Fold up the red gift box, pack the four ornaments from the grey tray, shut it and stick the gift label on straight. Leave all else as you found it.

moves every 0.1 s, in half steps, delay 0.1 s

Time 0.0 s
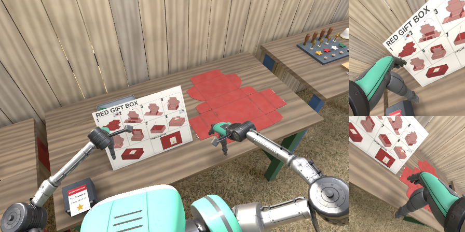C549 R539716397501600500460500592096t515488623i521606624m504606625r487607622l472604602e586643304 L423708392500600500541500409096t515512623i521394624m504394625r487393622l472396602e376687312

hold
R500492500e508506498 L502492499e505506502
R501476497e521508497 L501476497e514508501
R501458497503500501500e530502497 L501456497503500501500e524502498
R503444496e530490500 L503442496e529490495
R501444497e525482504 L503442496e532484496
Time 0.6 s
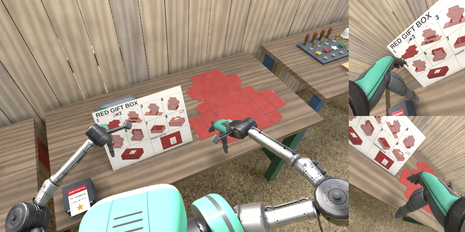C549 R539708397500600501460499592096t515488623i521606624m504606625r487607622l472604602e591643303 L423700392500600502541502409096t515512623i521394624m504394625r487393622l472396602e380687312

R500450500e520476507 L500452500e529480495
R499456503e516474507 L498458501e527478495
R498462501e514474508 L498464501e524478494
R500464500e512474509 L500466500e527482495
R500472500e510472510 L501474502497500499500e530488493
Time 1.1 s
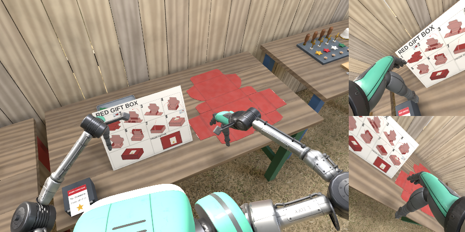C549 R539696397500600501460499592096t515488623i521606624m504606625r487607622l472604602e595637305 L423689392500600502541501409096t515512623i521394624m504394625r487393622l472396602e387682310

R500486500497500499500e507482512 Le529504495
R498498501 L498502501
hold
hold
hold
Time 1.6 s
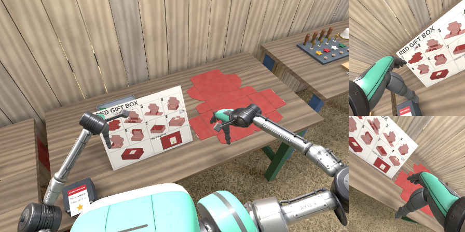C549 R539695398501600499460501592096t515488623i521606624m504606625r487607622l472604602e596635307 L423688393500600500541500409096t515512623i521394624m504394625r487393622l472396602e391683310

hold
B500499500
B500495500
B500491501
B500487501
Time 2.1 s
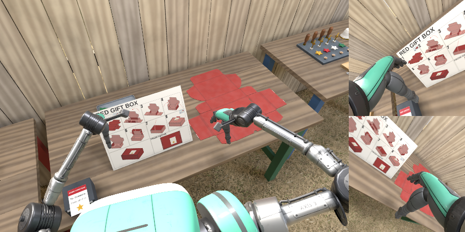C549 R540695398501600500460501592096t515488623i521606624m504606625r487607622l472604602e598635307 L424688393500600500541500409096t515512623i521394624m504394625r487393622l472396602e392683310

B501483501
L503498501 B501478501
B501474502
B501471502
B501467502
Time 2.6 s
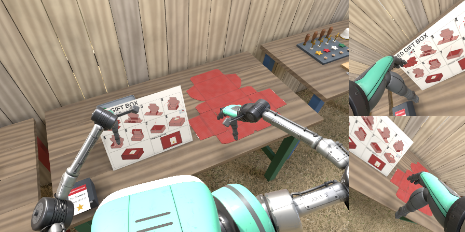C549 R550695403501600500459501591096t515488623i521606624m504606625r487607622l472604602e608635313 L433688398500600500542500409096t515512623i521394624m504394625r487393622l472396602e402683315

B501463503
B501460503
B502457503
B502454503
B502450504
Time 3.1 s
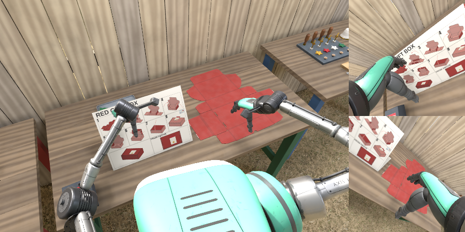C549 R569695415501600500458501591096t515488623i521606624m504606625r487607622l472604602e626635323 L453688408500600500543500410096t515512623i521394624m504394625r487393622l472396602e420683323

B502448504
B502445504
B502443503
B502441504
B502440504
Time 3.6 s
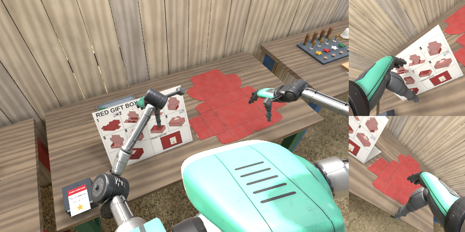C549 R591695427501600500457501590096t515488623i521606624m504606625r487607622l472604602e651635338 L474688419500600500544500410096t515512623i521394624m504394625r487393622l472396602e445683335

B502438505
B502436504
B502435504
B502434504
B502434505
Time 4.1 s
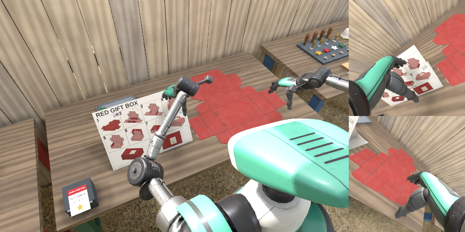C549 R617695443501600500456501590096t515488623i521606624m504606625r487607622l472604602e679635355 L501688433500600500545500411096t515512623i521394624m504394625r487393622l472396602e473683349

B503434505
B503434505
B503434504
B502435504
B502436504
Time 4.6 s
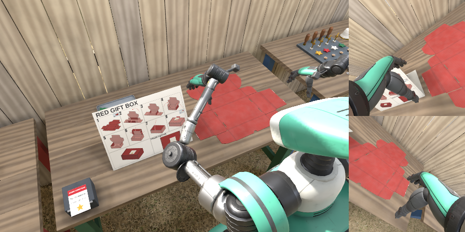C549 R645695460501600500455501589096t515488623i521606624m504606625r487607622l472604602e707635373 L529688448500600500547500412096t515512623i521394624m504394625r487393622l472396602e502683364

B502436505
B502437505
B502439504
B502442504
B502444504
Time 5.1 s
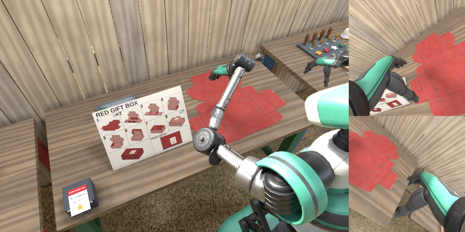C549 R670695477500600500453501588096t515488623i521606624m504606625r487607622l472604602e734635390 L555688463500600500548500412096t515512623i521394624m504394625r487393622l472396602e529683378

B502446504
B502449503
B502451503
B502454503
B501457503
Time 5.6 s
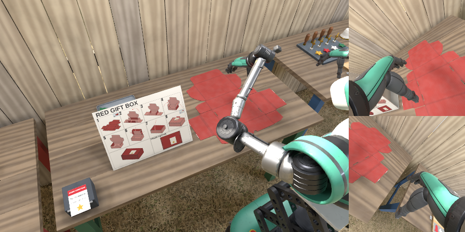C549 R691695491500600500452501588096t515488623i521606624m504606625r487607622l472604602e756635405 L575688475500600500549500413096t515512623i521394624m504394625r487393622l472396602e551683390

B501461503
B501465503
B501468502
B501472502
B501475502
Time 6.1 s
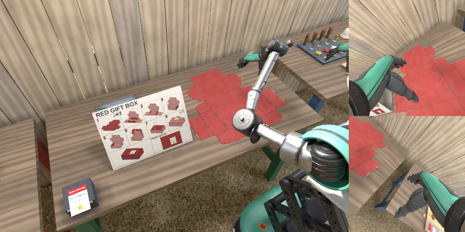C549 R706695501500600500451501587096t515488623i521606624m504606625r487607622l472604602e771635415 L590688484500600500550500413096t515512623i521394624m504394625r487393622l472396602e565683398

B501480501
B501484501
B500488501
B500492501
B500496500
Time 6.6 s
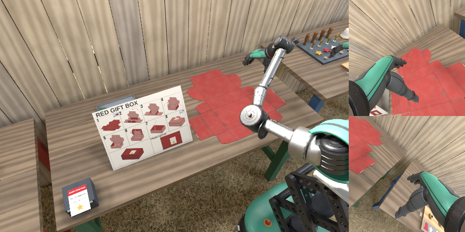C549 R711695504500600500451501587096t515488623i521606624m504606625r487607622l472604602e777635420 L596688487500600500550500414096t515512623i521394624m504394625r487393622l472396602e572683402

hold
hold
hold
Li499500500m500504500
Li498500500m500524497r500516501l500505503
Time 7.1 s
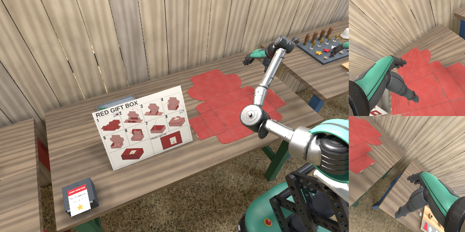C549 R711695504501600500451501587096t515488623i521606624m504606625r487607622l472604602e777635420 L595688488500600500550500414096t515512623i521394624m504395625r487393622l472396602e572683402

Li496500500m501550480r500544493l502529507
Li495500500m502554456r502562465l506558492
Lm502533457r503547448l507558462
Lm501511475r502518458l504531454
Lm500502493r501503482l501506467
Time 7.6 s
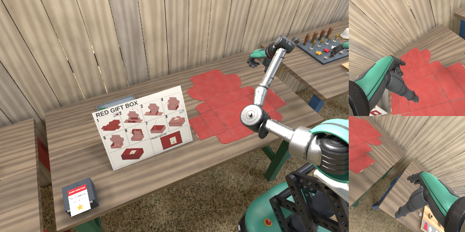C549 R711695504501600500451501587096t515488623i521606624m504606625r487607622l472604602e777635420 L596688488500600500550500414071t515512623i515396624m506455579r490460574l479463573e572683402

Lm500501495l500498488
Lr500500496l501500496
Ri499500500m500496500
Ri497500500m500476497r500484501l500495502 Ll500500499
Ri496500500m501450480r500456492l502471507
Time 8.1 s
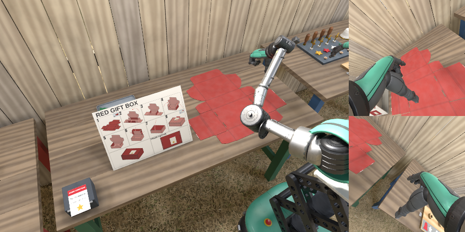C549 R711695504501600500451501587096t515488623i520606624m504598625r487603622l472603603e777635420 L596688488500600500550500414071t515512623i515396624m506456574r490460567l479461560e572683402

Ri495500500m502446456r502438465l506443491
Rm502467457r503454448l507443463
Rm501489475l504469455
Rm500497493l501493468
Rm500499495l500500490
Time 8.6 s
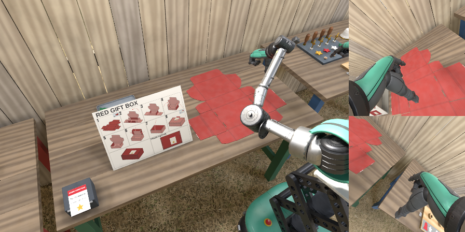C549 R711695504501600500451501587072t515488623i515605624m506544578r490540570l478539563e777635420 L596688488500600500550500414071t515512623i515396624m506456574r490460567l479461559e572683402

Rr500501495l501500495
hold
R485506501500496500500t500502501i500498501r500500498l500500498 L492508489500502500500t500498501i500499500
R451526506499488498500 L471526464498510501500
R418544513500482496500t500504501i500496501 L452546442496516500500t500497501i500502501
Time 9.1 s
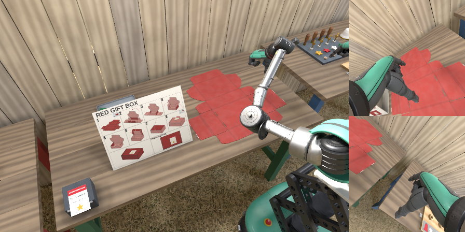C549 R707697505501600499448501585070t515489623i515604624m506544574r490540567l479539560e777637424 L594690485500600500548500412070t515511623i515396624m506456574r490460567l479461559e570685399

R403552514499480494500t500505501i500493502r500500499 L442554431494520501500t500493502i500508502m500500499r500500499
R401550515499480494500t500503501i500498501 L442556431494520501500t500498501i500501500m500501500
R404550516500478496500t500506502i500494502l500501500 L445554430496520500500t500498501i499500500m500501500
R406550515500478496500t500513503i500486503m500500497r500500498l501501498 L447554429496518500500t500491502i500505501m500500499r500500498l500500499
R405550513500478496500t500501499i500500499m500499500r499500500l501500500 L445552430494518501500t500498500i500499499m500499500r500500501l501500500
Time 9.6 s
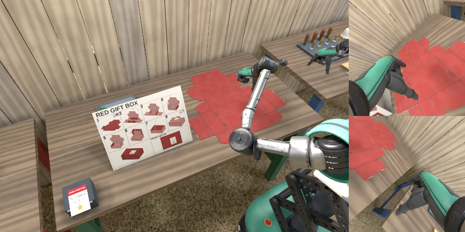C549 R683710509506600498433505574055t515498626i515593627m506544574r490540565l479539559e768667448 L579704467498600496532497405060t515505625i515403626m506457574r490460565l479461559e557695377

R400550514500478496500t500498498i500504498m500500501r500500501 L444554431494520501500t499495501i500504501m500500499r500500499
R398552513500478496500t500496498i500507498l500500501 L443554429494520501500t500505499i500495499m500500501r500500501l500500501e469500398
R399552512500478496500t500502499i500505498 L443554429496518500500t500500499i500501499
R401550511500478496500 L444552431496518500500t500500499i500499499
R402550513500478496500t500505500i500500498 L445554430494520501500i500501499
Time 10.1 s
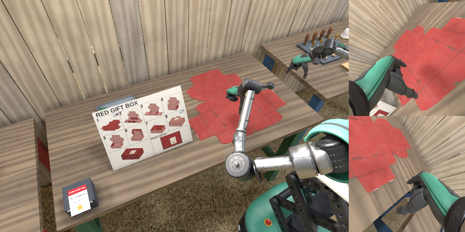C549 R658724513511599498420510560054t516500624i515593627m506544575r490540566l479539560e744690460 L565718449496600492516493402057t515503625i515405626m506457574r490460566l479461560e550695351

R403550514500478496500t500506501i500502500m500500499r500500499 L445554430494520501500t500498499i500503499
R403552514500478496500t500502500i500507498m500500499r499500500 L445554430496518500500t500497500i500504500
R402552513501478497500t500502498i500502499m500499500 L444554428496518500500t500496500i500504500
R417544511501480497500t499502496i500493499 L444554428496518500500t500495499i500505497
R454524507 L444554428494518501500
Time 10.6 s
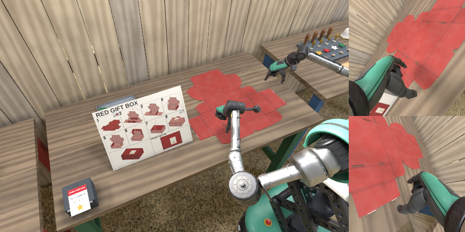C549 R634737517516599500411514543048t516505623i515593627m506543574r489540566l479539560e720696465 L551732431493599489499488401049t515498624i515410625m506457574r490460566l478461560e548685329

R486506503r501500500 L454546441496516500500t500495498i500503500
Rt500506500i500499500m500501499 L475524466498510501500t500491501i500509499m500500498r500500498l500500498
Rt501517499i501485500m500500497r500500497l500500498 Lt500501500i500500499m501500500r500500499l501500500
Rt500498500i500498496m500501500r499500500l501500500 L500500500t500501499i500498500m500500501r500500501
Rt500502502i500494500m500500499r500500499l500500499 Lt500505499i500494499m500500501r500500501l500500501
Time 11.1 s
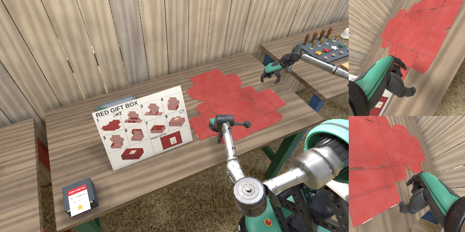C549 R633738517516599500410514542031t515516621i516580625m506543573r490540565l479539559e718696465 L544737423492599487491487401043t515493623i515414623m507457574r490460566l479461559e548679322

R499512498t501509500i501489500m500500497r500501498l500500498 L498512496t499501498
R494542494t498494499i499505498m500500501r500500501l500500501e500508496 L495542491t498501498i500499499
R492564490t500490499i499509497r500500502 L494564489t498500499
R494564494 L496564493
R498546496t500496500i500504499 L498546496t499500500
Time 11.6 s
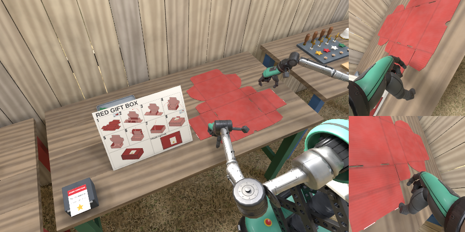C549 R631748516516599500410514542044t515507622i515587623m506544574r490540566l479539560e718699464 L543748422492599487491486401045t513494622i515412622m506457574r490460566l478461560e549682322

Rt501499500 L499524498
R500504500t499500500 L500506500
hold
Rt498500500 Lt501500500
R500500500
L500502500
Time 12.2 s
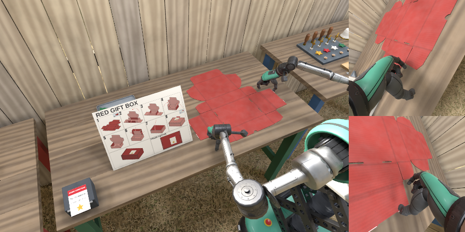C549 R631751516516599500410514542045t514506622i515588622m506544574r490540566l479539560e717700463 L543751421492599487491487401045t513494621i515412622m506457574r490460566l478461560e550683322

R500502496 L501502502
R497504490 L504504507
R495504487 L506502515
R494504485 L507504517
R501504490 L517504514
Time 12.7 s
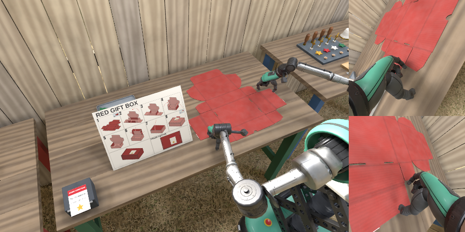C549 R631752514516599500410514542045t513506622i515588622m506544574r490540566l479539560e718701463 L544752424492599487491487401045t514494621i515412622m506457574r490460566l478461560e550686324

R518504504 L539504508
R534502520 L562502505
R542502527 L572502502
R543504529 L572502502
R542504527 L572502502
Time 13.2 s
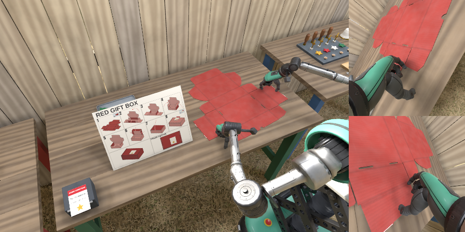C549 R638753518515599500410514542045t513506622i515588622m506544574r490540566l479539560e722700463 L558752425491599488492487401045t514494621i515413622m506457574r490460566l478461560e551689325

R535504522 L563502502
R520502512 L537502500i501499501
L512502500497500499500
hold
R498500501 Li501498500
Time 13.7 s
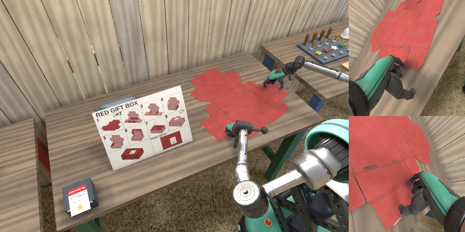C549 R643753520515599500410514542045t513506622i515588622m506544574r490540566l479539560e725700462 L566752426492599487492487401044t514494621i515413622m506457574r490460566l478461560e552692326

R498486501 L500488500
R496450502500498500500 L501450506
R488428507502494504500t502502497i500498497 L505424525501506502500t501502502i500498502
R476442511502480508500t502504501i500495500l500500499 L517436557506520503500i500500502
R466472517504468511500t501500499i500500498l501500500 L529464587509532504500t501502502i500500502
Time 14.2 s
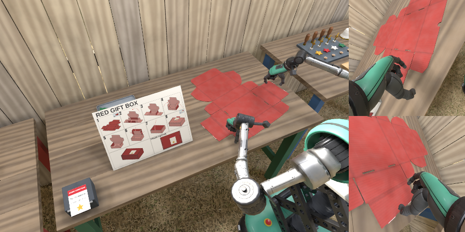C549 R640743522513599502408511537042t515508620i515585621m506544574r490540566l479539560e724697464 L568741431490599489486488402048t514496623i515410624m506457574r490460566l478461560e551693330

R458490523504464516500t500502495i500499496 L534482604510536506500
R454496525505464518500t500506498i500495499m500500499r500500499l500500499 L536486611511536508500t501501501i500498501
R453498523507464517500t500499498i500500498m500500501r500500499l499500500 L537488610513536507500t500501501
R455496522507464517500t500502493i500497492m500500501r500501500l500500501 L536486608513536507500t500502500i500498500
R454496525506464515500t500502492i500499493r500500501l500500501 L535488606513536507500
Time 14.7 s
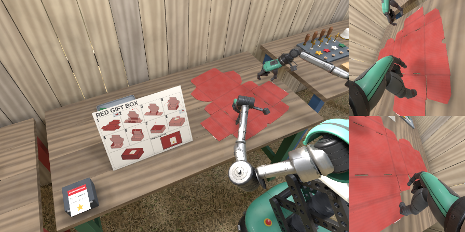C549 R629741528498600509400497506037t515510616i515582616m506544574r490540566l478539560e712696466 L577738458483599502456495410051t515498624i515408625m506457574r490460566l478461560e556704356

R454498525506464515500t500503492i500497492 L534488607514534508500t500502500i500499500
R454498525507462517500t500503498i500498499m500500499l500500499 L535488609513534507500i500499500
R460498519508468514500t500508500i501491498m500500497r500500498l501500498 L529490591512530505500
R478498510504482507500t500501499i500499500m500500499r500500499l501500500 L517494552508518502500
Rt501505499i501495498m500500499r500500499l501500499
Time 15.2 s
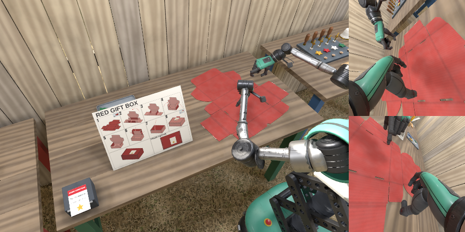C549 R618741534484598510403486479026t515518610i516575609m506544573r490540565l479539559e693688468 L584735482481597516435499424053t515500624i515407625m506457574r490460566l478461560e563703377

Rt501498497i500503498m500500502r500500501l500500501
Ri500503498
hold
L498500501
R501500502
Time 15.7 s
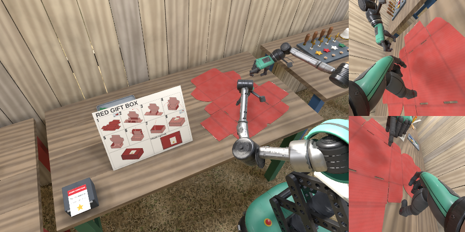C549 R618741534484598510403486479030t516516607i516578607m506544575r490540566l479539560e692687468 L584735482481597516435500424053t515500624i515407625m506457574r490460566l478461560e563703377

hold
hold
hold
R502500499
R509500500 L504500500 B501500502
R520500498500502500500 L514500501500502500500 B503499507
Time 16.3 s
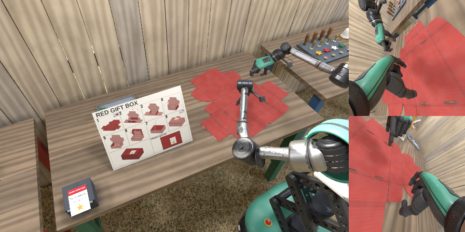C549 R619741534484598510403486479030t516516607i516578607m506544575r490540566l479539560e693688468 L584735482481597516435500424053t515500624i515407625m506457574r490460566l478461560e563703377

R533500498500506500500 L524500503500506500500 B506498512
R540500498500506500500 L530500504500506500500 B508498516
R545502498500506500500 L532498505500506500500 B508498517
R537500496500506500500 L527500503500506500500 B507499516
R527500495 L521498500 B505499512
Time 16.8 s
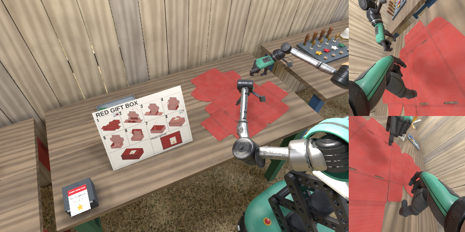C549 R618741534484598510403487478030t516516607i516578607m506544575r490540566l479539560e700694472 L584735482481597516435500424053t515500624i515407625m506457574r490460566l478461560e563704377

R514498497 L511498499500502500500
hold
L502498499
R502498499
hold
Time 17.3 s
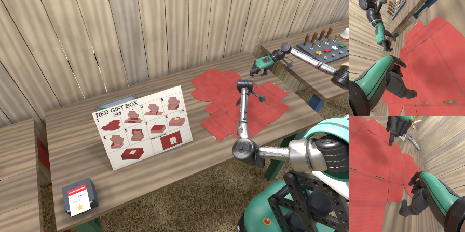C549 R618741534484598510403487478030t516516607i516578607m506544575r490540566l479539560e701695473 L584735482481597516435500424053t515500624i515407625m506457574r490460566l478461560e563704377

hold
R498528501 L500522504
R496556505 L502544508
R494574506 L503558510
R494568506501500502500 L501554511
R496544502 L499556510501498502500
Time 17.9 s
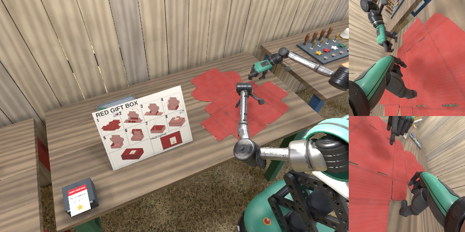C549 R618752535484598510403487478030t516516607i516578607m506544575r490540566l479539560e695696471 L584744484481597516435500424053t515500624i515407625m506457574r490460566l478461560e566706378

L500550509
L503532505
R500498500
hold
hold
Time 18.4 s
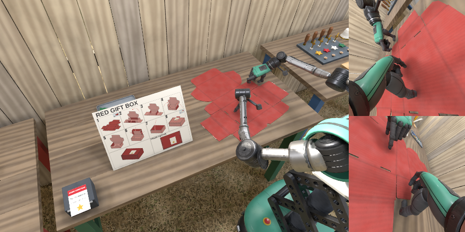C549 R618756535483598511403486478030t516516607i516578607m506544575r490540566l479539560e693697471 L584752485480597516436500423053t515500624i515407625m506457574r490460566l478461560e568708378

hold
hold
R500498500
hold
R499498498
R499498498
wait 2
L500502500
L499508498
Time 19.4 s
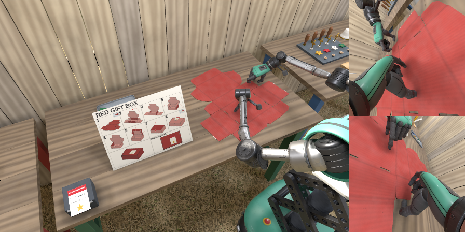C549 R617756535483598511403486478030t516516607i516578607m506544575r490540566l479539560e693697471 L584752485480597516436500423053t515500624i515407625m506457574r490460566l478461560e568708378

L500514500
L500516500
L499520498
L499526498
L497528499t501498500
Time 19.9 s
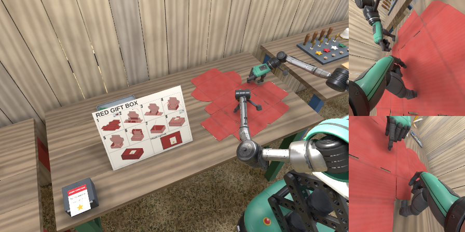C549 R618755534483598511403486478030t516516607i516578607m506544575r490540566l479539560e693697471 L584753485480596518436501423054t514501624i514408625m506457574r490460566l478461560e569709378

Li501498500
Li502497501
Lt502496501
Lt503496501i502496501
R497504504 L497532499i502496500
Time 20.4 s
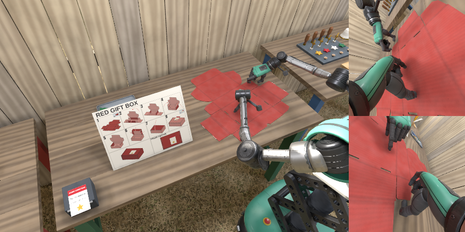C549 R617755534483598511403486478030t516516607i516578607m506544575r490540566l479539560e693697471 L584753485480596518436501423054t514501624i514409626m506457574r490460566l478461560e569709378

R498508505 L497536499t503496501
R497512504 L497538499t502492501i502500500
R497512504 L495540498t501485501i501508501m500500497r500500497l501500497
R497514504 L495542498t502478501i502515501
R498514505 Lt502479501m500500497r500500497
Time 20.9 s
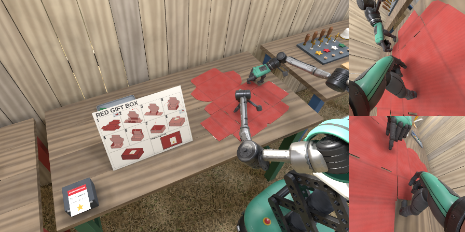C549 R618757534483598511404486478030t516516607i516578607m506544575r490540566l479539560e692697471 L585753485480596519436501423054t513502624i514409626m506456573r490460564l479461558e569709378

R497514506 Lm500500497r500500497l501500497
R497514506 Li502513500m500500497r500500497
R496514505 L494544497t504484500i502511500m500500497r500500497
R497506504 Lt504487500i502509500m500500497r500500497l500500498
L492544498t505490500m500500497l500500498
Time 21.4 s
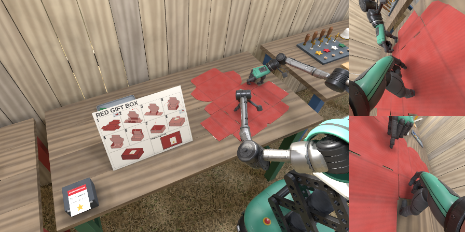C549 R618758534483598511403486478030t516516607i516578607m506544575r490540566l479539560e691696470 L585753486480596519436501424046t510495624i513411626m506456568r490460560l479461555e569709378

Rt500499500 Li502510500m500500497r500499497l500499498
Lt505490501m500500497
hold
Lm500499498r499499499l500499499
Lt505493501i502506501
R496506505 Lt505496501i502503501r499498499l500499499
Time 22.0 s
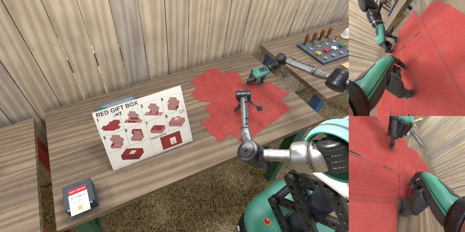C549 R618758534483598511403486478030t516516607i516578607m506544575r490540566l479539560e692697470 L585753486480596519435501424047t510496624i513411626m506455563r490458556l478459551e569709378

R495508503 L491546496t505498501i502501501m500500501r500499500l500500501
Rt500499500 Lt505500501i502500501m500500503r500500502
R495508503 Li502499500m500501504r500501503l501501503
Lt505501500i502498500m500501504r500501504l501501503
Lt505502500i502497500m500501504l501501503
L491546496495500498500m500500504r500500503l500501503
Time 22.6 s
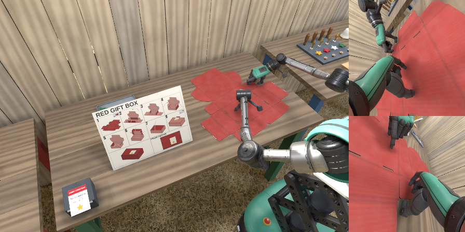C549 R617758534483598511403486478031t515515607i516578607m506544575r490540566l479539560e691697470 L585753486480596519435502424047t510496624i513411625m506457569r490459561l479460555e569709378

R492508502 Li502497500r500500503
R488508500 Lm500500502l500500502
R487508498 Lt505503501i502496500m500500502
R487508498 Lr500500501
R487508498
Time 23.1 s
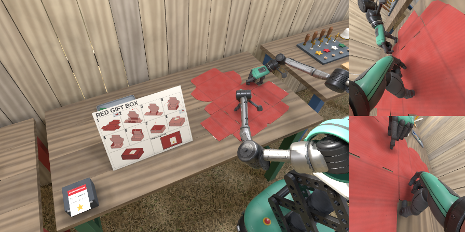C549 R616758533484598511403486478031t515515607i516578607m506544575r490540566l479539560e691697470 L585753486479596519436501424047t510496624i513412625m506457572r490459564l478460558e569709378

R485508497t501500500 Lm500500501
R497506506 Lr500501501l501500501
R498508505t502501500
hold
Rt502501500
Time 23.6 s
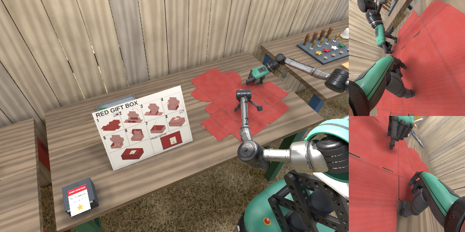C549 R616758533483598511404486478031t515515607i516578607m506544575r490540566l479539560e691697470 L585753486479596519436501423047t510496625i513412625m506457573r490460565l479461559e569709378

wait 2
R491508500
R487508498
hold
R487508498
R488504500t503502499
R487496498
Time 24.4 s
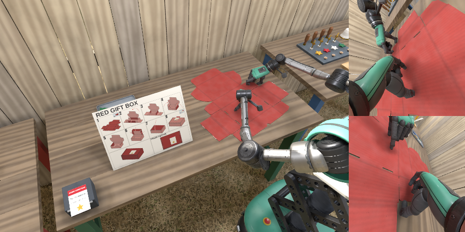C549 R616758533484598511403486478032t515514608i516578607m506544575r490540566l479539560e691697470 L585753486479596519436501424047t510496625i513412625m506457573r490460565l479461559e569709378

R486486499
R484476495
R480466493t503503498
R478466489t503504498
R479478491
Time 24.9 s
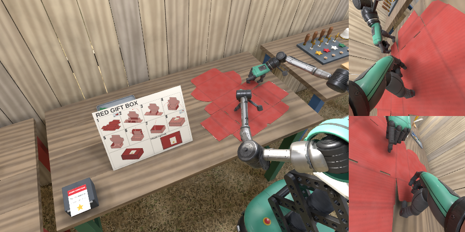C549 R615752532484598511403486478032t515514608i516578607m506544575r490540566l479539560e695697471 L585753486479596519436501424047t510497624i513412625m506457573r490460565l479461559e569709378

hold
Rt504504498
hold
R483506498t505503498
R472490495495500507500
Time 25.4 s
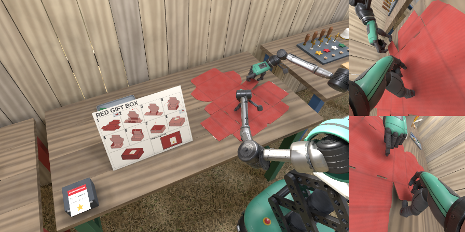C549 R615749532484598511403486478030t515516607i516578607m506544575r490540566l479539560e695697471 L585753486479596519436501424047t510497624i513412625m506457573r490460565l479461559e569709378

R462474489493500516500
R458470482492500523500
R462478480492500527500
R463492482491500530500
R465504483491500530500t501499500 L491548496
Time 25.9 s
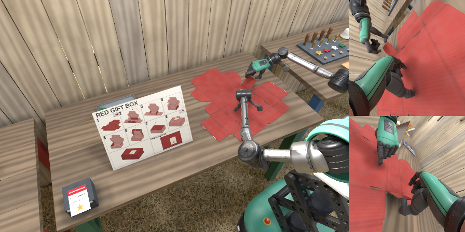C549 R608741528468594507407470478027t519519606i516578607m506544575r490540566l479539560e696700470 L585753486479596519436501423047t510497624i513411625m506457573r490460565l479461559e569709378

R464516483492502523500t499497500
R463526482496500514500t498495501
R456532478499500503500t498493501
R452516479500500496500t498495500
R451516472501500486500t499497500
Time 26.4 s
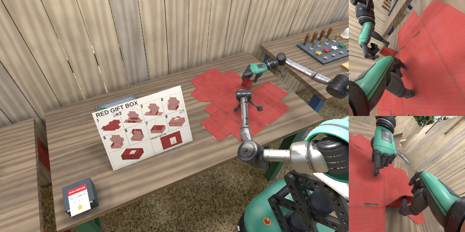C549 R599742522457590504412458479030t517516607i516578607m506544575r490540566l479539560e693704466 L585753486479596519436501423048t510497624i513412625m506457573r490460565l479461559e569709378

R452522474504500482500t499498500 L490548494
R452530474503500485500
R456538478501502490500
R464542483t499500499
R474542489
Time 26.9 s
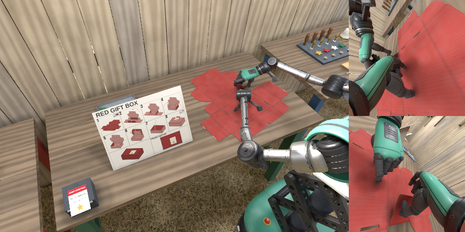C549 R589748515467594506407469479032t516514607i516578607m506544575r490540566l479539560e685703464 L585753486479596519436501423048t510497624i513412625m506457573r490460565l479461559e569709378

R482536496
R487528498
R492518502500500500500
R498508505t501500499
R508480514
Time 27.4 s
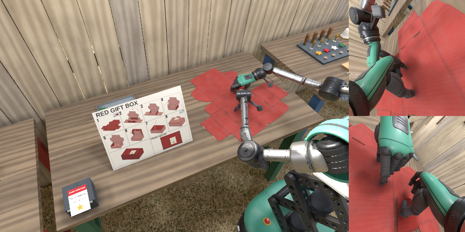C549 R586754513467594506407469479031t515515607i516578607m506544575r490540566l479539560e682703463 L585753486479596519436501423048t510497624i513412625m506457573r490460565l479461559e569709378

R519456522e531492519
R526442527
R531440527t500499500
R542440523500506496500
R558442518501512493500
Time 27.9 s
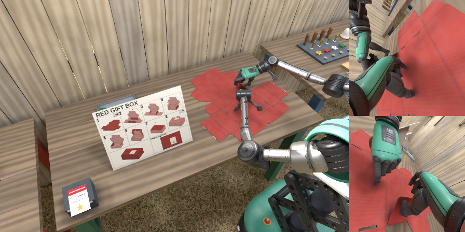C549 R593741517467594507407469479031t516515607i516578607m506544575r490540566l479539560e692701468 L585753486479596519436501423048t510497624i513412625m506457573r490460565l479461559e569709378

R571448509499518489500
R578458496499524489500
R571478468495526491500
R563500440490528494500
R555514422488528495500
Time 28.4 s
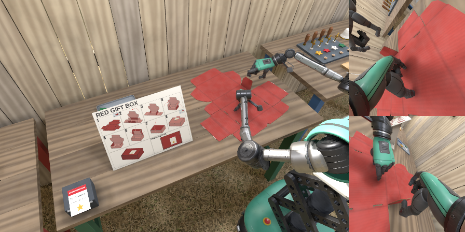C549 R612730514476596511403476498031t516515607i516578607m506544575r490540566l479539560e717704467 L585753486479596519436501423048t510497624i513412625m506457573r490460565l479461559e569709378

R554520416488528495500
R552522412486528496500
R551524410486528496500
R540526412486528496500
R525528413486528496500
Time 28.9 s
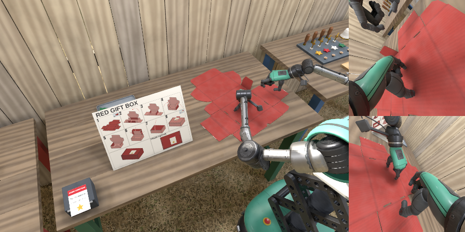C549 R626733490481598508405479524031t516515607i516578607m506544575r490540566l479539560e738706457 L585753486479596519436501423048t510497624i513412625m506457573r490460565l479461559e569709378

R503534414485524497500
R484540413484520500500
R466544414484518500500
R457546417485518501500
R456550428487514501500
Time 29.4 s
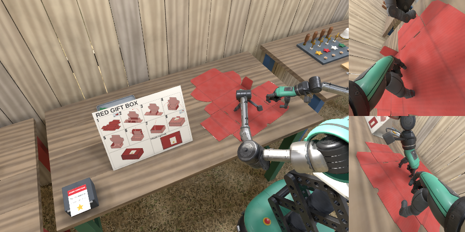C549 R625742466481598499412484544031t516515607i516578607m506544575r490540566l479539560e736717446 L585753486479596519436501423048t510497624i513412625m506457573r490460565l479461559e569709378

R466556446489512501500
R478564473
R491566491e501510481
R495546503
hold
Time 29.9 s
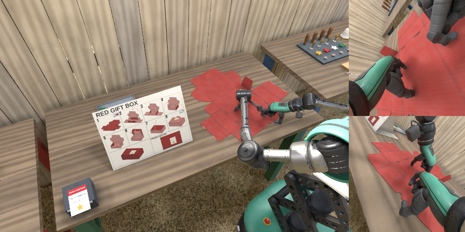C549 R619756455480598495415485551031t516515607i516578607m506544575r490540566l479539560e733723439 L585753486479596519436501423048t510497624i513412625m506457573r490460565l479461559e569709378

hold
hold
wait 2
R495506507
R494506510
R494506510497500499500
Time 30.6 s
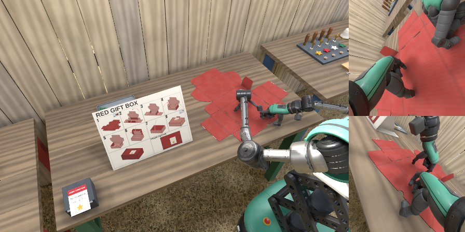C549 R619757456480598495415485551031t516515607i516578607m506544575r490540566l479539560e733723439 L585753486479596519436501423048t510497624i513412625m506457573r490460565l479461559e569709378

hold
hold
hold
R497506504
R497510504
R496512505
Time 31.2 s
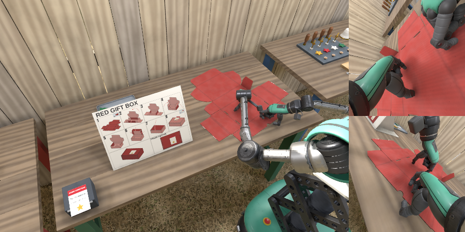C549 R619758456480598495415486551031t516515607i516578607m506544575r490540566l479539560e733723439 L585753486479596519436501423048t510497624i513412625m506457573r490460565l479461559e569709378

R496512505
R496504505t500501500
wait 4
Rt500499500
hold
R495506507
hold
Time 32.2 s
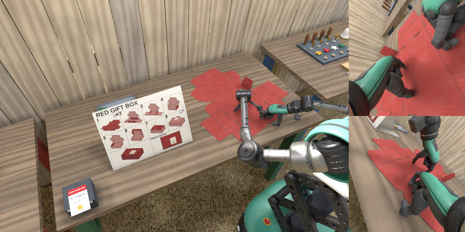C549 R619758456480598494415486551031t516515607i516578607m506544575r490540566l479539560e733723439 L585753486479596519436501423048t510497624i513412625m506457573r490460565l479461559e569709378

R495506507
hold
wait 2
R493506508
R492506511
R491506512
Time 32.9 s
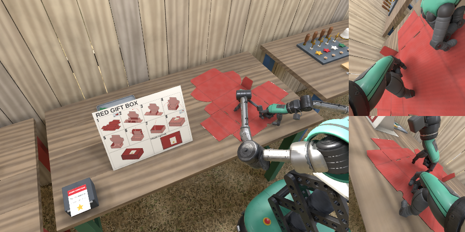C549 R618758457480598494415486551031t516515607i516578607m506544575r490540566l479539560e732723439 L585753486479596519436501423048t510497624i513412625m506457573r490460565l479461559e569709378

R490506515
R490506515
R490506515
R497506504t498501499
Rt498502499
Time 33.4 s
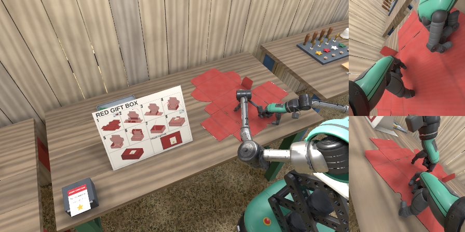C549 R618758458480598494415486551032t517514607i516578607m506544575r490540566l479539560e731723440 L585753486479596519436501423048t510497624i513412625m506457573r490460565l479461559e569709378

Rt498502499
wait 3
R492506511
R490506515
R490506515
R490506515t498502499 L491548496
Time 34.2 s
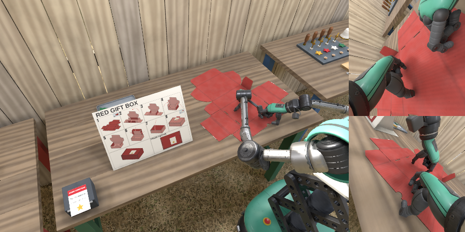C549 R618758458481598494415486551032t517514607i516578607m506544575r490540566l479539560e731723440 L585753486479596519436501423047t510497624i513411625m506457573r490460565l479461559e569709378

R489500513t497503499
R490494515
R486484517
R486474519t497504498
R483466523t496505497
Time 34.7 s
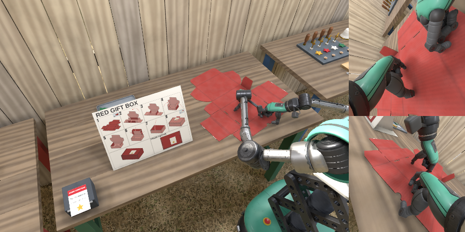C549 R617756459481598494415486551033t516513608i516578607m506544575r490540566l479539560e730723441 L585753486479596519436501423048t508496624i512410625m506457573r490460565l479461559e569709378

R481464524
R483474523t496506496
Rt499503498 L496548493
Rt502498500
Rt503497501
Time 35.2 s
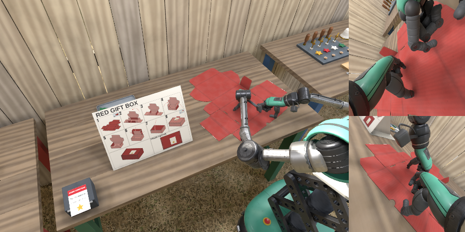C549 R615750462480598495415486551027t514519606i516578607m506544575r490540566l479539560e727722444 L584753486479596519436501423049t507497624i512409625m506457573r490460565l479461559e569709378

R497502504t502497501
hold
R508508493
R525516475501500497500
R530528468
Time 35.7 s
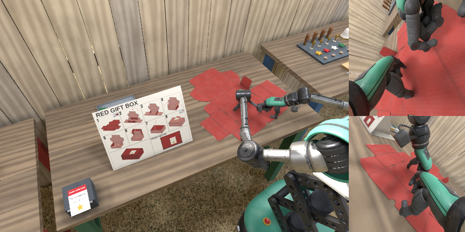C549 R616750461480598495415486551030t516516607i516578607m506544575r490540566l479539560e730722442 L585753486479596519436501423049t507497624i512409625m506457573r490460565l479461559e569709378

R520538478
R508536493
R499522503
hold
hold
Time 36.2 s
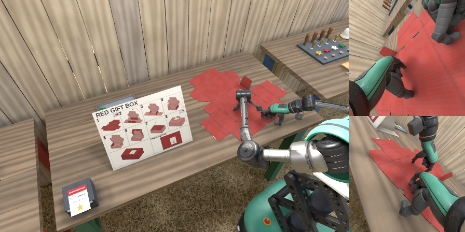C549 R620757456481598495415486551030t516516607i516578607m506544575r490540566l479539560e734722439 L585753486479596519436501423049t507497624i512409625m506457573r490460565l479461559e569709378

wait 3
R497506504
R497510504
R497514504
R496514505
R496514505
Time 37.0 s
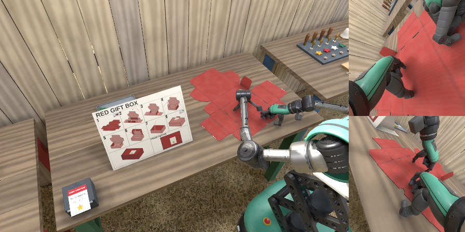C549 R620758456481598495415486551030t516516607i516578607m506544575r490540566l479539560e734722438 L585753486479596519436501423049t507497624i512409625m506457573r490460565l479461559e569709378

R497502504
hold
hold
hold
hold
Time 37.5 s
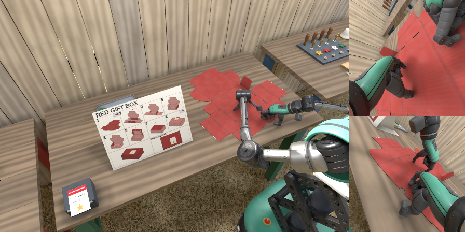C549 R620758456481598495415486551030t516516607i516578607m506544575r490540566l479539560e734722438 L585753486479596519436501423049t507497624i512409625m506457573r490460565l479461559e569709378

hold
R495506507
hold
R495506507
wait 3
R495506507
R493506508t499500500
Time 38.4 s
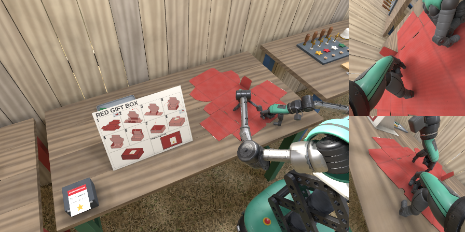C549 R620758456481598495415486551030t516516607i516578607m506544575r490540566l479539560e733722439 L585753486479596519436501423049t507497624i512409625m506457573r490460565l479461559e569709378

R492506511
R491506512
R490506515
R491506512
R492506514
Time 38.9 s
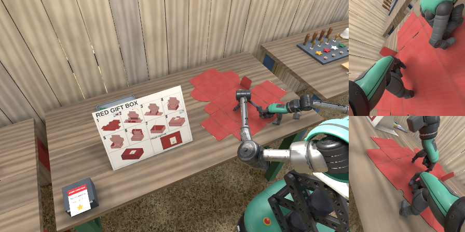C549 R619758458481598495415486551030t516516607i516578607m506544575r490540566l479539560e732723440 L585753486479596519436501423049t507497624i512409625m506457573r490460565l479461559e569709378

R492506514
R492506514
R491506512
R491506512
R497504504
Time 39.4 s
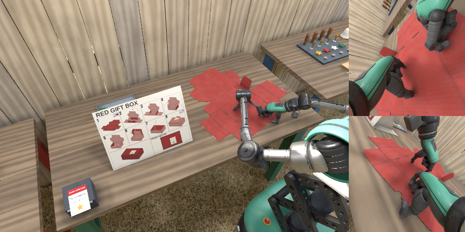C549 R618758460481598495415487551032t516514607i516578607m506544575r490540566l479539560e730723441 L585753486479596519436501423049t507497624i512409625m506457573r490460565l479461559e569709378

hold
R497506504
Rt499501500
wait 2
R491506509
R488506516
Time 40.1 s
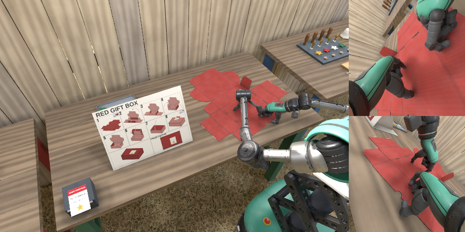C549 R618758460481598495415486551031t516515607i516578607m506544575r490540566l479539560e731723440 L585753486479596519436501423049t507497624i512409625m506457573r490460565l479461559e569709378

R488506516t499502499
R490506515
R489502513t498504499
R488494516
R485484518t497505498
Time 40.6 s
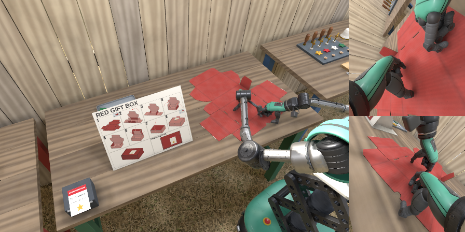C549 R617757461482598495415487551033t518513609i516578607m506544575r490540566l479539560e730723441 L585753486479596519436501423049t507497624i512409625m506457573r490460565l479461559e569709378

R484474520t496506497
R481466524t496508496
R481464524t496508496
R482474521t496508495
Rt495509495 L500548491t511501501i504503501
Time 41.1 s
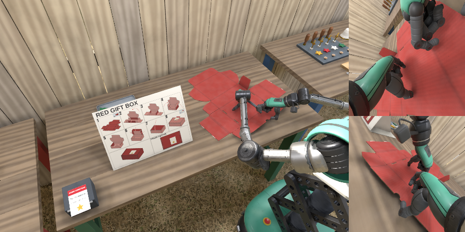C549 R615751463482598495415487551033t517513609i516578607m506544575r490540566l479539560e727722444 L584753486479596520436502423051t504497624i511406625m506457573r490460565l479461559e569709378

Rt495509494 L500550491t511500501m500500499r500500499l500500499
R488500516 Li504504501
Lt511500501i504503501
Rt495508494
L500552491
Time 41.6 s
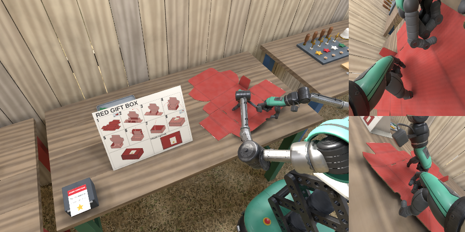C549 R616750463482598495415487551030t516516607i516578607m506544575r490540566l479539560e727722444 L584754487479596521436502423052t504498623i511405624m506457572r490460564l479461558e569709378

Lt511501501i504503501
R488490520506498506500 Li504503501
R488472527509494513500t495506495
R484464534512494518500 Lm500500501r500500501l500500501
R482466537513496523500t495503496
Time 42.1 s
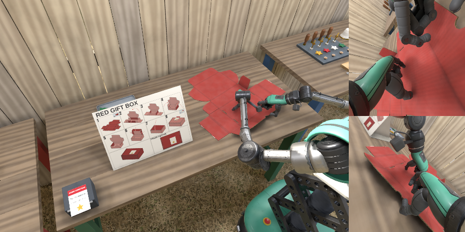C549 R614744466473596500416476548023t514523604i516578607m506544575r490540566l479539560e729721445 L584754487479596521436502423052t504498623i511405624m506457572r490460565l479461558e569709378

R485478540516494525500t495500498
R492486536518488524500t502494502
R499492539521482518500t504492503 L499550489
R503500544519478510500
R504506548517474502500t502496501
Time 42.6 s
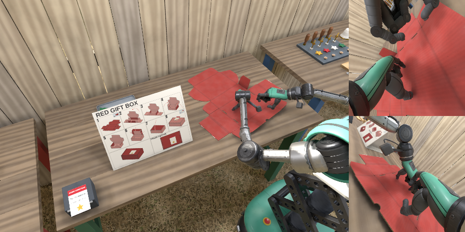C549 R613741476458590510415457530029t515517607i516578607m506544575r490540566l479539560e735716448 L584754487479596521436503423052t504498623i511405624m506457573r490460565l478461559e569709378

R503506551514472497500
R504506548512474493500
R502506540510480490500
R500508534508482489500
R499508532508484489500
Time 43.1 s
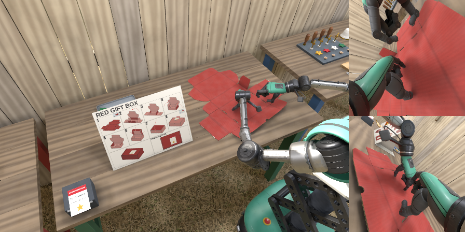C549 R614742486462592512408461508030t516516607i516578607m506544575r490540566l479539560e736703461 L584754487479596521436503423052t504498623i511405624m506457573r490460565l478461559e569709378

R499512535508484489500
R495518537508484486500
R489524538507486487500
R483526532
R480528527
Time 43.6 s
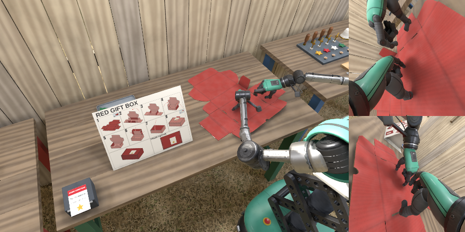C549 R613746493469594513405469497030t516516607i516578607m506544575r490540566l479539560e730700466 L584754487479596521436503423052t504498623i511405624m506457573r490460565l478461559e569709378

R483530523
R486528519e483504502
R488526516
R492520511
hold
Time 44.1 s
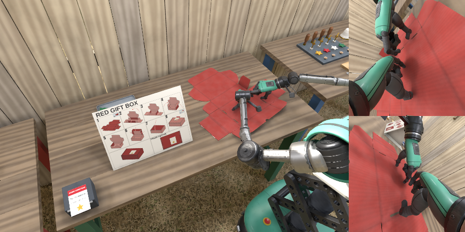C549 R611752497469594513405469497030t516516607i516578607m506544575r490540566l479539560e726702466 L584754487479596521436503423052t504498623i511405624m506457573r490460565l478461559e569709378

R505484497
R517450486
R537428480505498497500
R555424475512494493500t500499501i500500501
R571434475518488490500t499498502i499502503
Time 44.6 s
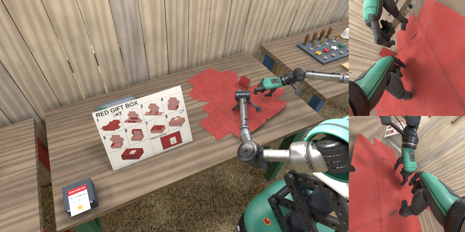C549 R618739492470594517405470494031t516515607i516579607m506544575r490540566l479539560e735696466 L584754487479596521436503423052t504498623i511406624m506457573r490460565l478461559e569709378

R582448478521484488500t500499501i500501501
R590466485526480488500t499495507i499504507
R594482489528478489500t500497505i500503505
R598490492528476489500t500495507i500505508
R599492494528474489500t500495508i500504508
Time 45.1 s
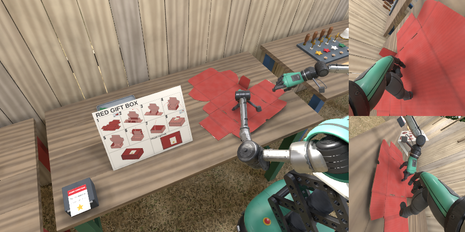C549 R641729488474590534405483473038t515510614i515584616m506544575r490540566l479539560e756678461 L584754487479596521436503423052t504498623i511406624m506457573r490460565l478461559e569709378

R574494498521480493500t500496506i500504506
R535500501
hold
R497504506499500498500
Rt500499501
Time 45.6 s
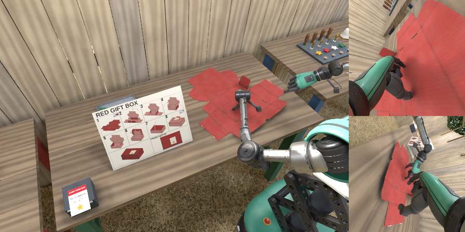C549 R651728487473587540408489463044t515507620i515588622m506544575r490540566l479539560e762667456 L584754487479596521436503423052t504498623i511405624m506457573r490460565l478461559e569709378

Rt500499500i500499499
R488508495493506499500t500501499
R472518481485518501500t500501498
R459526470478526501500t500502499i500498500
R456526469476530502500t500507499i500492499m500500498r500500498l500500499
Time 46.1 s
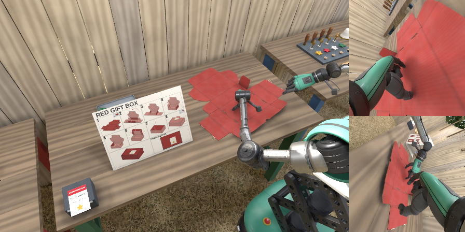C549 R647731483477591535405486474043t515507619i515587621m506544575r490540566l479539560e760672458 L584754487479596521436503423052t504498623i511405624m506457573r490460565l478461559e569709378

R456524469474530503500t500503497i500498498m500500499r499500500l501500500
R458524468474530503500t500508499i500493500m500500499r500500499l500500499
R458524468474530503500t500497497i500502496m500500501r500500501l500500501
R458524468476530502500t500502499i500498499l501500500e465554508
R458526468476530502500t501508499i501492498m500500498r500501498l500500498
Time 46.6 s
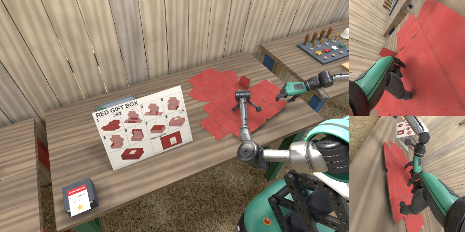C549 R637737473482596520402481503035t515512616i515581617m506544574r490540566l479539560e752686461 L584754487479596521436503423052t504498623i511405624m506457573r490460565l478461559e569709378

R456524469476530502500t500501494i500500494m500500501r500501500l501500500
R458524468474530503500t500500498i500501499m500499500r500500501l500500501
R458526468474530503500t500505499i501495499m500500498r500500499l500500499
R459526470477530504500t500499495i500500494m500500501r500499500l500500501
R459526470476528502500t500500499i500499498m500500501l501500500
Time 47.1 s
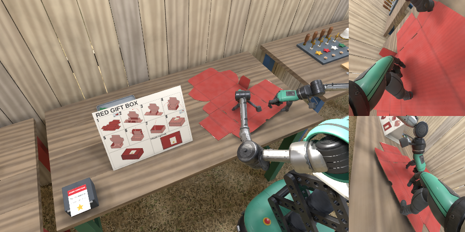C549 R626743464482598504407482533025t516519613i516574613m506543573r490540565l479539559e742702459 L584754487479596521436503423052t504498623i511405624m506457573r490460565l478461559e569710378

R464532472478526501500t500505498i500496498m500500498r500500498l500501498
R471540480482520501500t500498499i500502500m500500501r500500501l500500501
R480552488489512501500t500505498i501495497m500500499r500501499l500500499
R489560497496506500500t500495496i500505496m500500502r500500502l500500502
R496550500t500501499i500499499m500501500r500501500l501500500
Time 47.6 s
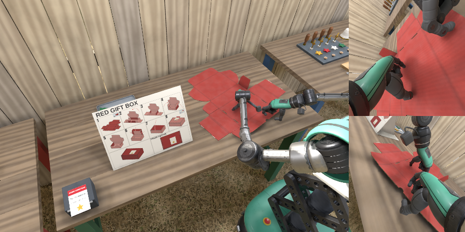C549 R620753458481598494414486548024t516520609i516574609m506543573r490540565l479539559e735712453 L584754487479596521436503423052t504498623i511405624m506457573r490460565l478461559e569710378

R497526504t500496498i499505498m500500501r500500501l500500501
hold
hold
hold
R498506505
R498508505
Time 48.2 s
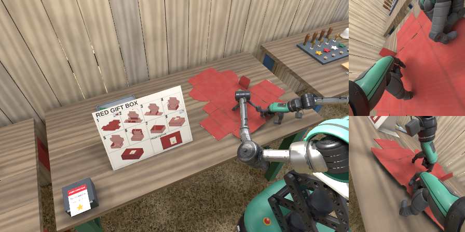C549 R620756458481598495414486549030t516516607i516579608m506543574r490540566l478539560e735713452 L584754487479596521436503423052t504498623i511405624m506457573r490460565l478461559e569710378

R497512504
R497512504
R497514504
R496514505
R497500504i500500501
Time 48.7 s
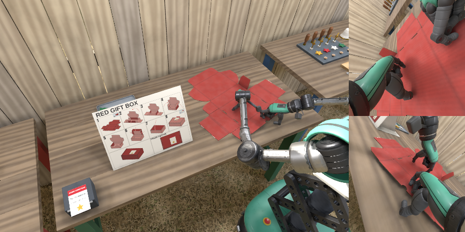C549 R620758458481598495414486549030t516516607i516578607m506543574r490540566l478539560e735713452 L584754487479596521436503423052t504498623i511405624m506457573r490460565l478461559e569710378

hold
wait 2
R497504504
hold
hold
R495506507
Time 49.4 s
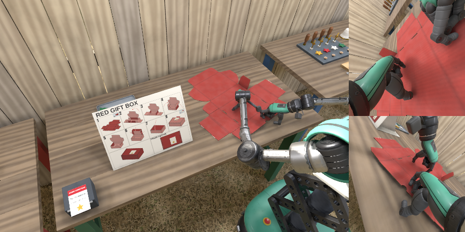C549 R620758458481598495414486549030t516516607i516578608m506543574r490540566l478539560e735713452 L584754487479596521436503423052t504498623i511405624m506457573r490460565l478461559e569710378

hold
hold
hold
R497506506i500501500
R493506508
R492504511
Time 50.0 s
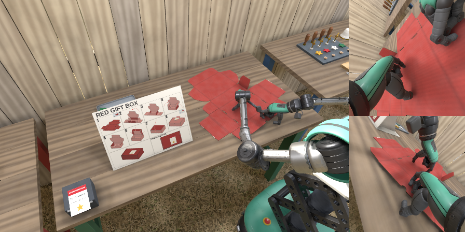C549 R620758458481598495414486549030t516516607i516578607m506543574r490540566l478539560e735713452 L584754487479596521436503423052t504498623i511405624m506457573r490460565l478461559e569710378

R491504512
R492504514
R491504512
R492504511
R492504511i499500500
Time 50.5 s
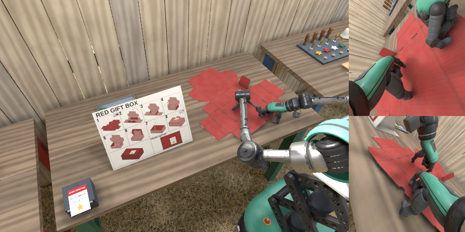C549 R618758460481598495414486549030t516516607i516578607m506543574r490540566l478539560e733713453 L584754487479596521436503423052t504498623i511405624m506457573r490460565l478461559e569710378

R491504512
R492504514
R491504512
R491504512t500500499
R491504512
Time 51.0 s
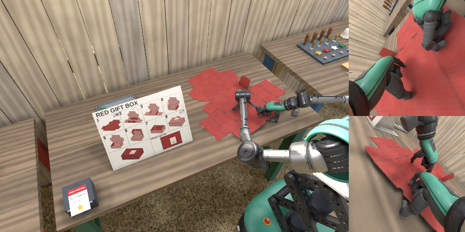C549 R617758462481598495414486549030t516516607i516578607m506543574r490540566l478539560e731714454 L584754487479596521436503423052t504498623i511405624m506457573r490460565l478461559e569710378

R491504512
R491504512t499500500
R492504514
R492502514t499499500
R492504511
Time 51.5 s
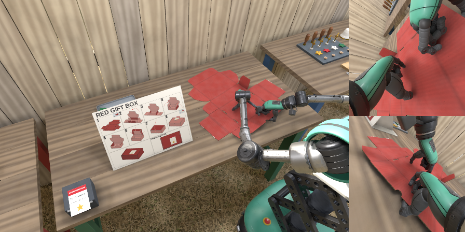C549 R615758464481598495414486549030t516516607i516578607m506543574r490540566l478539560e730714454 L584754487479596521436503423052t504498623i511405624m506457573r490460565l478461559e569710378

R493504508
R497500506
R497496506
R495492507
R495490507
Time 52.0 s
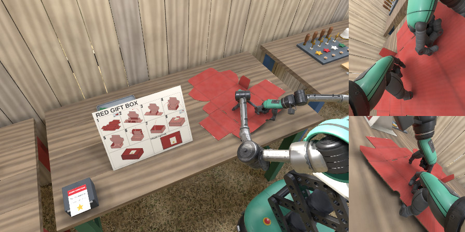C549 R615757465481598495414486549031t516515607i516578607m506543574r490540566l478539560e729713455 L584754487479596521436503423052t504498623i511405624m506457573r490460565l478461559e569710378

R495490507
R495490507t500501500
R493490508
R493490508
R493490508t500501499
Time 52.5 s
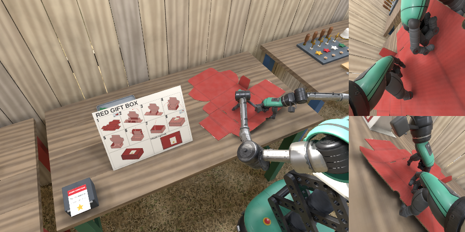C549 R614754466481598495414486549031t516515608i516578607m506543574r490540566l478539560e729713456 L584754487479596521436503423052t504498623i511405624m506457573r490460565l478461559e569710378

R493490508
R493490508
R493490508
R493490508
R497504504
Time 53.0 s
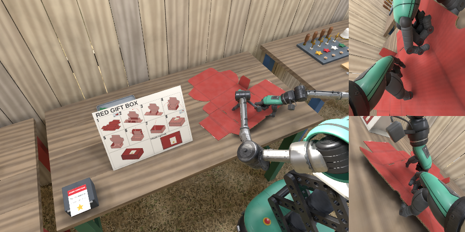C549 R613752467481598495414486549030t516515607i516578607m506543574r490540566l478539560e728712457 L584754487479596521436503423052t504498623i511405624m506457573r490460565l478461559e569710378

hold
Rt500501499
hold
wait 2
R494488506503500505500
R491478509508500514500
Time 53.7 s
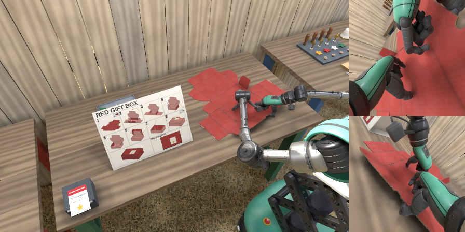C549 R613752467481598495414486549030t516516607i516578607m506543574r490540566l478539560e728712456 L584754487479596521436503423052t504498623i511405624m506457573r490460565l478461559e569710378

R488476516511500519500
R487480523513498523500
R491478530517492523500
R497478536520486521500t499501498
R502478545519480514500
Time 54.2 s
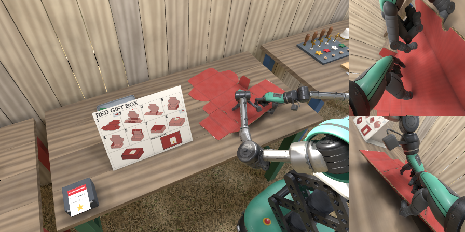C549 R611746471463593505417464542031t518515607i516578607m506543574r490540566l478539560e734711455 L584754487479596521436503423052t504498623i511405624m506457573r490460565l478461559e569710378

R505484550517476507500t497501498
R505490554515472499500
R504496557514472492500t496501499
R503500555513476491500
R503506546510480490500t496500499
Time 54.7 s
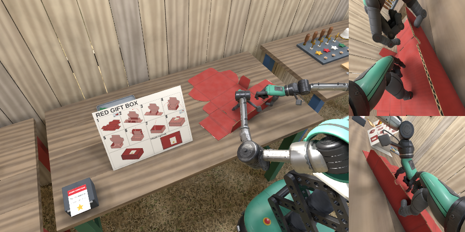C549 R612742482459591510411458518030t517516607i516578607m506543574r490540566l478539560e736697465 L584754487479596521436502423052t504498623i511405624m506457573r490460565l478461559e569710378

R503510539509482488500t496500499
R501512538508482486500
R498518542509484484500
R495524544507484484500
R488530541506488490500t498499499
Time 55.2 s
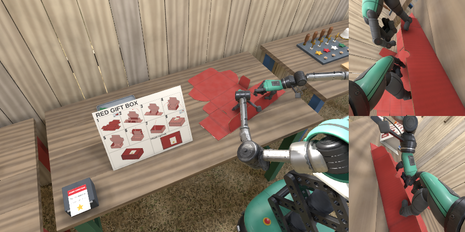C549 R613743491467593513406466501029t515517607i516578607m506543574r490540566l478539560e731689472 L584754487479596521436503423052t504498623i511405624m506457573r490460565l478461559e569710378

R483532535e470498512
R484534529
R485536527499500498500t498498499
R485542527
R486544524t495498500
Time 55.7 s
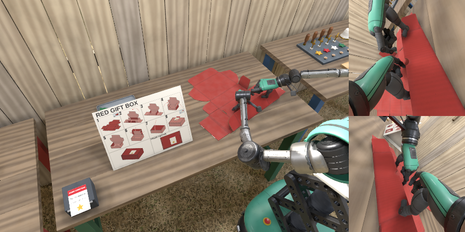C549 R611747496469594513405469497030t519516607i516578607m506543574r490540566l478539560e726689474 L584754486479595521436503423052t503497623i511404624m506457573r490460565l478461559e569710378

R487546518t493498500 L501552493
R490540515t491498500
R501512506
R515478494500496500500t490499499
R538448486508494498500t490498499
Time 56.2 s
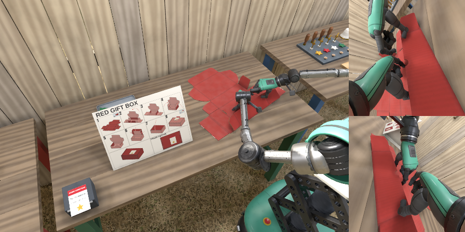C549 R611747496470595513405470498030t517515607i516578607m506543574r490540566l478539560e727688474 L584754486479596521436503423053t502498622i511404624m506457573r490460565l478461559e569710378

R561432478515490494500t494497501i499502503
R579442477519486489500 L495550491
R585458481523482487500t503497504i500502504
R594474487526478488500t505496507i500504506
R598486492526476490500t505499504i500502503
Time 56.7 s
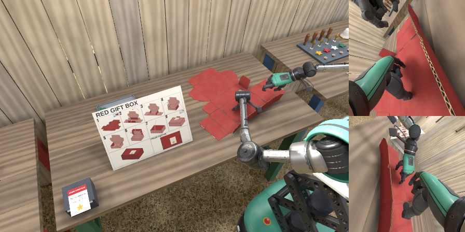C549 R628731491474593526404478483036t511512610i515581612m506543574r490540566l478539560e746677469 L584754486480596521435503424053t502499622i511405624m506457573r490460565l478461559e569710378

R602494494528476489500t503496508i500506509
R595496494526476490500t502497507
R562500496517484493500t501497506
R523504501
hold
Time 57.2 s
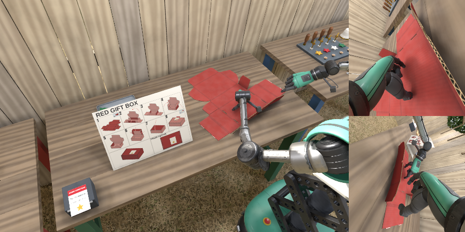C549 R649728488473587541408489463044t515506620i515588622m506543574r490540566l478539560e761667458 L584754486480596521435503424053t502499622i511405624m506457573r490460565l479461559e569710378

hold
R498504505499500498500t500499500
hold
R515512506505494497500t500496503i500504503
R544526505516484496500t503496503
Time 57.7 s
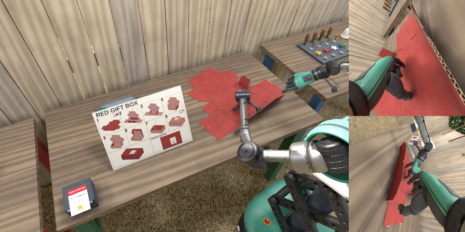C549 R651729488474587541408491462047t515505622i515590623m506543574r490540566l478539560e761667458 L584754486480596521435503424053t503499622i511405624m506457573r490460565l479461559e569710378

R564540508523476496500t503496502i500503502
R561548512523476496500t502494501i500504501
R536558524516482496500t499495501
R500568537t497497500
R472568549
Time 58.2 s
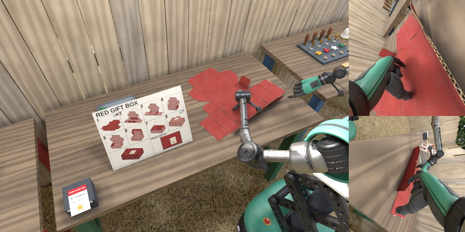C549 R662741492469581550415500447058t517497624i515596625m506543574r490540566l478539560e764665454 L584754486480596521435503424053t503499622i511405624m506457573r490460565l478461559e569710378

R458556560496500497500
R452538567494500497500e445542546
R445522571493500495500
R438512566488500491500
R433510548478500485500
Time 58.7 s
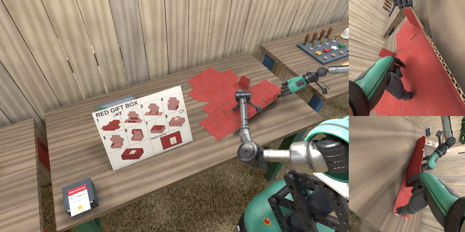C549 R650750507472585545416500446057t515497624i516596626m506543574r490540566l478539560e750676466 L585754486480596521435503424053t503499622i511405624m506457573r490460565l479461559e569710378

R426504527469500481500
R425502505467500477500
R425502484467500477500
R431506470468500479500i499501499e415506528
R438506458469502481500
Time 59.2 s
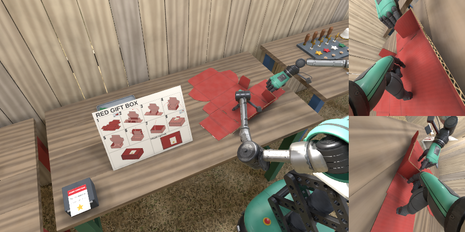C549 R633751506488597519416500446057t515497624i515595626m506543574r490540566l478539560e727681476 L585754486480596521435503424053t503499622i511405624m506457573r490460565l479461559e569710378

R451506452472500481500
R468506447477500483500
R485508447482500487500i500502500
R494506460489500492500
R497506481i501502500
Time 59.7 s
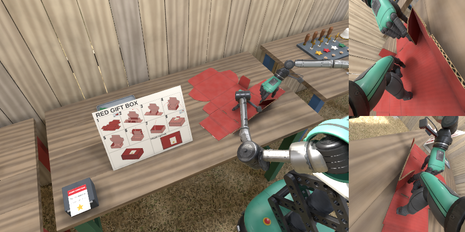C549 R627751492500600501416500447057t515497624i514596625m506543574r490540566l478539560e719682478 L585754486480596521435503424053t503499622i511405624m506457573r490460565l479461559e569710378

R500502512
R502500540
R505492559i501500500
R511488567
R520482566i500499500
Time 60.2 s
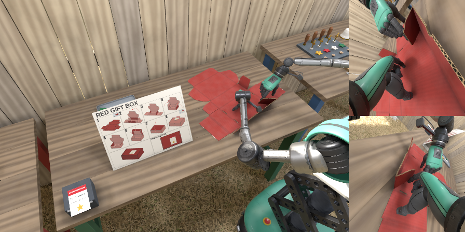C549 R629749502500600500416500446057t515498624i515597625m506543574r490540566l478539560e717682478 L585754486480596521435503424053t503499622i511405624m506457573r490460565l479461559e569710378

R524478564
R533466564e503478505
R541450562e513470507
R537452551
R520476528
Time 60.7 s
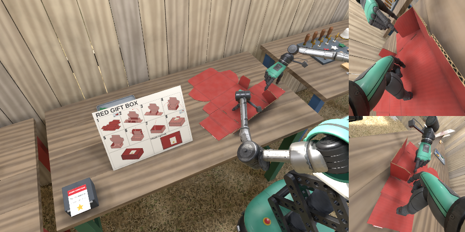C549 R638739514500600501415500447057t515497624i515596625m506543574r490540566l478539560e718677479 L585754486480596521435503424053t503499623i511405624m506457573r490460565l479461559e569710378

hold
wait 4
R496506505
hold
hold
hold
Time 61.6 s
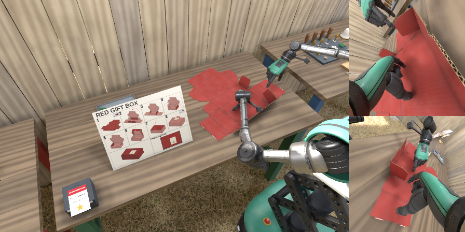C549 R639738515500600501416500446057t515497624i515596625m506543574r490540566l478539560e719677479 L585754486480596521435503424053t503499623i511405624m506457573r490460565l479461559e569710378

R497508504
Re494494497 L496552493e514496501
Re490486494 Le519486501
Re486478492 Le523478501
R496506505e486480492 L495552491e524478503
Re487482493 L495550491e522480502
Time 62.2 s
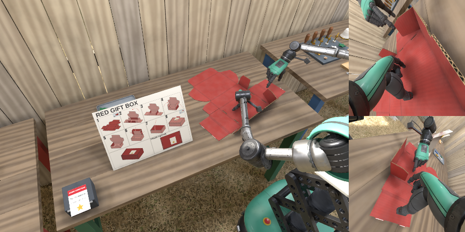C549 R639738515500600501416500446057t515497624i515596625m506543574r490540566l478539560e717673478 L585754486480596521435503424053t503499623i512405624m506457573r490460565l479461559e571705378

R496504505 Le517488502
hold
hold
R497506506
hold
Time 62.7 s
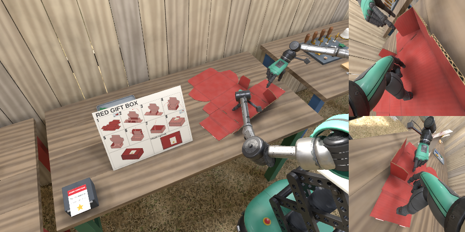C549 R639738515500600501416501446057t515497624i515596625m506543574r490540566l478539560e715672477 L585754486480596521435503424053t503499623i511405624m506457573r490460565l479461559e573702378

hold
R488494507501502502500 L491504491488496500500t511499502
R481484506504504503500 L486458487486494499500t511500502i504502502m500500501
R476476506506504503500 L483420482490494499500t509502501i503503501r500500501l500500501
R478474501506504503500 L481402469496496502500t502503500i500499500m500500501
R477476496506504503500 L476422436500500504500t501502500i500498500
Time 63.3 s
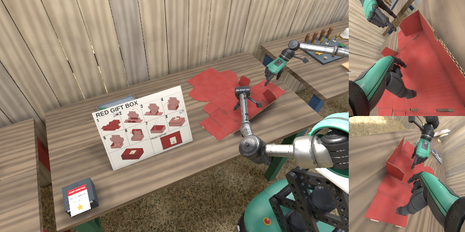C549 R635735517499600503414501448057t515497624i515596625m506543574r490540566l478539560e716670478 L582744484479597514438498422053t514500624i515407625m506457574r490460566l478461559e567699376

R471480493507506505500t500501500i500499500 L468442413504504507500
R457490485507506505500 L462458398506508506500
R445502475510508506500i500499500 L461460396506508506500t500501500
R429514462512508505500 L466464396506508506500
R418522454513510507500t500501500i500499500e470506500 L474472394507508508500
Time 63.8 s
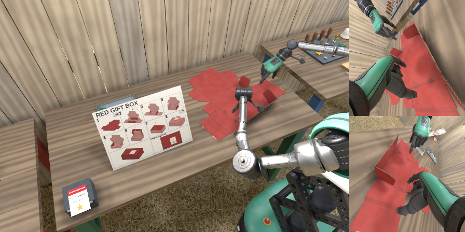C549 R624732513495599511412501453056t515498624i515595625m506543574r490540566l478539560e714670478 L573729461474595520434498425056t515502624i515405626m506457574r490460566l478461560e556695351

R410526449513510507500e462504501 L485492390508508511500
R411526451513510507500t500502500i500499500e456506499 L498512387512506514500
R420532455513510507500e454512495 L508530386515506515500
R432536464510508506500e458512494 L514536388516508516500
R455544477 L516536396513508516500
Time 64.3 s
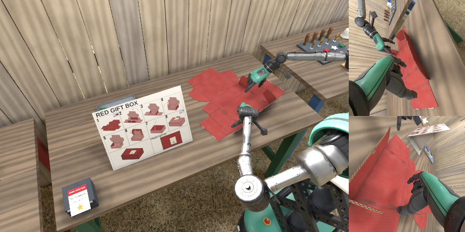C549 R602739502492597522408501461053t515500624i515594625m506543574r490540566l478539560e702672477 L572730433465588532430498429057t515502624i515405626m506457574r490460566l478461560e553677318

R475550488 L515534403512506514500
R486554499501502502500 L513524429510506510500
R487560501 L511512462
R491552500 Li500499500
R496526500
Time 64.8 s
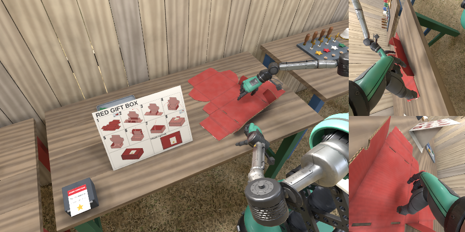C549 R596753500491597524407500462053t515501624i515594625m506543574r490540566l478539560e696679474 L575736416460582541427498432057t515502624i515405626m506457574r490460566l478461560e552657310

hold
hold
hold
hold
R500502500t500500501
R500508500
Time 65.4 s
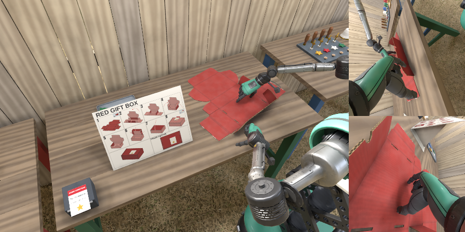C549 R596754500491597524407501463053t515500624i515594625m506543574r490540566l478539560e695680474 L574736416460582541427498432057t515502624i515404625m506457574r490460566l478461560e552657310

R500514500
R501520502
R504524503 L499502503
R504530503
R505534504t501503500
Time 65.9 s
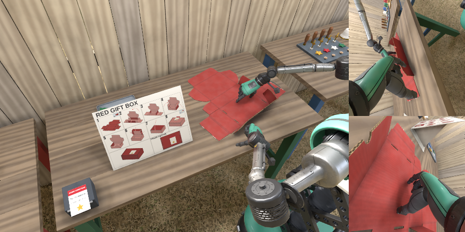C549 R595755500491596525407500463055t514498625i515593625m506543574r490540566l478539560e695680473 L575736416460582541427498432057t515502624i515404625m506457574r490460566l478461560e552657310

R505534504
Rt502505500
Ri501501501
hold
Rt503506501i502502501 L495506507
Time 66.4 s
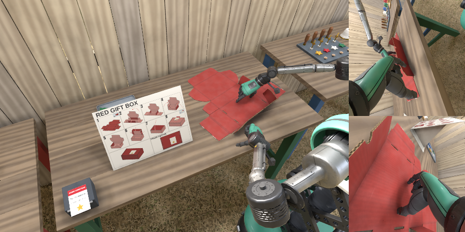C549 R595755500490596524407500463055t514498624i514593626m506543574r490540566l478539560e695680473 L575736416460582541427498432057t515502624i515404625m506457574r490460566l478461560e552657310

R503538505t503506501 L481526528502502499500
L464550551
Rt503507501 L454556566503502496500
L451548573
Rt502508501i501500500 L444532576498502496500
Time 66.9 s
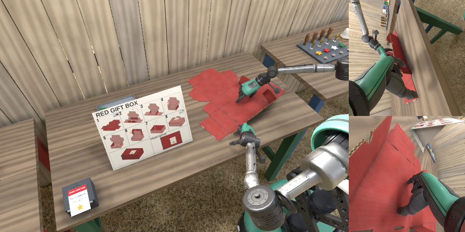C549 R595754500489596525407499463055t514498624i515593626m506543574r490540566l478539560e695681473 L566746429461582543426500433057t515502624i515404626m506457574r490460566l478461560e554677315

Rt501511501i500495500m500500498r500500498l501500498 L443520579492502493500
Rt501516501i501490501m500500497r500500497 L454510582485500485500
Rt501515501m500500497l501500497 L476506581477500479500
Rt502512501i502493501m500500497r500500497 L500504580472500474500i499500500e501542602
Rt502511501i502495500m500500497r500500497l500500498 L521504575469500473500
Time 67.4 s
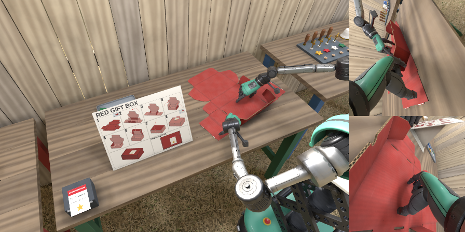C549 R595755500490596525407500463055t513498624i514592626m506543571r490540563l479539557e695681473 L560748445473592530426500433057t515502624i515405626m506457574r490460566l478461560e554691336

Rm500500497r500500497l500500498 L538504570469500473500i499499499
R505540504t502510501m500500497r500500497l500500498 L552504562469500473500
Rt501508501i501496501m500500497r500501498l500501498 L562504546473500476500i500498499
Rt501507501i501497501m500501499 L565504531477500479500
Rt501506501i501498501m500500501r499501501l500501500 L561506512481500483500i500498500
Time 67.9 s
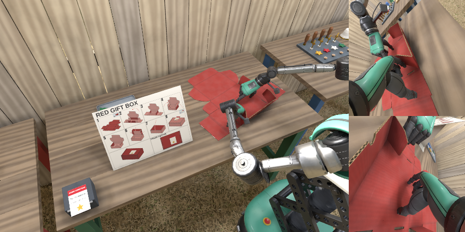C549 R595755499490596525407500463055t513498624i514592625m506544566r490541559l479540554e694680473 L574749457495600506425500433057t515502624i514405625m506457574r490460566l478461560e558696358

Rt502505501i502499501m500500503r499500502l500500502 L550506500486500487500i500498500
Rm500500503r500500503 L530506497492500493500i501498500
Rt502505501i502500500m500500503r500500503l501499502 L505504502
Rl501499502 L474500510
Rt502507501i502499500 L449496512
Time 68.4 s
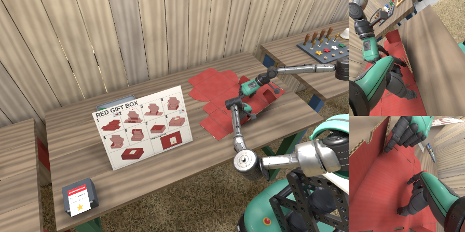C549 R595755499490596525407500463055t513497624i514592625m506544570r490541562l479540556e694681473 L580749456500600500426500433058t515502624i515403625m506457574r490460566l478461560e559697360

Rt502506501 L436490508
Rt502505501i501500501 L432486501i500501500
L432480496
Rm500500501r500500501 L432476492
Rt502504501i502501500l500500501 L429460487
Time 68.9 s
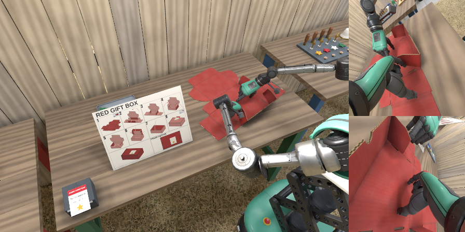C549 R595755499489596525407499463055t513497624i513592626m506544571r490541563l479539557e695681473 L563743454500600500426500433057t515502624i515404625m506457574r490460566l478461560e557693360

Rt502507501i502498500 L430454488500498500500t501497500i500504500
Rt502510501i502496500m500500498r500500498l500500499 L437472519504490500500t501495500i500506500
Rt502508501i502497501m500500497r500500497l500500498 L445500558510480501500i500505501
Rt502507501i502498501 L450518584514476501500t500484501i500516501m500500498r500499498l501500498
Rt502506501i502499501r500500499 L449522594517474502500t500498499i500505493m500500501r500499500l501500500e518498558
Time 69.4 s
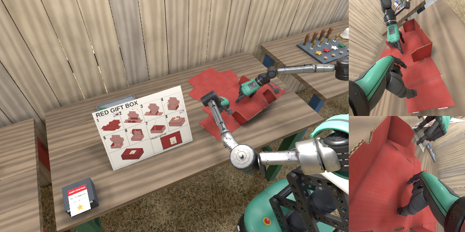C549 R595755499490596525407500463055t513498624i514592625m506544569r490541561l478539556e694681473 L549738462500600507433505425045t515495625i515413626m506457574r490460565l479461559e556691365

Rt502505501m500500501r500500501 L451528593517474502500t500497494i500507484m500500501r500500501e521496564
Ri501500500m500500502l501500501 L453530589515474503500t501496486i501503483m500500501
Rr500500502 L464540572511480503500t500492484i500501492
Rt502504501m500500502 L476550552508486502500t500494494i500501500
Ri502501500l500500501 L487562530t499492499i501509496m500500497r500500498l500500498
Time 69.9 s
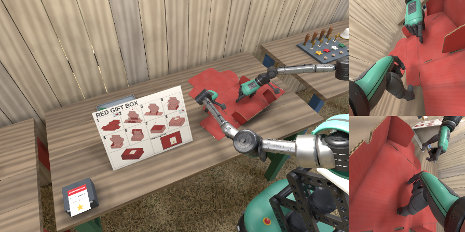C549 R595755499490596525407500463055t513497624i513592625m506544571r490541563l479539557e694680473 L540746480496598518448513416031t516485610i515421610m506457574r490460566l479461560e563689381

Rr500500501l500500501 L494564515t499500499i500501499m500500499r500500499l500501500
Rm500500501 L497546506t500495497i501504499m500500499r500500498l500500499
Rr500500501l500500501 Lt500503496i499495500m500500502r500500501l500500501
Rm500500501
hold
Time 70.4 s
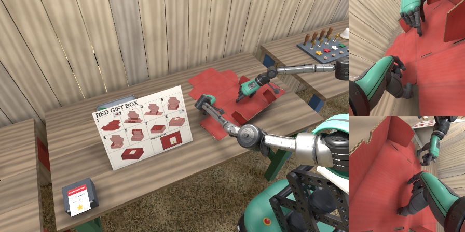C549 R595755499490596525407500463055t513497624i514592625m506544572r490541564l478539558e694680473 L539754481496598519449514415028t515483607i516423608m506457574r490460566l479461559e567690385

hold
Rr500500501
R507538505 L497504506
R507536505e502520499 L497502506500500500500e490510490
Re505524504 Le483524482
Re510530510 Le479536478
Re512532514 Le477538479
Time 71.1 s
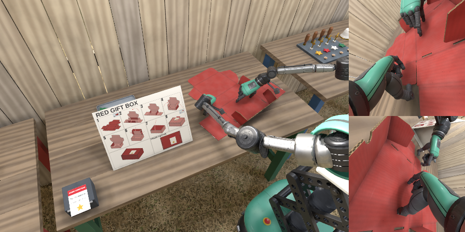C549 R595755499490596525407500463055t513498624i514592625m506544573r490541565l478539558e696682475 L539754481495598519449514415030t515484607i516422608m506457574r490460566l479461560e564694382

Re513534516 Le475540479
Re513536516 L497502506e474540482
Re512538514 Le475538484
R507538505e509536513 L496504505e480532488
Re507530508 Le484526493
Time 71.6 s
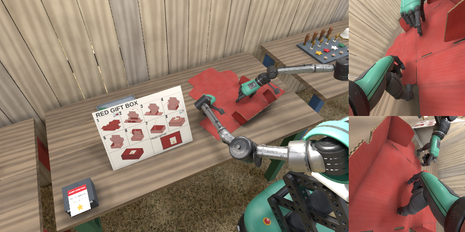C549 R595755499490596525407500463055t513498624i514592625m506544573r490541565l478539558e699687480 L539754482495598519449514415030t515484607i516422608m506457574r490460566l479461560e558704378

R507540505 L498506505
Re502522499 Le495508498
hold
L497508504
R506540506
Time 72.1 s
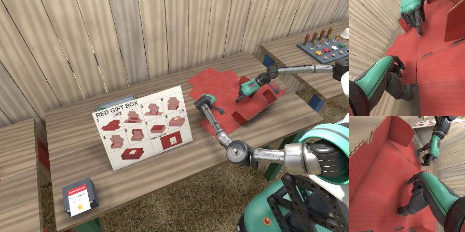C549 R595755499490596525407500463055t513498624i513593625m506544573r490541565l478539558e700689481 L539754481495598519449514415030t515484607i516422608m506457574r490460566l479461560e556706377

hold
R506542506
L497510504
L497514504
L498516505
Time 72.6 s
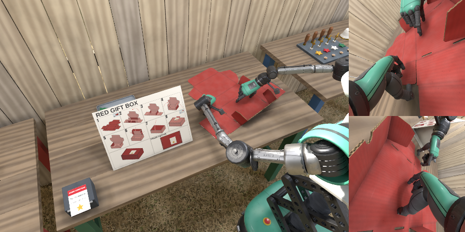C549 R595755499490596525407500463055t513498624i513592625m506544573r490541565l478539558e699689481 L539755481495598519449514415030t515484607i516422608m506457574r490460566l479461560e557706377

L497516506
L497516506
L497516504
L497516504
L497516504
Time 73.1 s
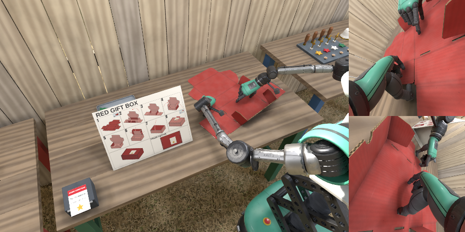C549 R595755499490596525407500463055t513498624i513592625m506544573r490541565l478539558e699689481 L539756482495598520449514415030t515484607i516422608m506457574r490460566l479461560e557707378

L498504505t501501500
hold
hold
L496506505
hold
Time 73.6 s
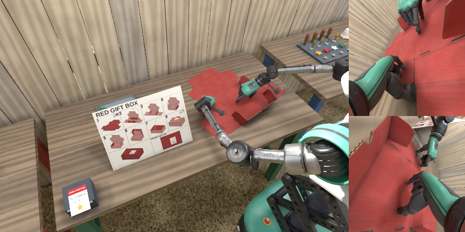C549 R595755499490596525407500463055t513498624i513592625m506544573r490541565l478539558e699689481 L539756482495598519449514415030t516484607i516422608m506457574r490460566l479461560e557707378

hold
L498508505
L499510507
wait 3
L501510506
L503508510
L506508511
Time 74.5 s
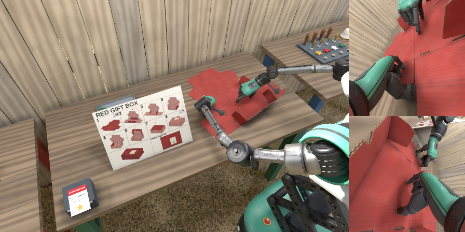C549 R595755499490596525407500463055t513498624i513592625m506544573r490541565l478539558e699689481 L540756482495598519449514415030t516484607i516422608m506457574r490460566l479461560e557707378

L507508512
L509510513t500499500
L496506505
L495508503
Lt501498499
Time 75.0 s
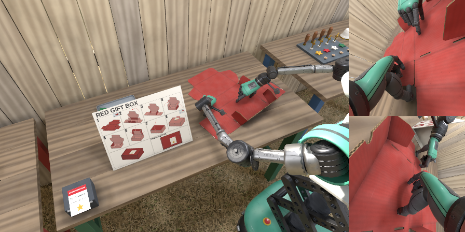C549 R595755499490596525407500463055t513498624i513592625m506544573r490541565l478539558e699689481 L540756482495598519449514415030t515485607i516422608m506457574r490460566l479461560e558707378

hold
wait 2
L505508509t501500500
L507508512
L507508512
L506508511
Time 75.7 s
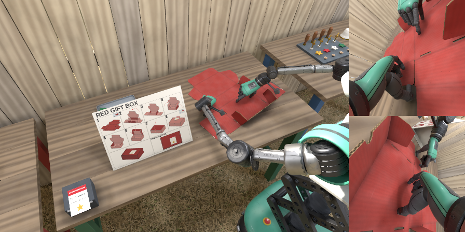C549 R595755499490596525407500463055t513497624i513592625m506544573r490541565l478539558e699689481 L540756482495598519449514415031t515486607i516422608m506457574r490460566l479461560e558707378

L506504511
L506496511
L507486512t502498499
L509476513t503497499
L513468516t503496498
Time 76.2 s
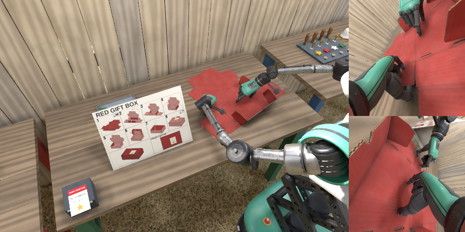C549 R595755499490596525407500463055t513497624i513592625m506544573r490541565l478539558e699689481 L541753482495598519449514415032t514486608i516422608m506457574r490460566l479461560e557706378

L515466519
L514478517
L510494515t504495498
Lt504496498
hold
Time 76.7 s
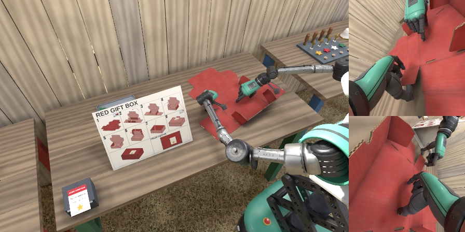C549 R595755499490596525407500463055t513497624i513592625m506544573r490541565l478539558e699689481 L541748483495598519449514415030t515485607i516422608m506457574r490460566l479461560e556705378

hold
L519492522506500494500
L528478530513502491500
R507542505 L532472533519502485500
L532480530523500483500
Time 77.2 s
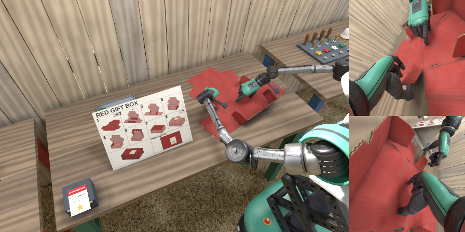C549 R595755500490596525407500463056t512497624i513592625m506544573r490541565l478539558e700689481 L545742486500596527449523417029t516483607i516422608m506457574r490460566l479461560e556705378

L532492528524500482500
R506544506 L530506529524500485500
L530518529518500488500t502502500
L532528530511498492500t501504501
L537536534501500497500t501507502
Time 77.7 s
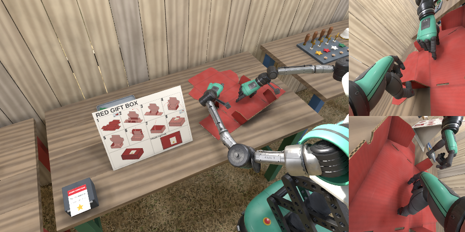C549 R595755500490596525407500463056t512497624i513592625m506544573r490541565l478539558e699689481 L553737492510590543452542423023t518477605i516422608m506457574r490460566l479461560e559710377

R506546506 L539538538494500501500t500509502
L539516542488500507500t500505501
R507544505 L540522540483500511500t499503500
L539528538487500509500
L534536534493500504500t499500499e514496526
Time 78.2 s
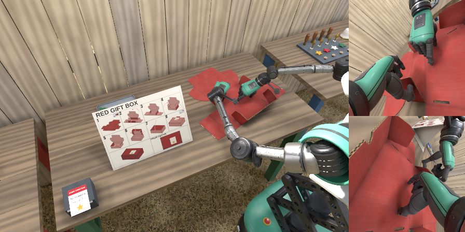C549 R595755500490596525407500463056t512497624i513592625m506544573r490541565l478539558e700689481 L563744500505594534450532419032t517486608i516422608m506457574r490460566l479461560e564709386

L526542527t499500499e515502519
L519542522e518506515
L513536516t499500499
L506530511t499500499
Lt500500499
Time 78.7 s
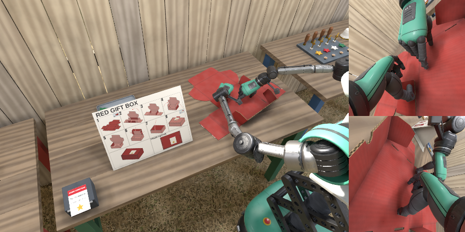C549 R595755500490596525407500463056t512497624i513592625m506544573r490541565l478539558e699689481 L569752504505594533450531419031t516485607i516422608m506457574r490460566l479461560e567710389

L494506506t500500499
L474478498
L453452494498500501500
L448452492496510502500
L460474497495522503500
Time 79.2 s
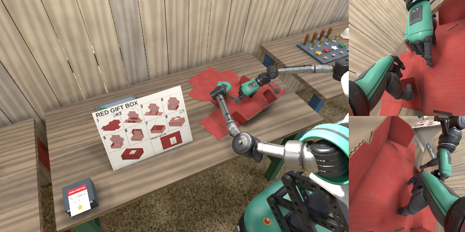C549 R595755500490596525407500463056t512497624i513592625m506544573r490541565l478539558e700689481 L562745502504595532448530420030t516484607i516422608m506457574r490460566l479461560e564707389

L468490499493530504500t501500500
L470494498491530505500t500498500i500503500
L467500493488526511500i500502500
L462508489484522520500t500492499i501507498m500500497r500500498l500500498
L460514485480520527500t501486497i502513496r500500497
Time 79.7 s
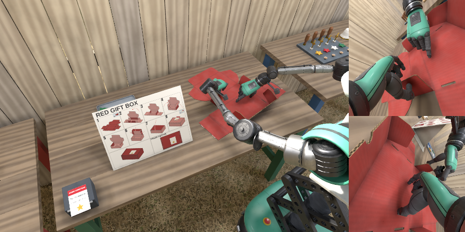C549 R595755500490596525407500463056t512497624i513592625m506544573r490541565l478539558e700689481 L554743499502597523428518432026t516481607i516425607m506457574r490460566l479461559e567695400

L460512485482518526500t501496500i500504501m500500501r500500501l500500501
L475510491488510516500i500500502m500500502r500500502
L488508500494504506500t500503501
Lt500502500i500501500
Lt500496498i501509497m500500498r500500498l500500498
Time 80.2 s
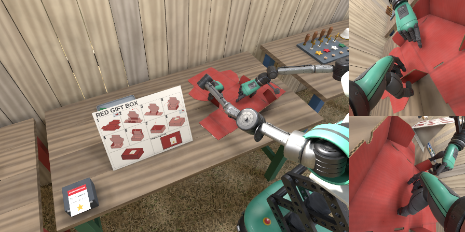C549 R595755500490596525407500463056t512497624i513592625m506544573r490541565l478539558e700689481 L549744496492598515422504438018t516477606i517430608m506457574r490460566l478461560e569689404

Lt501498500i500502500m500500501r499500500l501500500
Lt501496500i500504501m500500501
Lt501497501i500503502r500500501l500500501
Lt500497500
Lt500497500i501505500
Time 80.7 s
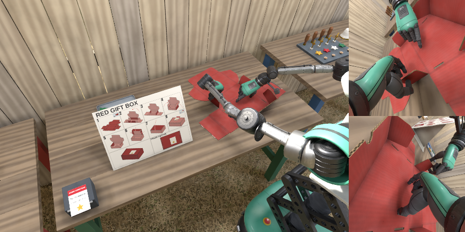C549 R595755500490596525407500463056t512497624i513592625m506544573r490541565l478539558e700689481 L549744496492598515422503438010t517472606i518437608m506457574r490460566l478461560e569689404

Lt500496500i501506500
hold
Lt500497500i500505500
Lt500497500i500505500
Lt500498500i501505499
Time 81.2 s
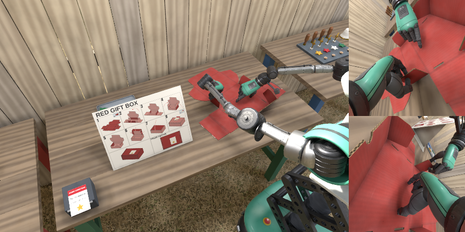C549 R595755500490596525407500463056t512497624i513592625m506544573r490541565l478539558e700689481 L549744496492598515422503438001t517467607i519445609m506457574r490460566l478461560e569689404

Lt501497498i501504497m500500499r500500499l501500499
Lt501490494i502509493m500500497r500500497l501500497
Lt502484490i503513490
L497504506t502484490i502511492m500500497r500500497l501500497
Lt502481490i502513492m500500497r500500497l501500497
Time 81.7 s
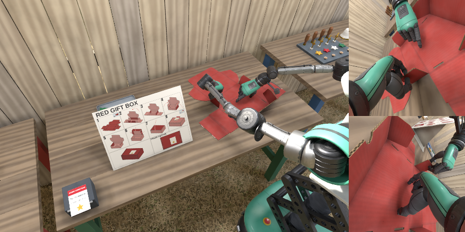C549 R595755500490596525407500463056t512497624i513592625m506544573r490541565l478539558e700689481 L548744496492599515422503438000t518465606i520450605m506455573r490460563l479461557e569688404

Lt502481489m500500497r500500497
Li503514491m500500497r500500497l500500498
Li503514490m500500497r500500497l500500498
Lm500500497l500500498
hold
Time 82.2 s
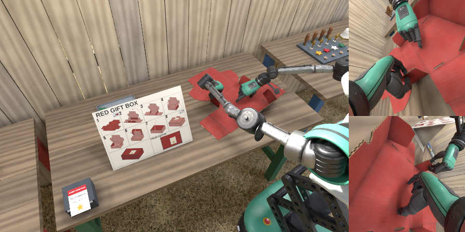C549 R595755500490596525407500463056t512497624i513592625m506544573r490541565l478539558e699689481 L549743496492599515422504438000t517464607i520450606m506455567r491460558l479461553e569688404

Lm500500497r500499498l500499499
L500502504501498502500
L507498501503498505500
L512492493506498506500m500500497r499498499l500499499
L516488487508500507500
L520488482511500508500
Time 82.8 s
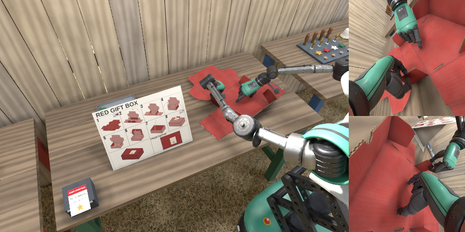C549 R595755500490596525407500463056t512497624i513592625m506544573r490541565l478539558e700689481 L551741494487597519422503437000t517464607i520450607m507455563r490458556l478459551e562696395

L526488477511500508500t503480487i504517487r500499499l500499499e465528432
L529490473511500508500t503479486
L531494469512500509500
L533500468514500508500
L533504468514500508500t504479486i504518484
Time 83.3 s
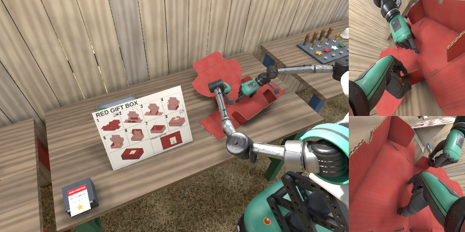C549 R595755500490596525407500463056t513496624i513591625m506544573r490541565l478539558e700689481 L557739487479593529422503437000t516464607i519450608m507455563r490457555l478458551e555703378

L531510469512500509500
L532514471513500511500
L531520474513500511500
L529522475512502509500
L525524479508502507500
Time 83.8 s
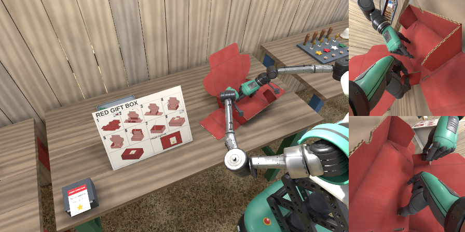C549 R595755500490596525407499463056t512496624i513591625m506544573r490541565l478539558e700689481 L564741479470586540423503436000t515464607i519450609m506455563r490457555l478458551e553707364

L523524483508500507500t506480487i505519482
L518522488507500505500
L516520491505502504500
L510512497
L507508501500502500500
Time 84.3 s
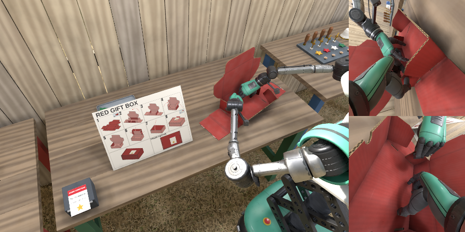C549 R595755500489596525407499463056t512496624i513591625m506544573r490541565l478539558e700689481 L567745475465581546423503437000t516464607i519450609m506455563r490457555l478458551e553710358

hold
R507544505498498496500
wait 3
L504508503
L504514503t505480488i505519481
L504520503
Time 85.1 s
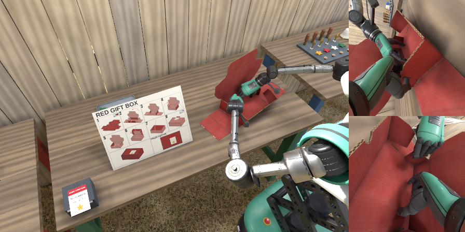C549 R595755500489596525407500463056t513496624i513591625m506544573r490541565l479539558e700689481 L567746475465581547422504437000t516464607i519450609m506455563r490457555l478458551e553710357

L505524504
L503530505
L502532504t506480489
Lt505479487i504518485
hold
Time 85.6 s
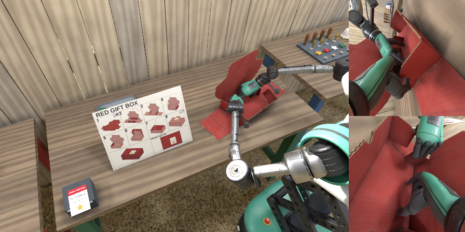C549 R595755500489596525407500463056t512497624i513592625m506544573r490541565l479539558e699689481 L568746475465580548422504437000t515464606i519450608m506455563r490457555l478458551e553710357

hold
R511484503495500496500t503510501i502497501r500500499 L502532504
R525458500495502496500t503516501i502494502m500500498r500500498l500500498 L502536504
R531426499496502500500t502522499i502483501m500500497r500500497
R543418495496504500500t502521497i502481500m500500497r500500497l501501497e552458508
R555414500495504503500t500492498i500505498m500500503r500500503l501500503
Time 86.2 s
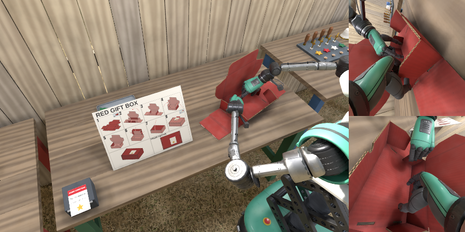C549 R600745499491597523407500464030t515516624i515580626m506544570r490541563l478539557e708683482 L568747476466581548422504437000t516465606i520450608m506455563r490457555l478458551e553710357

R567426506492504507500t500488494i500508492 L500532500
R574452523493504508500t499489494m500500504l500499503 L500534500
R575472541493502508500t500498494i500500492
R574496560495502507500t500503492i500498492 L500536500
R573510574497500506500t500507498i500495500m500500499r500500499l500500499
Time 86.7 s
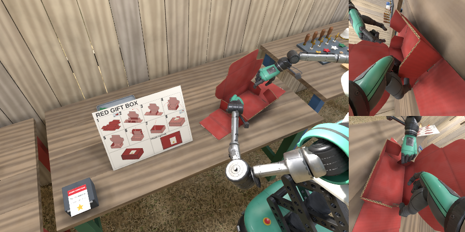C549 R618730503486597519406493467039t515510616i516583617m506543574r490541566l479539560e727680480 L568747476466581548422504437000t516465606i520450608m506455563r490457555l478458551e554710357

R571520580496500505500t499502496i499499498m501500500r500499500l500501500e539502488
R569522581496500505500t500503497i500497498m501500500
R566532575495504503500t501507497i501493497m500500498r500500498l500500499
R564544570491508500500t500500497i500501497m499500500r500501500l500499500 L500534500
R561556565487512498500t500501500i500500499
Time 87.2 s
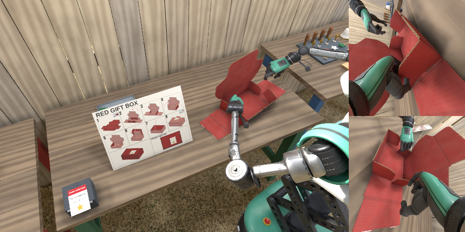C549 R636736521482597516406487470027t516518611i516576613m507544573r490540565l479539559e734682477 L568747476466581548422504437000t515465605i520450608m506455563r490457555l478458551e553711357

R555564559486514496500t500508499i501492497m500500499r500500499l501500499
R541568546489512497500t500499500i500500499m500500501r500500501l501500500
R526570531494508497500t501505499i501495498m500500499r500500499l500501499
R511570517t501496497i500504497m500500501r500500501l500500501e482520501
R502566508t500496497i500504497e482518501
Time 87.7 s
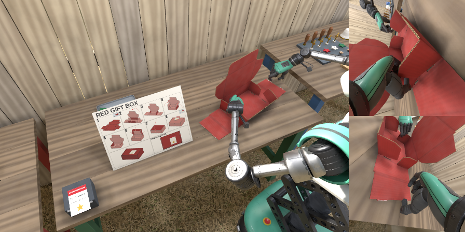C549 R648752532485598509403487479023t516520609i516574610m506543573r490540565l479539558e731688477 L568747476466581548422504437000t515465605i520450608m506455563r490457555l478458551e554710357

R499542503
R499520503 L500536500
hold
hold
hold
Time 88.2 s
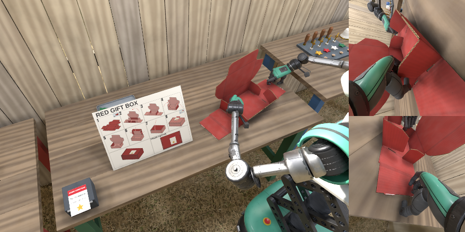C549 R649758532485598510403488479030t516516607i516579607m506543574r490540566l479539559e730690477 L568747476466581548422504437000t515464605i520450608m506455563r490457555l478458551e554710357

hold
R499502503
R498500501
hold
hold
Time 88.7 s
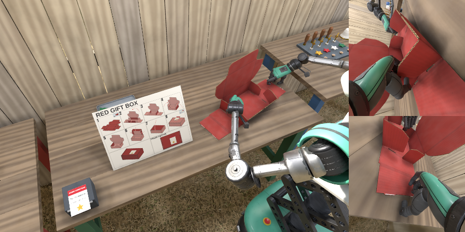C549 R648758532485598510403488479030t516516607i516579607m506543574r490540566l479539559e730689477 L568748476466581548422504437000t515465605i520450608m506455563r490457555l478458551e554710357

hold
R499506503
R499510503
R499512503
R499502503
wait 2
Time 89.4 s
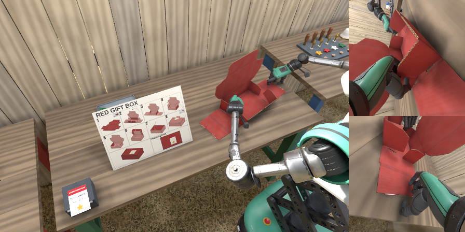C549 R649758532486598510403488479030t515516607i516579607m506543574r490540566l479539559e730689477 L568748476466581548422504437000t515464605i520450608m506455563r490457555l478458551e554710357

R497504504
hold
hold
R496504500 L500534500
R496506500
R496506500
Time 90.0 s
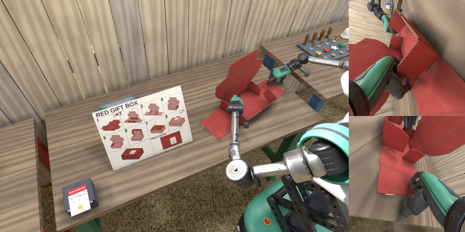C549 R648758532485598510403488479030t515516607i516579607m506543574r490540566l479539559e730690477 L568748476466581548422504437000t515464605i520450608m506455563r490457555l478458551e554710357

hold
Rt501500500
L500536500
hold
R496506500
R492506498t501499500
R488506495
R488506495
R489506497
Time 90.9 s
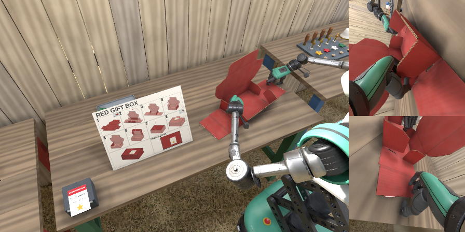C549 R647758531486598510403488479030t516515607i516579607m506543574r490540566l479539559e730690477 L568748476466581548422504437000t515464605i520450608m506455563r490457555l478458551e554711357

R491506496
R491506496
R491506496t501500500
R489506497
R488506495
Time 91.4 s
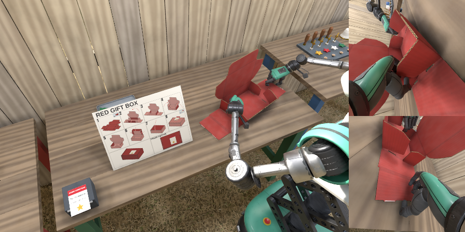C549 R645758530486598510403488479031t515515607i516579607m506543574r490540566l479539559e730690477 L568748476465581548422504437000t515465605i520450608m506455562r490457555l478458551e554711357

R497504504
R500506504
hold
Rt501501500
hold
hold
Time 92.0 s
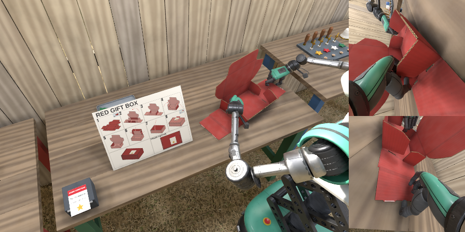C549 R646758530486598510403488479030t516515607i516579607m506543574r490540566l479539559e730690477 L568748476465581548422504437000t515465605i520450608m506455562r490457555l478458551e554711357

R493506499
R489506497
R488506495
R491504496 L500536500
R491494496t501502499
R489478497
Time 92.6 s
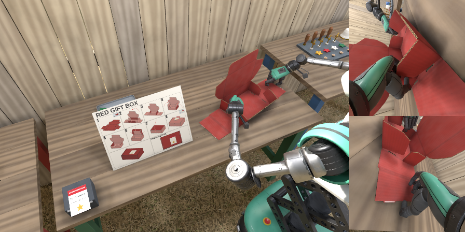C549 R645758530486598510403488479032t515514608i516579607m506543574r490540566l479539559e730690477 L568748476465581548422504437000t515465605i520450608m506455562r490457555l478458551e554711357

R485456494
R481438490t503503498
R473426485t503504498
R469424481
R477450487
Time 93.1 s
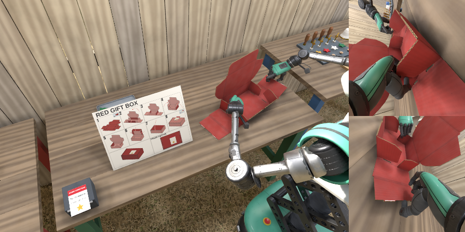C549 R642745527485598510403487479029t517517607i516579607m506543574r490540566l479539559e732684477 L568748476465581548422504437000t515465605i520450608m506455562r490457555l478458551e554711357

R492480498t499499500
Rt498498501
hold
R501508506
R518538524t500499500e497506499
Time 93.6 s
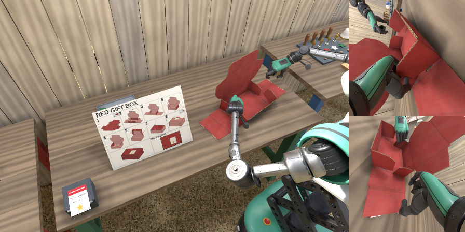C549 R640740526485598510403487479030t516516607i516579607m506543574r490540566l479539559e733684477 L568748476465581548422504437000t515464605i520450608m506455562r490457555l478458551e554711357

R536568542499500503500e495520496
R536584542e489530497
R525578529501502502500e486530499
R509550516
R502520508
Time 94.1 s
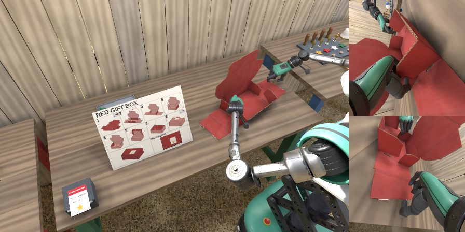C549 R647756533484598510403486480030t516516607i516579607m506543574r490540566l479539559e730689477 L568748476465581548422504437000t515465605i520450608m506455562r490457555l478458551e554711357

R499504503500500500500
hold
hold
R497508504500500500500
R497510504
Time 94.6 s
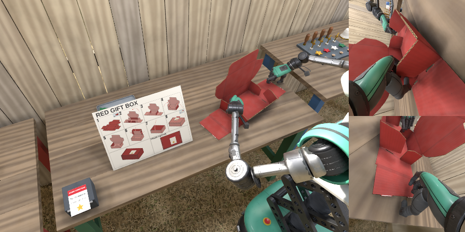C549 R648757533484598511403486480030t516516607i516579607m506543574r490540566l479539559e730689477 L568748476465581548422504437000t515465605i520450608m506455562r490457555l478458551e554711357

R497512504
R497512504
R496514502
R496514502
R499502503
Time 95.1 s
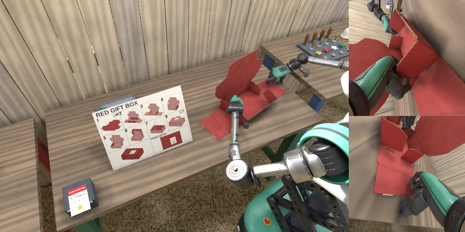C549 R647758533484598511403486480030t516516607i516579607m506543574r490540566l479539559e729690477 L568748476465581548422504437000t515464606i520450608m506455562r490457555l478458551e554711357

hold
hold
R497504504
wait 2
R496504502
R496506500
hold
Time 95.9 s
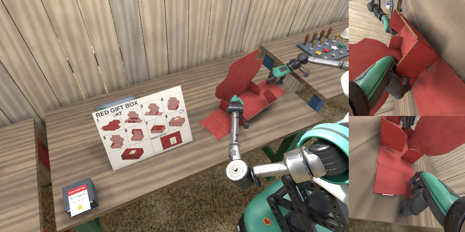C549 R647758533484598511403486480030t516516607i516579607m506543574r490540566l479539559e729690477 L568748476465581548422504437000t515465605i520450608m506455562r490457555l478458551e554711357

hold
hold
R496506500
R493506499
R492506498
R489506497
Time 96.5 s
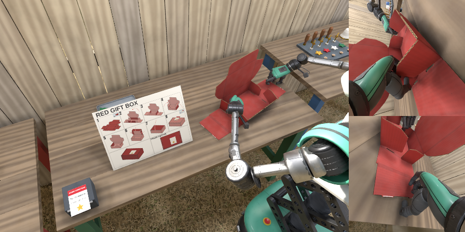C549 R646758532484598511403486480030t516516607i516579607m506543574r490540566l479539559e729690477 L568748476465581548422504437000t515465605i520450608m506455562r490457555l478458551e554711357

R488506495
R488506495
R491506496
R491506496
R489506497t501500500
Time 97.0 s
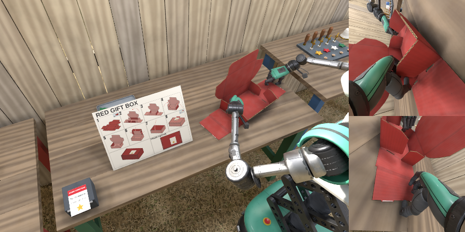C549 R645758531484598511403486480031t515515607i516579607m506543574r490540566l479539559e729691477 L568748476465581548422504437000t515465605i520450608m506455562r490457555l478458551e554711357

R497504504
hold
hold
Rt501501500
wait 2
R496506502
R492506498
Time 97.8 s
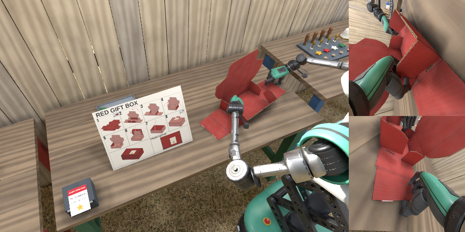C549 R645758531484598511403486480030t516516607i516579607m506543574r490540566l479539559e729691477 L568748476465581548422504437000t515465605i520450608m506455562r490457555l478458551e554711357

R487506493
hold
R488504495
R488494495t503502499
R488478495
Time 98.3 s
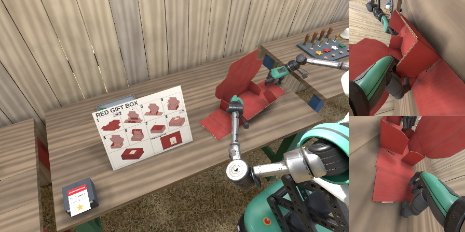C549 R644758530484598511403487480032t514514608i516579607m506543574r490540566l479539559e729690477 L568748476465581548422504437000t515465605i520450608m506455562r490457555l478458551e554711357

R484456493
R480440488t504504498
R472428481
R468426479t504504498
R476450486
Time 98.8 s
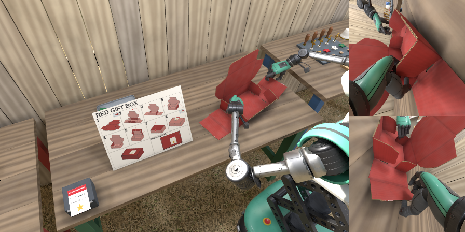C549 R640743527483598510403486479029t518517606i516579607m506543574r490540566l479539559e732685477 L568748476465581548422504437000t515464605i520450608m506455562r490457555l478458551e554711357

R490480499t499499500
Rt498498501
Rt498498501
hold
Rt499499500
R512522514
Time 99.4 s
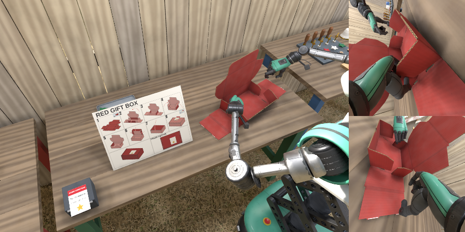C549 R639740526483598511403486480030t516516607i516579607m506543574r490540566l479539559e732684477 L568748476465581548422504437000t515464606i520450608m506455562r490457555l478458551e554711357

R535554531e501510497
R546578539
R536582533
R520566519
R505534509
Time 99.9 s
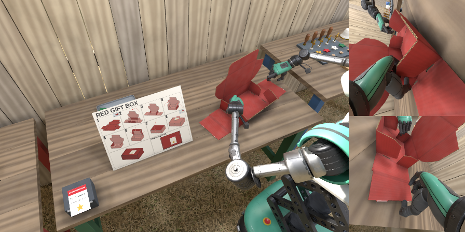C549 R647754532483598510403486480030t516515607i516579607m506543574r490540566l479539559e730690476 L568748476465581548422504437000t515465606i520450608m506455562r490457555l478458551e554711357

R500510504
hold
hold
R497506504
R497510504
R497512504
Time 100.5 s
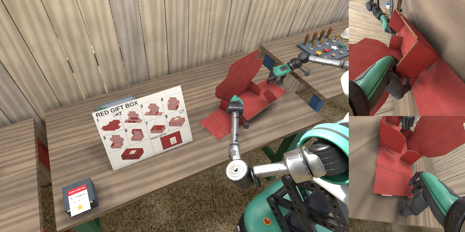C549 R648757533484598511403486480030t516515607i516579607m506543574r490540566l479539559e730690476 L568748476465581548422504437000t515465606i520450608m506455562r490457555l478458551e554711357

R499512503
R498512501
R498514501
R497514504
R499502503
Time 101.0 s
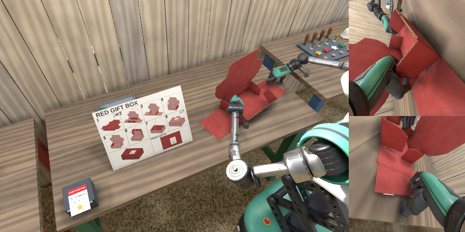C549 R648758533483598511403486480030t516516607i516579607m506543574r490540566l479539559e730691476 L568748476465581548422504437000t515464606i520450608m506455562r490457555l478458551e554711357

hold
hold
R497504504
hold
hold
R496504502
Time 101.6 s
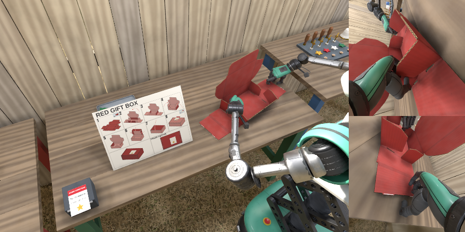C549 R648758533484598511403486480030t516516607i516579607m506543574r490540566l479539559e730691476 L568748476465581548422504437000t515465606i520450608m506455562r490457555l478458551e554711357

R496506500
R496506500
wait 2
R496506500
R493506499
R489506497t501500500
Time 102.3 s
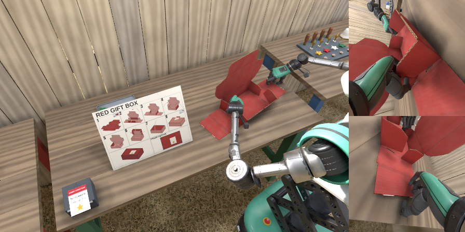C549 R647758532484598511403486480030t515516607i516579607m506543574r490540566l479539559e730691476 L568748476465581548422504437000t515465606i520450608m506455562r490457555l478458551e554711357

R489506497
R491506496
R491506496
R491506496
R489506497
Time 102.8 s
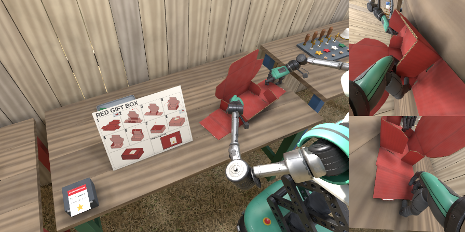C549 R645758531484598511403486480030t516516607i516579607m506543574r490540566l479539559e729691476 L568748476465581548422504437000t515465606i520450608m506455562r490457555l478458551e554711357

R489506497
R488506495t501500500
R499504503
hold
Rt502501500
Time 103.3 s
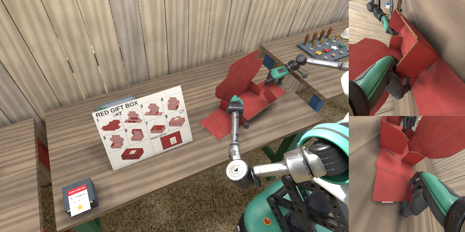C549 R645758531484598511403486480030t516516607i516579607m506543574r490540566l479539559e729691476 L568748476465581548422504437000t515465606i520450608m506455562r490457555l478458551e554711357

hold
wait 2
R491506496
R484506493
R484506493
R487504493
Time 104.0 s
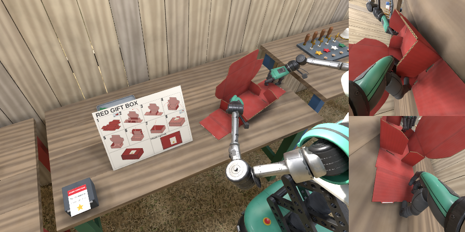C549 R644758530484598511403486480032t515514608i516579607m506543574r490540566l479539559e729691476 L568748476465581548422504437000t515465606i520450608m506455562r490457555l478458551e554711357

R488494495
R487480493t503503499
R484458493t504504498
R480440488
R470428482500500500500t504505497
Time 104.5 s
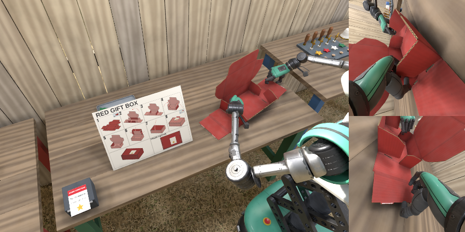C549 R643750529484598511403486480032t515514608i516579607m506543574r490540566l479539559e731688476 L568748476465581548422504437000t515465606i520450608m506455562r490457555l478458551e554711357

R466428480
R476450486
hold
R496498502t501500499
Rt501499500
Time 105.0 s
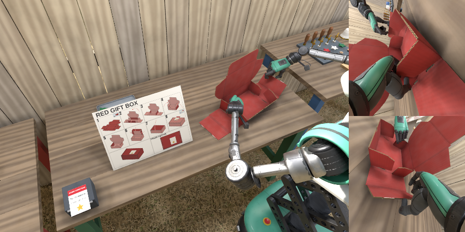C549 R639740526484598511403486480028t517518606i516579607m506543574r490540566l479539559e732685477 L568748476465581548422504437000t515465606i520450608m506455562r490457555l478458551e554711357

Rt500498500
R494496501t500498500
R480472488497502506500t500498500e504486503
R463444475495502516500t499498500
R454432466495502523500
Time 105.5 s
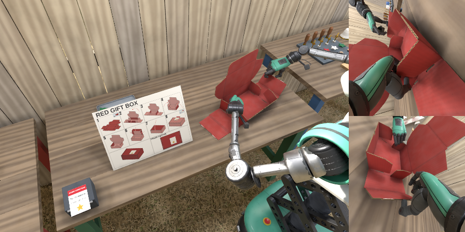C549 R635734523479597510404481481030t517516607i516579607m506543574r490540566l479539559e733683477 L568748476465581548422504437000t515465606i520450608m506455562r490457555l478458551e554711357

R450438463494500526500
R449452462492500527500
R448464463494500526500t500500499
R447478461495500521500
R445488462498500513500 L500534500
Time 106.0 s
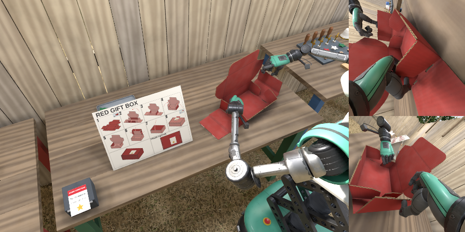C549 R620721512457590506411458482030t516516607i516579607m506543574r490540566l479539559e734685476 L568748476465581548422504437000t515465606i520450608m506454562r490457555l478458551e554711357

R441506459499500498500e470496512 L500536500
R436518458500500488500e458486519
R434526459504500482500
R436532458504500482500
R436538458
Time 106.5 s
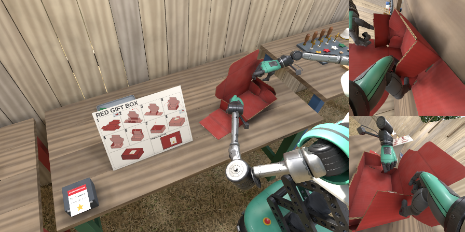C549 R605726501467594507407468481030t516516607i516579607m506543574r490540566l479539559e723683480 L568748476465581548422504437000t515465606i520450608m506454562r490457555l478458551e554711357

R439548460500500496500
R454552470
R471554484
R485552494
R496542502
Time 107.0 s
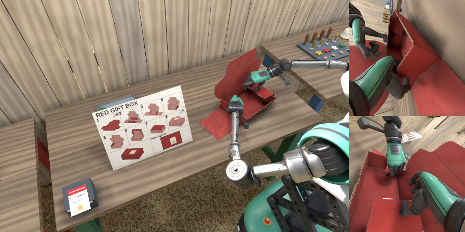C549 R597736495468594507407469481030t515516607i516579607m506543574r490540566l479539559e715687481 L568748476465581548422504437000t515465606i520450608m506454562r490457555l478458551e554711357

R516494512499502503500e520492498
R536444524498500505500e543476499
R553414535499498510500t501498500e559474495
R562416539497494511500t500499500e560484490
R569422542495490512500e559488486
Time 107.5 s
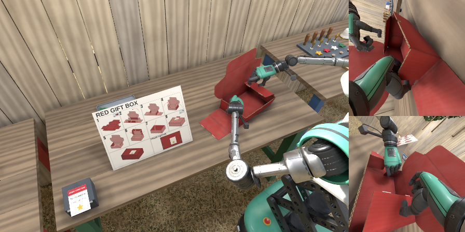C549 R606723500463593506409465480031t516515607i516579607m506543574r490540566l479539559e725683480 L568748476465581548422504437000t515465606i520450608m506454561r490457555l478458551e554711357

R573432546495488512500t499498502i499501503
R575446550493484516500
R575464554489480517500t499498503i499502504
R575482554486476519500t500498504i500503505
R574494555482474521500t500498504
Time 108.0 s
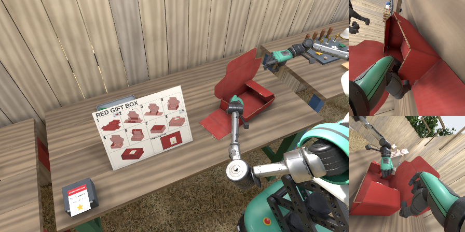C549 R625710510450587494418451470035t515513611i515582612m506543574r490540566l479539559e735684476 L568748476465581548422504437000t515465606i520450608m506454561r490457555l478458551e554711357

R574498555481472524500t500496507i500504506
R567500552483474523500
R544502535488482516500
Rt500499501
hold
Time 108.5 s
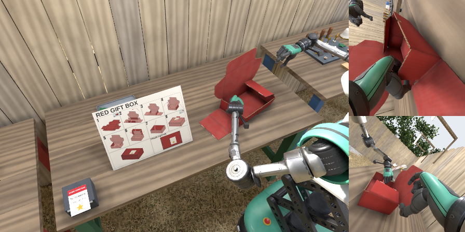C549 R639709518440576475433435464041t515509618i515586618m506543574r490540566l479539559e730689477 L568748476465581548422504437000t515465606i520450608m506454561r490457555l478458551e554711357

hold
hold
hold
Rt500498501i501503502m500500504
Rt502492505i503510506m499502521
Rt500486506i506515506m499523542
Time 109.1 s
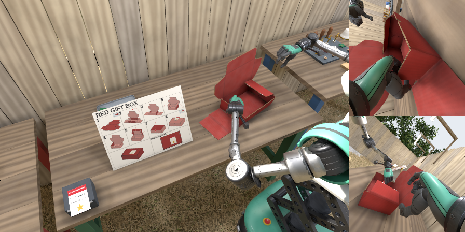C549 R638709518440576475433436464051t516503621i517594623m505543589r490540566l479539559e730689477 L568748476465581548422504437000t515465606i520450608m506454561r490457555l478458551e554711357

Rt495484503i507512504m500555544
Rt501489501i506509500m501553527
Rt502495500m501536508
Rt502497500m501517500
hold
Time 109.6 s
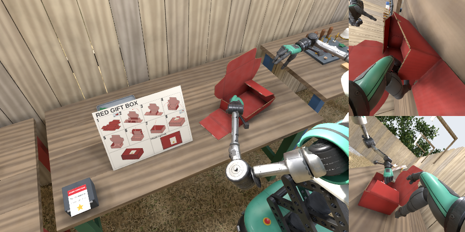C549 R638709518440576475433436464096t516488623i524606624m506604626r490540566l479539559e730689477 L568748476465581548422504437000t515465606i520450608m506454561r490457555l478458551e554711357

hold
hold
hold
hold
hold
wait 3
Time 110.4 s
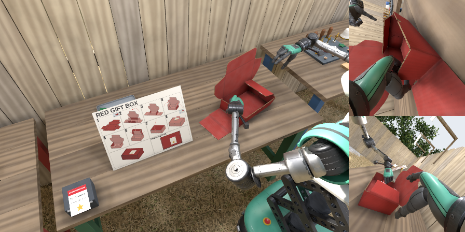C549 R638709518440576475433436464096t515488623i524606624m506606625r490540566l479539559e730689477 L568748476465581548422504437000t515465606i520450608m506454561r490457555l478458551e554711357

hold
hold
hold
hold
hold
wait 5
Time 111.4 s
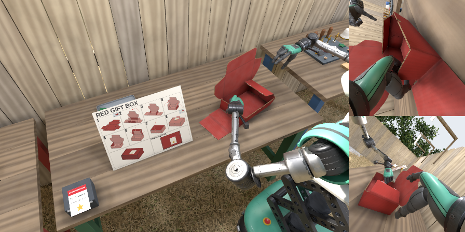C549 R638709518440576475433436464096t515488623i524606624m506606625r490540566l479539559e730689477 L568748476465581548422504437000t515465606i520450608m506454561r490457555l478458551e554711357

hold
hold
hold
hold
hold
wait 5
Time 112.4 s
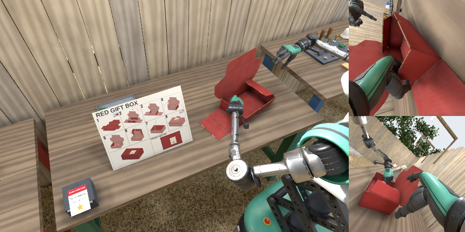C549 R638709518440576475433436464096t515488623i524606624m506606625r490540566l479539559e730689477 L568748476465581548422504437000t515465606i520450608m506454561r490457555l478458551e554711357

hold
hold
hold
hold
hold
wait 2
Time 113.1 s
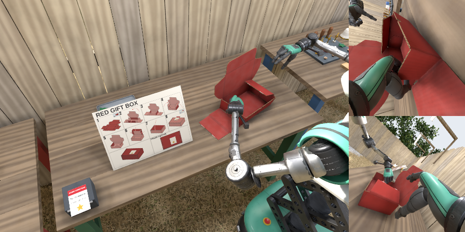C549 R638709518440576475433436464096t515488623i524606624m506606625r490540566l479539559e730689477 L568748476465581548422504437000t515465606i520450608m506454561r490457555l478458551e554711357

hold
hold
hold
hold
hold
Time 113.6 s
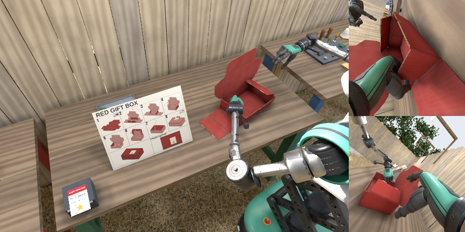C549 R638709518440576475433436464096t515488623i524606624m506606625r490540566l479539559e730689477 L568748476465581548422504437000t515465606i520450608m506454561r490457555l478458551e554711357

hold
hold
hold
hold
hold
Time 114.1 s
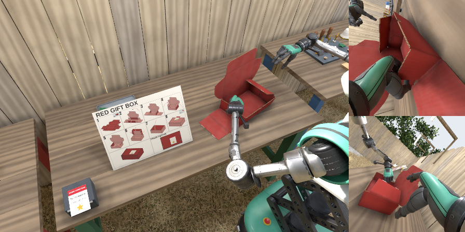C549 R638709518440576475433436464096t515488623i524606624m506606625r490540566l479539559e730689477 L568748476465581548422504437000t515465606i520450608m506454561r490457555l478458551e554711357

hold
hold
R496544489497512495500t500506501i500495501m500498500e524524485
R492584473492520490500t500510502i500491502m500493500
R479606466491514496500t500509501i500492501m500488500
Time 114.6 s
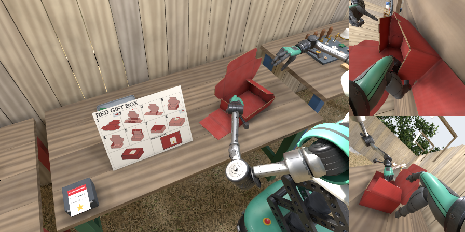C549 R638717515441578478428437470094t516493624i524601625m506604625r490540566l479539559e734692474 L568748476465581548422504437000t515465606i520450608m506454561r490457555l478458551e554711357

R462592468493502504500t499506500i500494500m500488500
R441570464492490511500t499504500i500496500m500495500
R430544461493482513500t500505500i500496500m500496500e435556497
R432526464498480505500i500498501e430540502
R443520472503480496500t501515501i499493501m500492500r500500498l500501498
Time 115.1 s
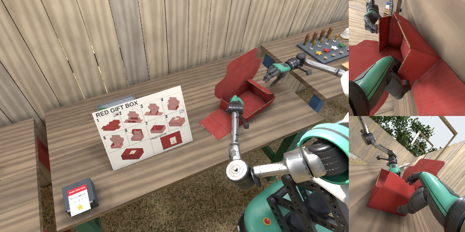C549 R624732505439573469435431467075t515502624i524593626m506592625r490540566l479539559e723704472 L568748476465581548422504437000t515465606i520450608m506454561r490457555l478458551e554711357

R459514484508484489500t500502500i500500499m500499500r499500500l500501500
R472520490509486484500t500511500i500495500m500495500r500500499l500500499
R478520494511488483500t499494499i500501499m500503500r500500501l500500501
R478522494511488483500m500502500
R480522493512490480500i500501500l500500501
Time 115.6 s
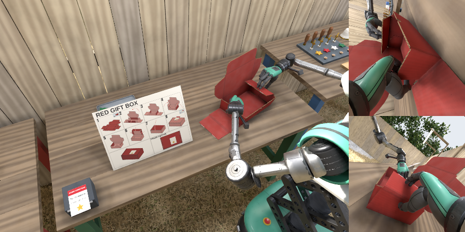C549 R618736502452582468432442454068t515506625i523589625m506589625r490540566l479539559e713702475 L568748476465581548422504437000t515465606i520450608m506454561r490457555l478458551e554711357

R481518494514494476500t500499500i500499500m500501500
R484516495518496474500
R485516497518496474500t500503500i500498500m500497500
R486518496520498473500t501506500i500498500
R488518495519500476500t501508500i500497500m500496500r500500499l501500499
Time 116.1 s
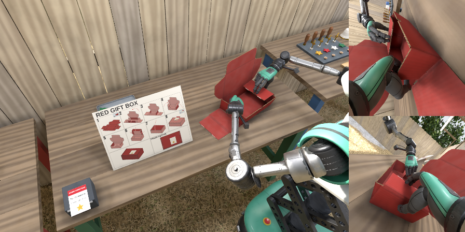C549 R615740500472594479425465444068t515506624i523588625m506589625r490540566l478539559e709698478 L568748476465581548422504437000t515465606i520450608m506454561r490457555l478458551e554711357

R492514498512500484500t500508500i500497500m500496500r500500498l501500498
R494510501505500493500t500508500i500497500
Rr500500498l500500498
hold
R496506500r500501498
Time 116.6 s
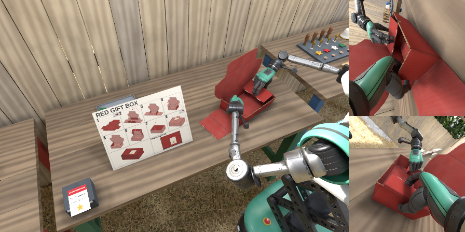C549 R615741500479597485422475442064t515507624i523585625m506587625r490540563l479539557e709696478 L568748476465581548422504437000t515465606i520450608m506454561r490457555l478458551e554711357

R493510499503500494500l500500499 L499536498
R493514499509500488500
R493516499514500488500
R495518498518500490500e507486505
R497520499518502492500t500507500
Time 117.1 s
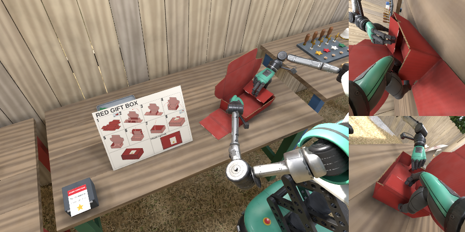C549 R615743500487599494421486441062t515508624i523584625m506586625r490541562l479539556e709694479 L568748476465581548422504437000t515465606i520450608m506454561r490457555l478458551e554711357

R500522500521502493500r500500501
R498524501527500492500l500500501
R497504504497500499500
hold
hold
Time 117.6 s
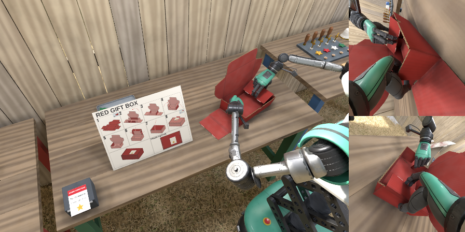C549 R615743500488599500420491441062t515509624i523586625m506586625r490541563l478539557e710693480 L568748476466581548422504437000t515465606i520450608m506454561r490457555l478458551e554711357

Rt500508500i500495500m500496500
hold
hold
R502498508488498511500
R507490512478498521500t500506500i500498500m500498500
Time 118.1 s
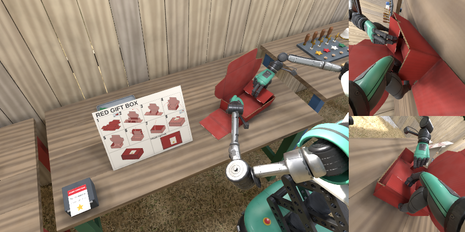C549 R615743500486599498420488441059t515509624i523584625m506584625r490541563l478539557e711694479 L568748476465581548422504437000t515465606i520450608m506454561r490457555l478458551e554711357

R510484515470498528500t500502500i500501500m500501500
R510482515470498528500t500499500i500501500
R511486512471498527500t500497500i500502500m500502500
R513490507474502523500i500502500m500502500r500500501l500500501
R513494499484514513500t500492500i500507500m500507500r500500502
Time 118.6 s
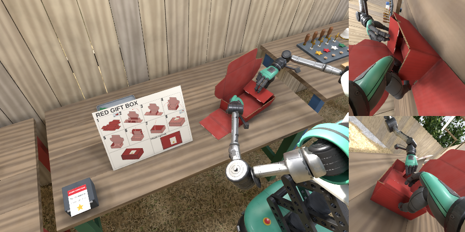C549 R617738501464590475428456447061t515509624i523585625m506585625r490541563l478539557e712699477 L568748476465581548422504437000t515465606i520450608m506454561r490457555l478458551e554711357

R515498494495528503500t500497500i500503500m500503500l500500502e569500489
R518500488500538496500t500493500i500506500m500506500
R519502485500540496500t500497500i500503500m500503500r500499501l501500501
R518502483500538496500t500492500i500508500m500508500
R517502481501538497500t500497500i500503500m500503500r500499501
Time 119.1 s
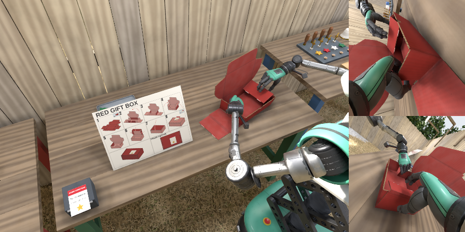C549 R622737498458590486415456471077t515501625i524593625m506594625r490540565l479539559e732698473 L568748476465581548422504437000t515465606i520450608m506454561r490457555l478458551e554711357

R514504481501538497500t500493500i500507500m500507500
R512504480500540496500t500497500i500503500m500503500
R509504479500540496500t500494499i500505500m500505500
R507504480500538496500i500503500
R503502480499534498500t500496499i500504500m500504500
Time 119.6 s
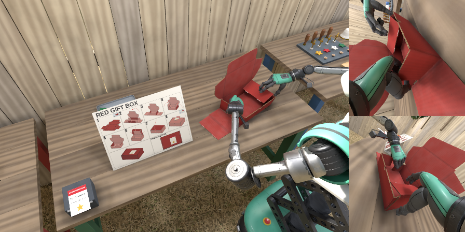C549 R626738493459591501409459501093t515493624i524601625m507601625r490540566l479539559e745690469 L568748476465581548422504437000t515465606i520450608m506454561r490457555l478458551e554711357

R501502481499532498500
R499502482499532498500t500500501i500499500m500499500
R497504486498534501500m500499500
R492504489500536504500t500504501i500499500m500496500e504548477
R489502492503538505500i500501499e497560474
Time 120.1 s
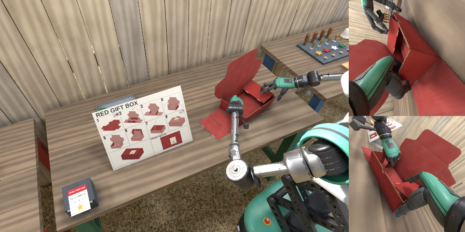C549 R625738487460591512413458527092t515492624i523597627m507601625r490540566l479539559e748692466 L568748476465581548422504437000t515465606i520450608m506454561r490457555l478458551e554711357

R488500495503540505500t500504500m500495500
R487502498504538507500
R487502501502530508500i501500498m500495500
R489502504505516509500t500503499i501497498m500496500
R488502507505504509500t500505500i500508498m500495500
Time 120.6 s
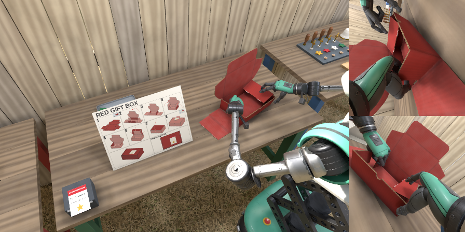C549 R622737487459587526427451547080t515498624i524594626m506594625r490540566l479539559e745705460 L568748476465581548422504437000t515465606i520450608m506454561r490457555l478458551e554710357

R490504510507498508500t500506500m500495500
R489504513505496509500t500506500m500495500
R489504513506496511500t500501500i500501500m500495500
R490504510505496509500t500506501i500498501m500498500
R493502508t501508501i500497501m500499500r500501498l500500499
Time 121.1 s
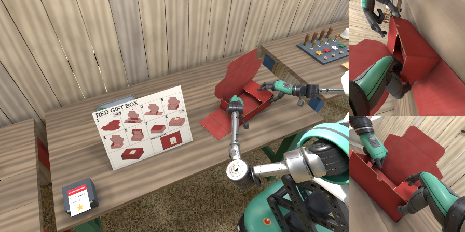C549 R620737488452583529429444543078t515502624i523603625m506587625r490540566l479539559e745708458 L568748476465581548422504437000t515465606i520450608m506454561r490457555l478458551e554710357

R494504506499498498500t501509501i500496501m500498500l500500498
R493508504494492489500r500500498
R493512504491486480500t500508500r499500498
R491514505488484474500l500500499
R493514504487484473500
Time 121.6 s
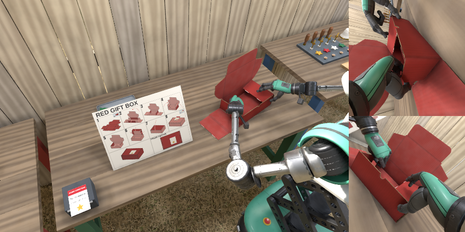C549 R620739488459589521420454540071t515506625i523599626m506585625r490540563l479539557e743703464 L568748476465581548422504437000t515465606i520450608m506454561r490457555l478458551e554710357

R504514503486482471500t500501500i500498500m500503500r500500501l500500501
R511510503487478473500t500495500i500497500m500507500r500500502
R513506507493470479500t499489500i500498499m500511500l500500502
R509504513495462487500t499492500i500498499m500506500r500500502
R508504518497460490500t500491500i500504500m500510500r500500502
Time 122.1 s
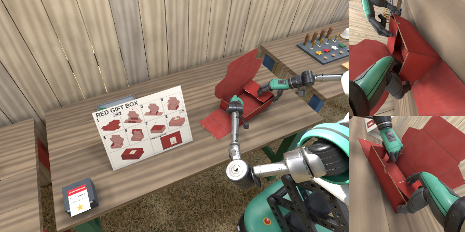C549 R623741488475597507406474523082t515499625i523596626m506595625r490540565l478539559e740693470 L568748476465581548422504437000t515465606i520450608m506454561r490457555l478458551e554710357

R503504521499460494500t500496500i500504500m500507500l501500501
R498504522498458496500m500506500
R495502523497458499500t500502500i500498500m500498500
R489502526498458501500t500505501m500496500r500500499
R484504525499458503500t500499500i500501500m500499500r501500500
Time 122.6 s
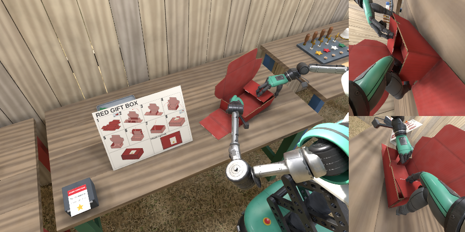C549 R623741494477597497403477489087t515497625i523598626m507600625r490540566l479539560e735692473 L568748476465581548422504437000t515465606i520450608m506454561r490457555l478458551e554710357

R482504526499458503500t500503499i500497499m500496500r501500500
R481504524499460503500t500501499m500495500r500500501
R477504524499460503500t500502499r499500500
R473506522499460503500t500504500i500494500m500501500
R474506519497460504500t500505500i500493500
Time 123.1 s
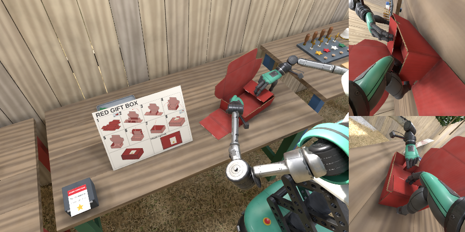C549 R618742499477597488414474456080t515500624i523593625m507595625r490540566l479539560e719697477 L568748476465581548422504437000t515465606i520450608m506454561r490457555l478458551e554710357

R477504517497464504500t500506500i500494500
R484504513499478503500t500505500i500501500
Rt500507500i500496500m500495500r500500499l500500499
Rt500507500i500494500m500494500r500500498l500500498
R497504504m500494500r500500497
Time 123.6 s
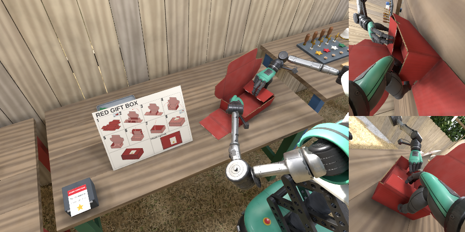C549 R615742500477596483424471442068t515507624i523587625m507594625r490540565l479540559e709698478 L568748476465581548422504437000t515465606i520450608m506454561r490457555l478458551e554710357

Rt500507500i500494500m500495500l500500498
Rt500507500
Ri500495500m500497500r500501499
R496504502501500497500t500508500i500495500m500498500r500501498l501500499
R496506500503500494500l501501498
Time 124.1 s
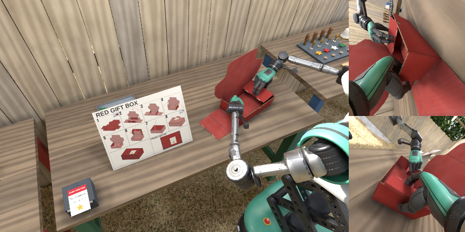C549 R615742501478596483423472442063t515509624i524585625m507588625r490541562l479540557e709698478 L568748476465581548422504437000t515465606i520450608m506454561r490457555l478458551e554710357

R494506497506500490500t500508500r500501498
R493508495508500489500r500501498l500501498e499486507
R493510495510500490500t501508500l500500499
R493512495513500491500t502509500r500499500l500499500
R495514496517500493500r500499501l500499501
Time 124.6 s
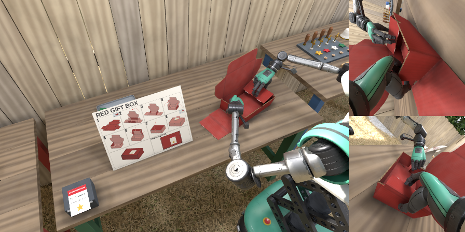C549 R615743500486599492421483441061t514508624i524581625m507588625r490541560l478540554e709695479 L568748476465581548422504437000t515465606i520450608m506454561r490457555l478458551e554711357

R496516497519502494500r500500502l500499502
R497518499523502492500t502510500m500499500
R497520499527500492500r500500501
R498520501534500491500t501510500i500498501m500498500
R499520503536500491500t501513499i499495501m500496500
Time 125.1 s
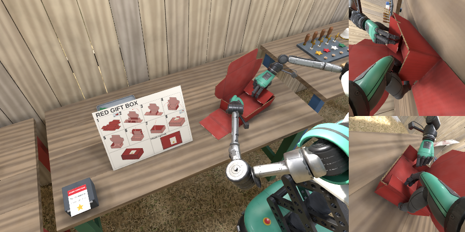C549 R615746500492599514420502440056t516512625i524581625m507586625r490541562l478539556e712693480 L568748476465581548422504437000t515465606i520450608m506454561r490457555l478458551e554711357

R498518505536498491500t501513499i499494500m500495500r500500499l501501499
R498518505538496490500t500514498i499492499m500494499
R499520507540496490500t500514498
R503524510540496490500t499514498i500492500
R505526513536496487500r500500499
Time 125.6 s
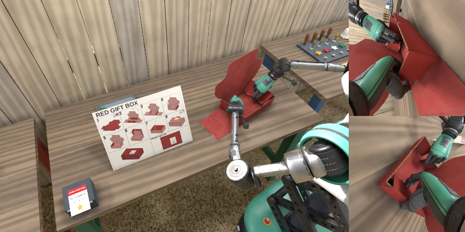C549 R616746501497590544423526441050t517515625i524580624m507580624r490541561l479540555e714690480 L568748475465581548422504437000t515464606i520450608m506454561r490457555l478458551e554711357

R506528515526498488500t499511498i500492500m500501500
R506530519516502487500t498506500i500493501m500503501
R509532520512504484500r500500501
R510534522512504484500 L501534502
R511534524t499508499l500499501 L501530502
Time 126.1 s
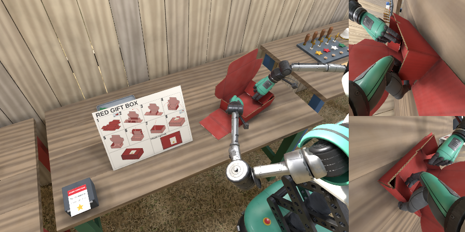C549 R616746501499585553426535443055t517512625i523582624m507582625r490541561l479540555e713689480 L568748475465580548422504437000t515464606i520450608m506454561r490457555l478458551e554711357

R513536525509504488500 L501526502
R514536526508504486500 L501522502
R514538526510504485500 L501518502496500500500
R514538526 L500514504496498500500
R514536522506504490500 L500512504
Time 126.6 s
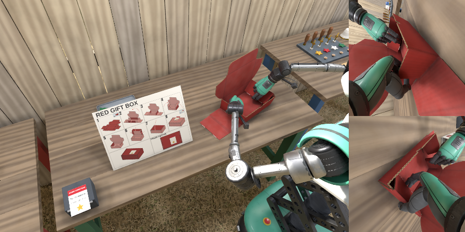C549 R617748502501584555426538444056t515512624i524583626m506583623r490541562l479539556e713690480 L568748475465581547423503436000t515464606i520450608m506455562r490457555l478458551e554711357

R512520518495504498500
R513516520483504507500t500511500i499490499m500498502 L497510504
R512510518478504514500
R510504515476504518500t501510500i499488499m501497501e525502495
R507498512474504519500t501509499i499487499m501496500l500501499
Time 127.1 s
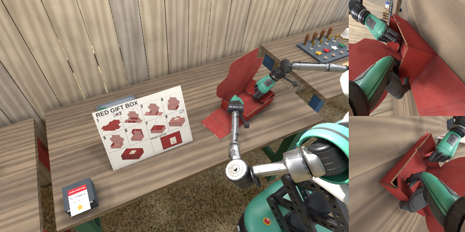C549 R618748504493590542422521441050t515517624i525583626m506582624r490541562l479539556e718691480 L568748475465581547423503437000t515464606i520450608m506455562r490457555l478458551e554711357

R507494512477502517500t501509499i498486499m500496500r500500499
R504494507485502510500t502511499m500496500
Rt502513498i498487498m500496500
Rt503514498i499487498l501500499
Rt503515498i498486498m500496499r500501499
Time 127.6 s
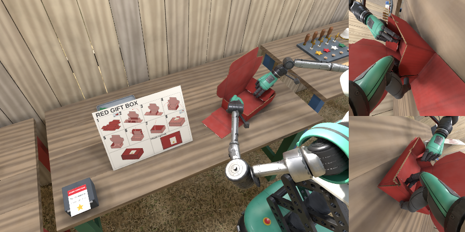C549 R619747505487594533420509441048t514518624i525581626m506580625r490541561l478540555e720691479 L568748476466582547423504437000t515464606i520450608m506455562r490457555l478458551e554710357

Rt503516497i498485498m500495499
Rt504517497l500500499
R500500500
Rt504518497i498484498m500494499r499500499
R501498497t504519496i498483497
Rt504521496m500493499r500500498l500501499
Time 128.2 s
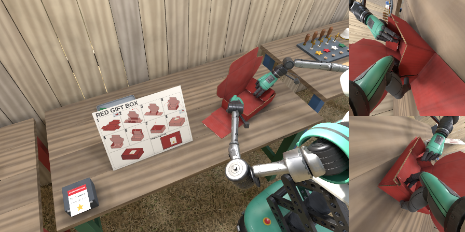C549 R619747505487593533420510441047t514518624i525581626m506579624r490542559l478540554e720691479 L568748476466582547423504437000t515464606i520450608m506455562r490457555l478458551e554710357

R501498497
Rt505523495i497481497m500492498
hold
Rt505528493i498477496m499488497r500501499l500500499
Rt505529492
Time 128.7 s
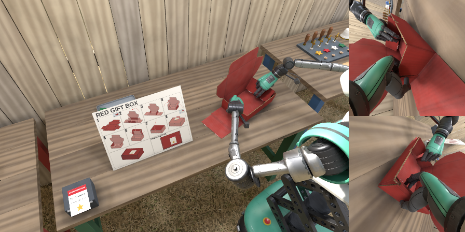C549 R619747505487594533420509441045t514519624i524580626m506578624r490542558l478541553e720691479 L568748476466582547423504437000t515464606i520450608m506455562r490457555l478458551e554710357

Rt505531491i498477495m499488496
Rt504532490m500492497 L496510500496500500500
L496508502
Rt504534489i497479495m500492498r499500499 L496508502496500500500
L494508501t503488494i502510493
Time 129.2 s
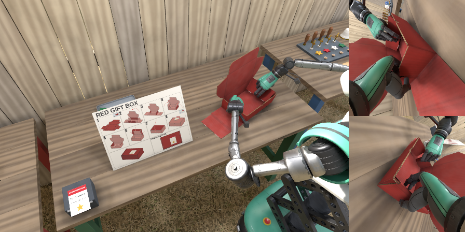C549 R619747505486594532420508441040t516520624i524576626m505573623r490543557l478541552e721691479 L568748476466582545422503437000t515464606i520450608m506455562r490457555l478458551e554710358

Lt500499499i500501499
Lt500501500i500499500
Lt500502500i500499501
Lt500502500i500498501
Rt502533489r500501499l500501499 L496506502t500503500i500497501
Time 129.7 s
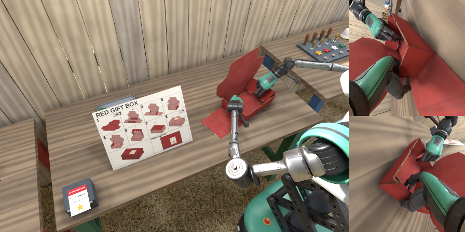C549 R619747505486594532420508440039t516520624i524576626m505573623r489542557l478541552e721691479 L568748476466583545423502437000t515466606i519448609m506455562r490457555l478458551e554710358

Lt501506501i499491500m500501505r500502502l500501501
Lt502505500r500502506l501502505
Lt502502500i499494499m500500509r500501505l500502504
Lt502500499m500503509r500500503l501502504
Lt501505500i499494500m500500507r500499505l501501505
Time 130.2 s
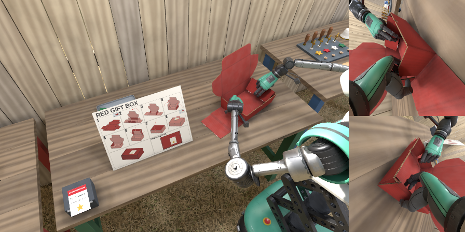C549 R619747505486594532420508440039t516521624i523576626m505574623r490543556l478542551e721691479 L568749476466583545423502437008t517471607i518440608m506456571r490459560l478460555e554710358

R500500500 Lt500505500i499495500m500500503r500499505
Lt500503500r500500506
Lt500498500
Lt499503500i499494500r500500506
Lt499502500r499500506
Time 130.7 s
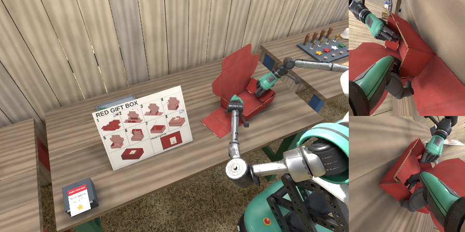C549 R619747505486594532420508441039t516521624i523577626m505574623r490543556l478542551e721691479 L568748476466582545423502437015t517475607i517433608m506456574r490459563l479461559e554710358

Rt501532489i499479495 Lt500502500r499500506
Lr500501505
L502480495495496496500t500503500i500497500r500500499
L510438481490488490500
L513416474489478483500t500504500i500496500r500500498
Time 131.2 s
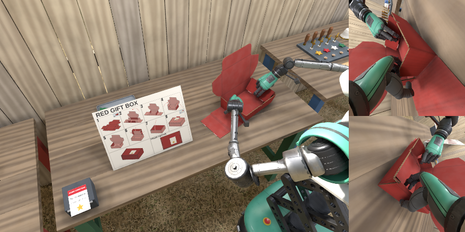C549 R619747505486594532420508441039t515521624i524576626m505574623r490543556l478542551e721691479 L568744474467585541425502434023t516480606i517427608m506456574r490459568l479461559e553709358

L514432479490472482500t499503500i499496499r500500498
L512462484493468483500t499504500i499496499
L509480488497464486500t499504502i499496502
L510488490500462488500t499504503i499496503
L509492491500462488500t499505506i499495506
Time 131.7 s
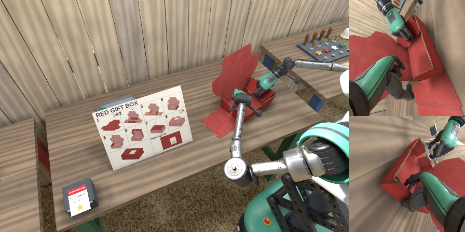C549 R619747505486594532420508441039t516521624i524576626m505574623r490543556l478542551e721691479 L571734469469591528448508415032t515485608i515420609m506456574r490459567l479461559e552708357

L509494491500462488500t500505506i500496506
L510496492500462488500t500505507i500496507
Rt500532489m501491497 L510496492500462488500i500497505
L508498493500460488500t500503507i500496507
L508498493501460490500t500502504
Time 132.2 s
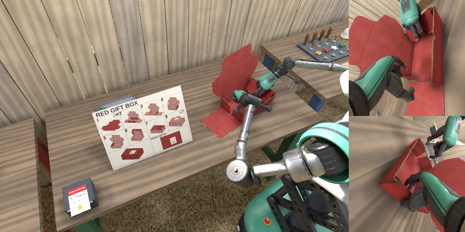C549 R619747505486594532420508441039t515521624i524576626m506573623r490543556l478542551e721691479 L574733467472594517484513402044t515493620i515412621m506456574r490459567l479461559e556713358

L510498492501462490500t500505506i500496506
L509498491500462488500t500503503
L507498492500462488500t500505503i500495502
L507498492500462488500t502503501i500498500
L508498493501462490500t502507501i500495500
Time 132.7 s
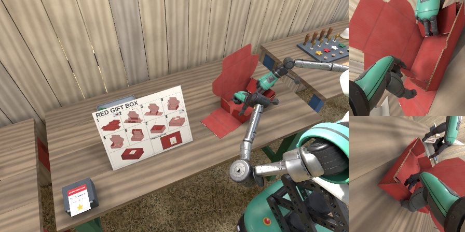C549 R619747505486594532420508441039t515521624i524576626m506573623r490543556l478542551e721691479 L576733465477597510515514402052t515499624i515406626m506456574r490459567l479461559e561718362

L507498492501462490500t499505500
L509498491500462488500t498506500i500494500
L507498492500462488500t499504500
L508498493500462488500t500505499i500496499
L507500492499462489500t500504499i500496499
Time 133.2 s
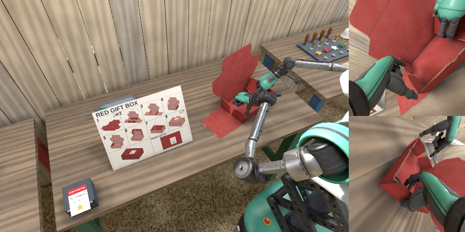C549 R619747505486594532420508441039t515521624i524576626m506573623r490543556l478542551e721691479 L578733462485599504551511415065t515508624i515399625m506456574r490459567l479461559e567722367

L507498492499462489500t500505499i500496499e519508526
L507498492500468491500
hold
L502500499500494500500
hold
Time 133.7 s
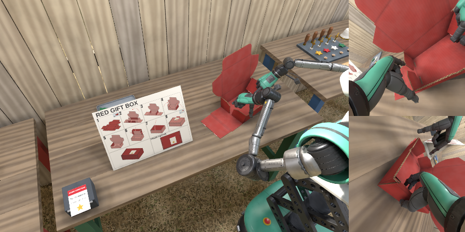C549 R619747505486594532420508441039t515521624i524576626m506573623r490543556l478542551e721691479 L579733461489599502566508426071t515512623i515396624m506456574r490459567l479461559e570724371

Rt499532489m500491498
L500500500501500502500
R499500498 L498504501506496506500
R496500497500500500500t499518496i499488498m500495499 L497506504508494510500
R494500497t500502500i500499500m500499500 L499508503508492511500
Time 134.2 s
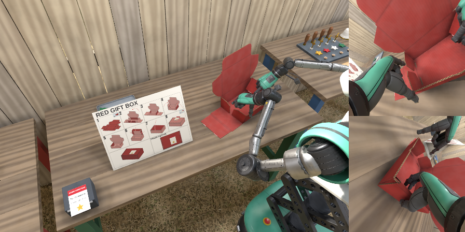C549 R618747505485594532420507441039t515521624i524576626m505573623r490543556l478542551e721692479 L579733461486599505568513428071t515512623i515396624m506456574r490459566l479461559e570724371

Rt501499500i500501500m500501500 L500508504508492511500i500498499
Rt501500500i500502500m500502500 L500508504509492513500
Rt500500499i500502500m500503500 L497506506508494510500
Rt500500499 L493504508
Rm501500500 L491504512
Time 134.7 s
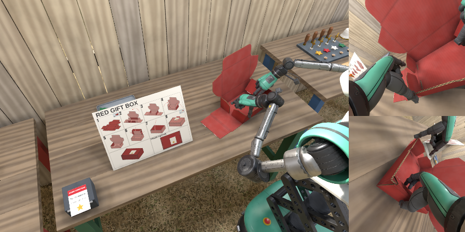C549 R618747504485594532420507441047t516517624i524581626m505576623r490543556l478542551e720692479 L578735463477597510570523433071t514513623i515398625m506456574r490459566l479461559e571725370

Rt499500500m501501502r500497508l501497507 L489504513
Rt500505500i499497499r500497510l501497508 L491506512
Rt500513499i499494499m500497500r500499506l501498505 L495504507496500497500t501498501
Rt501519497i499491499m500493498r500501498l501501498 L497504504494500494500
Rt501515498m500495499r500500497l501501497 L498504501493500492500
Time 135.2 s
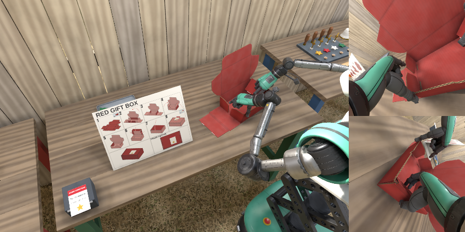C549 R618747505486594532420508441040t516522624i524578625m506575624r490541563l479539557e720692479 L576736465479598508571520432070t515512623i515398625m506456574r490459566l479461559e571725372

Rt500509499m500496500r500500497 L498506501493500492500t501497501i500497499
Rt499504500i500496500m500498501r500501497l500501498 L500504500494500494500t501497501
Rt499502500i500497500m500499500r500501497 L501502497495498496500t501495502i500499500
Rt499501500i500498500m500501500l500501498 L501502497495498496500
Rt499501500i500499500 L502504499495498496500t500497501i500501500
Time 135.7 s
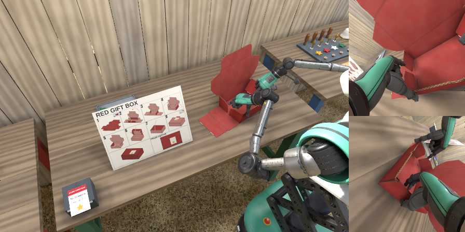C549 R618747504485594532420507441039t516522624i523577625m506574625r490542559l478541553e720692479 L576737465485599503572513432067t516509624i515398625m506456574r490459566l479461559e572724373

Rt499500500r500500501l501499501 L502504499495500496500
Ri500499500m500501500r500500503l501499503 L501504497495500496500t500498500
Rt499500500r500499503
Rt499500500r500499503l500499503
Ri500499500 L500498500t499501500
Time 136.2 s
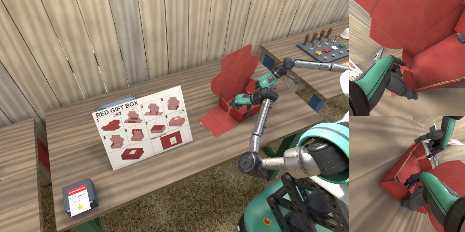C549 R618747504485594532420507441041t515521625i523578625m506575625r490541562l479540556e720692479 L577738465487599500572509432063t516506624i515399625m506456574r490459566l479461559e573725374

Rr500500502 Lt499502500
Rl500500501 Lt500501500
Rt500499500
Rr500500501 L497494499503500501500t500502500i500498500
Rl501500501 L491486496506504506500
L486482496507508508500t500502499i500498499
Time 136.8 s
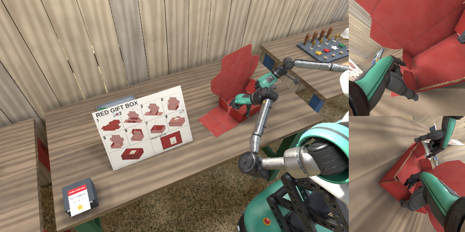C549 R618747504485594532420507441042t515520625i523578625m506575625r490541564l478539558e720692479 L576737464486599502572511431069t515510623i515397624m506456574r490459566l479461559e572724373

Rt500497500m500502501r500500502l500500502 L487488498
L490496503500502500500t500501500i500497499
Rt500497500i501498500l500500501 L491500505499502498500t500501500
L493500504498502496500
L495502503494500494500
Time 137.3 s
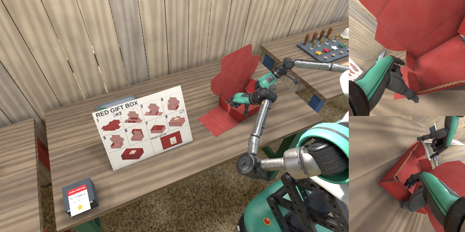C549 R618747504485594532420507441045t515517625i524578625m506577626r490541566l478539560e720692479 L573735465485599503569513429072t515513623i515394623m506456574r490459566l479461559e570724372

L499504503493500492500
L499504503493500492500
L498504501492500493500t500497501i501503501e495492507
L500504500493498495500t500496501
L502504499495498496500i500509502
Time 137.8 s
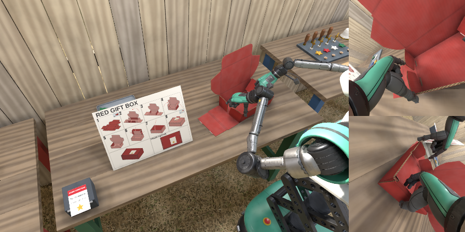C549 R618747504485594532420507441045t515517625i524577625m506577626r490541566l478539560e720691479 L573736465491600496570504429070t515511623i515396624m506456574r490459566l479461559e570722374

L502506499495498496500t500492502i500513503m500500498r500500498l500500499
Ri500499500 L501506497494498494500t500486503i500518503m500500497r500500497l500500497
L499504498494498494500t500496501i500498500m500500501r500501500l500500501
L500504500495498496500t500499500r500500501
L500502500t500501499i500491498l500500502
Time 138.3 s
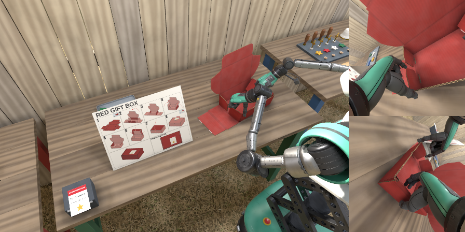C549 R618747504485594532420507441045t515517625i524577625m506577626r490541566l478539560e720692479 L573738464495600492571498430058t515504625i515406627m506457573r490460565l479461558e571722376

Li500497499
hold
Li500501500
hold
hold
L498468501t500497500i500501500
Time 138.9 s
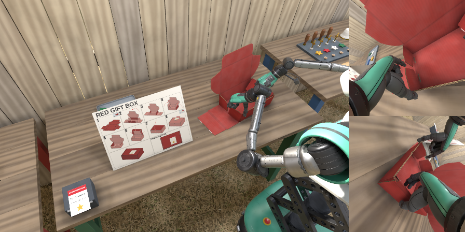C549 R618747504485594532420508441045t515517625i524577625m506577626r490541566l478539560e720692479 L573738464496600492571497430061t515505624i515401625m506456574r490460566l478461560e571722376

L499440503500502500500t500491501i500508501m500500499r500500499l501500499
L498444505502516504500t501479502i501519502m500500497r500500497l501500497
L498472505502530508500t501476501i501523501
Ri499500500 L494488506503538510500t500504499i500496499m500500501r500500501l500500501
L494494506503538510500t499506499i499493499
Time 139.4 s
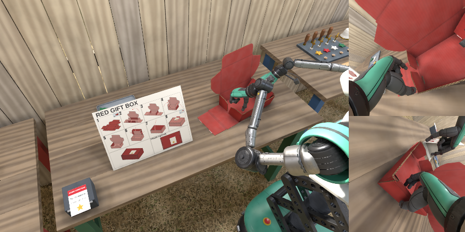C549 R618747504485594532420507441045t515517625i524577625m506577626r490541566l478539560e720692479 L573728465491599494561500421029t516484626i516422627m506456572r490460563l479461557e568719376

L494498506503538510500t499512499i499489499
L497500506501538511500t500504498i500497499
Ri501500500 L494500506501538511500t500499500i500500499
L494502506503538510500t500489500i500510500m500500498r500500498l500500498
L494502506503538510500t500500498i500502496m500500501r500500501l501500500
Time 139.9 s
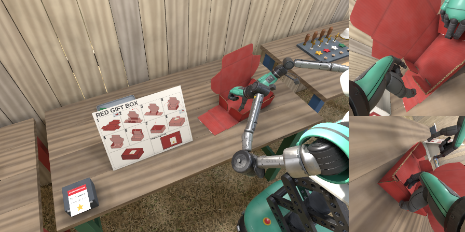C549 R618747504485594532420507441046t515516625i523577625m506577626r490541566l478539560e720692479 L571728467481598500531506405045t515494624i515411625m506456574r490460566l479461559e563717370

L496504505504538511500t500497499i500503500m499500500r500500501
L494504506504538511500t501489499i501511499m500500498r500500498l500500499
L495504507503538510500t500502497i500501493m500500501r500500501l500500501
L494502506503538510500t500503493m500500501r500500501l500500501
L494502506503538510500t499506493i499494492
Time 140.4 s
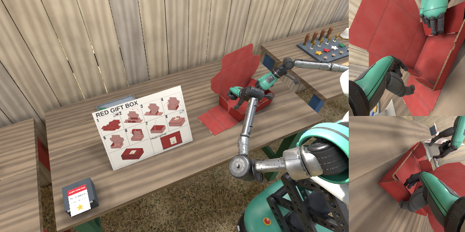C549 R618747504485594532420507441046t515516625i524578625m506577626r490541566l478539560e720692479 L569729469473596510497510401033t516487622i516421620m506457574r490460566l479461559e559715365

L494504506503538510500t499500492i499499495
L494504506503538510500t500496499i500505499m500500499r500500499l500500499
L494504506503538510500t500499497i500501497m501500500r500500499l501500500
L492504507503538510500t501496497i501503500m501500500
Ri500499501 L492506507503538510500t501489495i502509498m500500498r500500498l500499498
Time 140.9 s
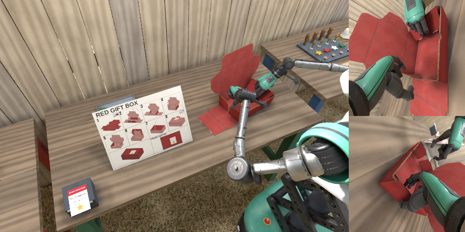C549 R618747504485594532420508441046t515516625i524578625m506577626r490541566l478539560e720692479 L568730471469593522463510408034t515488614i515420613m507456574r490460566l479461559e555712361

L492508507501538511500t501497494i501503495m499500500r500500501l500500501
Ri500499500 L493508508501538511500t499500500i500500499r500500501l500500501
L491508509503538510500t500497500i500503498m500500498r500499498l500500498
L490512510504538511500t500500497i500500497m500500501r500500501l501500500
Ri500499500 L487516514507536512500t500500499i500500499m500500501r500501500l501500500
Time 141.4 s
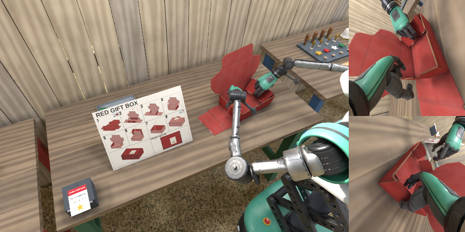C549 R618747504485594532420507441046t515516625i524577626m506577626r490541566l478539560e720692479 L565732474471589534434507425024t516481610i516426610m506456572r490459565l479461558e553709361

L484528520510534515500t501492495i501508495m500500499r500500498l500500499
L482540526510530515500t500500498i500503499m500500501r500500501l500500501
L481550528508518511500t501499498r500500501
L485548527t500502500
L492532514
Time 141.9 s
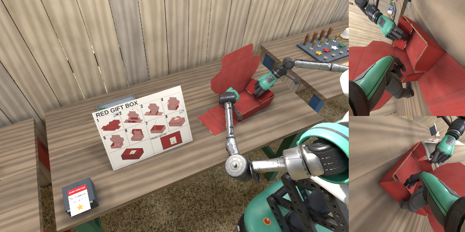C549 R618747504486594532420508441046t515516625i524577626m506577626r490541566l478539560e720692479 L561741480471583547418503443021t516479606i517429607m506457574r490460566l479461560e555711364

L497510504500500500500
Ri500498499
Lt500498500i500503500
Lt501495500i501505500
hold
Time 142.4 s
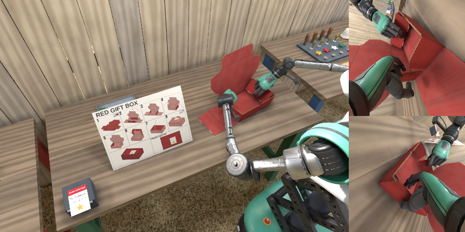C549 R618747504485594532420508441045t515516625i524577625m506577626r490541566l478539560e720692479 L560743481471583548418504443019t516478606i517430607m506457573r490460566l479461560e556711365

Li501505500
Lt500498500i500505500
Li500505500
Ri500499500 Lt500497500i500505500
Lt501497500i501505500
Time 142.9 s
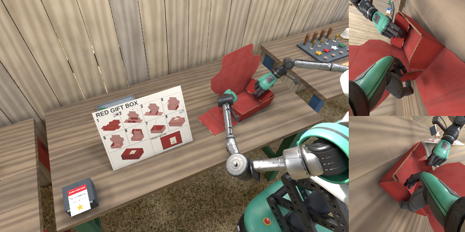C549 R618747504485594532420508441046t515516625i524577625m506577626r490541566l478539560e720692479 L560743481471583548418504443010t517472606i518438608m506457573r490460566l479461560e556711365

Lt501496500i501505500
Lt500496500i500505500
Lt500496500i500505500
Ri500498501 Lt500496500i501505500
Lt500496500i500500499
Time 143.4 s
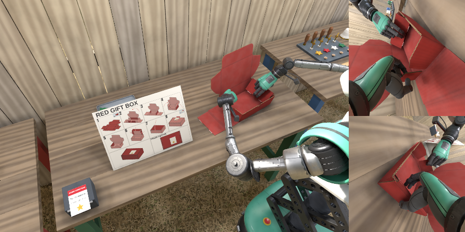C549 R618747504485594532420508441046t515516625i524577625m506577626r490541566l478539560e720692479 L560743481471583548418504443001t518467606i518444608m506457573r490460566l479461560e556711365

L500502500t500496500i500499499
Lt500497500
Lt500497500
Lt500496500
Ri500499499 Lt500496500
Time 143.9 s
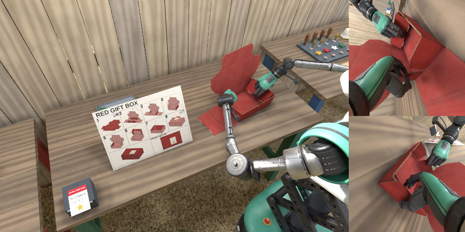C549 R618747504485594532420508441045t515516625i524577626m506577626r490541566l478539560e720692479 L561743481471583548418504443000t518462607i519444607m506457573r490460566l479461560e556711365

Lt500500499
Lt501496497i501505498m500500499r500500499l500500499
Lt502489492i502512493m500500497r500500497l500500497
Lt503482488i504516489m500500497
Li502515489m500500497r500500497l501500497
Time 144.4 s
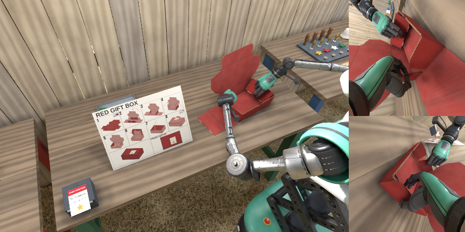C549 R618747504486594532420508441046t515516625i524577625m506577626r490541566l478539560e720692479 L561743482471583548418504443000t518460605i521446607m506457571r490460564l479461558e556711365

Ri501499500 Li501516490m500500497r500500497l501499497
L497500499m500500497r500500497
L501502497501500502500i503516489m500500497r500500497l500499498
L507506496m500500497r500500497l500500498
Ri500498500 L511510496504500503500
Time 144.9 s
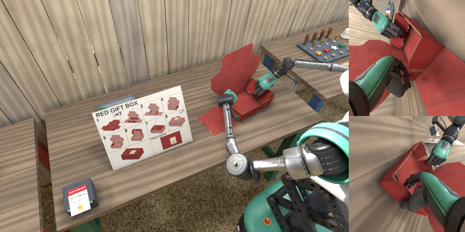C549 R618747504485594532420508441046t515516625i524577625m506577626r490541566l478539560e720692479 L561743481471583548417503444000t517459605i519445607m506456567r490460560l479460554e556712364

L512510498m500500497r500499498l500499498
L511510499
Ri499498500 L511510499501498502500
L509510500m500499499r499499499l500499499
hold
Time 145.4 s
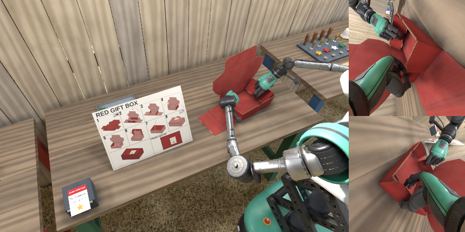C549 R618747504485594532420508441045t515516625i524577625m506577626r490541566l478539560e720692479 L563745481469581550418503443000t517459605i519445607m506456563r490459557l478459552e557713363

Ri500499500
Lm500499500r500498499
hold
L502508499
L502514499
L500520500
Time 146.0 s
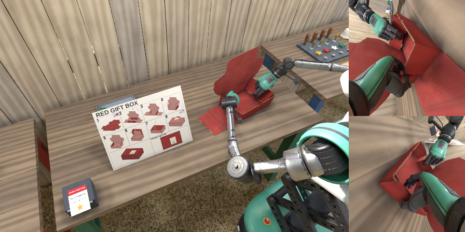C549 R618747504485594532420508441045t515516625i523577625m506577626r490541566l478539560e720692479 L564745481469581550418504443000t517459605i519445607m506455563r490457556l478458551e557713363

L500522500
L500526500
L500528500
L498528501
L498528501
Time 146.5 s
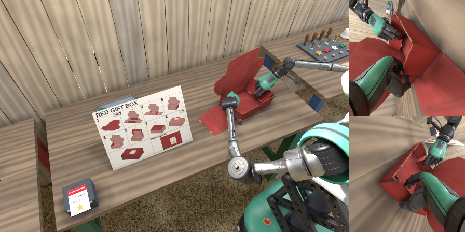C549 R618747504485594532420508441046t515516625i523577626m506577626r490541566l478539560e720692479 L564746481469580551418504443000t516459604i519445607m506455563r490457556l478458551e557713362

hold
hold
R494502497503508489500t500503500m500497500
R492504493506514478500t501507499i500496499m500496499r500500499l500500499 L498530501
R491506496515510478500t501508499m500496499r500500498l500500498 L497532499
R496510500523502483500t501510499i500496500m500496499r500500497 L497532499
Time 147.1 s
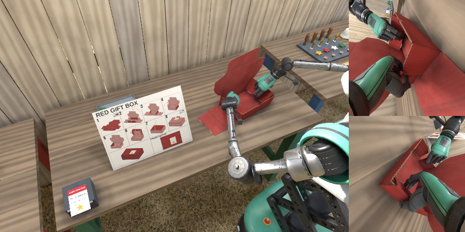C549 R618747504499592539418521447041t515518624i523575625m506573625r490541565l478539558e716690480 L564746481469580551418504443000t516459604i519444607m506455563r490457556l478458551e557714363

R499510503528496485500t501512498i500496500l501500498 L497532499
R500512504529496486500t501512498i500495500m500497499r500500498
R500512504521498488500t501512498i499494499m500496499l501501498 L497534499
R500512504510498490500i499493499r500501498
R501512506506500490500t502512498m500496499
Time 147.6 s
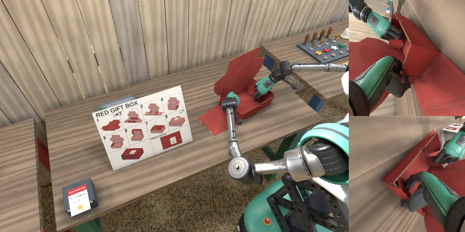C549 R619748504504585553422536449037t514521624i524575625m506572624r490541562l479540556e715689480 L564746481469580551418504443000t516459604i519444607m506455563r490457556l478458551e557714362

R501512506t502513498i499492499m500495499l500500499 L500532500496502500500
R501512506505502493500t502514497r500500499 L500534500
Rt502515497i499491499m500494498l500500499
hold
Rt502516497i499489499m500492498r500500499l500500499 L497536499
hold
Rt502518496i499488498m500491497r500501499
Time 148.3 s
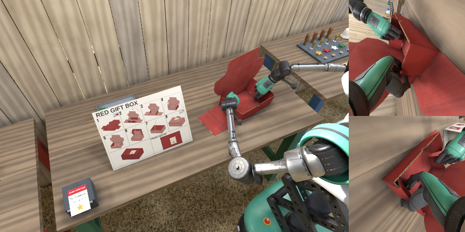C549 R619748505505584554422537449035t515523623i524575625m506571624r490541560l478540554e714689481 L564747481469580552418505443000t516459603i519444607m506454562r490457556l478458551e557714362

hold
R500514504507502492500t502520496i499487498m500490497r499501499l500501499
R500516504508502489500t502521495
R500516504508502486500
R500518504508502486500t502523494i498486497m499489497r500500499
hold
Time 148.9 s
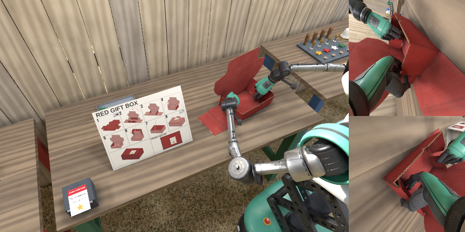C549 R619748505508583556424541450034t515524623i524574625m506571624r490542559l478541553e712688481 L564747481469580552418505443000t516459604i519444607m506454562r490457556l478458551e557714363

Rt502524493i498485497m500488496r500500499l501500499
Rt503525493i499484497r500500499
hold
Rt503527492i499483496m500486495r500501499l500500499
hold
Rt503528491i498482496r500501499
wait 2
L499514503t502492496i502509495
L502520499493500499500t500499500i500501500
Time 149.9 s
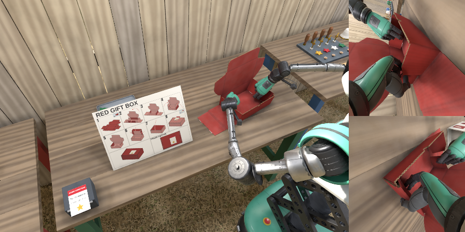C549 R619748505508583556424541449032t515525623i523574625m506571624r490543557l478541552e713688481 L564747481469580551418504443000t516459604i519444607m506454562r490457556l478458551e557714363

L504518500493500499500t500501500i500499500
L506512499493500499500i499500500
L505502502495500498500i500499500m500500501
L504490500494500497500i500501500
L505456484490498490500t500504500i499495500
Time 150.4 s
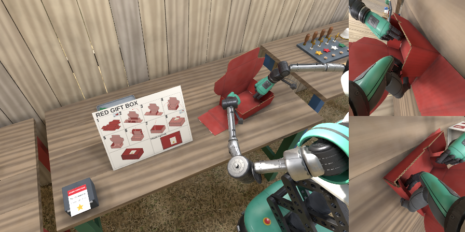C549 R619748505508583555424541449032t515525623i523574625m506571624r490543557l478541552e713688481 L565746480470583547418502443000t515461604i519444607m506454562r490457556l478458551e557713364

L505428468484494484500t501503500i500497500m500500502r500501502l500501501
R499514503509504491500t502528492m499486495r500500499l500501499 L504436470488484482500t501509501i499492500m500501505r500502504l500502504
L507462483491474484500t501505502i499497501m500502507r500501503l500501503
L507484492496466484500t501509503i499493500m500502507r500501506l501501505
L506488494499462485500t501504501i500497500m500500505r500501505l501501504
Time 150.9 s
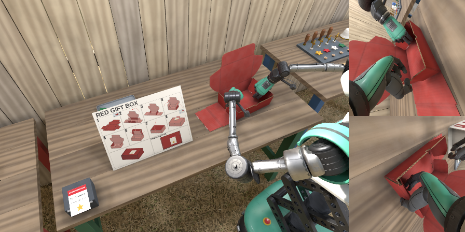C549 R619748505509582557424542451031t516525623i523574625m505569623r490543556l478542551e712688481 L567734474475590535429508430008t517469606i518436608m506456570r490459560l478460555e554710361

L505492497499462487500t500509500i499493500m500500502r500501505l501501504
Rt500527492i499481496 L505494497500462488500t500503499i499498500m500500503r500500502
L505494497499462487500t499508501i499493500r500500502l500500502
L505494497499462487500t500503500i500497500
L504496500499462487500t498507501i499492500
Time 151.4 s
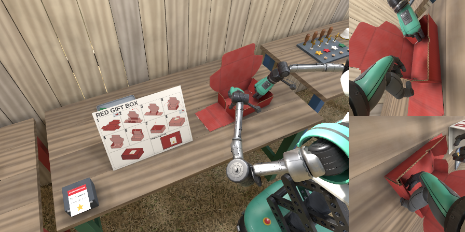C549 R619748505509582557424542451031t516525623i523574625m505569623r490543556l478542551e712688481 L569732472476593527458515410022t517479607i517428608m506456574r490460566l479461560e556713360

L504496500499462487500t500502500i500498500
Rt499527492m500488497 L504498498499462487500t499507504i499493503
L505496497500462488500t500503502i500498500
L506496499500462488500t499507506i499493506
L506496499499462487500t499504504i499496505
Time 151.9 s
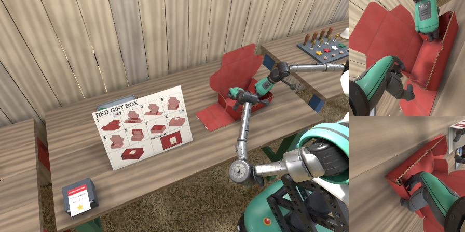C549 R619748505509582557424542451031t516525623i523574625m505569623r490543556l478542551e712688481 L571731471479596519492518402032t516486610i516421610m506456574r490460566l478461560e560717361

L504496498499460487500t499506507i499496507
L504496498499462487500t500502503i500498503
Rt498527491 L504496498498462488500t500503505i500496505
L504498500498462488500t500501502i500497503
L504496500499462487500t500503504i500497504
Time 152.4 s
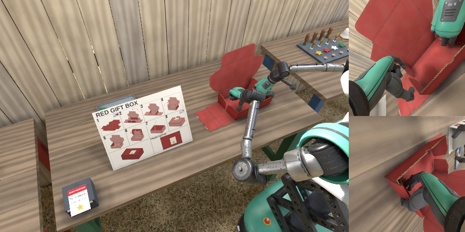C549 R619748505509582557424542451031t515525623i523574625m505568623r490543556l478542551e712688481 L572729470485598513527517405042t515492618i515413619m506456574r490460566l478461560e565721366

L505498497499462487500t500501502i500499503
L503496496500462488500t501502504i500498504
L504496498499462489500t500502503
L504496498498462488500t498503503i500498503
L504496498498464488500t500502502
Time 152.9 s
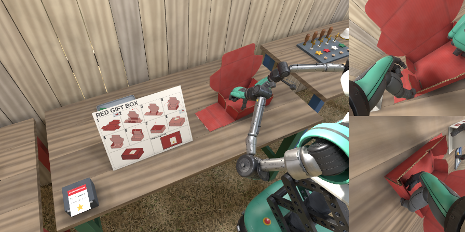C549 R619748505509582557424542451031t515525623i523574625m505568623r490543556l478542551e712688481 L574728469493599509559512420047t515496623i515410624m506456574r490460566l478461560e571724373

Rt497527492m501489496 L502498499500476491500
hold
hold
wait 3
L497502504
L496502505
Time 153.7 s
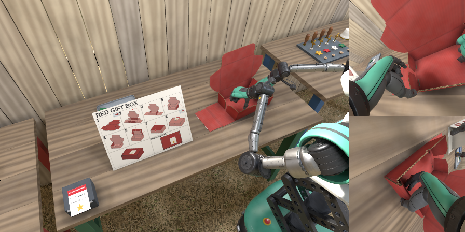C549 R619748505509582557424542451031t515525623i523574625m506569623r490543556l478542551e713688481 L574728468496600508567509427049t515497624i515409626m506456574r490460566l478461560e573724375

hold
hold
hold
Lt500501500i500498499m500500501
Lt500511499i501487496m499496512r500501505l501501501
Rt496527492 Lt499523495i503476492m498473535r498491529l501500515
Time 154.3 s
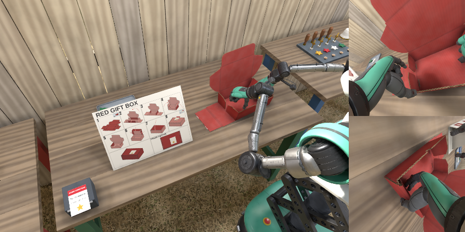C549 R619748505509582557424542451031t515525623i523574625m506569623r490543556l478542551e713688481 L574728469495600508567509427054t515500624i515405624m506456578r490460567l479461560e573724375

Lt499530488i505469486m498436537r496457547l497480540
Lt500528484i505474485m499423519r494420534l492437538
Lt499516488m500445500r496427511l489417507
Lt501507493r502453490l494440487
Lt500502497m500490496r503481491l499474481
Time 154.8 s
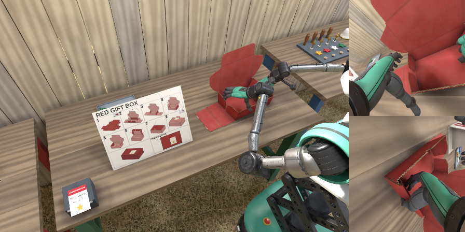C549 R619748505509582557424542451031t515525623i523574625m506569623r490543556l478542551e713688481 L574728469496600508567509427096t514535608i521371607m504375611r485378610l469383593e573724375

Lm500494497r503491495l501492492
L497510511502504504500t500501499r501496498l500495494
L494522526505512509500
L491534534508516511500
L491536534508516511500
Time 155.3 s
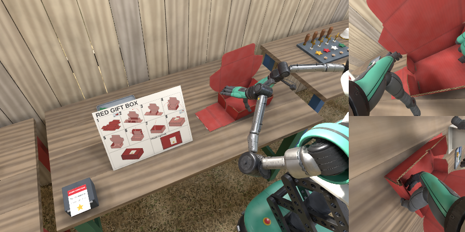C549 R619748505509582557424542451031t515525623i523574625m506569623r490543556l478542551e713688481 L573731473491599512562515423096t515536607i521370607m504370608r488369605l469375583e572724374

Rt495526492 L493538524507510508500
L496536514e498504488
L499534503
L501526497
L503524494
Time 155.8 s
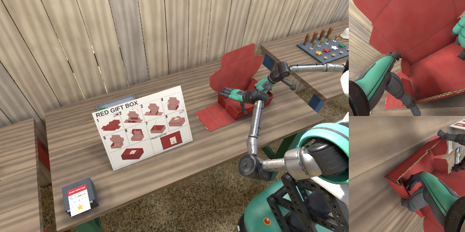C549 R619748505509582557423542452031t515525623i523574625m506569623r490543556l478542551e713688481 L572738476488598515558519421096t515537606i521370607m504369608r488369605l469375583e572725371

L504526491
L504526491
hold
hold
hold
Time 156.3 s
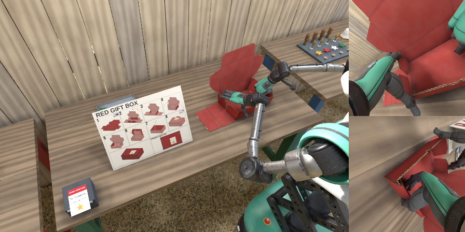C549 R619748505509582557423542452031t514525623i523574625m506568623r490543556l478542551e713688481 L574741474489598515558519420096t515537606i521370607m504369608r488369605l469375583e573726369

L497502506499500498500t501499500
L495498507496500497500
L494494510494500497500
L498492508494500497500
L499498503495500496500
L501510497
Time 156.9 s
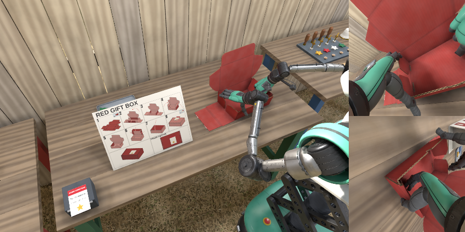C549 R619749505509581557423543452031t514525623i523573625m506568623r490543556l478542551e712688481 L573740475491599511558514420096t515537606i521370607m504369608r488369605l469375583e573725372

L502514495
L503514494
L503514494
L502514495m500504502
L501510497t499500500m500506504
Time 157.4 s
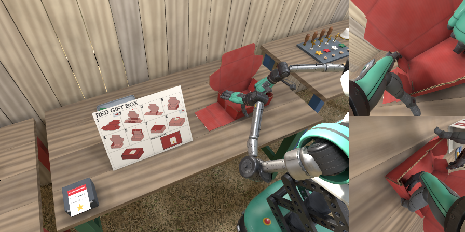C549 R619749505509581557423543452031t514525623i523573625m506568623r490543556l478542551e712688481 L574742473492599511558514420096t516536606i521370607m504365605r488369605l469375583e573726370

Lm500508505
Lm500509506
Lt500501500m499510506
Lm499511506
hold
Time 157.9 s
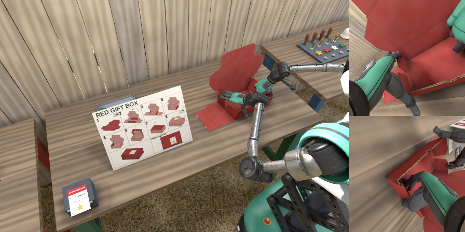C549 R619749505509581557423543452031t514525623i523573625m506568623r490543556l478542551e712688481 L574742473491599512558515420096t515536606i521370607m504366606r488369605l469375583e573726370

Lm500511506
Lm500512506
Lm501511506
hold
Lm501505504
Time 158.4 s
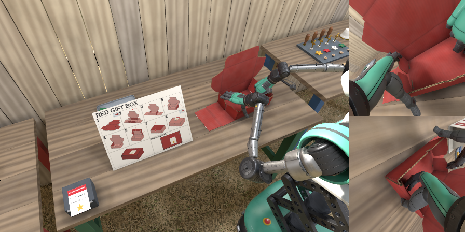C549 R619749505509581557423543452031t514525623i523573625m506568623r490543556l478542551e712688481 L574742473491599512558515420096t515537606i521370607m503374610r488369605l469375583e573726369

Lm501503503
Lm501502502
R501512502499502494500t494522494i500485496m501492498 Lm501501502
R501508502492506502500t494517496i500487497m501494499 Lm502500501
R498502501484512509500t496511498i500492498m500497499 Lt500497503i500503503m501501502r500503503l501503503
R497496499482514512500t500502500i500498500m500499500 L497510504t500497502i500502501m501500500
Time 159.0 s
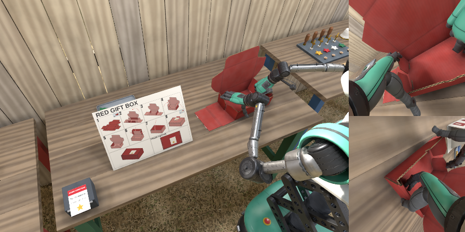C549 R619748505508584554421538453031t513525623i523573625m506568623r490543556l478542551e714689480 L574742473491599512558516420096t515537606i521370607m504372609r488369605l469375583e573726369

R496494500483514514500t502500500i499500500m499500500 L495510507t500495503i500503501m500502501r500506505l501504505
L493508508t500492505i500504502m500504503
R498498501496502502500 L493508508t500494504i500503502r500504503l501503503
L493506508t500499501i500500501m501504503l501502502
R498500501t500503499m501500500 L495508507496502497500t500501500m501504503
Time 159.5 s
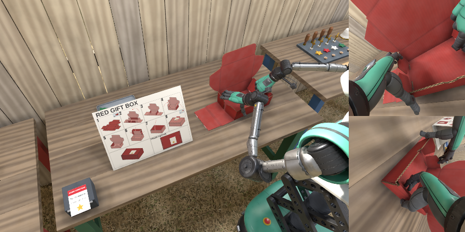C549 R618748504505589545414527456034t514522624i522574625m505569624r490543556l478542551e716690480 L573742475491599512558515420096t515529611i521376610m503369608r488376610l471380590e573726371

Lm501505503l500501501
Rt500504499m501499499 Lt500499501i500501501m501505504r500501501
L500508500495500496500
Rt500504499 Lt500498501
Ri501499500 Lm501506504r500501501l500500501
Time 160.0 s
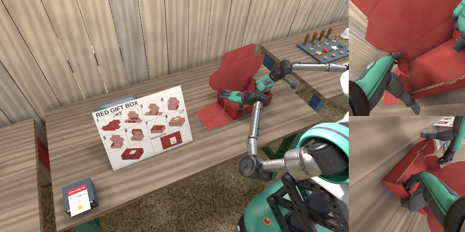C549 R618748504505589545415527456033t514523623i522574625m506569623r490543556l478542551e716690480 L572741475491599512557516420096t515530611i521375611m503369609r488377612l471382591e573726371

Rt500505499m499499500
hold
Ri500499500
L501514497l500499499
Rt500505499 L502518492
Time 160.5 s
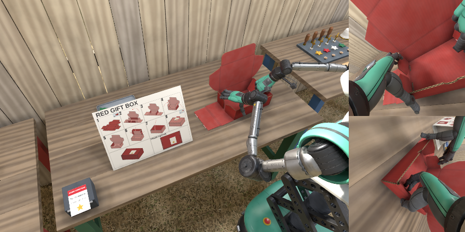C549 R618748504505589545415527456032t514524623i523574625m506568623r490543556l478542551e716690480 L572741475490599513557516420096t515529612i521375611m503369609r488378612l471383593e573726371

Ri499499500 L504522491
L504522491
Rt500505499 Li500501500
hold
hold
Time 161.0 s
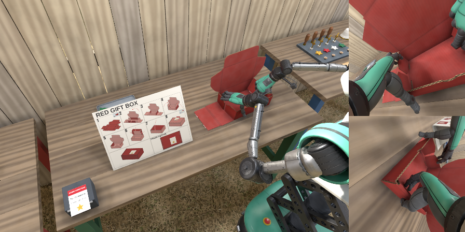C549 R618748504505589545415527456032t514524623i522574625m506568623r490543556l478542551e716690480 L573742474490599513557517420096t515529612i521376611m503369608r487378612l472383592e573727369

R496506500508500493500t501505500i501498500m501501501r500497510l501497509
R494510501518502488500t502517497i500491499m500495500r500498508l501497507
R496510500516502487500t503528491i499485497m500489497r500499503l501499503
R498510501509500491500t503532488i499486496m500488495r500500497l501501498
R499508503503500494500t503529489i499486496m500488496r500500497 Lt500499501i500500501
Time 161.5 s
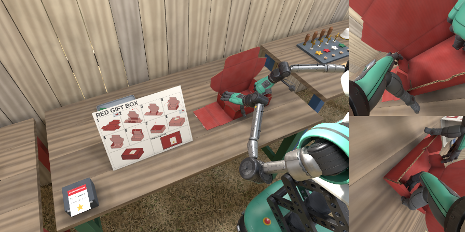C549 R619749505511584553416537459016t515533622i522566624m506563622r490541562l479540556e713690480 L573743474490599513557517420096t515529612i521376611m503368608r488378612l472383592e573727369

R501508502503500494500r500500497l500501498 Lt500498502i500501501
R500508500502500495500i499488497m499488496l500500498 Lt500497502m501508505
Rt503526489i499487496m499487495r500501497l500500498 Lt500496502i500502501m501509505r500501500
Rt503527488i499487496m499486494l500501498 Lt500496502i500502501
R499502503500500500500t503528488m500487495r500501498l500501498 L499502503500500500500t500496502i500502501m500510505
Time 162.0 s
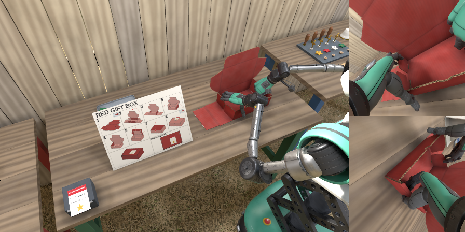C549 R619749505513583554417540460012t515534622i523563624m506560623r490542557l478541552e712689481 L573743474490599513557517420096t515524615i520378612m504369609r488379612l472383592e573727369

Lt501500500i500500501m500509505l501500500
Lt500504498i500498499m500506504l500501500
Rr499501499l500501499 Lt500503498m500504503r500501501
Li501500500m500504503
Rt502524490i499490497m499488494 Lt500499501i500501501m501505503r500499500l500499499
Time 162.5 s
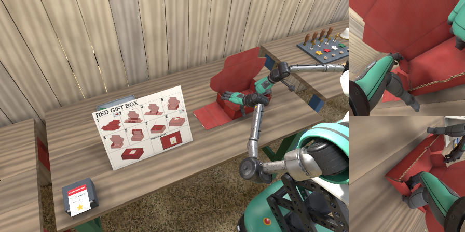C549 R619748505513583554417539460011t516535622i523563624m507561624r490542556l478542551e713689481 L573742474489598514557518420096t515527613i521377612m503373611r488380613l472384592e573727369

Lt500498502r500499500
R500508500500500496500t502526488i499488496m499486493r500501500 Lt500497502i500501501l500499500
R504514500501500493500t502528488i498486496m499484493 Lt500496502i500502501m500506503
R505516502502500492500 Lt500495503i500504502m500508504
R507516501 Lt500494503i500505503m500509505
hold
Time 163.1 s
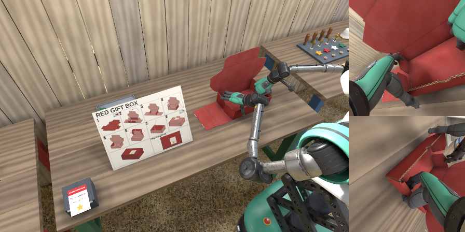C549 R619749505515582555418541460008t515536622i523560624m507559623r490543556l478542551e712689481 L573742474489598515557518420096t515521618i521381614m504373612r488379613l472383592e573727369

Lt500496501
Lt500497501i500502501
Lm500509505r500505503l500504504
R505512502t503527487i499490496 Lt500498501
Lm500510505r500505503l500504503
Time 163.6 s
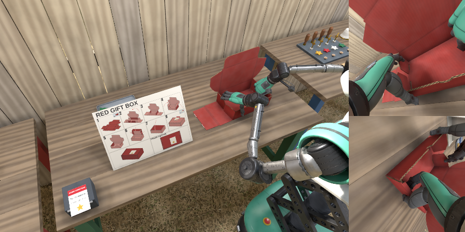C549 R619749505515582555418541460007t515537622i523560624m507558623r490543556l478542551e712689481 L573742474489598515557519420096t515516619i521385617m504374613r488381615l472385594e573727369

L499510498t500502499i500499500m500508504r500497497l500497497
R505508502493502504500 Lt500505498
R506504503483502514500 Lt500511495i500496499m500506503
R506500506478504521500 Li500496498m501507503
R506496506479504520500 Lm501508504r500499500
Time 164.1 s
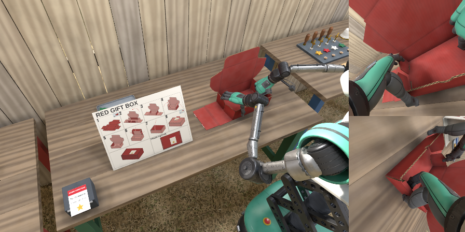C549 R620749505509587549415532458006t515538622i523560624m507558624r490543556l478542551e716690480 L573742474489598515557519420096t515523617i521382616m503374614r488380613l472383592e573727369

R502498504489502513500t504524489m498485491 Lm501509504
Rt504526489i498488496m498483491 Lm501510505
Lm500511505
L500500500500500500500m500512505
Rt503527487m495482490 Lm500513505
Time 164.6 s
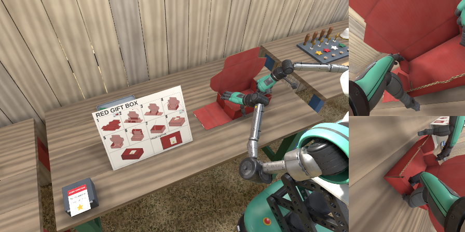C549 R620748506502590543412523457005t516539622i523559624m510558624r490543556l478542551e719691479 L573742474488598515557519420096t515526615i521380615m504375615r488379613l472383592e573727369

Lm500512504
Lm500498499
Lm500493498
hold
R501500502498500501500
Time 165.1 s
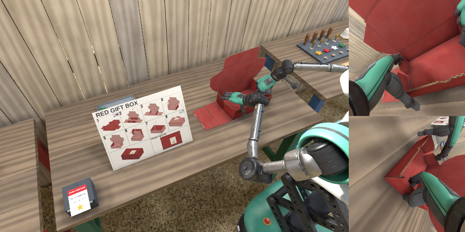C549 R620749506502590543412523457004t515539622i523559624m507558624r490543556l478542551e719691479 L573742474488598515557519420096t515526615i521380615m504381617r488379613l472383592e573727369

R502494504491502512500 Lm500499499
R504490507482504521500
R504490507485504518500 L500500500
hold
R498498501499500503500
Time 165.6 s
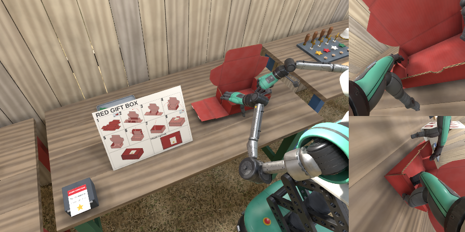C549 R620747506494594535410510457004t516539623i523559624m507557623r490544556l478542551e722692478 L573742475488598515557519420096t515526615i521380615m504380616r487379613l472383592e573727369

hold
hold
R501498497
hold
hold
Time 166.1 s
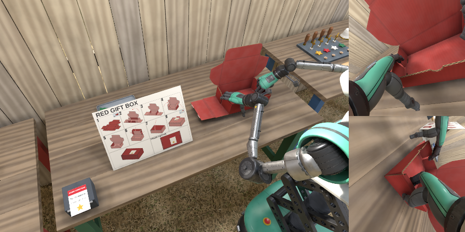C549 R620747506493594535410509457004t516539623i523559624m507557623r490544556l478542551e723692478 L573742474488598515557519420096t515526615i521380615m504380616r487379613l472383592e573727369

R500506500500500500500t502524489i499491497m498485491
R500512500502500499500t501519492i500494498m498487492
R500516500501500497500t501516494i500495499m499489494
R502518499501500497500t501514495i500496499m501491495
R502522499500500496500t500512495i500497499
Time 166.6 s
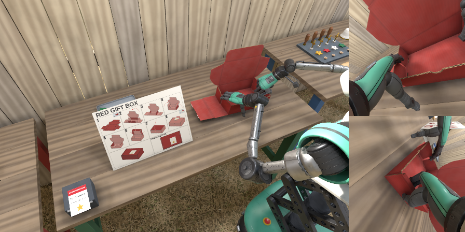C549 R620748506494593536410511457004t515538623i523560625m505556623r490544555l478542550e722692478 L573742474488598515557519420096t515526615i521380615m504380616r487379613l472383592e573727369

R502526499500500496500t500511496m500492496
R504526500i500498499m500493496
R504526500t501511497i499496499m500498500
hold
hold
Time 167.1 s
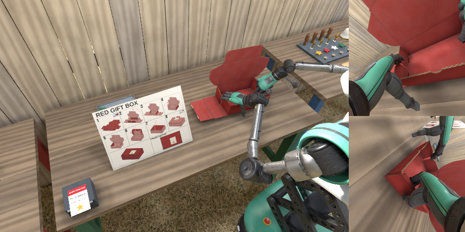C549 R619749506495593537410512457005t515537623i523559624m506556623r489543554l478542550e721692478 L573742474488598515557519420096t515526615i521380615m504380616r487379613l472383592e573727369

Rt501511496i500497499
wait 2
R507530501496500500500
R510532501495500503500
R511534503496500505500
R510536501495500503500
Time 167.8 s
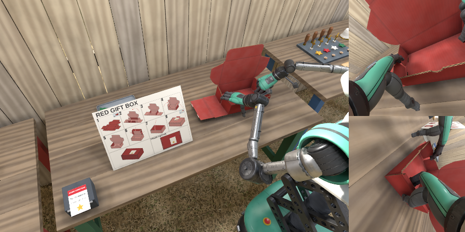C549 R620749507492593536410509457005t516537623i523559624m506556623r489543554l478542550e722693478 L573742474488598515557519420096t515526615i521380615m504380616r487379613l472383592e573727369

R507536501496500497500
R504536498498500492500
R501536497500500488500
R498536496501500490500
R502536499498500496500
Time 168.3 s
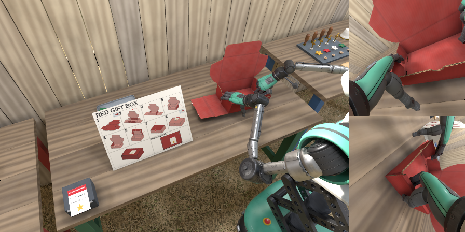C549 R619750506495592538410513458006t516536623i523558624m506555623r489543553l478542550e721693478 L573742474488598515557519420096t515526615i521380615m504380616r487379613l472383592e573727369

R506534499494500501500t501511496
Lr500501500
R507532501496500500500
hold
R504532500 Lr501500501
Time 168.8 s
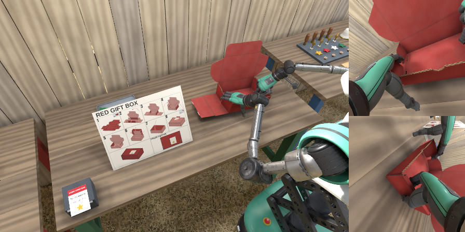C549 R619750506494593537410511457006t516535623i523558624m505554623r489543553l478542550e722693478 L573741474488598516557519420096t515526615i521380615m505379616r487379612l472383592e573727369

Rt501516495i499497499m500498499 L499496503
R504526500t503526489i499492496m500493496r500500504l501499501 L500466500m499500501
R506520499t504531485i498489495m500491495 L499436498500502500500t500499500i500501501m499501501r501502501l500501501
R504512498t504531485i499488495m500490495r500500503 L496440500497514504500t500496502m499501500
R503508496 L493462504498528508500t500491504i500504502m500503500r500502501l500502502
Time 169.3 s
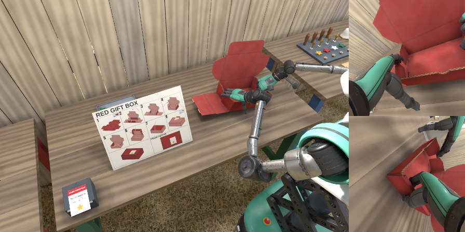C549 R620750507494593537410511457004t516536623i523557623m506554622r489543555l478541551e722693478 L573732474488598515554519418096t515525615i521381616m504380617r488380614l472384593e571725371

R503506496494500501500r500500501 L490482508497536511500t501484506i500508503m500505501
R503506496493500504500 L490488508497538511500t500502499i500501501m500501501r500502502
R501506497492500507500 L488492507497538511500t500504499i500498499m500498499r500502501l500501501
R501504497492500507500 L489492508498538513500t500497501i500502501m500500501r500503502l500502502
R501504497490500508500 L489494508497538511500t500502500i500502502m500502503
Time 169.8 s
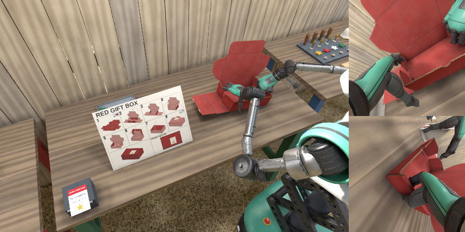C549 R620750506490594533410505457004t517536623i524557623m507554623r490544555l478541551e723693477 L570728476482597517519521404096t515517619i521385618m504382618r488384616l472386595e564720368

R499504498492500507500 L488496507497536511500t500499500i500500501m500500501r500502502l500503502
R499504498494500506500 L488496507497536511500t500489503i500505502m500503500
L489496508497538511500t500500501i500503502m500504503r500502501l500502501
L489494508497538511500t500499501i500502501m500502501l500501501
L488494507497538511500t500507498i500498500m500499501r500503501l500502502
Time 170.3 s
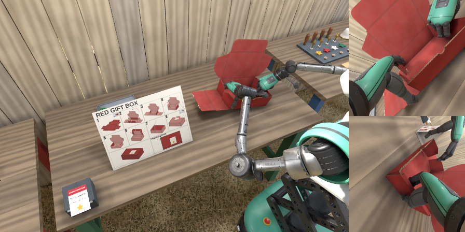C549 R620750506487594531410502457004t517536623i524557623m507554623r490544555l478541551e724694477 L567727478479596520488518402096t515515621i521388620m504386621r488386618l472389597e559714367

L488496507497536511500t500503499m501500500
L488496507497536511500t500494502i500503501m500503501r500503502l500502502
L489496508497538511500t500499501i500503502m500502502
L489496508497538511500t500498502i500504503m500504503r500502501l500502501
L489494508497538511500i500501500m500499500
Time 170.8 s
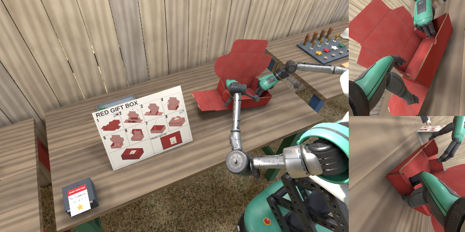C549 R620750506487594531410502457004t517536623i524557623m507554623r490544555l478541551e724694477 L564726480477594525455512412096t515516621i521389622m504388622r488390620l472393601e556709369

L488494507497538511500t500490503i500506502m500504501r500502501l500501501
L488494507497538511500t500498501i501503501m500504502
L489496506499534510500i501499500
L494496506499522507500
hold
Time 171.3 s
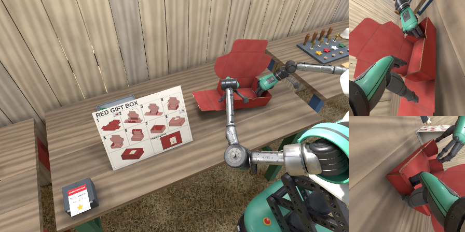C549 R620750506487594531410502457004t517536623i524557623m507554623r490544555l478541551e724694477 L562724482476592530430505429096t515513623i521394624m504392625r488391621l472394601e554705373

hold
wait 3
L499502498
hold
L499500498
hold
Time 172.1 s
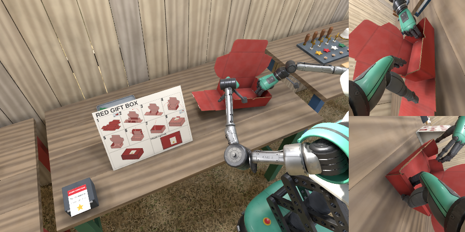C549 R620750506487594531410502457004t517536623i524557624m507554623r490544555l478541551e724694477 L561724481476593530430505429096t515513623i521393624m504392625r488391621l472394601e554705373

Rm498489494
hold
Li499500500m500507500r500502501
Li497500500m500533495r499523502l501508504
Lt500499500i495501500m501556474r500554487l503536506
Li495501500m502550457r502560461l507562486
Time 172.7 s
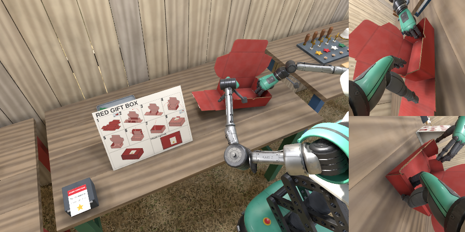C549 R620750506487594530410501457004t517536623i524557624m505553622r490544555l478541551e724694477 L561724481476593530430505429093t515513623i519394624m505416622r487407623l473400604e554705373

Li498501500m499527461r502540448l506554457
Lm501509476r502514461l505526454
Li499499499m501502493l501504475
Lm500501495l500500495
Li499499500r500500498l500500498
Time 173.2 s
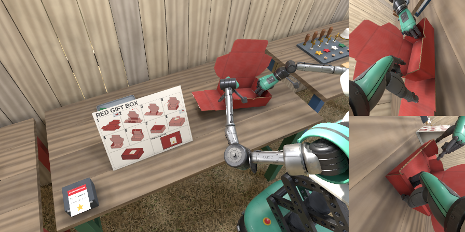C549 R620750506487594530410502457004t517536623i524557624m505553622r490544555l478541551e724694477 L561724481476593530430505429072t515512623i516395624m506456577r490460568l479462562e554705373

hold
hold
Rt501531485i497488495 Ll500500499
hold
hold
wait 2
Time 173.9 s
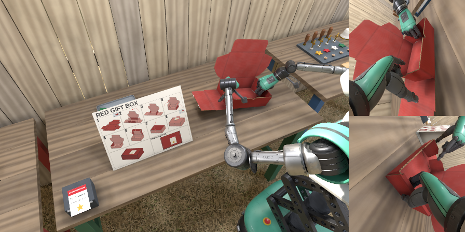C549 R620750506487594530410501457004t516536623i523557624m505553622r489544555l478541551e724694477 L561724481476593530430505429072t515512623i515394624m506456574r490460566l478461560e554705373

hold
hold
hold
hold
hold
hold
hold
hold
hold
Rt500530485
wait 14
Rt499530486
hold
hold
R496504497501500493500
R494504497502500487500
R491504496505500484500 L500500500
R492506498505500484500
R494506497505500484500
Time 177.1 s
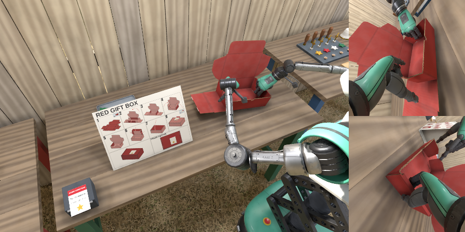C549 R619750506496594533410511458004t516536623i523557624m505553622r489544555l478541551e719693478 L561724481476593530430505429072t515512623i515394624m506456574r490460566l478461560e554705373

R494506497504500482500
R494506497504500482500
R494506497503500485500
R496506497501500490500
hold
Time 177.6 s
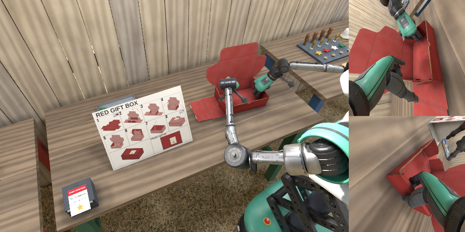C549 R617750505509593536413525458004t516536623i523557624m505553622r489544555l478541551e712692480 L561725481476593530430505429072t515512623i515394624m506456574r490460566l478461560e554705373

hold
hold
hold
hold
hold
hold
hold
hold
Rt498530486
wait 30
Rt497530485i498487494
hold
hold
hold
hold
hold
hold
L506500494500484496500t501499501i500502501
R502504499500498500500 L514500488500470491500t501497501i500503501
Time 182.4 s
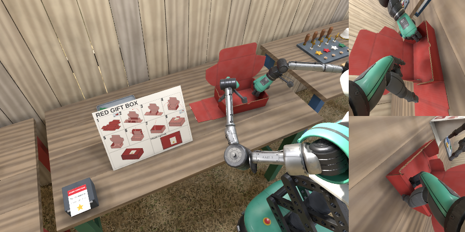C549 R617750505509593536413525458004t515536623i522557623m505553622r489544555l478541551e712692480 L562725481476593529433506426072t515512623i515394624m506456574r490460566l478461560e554705372

R506504494500494500500 L519500485500462488500e497510474
R511504492500490500500 L517500486500460488500t500497501i500502501
R517504489500488500500 L516502484500460488500
R518504488500488500500 L518502483500460488500t500497500i500502500
R517504486499488498500 L519500485500460488500t500493501i500504501r500500499l501499499
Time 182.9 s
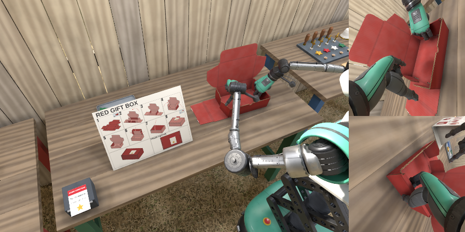C549 R619750503506592538416525452004t515536623i522557623m505553622r489544555l478541551e715692480 L566725476477595521463512408065t515508624i515399625m506456574r490460566l478461560e555709367

R517504489499486498500 L519500485500460488500t500498500i500502500r500499500
R516504487500486500500 L518500483500460488500
R516504487498486501500 L516500484502460487500t500499500i500501500
R518502488499488498500 L517500486500460488500t500495501i500504501
R518502488499488498500 L517500486500460488500t500498500i500502500
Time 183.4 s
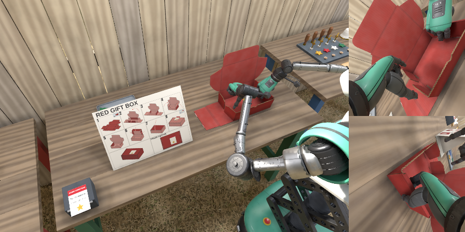C549 R623750501503592538422526443004t515536623i522557623m505553622r489544555l478541551e719691479 L571725472482597515498515401058t515503625i515403626m506456574r490459566l479460559e558713366

R516502487499486498500 L518500483501460490500t500495501i500505501
R515502490498488501500 L518502483501460490500t500486501i500514501m501500497r500500497l500500498
R510502492498492501500 L516502484500460488500t499500500i499500500m501500500r500501500l500501500
L516500484500460488500t500494500i500505500m500500499r500500499l500500499
L516500484499460489500t500506498i500494498m500500502r500500501l500500501
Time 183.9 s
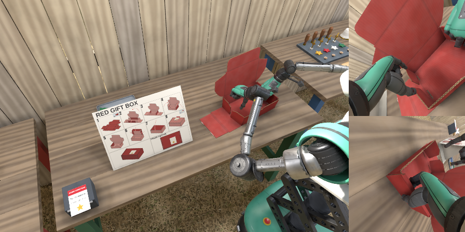C549 R625750498499593538426525437004t515536623i522557623m505553622r489544555l478541551e721691479 L576725468488599510538514409046t515495626i515412627m506456573r490460565l479461558e562718368

L516500484499460489500t500499500i500501500m500500501
L516502484500460488500t500486500i500513500m500500498r500500498l500500499
L516502484500464488500t500498500i500502500m499500500r500500501l500500501
L511502492499478494500t501489499i501510499m500500499r500500499l500500499
L505500497499492498500t500509499i500491499m500500502r500500502l500500501
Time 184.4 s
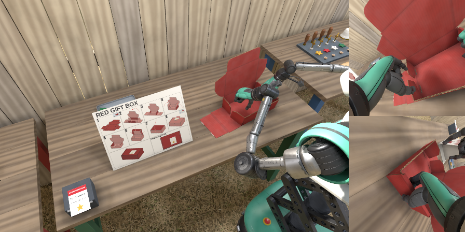C549 R625750498499592538426525437004t515536623i522557623m505553622r489544555l478541551e721691479 L579726464494599508562510422037t516489625i515417626m506456573r490460565l478461559e568721372

Lr500500501
L500498500500500500500
hold
Lt500506500i500493499m500499505r500500501
Lt499518497i502480494m499488524r499501512l501501506
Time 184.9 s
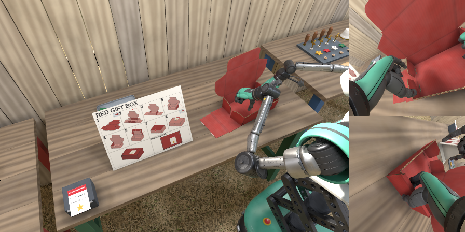C549 R625750498499592538426525437004t515536623i522557623m505553622r489544555l478541551e721691479 L579726464494599508563510423054t515500625i515405625m506456578r490460567l478461560e568721373

L500500500t498529491i504473489m498454539r497477541l499494528
Lt500531484i505469483m498423528r496434545l495461544
Lt500522485i504480487m499427507r498418524l488424524
Lt500511491i502489492r500434497l492426497
Lt500505495l496456482
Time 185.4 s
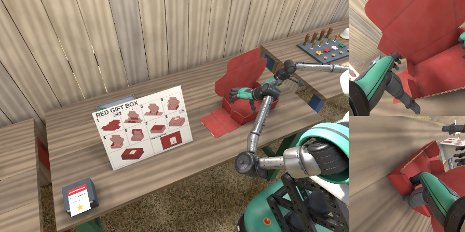C549 R625750498499592538426525437004t515536623i522557623m505553622r489544555l478541551e721691479 L579726464494599508563510423096t514536608i521371607m504371609r487376609l469385594e568721373

Lt501501498r501488493l501484486
Rt496527488i499489496m501491495 L498504501r500496497l501493493
Rt494520491i499492497m501494497 L495530503501502502500
Rt494516494i500494498m501497499 L492558507504504503500
R500502500499500498500t495514495i500495498m500499499 L494570506e500512466
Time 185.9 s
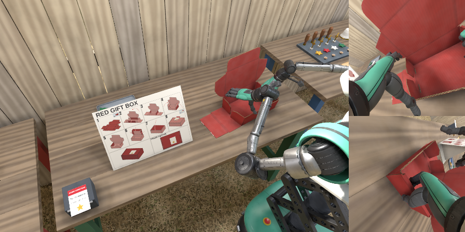C549 R625750498499593538426525437005t515536624i522557624m506554623r489544555l478541551e721691479 L578732465493599509562511422096t516536607i521370607m504370609r487369604l469375584e568723370

Rt496512496i500497499m500499500 L497562504
Rt497510496m499500500 L501542497501500502500
Rt497509497i500497499 L503526494
Rt497508497 L506520490
Ri500498499 L506518490
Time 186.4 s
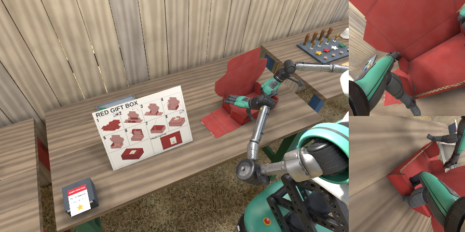C549 R626750498500593538427526437006t514535624i523558624m506555623r489544555l478541551e721691479 L579742464492599510561513422096t515536606i521370607m504366606r487369604l469375583e569725365

Rt498507498m501501501 L505516493
Lt499500500m500505503
Ri500498500 Lm500508504
Lm500509505
Rt498506498 Li500503503m500510507r500503503l501502503
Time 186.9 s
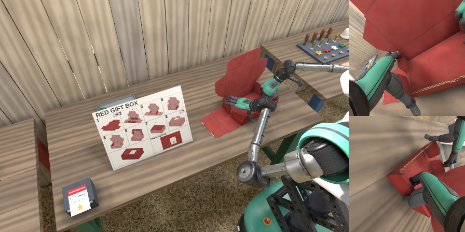C549 R626750498500593538427526437007t514535624i523559624m507556624r489544555l478541551e721691479 L579743464491599511561514422096t515536606i521370607m504365605r487369604l469375583e569725363

L498506501t500495503i500503502m500507504r500506505l502504505
Rt501507498 L496504502
Ri500499499 L496504505t500495504r500503503l501503503
L494504506
Ri500498500m499499500 L494504506
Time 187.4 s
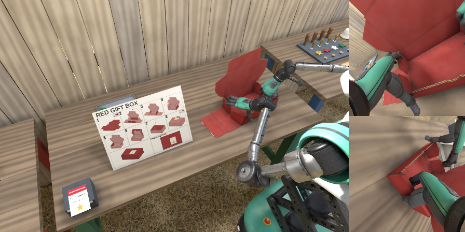C549 R625750498500593538427526437007t515535624i523559624m507556624r489544555l478541551e721691479 L579742464491599511561515422096t515532609i521373609m503367606r487375610l471380589e569725364

L494504506
Li500501501m501505504r500501500
Rt499507498i500497499
Ll500500501
Lt500497502i500501501r500501501l500501501
Lm500505504
hold
Ll500500501
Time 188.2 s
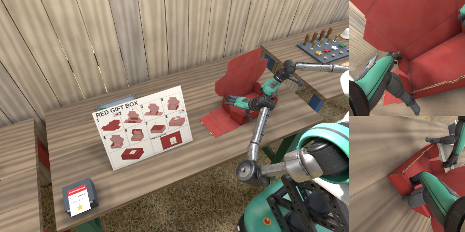C549 R625750498500593538427526437007t515535624i523559624m506555624r489544555l478541551e721691479 L578742465491599511561515422096t515531611i520375610m503368607r488377611l471381590e569725364

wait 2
L499510498
L500512496
L502516495
L503518494
hold
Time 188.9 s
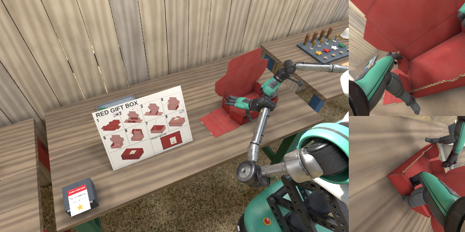C549 R625750498500593538427526437007t515535624i523559624m506555624r489544555l478541551e721691479 L578742464490599512561515422096t515530611i520375610m503366606r488377611l471381591e569725363

hold
Lt500498501i500501500m501509505
Lt500498502i500502501
Lt500499501i500501501
Rt498508498i500496499m501501500 L502514495
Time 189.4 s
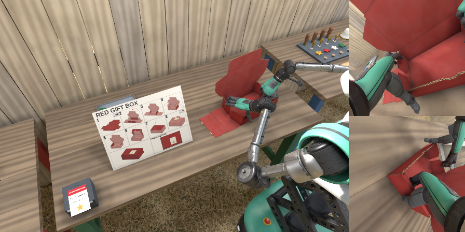C549 R625750498500593538427526437007t515535624i523559624m506555624r489544555l478541551e721691479 L579743464490599512561516422096t515528613i520376611m504366606r488377611l471381591e569725363

L504516491m500508506r500501501
Rt500507498i500497499m500499499 Lt500499501m500509506
L503514496t500498501i500501500
Lt500497502i500502501l501501501
Lt500496502m501511506
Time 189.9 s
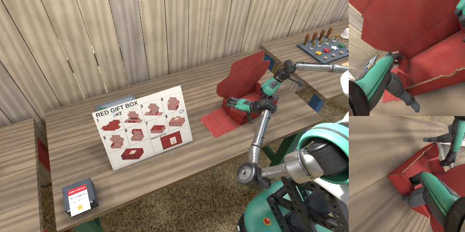C549 R625750498500593538427526437007t515535624i523559624m506555624r489544555l478541551e721691479 L579744463490599513561516422096t515527614i520377612m503365606r488378612l471381591e569726362

Lt500496502i500502501
R498500501 L498500501500500500500t500496502i500502501m501511507
Lt500496502
Lt500496502i500502501
Lt500500501i500500501r500501501
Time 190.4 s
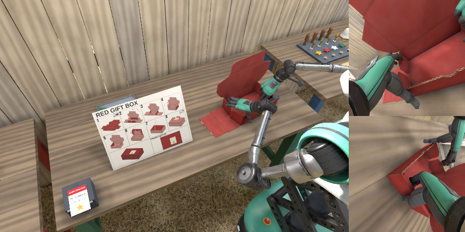C549 R625750498500593538427526437007t516535624i523559624m506555623r490543555l478541551e721691479 L579743463488598514560518422096t515521617i520380613m504370609r488378612l472382592e569726361

Lt500506497i501497499m500505503
Lt500506497i501498499l500501501
L502506499t500502499i500501501m500507505l500501500
Lt500497501i500503502m500508505l500500499
L502510499493500495500t500495502i500503502l500499499
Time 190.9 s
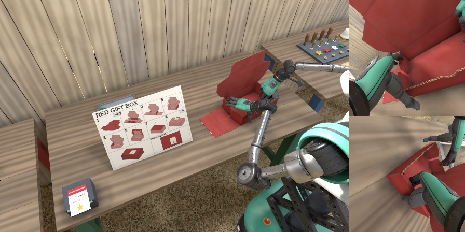C549 R625750498500593538427526437007t516535624i523559624m506555623r490543556l478541551e721691479 L579743463488598514560518423096t515524616i521380614m504370610r488379613l472384592e569726361

Rt499508498m500500501 L501516497491500491500t500495503i500503502m500509506
L501518497490500490500t500495503i500503502m500510506
Lt500495502i500503501m500511506
Lt500495502i500503501
R499502503 Lt500495502i500502501
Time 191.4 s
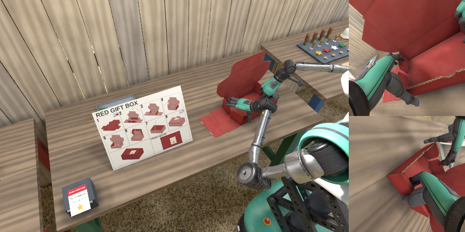C549 R625750498500593538427526437007t516536624i523559625m506556625r490543556l478541551e721691479 L579743463490599513561517422096t515517619i521384616m503369610r488379613l472382592e569726362

Ri499496498m500499499 Lt500496502i500502501m501513507
R499508503499500503500t499512496i499493498m500497499 Lt500496501i500502501
R499514503497500506500 Lt500495501i500502501
R501522502495500507500t499514495i499493498m500497499 Li500502501m500514507
R502528504493500508500 Lt500499500i500501500m500514507
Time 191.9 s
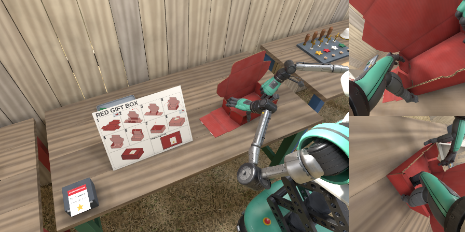C549 R625750498496593537426522437006t516534625i523557624m506553624r489544555l478541551e722692478 L579743463490599514561517422096t515509621i521388618m504369610r488379613l472382592e569726362

R503532505492500507500m500499499 L500518500t500517493i500492497m500510506
R506534506492500507500t501517495i500498500m500499499 Lt500518493m500511507
R506536506492500507500i500499500 Lm500514508
R508538507492500507500 Lm500516509
R508538507 Lm500519510
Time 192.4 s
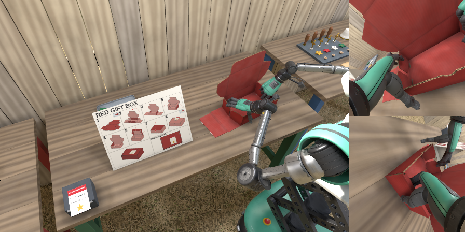C549 R624751498491593535425517436007t517531625i523555624m506552623r489543554l478541551e723693477 L579743462490599513561517422096t515527615i521380615m504368610r488379613l472382592e569726362

R508538507493500504500t500519494l500501500 Lm500522511
Lm500525511
Lm500527511
Lm500528510
R508538507492502502500 Lm500530510
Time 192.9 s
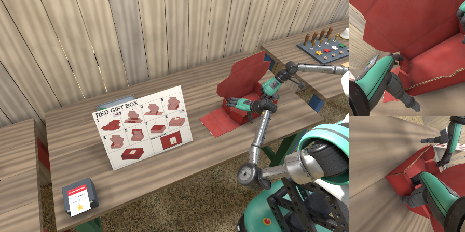C549 R624751498491593535425517436007t517531625i523555624m506552623r489543554l477542551e724693477 L579742463490598514560518422096t515527614i521380615m504370612r488379613l472382592e569726362

Lm500531510
R508538507 Lm500532509
Lm499533509
Lm499532508
Lm499530507
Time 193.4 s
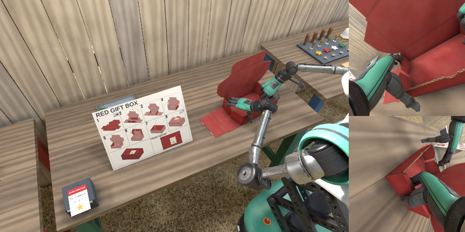C549 R625751498491593535425517436008t517531625i523555624m506552623r489543554l477542551e724693477 L579741463489598515560519422096t515527615i521380615m504379616r488379613l472382592e569726362

hold
hold
Lm500524506
hold
Lm500521506
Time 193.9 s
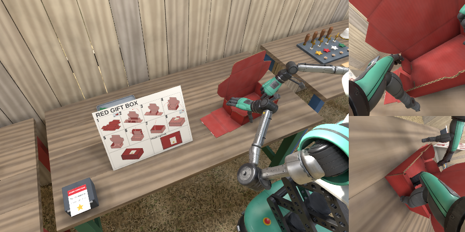C549 R625751498491593535425517436008t517530625i523555624m506552623r489543554l477542551e724693477 L579741463489598516560519423096t515527615i521380615m504384616r488379613l472382592e569726362

Rt500522492i499498499m500498499 Lm501520507
R505534504495500498500t502533487i499493497m499494497r501500503l501499501 Lm501519507
R505532504495500496500t503539482i498490495m499491495 Lm501518507
R505528504497500495500 Lm500517506
R504526503497500495500l501500500 Lm500516506
R504526503497502495500i499491496r501500502 L498534501485500490500m500515506
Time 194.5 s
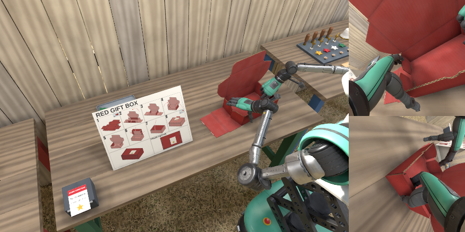C549 R625751498495593537426521437003t517533625i522553623m505549621r489543554l477541551e722693478 L579741463488598516560520423096t515527615i521380615m504384617r488379613l472382592e569726362

Lm501514506
Lm501513506
R502524504494500501500 Lm501512506
L498534501m501511505
Lm501511505
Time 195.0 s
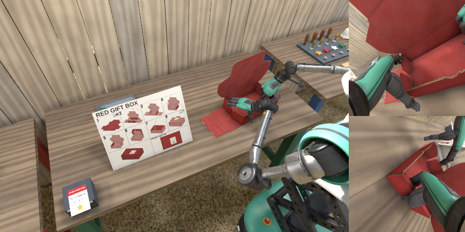C549 R625751498496593537425522437003t517533625i522553623m505550621r490543554l478541551e722693478 L580741463488598516561520423096t515527615i521380615m504383618r488379613l472382592e569726362

Lm501510505
R504530503 Lm501509505
R504538503 Lm501509504
R504542503 Lm502508504
R504544503 Lm502508504
R504546503 Lm501508504
Lm501508504
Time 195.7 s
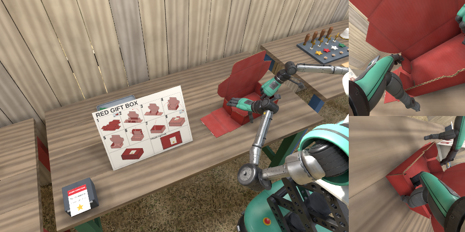C549 R625751498495592538425522437003t517533625i522552622m505549621r490543554l478541551e722693478 L580741462488598515561519423096t515527615i521380615m504381617r488379613l472382592e569726362

Lm501507504
hold
R503538505
R503540505 Lm501506505
hold
hold
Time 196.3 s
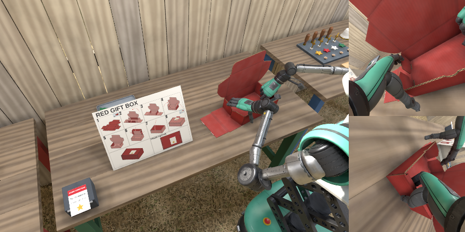C549 R625752498495593537425521437003t517532625i522552622m505549620r490544555l478541551e722693478 L580741462488598515561519423096t515527615i521380615m504380616r488379613l472382592e569726362

Lm501506504
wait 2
L495518507m502505504
L492506511
L486502524
L480506534
L485516527m500500501
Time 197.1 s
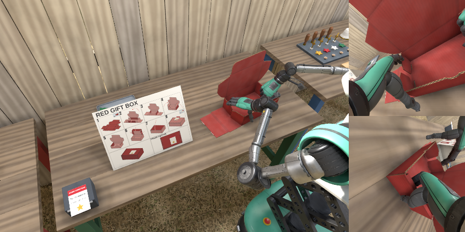C549 R625753498495593537425521437003t517532625i522552622m505549620r490544555l478541551e722693478 L578739465490599513561516422096t515527615i521380615m505384619r488379613l472382592e569725365

L493526513m500498500
L499530503m500498500
L500530500m500500501
hold
L497524504
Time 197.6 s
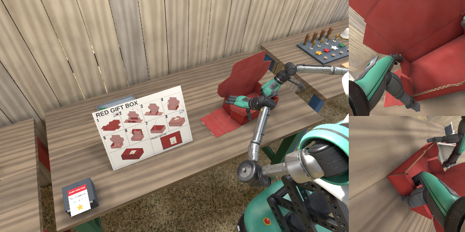C549 R625753498495593537425521437003t517532625i522552622m505549620r490544555l478541551e722693478 L578741465490599513561517422096t515527614i521380615m504376615r488379613l472382592e569725365

Lm501506503
Lm501508504
Lm502509504
Lm502510504
hold
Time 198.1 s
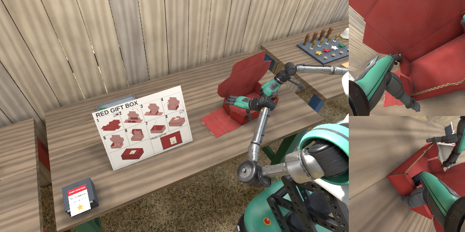C549 R625753498495593537425521437003t517532625i522552622m505549620r490544555l478541551e722693478 L578741465490599513561517422096t515527614i521380615m504375615r488379613l472382592e569725364

Lt500499500m501511505
Lm500512505
hold
Lm500513505
Rt502535485i499494498m500495498
R502540504496498497500t502530488i499496499m501497499 Lm500514506
R502542504497498495500t501527490i500498500m501499500 Lm500515506
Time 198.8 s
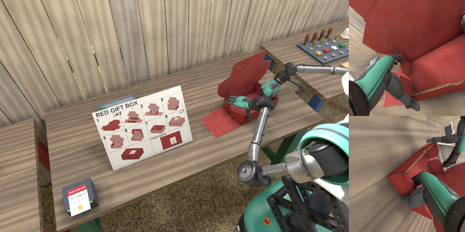C549 R625753498495593537425522437003t517533625i522553622m505549621r490544555l478541551e722693478 L578741465490599514561517422096t515526614i521380615m505376614r488379613l472382592e569725365

R501538502497500495500t501524491i500498500m501499500
R500536500499500494500t500522492i500499500m500499500 Lm500515506
R501540502496500497500t500521493m500500501 Lm500516506
R502540504494500501500t500520493 Lt500501500
R505540504495500503500t500520494i501500501 Lm500517507
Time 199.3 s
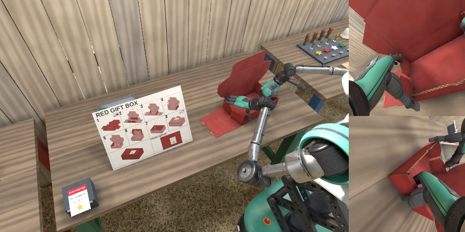C549 R625754498496593537425522437004t516532625i522553622m506550622r490544555l478541551e722694478 L578741466490599514561517422096t515526614i521380615m504376615r488379613l472382592e569725365

R506540506495500503500t500519494
R505542504497500499500 Lm499518507
R502542504498500496500i501502501m500501500
Lt500499500m499519506
hold
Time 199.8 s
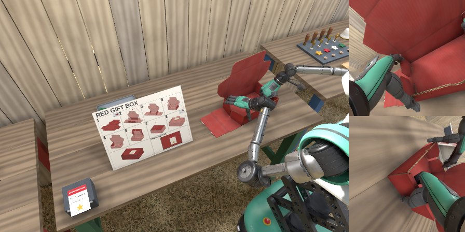C549 R625754498494593536425520437005t517531625i522552621m506551622r490544555l478541551e722694477 L578741466490598514560517422096t515528614i521380615m504377616r488379613l472382592e569725365

Lm500520506
hold
Rt500523492i500501501m500498499r500499501
Rt502533486i499496499m499494496 L500526504493494495500m500521506
R504538503499500494500t503536484i499494499m499492496 L502528508496490497500
R505526502502502492500t502534485i500495499m500495497 L503530510499486498500
R510512501504502491500t501526490i500496499m500497498 L502530508499486498500m500521506
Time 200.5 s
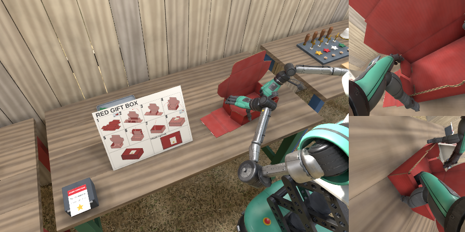C549 R625754498495593537425522437003t517532625i522552622m505549621r490543556l478541551e722694477 L578741467487598517564521426096t513527614i521380615m504378616r488379613l472382592e571726365

R509510500505502493500t500508498i500498499m500499499r500501500 L503528505498492496500
R506510499t500499500i500498499 L500528504495496496500t504501500m500520505
R502510499t500498500i500499499m500499499 Lt506501500
R500510500500500496500i500498499 Lm499517504
Ri500499500m500500499 Lt507501500m499515504
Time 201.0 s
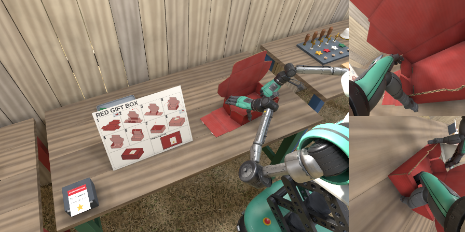C549 R626754498498592539426524438007t517530625i522554622m506551622r490544556l478541551e722694478 L578741467485597519566524428096t511527614i521380615m505383617r488379613l472382592e571727365

R501508502t500497500i500503500m500503500 Lt508501501
Rt499492500i500513502m500515502r500499502l500500502 Lt509501501m500513505
R499506503i501518503m500516503r500498503l500499503 Lt509500500m500512505
R499500503500502500500t499494500i502522504r500497507l501498506
R497496504498502501500t499500500i502522504m500505502r500499504 Lm500511505
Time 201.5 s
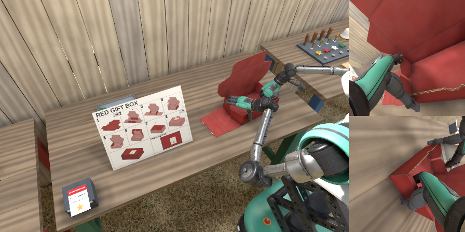C549 R626753497498592539426525438028t516522625i522564623m506566624r490542560l478540554e722693478 L579741467485597519566524428096t516527615i521380615m504382617r488379613l472382592e571727365

R500496504t499502500i502520503l500500503
R501494506496502502500t500503500i502516502m501501501r500500503l500500502 Lm500510504
R501492506r499499503
R498492505496502502500t500502500i501502500r500498504l501499502 Lt503500500m501510504
R498492505495502507500i500491500r500499502 Lm501509504
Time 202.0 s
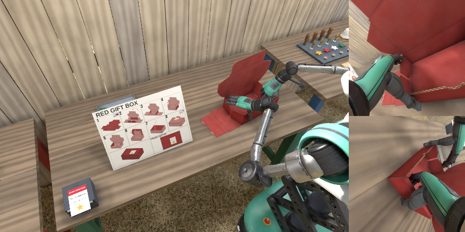C549 R626750498497593537424522439036t515525625i525583626m507569626r490540566l479539559e724692478 L579742467484597519566525429096t519527614i521380615m503381617r488379613l472382592e572727365

R501494506492502514500t500502500i499489500 Lt501500500
R504496507489502517500i499488500 Lt499500500m501509504
R504498507488502516500t500504499i499499499m500497499r500500499 Lm502509504
R502500508t501512497i499497499m499493498r500500497l500501498 Lt498500500m502508504
R502502508497502504500t502520494i499494498m499490496l501500497 Lt498500500
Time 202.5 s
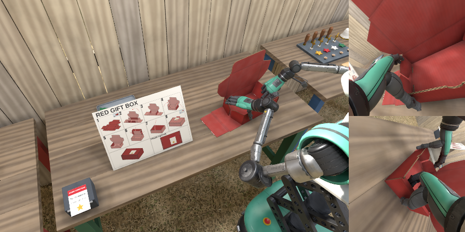C549 R627749498487594530422509439026t515529624i523573625m506567625r490541566l479539559e728693476 L578742467484597519566525429096t518527614i521380615m504379616r488379613l472382592e572727365

Rt502523492i499491498m499489496r500500497l501500497 Lt497500500
R500502504t501520493i500494499m500492497r500500497l501500497
R499502503498500501500t501518494m500495499r500500497 Lt498500500
Rt500513496i500501500m500499500r500500497l500500498 Lt498500500
Rt500510498i500503501m500501501r500500497l500500498
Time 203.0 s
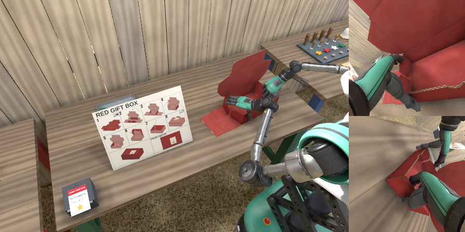C549 R627749498487594531422510439015t516533623i523565624m506560623r490544565l479539555e728693476 L578742467484597519567525430096t515527614i521380615m504378616r488379613l472382592e572727365

Rt500506499i500504501m500502501r500500497l500500498
Rt499504499i501504501m500502501r500500497l500501498 Lt499499500
Rt499503499i501504500m500502501r500500497
Rt499501499m500502501l500501500 Lm501511504
Rt499501500i500503501r500498499l500501501
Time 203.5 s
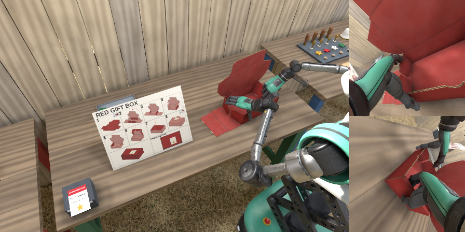C549 R627748498487594530421509439022t516531624i524571625m506564625r489545562l479540553e728693476 L578742467484597519567525430096t515526615i521380615m504378616r488379613l472382592e572727365

Rt499501500r500497500l500500502 Lt500501500
Rt499503499l500500502
Ri500499500 Lm502512505
Rr500498499
R501506506t499512497i500495499m500495499 L500520500488500491500
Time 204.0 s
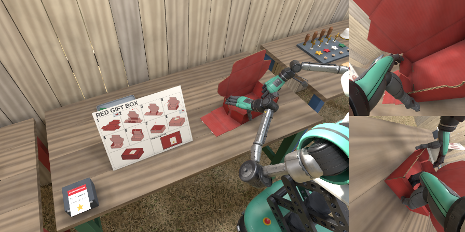C549 R627748498486594530421509439024t515530624i524573626m506565625r489543563l478540555e728693476 L578742467484597519567525430096t515527614i521380615m504378616r488379613l472382592e572727365

R500506509500502500500t501524492i499489497m500490496 L500516500485500490500
R501506511t502533485i498485495m500485493r500500498l500501498 L500514500484502488500m500513505
R501506511499502498500t502533485i499489497r500501498 L500514500484502488500
R503506510t502534485m499491497
R501506511498504501500i500499501m499495499r500499499l500501498
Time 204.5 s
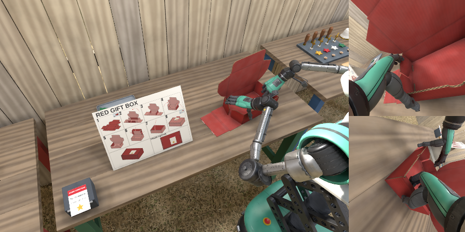C549 R627749499489594532421511439007t515535623i522558622m506555621r489547562l478541553e728693476 L579741467487598515567520428096t515527614i521380615m505378616r488379613l472382592e572726367

Rt503532485r500499499 L500518500m500513505
Ri500499500
Lm500514505
Lm500514505
hold
Rt502530485
Rt502528486
R498508505496502502500t501526488i500501500m500497499 L500520500m499514506
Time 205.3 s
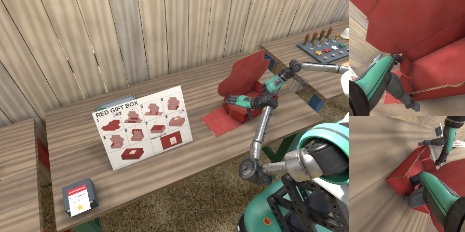C549 R627749500490594533421513440006t515536623i522559623m505555622r489548563l478542551e728693476 L579741467487598514567519428096t515527614i521380615m505379616r488379613l472382592e572726367

R497506506499502498500t501522491 L500524500495500496500
R494506506502500495500t500511496m500499499r500499499 L500526500498500496500
R493506504503500494500t500499500m500500499r500500501 L497526499498500496500
R492504502503500494500t500498500m500501500r500500501 L497524499
R489504501505500493500t500498500i500501500m500502500 Lm501515505
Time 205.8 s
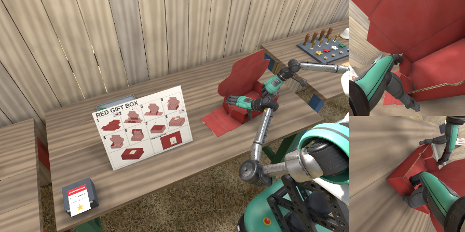C549 R627749500495593537422519441009t516534623i523560623m506556622r489548563l478542551e725692477 L578742467484597518566524429096t515527614i521380615m503378616r488379613l472382592e572727366

R492502502505500493500t500498499i500502500m500502500 L500522500
R495500503503500494500t499498499i500504500m500504500 Lt501500500
R496494502t499494501i501509502m500509502r500498500l501498502
R499488503498500501500t499493501i501511502m500509502r501496502l500499502
R499486503497500504500t499495501i501511502m500506502r501497501l500498505 Lm501515505
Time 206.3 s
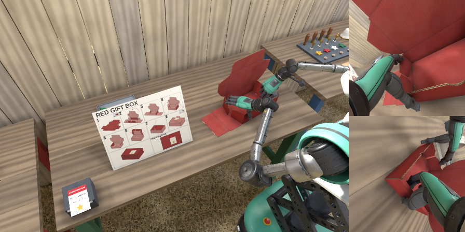C549 R626747500498592539423523441026t515527624i523570625m506565624r489546564l478540553e723692478 L578742468484597518566524429096t515527614i521380615m504379616r488379613l472382592e572727365

R499486503496500505500t500499500m501502501r501494502l501499507
R500490504495500507500t501506499i500498500m501499500l501499505 L499518498488500491500
R501496506492500511500t501509499i500494499m500497499r500497500l501500501 L499514498484500488500
R502502508490502515500r500500498 L500514500483500486500
R502504508489502517500r500500497l500500498
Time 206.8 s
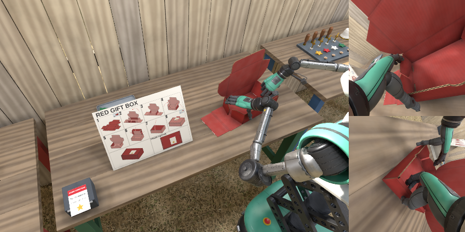C549 R626745501490594534421513440022t516532623i524572625m506567624r490541565l479539558e727692477 L578741467486598515567520428096t515527614i521380615m504379616r488379613l472382592e572727367

R503502505492502514500t500503499i499497500m500498499e518498495
Rt500504499i499497500m500497499r500500498l500501498 L501520497
Rt500505499i499496500r500501498 Lm500514505
Rt500505499m500496500r500501498l500501498 Lt500500499
Rt500507498i500496499m500496499r500500497l500500498
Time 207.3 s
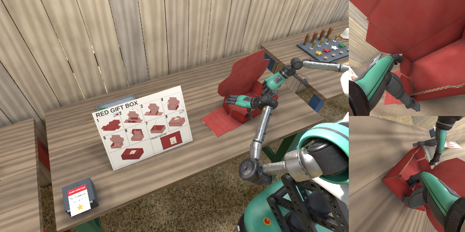C549 R627745501485594531420506441017t516535623i523569625m506565624r490541561l479540555e729692476 L579741467487598515567520428096t516526615i521380615m504380616r488379613l472382592e572726367

Rt500507498i500496499m500495499r500500497l500501498 Lt499501499m500513505
R496502502t500504499i500498500m500497500l500501498
Rt500499501i500501501m500500501r500501498 Lt499504498
Rt500498501i501503501m500501501r500501499 Lt500503498
R496502502t499500500i501500500r500500501l501499501 Lt500503498
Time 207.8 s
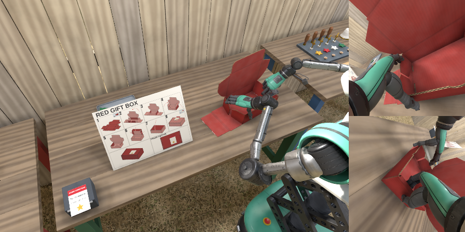C549 R627745501485594531420506441017t516534624i523568625m506564625r490542558l478541553e729692476 L579741467487598515567519428096t514526615i521380615m504379616r488379613l472382592e572726367

R496504502t500501500i500499500m500499500l501499502
Rt500501500m500499500r500499502
Rt499500500r500500503l500499502
Ri500501500r500500503l500499502 Lt501499501
Rt500499500m500500499r500500502
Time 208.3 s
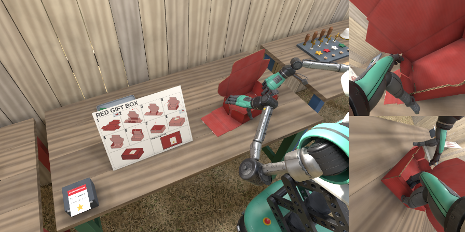C549 R626745501485594531420506441018t515532624i523568625m506564625r490541562l479540556e729692476 L579741467487598514567519428096t514529612i521380615m504379616r488379613l472382592e572726367

R498508505t500501500i501500500m500500499r500500499 Lt501499501
R499516510500498500500t500498500i500499500m500501500r500499504l500500503
R500516509t500499500 Lt501499500
Rt501512496i499494498m500495498r500500502l501500501
R500510504t502524491i498488496m499489495r500501499l501500498 Lt501500499
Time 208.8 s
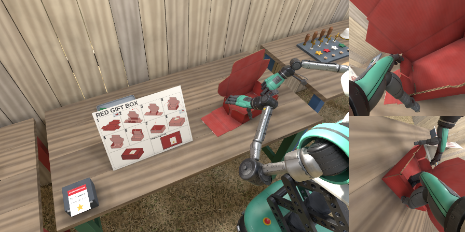C549 R626747502484594531420506440017t515534623i524567625m506564625r490540564l478539559e729692476 L579741467487598514567519428096t514527614i521380615m504379616r488379613l472382592e572726367

Rt504531486i498483495m499485493r500500497 Lt502501499
Ri499488497m499489496r500500497l501500497
Rt503527487m500493498r500501498 Lt504502499
Rm500492498r500501497l500500498
Ri499492497m500492497l500500498 Lt504502499
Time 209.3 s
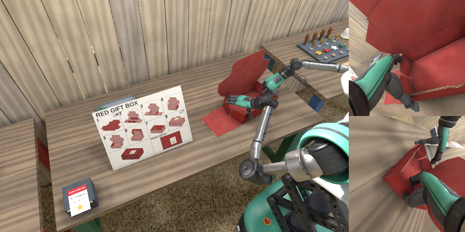C549 R627747503484594531420507440003t516540622i523559623m506557623r490542559l479539555e729692476 L579741467487598514567519428096t515528614i521380615m504379616r488379613l472382592e572726367

Rt502526487m500491496r499501497l500500498 Lt501500500m500514505
Rl500501498 Lt500499501
hold
R496512497499498498500t501520491i499495498m500494498r500500499l500501499 Lt500497501
R496518497t500516493i499497499m500496499l500501499
R496524497t500514495i500499500m500498500 Lm499514505
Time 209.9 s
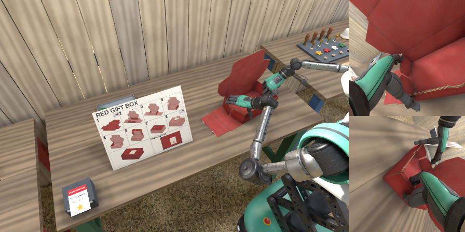C549 R627747503484594531420507440004t516539622i523559623m506557623r490543556l478541552e729692476 L579741467487598514567519428096t516525615i521380615m504379616r488379613l472382592e572726367

R495528498500500496500t500512496m500499500l500501499 Lt499502499
R495530498t502510497m499498499
R497534499 L497520499
R497534499t501510497i500499500
Rm500499500
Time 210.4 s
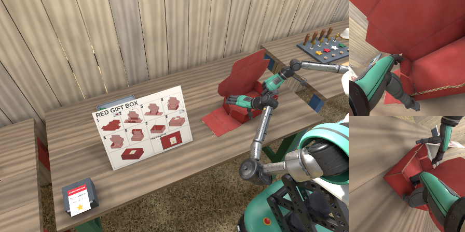C549 R626748503485593533420508440006t516537623i523559624m506557622r490543554l478542550e728693476 L579741467487598514567519428096t515526614i521380615m504378616r488379613l472382592e572726367

Lm500515505
R500532500t501510496 Lm500516505
Lt500501500
Rt501510497i500501500
Rt501511497i499500500 Lm499516505
R500528500t502521492i499495498m500495498l501500501
R500522500t503529486i499490496m500491495
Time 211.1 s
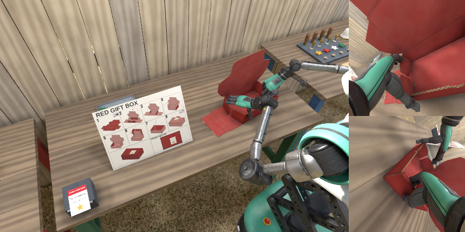C549 R626749503485593533420508440006t516537623i523560624m506557623r490543553l478542550e728693476 L579741467487598514567519428096t515527614i521380615m504378616r488379613l472382592e572726367

R500518500 Lm499517505
R499512498t503530485i499490496m499490495
R499510498
Lt501499500
R499516498
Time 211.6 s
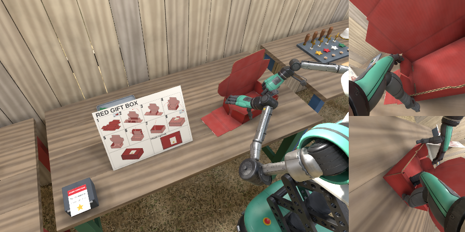C549 R627748503485593533420509440004t516538623i523558623m505556623r490543554l478542551e728693476 L579741467487598514567519428096t515527614i521380615m504379616r488379613l472382592e572726367

R497522499
R499528498
R499534498
R500536500
Lt500501500
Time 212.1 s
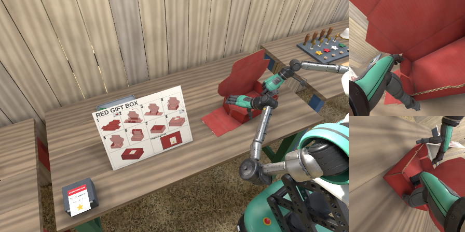C549 R626748503485593533420508440003t516538623i523557623m505555622r490543553l478542551e728693476 L579741467487598514567519428096t516526615i521380615m504379616r488379613l472382592e572726367

R500536500
Lt499501500
hold
Lm500514505
Rt503526488i498493498m500493497
R500540500495500498500t502523491i499495499m500495498
R503540501t502520492i499496499
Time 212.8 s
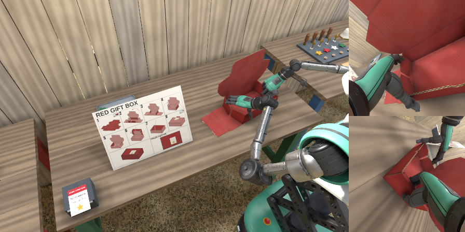C549 R626748503485593533420509440004t516538623i523557623m505555623r490543553l478542551e728693476 L579741467487598514567519428096t515527615i521380615m504380616r488379613l472382592e572726367

R503542501493500499500t501519493i500497499m500496499
Rt501518494m500497499 Lm500513505
R503544501495500496500t501517494i500498499
R500544500499500494500t501517494m500498499
R499544498499500494500t501516494
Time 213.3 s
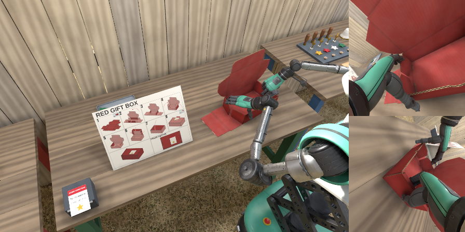C549 R626749503484593533420508440005t516537624i523558623m505555623r490543553l478542551e728693476 L579741467487598514567519428096t515527615i521380615m504380616r488379613l472382592e572726367

R499544498i499498500 Lm500513505
hold
R502544499494500497500t501515495i500499500
Lm500512505
hold
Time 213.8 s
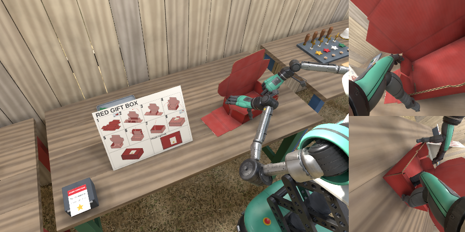C549 R626749503485593534420509441005t516536624i523558624m505555623r490543553l478542551e728693476 L579741467487598514567519428096t515527615i521380615m504380616r488379613l472382592e572726367

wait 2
R503546501t501514495m501499500 L497520504
R503548501t501513496i500501500m501500500 L497518506
R503550501t500512496m500501500 L495516507m500512504
Rt500511496 L495514507
R503550501492498498500i500501500 Lm501510504
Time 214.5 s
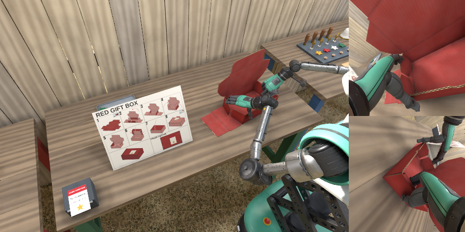C549 R626749503485593535420509440007t516535624i523558624m506556623r490543552l478542551e727694476 L578740467487598514567519428096t515527615i521380615m504381617r488379613l472382592e572726368

R503550501491500500500t500510497m500501501
R503548501491500500500 Lm501508503
Lm500507503
R505548502
Lm500506503
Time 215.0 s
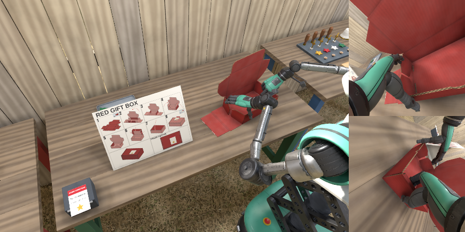C549 R625749502483593533420507440010t516533624i523559624m506557624r489542552l478542551e728694476 L578740467488598514567518428096t515527615i521380615m504382617r488379613l472382592e572726368

Lm500506502
R497506506500500500500 L497504506500500500500m500505502
hold
Lm500504501
R498510501496500500500r500500502l500500499 Lm500501501
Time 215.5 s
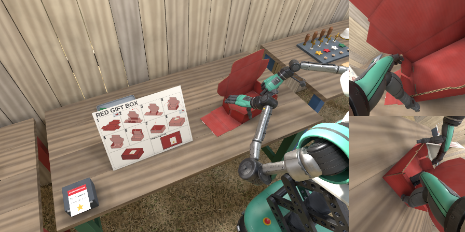C549 R625749503483592535420508440008t516535624i523559624m506557624r490543554l478542551e728694476 L578740468487598515567520428096t514527615i521380615m504384618r488379613l472382592e572726368

L500506500496500497500t501499500m501500500
R500510500
Lm500500499
R504520498498500496500 L501510502495500496500m500499500
R507532496501502493500 L500516500492500493500m500498500
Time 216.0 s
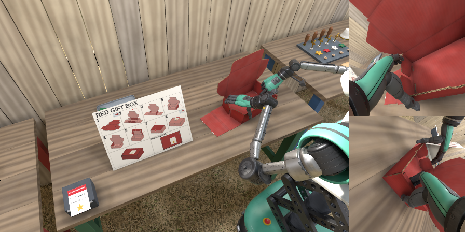C549 R625749503484593534420508440008t516535624i523559624m506557624r490543554l477542551e728694476 L578740468487598514567519428096t515526615i521380615m504382617r488379613l472382592e572726368

R507536496498502492500 L500518500492500493500t500501500m501499500
hold
hold
R504532500496500497500 Lm501504503
Lm501505503
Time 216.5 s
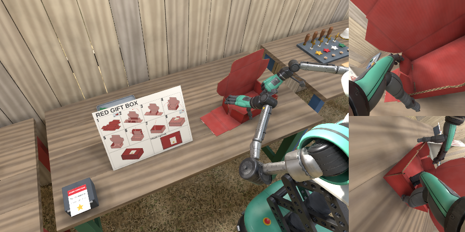C549 R625749503486593535420511441008t515535624i523559624m506557624r490543553l477542550e727694476 L578741467488599512567517428096t515527614i521380615m503376614r488379613l472382592e572726368

Lm502505504
R504532500t501511497m500499500l501500501 L497510504t500498501i500502501m501505503r500502501l500501501
R504530500t501518494i499496499m500496498r500500503 L496480505t500493504i500508505m501509506r500508505l500506505
R504526500t502522491i499494498m500494497r500499502 L495442503t500488507i500512508m500514509r500512508l500510508
R504524500t502518493i500496499m500497498l500499501 L489428501495512498500i500511507m500514508r500511507l500510508
R504520498t500506498i501501501m500502501r500499505l501498503 L481448494494526501500i500511505m500513505r500511504l500510507
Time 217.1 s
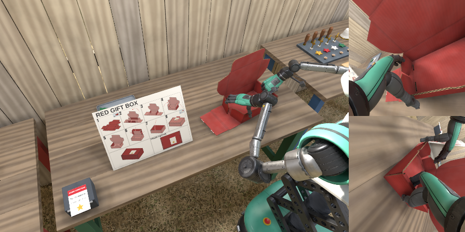C549 R626749503487593535420511441005t515537624i523558623m506555623r489543553l478542551e727694476 L578734467490599511567515427096t515519620i521388621m504386622r488388619l472390598e571724372

R503516496t500491500i501509502m500511502r501497510l501499505 L471472489493536504500t500495503m500511503r500506501l501508505
R503512496t500495501i501504502m500507503r501498512l501499504 L468484488494538506500t500492503i500505502m500505501r500506500
R504478500t500490501i500508501m500509502r501498513 L470490487494540506500t500488502i500507501m500505500r500505500l500505503
R505436502t500496500i500501500m500502500r500500511l501500502 L470492487494542506500t500489502m500504500r500506500l500504502
R498410501498502501500t500493500i500506500m500506500 L468492488494542506500t500495500m500505500r500506500l500504502e464472458
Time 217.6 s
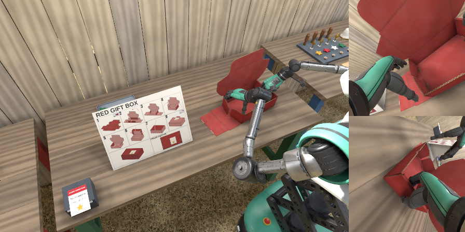C549 R626746502487593534420511441022t515528624i524566626m506566626r491540565l478540556e728692477 L571727464488599508540513409090t515505625i521402626m504400625r488400621l472401605e562719364

R493410495498506501500t499500500i500501500m500501500r500501501l500500502 L466494484496540505500t500496500i500504500m500506500r500506500l500503501
R484440491494518501500t500495500i500505500m500506500r500500499l500500502 L465498483496540505500t500496500r500506500l500506503
R475470491489530501500t500499500i500501500m500501500 L463502486496540505500t500496500i500504500m500505500r500506500
R467494490487536501500t500494500i500506500m500506500 L459506488496540505500t500496500i500503500m500505500
R466500491488538502500t500499500i500501500m500501500l500499501e479498507 L456508490499540503500t500496500i500503500
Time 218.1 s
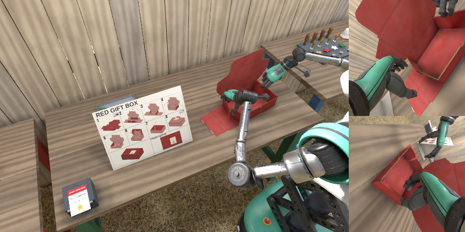C549 R622730501491595531412507453032t515523624i524570625m506570625r490540567l478540559e725688478 L562726461486599509504509401076t515498625i521408626m504408625r488410621l472408608e555712355

R466502489488538502500t500494500i500506500m500506500 L451514490502542499500t500499500i500499500m500501500
R468502488488538502500t500499500i500501500m500501500 L447520490504542498500t500489500i500505500m500503500
R468506488488538502500t500494500i500506500m500506500 L445522491504542498500t500499500i501502500m500501500
R469514490489538504500t500499500i500501500m500501500 L443526492502540499500t500492500i500503500m500503500
R474530494492528502500t500495500i500505500m500505500 L444528494502542499500t500504500i500499500m500499500
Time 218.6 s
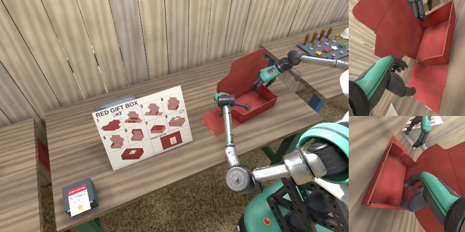C549 R613731498499598521401501488045t515517624i524577626m506577626r490540567l478539560e720690479 L548731458491599514465510407064t515491625i521412626m504412625r488411621l472409608e552709351

R479546495496516500500 L446532493502542499500t500504500
R483566498498508501500 L450548488503532501500
R487582498 L453564485503518501500
R490590499 L470556487500508500500
R491586500
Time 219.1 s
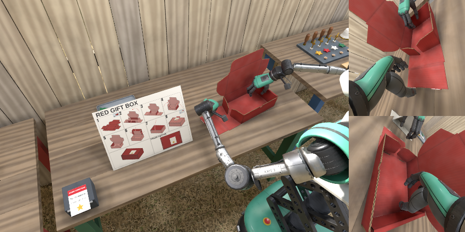C549 R609746497500598519400501496051t515514624i524580626m506580626r490540567l478539560e716697478 L536742456495598518445512417069t515495625i521411626m504411625r488411621l472409609e553710353

R494560501
R497528499
L500502500
Rt501499500i501504501
Ri501505501
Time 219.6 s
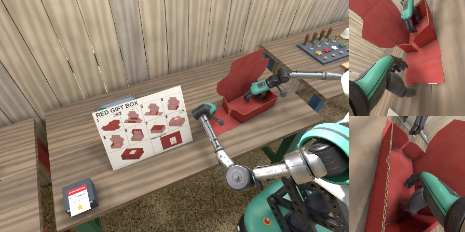C549 R608754497498598520400498495050t514514624i523577625m506581626r490540567l478539560e714699477 L536743455495598518444512418069t515495625i521411626m504411625r488411621l472409609e553710353

hold
R505520502i501507501
L498500505
Ri501508501
hold
Ri501509501
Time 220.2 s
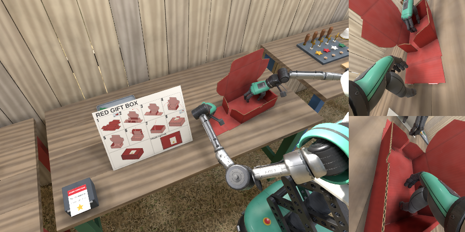C549 R608754497497598519400498495050t514514624i523578625m506581626r490540567l478539560e715699477 L536743456495598518444512418069t515495625i521411626m504411625r488411621l472409609e553710354

Rt502498501
R503522501i502510501
R503528501
R503532501i502511501
R504534500
R505536502i502512501
R505538502t502497500i502513501
Ri502514500
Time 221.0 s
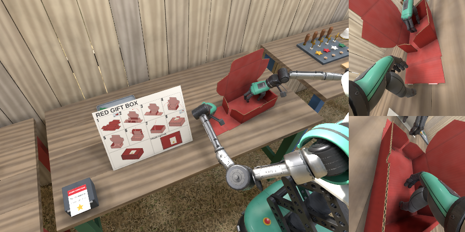C549 R608754497497598520400498495050t514514624i523577625m506581626r490540567l478539560e714699476 L536743456495598518444512418069t515495625i521411626m504411625r488411621l472409609e553710354

hold
Rt503497500i502515500
Ri502515500
Ri502516500
Lt500501500
Ri502517500 Lt500504500i499496500m500509498r500504500
R503538501 Lt500509500i497490500m500527486r500522494l502514503
Rt503496501 Lt500513499i495487499m501542465r501544473l505540494
Ri503518501 Lt500513498i496489498m502532459r502541455l507552470
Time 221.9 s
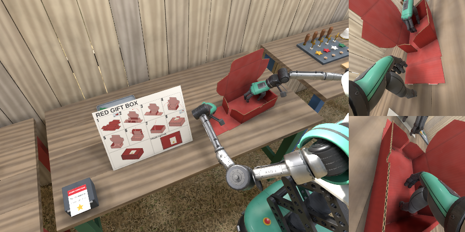C549 R608754497497598520400498495051t514514624i523580625m506581626r490540567l478539560e714700477 L536743456495598518444512418068t515506624i517398625m505448600r488447604l476440608e553710354

L496504505m502516469r502523455l504534451
Rt504496501i503517500 Lm501504486r501506473l501510461
Lm500502493l500499483
Lm500500495r500500497l500498495
Rt503498500i501511499m500499500 Lm500500497l500499497
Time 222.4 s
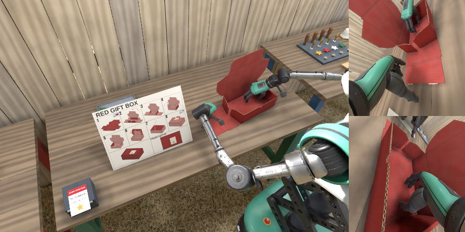C549 R608754497497598520400498495054t515513625i524585626m506580626r490540567l478539560e714700477 L536743456495598518444512418071t515512623i516395624m506456575r490460567l478461561e553710354

Rt501507499i500499500m500496499r500500498l501500499 Ll501500498
Rt501515498i499493499m500493498r500500497l501500497 Ll501500499
Rt502520497i499490499m500492498r500500497
Rt502517498i500491500m500496499r500500497l501500497
R506538503t503508499m500501500r500500497l501501497
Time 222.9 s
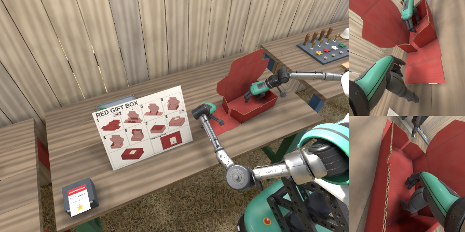C549 R607754497497598520400497495037t514525623i523583624m506572624r490540563l479539557e714700476 L536743456495598518444512418071t515512623i516395624m506457574r490460567l479461560e553710354

Rt502497501m500504501r500500497
R511540503t501493502i501495501m500504501r500500497l500500498
Rt501492502i501496501m500503501l500501498
Rt501491502m500503501r499501499l499501499
Rt501490501i501497500r499502500l500501501
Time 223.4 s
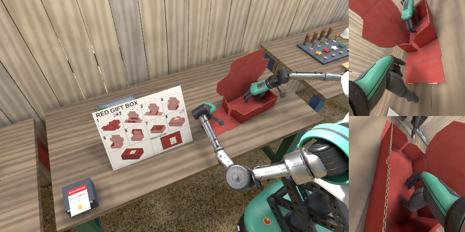C549 R607754497496598520400496495039t514526623i523581625m506578625r490540559l479541553e714700476 L535743456495598518444512418071t515512623i516395624m506457574r490460567l479461560e553710354

R514542504i501498500r500501502l500500502
Rt501490502m500501500l501499503
R514542504t501490502r500500503
Rt501489502l500499502
Ri501498501r500500502l500500502
hold
Rr500499501
hold
Rm500501500r500500501 L506504503500506504500t500497501i499502501
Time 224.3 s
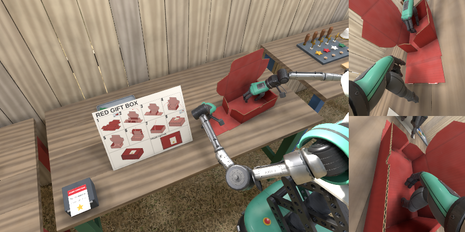C549 R606754497495598520400496495040t514525622i523581624m506579625r490541564l479540558e714700476 L536743456495598518444512418071t515512623i516395624m506457574r490460567l479461560e553710354

Rr500500501 L524506498504516511500
Rl500500501 L538508495505526518500t500495501i500504501
Ri501499501 L543508495506530519500i500503501
L544508497507530521500t500496501i500504501
L543510495507528521500t500491502i500510502m500500499r500500499l500500499
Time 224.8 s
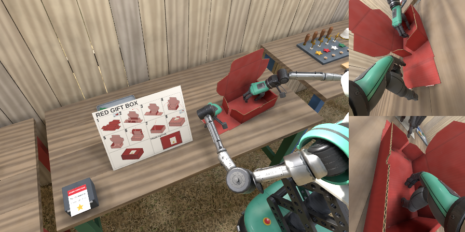C549 R606754497495598520400496495040t514525622i523581625m506580625r490540565l479540559e714700476 L543744454486596524429507430064t515507624i515399625m506457574r490460567l479461560e553711350

L546512500505524518500t500498500i500501500m500500499l500500499
L552520508501518511500t500498500i500501500l500500499
L560524522494512501500t500486501i500513501m500500498r500499498l500500499
L566522537484506493500t500500499i500501500m500500501r500500501l500500501
L566516546478502485500t500489501i500510501m500500499r500500499l500500499
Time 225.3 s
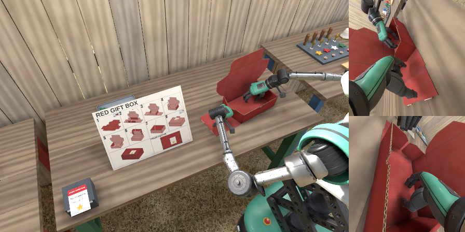C549 R606754497495598520400496495040t514525622i523581625m506580625r490540565l479540559e714700476 L558748456482595525418500443046t515495626i515412627m506457573r490460565l479461559e555713352

L567510548474500482500t500507498i500492498m500500501r500500501l500500501
L564506538473500480500t500506499m500500501
L564504524474500482500i500490498
L559504511478500485500i500494499
L554504498484500488500
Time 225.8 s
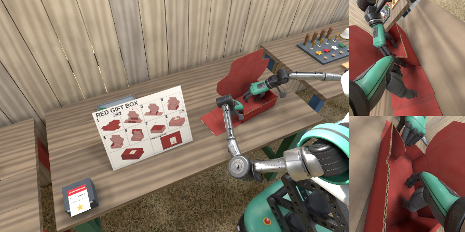C549 R606754497495598520400496495040t514525622i523581625m506580625r490540565l479540559e714700476 L574750462496600506418500443057t515502624i515404625m506457574r490460566l478461560e560715368

L539504492489500492500
L519504494
L490500503500500500500i501501500
L455496513506500503500
L430492513512500509500i500502500
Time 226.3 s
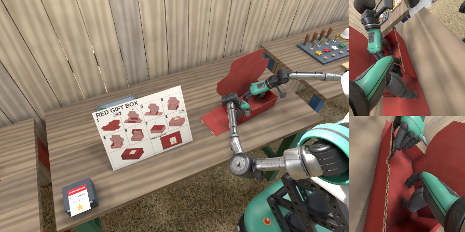C549 R606754497495598520400496495040t514525622i523581625m506580625r490540565l479540559e714700476 L579750461500600501418500443058t515502624i515402625m506457574r490460566l478461560e560715369

L424494503522500515500i500501500
L430496488529500520500i500501500
L433498482531500524500
L435498481531500524500
L439500485531500524500
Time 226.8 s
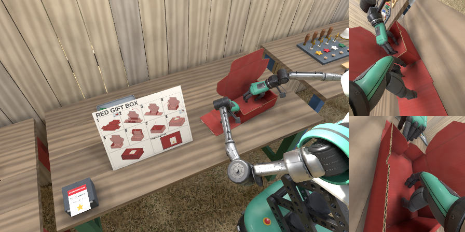C549 R606754497495598520400496495040t514525622i523581625m506580625r490540565l479540559e714700476 L561748460484596523418500443057t515502624i515404625m506457574r490460566l478461560e556714356

L445502500533502523500
L456506529532508521500
L481508549525510516500
L522510556515506510500
L554510557
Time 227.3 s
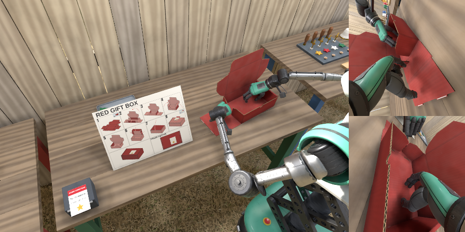C549 R607754497495598520400496495041t514524622i523581625m506580625r490540565l479540559e714700476 L551747465471583548415500447057t515502624i515404625m506457574r490460566l478461560e557716352

L565508556
L560506559
L544506560
L529506562
L513506561
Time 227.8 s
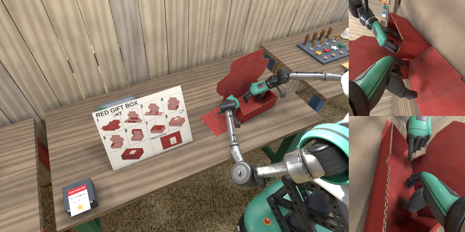C549 R607754497496598520400497495044t513522623i523582625m506580625r490540565l479540559e714700476 L565748479470582549415500447057t515502624i515405625m506457574r490460566l478461560e562719365

L504504553i499499500
hold
L496500497
L492494461
L481486437
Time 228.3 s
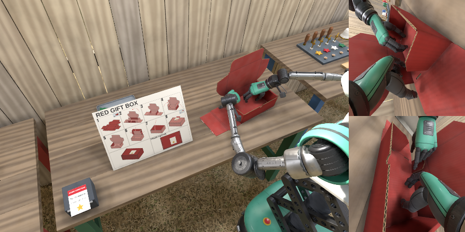C549 R607754497496598520400497495044t513522623i523582625m506580625r490540565l479540559e714700476 L566748484470582549415500447057t515502624i515404625m506457574r490460566l478461560e563718368

L470482428
L456480428495498496500
L442480436489492488500
L433484445485486481500t500498500i500502500
L433492457482482476500t500491501i501509501m500500499r500500499l501500499
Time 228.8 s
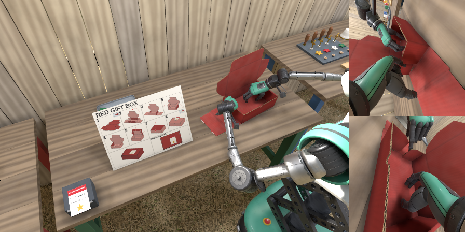C549 R607754497496598520400497495044t513522623i523582625m506580625r490540565l479540559e714700476 L556742466472585545417502444057t515502624i514404625m506457574r490460566l478461560e556715353

L437500468483480473500t500496500i501504500m500499500r500500501l501500500
L445506482483476473500t500496498i500504498m500500501
L450514488484476475500t500496494i500503495m500500501r500500501
L453518494486476474500t500495493i500505493
L457524496487478475500t500493488i500508487
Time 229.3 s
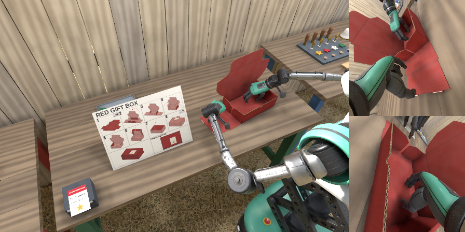C549 R607754497496598520400497495044t513522623i523582625m506580625r490540565l479540559e714700476 L542743458486595528431511428044t515493621i515413622m506456575r490460566l479461560e554712353

L462530498487480477500i500504492
L471540498489484483500t500495491i500503492
L484552500t500496497i500502500m500500499r500500499
L495552503t500490498i501509499m500500497r500500497l500500498
L498534505500500500500t500499500i500502500m500500499r500500499l499500500
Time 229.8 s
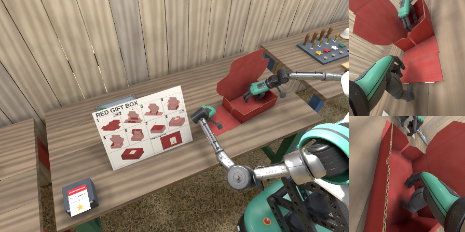C549 R607754497496598520400497495044t513522623i523582625m506580625r490540565l479540559e714700476 L536752456497598519443514419031t515485609i515421611m506456574r490460566l479461560e556714355

Lt501495499i501506497m500500499r500500499l500500499
Lt501492498i501508496m500500497r500500497l501500497
Lt500503499i500496498m500500501r500500501l501500501
Lt500506499i499493499l500500502
Lm500500503r500500502l500500502
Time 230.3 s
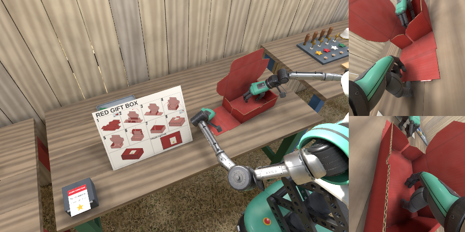C549 R607754497496598520400497495044t513522623i523582625m506580625r490540565l479540559e714700476 L536755457497598520443514419023t516480607i516426608m506456572r490460564l479461558e556714355

L498504505r500500501
hold
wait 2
L498506505
L498510505
L497512504
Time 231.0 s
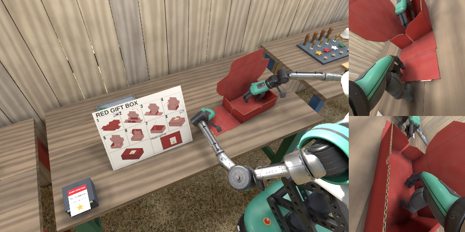C549 R607754497496598520400497495044t513522623i523582625m506580625r490540565l479540559e714700476 L536755457497598520443514419030t516484607i516422608m506456574r490460566l479461559e556714356

L499514503
L500514504
L498504505
hold
hold
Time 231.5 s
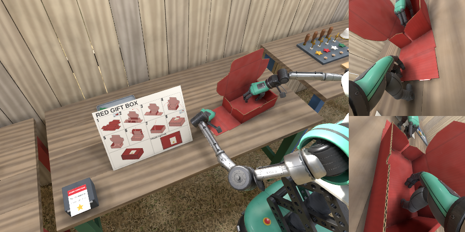C549 R607754497496598520400497495044t513522623i523582625m506580625r490540565l479540559e714700476 L535756457496598520443514419030t516484607i516422608m506456574r490460566l479461559e557714356

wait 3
L500504504
hold
L501506506t500501500
L501506506
hold
hold
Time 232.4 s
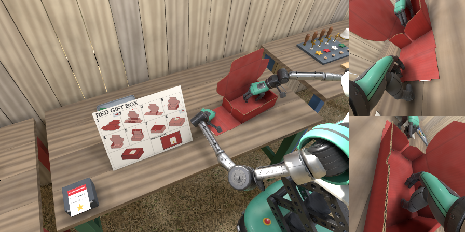C549 R607754497496598520400497495044t513522623i523582625m506580625r490540565l479540559e714700476 L536756457496598520443514419031t516485607i516422608m506456574r490460566l479461559e557715356

hold
L501508506
L504506507
L508506510
L508506510t501500500
L508506510
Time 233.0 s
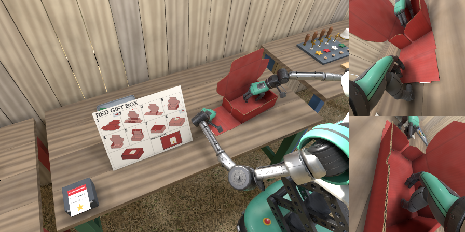C549 R607754497496598520400497495044t513522623i523582625m506580625r490540565l479540559e714700476 L537756458497598520443514419031t516485607i516422608m506456574r490460566l479461559e557715356

L508506510
L508506510
L508506511
L498504505t501499500
L497506504
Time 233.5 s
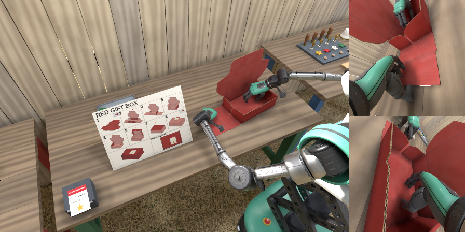C549 R607754497496598520400497495044t513522623i523581625m506580625r490540565l479540559e714700476 L538756458496598519443514419032t515486607i516422608m506456574r490460566l479461559e557715356

hold
Lt501498500
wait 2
L505508509t501499499
L511508512
hold
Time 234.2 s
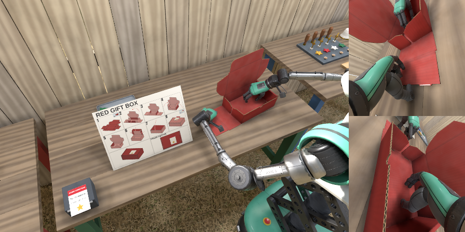C549 R607754497496598520400497495044t513522623i523581625m506580625r490540565l479540559e714700476 L538756458496598519443514419031t515485607i516422608m506456574r490460566l479461559e557715356

L510504510t502498499
L508494511
L509478513t503497499
L513456516
L519440517t503496498
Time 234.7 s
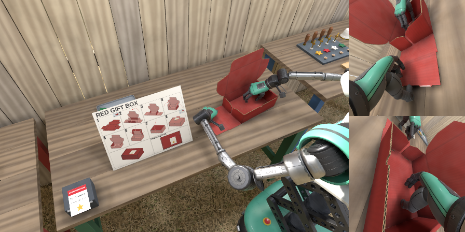C549 R607754497496598520400497495045t513520623i522580625m506580625r490540565l479540559e714700476 L539752459496598519443514419032t515486608i516422608m506456574r490460566l479461559e556714356

L528428521
L531426524t503496498
L522450520t503497498
hold
hold
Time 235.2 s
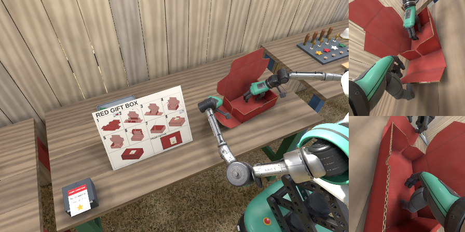C549 R607754497496598520400497495044t513521623i522580625m506580625r490540565l479540559e714700476 L544738462496598520443514419028t517482606i516422608m506456574r490460566l479461559e554711358

hold
Lt500501500
L507504508501500497500
L513506511506498494500t500502500
L522506515513498491500
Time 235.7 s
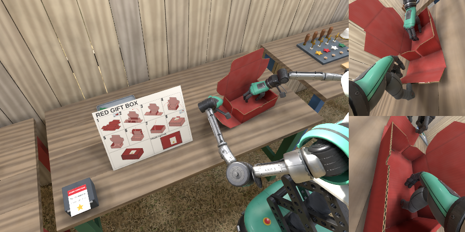C549 R607754497496598520400497495044t513521623i522580625m506580625r490540565l479540559e714700476 L545738462498598521443517419029t516483607i516422608m506456574r490460566l479461559e555712358

L526504518521500484500t500501500
L526498518524500482500t501501500
L523494517526498481500t501501500
L528482521521498484500t501501500
L535462526515500490500
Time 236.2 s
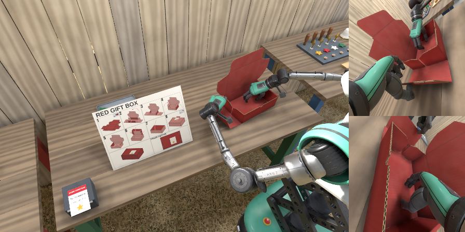C549 R607754497496598520400497495044t513521623i522580625m506580625r490540565l479540559e714700476 L552736466511591540448539424030t516484607i516422608m506456574r490460566l479461559e559718355

L542452532508500493500
L549454535
L540470531502500499500
L521486518
hold
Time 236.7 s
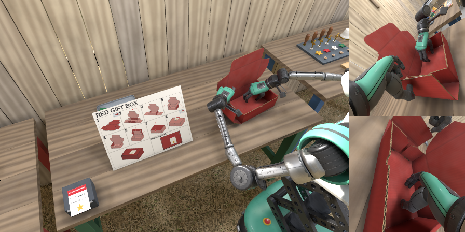C549 R607754497496598520400497495044t513521623i522580625m506580625r490540565l479540559e714700476 L562726472513589544448544426031t517485607i516422608m506456574r490460566l479461559e560718358

Lt499500499
hold
L505508509
L516516516
L535518526496500500500
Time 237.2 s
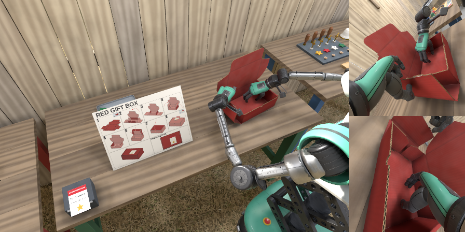C549 R607754497496598520400497495044t513521623i522580625m506580625r490540565l479540559e714700476 L564726472513589544448544426030t515484607i516422608m506456574r490460566l479461559e560718359

L550514537495500503500
L563506545492500507500
L570504548487500509500t501501500
L570508548485500510500
L566520546488500507500
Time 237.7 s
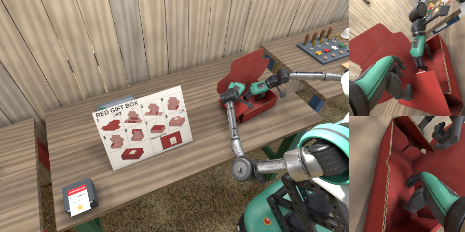C549 R607754497496598520400497495044t513521623i522580625m506580625r490540565l479540559e714700476 L579728482508593536446534423030t515484607i516422608m506456574r490460566l479461559e563718369

L555532538493500504500t501500500
L541538530
L525538521t501500500
L511538512
L496508500t501500500
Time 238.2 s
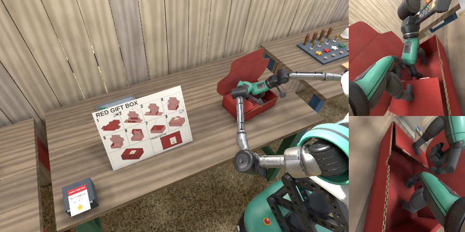C549 R607754497496598520400497495044t513521623i522580625m506580625r490540565l479540559e714700476 L589736487506594533445531422030t516484607i516422608m506456574r490460566l479461559e567720375

L479460486503500496500
L461420474506500494500
L447412465508502493500
L439420460508508493500
L432428455508510493500t501501500
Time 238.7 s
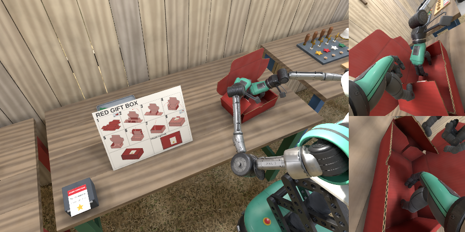C549 R607754497496598520400497495044t513521623i522580625m506580625r490540565l479540559e714700476 L580719479510592537445537425030t516484607i516422608m506456574r490460566l479461559e561716369

L427440451509514491500t500502502i500499502
L426456452510518485500t499502502
L424476453512522480500t498504506i499496506
L423490455513524477500
L421498456513526474500t499504506i499496507
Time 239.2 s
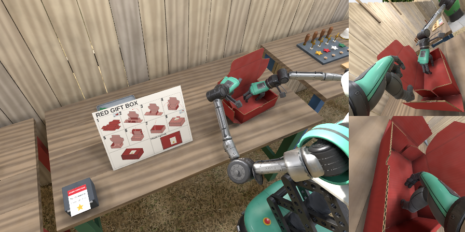C549 R607754497496598520400497495044t513521623i522580625m506580625r490540565l479540559e714700476 L562708466528585544440551439037t515489612i515417614m506456574r490460566l479461559e557713362

L421502456515528473500t500503505i500497505
L438504466512522480500
L469504485506512490500
L491504500
hold
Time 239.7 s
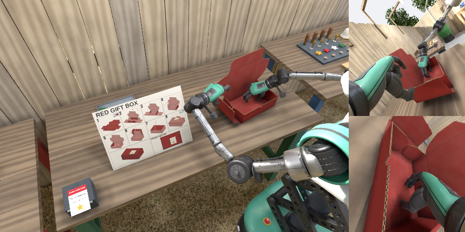C549 R607754497496598520400497495044t513521623i522580625m506580625r490540565l479540559e714700476 L551707458546577545439564453041t515491618i515414618m506456574r490460566l479461559e556712364

hold
hold
hold
L498504508
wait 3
Lt500501501i500499501
L498504505499500498500t500505503i502494504m499499511
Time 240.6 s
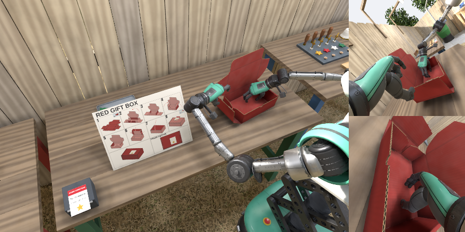C549 R607754497496598520400497495044t513521623i522580625m506580625r490540565l479540559e714700476 L551707459546577545439564453041t515492618i515414619m506456574r490460566l479461559e556712365

Lt501512505i504487506m498486534
Lt500516505i505484504m499456547
Lt497514502i506488501m501443536
Lt500508500i505494500m502455515
Lt500504499m502476501
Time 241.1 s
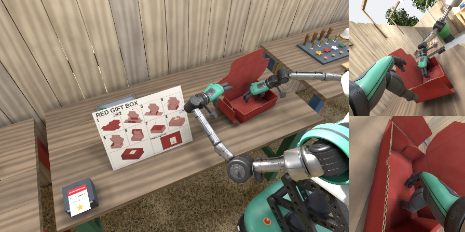C549 R607754497496598520400497495044t513521623i522580625m506580625r490540565l479540559e714700476 L551707459546577545440564453096t515511623i523394624m506399626r490460566l479461559e556712365

Lt501502500
Lm500496500
hold
L497504504t500493502i500502501m500503501
L497520495496488500500i500505501m500505500
L496538484491474500500t500492501i500507501m500507500
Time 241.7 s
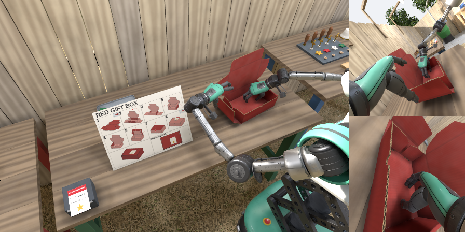C549 R607754497496598520400497495044t513521623i522580625m506580625r490540565l479540559e714700476 L551707459546577545440564452096t515509624i523395625m506395626r490460566l479461559e556713363

L496550477489466501500t500495500i500510500m500510499
L495550478491466500500t500495500i500506500m500512500e515524419
L493558479493470499500t500491500i500504500m500510500
L489568481495476498500t500496500i501505500m500505500
L486580487498484496500t500497500m500502500
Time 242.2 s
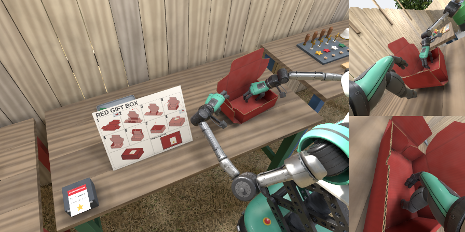C549 R607754497496598520400497495044t513521623i522580625m506580625r490540565l479540559e714700476 L550720452532580550455560433074t515498625i523407625m506410625r490460566l479461559e561719344

L487582493503492496500t500499500i500501500m500501500
L509560513506504494500t500489500i499503500m500506499r500500499l500500499
L536526533509514495500t500499500i500501500m500501500r499500500l500500501
L555498547509520495500m500498500r500500501l500500501
L562492550506522494500r500500501
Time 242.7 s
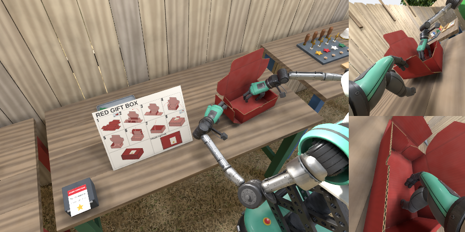C549 R607754497496598520400497495044t513521623i522580625m506580625r490540565l479540559e714700476 L553733454536576553457565437065t515493625i523412625m506414625r490460566l479461559e566725347

L558488552506528494500t500503500i500497500m500496500
L556490552506532494500
L558498555502534499500i500497500
L563510557496534505500
L548518546491528509500
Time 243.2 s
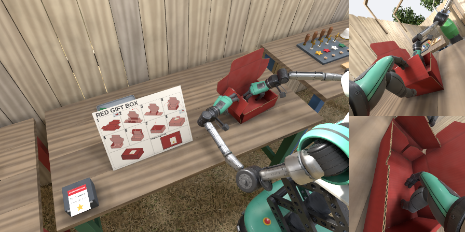C549 R607754497496598520400497495044t513521623i522580625m506580625r490540565l479540559e714700476 L571731467552574543443568454073t515497625i524409626m506409625r490460566l478461560e567723366

L528520530489518513500
L513522520488512516500
L512522518487510518500i500501500m500501501
L512520518486510519500t500496500i500502500m500503500r500500499l500500499
L511518517485506522500t501488500i500506500m500507499r500500497l501500497
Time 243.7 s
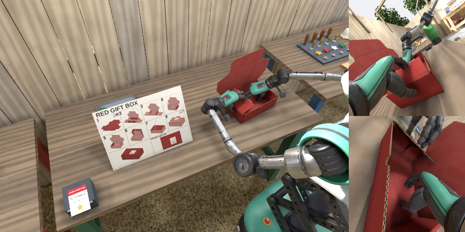C549 R607754497496598520400497495044t513521623i522580625m506580625r490540565l479540559e714700476 L576735471547583530430556456073t515497625i524409625m506409625r490460566l478461560e566718375

L510516515484504525500t501477499i499511501m500512499
L509516513485504527500t501475497i499513500m500514499r500500497l501500497
L512518514483504527500t501484499i500506500m500507500r500500497l500500497
L515518515482502526500t500489499i500503499m500504500r500500497e490482515
L514514513489500517500t499496499i501497499m500499500l500499498e493488508
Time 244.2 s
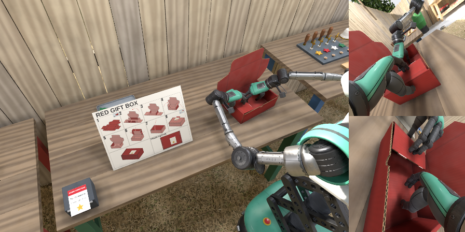C549 R607754497496598520400497495045t513520623i522579625m506580625r490540565l479540559e714700476 L577739473527595516418532452050t516487625i523421626m506421624r490460562l479461555e563713379

Lt499497500i500497500m500497501r500499499
Lt499496500m500496501
L504510507t499495500i500499500r500499499l500499499
L502510508499500498500t500496500i500499500m500499500
L504510507496502502500t500498500m500501500
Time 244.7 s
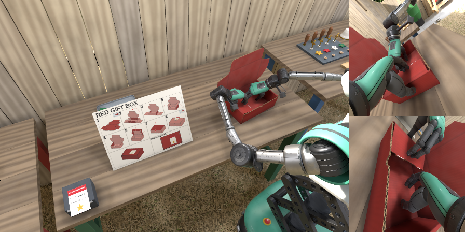C549 R607754497496598520400497495044t513520623i522580625m506580625r490540565l479540559e714700476 L578740473522597513416525451058t516491624i523418625m506418625r490459560l478459554e563713379

L504512507496502505500t500501500m500501500r500501501l500501501
L504512507495500507500t500501500i500499500m500499500
L504510507495500507500t499498500i501500500m500500501r500500506l501502506
L501510506496500514500t500491500i500503500m500502500l501501505
L500514504498498517500t500489500i500504500m500504500r500499502l500500502
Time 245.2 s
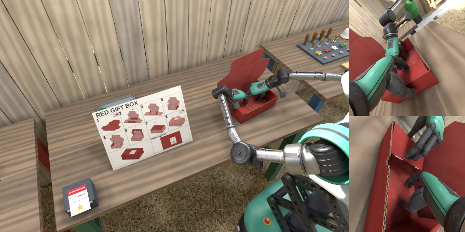C549 R607754497496598520400497495044t513521623i522580625m506580625r490540565l479540559e714700476 L579741473516598509415518451061t515494624i524417625m506418625r490460563l479461557e563712381

L499516503500498521500t500490500l500499499
L499516503503498521500r500500498
L499516503503500526500m500503499
L497518504504500532500i500502500l500500499
L496518505506500536500t501492500i500504500m500505500
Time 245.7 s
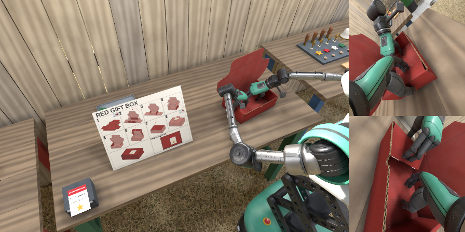C549 R607754497496598520400497495044t513521623i522580625m506580625r490540565l479540559e714700476 L578743473495599511413501450053t515488624i524420625m506421625r490459563l479460557e561712378

L496518505507502537500i500505500
L495516503505504538500t500493499i499506499m500504500
L493516504505504538500t500492499i499506499m500504499r499500499
L493516504505504538500t500491499i499507499m500504499
L493514504505506538500t499491499i500507499m500504499l500500499
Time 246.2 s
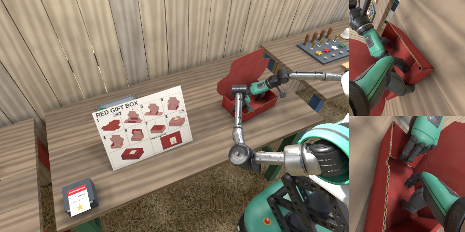C549 R607754497496598520400497495044t513521623i522580625m506580625r490540565l479540559e714700476 L576746473463591517416476451040t516481624i523425625m506427624r490460563l478460557e560711376

L492512502502504529500t499491499i500507500m500504500r500499499
L494510501497502515500t500490498i500507499m500505499
L495510503495500507500t501490498i499508499m500505499r500499499l501500499
L495510503496500505500t501489498i499509498m500505499r500500499
L494512501496500505500t501488498i499511498m500505499
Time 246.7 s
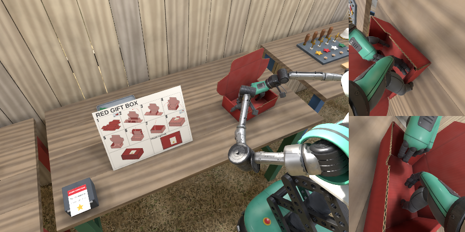C549 R607754497496598520400497495044t513521623i522580625m506580625r490540565l479540559e714700476 L575747472448584519420462453029t515475623i523429625m506433623r490459561l479460555e560710376

L492512502496500505500t501487498r500500499l500499499
L491514500i499512498m499506499
L490514499494498506500t501485497r500499499
L488516500t501485496i499514497m500507498
L488516500
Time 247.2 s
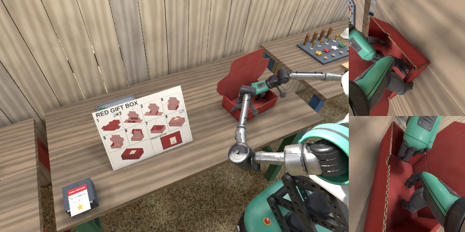C549 R607754497496598520400497495044t513521623i522581625m506580625r490540565l479540559e714700476 L574747472448583519420460454028t515474623i523429625m506433624r490458560l478459554e559710377

L487512501497498495500t502484496i499514497m500508498r500500499l500500499
L486506499502498483500
L485500501505496472500t502482495i499515496m500510497r500500498
L486496503508496468500t502482495i499515496m500511496l501500499
L488494502510496467500t502482494i498516495m499513495
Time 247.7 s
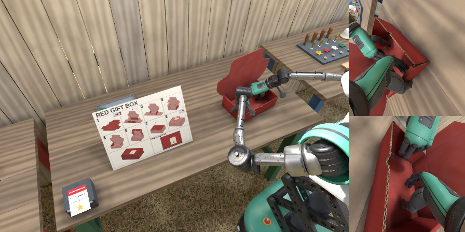C549 R607754497496598520400497495044t513521623i522580625m506580625r490540565l479540559e714700476 L573747472459589521417473452017t516468622i524435625m506437623r490458558l478459553e559711373

L488492502510498467500t502481493i498515495m499513495r500499499
L491494505506498478500t502480493i498514495m499513495l500499499
L494496506t502480493i498514496m499513495
Lt502479492i498513496m499513495r500500499
Lt501477490i499511496m500512494
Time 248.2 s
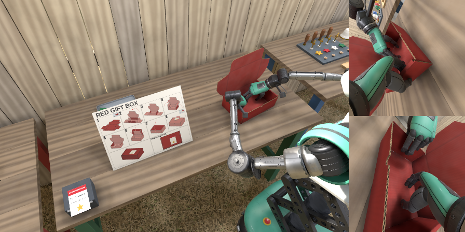C549 R607754497496598520400497495045t513520623i522580625m506580625r490540565l479540559e714700476 L572746471475594525414491450004t517463622i522443623m505444622r490457557l478458552e558713369

Lt501475489i499513495m500513493
Lt501474489i498513495m499514493l500500499
Lt501474488i497514495r500499499
hold
L497502506t500479492i498510497m502511495
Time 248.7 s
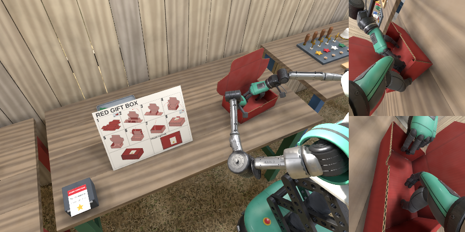C549 R607754497496598520400497495044t513521623i522580625m506580625r490540565l479540559e714700476 L572746471475594525414491450003t516463623i523444624m503445623r490457556l478458551e558713369

L497510506499504498500t499484494i499507497m503509496
L497516506499506498500t498487496i499505498m503507497
L496524505500506500500t498489496i500504498m501506497
L496530505498506501500t497491497i500504499m500505498
R511544503 L495534503497506499500t498492497i500503499m500504498
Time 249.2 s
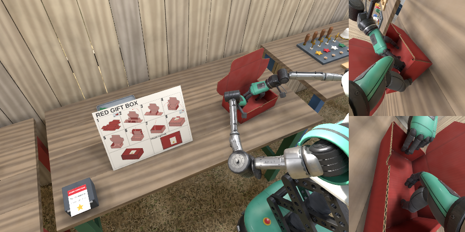C549 R607754497496598520400497495044t513521623i522580625m506580625r490540565l479540559e714700476 L572747472476593528412492453004t516464623i523444624m506446623r490457556l478458551e559713370

L495532503496506500500t499492498i500502500m500503499
L496532502t499492498
Lt501491498m500500501
L496530500496500497500
hold
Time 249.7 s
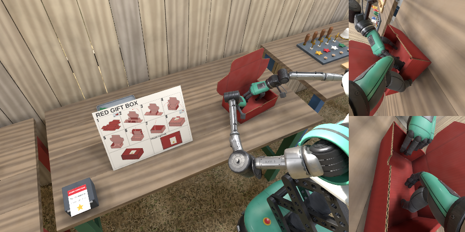C549 R607754497496598520400497495044t513521623i522581625m506580625r490540565l479540559e714700476 L572747472476593528411491456006t515466624i524444625m506446623r490457554l478458551e559713370

Lt501491497i499501499
hold
R511524503 L496526500t501485495i499504498m500503498r500501502l501500501
R511484503i501498501m500499500 L496522500t503476491i499509497m499507497
R507440501t502497501i502495500m500496500r500500501l500499501 L496516500t503474489i498510496m499508496
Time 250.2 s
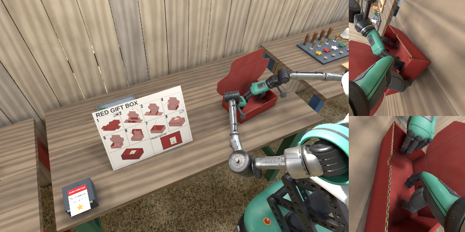C549 R608754497498598519400499496049t514517624i523582625m506580625r490540565l479540559e715699477 L572748472476593528411491456005t515465624i523445624m506446623r490457554l478458551e559713370

R499400503 L497512499t503474489i498510496m499508496r500500502
R503394501499496498500t501500500i500499500m500499500 L497510499m500508496
R510410501499492498500t501507499i499497500m500497499l501500499
R524438507501486497500t500501500i500499500m500498500l501500500 Lm500509496
R541472512501474497500m500499500 L499510498
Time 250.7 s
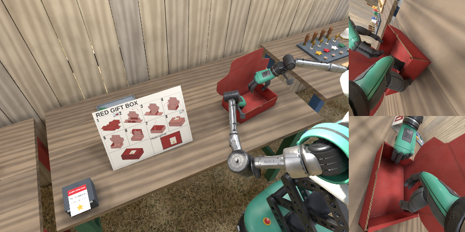C549 R611731497499598520400500491040t516520624i523576625m506575625r490540566l479539559e717691479 L572747472477593528411491456004t515465623i523445624m506446623r490457554l478458551e558713370

R553496517501464497500t500507500i500496500m500496500r500500499l500500499
R558508518499462498500t500500501i500499500m500499500r500500501l500501500
R555512518499462498500t500504500i500496500m500496500r500500501e534490495
R552518515501462497500t499500500i500499500m500499500l500500501
R542530514501470497500t500509498i500496499m500496499r500500498l500500499
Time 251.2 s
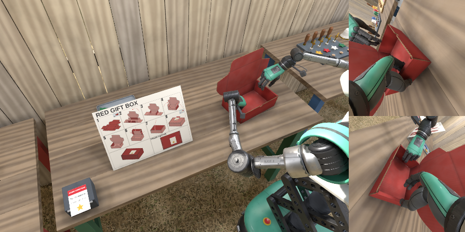C549 R624732501494598519409502459034t515523624i524573625m506572625r490540567l479539559e726689478 L572747472477593528411491456004t515465623i523445624m506446623r490456555l478458551e558713370

R525550509499484498500t500502500i500497500m500497500r500500499l500499500
R512566505499494498500t500501500i500496500m500497500
R501574502r500500501l500500501
R498564501t500505500m500498500r499500500l500501500 L499510498
R500538500t500500501m500500501
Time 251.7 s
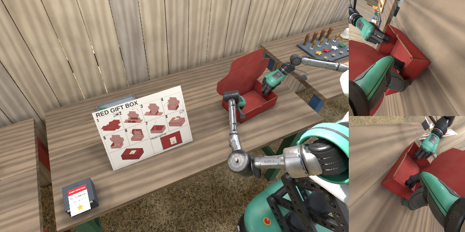C549 R628746502493598518412503452027t515527624i524568625m506568625r490540565l479539560e727694476 L572747472477593528411491456004t515465624i523445624m506446623r490456555l478458551e558713370

Rt500504499i500498500m500498500r500500501
R503514501t500498500i500499500m500501500r500500503
Rt500504500i500497500m500495500
Ri500497500
Ri500496500m500495500r500500502
Rt500504500i500496500m500495500
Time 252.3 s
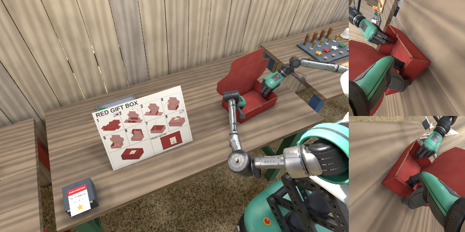C549 R628746502492598519412502452018t515531624i524565625m506563625r490540564l478540559e727694476 L572747472477593528411491456004t515465624i523445624m506446624r490456555l478458551e559713370

Rt500504500i500496500m500495500
Rt500504500i500496500m500498500
Rt500504500i500496500m500500499
Rt500504500i500496500 Lm499510494l500500499
Rt500504500i500501500
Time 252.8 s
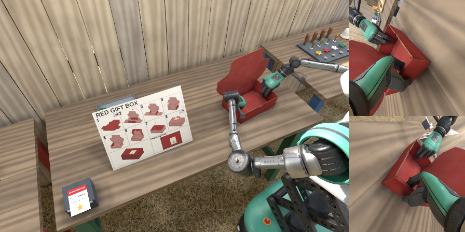C549 R627747502492598519412502452009t515536624i524560625m506561625r490540563l478540559e727694476 L572747472477593528411491456004t515465624i523445624m506446624r490456555l478458551e559713370

Rt500504500
Rt501508497i499495498m500496498
Rt502517493i498489497m500491497r500500499l501500498
Rt503526487i497485495m499487494r500501497
Ri498486495l501500497
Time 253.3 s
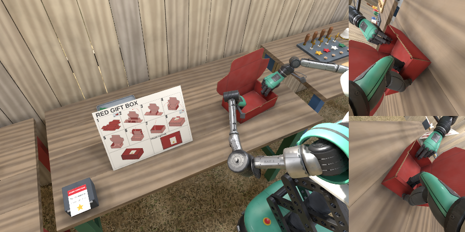C549 R627747502493598519412503452004t515539624i523558625m506559624r490541562l479540558e727694476 L572747472477593528411491456004t515465624i523445624m504447623r490456555l478458551e559713370

Rt503526487m499489495r500501497
Rt503526488l500500498
Rr500501497l500500498
hold
Rr500501497l500501498 Lt502475490
R496510489499502498500 L492510489
R483510464499504498500l500501498 L475510466499502498500
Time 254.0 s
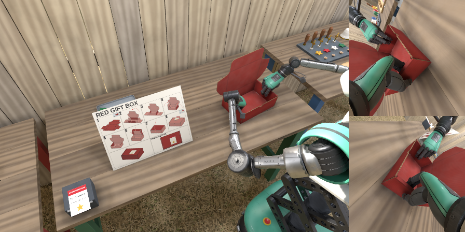C549 R627747501493598519412502453004t515539624i524558625m506559624r490543557l478541553e727694476 L571747471477593528411491456004t515465624i523445624m504447623r490456555l478458551e558713370

R469512439499504498500 L458510448497504499500
R462512427499506498500 L450510438498504496500
R462512427499506498500t504526488l500501499e483506502 L448512438498504496500
R463512429499506498500 L450512438499504498500
R464512431 L450512438497504499500
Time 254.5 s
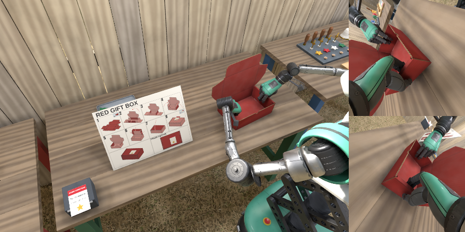C549 R618747486493598519410502457004t515540624i524558625m506559624r490543556l478542551e724696476 L562747458478593529409491460004t515464624i523444624m504446623r490456555l478458551e554711357

R463512429498504496500 L448512438496504497500
R463514429498506496500 L448512438496506497500
R463514429501506497500 L448512438498506496500
R464514431501506497500 L448512438498504496500
R463514429499506498500 L447514436498504496500e490474448
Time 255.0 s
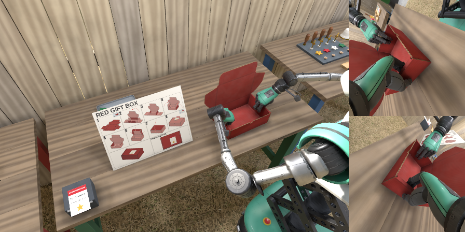C549 R607747467494598519408502462004t515540624i524558625m505559624r490543556l478542551e715700476 L549747443479593530407490465004t515464624i523444624m504446623r490456555l478458551e551707344

R464514431498506496500 L447514436
R466516430498504496500 L447514436496504497500
R464516431501504497500 L445514437496504497500
R466516430501506497500 L444514435498504496500
R473516442i497486494 L451514445
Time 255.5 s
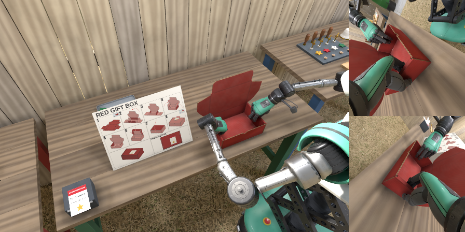C549 R598747450495598519406502466003t515540623i524559625m505559624r490543556l478542551e703705474 L539747428481593531405490470004t515464624i523444624m504446623r490456555l478458551e549700333

R486516467 L468514467t501476490m501511494
R497516490498502496500
Lt503475489m501509496
hold
R504516500t502514495i499492498m500494498 Lt502486495i499506498m500505498
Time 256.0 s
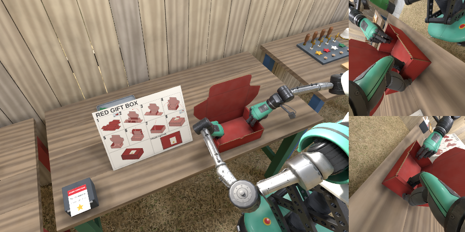C549 R596747447495598519406501466004t515540623i524559625m505559624r490543556l478542551e699706473 L537747427480593531405490470004t515464624i523444624m507445624r490456555l478458551e549698330

Rt500501500i500499500m500499500 L490514494t500499500i500501500m499501500
R507518501t500499500i500501500m500501500 L493514495t500501500i500499500m499500500
Rt500499500i500501500m500501500 Lt500501500i500499500m499499500
R507518501t500501499i500499499m500499499 L494514497t500499499i500501499m500501499
Rt501500500i500500499m500500499 L495514498t500500499i500500499m500500499
R509498500t500495500i500504500m500504500r500499501 L495494498t500505500i500495500m500495500
R509458500t501485500i500511500m500511500r500496504l500500503e498476513 L495448498t500511500i500487500m500486500r500501502l500501501
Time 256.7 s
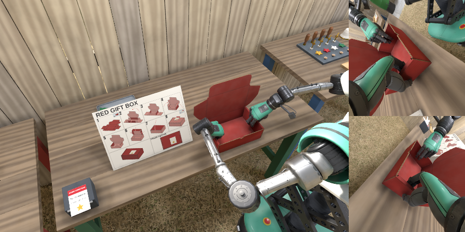C549 R596747447495598519406502466008t514538624i524561625m506562624r490544556l478542551e700706474 L537747427481593530405490469009t515467624i523442624m506444624r490456555l478458550e549698330

R510420506500502500500t500491500i499507500m500507500r500496505l501498505 L495406498498498496500t500506501i500490501m501489501r500504505l501502505
R516404516500506504500t500491501i499506500m501507501r500497505l500499503 L497386499500492496500t500506501i500491501m501490501r500502507l500501504
R531426536497510506500i500501500m501501501r500500505l501498504 L496392500501482493500t500503500i500496501m500496501r500501504l501501503
R548454563495518512500 L490396503500470488500t500503500r500500502l500500502
R561476583494522515500m500498500r500501503l501499503 L487402505499464485500t500503500i500499500m500498500r500500502
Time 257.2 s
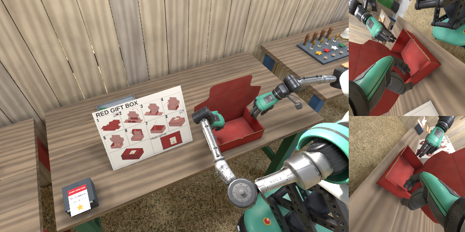C549 R601730452494598518404499471031t515525625i523571625m506571625r490540563l478540557e708698478 L536724426482594529408494461033t515477624i523429626m506429625r490459562l478460555e547691330

R567484589495524516500i500499500r500500502 L487402505499462485500l500500502
R567484589495524516500l500500501 L489404504499462487500t500502500i500498500m500498500r500500502e492472502
R566484587495526516500l500500501 L489402504499462487500r500500502l501500502e491472505
R566482587495526516500 L487402505501462486500t500502500i500498500m500498500r500500502
R566484587495524516500 L487404505501462486500l500500502
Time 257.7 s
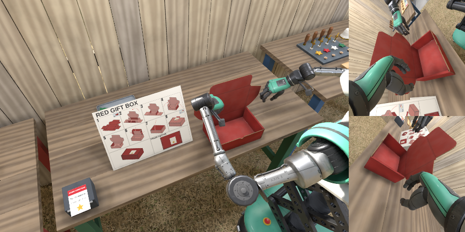C549 R618725474483597517402484493031t514524625i524570625m506570625r490540566l478539559e735693473 L533699427485596522426504433038t515479624i523427626m506427625r490459565l479460558e544685332

R564484588495524516500 L486404503499462487500t500503500i500498500m500498500
R566484587495524516500 L486402503499462485500
R566484587495524516500 L487402505499460485500t501503500i500498500m500498500
R566484587495524516500 L487402505499460487500
R566484587495524516500 L487404505499462487500t500502500i500498500m500497500
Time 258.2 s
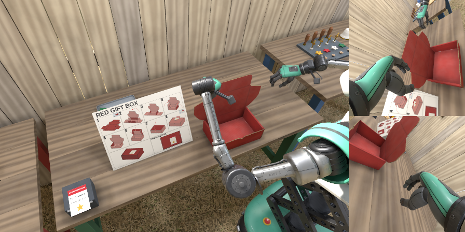C549 R635721496472595517406470514031t514524625i524570625m506570625r490540566l478539559e753682465 L529674428491598518454512412044t515483624i523424626m506424625r490459566l478460559e542680340

R566484587495526516500 L487402505499462487500m500498500
R566484587495526516500 L487402505499462487500t500502500i500498500m500498500
R566484587495524516500 L489402504499462487500
R566484587495524516500 L488404502499462487500t500502500i500497500m500498500
R566482587495524516500 L488402502500462488500
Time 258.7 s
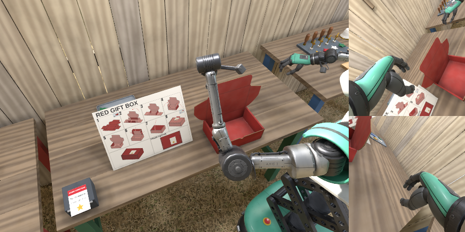C549 R651716519463591521417458535031t514524625i524570625m506570625r490540566l478539559e761672458 L526649429498599516488516402049t515485624i523422626m506421625r490459566l478460559e540669352

R555486570496520514500 L490420503501468490500
R530492538 L495456503502482495500
hold
hold
hold
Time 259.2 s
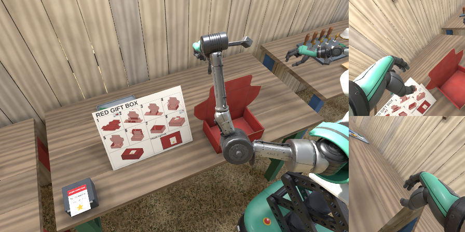C549 R660714530459588523424453545031t514524625i524570625m506570625r490540566l478539559e763670457 L524636429501599517507517402052t515486624i523419626m506420625r490459566l478460559e541662357

R499500498500502500500
L502498499
L503496496
L502496495
L502498495
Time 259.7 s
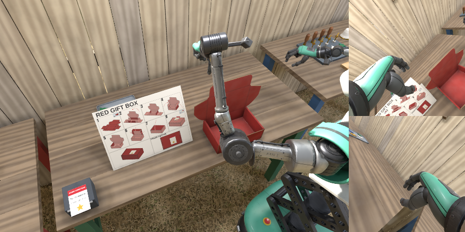C549 R660714530459588523425453546031t514524625i524570625m506570625r490540566l478539559e763670457 L525635429501599517507517402052t515486624i523419626m506420625r490459566l478460559e541662357

hold
hold
hold
Le499492487
L500498500e500478470
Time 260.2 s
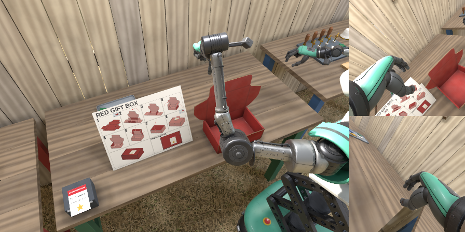C549 R660714530459588523425453546031t514524625i524570625m506570625r490540566l478539559e763670457 L525635429501599517507517402052t515486624i523419626m506420625r490459566l478460559e541662356

Le500472463
L502498499500500500500e502474462
Re502500499 L500500500e503474464
L500498500e507472467
Le507474467
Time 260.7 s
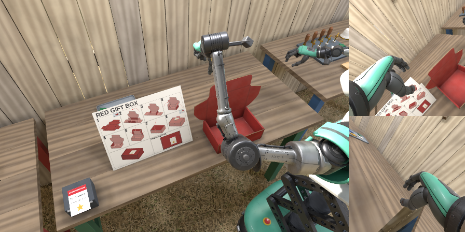C549 R660714530459588524425453546031t514524625i524570625m506570625r490540566l478539559e763670457 L525635429501599516507516402052t515486624i523419626m506420625r490459566l478460559e542655347

Le509472470
Le508476473
L499502498e508480477
L500494500501500502500e510474476
R502504499 Le511476478
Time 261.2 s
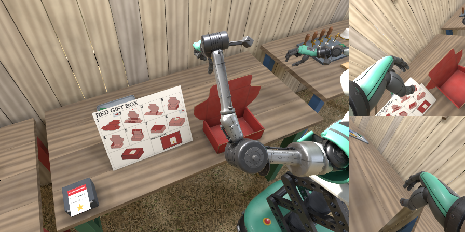C549 R660714530459588523425453546031t514524625i524570625m506570625r490540566l478539559e763670457 L525635429501599516507516402052t515486624i523419626m506420625r490459566l478460559e544648340

Le512474480
Le511476483
Le511478483
L499500498
hold
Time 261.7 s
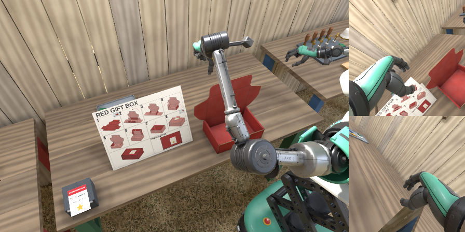C549 R660714530459588524425453546031t514524625i524570625m506570625r490540566l478539559e763670457 L525635429501599517507517402052t515486624i523419626m506420625r490459566l478460559e546643336

hold
hold
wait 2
B500502499
B499505497
B497508494
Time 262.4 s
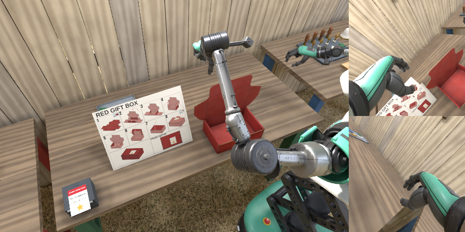C549 R660714530459588524425453546031t514524625i524570625m506570625r490540566l478539559e762670456 L525635429501599517506517402052t515486624i523419626m506420625r490459566l478460559e546643336

B496512491
B495516489
B495520486
B494523484
B493526481
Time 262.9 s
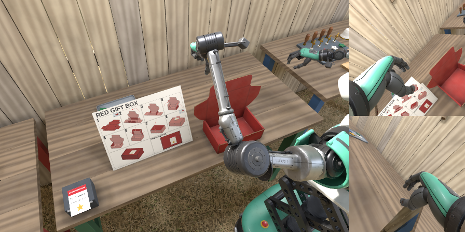C549 R661714523460588525427453549031t514524625i524570625m506570625r490540566l478539559e760670445 L521635428502599517502517401052t515486624i523419626m506420625r490459566l478460559e538643334

B491529479
B491532477
B490536475
B490539473
B489542470
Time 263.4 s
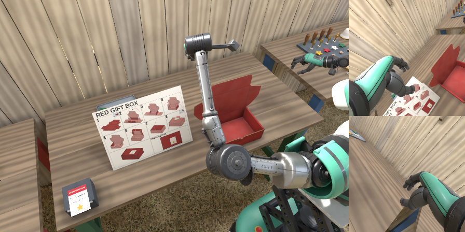C549 R663714510462588529431453555031t514524625i524570625m506570625r490540566l478539559e755670424 L515635427503599516494517402052t515486624i523419626m506420625r490459566l478460559e524643332

B488544469
B487546467
B487549465
B487551463
B486553462
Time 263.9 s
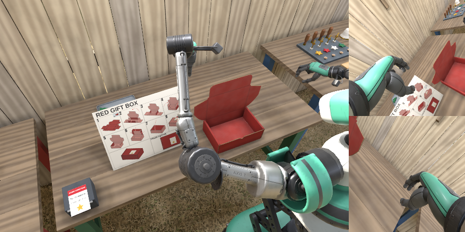C549 R663714491466588533439452563031t514524625i524570625m506570625r490540566l478539559e743670395 L506635427505599516482517403052t515486624i523419626m506420625r490459566l478460559e504643331

B486555462
B485557460
B485558459
B485559458
B485561458
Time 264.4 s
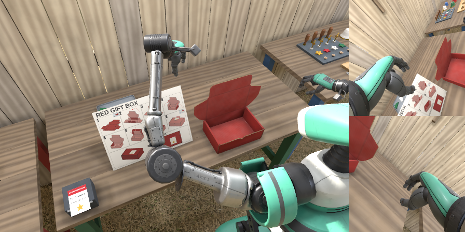C549 R659714469471588538448452571031t514524625i524570625m506570625r490540566l478539559e726670362 L495635427508599515468517407052t515486624i523419626m506420625r490459566l478460559e479643334

B484561457
B484562456
B484562456
B484562456
B484561456
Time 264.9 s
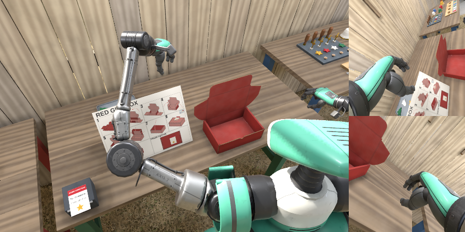C549 R652714446477588542460453578031t514524625i524570625m506570625r490540566l478539559e701670330 L483635430510599514454517413052t515486624i523419626m506420625r490459566l478460559e453643340

B485561457
B485561457
B485561458
B485560458
B485558459
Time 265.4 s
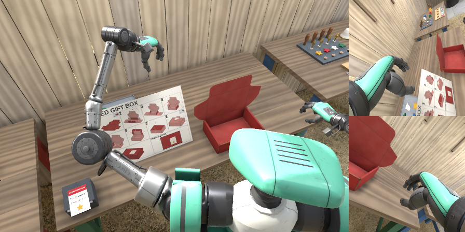C549 R641714425484588545472453583031t514524625i524570625m506570625r490540566l478539559e672670303 L472635435512599512442517421052t515486624i523419626m506420625r490459566l478460559e429643350

B485556460
B485555461
B486553462
B487551464
B487549466
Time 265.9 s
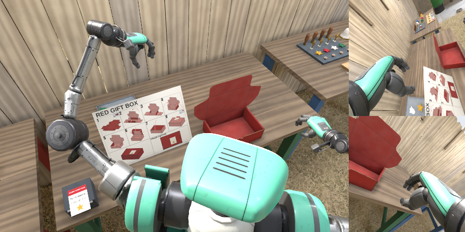C549 R629714407490588546484453587031t514524625i524570625m506570625r490540566l478539559e643670282 L463635440513599510431517429052t515486624i523419626m506420625r490459566l478460559e409643362

B488547467
B488544468
B489541470
B489538473
B490536475
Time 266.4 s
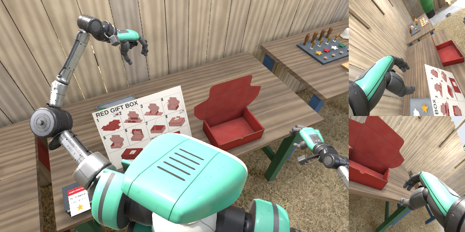C549 R617714393496588547494453588031t514524625i524570625m506570625r490540566l478539559e618670268 L456635446514599509423517438052t515486624i523419626m506420625r490459566l478460559e394643374

B491533477
B492529479
B493526482
B494522484
B495519486
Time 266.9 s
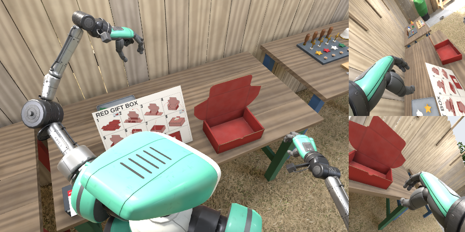C549 R610714387499588547500453588031t514524625i524570625m506570625r490540566l478539559e601670261 L452635449515599508420517443052t515486624i523419626m506420625r490459566l478460559e385643382

B496515489
B496512492
B497509494
hold
hold
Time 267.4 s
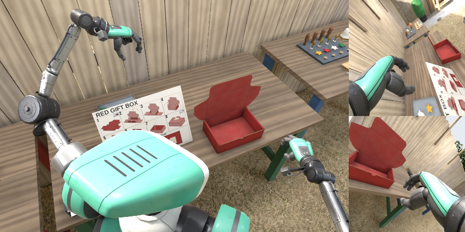C549 R607714384500588547502453588031t514524625i524570625m506570625r490540566l478539559e594670258 L451635451515599507418517445052t515486624i523419626m506420625r490459566l478460559e382643386

hold
hold
hold
hold
hold
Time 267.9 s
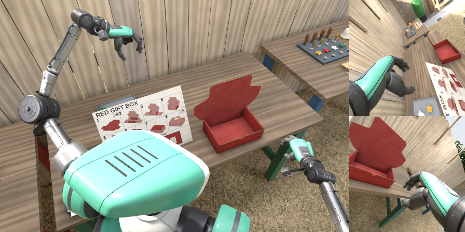C549 R607714384500588547502453588031t514524625i524570625m506570625r490540566l478539559e594670258 L451635451515599507418517445052t515486624i523419626m506420625r490459566l478460559e382643386

R500508500e501506502 L501508502e504518511
R503524501e501516502 L504524503e511546524
R501542502498500501500e502528504 L503544505498500501500e514572533
R501554502e503532505 L503554505e514582533
R501556502e503532505 L503556505e511578528
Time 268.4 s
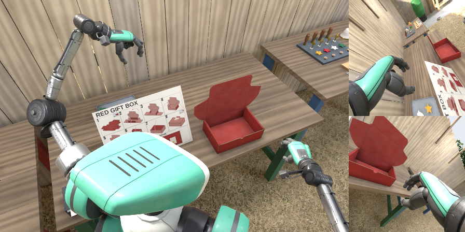C549 R607722384499588547502453588031t514524625i524570625m506570625r490540566l478539559e595675259 L452643451515599507418516445052t515486624i523419626m506420625r490459566l478460559e384656391

R500552500e503530505 L501552502e512574526
R497548499e503530505 L500548500497500499500e513572527
R500538500e502526504 L499538498e513560525
R500532500500500500500e502522504 L500532500e512552518
R499534498e501526502 L501534497e512552518
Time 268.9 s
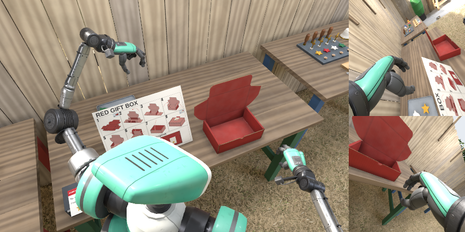C549 R607733384500588547502453588031t514524625i524570625m506570625r490540566l478539559e596682260 L452655452515599506418516445052t515486624i523419626m506420625r490459566l478460559e386673397

R499540498e500530504 L501542497e513562525
R501538502e499532503 L500540500e517566527
R500542500e498538501 L500540500e522570531
R497536499e497542499 L498536496e525570534
R499522498502500499500e495538496 L496524493502500499500e532564537
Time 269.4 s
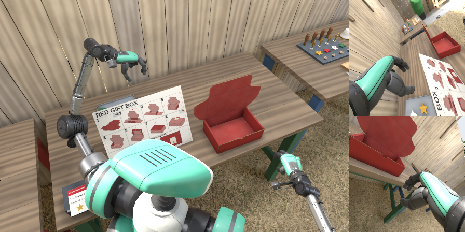C549 R607744384500589546503454589031t514524625i524570625m506570625r490540566l478539559e595691260 L452665452515599506418516445052t515486624i523419626m506420625r490459566l478460559e391690404

R499504498e494524494 L495506491e530540529
R499496498 Le518516515
L500494496
L499498498
hold
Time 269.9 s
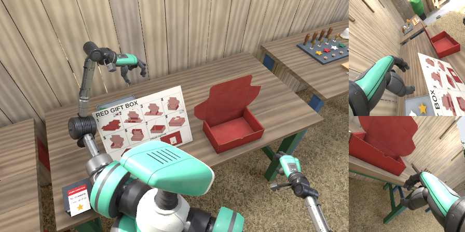C549 R607744384500588547502453588031t514524625i524570625m506570625r490540566l478539559e594694260 L451665450515599507418517445052t515486624i523419626m506420625r490459566l478460559e395695408

hold
Lt500502500i500498500m500502499
Lt500508501i498491501m499515493
Lt500517501i495484501m499529477
Lt500521499i494483499m500531460
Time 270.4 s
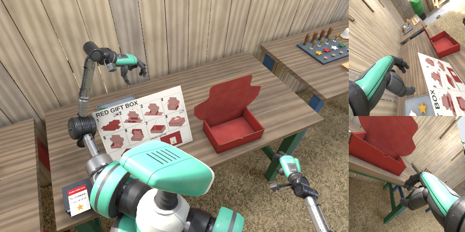C549 R607744384500588547502453588031t514524625i524570625m506570625r490540566l478539559e594694260 L451666450515599507418516445057t515495626i521409627m506437616r490459566l478460559e395695408

Lt500517497i494485497m501520460
Li498491498m500507479
Li498495499m501502493
Lm500500496
hold
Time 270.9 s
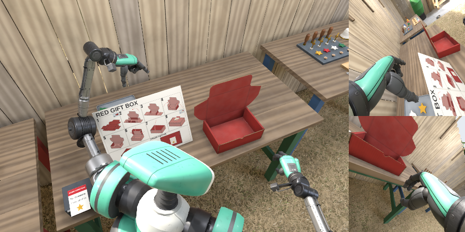C549 R607745384500588547502453588031t514524625i524570625m506570625r490540566l478539559e594694260 L451666451515599507418516445071t515512623i516395624m506457577r490459566l478460559e395695408

hold
Lm500500499
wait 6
Le493492495
Le477484483
Le471480477
Re500496500 L499498498502500499500e472478474
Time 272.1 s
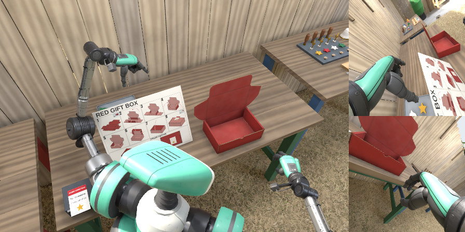C549 R607745384500588547502453588031t514524625i524570625m506570625r490540566l478539559e595694260 L451666451515599507418516445071t515512623i515396624m506456575r490459566l478460559e392692405

Le475478475
Le479480478
Le481478478
Le485480481
Le484482479
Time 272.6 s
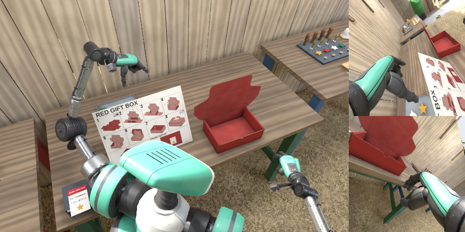C549 R607745384500588547502453588031t514524625i524570625m506570625r490540566l478539559e594693260 L451666450515599507418517445071t515512623i515396624m506456575r490459566l478460559e386687399

Le488480482
L500496500501500502500e488476479
L497500499e489480481
Le489480481
Le489482481
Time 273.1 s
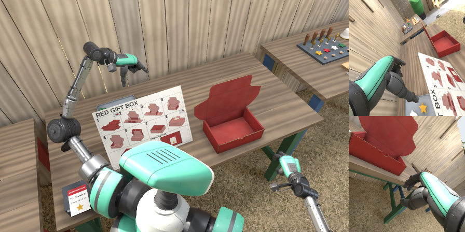C549 R607745384500588547502453588031t514524625i524570625m506570625r490540566l478539559e594693260 L451666451515599507418516445071t515512623i515396624m506456575r490459566l478460559e383682394

Le492482482
hold
L500498500
hold
hold
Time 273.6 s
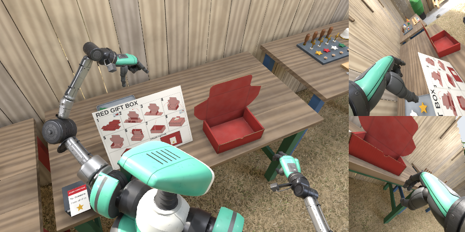C549 R607745384500588547502453588031t514524625i524570625m506570625r490540566l478539559e594694260 L451666451515599507418516445071t515512623i515396624m506456575r490459566l478460559e382680392

hold
hold
L470524524501508502500t500494502i500504501
L440550549499516503500t500490502m500500499l501500500e496534514
L421568564498522505500t500486503i500507502m500500497r500500498l501500498e499542519
L423568563498522505500t500494500i499501499m501500500r500501500l501500500e503532519
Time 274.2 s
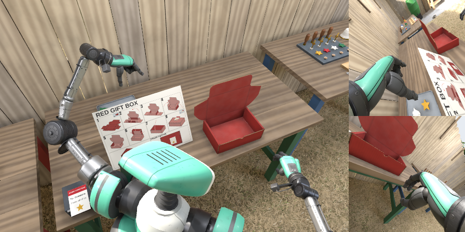C549 R607745384500588547502453588031t514524625i524570625m506570625r490540566l478539559e594694260 L439676460513599505412514455055t515501625i515404627m506456573r490459565l479460558e382685394

L429564557499522507500t500493500i499505499m500500501r500500501e505518513
L433566553499522507500t500493499i500505499r500500501
L445572549499522507500t500490499
L455582543498520505500t500490500i500507499
L471588534499520507500t500496500i500509500
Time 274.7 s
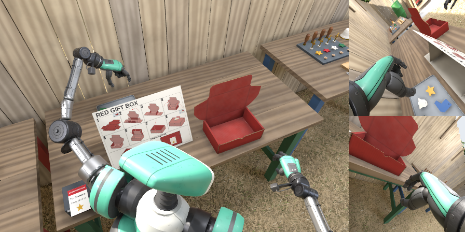C549 R607745384500588547502453588031t514524625i524570625m506570625r490540566l478539559e594693260 L426693472509600502405509470041t515490624i515412626m506456574r490460566l479460559e384689398

L481594524499522507500t500496500i500509500
L495600516499522507500t500496500i500501500
L504606511500522504500t500501500i500501500e498524501
L515610506500522504500t500501500i500503500e494524501
L517614502498520505500t501496499i501508499m500500499r500500499l500500499e499522503
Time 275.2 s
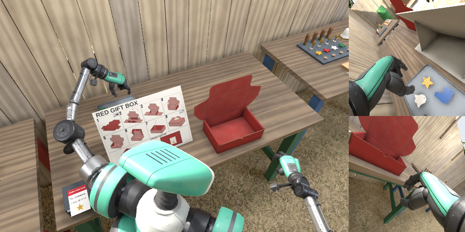C549 R607744384500588547502453588031t514524625i524570625m506570625r490540566l478539559e595693260 L425719476504600501401504490034t515487624i515419626m506456574r490460566l479460559e384695399

L519616501499520507500t500499500i500501500m501500500r499500500l500501500e503526505
L519604501500520504500m500500501e507522508
L512568498499514503500m500500501r500500501l500500501e507512508
L504526500
hold
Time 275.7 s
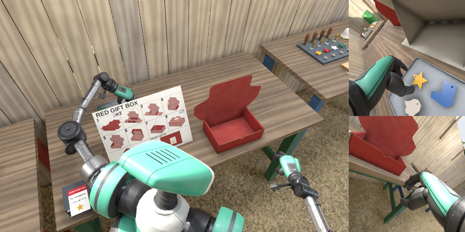C549 R607745384500588547502453588031t514524625i524570625m506570625r490540566l478539559e594693260 L428740476500600500400500503033t515486624i515421626m506456575r490460566l479461560e385699401

hold
hold
hold
L497522481
L494546464
L491556466
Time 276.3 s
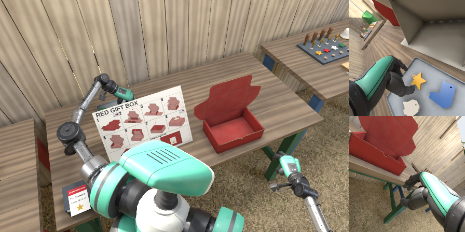C549 R607745384500588547502453588031t514524625i524570625m506570625r490540566l478539559e595693260 L428744473500600500400500503033t515486624i515420626m506456575r490460566l479461560e382701398

L494548481
L498530492
hold
hold
hold
hold
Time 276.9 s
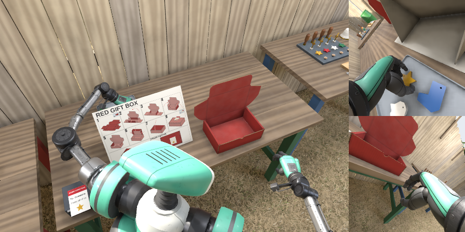C549 R607745384500588547502453588031t514524625i524570625m506570625r490540566l478539559e594693260 L427751470500600500400500502033t515486624i515421626m506456575r490460566l479461560e379703396

L500500500
L500504500
L500506500
L500508500
L499510498
L499510498
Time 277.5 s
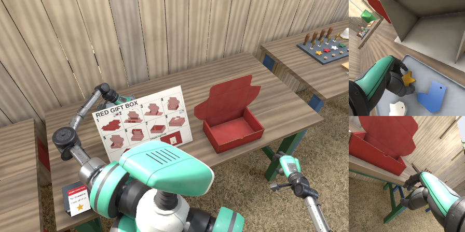C549 R607745384500588547502453588031t514524625i524570625m506570625r490540566l478539559e594693260 L427752470500600500400500502033t515486624i515421626m506456575r490460566l479461560e379703396

L500500500
hold
hold
hold
Li500500499
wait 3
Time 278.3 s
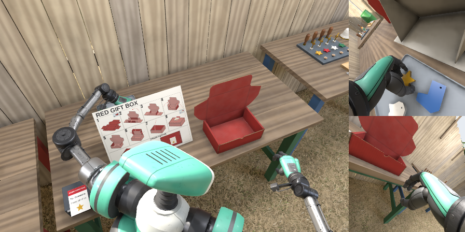C549 R607745384500588547502453588031t514524625i524570625m506570625r490540566l478539559e594693260 L427752470500600500400500502033t515486624i515421625m506456575r490460566l479461560e380703396

L499498498t500499500i500500501
Lt500495500i500504501
L500498500
Lt500495500i500505500
Lt500496500i500506500
Lt500496500i500506500
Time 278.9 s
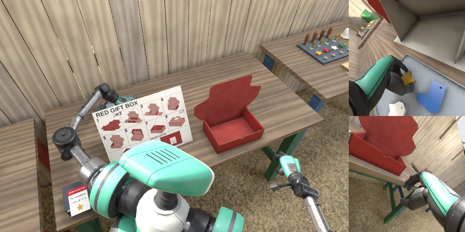C549 R607745384500588547502453588031t514524625i524570625m506570625r490540566l478539559e594693260 L427752470500600500400500502024t515480625i515426626m506456575r490460566l479461560e380703396

Lt500496500i500506500
Lt500496500i500507500
Lt500495500i500507500
Lt500499499i500503499
Lt501495499i501506498m500500499r500500499l500500499
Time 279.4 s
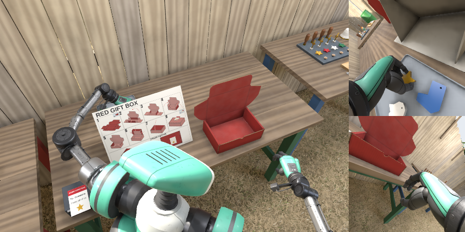C549 R607745384500588547502453588031t514524625i524570625m506570625r490540566l478539559e594693260 L427752470500600500400500503018t515477625i515432626m506456575r490460566l479461560e380703396

Lt501490498i502510497m500500497r500500497l500500497
Lt501487497i502511497l501500497
L499492498i501511497m500500497r500500497
L499484498m500500497r500500497l501499498
L500462500m500500497r500500497l501500498
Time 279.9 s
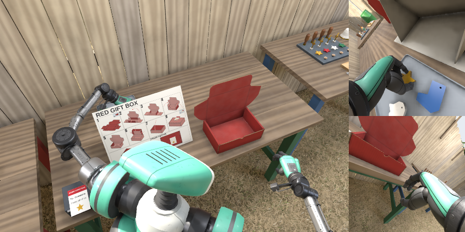C549 R607745384500588547502453588031t514524625i524570625m506570625r490540566l478539559e594693260 L427751470500600500400500503016t515476624i515433625m506456571r490460562l479460556e379703396

L500440500m500500497r500500497l500500498
L502444499m500500497r500500497l500500498
L502470499
Lm500500497r500499497l500499498
hold
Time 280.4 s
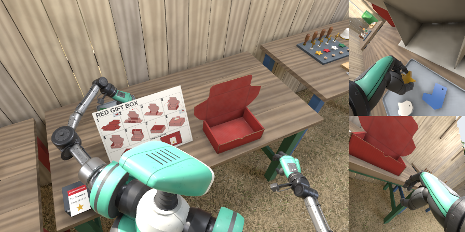C549 R607745384500588547502453588031t514524625i524570625m506570625r490540566l478539559e594693260 L427742470500600500400500502016t515476624i515433625m507456566r490459558l479460553e380701396

L500498500m500500497l500499498
L504470503504498495500
L509426509511496487500m500499498r499499499l500499499
L514394513517496481500
L516386512518494479500
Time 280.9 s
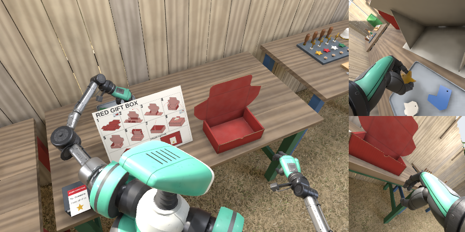C549 R607745384500588547502453588031t514524625i524570625m506570625r490540566l478539559e594693260 L429730472508599506400508501017t515476624i515433625m507455563r490458556l478458551e379700395

L516386512518494479500r500498499
L516386512518494479500
L518388508518496479500e504480503
L522394502516494480500e503482496
L526398490514494483500e503480496
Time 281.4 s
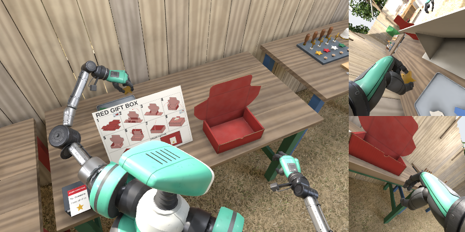C549 R607744384500588547502453588031t514524625i524570625m506570625r490540566l478539559e595693260 L434701475525594522403526498017t515476624i515433625m507455563r490457556l478458551e380696395

L532404480509492488500e502484499
L538406470504490498500e507476501
L545408457497488506500
L550412445491486512500
L554418436490486515500
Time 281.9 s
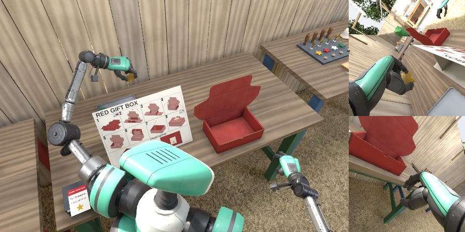C549 R607745384500588547502453588031t514524625i524570625m506570625r490540566l478539559e594693260 L445675465522594525404525488017t515476624i515433625m507455563r490457556l478458551e382689396

L555422433492486514500
L556424431492486514500
L560430431489486513500
L565440435489486513500
L571454443491488512500
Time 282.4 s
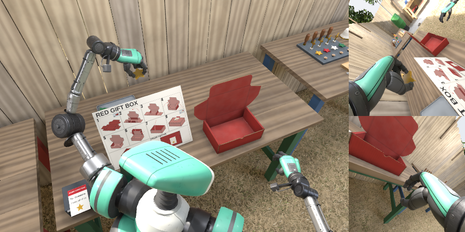C549 R607745384500588547502453588031t514524625i524570625m506570625r490540566l478539559e594693260 L460658447507598518404512475017t515476624i515433625m507455563r490457556l478458551e391677399

L577468449492490511500
L582484455495494507500
L588498461
L594514467498500501500
L599528473
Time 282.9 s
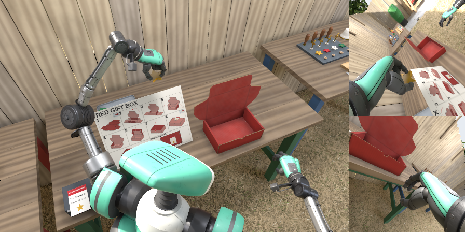C549 R607745384500588547502453588031t514524625i524570625m506570625r490540566l478539559e594693260 L479656438502599515404506471017t515476624i515433625m507455563r490457556l478458551e402669402

L606536476e540490515
L607538478499502498500e543488513
L607540478e548488512
L607542478e556494515
L608540480e561492512
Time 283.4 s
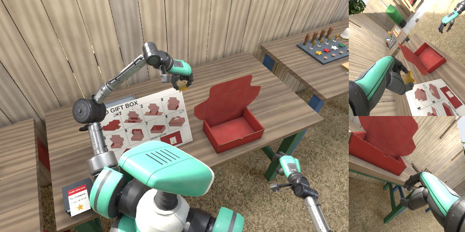C549 R607745384500588547502453588031t514524625i524570625m506570625r490540566l478539559e595693260 L507666432502599514404506472017t515476624i515433625m507455563r490457556l478458551e415667405

L608542480499500498500t500489498i502512497e568492511
L607540478499502498500e570492507
L604540477e574494505
L605540479e578496501
L607540478499500498500e583498498
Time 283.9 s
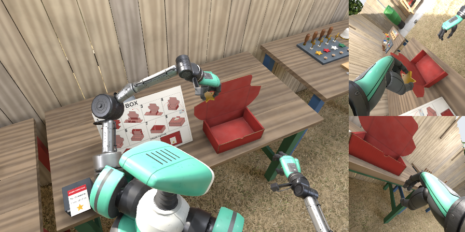C549 R607745384500588547502453588031t514524625i524570625m506570625r490540566l478539559e594693260 L534676426502599513404506473017t515476624i515434625m507455563r490457556l478458551e434665407

L607542478e586502494
L605538479e587504489
L601544481499500498500e588512486
L595550487e583516484
L588556495
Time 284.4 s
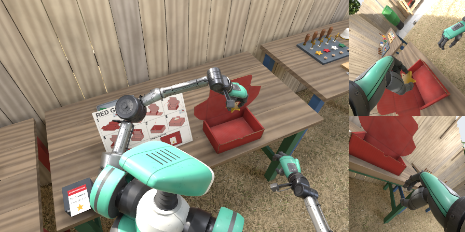C549 R607745384500588547502453588031t514524625i524570625m506570625r490540566l478539559e594693260 L563689421502599512404505473017t515476624i515434625m507455563r490457556l478458551e456667404

L579562502497500499500
L567574509496498500500
L558580518493496499500
L548588526491494500500
L541596532491494500500e546550493
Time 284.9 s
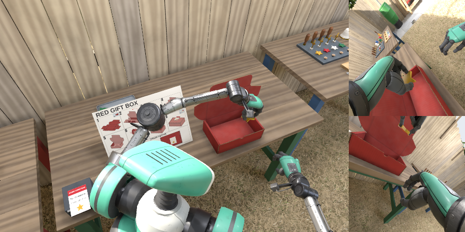C549 R607745384500588547502453588031t514524625i524570625m506570625r490540566l478539559e594693260 L578707424501600506405503470017t515476624i515434625m507455563r490457556l478458551e473678401

L533600535492494502500
L529600532491494500500
L522602524493494499500
L514602517
L507602508
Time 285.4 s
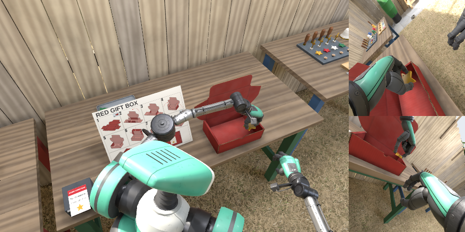C549 R607745384500588547502453588031t514524625i524570625m506570625r490540566l478539559e594693260 L584734431500600500406500466017t515476624i515434625m507455563r490457556l478458551e481692399

L502602504
L500586500e497552511
L499558498e498542508
L499530498t501488497i501511497
hold
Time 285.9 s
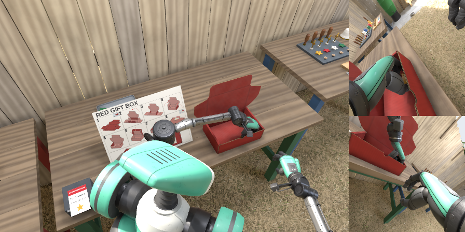C549 R607745384500588547502453588031t514524625i524570625m506570625r490540566l478539559e594693260 L585752431500600500406500466017t515476624i515434625m507455563r490457556l478458551e480703401

hold
hold
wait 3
Lt502489498i502510498
Lt501491498i501509498
Lt501496499i501504499
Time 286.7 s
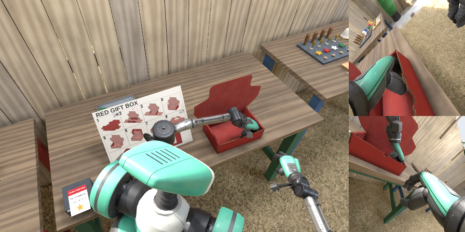C549 R607745384500588547502453588031t514524625i524570625m506570625r490540566l478539559e595693260 L585752431500600500406500465017t515476624i515433625m507455563r490457556l478458551e480703401

L500498500t499500500i500501500
Lt500501500i500499500
Lt500501500i500498500
Lt500502500i500498500
Lt500503500i500497500
Lt500504500i500495500m500501505r500501502l500500502
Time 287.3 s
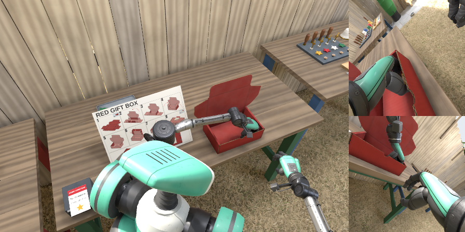C549 R607745384500588547502453588031t514524625i524570625m506570625r490540566l478539559e594693260 L585752431500600500406500465022t515480624i515430625m507455563r490457556l478458551e480703401

Lt500501500m500502507r500502506l500501504
Li500497500m500501509r500502504l501503504
Lr500503504l501502505
L500472500m500499504r500502504l500500503
L500426500l500500503
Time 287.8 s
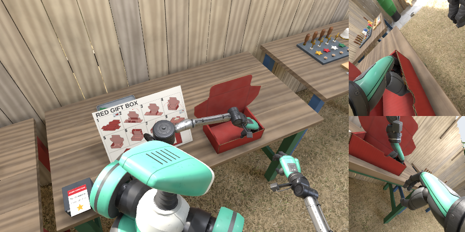C549 R607745384500588547502453588031t514524625i524570625m506570625r490540566l478539559e594693260 L585751431500600500406500465025t515481624i515426625m507457573r490461562l478461557e481702401

L497392499
L494382497t500501500m500500501r500500502
L483386493i500499500r500499501l501500501
L471390489503502501500r500499501e474440507
L457392485504502500500t500502500i500498500r500499501e455438518
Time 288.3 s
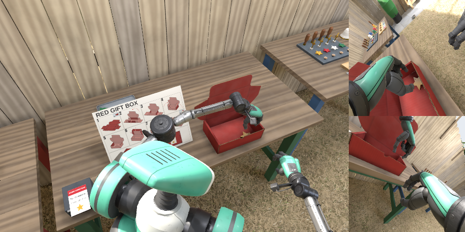C549 R607745384500588547502453588031t514524625i524570625m506570625r490540566l478539559e595693260 L581720430500600502406501466026t515481624i515425626m507456574r490460565l479461559e478690401

L449394482506500499500t500501500i500499500e449438519
L446396481506500499500t500502500i500498500
L446396481t500501500i501500500
L443400483504502500500t500503500i500498500
L438406486504502500500t501501500i500499500
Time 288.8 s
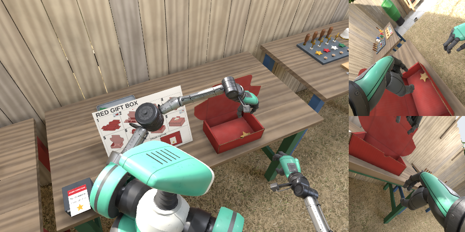C549 R607745384500588547502453588031t514524625i524570625m506570625r490540566l478539559e594694260 L568696426502600506406504467029t514483624i515423626m507456574r490460566l479461559e466676404

L429414491506500499500t501502500i500498500
L422424495505498502500t500501500e437462505
L413432500506498503500i500499500e434464504
L406440504507498505500e432472505
L400450509507496505500e426482506
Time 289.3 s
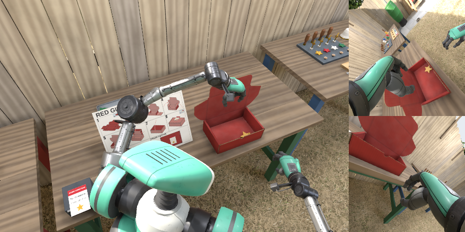C549 R607745384500588547502453588031t514524625i524570625m506570625r490540566l478539559e595694260 L548678425501599513406505466031t515485624i515421626m507456574r490460566l479461559e449667406

L395456512507496505500e422482504
L391460514507496508500
L390458515507496508500
L390460515507496505500
L390460515507496505500
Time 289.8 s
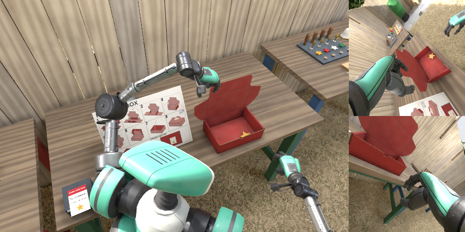C549 R607745384500588547502453588031t514524625i524570625m506570625r490540566l478539559e595693260 L520667429496598519407504463031t515485624i515421625m507456574r490460566l479461559e429665407

L390460515508496507500e431496487
L390458515507496508500e434496484
L391460514507496505500e439498484
L391460514507496505500
L392464516508496507500
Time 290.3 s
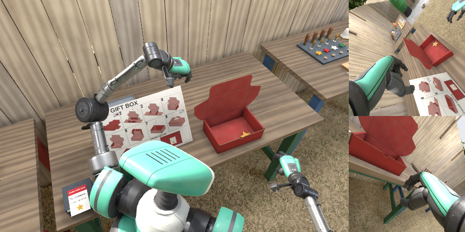C549 R607745384500588547502453588031t514524625i524570625m506570625r490540566l478539559e595693260 L492657433491596526408503460031t515485624i515421625m507456574r490460566l479461559e412666404

L393466517508496507500
L396478523507496505500
L400492525506496503500e446520484
L404508532503502501500e441530484
L405520539496512493500
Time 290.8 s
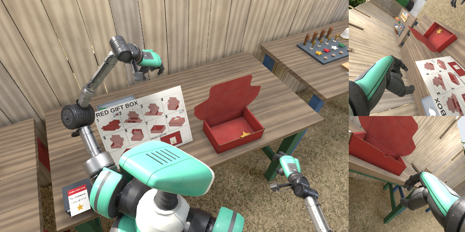C549 R607745384500588547502453588031t514524625i524570625m506570625r490540566l478539559e595693260 L465653439488594532409502458031t515485624i515421625m507456574r490460566l479461559e398671400

L409536546493520488500
L412552551493522483500
L415562553493522483500
L419566556491522484500
L421568555492522486500
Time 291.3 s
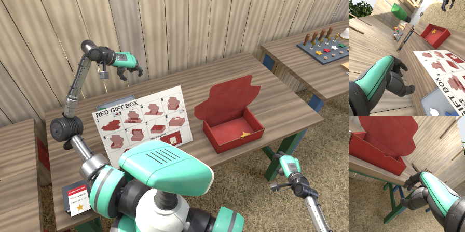C549 R607745384500588547502453588031t514524625i524570625m506570625r490540566l478539559e595693260 L444666452506596526404513475031t515485624i515421625m507456574r490460566l479461559e384686397

L422570557492522486500
L422572554493522483500
L427576549491522484500
L432582542492520489500
L441588534493516495500
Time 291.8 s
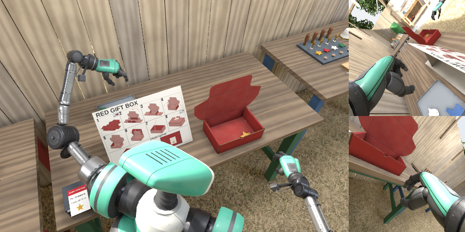C549 R607745384500588547502453588031t514524625i524570625m506570625r490540566l478539559e595693260 L426686464523596517403524492031t515485624i515421625m507456574r490460566l479461559e379695394

L450592525493512504500e494514497
L457596517492508511500e495512496
L463600511491506516500e490514494
L469608506492506518500e489518492
L473610501492506518500e488518491
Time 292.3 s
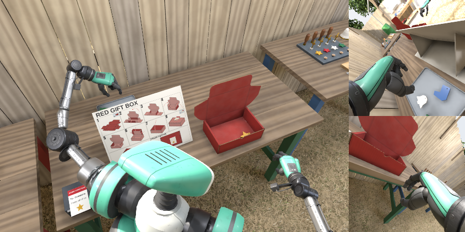C549 R607745384500588547502453588031t514524625i524570625m506570625r490540566l478539559e595693260 L415711469515599508401515499031t515485624i515421625m507456574r490460566l479461559e377699393

L474610498492506518500e491516491
L474610498492504518500
L474610498492504518500
L481584499493504513500
L491540500497502506500
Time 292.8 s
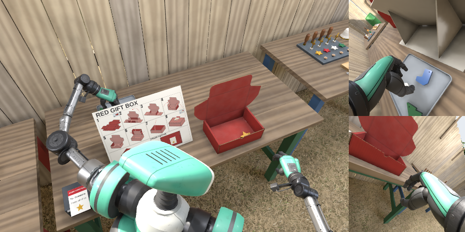C549 R607745384500588547502453588031t514524625i524570625m506570625r490540566l478539559e594693260 L408738468501600501400501502031t515485624i515421625m507456574r490460566l479461559e376703392

L498506501
hold
L499498498
hold
L500506496
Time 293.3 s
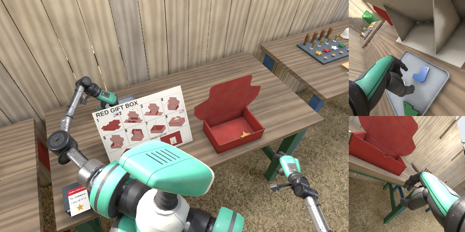C549 R607745384500588547502453588031t514524625i524570625m506570625r490540566l478539559e594693260 L407739468500600500400500502031t515485624i515421625m507456574r490460566l479461559e376703392

L501530477
L499556462
L498564467
L500554484
L503530496
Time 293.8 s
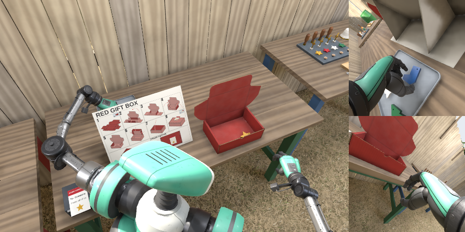C549 R607745384500588547502453588031t514524625i524570625m506570625r490540566l478539559e594693260 L408752462500600500400500502031t515485624i515421625m507456574r490460566l479461559e371705386

hold
hold
Lt500496500i500503500
Lt500495500i500505500
L500500500t500495500
Lt500496500i500505500
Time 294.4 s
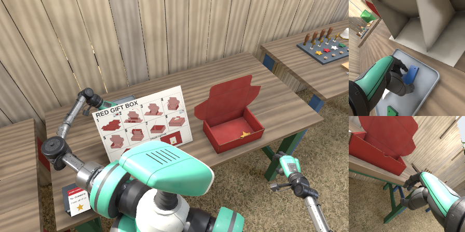C549 R607745384500588547502453588031t514524625i524570625m506570625r490540566l478539559e594693260 L408752462500600500400500502025t515481624i515425626m507456574r490460566l479461559e371705385

Lt500496500i500505500
Li500505500
Lt500496500i500506500
Lt500496500i500506500
Lt500501500i500504500
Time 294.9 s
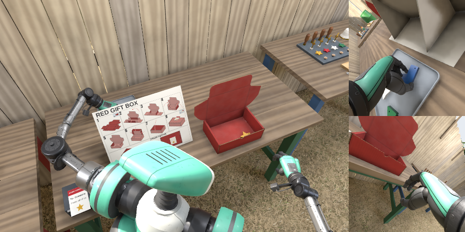C549 R607745384500588547502453588031t514524625i524570625m506570625r490540566l478539559e594693260 L408752462500600500400500502018t515477624i515430626m507456574r490460566l479461559e371705386

Lt500497499i500505498
Lt500492498i501509497m500500497r500500497l500500498
Lt501488497i502511497
L500498500i502510498m500500497r500500497l501500497
L500488500t501489498m500500497r500500497
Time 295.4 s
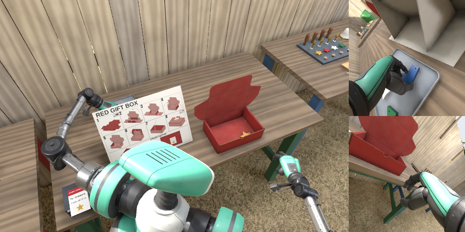C549 R607745384500588547502453588031t514524625i524570625m506570625r490540566l478539559e594693260 L408752462500600500400500502016t515476624i516432625m507456571r490460563l479461557e371705386

L500474500m500500497r500500497l501500498
L500450500m500500497r500500497l500500498
L500438500
L500456500m500500497r500500497l500500498
L500482500
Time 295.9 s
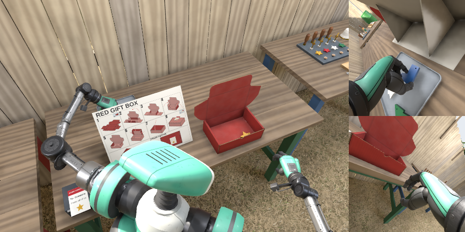C549 R607745384500588547502453588031t514524625i524570625m506570625r490540566l478539559e594693260 L408742462500600501400500502016t515475624i516432625m507456567r490460559l479460554e372704386

Lm500500497r500499498l500499498
hold
L505490502499500498500m500499498l500499499
L521454509500498488500r499499499l500499499
L538418516502496478500
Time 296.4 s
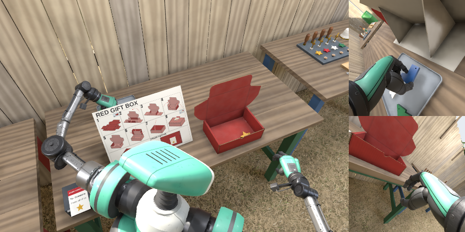C549 R607745384500588547502453588031t514524625i524570625m506570625r490540566l478539559e594693260 L410736464505600501400505502017t515475624i516432625m507455563r490459557l478459552e372704387

L549398519502496471500
L549396519502496471500r500498499
L550396520502496471500
L549396519502496471500e522480527
L550398516502496471500e520478523
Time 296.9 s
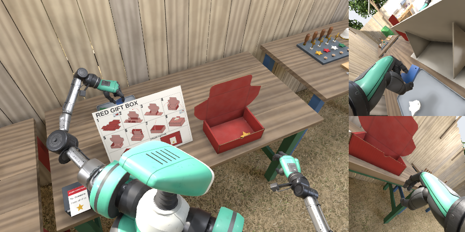C549 R607745384500588547502453588031t514524625i524570625m506570625r490540566l478539559e595693260 L423712468527596503404527499017t515475624i516432625m507455563r490457556l478459551e378700394

L550400512503496473500e518478520
L549406503502496474500e514486513
L551406493501494477500e505488504
L554410477499486489500
L556412465496478505500
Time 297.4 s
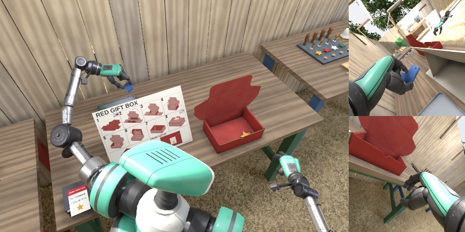C549 R607745384500588547502453588031t514524625i524570625m506570625r490540566l478539559e594693260 L436688468545589506411545493017t515475624i516432625m507455563r490457556l478459551e381696396

L557414450492472514500
L559418440489470517500
L559422433489470517500
L559422429490472519500
L560422426490472519500e528450510
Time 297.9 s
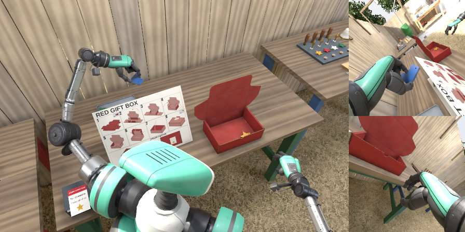C549 R607745384500588547502453588031t514524625i524570625m506570625r490540566l478539559e595693260 L450668453530595507410530468017t515475624i516432625m507455563r490457556l478459551e383689397

L560424426489472517500e534440509
L562432430489470517500
L564442433490470519500t502490498
L569460439490472519500
L575478445491476516500
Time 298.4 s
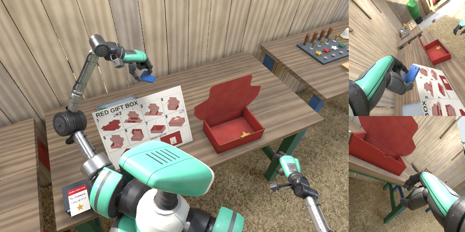C549 R607745384500588547502453588031t514524625i524570625m506570625r490540566l478539559e594693260 L466652435512599504418512444017t516475624i516432625m507455563r490457556l478459551e394673399

L580498454494484510500e543460504
L583514459496490505500e537470505
L588532465496494502500e533484510
L593546470497496504500e536490512
L596558475497496504500e540494515
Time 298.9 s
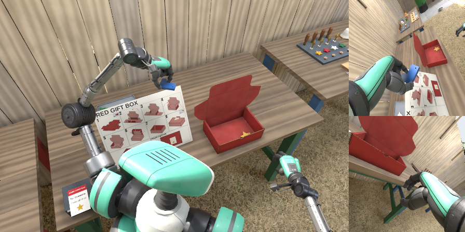C549 R607745384500588547502453588031t514524625i524570625m506570625r490540566l478539559e595693260 L490659424505600501424504436017t516476624i516432625m507455563r490457556l478459551e405666401

L597562477497494504500e543494515
L597562477498494501500e550492516
L596562475498494501500e555490513
L597562477496496502500e561492512
L598562478497496504500
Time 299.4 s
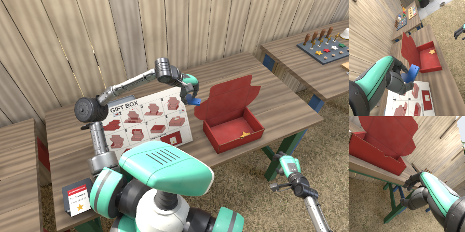C549 R607745384500588547502453588031t514524625i524570625m506570625r490540566l478539559e594694260 L512673419502600498427501432017t516476624i516432625m507455563r490457556l478459551e418664404

L597564477499494503500
L594564480499494503500
L587566489498494501500
L580570497498494501500e568506504
L575574507498492501500e563508502
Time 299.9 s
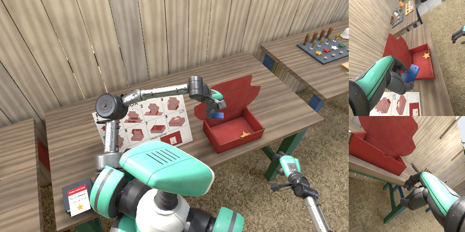C549 R607745384500588547502453588031t514524625i524570625m506570625r490540566l478539559e594693260 L536690415499600497430497429017t516476624i516432625m507455563r490457556l478459551e437664406

L569578517501490502500
L561580528504488498500
L554586536504488498500
L548588546504488498500
L544590551504486498500e544534505
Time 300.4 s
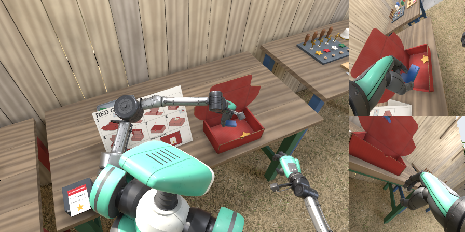C549 R607745384500588547502453588031t514524625i524570625m506570625r490540566l478539559e595693260 L551711422499600498437497422017t516475624i516432625m507455563r490457556l478459551e451671408

L539592550505486497500e543534504
L533592543504488498500e540536503
L522598531e530540509
L513600520502496499500
L505602509
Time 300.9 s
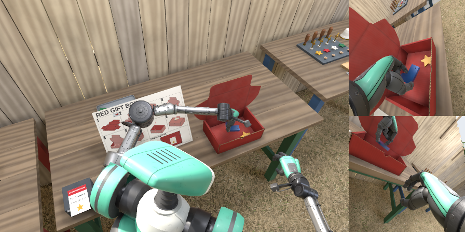C549 R607745384500588547502453588031t514524625i524570625m506570625r490540566l478539559e594694260 L559736432499600499444499417017t516475624i516432625m507455563r490457556l478459551e460681409

L501596502502500499500
L497572499
L497546499e504514503
L498518501
L500504500
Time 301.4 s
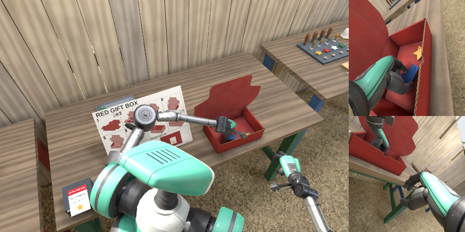C549 R607745384500588547502453588031t514524625i524570625m506570625r490540566l478539559e594693260 L559752432500600500444500417017t516475624i516432625m507455563r490457556l478459551e462687411

hold
hold
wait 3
L498498501
Lt500490498
hold
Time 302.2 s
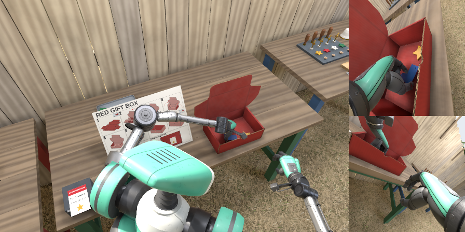C549 R607745384500588547502453588031t514524625i524570625m506570625r490540566l478539559e594693260 L559753432500600500444500417017t516476624i516432625m507455563r490457556l478459551e462687411

hold
hold
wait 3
Lt500493499i500507499
L499498498t500498500i500502500
Lt500501500i500499500
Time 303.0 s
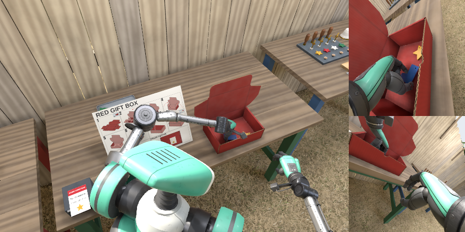C549 R607745384500588547502453588031t514524625i524570625m506570625r490540566l478539559e594693260 L559752432500600500444500417017t515476624i515432626m507455563r490457556l478459551e462687411

Lt500501500
L500498500t500502500i500498500
Lt500502500i500498500
Lt500504500i500496500
Lt500503500i500496500m500501504r500501502l500501502
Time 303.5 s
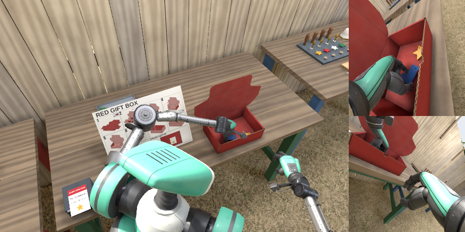C549 R607745384500588547502453588031t514524625i524570625m506570625r490540566l478539559e594693260 L559752432500600500444500417021t515478624i515429626m507455563r490457556l478459551e462687411

Lm500500506r500502506l500501503
Lt500501500i500498500m500500506r500501505l501503504
L500488500m499500506l501501505
L500448500m499501505r500500502
L498408501r500500502l500500503
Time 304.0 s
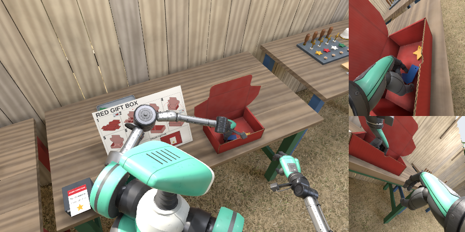C549 R607745384500588547502453588031t514524625i524570625m506570625r490540566l478539559e594694260 L559751432500600500444500417026t515481624i515425626m506456571r490458562l479461557e461686410

L495388496r500500502e489450488
L490388490501500502500t500503500i500497500r500500502
L476394477506500503500t500504500m500500501l500500501
L462402464510500506500t500503500r500501502
L450406454512500509500t500505500i500495500e464440481
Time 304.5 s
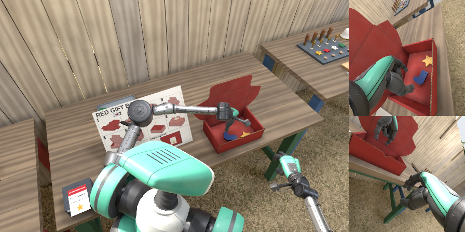C549 R607745384500588547502453588031t514524625i524570625m506570625r490540566l478539559e594694260 L556724429499600503444502417030t515484624i515422626m506457574r490459564l478461559e456674408

L444410451513502511500t500503500i500498500
L438414458515502510500t500507500i500493500
L436420471512500509500t500503500i500498500
L431424490508498507500t500505500i500495500
L425430505504498503500e434474493
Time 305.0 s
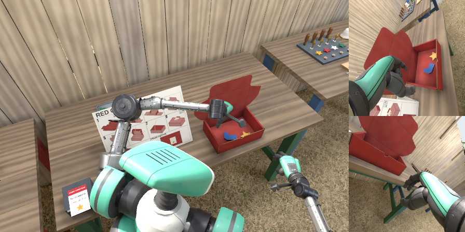C549 R607745384500588547502453588031t514524625i524570625m506570625r490540566l478539559e595694260 L539700420491598515443507418039t515491624i515416626m506457574r490460566l478461560e445662403

L418434520500496500500t500503500e425482496
L414436531498494496500e421492498
L411442542495494496500e424508503
L411446549495494496500e429524512
L409446554496494497500e435526511
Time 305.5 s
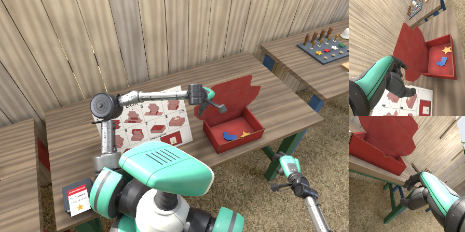C549 R607745384500588547502453588031t514524625i524570625m506570625r490540566l478539559e594694260 L520686427494599513447508416043t515493624i515413626m506457574r490460566l478461560e425662404

L407444555496494497500e439518501
L408446553496494497500e442512493
L408446553498494496500e447512490
L410446552498494496500e453510489
L410450552496494497500e458510491
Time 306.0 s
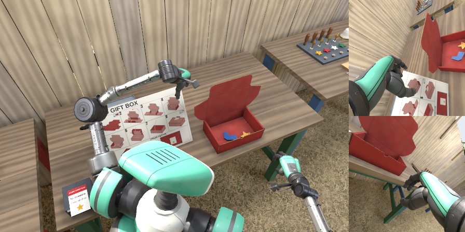C549 R607745384500588547502453588031t514524625i524570625m506570625r490540566l478539559e594694260 L496672441496599511451508413043t515494624i515413626m506457574r490460566l478461560e411666403

L410460552495494496500e461512492
L409474550498494496500e459516493
L411494549498494496500e458524494
L414506547e454528491
L414526547497498499500e455534493
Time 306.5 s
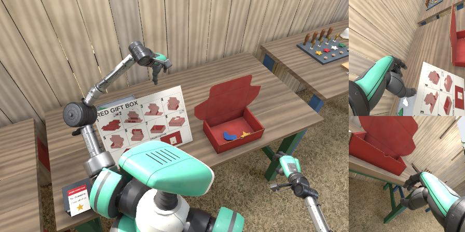C549 R607745384500588547502453588031t514524625i524570625m506570625r490540566l478539559e595693260 L471666455500600507456506410043t515494624i515413626m506457574r490460566l478461560e400670401

L415540544497500499500
L415556544497500499500
L417566543497500499500
L415570544497500499500
L416570542497500499500
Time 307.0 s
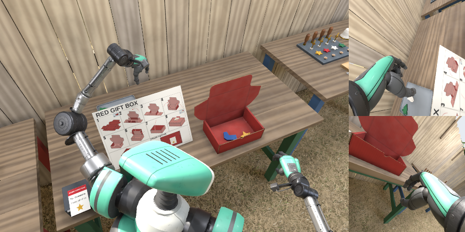C549 R607745384500588547502453588031t514524625i524570625m506570625r490540566l478539559e594693260 L452678465501600505456505410043t515494624i515413626m506457574r490460566l478461560e387683399

L416570542497500499500
L417570541497500499500
L420574542497500499500
L422576541
L425580539497500499500
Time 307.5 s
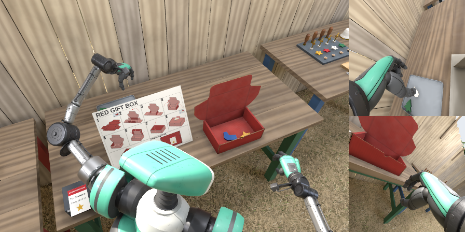C549 R607745384500588547502453588031t514524625i524570625m506570625r490540566l478539559e594693260 L431697476501600502456503410043t515494624i515413626m506457574r490460566l478461560e379694394

L431582536
L437586535498498501500
L440590533
L446594530
L447596529499500503500
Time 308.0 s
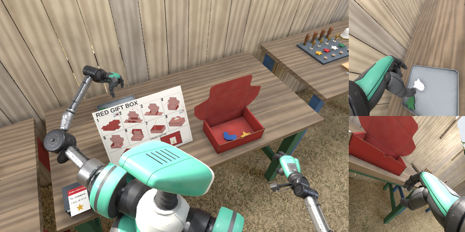C549 R607745384500588547502453588031t514524625i524570625m506570625r490540566l478539559e594693260 L414719485501600501457501410043t515494624i515413626m506457574r490460566l478461560e375700390

L447598529
L455590527499498503500
L472556515
L491518505
hold
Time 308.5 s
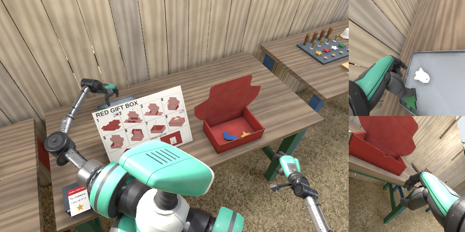C549 R607745384500588547502453588031t514524625i524570625m506570625r490540566l478539559e594693260 L404739491500600499457499410043t515494624i515413626m506457574r490460566l478461560e374702390

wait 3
L500500500
hold
hold
L518520495
L534538491
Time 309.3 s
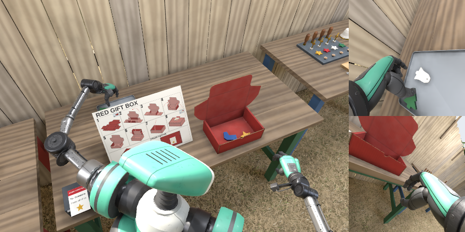C549 R607745384500588547502453588031t514524625i524570625m506570625r490540566l478539559e594693260 L405740491499600500457500410043t515494624i515413626m506457574r490460566l478461560e374703390

L534548488
L525544491
L513542495
L505534497
L502522499
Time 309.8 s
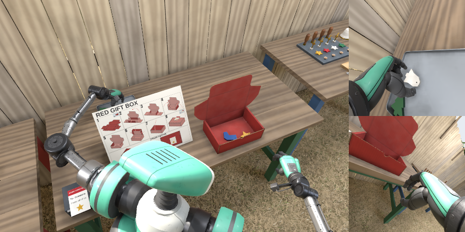C549 R607745384500588547502453588031t514524625i524570625m506570625r490540566l478539559e594693260 L411751489499600500457500409043t515494624i515413626m506457574r490460566l478461560e374704389

hold
L500500500
Lt500497500i500502500
Lt500495500i500504500
Lt500495500
Lt500496500i500504500
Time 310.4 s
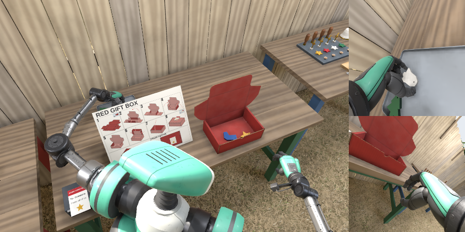C549 R607745384500588547502453588031t514524625i524570625m506570625r490540566l478539559e594693260 L411752489499600500457500410039t515490624i515416626m506457574r490460566l478461560e374704389

Lt500496500i500504500
Li500504500
Lt500497500i500505500
Lt500496500i500505500
Lt501500500i500501500
Lt501496499i501505499m500500499l501500499
Lt501491499i501509499m501500497r500500497l501500497
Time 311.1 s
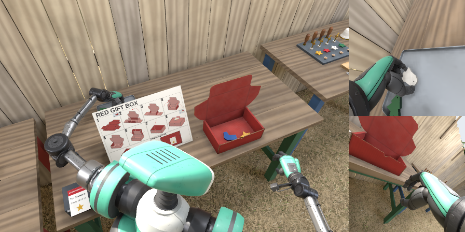C549 R607745384500588547502453588031t514524625i524570625m506570625r490540566l478539559e594693260 L411752489499600500457500410032t515486624i515421626m506457574r490460566l479461559e374704389

Lt500488499i501511499
L500498500m500500497r500500497l501500497
L500490500t500488498i501512498m500500497r500500497l501499497
L500476500i501513498m500500497
L500452500m500500497r500500497l500500498
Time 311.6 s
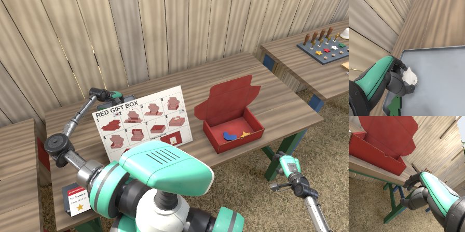C549 R607745384500588547502453588031t514524625i524570625m506570625r490540566l478539559e594693260 L411751489499600500457500410029t515484624i515423625m506456570r490460561l479460555e374704389

L500436500m500500497r500500497l500500498
L502452499
L499480498t501488499m500500497r500499498l500499498
hold
hold
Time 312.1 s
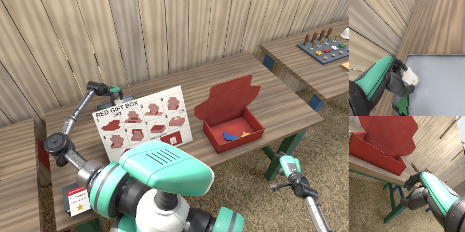C549 R607745384500588547502453588031t514524625i524570625m506570625r490540566l478539559e594693260 L411742489499600500457500410029t515484624i515423625m506456565r491459558l479460552e374703389

L500498500i501512498m500499498r499499499l500499499
hold
hold
L500498500r500499499
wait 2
L518456492502508495500
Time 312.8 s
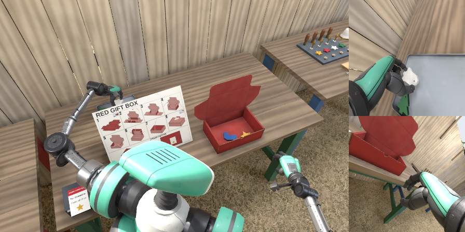C549 R607745384500588547502453588031t514524625i524570625m506570625r490540566l478539559e594693260 L411742489499600500457500410030t515484624i515423625m506455563r490458556l478459551e374703389

L536414487502514487500
L547388486503518485500
L547392486503518485500
L547392486503520485500
L546392484503520485500e518476520
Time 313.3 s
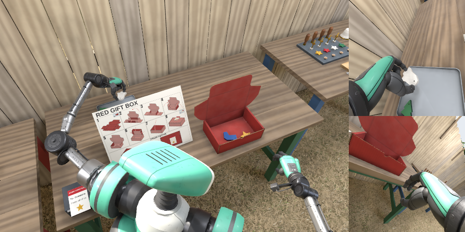C549 R607745384500588547502453588031t514524625i524570625m506570625r490540566l478539559e594693260 L421720486510599502447507416030t515484624i515423625m506455563r490458556l478459551e376700392

L547394481503518485500e521472522
L548396476501518486500e521470518
L547404470501518486500e520474516
L548406462503514489500e516476509
L549414452504506498500e512476505
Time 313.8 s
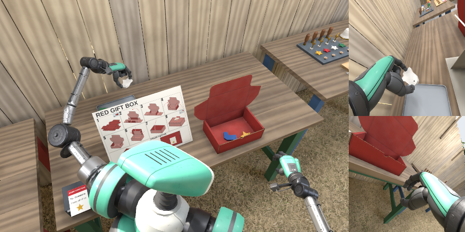C549 R607745384500588547502453588031t514524625i524570625m506570625r490540566l478539559e595693260 L433693480523597501435516426030t515484624i515423625m506455563r490458556l478459551e381693396

L552416442507500508500
L554418432507496512500
L555424422508494514500
L555430417508494514500
L555432417508494514500
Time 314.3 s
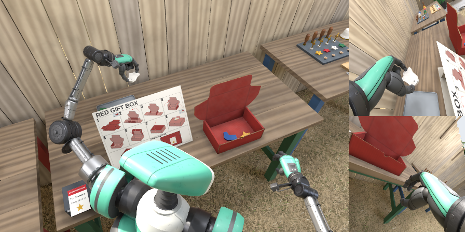C549 R607745384500588547502453588031t514524625i524570625m506570625r490540566l478539559e594694260 L446673464515599507435516426030t515484624i515423625m506455563r490458556l478459551e384686397

L555432417507494512500
L556434419507494512500
L560444422508494514500e536444503
L566456429506494515500
L571472438505498513500
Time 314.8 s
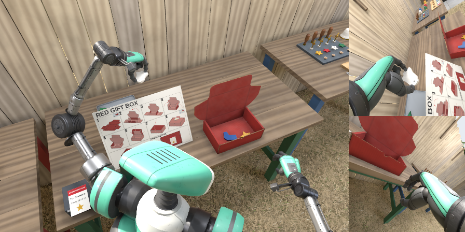C549 R607745384500588547502453588031t514524625i524570625m506570625r490540566l478539559e594693260 L460658444503599515437513423030t515484624i515423625m506455563r490458556l478459551e392674398

L579488448503502510500
L584506458502504508500
L588520465499508507500e545476512
L595538473499510507500e546482513
L600548479498510505500e550488516
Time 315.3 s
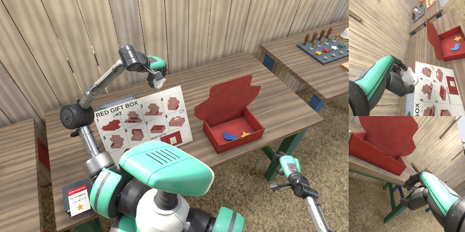C549 R607745384500588547502453588031t514524625i524570625m506570625r490540566l478539559e594693260 L483659431494598517433509426030t515484624i515423625m506455563r490458556l478459551e404666401

L603554484498510505500e556492519
L604554486500510504500e561492519
L605556483500510504500e566492516
L604556482500510504500e569494514
L603556484500510504500e576498513
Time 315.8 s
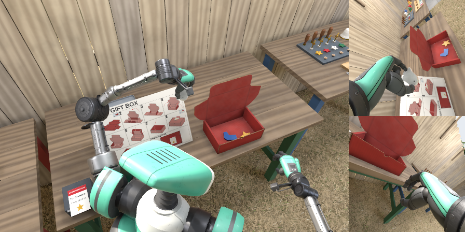C549 R607745384500588547502453588031t514524625i524570625m506570625r490540566l478539559e594693260 L507672427491598517427505431030t515484624i515423625m506455563r490458556l478459551e421664405

L603554484499510507500e580498509
L603554484499510507500e585502506
L603554484500510504500e583506502
L603554484500510504500e588510498
L601556485500510504500e589512492
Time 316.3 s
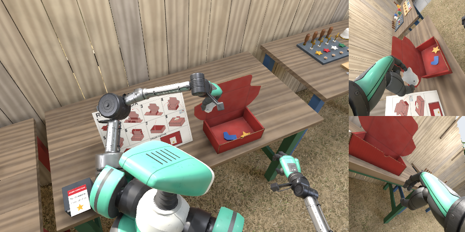C549 R607745384500588547502453588031t514524625i524570625m506570625r490540566l478539559e595693260 L534686424486598517422500438030t515484624i515423625m506455563r490458556l478459551e443665406

L600556491500510504500
L593556499500510504500
L585560513499510503500
L577562524498510501500
L567566539498510496500
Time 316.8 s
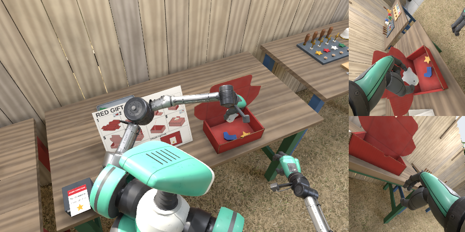C549 R607745384500588547502453588031t514524625i524570625m506570625r490540566l478539559e594693260 L558701423483597518417495445030t515484624i515423625m506455563r490458556l478459551e464672403

L557568551496510493500
L550570566497510490500e533546502
L543570574497510490500
L537572576495510491500
L533578569496508493500t500487498r500499500
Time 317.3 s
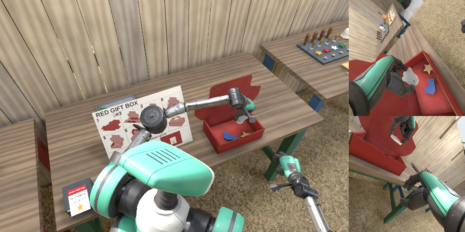C549 R607745384500588547502453588031t514524625i524570625m506570625r490540566l478539559e594693260 L572719437489598515412498453030t515484624i515423625m506455563r490458556l478459551e475685402

L523586551499506494500
L515592531
L505598518
L501598506
L498576501
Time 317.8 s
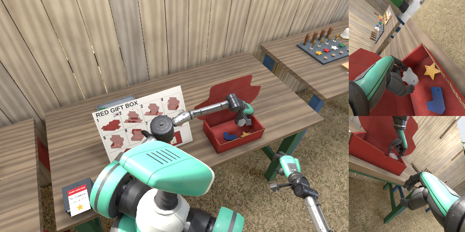C549 R607745384500588547502453588031t514524625i524570625m506570625r490540566l478539559e594693260 L577742447493599514410500456029t514484624i515423625m506455563r490457556l478459551e479699402

L498548501
L498520501
hold
hold
hold
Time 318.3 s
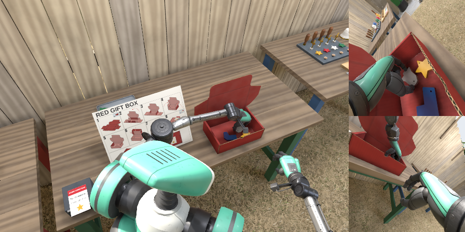C549 R607745384500588547502453588031t514524625i524570625m506570625r490540566l478539559e594694260 L577752447493599515410500456029t514484624i515423625m506455563r490457556l478459551e478702403

hold
hold
hold
hold
hold
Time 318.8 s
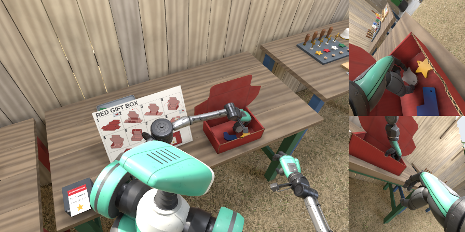C549 R607745384500588547502453588031t514524625i524570625m506570625r490540566l478539559e594694260 L577752447493599515410500456029t514484624i515423625m506455563r490457556l478459551e478702403

hold
Lt500494499i500506499
Lt499500500i500501500
Lt500501500i500499500
Lt500501500i500498500
Lt500502500i500498500
Lt500503500i500497500m500500501
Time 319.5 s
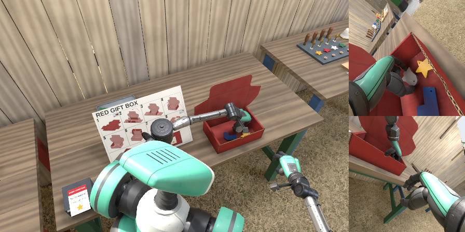C549 R607745384500588547502453588031t514524625i524570625m506570625r490540566l478539559e594694260 L577752447493599515410500456032t514486624i515421625m506455563r490457556l478459551e478702403

Lt500504500i500496500m500501505r500500503l501502503
Lt501502500m500500506r500502506l500502505
Lm500500506r500501504l500501504
Lm500500506r500503504l500500502
L500474500m500501505r500502504l500500502
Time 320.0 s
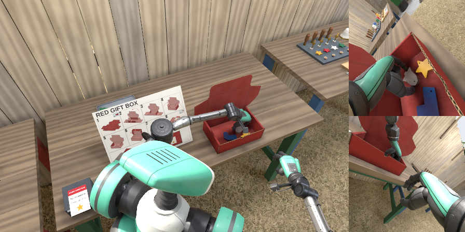C549 R607745384500588547502453588031t514524625i524570625m506570625r490540566l478539559e594694260 L577751447493599515410500456037t515489624i515417625m506456570r490458561l478460555e478702403

L500430500
L498394496l500500502
L492388490r500499502
L484398475504498503500l501500502
L470412453513492502500
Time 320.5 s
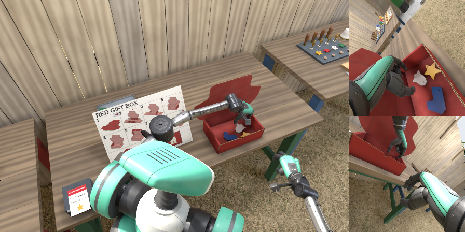C549 R607745384500588547502453588031t514524625i524570625m506570625r490540566l478539559e594694260 L576731446493599515410500456037t515489624i515417625m506457574r490460566l478461558e477692402

L458422432520486503500t500499500i500501500e443432520
L448432421523484505500
L443436417523484505500
L442440420523484505500
L439440431523484505500t500499500i500501500e471436484
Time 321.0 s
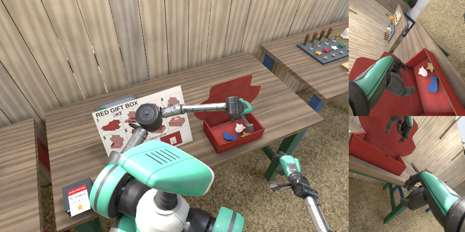C549 R607745384500588547502453588031t514524625i524570625m506570625r490540566l478539559e595693260 L564713428488594531416507446036t515489624i515418625m506457574r490459566l479461559e464676405

L433442445523484508500
L427442462516482505500
L421444482504482498500
L414446501496482493500
L409448520493480492500
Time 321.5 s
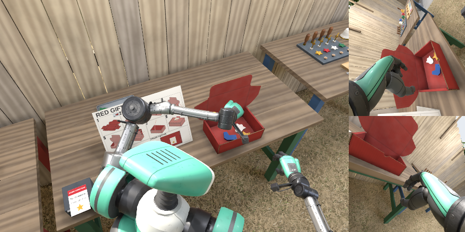C549 R607745384500588547502453588031t514524625i524570625m506570625r490540566l478539559e594694260 L546698418482589541425514436035t515488624i515419625m506457574r490459566l479461559e452665404

L404448532491480491500e419488510
L401450540491480491500e414492509
L399450544491482491500e413498507
L397450545493482492500e417502502
L397452545493482492500e419506499
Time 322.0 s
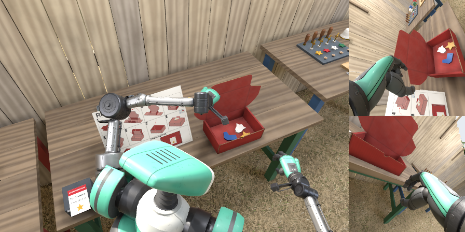C549 R607745384500588547502453588031t514524625i524570625m506570625r490540566l478539559e595693260 L521685427483593532437515424035t515488624i515419625m506457574r490459566l479461559e430664407

L399452544493480492500e425508496
L400450543492480490500e432508492
L399450544492480490500e435510490
L399452544492482490500e439512488
L399450544493482492500e447508486
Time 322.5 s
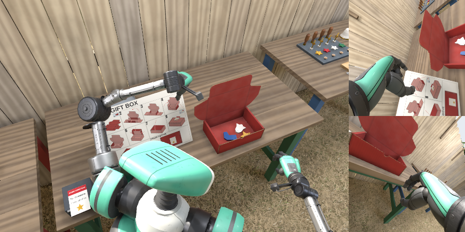C549 R607745384500588547502453588031t514524625i524570625m506570625r490540566l478539559e594693260 L495673438487596524452515413035t515488624i515419625m506457574r490459566l479461559e412667405

L399456544493482492500e451510486
L400462543493482492500e456510486
L400474543492482490500
L400488541493482492500
L401504540494482494500
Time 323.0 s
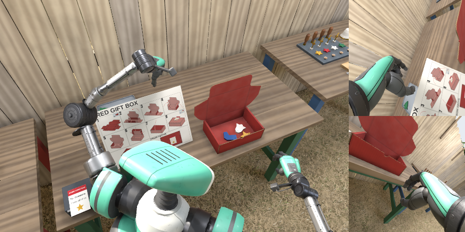C549 R607745384500588547502453588031t514524625i524570625m506570625r490540566l478539559e594693260 L470664449492598515468512406035t515488624i515419625m506457574r490459566l479461559e400671401

L403518539495482496500
L405532539495484496500
L407546538496486497500e446542480
L407558538496484497500e445546475
L406560536496484497500e449546473
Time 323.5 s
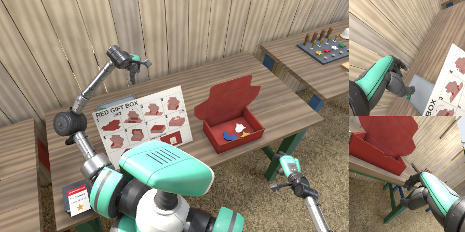C549 R607745384500588547502453588031t514524625i524570625m506570625r490540566l478539559e594693260 L446672459494599510482509402035t515488624i515419625m506457574r490459566l479461559e387681397

L406564536495484496500
L406562536495486496500
L406564536495486496500
L406564536496484497500
L406564536496484497500
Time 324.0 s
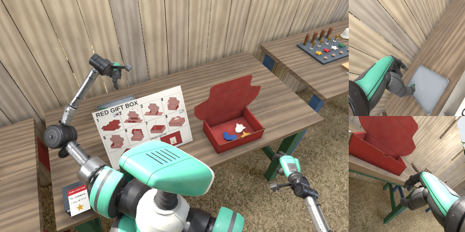C549 R607745384500588547502453588031t514524625i524570625m506570625r490540566l478539559e594693260 L422688468497600505495505400035t515488624i515419625m506457574r490459566l479461559e376693391

L407564535497484495500
L411566533497484495500
L416572530496484497500
L424578528497486499500
L430584527497484499500
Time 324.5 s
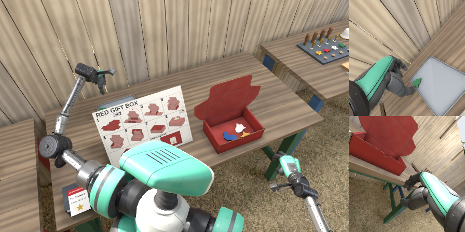C549 R607745384500588547502453588031t514524625i524570625m506570625r490540566l478539559e594693260 L399706477500600501510501400035t515488624i515419625m506457574r490459566l479461559e371701385

L439590522500484500500
L448598517500482500500
L453602514500482500500
L457606512498482501500
L466582509499486503500
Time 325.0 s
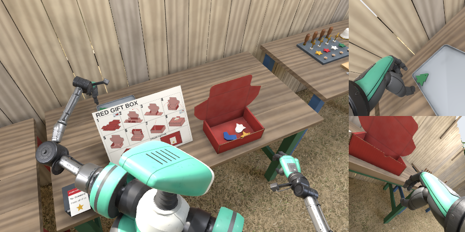C549 R607745384500588547502453588031t514524625i524570625m506570625r490540566l478539559e594693260 L385730482500600500524500403035t515488624i515419625m506457574r490459566l479461559e368705380

L481542503
L496510500
hold
L502498499
hold
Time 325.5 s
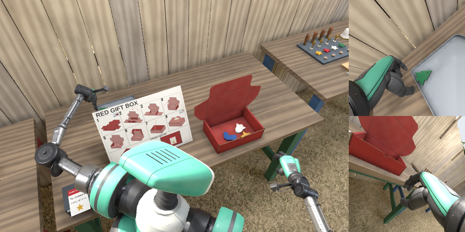C549 R607745384500588547502453588031t514524625i524570625m506570625r490540566l478539559e594693260 L382739483499600500529500404035t515488624i515419625m506457574r490459566l479461559e367706379

L503502501t500498500i500502500
L518518508t500496500i500504500r500500499
L534536516t500499500i500502500
L536544517t500498500i500503500
L527544512t500493499i501507499m500500499r500500499l500500499
L515540506t500498500i500502500m500500501r500500501l500500501
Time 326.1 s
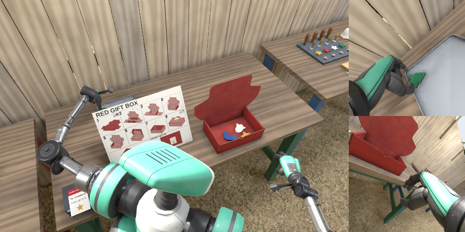C549 R607745384500588547502453588031t514524625i524570625m506570625r490540566l478539559e594693260 L387746486499600499529500404030t515485624i515423625m506457574r490459566l479461559e369705382

L504534500t500501500i500498500r500500501
L501522497
L500508500
L500500500
Lt500497500i500502500
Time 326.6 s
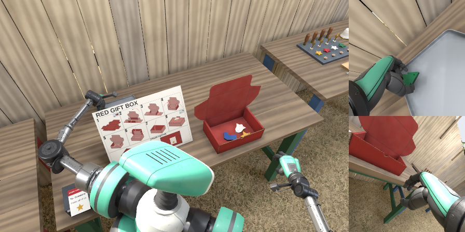C549 R607745384500588547502453588031t514524625i524570625m506570625r490540566l478539559e594693260 L389752486499600500529500404029t515484624i515422625m506457575r490459566l479461560e369705382

Lt500495500i500504500
Li500504500
Lt500496500i500504500
Lt500496500i500504500
Li500504500
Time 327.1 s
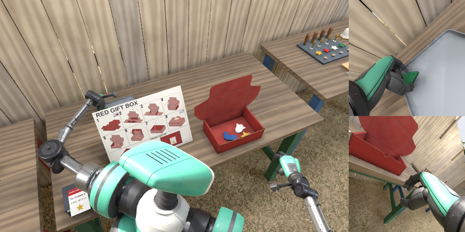C549 R607745384500588547502453588031t514524625i524570625m506570625r490540566l478539559e594693260 L389752486499600500529500404021t515478624i515428625m506457575r490459566l479461560e369706382

Lt500501500i500500501
Lt500496499i500504499m500500499r500500499l500500499
L500498500t501492498i501508498m500500497r500500497l500500497
L500490500l501500497
L500476500t500491499i501508499m500500497r500500497
L500452500m500500497r500500497l501499498
L500438500m500500497l500500498
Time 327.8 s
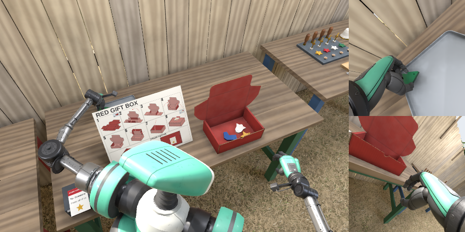C549 R607745384500588547502453588031t514524625i524570625m506570625r490540566l478539559e594693260 L389749486499600500529500404014t515474623i516433625m507457571r490460563l479461557e369705382

L500452500t500494499i500506499m500500497r500500497l500500498
Lt500503501i499497501m500500505r500500504l500501504
L500498500t500501501i499500501
Lt500500501
Lt500497501i500503501
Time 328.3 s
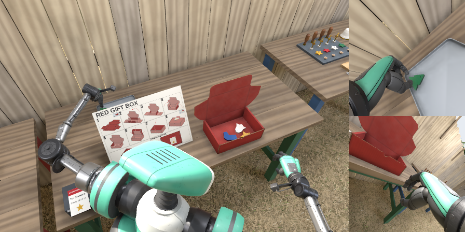C549 R607745384500588547502453588031t514524625i524570625m506570625r490540566l478539559e594693260 L389741486499600500529500404008t515470624i515436625m507457574r491460565l479461559e370705383

Lt500496500i500504500
L497498499t500498500i500502500
L491496496t500501500i500499500
L485494494t500505500i500496500
L483492493t500510500i500491500
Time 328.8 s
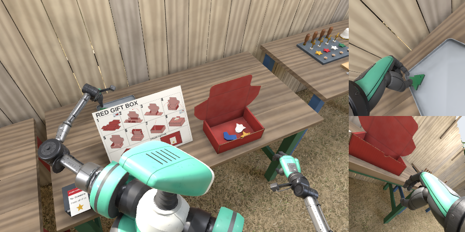C549 R607745384500588547502453588031t514524625i524570625m506570625r490540566l478539559e594693260 L387741486499600500529500404006t515468624i515438625m507457574r490460566l479461559e369705382

L480492493t500504500i500497500
L480492493501500497500t500506500i500494500
L483494493t500509500i500491500
Lt500510500i500489500
L497498499
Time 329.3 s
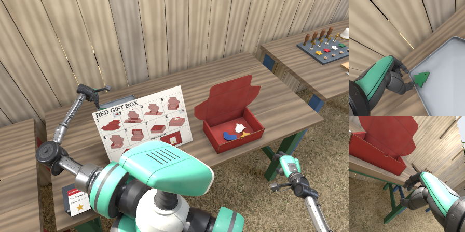C549 R607745384500588547502453588031t514524625i524570625m506570625r490540566l478539559e594693260 L383739484500600500529500404023t515479624i516427626m507457574r490460566l479461559e368705380

hold
hold
L515520503500492500500
L532538508500486500500t500501500
L533548510501486502500
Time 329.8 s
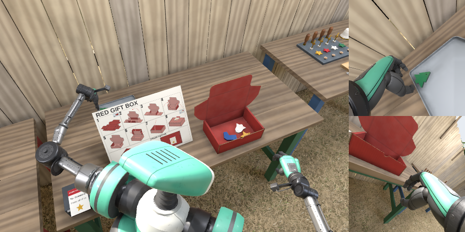C549 R607745384500588547502453588031t514524625i524570625m506570625r490540566l478539559e594693260 L385742485500600500532500405030t515484624i516422625m507457574r490460566l479461559e369705381

L524544507501488502500
L512540500
L504534500
L500520500
L498508501
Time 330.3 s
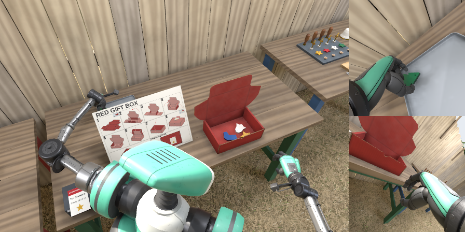C549 R607745384500588547502453588031t514524625i524570625m506570625r490540566l478539559e594693260 L389752486500600500538500408030t515485624i516422625m507457574r490460566l479461559e370705383

hold
Lt500497500i500503500
Lt500495500i500505500
hold
Lt500496500i500505500
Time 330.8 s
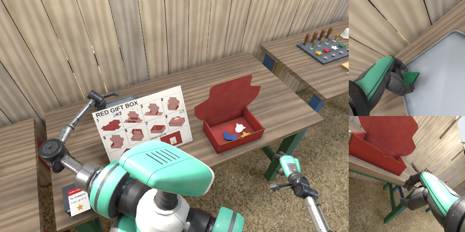C549 R607745384500588547502453588031t514524625i524570625m506570625r490540566l478539559e594693260 L389752486500600500538500408025t515481624i516426625m507457574r490460566l479461559e370705383

Lt500496500i500505500
Li500505500
Lt500501500i500501500
Lt500496499i500505499m500500499
Lt501491498i501509498m500500497r500500497l500500498
Lt501488498i501511498
L502498499m500500497l501500497
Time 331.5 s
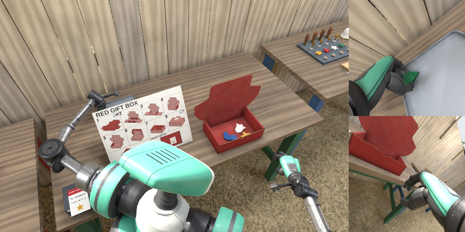C549 R607745384500588547502453588031t514524625i524570625m506570625r490540566l478539559e594693260 L389752486500600500538500408020t515478624i515430625m507457572r491460564l479461558e370705383

L502490499t500489498i501512497m500500497r499500497
L500476500m500500497l501499497
L500452500t500493499i501508498m500500497r500500497
L500436500t500496499i500505499m500500497r500499497l500500498
L500452500l500499498
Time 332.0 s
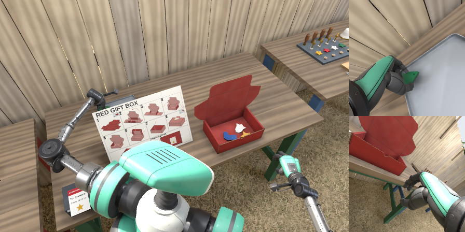C549 R607745384500588547502453588031t514524625i524570625m506570625r490540566l478539559e594693260 L389744486500600500538501408020t515478624i515430625m507457567r490459559l479460554e370705383

L499480498i501505499m500499499r500499499
Lt500494499l500499500
hold
hold
hold
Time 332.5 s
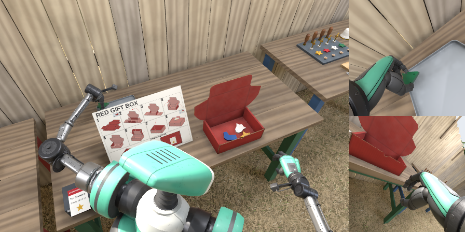C549 R607745384500588547502453588031t514524625i524570625m506570625r490540566l478539559e594693260 L389742486500600500538500408021t515478624i515430625m507456566r490459559l479459553e370704383

L519458489504508495500
L537416480509516491500
L546390472510522490500t501494499m500500501r500500501
L545392471510522490500t501493499i501507499m499500500r499500500
L546392472509522488500t501491499i501508499m500500499r499499499l500500499
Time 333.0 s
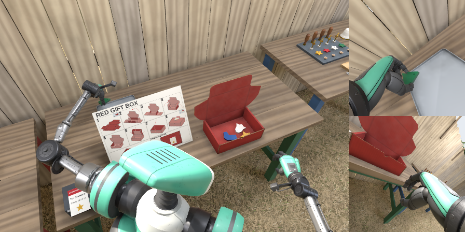C549 R607745384500588547502453588031t514524625i524570625m506570625r490540566l478539559e594693260 L396726482505600506528504404020t515478624i515430625m507456567r490459559l479459554e368704381

L546394472509522488500t501490498i501509498m500500498r500499498
L550398470509522488500t501489498i501510498m500499497r500499498l500499498
L554402466510522490500t501489498i501511497r500499498
L558406461507520496500
L561410457502518504500
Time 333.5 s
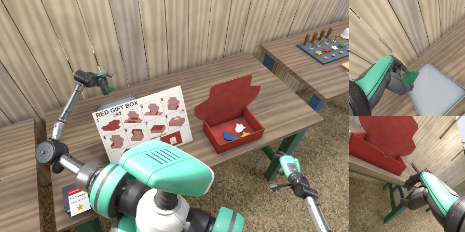C549 R607745384500588547502453588031t514524625i524570625m506570625r490540566l478539559e594693260 L409700474516598513510511401020t515478624i515430625m506455563r490457557l478458552e370701383

L568416454499516510500t501490498i501509498
L573422451495514516500t501489498i501510498e536460542
L578426446494512519500t501488498i501511498e541448541
L577426442494512519500
L578432439494512519500t501489498i502511498
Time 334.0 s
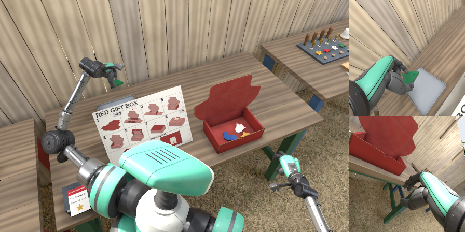C549 R607745384500588547502453588031t514524625i524570625m506570625r490540566l478539559e595694260 L427679461506599509496510401020t515477624i515430625m506455563r490457556l478458551e379691393

L579432441494512519500
L579432441495512521500
L582434441495514521500e561422516
L583442443494514519500t501493499i501508499e554412495
L583454448494512519500t500496499i500505499m500501501e550414484
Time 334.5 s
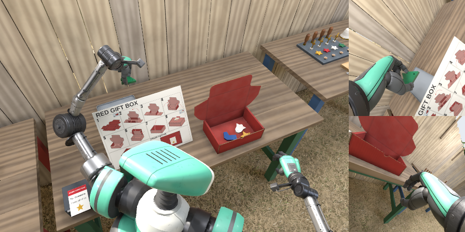C549 R607745384500588547502453588031t514524625i524570625m506570625r490540566l478539559e594693260 L447662446489599506483504402020t515477624i515430625m506455563r490457556l478458551e394672398

L586474453495514516500m500501502r500501502l501501501e552436492
L589490458498516513500l501501502e552456499
L592510463499518507500i501505499m500500502r500501502e545476507
L594524467499520503500e540488510
L597540472500522500500e535496515
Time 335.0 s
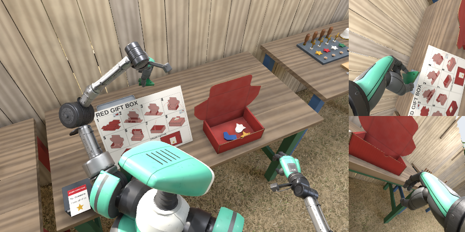C549 R607745384500588547502453588031t514524625i524570625m506570625r490540566l478539559e594693260 L469659435478597506469499405020t515478624i515430625m506456566r490458558l479459553e406661398

L597554477500522500500t500493499i501506499e537502518
L599558477500522500500t501492499i501507499e540504519
L600560479500522500500t501491498i501508498m500500499r500499499l500500499e546504521
L600560479500524500500t501490498i501510498m500500498r500499498l500499498e549504519
L599560477500524500500t500489498i501511497e553504517
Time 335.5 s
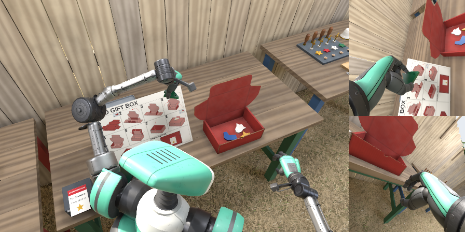C549 R607745384500588547502453588031t514524625i524570625m506570625r490540566l478539559e594693260 L494673429479597510452498412020t515478624i515430625m506456565r490458558l478459553e418662403

L599562477500522500500m500499498r500499498e557508517
L600560479500522500500e563508515
L599560480500522500500e565510515
L598560478500522500500e568512511
L598560478500522500500e570514507
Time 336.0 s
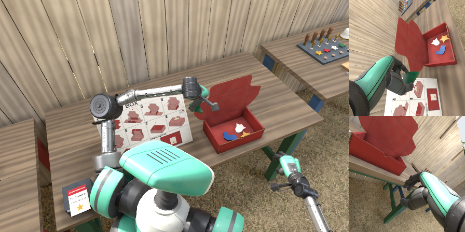C549 R607745384500588547502453588031t514524625i524570625m506570625r490540566l478539559e594693260 L520688423480597514435497424020t514478624i515431625m506455563r490457556l478458551e434664406

L600562479500522500500e574518505
L598558483500522500500e572520502
L594558485500522500500e571524500
L587560496502522499500e564530501
L578558510502522499500e557532501
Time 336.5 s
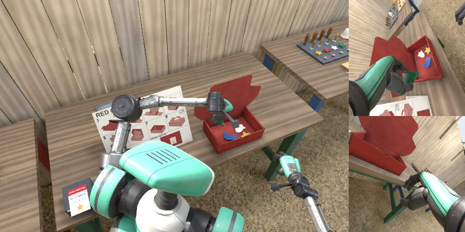C549 R607745384500588547502453588031t514524625i524570625m506570625r490540566l478539559e594693260 L547705419482597518421496439020t514478624i515431625m506455563r490457556l478458551e453669406

L566558530504520500500
L555556547504516500500
L541554566506514499500
L527554583508514498500
L518556591511514499500e509542513
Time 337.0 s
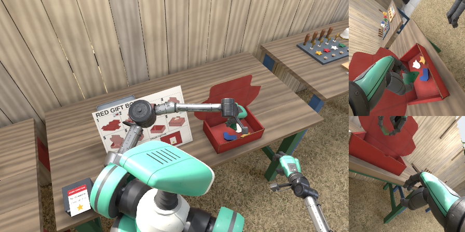C549 R607745384500588547502453588031t514524625i524570625m506570625r490540566l478539559e594693260 L560719429484596523413497451020t514478624i515431625m506455563r490457556l478458551e462680408

L512560589509514500500t502488498e506538511
L508572569506508499500e506540511
L504586545504504498500e504542511
L501596522
L498598508t500490498i501510498
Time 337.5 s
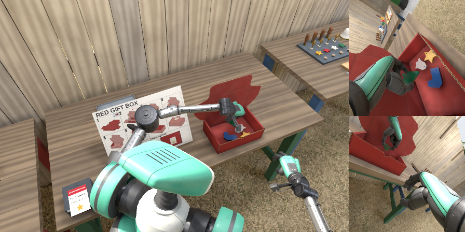C549 R607745384500588547502453588031t514524625i524570625m506570625r490540566l478539559e594693260 L563740446486595529409500458020t515477624i515430625m506455563r490457556l478458551e464690410

L498576501t500494499i501506499
L498548501t500495499i501504499m500501501r500501501l500501501
L498520501i501505499m500501502r500501502
Lt500495499m500501503l501501502
Lr500500502
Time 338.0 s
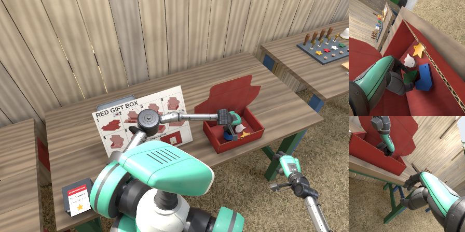C549 R607745384500588547502453588031t514524625i524570625m506570625r490540566l478539559e594693260 L563752446487595529409500458020t515478624i515430625m506456565r490458558l478459552e464696411

hold
hold
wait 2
L500498500
Lt500496500i500504500
Lt500499500i500501500
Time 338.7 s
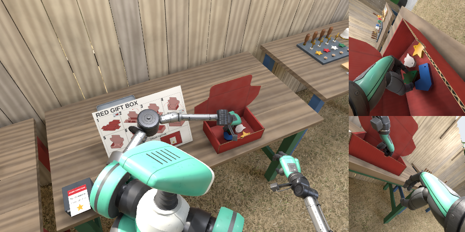C549 R607745384500588547502453588031t514524625i524570625m506570625r490540566l478539559e594693260 L563752446487595529409500458020t515478624i515430625m506456566r490458559l479459553e464696411

Lt500501500i500499500
Lt500501500i500499500
Lt500502500i500498500
Lt500504500i500496500m500500501r500500501l500500501
Lt500505500i500495500m500501504r500500502
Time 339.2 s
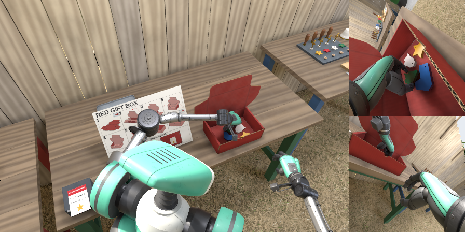C549 R607745384500588547502453588031t514524625i524570625m506570625r490540566l478539559e594693260 L563752446487595529409500458024t515480624i515427625m506456566r490458559l479459554e464696411

Lm500500506l500501502
Li500498500m500500505r500500502
Lm500500504l500500502
L500492500r499500502l500500502
L500458500
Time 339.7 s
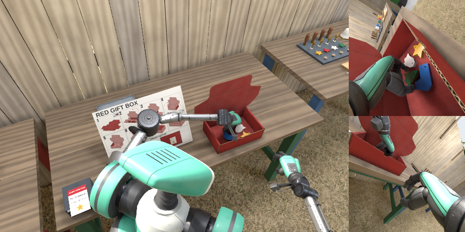C549 R607745384500588547502453588031t514524625i524570625m506570625r490540566l478539559e594693260 L563752446486595529409500458029t515484624i515423625m506457573r490458562l478460556e464696411

L499420498r500500502l500500502e499460494
L500400496
L500400488t500499500i500501500r500502503l501501502
L502414471502494495500t500494500i500505500m500500499r500502501l501501501
L505426454502488487500t500498500i500502500m500500501r500501502
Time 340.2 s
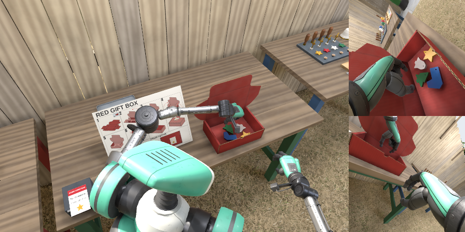C549 R607745384500588547502453588031t514524625i524570625m506570625r490540566l478539559e594693260 L564729443488595529410502457027t515483624i515424625m506457574r490460565l479461559e464686409

L506438433501482481500t500497500i500503500m500500501r500500501e484460493
L508446418500480479500t501493499i501507499m500500498r500500498l500500498e492458489
L509452408501478477500t500499500i500501500m500499500r500501500l500500501e499460485
L509454408501478477500t500496499i500504499m500500499r500500499l500499500e502464483
L509454408501478477500t499500500i499500500m500500502r500500501l500500501e509466479
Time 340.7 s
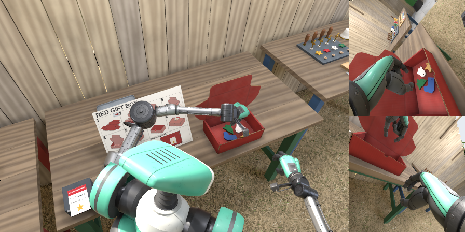C549 R607745384500588547502453588031t514524625i524570625m506570625r490540566l478539559e595694260 L566717425499596530419517443020t516478624i516429625m506456573r490460565l479461559e462676406

L508454416500480479500t500498500i500502500m500500501e514468476
L504472445499488487500t500495499i500506499m500500499r500500499l500500499e511478483
L502488478t500490498i501510498m500500497r500500497l501500497e503492494
Lt500501500i500499500m500500501r500500501l501500500
hold
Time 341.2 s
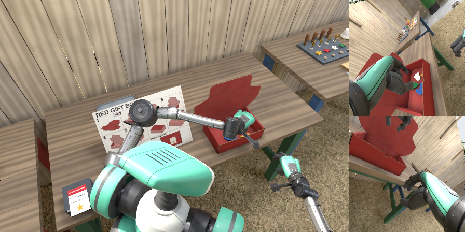C549 R607745384500588547502453588031t514524625i524570625m506570625r490540566l478539559e594693260 L567710412508595530429526435009t515470623i516436624m506457572r490460564l479461558e463671403

Lt500506502i499494502r500500502l500500502
hold
R500496500 L500496500
R499486498e501492497 L499486498e505508504
R499472498502500499500e500484496 L498472496502500499500e506510506
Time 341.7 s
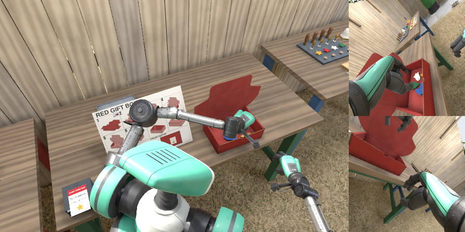C549 R607744384500588547502453588031t514524625i524570625m506570625r490540566l478539559e594693260 L567709412507595530429526435018t515477625i515430626m506457574r490460566l479461559e464672404

R499458498e500472496 L497458495e503500501
R496456497e501470497 L498456496e504496498
R500444500e499464494 L500444500e504488491
R502450499e500468496 L500454500e503484489
R499460498500500500500e501470497 L499462498e500478488
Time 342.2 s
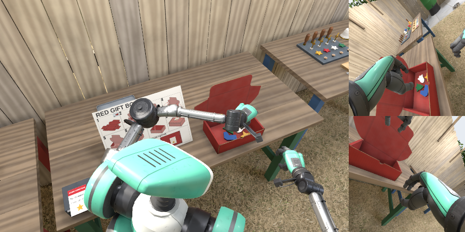C549 R607731384500588548502452588031t514524625i524570625m506570625r490540566l478539559e594685258 L567696411508595531429527435018t515476625i515430626m506457574r490460566l479461559e464670403

R499458498e501466497 L499458498502500499500e499472487
R499456498e501464497 L499454498e499470487
R500454500e499464498 L499456498e501470486
R500460500e500470500 L500460500e501474486
R500460500e499468498 L501460502e501472486
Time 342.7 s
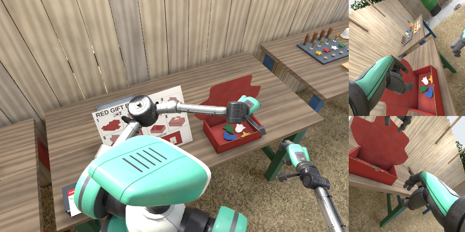C549 R607721383500588548502452588031t514524625i524570625m506570625r490540566l478539559e594677258 L567685411508595531429527435018t515476625i515430626m506457574r490460566l479461559e464663399

R500454500e499464498 L501456502e500468484
R499456498e499464498 L499456498e500466484
R500454500e497466499 L499456498e500468484
R500452500e497466499 L500454500e503470485
R500458500e497468499 L501458502e503472485
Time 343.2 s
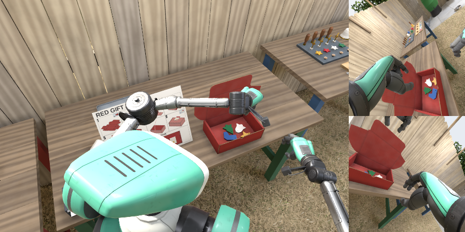C549 R607709383500588548502452588031t514524625i524570625m506570625r490540566l478539559e594668257 L567673411508595531429527435018t515476625i515430626m506457574r490460566l479461559e464655395

R500462500e497470499 L501462502498500501500e501474486
R500464500e498470501 L498462501e501474486
R500458500e498468501 L500458500e501472486
R500458500e498470501 L500460500e504474486
R500464500e498474501 L500466500e502478487
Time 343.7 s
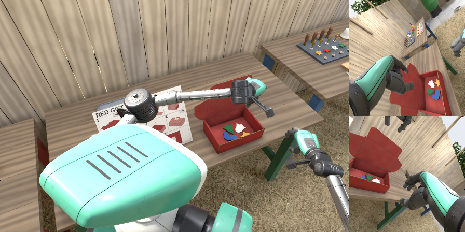C549 R607699384500588548502452588031t514524625i524570625m506570625r490540566l478539559e593660257 L567663411508595531429527435018t515476625i515430626m506457574r490460566l479461559e465648392

R500466500498500501500e496474502 L499468503e502480487
R500468500e496470502 L501468502e504480486
R500474500e496476502 L500476500e505488488
R500486500 L500486500498500501500e508504489
R500498500 Le510514492
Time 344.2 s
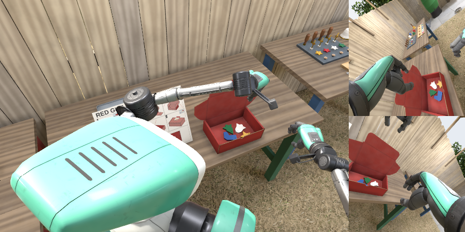C549 R607692384500588547502453588031t514524625i524570625m506570625r490540566l478539559e593654258 L567657411507595530429526435018t515476625i515430626m506457574r490460566l479461559e466644389

L501500502
hold
hold
hold
hold
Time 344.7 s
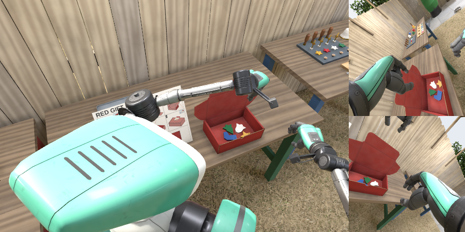C549 R607692384500588547502453588031t514524625i524570625m506570625r490540566l478539559e593654258 L567657412507595530429526435018t515476625i515430626m506457574r490460566l479461559e466646388

B501496502
B502491506
B503485510
B504480514
L504500498 B506475517
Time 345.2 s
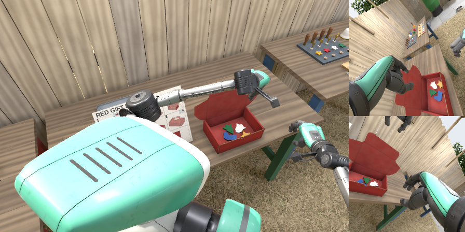C549 R610692386499588547500453588031t514524625i524570625m506570625r490540566l478539559e599654260 L569657413506595530430526433018t515476625i515430626m506457574r490460566l479461559e469646387

B508470521
B509465524
B510460528
B511456531
B512452533
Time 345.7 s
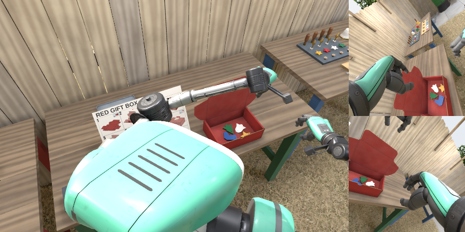C549 R620692394495588547492453588031t514524625i524570625m506570625r490540566l478539559e620654268 L577657417504595531437526427018t515476625i515430626m506457574r490460566l479461559e480646383

B513448536
B514444538
B515441541
B516439542
B517437544
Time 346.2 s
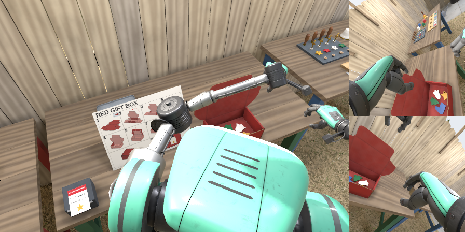C549 R636692410488588546479453585031t514524625i524570625m506570625r490540566l478539559e652654283 L590657426499595531448526418018t515476625i515430626m506457574r490460566l479461559e497646378

B518434546
B518432547
B518431548
B518431548
B519430549
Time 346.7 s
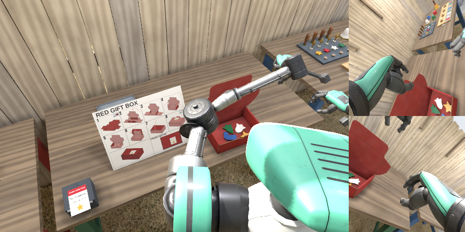C549 R650692430480588543464453581031t514524625i524570625m506570625r490540566l478539559e687654308 L602657439494595530463526411018t515476625i515430626m506457574r490460566l479461559e518646375

B519430548
B519430548
B518432547
B518433547
B517435546
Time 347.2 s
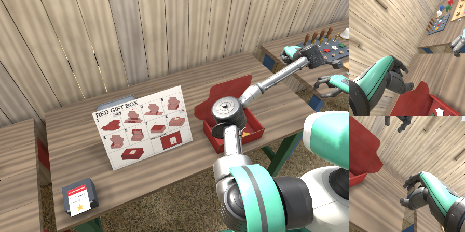C549 R660692451474588539453453574031t514524625i524570625m506570625r490540566l478539559e718654339 L612657452489595529477526406018t515476625i515430626m506457574r490460566l479461559e540646376

B516436544
B515439542
B515442540
B515446538
B513449535
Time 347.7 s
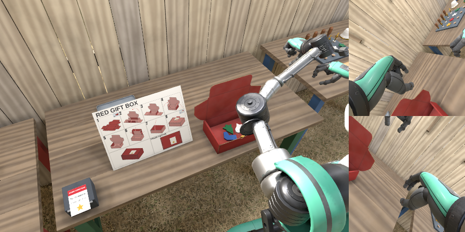C549 R667692472468588535442453566031t514524625i524570625m506570625r490540566l478539559e740654369 L619657466485595527491526404018t515476625i515430626m506457574r490460566l479461559e559646380

B512453533
B510457530
B510461527
B508466523
B507471520
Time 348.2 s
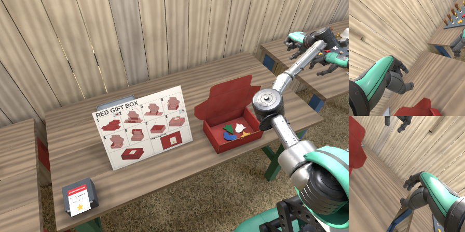C549 R669692487465588531436453560031t514524625i524570625m506570625r490540566l478539559e753654393 L622657476482595525501526403018t515476625i515430626m506457574r490460566l479461559e572646385

B505477516
B504482513
B503487509
B502492505
hold
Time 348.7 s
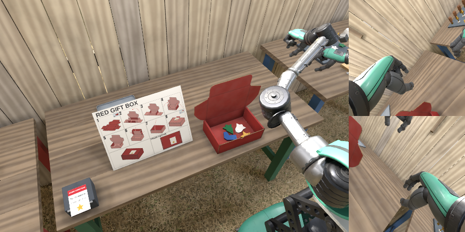C549 R669692493463588530433453557031t514524625i524570625m506570625r490540566l478539559e758654402 L623657480481595524505526404018t515476625i515430626m506457574r490460566l479461559e577646387

hold
hold
R464516476502488492500 L480530472498512501500
R430534456503474485500 L463560449495524503500
R407544446506466481500 L449580437493532504500
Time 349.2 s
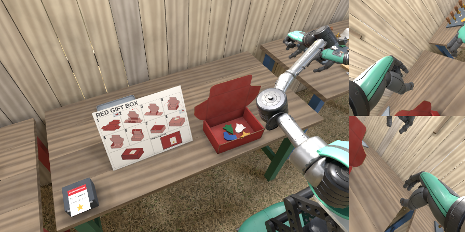C549 R663696489465590528426456551031t514524625i524570625m506570625r490540566l478539559e756658404 L620663475482595525497525403018t515476625i515430626m506457574r490460566l479461559e569651384

R406542445506466481500 L447578436493532504500
R407544444506466481500 L447580433493532504500
R410542444506468481500 L450580434493532504500e418544429
R412544443503468480500 L449576437494532506500
R410542444503468480500 L442574440493532504500
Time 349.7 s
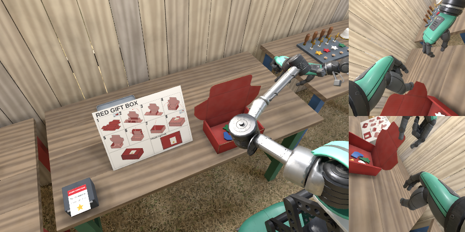C549 R640707475474594522408469525031t514524625i524570625m506570625r490540566l478539559e744670413 L607683459485596525469519407018t515476625i515430626m506457574r490460566l479461559e548664368

R410542444506466481500 L433568445493532504500
R407542444506466481500 L426564449495532503500
R409544443504466482500e422526532 L420560455495532503500
R410542444504468482500 L414556460493532504500
R410542444506468481500 L411554462493530504500
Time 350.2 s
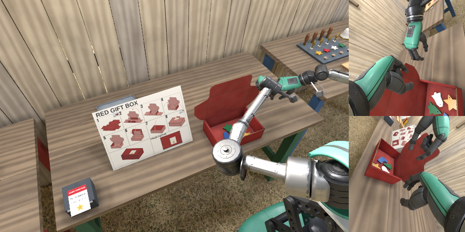C549 R617719460484597519401485495031t514524625i524570625m506570625r490540566l478539559e724678421 L588699446488596524444513418018t515476625i515430626m506457574r490460566l479461559e534668347

R410544444506468481500 L409554463493530504500
R409544443506466481500 L406554462493532504500
R416540446505468484500 L405552463494532506500
R446524464503480489500 L407552464494532506500
L409552463494532506500
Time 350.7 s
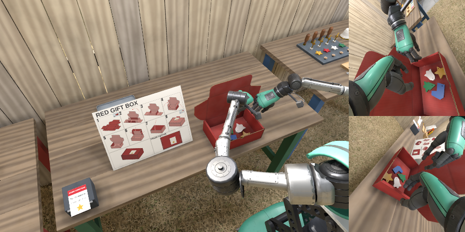C549 R596729448494598520405500469031t514524625i524570625m506570625r490540566l478539559e701682425 L564713437490597522423507436018t515476625i515430626m506457574r490460566l479461559e529668333

R502500499 L412552464496532505500e496500480
L411552462496532505500
L409550463494532506500
L415548465493532504500
L447532479496520502500
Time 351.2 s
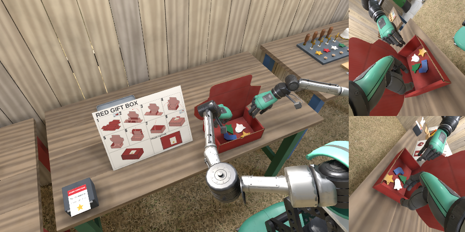C549 R596729448494598520405500469031t514524625i524570625m506570625r490540566l478539559e701682425 L541726428492598520409501459018t515476625i515430626m506457574r490460566l479461559e528669330

R500500500 L480512493498508501500
hold
hold
hold
hold
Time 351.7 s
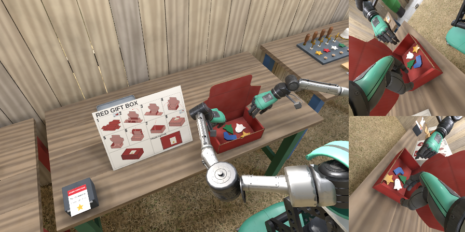C549 R596729448494598520405500469031t514524625i524570625m506570625r490540566l478539559e701682425 L539727427493598519407500462018t515476625i515430626m506457574r490460566l479461559e529670331

hold
R502498499
hold
hold
hold
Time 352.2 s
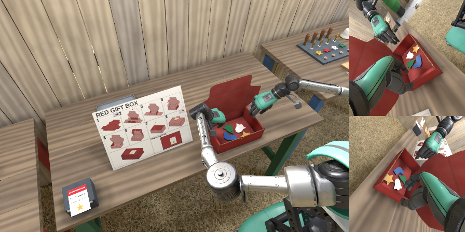C549 R596729448494598520405500469031t514524625i524570625m506570625r490540566l478539559e701682425 L539727427493598519407500462018t515476625i515430626m506457574r490460566l479461559e529670331

R500532500t501501499i500499500m500499500 L495532491t500499500i500502500
R500566500t501502499i500498500m500498500 L492564486t500497499
R501580497t501506499i500499500 L493580488t500498500i500502500
R500564500t500501500i500499500 L498566496t500499500
R500538500t500504499i500498499m500497499 L500540500
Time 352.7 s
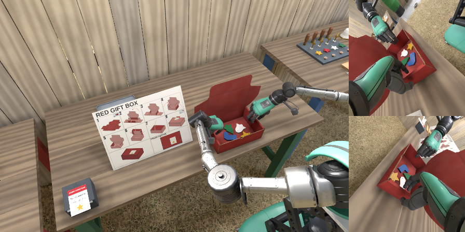C549 R596742448494598520405501469025t516528624i524568625m506568625r490540566l478539559e700687422 L537741425493598519407501462015t515474625i515431626m506457574r490460566l479461559e531675331

Rt499498500i500499500m500500501
Rt500498501m500501501
Rt500499501i500500501m500498500 Lt500497500i500504500
Rt500503500i500496500m500494499 Lt500495500i500507500
Rt500505500 Lt500495500
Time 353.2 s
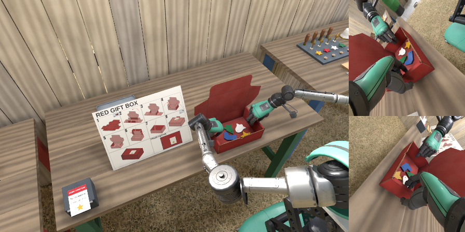C549 R597744447494598520405500469023t515527624i524566625m506565625r490540566l478539559e700687421 L538742425493598519407500462011t515472625i515435626m506457573r490460566l479461559e531675331

Rt500505500i500495500m500495500 Lt500495500i501507500
Ri500496500m500496500 Lt500495500i501507500
Rt500504500i500496500m500496500 Lt500495500i501507500
Rt500504500i500495500m500495500 Lt500495500i501507500
Rt500504500i500496500m500501500 Lt499499500i500503499
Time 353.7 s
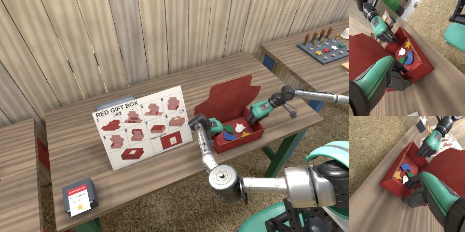C549 R596744447494598520405500469009t515535624i524559625m506559626r490540566l478539559e700687421 L538742425493598519407500462000t515466625i516444627m506457573r490460566l479461559e531675331

Rt500504500i500495500m500501500 Lt501489496i502513495m500500499r500499499l500500499
Rt500504500i500499500 Lt502479491i504523489m500500497r500500497l500500497
Rt500505498i499496498m500495498 Lt503472487i506529485m500500497l501500497
Rt501515494i498491496m499490496r500500498l500500498 Lt503473488m500500497r500500497
Rt502524489i497486494m499486494r500500497l501500497 Lm500500497r500500497l501499498
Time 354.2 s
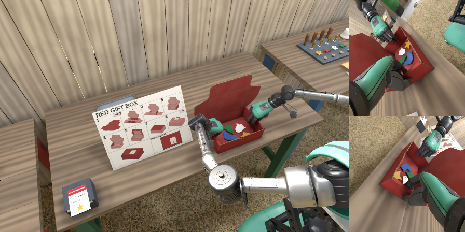C549 R596744447494598520405500469005t515538624i524557625m506558625r490540565l478539559e700687421 L538742425493598519407500462000t515464624i516446626m506456570r490460563l479461557e531675331

Rt503525488i497486494r500500497 Lm500500497r500500497l500500498
Rm499487494r500500497l501501497 Lm500500497r500500497l500500498
Rr500500497 Lm500500497r500500497l500500498
Rt503524489r500500497l500500498
Rr500500497l500500498 Lm500500497r500499498l500499498
hold
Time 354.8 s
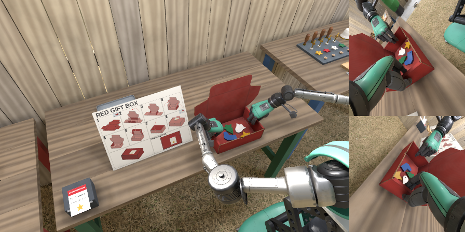C549 R596744447494598520405500469004t515538623i523557625m505558625r490540559l479540554e700688421 L538742425493598519407500462000t515464624i516446626m506456564r490460558l479460552e531675331

Rr500501497l500501498
Lm500499499r499499499l500499499
R514498508500498500500 L515500506501498502500
R537498525500496500500r500501499l500501499 L539500517501496502500e500498509
R558498539500496500500 L559500529500496500500t503476490i505525488r500499499l500499499e503500519
R565498544500496500500e544484505 L569498535500496500500t503480492i504521490
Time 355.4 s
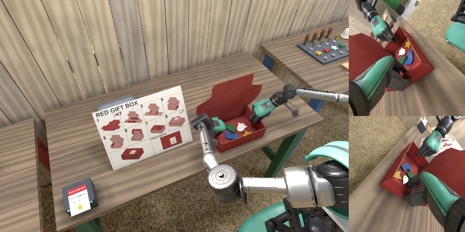C549 R602744451493598520406500467004t515538623i523557625m505558625r490541557l478542551e704687422 L544742428492598519408500461000t515464624i516446626m507455563r490458556l478458551e531675333

R565498544500496500500r499501499 L569498535500496500500t502482493i503520491r500499499
R563496545500496500500 L567498534500496500500t502480492i504522490r500499499
R562496542500496500500 L566498532500496500500t501487496i501514495m500499499
R562496542500496500500 L565498531500496500500t499485495i499516493
R550498532 L553498526501496502500t500488496i501514495
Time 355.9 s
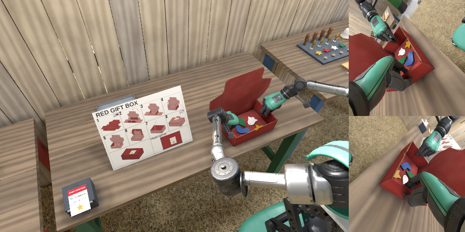C549 R619743462492598520407500463004t515538623i523557625m505558625r490542556l478542551e714684422 L561742437492598518410500457000t516465624i516445626m507454562r490457555l478458550e535677340

R527498517500498500500 L528498514t501487496
Lt502484494i503516493
Lt502487496i502514495
hold
L499498498
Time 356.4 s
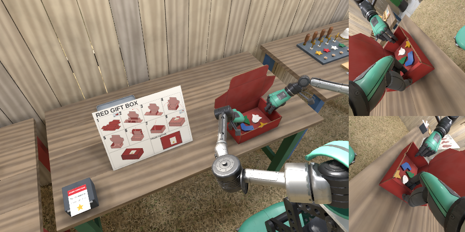C549 R622743464492598520407500462004t515538623i523557625m505558625r490542556l478542551e715683421 L564742438491598519410500456000t516465624i517445626m507454562r490457555l478458550e536678341

Lt501487496
hold
hold
R502496499t502518492i498489496m500490495r500501500 Lt501490497i501511496
Rt501506498i500496499m500496499 L499498498t500497499i500504499
R502496499t500499500i500501500m500501500r500499500 Lt500501500i500499500
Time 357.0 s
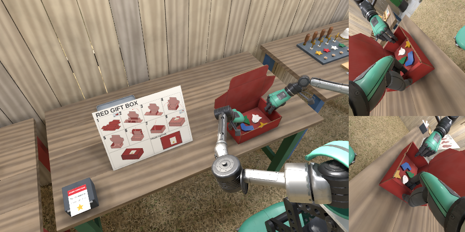C549 R622743464492598520407500462005t515538623i523557625m506558625r490543556l478542551e715683421 L565742438491598519410500456000t516465624i517445626m507454562r490457555l478458550e536678341

R500496500r500499500 L497498499
Ri500501500 L497498499t500501500
R499488498 L497490499
R501452497t500497500i500502500m500503500 L499454498t500503500i500498499
R502414499500502500500t500496500i499503499m500503499r500500501l500499501 L497418499501498497500i500497499m500500502r500501502l500501501
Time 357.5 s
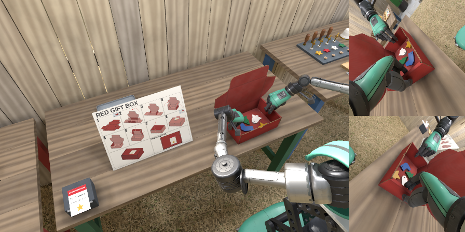C549 R622739464492598520407500463009t515536624i524560626m506561626r490542556l478542551e716682422 L564739438491598519410500456003t516467624i517442626m507454562r490457555l478458550e535677341

R506414506500508509500t500490500i500509499m500509499r500498503l500500503 L490418499507492492500t500507500i499490498m500499503r500501504l500502503
R511440512499514519500t500496501i500503500m500502500r500499506l501498505 L483446498515484485500t500503500i499496500m500501505r500501503l500501503e480484463
R517468518498520526500t500494501i501505501m500504501r500499504l500499503e546496484 L476470497520478482500t500507500i499494500m500502507r500501506l501502506
R519480522498524529500t500498500i500501500m501500500r500500503l501498503 L472478499523476480500t500503500i499497500m500501505l501500504
R519484522497526531500i500501500r500500502l501499503 L470482500522474479500t499501500i499498500m500499503
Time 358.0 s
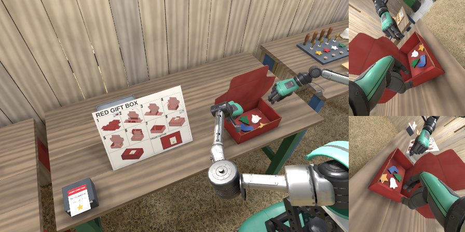C549 R625724468477595521404482478025t515527624i524567625m506567625r490540562l478539557e726679420 L559724439500595533420519444015t516474624i516433625m507456570r490459563l478460557e530673331

R519486522498524533500t500501500i500499500m500499500r500500502 L472486499522474479500t499498500i499501500m500500502r500500502l500500502
R519486522499524532500r500500502 L472484499524474478500m500500502r500500502
R519486522499526532500i500498500m500498500r500500503l500500502 L472486499524474478500t500498500i500502500m500501504r500501503l501501502
R517486523499526532500t501503500r500500502l500500501 L472486499522474479500t501495499i501505499m500501502r500500501
R517486523499526532500t501509498i500496499m500496499r500501499l500500499 L474484498523476480500t500498500i500502500m499501502r500500501
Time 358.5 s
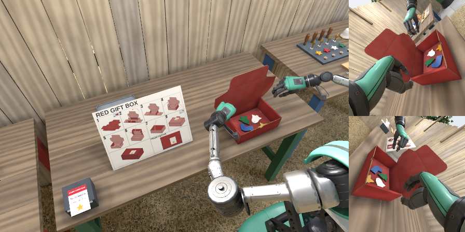C549 R628720474457585528411455499020t515530624i523565625m506565625r490540566l479539559e735682412 L552720439508585552440545434009t515470624i516437625m507456574r490460566l479461559e530675319

R517486523499526532500t500502500i500499500m500499500r500500501l501500500 L472484499525474479500t501494499i501506499m499500500
R518486520499524532500t500506498i500497499m500496499r500500499l500500499 L475486500524474478500t500500501i500500501m500500501
R518486520499524532500t500497501i500500501m500500501r500500501l500500501 L475486500522474479500t500496499i500504499m501500500
R516486521499526532500t500502500i500499500m500499500 L475486500522474479500t500491497i501509497m500500497r500500497l500500498
R516488521499526532500t501510497i499496499m500495498r500500498l500501498 L473486501523474480500t499500500i499500500m499500500r499500500l500500501
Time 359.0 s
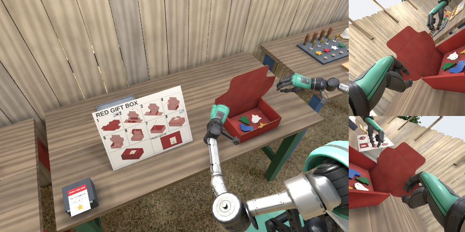C549 R632716480442571539429432517013t515534624i524562625m506562625r490540566l479539559e738690403 L546716440509571570466568435000t515463622i516444623m506457572r490460565l479461558e535684310

R516488521499526532500t500499500i500499500m500499500r500500501l501500500 L475486500525474479500t500502501i500497501m500500501r500500501l500500501
R517488523499526532500t500502500i500498500m500498500r500500499 L475484500525474479500t500500501i500499500m500500501r500500501l500500501
R517486523499526532500t499495502i501501501m500501501r500500502l500500501 L475486500522474479500t500501501i500500501m500500501
R516488521498526530500t500499500m500499500r500500501 L476486502522474479500t500496499i500503499m500500499
R515488519499524528500t501509497i499495498m500495498r500500499l500500499 L478488501522476481500t501489496i501511496m500500497r500500497l500500498
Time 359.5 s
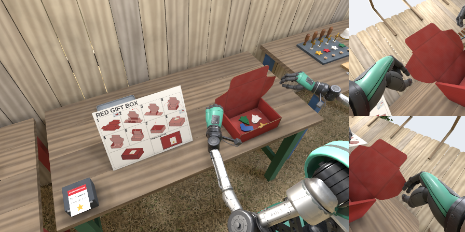C549 R636713485435556552453417530010t515535624i524561625m506560625r490540566l479539559e729706388 L540711441504556583491583445001t515465624i516442625m506457574r490460566l479461559e551702306

R511492512501516518500t500501500i500499500m500499500r499500500l500500501 L485492501514484488500t500501500i500499500m500500501r500500501l501500500
Rt501507498i499496499m500497499r500500498l500500499 L494496501i499495502m500500502r500500501l500500501
R500500500501502502500t501511496i499494498m499495498r500500497l501500497 L500498500502498499500m500500502
Rt499494502i500501501m500502501r500500501l501500500
Rr500500502l500500502
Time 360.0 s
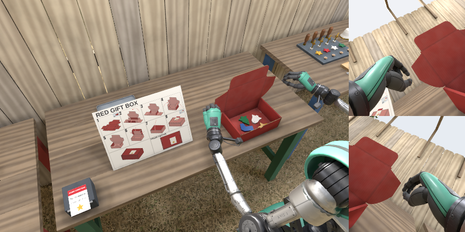C549 R637712487435550557462413533000t516544621i523556624m506555623r490540564l479539557e722711383 L538710441501550587500587450002t515466624i516441625m506457575r490460566l478461560e558707307

R500498500l500500502
Rm500502501l500500501 Lt500505502i500493502m500500504r500500501
Lt499519503i499478503m499496520r500503512l501502505
Lt500531502i501466501m498475542r498488541l501500525
Lt500538497i504469498m496452543r497454553l497476545
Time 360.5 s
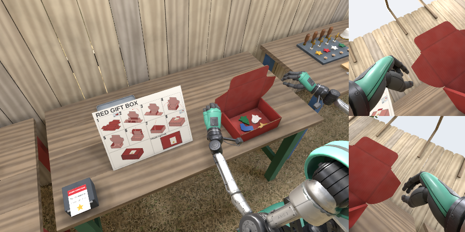C549 R637711487435550557462413533010t515534624i523559626m506559625r490540566l479539560e723711383 L538710441501550587500587450033t514484627i515419628m505452598r490462584l480464569e558707307

Lt501529496i506475496m499444527r497436539l492441538
L500500500m500462508r499448513l492438515
Lm501481500l496464497
Lr501490498l500485493
Lm500498500
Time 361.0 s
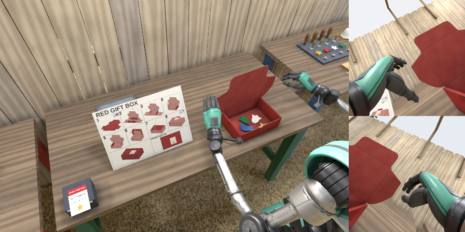C549 R637711487435550557462413532010t515534624i523559626m506559625r490540566l479539560e723711383 L538710441501550587500587450096t515512623i521394624m504394625r487395622l472399604e558707307

Lr500498500
hold
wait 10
R493498508e501498513 L497498511t500493501i500505501m500502500r500502500l500502501
R487498518 L494498522t500488501i500511501m500508500r500508500l500506503
R486498524 L492498527t500485501i500515501m500512500r500511500l500508505
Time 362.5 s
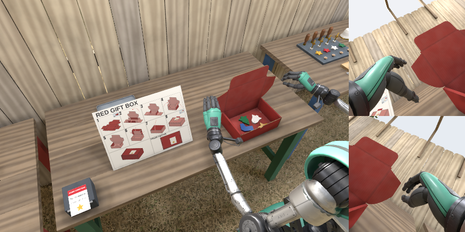C549 R636711488434550557462413532010t515534624i523559626m506559625r490540566l479539560e722710385 L537710442501550587500587450096t515508624i521398625m504395625r487395622l472397603e557707309

R485498522 L492498527t500487500i500512500m500512500r500511500
R486498519 L491498525500502500500t500487500i500512500m500512500r500511500l500505503
R486498519 L494498526t499487500i500511500m500512500r500511500l501508503
R486498521 L491498525t499486500i500512500m500512500r500511500l501508503
R484498520 L494498526t500488500i500512500m500512500r500512500l500510501
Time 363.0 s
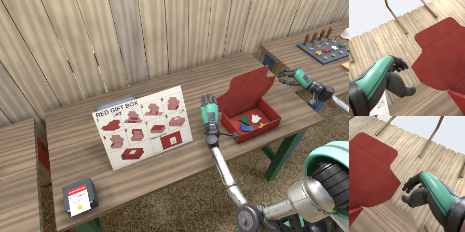C549 R632711493435550557462413532010t515534624i523559626m506559625r490540566l479539560e717710390 L535710449502550587499587450055t515487624i521419626m504415625r488414622l473410609e556707316

R478500510 L505500522t500491500i500512500m500512500r500512500l499509500
R472500499 L518500520t500492500i500512500m500512500r500512500l499508499
R471498493 L524498519t500491500i500512500m500512500r500513500l500510499
R474496489 L527498515t500491500i500506500m500512500r500513500l500511500
R486498478 L528500496t500497500i500504500m500506500r500506500l500512500
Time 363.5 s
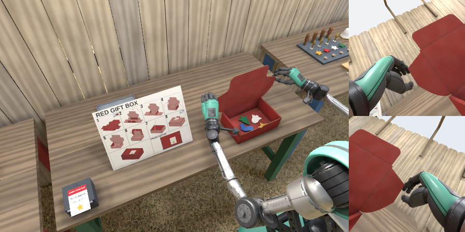C549 R626711495435550557462413533010t515534624i523559626m506559625r490540566l479539560e713710392 L538710455502550587499587450020t515471624i521438626m504434626r487433622l472426609e557707321

R499502464 L526500477t500497500m500504500r500505499l500510500e504502470
R504502457t501500500 L532500467t502496499i500504499m500501499r500505500e504502461
R499500453 L537500468t504486495i500508497m500504498r500507500l500508500
R492502452t505501500 L542500477t506475491i499513495m500507497r500506500l500507500
R484502454t507501500 L546500484t507480493i499509497r500498500l501499500
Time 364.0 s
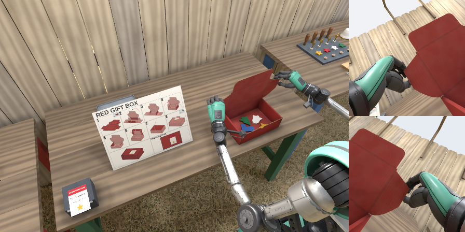C549 R626711485435550557462413532012t509532624i523559626m506559625r490540566l479539560e718712385 L546710448501550586499586450000t510459621i521447623m504443624r487444622l472442609e559708313

R476502456t509502500 L551500488t507488496i500505498m500503499r500501500l501500500
R472500458t509503500 L552500492t506493498i500504499r500502500l500503500
R475502463i501500500 L544498497t505496499i500503499m500501500r500504500
R476502470t499501500 L538498499t504512505i500492503m500496502r500495500l500496500
R475502475t497500500 L533498502t505514506
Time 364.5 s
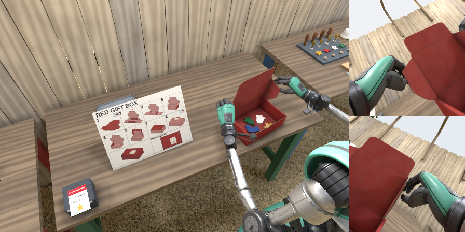C549 R621711476435550557462413533009t519535624i523558625m506559625r490540566l479539560e719713381 L556710446502550587499587450000t512455620i520448623m504444624r487446622l472444609e562710310

R480500481i501502500 L524500503t505514505
Lt503508502
Li501497500
Ri502504501 L505500502t501501500
Lt500499499
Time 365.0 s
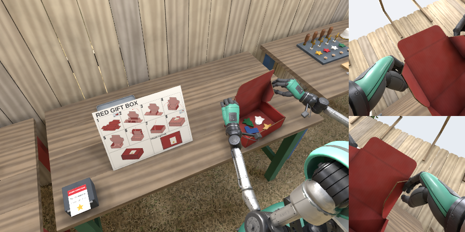C549 R618711474435550557462413533009t516535624i523557624m506559625r490540566l479539560e718713381 L559710446502550587500587450015t517471626i520442625m504441625r487440622l472438609e563711310

R500500500500500500500 L500500500500500500500t498496499i501497501
Ri502504501 L500500500t498495499
Ri501504502
Lt499497499
Ri501504502
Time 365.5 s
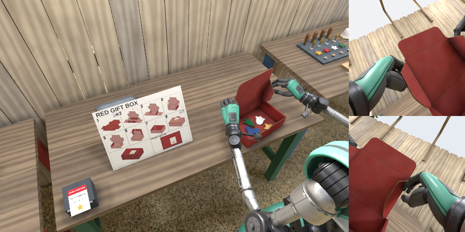C549 R619711474435550557462413533009t516535624i524559625m506559625r490540566l479539560e719713381 L559710446502550587500587450011t515467625i521440626m504441625r487440622l472438609e564711310

Ri501505501
R503500505500496500500 L496500502499502503500
R510500515500494500500 L486498503499504503500
R519498522500492500500 L474496503499506503500t501500500
R523496526500492500500 L466496500498506501500
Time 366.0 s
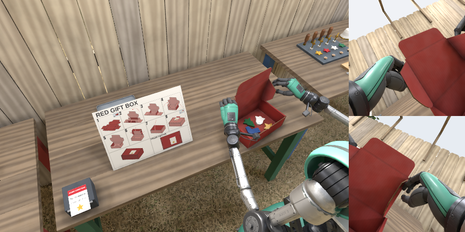C549 R621712476433550555461413531011t516535624i524562626m506559625r490540566l479539560e719713382 L556710447504550586498587450010t514465624i521439626m504441625r487440622l472438609e561709310

R520496521 L472496499500504500500t501500501i500501500
Ri499500500 L487498498500502500500t501501501
Ri499498499 Lt500501500
Ri499497499
Ri500497499
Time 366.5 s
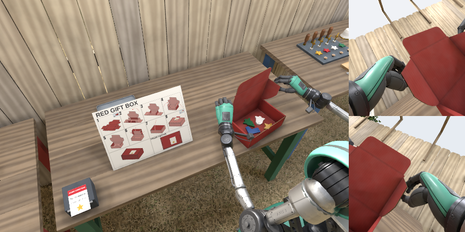C549 R623711479432550554460413531011t516535624i524561626m506559625r490540566l479539560e719712383 L553709447506550586497586450010t515466624i521440626m504441625r487440622l472438609e559708311

Ri500498500
hold
R497502499 L500502500
hold
hold
hold
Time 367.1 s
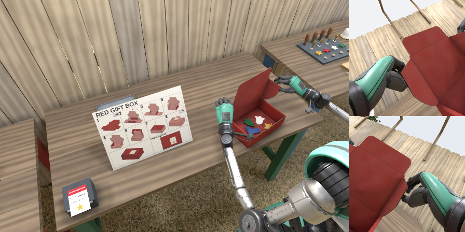C549 R623711479432550554460413531010t516535624i524560626m506559625r490540566l479539560e719712383 L553710447505550586496586450011t515466624i521440626m504441625r487440622l472438609e559708311

R499496503486494503500t499498500i500501500m500501500 L499498498494502485500t500501500i500499500m500498500r500499500l500499500
R499494507471490505500t499497500i500502500m500502500 L498494496486502471500t500502500i500498500m500497500r500498500l500498500
R501492513463490504500m500502500 L498492496483502466500t500502500
R501496513463490504500t500498500i500503500m500503500 L500494496483502464500t500503500i500498500m500498500r500497500l500497500
R501496511465490503500i500502500m500502500 L499496494483504464500l500498500
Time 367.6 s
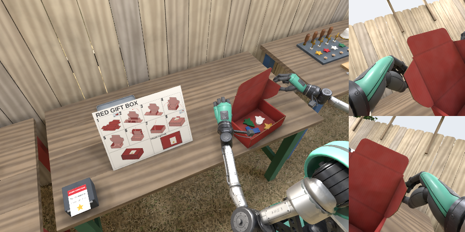C549 R622711480427558537461421547015t515532624i524562626m506562625r490540566l479539560e730701397 L553709446519557580514579441015t515468624i521438626m504438625r487437622l472435609e548700309

R500494509465490503500t500498500i500502500m500502500 L497494495483504464500t500503500i500497500m500498500r500498500l500498500
R501494511465490503500 L497494495483502464500m500498500
R501496511463490504500t500498500i500502500m500502500 L500496496483502464500t501503500i500497500m500497500r500498500l500498500
R501496511462488502500 L500496496483504464500
R501496511463488504500t500498500i500502500m500502500 L498496496483504466500t501503500i500498500m500498500r500497500l500497500
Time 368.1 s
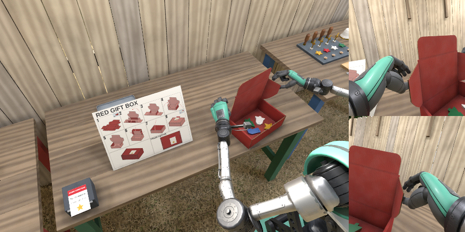C549 R623710482423563511459437566020t515529624i524565625m506565625r490540566l479539560e735686410 L554709444540559570535561429023t515472624i521434626m504435625r487434622l472433609e536686310

R501496513465490503500 L497496495482502467500
R499498510465490503500t500498500i500502500m500502500 L499498494481502465500t500502500i500498500m500498500r500498500l500497500
R501494511465490503500 L497496495483502464500t500502500
R501496511463490504500t501497500i500502500m500502500 L497498495483504464500t500503501i500498500m500497500r500498500l500498500
R500496512463490504500 L500498496483504464500e487470509
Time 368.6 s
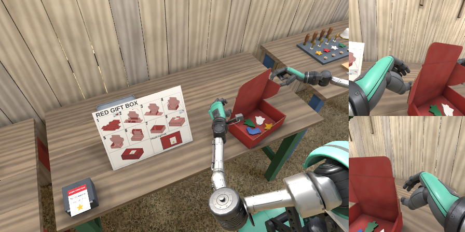C549 R623710484421559485454459579026t515527624i524567626m506567625r490540566l479539560e732679417 L554708443559554560549536420028t515475624i521432626m504432625r487431622l472429609e529674313

R500498512465490503500i500502500m500502500 L500498496483502464500t501504500i500498500m500498500r500497500l500498500
R500500512465490503500t500499500 L502498495482502462500t501503500e496490505
R501498511465490503500t500498500i500502500m500502500 L502498495483502464500t501503500i500498500m500499500
R500498509465488503500m500502500 L522500499488502479500t501508500i499493500m500493500r500494499l501493500
R498500505467490502500t500497500i500502500m500502500e466506512 L544500505495502491500t501505500i499497500m500497500r500498499l501497500
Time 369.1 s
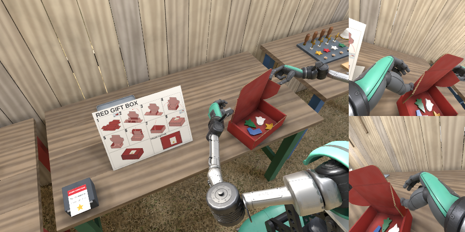C549 R623709486421547461448483584031t515524624i524570626m506570625r490540566l479539560e725677421 L555707441574543552554510416036t515479624i521428626m504428625r487427622l472425609e527670315

R488502486479494503500t500493500i500507500m500507500 L551500511t501510500i500494500m500494500r500494500l500494500
R479504466491498500500t500498500i500503500m500502500 L544500514t501505500i500499500m500499500r500499500l500499500
R472500461t500494500i500506500m500506500 L539498517
R470498466500500500500t500498500i500501500m500501500 L535498517t500497500i500504500m500503500r500503500l500502500
R468500470 L527500515t501494500m500501500r500503500l500503500
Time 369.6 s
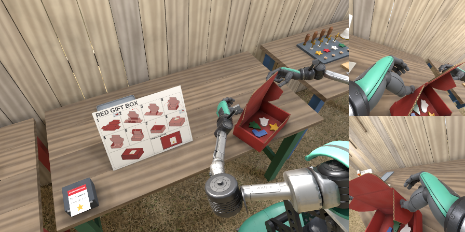C549 R617709479422542454446491584042t514519624i524576626m506576625r490540566l479539560e724679421 L567707445574542552553509416044t515484624i521426626m504425625r487425621l472422610e527667321

R469502476t501502501i500496500m500496500 L516500512t501484498i500507498m500503499r500505500l500505500
R474500482t501506499i500496499m500497499l500500499 L510500510t502475494i500512497m500506498
R482498487t502515498i499492499m500493498r500500497l500500497 L508498510t502474493i500513497m500508498r500505500l500506500
R486498492t502524493i499488497m500488496l501500497 L508498510t499505502i500500501m500503501l500503500
R485498494t503524492i499487497m499488496r500500497l501501497 L507498508t498510505i500498503m500502502r500505500l500505500
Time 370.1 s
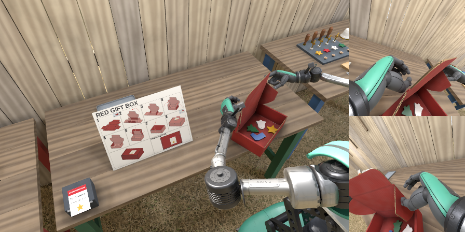C549 R612709476422542454446491584017t516535622i523567624m506568623r490540564l479539557e723679421 L569707448574542552554509416010t517460620i521438623m504432624r487431621l472429610e527666325

R486498496t502520492i499488497m499488497r500500497l501501498 L505498509i500497502m500502501
R490498499t501508498i499493499m500494499r500500497l501501498 L504500507t499499501i500503500m500505500r500505500l500505500
R491498500t500506499i499494499m500494499r500500497l500500498 L503500505i500504500m500505500r500504500l500505500
R491498500t498481508i501506503m501506505r500500505l500499505 L501498506t500495500i500505500m500505500r500505500l500506500
R493500499t498482508i501505503l500499505 Lt500496500i500505500m500505500r500505500l500505500
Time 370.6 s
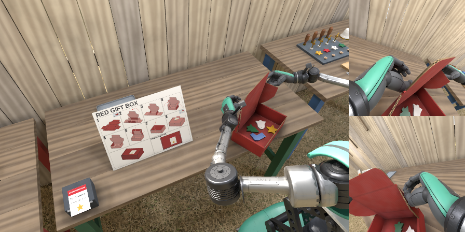C549 R609709475422542454446491584000t516548618i523559624m506557622r490540561l479540555e721679422 L570707450574542552554509416014t515468624i521439626m504438625r487438621l472437610e527665327

R496500500t499489505i501503501m500504502r500501504l500500503 L500498504t500496500i500506500m500505500r500505500l500506500
R496500500t501508498i500494498m500494498r500501499l500500499 L499500503t500495500i500505500m500505500r500505500l500506500
R496498502t502518494i499490497m499490496r500500497l500500497 L497498504i500505500m500505500r500505500l501506500
R496498502t503523489i498488496m499488495r500500497 Lt500495500i500506500m500505500r500505500l501505500
R496498502t503521489i498489496m499489495r500500497l501501498 Lt500495500m500505500r500505500
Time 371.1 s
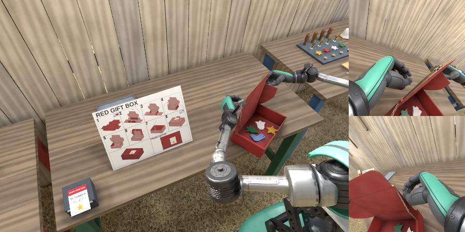C549 R608709476422542454446491584000t516549620i523557623m505554622r490540563l479539556e720680422 L570707451574542552554509416000t515461625i521446626m504446625r487446622l472446610e527665328

R498500501t499489505i501503502m501504504r500500503l500500503 Lt500497499i500503499m500501500r500503500
Rt499490506i501500502m501502504 L500500500t501485494i499509496m501504498
Rt499493504m501501503 Lt503474488i499515493m501507496
Rt499500501i500496500m500496500 Lt502482493i499511496m500505498
Ri500495500m500496500 Lt501493498i498506498m500502500
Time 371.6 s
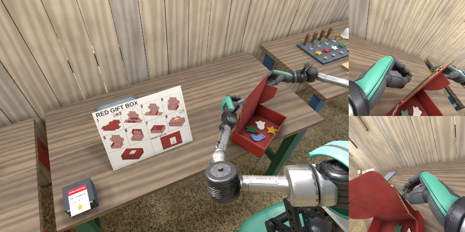C549 R608709476422542454446491584000t515542624i524556625m506553625r490540566l478539559e719680422 L570707451574542552554509416000t514453622i523450625m504449625r487449622l473447610e527665328

Ri500495500m500497500 Lt501502501i497500500m500501501
R505498504t500495500i500501500m500504500 L495498496t501501500m500501500
R527494529t500491500i500506500m500508500 L465496474t501503500i500499500m500499500r500498500l500498500
R552492549503498501500t500497500i500501500m500502500e500492504 L430494447t501504500i500498500m500498500
R570500537512488505500t500495500i500505500m500505500e507502496 L411494426499508507500t501511501i501489502m500492501r500492500l500494500
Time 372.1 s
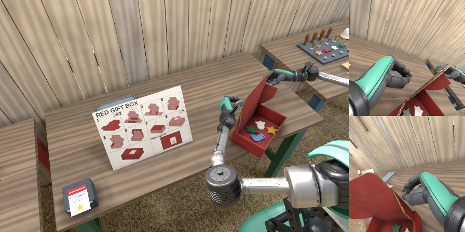C549 R613708481422542454446491583006t515536624i524557626m506558626r490540566l478539559e719679423 L563707446574542552554509416000t513457623i522448626m504448626r487448622l473446610e527667321

R575512507524478510500i500502500m500502500e511516487 L415494419499518514500t501506501i500495500m500497500r500496500l500496500
R569522485529474511500t500493500i500507500m500507500e509530479 L419496419498524522500t500508501i499492500m500493500r500492500l501495499
R562520480529474511500t500498500i500502500m500502500e506528481 L424496419497528524500t500502500i499499499m500498499r500498500l500496500
R548520479529474507500t500495500i500505500m500505500 L427498417498530526500t500506500i499494499m500493499r500494500l500493500
R534514479531474503500t500498500i500502500m500502500 L432500418498532526500t501501500i499499499m500498500r500498500l499496500
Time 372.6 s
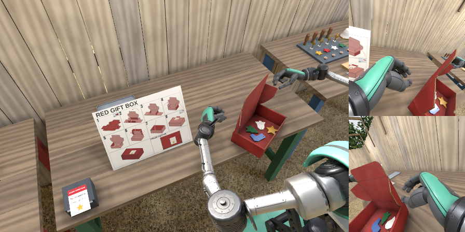C549 R629713479429548449431469566016t515531624i524562626m506563625r490540566l478539559e722684419 L543706425574557536533515407012t514467624i521439626m504440625r487440622l473438609e527665304

R523508480532476501500t500497500i500503500m500503500 L452502426498532526500t501504500i500496499m500495500r500495500l500495500
R522508481534478500500t500498500i500502500 L480508434501532527500i500498500
R520508482536478499500 L510512444505530527500t500503500i500497500m500497500r500497500l500497500
R518504483536478499500m500501500 L532516450507530526500t500503500m500498500r500498500l500498500
R514502483533478498500t500499500i500501500 L546518454507532526500t500502500i500498500
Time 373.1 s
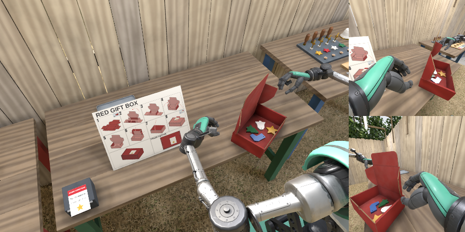C549 R636715474441565453420452535022t515528624i524565626m506566625r490540566l478539559e722684419 L540710406564575517500523403022t515472624i521435625m504434625r487434622l473432609e526658298

R512504484533478498500t500499500m500501500 L554518457507532526500m500499500r500498500l500498500
R511504483535478497500 L558520459507530526500r500499500
R511504483536478499500t500499500i500501500m500501500 L560520460507530526500t500501500i500499500m500499500r500499500
R510504481535478497500e513488502 L560520460506532524500
R509504484533478498500t500499500i500501500m500501500e512488500 L559520458507530526500t500502500i500499500m500499500r500499500l500499500
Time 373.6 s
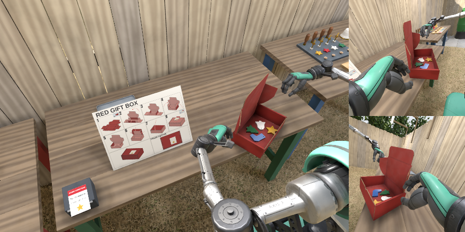C549 R638717470450578463415448507025t515527624i524567626m506567626r490540566l478539559e724682419 L553715397550586508471525408025t515473624i521433625m504433625r487432622l473431609e527652294

R507504484533478498500e511490499 L559520458509530525500m500499500
R507504483534478500500t500499500i500501500e512494498 L559520458509530525500i500499500m500499500r500499500l500499500
R506504481536480499500e514494497 L559520463506532524500l500499500
R506506481535480497500m500501500e514494497 L559520470507530526500t500501500i500499500m500499500r500499500l500499500
R503506480535478497500 L554518486508524527500l500499500
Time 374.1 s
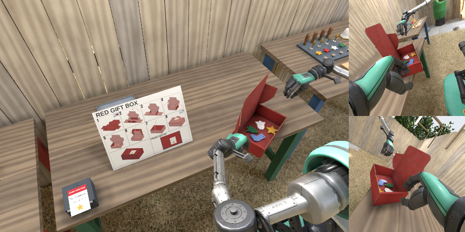C549 R640718466457588480415453475026t515526624i524568626m506568626r490540566l478539559e727680419 L567721387531595503442522421027t515474624i521432625m504432625r487431622l473429609e527648292

R503510480533478498500t500499500i500501500 L550518504507518530500i500499500m500499500r500499500l500499500
R497508479534478500500 L546514530508508532500
R496510480535478497500t501498500m500501500 L541512550510498535500t501501500i500499500m500499500l500499500
R492512477533478493500 L539512567512492539500
R487514475531480490500i500501500 L537510580513492541500r500499500e507596567
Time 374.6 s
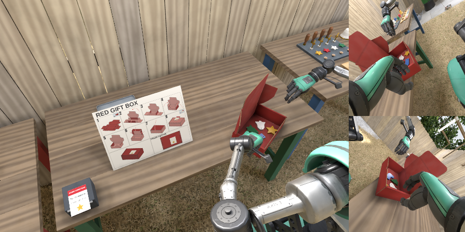C549 R640721462462593500422468446029t515524624i524569626m506569626r490540566l478539559e730679418 L578725395503600509433509426030t515476624i521431625m504431625r487430622l472428609e527662299

R474520473531480485500 L535510584514492538500e517598582
R461524471531482481500m500501500 L532510578513492536500e525588582
R449528466530482479500 L521508550509492525500
R447526465528484480500 L507502521504496511500
R464518476518488488500
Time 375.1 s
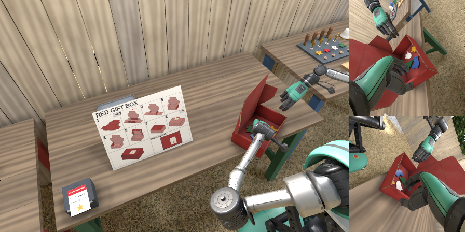C549 R630728455476595519430496429031t515524624i524570626m506570626r490540566l478539559e725679420 L584727410478596517437500422030t515476624i521431625m504430625r487429622l472428609e531679314

R487506489 L498500496
hold
R503500501
hold
hold
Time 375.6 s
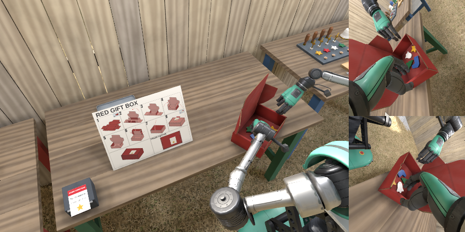C549 R629729454477595521431500427031t515524624i524570626m506570626r490540566l478539559e724679421 L584727410478596517437500423030t515476624i521431625m504430625r487429622l472428609e531679314

R499536498t500501500i500499500m500498500 L499536498t500499500r500501500l500501500
R500570500i500498500 L500570500t500493499i500503500m500502500r500502500l500502500
R500584500t500504499i499497499m500497499e489522492 L502584499t500499500i500501500m500501500
R498568501t500501500i500499500m500499500 L503568501t500491498i500505499m500503499
R500542500 L502542499t500502501i500499500m501500500
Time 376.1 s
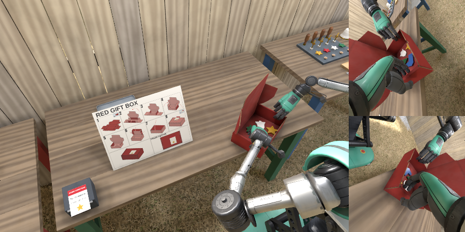C549 R629745454477595521431500427026t515526624i524567625m506568625r490540566l478539559e722684419 L584743410478596517437499423021t515470623i521434625m504432625r487431622l472430609e534684313

Lt500495500i500503500m500502500
Lt500505502i500498501m500500501
Rt500502501i500496500m500497500 Lt500500501i500501500m500502500r500503500l500503500
Rt500504501i500494500m500494500 Lt500497500i500504500m500505500r500505500l500505500
Rt500505500i500494500 Lt500494500r500505500l500505500
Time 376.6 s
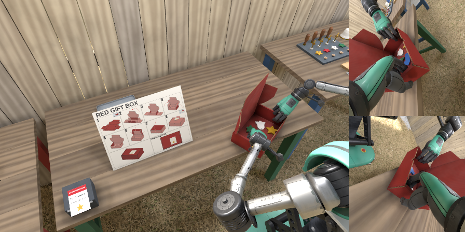C549 R629745454477595521431500427022t515527625i524564626m506565626r490540566l478539559e721684419 L584744410478596517437500423021t515471625i521435625m504435625r487434622l472432609e535685313

Rt500506500i500494500m500494500 Lt500495500i500504500m500505500r500505500l500505500
Rt500506500i500494500m500494500 Lt500496500i500504500m500505500r500505500l500505500
Rt500505500i500494500m500494500 Lt500495500i500504500m500505500r500506500l500505500
Rt500506500i500493500m500494500 Lt500495500i500504500m500505500r500506500l500506500
Rt499506499i499498499m500499499 Lt499495500i500505500m500500499r500501500l500506500
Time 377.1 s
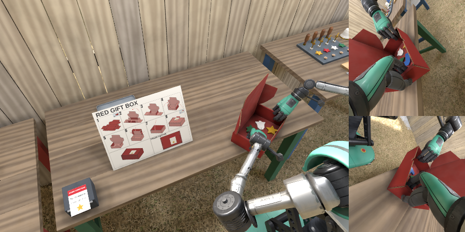C549 R629745454477595521432500427007t515535625i525557627m506557626r490540566l478539559e721684419 L584743410478596517437500423008t515464625i521441625m504441626r487441622l472441609e535685313

Rt500507498i499495498m500496498 Lt500495498i500502499m500502499r501502499
Rt502517493i497491496m499491495r500500498l501500498 Lt501484493i499507497m500505497r501504498l501502499
Rt503525489i497485494m499485493r500500497 Lt503474488i499512495m501508497l501503499
Rt503527487i496484493m499485492l501500497 Lt503472487i499513495m501508497l501503499
Ri497484493m499485492r500500497 Ll501502499
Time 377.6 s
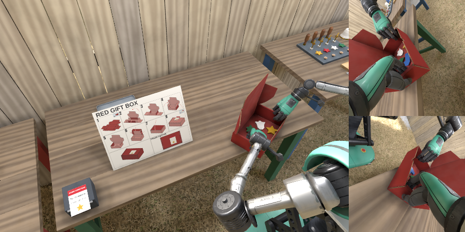C549 R629745454477595521432500427004t515537624i524556626m507557626r490540563l479539557e721684419 L584744410478596517436499423004t515462624i521443625m504442625r487442622l472443609e535685313

Rr500500497l501500498 Lr500504498l501503499
Rr500500497l500500498 Ll501502499
Ri495485494r500500497l500500498
hold
R503498501499502498500t503527488r500501497l500501498 L496500502500500500500
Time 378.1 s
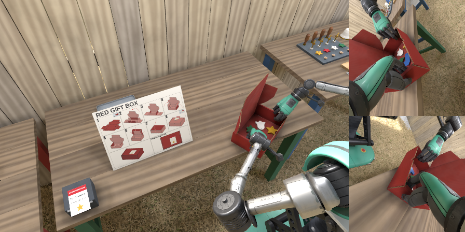C549 R629745454477595521431500427004t516537624i524556626m509556625r491540559l479539554e721684419 L584744410478596517436499423004t515462624i521443625m505442625r487442621l472442609e535685313

R501498506499508498500 L491500516500506500500
R501498513500514500500 L483500535500512500500
R500498521500520500500r499501499l500501499 L473500554500520500500
R501498522500526500500 L468500566502524499500
R499498523500528500500 L465500574502526499500
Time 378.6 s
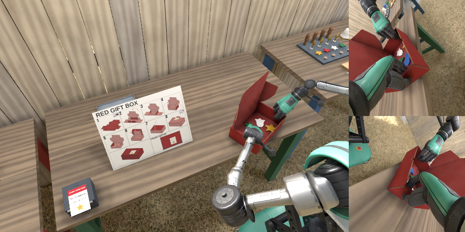C549 R629745458481595524422500437004t516537624i523555626m509556625r490542557l478541552e722684419 L579744420480596520427499432004t515462624i521443625m505442625r487442621l472443609e534684321

R498498522500528500500r500501499l500501499 L466500576500528500500
R495498521500528500500 L467500577500528500500
R495498521500528500500 L468500575502526499500
R493498517500524500500 L475500566502522499500
R495498512501518502500 L481500554502518499500
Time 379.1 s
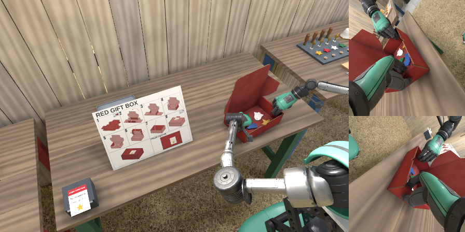C549 R629745464487595528410500457004t516537624i523555626m509556625r490542556l478542551e723684418 L571744439486596524413499451004t515462624i521443625m505443625r487442621l472443609e538685338

R496498505501510502500 L490500531500510500500
L497500511500504500500
hold
R496498497500500500500 Lr501503499l500501500
hold
hold
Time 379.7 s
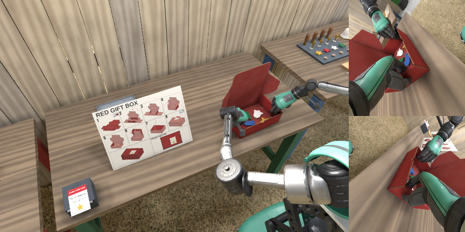C549 R628745465488595529407500462004t516537624i523555626m509556625r490542556l478542551e723684418 L569743443487596525410499456004t515462624i521443625m505443625r488442621l472442609e540685342

hold
R498504496t504528487i498487494m496485492r500501500
R498510496
R498514496m498486493
R497516499i497488495m501489494
hold
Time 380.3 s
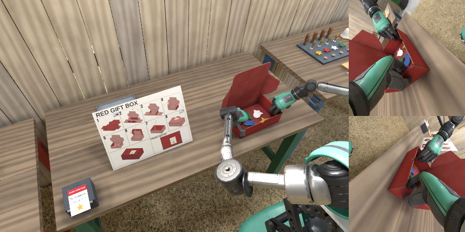C549 R628746464488595529407500462003t514536624i524554625m505555625r490543556l478542551e723685418 L569743442487596525410499456004t515462624i521443625m505443625r488442621l472442609e540685342

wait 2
Lt502486495i500506498m500503499r500501500
Lt499500500i500501500m500501500r500500501l499500500
Lt500501500i500499500m500499500r500499500l500499500
Lt500501500i500498500m500498500r500498499l500498500
Lt500501500i500497500m500497500r500497499l500497500
Lt500501499i500497500m500497500r500496500l500496500
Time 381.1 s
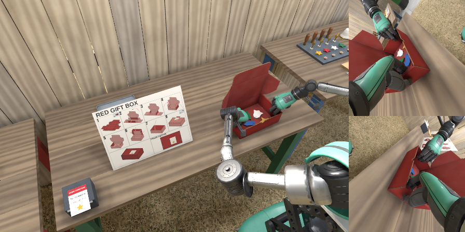C549 R628746464488595529407500462003t514536624i523554625m504555625r490543556l478542551e723685418 L570743442487596525410499456010t515466625i521441625m504440625r488440621l472441609e540685342

Lt500505499i500496500m500496500l500493500
Lr500498500
Lt500503500
Lr500499500
Lt500504501i500495501m500495500r500495500l501496500
hold
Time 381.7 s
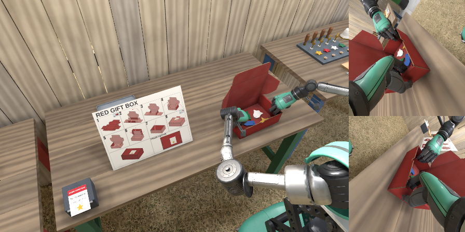C549 R628746464488595529407500462003t514536624i523554625m504555625r490543556l478542551e723685418 L570743442487596525410499456019t515470624i521437625m504436625r488436621l472433609e540685342

Li500496500
hold
hold
hold
L498474501t500501500i500499500r500499500l499499500
L499430498
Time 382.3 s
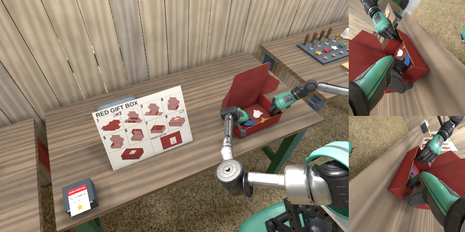C549 R628746464488595529407500462003t514536624i523554625m504555625r490543556l478542551e723685418 L570743442487596525410499456027t515474625i521432625m504432625r487432621l473430609e540685342

L485404490502496495500i500501500m500501500r500500501l499500500
L460412476504490486500l500501500
L432428467506484478500t500497500i500501500r500503500l500503500e465470440
L415442462507480471500t501492498i500502499m500502499e469472430
L419456469509478470500t500497500i500502500m500502500r500503500e478480435
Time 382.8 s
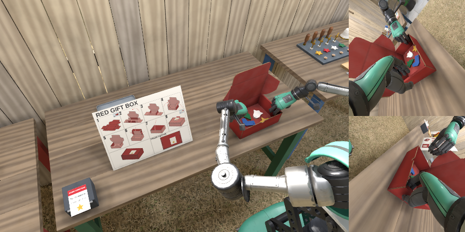C549 R628746464488595529407499462003t514536624i523554625m504555625r490543556l478542551e723685418 L561722437495596528415510449025t515473625i521433625m504433625r487433622l472431609e532677330

L437470485511478471500t500496499i500502500m500501500l500502500
L456480499516476475500t501490497i500505499m500502499
L467486507521474477500t500501500i500502500m500502500r500501500
L474490512523472480500t500497500i500501500r500501500l500501500
L476494515523472480500t499505502i500499501
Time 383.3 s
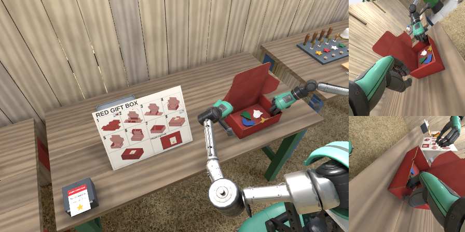C549 R628746464488595529407499462003t514536624i523554625m504555625r490543556l478542551e723685418 L549715435510590542432537436014t515466623i521437625m504436625r488435622l472433609e530677318

L483494519523472480500t500499500i500501500r500501500l500502500
L486496521525472479500t501492498i500505499m500503499
L489496522526472481500t500501500i500499500m499500500r500502500
L490500524524472482500t500497500i500501500m500501500
L490500524523474480500t499505502i500500501m500501501l500501500
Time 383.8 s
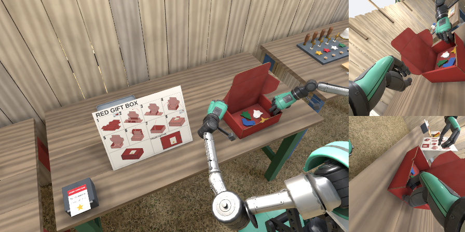C549 R628746464488595529407500462003t514536624i523554625m504555625r490543556l478542551e723685418 L545712440512577563457561433011t516464623i521438625m504437625r488437622l472435609e535685312

L491498525523474480500t500498500i500501500m500501500
L491498525523472480500t501491497i500505499m500503499r500501500l500502500
Rt506529487i498487494m501489495 L491498525524472482500t500502500i500501500m500502500l500501500
L494500526524472482500t500502500i500499500m500500501r500502500l500501500
L495500528524472482500t500499500i500501500m500501500l500501500
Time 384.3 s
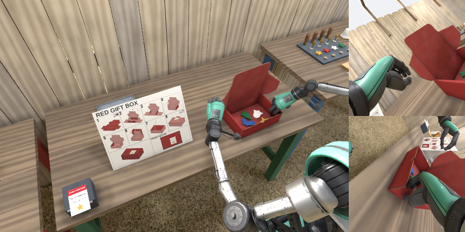C549 R628746465488595529407500462003t514536624i525554625m506555625r490543556l478542551e723685418 L543711447507560580484579441007t516462623i521441625m504440625r488439622l472437609e549702313

L501500536519476485500t500501500i501500500
L513498548511486492500t500496499i500503499m500502499
L528498546t499504501i500500501m500500501e521510539
L545498528i500499501m500500501e510504518
L551502506500500500500e509506495
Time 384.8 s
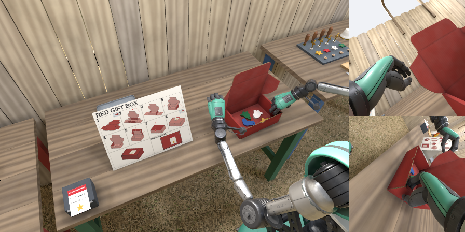C549 R628746465488595529407499462003t515536624i526554625m506555625r490543556l478542551e723684418 L546710456500550586499586450007t515463623i521441625m504441625r488440622l472438609e562710321

L549502494t500502501
L544502489
L544502492
L543502495
L538502499
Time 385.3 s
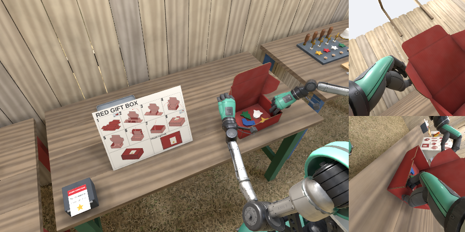C549 R628746465488595529407500462003t515536624i525554625m506555625r490543556l478542551e723685418 L558710454500550586499586450010t515466625i521441626m504441626r488440622l472438609e564711318

L533502502
L528502505
L514502504
L490500503500506500500
Rt506530487i495488495 L469498501500508500500
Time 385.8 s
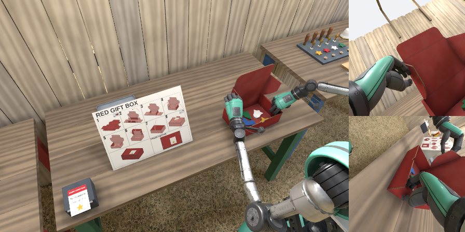C549 R628746465488595529407499462003t515536624i525554625m506555625r490543556l478542551e723685418 L563710454501550587499587450010t515466625i521441625m504441626r488440622l472438609e565712317

L462496501500508500500
L468498499499506498500
L482500501
Li500498500
hold
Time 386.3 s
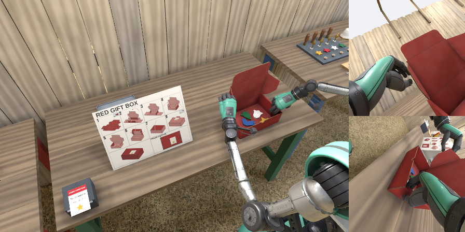C549 R628746465488595529407500462004t515536624i523554625m506555625r490543556l478542551e723685418 L557710454505550586497587450010t515466625i521441625m504441626r488440622l472438609e562710318

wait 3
L497502504
hold
hold
L499502503i500500501
hold
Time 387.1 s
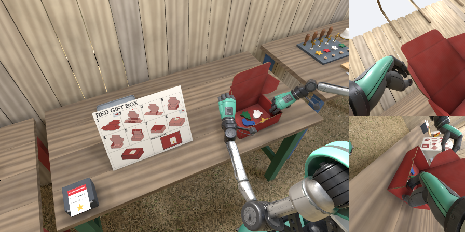C549 R628746465488595529407500462004t515536624i523554625m506555625r490543556l478542551e723685418 L557710454505550586497586450011t515466625i521439626m504441626r488440622l472438609e562710318

L499502503499500498500t500501500m500499500r500499500l500499500
L497500506493502488500i500500499
L493496508485506476500i500499499m500498500r500498500l500498500
L490494510481506469500t500501500i500498499
L487496509481506469500t500502500i500497500m500498500r500498500l500498500
L490498510482506467500i500497500r500498500
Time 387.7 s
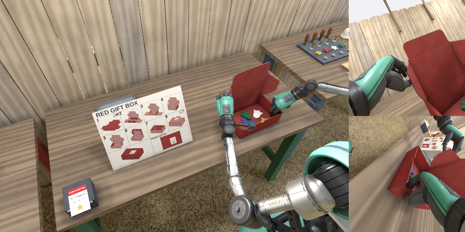C549 R628746465488595529407500462004t515536624i523554625m506555625r490543556l478542551e723685418 L556709455519557580511579440014t515468625i521438625m504438626r488438622l473436609e547699320

L490498510480506468500t500502500m500498500r500498500l500498500
L490498510481506469500t501502500
L487496509481504469500t501502500i500499501m500498500r500498500l500498500
L490498508481506469500
L489496508481506469500t501502500i500498500m500498500r500498500l500498500
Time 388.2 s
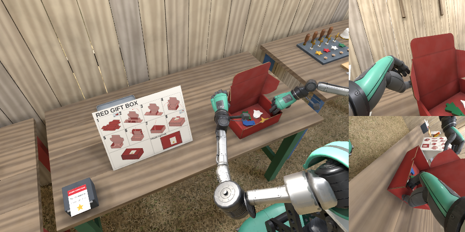C549 R628746465488595529407500462004t515536624i523554625m506555625r490543556l478542551e723685418 L554708457539562568528563427020t515471625i521435626m504436626r488435622l473433609e535684325

L490498510480506468500r500498500
L490498510480506468500t500501500e483460523
L490500510481506469500t500502500i500498500m500498500r500498500l500498500
L489500508481506469500
L489498508480504468500t500503500i500498500m500497500r500498500l500498500
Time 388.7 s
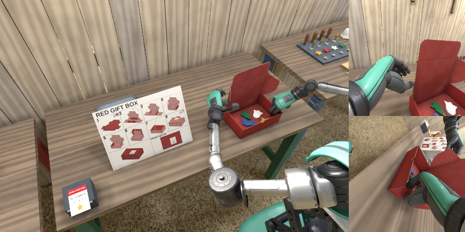C549 R628746465488595529407500462004t515536624i523554625m506555625r490543556l478542551e723685418 L553708458559558556539540417025t515473625i521433625m504433626r487432622l473431609e531675330

L490498510480504468500l500498500e500490521
L490500510481506469500t500502500i500498500r500498500l500498500e507502521
L490502510481506469500t501502500i500498500m500498500l500498500e510508522
L490500510483506468500i500498500r500498500l500498500e508504523
L496502509483504468500t500502500e510508522
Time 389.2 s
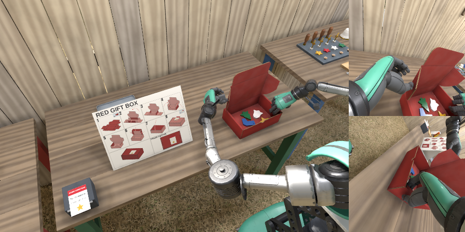C549 R628746465488595529407500462004t515536624i523554625m506555625r490543556l478542551e723685418 L551707460577547543542514410031t515476624i521430625m504430626r487430622l473428609e532674336

L517502507488502479500t500507500i500493500m500493499r500493500l500493500
L540502503t500503500i500498500m500498499r500498500l500498500
L549502505t501508500i500494500m500494500r500494500l500494500
L544502510t501505500i500499500m500499500r500499500l500499500
L540502515
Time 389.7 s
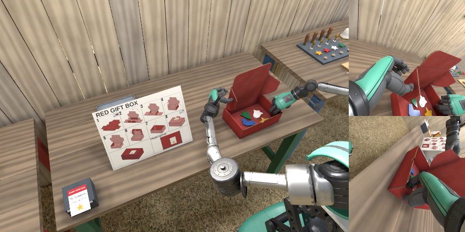C549 R628746465488595529407500462004t515536624i523554625m506555625r490543556l478542551e723684418 L560707461581542540542506409043t514482624i521424625m504424625r487424622l473422609e533675338

L536502517t501499500i500503500m500503500r500503500l500502500
L527500515t502492500i500504500m500502500l499503500
L518500513t502482497i500508499m500503499r500505500l499505500
L513502511t503472493i500513497m500506498r500505500l500505500
L511502512t504468488i499517495m500509497
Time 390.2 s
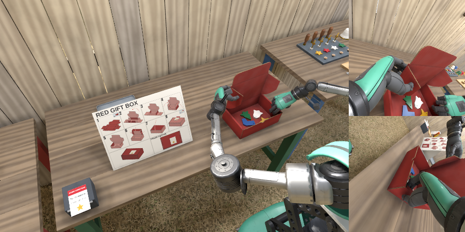C549 R628746465488595529407500462004t515536624i523554625m506555625r490543556l478542551e723684418 L565707464581542540542506409025t515469622i521430625m504429624r487429622l472427609e534674340

L511502512t503478491i499516495m500506498
L510502510t502485494i499518494m500508498r500505500l500505500
L508502510t501491498i500515496m500506500r500505500l500506500
L508502510t501491498i500513497m500505500r500505500l500506500
L508502510498502501500t501488496i500514496m500505500r500505500l500505500
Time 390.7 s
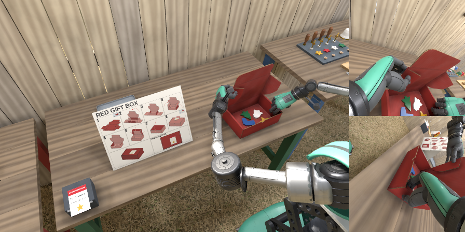C549 R628746465488595529407500462004t515536624i523554625m506555625r490543556l478542551e723684418 L567707466581542541542506410002t516456619i520440623m504438623r487435622l473434609e534674342

L505504509t501486494i500515495m501507498r500505500l500504500
L504504507t501484494i500515495m501507498l500504500
L504506507t501483493i499515495m500507498r501506498
Li499515494m500507497r501507497l500502500
L507506508t501482492i499517494m500509497l500503500
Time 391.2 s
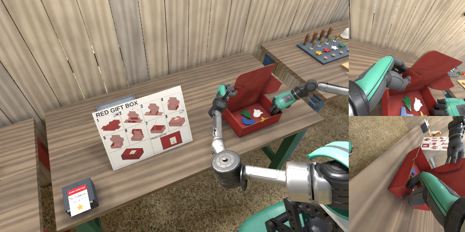C549 R628746465488595529407500462004t515536624i523554625m506555625r490543556l478542551e723684418 L567706467581542540542506410001t516457621i521442624m504440624r488439622l473439609e535674344

Li499517493r500505498
hold
Rt506531486i499488495m499490496
hold
Lt501481491i499516493m500509495
R498516496i497490496
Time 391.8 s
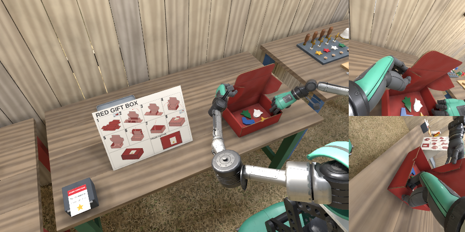C549 R628746465488595529407500462003t515536624i525554625m506554625r490543556l478542551e723684418 L567706468581542541542506410000t515457621i520442624m504441624r487440622l473441609e535674344

hold
L506510503
L506514503
L508514502t501482492
L508514502
Lm501510494
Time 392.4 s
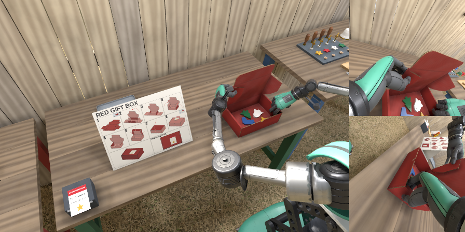C549 R628746465488595530407500462003t515536624i525554625m506555625r490543556l478542551e723684418 L566707468581542541542506410000t515457621i519443624m503441624r487440622l473441609e535675344

L508512502
L511512503
hold
hold
Lt501483493i501515494m501511494
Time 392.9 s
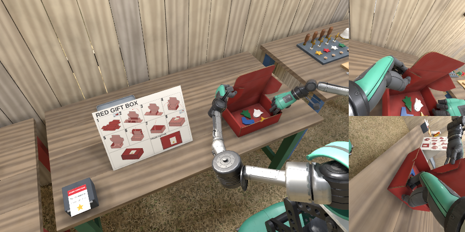C549 R628746465488595530407500462003t515536624i525554625m506555625r490543556l478542551e723684418 L566707468581542541542506409001t514457621i519443624m503441623r487439622l473441609e536675344

R499502503500500500500t504524491i498492497m499493497
R500506500t501508498i499497499m500497499 L508512502
R498512496497498499500t500499500i500500499m500500499 L508514502i500513495
Rt500499500i500501500m500501500
R501508497t500501500i500499500m500500499
R502500499t501501499i500501500m500501500 L507514501
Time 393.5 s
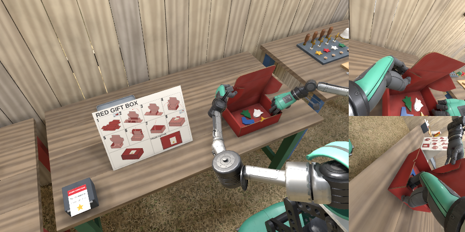C549 R628747464488595529407500462008t515532625i525556625m506556625r490543556l478542551e723685418 L567707468581542541542506409001t514458622i521444624m503441623r487440622l473441609e536676344

R502490499t501499499i500503500m500503500 Lt500480492i499513495m502512494l500501500
R502454499t501494499i501512500m500510500r500499502l500499501
R508416498t500498499i500505500m500504500r500500503l500500503 L507516501
R529408502498504508500t500495500i499507500m500507500r500499504l501498505
R554428507494508515500t500495500i499505500m500506500l500499503 L506514499
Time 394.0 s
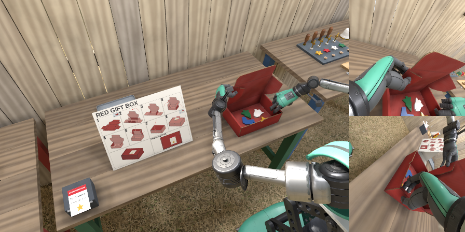C549 R629735464488595529408499462019t515529624i525563625m506562625r490543558l478541553e728680418 L567708468581542540542506409001t515458622i521444624m505442623r487440622l473442609e536676345

R572454515493512524500t500496500i499505500r500497504l501498504 Lm499512493
R576472518489514529500t500499500r500498504l501499504 L506516499
R560482522482516526500t500499500i500502500m501502500l501499503
R539486524478520521500r500500502l500500502
R521490525472522515500i500501500r500500502
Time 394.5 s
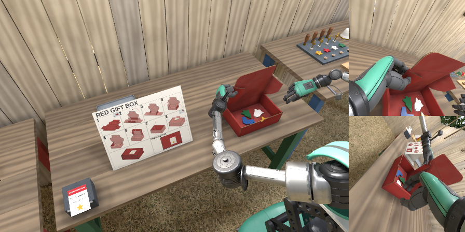C549 R644725467471593522406477474029t515525624i524569625m506569625r490540564l479539559e742676411 L567708468581542540542506409001t514459622i521444624m503442623r487440622l473442609e536676344

R515490524470522512500t500499500i500501500m500501500e503496501
R509490525470522512500e499496503
R509490525470522512500t500498500i500501500m500502500
R504492523470522512500
R502492524469522510500i500501500
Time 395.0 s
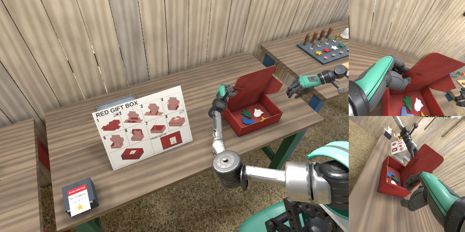C549 R647722472463593505407463501033t515523624i524570625m507571625r490540566l478539559e742676411 L567708468581542540542506409001t514459622i521444624m503442623r487440622l473442609e536676344

R501492522469524510500
R499492523470524512500t500499500i500502500m500501500
R498494522470522512500
R497494524470522512500t500498501m500501500
R497492524470522512500 Li499511495m502513492r501505498
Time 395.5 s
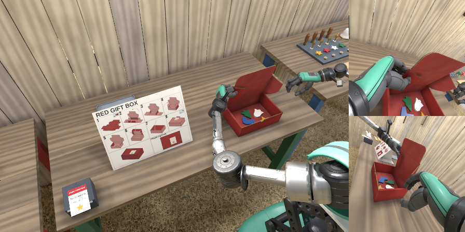C549 R647719476453587489415458530036t515522624i524573625m507572625r490540566l478539559e740678412 L567708468581542540542506409001t514459622i521444624m503442623r487440622l473442609e536676344

R496492523470522512500i500501500m500501500
R496494523470522512500
R495494523470522512500t500499500i500501500m500501500
R495492523469524510500
R492492523469524510500i500501500m500501500
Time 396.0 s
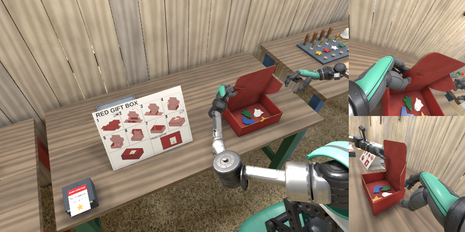C549 R645717482440577478428461557039t515520625i524574625m507574625r490540566l478539559e738679412 L567708468581542540542506409000t515459622i521444624m506442623r488440621l473442609e536676344

R492492523472522511500t500499500
R488492525470522512500
R488492527471520514500
R485492527470520516500t500502500
R478490530471518518500i500498500m500499500e479506512
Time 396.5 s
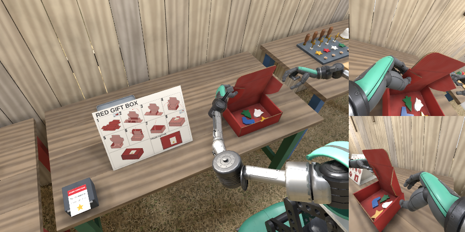C549 R642714487428563472445472579040t515519625i524574625m507574625r490540566l478539559e735680414 L567708468581542540542506409000t515459622i521444624m506442623r488440621l473442609e536676344

R473488533469518519500t500503500i500497500m500497500
R465486535470516521500t500506499i499497500 Lt501480491i499510496
R464486534474516519500t500501500
R476492522483510511500
R492498511t500498500
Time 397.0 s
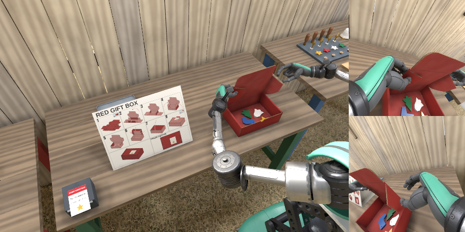C549 R634710495414542470462486591033t515523625i523571625m507572625r490540566l478539559e727683417 L567708468581542540542506409001t515459622i521444624m506442622r488440621l473442609e536676344

hold
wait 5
R499502503
hold
hold
hold
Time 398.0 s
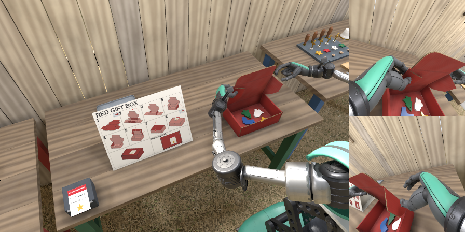C549 R634710496414542471462486591034t515522624i523571625m507571625r490540566l478539559e727683417 L567708468581542540542506409001t515459622i521444624m506442623r488440621l473442609e536676344

R481498483504504503500t500498500i501502500m500502500
R464498467507506505500t500497500i501503500m500503500
R459500463506504503500t500495500i500506500m500505500
R467502473t500498500i500502500m500502500
R469502476t500496500i500504500m500504500
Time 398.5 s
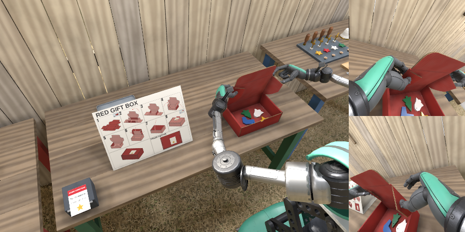C549 R626709489412541475465481592043t515518624i524576625m507576625r490540566l478539559e728685415 L567708468581542540542506409001t515459622i521444624m506442622r488440621l473442609e536676344

R466502480t500499500i500499500m499500500
R465502483i500499500
R465502485t501503500i500497500m500497500e490496508 Lt502480491i500509497r500505498
R471502489t501504500m500498500
R479500495t502513498i499494499m500494499r500501498l501500498
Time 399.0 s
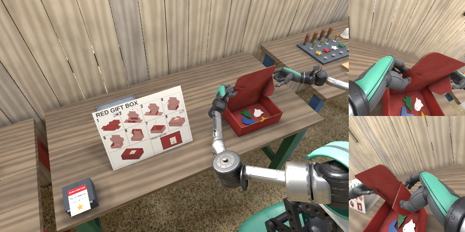C549 R618710485412541474464481592039t514520624i524574625m506575625r490540566l478539559e727685416 L567708468581542540542506409001t515459622i521444624m506442623r488440621l473442609e536676344

R486500499t503523495i499489498m500489497r500500497l501500497
R486500499t503525493i499487497m500488496r500500497
R487500501r500500497l501500497
R486500499t501513496i499488497m499490497r500500497
R486500499i499488497m500490498r500500497l500500498
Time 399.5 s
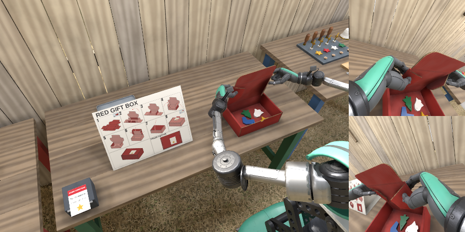C549 R615710485412541475465481592010t516539620i523564623m506564622r490540561l479539555e725685417 L567708468581542540542506409001t515459622i522444624m506442622r488440621l473442609e536676344

R486500499t501512496i499488497m500490498r500501497l500500498
Rt501514495i499489497m500491498l500501498
R491502500t501515494
R491502500t502516493i499490497m499492498r499501499l500501499
R491502500t502518492i499489497r499501499l500501499 L505516502
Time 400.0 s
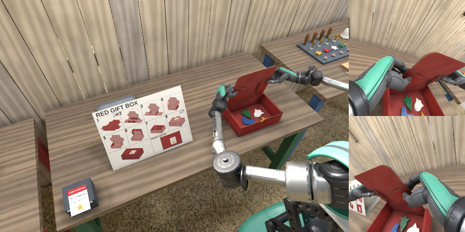C549 R614709486412541475465481592000t515542621i523557623m506557622r490541558l479541553e723685418 L567708468581542540542506409001t515459622i522444624m506442622r488440621l473442609e536676344

R490502499t502520491i498489497m500491497r499501499
R488502500t503522490i498488496m500490496r500501499l500501499
Rt503523489i498487495r500501499l500501499
hold
hold
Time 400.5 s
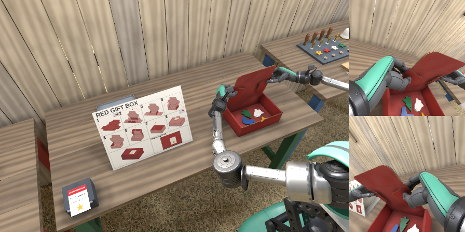C549 R614709486412541475465481592000t515542621i523557623m506556622r490542557l478542551e723684418 L567708468581542541542506409001t515459622i522444624m506442622r488440621l473442609e536676344

R495506482512498505500 L510518485510500506500
R502510470525498509500 L517520473524502510500
R506514460532496512500 L519524464530502513500
R507516462534496511500 L517526465530504513500
R506520465534494511500 L516528466527504512500
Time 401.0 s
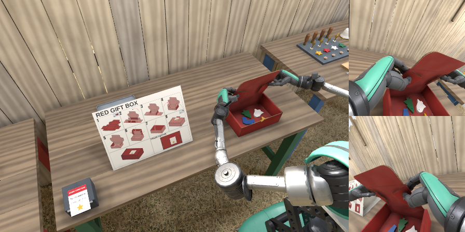C549 R616711480410539482466459584000t515541621i523556623m506556622r490543557l478542551e723695409 L570710462578540548538530413001t515459622i522444624m506442622r488440621l473442609e540688336

R506522465534494511500 L515530469525504512500
R505524468535494510500 L513530470522504511500
R505524468535494510500e473540455 L512532473520504512500
R506526469535494510500 L513534474520504512500
R505528472534494509500 L512536475523504513500t502479491m499513493r501506497l500501500
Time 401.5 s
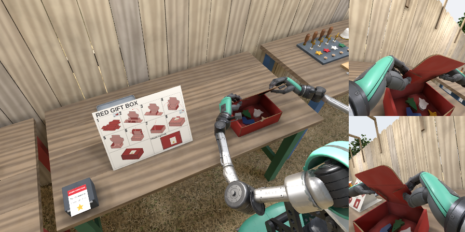C549 R618716473408536489466435568000t515541621i523557623m506556622r490543557l478542551e718707396 L572714455576538553532549419001t515459622i522444624m506442622r488440621l473442609e550701329

R503530473534494509500 L512538475523504513500
R502532474536494508500t502524489r500501499 L510538476520502512500
R503532476536496508500 L509538479520502512500t503477490r500505498e534522495
R502532478533496507500 L508538482520504512500
R499522485521496505500 L506528490513502507500
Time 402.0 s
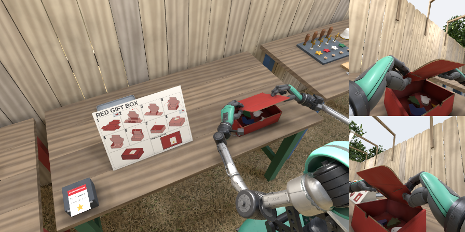C549 R621723468406533495469416544000t515541622i523556623m506556622r490543556l478542551e710711390 L574721450574535558523568430001t514460623i521445624m506442623r488439621l473443609e560708327

R496510493510498501500 L504518495504500503500
hold
Lt505476489i499507498r500505498
Rt501522490i499489496m500493497
Rt500517492i499491497m500495498
Rt500512495i499494498m500497499
Rt500504498i499498499m500499499
Rt501500500i500501500m499500500 Lt505475489i499508497m499514493l500501500
Rt500499500m500501500
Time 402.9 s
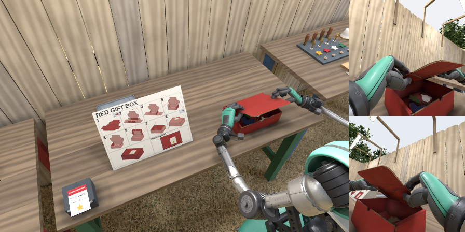C549 R621724467405532496469414541002t515539622i523557624m506556622r490543556l478542551e709712390 L574722449574534559521570432001t514460623i521446624m506442623r488438621l473443609e561709327

Ri500501500m500501500
Ri500501500m500502500
Rt501497500i500505500m500505500r500500501
Rt501491501i500510501m500509502r500500503l500500503
Rt501490501i501510501r500498506l501498505
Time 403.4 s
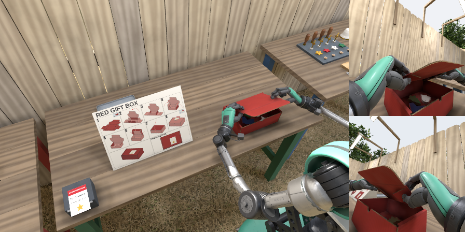C549 R620724467405532496469414540011t514534623i523561624m506560623r490543556l478542551e709712390 L574722449574534558521570432002t513460623i521446624m503441623r488439621l473444609e561709327

Rt501491501i501505501m500504502r500496505l501497504
R506500503t501494501i501499501r500498505l501498504
R542498514r500499504l500499503
R576494522t501500500i500499500r500500504l500500503e544488505
R575484520502502492500t500506500i499499500m500499500r500500502e558486502
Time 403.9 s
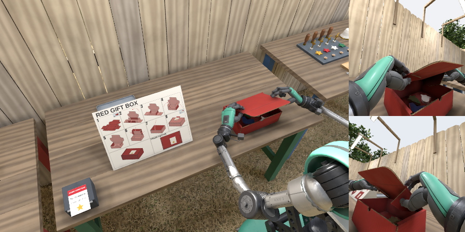C549 R625724468405532496469414540029t515522625i524567626m506566625r490540564l479539558e713711391 L575722449574534558521570432002t513460623i521446624m503442623r488439621l473444609e561709327

R549476510506504481500t500512498i499497499m500496499r500501499l500500499
R520466498510506472500t499502500i500498500m500499500r500500501l500500501 Lt507474488i500508497r500504498
R501460490511508466500t500501500r500500501
R491458487512508464500t501507498i500496499m500497499r500500499l501500500
R488460486512508464500t500501500i500499500m500499500r499500500l501500500
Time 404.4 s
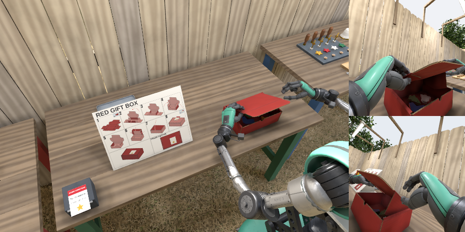C549 R634716468416554504451421536018t515530624i524564625m506564625r490540566l479539560e730705390 L575722449574534558521570432002t513460623i521446624m503441623r487438621l473444609e561709327

R488460486512508464500t500501500i500499500m500499500r499500500
R484460484513510465500t500509498i499495499m500496499r500500498l500500498e572412547
R479462482513508465500t500502501i500497501m500498501r501500500l500500501e564390563
R478468480511508466500t500506498i500497499m500497499r500500499l500500499e548374572
R479476482508508473500t499497502i501500501m500499501r500500502l500500501e526398556
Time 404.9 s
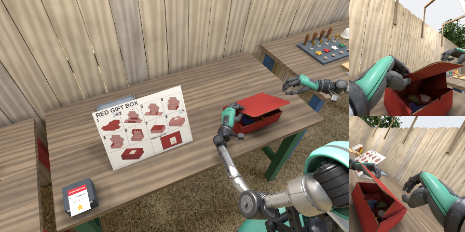C549 R631708465435575516432434532009t515536623i523560625m506560625r490540565l479539559e746681403 L575722449574534558521570432002t513460623i521446624m503442623r487438620l473444609e561709327

R480482481506508481500t500503499i500497499m500498499r500500501e508440535
R477486479501506486500t500496502i500501501m500501501e493490516 L498508501t507474488r501503499
R468490474499508487500t500499500i499500500m501500500e479530503
R445494462498510488500t501508498i499496499m500496499r500500499l501500499
R426498449497514490500t500502500i500497500m500497500r499500500l501500500
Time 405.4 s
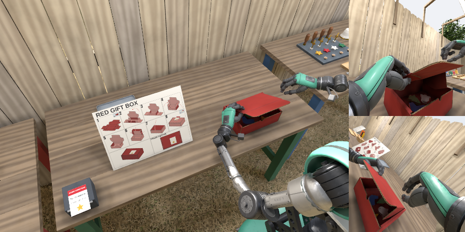C549 R624704459449583522425444535008t515535624i523559625m507559625r490540566l478539559e743680408 L575722449574534558521570432002t513460623i521446624m503441623r488438621l473444609e561709327

R414502440495516491500t500505498i500498499m500498499r500500499
R411504437495516491500t499496502i501502501m500501501r500500501
R408504436497514490500t500500502i501497501m500497501
R422510440496512489500i501498501
R452526454494508489500t500505500i500494500m500495500
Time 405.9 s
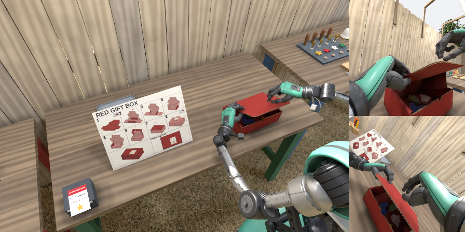C549 R602705443459588524425452546002t515538625i524555626m506555625r490540566l479539559e718700405 L575722449574534558521570432002t513460623i521446624m503441623r488438621l473444609e561709327

R480534468495504491500t500506498i499496499m500498499
R496524484t502518493i498490496m499492496r500501498l500500498
Rt504528486i496486493m499487492r500500497l500500497
Rt505530484i496485493m499485492r500500497 Lt508474487r500502499
Rt503521490i497489495m500490495r500500497l501501497
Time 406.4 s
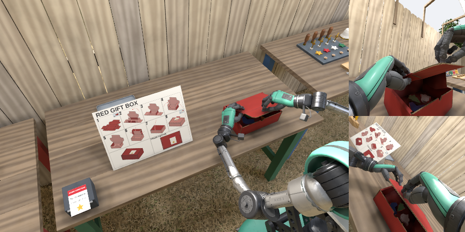C549 R598710437464590523424457549000t515546623i523550625m506551624r490540564l479539557e714703403 L575722449574534558521570432002t513460623i521446624m503441623r488438621l473444609e561709327

Rt502511495i499493497m500495498r500500497
R503506501t501502499i500497499m500499500r500500497l501501498
R509518495503498505500t500498499i500499500m498501500r500500497l500500498
R510530490506498511500i500499500l500500498
R512536489509498516500t500499500i500499500r500501499l500501499
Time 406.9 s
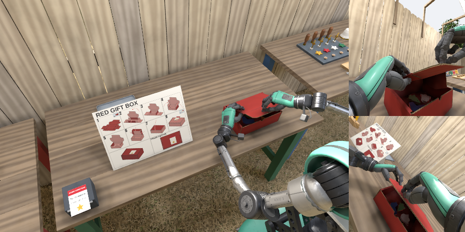C549 R599711437461589524425455548000t515546622i524552626m505552625r490540560l479540554e717704401 L575723449574534558521570432002t514461623i521446624m503442623r488438620l473444609e561709327

R510536490512500518500t501508497i498494498m500496498l500500501
R509540491513500520500t503519491i497488495m499490495l500500501
R506544494513500520500t504526485i495484492m499485492r499501499l500500499 Lt509472487i499505498r500502500
R503548501514500522500t503520489i495486493m501489494l500501498
R502550504515502524500t501510495i495491496m500494497r500501498
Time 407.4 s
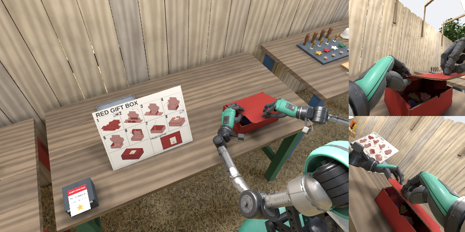C549 R600720435445576534435435541000t518555618i527549624m507548622r490542558l478541553e723709387 L575724449574535558521570432003t511463624i520449623m503441624r488436621l473444609e561709327

R500550509515502524500t499505498i495495497m498497498r500501499 Lt512470486i500502499r500504499
R497550515515500524500t500499501i497497499m500499500r500500501l501500501
R496548523514500522500t500494503i498498500m501502502l501499502 Lt514468485i500499500
R494544526512502521500t500493504r500499503l501499503
R492536527510502518500t500494502i499497499r500499503
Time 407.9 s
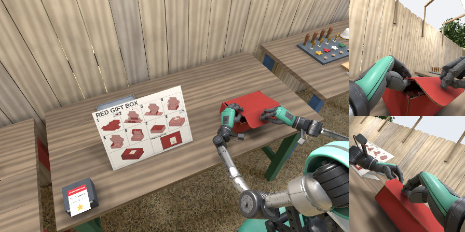C549 R599728438432560542449420532000t516555619i525551626m505548622r490542559l479541553e715716368 L574723450573534559522570432003t510464624i520450623m503441623r488436621l473444609e562709327

R491530525508500514500t499491503i500499500m500504503r500500501l500500501 Lt515468484i500509495m502514492r500502500
R491522525t498491503
R492512523t498491503 Lt513470485
R493506517t498491502i500499500
R495508512t497492502
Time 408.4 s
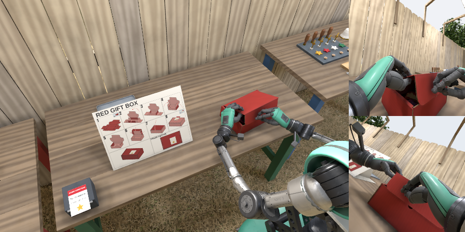C549 R597732443427552545456415528000t516552619i525551626m505547622r490541561l478540555e709717367 L574723450573534559522570432002t514462624i522449623m505442623r488437621l473447608e561709327

Rt497492502i500501500
Rt497492502i500501500
Rm499506504
Ri501502500
R497500504498498496500t496492502m499507505
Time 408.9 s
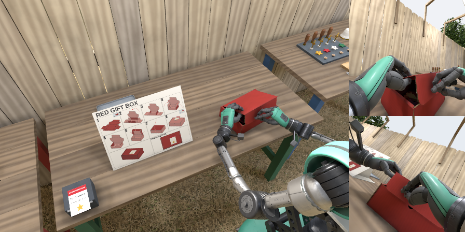C549 R597732444427552545456415528000t515550618i526550626m505546621r490541561l478540555e709717367 L574723450573535560522570432002t514462624i522449623m505442623r488437621l473447608e561709327

R501484497493492488500
R504470491489486481500i502504501 L505498497
R506464485488482479500t496493502 L503496501495504498500t511471486i498512494l501495501
R503466485489484481500 L502494504e496498502
R494472485493490488500t495492501 L499492503494502497500i499513494r500504499e499500503
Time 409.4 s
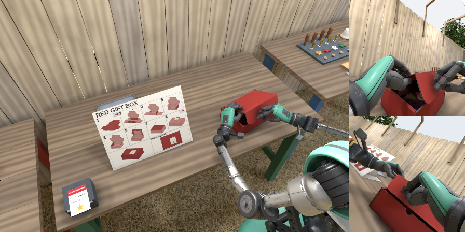C549 R598726441432565533442424529000t515550618i526550626m504545622r490541561l478540555e722709387 L574722450573535558522569431001t515461624i520447623m505442622r488438621l472449608e561708327

R485478485496496493500 L499492503494502497500e501500502
R480480484498500496500i502504501 L497490504495502498500e493496504
R479478486498500496500m499508505 L498490505495502498500
R478480485 L498490505494502497500
R481482490499500498500t495482503i502505501r500499506l500499505 L498490505
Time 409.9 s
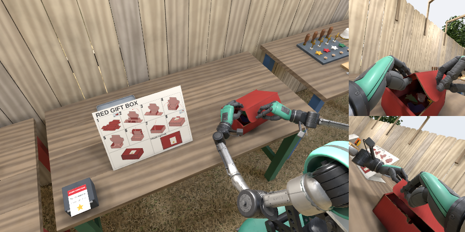C549 R593721437434568531438427530000t515547617i527551626m504547623r490541561l478540555e721707393 L573720451575536556524564427001t516461624i523448623m505443622r488440621l473448608e560708328

R489490492499500498500t495485503m499506504 Lt508472486i497514493l502495502
Rt496487502i501503501r500499504
Rt500495502i500502501m500502502 Lm500512494l499500500
Rm501502501
R501506502501498502500t502497502i498499500
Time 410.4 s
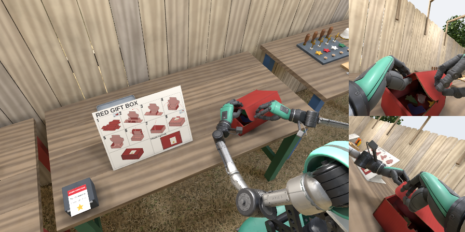C549 R592720436435569531438428530007t511530621i527553627m504550626r490540566l478539560e720707394 L573719452575536556524564427001t516462624i522448623m505444622r488440621l473444609e559707328

R502514504503498505500t503506499i497494498m501496497r500500499l501500499
R503524505503498510500t504520494i495487495m500490494r500500497l501500497
R500532509505500513500t505531487i495484492m499484490
R496536514507500517500t504524490m500489493r500500497l501500497
R492536518508500518500t503516493i500494496m500493496r500500497l501500498
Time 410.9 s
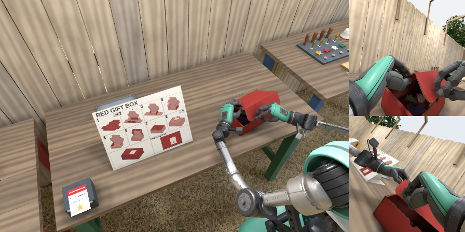C549 R592726438427560533446420526000t512538620i518544623m506545622r490540562l479539556e718712385 L573719452575536556524564427001t516462624i521448623m505444622r488440621l472445609e559707328

R490532519509500516500t503509497i504498499m498497499r500500497l500500498
R489524522507502512500t502501500i504501501m498501501r500500497l500500498
R487518523505502509500t500491502i502506502m498505502r500500497l500500498
R487510523i501505502r500501497l500501498
R489506522r500501499
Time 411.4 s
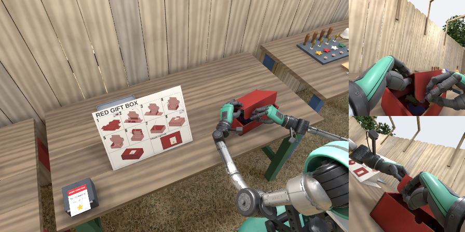C549 R589730442423552535453415522000t515534621i525549625m505545622r490540558l479540553e709716379 L573719452575536556524564427001t515462624i521448623m505443622r488440621l472444609e559707328

R491504521500500500500t500507498i498496498m500502501r499502501l500501500
R491502516t502521493i496488495m499497499
Rt503529488i495486493m499494498r500501499
Rt502519492i498492496m500498500r500501497l500501498
Rt500508497i498496499m500503503
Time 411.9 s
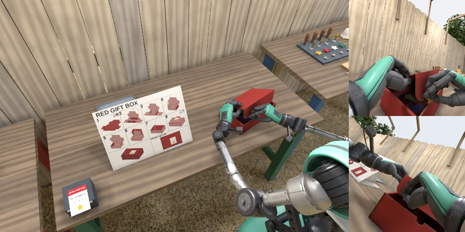C549 R588730445422552535453415522000t516542619i525545624m505539618r490542557l478541552e707716380 L572720452574537557524564427001t515462624i521448623m505443623r488440621l471445609e559707328

R498504505t499498500i499501500m500508505r500501497l500501498 Ll502500501
Rt498490503i499504502m500511507l500501498
R498504505t498491502r500501500l501500500 L506498494502504499500
R497508504m500511507r500500502l501499502 L510504490509504504500
R499512503r500499503l501498503 L513512486518504508500
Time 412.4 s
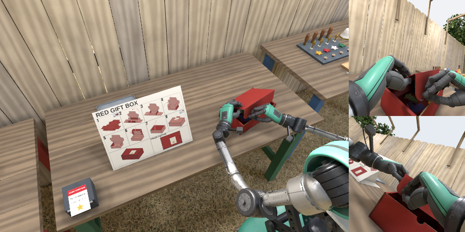C549 R588731445423552535453415522000t516534621i524548625m505539618r490543557l479541552e707716380 L573720452572537559522568430001t515462624i521448623m505443623r488440621l471445609e560708328

R499514503r500499503l500499503 L514516483526504513500
R501510502i500501500r500499502 L514520483527504517500
R502506499r500500502 L515520485527504517500t507473487r500502500l503498500
R502502495r500500501 L514522488525504516500i498516492l500500499
R502498492t500508498i499499499m500506504r500500501l501499501 L514524488525502516500
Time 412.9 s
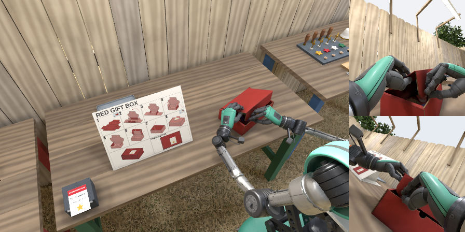C549 R589733444423553536453415522000t515533621i523545624m505540620r490542560l478541554e707716378 L574723449568532566511584447000t517461624i524447623m505446621r488442621l474445609e568711330

R503496494t501520493i498493496m499500500l501500500 L512522489522502515500i496517492m500509495r500502500
R501494497t503528488i497490494m499496497r500500498l500500499 Li492517491
Rt503527488l500501498
Rr499501497l500501498 Lt504473487r500502499
Rt503522490i497487493l500501498 Li498517492
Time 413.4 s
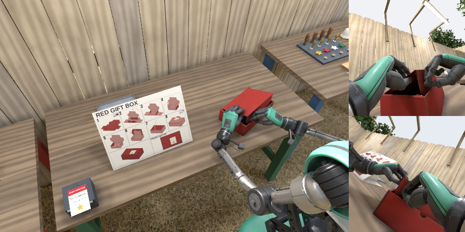C549 R590733442423553535452415522000t516541620i521547624m505540619r490542558l478541553e708716377 L575725448567530568506589456000t517461624i521446623m504446621r488445620l473445609e571712332

R504492503500494500500r500501498
R522478502500482496500t503523490m499496497
R537464505498474492500t502520490i497488494m499497498r500501498l500500499
R539452513494474485500t501512494i498492496m499500500r500501498l500501498 Lt504473487i497518491m501508496
R529444520494480481500t500503498i500495498m499503502r500501498
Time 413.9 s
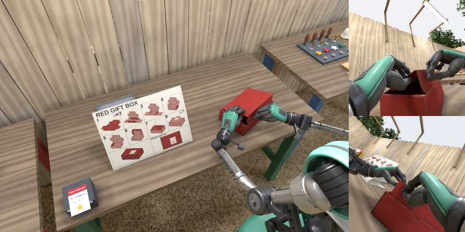C549 R595727443422558523445418517000t516542620i521549625m505541620r490543555l478542550e720707393 L575726448567530568505589456000t517461624i523446624m504446621r488446620l473445609e571712332

R518438529494488476500t499495501i502499500m500507504r500501498l500501498
R508438532494494476500t498490502i500502501m500508505r499500500l501500500
R502452538493498474500r500499502l501499502
R496474543494500472500m500504502r500498504l501498504
R490496553492500468500t501512497i498493497m500495497r500498504l501498504
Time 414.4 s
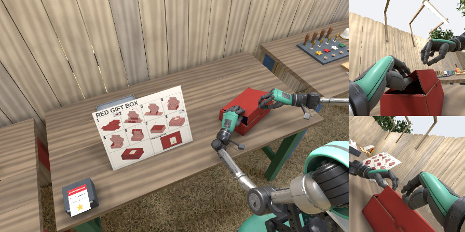C549 R598716452435575516428433519001t515533622i524550626m505549625r490543556l478542551e726679420 L575726448567530568505589455000t517461624i523447624m505446621r488446620l473445609e571712332

R484514559492500465500t503525490i496487493m499488492r500499502
R484520554494500469500t504528488i496486493m499487492r500501500l500501500
R490514533t502518492i498491495m499492495r500501497l500501498
R499504510t501508496i500494497m497497498 Lt503473487i497519490m500507496
Rt500499500i500498500m498501501r500501498l500501498
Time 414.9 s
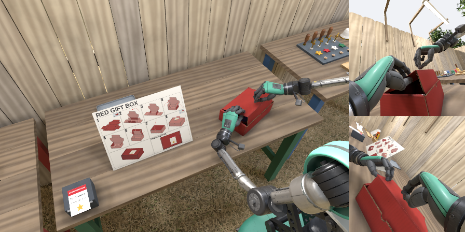C549 R597720462451586512417449522000t516542620i525547624m506546623r490542556l478541552e715659431 L575726448567530568505589455000t517461624i522447624m504446621r488446620l473445609e571712332

Rt499491502i500503501m499505502r500501498l500501498
Ri500503501r500501500l500500499 Li499517491
R498500501499500498500m501503501r500499502l501499502
R497500499t501507498i499499499m500496498r500499504l501498504
R496498497t503521492i497493496m500489494l501499503 Li495519489m501507497
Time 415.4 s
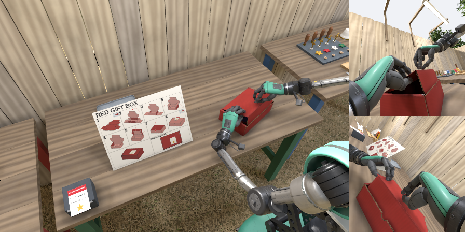C549 R597720462451586512416450522000t515535622i523545624m505549624r490542558l478541552e715658431 L575726448567530568505589455000t517462624i525447623m504446621r488446620l473445609e571712332

Rt504528488i497489494m499486492r499500500l500500501
Rt503520492i498493496m500492496r499501497l500501498
Rt502510496i501497498m500498499
Rt501502499i503500500m499501501l500501498
R504508498t499492501i502504501m498505502r500501498l500501498
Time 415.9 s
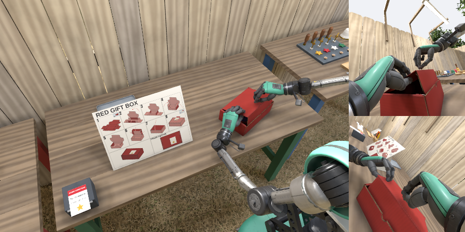C549 R596719462451586512416450522000t515540620i523547624m505546623r489543556l478542551e715658431 L575726448567530568505589455000t517462624i522447623m505446621r488446620l473445609e571712332

R504518495500498500500t499492502r500500499l500500499 Lt502477490i497516492m500505498
R505526493r500499502l501499502 Lt501490497i498507497m500502499
R505526493t501507498i499496498m500496498r500498504l501499503 Lt500501500i499500500m500499500
R505522493t503520493i497489495m500490494r500499503l501499503 L500496500i498498500r500499500l500499500
Rt504525489i495486493m499486491r500500501l501500500 Lt500500499i500497500m500497500r500497500l500498500
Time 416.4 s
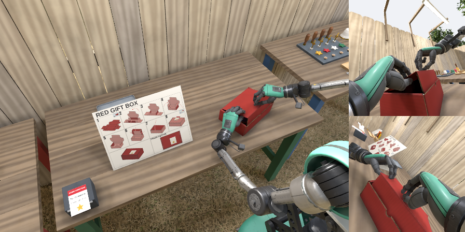C549 R598724460451586511416450521000t514542619i524547624m504547624r490542559l478541553e716662430 L576727448567531568505589455004t516466625i522447623m505446621r488446620l473445609e571712332

Rt504520490i496488494r500501498l500501499 Lt501499499i500497500m500497500l500497500
Rt503514493i494488495m499488494 L498496501t501500499i501496500m500496500r500496500l500496500
Rt502510496i496488496m498490496 Li500498500m500499500
Rt502510496i499489495m498494496 L500498500501500502500m500501500r500498500l500498500
Rt501509497i496490495m498492496l501499500 L500498500t500504499i500493502m500494503r500493501l500491501
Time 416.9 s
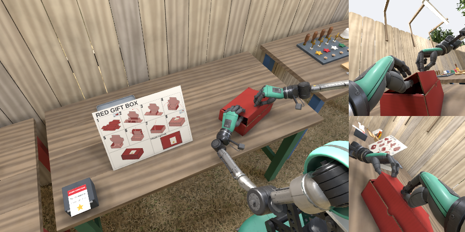C549 R597725460451586511416450521000t515544620i524547625m505545623r490543557l478542552e716663430 L575726448566531568505589455013t517471625i523442623m505443621r488440620l472440609e570712332

Rt501505499i496492496m499494497r500500501l501499501 L500496500t499504499i499492502m499492503r500492502l500491501
Rt501499502i498494498m501497500r500499502 Lt499503499i499492502m499492503l500491500
Rt500495503i498497499m501499500r500499503l500499502 Lt499500499m499495502r500497501
Ri498499499m501502499r500499503l500499503 Lt499498499r500498500
Rt500498501m500501499 L499500498i499499500
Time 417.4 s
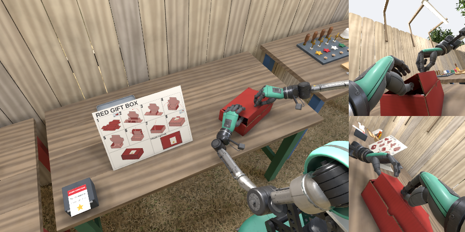C549 R597725460451586511416450521000t515543621i524548625m506546625r490541560l478540554e716663430 L575726448566531568504589455030t515478624i522433626m504433625r488432622l472430609e570712332

Rt500499500m500499498 L490498482500492500500t499496500
Rt501500500i499497498 L479496461500480500500t499495500e507514437
Rt501501500i499496498 L474492448498472501500t500494500
Rt501502499m500497498 L478488444499472503500t500497500
R502504499t501504499i498495498l501500499 L488476445495472507500t501500500
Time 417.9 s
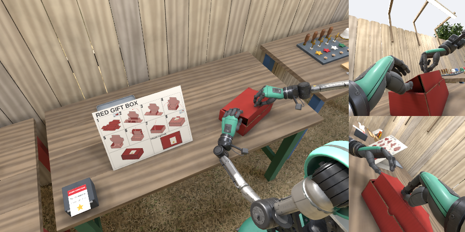C549 R597725460451586511416450521000t515543621i523548625m506547624r490541561l478540556e716663430 L571724439554532578511589456025t514473624i521433625m504433625r488432621l472430609e573715317

R503510496t500497501i499499500m499500500r500501497l501501498 L500464445492470514500
R504518495t500492502i500502500m499502501l501501498 L506454444491470516500
R506524494t499492502m499503501r500500498l500501499 L508452443492470518500
R506528494i501501500r500500501 L509450445492470518500
R505528497m500501500l500500501 L510450447492470518500e502470417
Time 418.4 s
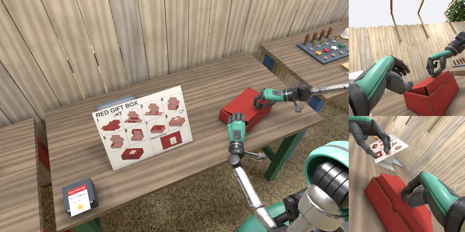C549 R599730459451586511416450521000t514539622i523547625m505550625r490542559l478541554e716667429 L571713424524545586510587452026t515474624i521433625m504433625r488432621l472430609e578712293

R504526498r500500501 L508464464493480513500e494474444
R501522497t502505498i500499499m500495497r500499501 Le496488477
R499518498t503515494i498494497m500490495r500499500 L500498500
R500516500m500491495r500500498l500500499
Rt503515494i498494497l500501498
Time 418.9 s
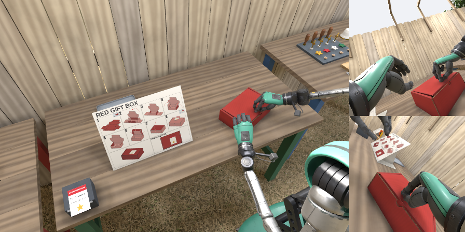C549 R599734458451586511416449521000t514542620i523545624m506548624r490541560l478541554e716671427 L571710421517548586510586450026t515474624i521433625m504433625r488432621l472430609e577709285

Rt503514494i498494497m499491495r500501498
Rt503514493i498494496m499490494
Rt503516493i497493496
Rt503513495i496491496m499487494
Rt503508497i497494497m500489496
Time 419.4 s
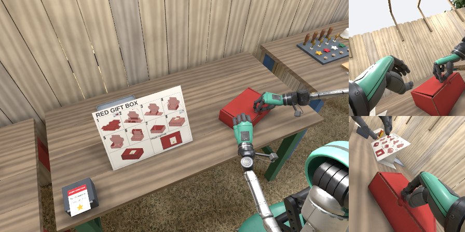C549 R599734458451586511416449521000t513543620i523544623m505548624r490542558l478542552e716671427 L571710421517548586510586450026t515474624i521433625m504433625r488432621l472430609e577709285

Rt502503499i498496498m500492497l501499501
Rt502499502i499497499m499495498r500500501
Rt501497502i499498499m499496498r500499503l501499502 L500500500
Rm499496498l500499502 L500498500
Ri498500500m499499498r500499503l500499502
Rt501499501i498499499m499498497
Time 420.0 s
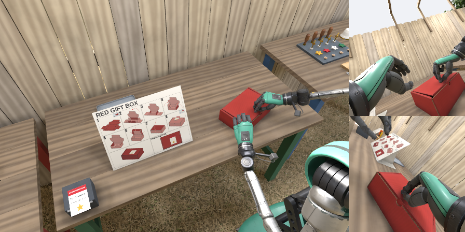C549 R599734458451586512416449521000t515543621i524547625m507548626r490541561l479540555e716671427 L572709421517548586510586450026t515474624i521433625m504433625r488432621l472430609e577709285

Rm499497497
Rt501500501i499497499
R497510499t502500500i499496498m499495497r500500499
R497512499t502501500i499495498
R497514499t502502500i498494498m499494497
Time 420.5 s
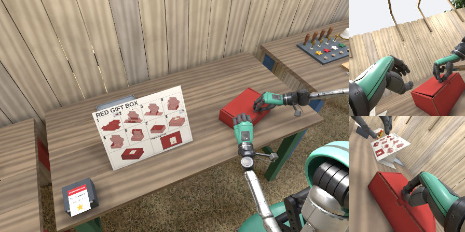C549 R599734458451586512416449521000t515544620i524549625m506550625r490541561l478540556e716672427 L572709421517548586510586450026t515474624i521433625m504433625r488432621l472430609e577709285

R497514499t501500501i498492497m499491497
R497516499t501495503i499494498m500493499
Rr500500501
hold
Rl500500501
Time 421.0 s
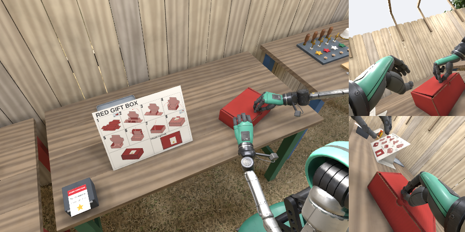C549 R599734459450586512417449521000t515544621i525548625m507548626r490541562l478540556e716672427 L572709421517548586510586450026t515474624i521433625m504433625r488432621l472430609e577709285

hold
R500504496
R507466492
R520434487500502500500t501496501i498497499m499497497l501500500
R546424479500510500500t501500499i498500499m499499497
R572446470500518500500t501502499i498499499m499499497e580462479
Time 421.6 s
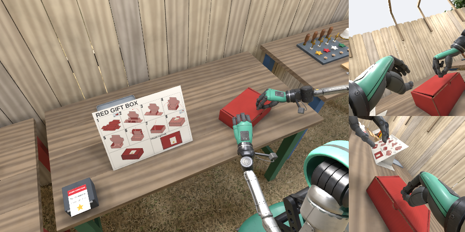C549 R603724456451586513417449523000t515541622i523547625m506548625r490541562l479540556e723664427 L571710421517548586510586450026t515474624i521433625m504433625r488432621l472430609e577709285

R589462467500524500500t501503500i499498499m500498498e591480462
R595472466500526500500t502504499i499498499m500497498r500500499l500500499
R597478465500528500500t502505499i499497499m500496498
R597480465500528500500t502504499i499498499r499501498l500501498
R597478465498528501500t501495501i501502500m500501500r500500497l500501498
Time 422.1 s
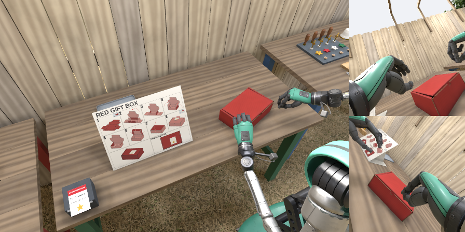C549 R627716447455586524425449542000t514541622i523547625m506548625r490541561l479540555e746660414 L571710421517548586510586450026t515474624i521433625m504433625r488432621l472430609e577709285

R598476467500528500500r500501498
R598478467499528498500
R582482471499524498500r500500501
R548490483500514500500i501503501l500500501
hold
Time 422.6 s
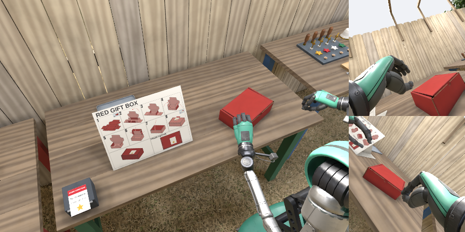C549 R648711440462586533435449557000t514536623i523546624m506549624r490541560l478540554e761651398 L572709421517548586510586450026t515474624i521433625m504433625r488432621l472430609e577709285

Rt501503499i500502500m500498499
Rt503516495i498495497m499492496
Rt503519493i498494496m499491495r499501498l501500499
Rt502509498i500498499m499497498r500501497l501501498
R502500499t501498500i502504501m500502501
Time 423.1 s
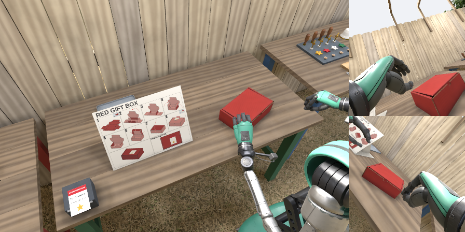C549 R648711440462586533435449557000t514539623i522545624m507547623r490542559l479541554e761651398 L571710421517548586510586450026t515474624i521433625m504433625r488432621l472430609e577709285

R503500501t501497500r500501498l500501498
Rt501498500i501504501r499500500l500499500
Rr500499502l500499501
Rt501503500i501502501m500499500l500499502
Rt503516495i499496498m499493496r500500502
Rt505528488i497490494m498487492r500501500 B502503502
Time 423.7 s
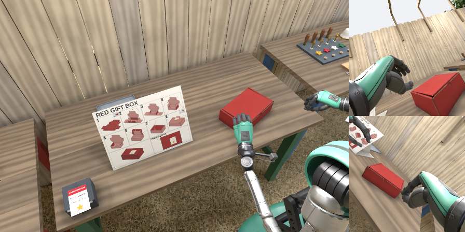C549 R649711440462586533435449557000t514537623i523546624m506548624r490541559l478540554e761651398 L571710421517548586510586450026t515474624i521433625m504433625r488432621l472430609e577709285

Rt504521491i497491495m499490494r500501497l501501498 B507511508
Rt502510495i500495497m499495497 B513521514
R491500500t501501499i502498499m500499499l500501498 B519530521
Rt500493501i500503501m501503501r499501498l500501498 B524538526
Rr499501500l500500499 B528546532
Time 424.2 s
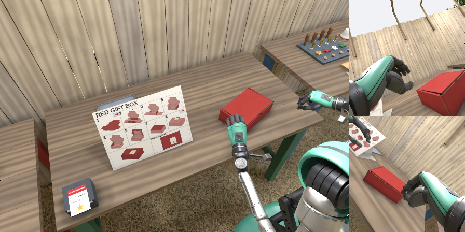C549 R634711441460586531433449554000t514540622i523547624m505548624r490542557l478542552e744651406 L557709419513548587512586451026t515474624i521433625m504433625r488432621l472430609e567709283

Rt500496501m500501501r500500502l500499501 B531552536
Rt501508498i499496499m499496498r500499503l501499503 B533557539
Rt503521492i497489495m499490494 B535560541
Rt504528487i496486493m499486492r500500499l501500500 B536562543
Rt503520491i497490495m500491495r500501497l500501498 B536562543
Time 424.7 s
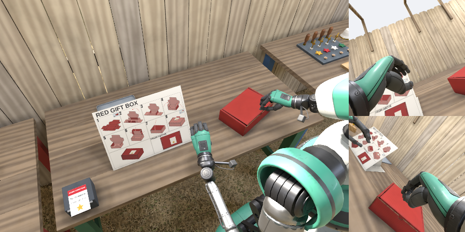C549 R586711441456586526426449544000t515542621i523547624m504545622r490542559l479541553e699651421 L514710408501548588518586453026t515474624i521433625m504433625r488432621l472430609e541709275

Rt502509496i498494497m501497498 B536560542
Rt500500499i500498499m499501500r500501498l500501498 B534557539
Rt498491502i500502501m498504502r500501498l500501498 B531552536
Rm500504502r500500499l500500499 B527546532
Rr500499502l501499502 B523538527
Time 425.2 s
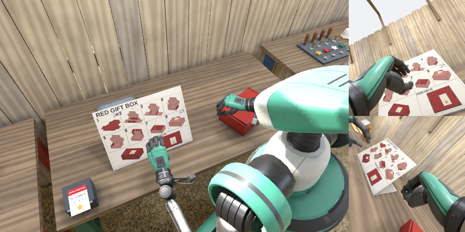C549 R537711434453586519420450533000t515540621i524550625m505547624r490544555l478542550e654651429 L470710391489548587525586456026t515474624i521433625m504433625r488432621l472430609e517709263

Rt500501500i499498499m501500500r500498504l501498504 B519530521
Rt502515494i497492496m499493496 B514521515
Rt503527488i496487493m499487492r500500501l500500501 B508512508
Rt504526487i496487494m499487492r500501499l500501499
Rt502516493i496493497m500493496r500501497l500501498
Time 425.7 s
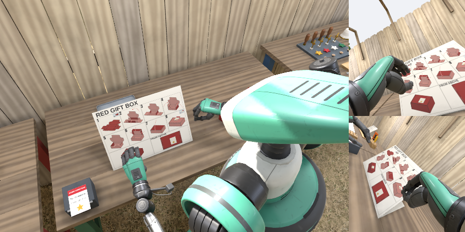C549 R517711429453586517418450529000t515544620i525546623m505546623r490542559l478541553e638651431 L453710382484548586528586457026t515474624i521433625m504433625r488432621l472430609e509709258

Rt500505498i497497499m499497499l500501498
Rt499497501i500499500m499501501r499501498l500501498
Rt499491502i501502501m499504502r499501498l500501498
R497500499r499500500l501500500
Rr500499502l501499502
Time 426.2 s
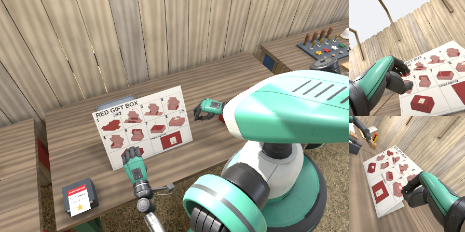C549 R518711429452586517419449529000t515538621i524550625m505549625r489543555l478542550e638651431 L454710383484548586528586457026t515474624i521433625m504433625r488432621l472430609e509709259

Rt500503499i499498499m500498499r500499504l501498504
Rt502517494i497491496m500492495
Rt504528487i496486492m499486491r500500501l500500501
Rt503522490i496489494m499490493r500501497l500501498 L494500494t500501501i500499500m500498500r500499500l500499500
Rt502511495i500492496m499494497r500501497 L469502469498502501500
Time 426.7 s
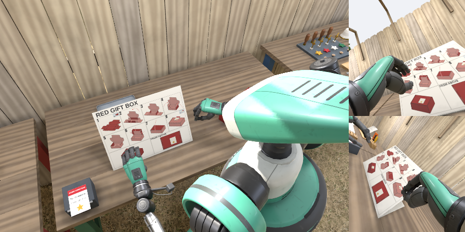C549 R518711429452586517419449529000t514543620i519549624m506546623r490542559l478541554e638651431 L454710383484548586527586457026t515474624i521433625m504433625r488432621l472429609e509709258

Rt501503499i505496499m498499500l500501498 L442504440497504499500t500502500i500498500m500498500r500498500l500499500
Rt500494502i504500501m499502502r500501498l500501498 L427504421497504499500r500499500l500499500e478476469
Rt499491502i501502501m501504502 L424504419497504499500t500502500i500498500m500499500r500499500l500498500
Rr500499501l501499501 L424504421496504500500m500499500r500499500
Rt500502500i499498499m500499499r500498503l501498503 L425504422496504500500t500502500i500498500m500498500r500498500l500498500
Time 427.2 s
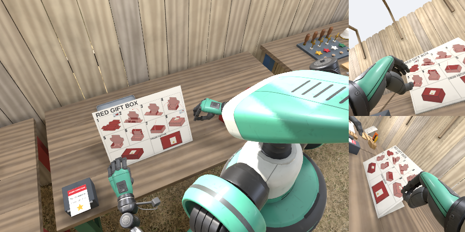C549 R518711429452586517419449529000t514537622i524549625m505549625r490544555l478542550e638651431 L438710367487550586526585455031t515476624i521430625m504430625r488430621l472427609e504704252

Rt502517494i498494497m500492495r500499503 L425504422496504500500e470480482
Rt504529487i497489494m499486491r500500501l501500501 L425504422496504500500t500502500i500498500m500498500r500498500l500498500e465480485
Rt504523489i497491495m499490494r500501498l500501499 L425504422497504499500r500499500e468488495
Rt503514494i500496497m499495497l500501498 L425504422497504499500t500502500m500499500r500499500e470496507
Rt502506497i505500500m498500500r500501498 L425504422496504500500i500499500m500499500r500499500e461492508
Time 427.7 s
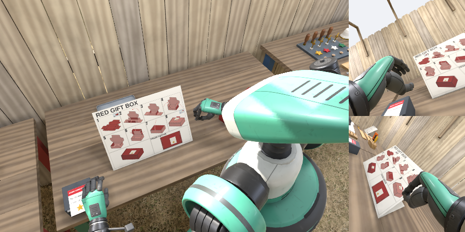C549 R518711429452586517419449529000t513539621i519546624m507546623r490543557l478541552e638651431 L417712345491553585524584451036t515479624i521428626m504427625r488427622l472425609e497701250

Rt501497500i505504501m499504502r500501498l500501498 L425504422496504500500t500502500i500498500m500498500r500498500l500498500e452484504
Rt500493501i503504501m501504502l500501499 L425504422496504500500
Rt500494502i501503501r500499501l501500501 L431504428496504500500e451490518
Rt500502500i500499499m500498499r500498503l501499503 L454502454e469498519
Rt502517494i497491496m499491495r500499504l501498503
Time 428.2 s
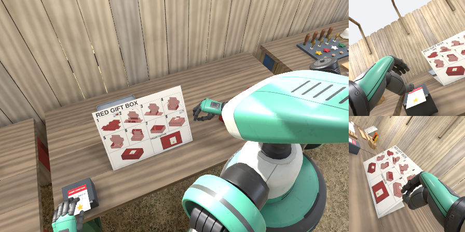C549 R518711429452586517419449529001t514535622i525551625m505550625r490543556l478542551e638651431 L401712327493555583522582447040t515480624i521426626m504426625r487425622l472423609e485698253

Rt504529487i495485493m499486491r500500501l500499501 L500500500500500500500
Rr500501499l500500499 L503498501
Rt502514494i498492496m501494496r500501497l500501498
Rt501505498i499495498m499497499l500501498
Rt500497501i500499500m499502501r500501498l500501498
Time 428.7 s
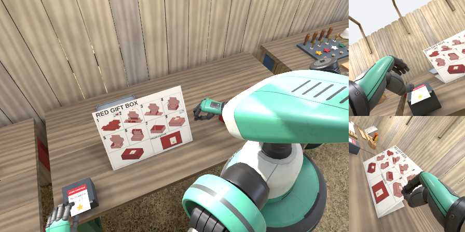C549 R518711429452586517419449529000t516544620i524548624m506546623r490543557l478541552e638651431 L400712327493555583522582447040t515481624i521426626m504426625r487425622l472423609e485698253

Rt499490503i500503502m499504503r499501498l500501498 Lt500501500i500499500
Rt499491502m500504502r499500500l501500501 Lt500507502i501491502m500495501r500506498l501502500
Rr500499503l501499503 Lt500519501i502482501m501485501r501522487l503515497
Rt500498501r500498504 Lt501526499i502474499m502475501r502533467l506531483
Rt500500501i500499500m500499500l501499503 Lt501523497i502481498m502475499r502526452l506534462
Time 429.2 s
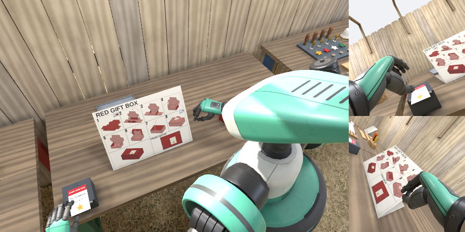C549 R518711429452586517419449529001t515534622i524551626m505550625r490543557l478541552e638651431 L400712327493555583522582447065t514493626i522412627m505415627r488442613l474434607e485698253

Rt500501500r500499502 Li501488497m501483498r501510463l503520457
Rt500502500i499498499m501499499 Lr501501480
hold
Lt500501500r500500498l500499497
Rt501507498i500499499m500497498r500500501l500500501 Lr500500499l500500498
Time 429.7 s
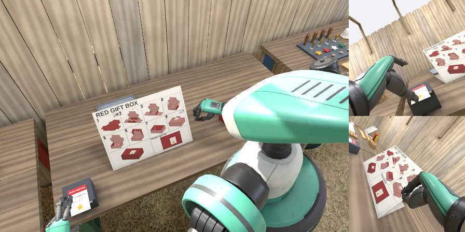C549 R518711429452586517419449529000t514535623i523546624m506549624r490541560l479540554e638651431 L400712327493555583522582447096t515512623i523399626m506394625r490460567l479461561e485698253

Rt503521493i498493496m499491495r500500501 Lr500500499
Rt504529487i497489494m499487492r500501498l500500499
Rt503519492i498494497m500493496l500501498 L500504500t500497501i501500500m500504500
Rt502508496i500498498m500497499 L500516500503500501500t500496501i500502499m500506500
Rt501499500i502500500m500501501r500501497l500501498 L501530502505500502500t500493501i500505499m500508500
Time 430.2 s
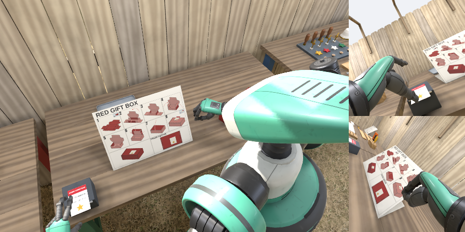C549 R518711429452586517419449529000t515541622i523547624m507547623r490542559l478541553e638651431 L400714327493555583522582448096t515510624i524400626m506397625r490460566l478461560e485698254

Rt500495501i501502501m499503502l500501498 L503538501506500503500t500494500i500507499
Rr500500499l501500499 L503540501506500503500t500492500m500508500
Rm500502501r500499502l501499501 L502540499505500502500t500489500i500506500m500511500
Rt501512496i498494497m499494497r500499503l501499503 L502538499505500502500t500487500i500508500m500513500
Rt503524489i496488493m499488492r500500502l500499502 L502538499506500503500t500487500i500513500m500512500
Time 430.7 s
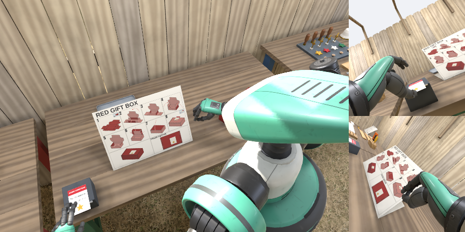C549 R518711429452586517419449529000t515538622i524548625m505548624r490542558l479541553e638651431 L400723327492550586520586452068t515495624i523411625m506412625r490460566l478461559e485702260

Rt504527486i496487492m499487491r500500499l500500499 L503538501506500503500t500488500i500513500m500512500
Rt503516493i497492496m500493495r500501497 L503540501505500502500t500489500i500512500m500512500
Rt501506498i498495499m499497499l500501498 L502536499505500502500t500491500i500505500m500505500
Rt500497501i501498500m499502501r500501498l500501498 L500522500t500498500i500505500m500504500
Rt499492502i500501500m500504502r499501498l500501498 L500506500t500498500
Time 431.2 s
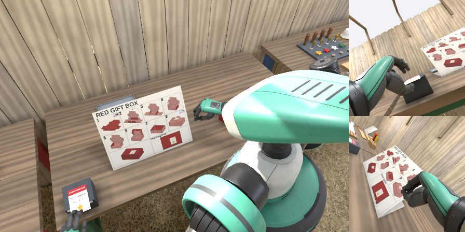C549 R518711429452586517419449529000t516542621i524548625m505546623r490543556l478542551e638651431 L400732327491545589518589457039t515480624i523426625m506426625r490460566l478461559e483705267

Rr499500500l501500500 Lt500497500m500503500
Rr500499502l501499502 Lt501485497i499507499m500507498r500500498l501499498
Rt500505499i499498499m500498499r500499504l501499504 Lt500497500i500502500m500501500r500499500l501500500
Rt502519493i497491496m499491495r500499503 Lt499503501i500498501l500500501
Rt504528486i496486493m499486491r500500501l500500501 Lt499507501r500500501
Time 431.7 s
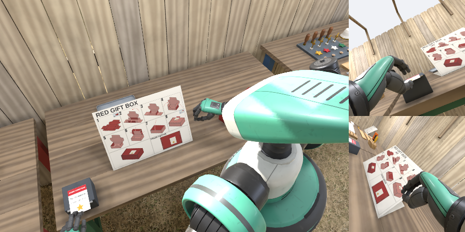C549 R518711429452586517419449529000t515540621i523548624m505547623r490542559l479541554e638651431 L400732327491545589518588457030t515475624i523430625m506430625r490459566l479461559e483705266

Rt503521490i497489495m500490494r500501497l500501498 Li500498500
Rt502510496i499492497m501496498r500501497
Rt500501499i501496499m499500500l500501498 Lm500499500
Rt499493502i499502501m499503502r500501498l500501498
Rt499492502i500502501m500504502l500500499
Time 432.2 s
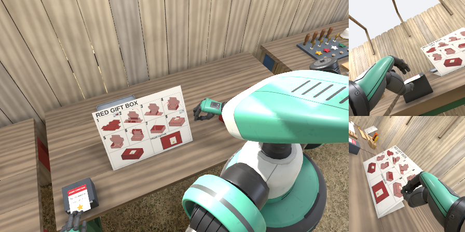C549 R518711429452586517419449529000t515541621i524549625m505547623r490543556l478542551e638651431 L400732327491545589518588457035t515478624i523428625m506428625r490460566l478461560e483705266

Rr500499501l501499501 L495506512t500497500i500501500m500501500
Rr500498503l501498503 L487516530t501492499i500504499m500503499r500500498l501500498
Rt501512496i498493497m500494497r500499504l501499503 L481520545t500500501i501500500m501500500r499500500l501500500e472498532
Rt503525490i496487494m499488493r500500502 L480516547t500497500i500502500m500502500r500500499l500500499
Rt504528487i495486492m499486491r500501499l500501499 L485508535t499502501m500501501r500500501l500500501
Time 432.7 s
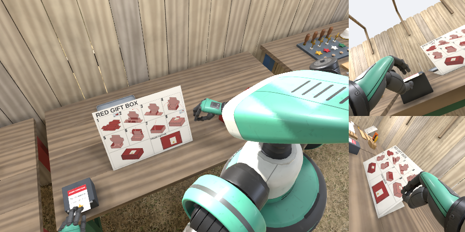C549 R518711429452586517419449529000t515541621i525546624m506547624r490542559l479541554e638651431 L397735334491545589518588457030t515475624i524430625m506429625r490460566l479461559e478704272

Rt502516493i496493496m499492495r500501497l500501498 Lt500496499m500501500
Rt501506497i497498499m497497498 L499500503t500501500m500501500
Rt500497500i499500500m499501500r500501498l500501498 Lt500499500
Rt500491502i501502501m501504502r499501498l500501498 Lt500497500i500504500m500504500
Rm501503502r499500500l501500500 Lt500496500m500504500
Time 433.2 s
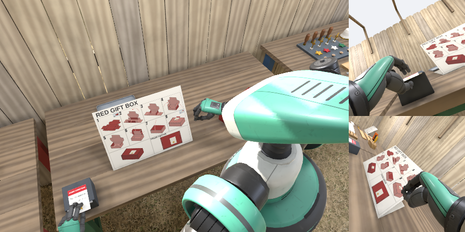C549 R518711429452586517419449529000t515540621i524549625m505548624r490543556l478542551e638651431 L396736336491545589518588457025t515473624i523433625m506432625r490460566l479461560e477704274

Rr500499502l501499502 Lt500496500i500504500m500504500
Rt501505499i499497499m500497499r500498504l501498503 L500500500t500496500i500504500m500504500
Rt502519493i497490495m499490494 Li500504500m500504500
Rt504529487i495485493m499486491r500500501 Lt500496500i500504500m500504500
Rt503521491i496490495m500490494r500501497l500501498 Lt500496500i500504500m500504500
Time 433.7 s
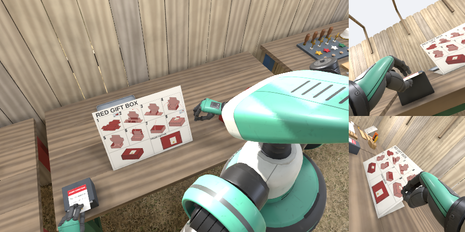C549 R518711429452586517419449529000t515545620i523548625m505544622r490542559l479540553e638651431 L396736336491545589518588457012t515466624i523440625m506439625r490460566l479461560e477704274

Rt502509496i498494497m501497498r500501497 Lt500496500i500504500m500504500
Rt500500499i500496498m499501500 Lt500496500i500505500m500504500
Rt498492502i500501500m499505502r500501498l500501498 Lt500496500i500505500m500504500
Rt498490503i500502501m500505503r500501499l500501499 Lt500496500i500505500m500505500
Rr500500501l501500501 Lt500496500i500505500m500505500
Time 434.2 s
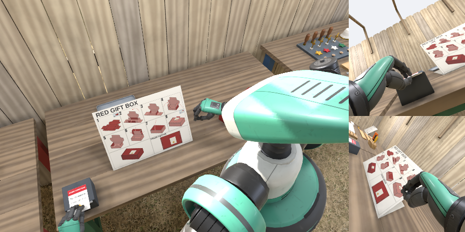C549 R518711429452586517419449529000t515540621i524550625m505548624r490543555l478542550e638651431 L396736336491545589518588457001t515461624i523446626m506445625r490460566l479461560e477704274

Rt499495501r500499503l501499503 L501488497t500498500i500501500m500501500
Rt501512496i498493497m500494497r500499504l501498503 L503468494t500494497i499502498m500502498r500500499l500500499
Rt503525489i496487494m499488493r500499502l500499502 L503448489t501489496i499504498m500504497r500500497l500500497
Rt504528487i495486493m499487491r500500499l500500499 L502432487t501487495i499506497m500505497l501500497
Rt503519491i496490496m498491494r500501497l500501498 L501418490r500500497
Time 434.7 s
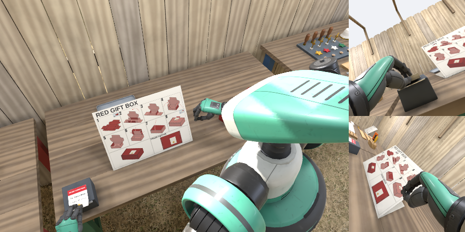C549 R518711429452586517419449529000t516543620i525547624m507546624r490542559l478541553e638651431 L397727334491545589518588457000t515459624i524447625m507447624r490460564l479461557e481704268

Rt501510496i497495498m497495497 L501406493500498500500i498507498m499505498r500500497l501499498e516486455
Rt500501499i498498499m497499499r500501498l500501498 L502400495r500500497l501500498e511480453
Rt500493502i499502501m498503502r500501498l500501498 L502398495r500500497l500500498e505478459
Rt500492502i500503501m500504502l500501499 L500422496r500500497l500500498e502486474
Rr500499502l501499502 L499462498i499506497l500500498e499494489
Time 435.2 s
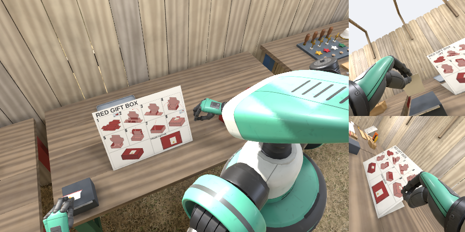C549 R518711429452586517419449529000t515538622i524550626m505549625r490543555l478542550e638651431 L397703333490546588519588456000t515459624i523448625m506447624r490460560l479460554e483700258

Rt501504499i499497499m500498499r500498504l501498503 L500492500
Rt502518493i498492496m500491494l501499503 Lr500499498l500499498
Rt504529486i496487493m499485491r499500501l500500501
Rt503521490i497490494m500490494r499501498l500501498 B499499500
Rt502510495i498494497m500496498 Lt502488496r499499499l500499499 B497495499
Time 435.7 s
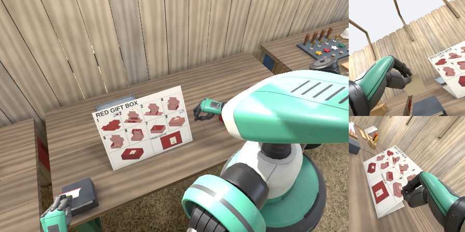C549 R518711429452586517419449529000t516544620i524547624m506545622r490542558l478541553e639651431 L397702333491545589519588457000t515459624i523448625m506447625r490459557l479459552e484700258

Rt500501499i499498499m499501500r500501498 B494490498
Rt498492502i498503501m499505502r500501498l500501498 B490484497
Rt498491502i499503501l500501499 Lr500498499 B487479496
Rt499493502m500504502r500500501l501499501 B484474494
Rt500503499i499497499m500498499r500499503l501498503 B482469493
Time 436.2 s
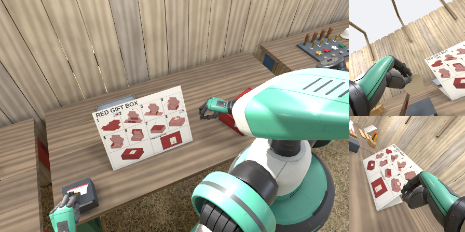C549 R529711432452586517419449530000t515536622i524550625m505549624r490543556l478542550e649651432 L407702338492545589518588457000t515458624i524448625m506447625r490457556l478458551e492700261

Rt502519493i497490496m500491495r500499503l501499503 B479465493
Rt504529487i496485493m499486492r500500501l500500501 B477462493
Rt503521491i497489495m499490494r500501498l500501498 B475459492
Rt502510496i500493497m499495498 B473457491
Rt501502499i501496499m498500500r500501498l500501498 B471454491
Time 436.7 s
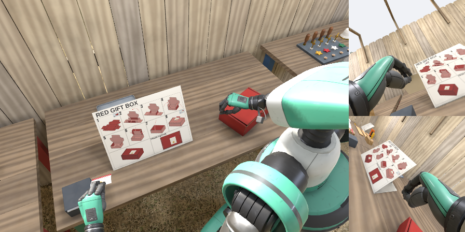C549 R555711438453586518420449532000t516543620i526547624m506546623r490543557l478541551e675651435 L430702347494545589517588456000t515458624i524448625m506447625r490457556l478459551e513700269

Rt499493502i498503501m499504502r500501498l500501498 B471453490
Rt499491502i499502501r500500499l500501500 B471452490
Rr500499501l501499502 B471452490
Rt500503499i499497499m500498499r500498503l501498504 B470452491
Rt502519493i497490495m499491495r500499503 B471454491
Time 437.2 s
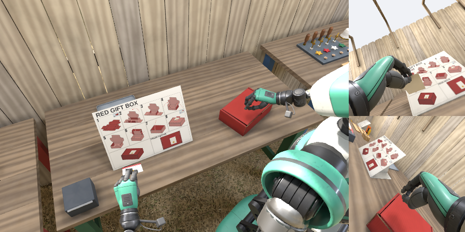C549 R586711445454586520421449535000t515536622i524549625m505549625r490542557l478541552e706651438 L459702359497545589516588455000t515458624i524448625m506447625r490457556l478459551e539700277

Rt504529486i495485492m499486491r500500501l500500501 B472456491
Rt503521491i497490495m500490494r500501498l500501498 B474457491
Rt502509496i498494497m501497498 B476460492
Rt500501500i498498500m500500501r500501498l500501498 B478464492
Rt498492502i499503501m499504502r500501498l500501498 B480468493
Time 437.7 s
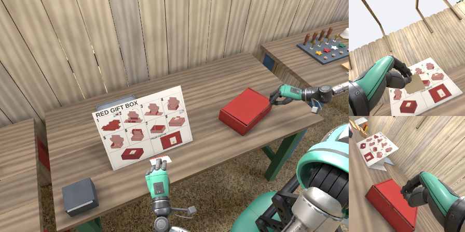C549 R614711450454586521422449537000t516544620i525548625m506545623r490543556l478542551e734651439 L484702368500545589514588455000t515458624i524448625m506447625r490457556l478459551e561700283

Rt498491502m500505502l500500499 B482471494
Rr500499501l501499502 B485476496
Rm500502501r500498503l501499503 B489481496
Rt501506499i500501500m500497499r500498504l501499503 B492487497
Rt503519493i498495497m499490495 B495492498
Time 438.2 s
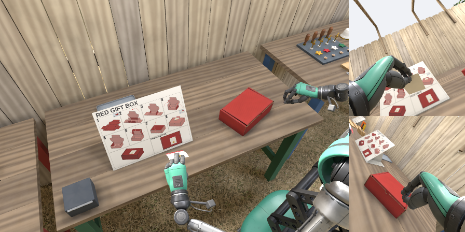C549 R630711452454586522423449538000t514536622i523546624m505549625r490542558l478541553e749651439 L498702372501545589513588455000t515458624i524448625m506447625r490457556l478459551e574700287

Rt504529487i496489494m499486491r500501500
Rt504522490i497492495m500490494r500501497l500501498
Rt503511495i499497498m501496498
Rt501502499i501500500m499500500
Rt500493502i501503502m499504502r499501498l500501498
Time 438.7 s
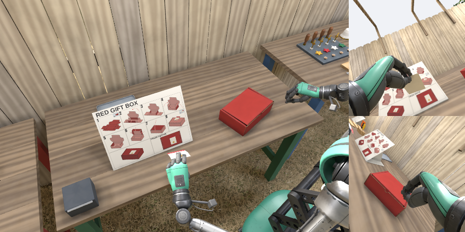C549 R630711452455586522423449538000t515542620i524548625m505546624r490542557l478541552e750651439 L498702372501545589513588455000t515458624i524448625m506447625r490457556l478459551e574700287

Rt500492502i501503501r499501499l500500499
Rr500500501l500499501
Rt501505498i499498499m500497498r500499503l501499503
Rt502520492i498493496m500490494r500499503
Rt504529487i496489494m499486491r500500501l501500501
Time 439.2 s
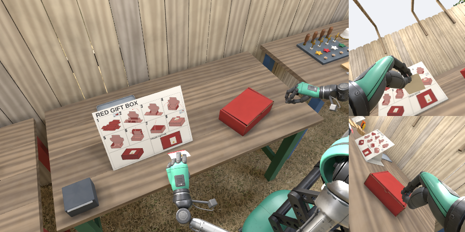C549 R630711452455586522423449538000t515539621i523545624m505546623r490542558l478541553e750651439 L498702372501545589513588455000t515458624i524448625m506447625r490457556l478459551e575700287

Rt503523489i497492495m500491494r500500498l500500499
R488500516502490495500t503517492i498496497m499495496r500500499 L524498519497496499500
R469502535504478486500t501507498i500503500m499503500r500499502l501499502 L557498546496492497500
R456500549504470482500t499492503i501511502m500512503r500499504l500499504 L578498562496490497500e555518479
R456498549504470482500t499489504i501512502m501514504r500499504 L579496564496490497500
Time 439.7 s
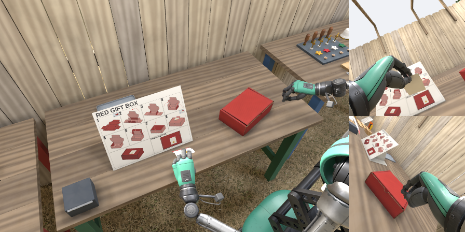C549 R625712458459589518415455527000t515544620i525551625m504549623r490541560l479540554e746652443 L508702380498547588517587454000t515458624i524448625m506447625r490457556l478459551e581703284

R457496546505470484500t499487503i501511502m501512503r500498504 L574496560495490498500
R459498541505470484500i500506500m501506501r500498503l500500502e449482540 L569496556496492497500
R460498540505472484500t500496501i499503500m502504500r500500502 L567498555496492497500
R463496541505472484500r500500502 L567498555496492497500e515496485
R463498541503472485500i499501500l501500502e440482533 L567498557496492497500e507490483
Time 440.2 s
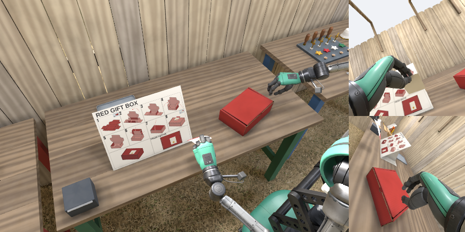C549 R614712470469594512405469501016t514531623i525562626m506562625r490539565l478540558e732648453 L527702396492551585523585452000t515458624i524448625m506447625r490457556l478459551e589704280

R460496543505472484500t500498501i499502500m500502500r500501502e438498529 L571496559495492498500e493486483
R456498545504470482500e429508528 L577496565495490498500i498507497m500506497e470476482
R451498548504466482500t500497500i500503499m500503500l500499501 L581494569496490497500
R449498548504464482500t501499500i500501499 L585494572496490497500e401440498
R449498548507466483500t501497500i500503499m500503500 L584494570496488497500e394446524
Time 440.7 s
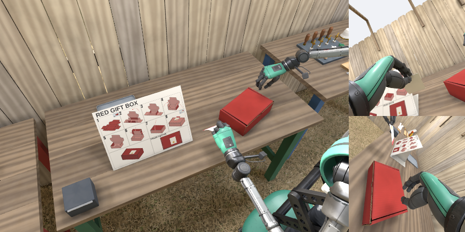C549 R605712481480598508404483476021t514528624i524565625m506565625r490540566l479539560e713650460 L546701411487554583528582451000t515458624i523448625m507447625r490457556l478459551e577695277

R450498550507466483500i500502500 L582498567494488497500e420476550
R451500552506466481500t500497500i500504500m500503500 L583500568494488497500e461518570
R452500554506468481500 L586498569494490497500e492546582
R460500543506474485500 L589498570494490497500e515562590
R479498523504486491500m500501500 L589498570494490497500e532566596
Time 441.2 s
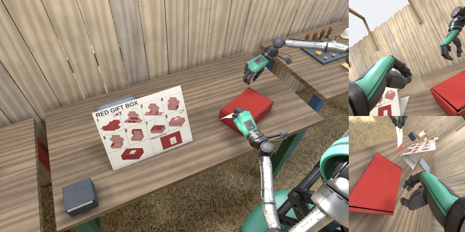C549 R593712494493599508414498449028t515525624i524569625m506568625r490540566l478539560e683652460 L566701428479559578536579450000t515458624i523448625m507447625r490457556l478459551e568700295

L589496570494490497500e544562601
L589494570495490498500e556556602
L589496570495490498500
L581500572494490497500
L570508573500492500500
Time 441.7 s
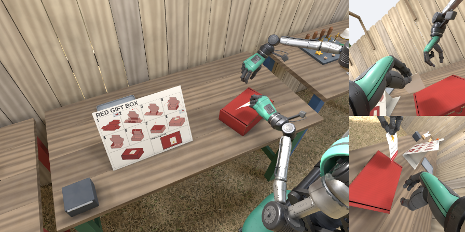C549 R592712495495599509415500448029t515525624i524569625m506569625r490540566l478539560e681651459 L588701446473564572542575450000t515458624i523448625m507447625r490457556l478459551e583713321

L558520577510494510500
L549534580520498516500
L539542584526500522500
L527540570522502520500
L514524538513502511500
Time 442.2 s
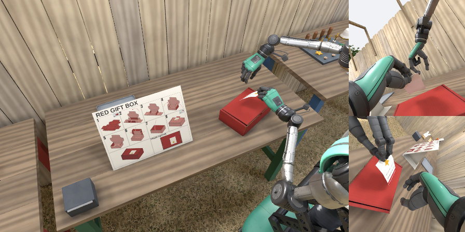C549 R592712495495599509415500448029t515525624i524569625m506569625r490540566l478539560e681651459 L600709467463546580532588464000t515458624i523448625m507447625r490457556l478459551e594714339

hold
hold
hold
hold
L496512502502498499500
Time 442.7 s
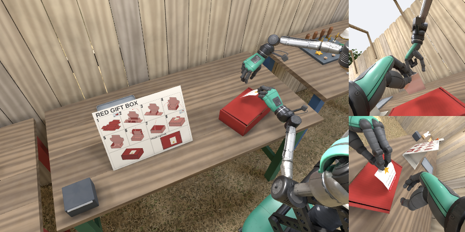C549 R592712495495599509415500448029t515525624i524569625m506569625r490540566l478539560e681651459 L600709467463546581531588465000t515458624i523448625m507447625r490457556l478459551e594714340

L493524504502496499500
L493530504503494496500
L493528504503494496500
L496526502
L500524500
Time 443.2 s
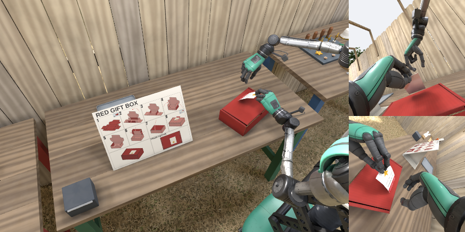C549 R592712495495599509415500448029t515525624i524569625m506569625r490540566l478539560e681651459 L598717468461545580535588468000t515458624i523448625m507447625r490457556l478459551e596714341

L509528491
L515534482
L515532482
L510524490
L506520494
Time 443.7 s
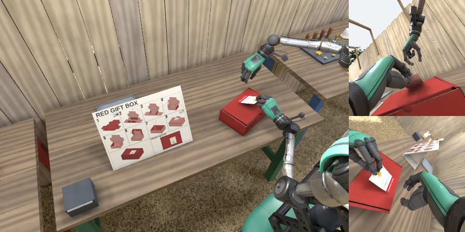C549 R592712495495599509415500448029t515525624i524569625m506569625r490540566l478539560e681651459 L601723465461545580535588468000t515458624i523448625m507447625r490457556l478459551e597714340

R500500500 L506518494
L504512495
hold
hold
hold
R486530478 L502498499500498500500
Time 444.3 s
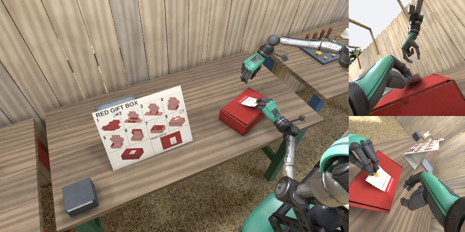C549 R592712495495599509415500448029t515525624i524569625m506569625r490540566l478539560e681651459 L601726464461545580535588468000t515458624i523448625m507447625r490457556l478459551e598715339

R474558457
R468574447 L504500500500496500500
R474568457 L503500501t503488496
R485562472
R497554486e492522493
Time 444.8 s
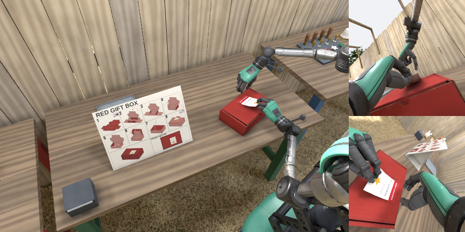C549 R586727485495599509415501448029t515525624i524569625m506569625r490540566l478539560e678659457 L602726464459545579535588468000t516458624i523448625m507447625r490457556l478459551e599715340

R502532495e496510497
R502512499 Le493498504
hold
hold
hold
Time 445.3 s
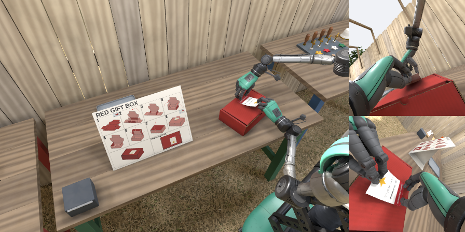C549 R586732484495599509415500448029t515525624i524569625m506569625r490540566l478539560e677660457 L602726465459545580535588468000t516458624i523448625m507447625r490457556l478459551e599714340

hold
R498504501
R496516502
R496524502
R498524501
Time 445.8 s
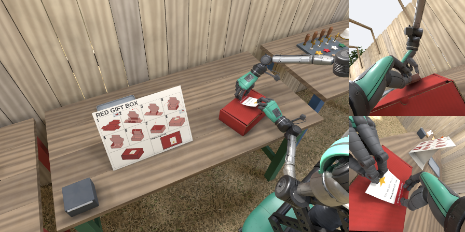C549 R586734485495599509415500448028t515525624i524568625m506569625r490540566l478539560e676662456 L602726464459545579535588468000t515459624i523448625m507447625r490457556l478459551e598714340

R501522502500500500500
R503520501i500502501
R503518501
R503514501t500500501
R503512501i500503502
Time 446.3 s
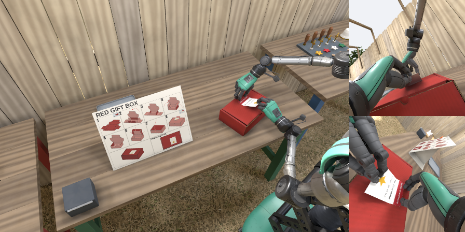C549 R586734485494599509415500448028t515525624i524567625m506569625r490540566l478539560e676662456 L602726464459545579535588468000t516458624i523448625m507447625r490457556l478459551e598714341

hold
Ri500504501 Lt502488495i499506498
hold
Ri500505501
Ri500505501
R501512502i500505501
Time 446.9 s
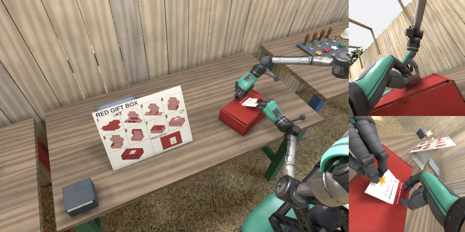C549 R586734485494599509415500448028t515525625i523567625m506569625r490540566l478539560e676662456 L602726464459545579535588468000t516459624i524448625m507447625r490457556l478459551e598714341

Lt501494498i499503499m499503499
Ri500506501 L502496499t500500501i499500500m500501500
Rt500499500 Lt500501500i500499500m500499500
R501510502 L501496502t500501500i500498500m500498500
L499496503t501498499i501500500m500499500
Ri501506501 Lt501499499i500499500m500499500
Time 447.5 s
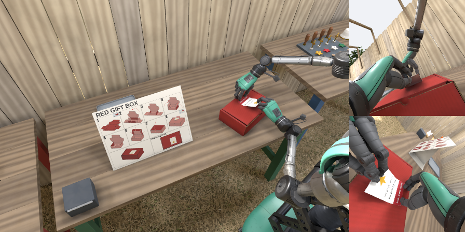C549 R586734485494599509415500448028t515525624i523568625m506569625r490540566l478539560e676662456 L602725465459545580535588468000t515461625i524447625m506446625r490457556l478459551e599714341

Rt500498500 L500496500t501503499i500495500m500496500
L500496500t501511499i500488500m500489500r500502504l500500503
R502510499 L508496489t501505499i500495500m500496500
L521494472t501508499i500493500m500493500r500501503l500501502
Rt499499500 L536496453r500501505l501502503
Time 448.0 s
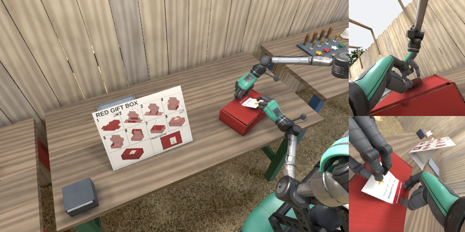C549 R586734485494599508415499448030t516524624i524570626m506569625r490540566l478539560e676662456 L603725463459545579535588468018t514471624i523438625m506438625r490459559l478459554e599715339

L542502443t501505500i500494500m500494500l500501503
Ri500502500 L536518446t500497500i500502500m500501500r500501505l501501505
R500512500i500501500 L528532455t500491499i500505499m500505499r500500502l501500503
L517552468t500496500i500504500m500504500r500500502l501501503e501502486
Ri501500500 L504568486t500498501i500504500m500504501e500500504
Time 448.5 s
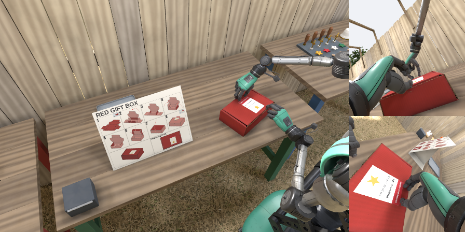C549 R586734485494599509415499448031t515524624i524571625m506569625r490540566l478539560e676662456 L612730450459545580535588468015t515468623i523438625m506438624r490460565l479461559e601717330

L491568505t500500501m500503501e502498520
L485552518t500498501i500504500m500504500
R503512501t500501500i500501500m500499500 L485528518t500496500i500503500m500503500
Rt500506499i499498500m500497499r500500499l500500499 Lt500496500m500502500
Rt500510498i499495499m500495498r500500497l501500497
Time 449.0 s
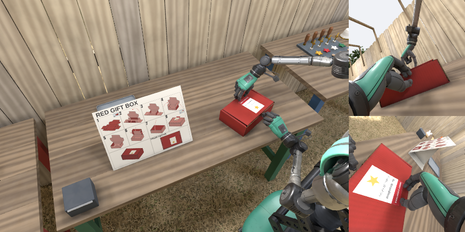C549 R586734485494599509415499448030t515524624i524571625m506568625r490540566l478539560e676662456 L609741452459545580535588469008t515466624i523443625m506442625r490460566l479461560e601717334

Rt501512497i499494499m500495498 Lt500494498i500503499m500504498r500500499l500499498
Rt500496501i500499501m500503501r500500501l500500501 Lt500499500i501500500m500501500r500499500l500499500
Rl500500502 Lt500495498i500502499m500502499r500500499l500500499
R506512503 Lt501492498i499504499m500504499r500500497l500500497
Ri501500500 L502502504t500501500i500499500m500499500r500500501l500500501
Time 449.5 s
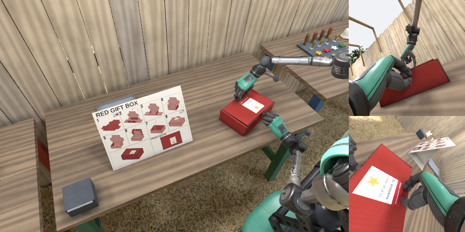C549 R585734484494599508415499448028t515526624i523569626m506569625r490540566l479539559e676662456 L609741452459545580535588468000t516459622i524446624m506446624r490460564l479461558e601717334

R504514503 L500502504t500499500i499500500m500501500r500499500l500500501
Lt499505502i500497501m500497501r500500502
Lm500498501l500500501
Rt499498500
R505514502i500499500
R510512497
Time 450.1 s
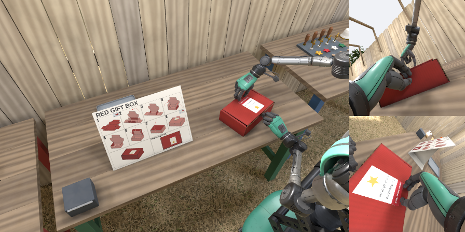C549 R585734485494599509414499448029t515525624i524569625m506569625r490540566l479539559e676662456 L609741452459545580535588468004t515463624i523443625m506444625r490460566l478461560e601716334

R516512491
R523510483
R528510476
R531510469 Lm500497502
R533512464t502498501i502498500 Lm500495503
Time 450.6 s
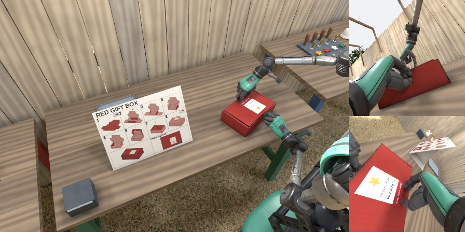C549 R589734482493599510414499449031t514525624i521573626m506569625r490540566l479539559e683661458 L611741452459544580535588469001t515463624i523446624m506448622r490460566l478461560e602717333

R533512461i504494500 Lm500492504
R537514459t502500500i504496499m500499500 Li501495502
R540514457t502506499i505491498m500496499r500500499l500500499 Li502493503m501489506
R541516455t503515496i505483497m500491497r500500497l500501498 Li502491504m501487508
R542518452t505524492i506473496m500487495l501500497 Li503489504m501484509
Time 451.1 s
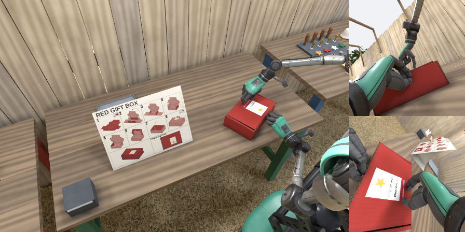C549 R594734476492599512412499452029t512532622i515587626m505566624r490540565l479539558e692659460 L613740450460544580535588469000t515463624i522451623m506453618r490460566l478461560e602717333

R543522449t506526489i507467494m500487494r500500497l501501497 Li503487505m501482511
R548524446t503517492i509467495m501491496r500500497 Li503485505m501479511
R551526443t501506497r500500497l500500498 Li504483505m501477512
R499502503500500500500t500499501m501499500r500500497l500500498 L499500503500500500500i504481505m501474513
Rr500500497l500500498 Li504480505m501471514
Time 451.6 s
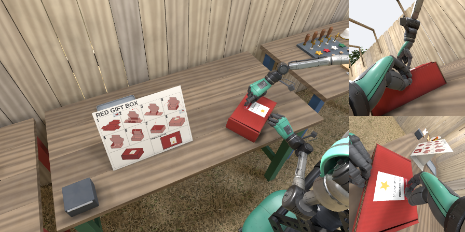C549 R597733472489599513410496457001t518556614i514591625m505552619r490540560l479540554e698659460 L616740448459544580534589469000t515464624i523446624m506452620r490460566l478461560e603717331

Rl500501498 Li503483504m501470513
R511506487t499500500i503475494r500501498l500501498 L481498511m501475509
Lm501474509
Rt497470511i504492500m501516506r500500508l500498507 Li502489502
Li501490502
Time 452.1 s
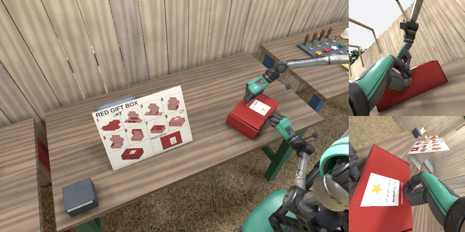C549 R595732476488598514410495457001t518550617i518576626m506556621r491541559l479540554e697659460 L617740448461545580535588468006t515463624i525440626m506445625r490460566l478461560e604717331

Ri505490499 Li501491502m501474507
Rt499490501i506481497 Li500495501
Rt499492501i506478497 Li500497500
R509510491t499492501i505475496 Li500498500
R505512493t500493501i504473495 Li500499500m502474507
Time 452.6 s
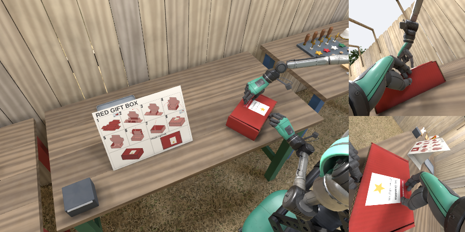C549 R595732475488598514410496457033t515527624i520582627m506568625r491540566l478539559e697659460 L617740449461545581535588468007t515463624i525437627m506445625r490460566l478461560e604717331

R501512497i504471494 Li500501500
R500512500i503471492 Li499502500m502473507
R500512500t498498500i502472492 Li499503499
R501512497i501474491 Li499503499m501473506
R499510498t498503500i500476492 Li500504499
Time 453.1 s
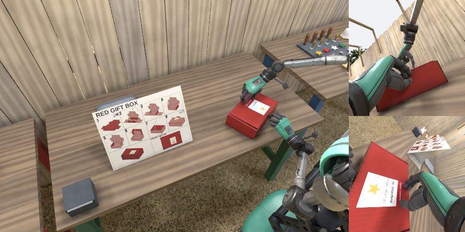C549 R592733478489598514410496457035t515519625i524568625m507569625r491540566l478539559e693660460 L616740449461544581535588468006t515463624i524440626m507444625r490460566l478461560e604717331

R498510496t499504500 Lm500473506
R493502504t501504500i501506503 Lm499495501
R495502503i502517507 Lm499516497
Rt501504500i501517506 Lm500522495
Ri499510503 Lm500520494
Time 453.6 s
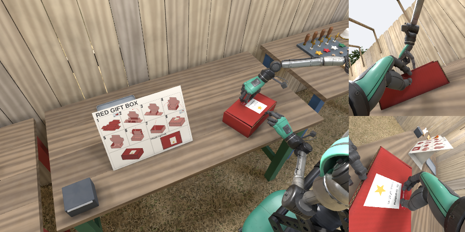C549 R591734478490599513411497454028t514523625i525564625m507569625r491540566l478539559e691661459 L614739450460544580535589469014t515463624i524443626m507426631r490460566l478461560e603717332

Rt501503500 Lm499521493
R502504499t501503499i499502500 Lm499509497
R504504495t502503499 Lm500501500
R507504492 Lm500498501
R510504490
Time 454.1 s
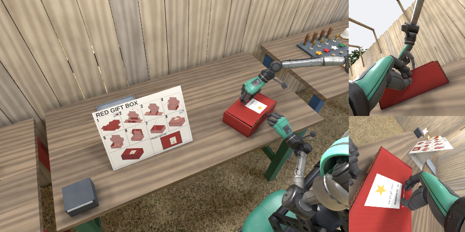C549 R592734477490599513411497454027t514526624i524569625m507569625r491540566l478539559e692661460 L614740450460544580535588469004t515463624i524443626m506444625r490460566l478461560e603717332

R510504490
R510506490
R510506490t502499501
R511506492t503498501
R513506491
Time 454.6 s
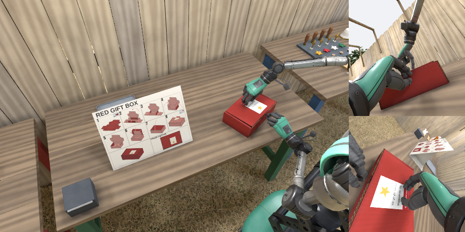C549 R594734475490599513411497454026t514528624i524569625m507569625r491540566l478539559e695661460 L614740450460544580535588469005t515463624i524443626m506444625r490460566l478461560e603717332

R513508491t503496501
R513508491t503496501
R513506491t504495501
R513508491
R510508490t504495501
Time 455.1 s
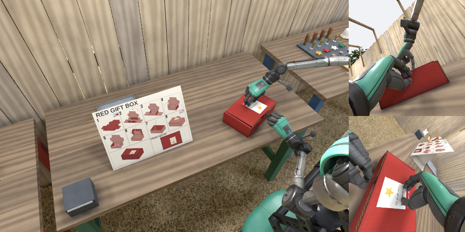C549 R596734473490599513411497454027t514527624i524569625m507569625r491540566l478539559e698660460 L614740450460544580535588469005t515463624i524443626m506444625r490460566l478461560e603717332

R513508491t505495501
R513508491t505495501
R513508491t505495501
R512508489t506495501
R514508488
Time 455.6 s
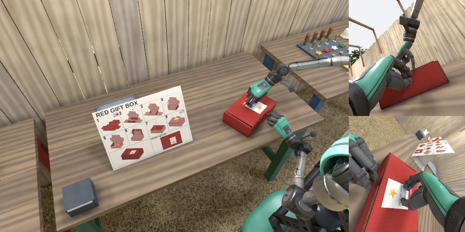C549 R598734470490599513411497454029t514525624i524569625m507569625r491540566l478539559e700660460 L614740450460544580535588469005t515463624i524443626m506444625r490460566l478461560e603717332

R513508491t506495501
R513508491
R513508491t507495501
R513508491
R513508491
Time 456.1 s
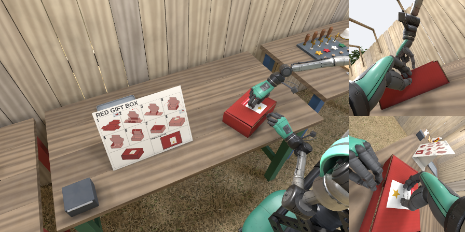C549 R601733468490599513411497454030t514524624i524569625m507569625r491540566l478539559e703659460 L614740450460544580535588469005t515463624i524443626m506444625r490460566l478461560e603717332

R513508491t507497501
R514508488
R514508488
R513508491
R513508491t506498501
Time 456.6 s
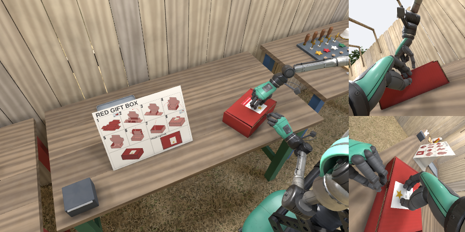C549 R603733466490599513411497454030t516524625i524569625m507569625r491540566l478539559e705659460 L614740450460544580535588469005t515463624i524443626m506444625r490460566l478461560e603717332

R513508491
R514508488
R514508488t505497501
R513508491
R513508491
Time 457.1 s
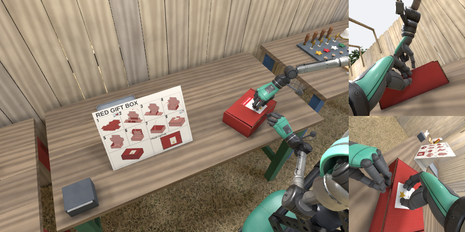C549 R605733464490599513411497454029t516525625i524569625m507569625r491540566l478539559e708658460 L614740450460544580535588469005t515463624i524443626m506444625r490460566l478461560e603717332

R512508489
R510508490
Rt505497500
R505508497
hold
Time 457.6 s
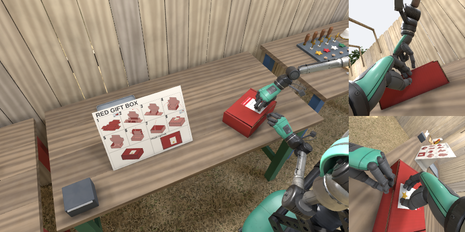C549 R607733463490599513411497454030t516524624i524569625m507569625r491540566l478539559e709658459 L614740450460544580535588469005t515463624i524443626m506444625r490460566l478461560e603717332

Rt504498500
R504508498
R507510496
R508512493
hold
Rt504498501
R504510498
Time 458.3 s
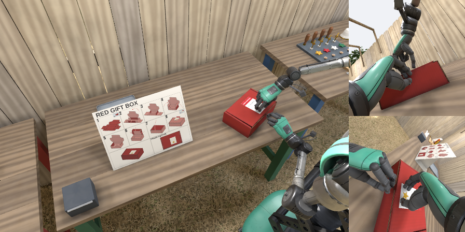C549 R607733462490599513411497454029t515524624i524569625m507569625r491540566l478539559e710658459 L614740450460544580535588469005t515463624i524443626m506444625r490460566l478461560e603717332

R501510502t505499501
R495510507
R488512511
R482512517
R479512520t500500501
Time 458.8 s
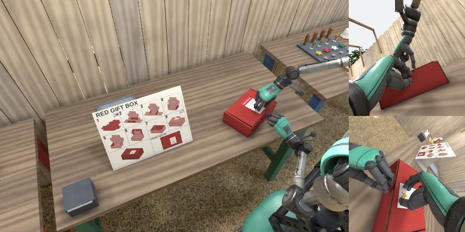C549 R606733464490599513411497454031t521522625i524569625m507569625r491540566l478539559e708658459 L615740449460544580535589469005t515463624i524443626m506444625r490460566l478461560e603717332

R477512524t497501500
R476512527t495502500
R475512525t493502500
R475510525t493502500
R475510525t493501500
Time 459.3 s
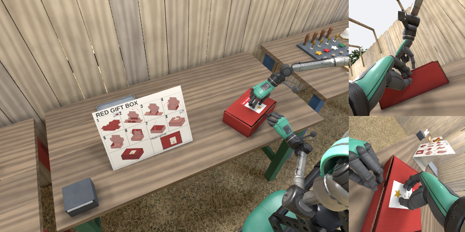C549 R600733470491599512411497454029t518525625i524569625m507569625r491540566l478539559e701660460 L614740450460544580535588469005t515463624i524443626m506444625r490460566l478461560e603717332

R473510526
R476508527t496500500
R475508525
R475510525
R477510524t499499500
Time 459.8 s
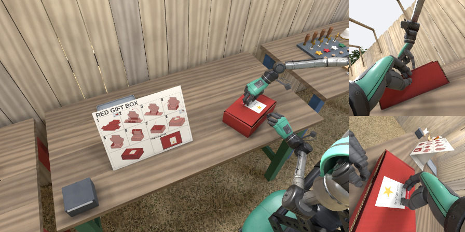C549 R594734476490599512411497454028t513526624i524569625m507569625r491540566l478539559e694663459 L614740450460544580535588469005t515463624i524443626m506444625r490460566l478461560e603717332

R477510524
R481510520t499498500
R491510512t500498500
hold
hold
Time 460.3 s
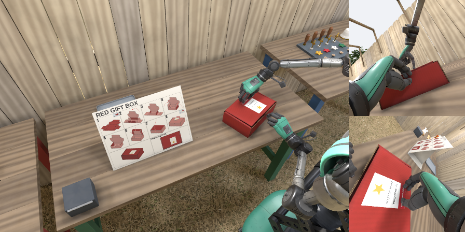C549 R590734479490599513411497454029t513525624i524569625m507569625r491540566l478539559e689664459 L614740450460544580535588469005t515463624i524443626m506444625r490460566l478461560e603717332

hold
R507508496t501499501
R513508491
R517508486t502498501
R519504485t503495501i500503500m500503500 L500496496t500503500i500498500m500497500
R517478489t505492500i500505500m500505500 L501472477t500505500i500496500m500495500
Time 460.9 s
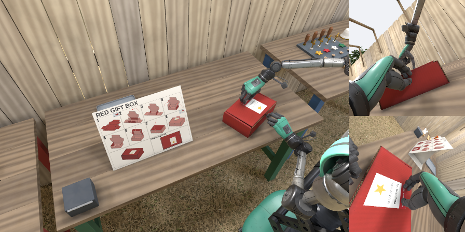C549 R593734477490599513411497454029t512526624i524570625m507569625r491540566l478539559e693663459 L614739450460544580535588469006t515464624i524443626m506443625r490460566l478461560e603717332

R516448496t505494500i500503500m500502500 L498448455t500502500i500498500m500497500
R526426506495506503500t502493500i500506500m500505500e539464508 L486436441499502498500t500506500i500494500m500494500e466500434
R545428512491510505500t500498500i500502500m500503500 L472438440497504499500t500502500i500497500m500498500e455494431
R568432520488516507500t499494500i500507500m500508500 L449444441495508498500t500507500i500493500m500493500e439486426
R582438526486518508500t499499500i500502500m500502500 L431450444491510496500t500502500i500498500m500498500e427476421
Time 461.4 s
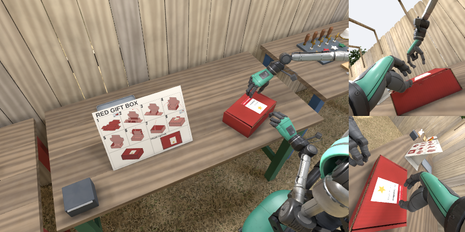C549 R602719478488599509409492460045t516517625i524577625m507577625r491540566l478539559e706656460 L609725436463547580535587465019t515470624i524436626m506436625r490460566l478461560e593716315

R592440530482520508500t499494500i500506500m500506500 L419452444490512494500t500507500i500494500m500494500e417462420
R591438528482520508500t500498500i500502500m500502500 L416450443490514494500t500502500i500498500m500498500e414450422
R592438527482520508500t500493500i500507500m500507500 L415450441493514495500t500507500i500493500m500493500e412436423
R584444525484518509500t500489500i500510500m500511500 L416452443493514495500t500502500i500498500m500498500
R555464518489512506500t500485500i500515500m500515500 L415452444490514494500t500507500i500494500m500494500
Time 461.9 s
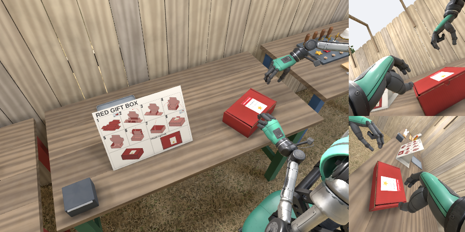C549 R624703485480598497404480479063t515508625i524586625m507586625r491540566l478539559e729651454 L589713422476555580534582454033t514477624i524429626m506429625r490460566l478461560e571702296

R522488506t500483499i500516500m500517500 L421456448490512494500t501510500i500490500m500490500
Rt500485498i500512500m500515500 L449472466494508497500t501515500i500485500m500485500
L480490488t500517500i499483500m500483500
Ri500504499 Lt500518500i499483500m500483500
Lt500516500i500485500m500483500
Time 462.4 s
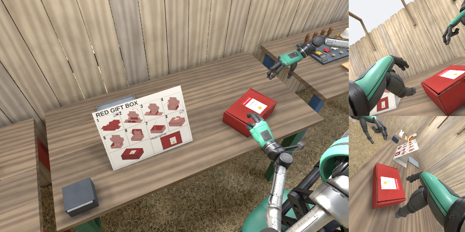C549 R627701485479598496404479482096t515488623i524603625m507606626r491540566l478539559e731651453 L578707415483560578533578447075t515498625i524407626m506408626r490460566l478461560e561688287

L500500500t500515499m500486500
Li500493498
L496500497
L498500496
hold
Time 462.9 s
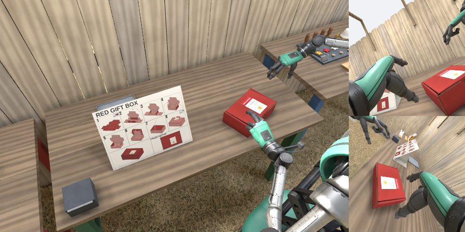C549 R627701485479598496404479482096t515488623i524606624m507606626r491540566l478539559e731651453 L578707415482560578533579448096t515512623i523399626m506394626r490460566l478461560e560688287

hold
L500500500
hold
hold
hold
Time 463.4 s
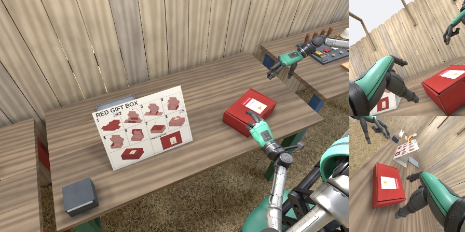C549 R627701485479598496404479481096t515488623i524606624m507606626r491540566l478539559e731651453 L578707414482560578533579448096t515512623i523399626m506394626r490460566l478461560e561687287

hold
hold
hold
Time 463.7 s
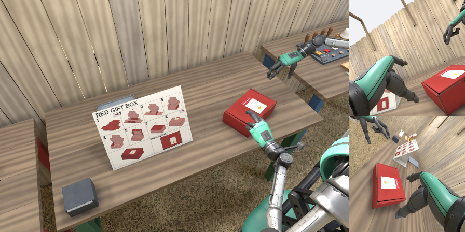C549 R627701485479598496404479481096t515488623i524606624m507606626r491540566l478539559e731651453 L578707414482560578533579448096t515512623i523399626m506394626r490460566l478461560e561687287

hold
hold
hold
hold
hold
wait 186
done
